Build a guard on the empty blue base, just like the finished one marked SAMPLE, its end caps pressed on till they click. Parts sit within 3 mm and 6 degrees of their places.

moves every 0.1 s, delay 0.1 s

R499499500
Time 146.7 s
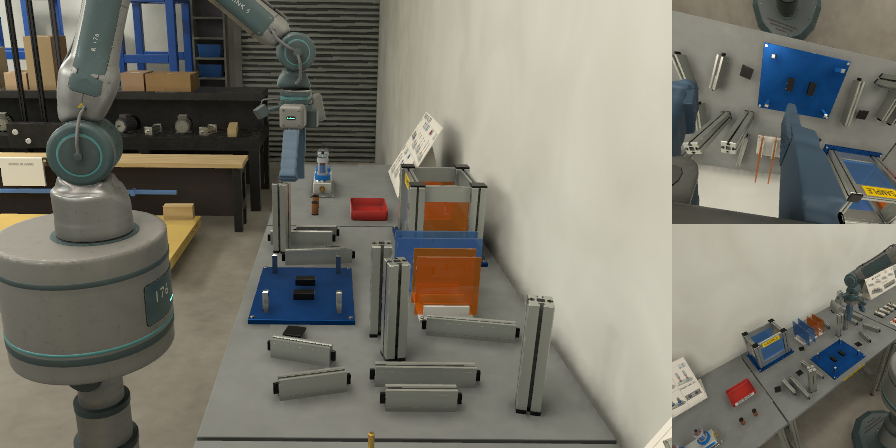C518 R479581569500600500510500600090e401465557

R502500498
R506501496500500500468
R513504491500499500500
R521508487
R531512482500498500500
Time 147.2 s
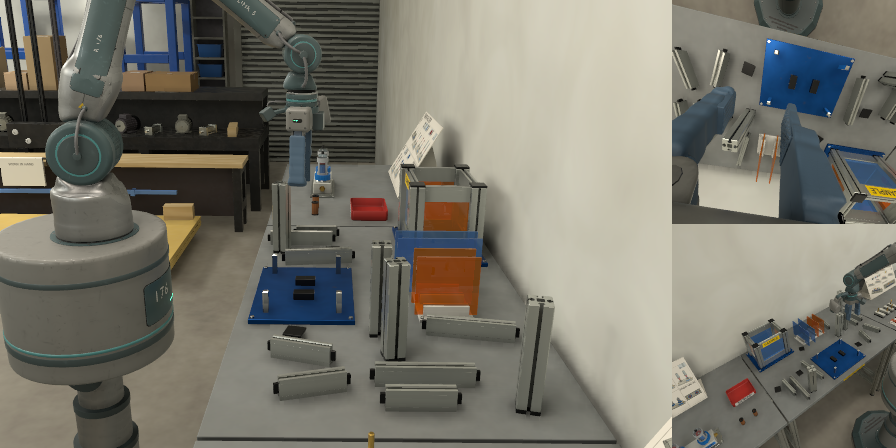C518 R483582567499600500509500600058e404465557

R539514478500498499500
R543516475500497499500
R545517474
R545518474500498499500
R543518475500497499500
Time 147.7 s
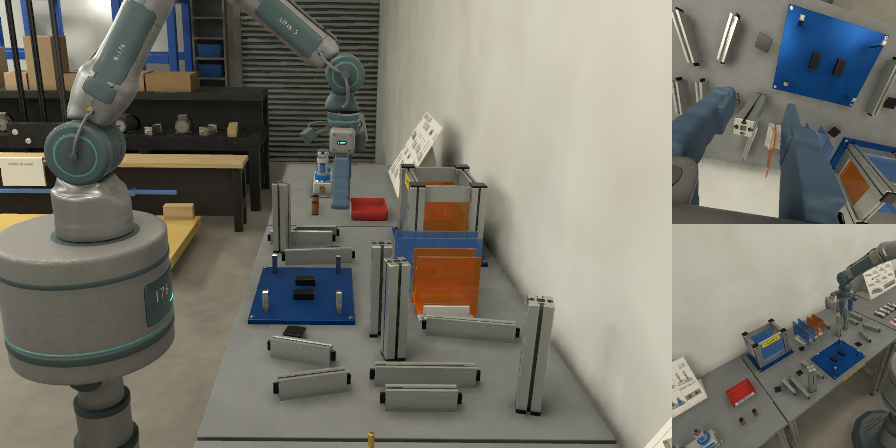C518 R508592554499600501505499600058e429476553

R537517478
R529515483499498499500
R519511489
R511508494
R505504497
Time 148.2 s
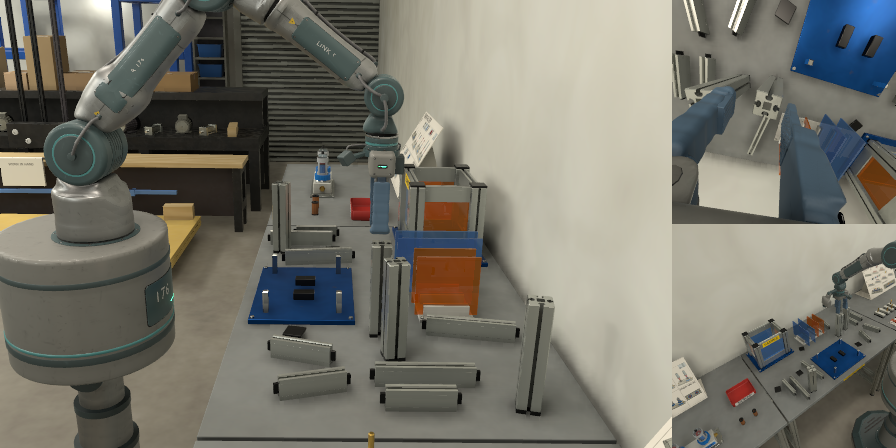C518 R522599546499600500501500600058e441485550

hold
hold
R498499500
hold
hold
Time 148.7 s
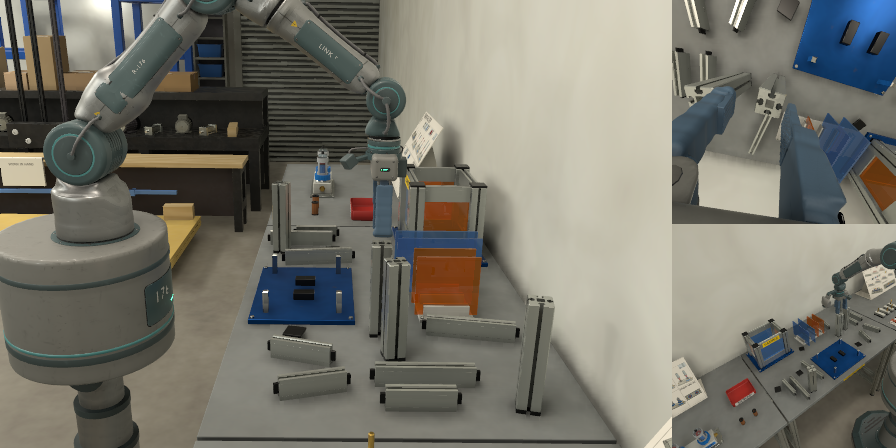C518 R523600545500600500502500600058e442486550

R498498500
hold
R498498500
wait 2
R500506500
R500515501
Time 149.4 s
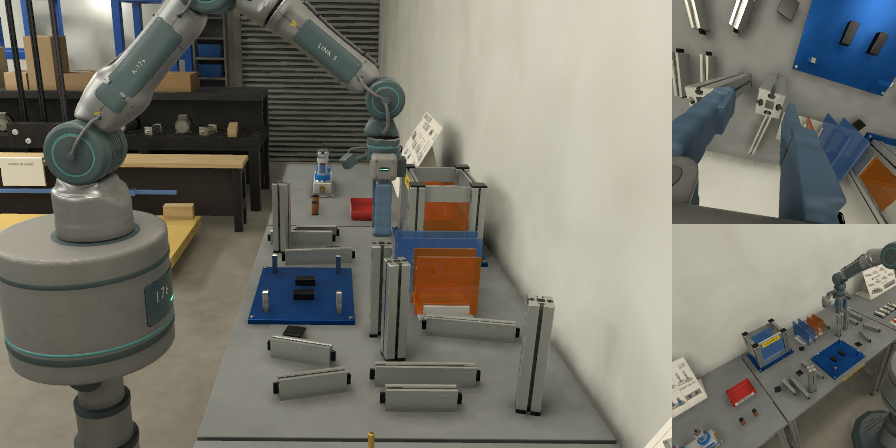C518 R522600545500600500502500600058e442486550

R500523501
R500525501
R499524500
R498520500
R498515500
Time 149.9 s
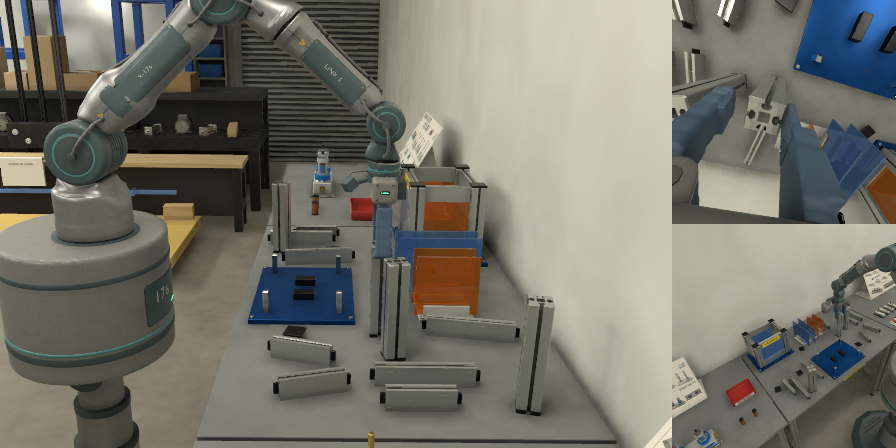C518 R523612546499600500502500600058e447491549

R498510500
R499506499
R499504498
hold
hold
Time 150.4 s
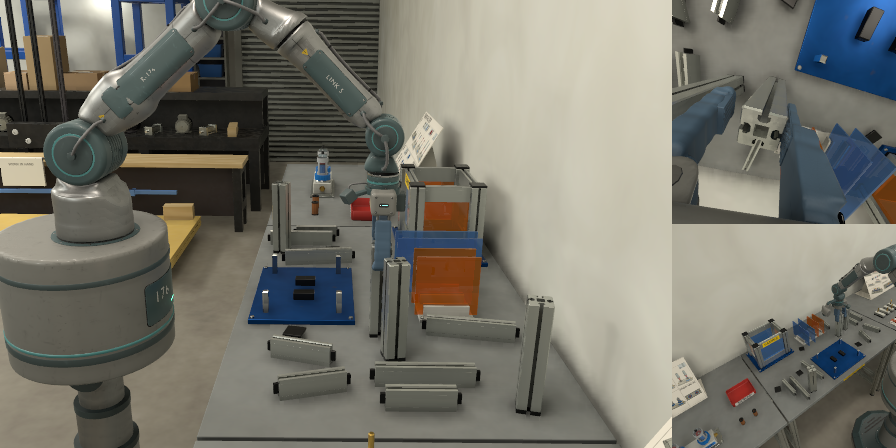C518 R523617545500600500501500600058e449493549

R499498500500499500460
R499498500500499500460
R499499500500500500460
R499499500500500500460
R499499500500500500490
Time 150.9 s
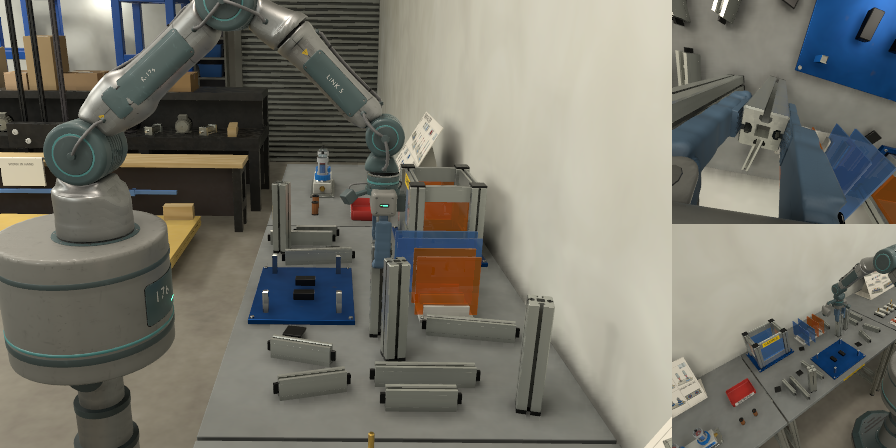C518 R523617545499600500501500600040e449493549

R499499500500500500490
R499499500500500499490
hold
hold
hold
hold
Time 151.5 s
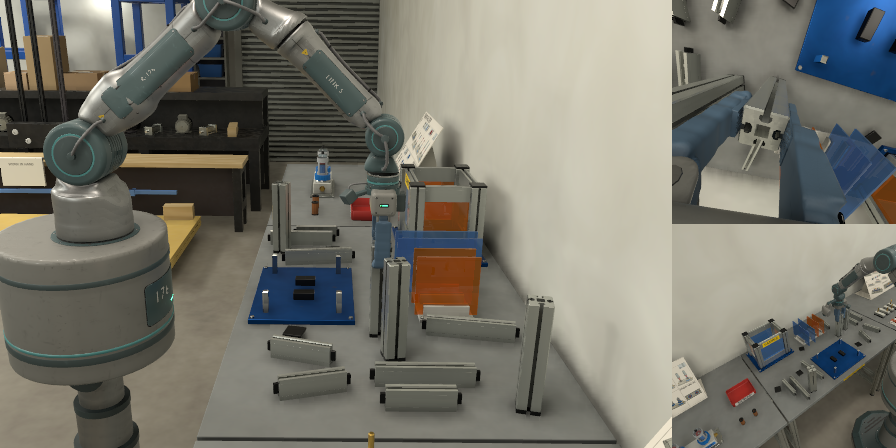C518 R523617545500600500501500600040e449493549

hold
R499492500
R499484501
R498470502
R497460506
R494459516500500500500
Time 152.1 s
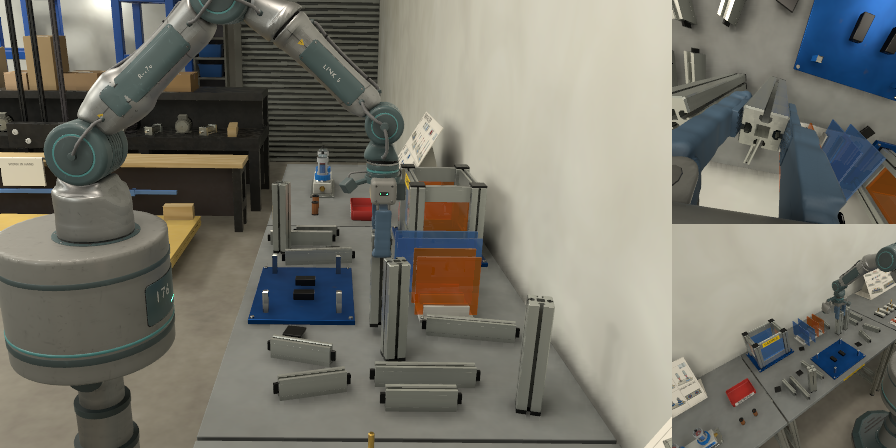C518 R523609546500600500501500600040e446490549

R491465528
R488475541
R486482549
R483487553
R483489554
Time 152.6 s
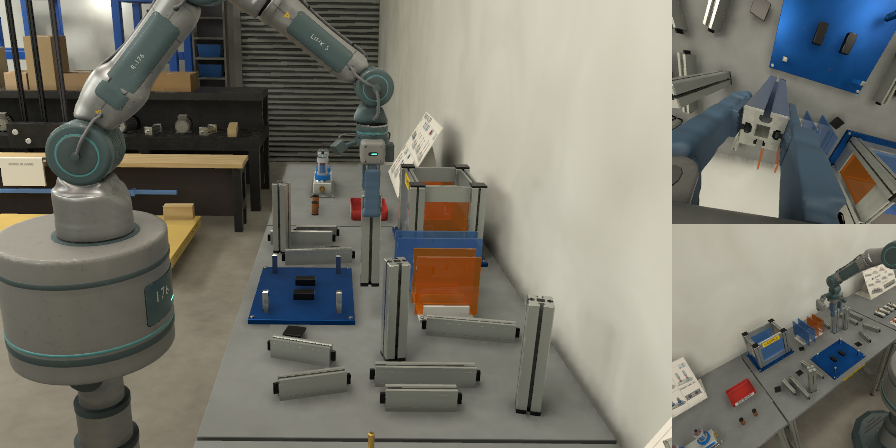C518 R516595568500600500501500600040e436481559

R483492555
R483495555
R483497554
R483498554501499500500
R483498554
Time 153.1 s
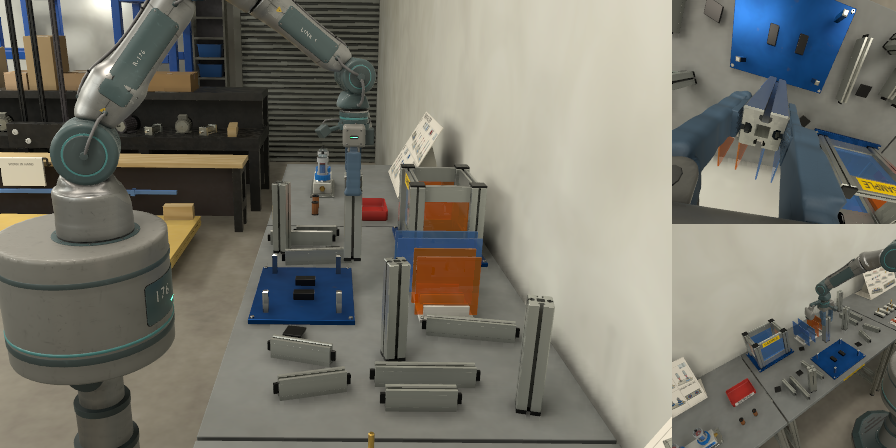C518 R509593594500600500501500600040e432480569

R484500551
R486505543
R489511532
R493512518
R497510507
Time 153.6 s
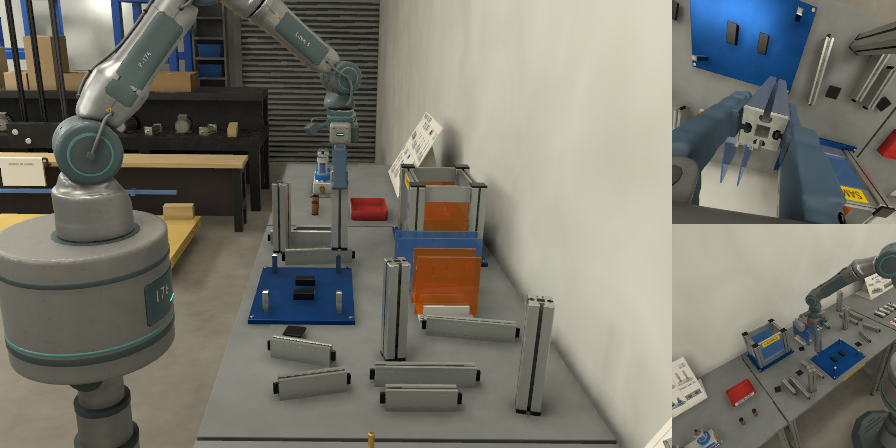C518 R502597617500600500500500600040e430482580

R498505501
hold
hold
hold
hold
hold
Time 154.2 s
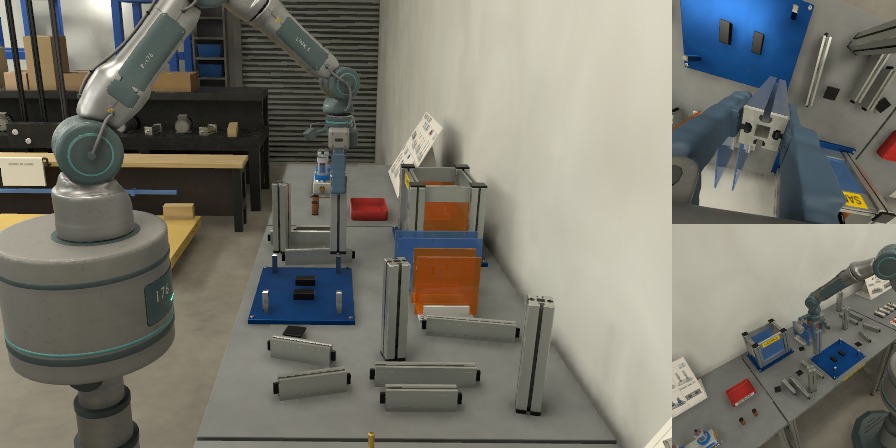C518 R502600618500600501500499600040e431483582

R500497498
hold
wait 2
R498499499
R499500499499499500500
R499502499
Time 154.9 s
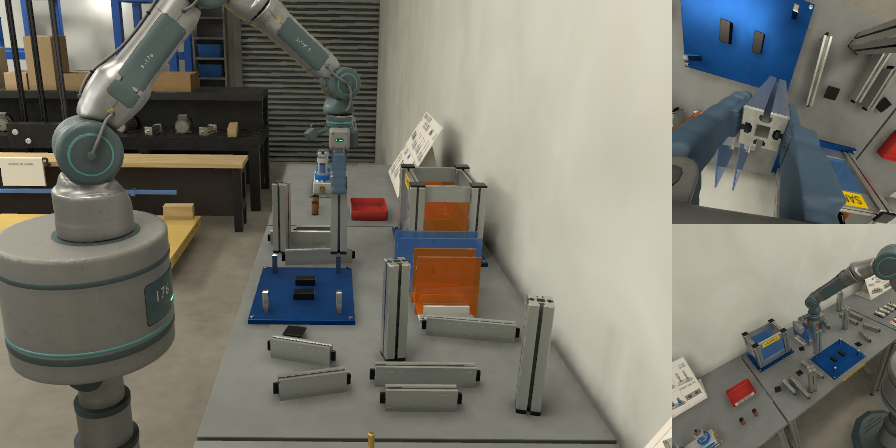C518 R502600618500600500500500600040e431483582

R499502499500500500500
R498503498
R498502498
R499502499
R499502500
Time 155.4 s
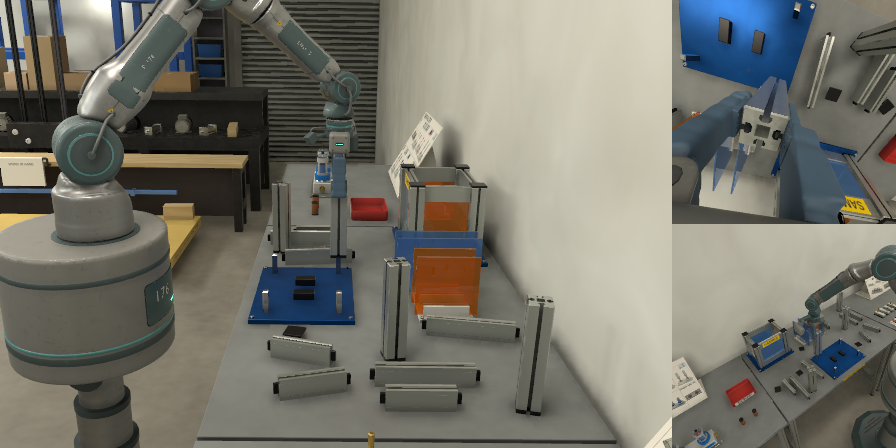C518 R502602618500600500499500600040e432484582

R499503499
R498503499
R499503499
R499503499
R499503499
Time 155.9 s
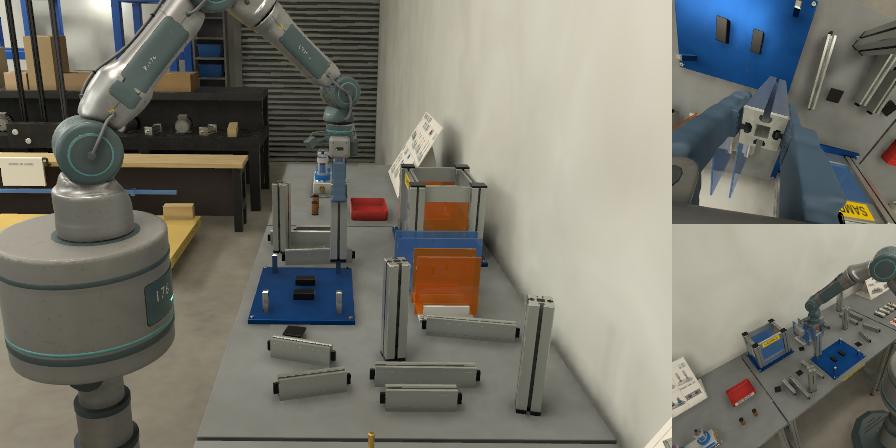C518 R502605618500600500499500600040e434485583

R499503499
R499504499
R499504499
R499504499
R498503499
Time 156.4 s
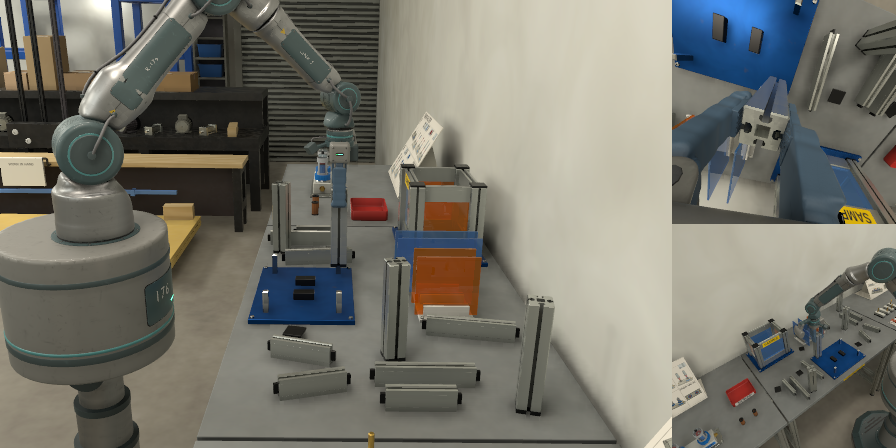C518 R502608618500600500499500600040e435486583

R498503499
R499503499
R499503499
R499503499
R498503499
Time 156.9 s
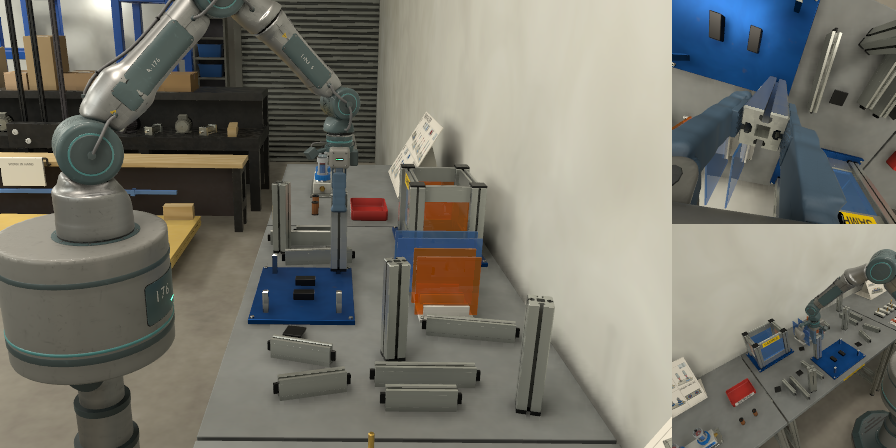C518 R502611618500600500499500600040e436487584

R498503499
R499502499
R499502499
R499501499
hold
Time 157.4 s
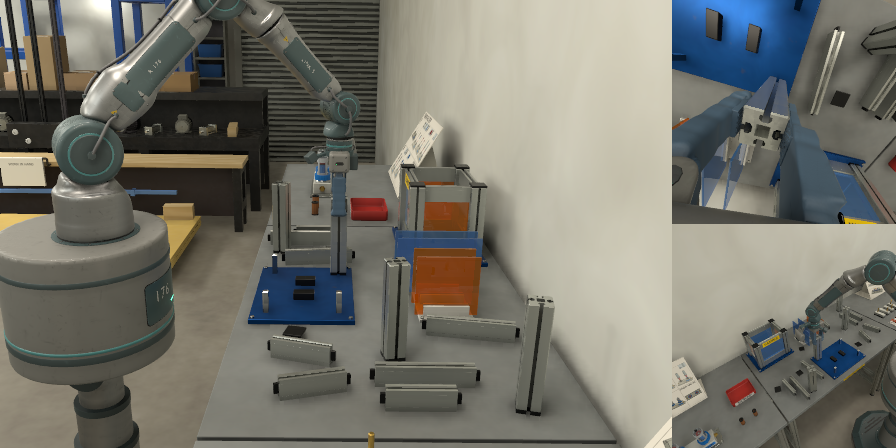C518 R502614618500600500499500600040e437488585

hold
hold
R499498499500500500510
hold
hold
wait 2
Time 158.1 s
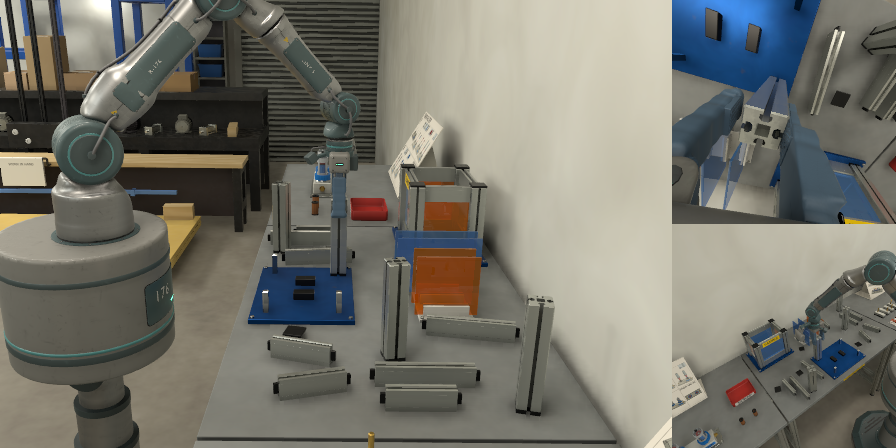C518 R502614618500600500499500600050e438489585

hold
R499496499
R499489500
R499478500
R498466499
R500461493
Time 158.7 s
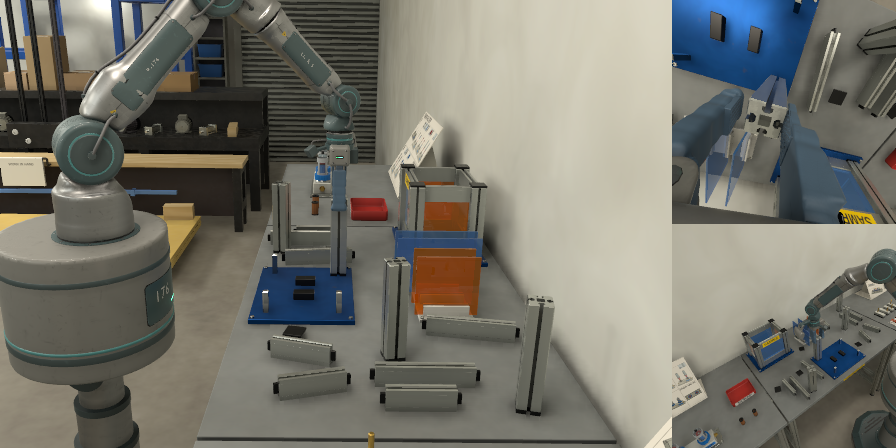C518 R502608618500600500499500600050e436487584

R503463483500499500500
R507472470500498500508
R510483458500497500500
R512493450500497501500
R512498445500497501500
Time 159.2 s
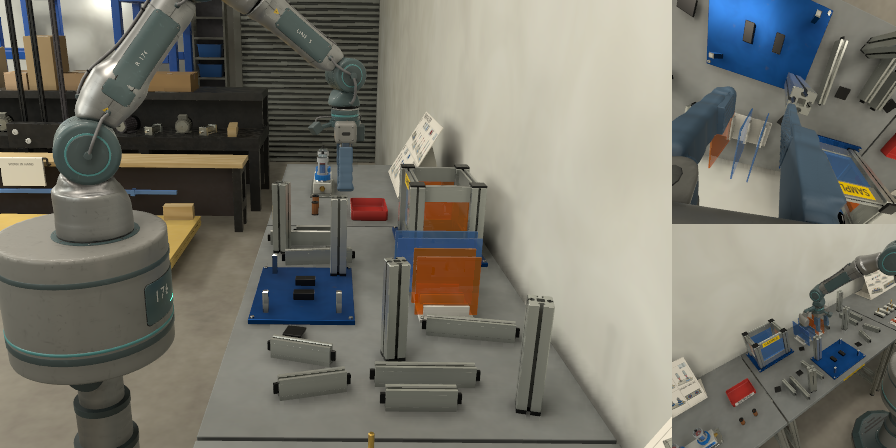C518 R507594601500600501496499600058e431480573

R513500444499497500500
R513501443499497499500
R513501444499497500500
R513501443499497500500
R513501443499497500500
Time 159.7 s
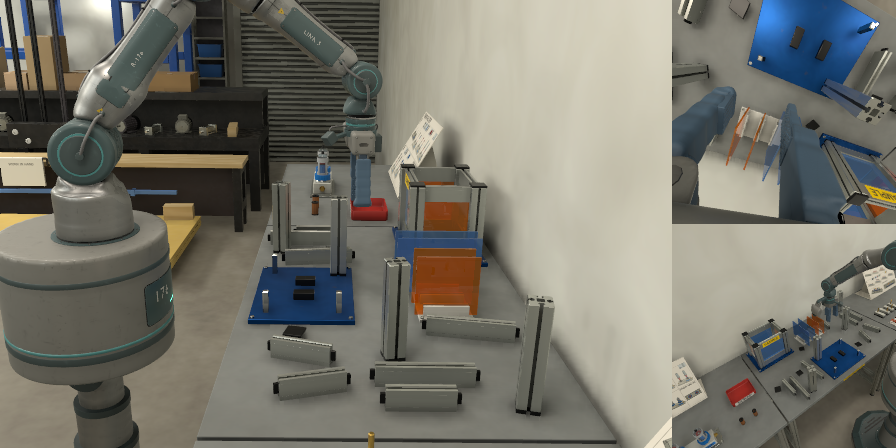C518 R513595575499600501490499600058e434480563

R513501444499497499500
R513501444500497499500
R514501444500497500500
R513502444499497500500
R513502444499497499500
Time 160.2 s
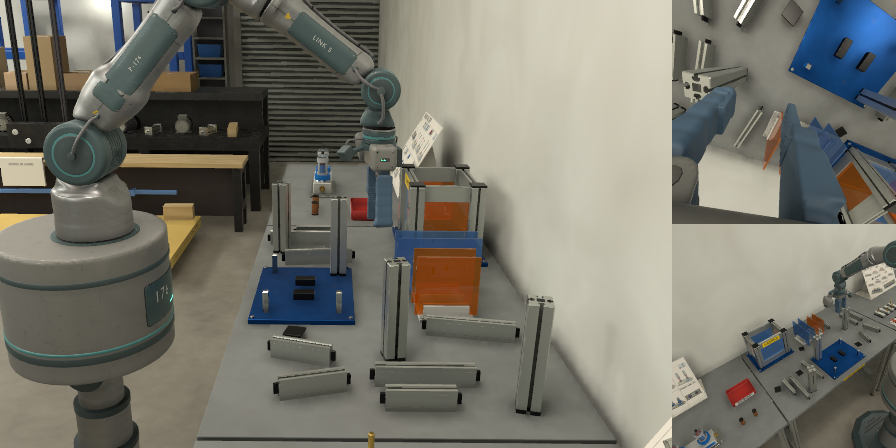C518 R521596545499600501485499599058e439483551

R512502449499497499500
R510504456499497500500
R507506469
R504506482
R502504492499499499500
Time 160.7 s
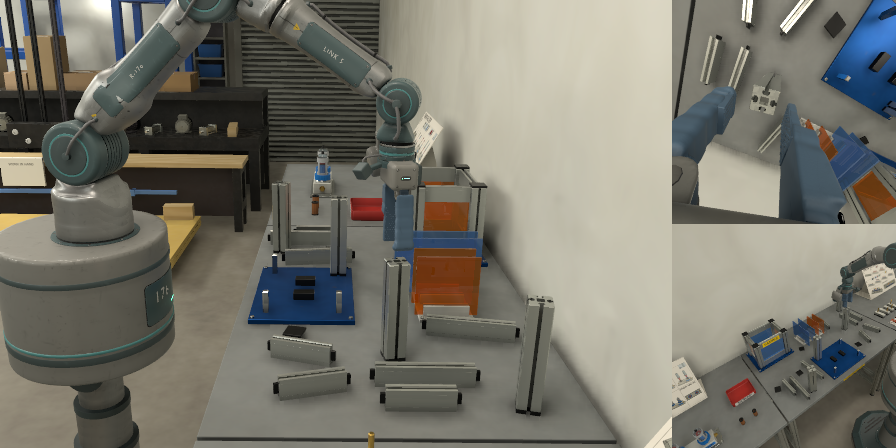C518 R527599522499600501480499598058e445489539

hold
R499499500
hold
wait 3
R498499502
hold
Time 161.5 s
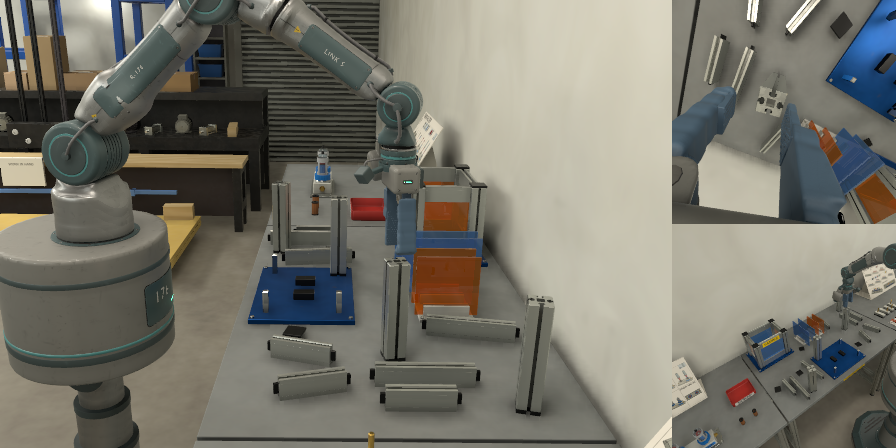C518 R527600521500600500479500598058e445490538

R499499502
hold
hold
R499506501
R499515501
R499523501
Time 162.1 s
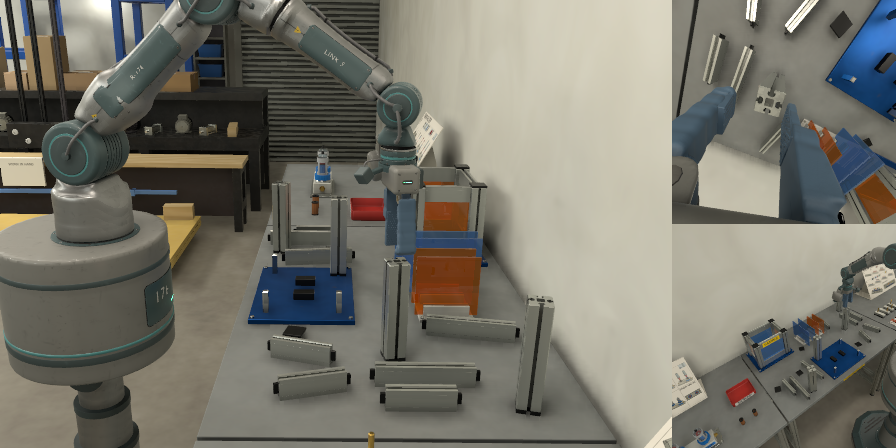C518 R527602522500600500479500598058e447492538

R499525501
R498524501
R498520500
R499515500
R499511500
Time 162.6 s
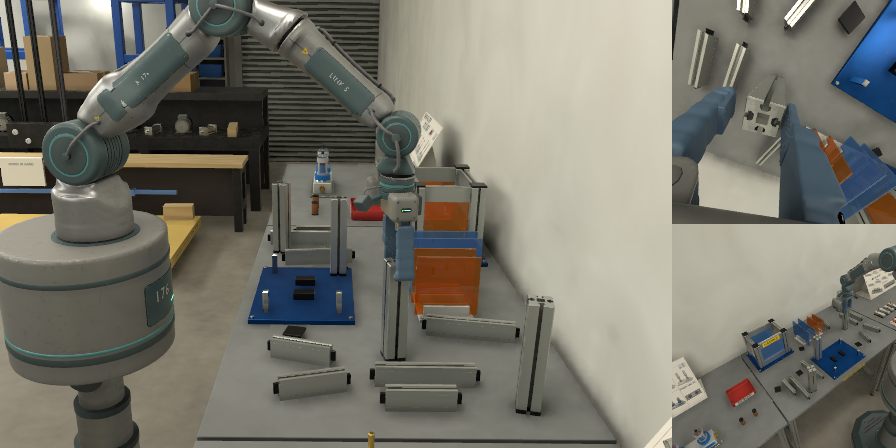C518 R527613522500600500479500598058e450496538

R499506500
R499503499
hold
hold
R499499501500500500460
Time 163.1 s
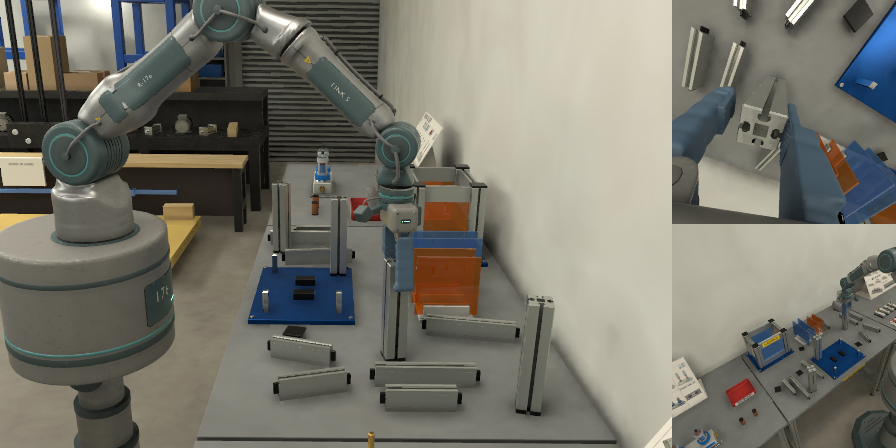C518 R527617521500600500479500598058e452498537

R499499501500500500460
R499499500500500500460
R499498500500500500460
R499499500500500500490
R499499501500500500490
R499499501500500500490
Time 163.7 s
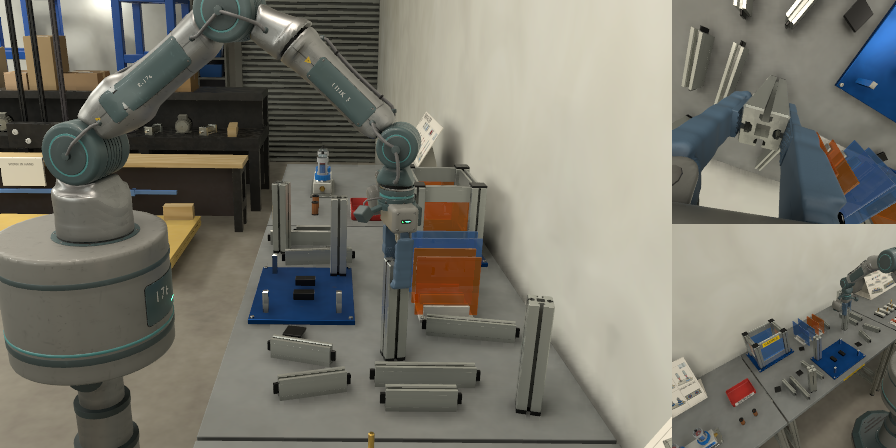C518 R527617521500600500479499598040e452498537

hold
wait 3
R499492500
R498485500
R498473502
R496464505499501499500
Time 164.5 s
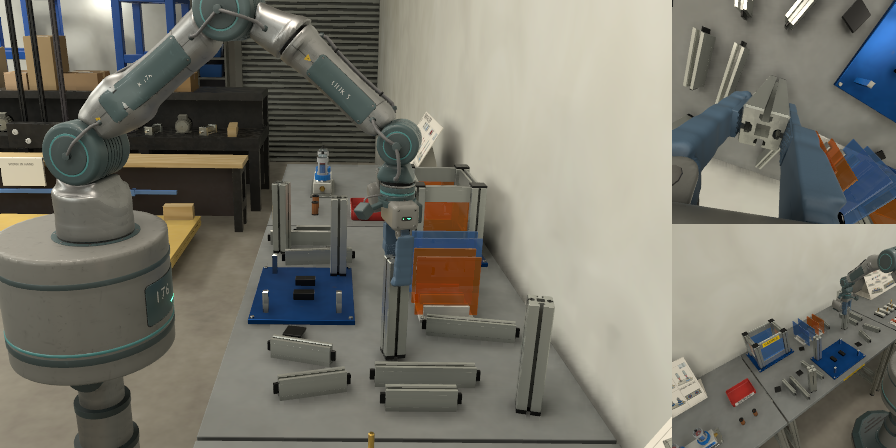C518 R527615521499600501479499598040e451497537

R491460514499502499500
R485464524500503500500
R479473535500505501500
R475482542500506500500
R471487547500506500500
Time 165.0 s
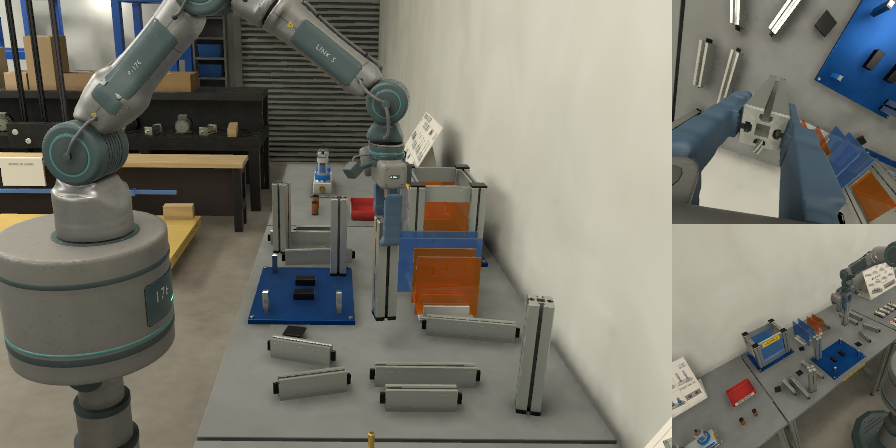C518 R522598531500600500484500599040e441486543

R470489549500506500500
R471492548500506501500
R472497545501506501500
R477504536501505500500
R483509526500504500500
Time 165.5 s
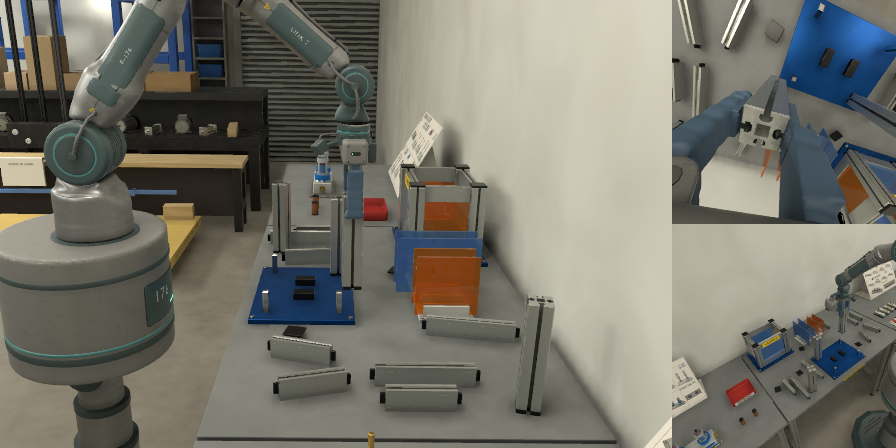C518 R507595555500600500496500600040e429476554

R490510515
R495509507
R497505502
R498500500
R498497499500501500500
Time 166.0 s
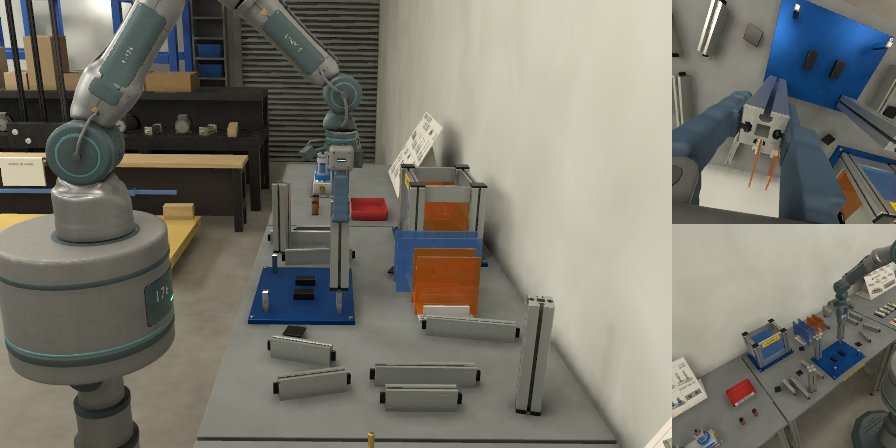C518 R502600563500600500499500600040e428476558

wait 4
R499498499
hold
hold
R499498499
hold
hold
R499499499
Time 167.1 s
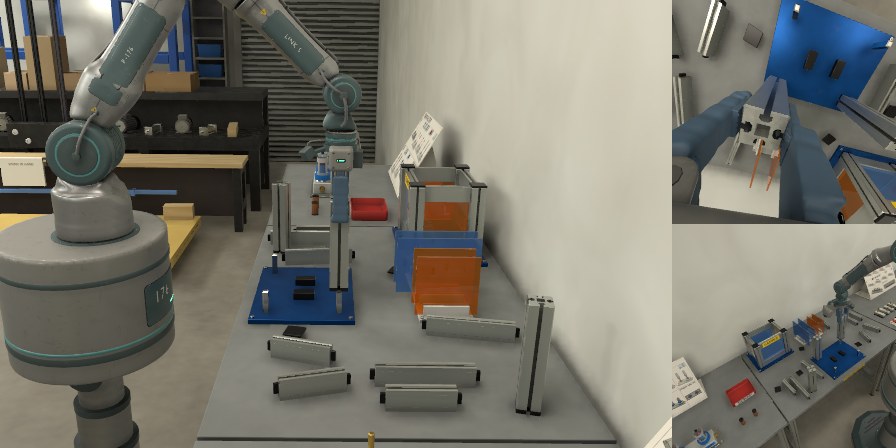C518 R502600563500600500500500600040e429476557

R499501499
R499502500
R498503500
R498503500
R499502499
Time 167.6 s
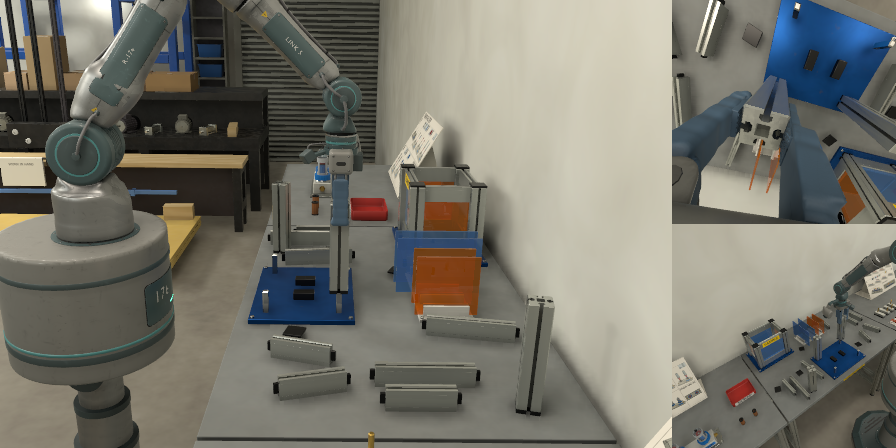C518 R502602563500600500500500600040e429477557

R499502499
R499503500
R498503500
R498503500
R498503499
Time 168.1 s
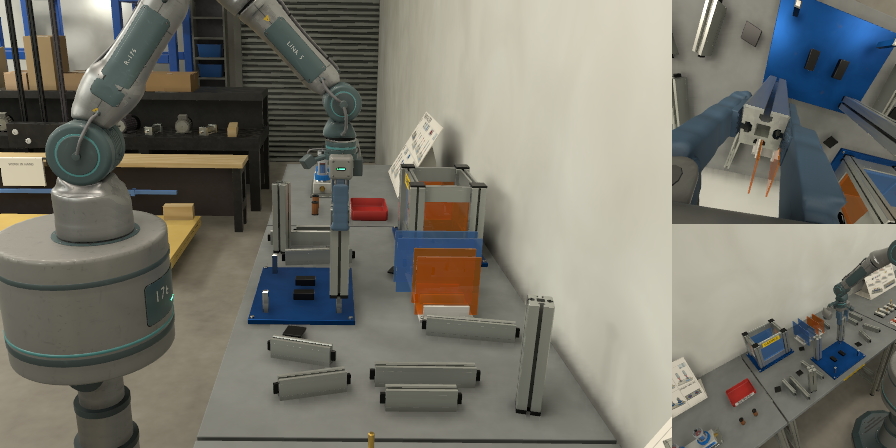C518 R502604563500600500500500600040e431478558

R499504499
R499504499
R499504500
R498503500
R498503500
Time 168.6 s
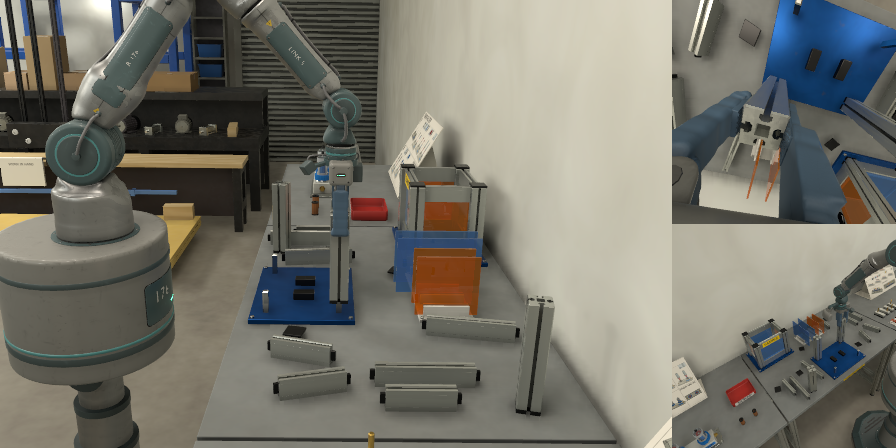C518 R502608563500600500500500600040e433479558

R498504499
R499504499
R499504499
R499503500
R499503500
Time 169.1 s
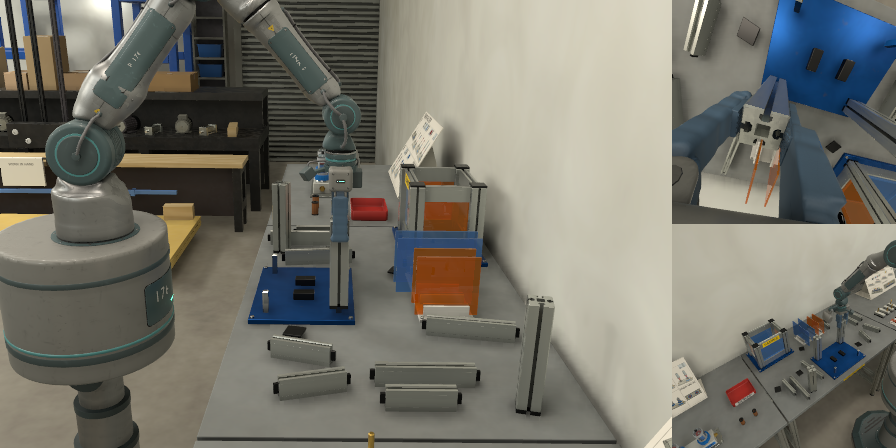C518 R502611563500600500500500600040e434480558

R498504500
R498504499
R498503499
R499502500
R499502500
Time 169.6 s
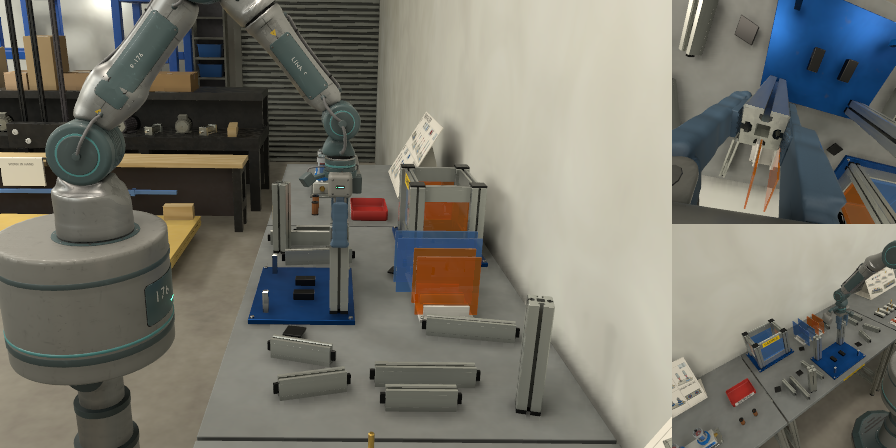C518 R502614563500600500500500600040e436481558

hold
R499499499
hold
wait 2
R498499500500500500510
hold
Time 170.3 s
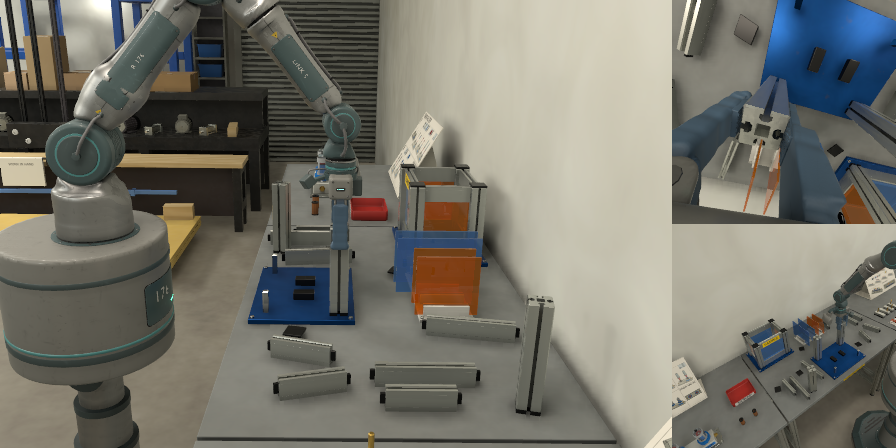C518 R502615563500600500500500600040e437482558

hold
hold
R499495500
R499488501
R499477501
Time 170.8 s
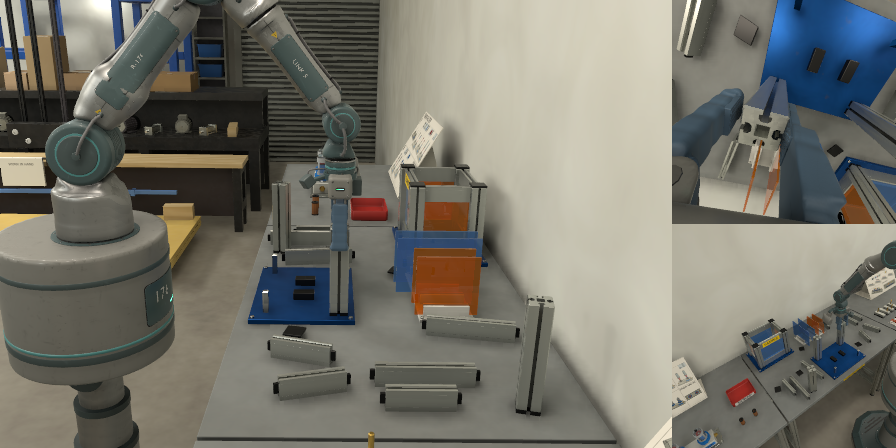C518 R502614563500600500500500600050e436482558

R499464499
R496459493500501500486
R493462483500503500500
R489474471500505500500
R485488459500507500500
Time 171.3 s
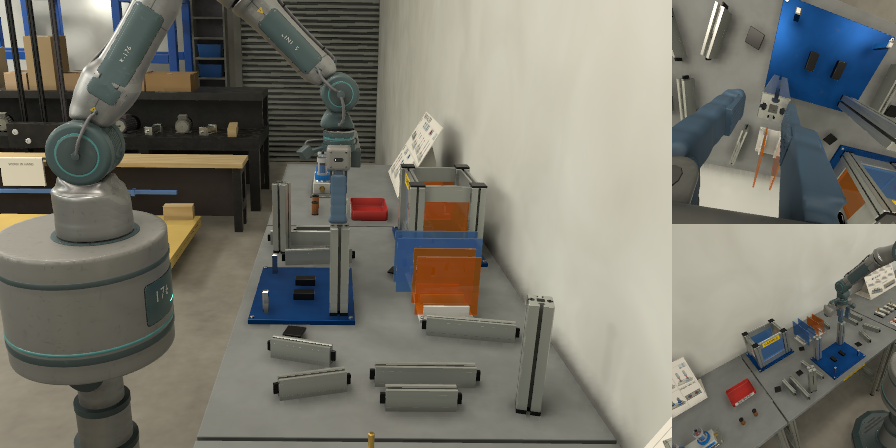C518 R501598560500600500502500600040e426475556

R482502452500508501500
R482514452500508501500
R483524455500507500500
R483532458499507500500
R484536460499507500500
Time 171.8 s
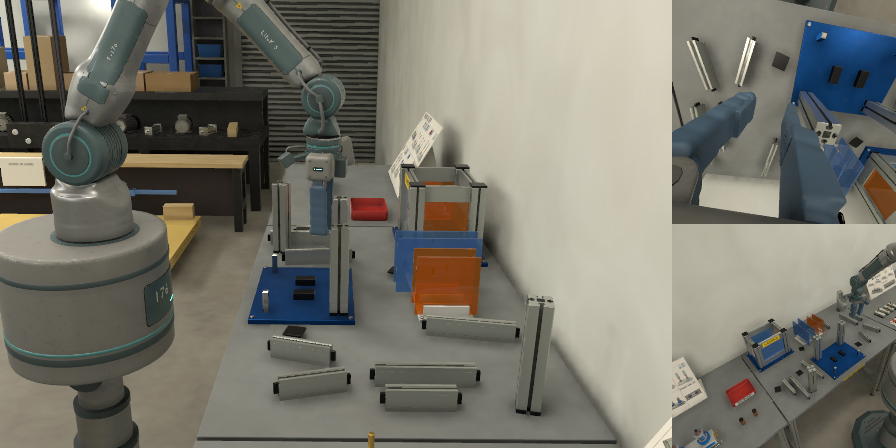C518 R493600537500600501515499599036e423473547

R485538461499507500500
R486541465499506500500
R488544472499505500500
R491546481499503500500
R495546491
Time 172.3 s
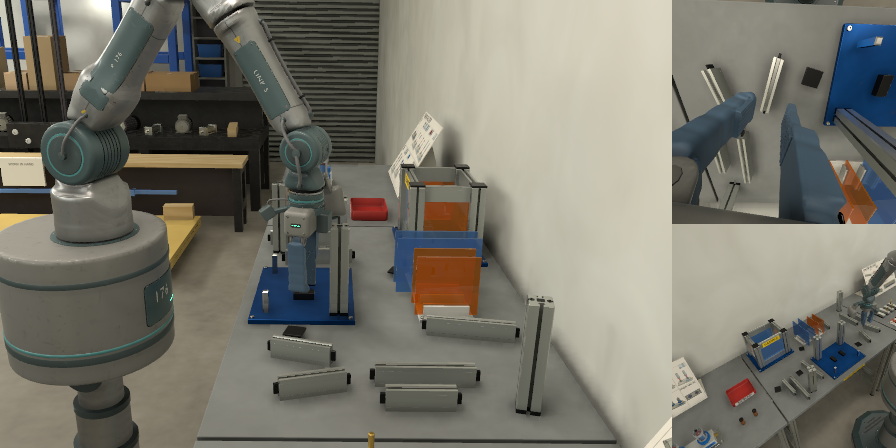C518 R485624517499600501527499596036e436484533

R498539497
R499527500
R499514501
hold
hold
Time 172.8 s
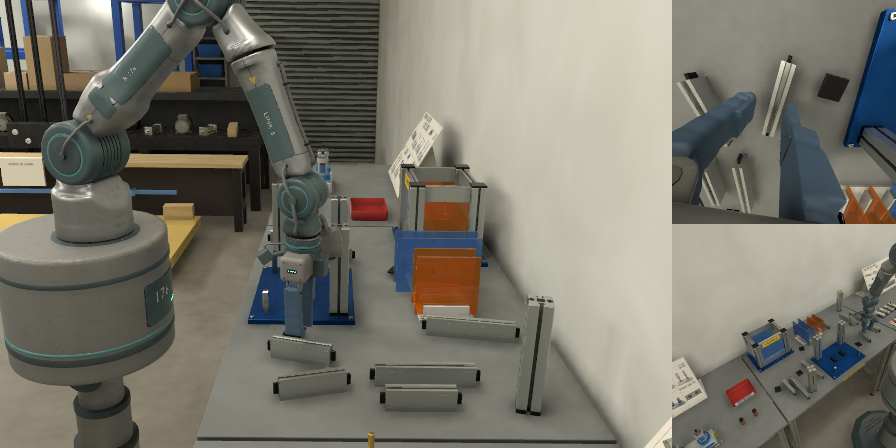C518 R485640515499600501528500596036e444491529

hold
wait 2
R499499501
R499499502
hold
hold
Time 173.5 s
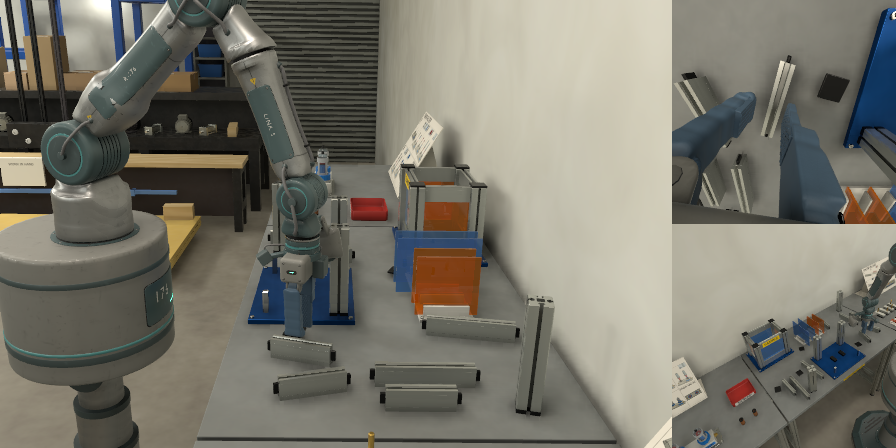C518 R485640516500600500528500596036e444491530

hold
R499506500
R500514500
R500519500
R499518501
R498517501
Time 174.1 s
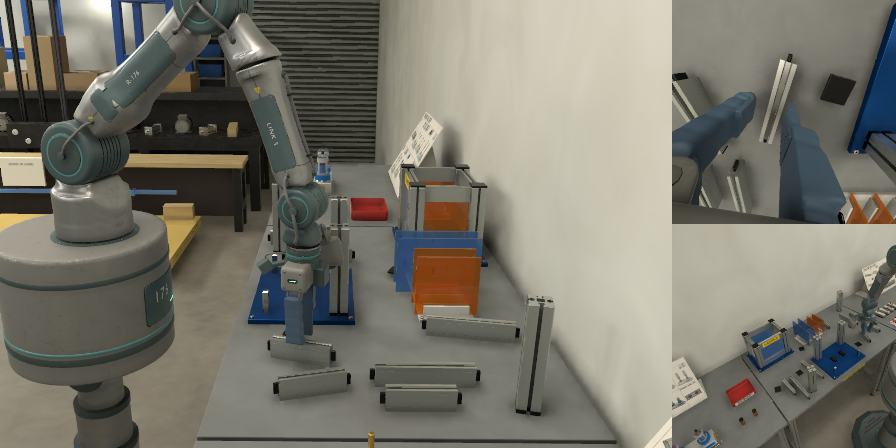C518 R485645516499600501528500596036e447495528

R499515501
R499512501
R500507500
R499504500
R499503499
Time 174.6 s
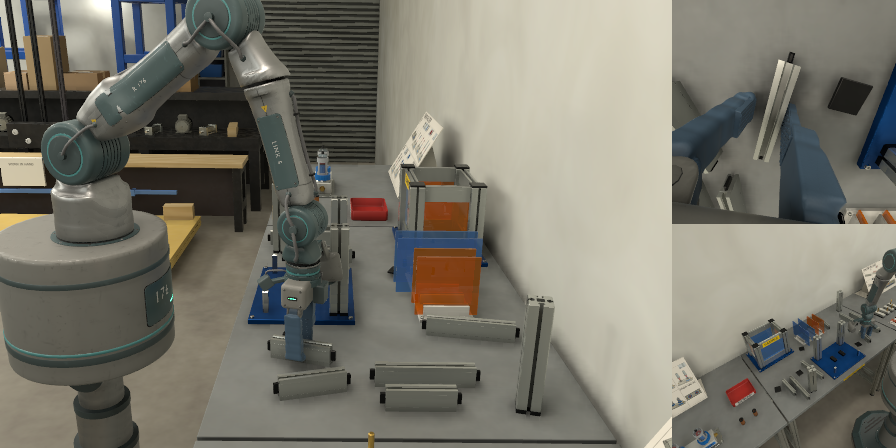C518 R485653516499600500528500596036e452501527

hold
hold
hold
R498498501500501500464
hold
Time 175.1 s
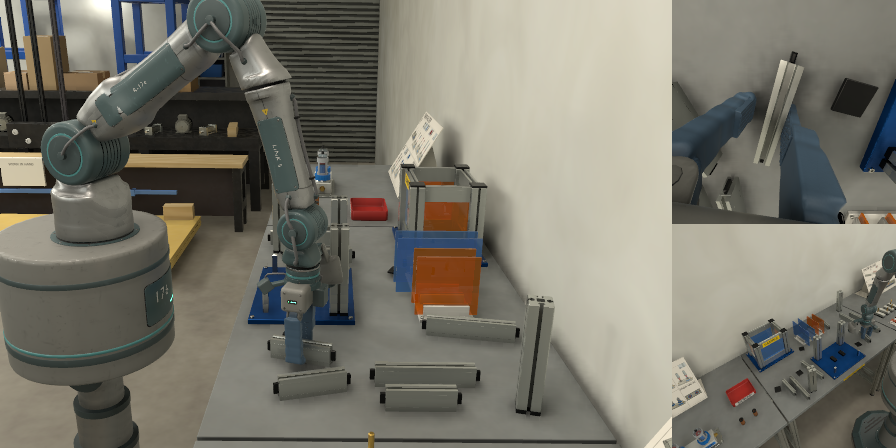C518 R485654515499600500528500596036e452502526

R499499501
hold
hold
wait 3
R499493500
R499486500
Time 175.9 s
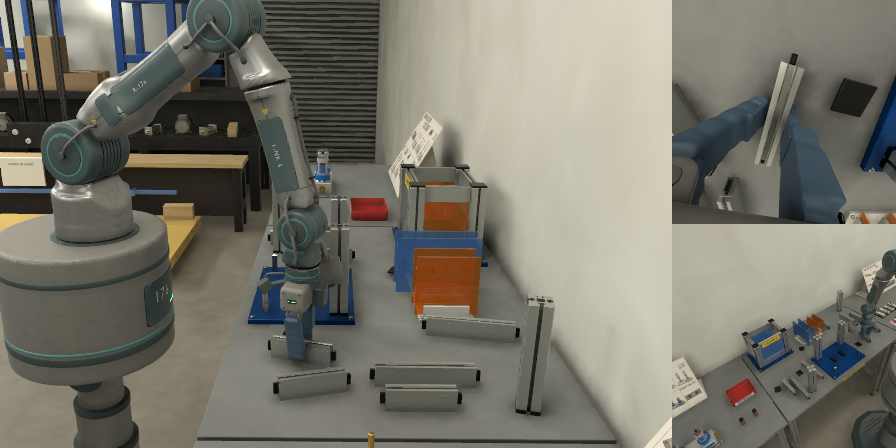C518 R485654515499600501528500596019e452501526

R499473501
R499463501
R499452501
R499446503500499500500
R499445509500498500500
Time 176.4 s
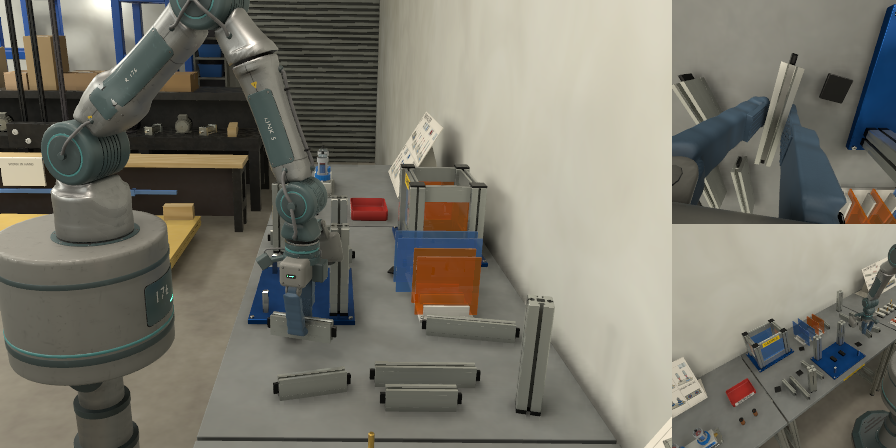C518 R485639515500600500528500596019e443491530

R498448516500497501500
R497453526500496501500
R497457534500494501500
R497459540500493500500
R497460543500492500500
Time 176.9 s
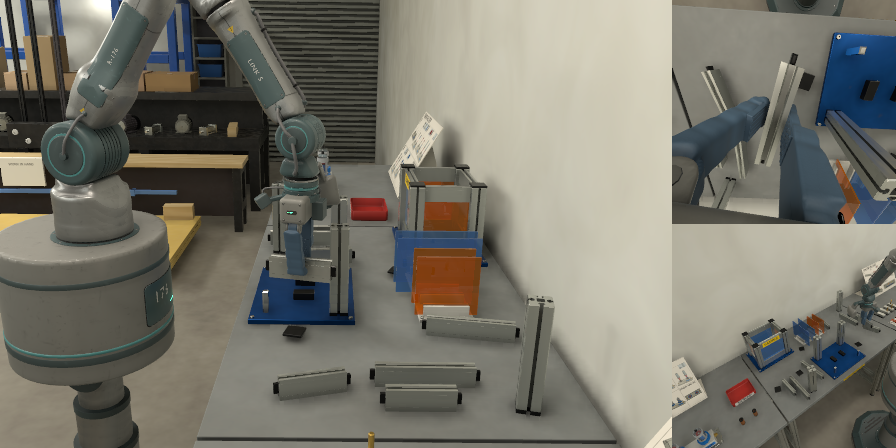C518 R484613525500600500522500598019e426475540

R496463544501492500500
R496467545501492501500
R496476545501492501500
R496486543501492501500
R497499536501493500500
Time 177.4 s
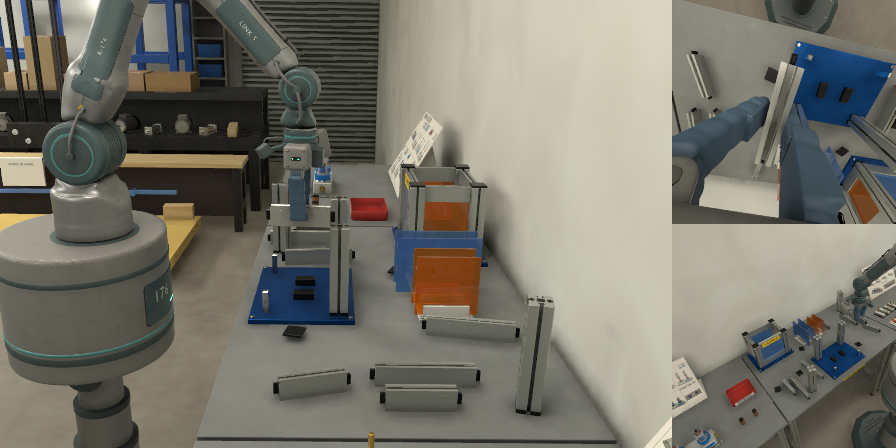C518 R482595550500600499506501600019e411468553

R497508528501495500500
R498511517
R499510507501499500500
R499505501
R499501500
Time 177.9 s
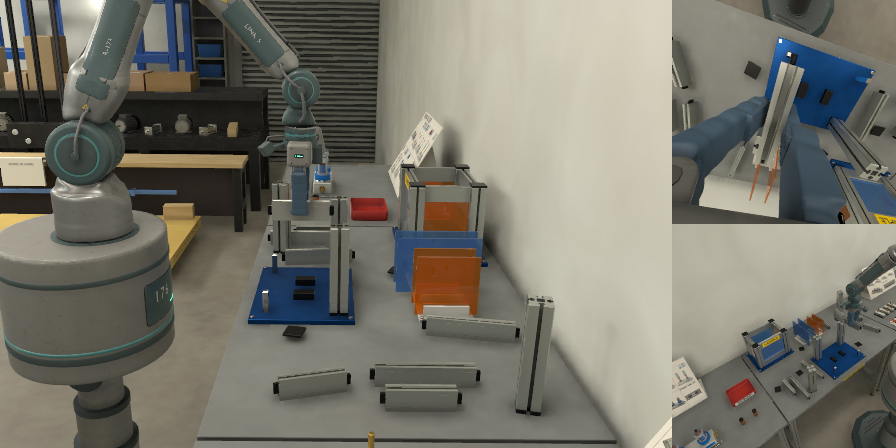C518 R481598561499600500500500600019e413469556

hold
hold
R499500500
R499502499
R499503499
R499503500
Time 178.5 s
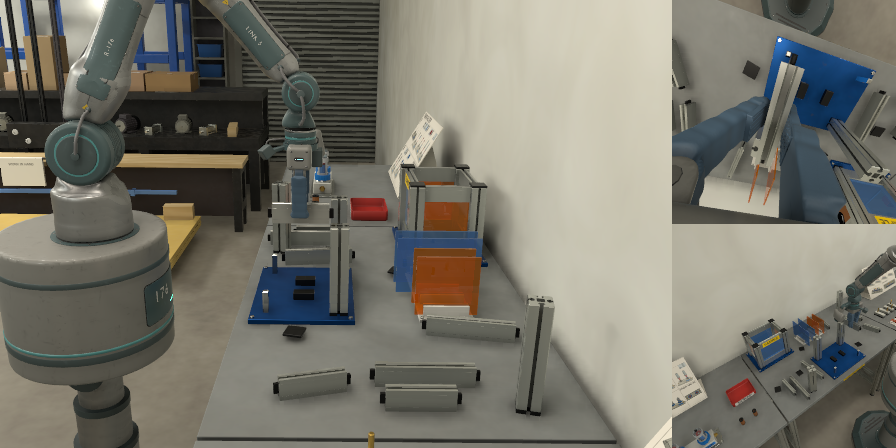C518 R481599561499600500500500600019e414469556

R498503500
R498503500
R499504499
R499504500
R499503500
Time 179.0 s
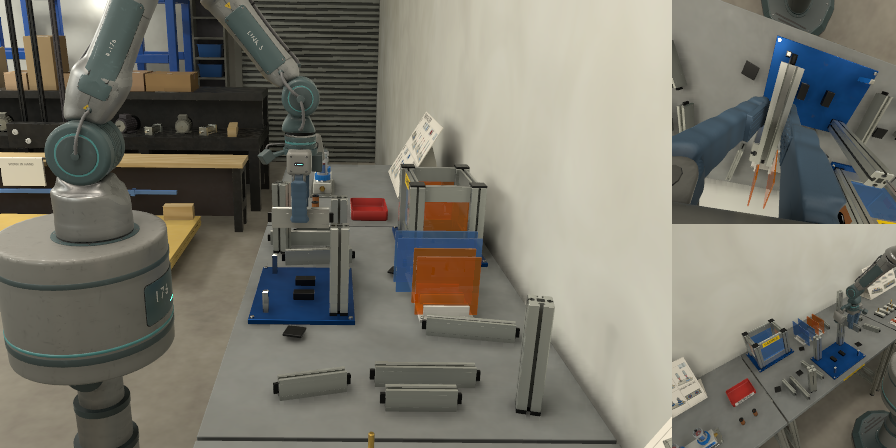C518 R481602561499600500500500600019e416470556

R499503500
R498503499
hold
hold
hold
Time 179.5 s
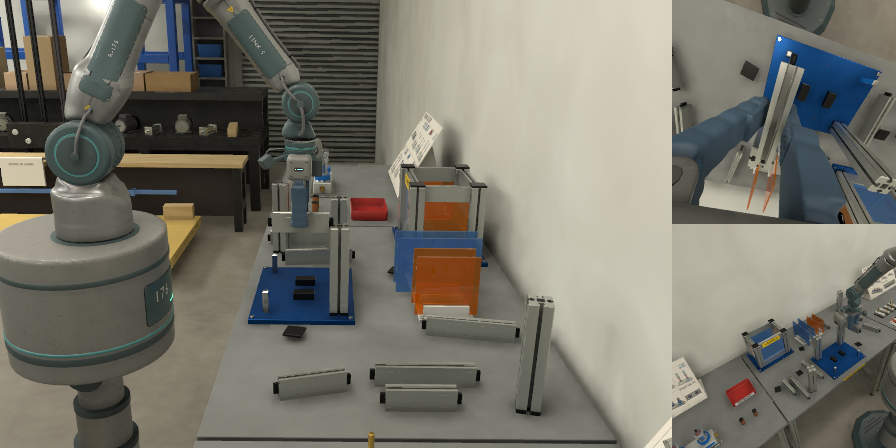C518 R481604561499600500500500600019e418470556

hold
hold
hold
R499499499
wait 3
R499506500
R499516500
R500528500
R500536500
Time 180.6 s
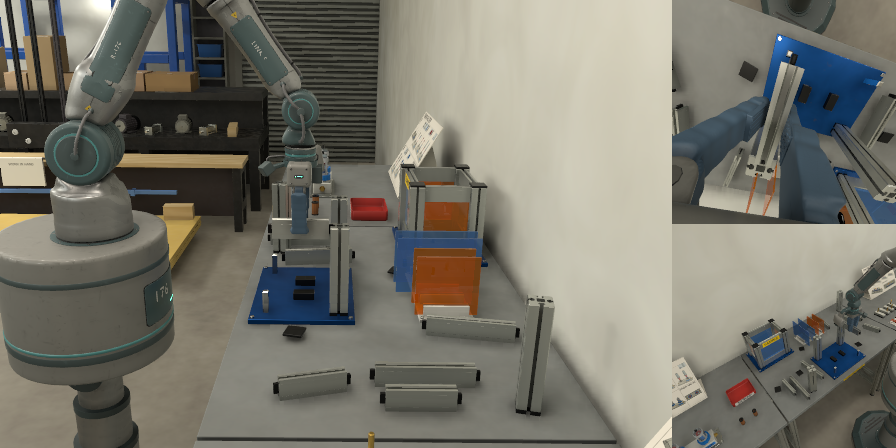C518 R481609560499600500500500600019e420472556

R499544500
R499548500
R499550500
R499550500
R499544499
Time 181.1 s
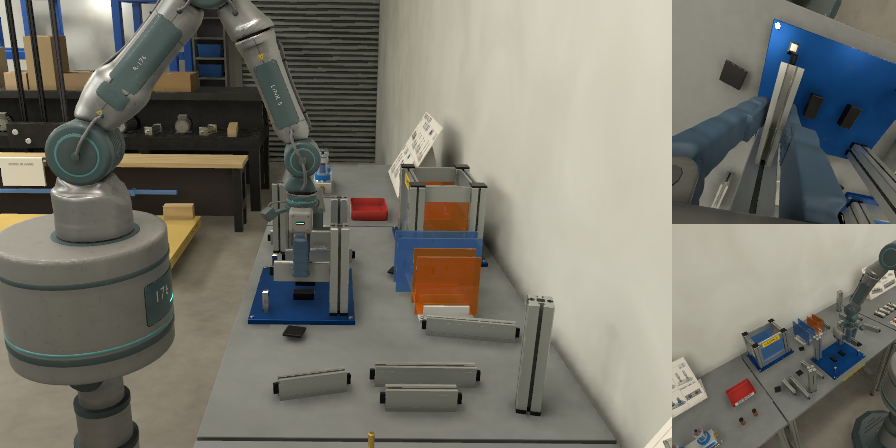C518 R482635561499600500500500600019e439483557

R499535499
R500523500
R500515500
R499508500
R499505499
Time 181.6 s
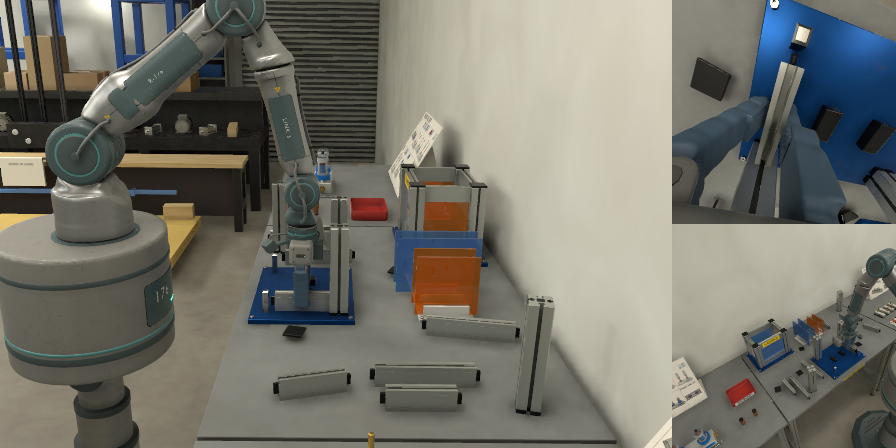C518 R482650561499600500500500600019e452496558

hold
hold
hold
R499499500500500500511
hold
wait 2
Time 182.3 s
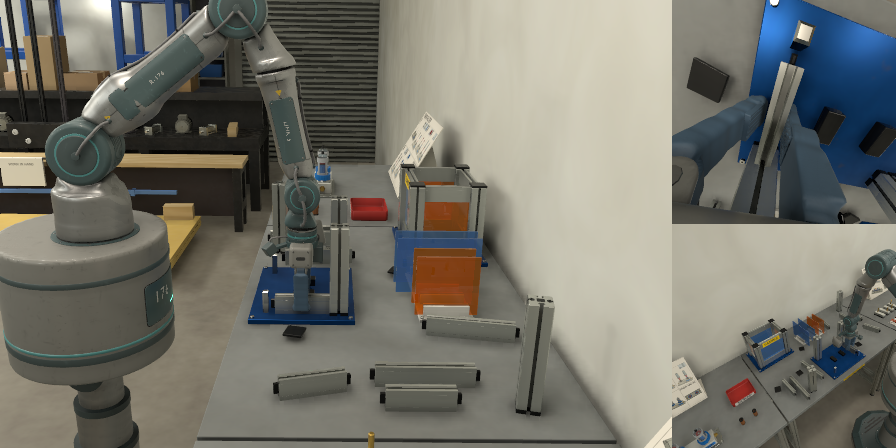C518 R482651561499600500500500600029e453497558

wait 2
R499495500
R499488501
R499475501
R499461501
R499450500
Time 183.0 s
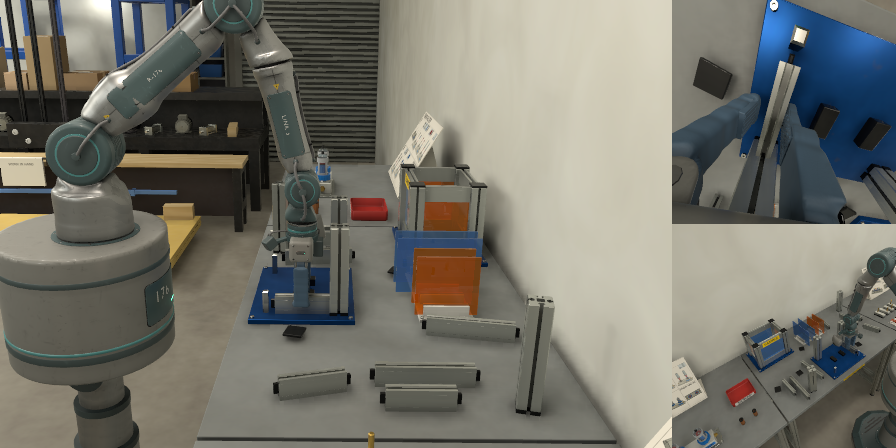C518 R482646561499600500500500600030e449493558

R500445499
R501443496500500500506
R503442493
R505443490
R507445488
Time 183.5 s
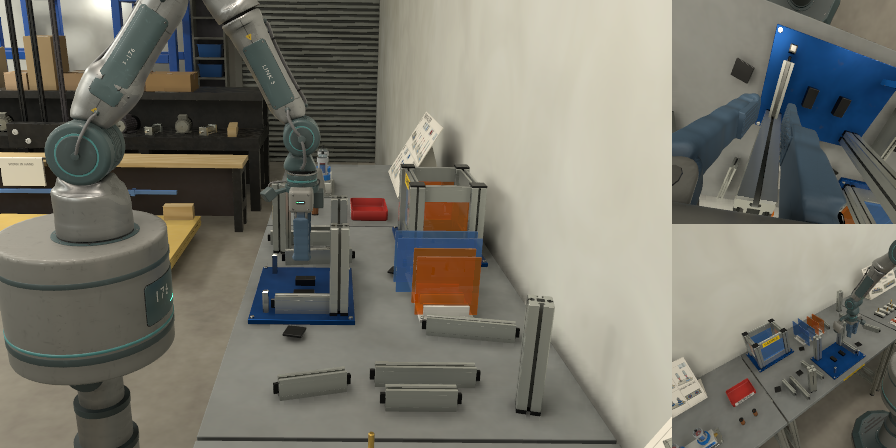C518 R483618560500600500500500600031e428476556

R511451483
R515461476
R520477468
R525495461
R527510456
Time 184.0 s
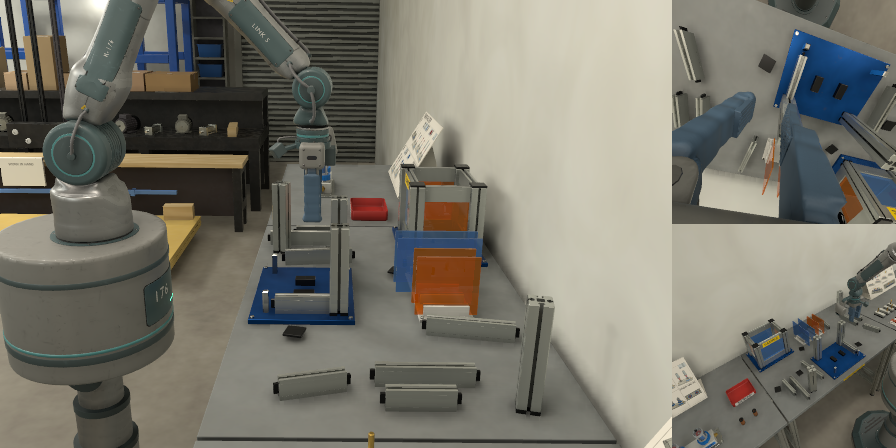C518 R490596549500600500500500600036e417470552

R527520456
R526524456
R526526457
R527527457
R527527457
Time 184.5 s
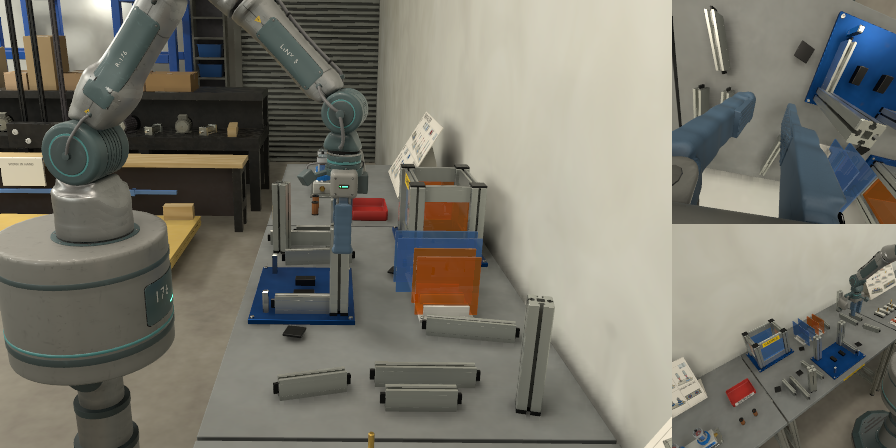C518 R504605526499600501500499600036e434480541

R527527457
R526527457
R526527457
R527527458
R527527458
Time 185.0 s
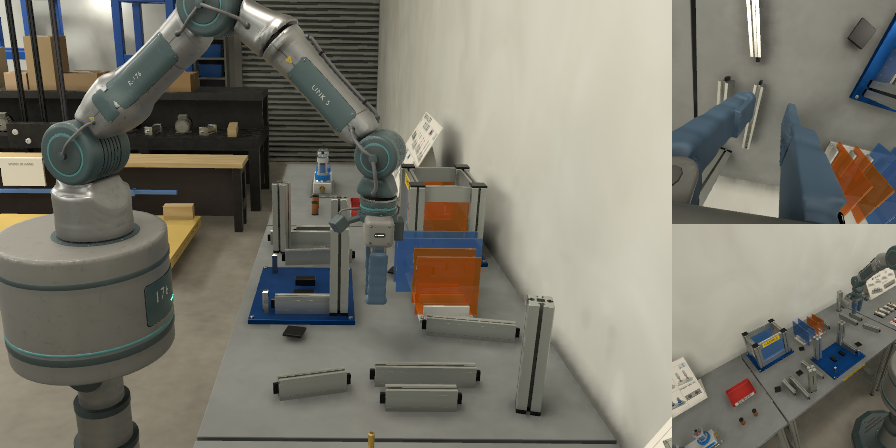C518 R519620503499600501500499600036e449497528

R527527458
R525527460
R523527464
R518524472
R511518484
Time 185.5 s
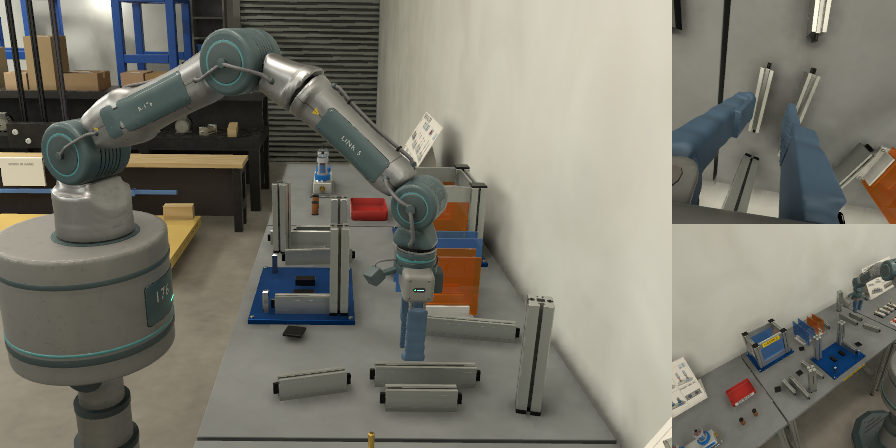C518 R533634482499600501500499600036e460520515

R505510493
hold
R500500500
hold
hold
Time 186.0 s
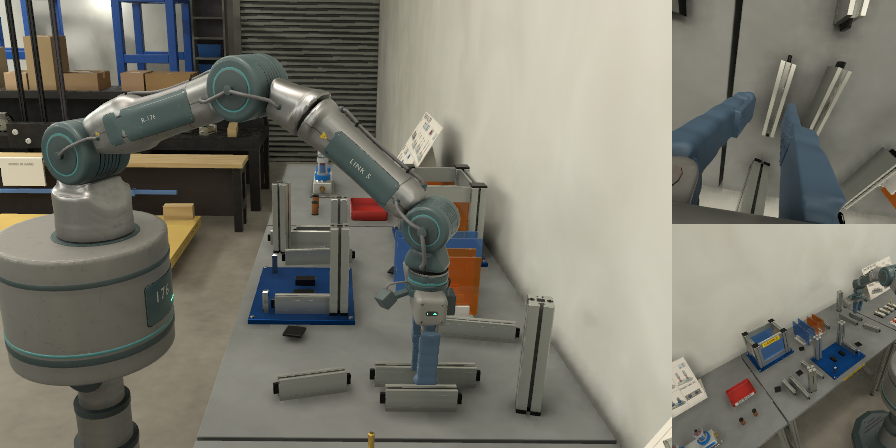C518 R536639477499600500500500600036e462528512

hold
hold
R499498503
hold
hold
hold
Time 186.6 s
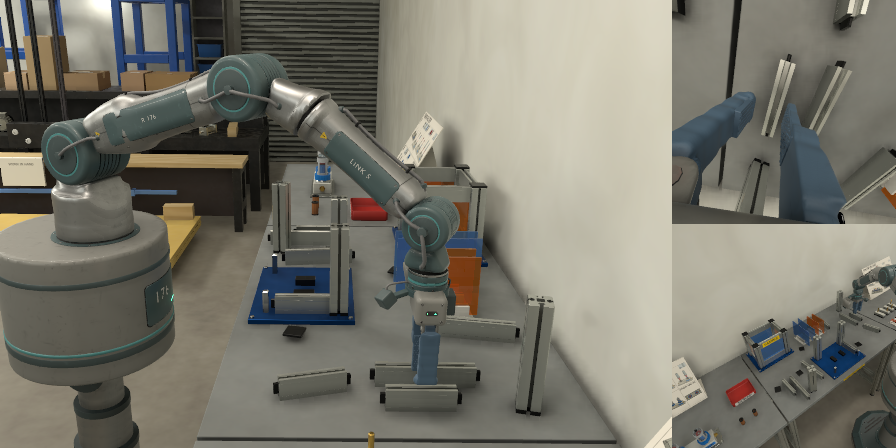C518 R536639477500600500500500600036e462528512

R498506501
R498514501
R498519501
R499517501
R499516501
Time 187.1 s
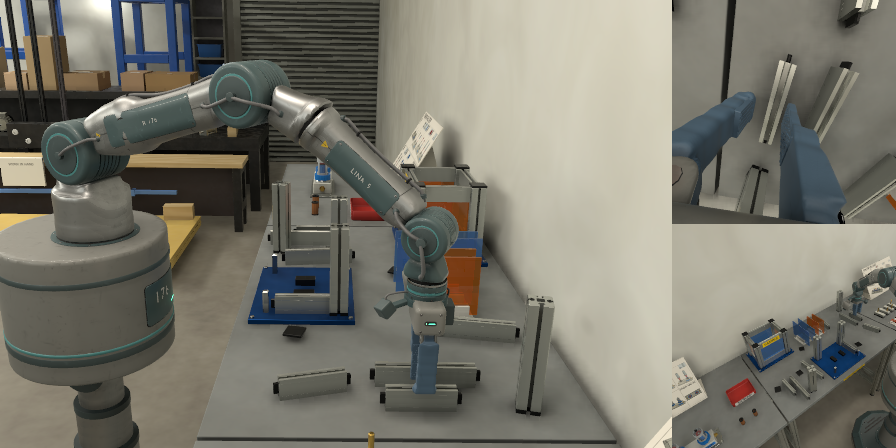C518 R536645477499600500500500600036e463531512

R499514501
R499511501
R499508501
R499504501
R499502500
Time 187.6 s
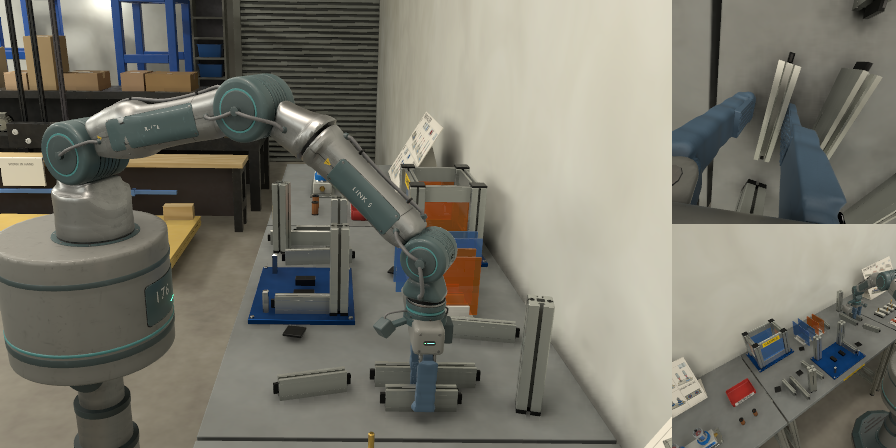C518 R536652477499600500500500600036e464536511

R499500500
hold
R499499501
R499499501500500499464
hold
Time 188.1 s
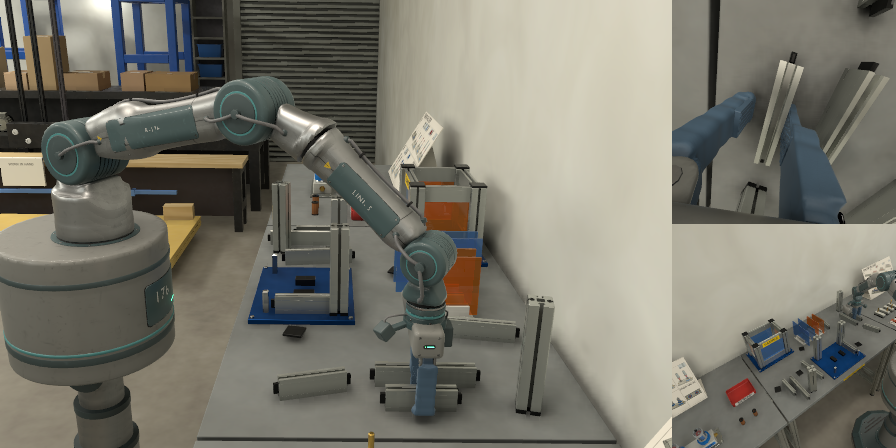C518 R536654477500600500500500600036e464537511

hold
hold
hold
hold
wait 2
R499491501
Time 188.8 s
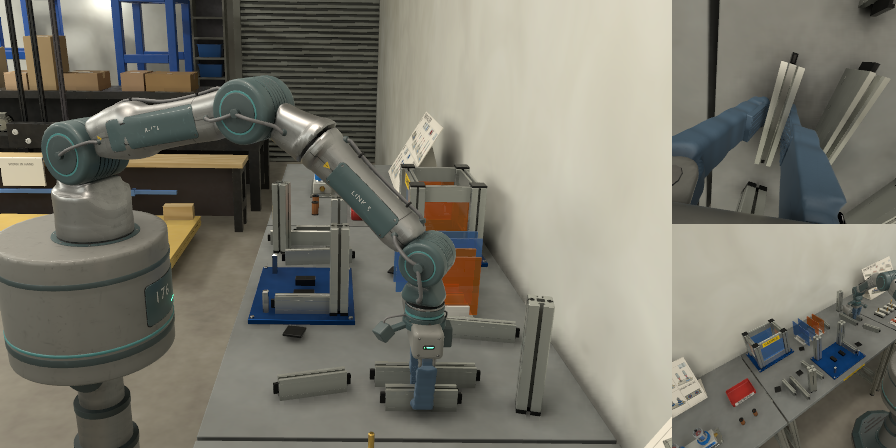C518 R536654477500600500500500600019e464537511

R499483502
R498470503
R496460506
R493455514
R490457525
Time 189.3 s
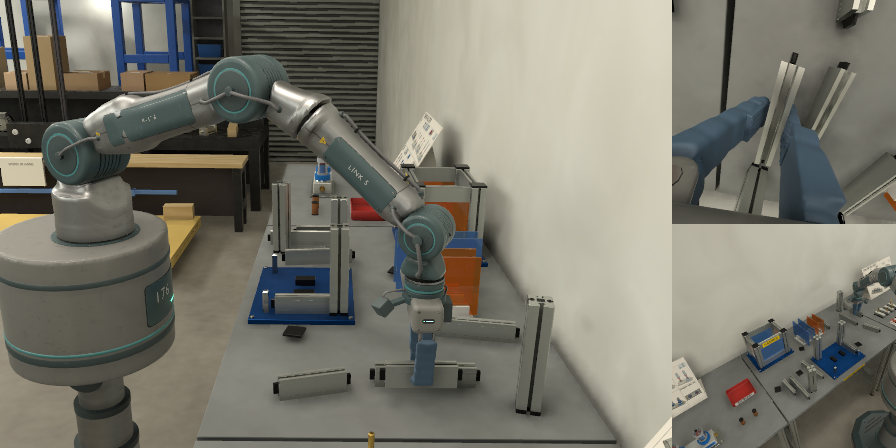C518 R536641478501600500500500600019e462528512

R486462535
R483466542
R481468546500500501500
R481468548
R481469548
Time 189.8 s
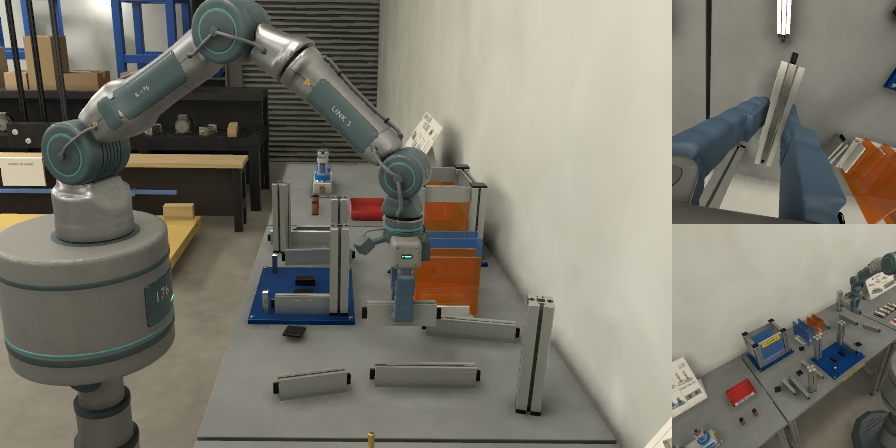C518 R528622498501600499500501600019e454506524

R481469547
R481469547
R481469547
R481469547
R481470547
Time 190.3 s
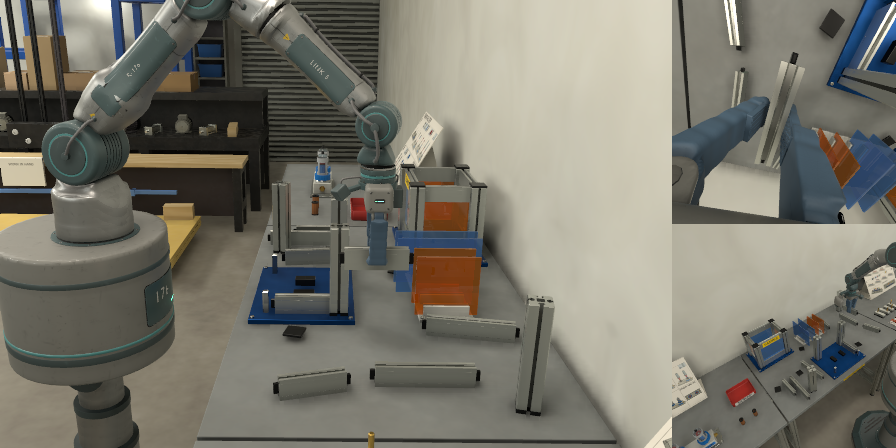C518 R518607523501600499500501600019e443488538

R481471548
R481473548
R480477550
R479483551
R479490553
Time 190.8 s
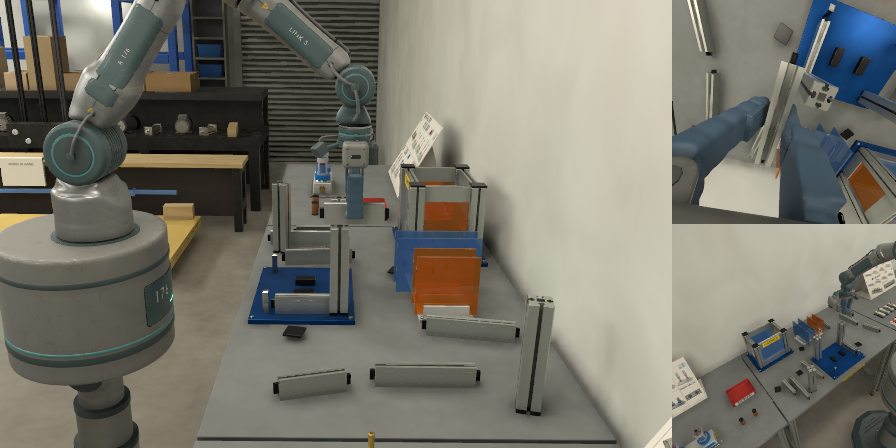C518 R508594548500600499500501600019e430477550

R479495553
R479498554
R478498554
R478499554
R478499554
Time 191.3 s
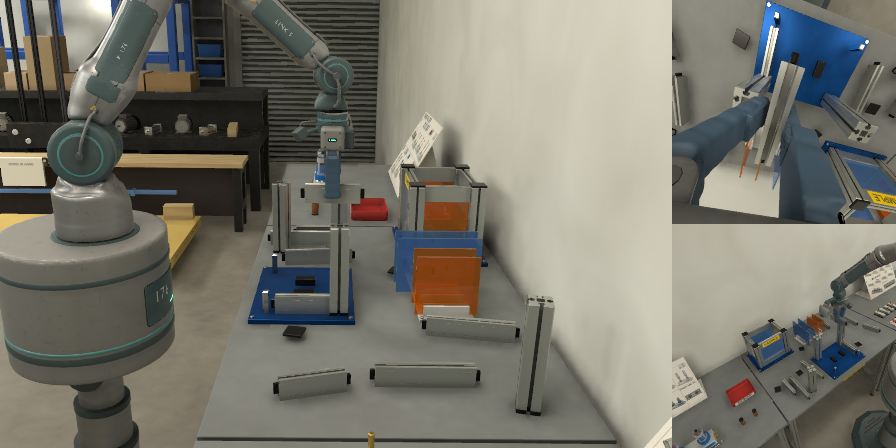C518 R497592576500600499500501600019e422473561

R478499554
R478499553
R479500552
R480503549
R483508541
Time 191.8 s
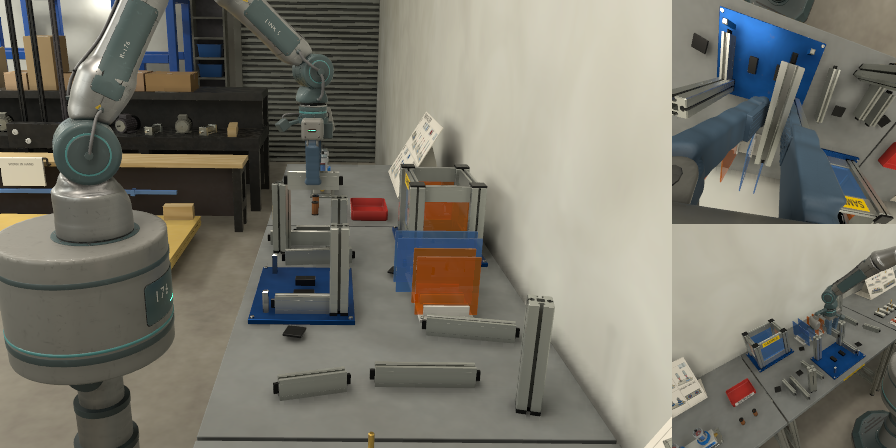C518 R486592604500600499500501600019e417472571

R487513530
R493513517
R496511507
R498506501
hold
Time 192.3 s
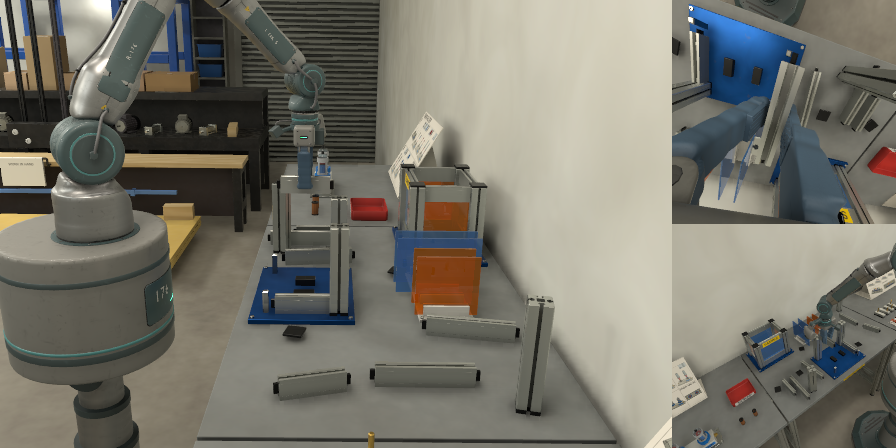C518 R482599616500600500500500600019e418474578

R499499499
hold
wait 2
R499498498
R499498497
hold
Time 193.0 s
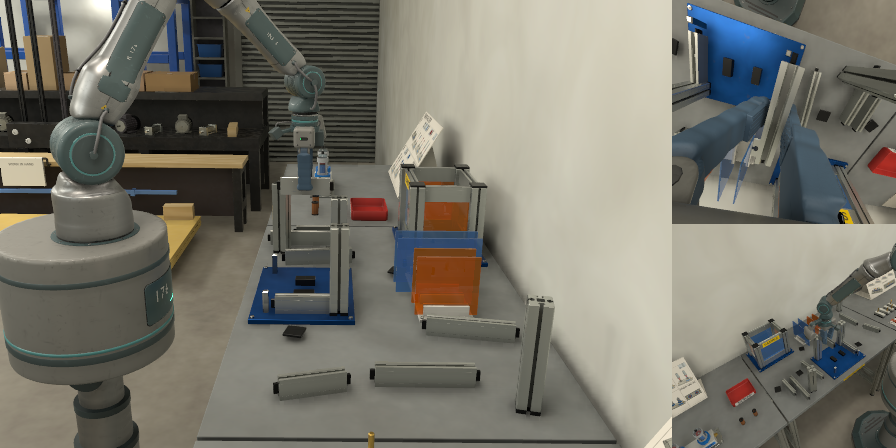C518 R482599616500600500500500600019e419474579

hold
hold
R499499499
R499501499
R499502499
R499503499
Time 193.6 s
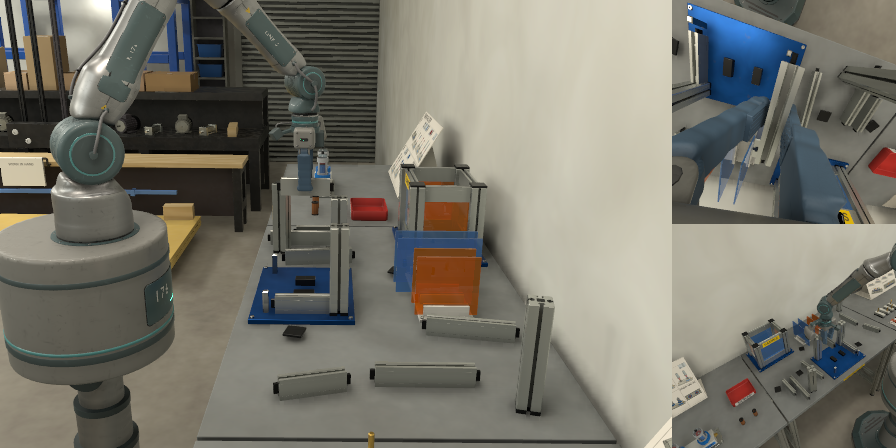C518 R482600615500600500500500600019e419475579

R499503499
R498503499
R498503499
R499503499
R499503499
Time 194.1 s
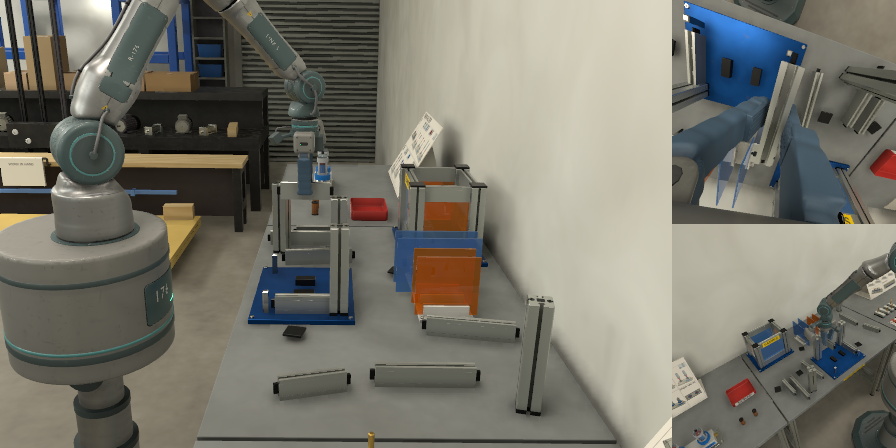C518 R482602615500600500500500600019e420475579

R499503499
R499503499
hold
hold
hold
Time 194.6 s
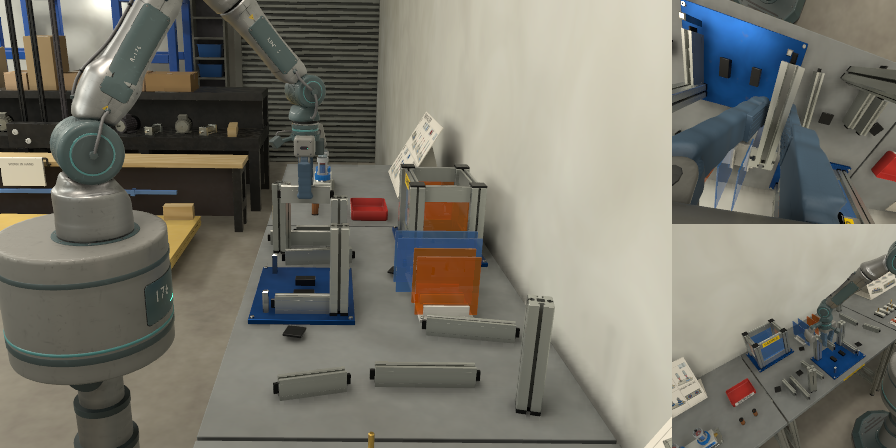C518 R482604615500600500500500600019e421476580

R499507499
R499516499
R499528499
R499535499
R499544499
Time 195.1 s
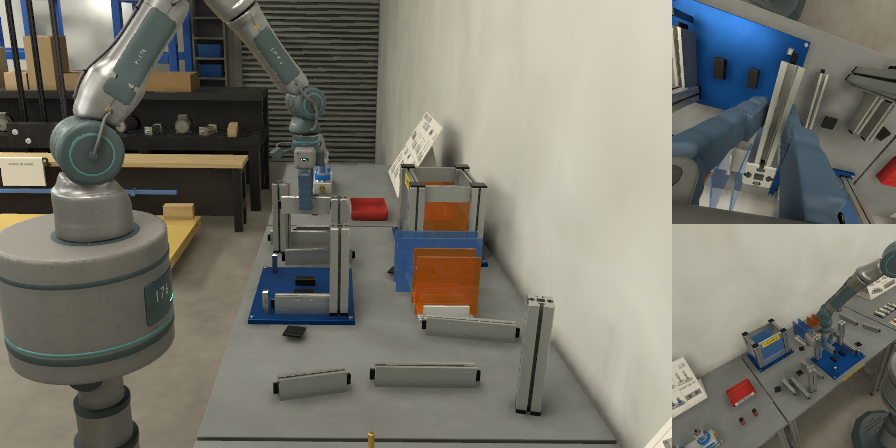C518 R482613615500600500500500600019e425479582

R499549499
R499551499
R499549499
R499543499
R499535499
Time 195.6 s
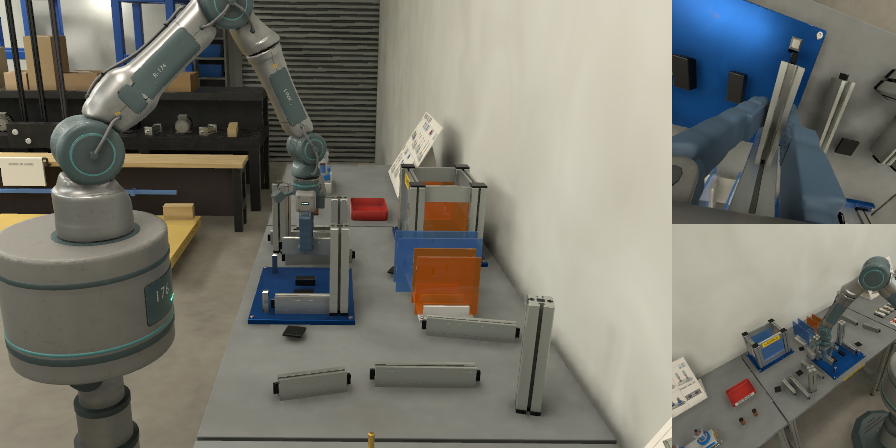C518 R482640616499600499500501600019e439493590

R499524499
R500514499
R500507499
R500504499
R499502499
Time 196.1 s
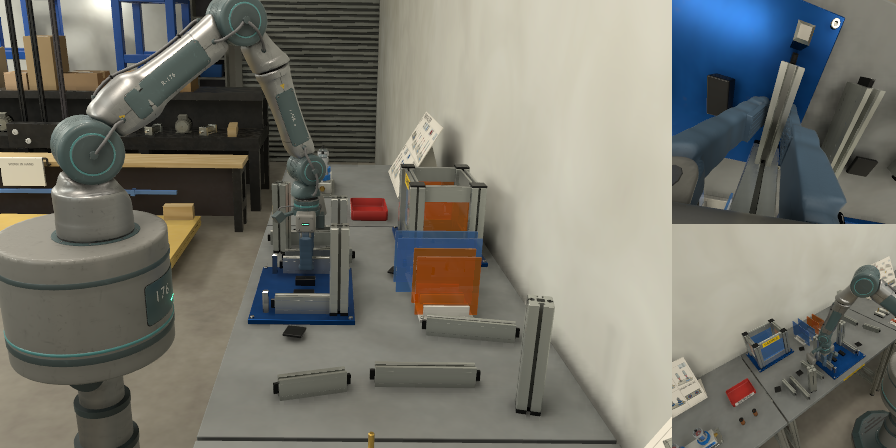C518 R483651615500600500500500600019e446501594

hold
R499499499
hold
R499499499500500500511
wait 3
R499498500
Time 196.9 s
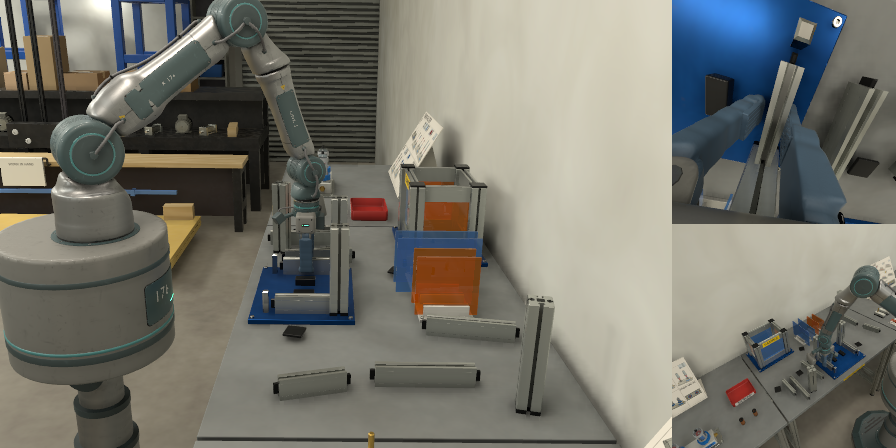C518 R483651615500600500500500600030e446502594

R499494500
R499487501
R499476501
R499466500
R498455500
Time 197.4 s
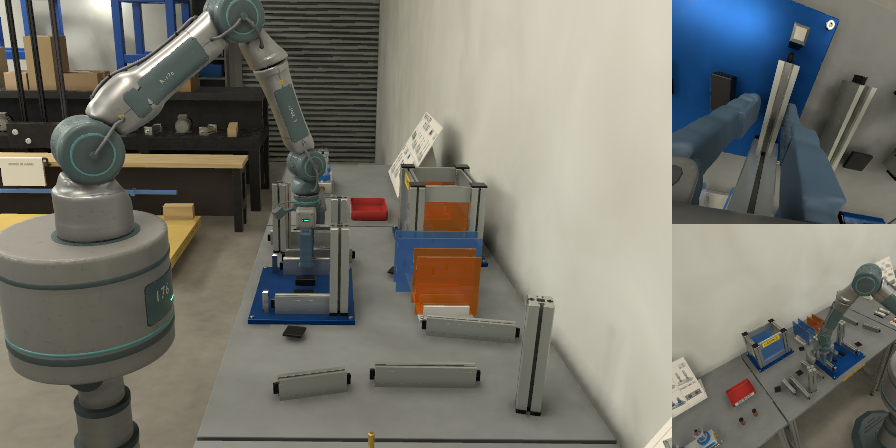C518 R483646616500600500500500600030e443498593

R497449502
R495447509500502500500
R493450516500503500528
R491453525500505500500
R488457531500506501500
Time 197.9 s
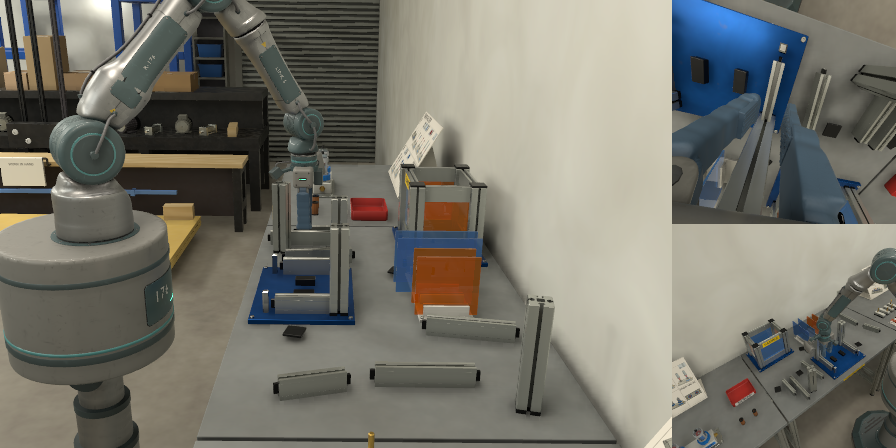C518 R481621620501600500502500600030e429484587

R485460536500507501500
R484464539500507501500
R483470543500507500500
R482477545501508500500
R482486546501509501500
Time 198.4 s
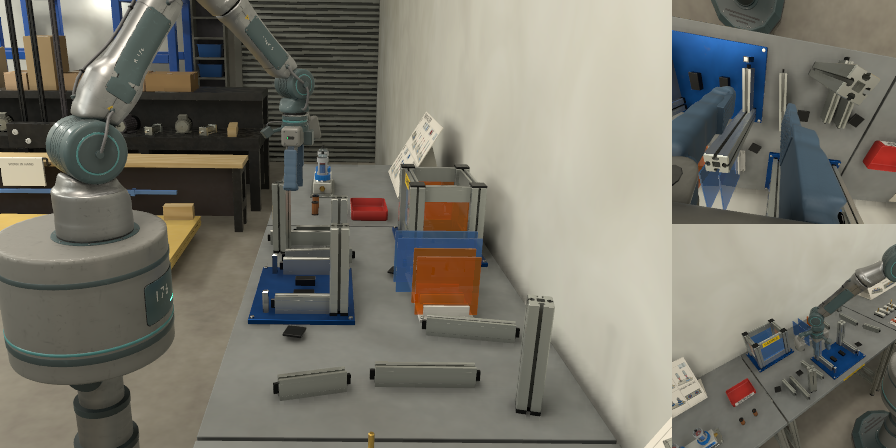C518 R474601639501600499515501599058e418478591

R483494545501509501500
R485500539500507500500
R487502530501505500500
R491503519501503500500
R495503510501502500500
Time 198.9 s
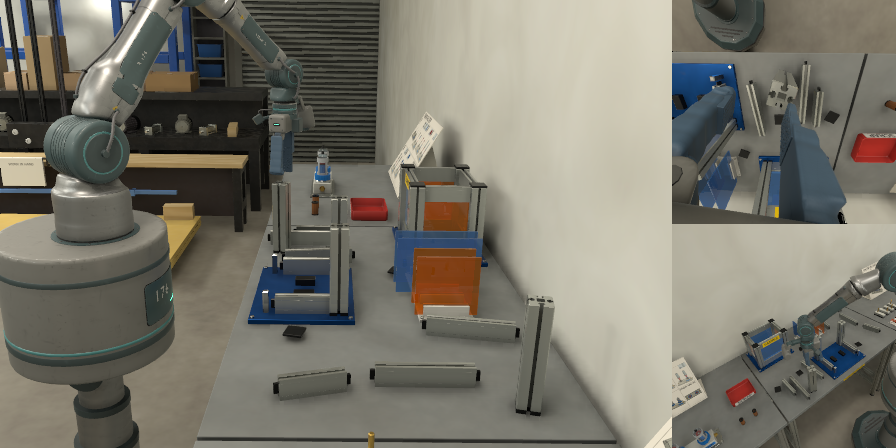C518 R466598661500600499529501596058e415482601

R497502504
hold
hold
hold
R499506499
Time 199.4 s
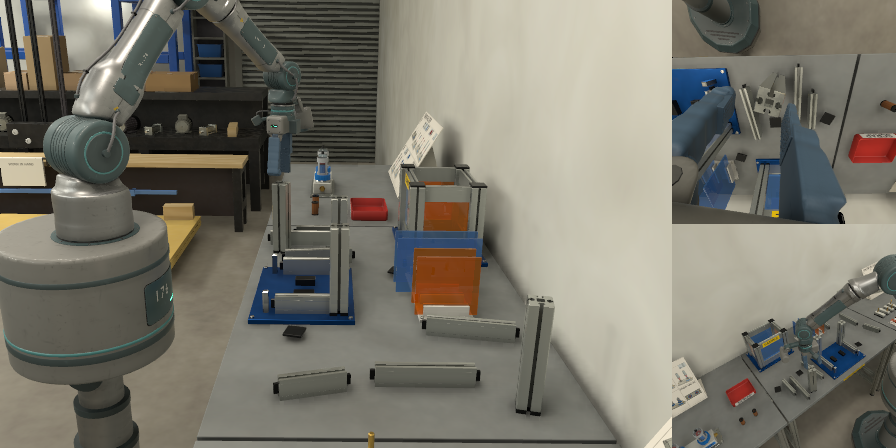C518 R465600664500600500530500595058e415483603

R499515499
R499523498
R499525499
R499524499
R499520499
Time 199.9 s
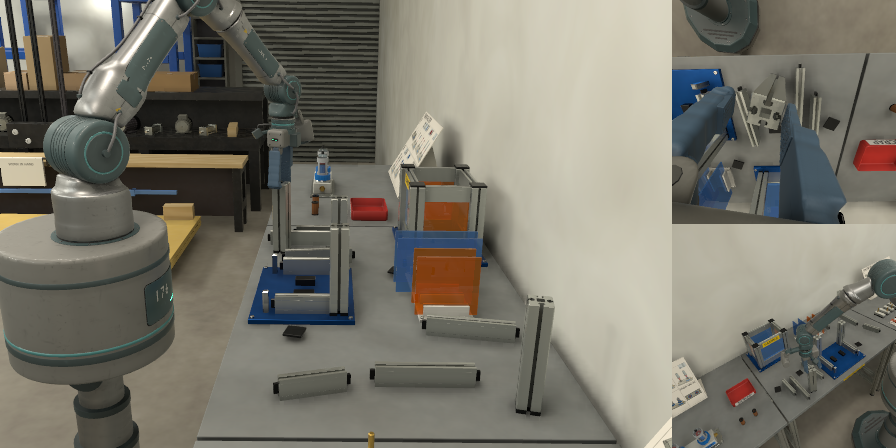C518 R465610664500600500530500595058e418487606

R499515499
R499510498
R498506498
R498503497
hold
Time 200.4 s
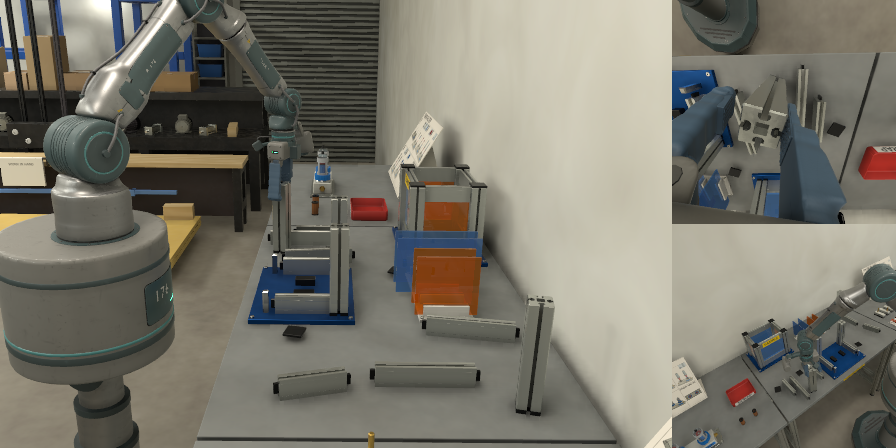C518 R465617664500600500530500595058e420490609

hold
R499499499500500500460
R499499499500500500460
R499499499500500500460
R499498499500500500460
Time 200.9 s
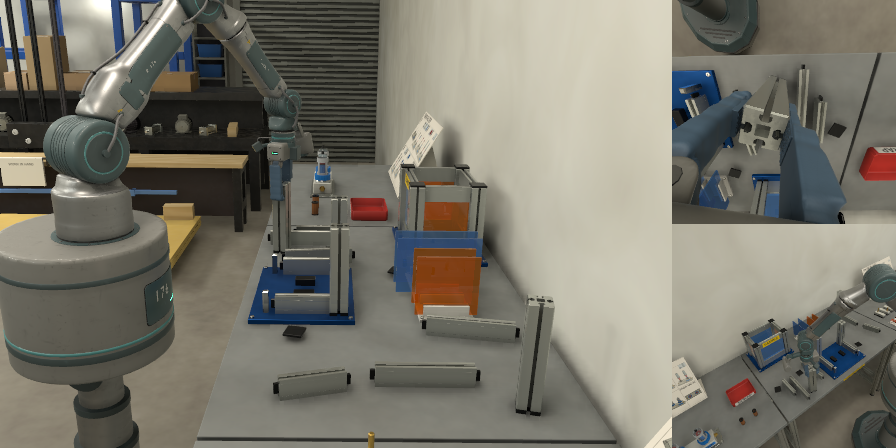C518 R465617664500600500530500595040e420490609

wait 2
R499493500
R499486499
R498475497
R498466493500499500500
R498462485500497500500
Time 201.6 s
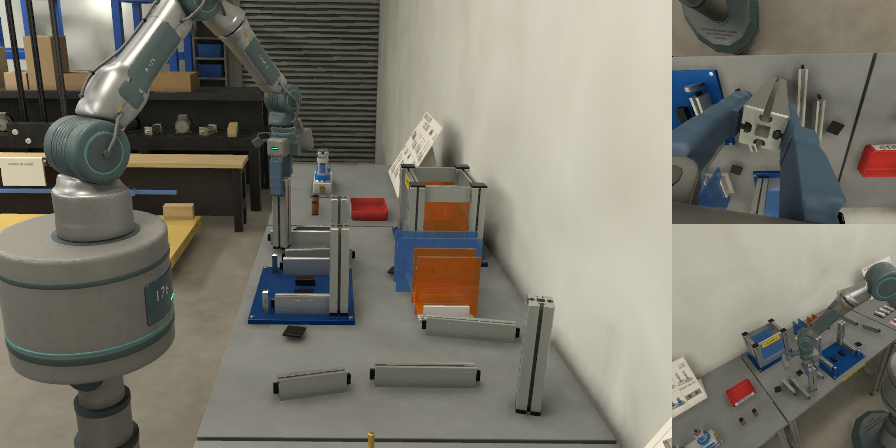C518 R465613664500600500530500595040e419488607

R498464475500495500500
R497472463500493500500
R496479453500492500500
R496485446499491500500
R496488444499490500500
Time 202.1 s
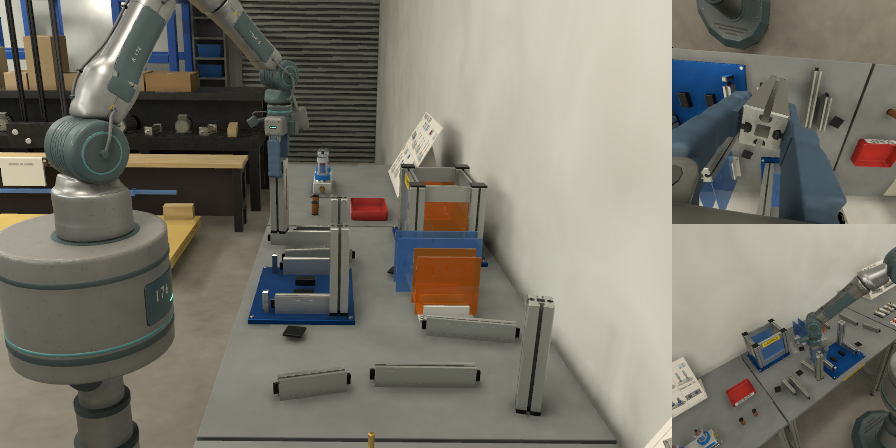C518 R464598649500600501520499598040e412476592

R496494446499489500500
R496499450499490500500
R497504460499492500500
R497508470499495500500
R498510483498497500500
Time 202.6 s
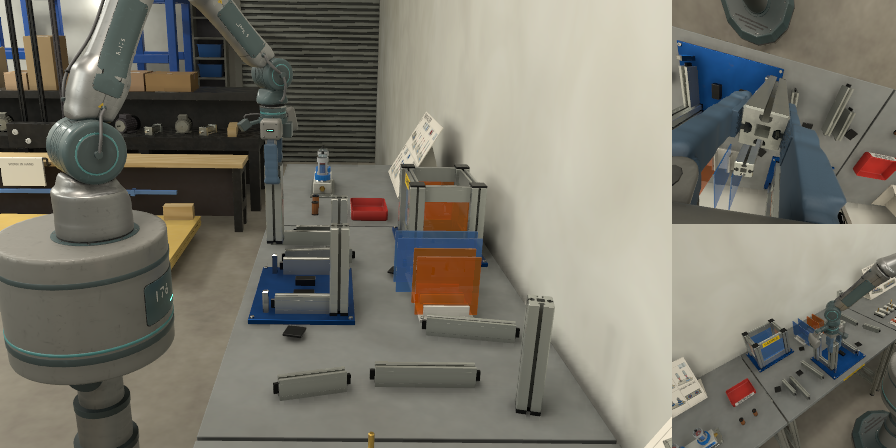C518 R462597621501600501502499600040e407469577

R499508492
R499504497
R498500498500500500500
hold
hold
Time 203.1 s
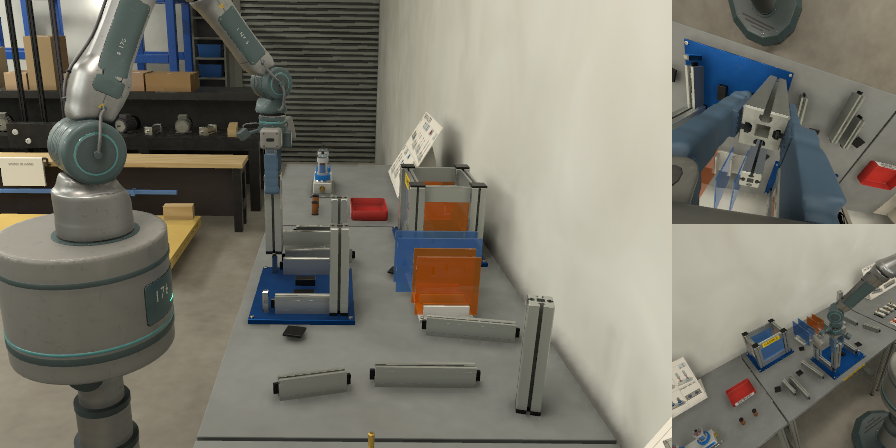C518 R462600618500600500500500600040e408470577

hold
R499500499
R499502499
R499503499
R499502499
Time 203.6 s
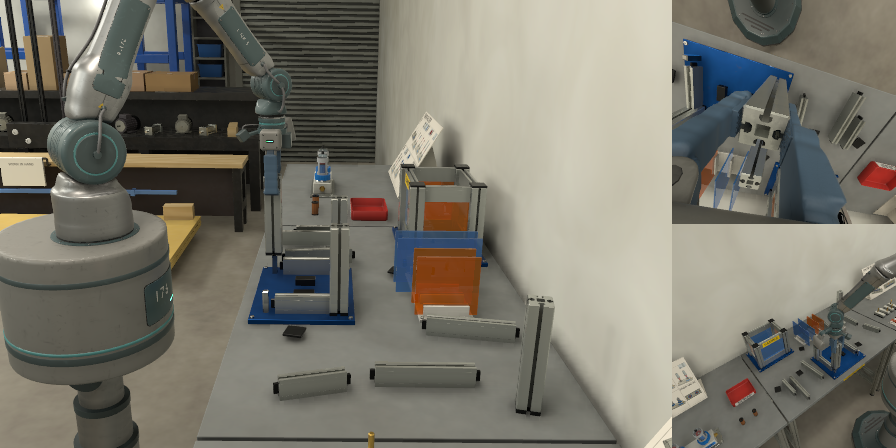C518 R462601618500600500500500600040e408470578

R499502499
R499502499
R498502499
R497503499
R497503499
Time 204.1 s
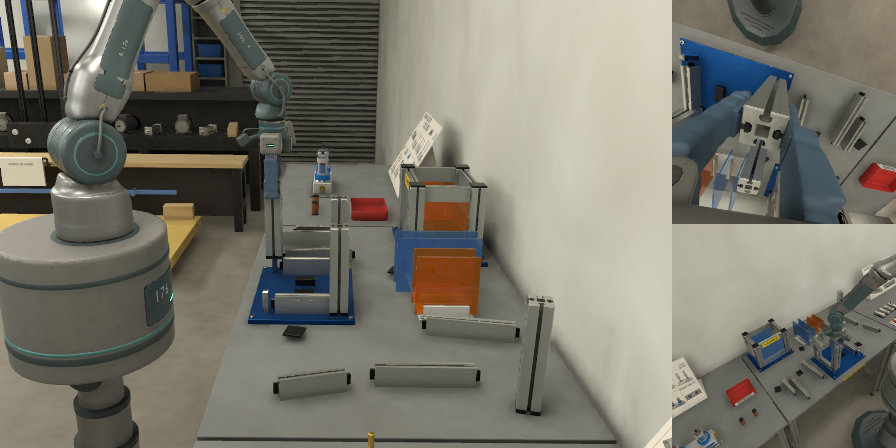C518 R462604618500600500500500600040e410471579

R498503499
R499504499
R499504499
R499503499
R499503499
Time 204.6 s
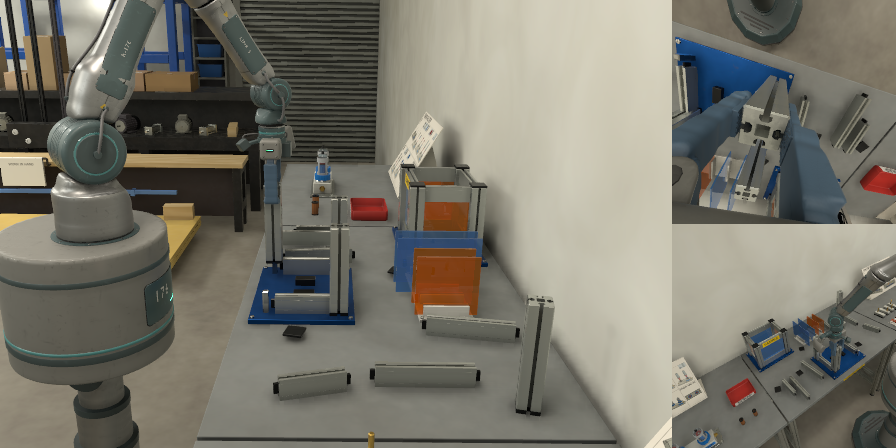C518 R462607618500600500500500600040e411472580

R499504499
R499504499
R499504499
R499503499
R499503499
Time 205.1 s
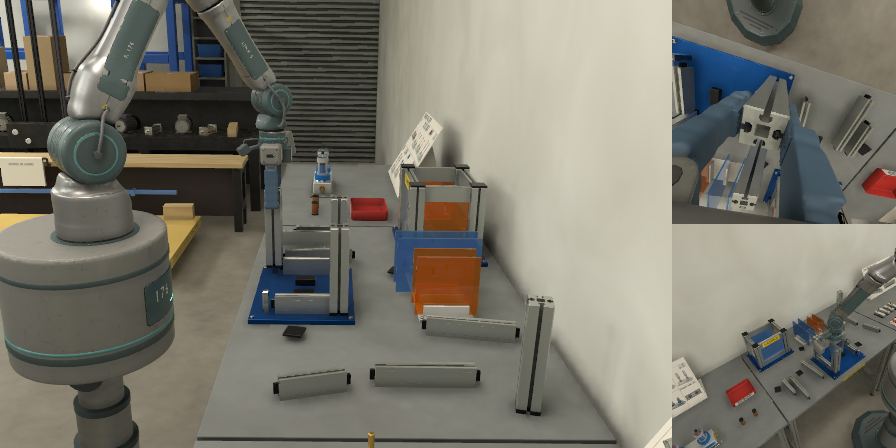C518 R462610618500600500500500600040e413473581

R499503499
R499504499
R499504499
R498503499
R498502499
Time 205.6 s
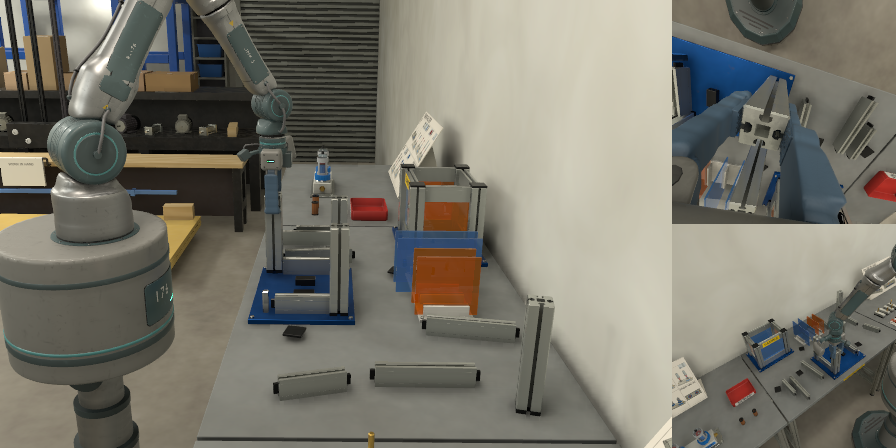C518 R462613618500600500500500600040e415474583

R499502499
R499502499
hold
hold
R499499499500500500510
hold
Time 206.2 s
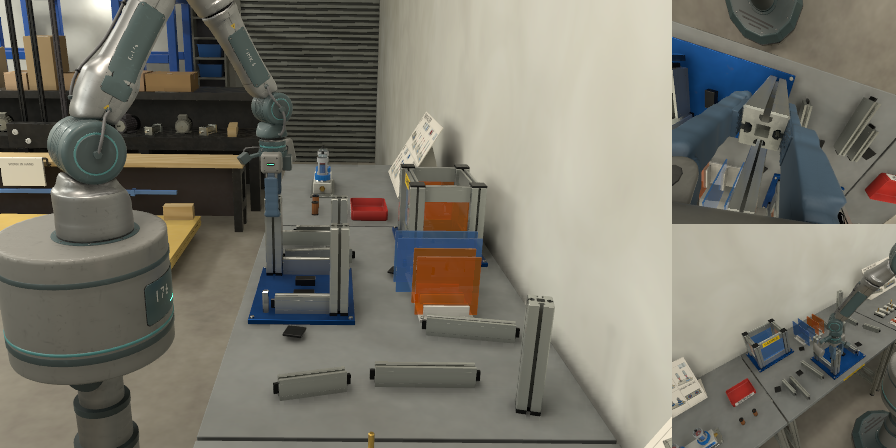C518 R462615618500600500500500600040e416475584

hold
hold
R498498499
R498494500
R499488501
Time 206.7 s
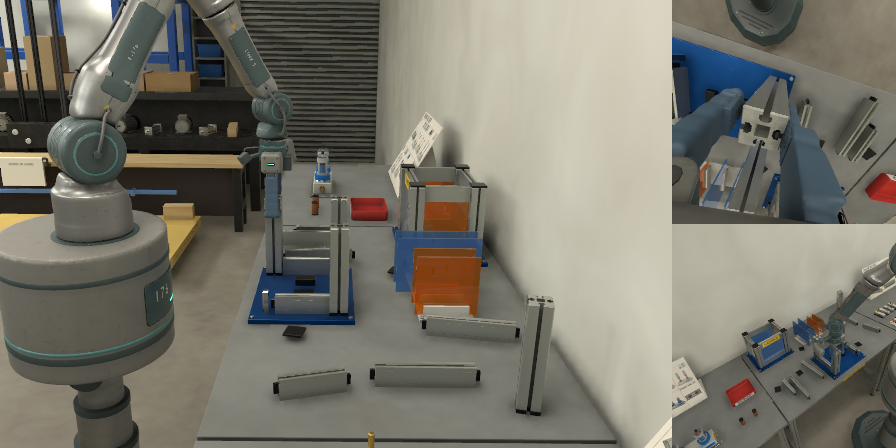C518 R462615618500600500500500600050e416475584

R499478501
R499470502
R501466507
R504466515500500500486
R507473525
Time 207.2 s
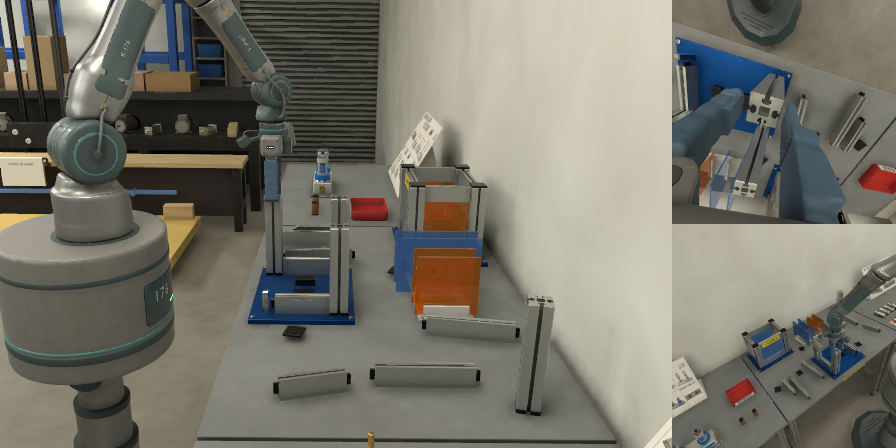C518 R462603620500600500500500600050e410471580

R509483534
R511498542
R512511545
R512522544
R511528541
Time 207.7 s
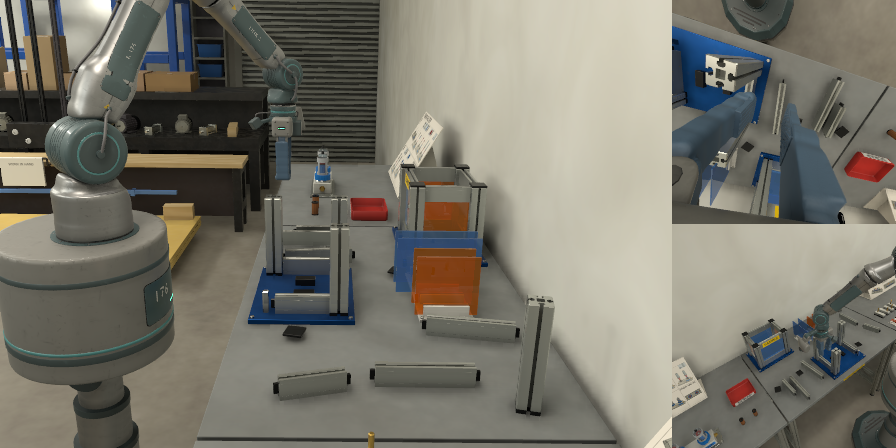C518 R468598639500600499500501600036e413475588

R510535539
R510539537
R510542536
R510542536
R509541534
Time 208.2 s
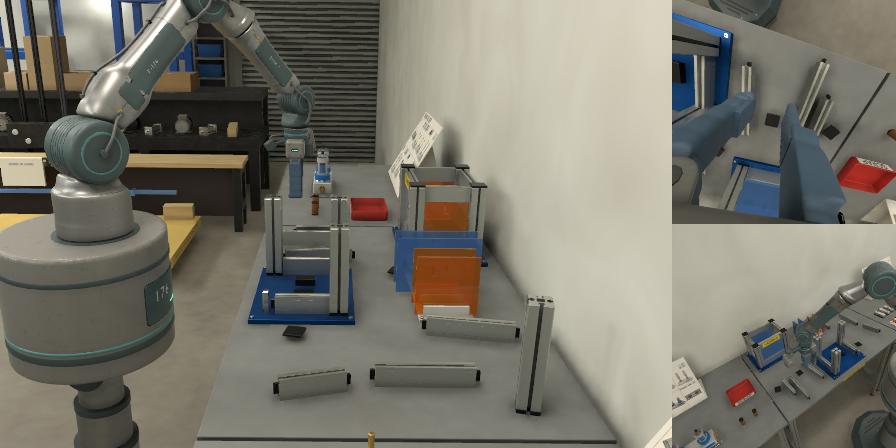C518 R474617660500600499500501600036e425492607

R508539532
R507533526
R505527519
R503519512
R501512506
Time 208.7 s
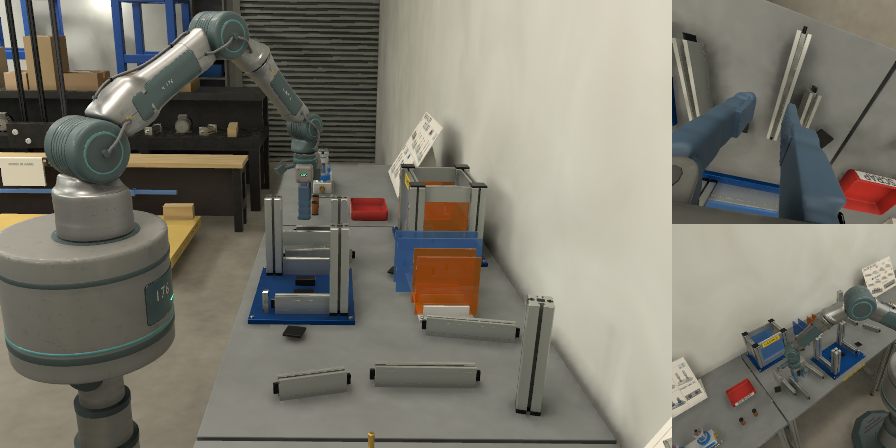C518 R479636676500600499500501600036e432511620

R500504502
hold
hold
R499499499501500500500
R499499499
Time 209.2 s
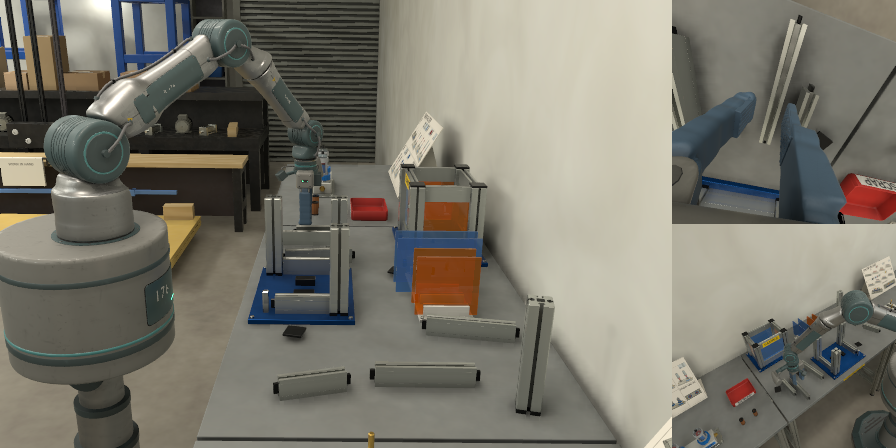C518 R479639678500600500500500600036e433514622

hold
R499499499
R499506499
R499514499
R499518499
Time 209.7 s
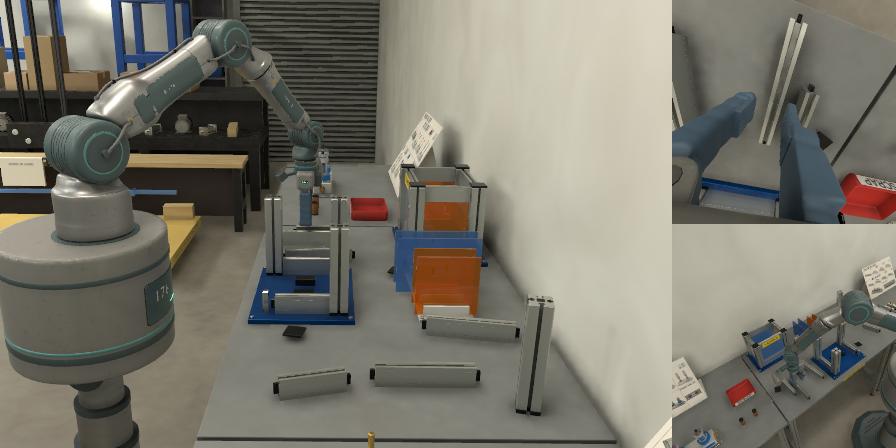C518 R480641678500600500500500600036e433515622

R499517499
R499516499
R499515499
R499511499
R499507499
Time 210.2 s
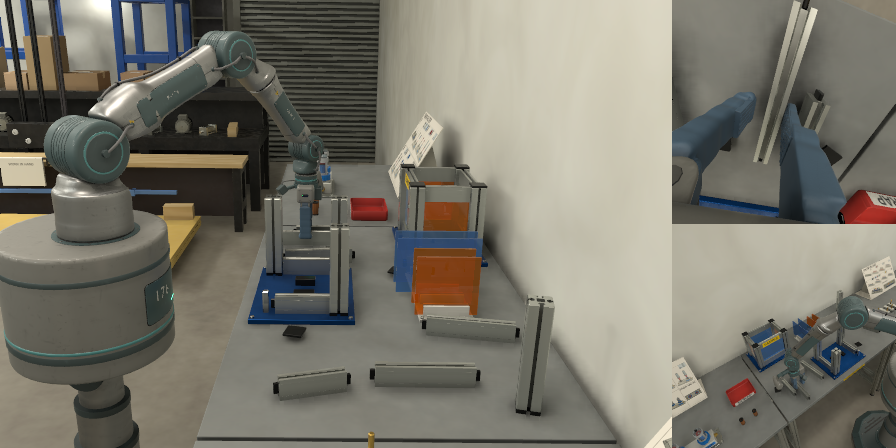C518 R480650678500600500500500600036e435521624

R499505498
R499503498
R499500498
hold
hold
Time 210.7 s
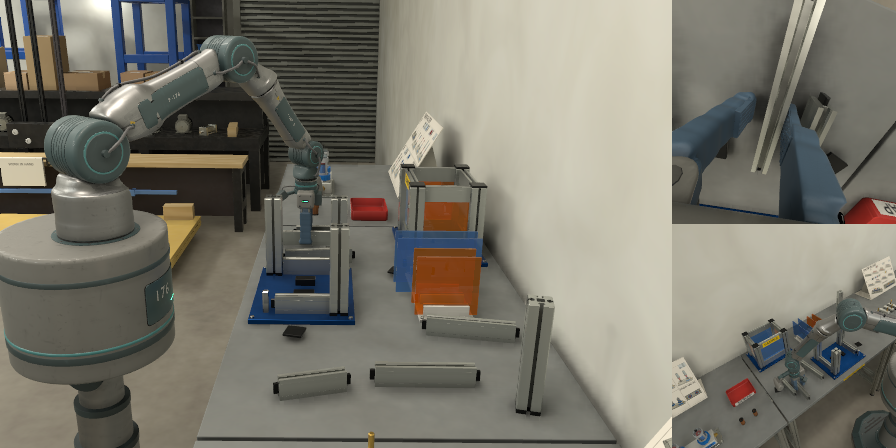C518 R480653678500600500500500600036e436523625

R499498499500500500464
hold
hold
hold
hold
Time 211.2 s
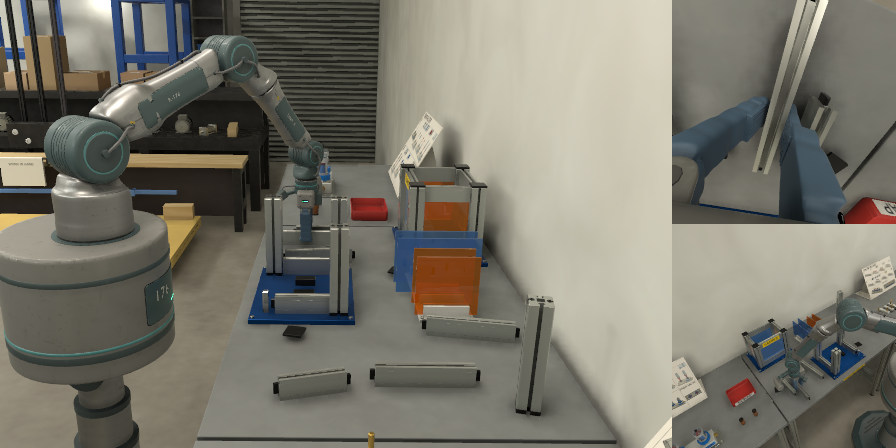C518 R480653677500600500500500600019e436523625

hold
R498492499
R499484499
R499470498500499500500
R500459495500498500500
R502450489500495500500
R503449481500491500500
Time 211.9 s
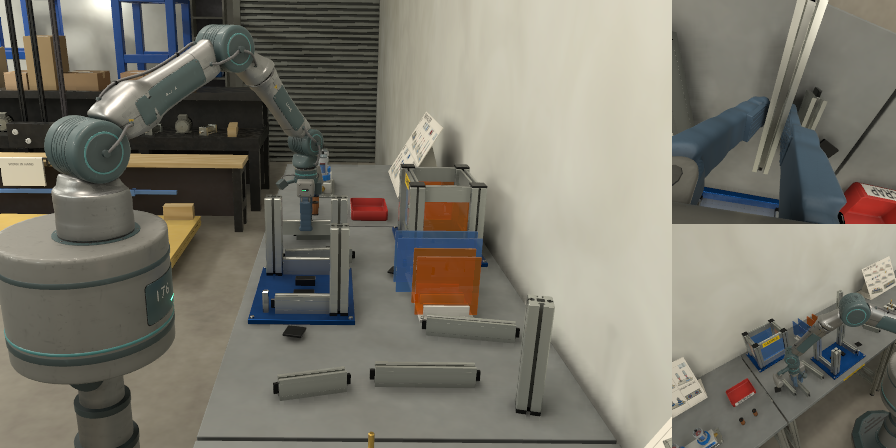C518 R480643677500600500499500600019e434515622

R505451474500487500500
R506453468499484500500
R507453465499483500500
R508453463499482500500
R508454463500482500500
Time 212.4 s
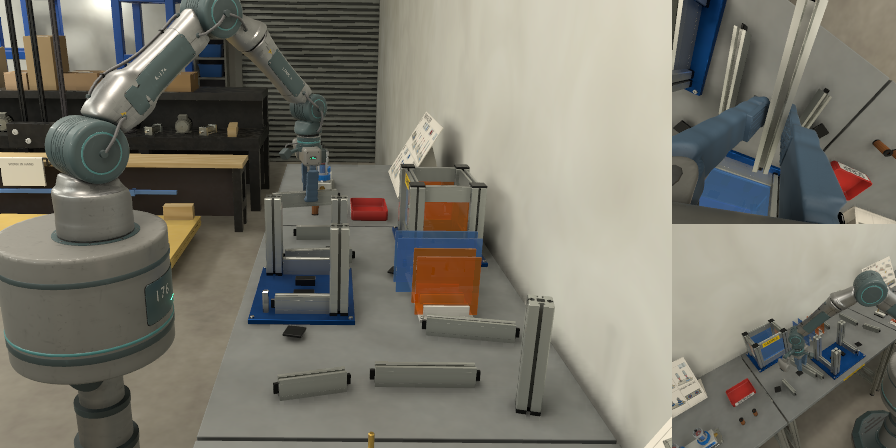C518 R483618663501600501474499597019e429496608

R507455463500482499500
R508458462499481499500
R508462459499480500500
R510471455499477500500
R511480450500475500500
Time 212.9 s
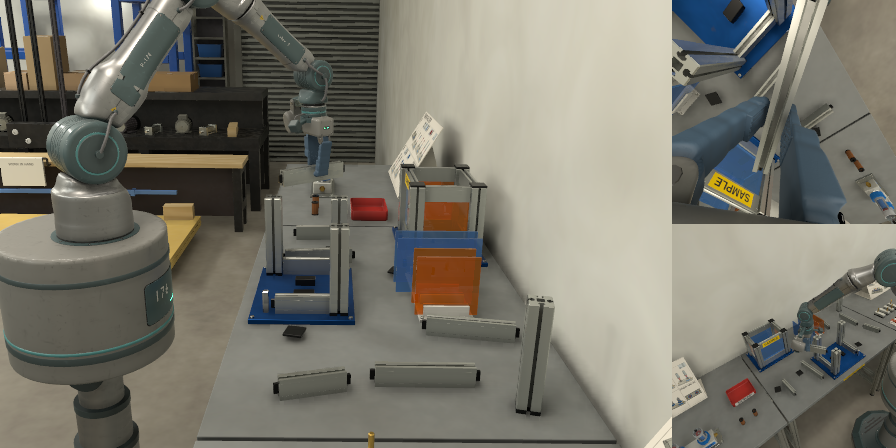C518 R487596643501600502443499582019e423482591

R511490446500474499500
R512495444500473499500
R512498444499472499500
R512499444499471500500
R512500445499472500500
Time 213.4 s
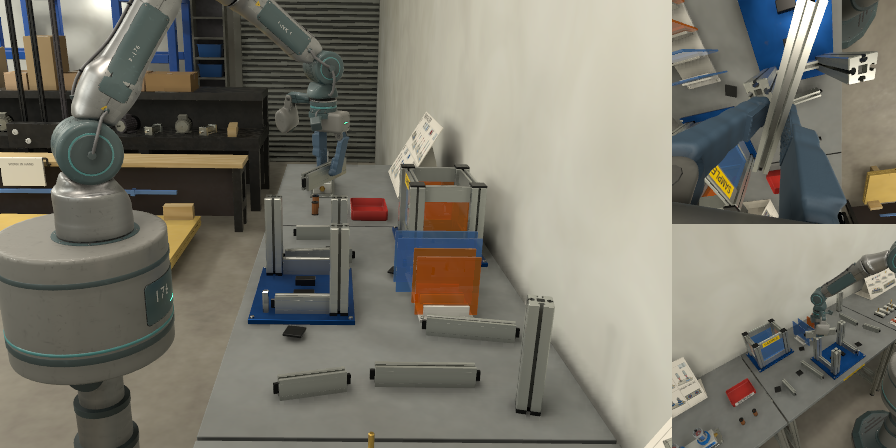C518 R494591615501600504411499545019e422475577

R511502447500474499500
R509508456499479499500
R506512467499484500500
R503514482499491500500
R501512492499496499500
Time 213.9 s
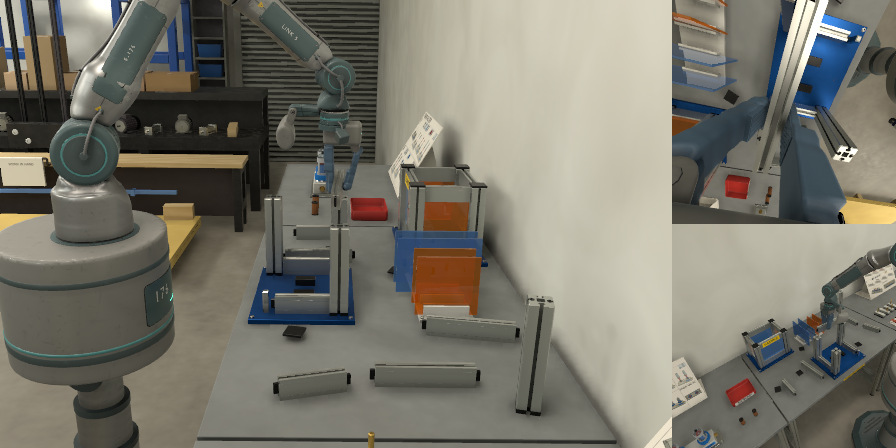C518 R499595590499600504400499501019e426476567

hold
R499500499
hold
hold
R499500499
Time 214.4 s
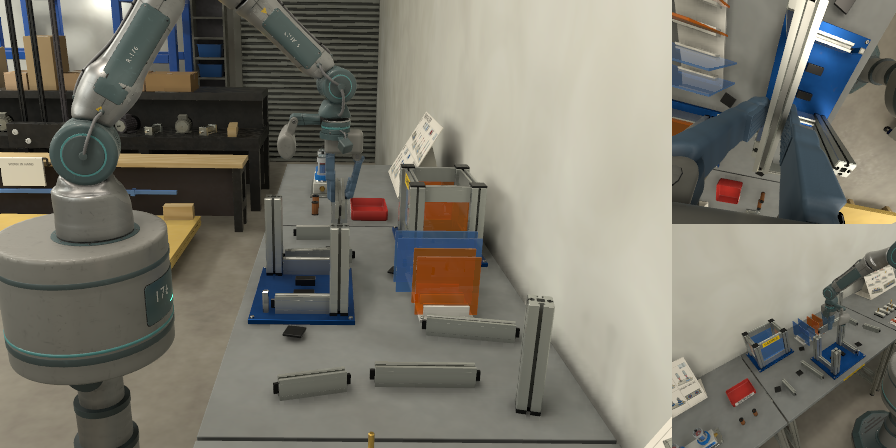C518 R500598589500600503400500500019e427476567

R499502499
R499503499
R499503499
R498502499
R498501499
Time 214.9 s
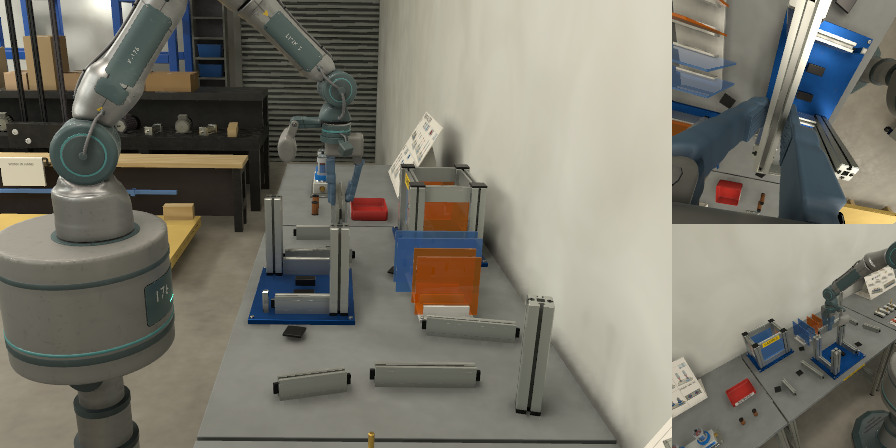C518 R500600589500600503400500500019e428477567

R498501498
R499501497
R499502496
R499502497
R499503499499500500500
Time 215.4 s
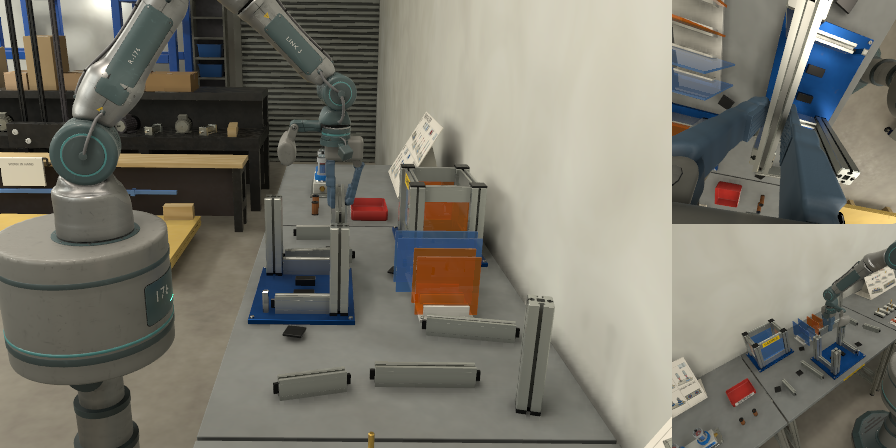C518 R500602588500600503400500500019e429477567

R499503500
R499504501498500500500
R498504500498500500500
R498503500498500500500
R499501499
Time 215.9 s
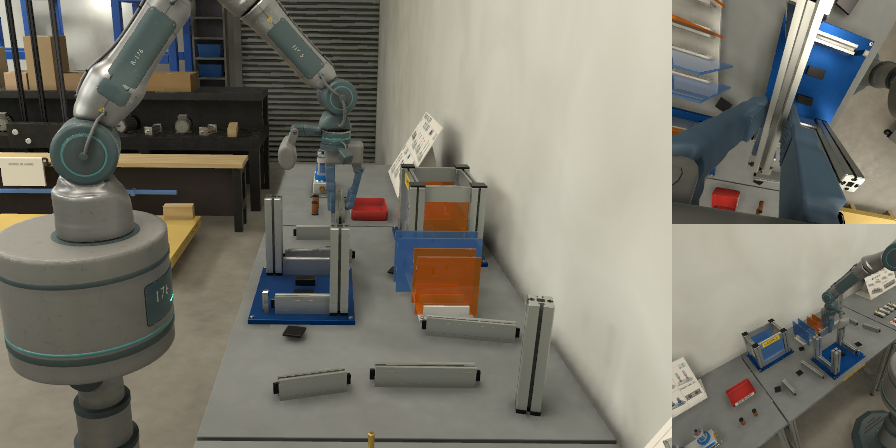C518 R500604589500600501400500500019e430479569

R499499499
hold
hold
R499504499
R499513499
R499525499
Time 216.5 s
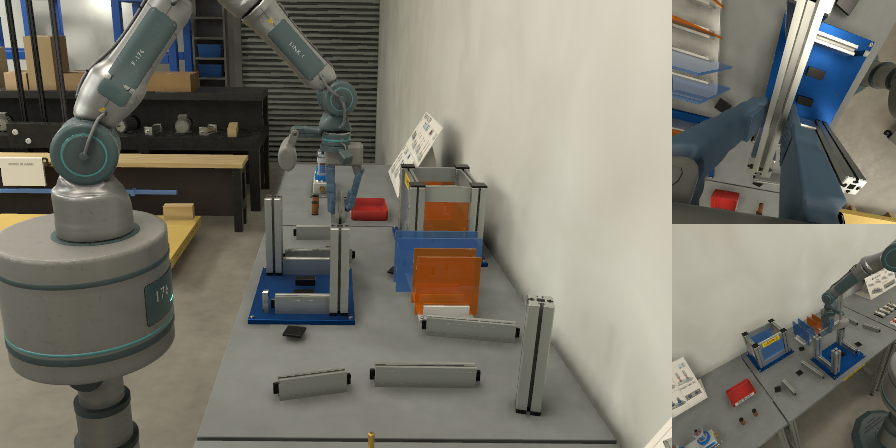C518 R500606589500600500400500500019e431479569

R499535499
R498544499
R498548499
R499550499
R499549500
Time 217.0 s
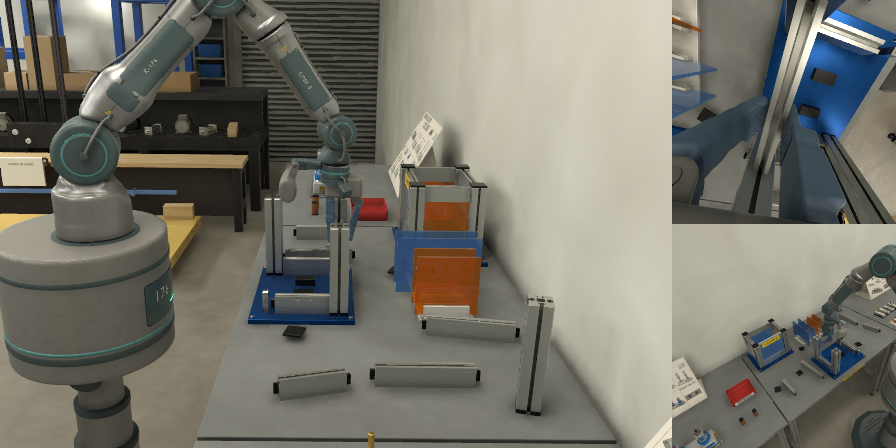C518 R500626589499600500400499500019e442488572

R498543500
R498535499
R499524499
R499515499
R499507499
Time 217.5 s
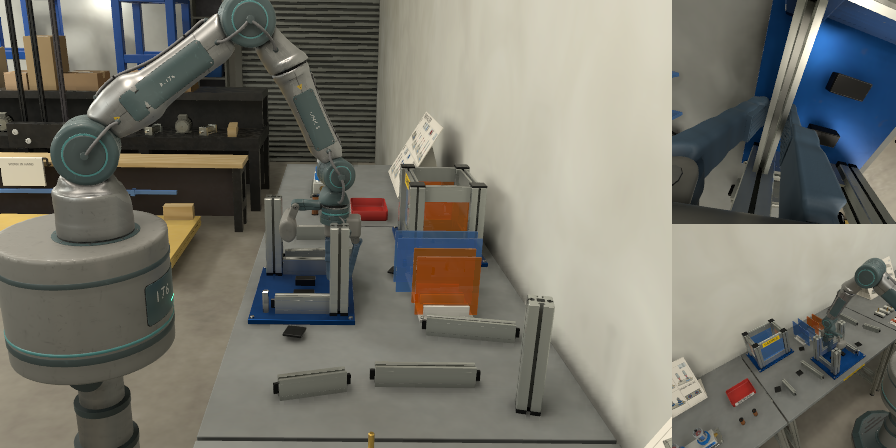C518 R500648589499600500400499500019e454502576

R498504499
R499501499
hold
hold
hold
hold
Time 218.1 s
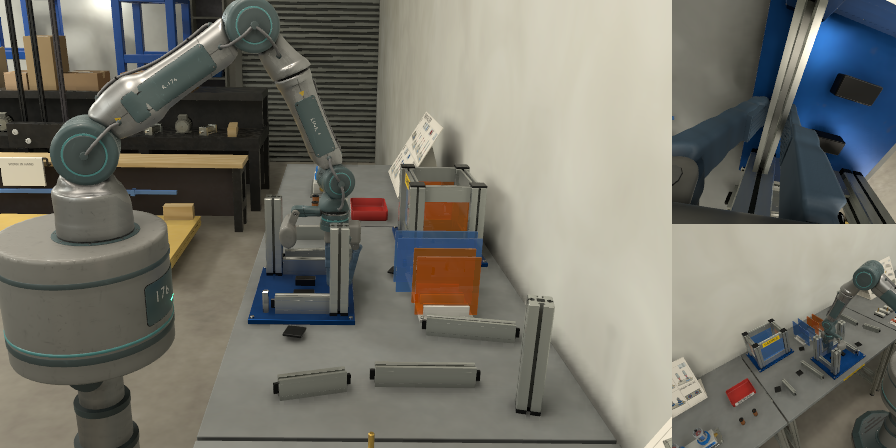C518 R500651589500600500400500500019e455504576

hold
hold
R499499499500500500511
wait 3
R498496499
R498490499
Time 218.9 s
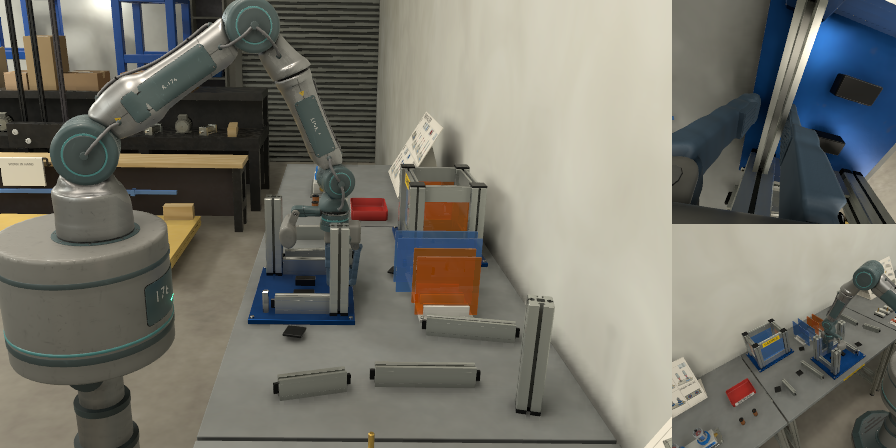C518 R500651589500600500400500500030e455504576

R497480499
R498467500
R499455500
R499447499
R499445498500500500528
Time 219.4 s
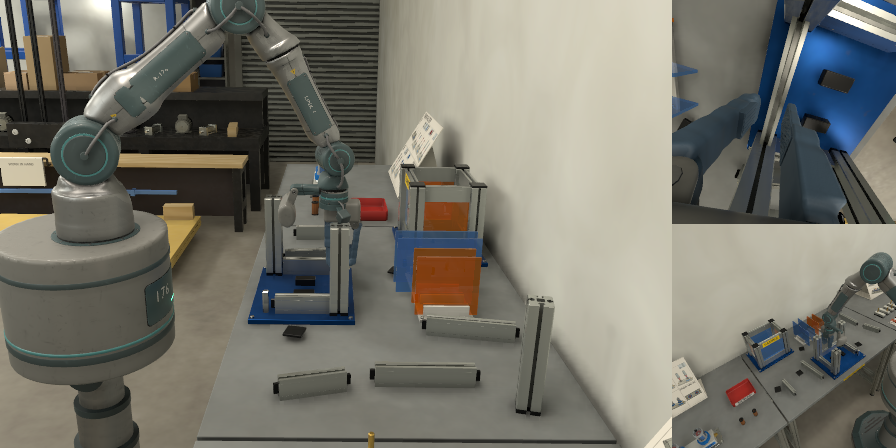C518 R500635589500600500400500500030e448495574

R499448499
R499456499
R499469499
R499482499
hold
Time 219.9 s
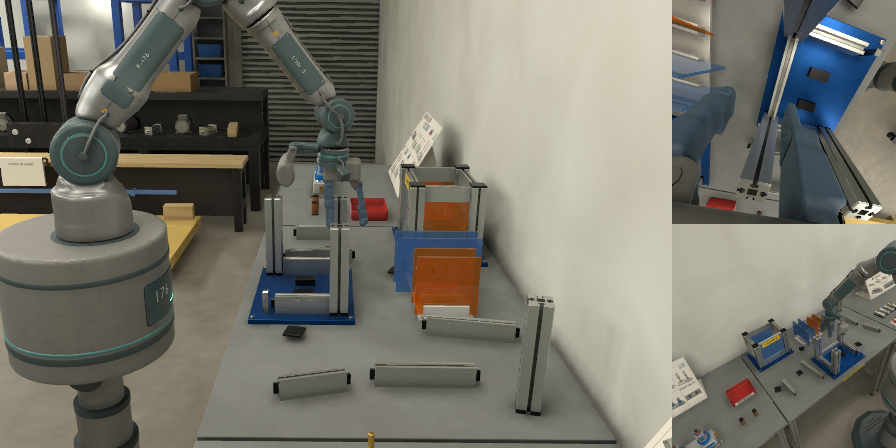C518 R499613589500600500400500500058e435482570

hold
R499499499
R499498499
B502499500
B511494500
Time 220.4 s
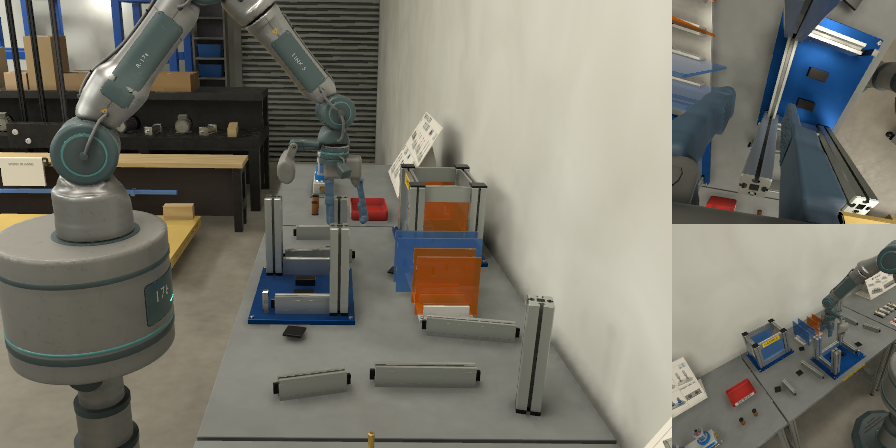C518 R499612589500600500400500500058e434482570

B525486500
B538479500
B545474500
B546473500
B542476500
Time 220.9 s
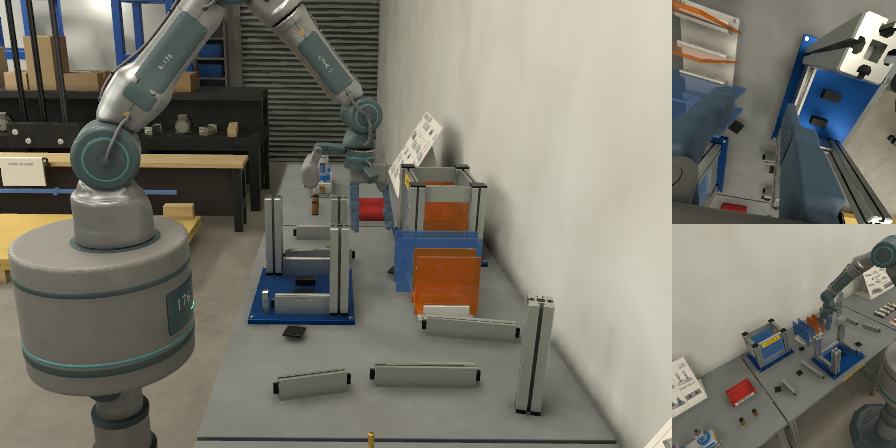C518 R516612577500600500400500500058e448482560

B533482500
B519489500
R497498501500500500500
hold
hold
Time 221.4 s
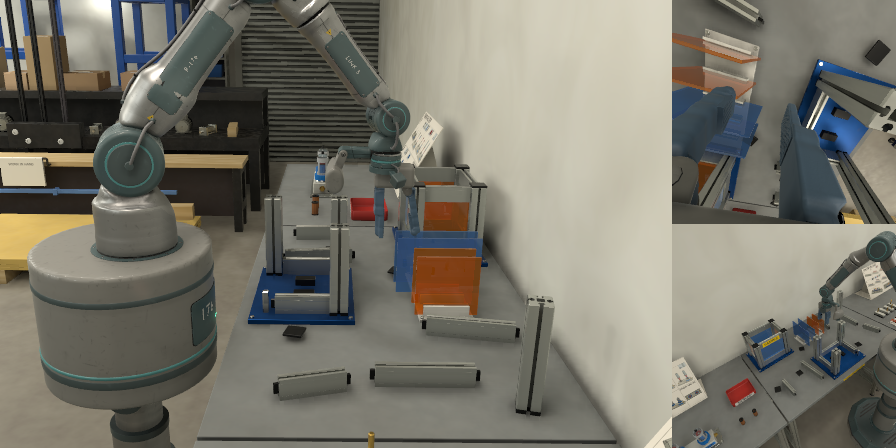C518 R526612570500600500400500500058e460481551

hold
hold
hold
hold
R501497494
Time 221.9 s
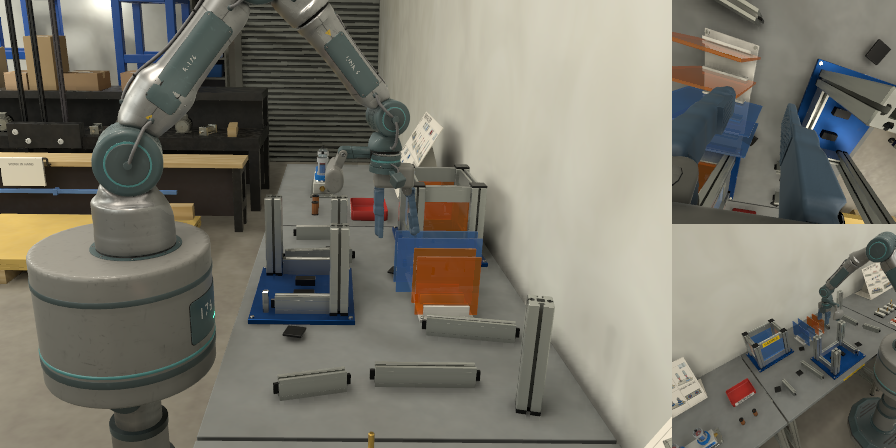C518 R526612570500600500400500500058e461482551

R506496487500501500500
R512494475500502500500
R517493466500503500500
R521491457500503500500
R524490452500503500500
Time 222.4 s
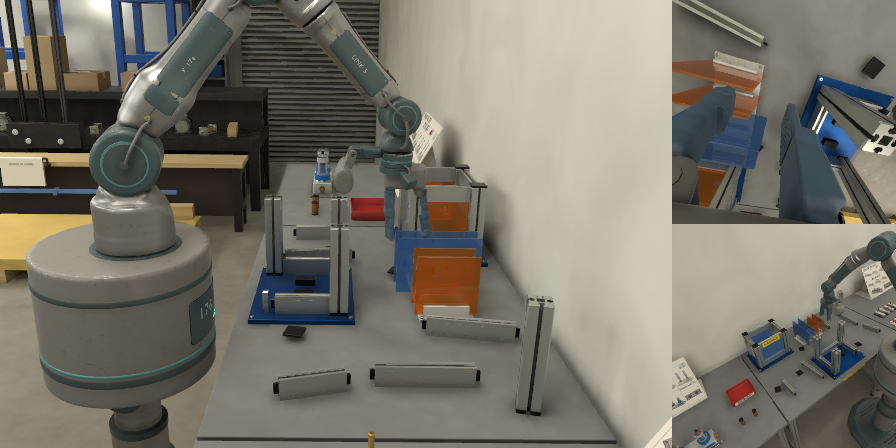C518 R532610559499600500400499503058e462482546

R525490449500503499500
R525490449499504499500
R525489449499504500500
R526490450499504500500
R526490449499504499500
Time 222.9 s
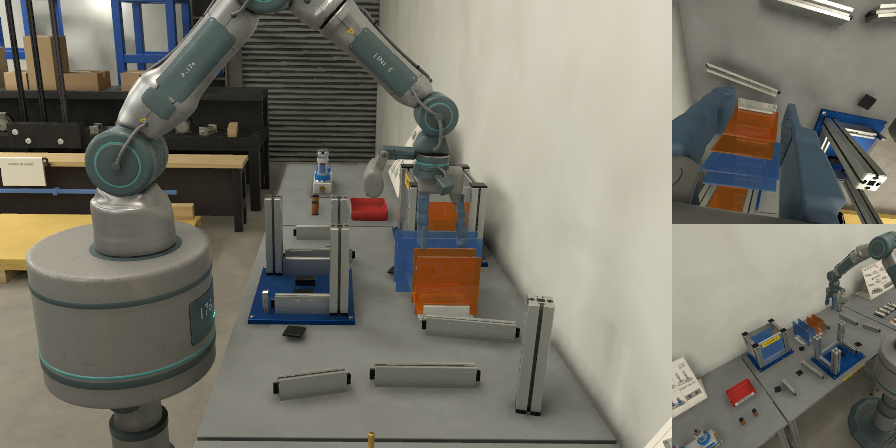C518 R546605532499600501400499510058e468486534

R525490449499503499500
R525489450500503499500
R526490450500504499500
R526491450499504500500
R526491450499504500500
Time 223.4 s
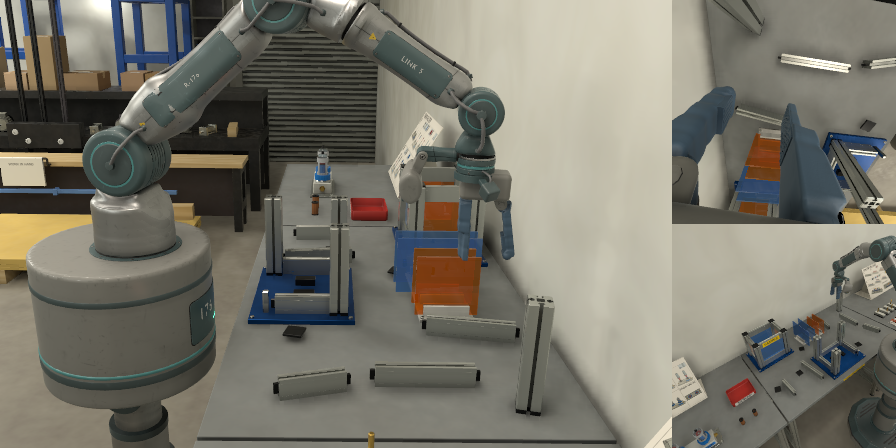C518 R560600505499600501401499516058e475493521

R525492451499504499500
R524494452499504499500
R521499458499503499500
R518503466499502499500
R511504479
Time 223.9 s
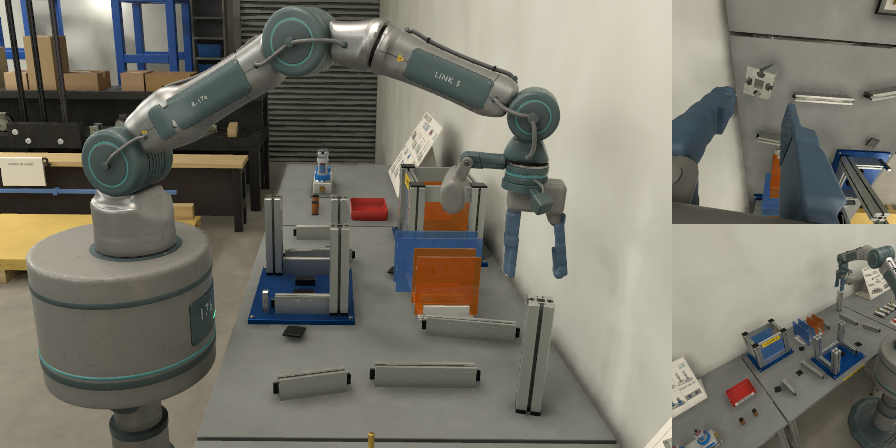C518 R573598480499600501403499522058e485509509

R505504489499501499500
R501502497
hold
hold
hold
hold
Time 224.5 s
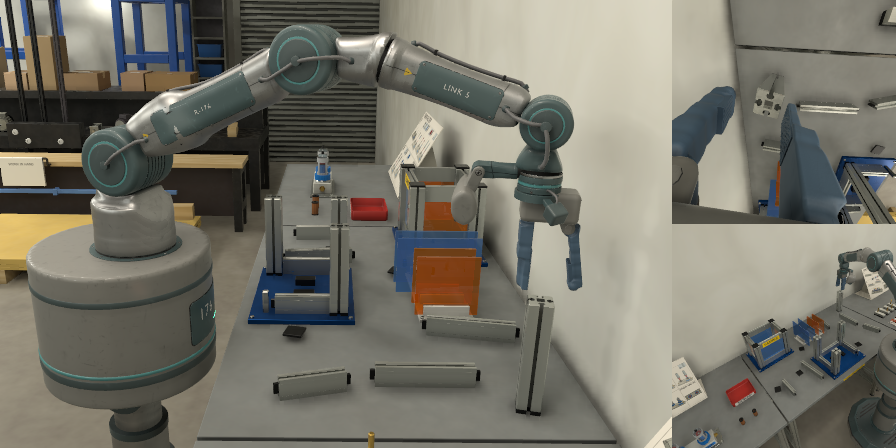C518 R576600475500600500403500523058e487516505

R499498502
R499498503
hold
hold
hold
R499506502
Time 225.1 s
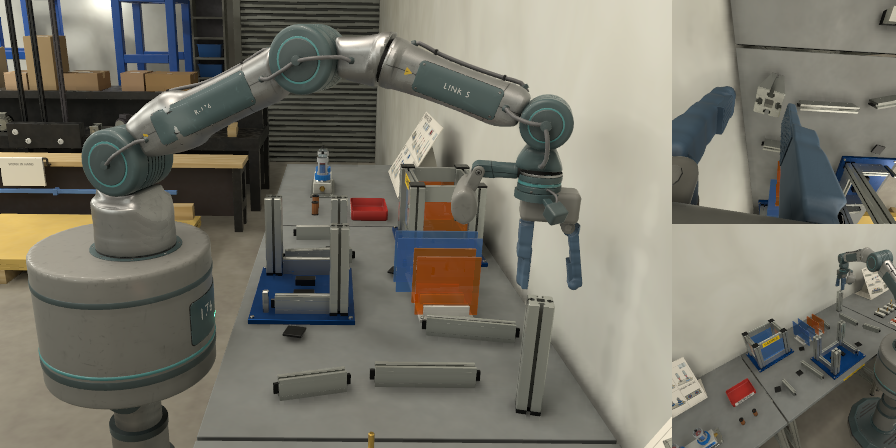C518 R576600476500600500403500523058e487516505

R499515503
R499523503
R499525501500499500500
R498523501
R498520501
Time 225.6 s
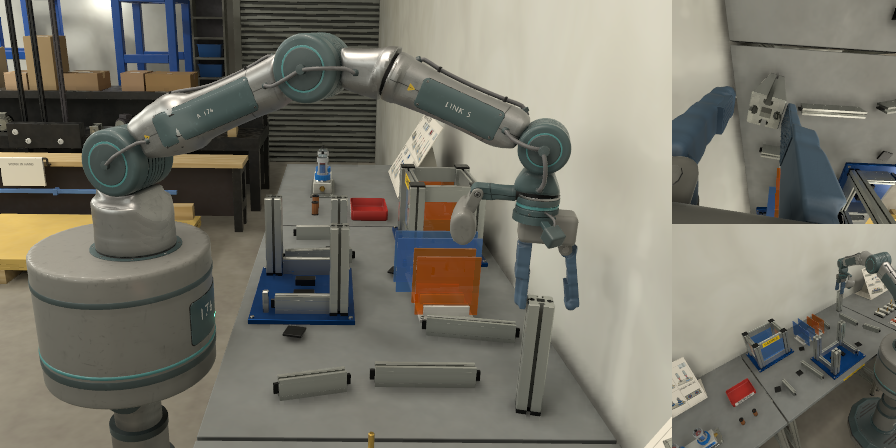C518 R576610476500600500403500523058e489519505

R499515501
R499510501
R499506501
R500503501
hold
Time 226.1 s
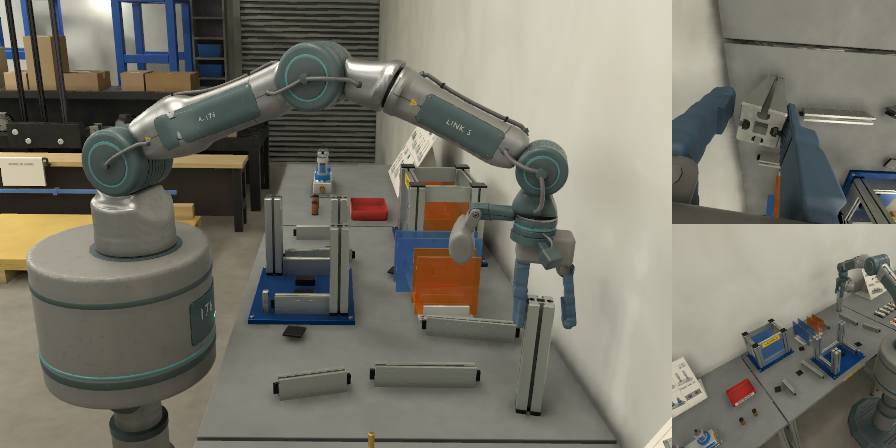C518 R576617476500600500403500523058e490522505

hold
R499498501
R499498501500500500460
R499499501500500500460
R498499501500500500460
R498498501500500500460
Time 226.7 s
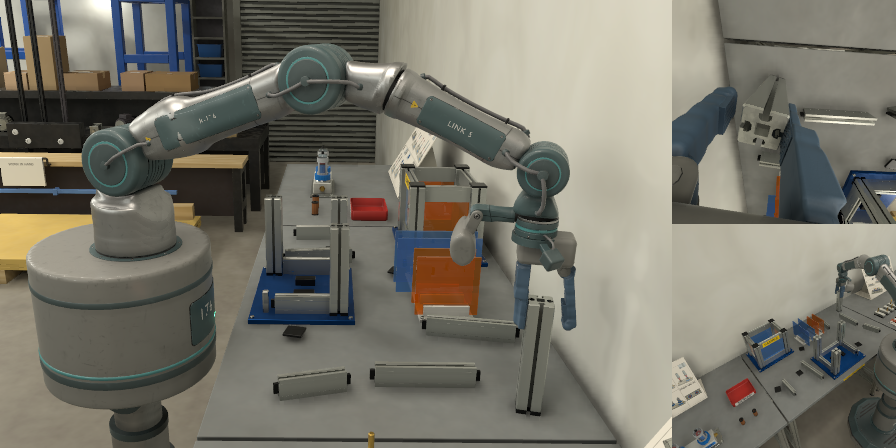C518 R577617476500600500403499523049e491523505

R498498501500500500461
R499498501
hold
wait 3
R498492501
R498485501
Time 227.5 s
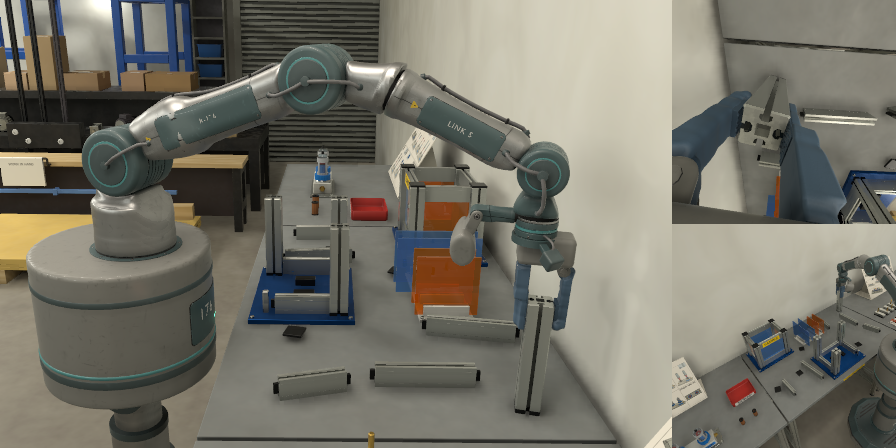C518 R577617476499600500403499523040e491523505

R498474502
R495465505
R489458510
R482456516
R474460523
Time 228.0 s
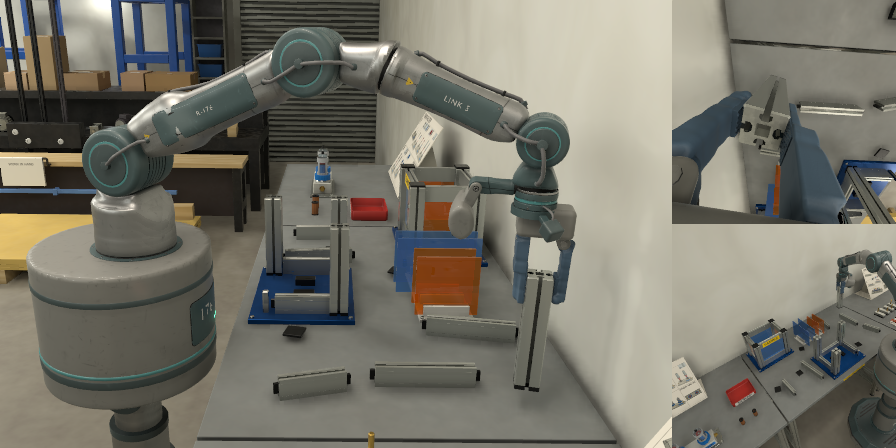C518 R575604478499600501403499523040e487515506

R468465528
R463469531
R462471533500500500500
R466475530
R472479525
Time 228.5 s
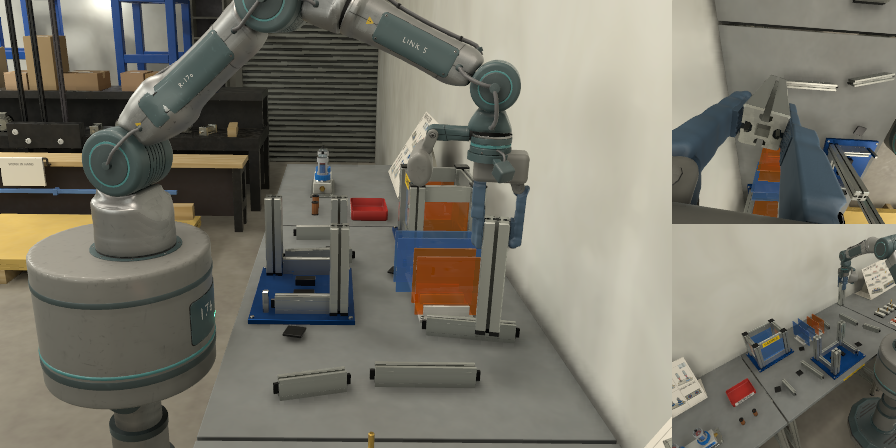C518 R558587492500600500403500523040e471491516

R481485517
R488490510
R493494505
hold
hold
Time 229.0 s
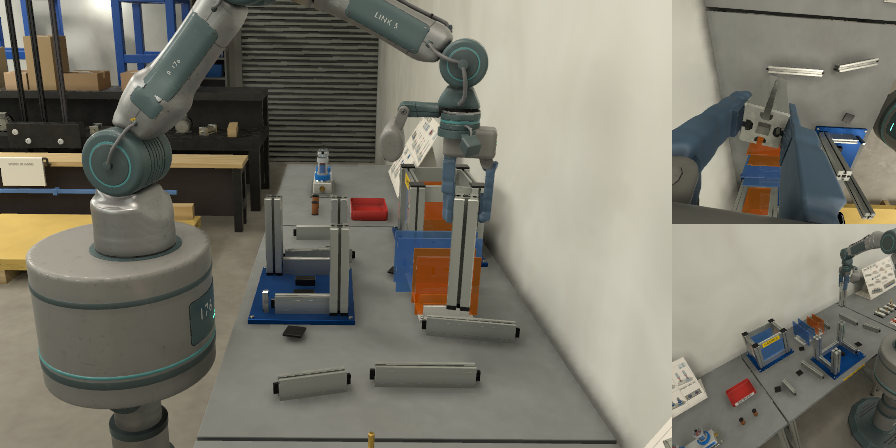C518 R549581500500600500403500523040e463482520

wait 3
R499498500
hold
hold
R499498500
hold
hold
R499502501e503507500
R499510501e503515500
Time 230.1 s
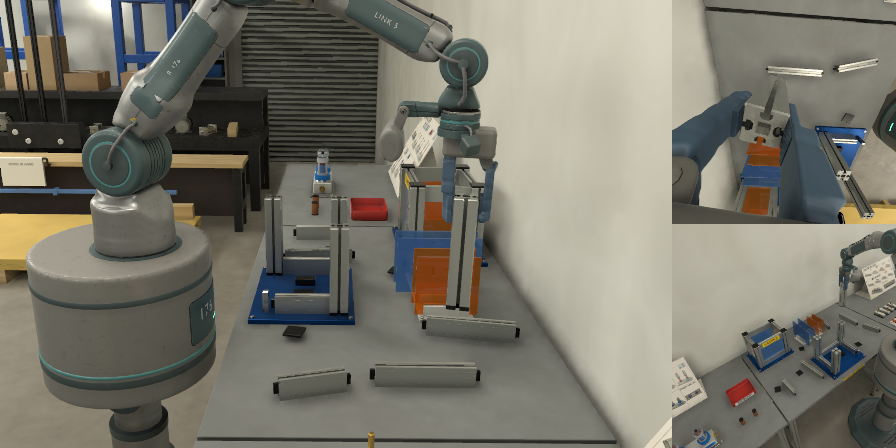C518 R549581500500600500403500523040e463483520

R499519501e503522500
R499524501e504525499
R498524501e504525500
R498522500e503524500
R499518500e502523500
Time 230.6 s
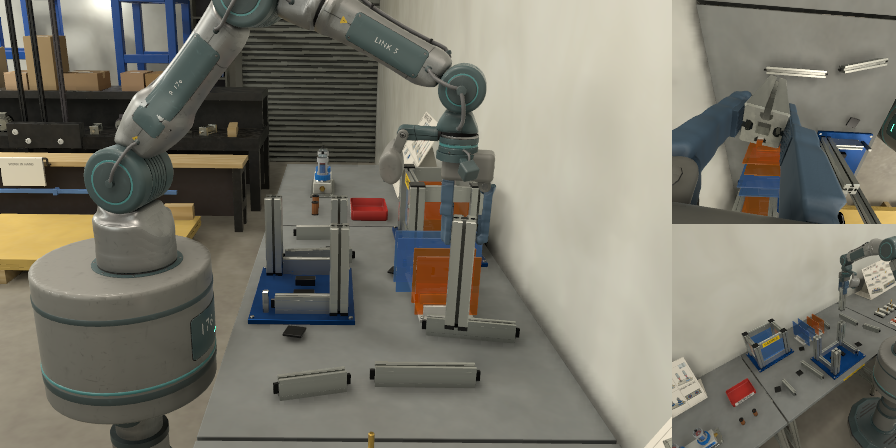C518 R549592500500600500403499523040e463492520

R499514500e502522500
R499507501e501517500
hold
hold
hold
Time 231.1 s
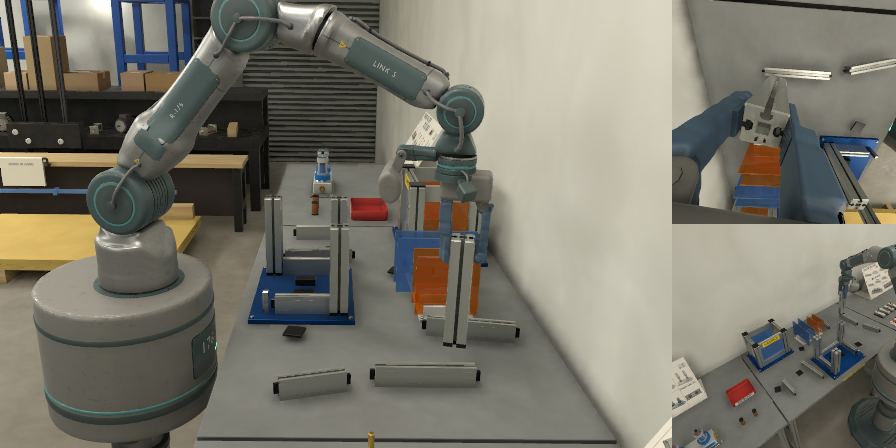C518 R549599500500600500403500523040e462501520

hold
hold
B497495500
B491484500
B484473500
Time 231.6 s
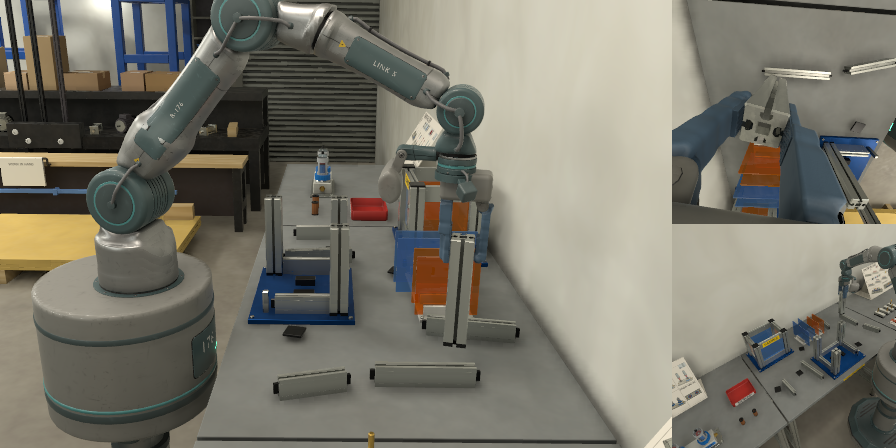C518 R549599500500600500403500523040e462501519

B480468500
B482471500
B489483500
hold
hold
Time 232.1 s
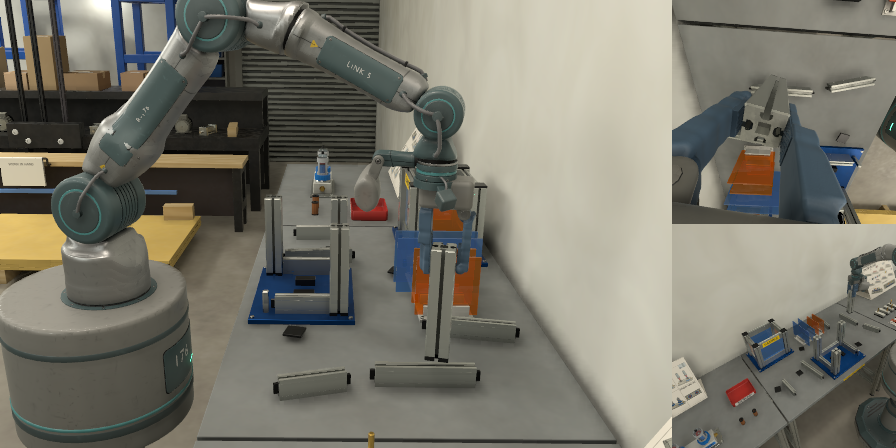C518 R538598486500600501403500523040e453501507

hold
hold
hold
hold
hold
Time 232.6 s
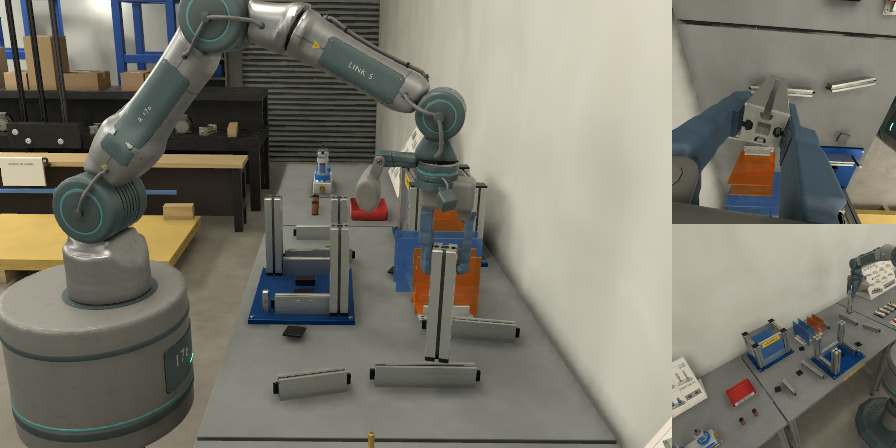C518 R539598487500600500403500523040e453501507

R495497504
R490497508
R483496515500499499500
R476496520500498500500
R468495527500497500500
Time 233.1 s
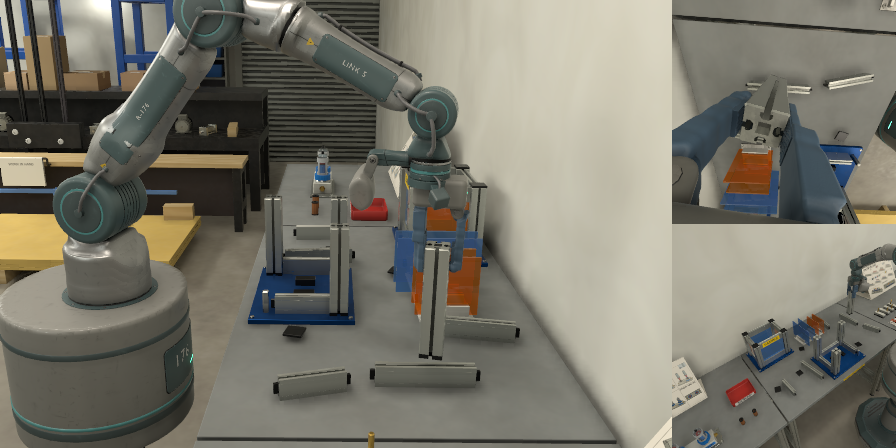C518 R535598490500600500402500522040e449498509

R462495533500497500500
R458494537500497500500
R456494538500496501500
R456495538501496501500
R456495538501497501500
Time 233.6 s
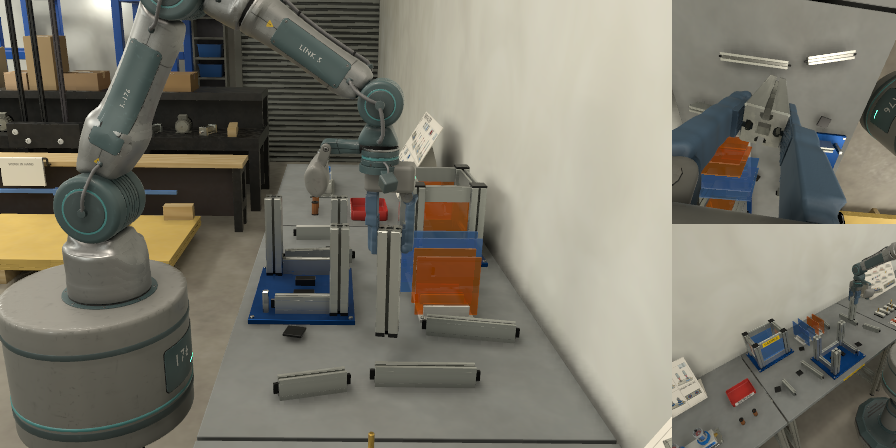C518 R516597507501600499401501516040e432488517

R456495537501497501500
R456495538500496501500
R456495538500496500500
R456495538501496500500
R455495538501497501500
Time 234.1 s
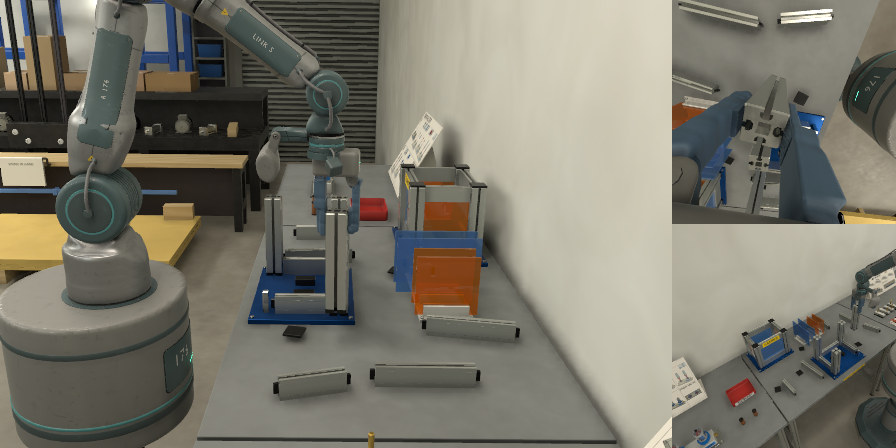C518 R491596529501600499400501509040e408481523

R456495537501497501500
R456495538501496501500
R457496537501496500500
R461500534501497500500
R466505529501497501500
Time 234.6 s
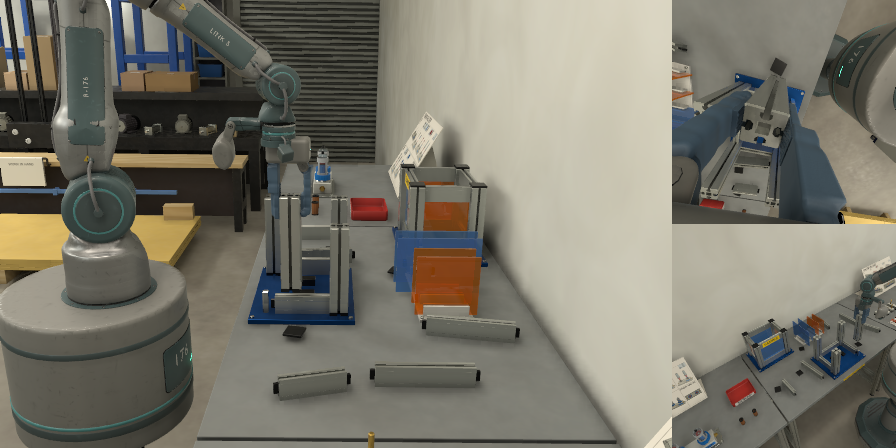C518 R470595547501600499400501503040e394479522

R473508523
R480508517501499501500
R488507510
R494506504
R498503501
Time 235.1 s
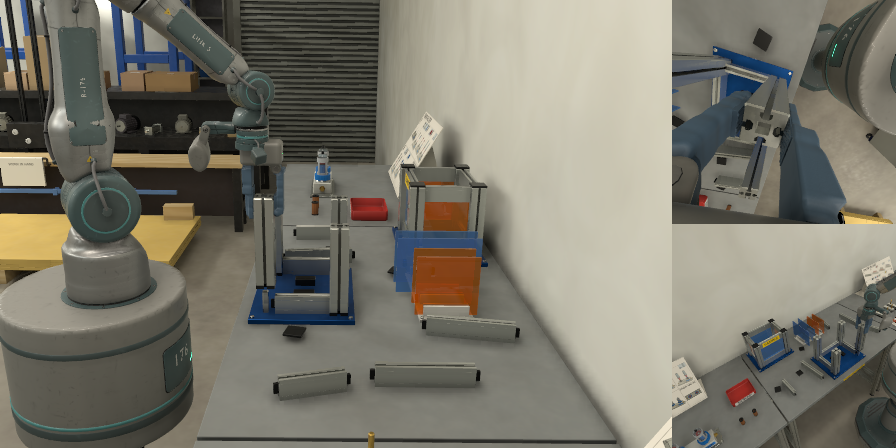C518 R457600558500600500400500500040e391479521

hold
hold
hold
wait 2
R499499498
hold
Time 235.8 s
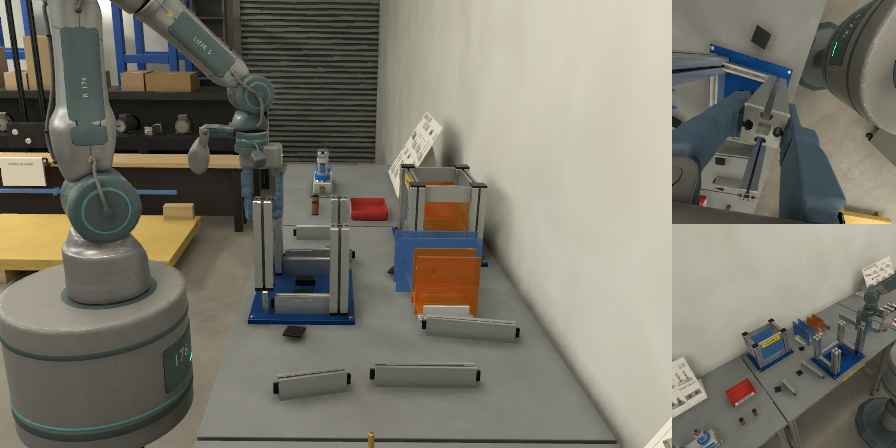C518 R457600558499600500400499500040e392479521

R499498499
hold
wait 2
R499499499500499499500
R499501499
R498502499
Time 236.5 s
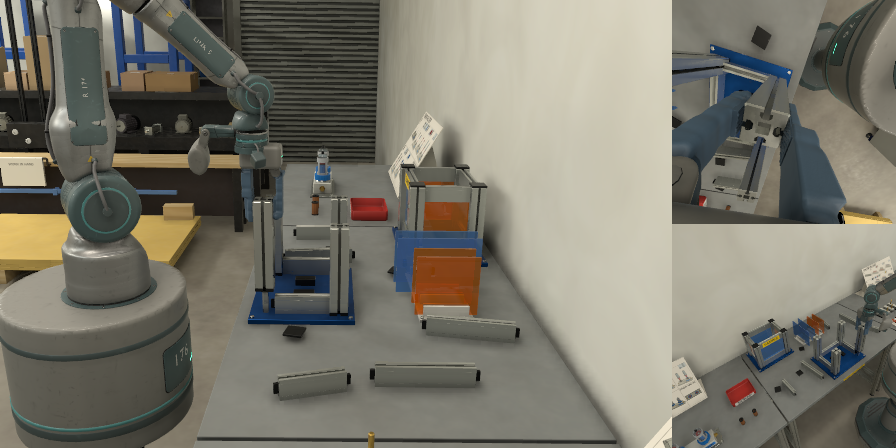C518 R457601558500600500400500500040e392479521

R498502500
R499502500
R499503500
R498503500500500500500
R498503499
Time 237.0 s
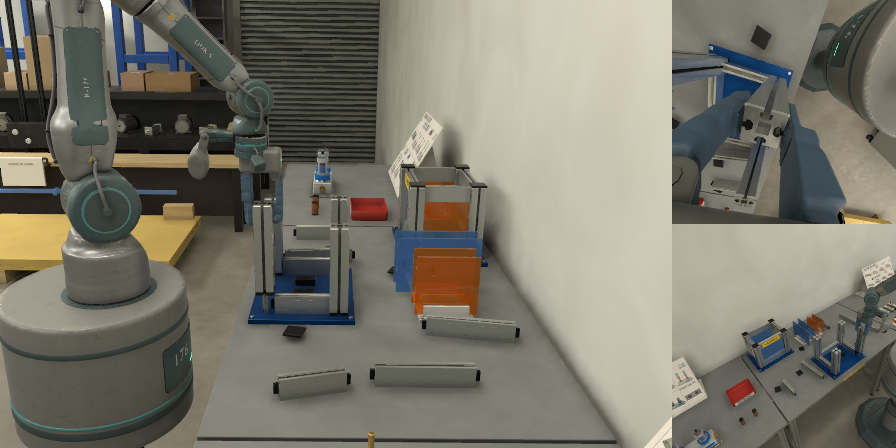C518 R457603558500600500400500499040e393479522

R498503499
R498503499
R498504500
R499504500
R499504499
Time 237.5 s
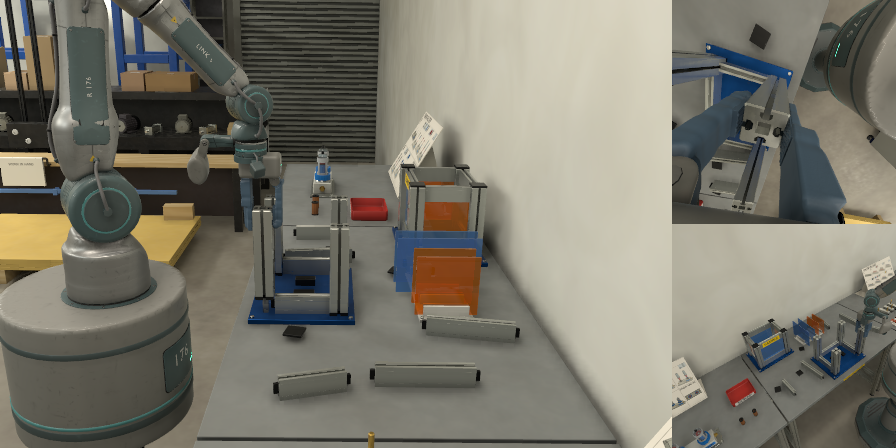C518 R457606558500600500400500499040e395480523

R499504499
R499504499
R499503500
R499503500
R499504500
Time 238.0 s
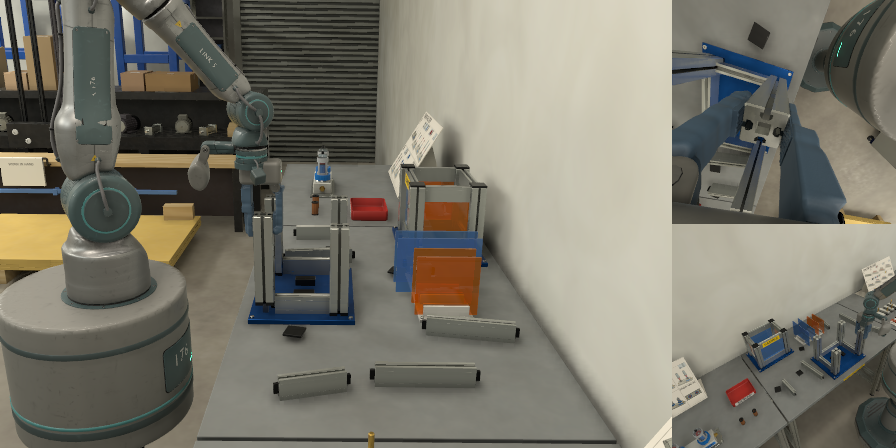C518 R457609558500600500400500500040e397480524

R499504499
R499504499
R499504499
R499504499
R499503500
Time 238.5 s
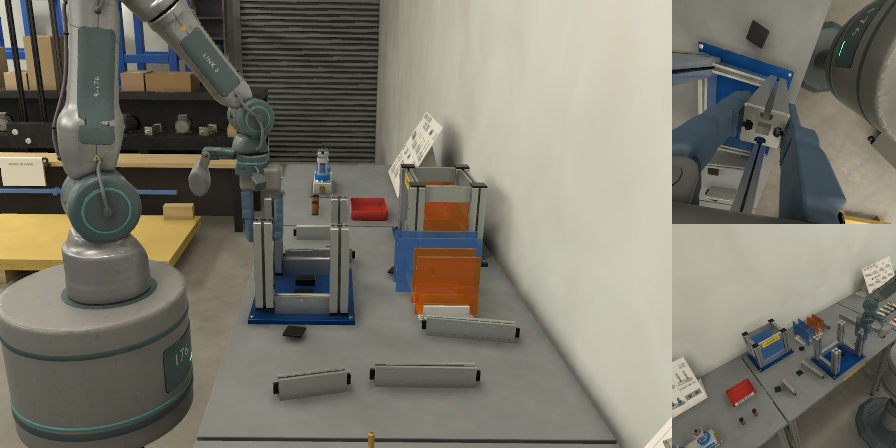C518 R457612558500600500400500499040e400480526

R499502500
R499502499
R499502499
hold
hold
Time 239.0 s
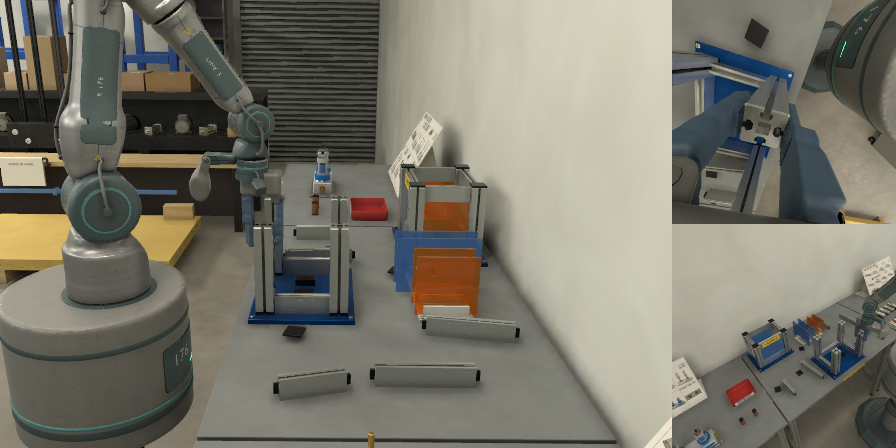C518 R457614558500600500400500499040e402480527

R499498499
hold
hold
hold
R499499500500500500510
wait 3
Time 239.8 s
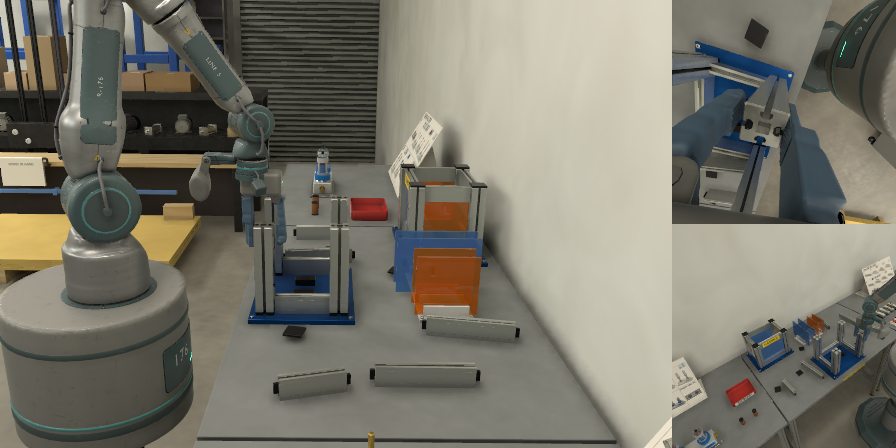C518 R457614558500600500400500500050e402480527

R498497499
R498492499
R497483499
R498471499
R503463497
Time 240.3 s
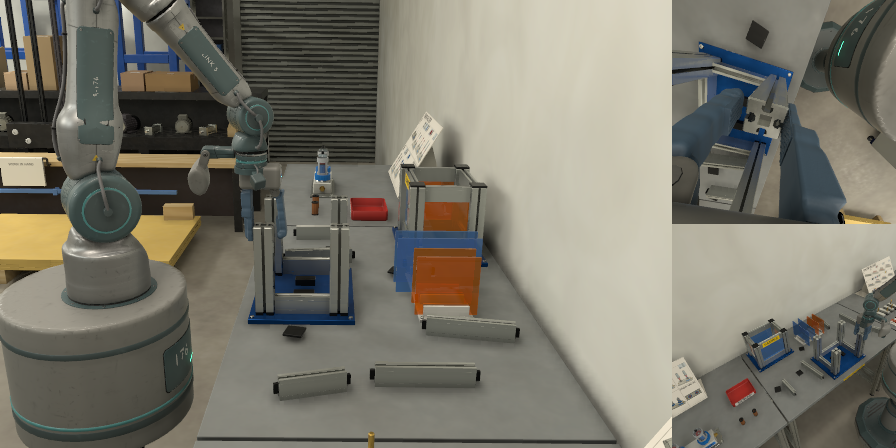C518 R457610558500600500400500499050e399480525

R511463491
R520470484500500500486
R531481477
R539492471
R543503468
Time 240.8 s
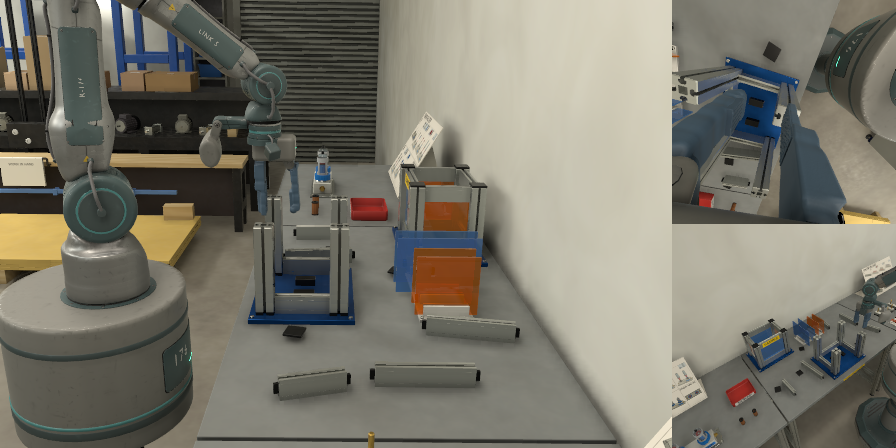C518 R467595551500600501400500499038e392479521

R544510467
R543516467499502499500
R541520468499506499500
R539523469498513499500
R539524470498519499500
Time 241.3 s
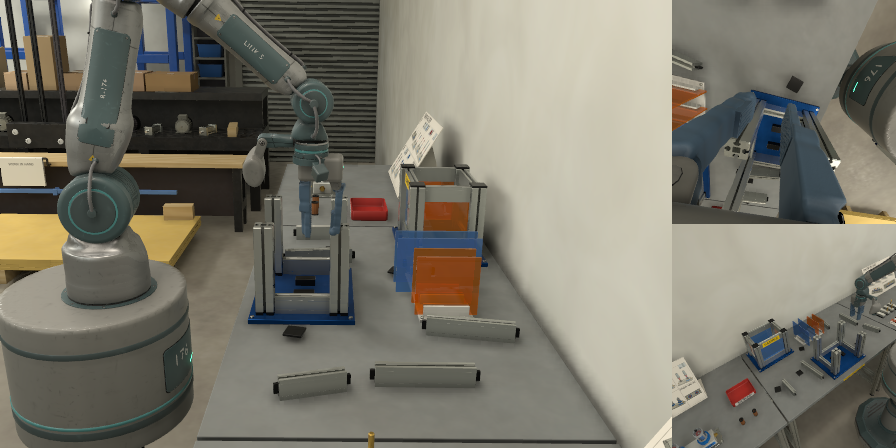C518 R490602534499600501400499505036e412481524

R538524470499526499500
R537524471499531499500
R537523471499533499500
R537523472499533499500
R537524472500533499500
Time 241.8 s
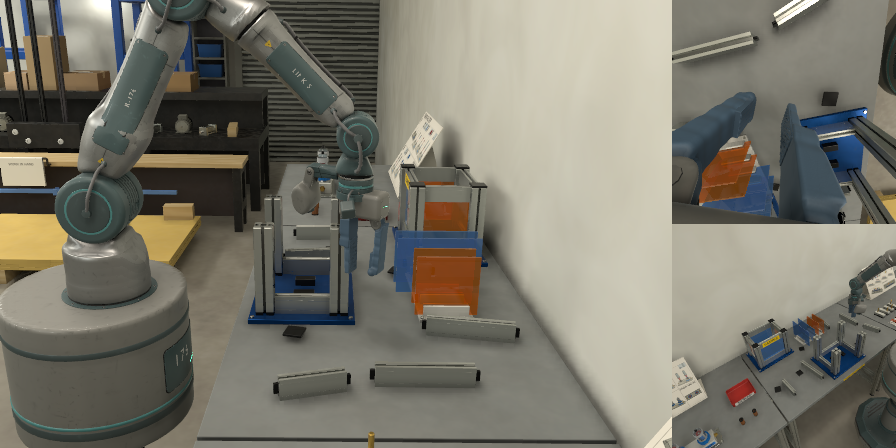C518 R512615518499600500419499559036e440491520

R537525472500534499500
R538525471499534499500
R537526472499533499500
R537527472499533499500
R535527474500531499500
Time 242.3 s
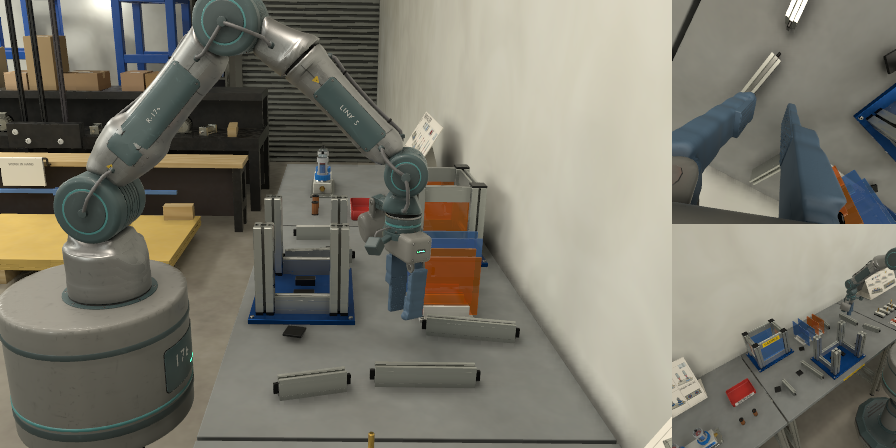C518 R530627505499600500462499592036e456502514

R530526477500527499500
R522522483499521498500
R513516489499513498500
R506510495499507499500
R502505498
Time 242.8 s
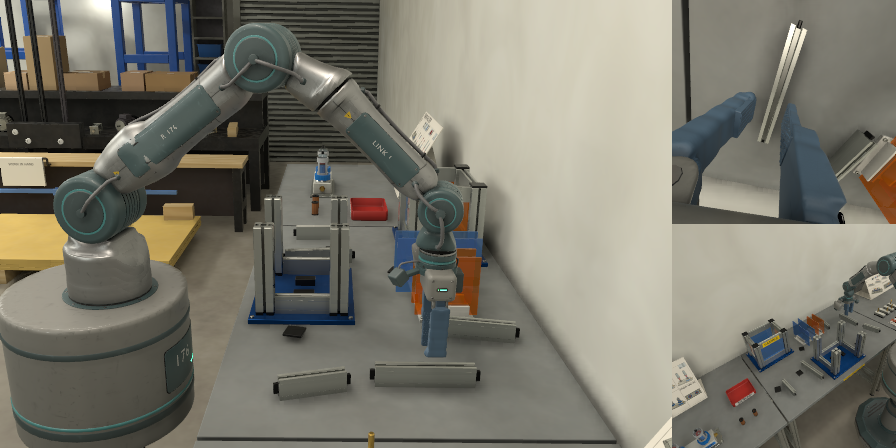C518 R543639495499600500499500600036e469515508

hold
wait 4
R499499501
hold
R499498501
hold
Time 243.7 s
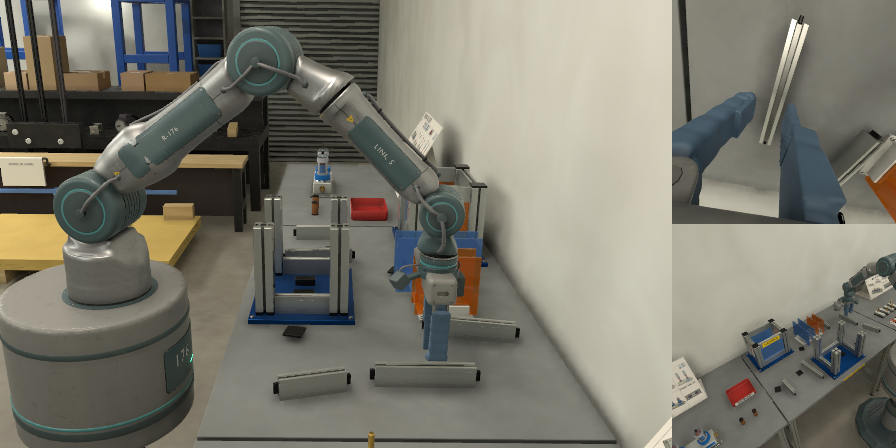C518 R543640495500600500500500600036e470517508

hold
R499507501
R499515501
R499519500
R499518500
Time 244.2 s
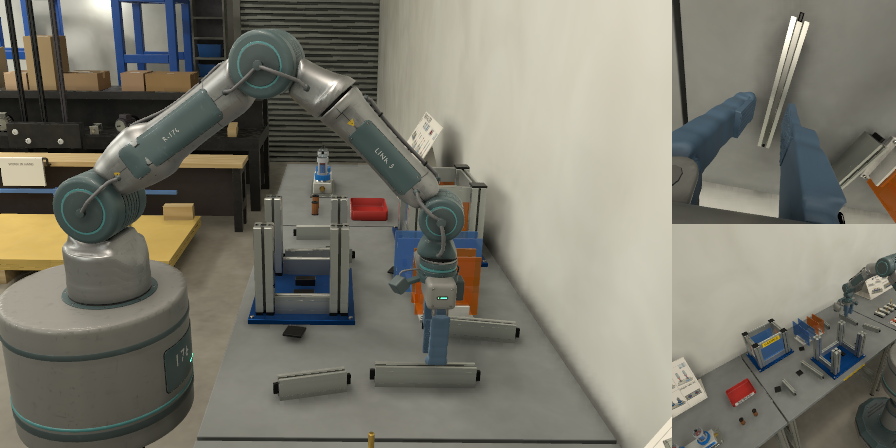C518 R544643495500600500500500600036e471518508

R499516500
R499515501
R499511500
R499507500
R499505499
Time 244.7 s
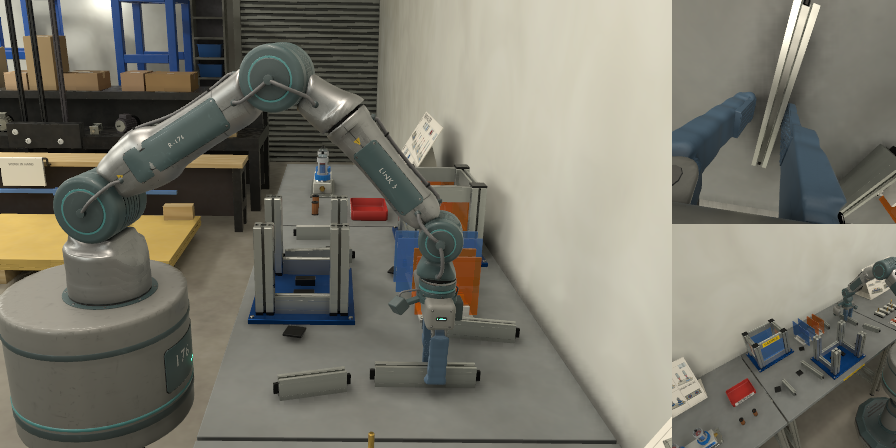C518 R544652495499600500500500600036e475523507

R499503499
hold
hold
R499499500500500500464
hold
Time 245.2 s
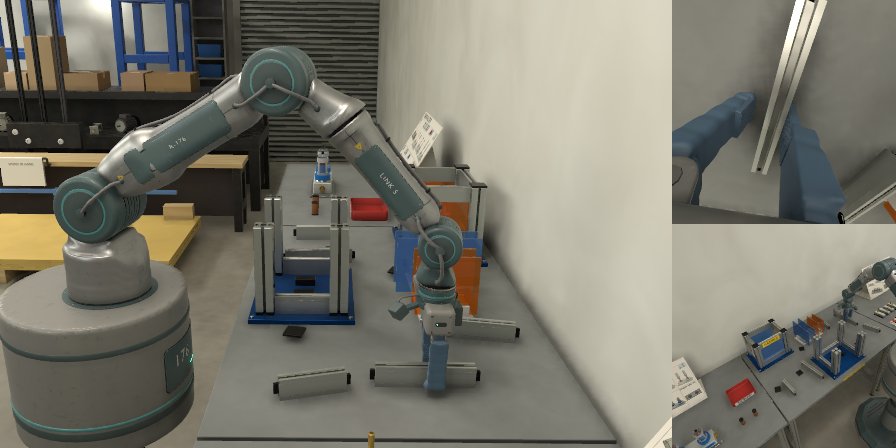C518 R544653495500600500500500600036e475524507

hold
hold
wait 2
R499492501
R499485501
R498474502
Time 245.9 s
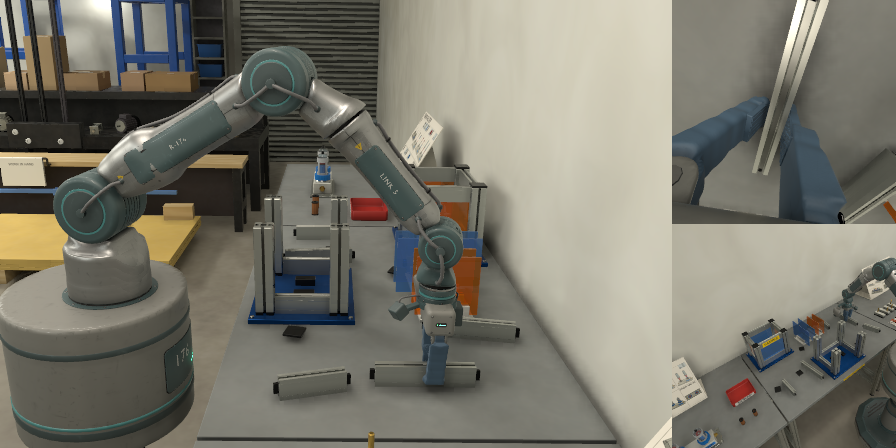C518 R544653495499600500500500600019e475524507

R496466503500499500500
R492458508500496500500
R485455515500492500500
R479457523500489500500
R473461529500487501500
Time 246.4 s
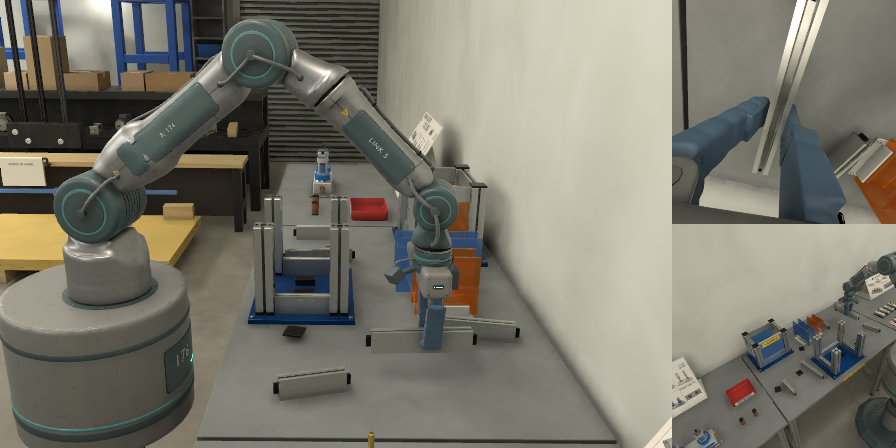C518 R540635498500600500494500600019e466512510

R470464533500485501500
R469465535500483500500
R468465536501483500500
R468465535501483501500
R468465535501483501500
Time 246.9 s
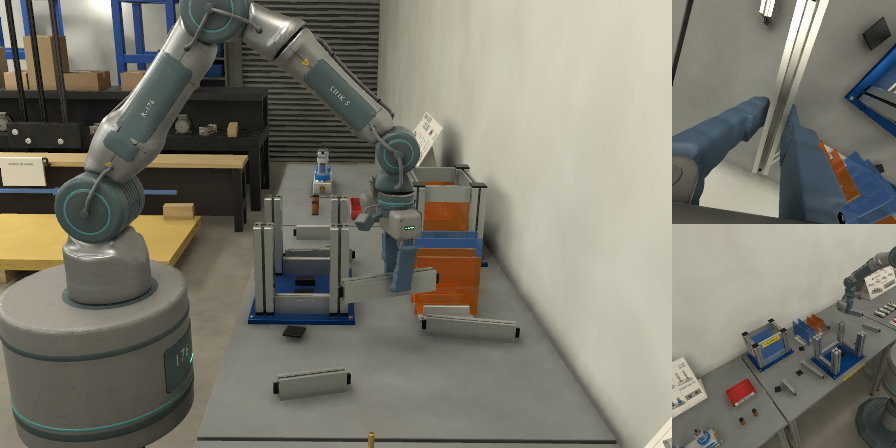C518 R525616515501600500467501594019e448496519

R468466535500483501500
R468466535500484501500
R468466536501483500500
R467470536501483500500
R466475537501482501500
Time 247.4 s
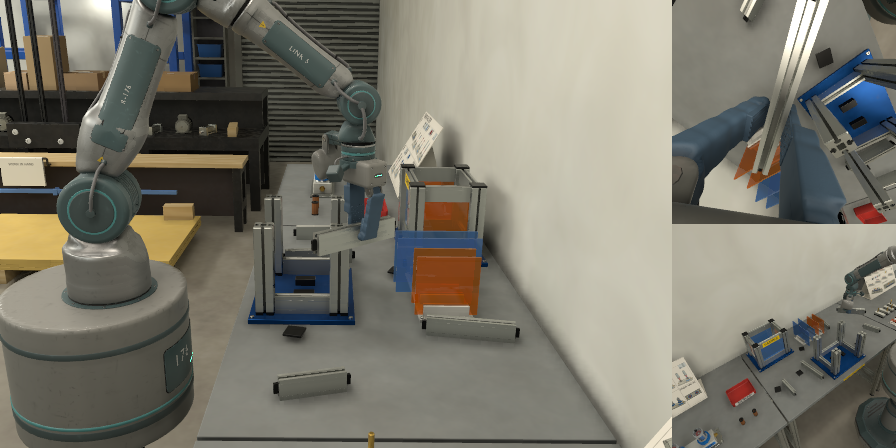C518 R509599534502600500439501580019e427486525

R466482538501482501500
R465488539501481501500
R463494540501481501500
R463498541501481500500
R463499541501480500500
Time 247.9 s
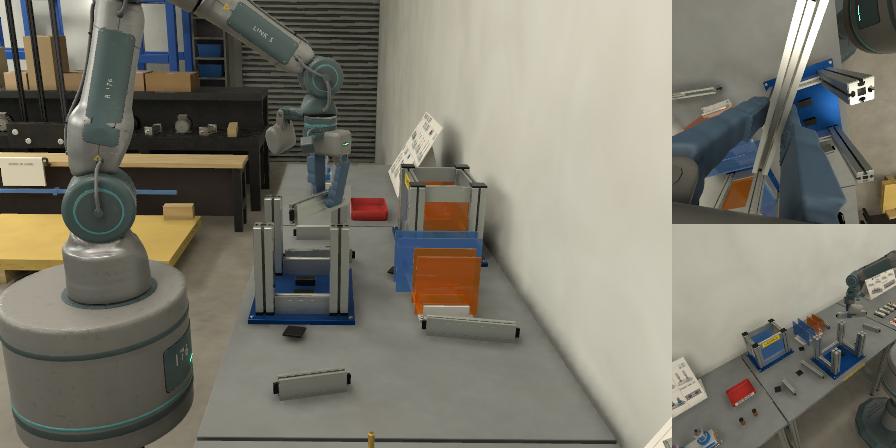C518 R490591554501600501417501555019e411481528

R463499541501480501500
R463499541502480501500
R463500541502481501500
R465502539501482501500
R468505535501483501500
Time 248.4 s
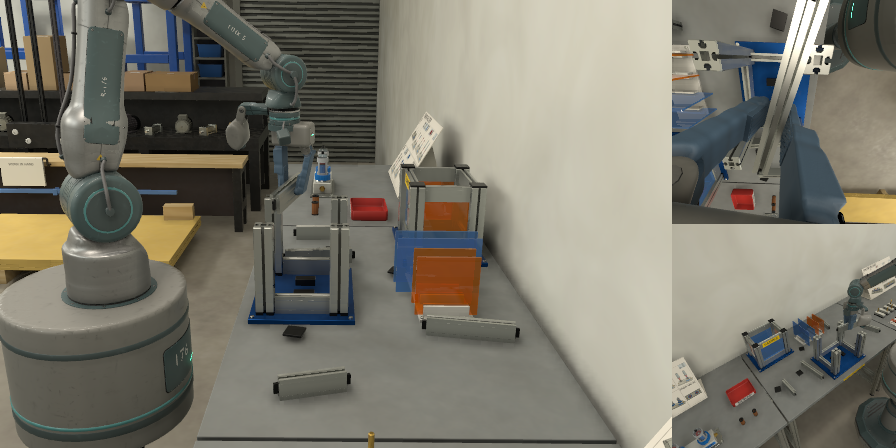C518 R472591576501600502402501522019e403480529

R474509528501486501500
R481511520501490500500
R489511511501495500500
R495510504
R498505500500499501500
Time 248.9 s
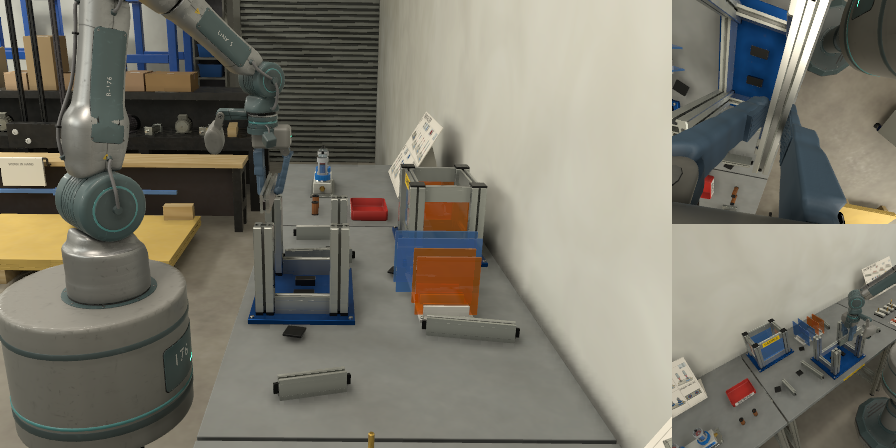C518 R460596589500600503400500500019e403481532

R499501500
hold
hold
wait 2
R498498498
hold
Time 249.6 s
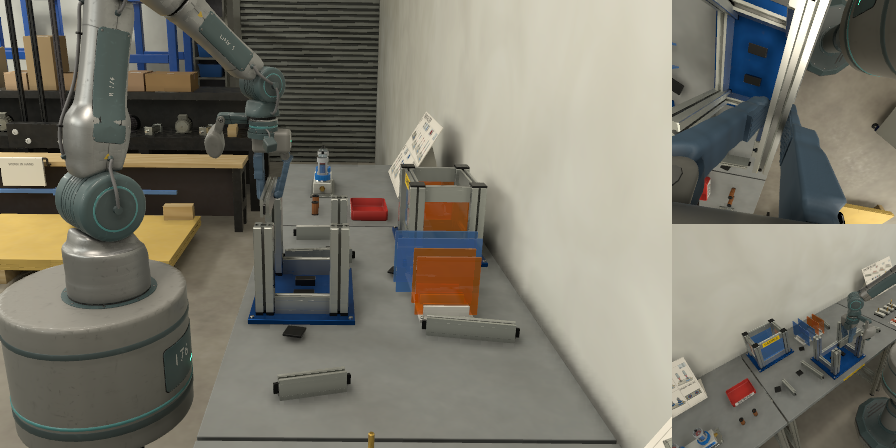C518 R460598589499600503400499500019e404481533

hold
hold
R499499499
R499501499
R499503499
R499503499501500499500
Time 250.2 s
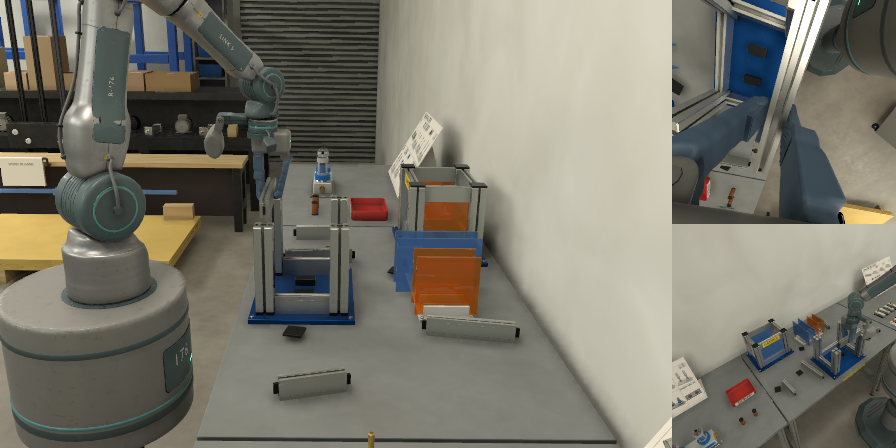C518 R460599589499600503400499500019e404481533

R499503499
R499502498
R499501498
R499501497
R499501496
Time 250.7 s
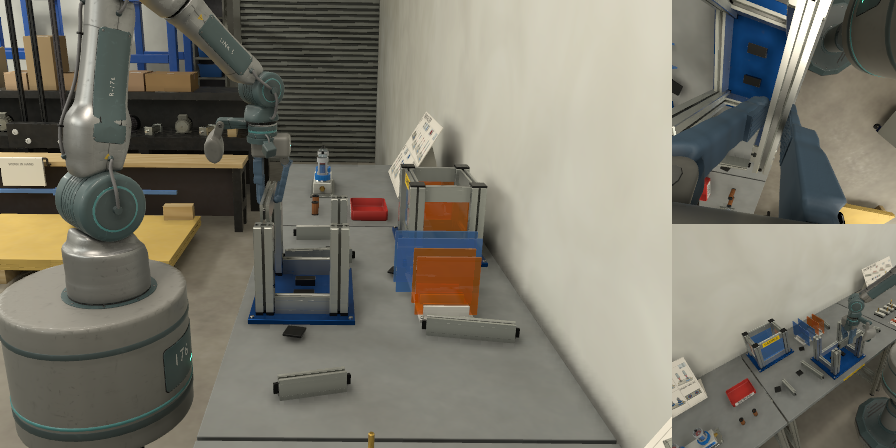C518 R460601589500600504400500500019e405481533

R499502497499500500500
R499503499
R499504500499500500500
R498504500498500500500
R498504500
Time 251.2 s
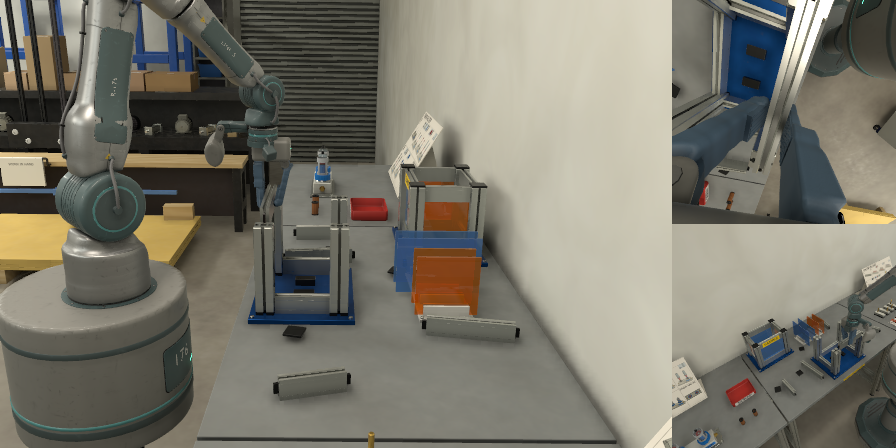C518 R460603588500600502400500500019e406481535

R499504500498500500500
R499502499
hold
hold
R499505499
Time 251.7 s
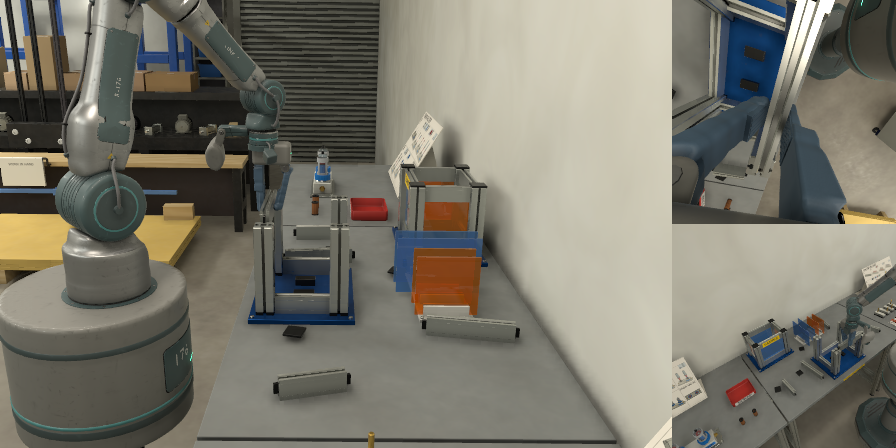C518 R460605589500600499400500500019e408482537

R499514499
R499526499
R499535499
R499543499
R499548499
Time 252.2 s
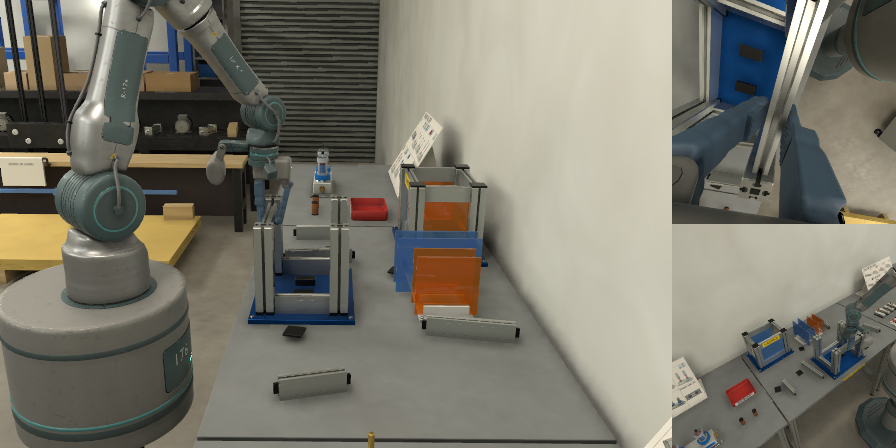C518 R460616589499600499400499500019e413484543

R499550499
R499549499
R499543499
R499535499
R498523499
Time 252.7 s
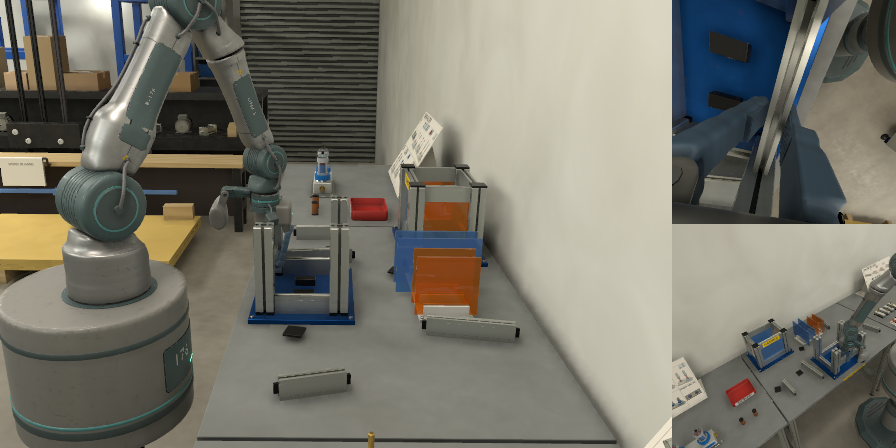C518 R460642589499600499400499500019e429494558

R498514498
R499508499
R499505499
hold
hold
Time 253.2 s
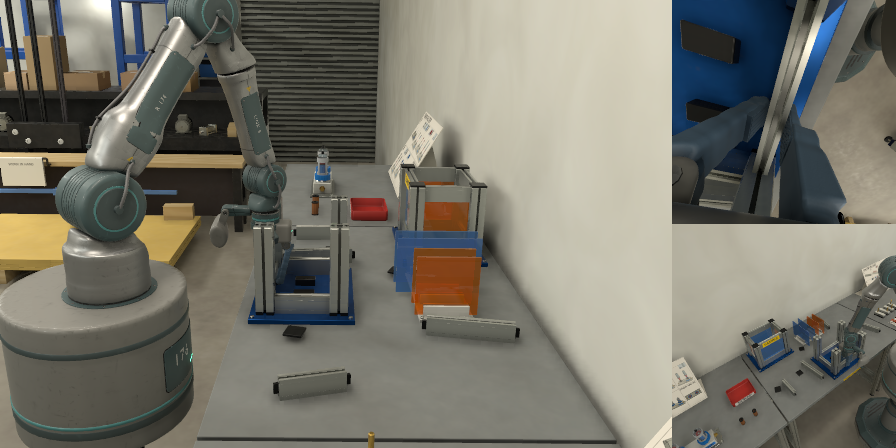C518 R460651589500600499400500500019e435499564

hold
R499499499500500500511
hold
hold
hold
hold
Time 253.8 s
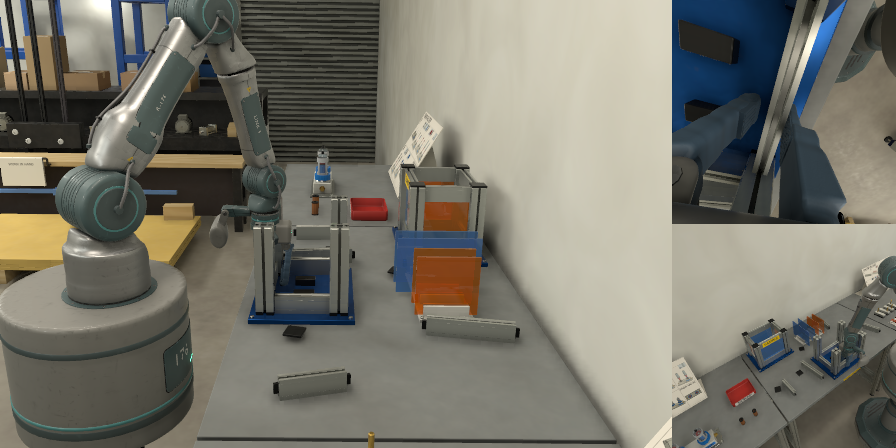C518 R460651589500600499400500500030e435499564

hold
R499495500
R498489500
R497478499
R498465498
R500455499
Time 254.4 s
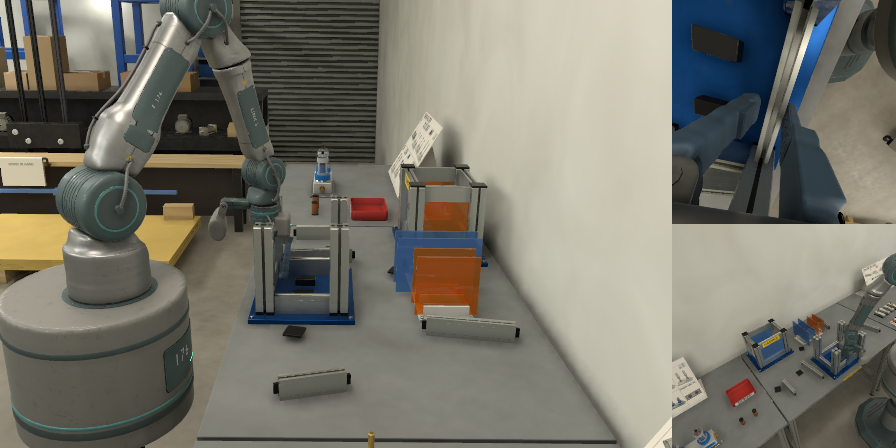C518 R459645589500600499400500500030e432496561

R503450499500499500500
R511453497500495500491
R522461495500490500500
R535472494499484500500
R546481492499479500500
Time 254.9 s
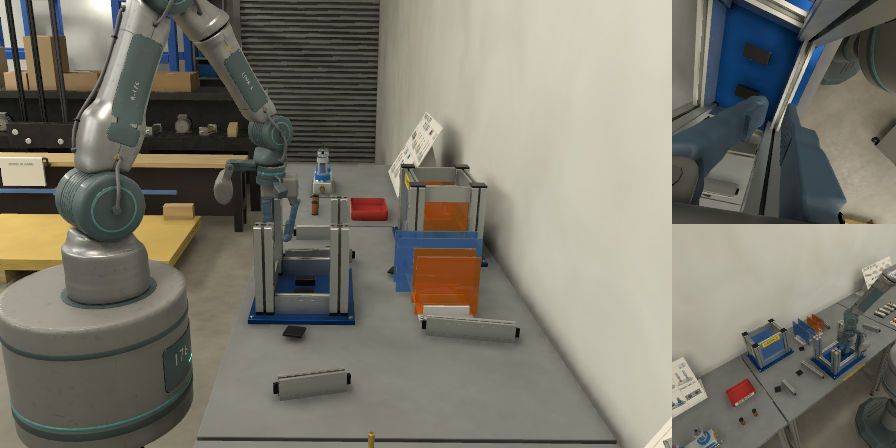C518 R468621587500600500401500486021e421487546

R552488490500477500500
R554490488500476499500
R555490488500475499500
R555489489499475499500
R556490489499475499500
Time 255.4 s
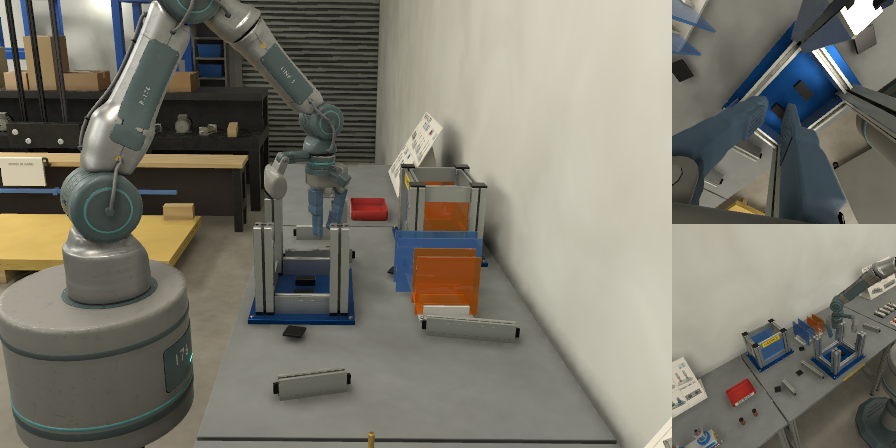C518 R494616582499600500415499448021e431490545

R555491489500475499500
R555492489500476499500
R555493489500476498500
R556494489500475498500
R556496489500475499500
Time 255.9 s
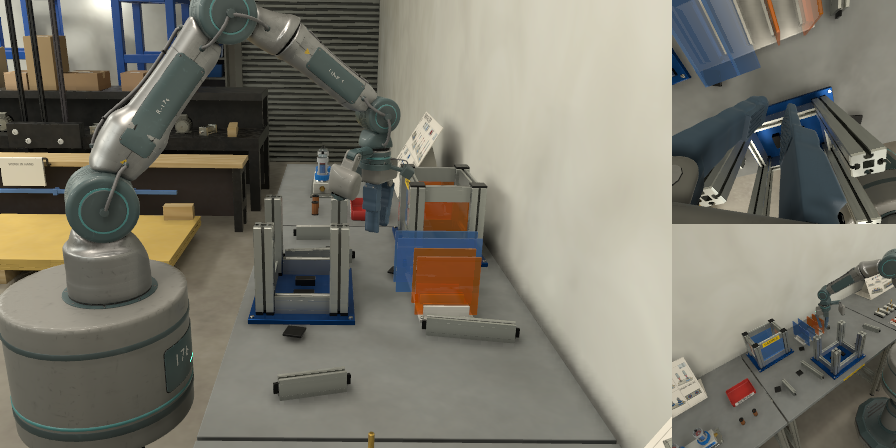C518 R524612577499600500447500415021e447499545

R556498489500475499500
R555499489500475499500
R551500490500477499500
R544503492500481498500
R532505494500486498500
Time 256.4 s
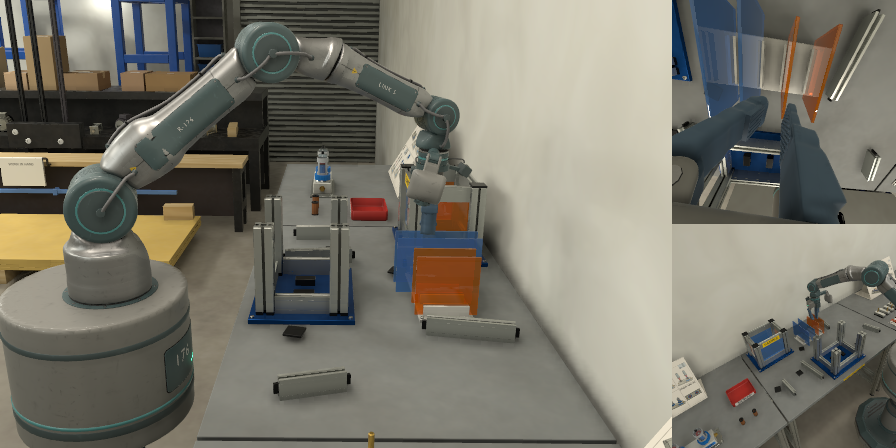C518 R553611572499600500489500401021e466515545

R518505496500491499500
R508503497500496499500
R502501498
hold
hold
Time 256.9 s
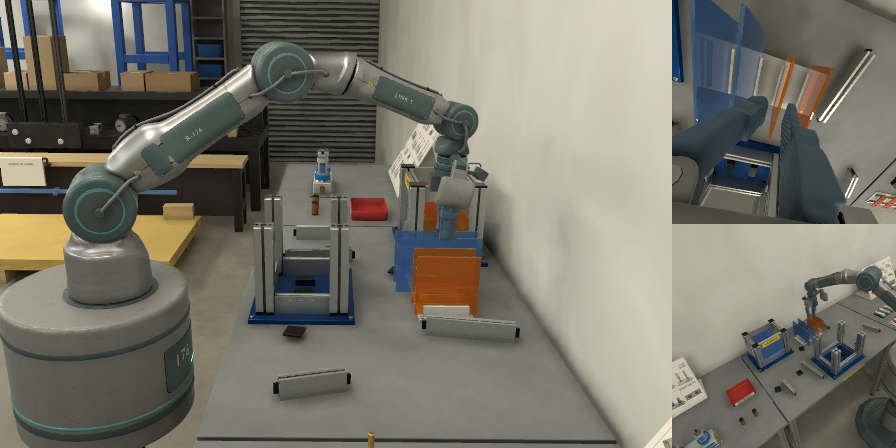C518 R561614570500600500500500400021e473524545

hold
R499506500
R499514500
R499520500
R499520500
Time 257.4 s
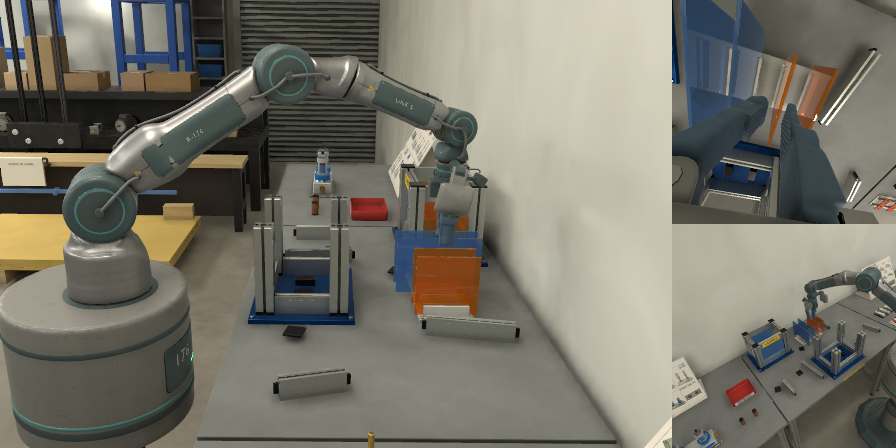C518 R561618571500600500500500400021e474525545

R498519499
R498517499
R499513499
R499509499
R499505502
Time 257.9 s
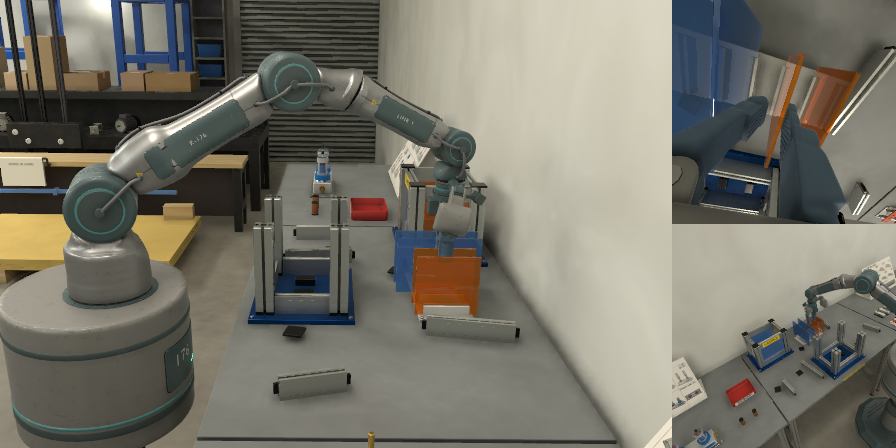C518 R561628571500600500500500400021e476528546

R499502505
R499500504
hold
hold
R498498499501500500479
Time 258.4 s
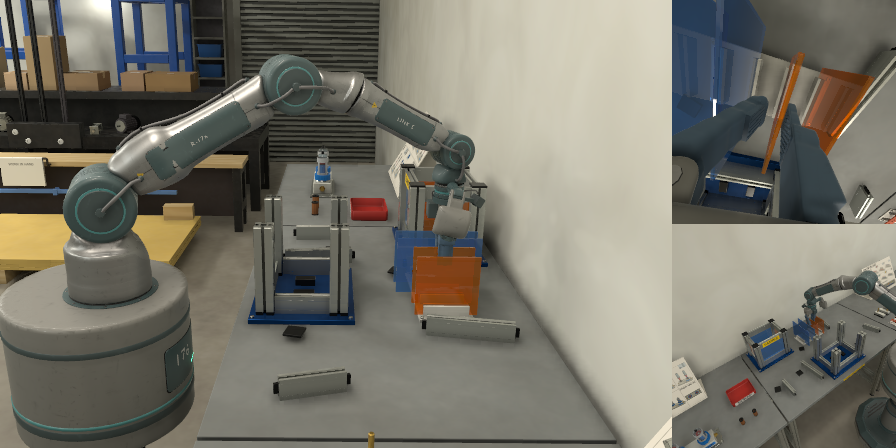C518 R561629572500600500500500400021e476530547

hold
hold
hold
hold
R499498499
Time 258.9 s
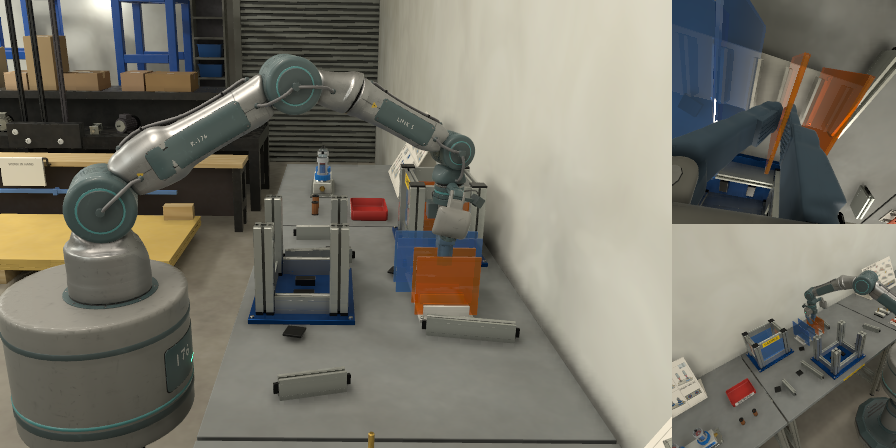C518 R561629572500600500500500400004e476529547

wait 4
R499497499
hold
hold
hold
R498493499
R498486499
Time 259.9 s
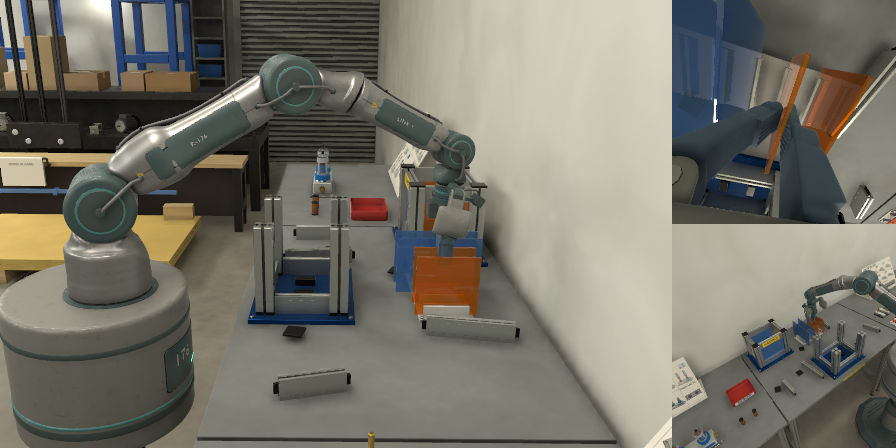C518 R561628572500600500500500400004e476529547

R497476500
R496468501
R492458503
R487452505
R481449508
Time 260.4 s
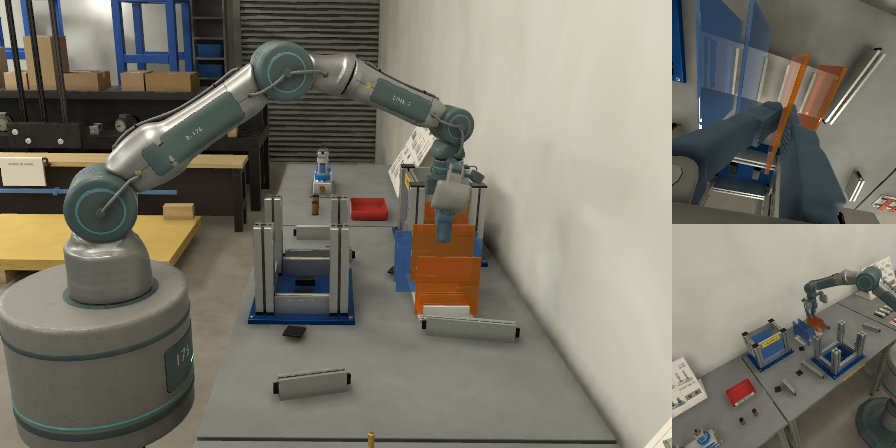C518 R559613573500600500500500400004e472523546

R476450511
R470453513
R466457515
R462462518
R459467519
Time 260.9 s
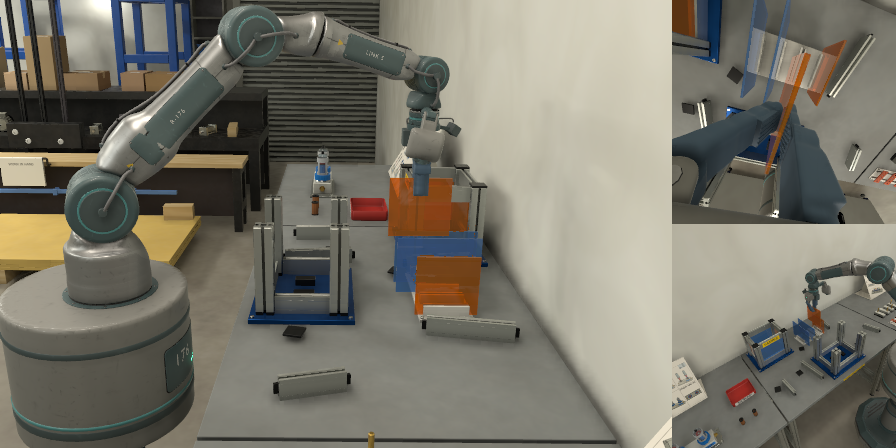C518 R545589580501600500500500400004e459508546

R455472521
R452475523
R451477523
R451479523
R451481524500499501500
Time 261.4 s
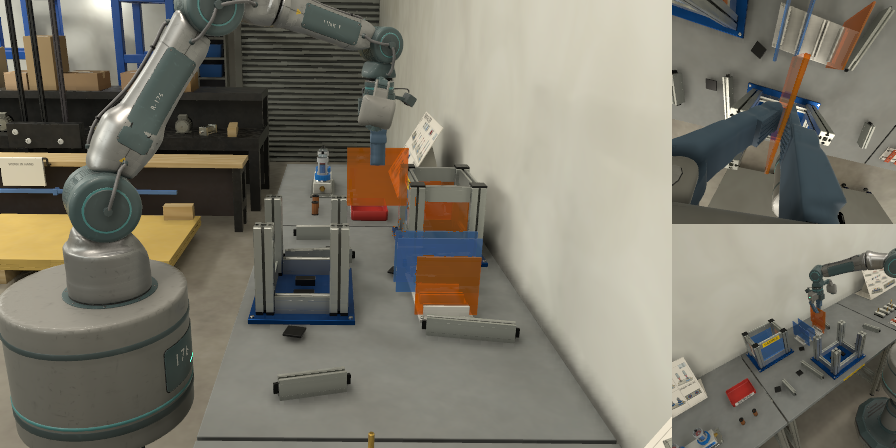C518 R520576592501600500500500400004e440495547

R450483524
R449486524
R449490524
R453498523
R459505520
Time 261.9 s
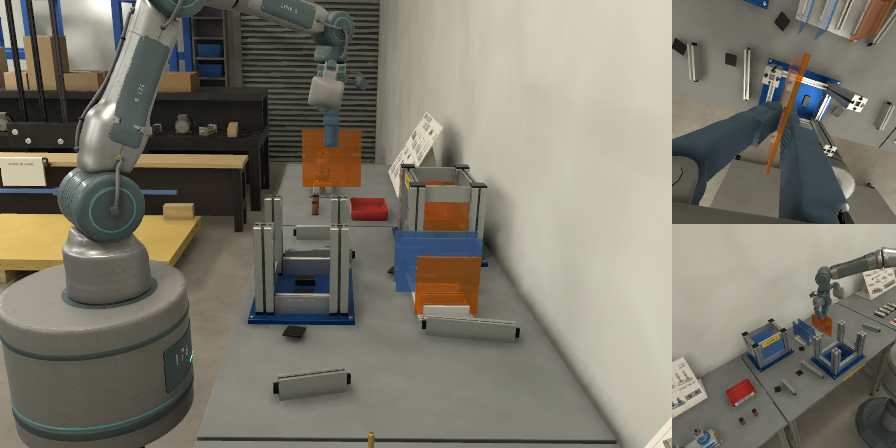C518 R495570605501600500501500400004e424488547

R468509515
R476510511
R486510506
R493508502500500500500
R497504499
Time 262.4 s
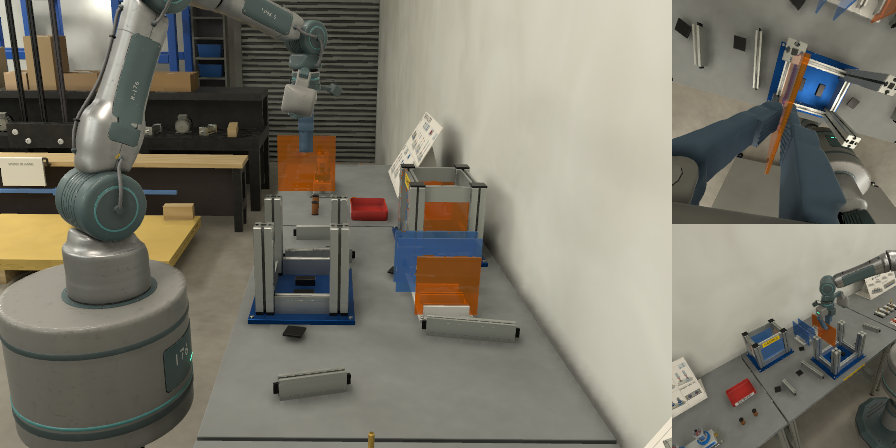C518 R482576612500600500501500400004e418486547

hold
hold
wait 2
R499501500
R500503500
R499503499
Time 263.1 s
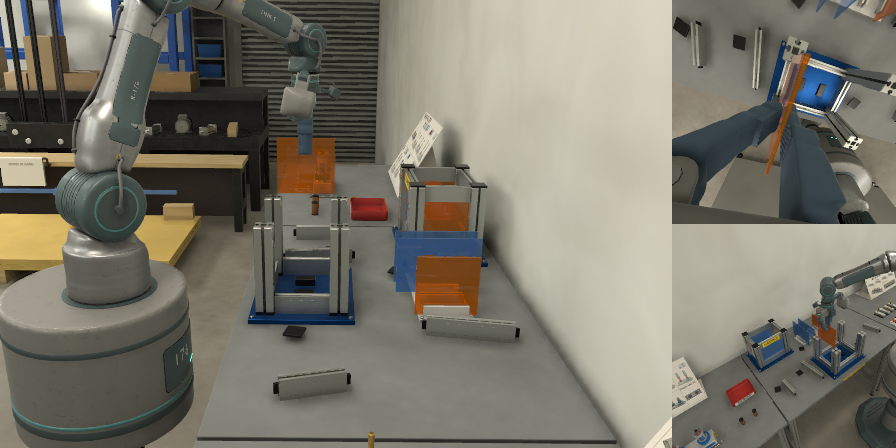C518 R482577612500600500501500400004e418486548

R499502499
R499502499
R499503499
R499504499
R498504499
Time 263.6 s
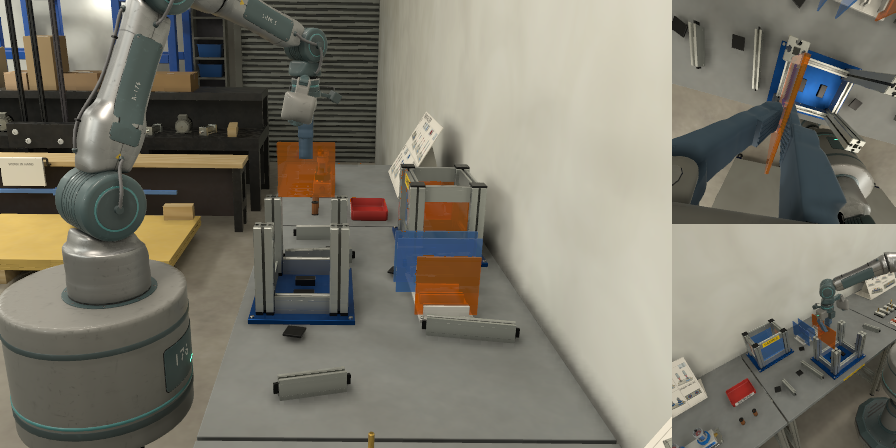C518 R482579612500600500501500400004e419487548

hold
hold
R499498499
hold
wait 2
R499505499
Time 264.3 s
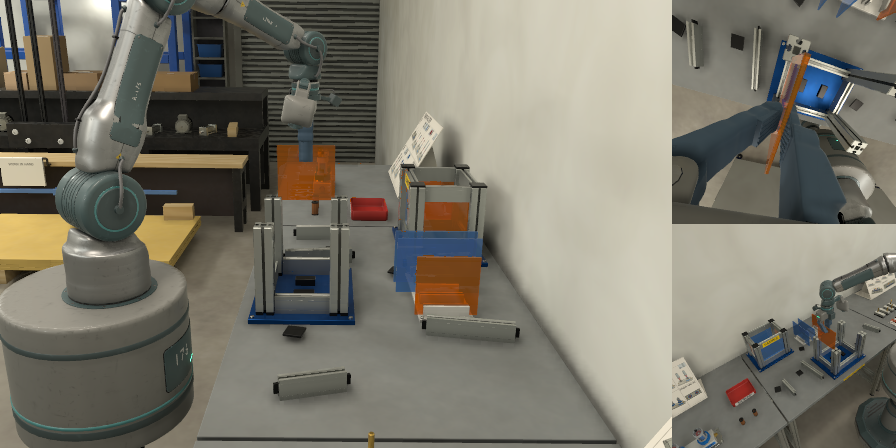C518 R482580612500600500501500400004e419487549

R499514498
R499526499
R498535499
R498544499
R499547499
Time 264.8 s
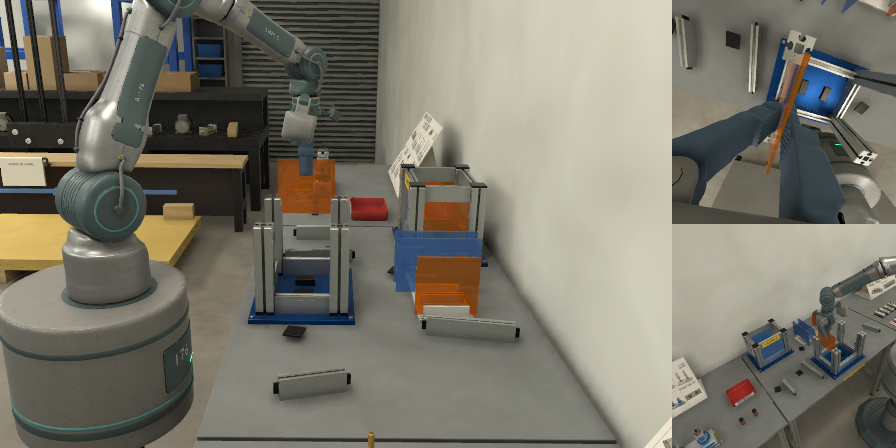C518 R482591612500600500501500400004e422488551

R499546498
R498541498
R498532499
R498523499
R499514499
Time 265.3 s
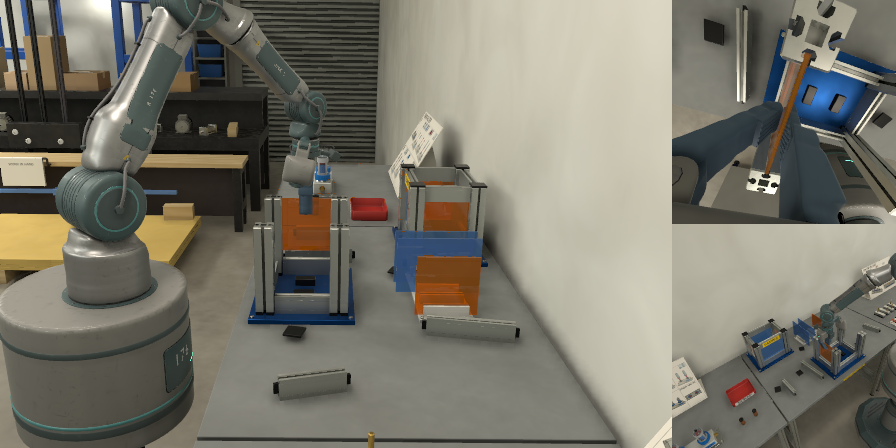C518 R482615612500600500501500400004e429494558

R499508499
R499505499
R499503499
hold
hold
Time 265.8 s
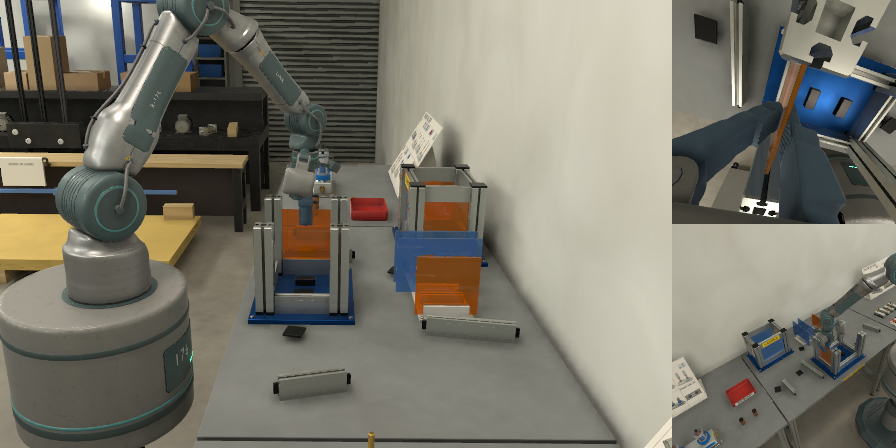C518 R482620612500600500501500400004e431495561

hold
R499498499500501500510
hold
hold
hold
R498495498
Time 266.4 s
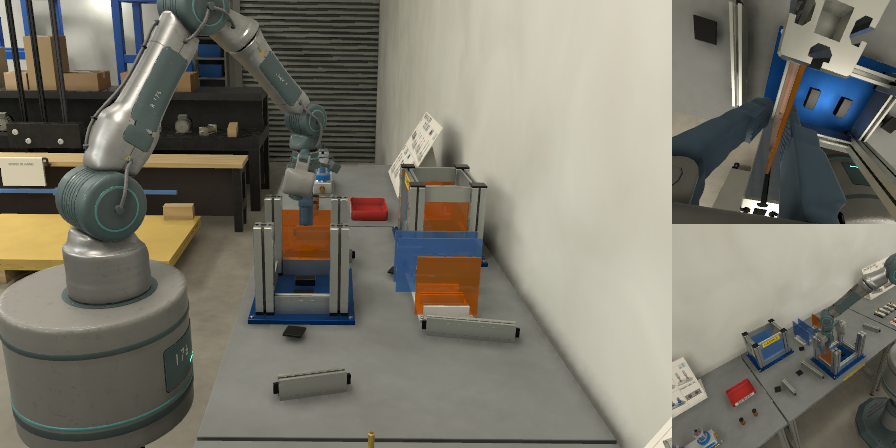C518 R482620612500600500500500400016e431496561

R498488498
R499476497
R501463498
R506455498500500500505
R514453497
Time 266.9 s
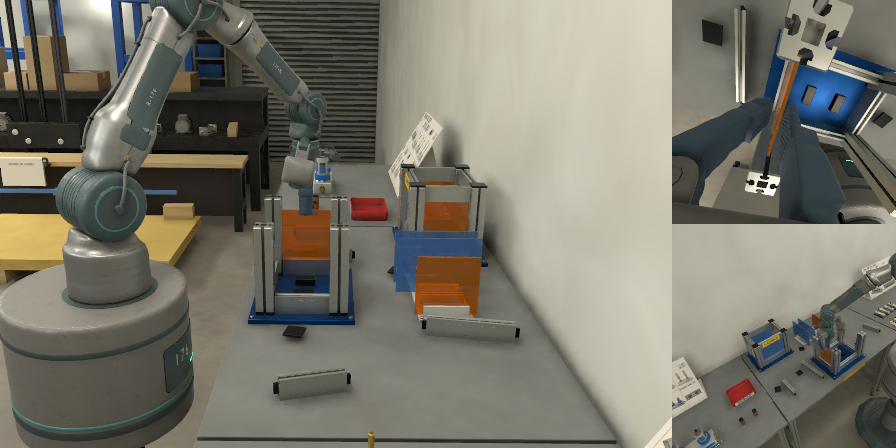C518 R483609612500600500500500400016e426491555

R526461495
R538473493
R548486491
R553495490
R554501490
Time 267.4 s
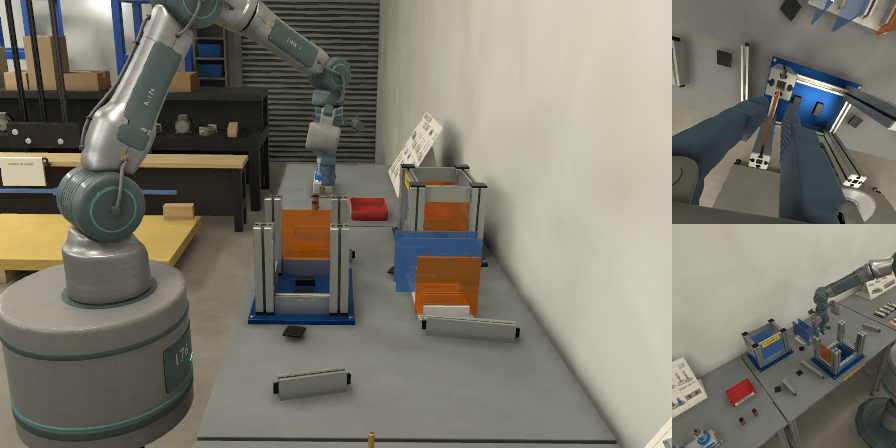C518 R498594609500600500500500400021e431493554

R554506490
R553511490
R552517491
R550522491
R550524491
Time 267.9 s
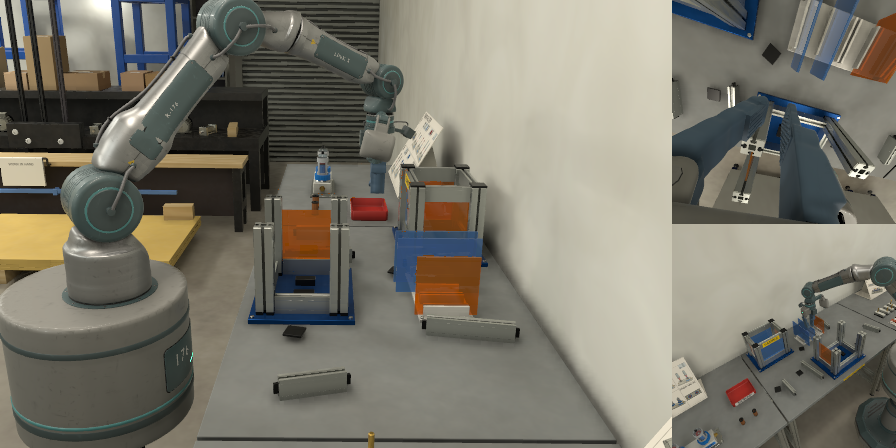C518 R527598604499600500500500400021e451506557

R547524491
R542524492
R531521494
R519516496
R508509498
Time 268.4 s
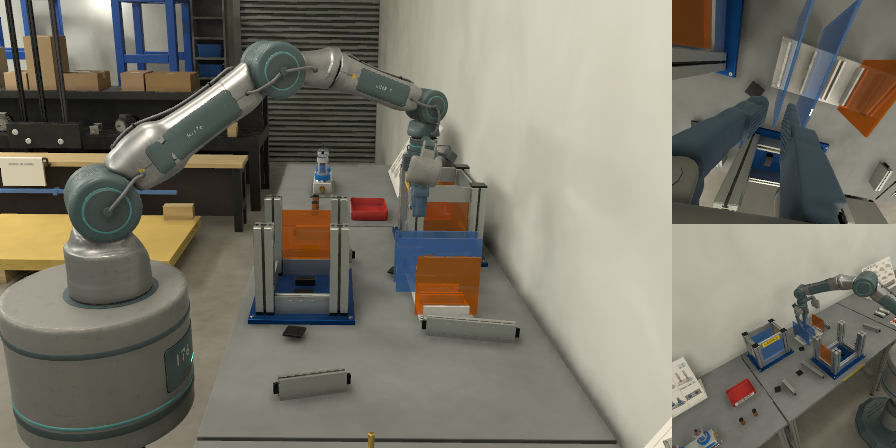C518 R551611601499600499500499400021e468525559

R502503499
hold
hold
hold
R499506500
R499514500
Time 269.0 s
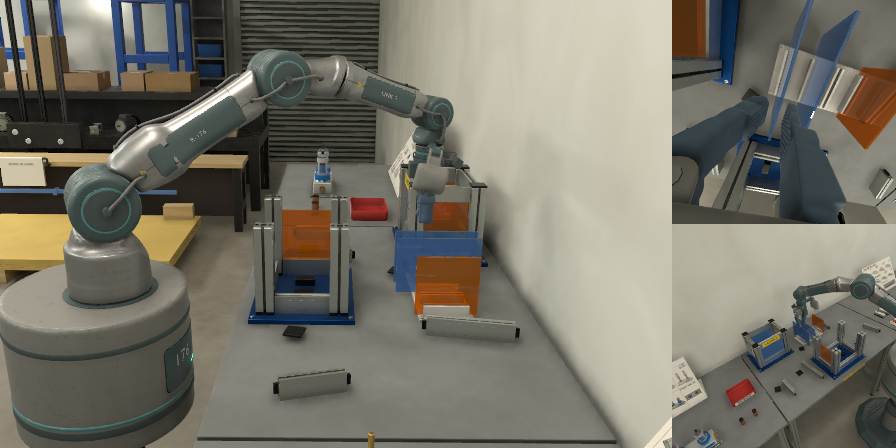C518 R553614600500600500500500400021e470528560

R498520500
R498520499
R498519499
R499517499
R499513499
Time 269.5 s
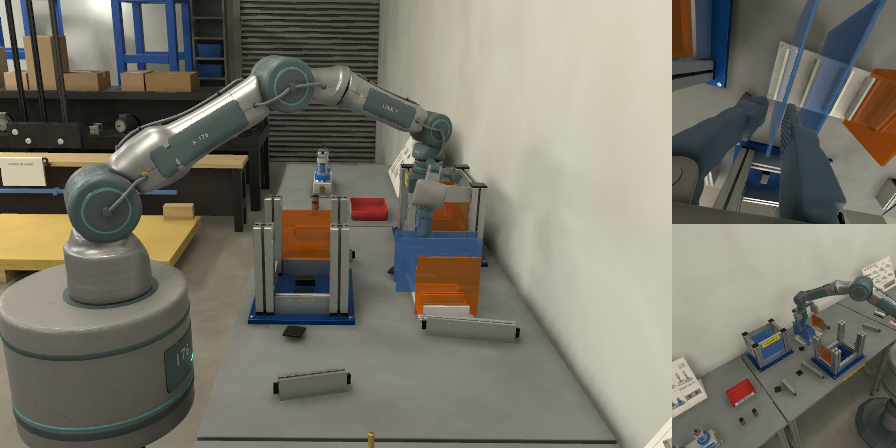C518 R553624601500600500500500400021e472531561

R499508499
R498504502
R498502505
R499501504
hold
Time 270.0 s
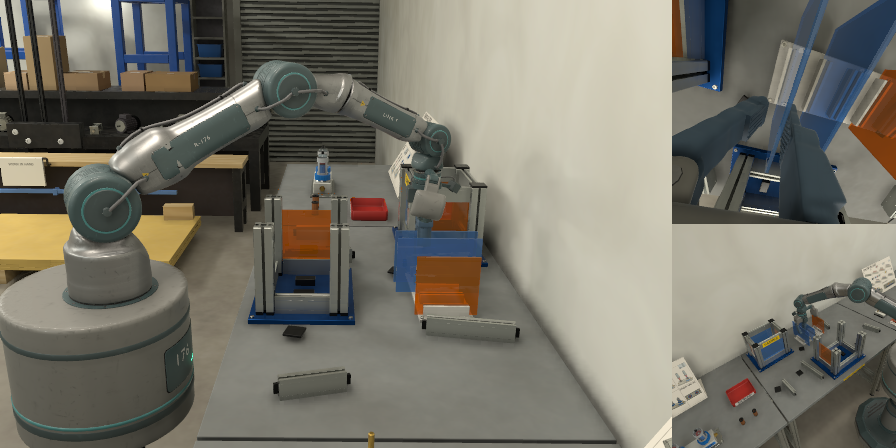C518 R553629602500600500500500400021e473534562

hold
R498498498501500500479
R498498499
hold
hold
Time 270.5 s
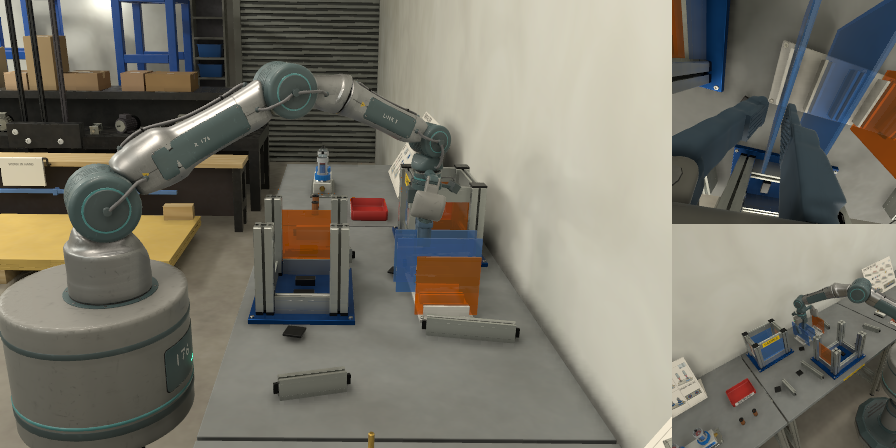C518 R553629602500600500500500400021e473534562

hold
hold
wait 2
R499493499
R499486499
R498476499
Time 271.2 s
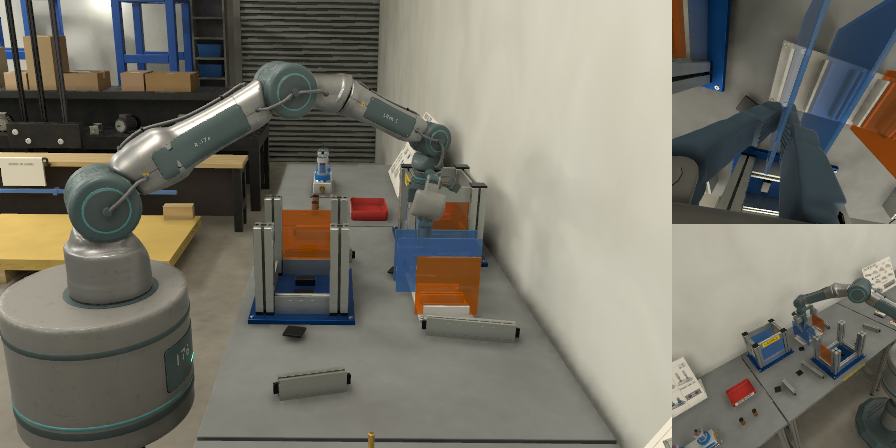C518 R554628602500600500500500400004e473534562

R496467499500501500500
R492456498500503500500
R488449498500505500500
R484445498500507499500
R480446497500509500500
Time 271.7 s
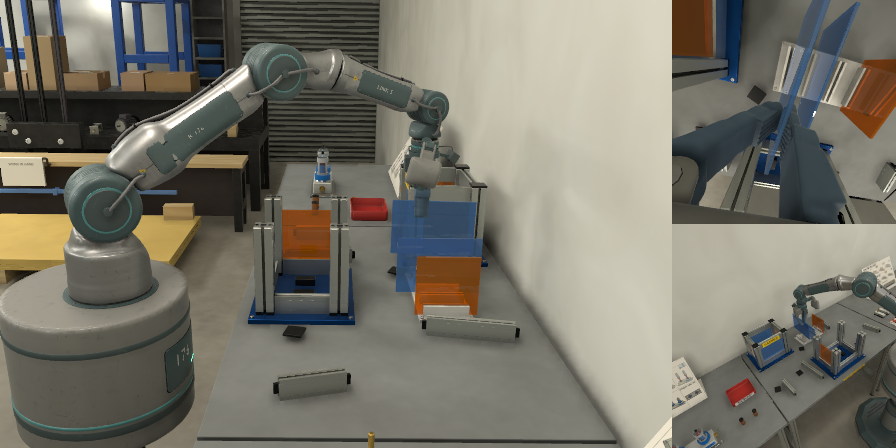C518 R550608602500600500494500400004e468525560

R476447496500511500500
R473448496500512500500
R470450496500514500500
R466454496500516501500
R461461495500519501500
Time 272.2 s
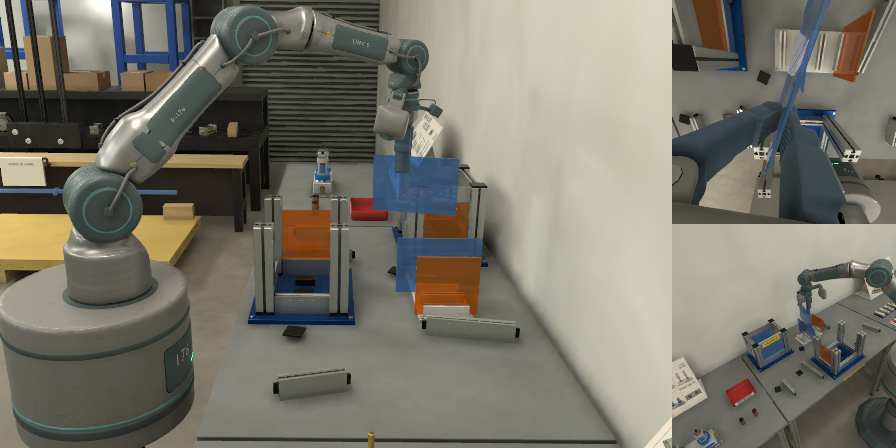C518 R537581600501600500472500404004e455508555

R456469494500521501500
R450478494500523500500
R447486494500525500500
R444493494500526501500
R442497493500527501500
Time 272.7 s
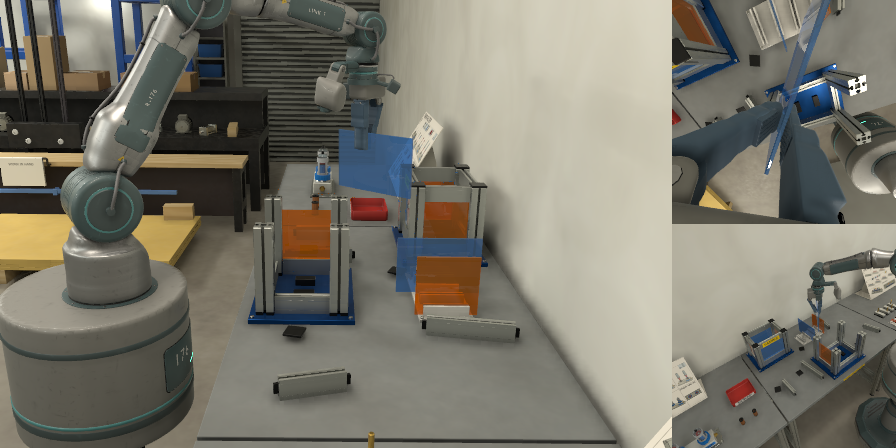C518 R512570598501600500435501424004e434492548

R442498493500528501500
R441498493500528501500
R441499493500528501500
R443500494500527501500
R447503494500525501500
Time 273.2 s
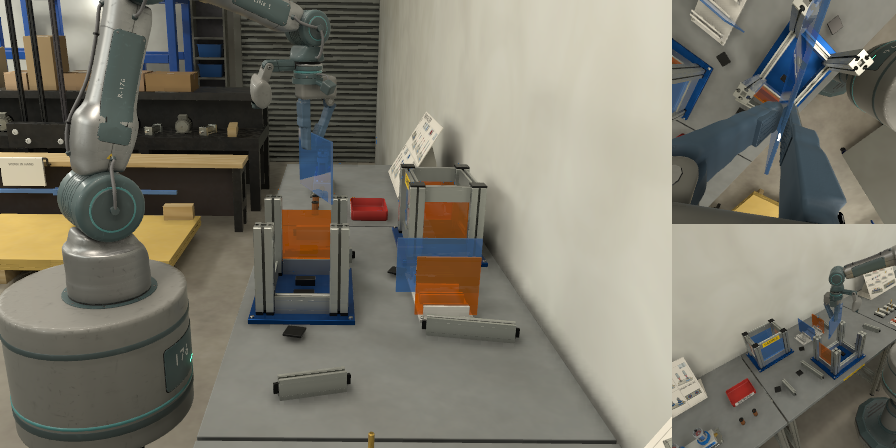C518 R481570594501600500406501466004e412483537

R454507494500522501500
R464509495500517501500
R474510497500512501500
R485510498500507501500
R493508499
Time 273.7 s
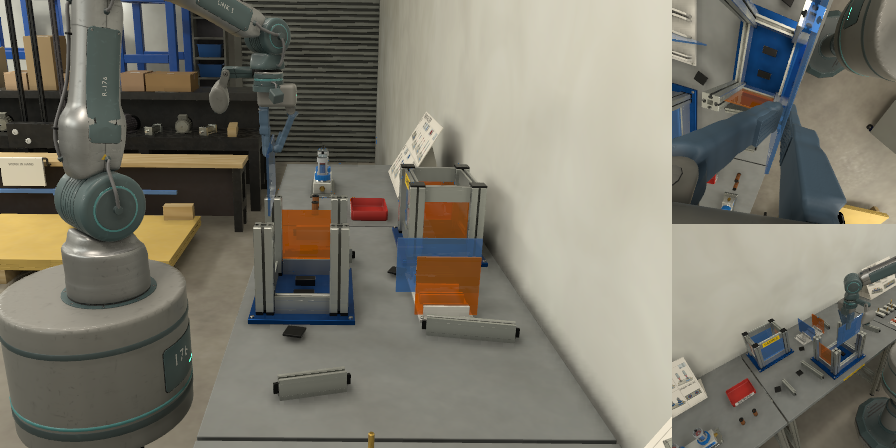C518 R462575593500600500400500498004e400480529

R497504499
hold
hold
hold
R499499499500501500500
R499501499
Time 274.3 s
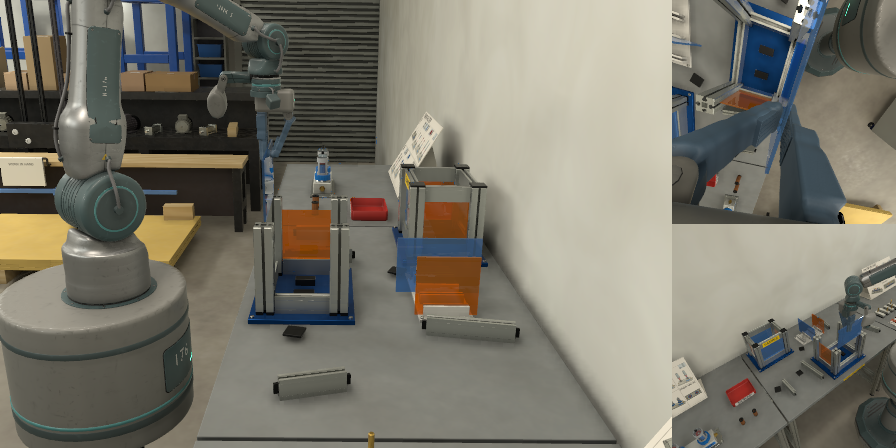C518 R462577592500600500400500499004e400480529

R498502499
R498503500
R499503500
R499503499
R499503498
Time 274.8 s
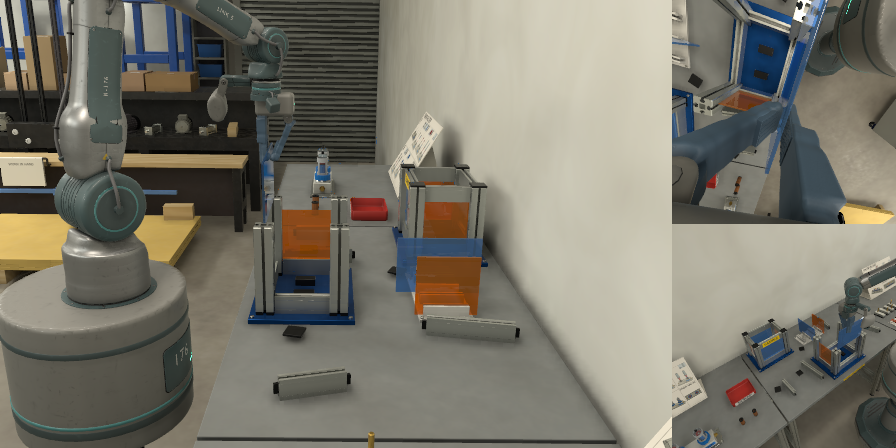C518 R462579593500600500400500500004e400480530

R499498499
hold
R499498500
hold
hold
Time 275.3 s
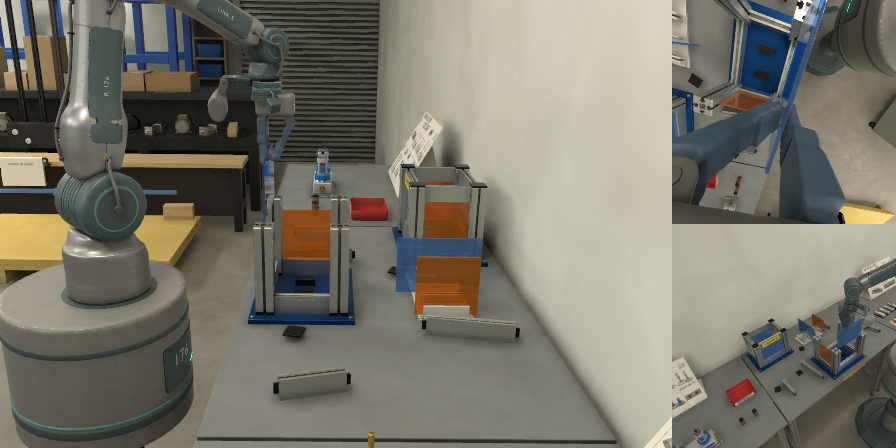C518 R462579593500600500400500500004e401480530

hold
R498496499
R498494499
R498493498
R499493498
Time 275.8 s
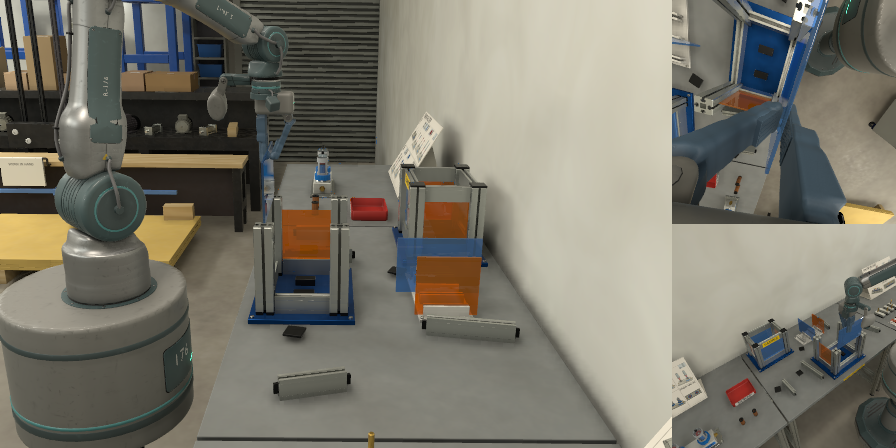C518 R461578593500600500400500500004e400480530

R499495499
hold
hold
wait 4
R499499499499500500500
R499498499498500500500
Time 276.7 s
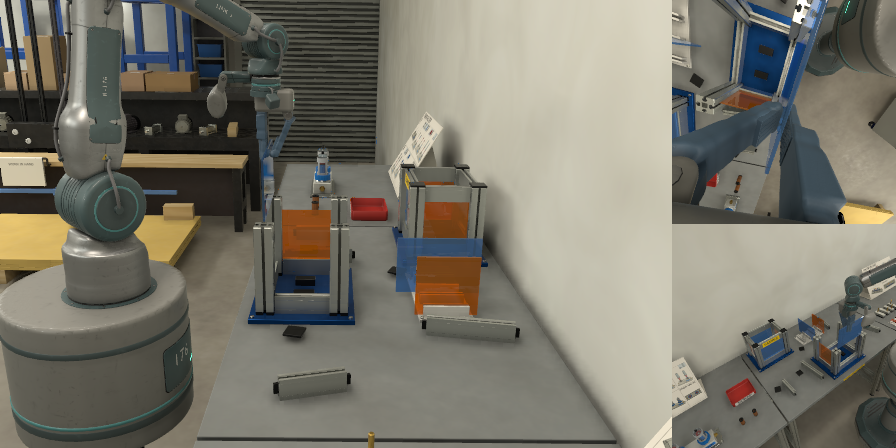C518 R461577593500600500400500500004e400480529

R499499500497500499500
R499501500
R498503499
R498503498
R499502498
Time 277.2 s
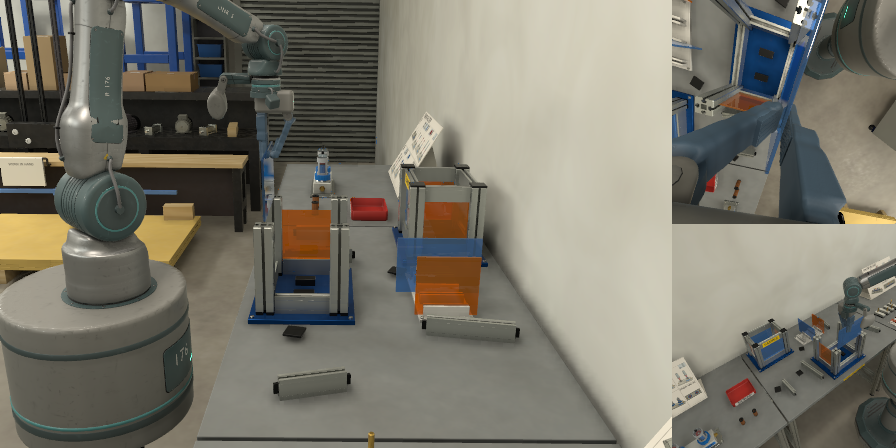C518 R461578593501600497400501500004e401480531

R499503499
R499504499
R499504499
R499502499
hold
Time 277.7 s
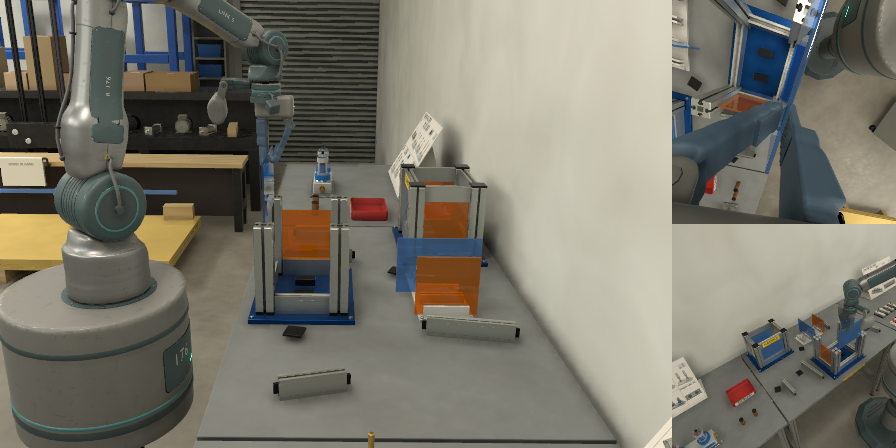C518 R461580593501600497400501500004e401480531

hold
hold
R498505499
R498513499
R499525500
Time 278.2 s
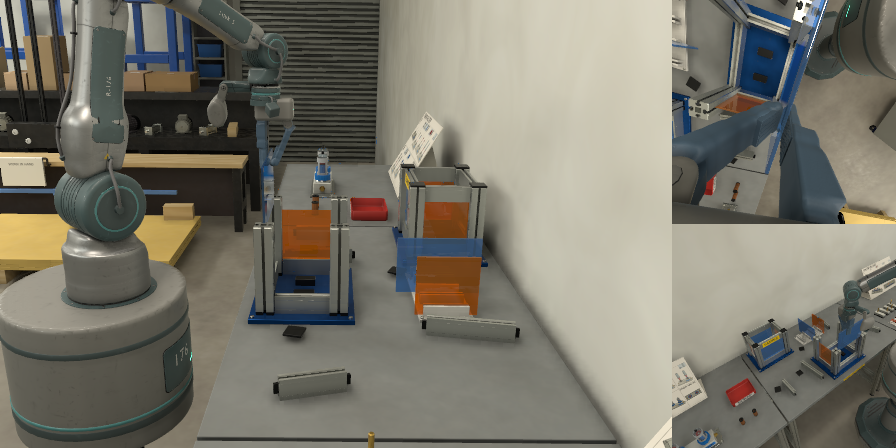C518 R461583593501600497400501500004e402480532

R499535499500500501500
R499544499
R499548499
R498546499
R498541499
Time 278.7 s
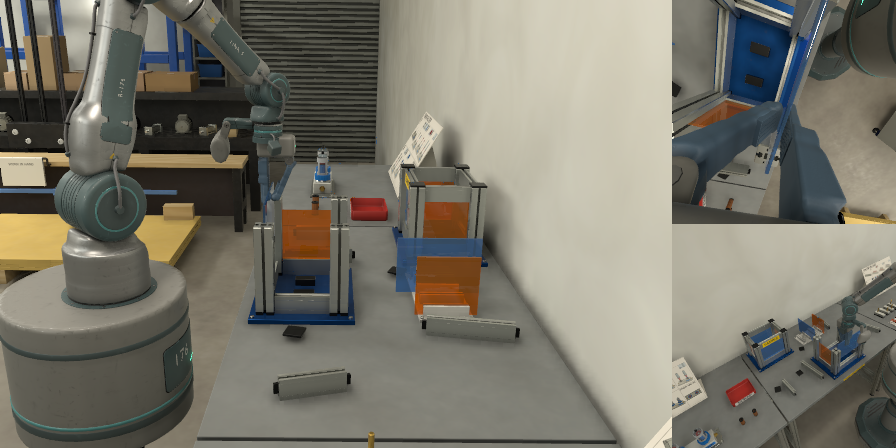C518 R462607593500600497400500500004e411483542

R498532499
R498522499
R498513499
R499508499
R499505499
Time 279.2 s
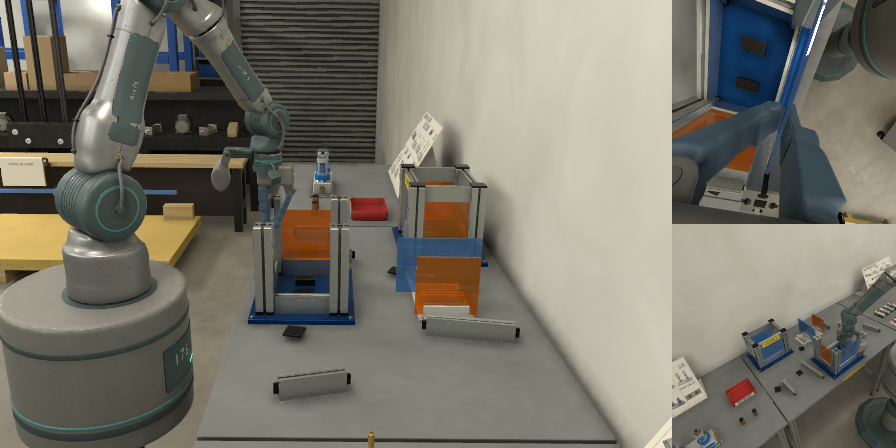C518 R462619593500600497400500500004e417486547

R499503499
R499501499
hold
hold
R499498499500500500500
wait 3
R499499499500500500510
hold
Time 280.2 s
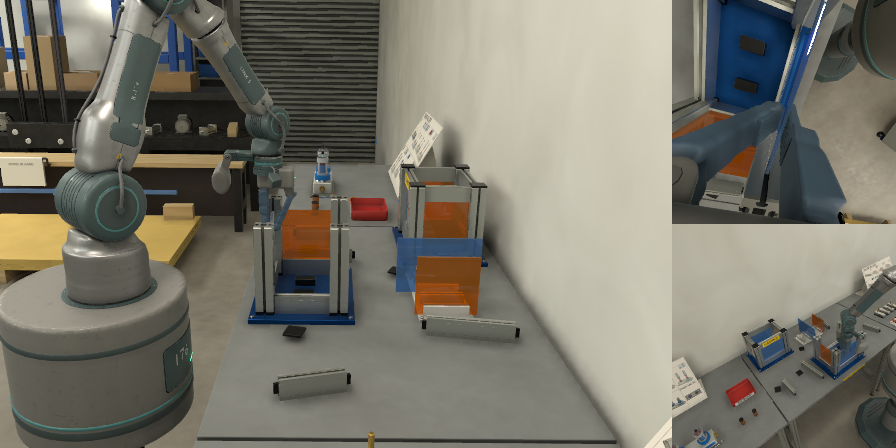C518 R462620593500600496400500500004e418486549

hold
hold
R498497499
R497493499502500500500
R497486499503500500500
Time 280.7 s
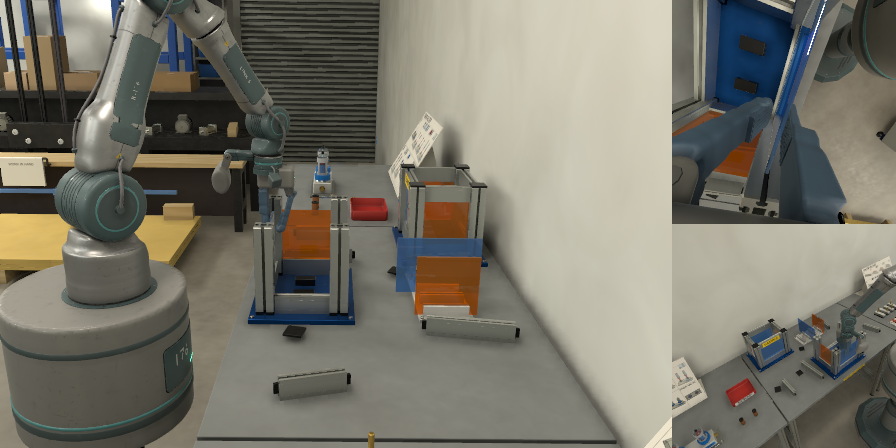C518 R461620593500600496400500500016e418486549

R500477499503501500500
R505469498502503500500
R512466495501506500500
R522467492500510500505
R533473488499515500500
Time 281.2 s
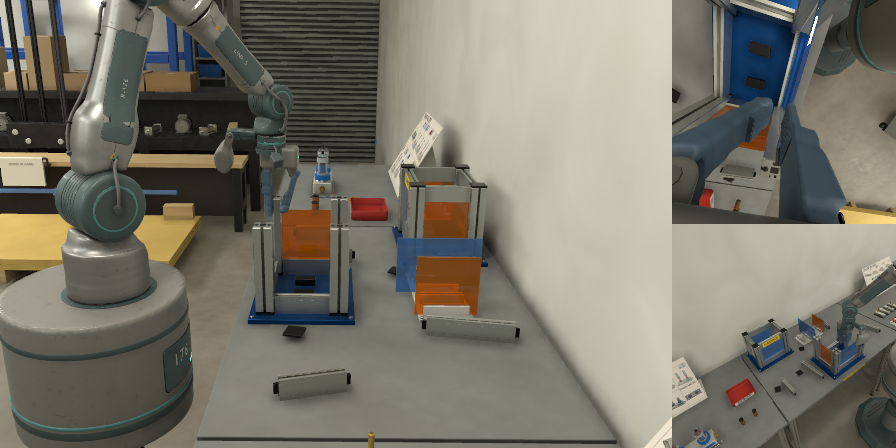C518 R465606592500600501400500506016e412483541

R541480485499519500500
R548485482500522500500
R551489481500524499500
R552491481499525499500
R553495481499524499500
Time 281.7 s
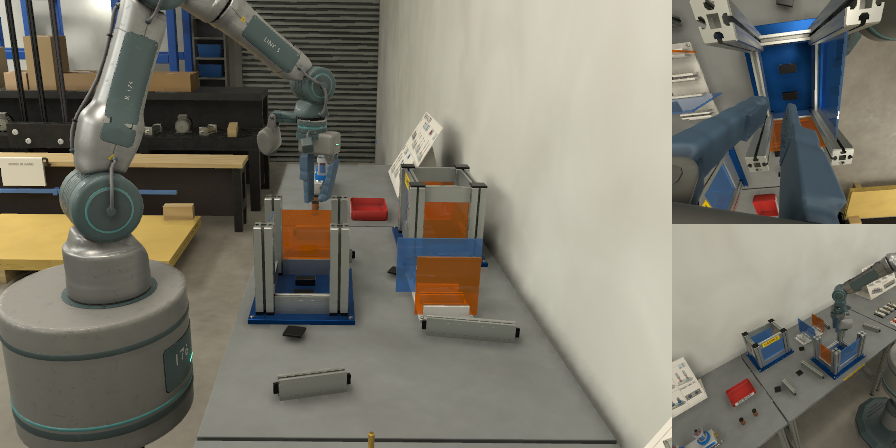C518 R489597584499600501410499543021e419485539

R553499481499524499500
R552504481500524499500
R552508482500524499500
R551512481499524499500
R551514482499524499500
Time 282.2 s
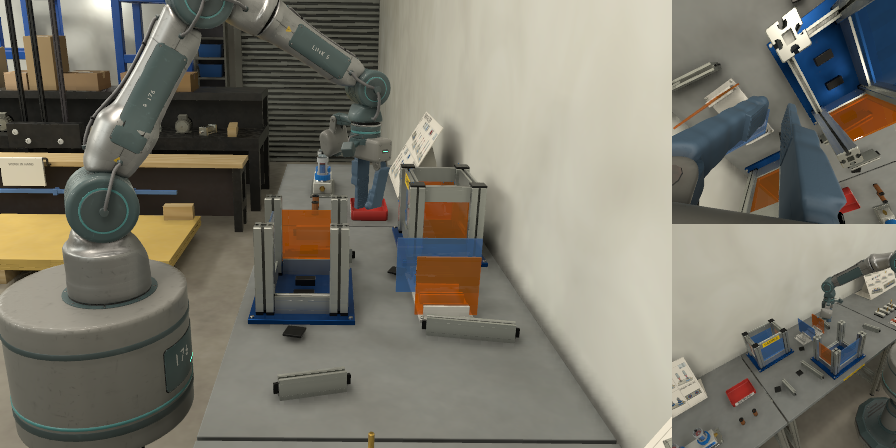C518 R517599574498600500437499578021e438492541

R551515482500523498500
R552515482500523498500
R551515482500523499500
R549516483500523499500
R543516485500520499500
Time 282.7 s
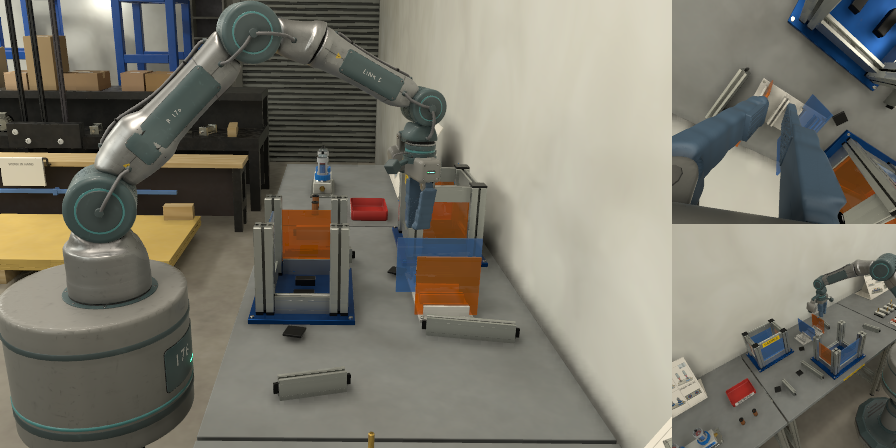C518 R545607565498600500476499597021e459507541

R535514488500516498500
R525512491500512498500
R515509494500508499500
R507506497
R502502498500501499500
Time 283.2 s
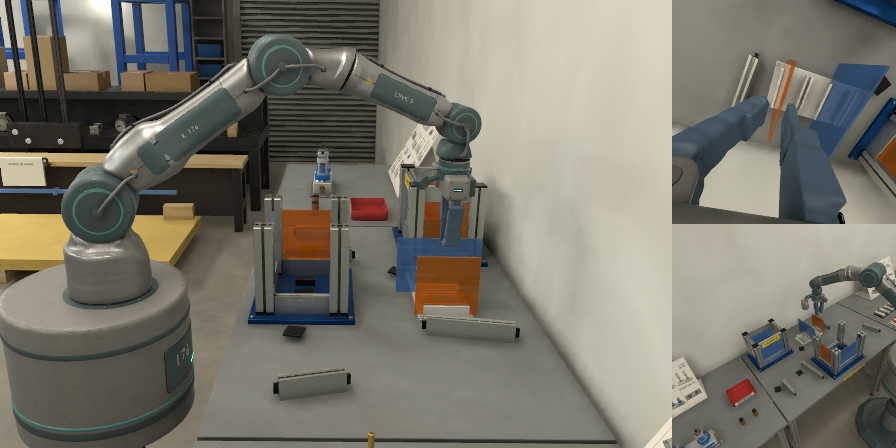C518 R560614560499600500500500600021e472520540

hold
hold
R499499500
R499502500
R500509500
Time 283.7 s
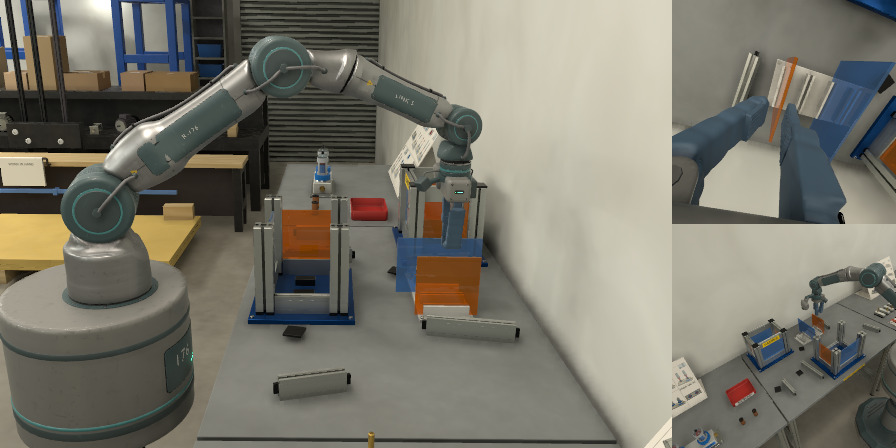C518 R561614560500600500500500600021e472521540

R500515500
R499519500
R498519500
R498518499
R499515499
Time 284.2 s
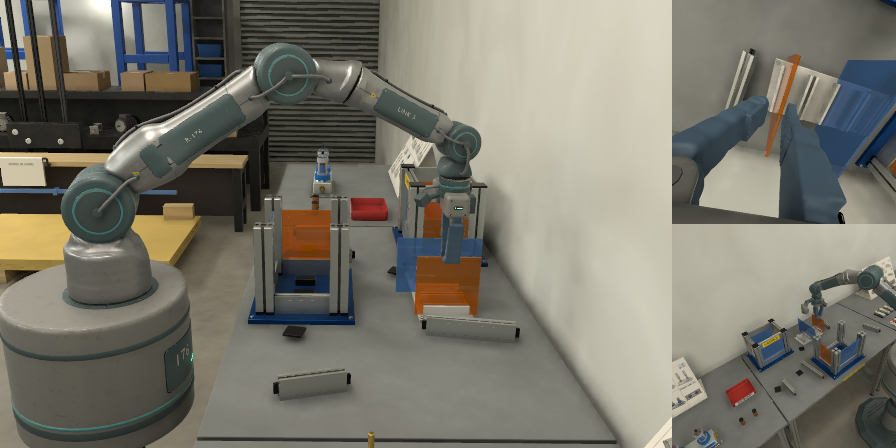C518 R561623560499600500500500600021e475524540

R499511499
R499508498
R498504495
R499502493
hold
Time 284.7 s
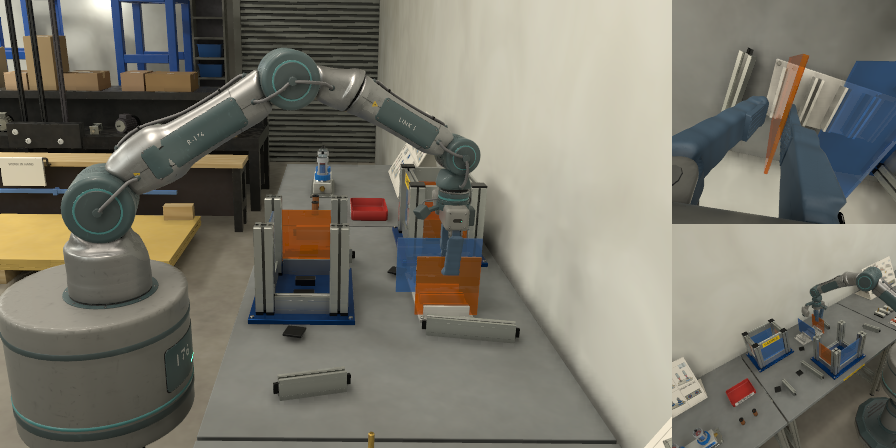C518 R561629559499600500500500600021e476526540

hold
R499498500500500499479
hold
R498498499
hold
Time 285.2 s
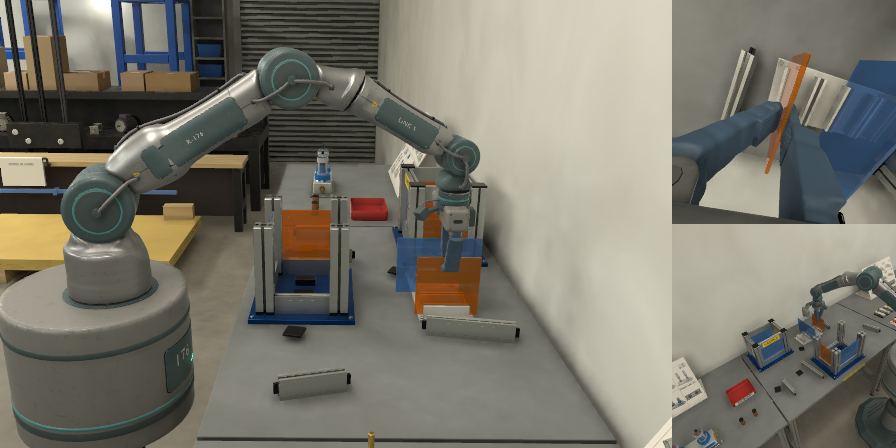C518 R561629559500600500500500600004e476526540

hold
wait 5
R499491500
R498482500
R497469500500500500500
R494460499
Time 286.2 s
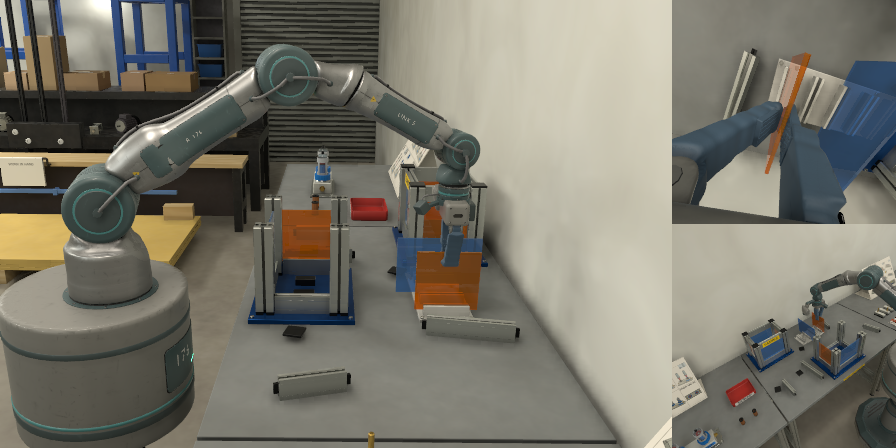C518 R561625559500600500500500600004e475525540

R487452499
R480449498
R473448499
R468450499
R465451499
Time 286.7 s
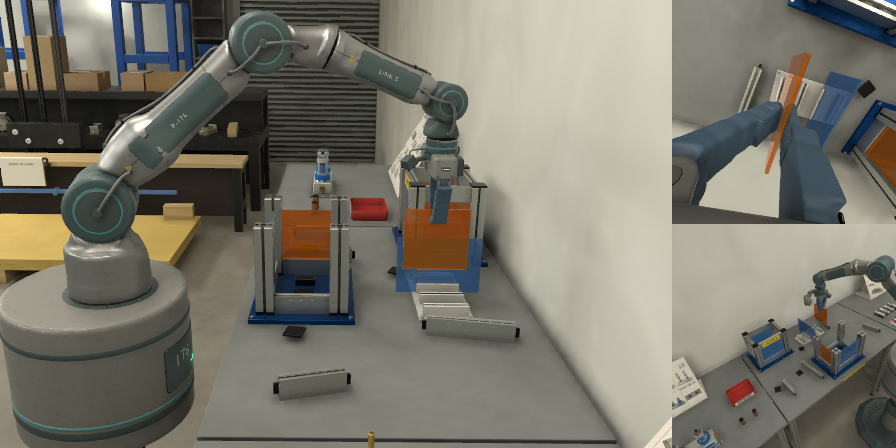C518 R552600559501600500500500600004e464511538

R465452499
R465452499
R465454499
R461461499
R456469499
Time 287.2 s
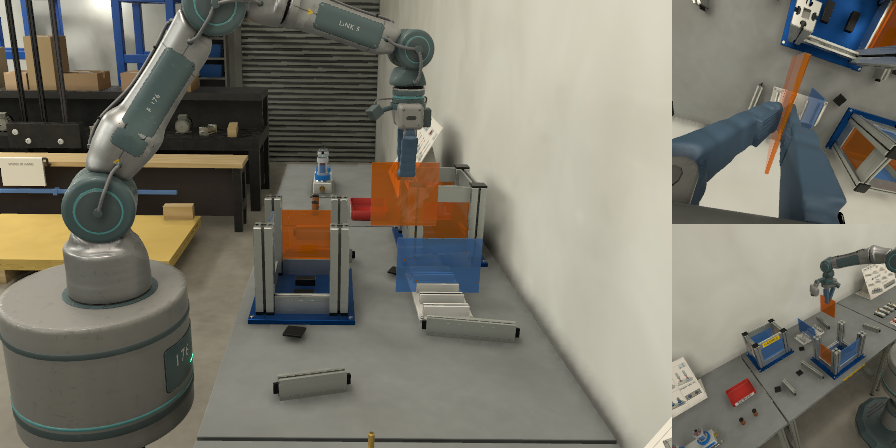C518 R533576559501600500500500600004e445495535

R450480499
R446489499
R443495499
R442498499500499501500
R443500499
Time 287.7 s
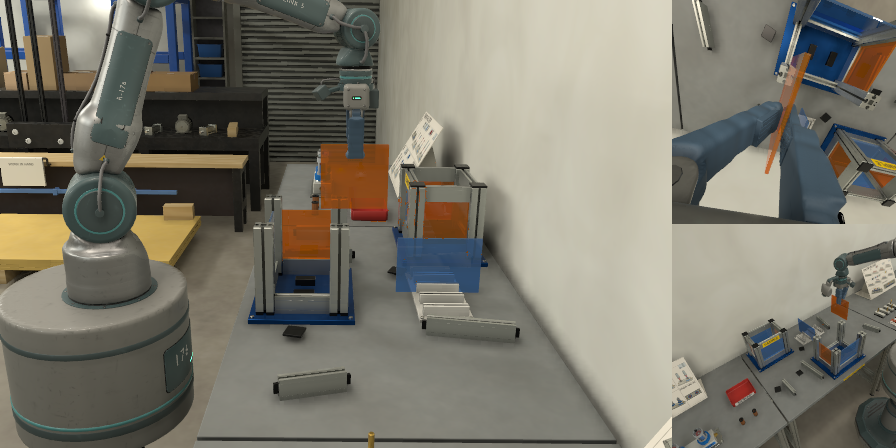C518 R506569559501600500500500600004e421484531

R445502498
R455507499
R466513499
R481514500
R491512499
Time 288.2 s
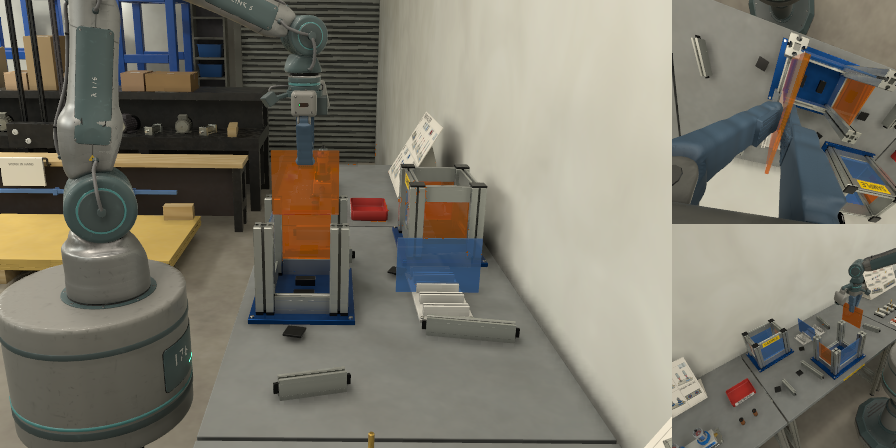C518 R483574558500600500499500600004e401480525

hold
R498501499
hold
hold
R499499500
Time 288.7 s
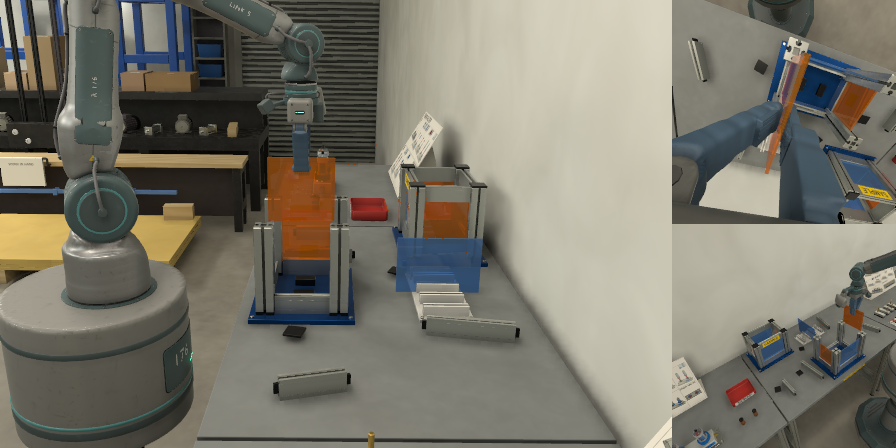C518 R482576558500600500499500600004e400480525

R499501500
R499503500
R498504500500501499500
R498503500
R498503499
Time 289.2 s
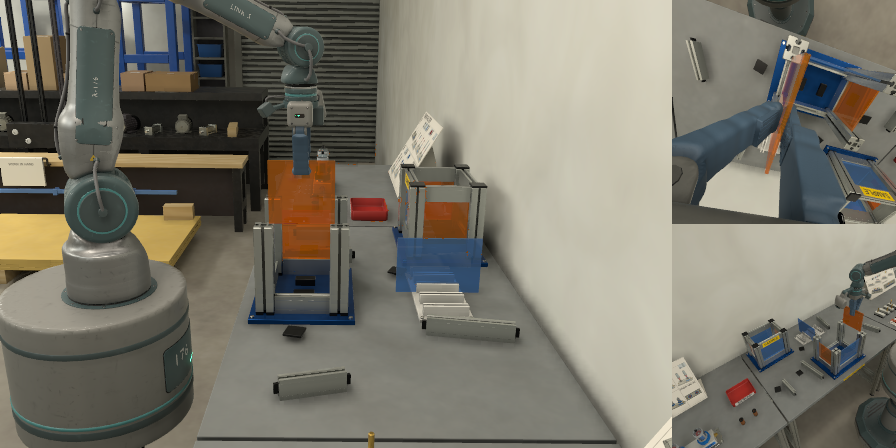C518 R482578559501600500500500600004e400480525

R499503499
R499504499
R499504500
hold
hold
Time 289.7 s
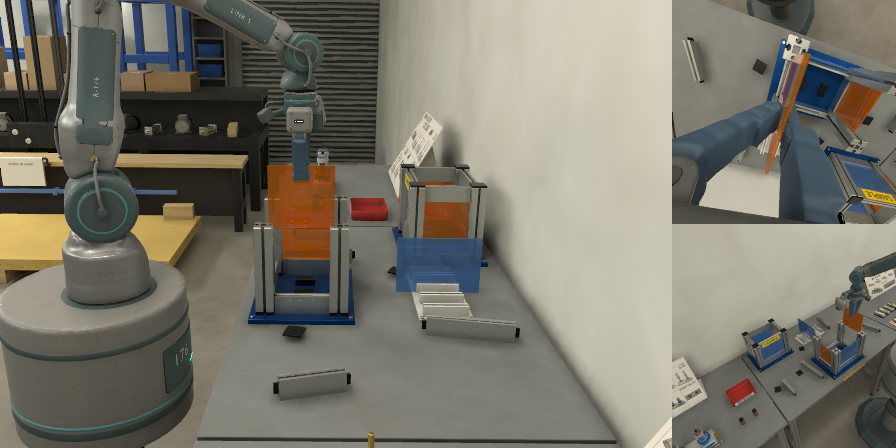C518 R482581559501600500500500600004e401480525

hold
R499505499
R499514499
R499526499
R499535499
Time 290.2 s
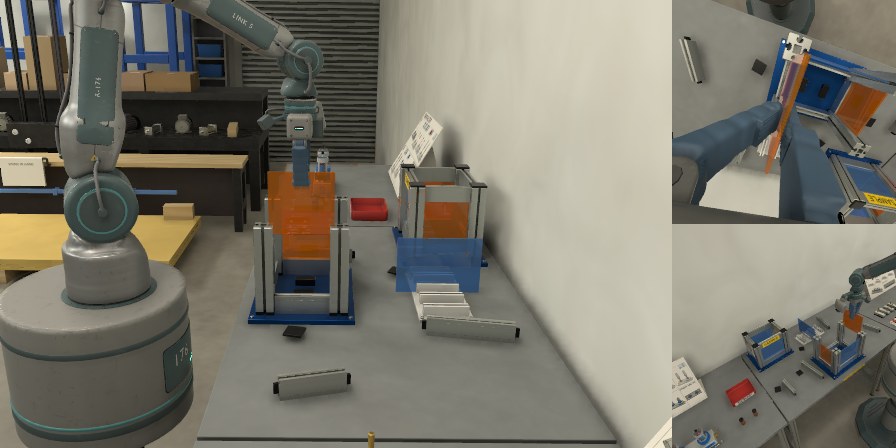C518 R482585558501600500500500600004e402480526

R499544499
R499548499
R498546499
R498541499
R498532500
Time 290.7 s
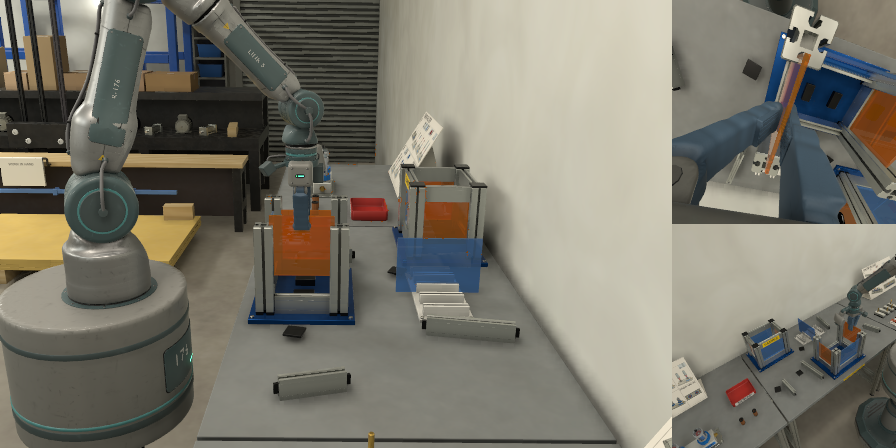C518 R482609558500600500500500600004e415482531

R499523500
R499514499
R498508499
R499505499
R499503499
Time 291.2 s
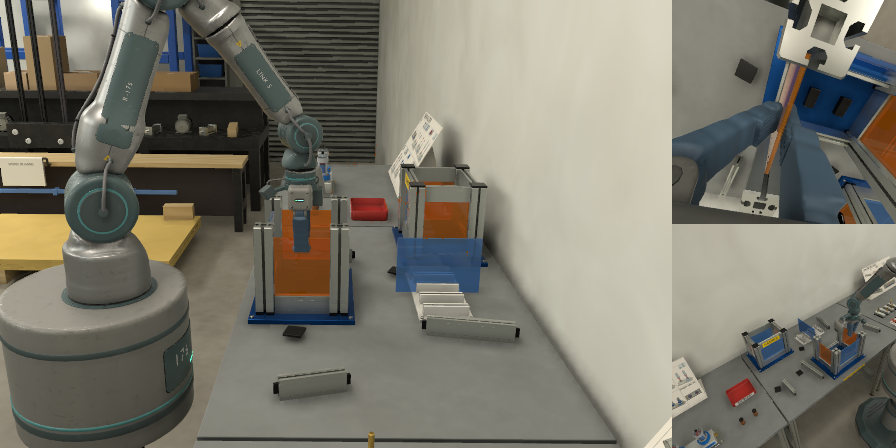C518 R482620559501600500500500600004e423485534

R499501499
hold
hold
R499499499500500500510
hold
hold
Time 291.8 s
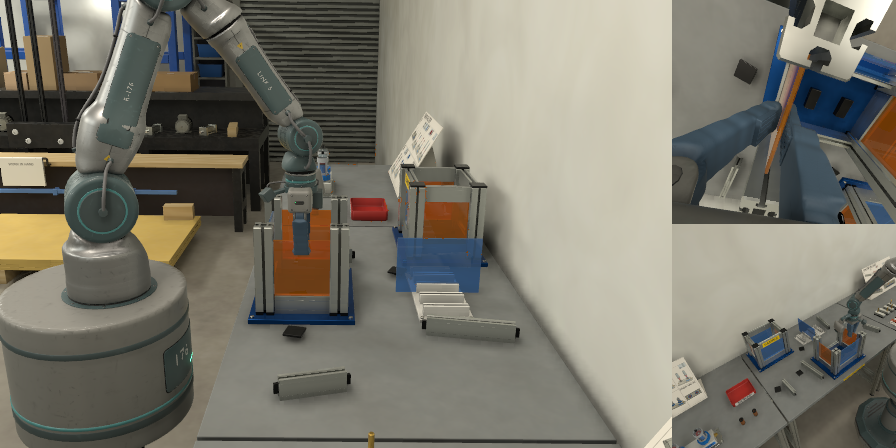C518 R482621558501600500500500600016e424485535

hold
R499497500
R499491501
R499483501
R499470500
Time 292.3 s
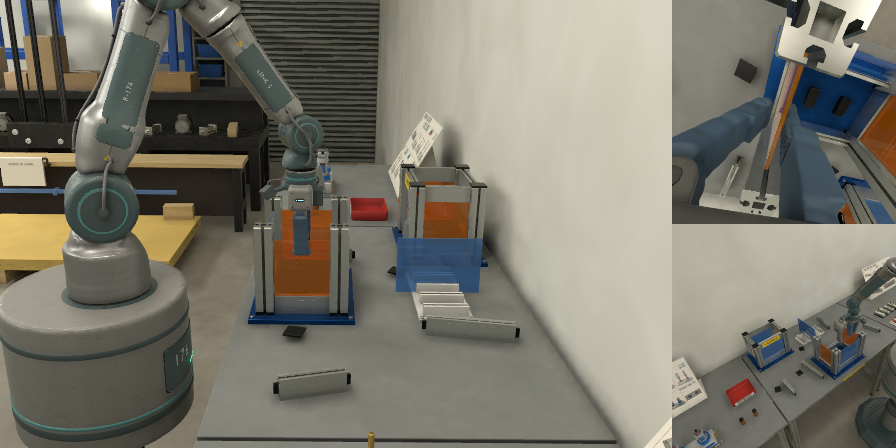C518 R482618559501600500500500600016e423485534

R501458501500500500505
R508453503
R517456506
R529467511
R540479516
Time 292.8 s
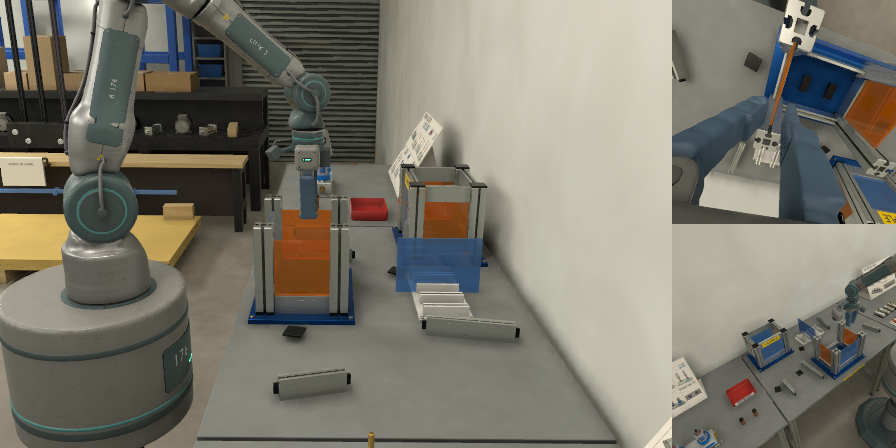C518 R487597561501600500500500600021e413482530

R548491519
R551499520
R551503520
R551506520
R551511520
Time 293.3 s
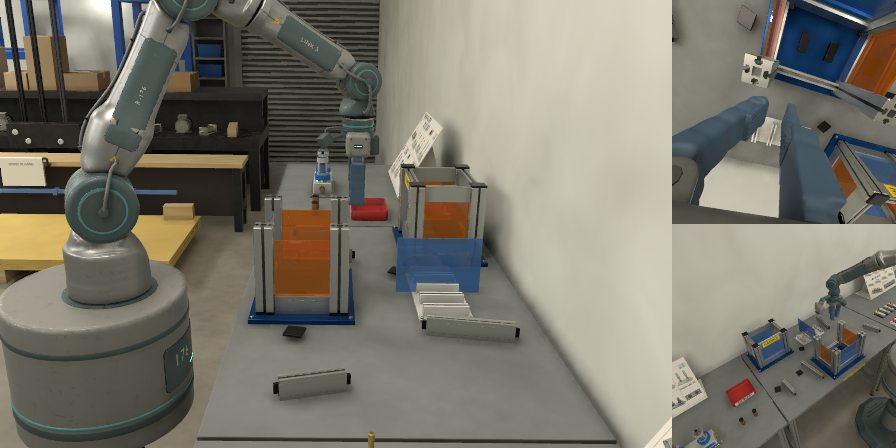C518 R516595573500600499500501600021e437492540

R551515520
R550517520
R549518519
R549519519501500500500
R549519519
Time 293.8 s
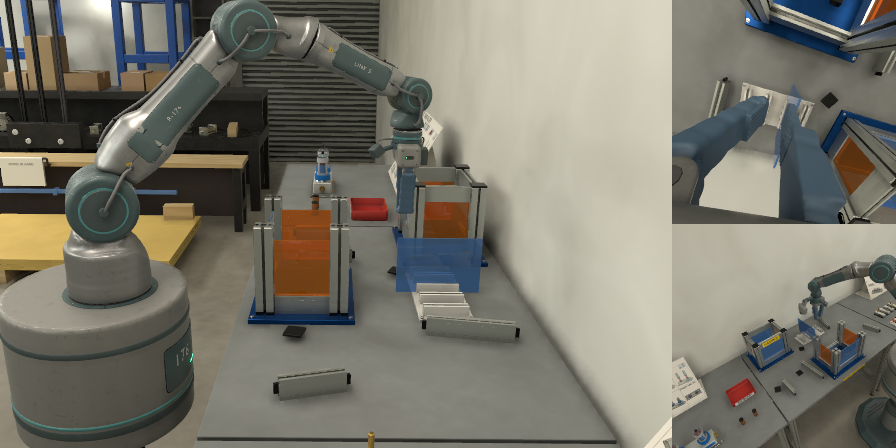C518 R541603582499600499500501600021e456506548

R544520517
R536520514
R524516509
R513511504
R505504501
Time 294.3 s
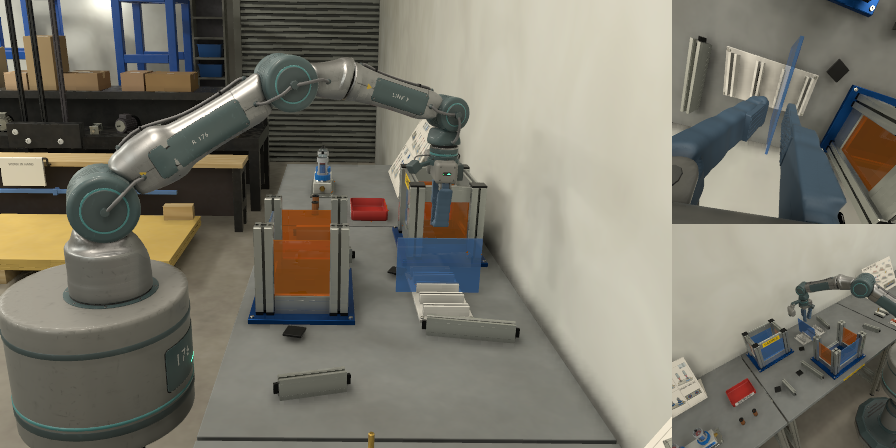C518 R560613590499600500500500600021e474529555

hold
R499499499
hold
R499500499
R499506499
R499514499
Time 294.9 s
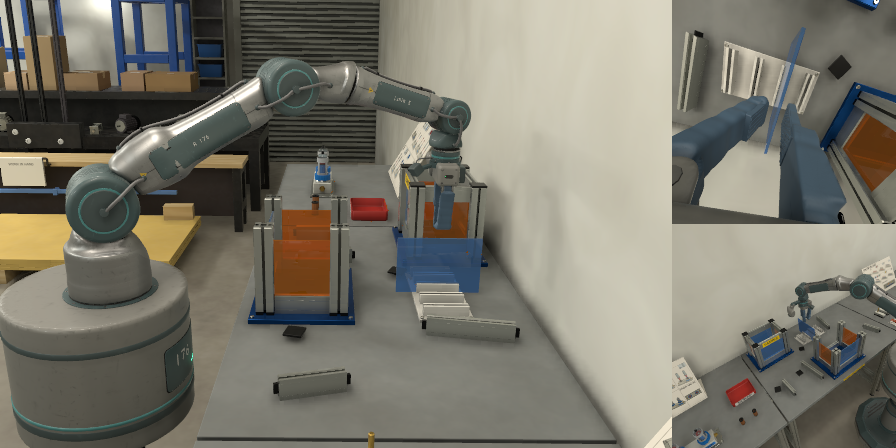C518 R561614590499600500500500600021e475532555

R499519499
R498520499
R498519499
R498517499
R499513499500500499500
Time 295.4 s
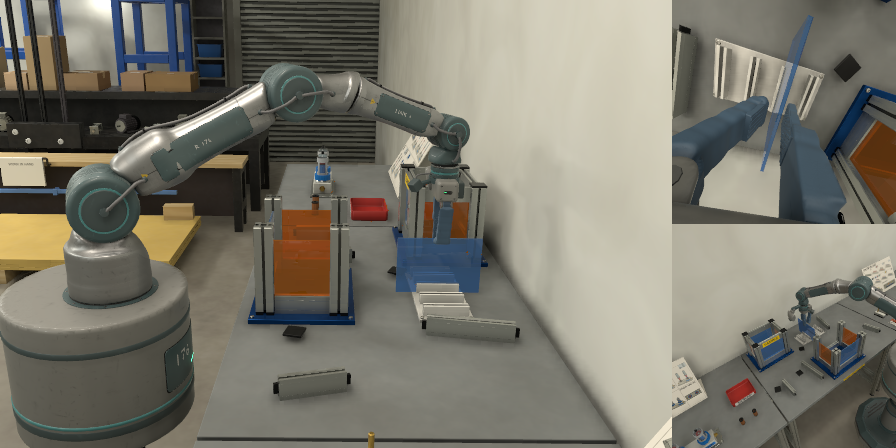C518 R561624590499600500500500600021e476535556

R499508498
R498504496
R498502493
R499500494
R499499497
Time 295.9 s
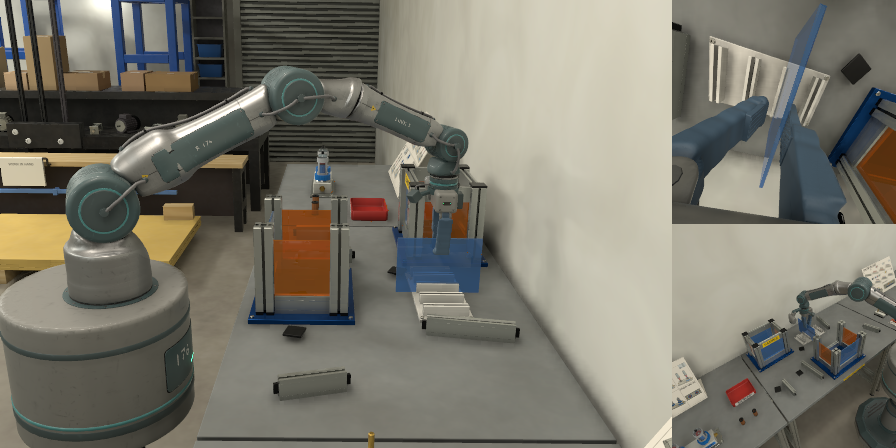C518 R561629589500600500500500600021e477535555

hold
R498499500500500500479
R499498499
R499498499
hold
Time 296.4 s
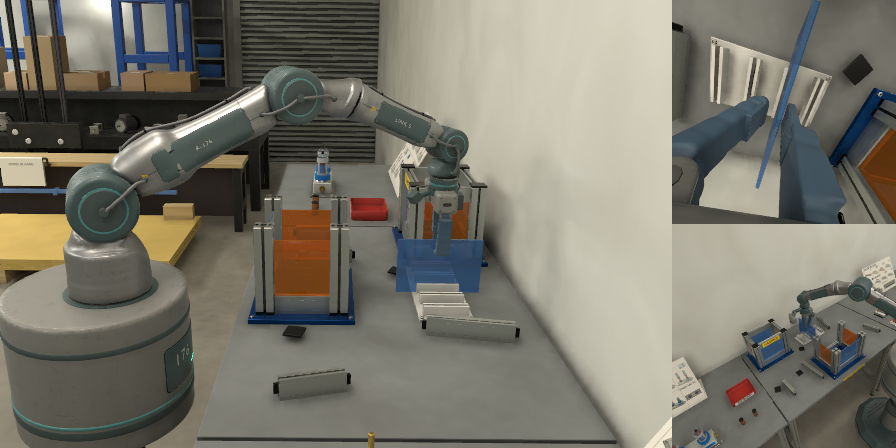C518 R561629589500600500500500600015e477536555

hold
hold
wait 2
R498492499
R498483499
R497469499500498500500
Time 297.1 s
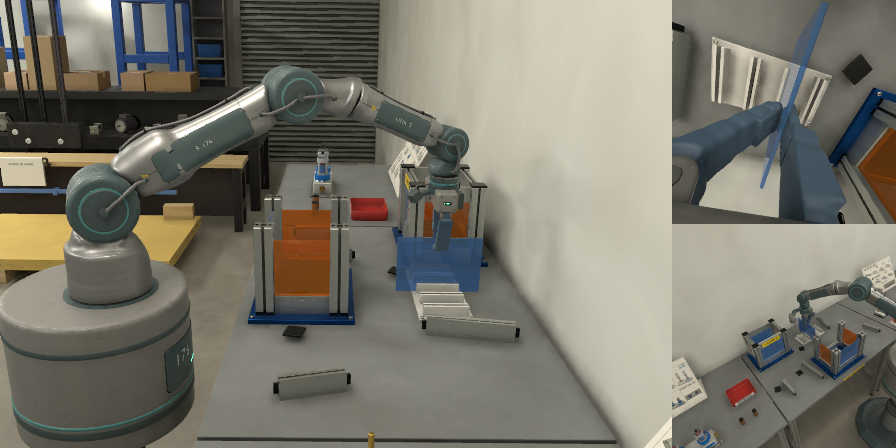C518 R561628589500600500500500600004e477535555

R493459499500496500500
R486452499500491500500
R478449498500485500500
R471450497500479500500
R467451497500476500500
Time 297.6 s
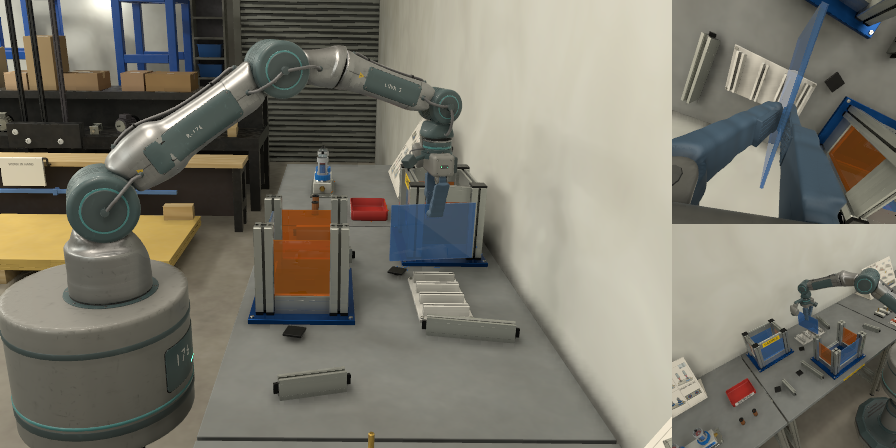C518 R554605588501600500483500598004e470523553

R464452497500474501500
R463453498500473501500
R463453497500473501500
R464454497499473501500
R463460497499473501500
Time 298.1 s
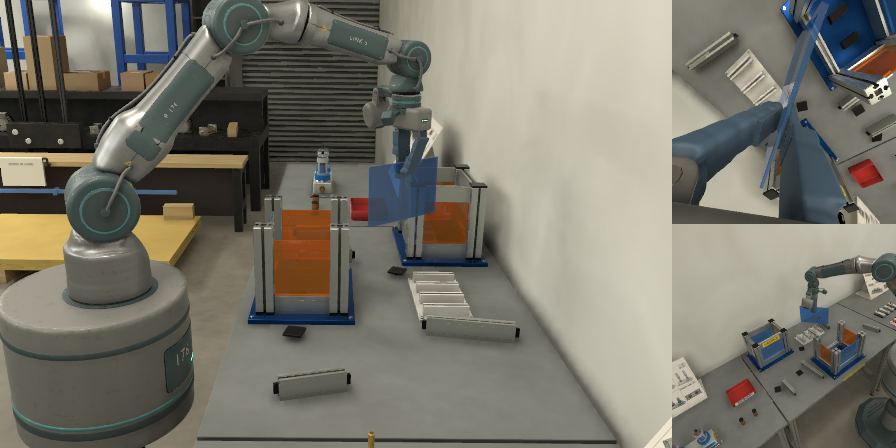C518 R536581587501600500438500579004e452503548

R461468498500472501500
R458478497500470501500
R457487497500469500500
R457495497500469500500
R459501497499470501500
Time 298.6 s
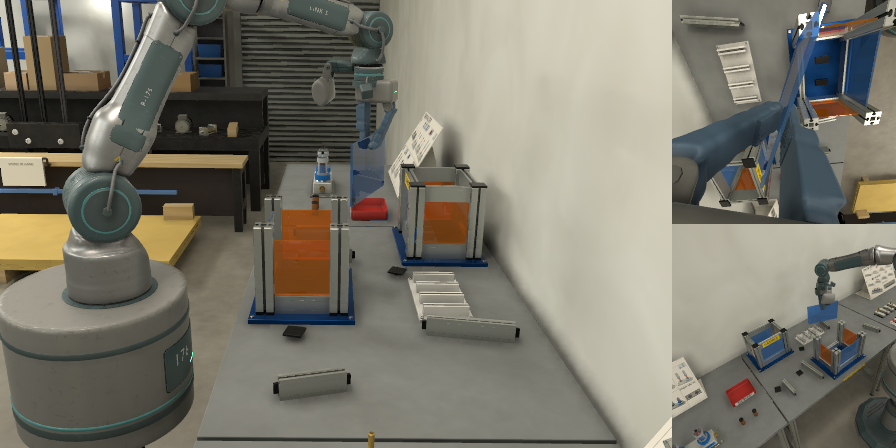C518 R515570586501600500406501535004e434491543

R466507497499475501500
R475512498500481501500
R485513498500489501500
R492511499
R497505499500499500500
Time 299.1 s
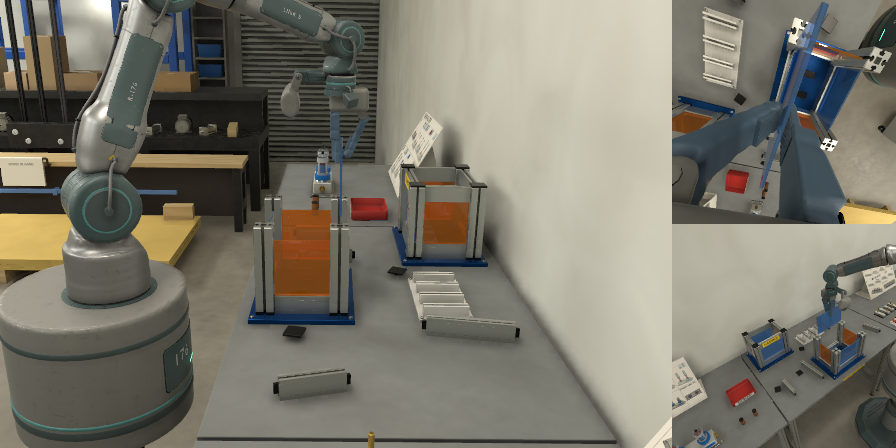C518 R502575585500600500400500500004e423486540

hold
hold
hold
hold
R499500499
R499502499
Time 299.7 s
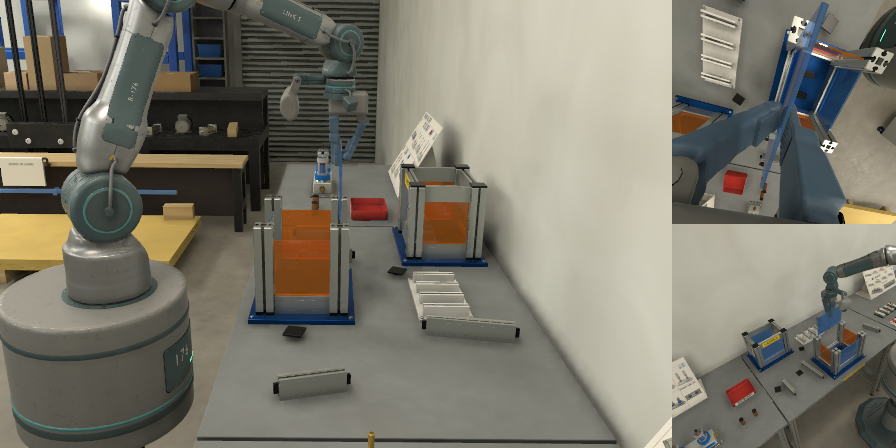C518 R501576585500600500400500500004e423486540

R498503499
R498503499
R499503499
R499503499
R499504499
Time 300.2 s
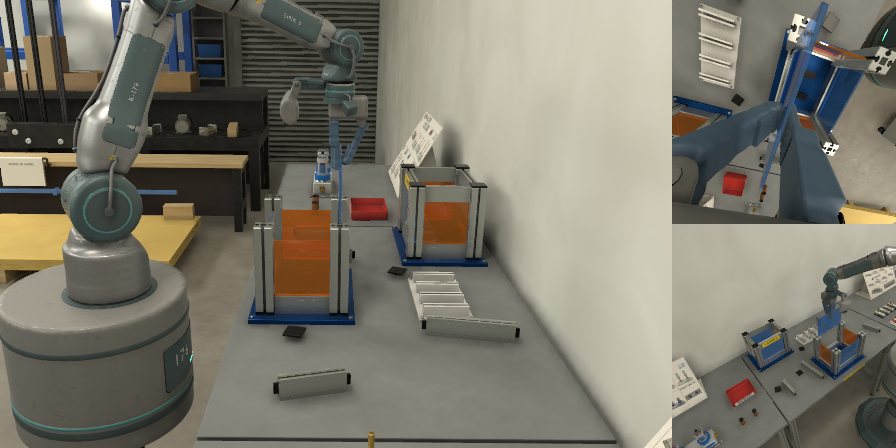C518 R502579585500600500400500500004e424486540

R498503499
R499501499
R499499499
hold
hold
R498505499
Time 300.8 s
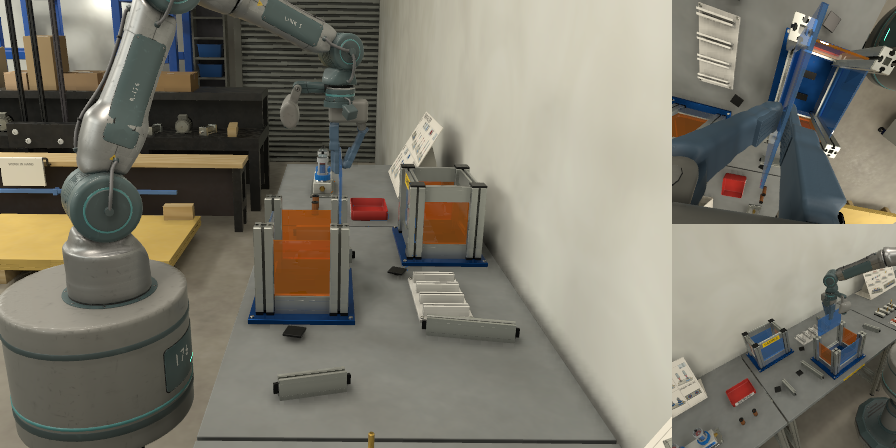C518 R502581585500600500400500500004e424486540

R498513499
R499525499
R499534499
R499544499
R499548499
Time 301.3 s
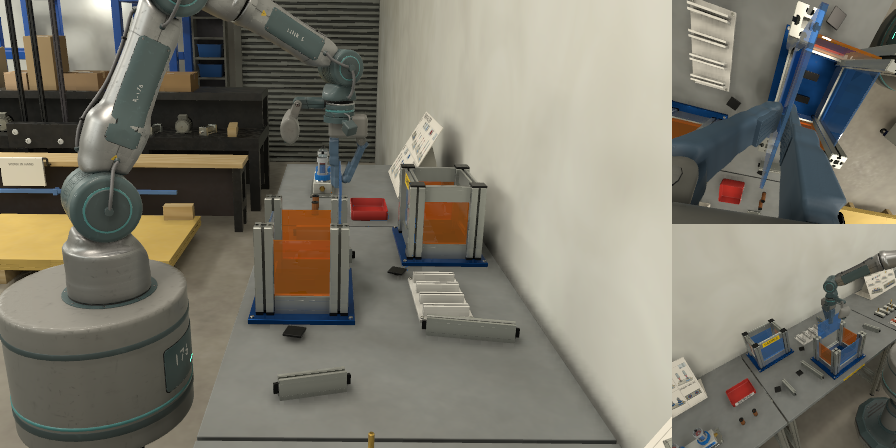C518 R502594586500600500400500500004e429489543

R498546499
R498541499
R498532499
R499522499
R499513498
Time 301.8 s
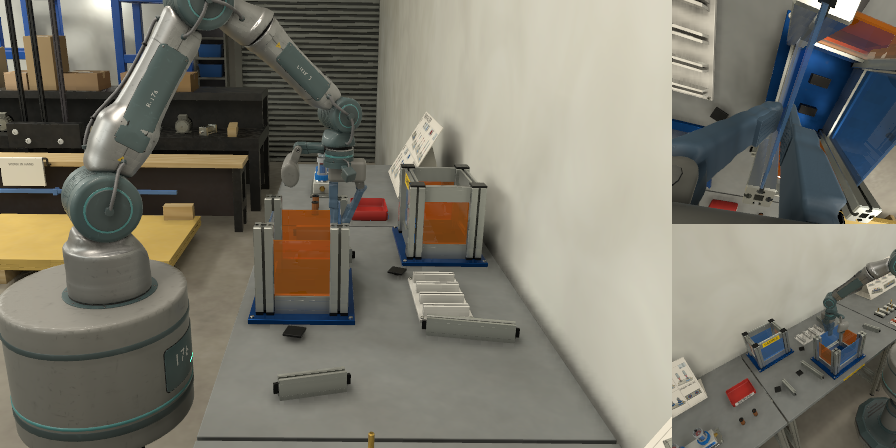C518 R502615586500600500400500500004e436493548

R499508499
R499505499
R499503499
hold
hold
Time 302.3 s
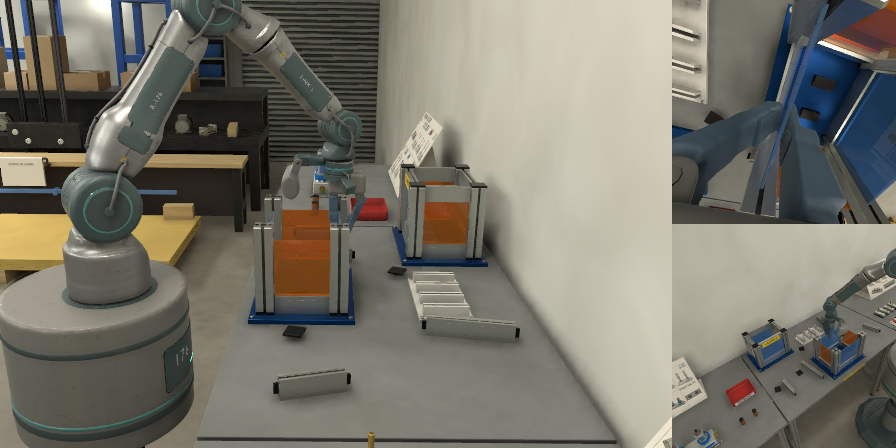C518 R502620586500600500400500500004e439495549

hold
R498499500500500500510
hold
R499499499
hold
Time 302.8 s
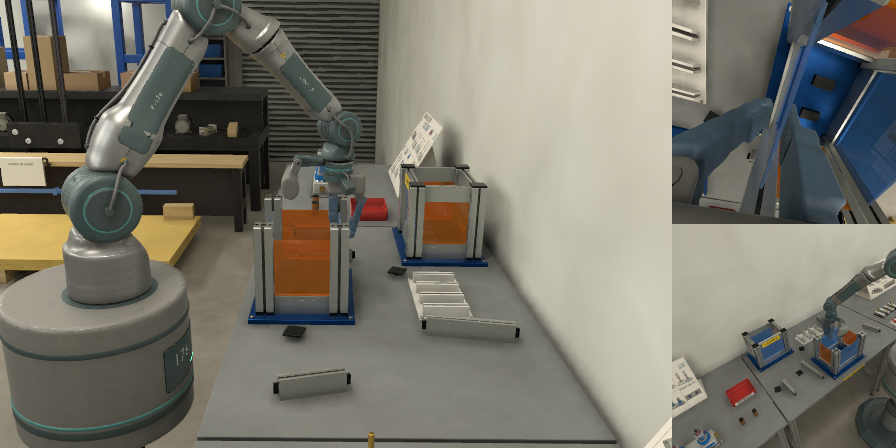C518 R502621586500600500400500500016e439495549

R499497499
R498491499
R497483499
R497471497
R498460494500500500520
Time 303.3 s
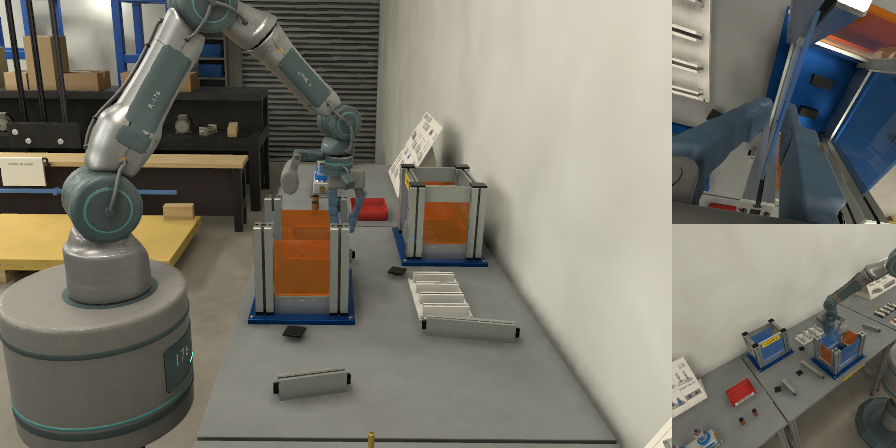C518 R501616585500600500400500500016e437494548

R497455485
R496458475
R494467463
R494477453500500500500
R493487446
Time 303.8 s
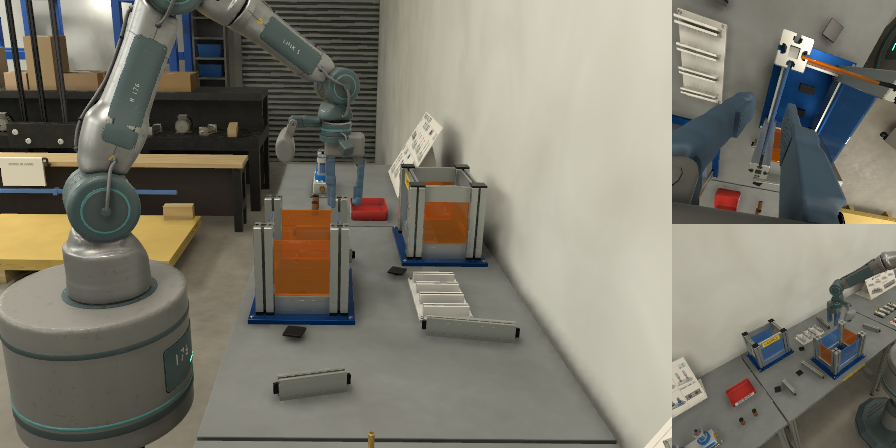C518 R499596573500600500400500500036e426487538

R492495444
R492501444499504500500
R493506445499509500500
R493514447499516501500
R493522449499522501500
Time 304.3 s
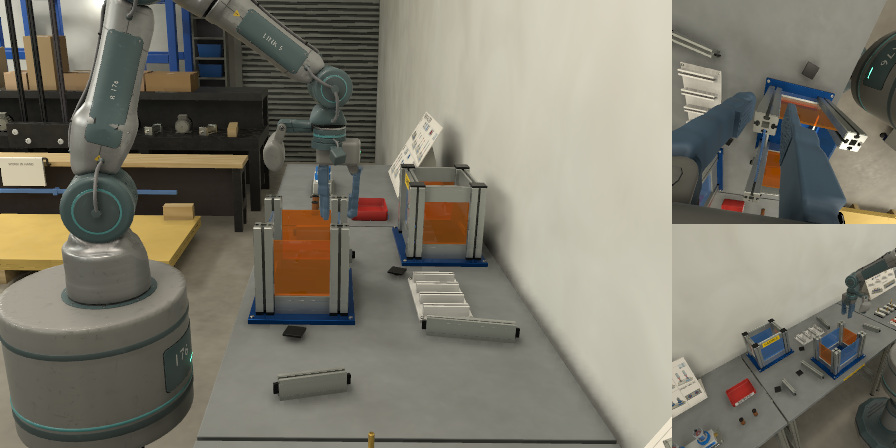C518 R496596545500600501400500509036e417483528

R493529451499527500500
R493533453499529500500
R493535454499530500500
R494535454498530500500
R494534453498530500500
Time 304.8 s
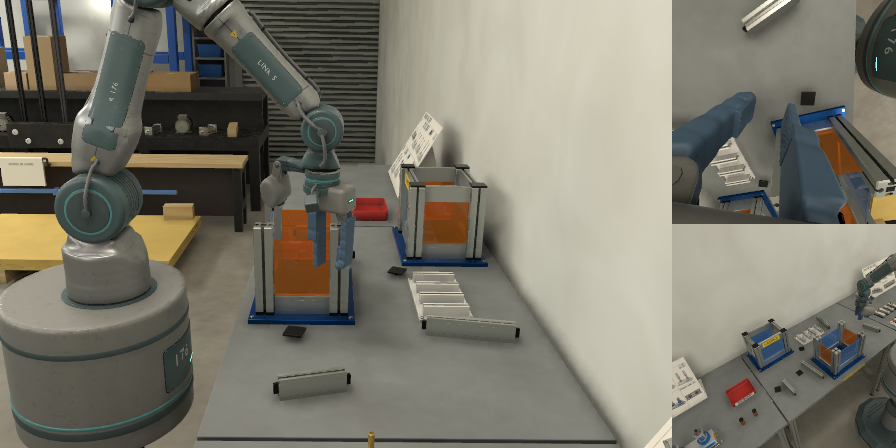C518 R493612520500600501417499556036e422484521

R493535453499529500500
R493535454499529500500
R493535455499529500500
R494533460499527500500
R495530466499522500500
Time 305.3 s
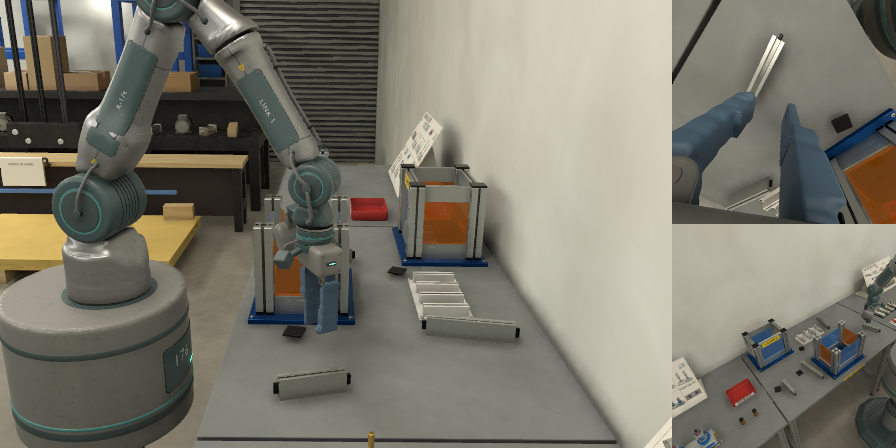C518 R490631496499600501457498590036e435490511

R496523477499515499500
R497516487499508499500
R498508496499504500500
hold
hold
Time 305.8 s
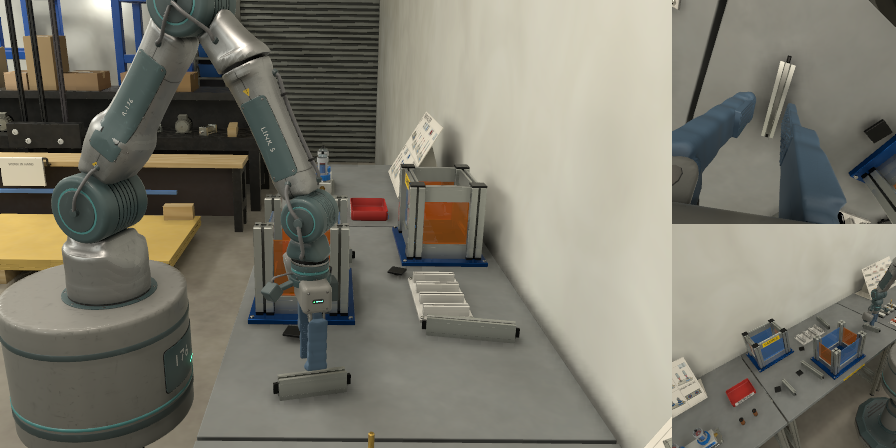C518 R489640487499600501475499597036e443495503

hold
R499499500
hold
hold
R500499501
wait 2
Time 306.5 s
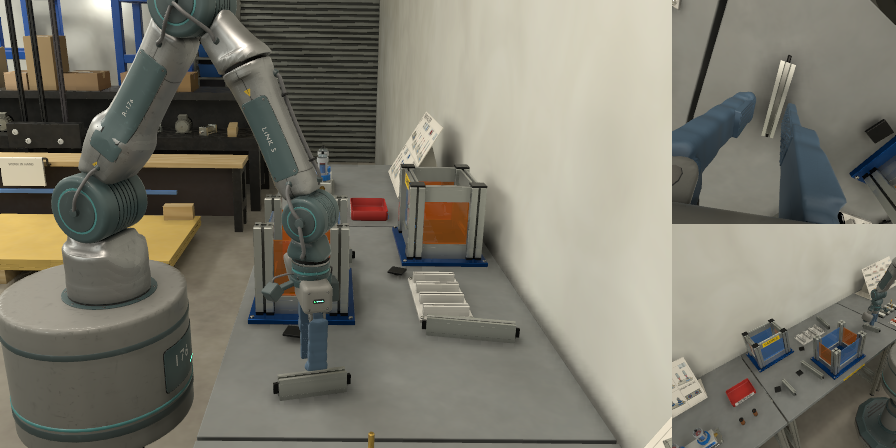C518 R490640487500600501475499597036e443495503

R499499501
hold
R499503501
R499511501
R499517501
R499518500
R499516500
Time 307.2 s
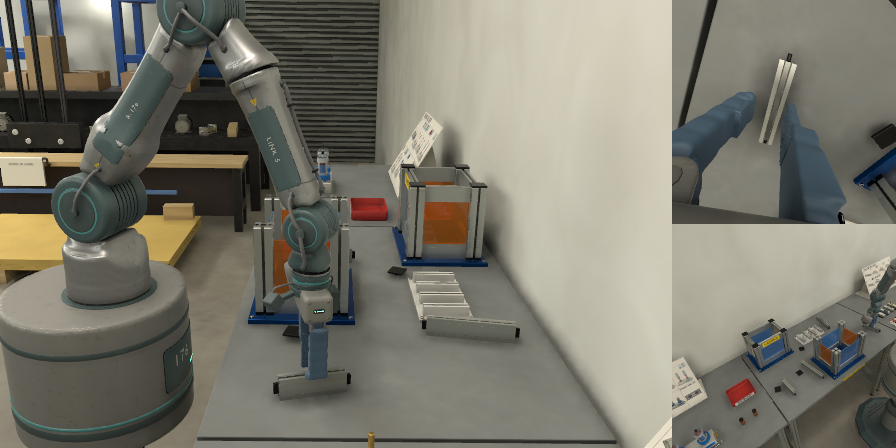C518 R490646487499600501475499597036e447497502

R499515501
R499513501
R499510501
R499506500
R499504499
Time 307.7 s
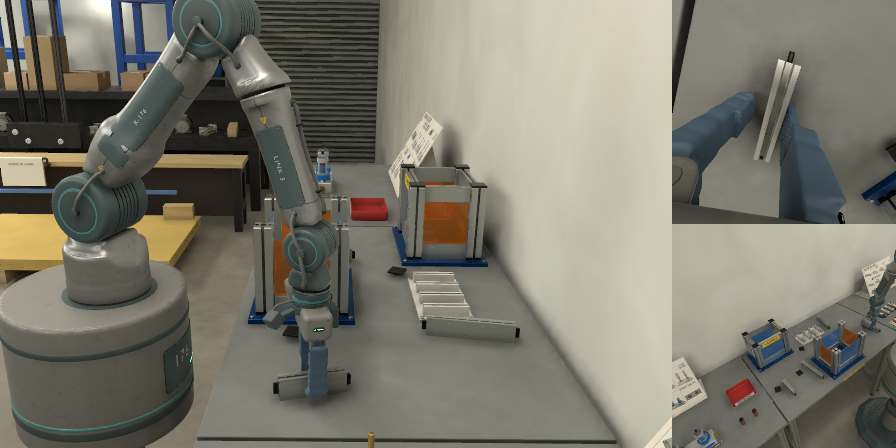C518 R490653487499600501475499597036e453502500

hold
hold
hold
R499499500499500500464
hold
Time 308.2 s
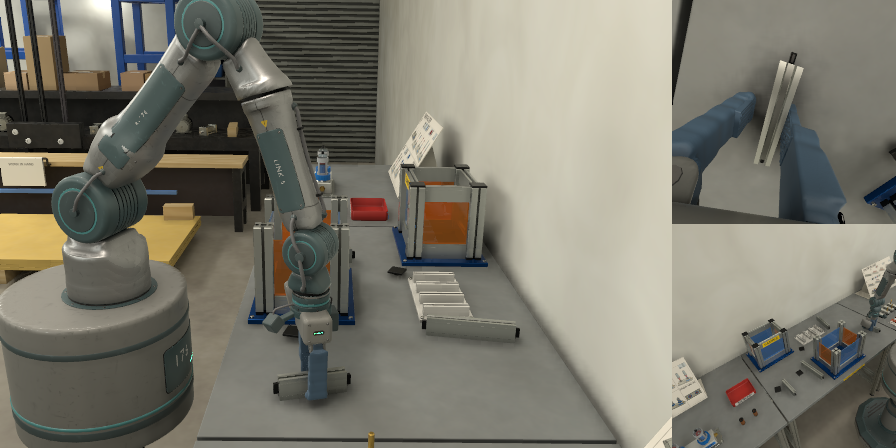C518 R490654487499600501475499597036e454503499

hold
hold
hold
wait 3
R499492501
R499483501
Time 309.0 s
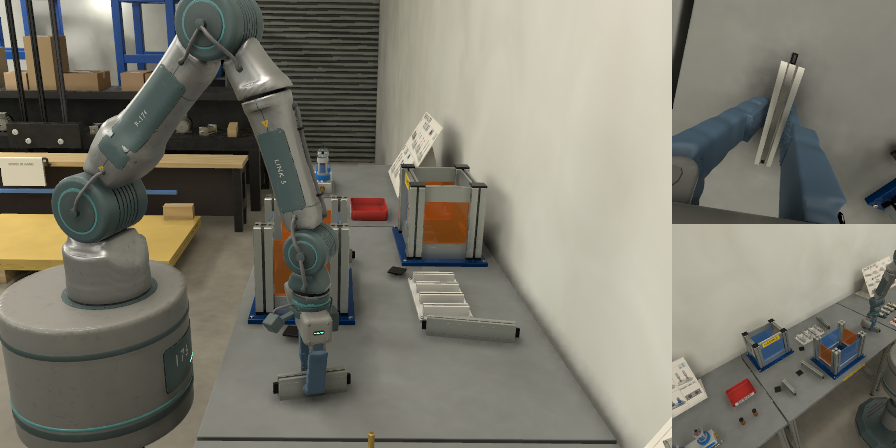C518 R490654487499600500475500597019e454503500

R499469503
R499459506
R498454515500501500500
R497455525501502500500
R496459535501503499500
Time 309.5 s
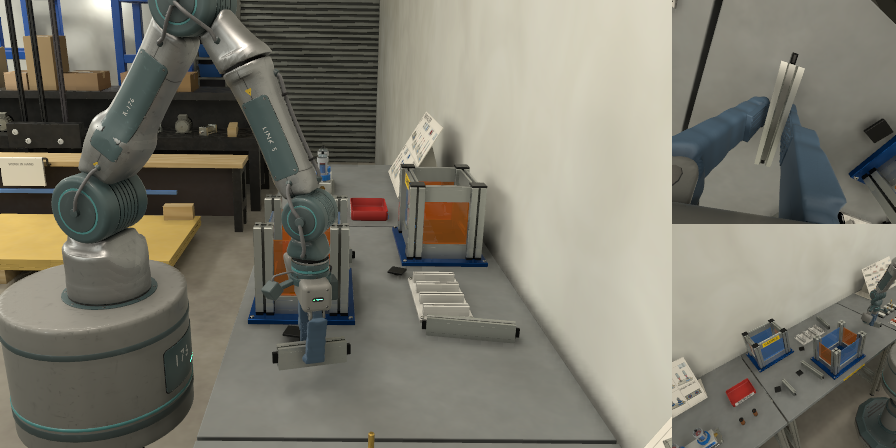C518 R489638490500600500476500597019e441493506

R495463543501504499500
R495465547500505499500
R495465547501505499500
R495466547501504499500
R495465546501504500500
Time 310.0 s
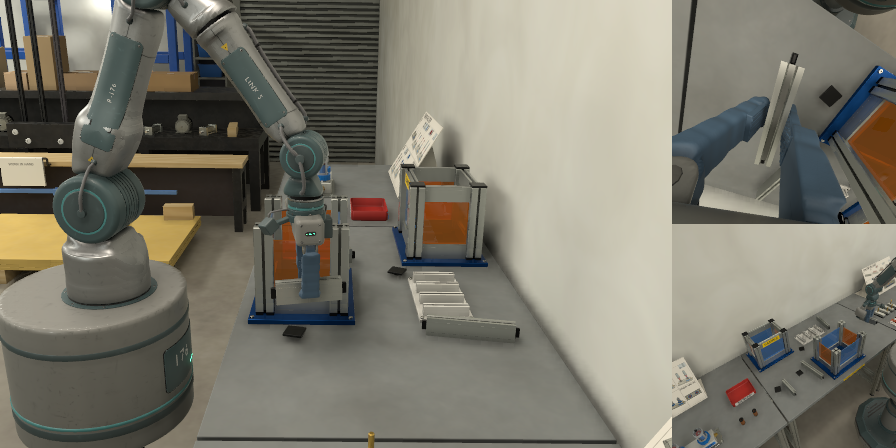C518 R487618511502600499484501599019e422484518

R495465547501504500500
R495465547502504499500
R494466547502504499500
R494468547502505499500
R495474548501505499500
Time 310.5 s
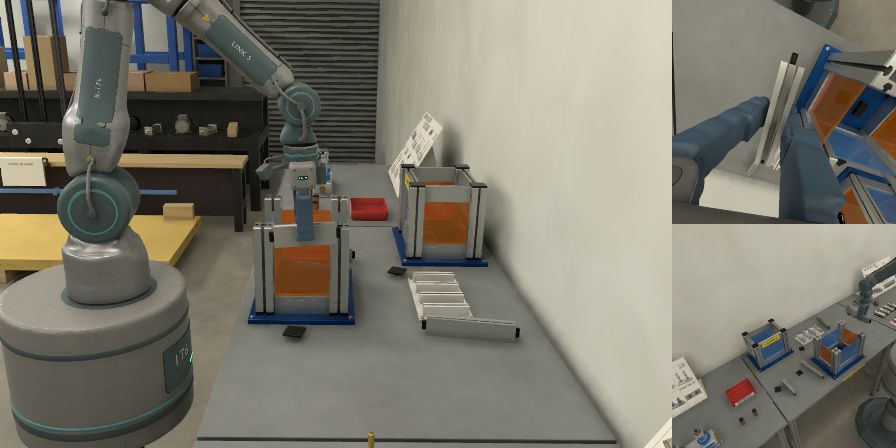C518 R484600536504600499491501600019e406480524

R496482548501504499500
R496497542501504500500
R496509533
R498514520501502500500
R498512509
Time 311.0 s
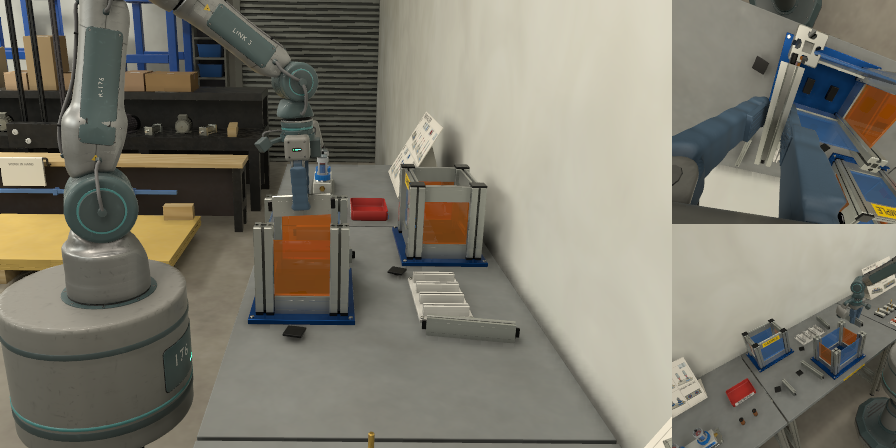C518 R482595558505600499499501600019e405480527

R498507502
hold
hold
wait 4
R499499498
hold
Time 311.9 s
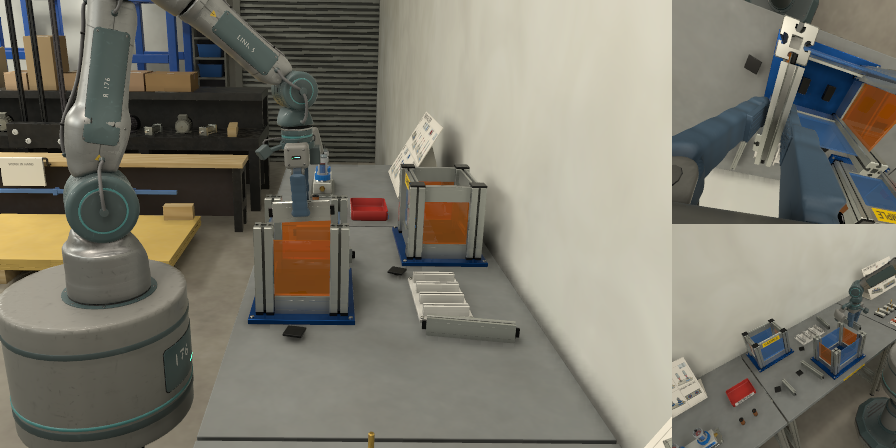C518 R482598560505600500500500600019e408481529

R499498499
hold
R499499500
R499501499
R499503499
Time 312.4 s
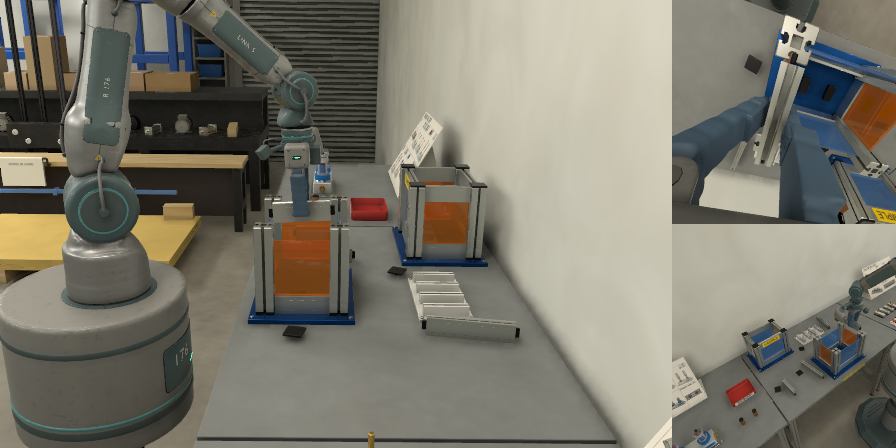C518 R482599560505600500500500600019e408481529

R499503499
R499503500
R499502500
R498501499
R497501499
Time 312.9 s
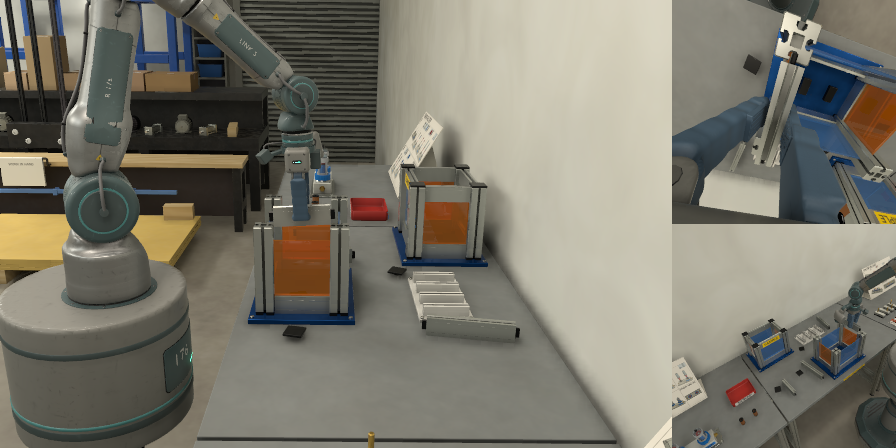C518 R482601560505600500500500600019e409481529

R496501499
R497502499
R498503499500500501500
R499504499500500503500
R500504500500500503500
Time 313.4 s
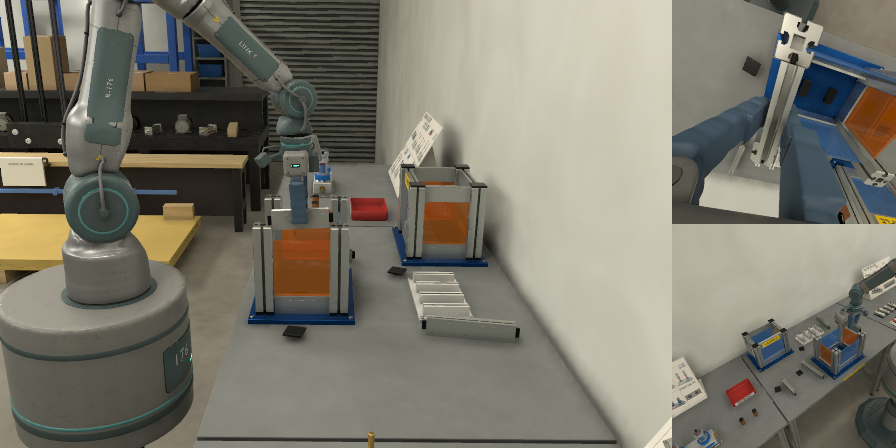C518 R481603560504600500500500600019e410481529

R500504500500500503500
R500504499500500502500
R499504499
R499505499501500501500
R499505499
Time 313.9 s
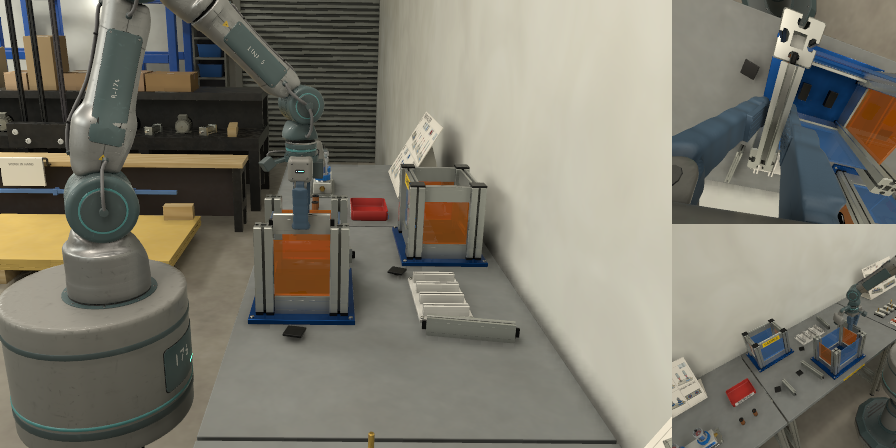C518 R482606560500600500500500600019e414482531

R499504499500500500500
R498504499
R498504499
R499504499
R499504499
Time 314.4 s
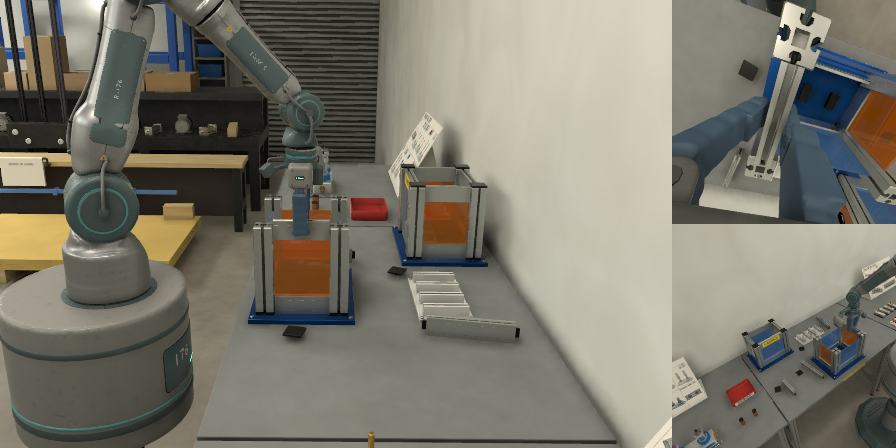C518 R482609560499600500500500600019e416483532

R499504500
R499503500
R499502499
R499501499
R499500499
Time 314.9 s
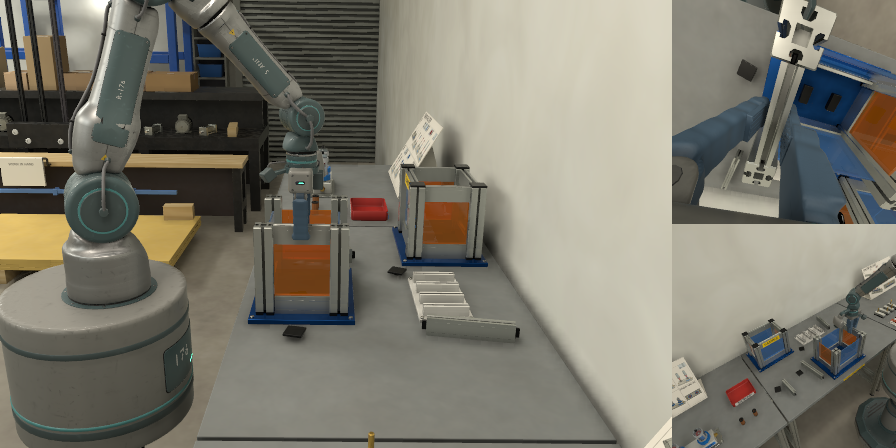C518 R482611560499600500500500600019e418483533

hold
hold
R499499499500500500511
hold
hold
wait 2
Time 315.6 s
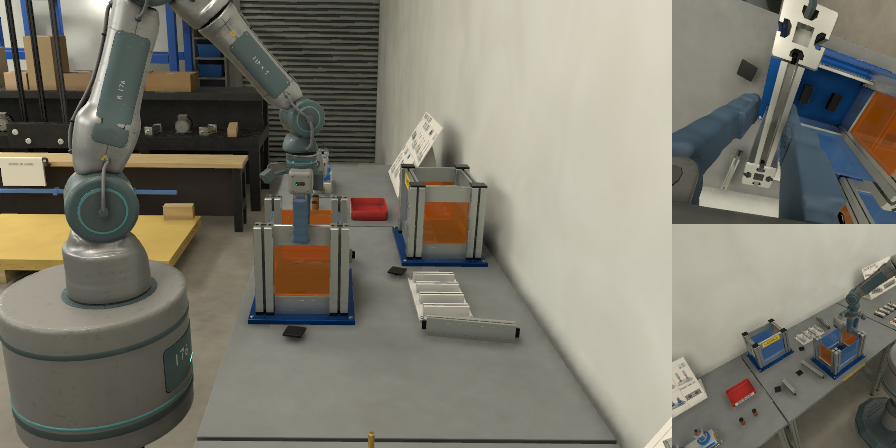C518 R482611560499600500500500600030e418483533

hold
R498497500
R498492501
R500485501
R502477499
R507472497500501500500
R515470495
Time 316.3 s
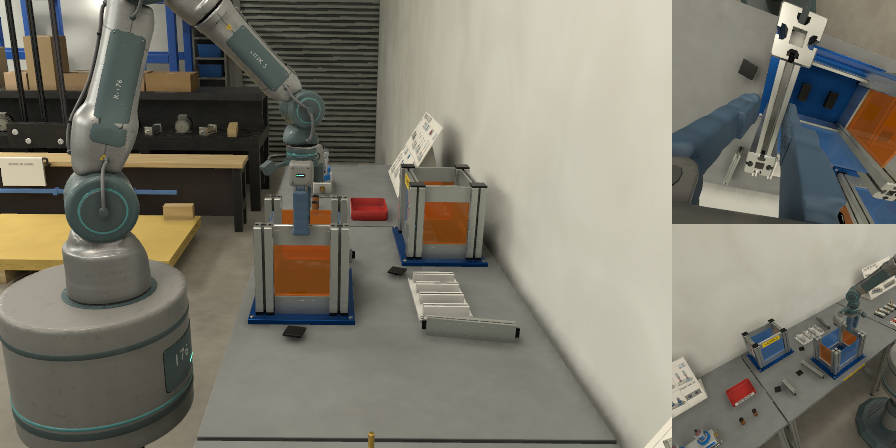C518 R482606561499600500500500600030e415483531

R525473493500501500506
R536480491500502500500
R544489488500503500500
R550497487500503500500
R552504487500503500500
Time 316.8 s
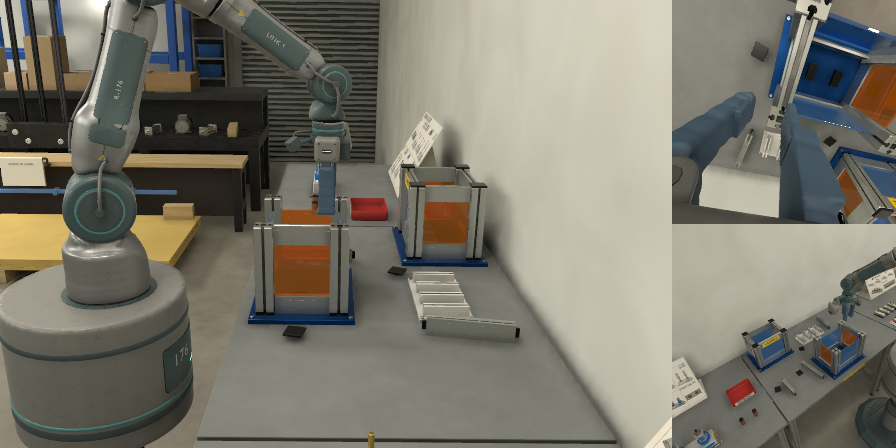C518 R498594557499600500503500600036e420484531

R551511487500503499500
R549517487
R547523487499502499500
R545528488499503499500
R545531489500503498500
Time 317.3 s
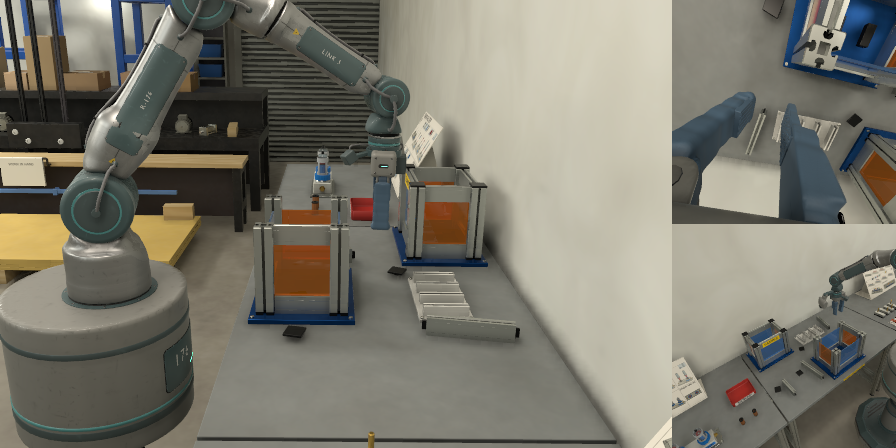C518 R525601550498600500508500600036e444494533

R544532489500503498500
R544533488
R544534489500502499500
R544534489500503499500
R543533489500503498500
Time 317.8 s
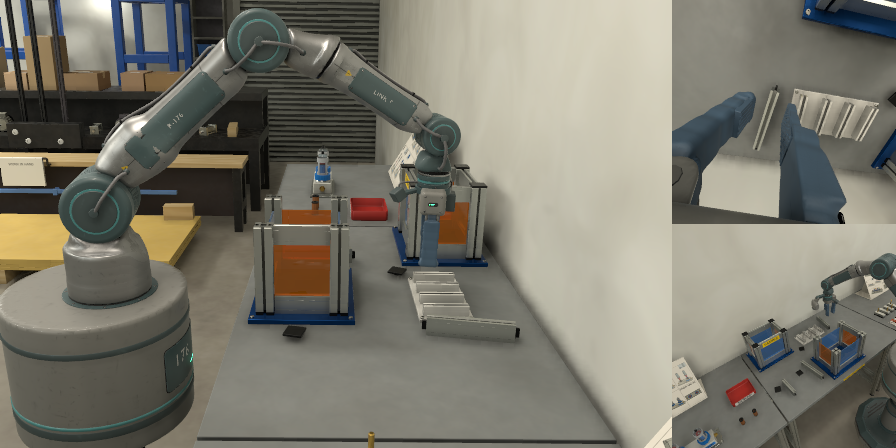C518 R549618545498600500512500599036e466512532

R540533490500502498500
R535530491500502498500
R529526493
R520520495
R512514497500501499500
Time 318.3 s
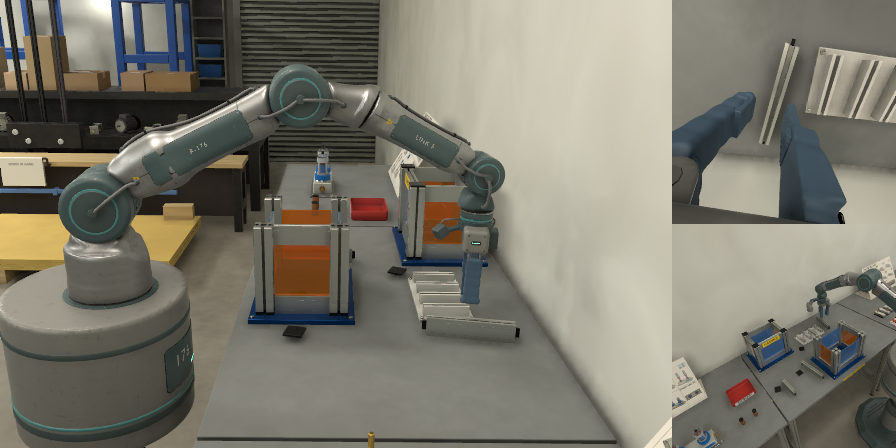C518 R571636539499600500517500599036e484538530

R505507499
R501502499
hold
hold
hold
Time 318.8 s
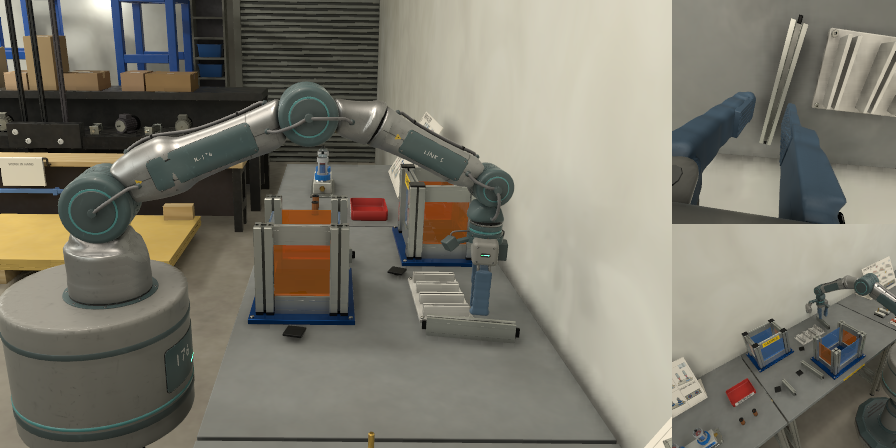C518 R574639539499600500517500598036e485541530

R499506500
R499514500
R499519500
R499518500
R498517500
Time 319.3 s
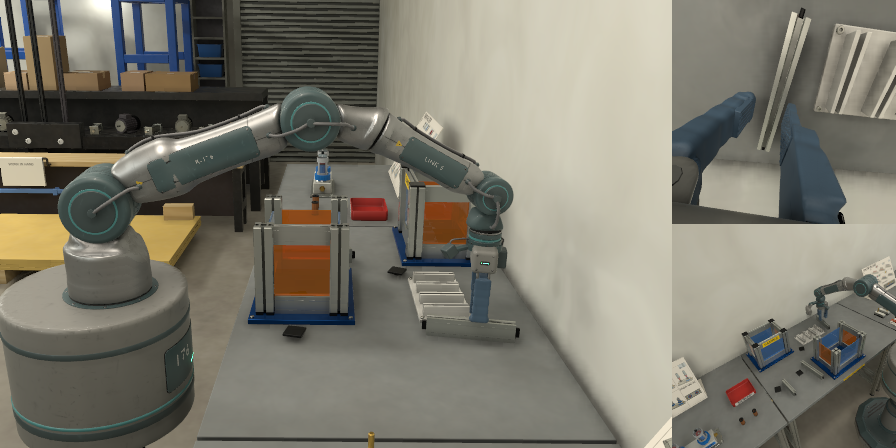C518 R574645539499600500517500598036e487544530

R498515499
R499511499
R499507499
R499504499
R498503498
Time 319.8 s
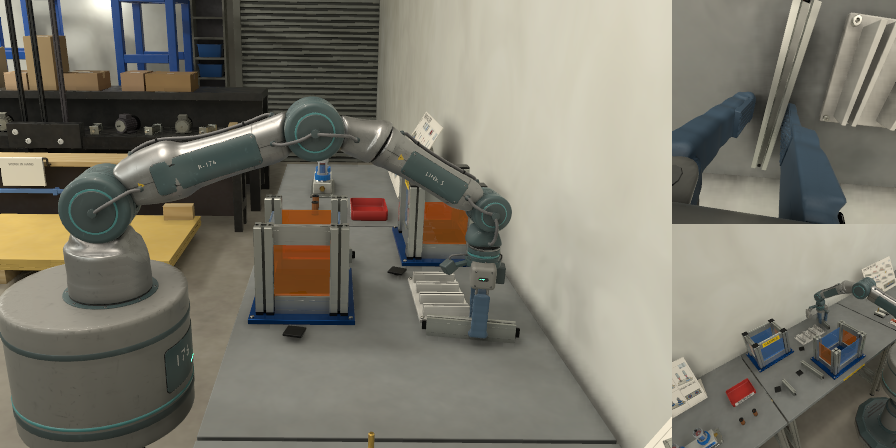C518 R574652539500600500517500598036e488548531

hold
hold
R499498499500500499464
hold
hold
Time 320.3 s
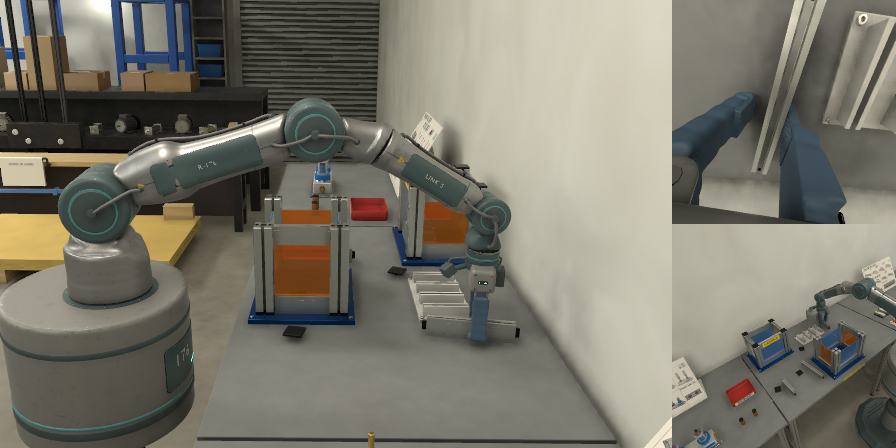C518 R574653539500600500517500598036e488548530

hold
hold
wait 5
R498498500
hold
hold
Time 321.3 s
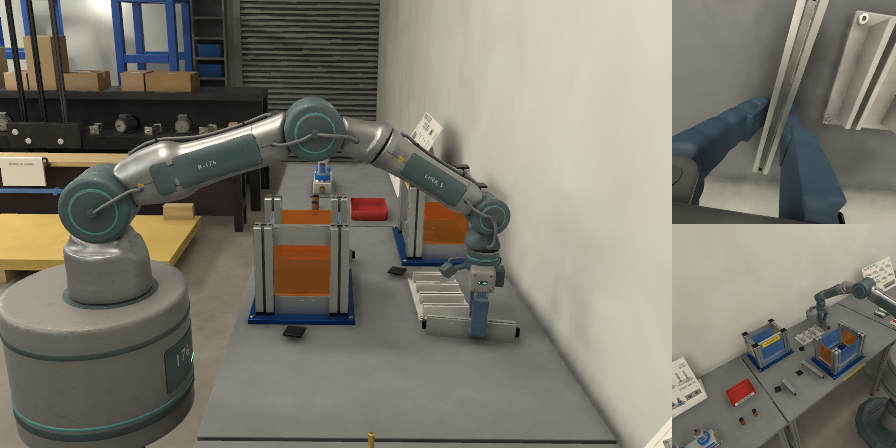C518 R574653539500600500517500598019e488548530

hold
R499492499
R498485499
R497473500
R495464501500502501500
R489457506500506501500
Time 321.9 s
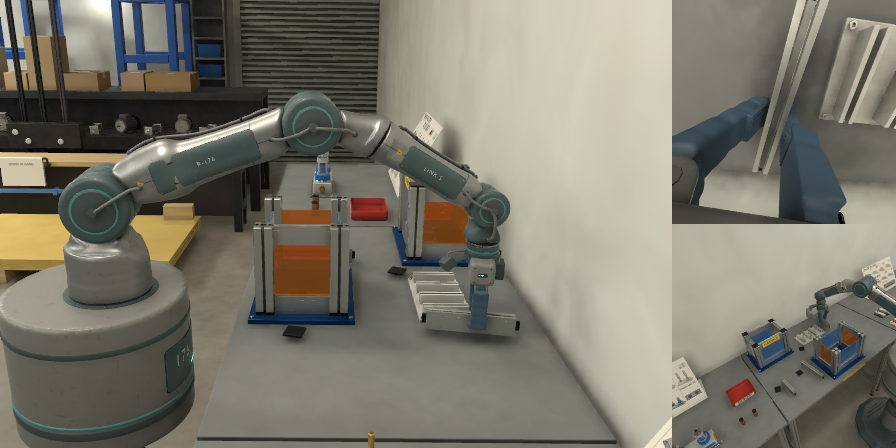C518 R573648539501600500517500598019e487544530

R481456510500510500500
R473457516500515500500
R466460520500519500500
R462464523500521500500
R459465524500522500500
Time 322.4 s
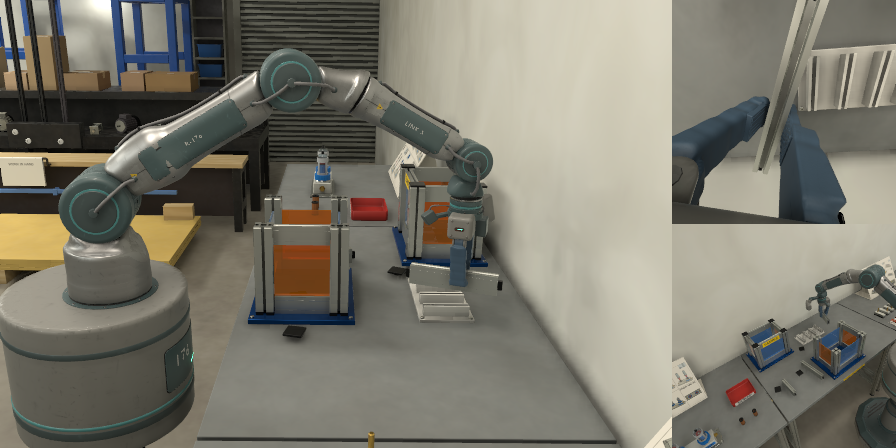C518 R563627545501600500539500592019e476524533

R459465524500523500500
R459465524500523501500
R459465524500523501500
R459466524499523501500
R459466525499523500500
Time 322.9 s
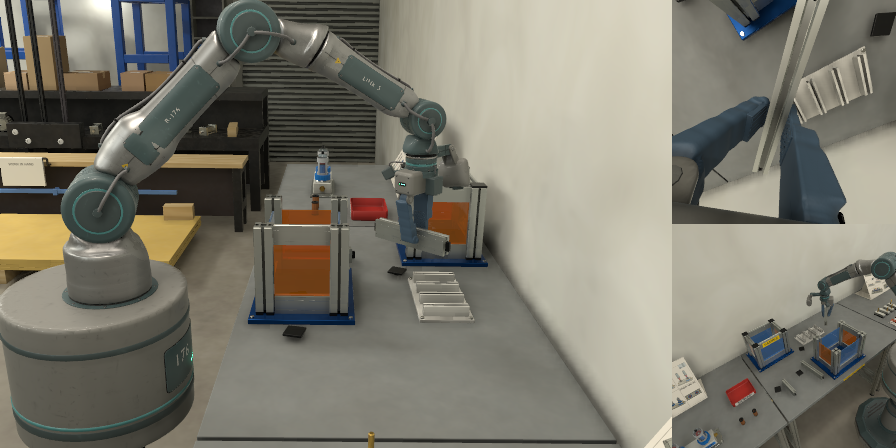C518 R542609558502600499573499568019e457504538

R458467525500523500500
R457470526500524501500
R456475526500525501500
R458484526499524501500
R460493524499522501500
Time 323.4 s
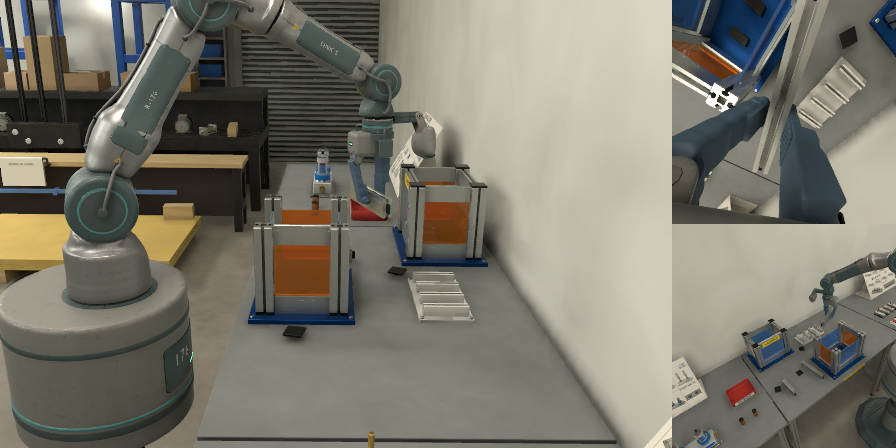C518 R520594572501600497595499530019e438492541

R467503519500518501500
R476509513500514500500
R486511507500508500500
R493509503500503501500
R497505500
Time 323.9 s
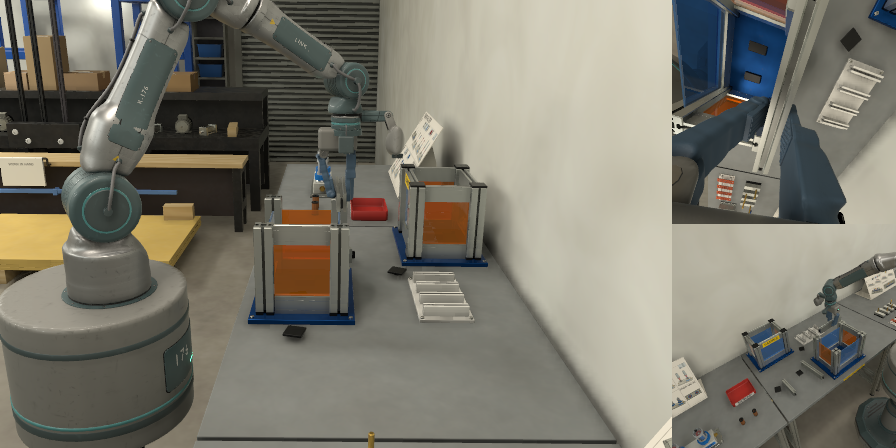C518 R505596581500600495600500501019e431489543

R499501499501500500500
hold
hold
hold
R498500499
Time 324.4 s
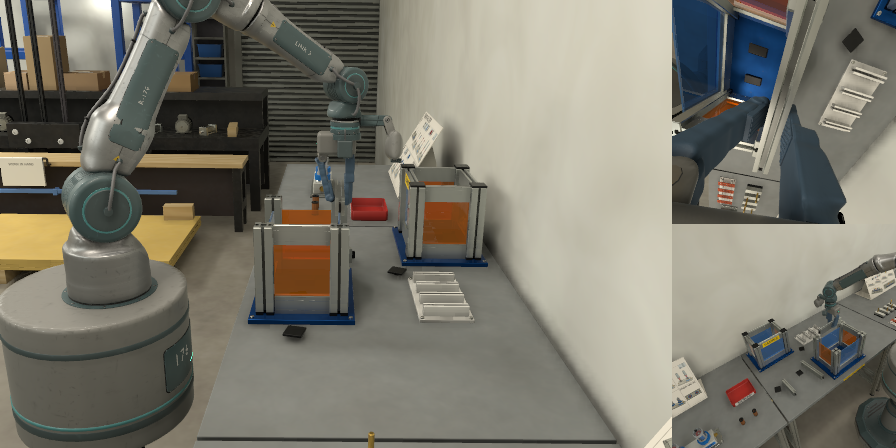C518 R504598582500600496600500500019e431490543

R498503499
R499504499
R499503499
R499501499
R499501500
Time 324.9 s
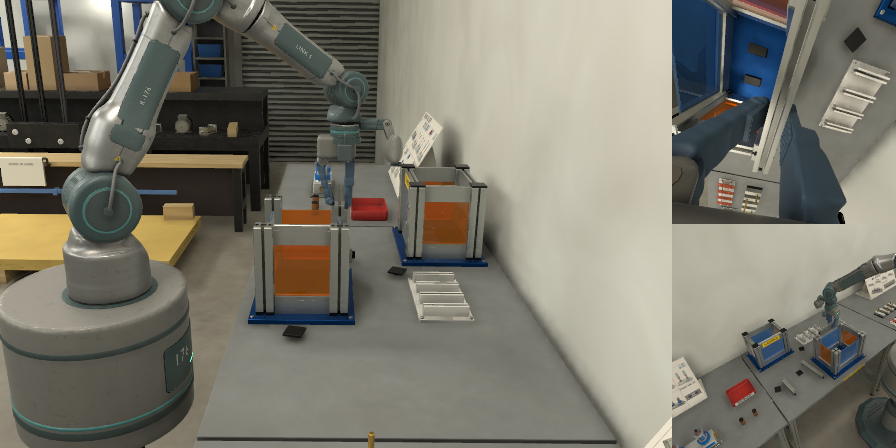C518 R504600582500600496600500500019e432490544

R499501501
R499501502
R499501501
R499502500
R498504499502500500500
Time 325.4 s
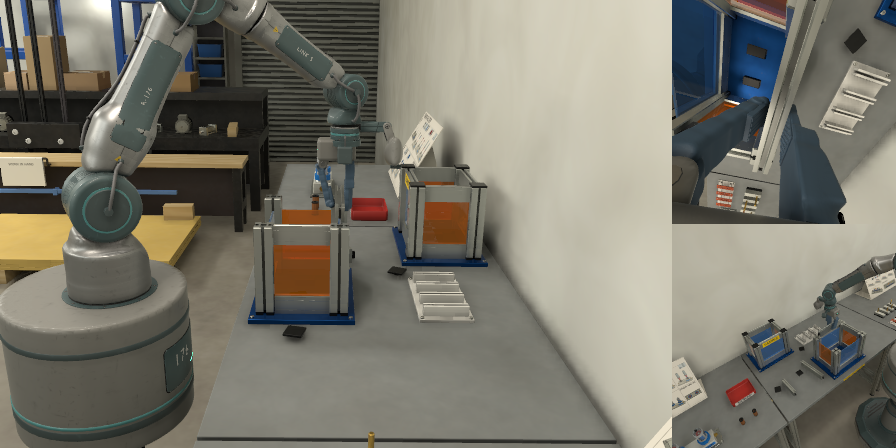C518 R505601582500600496600500500019e433491544

R498504498
R499503498502500500500
R499504498502500500500
R499504498
R499504499
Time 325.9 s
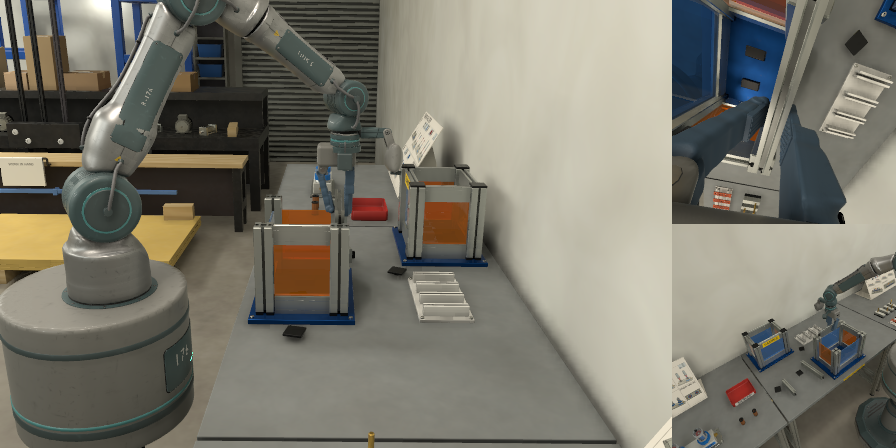C518 R504605582500600499600500500019e433491544

R498504500
R498504499
R499504499
R499504499
R499504499
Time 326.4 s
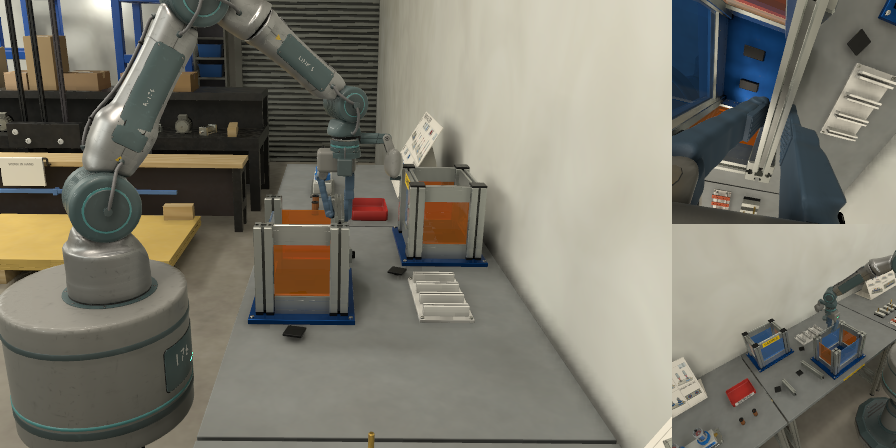C518 R505608582500600499600500500019e435492545

R498504499
R498503499
R498502499
R499502499
R499502499
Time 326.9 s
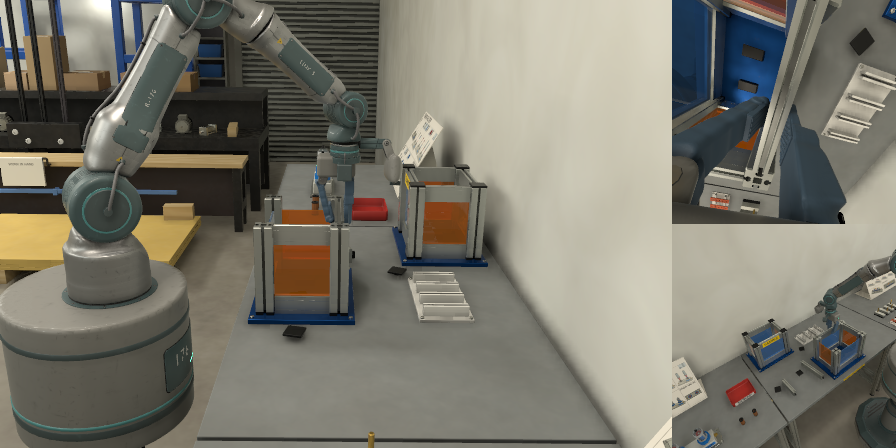C518 R504610582500600499600500500019e436492545

hold
hold
hold
R499499499501500500511
hold
hold
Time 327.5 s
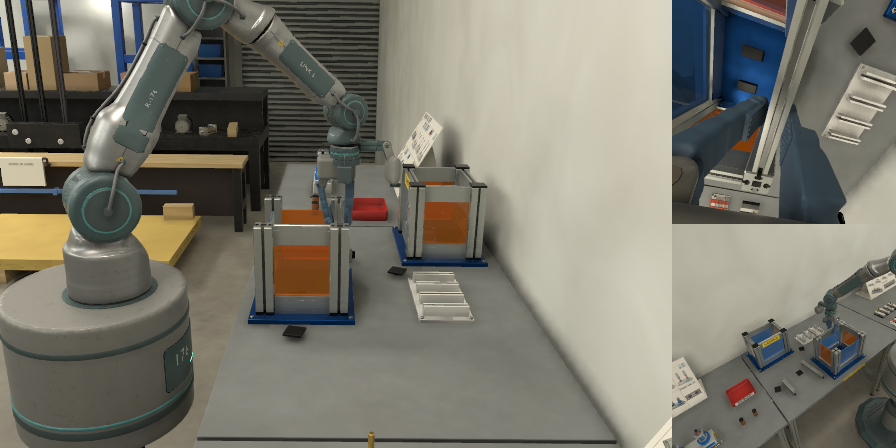C518 R505611582500600500600500500028e436493545

hold
R499497500
R500492500
R500484500
R499475501
R497469506500500500506
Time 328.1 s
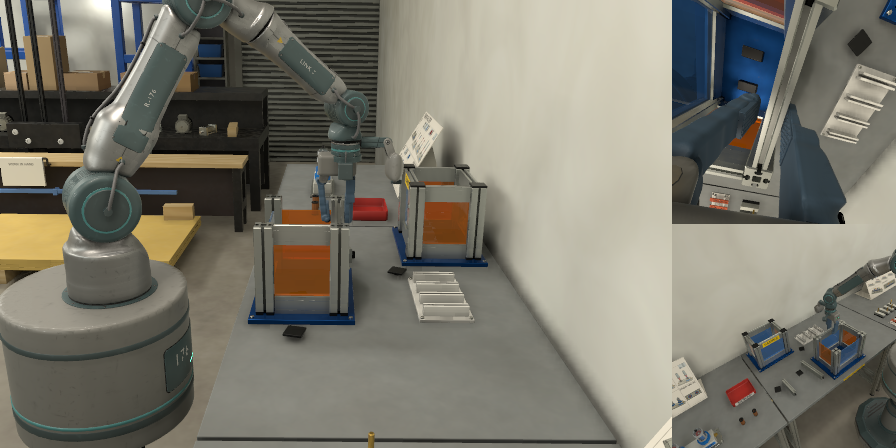C518 R505608582500600500600500500030e435492545

R495469516
R493473527
R491482539
R489491547
R488496552500500500500
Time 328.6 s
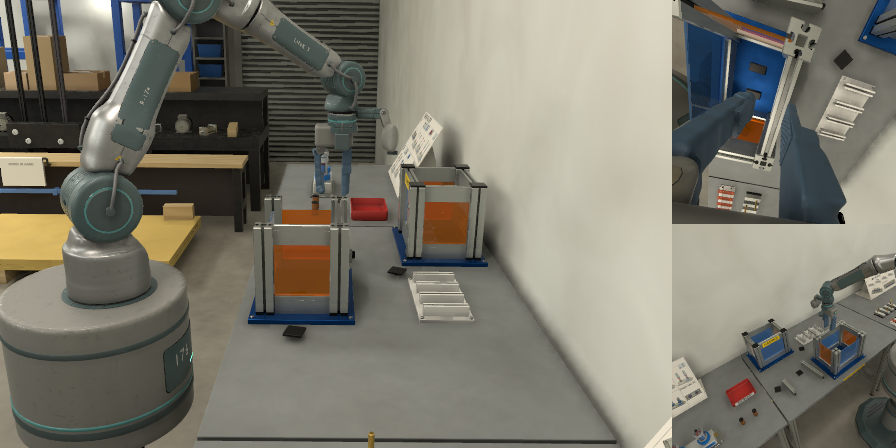C518 R502594594500600500600500500036e431490547

R488498554500499500500
R488501554501496500500
R488505553501491500500
R488510550501485500500
R489516548501479500500
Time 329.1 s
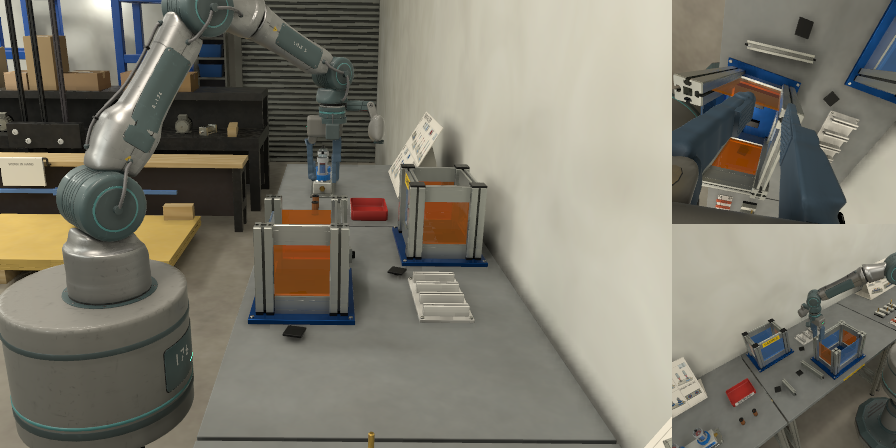C518 R497595622500600499600500506036e433497561

R489523546501473500500
R490527545501469500500
R490530545501467500500
R490531545502466500500
R489531545502466500500
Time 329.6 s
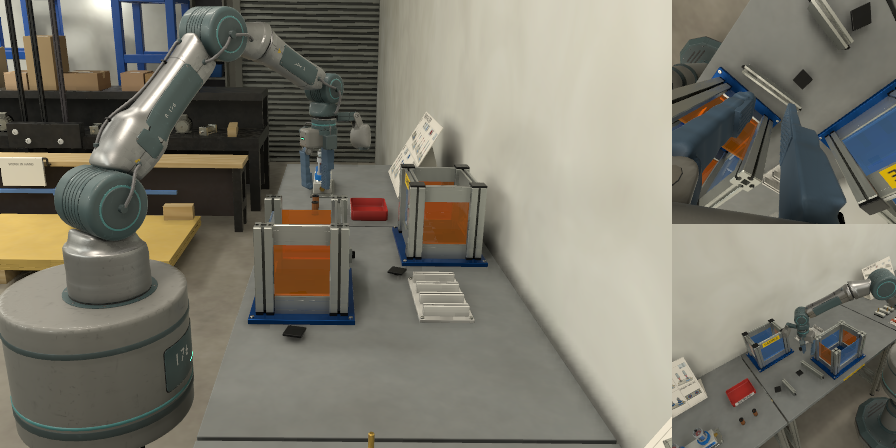C518 R492607648500600498585501553036e437510579

R490531545502467499500
R490531545501467499500
R490531545501467500500
R491531544501468500500
R492531540501470500500
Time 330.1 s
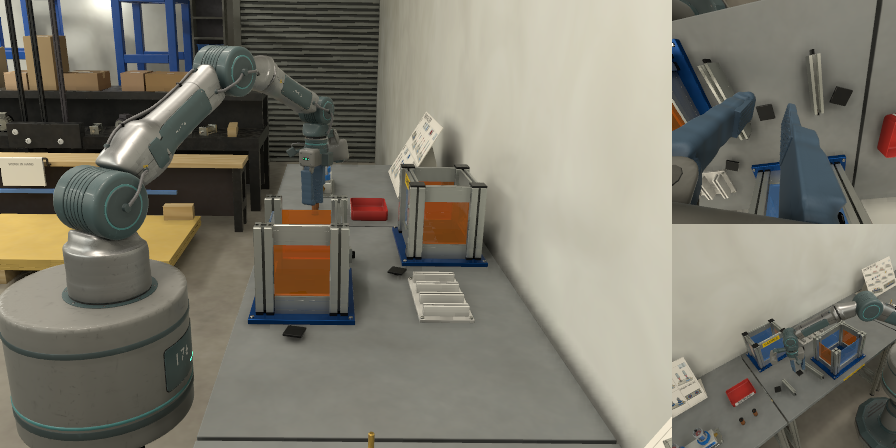C518 R487624673500600499539501592036e439530596

R492528533501474500500
R494523525501480500500
R496515515502488500500
R498509507502494500500
R499503502
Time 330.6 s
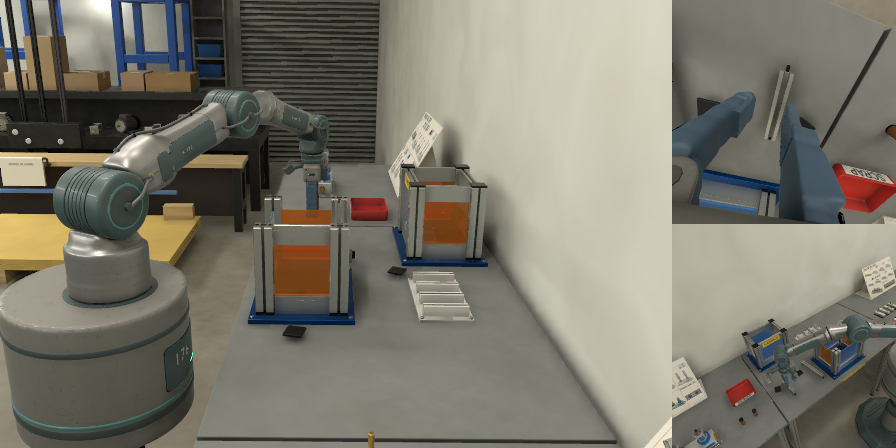C518 R483638689500600499498501600036e439553608

hold
hold
R499498498
R499500498
R499507498
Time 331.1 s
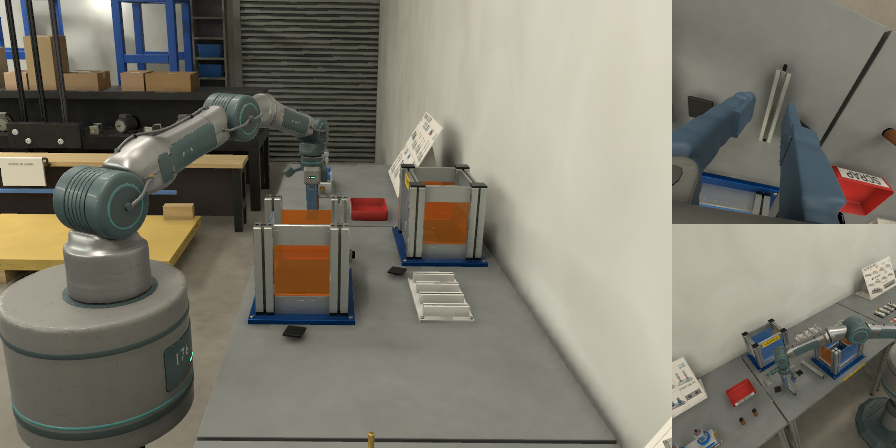C518 R483639690500600500496500600036e439554608

R499515498
R499519498
R499518498
R499516498
R498514498
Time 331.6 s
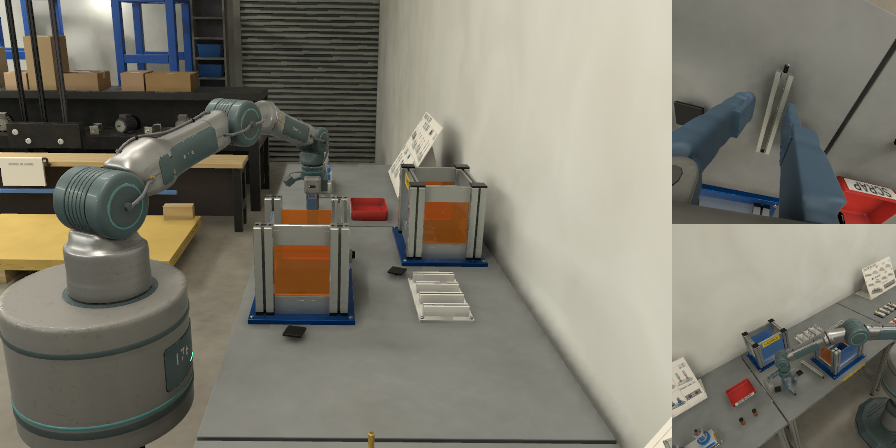C518 R484647690500600500497500600036e440558609

R498510499
R499506499
R499504498
R499502497
hold
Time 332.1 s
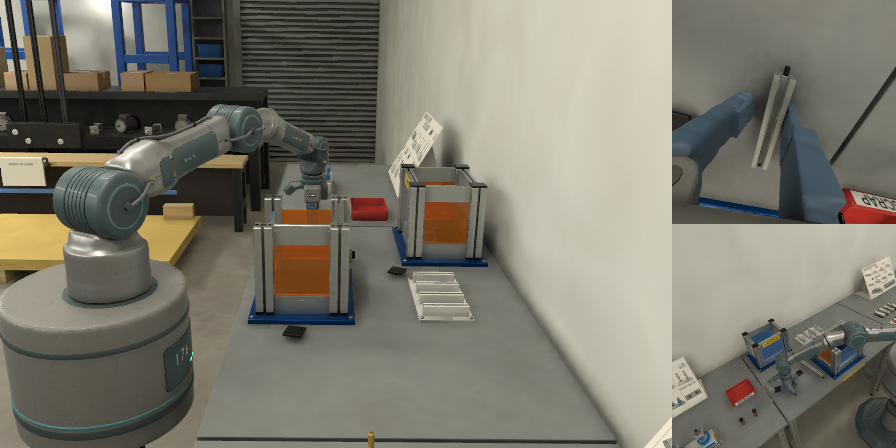C518 R484653690500600500497500600036e440561609

hold
R498499498499500500464
hold
hold
R499497499
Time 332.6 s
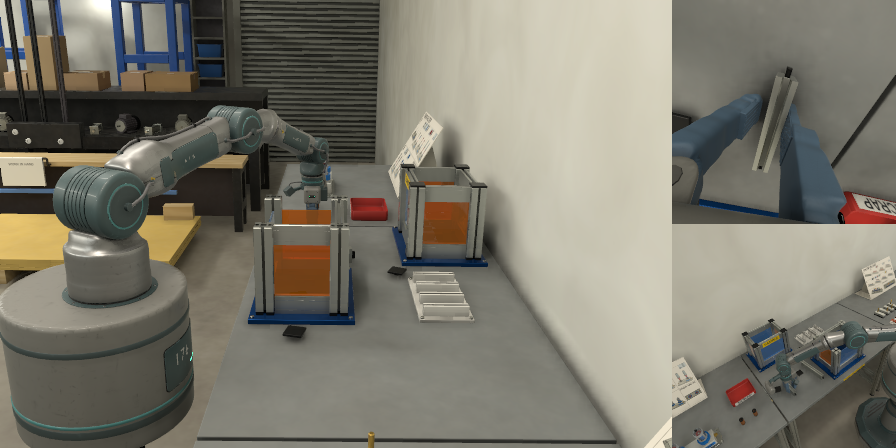C518 R484653689500600499497501600019e440562609

hold
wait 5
R499498498
hold
hold
R498491498
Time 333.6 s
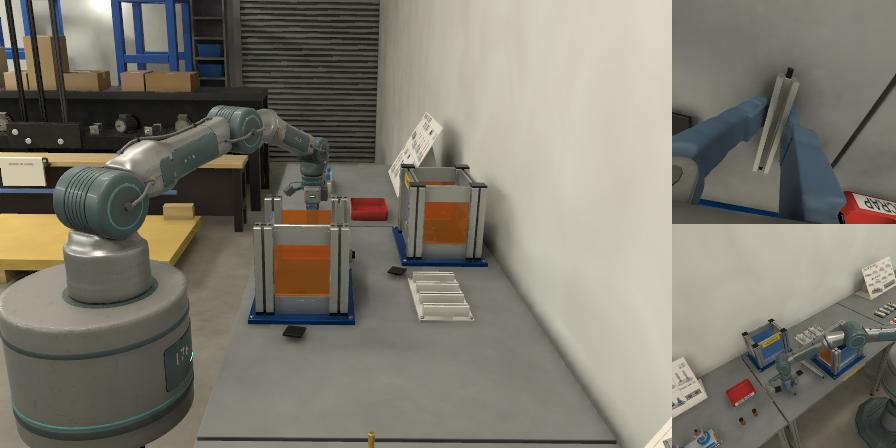C518 R484653689500600499497501600019e440562609

R498482498
R498468496
R498459492
R498453484
R497455474500500499500
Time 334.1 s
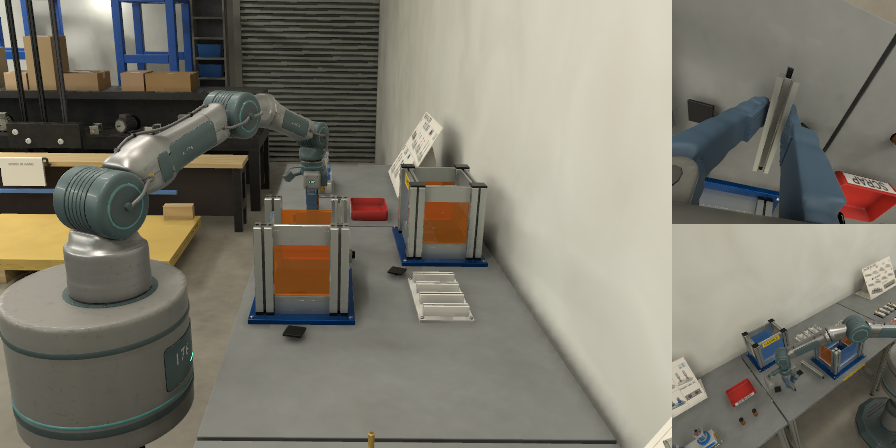C518 R483640687500600500497500600019e439553607

R497458463
R496461456
R496464453499501499500
R497464453
R497464453499501499500
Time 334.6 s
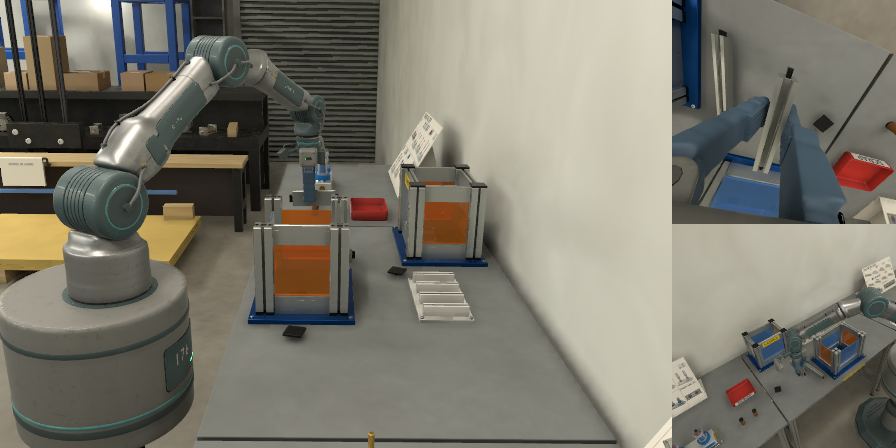C518 R482620667502600501497499600019e435523593

R497464453
R497464452
R496465452499500499500
R496465452499501499500
R496467453499501499500
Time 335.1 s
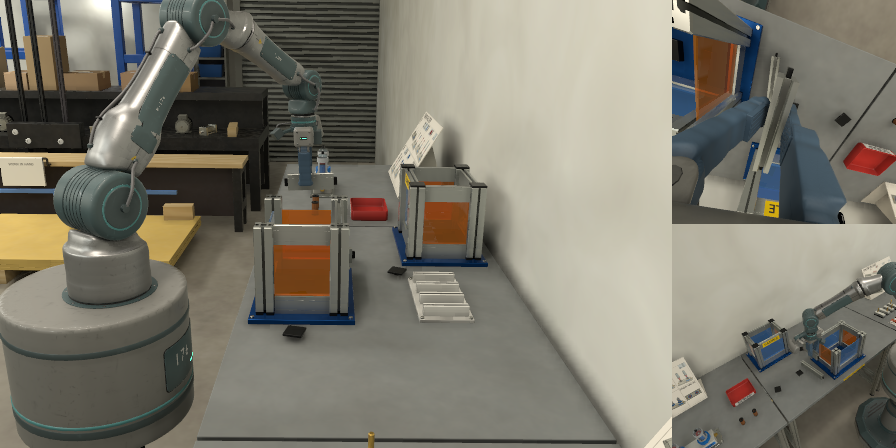C518 R481602642504600501498499600019e429501573

R497473452499501499500
R497482452
R498496458
R498508467
R498513480
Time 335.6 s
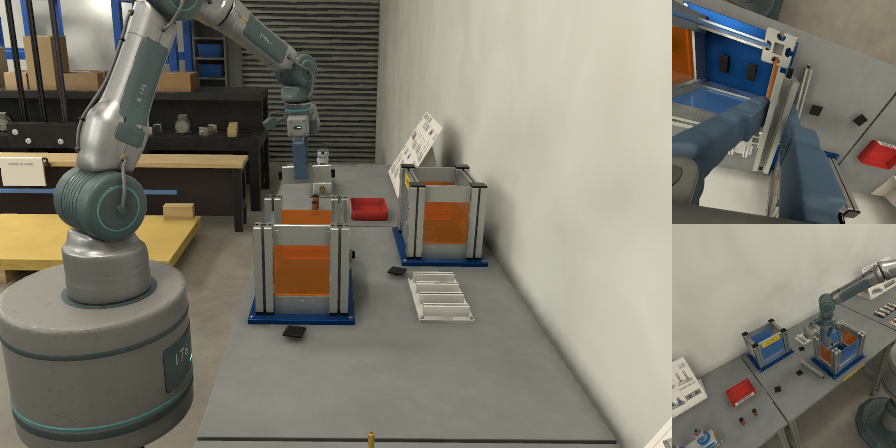C518 R479594618505600501499499600019e420489554

R499511490499501499500
R499506497
hold
hold
hold
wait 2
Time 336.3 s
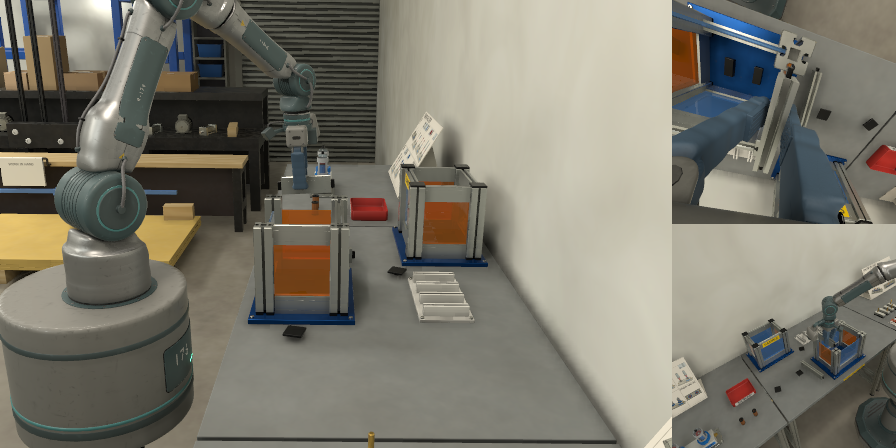C518 R479598615505600500500500600019e420489553

R499499500
hold
R499499499
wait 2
R499499499
R500501500
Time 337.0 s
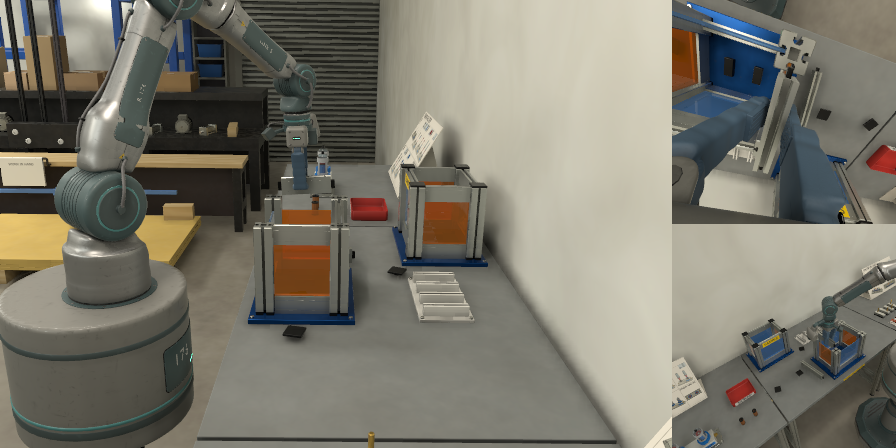C518 R479599615505600500500500600019e421489553

R500502500
R500503499
R499502499
R498502499
R498501499
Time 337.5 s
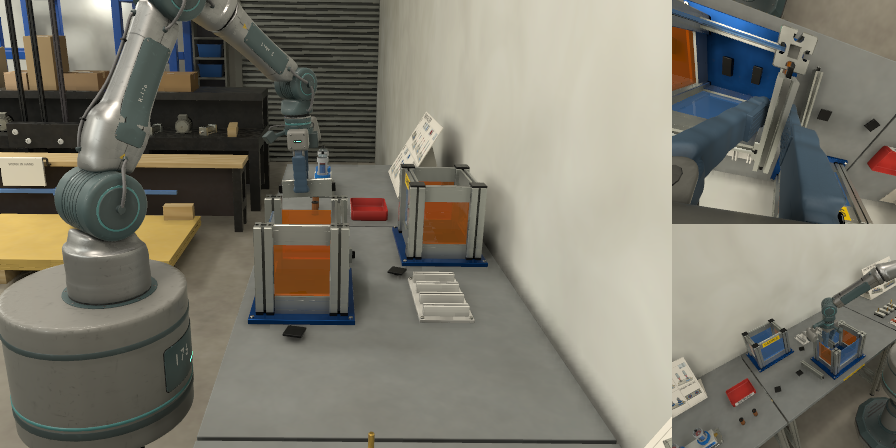C518 R480601615505600500500500600019e421489554

R497501499
R496501499
R496502499500500501500
R498503499
R500503499500500502500
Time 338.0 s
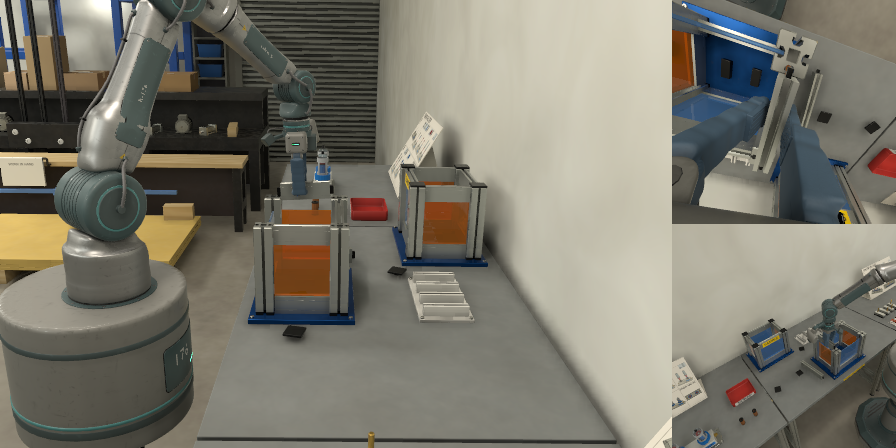C518 R479602615504600500500500600019e422489554

R500504499500500503500
R500504499500500503500
R499504499500500503500
R499503499
R499504498
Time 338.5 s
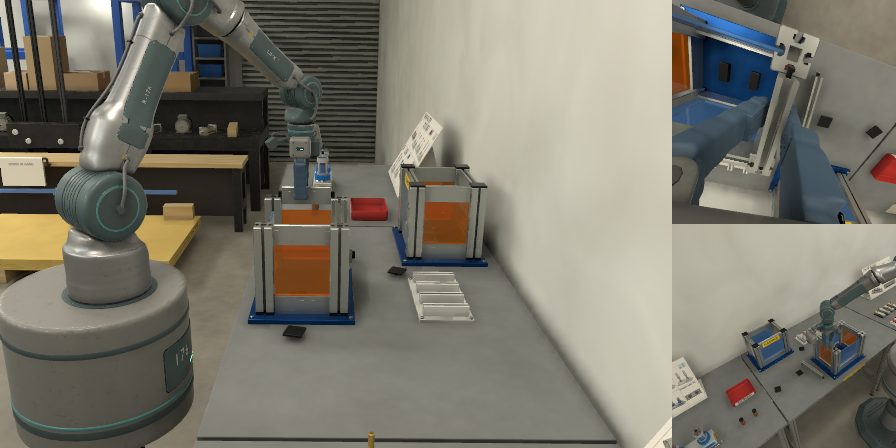C518 R479605615499600500500500600019e425491556

R499504498
R499504499
R499504499
R499505499
R499504499
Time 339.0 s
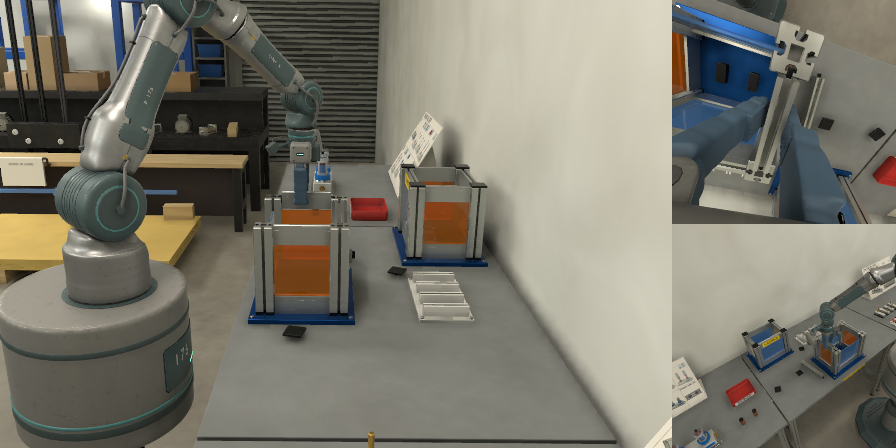C518 R479608615499600500500500600019e426492557

R499504499
R499503499
R499502499
R499502499
hold
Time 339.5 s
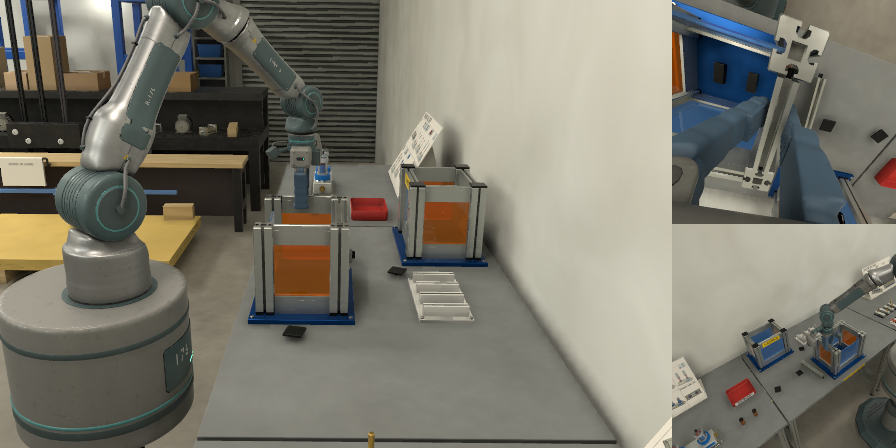C518 R479611615499600500500500600019e427493558

R499500499
hold
hold
R498500499500500500511
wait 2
R499499499
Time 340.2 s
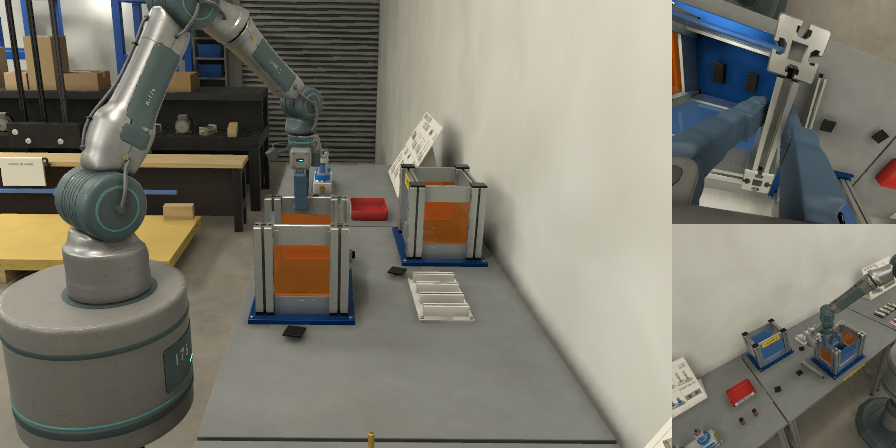C518 R479611615500600500500500600027e427493559

R499495500
R499488500
R499479502
R500469503500499500500
R504465510500498500506
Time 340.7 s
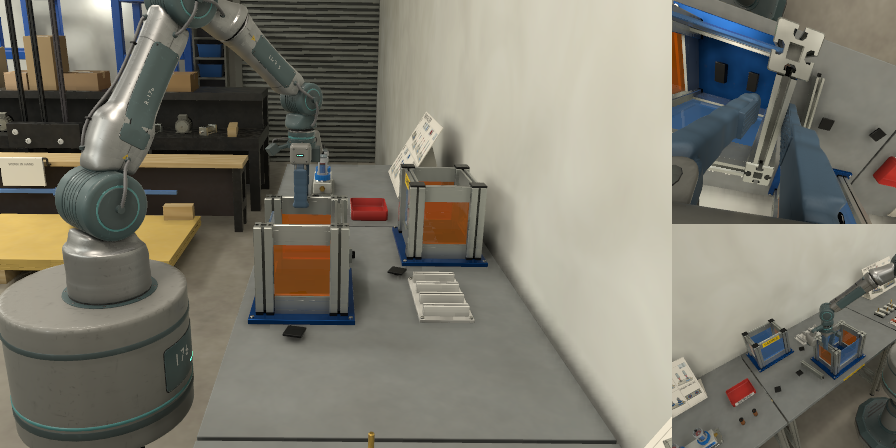C518 R479607616499600500500500600030e425492557

R509469519500497500500
R515480530500496500500
R519494539500494500500
R519509540500494500500
R516523533501495500500
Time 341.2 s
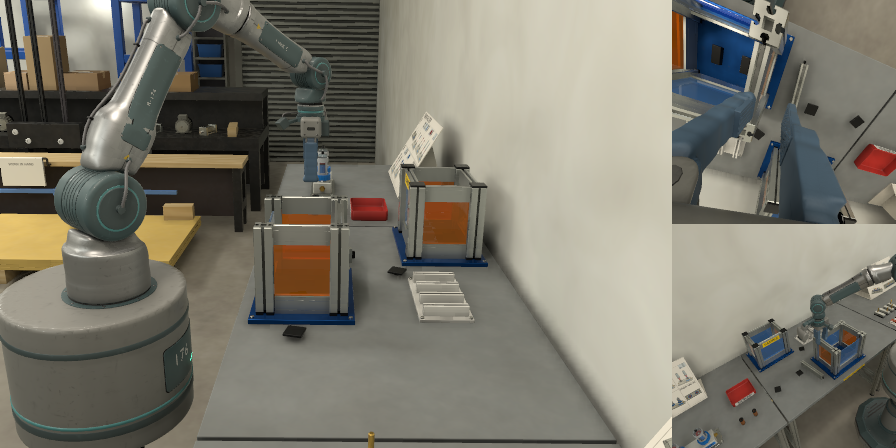C518 R486595628500600499493501600036e428495563

R510535522501497500500
R505545513501498499500
R503553507
R501556505501499499500
R501554503
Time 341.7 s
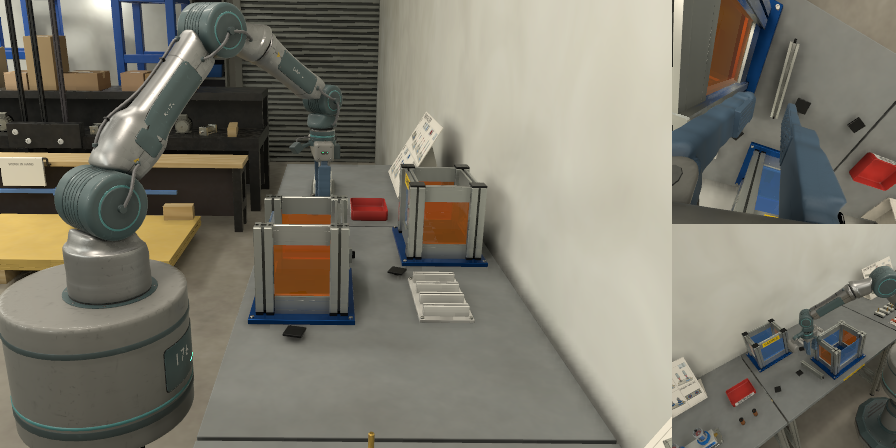C518 R492615640500600499488501599036e437508575

R500548502
R500538501
R499525500
R499513499
R499504499
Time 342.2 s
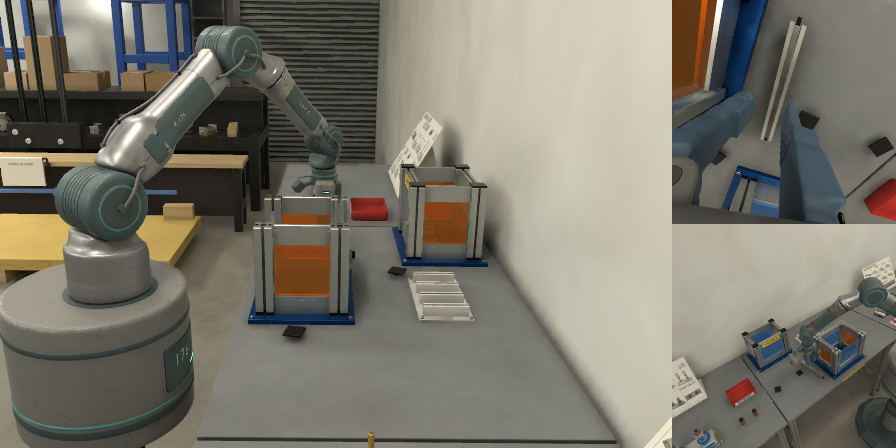C518 R492638642500600500487500599036e443518583

hold
hold
R499506499500499500500
R499514499
R499518499
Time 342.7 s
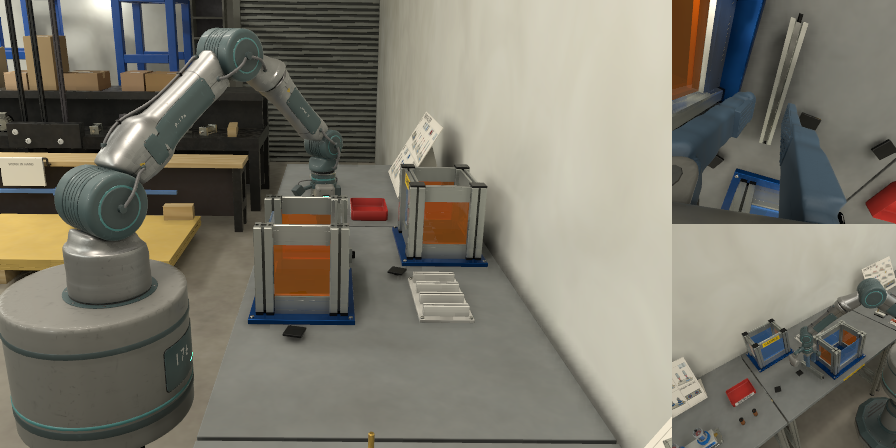C518 R492642641500600500486500599036e445520584

R499517499
R498516499
R499515499
R499511499
R499507499
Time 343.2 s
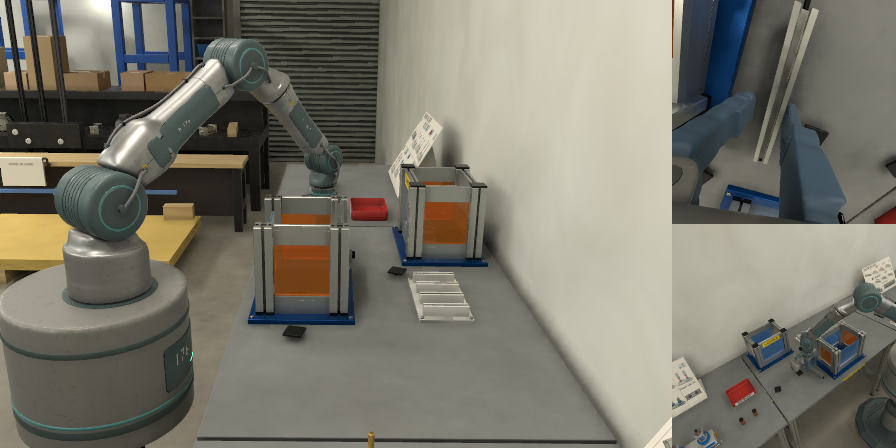C518 R492650642500600500486500599036e446524586

R499504498
R499503498
hold
hold
R499499499500500500464
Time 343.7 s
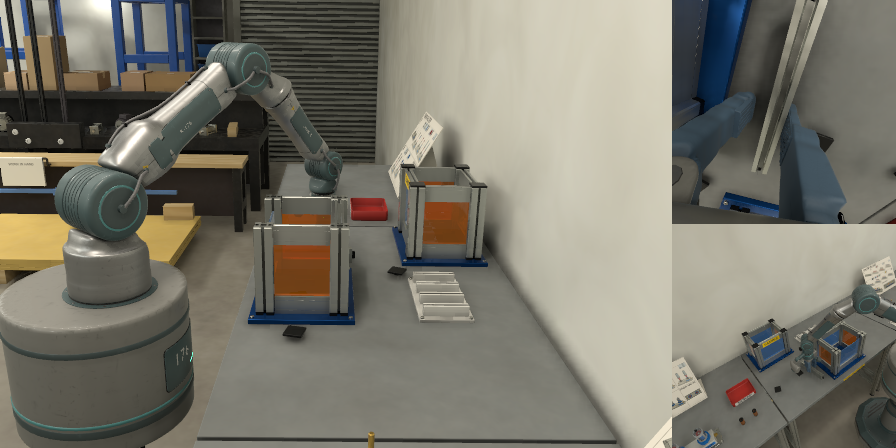C518 R493653641500600500486500599036e447526587

hold
hold
R499498499
hold
hold
hold
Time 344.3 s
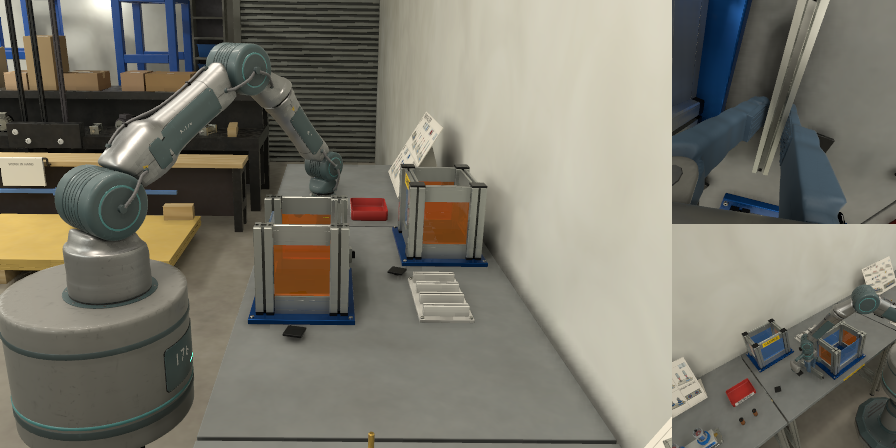C518 R493654641500600500486500599019e447526587

hold
R499492499
R499484499
R499471499
R498460499
R498449498500499500500
R497444496500498500500
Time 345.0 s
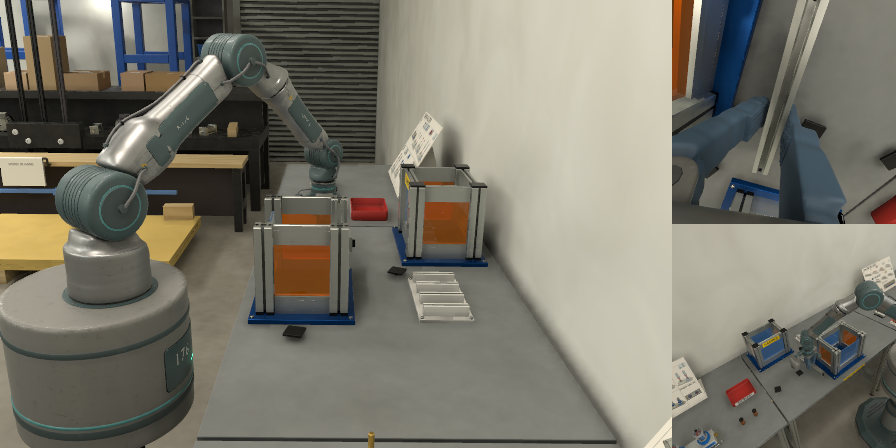C518 R492643641500600500486500599019e445520584

R497441495500497500500
R496441494500496500500
R496441494500496500500
R495443493500495500500
R493447489499492500500
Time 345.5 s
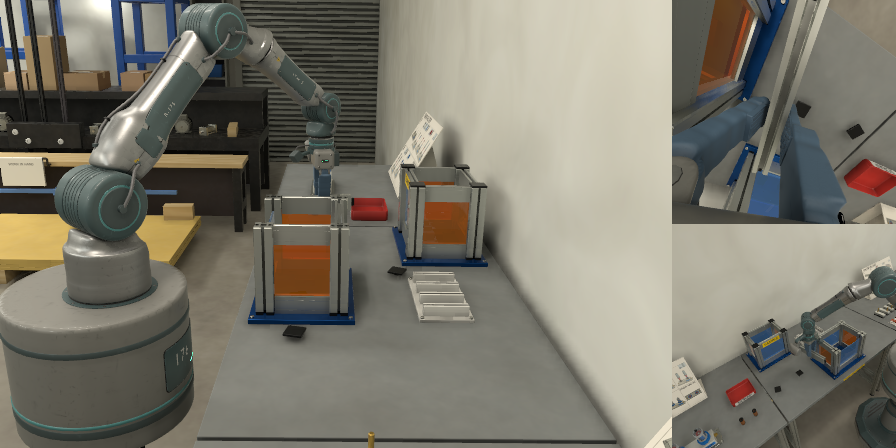C518 R491610638501600501480499598019e435503572

R490453484499488500500
R485464477500482499500
R481475470500477499500
R477486464500473500500
R475493460499470500500
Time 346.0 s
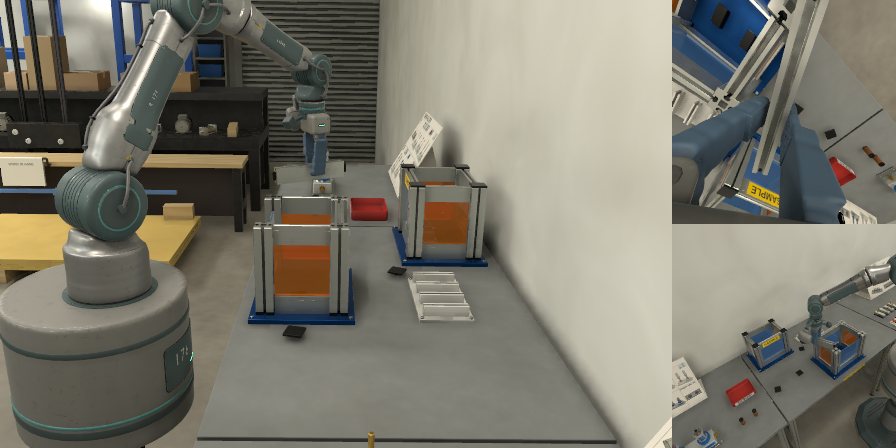C518 R485592629502600501455500589019e426494561

R474497458500468500500
R473497457500467500500
R473498457499467500500
R473499458499468500500
R474501460500469500500
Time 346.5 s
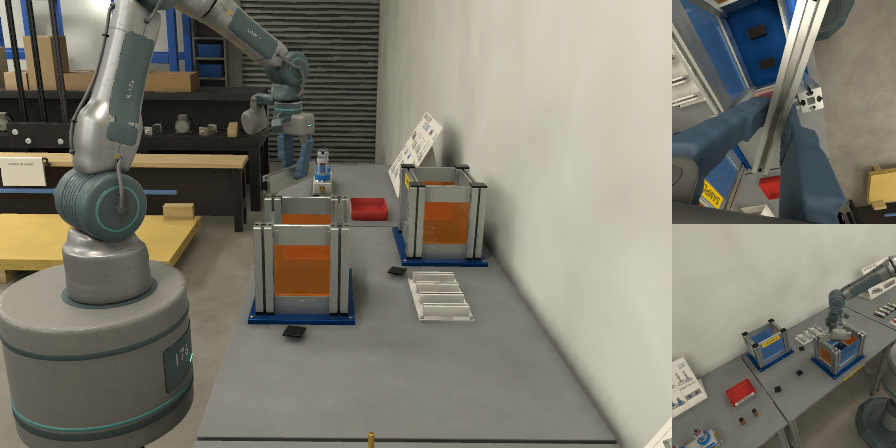C518 R471591607502600503413500549019e413484544

R476503462500471500500
R480508469499476500500
R486511478499483500500
R492512488499490500500
R495510494
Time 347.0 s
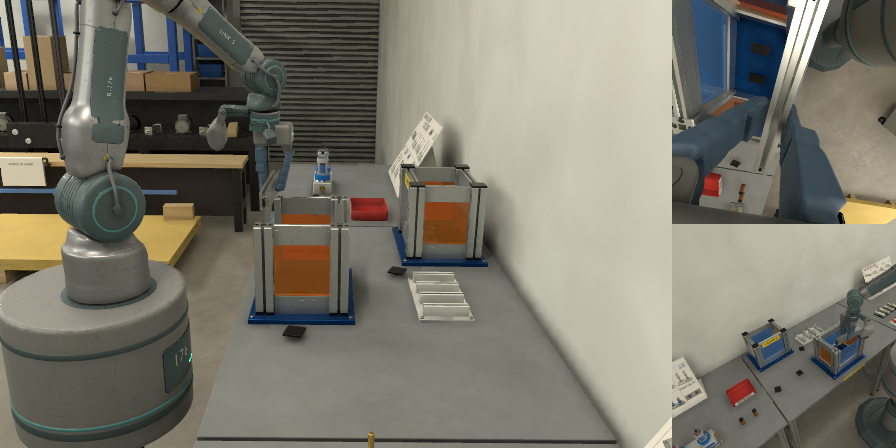C518 R461595590500600504400500503019e403481532

R497505497
R498501499500500500500
R499498499
hold
R499498499
R499500499
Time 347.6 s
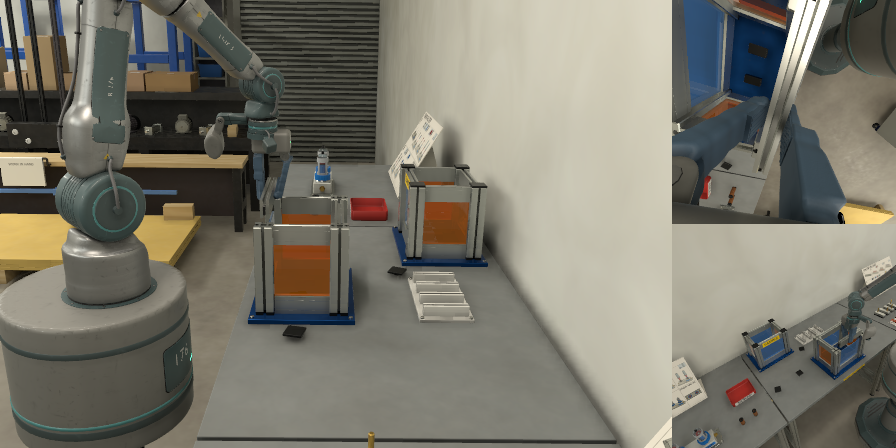C518 R460598589500600503400500500019e404481533

R499502499
R499503499
R499503499
R499502499
R499501499
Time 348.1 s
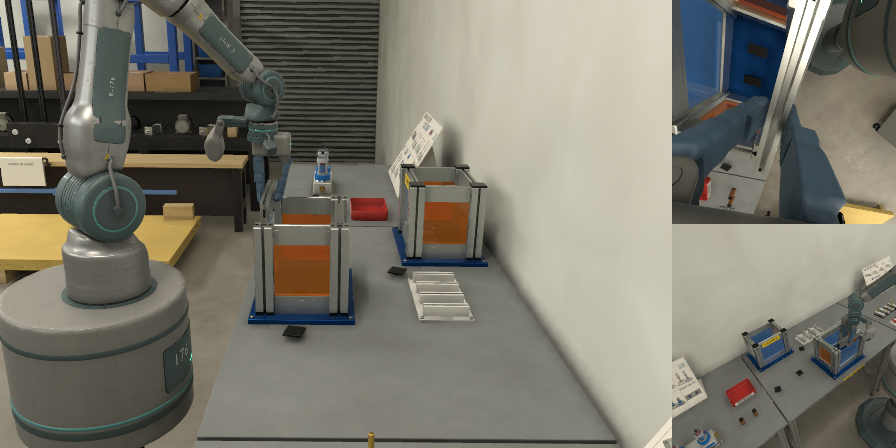C518 R460600589500600503400500500019e405481533

R498501498
R498502496
R499502497
R499503498499500500500
R499504499
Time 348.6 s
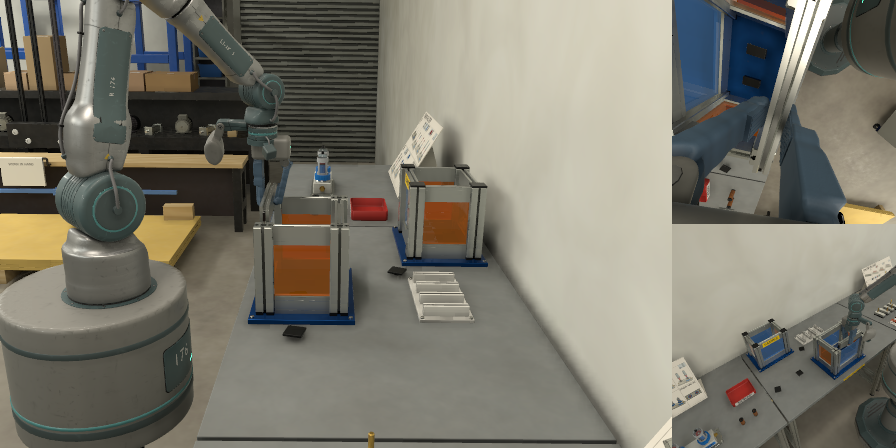C518 R460602588500600504400500500019e405481534

R499504500498500500500
R499503500
R499503500498500500500
R498504499
R499505499
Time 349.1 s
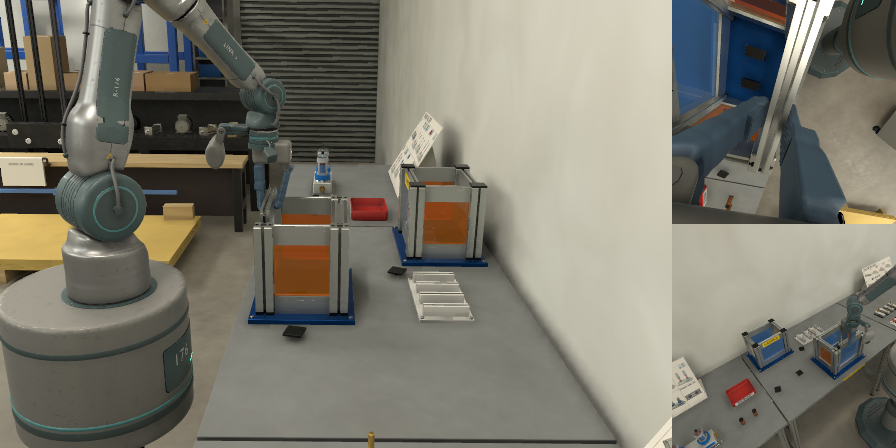C518 R460604589499600500400499500019e407482536

R499505499
R499504499
R499504499
R499504499
R499504499
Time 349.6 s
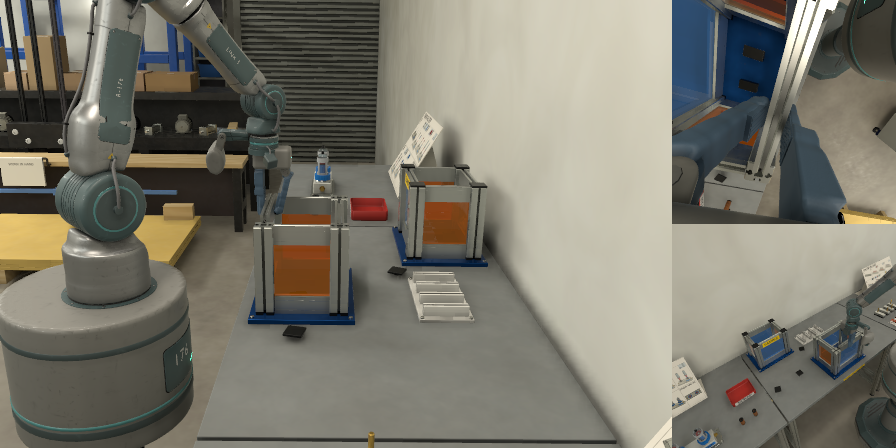C518 R460608589499600500400499500019e409482538

R499504499
R499503499
R499502499
R499502499
R499502499
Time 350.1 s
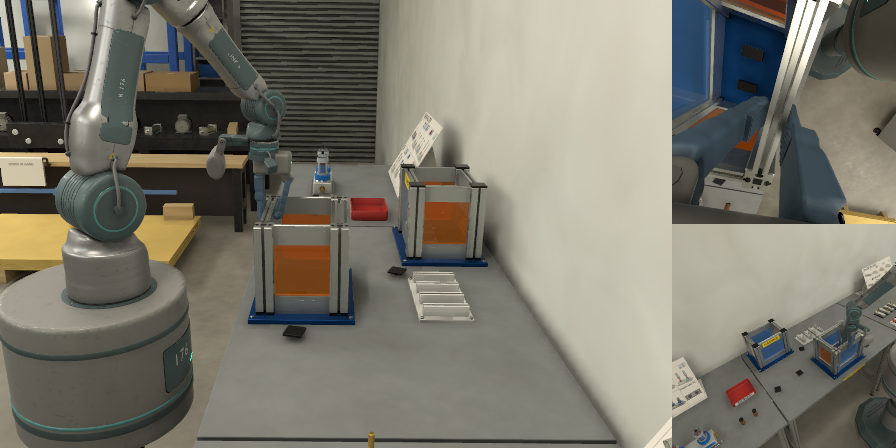C518 R460611589499600500400499500019e410483539

hold
hold
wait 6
R499499499500500500511
hold
hold
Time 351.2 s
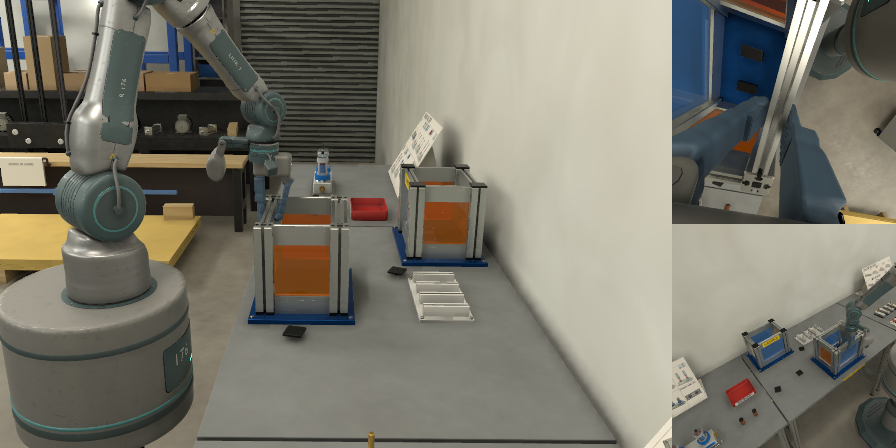C518 R460611589499600500400499500019e411483540

hold
R498495499
R497488499
R498478500500499499500
R501467500500497499500
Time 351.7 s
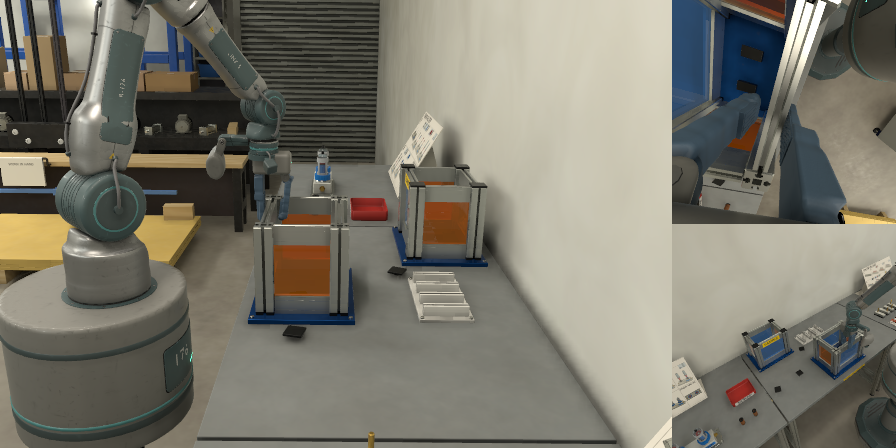C518 R460608588499600500400499500030e408482537

R509463503500493500522
R520469506500486500500
R531481510500478501500
R540491513500472501500
R546497514499468500500
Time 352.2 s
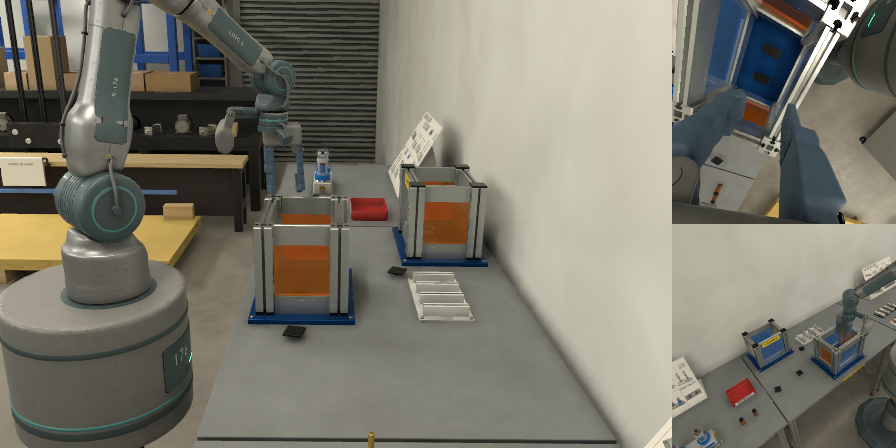C518 R467594591500600500402500479052e408482536

R547498514499467500500
R545498514499467500500
R546498514500467500500
R546499514500469500500
R548499515499473500500
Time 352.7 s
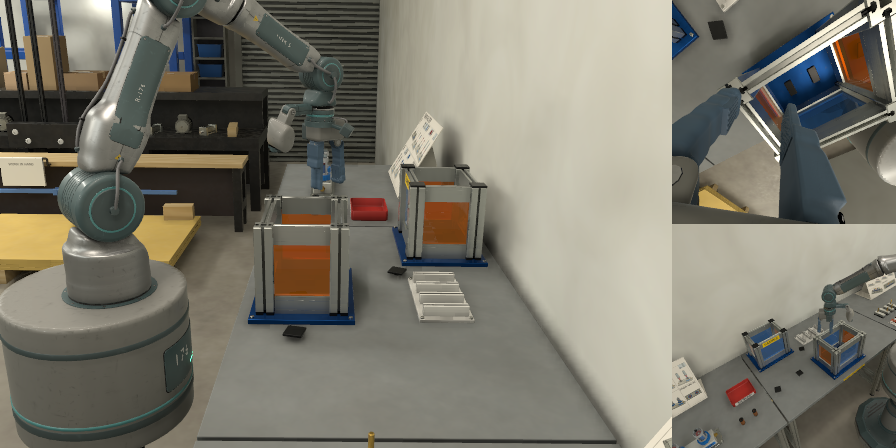C518 R492593599498600498431497427052e426489548

R548502515499479499500
R547507515500487499500
R544516513500494499500
R539528512499498499500
R534538510499500499500
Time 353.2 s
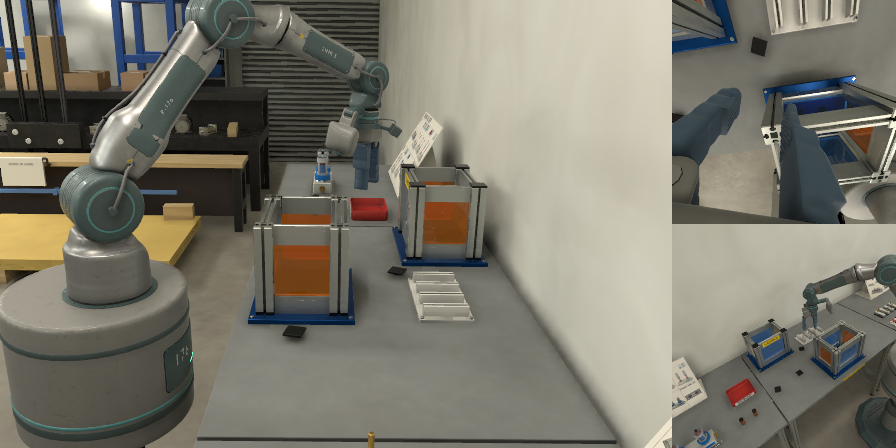C518 R518597608497600496459495409052e446503559

R531543510
R528546508500501499500
R524548507499501500500
R518549506
R510548504
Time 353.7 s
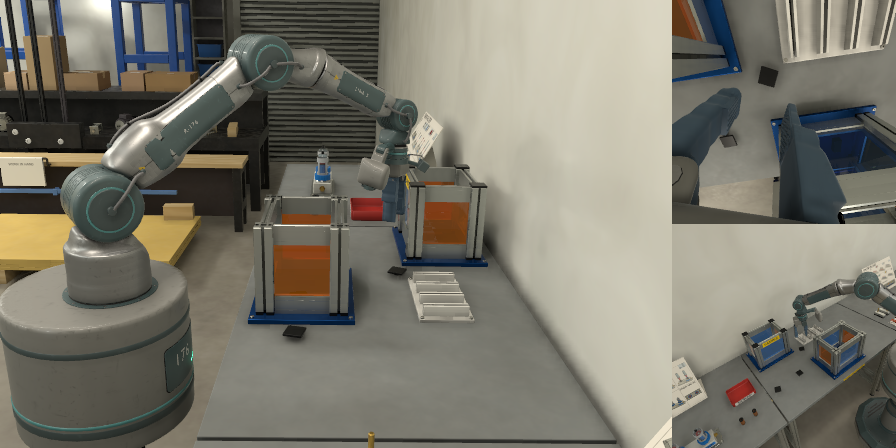C518 R535620613496600494459493409052e462523568

R503541501
R500529499
R499517499
hold
hold
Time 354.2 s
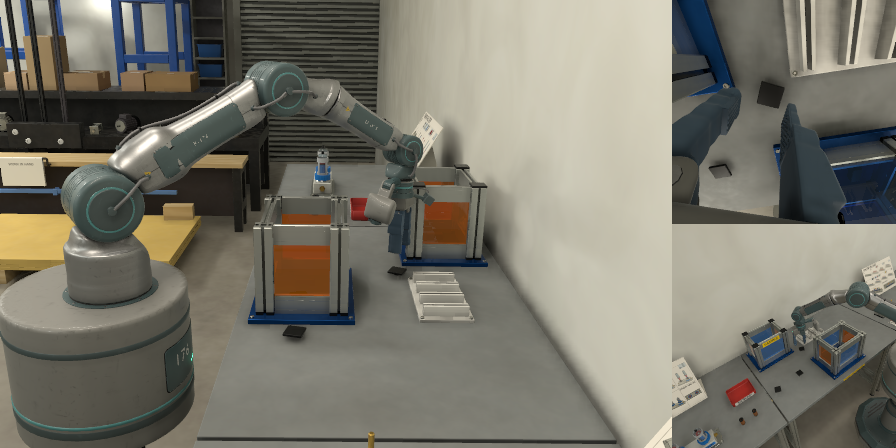C518 R538639614497600494459493409052e468534571

hold
hold
R499507499
R499515498
R498520498
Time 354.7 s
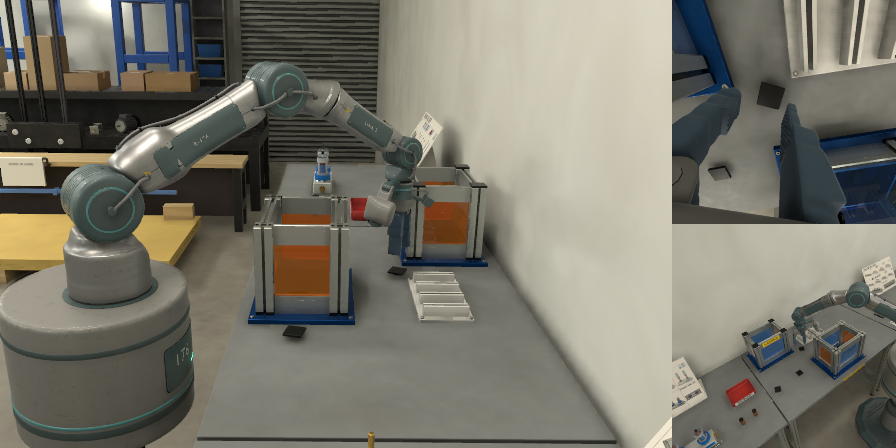C518 R538640614497600494459493409052e468535571

R499520498
R499520499
R499518499
R498513499
R498508499
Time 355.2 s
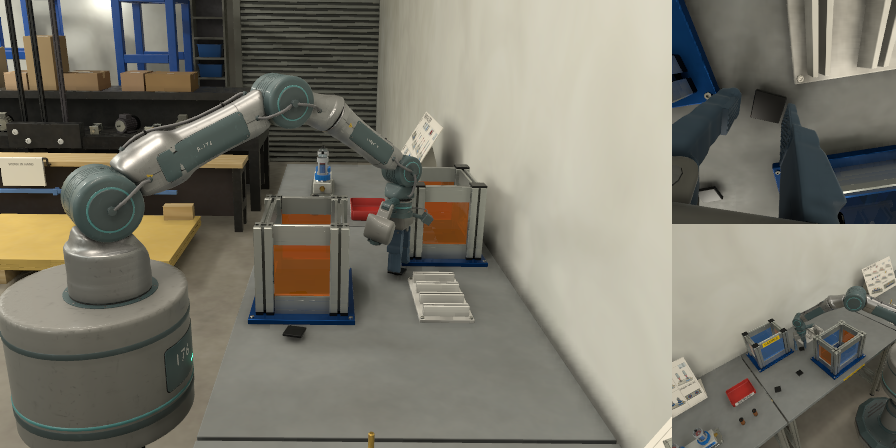C518 R538653614497600494459493409052e471542573

R499504499
R499503499
hold
hold
R499498499500500500460
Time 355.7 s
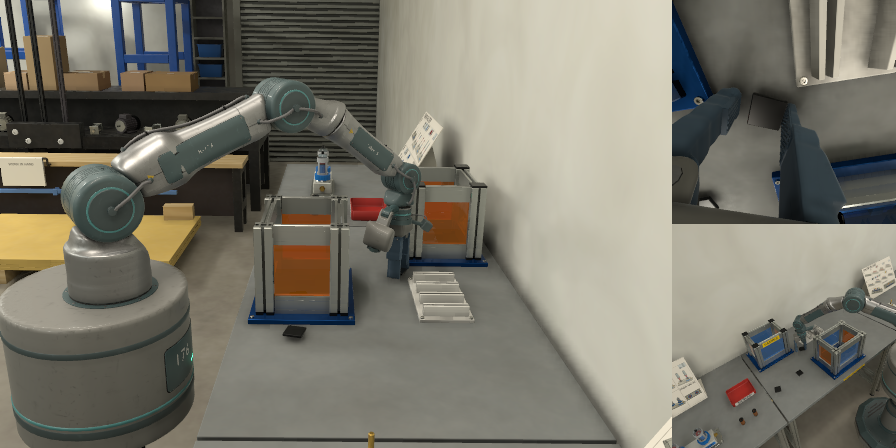C518 R538655614497600494459493409052e471543573

R499499499500500500460
R499499499500500500460
R499498499500500500460
hold
hold
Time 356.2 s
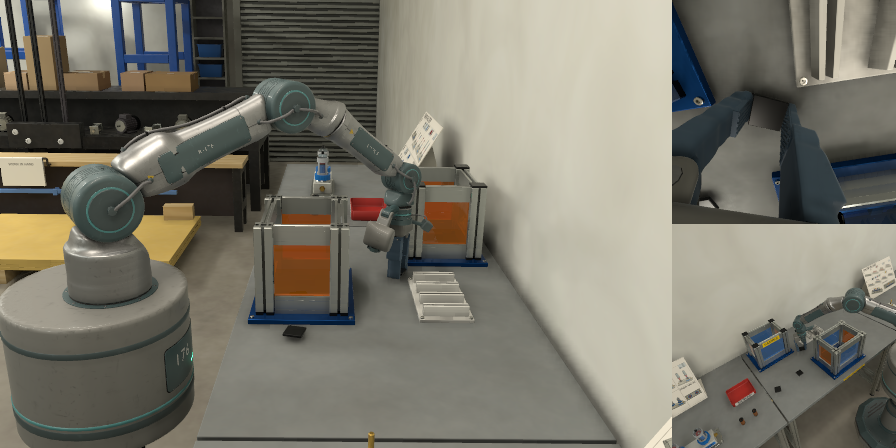C518 R538655614497600494459493409039e471543573

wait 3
R499493499
R499486499
R498474499
R498463499
R498452499
R497447497
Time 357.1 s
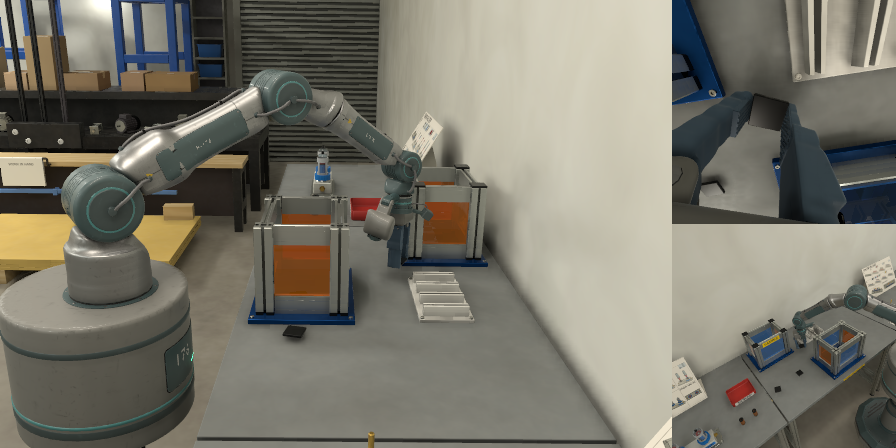C518 R538646614497600494459493409039e469537572

R494447491500499500500
R490450484500497500500
R485455475500495500500
R481460468500494500500
R478464462500493500500
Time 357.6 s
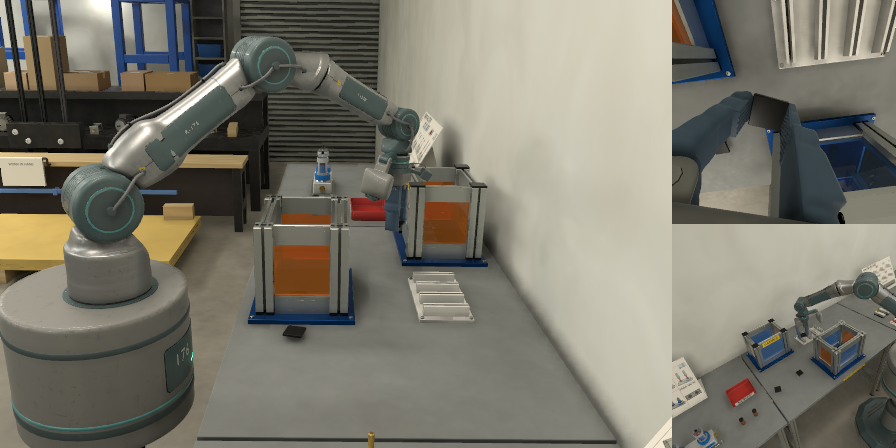C518 R534620608498600494462494408039e461520565

R476466460500492500500
R474467458500492501500
R474467458500491501500
R474470457500491501500
R474474456500491501500
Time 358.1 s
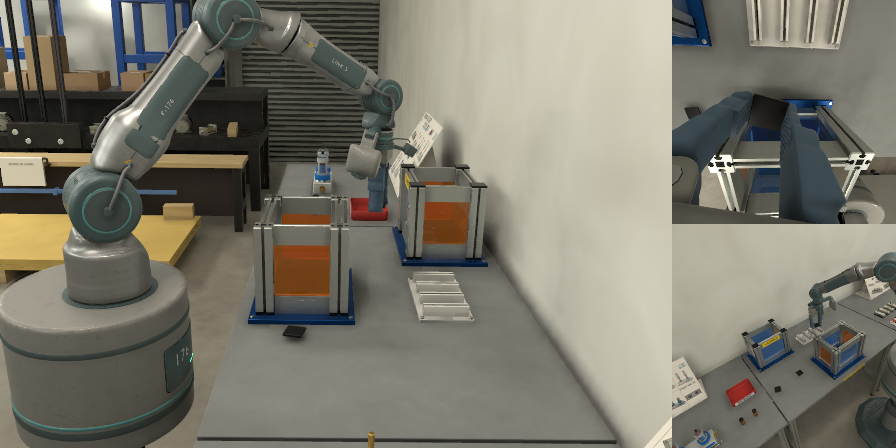C518 R522602587499600495476495403039e446499550

R473480454499491500500
R472486453499491500500
R473496455500491501500
R475504458500492501500
R481510467499494500500
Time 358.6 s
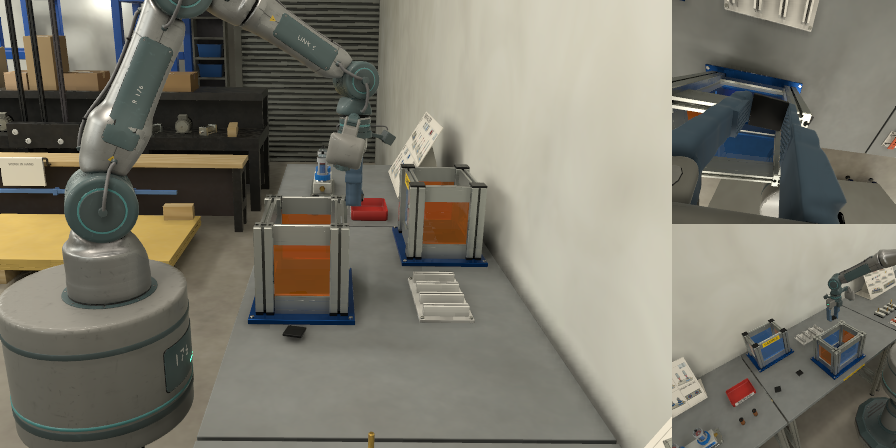C518 R508594564500600496493496400039e429487536

R486513476499496500500
R491513487
R496511494500499500500
hold
R498501499
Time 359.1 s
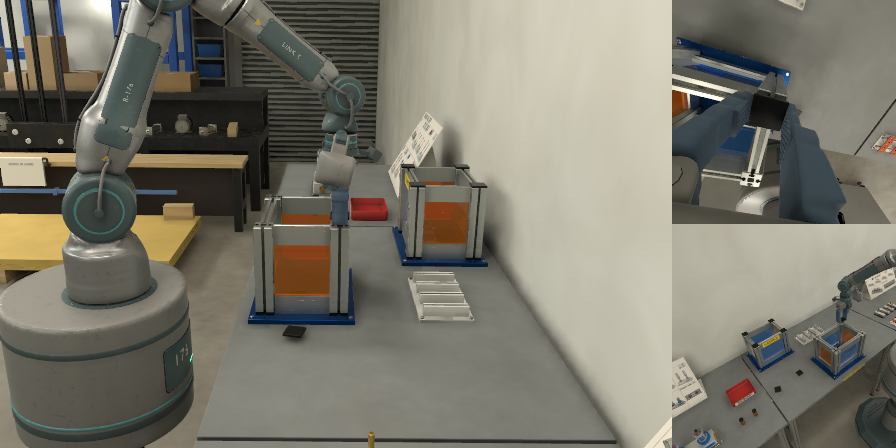C518 R502601553500600496500496400039e426486532

hold
hold
R500501500
R500503500
R499504500501500500500
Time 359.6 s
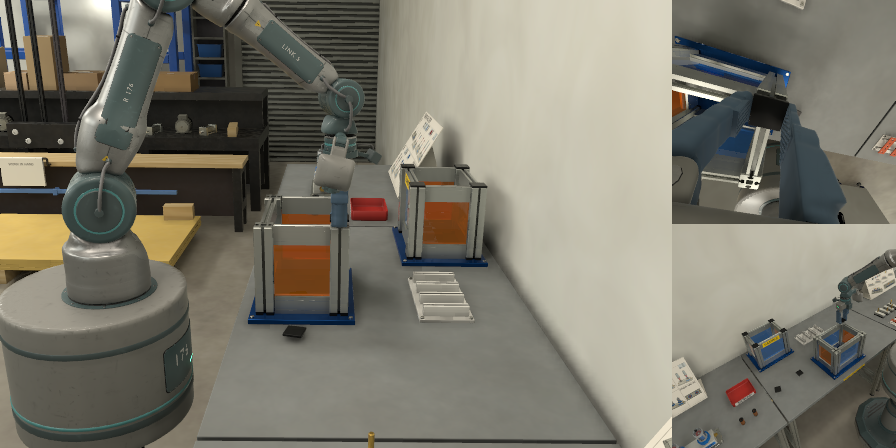C518 R502602553500600496500496400039e426486532

R499503499503500500500
R499503499
R499502499502500500500
R499501499
hold
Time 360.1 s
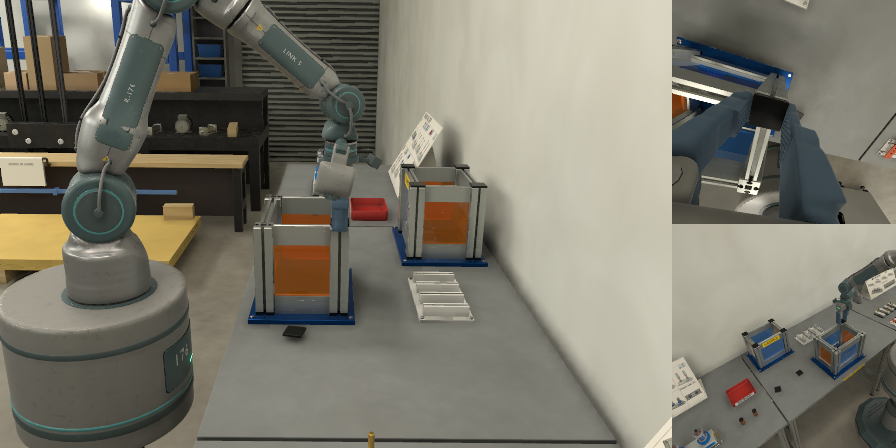C518 R502604553499600499500499400039e427486532

hold
R499499499500500500510
R499499499500500500506
hold
hold
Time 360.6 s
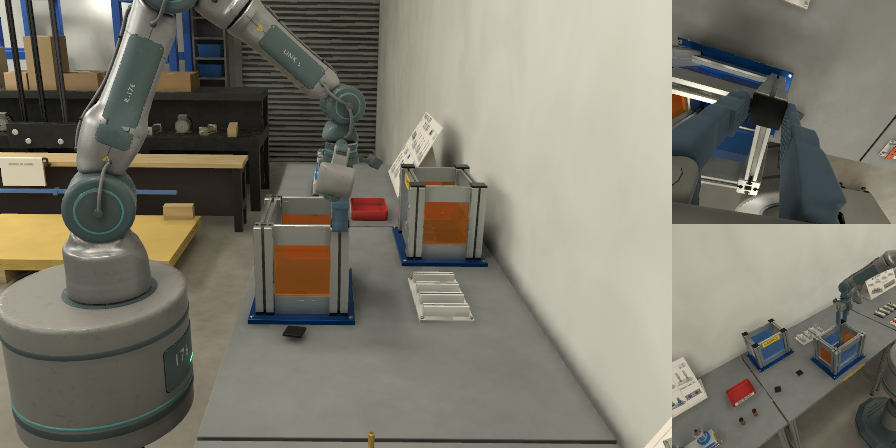C518 R502604553499600499500499400049e427486532

R498498500
R498493499
R499487499
R499486501
R499490505
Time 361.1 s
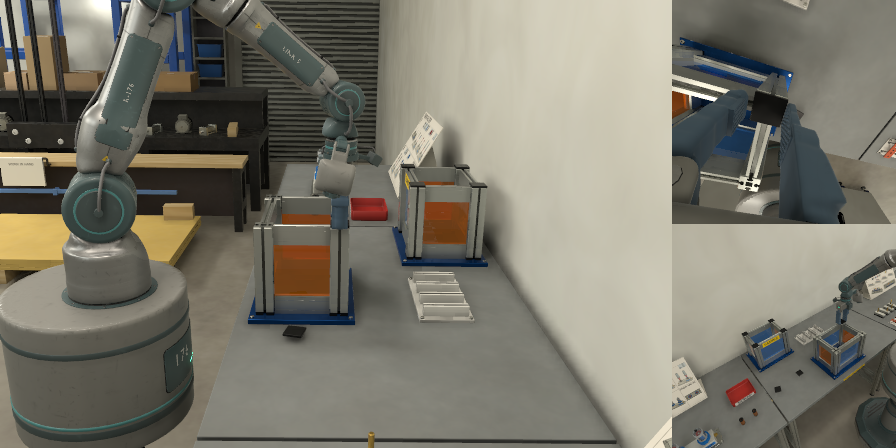C518 R502602553499600499500499400045e426486531

R499495512
R499498517501500500500
R499502514
R499504507
R499506502
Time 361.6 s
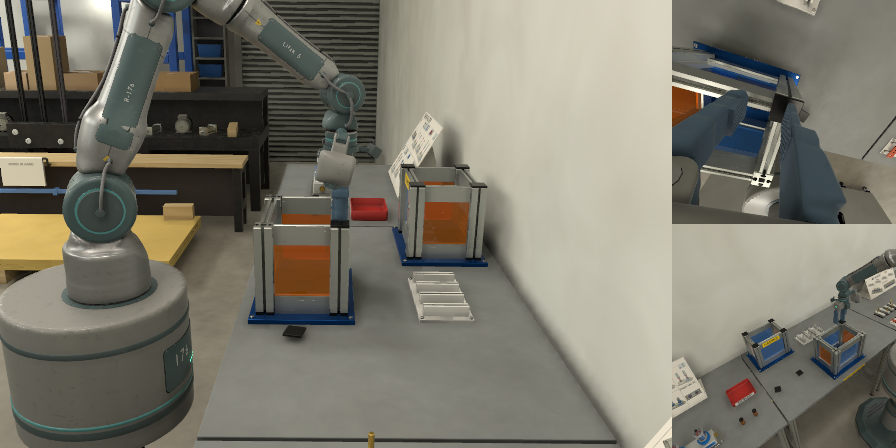C518 R502600559499600500500500400045e426486533

R499508500
R498509500
R498512500
R499511500500500500500
hold
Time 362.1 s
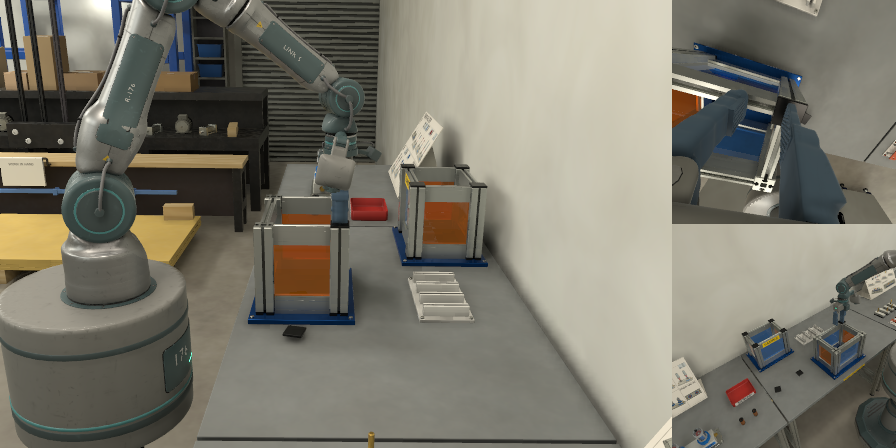C518 R502601559500600500500500400045e427486534

hold
hold
R498506500
R499500500
R501492503
R503483507501500500507
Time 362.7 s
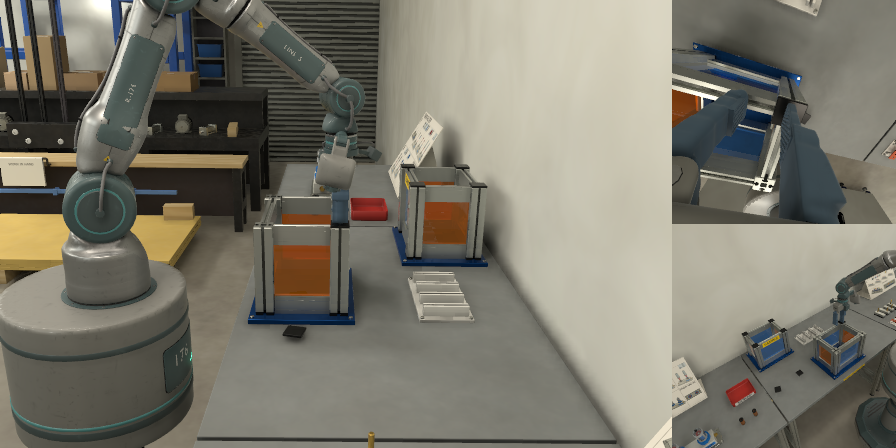C518 R502601560500600500500500400045e427486534

R504478509
R506479509
R507487509
R506494508
hold
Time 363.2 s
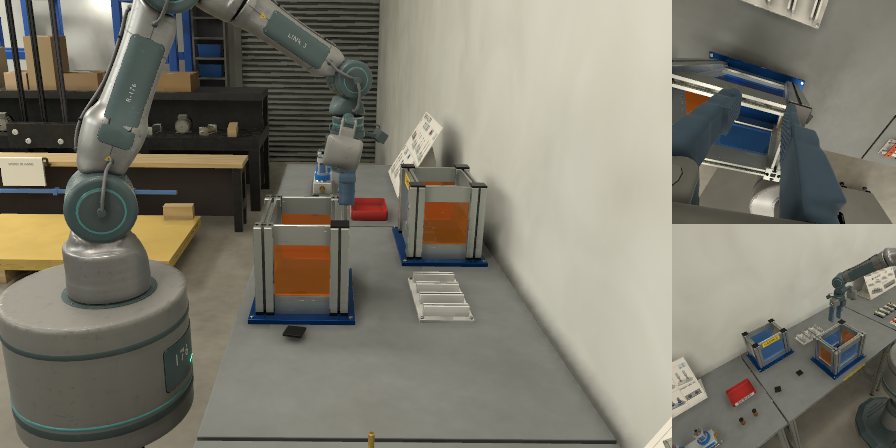C518 R506593565500600500500500400052e427486534

R500498501
hold
hold
hold
B499504500
B496512500
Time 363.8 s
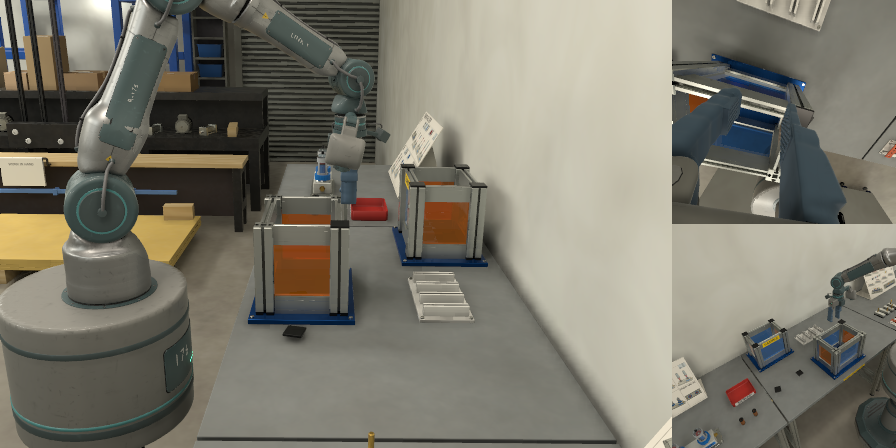C518 R507593566500600500500500400052e427487535

B493521500
B490529500
B487537500
B485544500
B483550500
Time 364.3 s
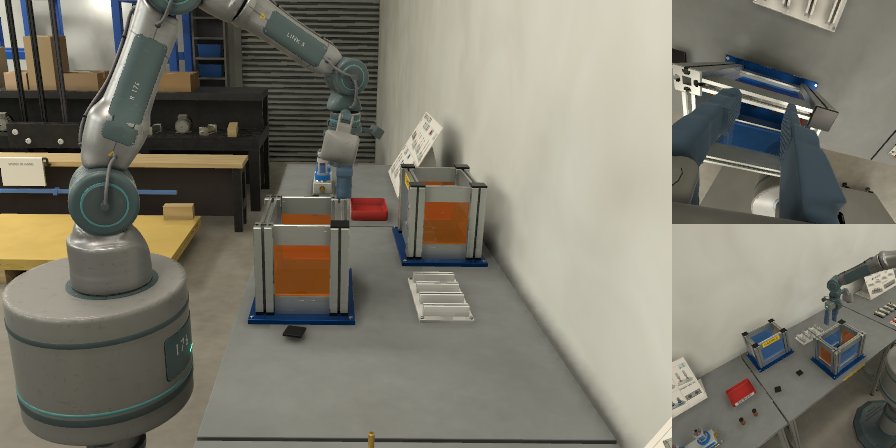C518 R504592578500600501500501400052e424487547

B481556500
B479560500
B478564500
B478567500
B477568500
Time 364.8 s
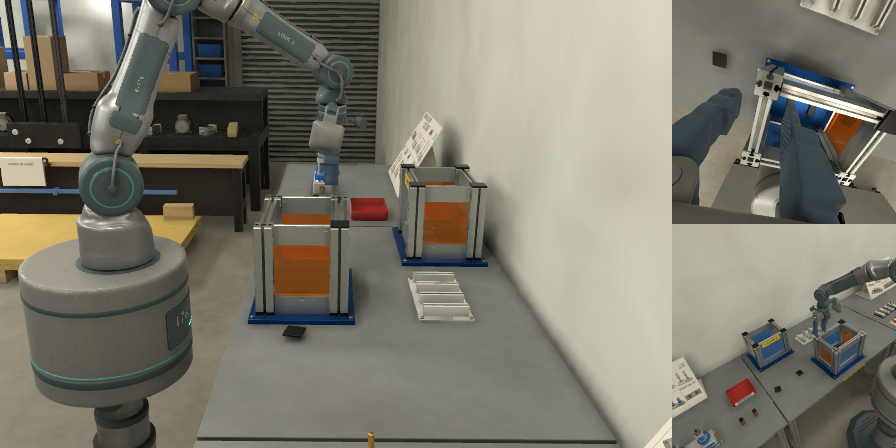C518 R496593609500600500500500400052e417487578

B477568500
B477567500
B478565500
B479561500
B480557500
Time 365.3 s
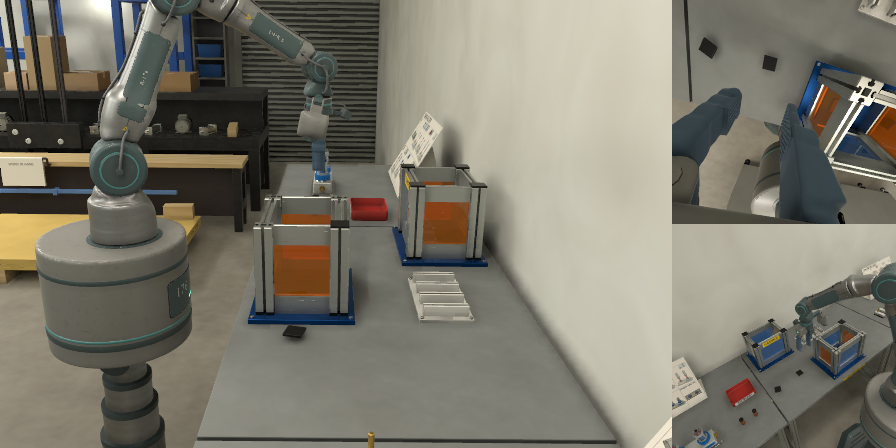C518 R488593646500600500500500400052e409487615

B482552500
B485546500
B487539500
R499499498 B489531500
B492523500
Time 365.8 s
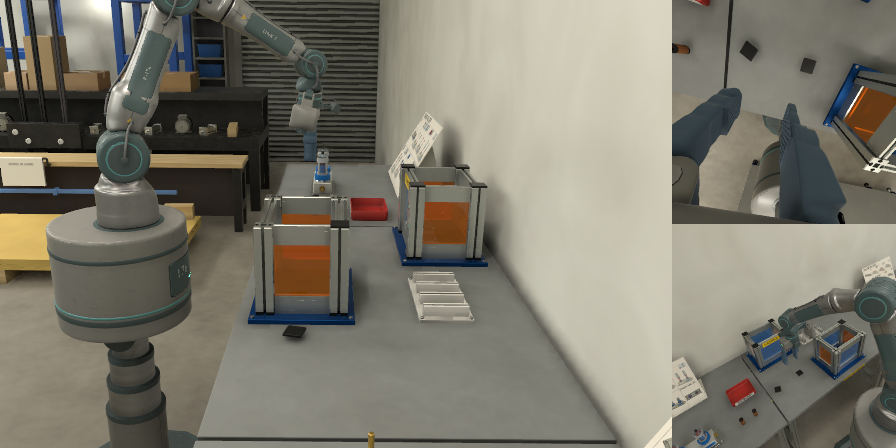C518 R482593674500600500500500400052e402487645

B495515500
hold
hold
hold
hold
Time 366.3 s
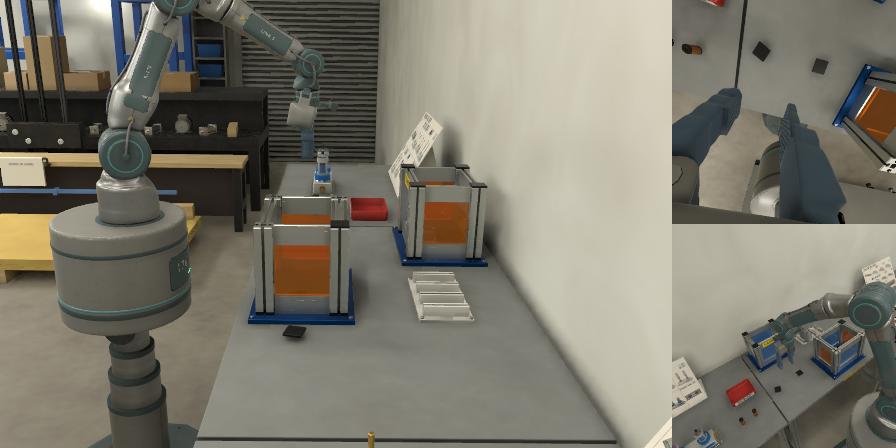C518 R480593679500600500500500400052e401487649

hold
hold
hold
hold
R501505502500502500500
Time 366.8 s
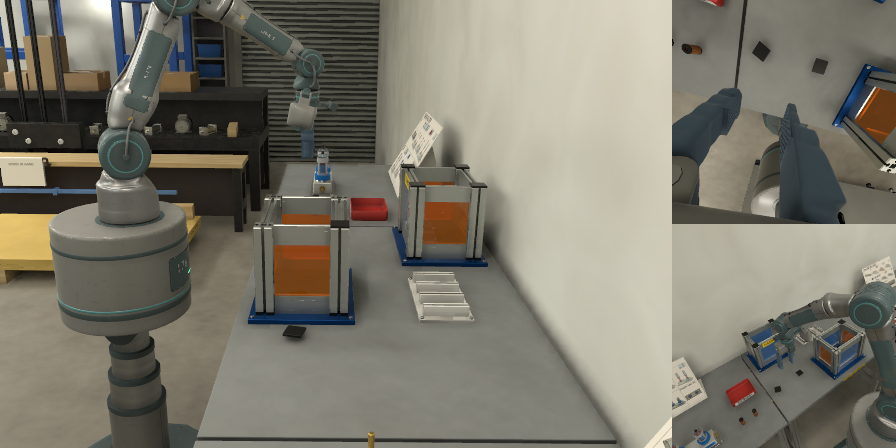C518 R480593680500600500500500400052e401487649

R503513505500504500500
R507526510500506500500
R511537513499509500500
R513546516498512500500
R514549518498513500500
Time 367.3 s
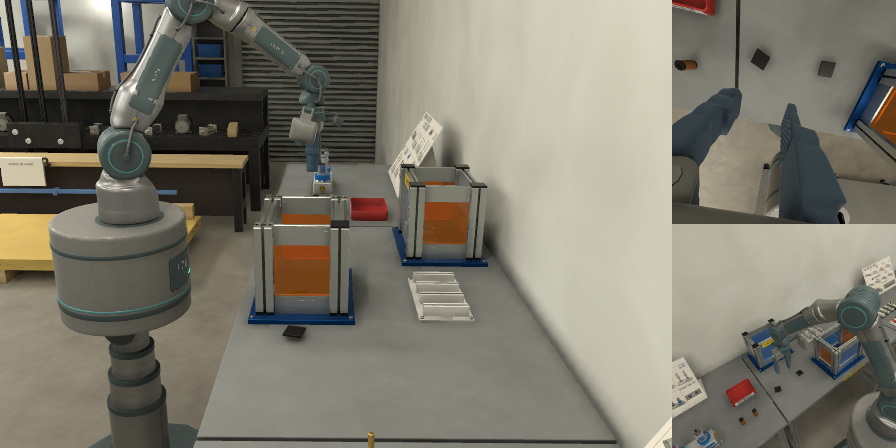C518 R485606684499600499488499401052e409491653

R514550519498513500500
R515549518498513500500
R513547516498511500500
R510542513498510500500
R507530509498507499500
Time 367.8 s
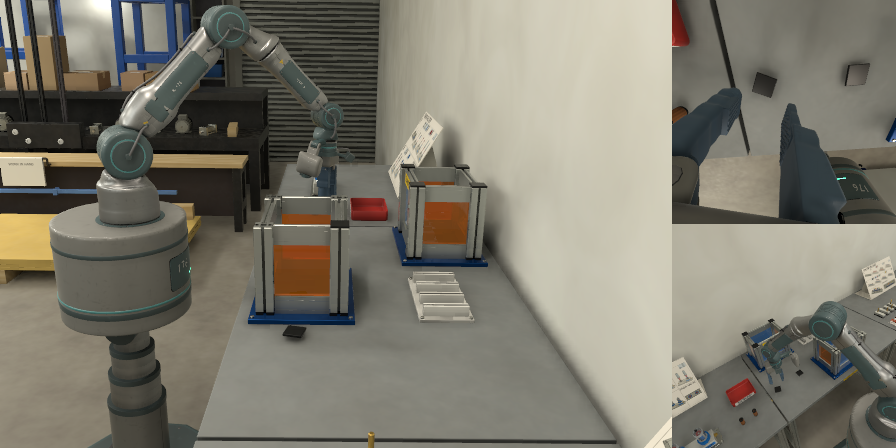C518 R493632694497600494466494406052e428506665

R504519505499504499500
R501508502
hold
hold
hold
R498506500
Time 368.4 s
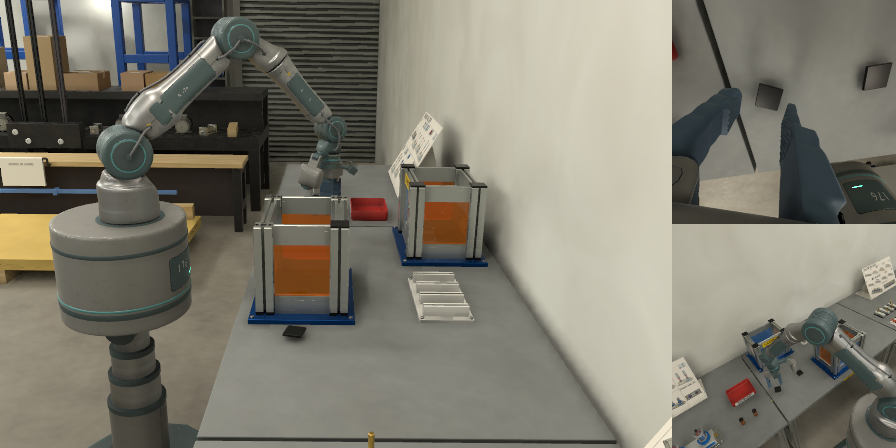C518 R495640696497600493461492408052e433512669

R497514500501500500500
R498520500
R499520499
R499519499
R499517499
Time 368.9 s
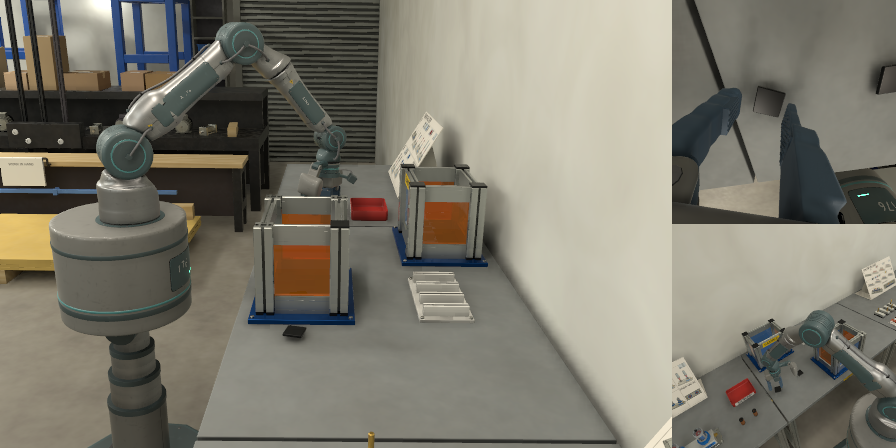C518 R494648697497600494461493408052e436516671

R499512499
R499509499
R499505499
R499503499
hold
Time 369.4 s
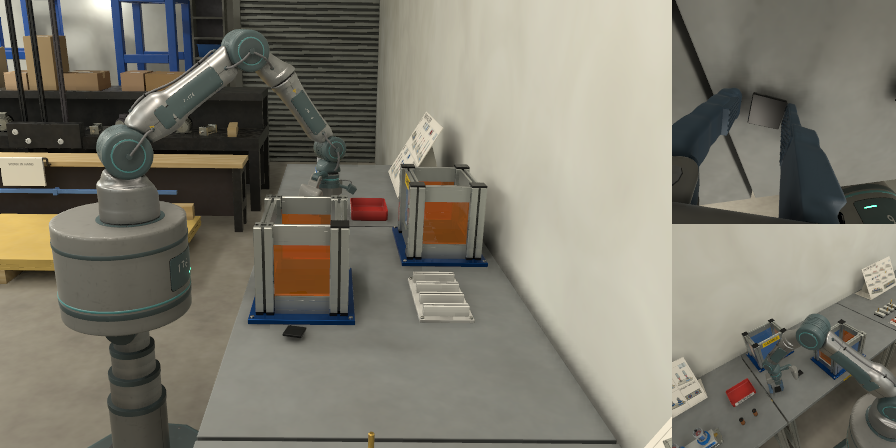C518 R494655697497600494461493408052e439520672

hold
R499498500500500500460
R499498500500500500460
R498499499500500500460
hold
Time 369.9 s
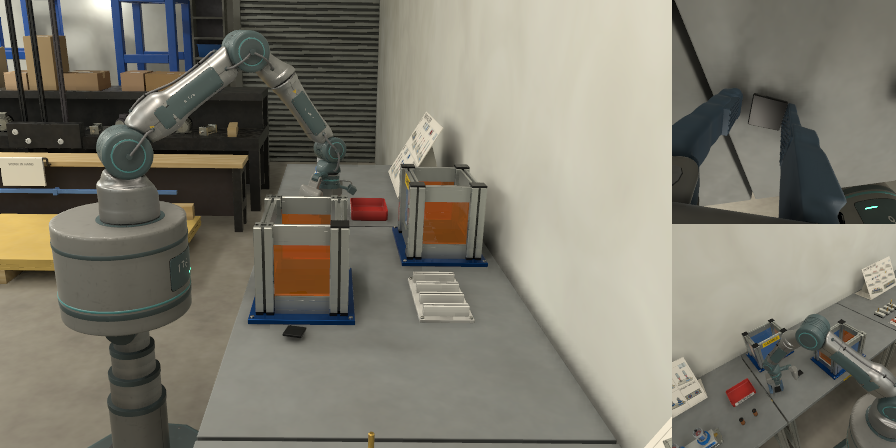C518 R494655697497600494461493408039e439521672

R499499499500500499461
hold
R499498500500500500500
hold
R499499499
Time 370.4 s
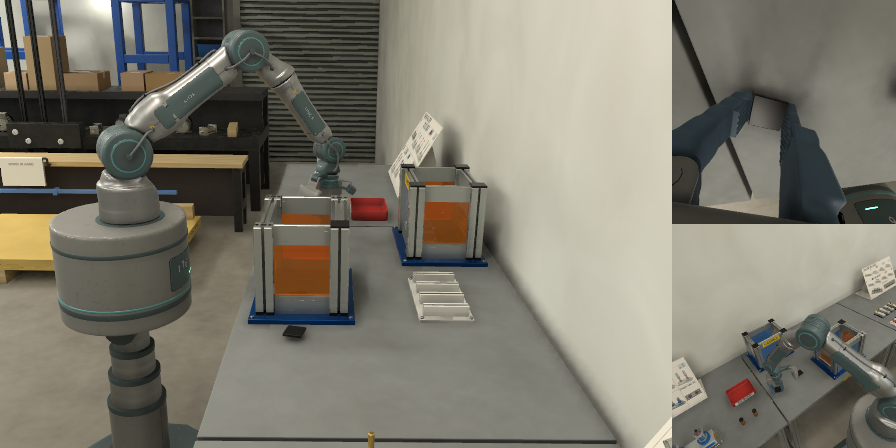C518 R494655697497600494461493408039e439520672

hold
hold
R499493499
R499485499
R499474498
R498465495500501500500
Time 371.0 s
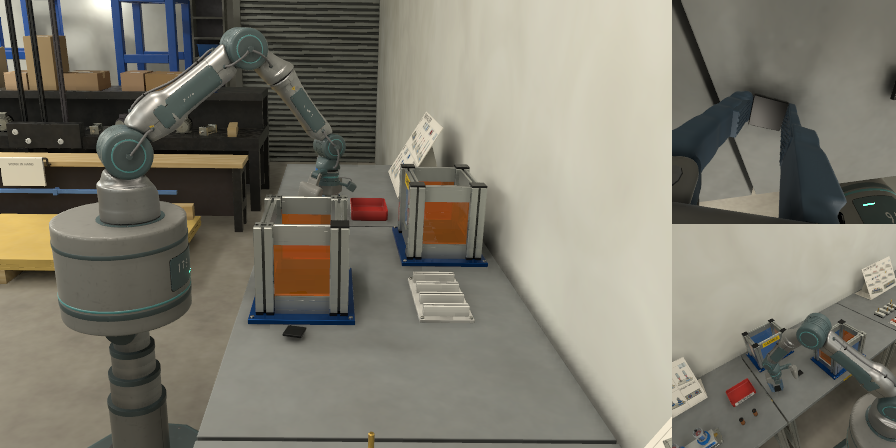C518 R494651697497600494461493408039e438519672

R496459488500503500500
R493457479500505500500
R491460468500507501500
R489464460500509501500
R487468455500511501500
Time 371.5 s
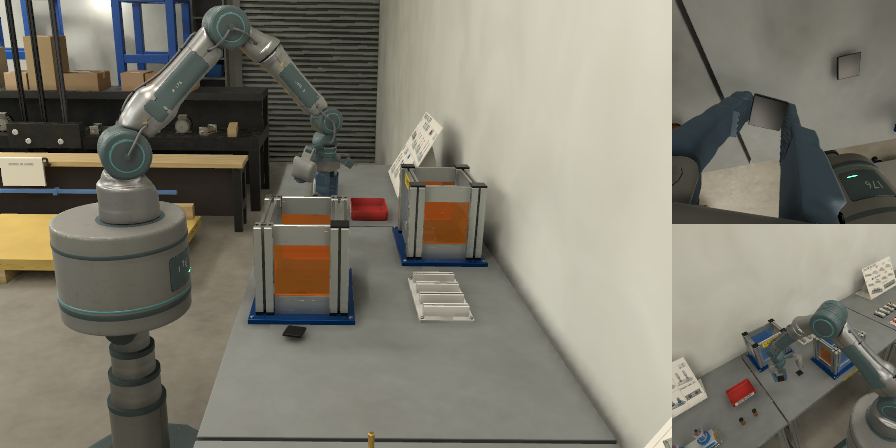C518 R491631686497600495453494412039e429506663

R486469452499511500500
R486469451499511500500
R487469451500512500500
R487470451500512500500
R487470451499511501500
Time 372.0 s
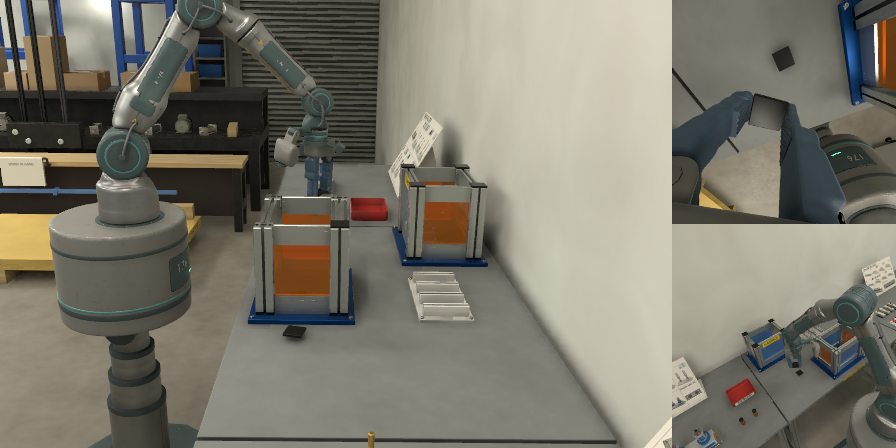C518 R485615661496600496436495424039e416493648

R486470452499511501500
R486470452499512500500
R487470451499512500500
R486472450499512500500
R486477449500512500500
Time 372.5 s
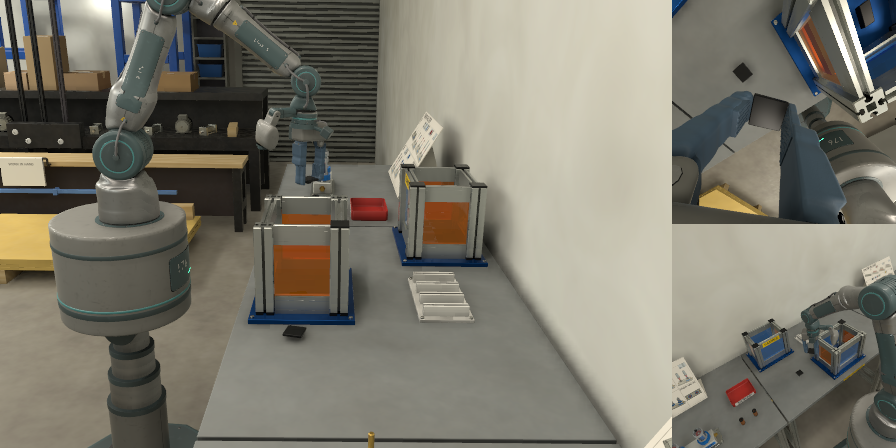C518 R477599633496600497420495441039e399485635

R486482448500512500500
R486488446499513500500
R486494445499513500500
R485497444499513500500
R484499444499514501500
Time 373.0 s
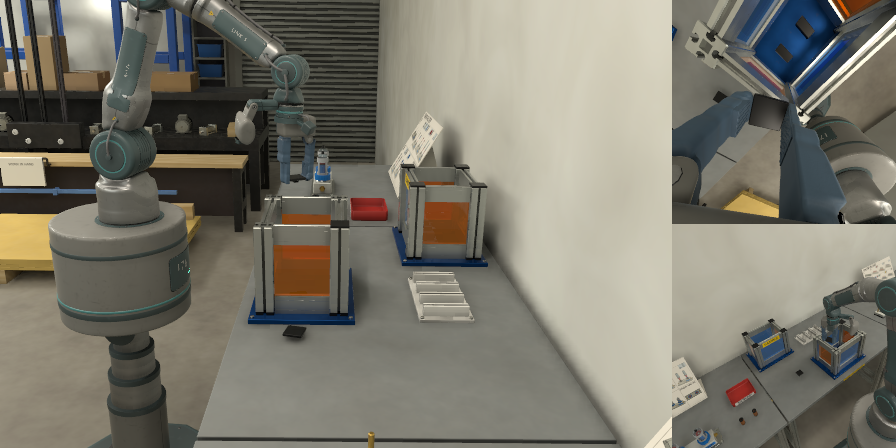C518 R470593608496600500409496459039e393483630

R484499444499514501500
R485500444499513500500
R485499443498513500500
R485500444498513500500
R486503448499513500500
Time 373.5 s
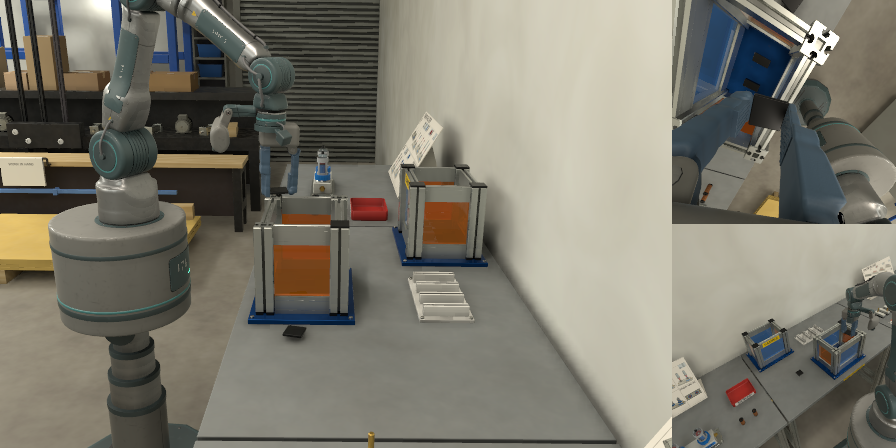C518 R462593579496600501402496483039e393484621

R487507453499512500500
R490511462499509500500
R493514473498506500500
R496514486
R498511495499501500500
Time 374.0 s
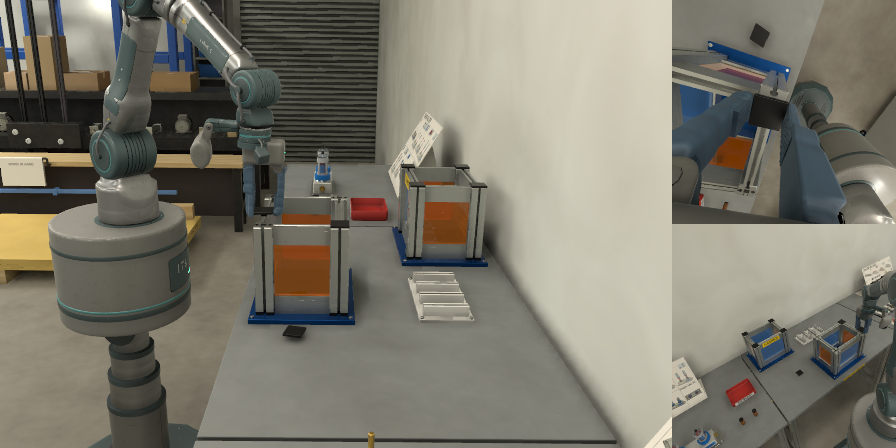C518 R457599559496600501400496499039e396487611

R498506500
hold
hold
hold
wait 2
R500499502
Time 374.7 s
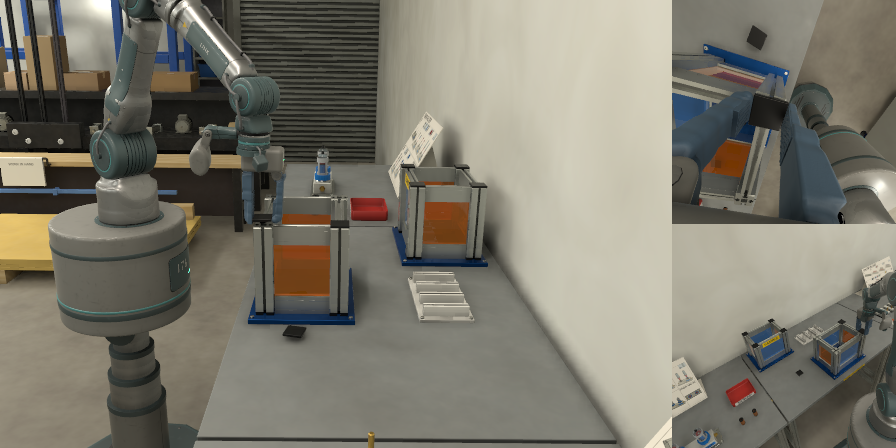C518 R457601558496600501400496500039e398488609

R500499503
hold
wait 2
R499500501
R498502502
R498503502500501499500
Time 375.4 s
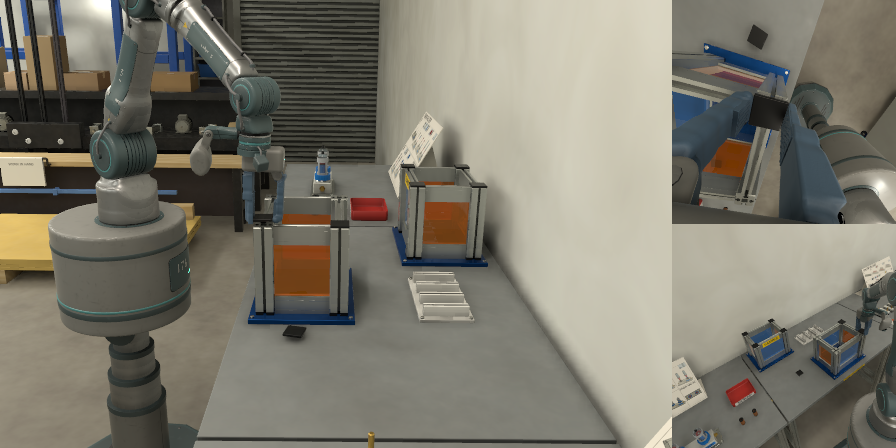C518 R457601558496600500400496500039e398488610

R499503501500501497500
R499503501500500497500
R499502501
R499500502499500499500
hold
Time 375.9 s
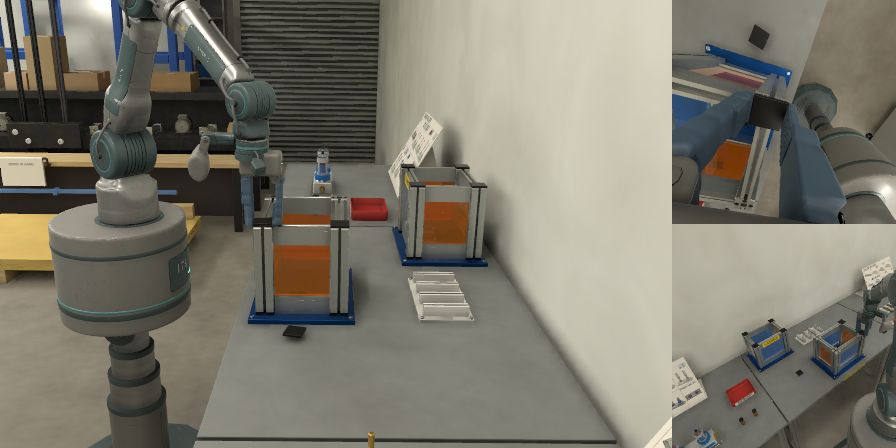C518 R457604558499600501400499500039e397488609

hold
R499499501
R499499501500500500510
R499499501500500500506
hold
hold
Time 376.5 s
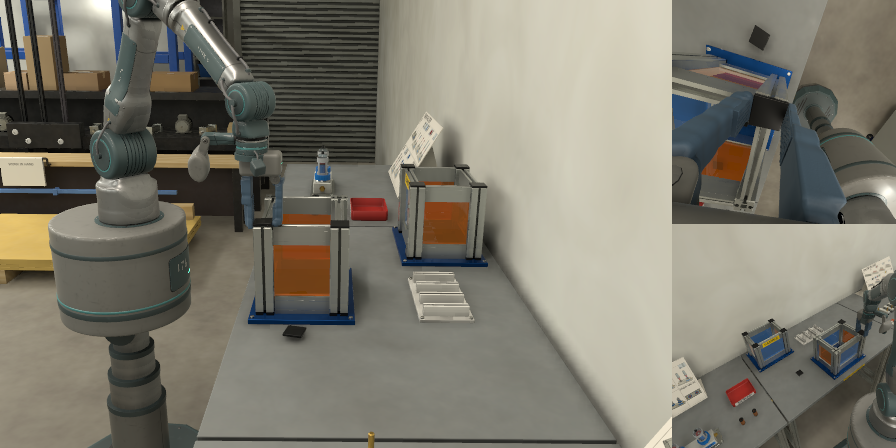C518 R457604558499600500400499500039e397488610

R499498501
R498492501
R498487501
R501487501
R505490501
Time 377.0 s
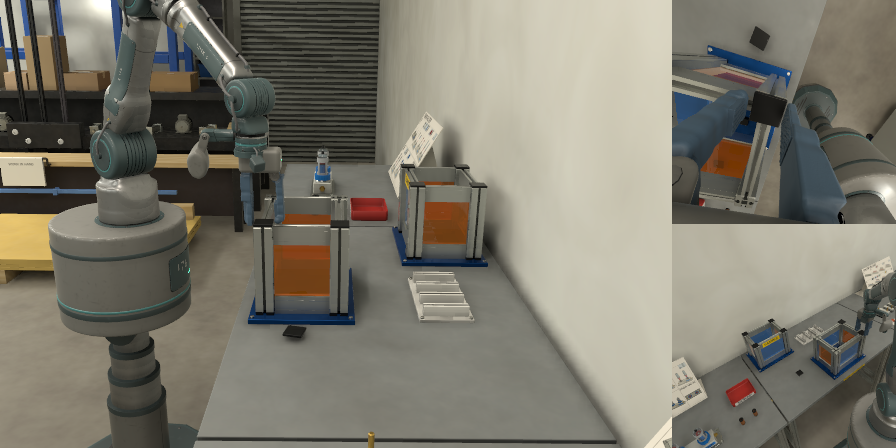C518 R457601558500600500400500500045e396487611

R512495501
R517499501
R514502501
R507504501
R501506502
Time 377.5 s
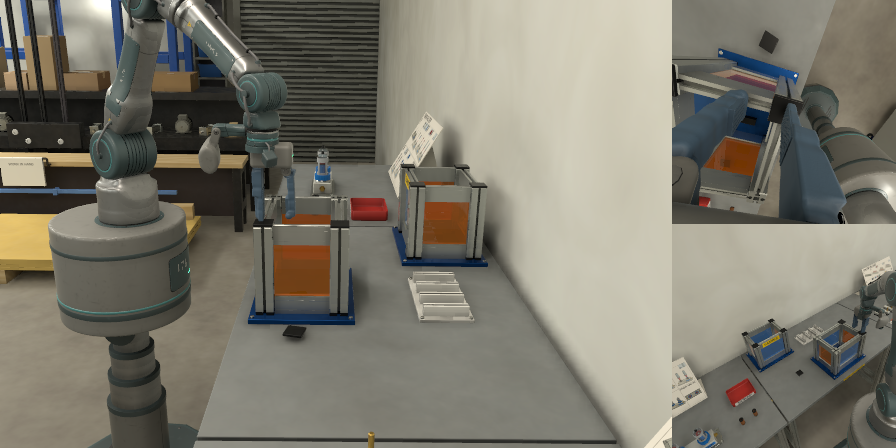C518 R463600558499600500400499500045e399489609

R499508502
R499509502
R499511501
R499511501
hold
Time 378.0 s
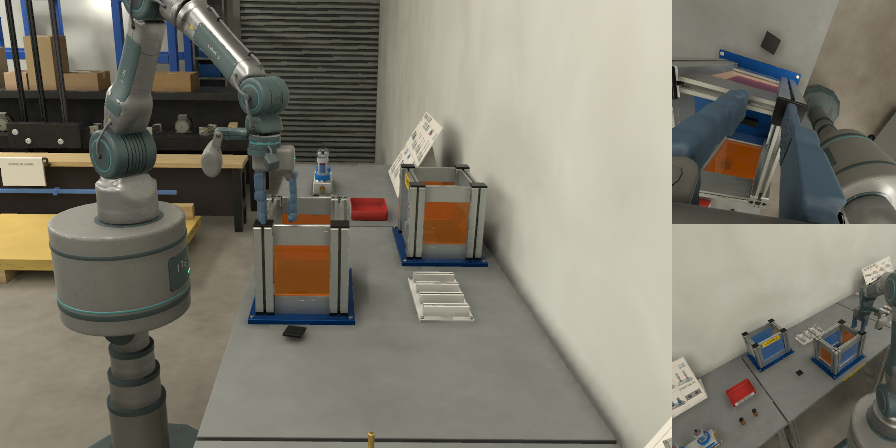C518 R464601558500600500400500500045e400489609

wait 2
R499506502
R499500501
R501492496501501499500
R503484490500503499507
R506479482501506500500
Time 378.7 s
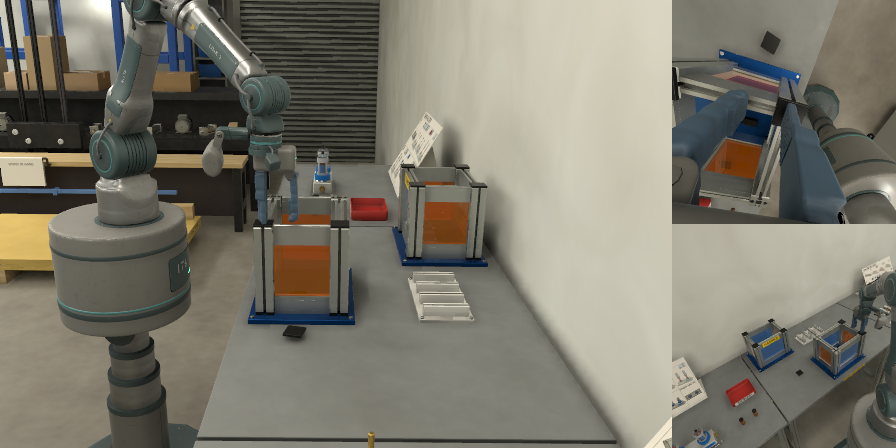C518 R465600557500600501400500501045e400489608

R509482476502508501500
R512497471503509502500
R513512470503509502500
R511527474503509502500
R508538479503507501500
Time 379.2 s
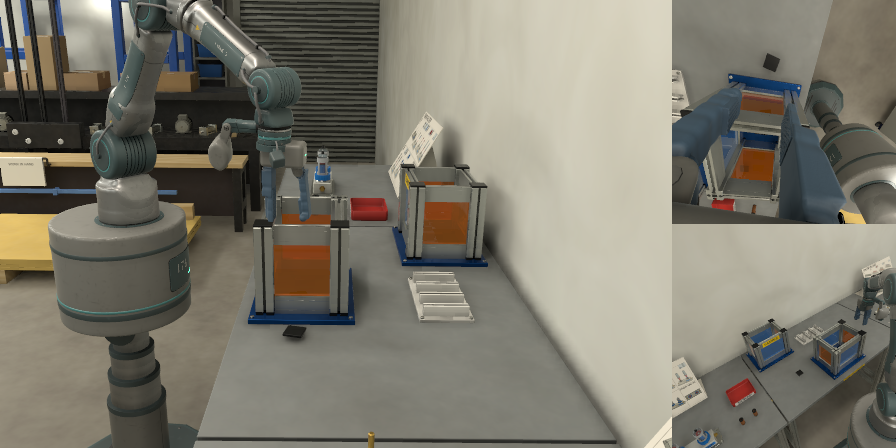C518 R470597544497600505401497515052e407495599

R506547487503505501500
R504552492502503501500
R501554495502502501500
R500552497503501501500
R500544499503500501500
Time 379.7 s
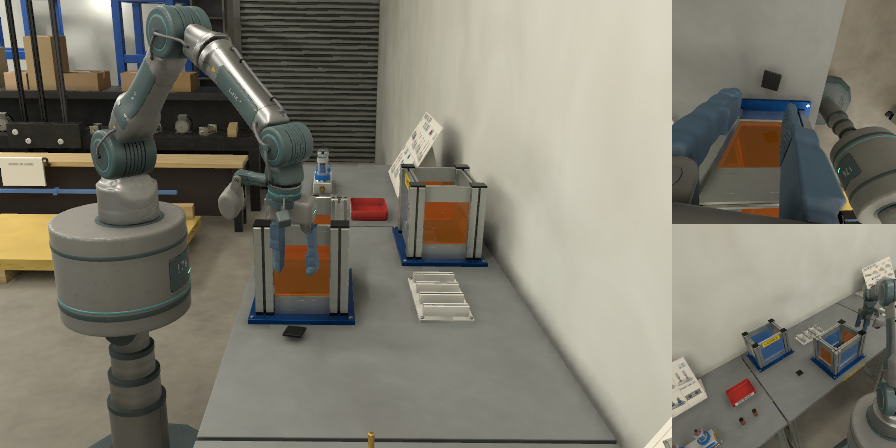C518 R474622537495599511403492523052e418509586

R500535501
R499523502500500500500
R498514502
hold
R499501501
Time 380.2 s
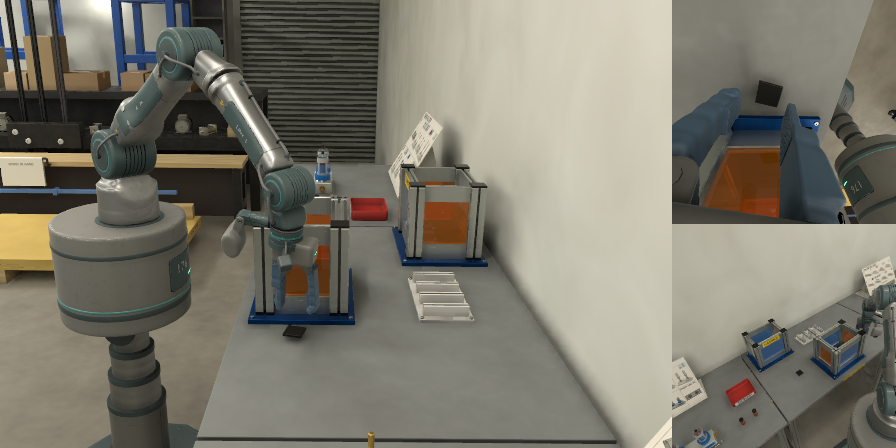C518 R474639536493599514403490523052e424519580

hold
hold
R500506501
R500514501
R499519501
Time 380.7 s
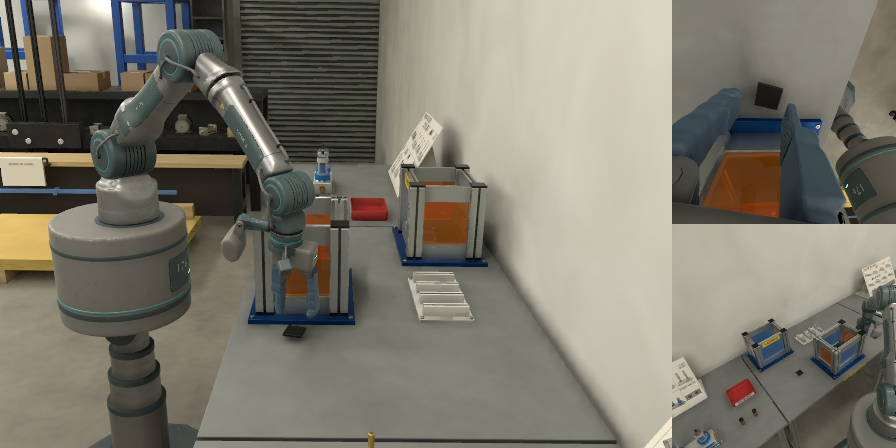C518 R474642536493599514403490523052e424519579

R499519501
R499518501
R499516501
R499513501
R499509501
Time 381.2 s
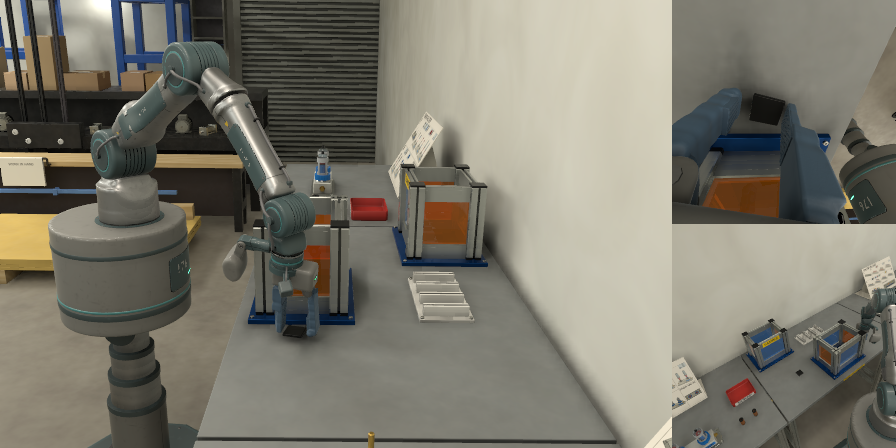C518 R474652536493599514403490523052e427525576

R499505501
R499502501
R499500501
hold
R499499501500500500460
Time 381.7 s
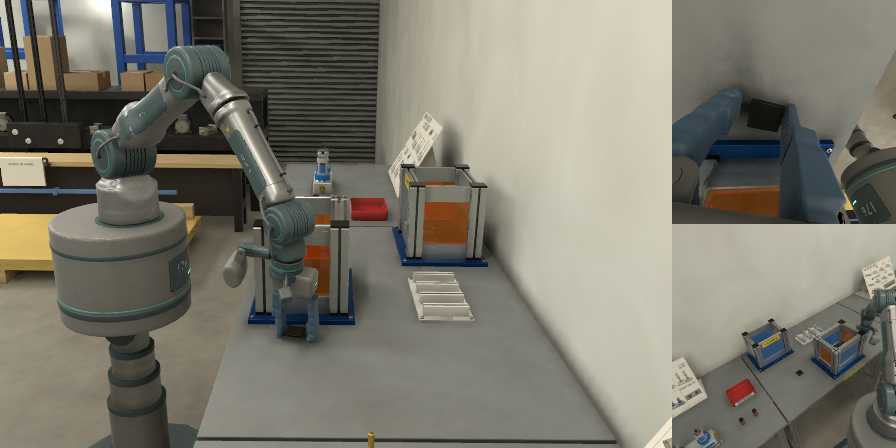C518 R474655536493599514403490523052e428527575

R499498501500500500460
R499498501500500500460
R499498501500500500460
R499499501500500500490
R499499501500500500490
R499499501500500500490
R500498501
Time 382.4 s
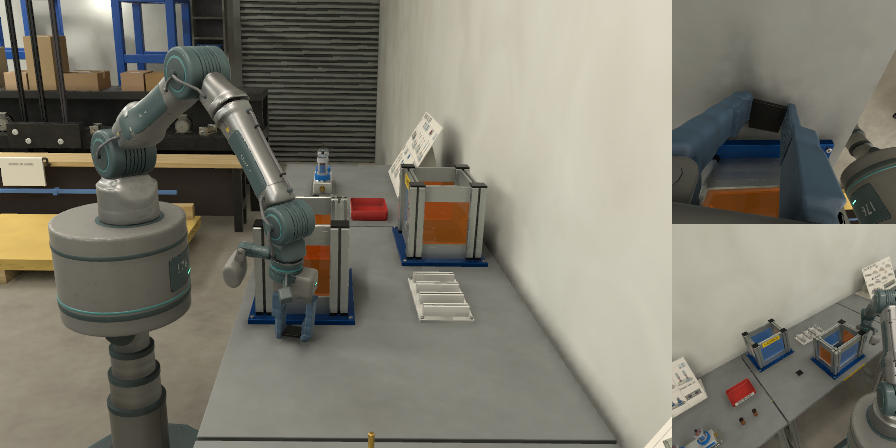C518 R474655536493599514403490523039e428527575

hold
hold
hold
R499491501
R499482501
R499467501
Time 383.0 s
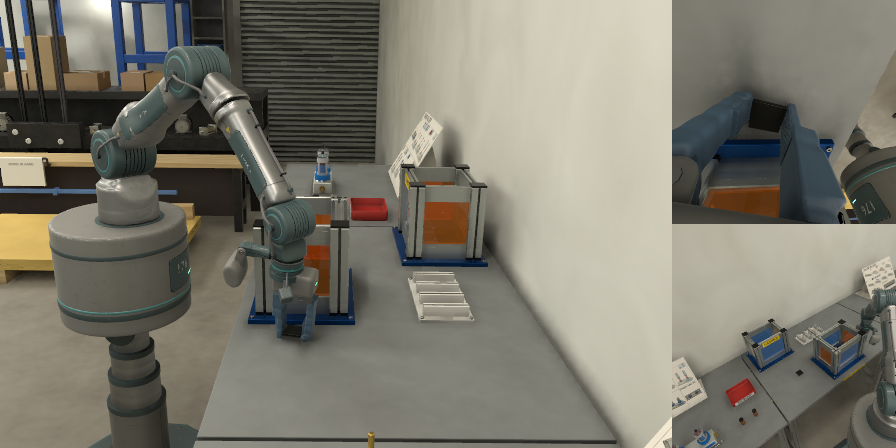C518 R474654536493599515403490523039e428527576

R499456501
R499446501
R499443502
R500442504500502500500
R501443507500503500500
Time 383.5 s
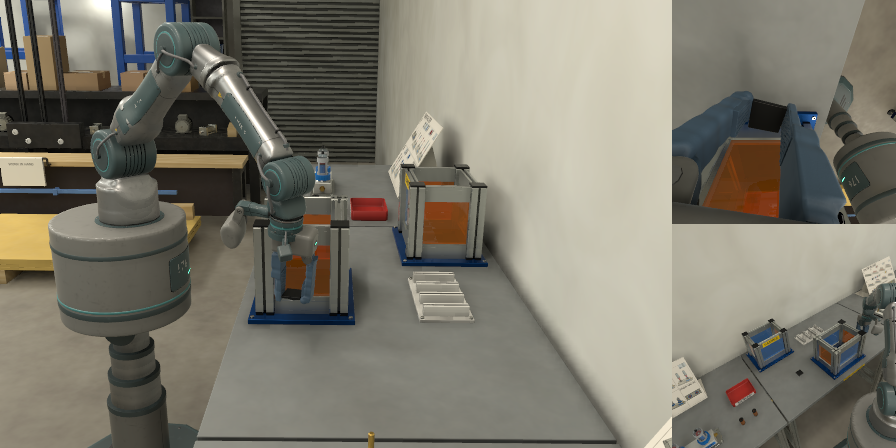C518 R474631536494599514403491523039e421514582

R503443511501504500500
R504444514501506500500
R505447517500508500500
R505451521500509500500
R507461527500512500500
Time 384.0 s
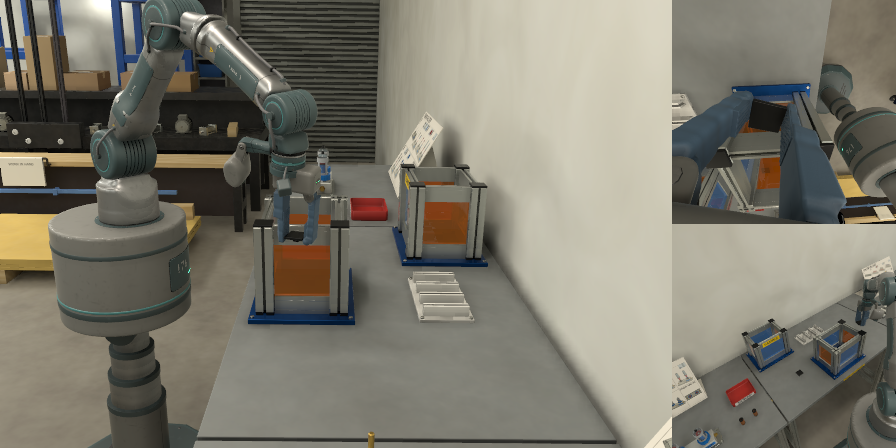C518 R476602542495599514406491532039e414503592

R510473533501514499500
R512486538501517499500
R513494542500519500500
R513497544500519500500
R513498544500519499500
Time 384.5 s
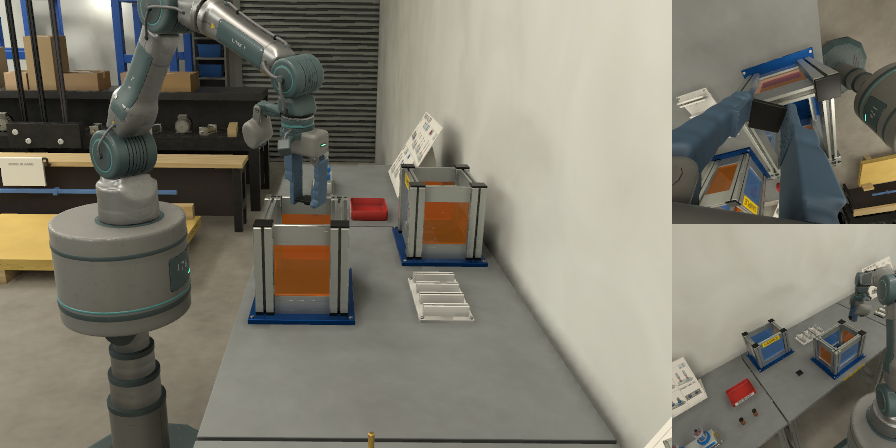C518 R482590559500599515419491557039e410495603

R513499543501519499500
R513499542501519499500
R513500543500519499500
R512500543500520499500
R512500543500520499500
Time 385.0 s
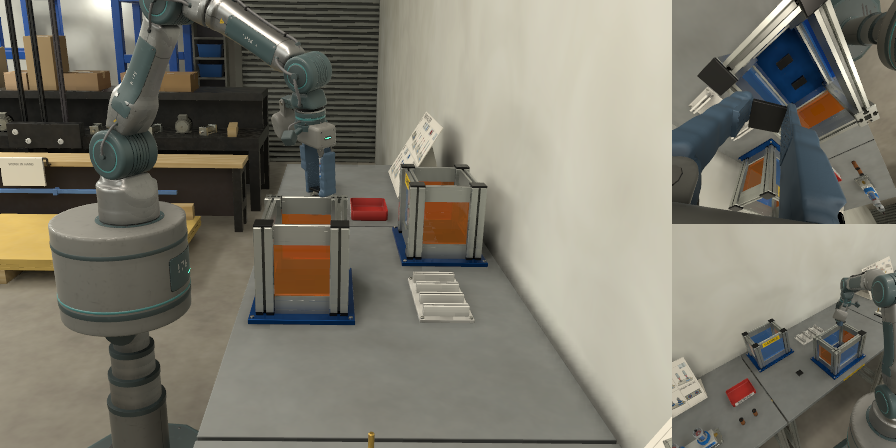C518 R490590584506599513447492584039e407490616

R513499543500519499500
R514500543500519500500
R513501543501519500500
R512502541501519499500
R511504539500518499500
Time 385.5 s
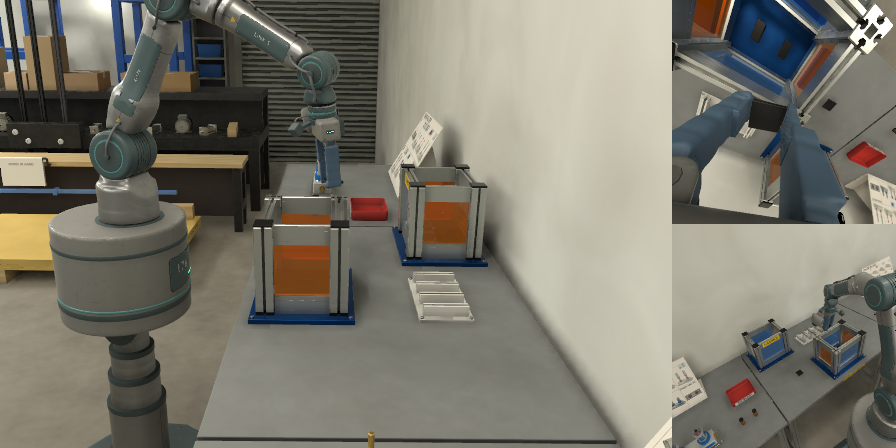C518 R497591606510599509480493598039e408489625

R508511531500514499500
R506519522500509499500
R503519511501505500500
R500515504
R499508501
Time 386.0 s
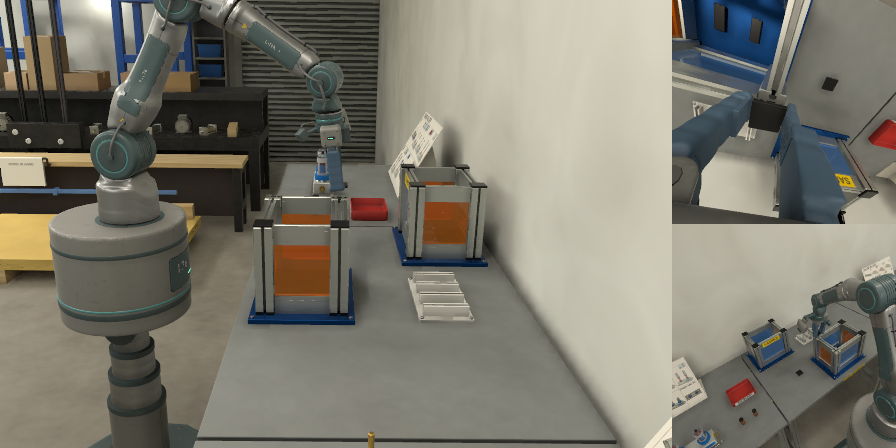C518 R501598618512599507499493600039e411490628

R499502500500500499500
hold
hold
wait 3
R498499500
hold
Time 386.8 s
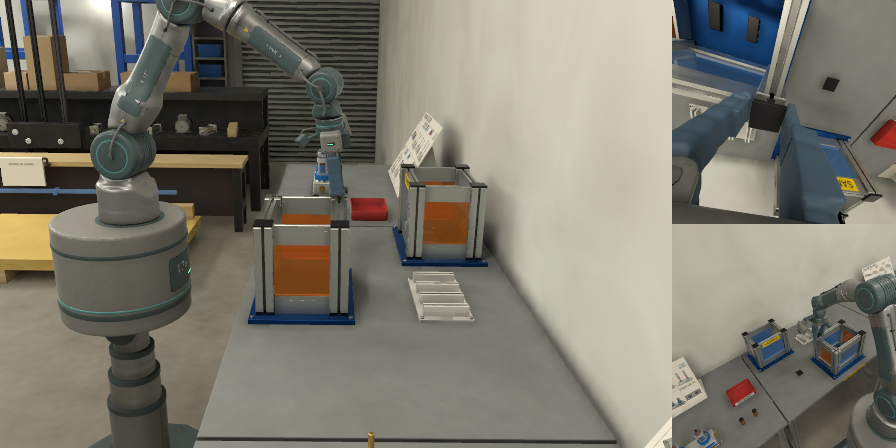C518 R501600618512599507500493600039e412491628

hold
hold
R499501500
R499503500499500500500
R499504501498500500500
R499504501497500500500
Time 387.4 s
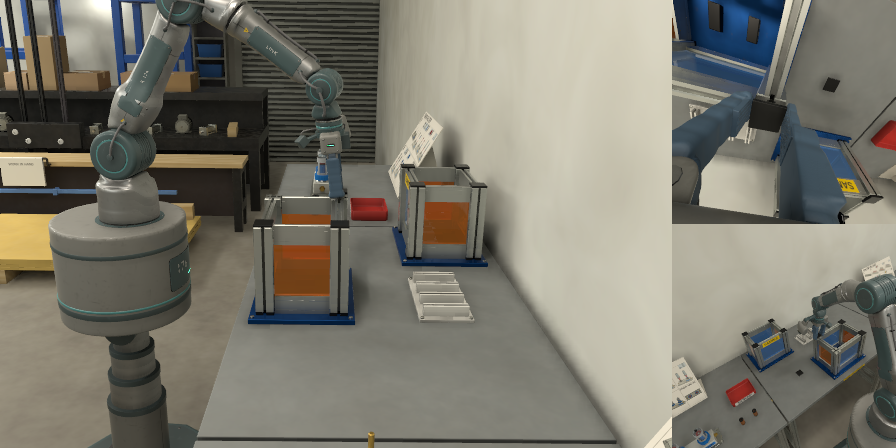C518 R501601618512599507500493600039e412491628

R499503501
R499502500498500500500
hold
R499500500
hold
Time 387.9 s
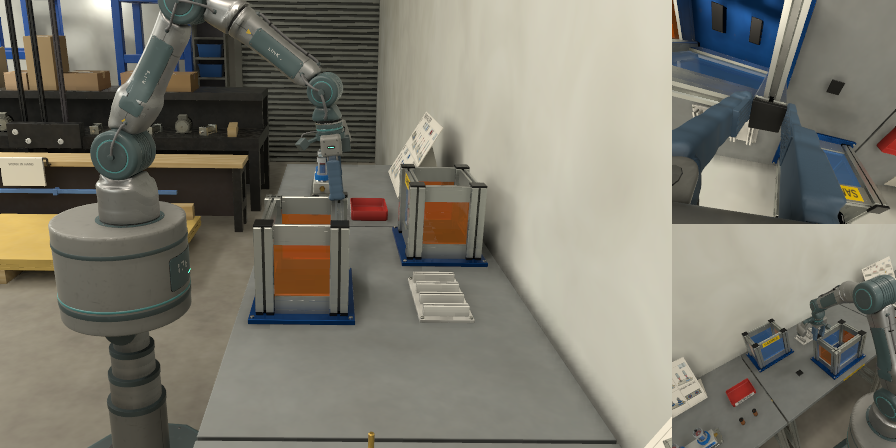C518 R501603618512599503500497600039e413491628

hold
hold
R498499500500500500510
R498499500500500500506
hold
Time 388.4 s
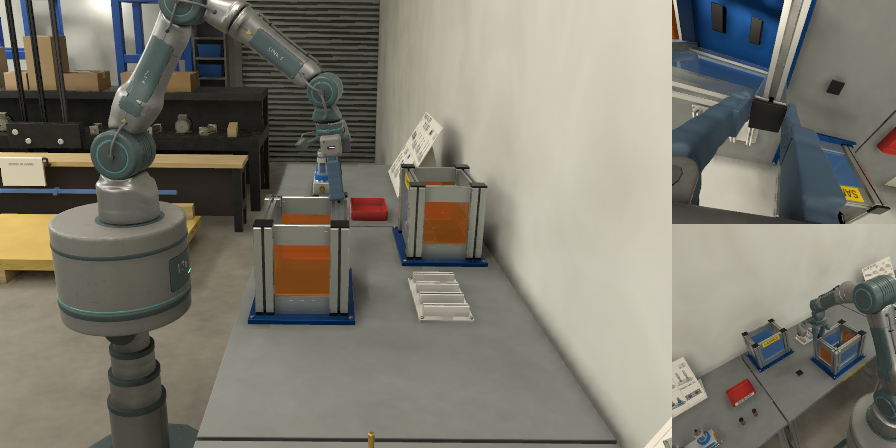C518 R501603618512599503500497600049e413491628

hold
R499498500
R499493501
R499488501
R499487499500500501500
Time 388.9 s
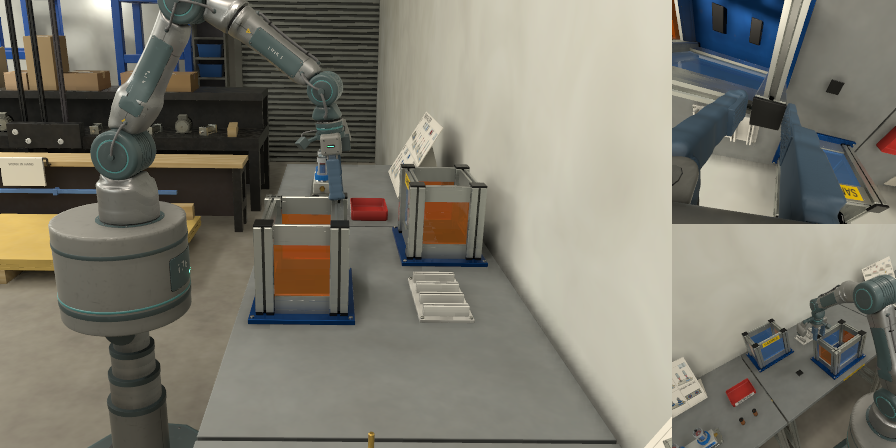C518 R501602618512599503500497600045e413491629

R500490494499500503500
R502495487498500506500
R502499483498500509500
R502503486499500507500
R501505492499500504500
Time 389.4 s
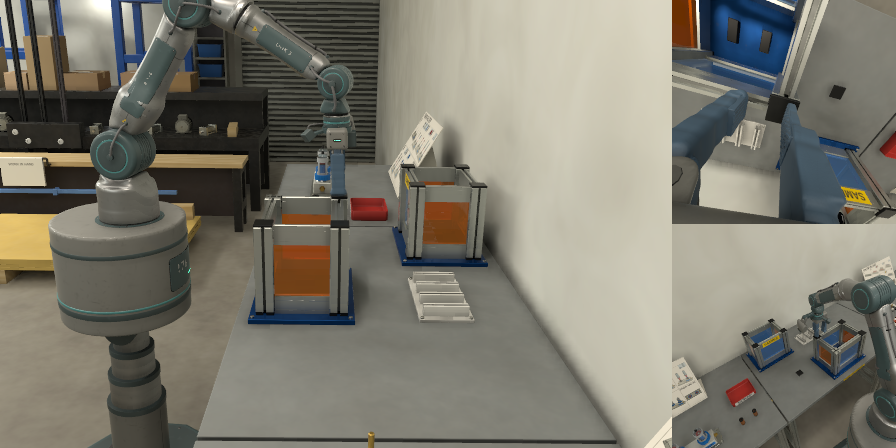C518 R502599613502600501500499600045e416493627

R498506497
R498507500
R498509500
R499512500
hold
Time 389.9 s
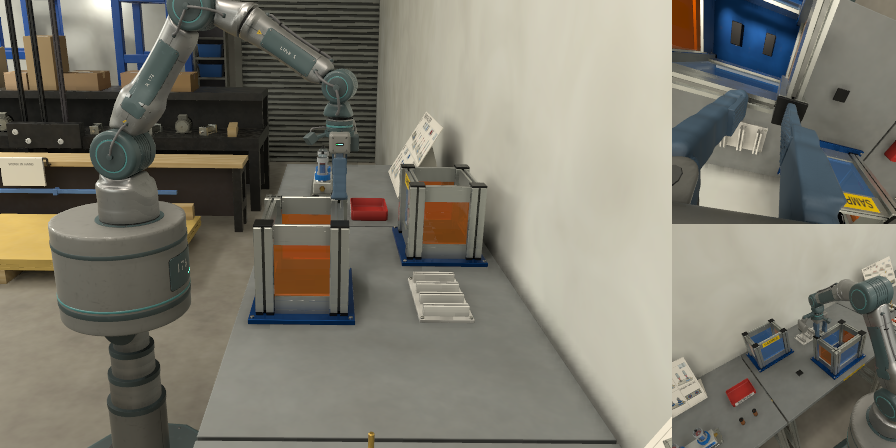C518 R502601611501600500500500600045e419495626

R498511500
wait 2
R498506500
R498499501
R498490506
R497481514500500500507
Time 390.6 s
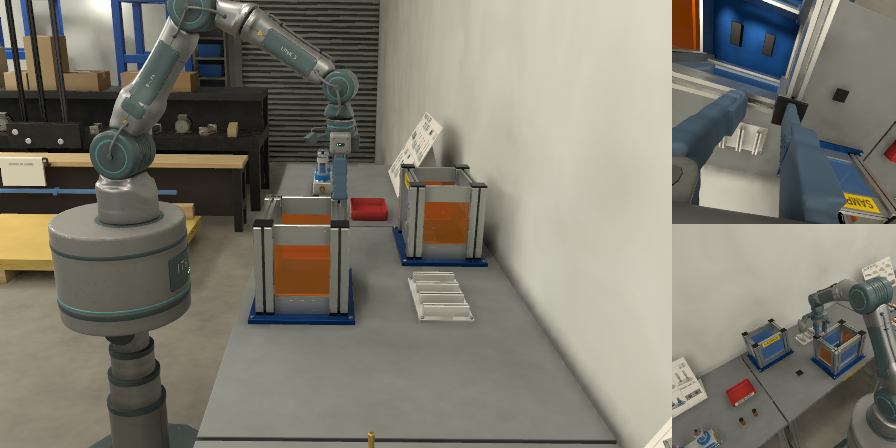C518 R503601611500600501500499600045e419495626

R495476526
R495479536500499500500
R496488546501499500500
R496498551502499500500
R496509550502499500500
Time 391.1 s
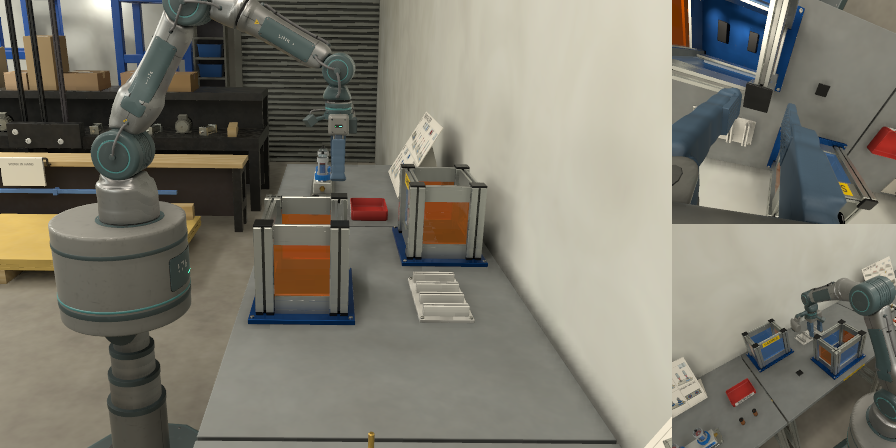C518 R501592626500600501499499600052e414492632

R496519544502499500500
R496531536502499500500
R497540530502499500500
R497547525503499500500
R497551522
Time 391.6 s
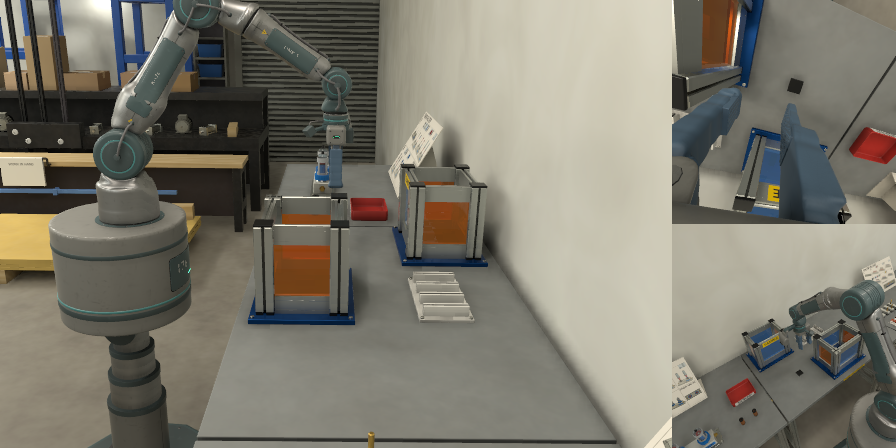C518 R500605648499600503497497600052e418494640

R497552521502500499500
R497550521502500499500
R497543517
R498536513
R498525508
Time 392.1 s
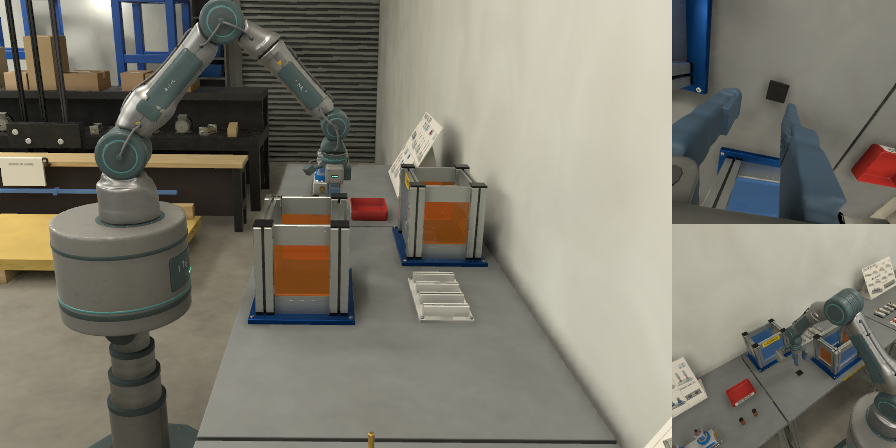C518 R499632660499600506497494600052e431503645

R498515504501500500500
R499506501
hold
hold
hold
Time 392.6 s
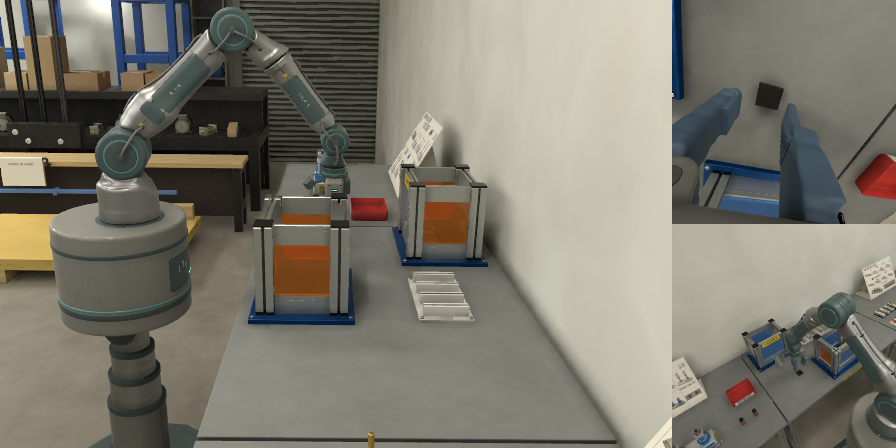C518 R499640662499600507497493600052e435507647

hold
hold
R499498499
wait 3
R498507499
R498515499
R499520499
R499520499
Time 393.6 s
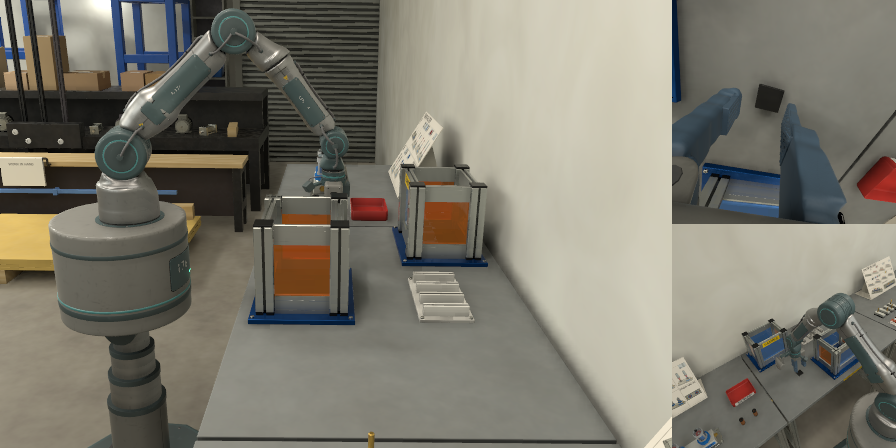C518 R499643662499600507497493600052e437509647

R499519499
R499517499
R499513499
R499509500
R499505500
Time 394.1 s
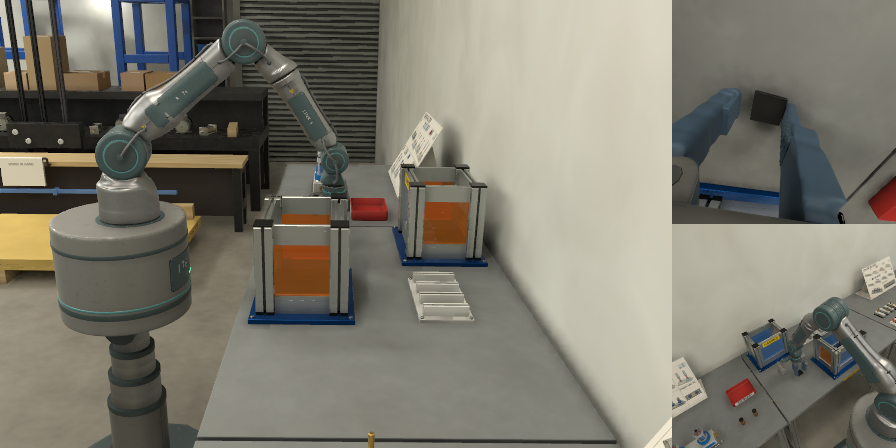C518 R499653662499600507497493600052e442514648

R499503500
hold
hold
R499499499500500499460
R499499499500500499460
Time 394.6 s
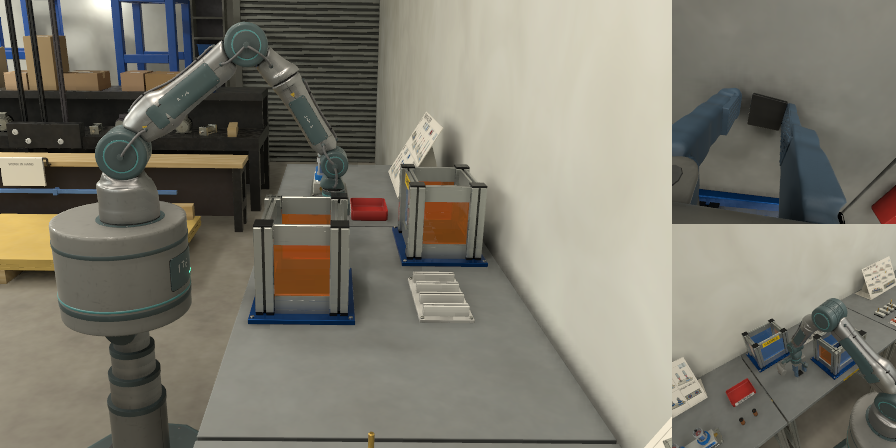C518 R499655662499600507497493600052e443515648

R499499499500500500460
R499498499501500500460
R499498499501500500490
R499498499500500500490
R499499500500500500490
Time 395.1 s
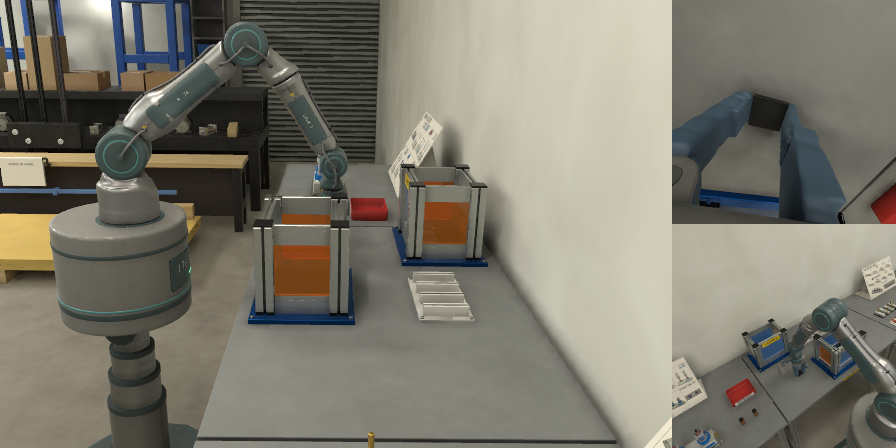C518 R499655662500600507497493600039e443515648

R499499500
hold
hold
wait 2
R499494499
R499487499
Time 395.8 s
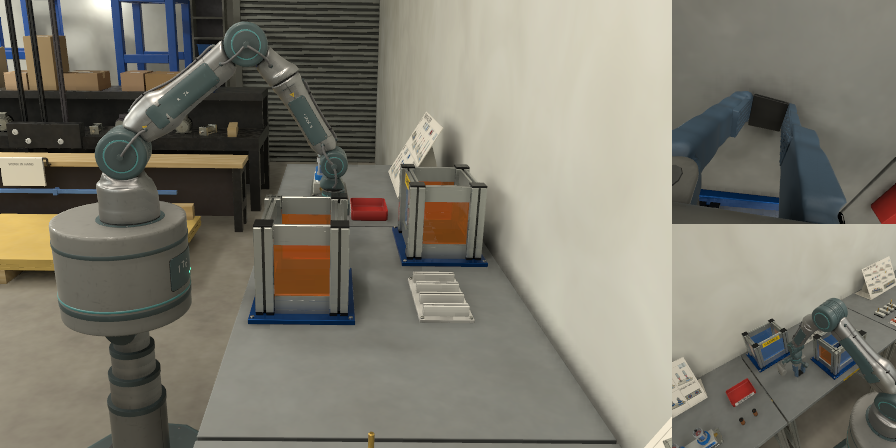C518 R499655662500600507497493600039e443515648

R498477499
R497468498
R494458494
R491452489
R486450484
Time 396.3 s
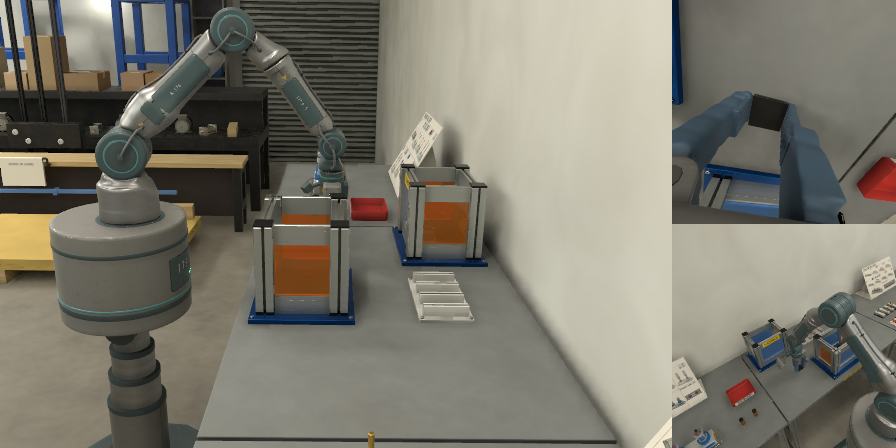C518 R497637660500600507497493600039e432504645

R483451480499500501500
R480452476
R478453473
R476454472499501501500
R476454472
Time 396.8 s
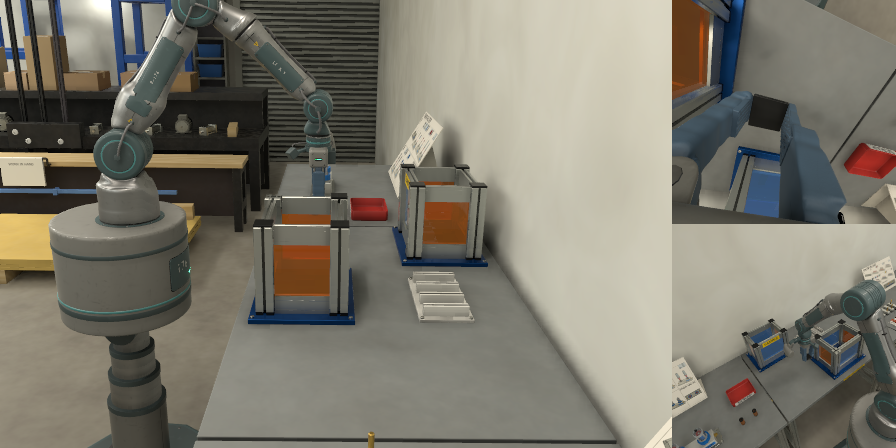C518 R488614649500600507497493600039e416492640

R475458471
R474463469499500501500
R471471466
R469480463499501500500
R470493464
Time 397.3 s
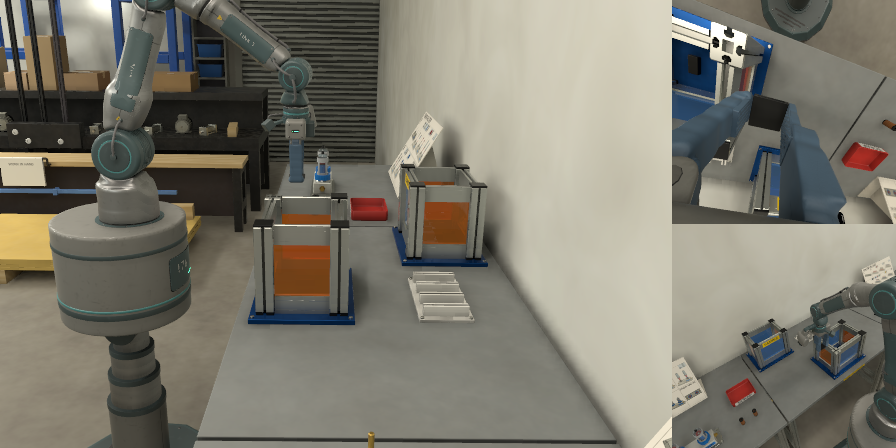C518 R474596632500600506498494600039e395483634

R472503467498501501500
R478510474
R484513482
R491513490
R496510496
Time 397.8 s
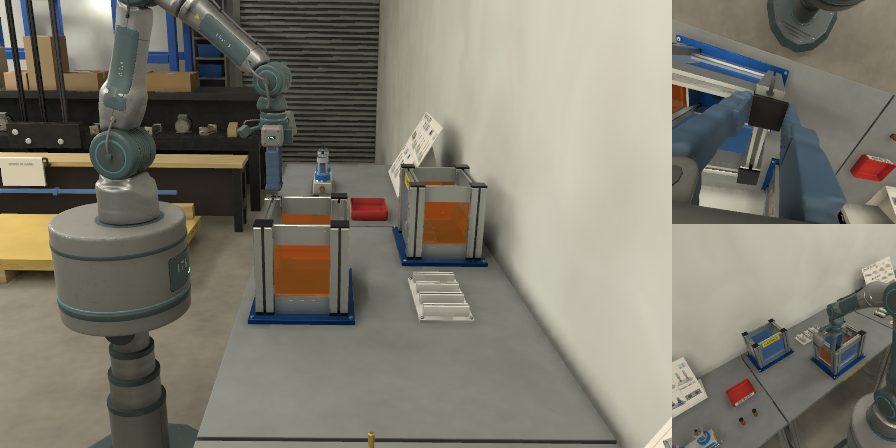C518 R462600618500600505499495600039e387482631

R498505499
hold
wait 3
R499500501
R499500502
hold
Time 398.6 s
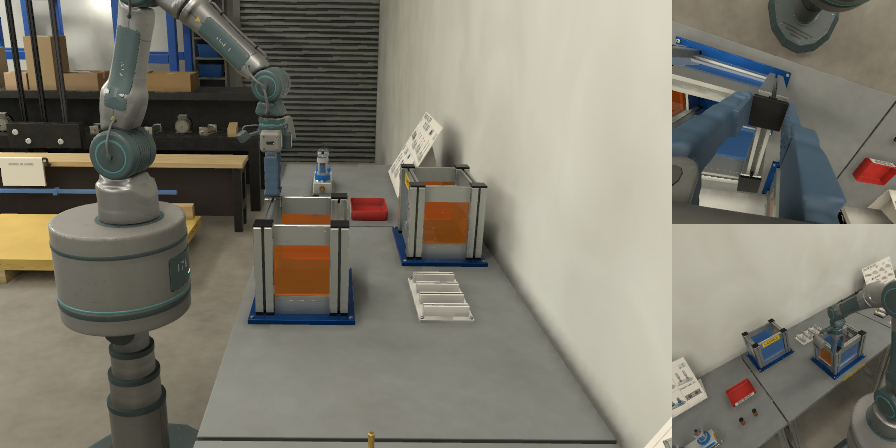C518 R462601618500600504499496600039e387482631

hold
hold
R499500500
R499502500
R499504500499500500500
R499504500497500500500
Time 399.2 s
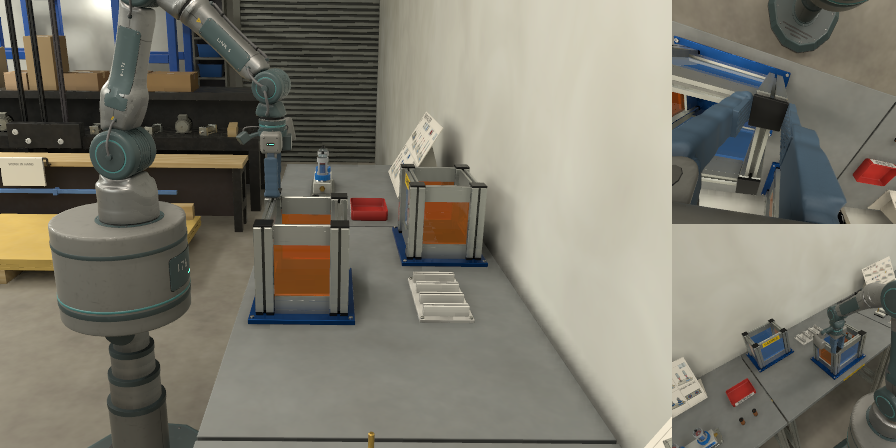C518 R462602618500600504499496600039e388482631

R499503501
R499502501498500499500
hold
hold
hold
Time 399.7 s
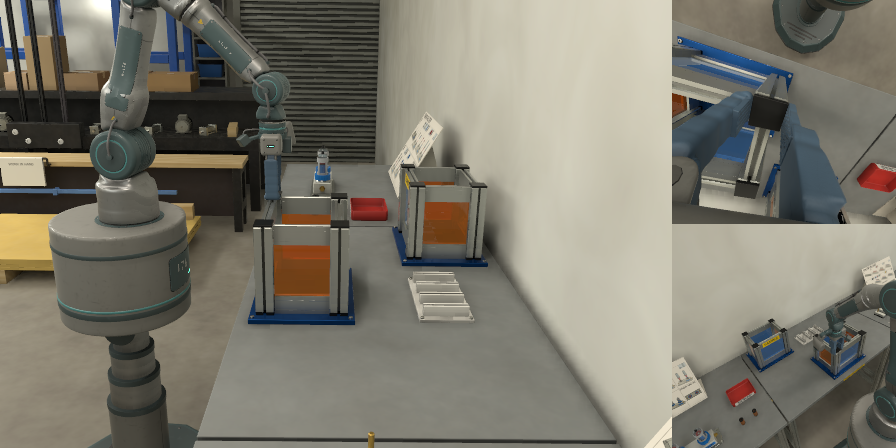C518 R462604618500600501499499600039e388482631

hold
R499499500500500500510
R499499500500500500506
hold
hold
R499496501
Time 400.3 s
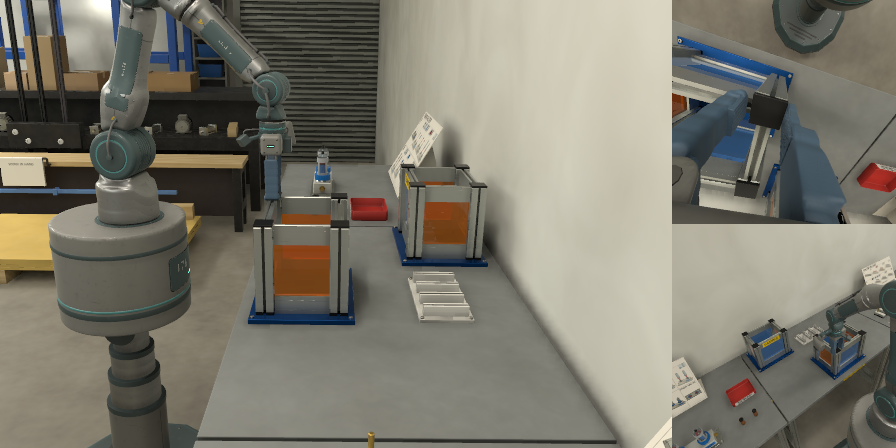C518 R462604618500600501499499600045e389482631

R498490501
R498486500
R499488497
R500493491
R500497484499500500500
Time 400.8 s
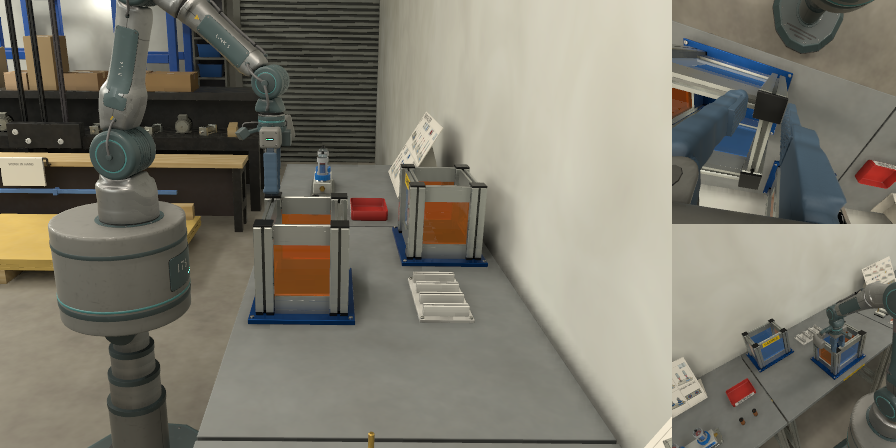C518 R462600618500600501499499600045e386481632

R499501483
R499504489
R499506495
R499507499
R499507500
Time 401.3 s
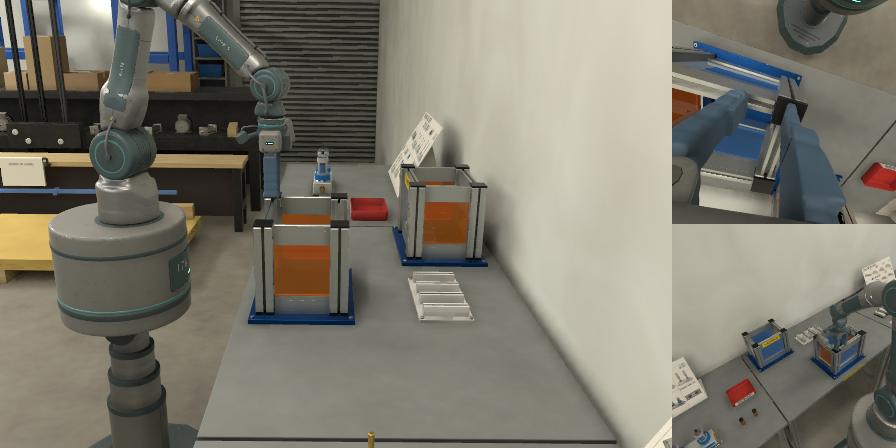C518 R462601612500600500499500600045e388482630

R498511500
R499512500
hold
hold
R498504500
R498495500499500501525
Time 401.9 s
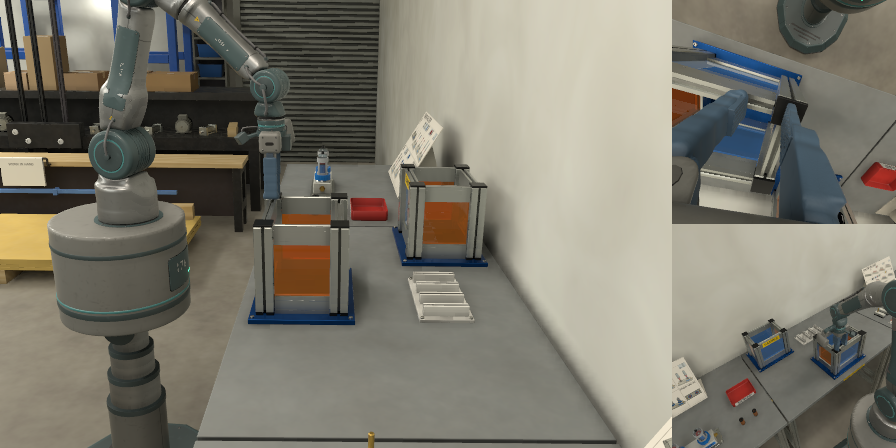C518 R462601612501600501499499600045e388482630

R499477500
R498460501500500500540
R497453501500500499535
R498458500
R500470500
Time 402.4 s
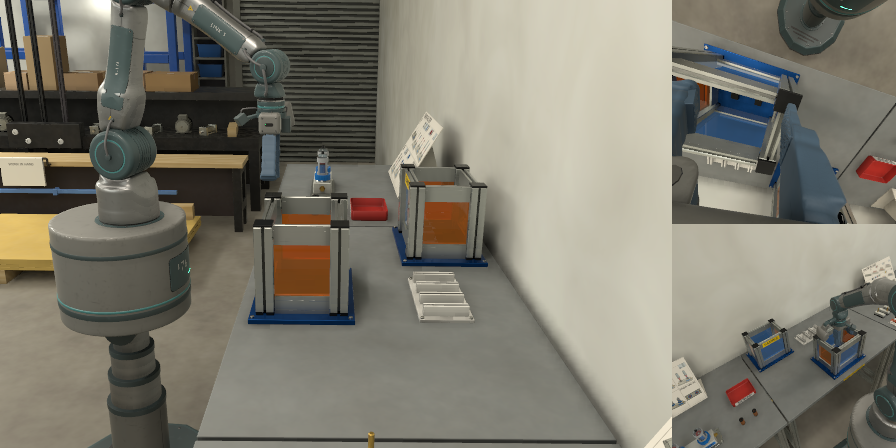C518 R462586612501600500499500600090e379480632

R500482500
R499492501
R498497501
hold
R499499500
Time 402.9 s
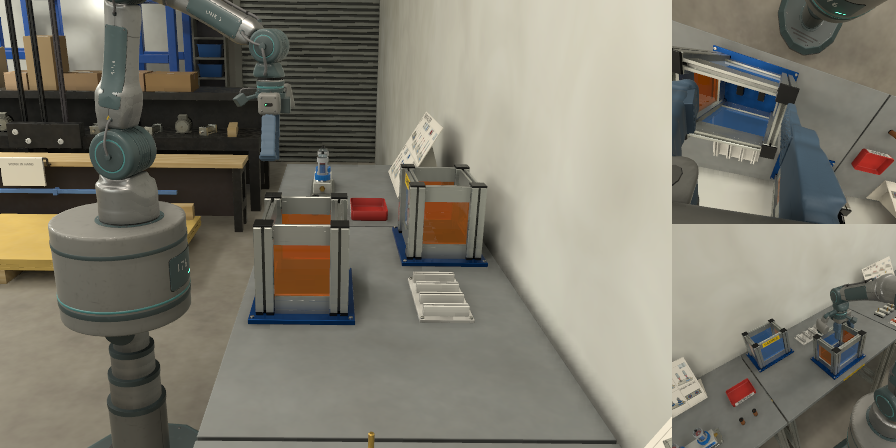C518 R462580612500600500499500600090e377480633

hold
hold
hold
hold
hold
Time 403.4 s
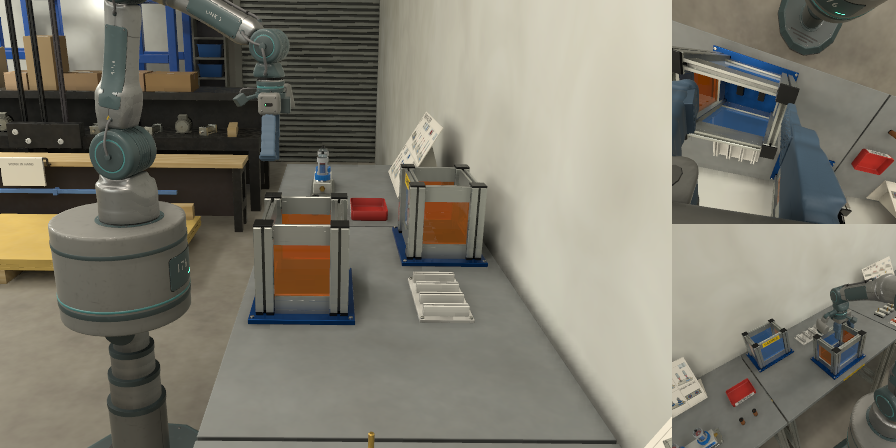C518 R462580612500600500499500600090e377480633

hold
hold
hold
hold
hold
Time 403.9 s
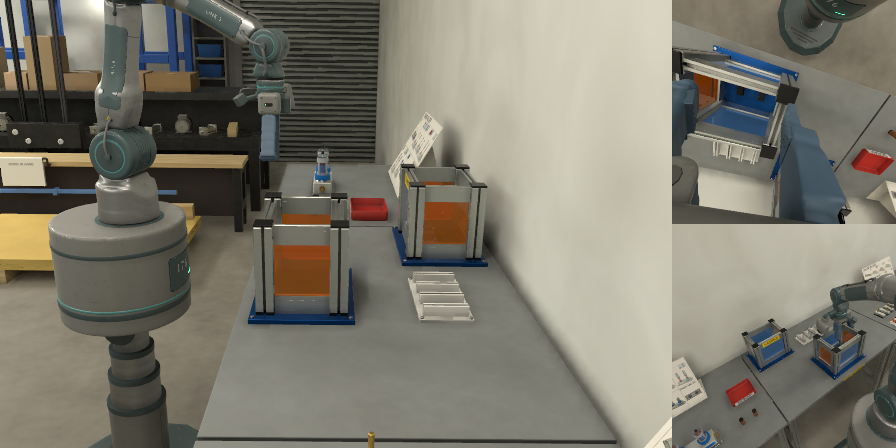C518 R462580612500600500499500600090e377480633

done
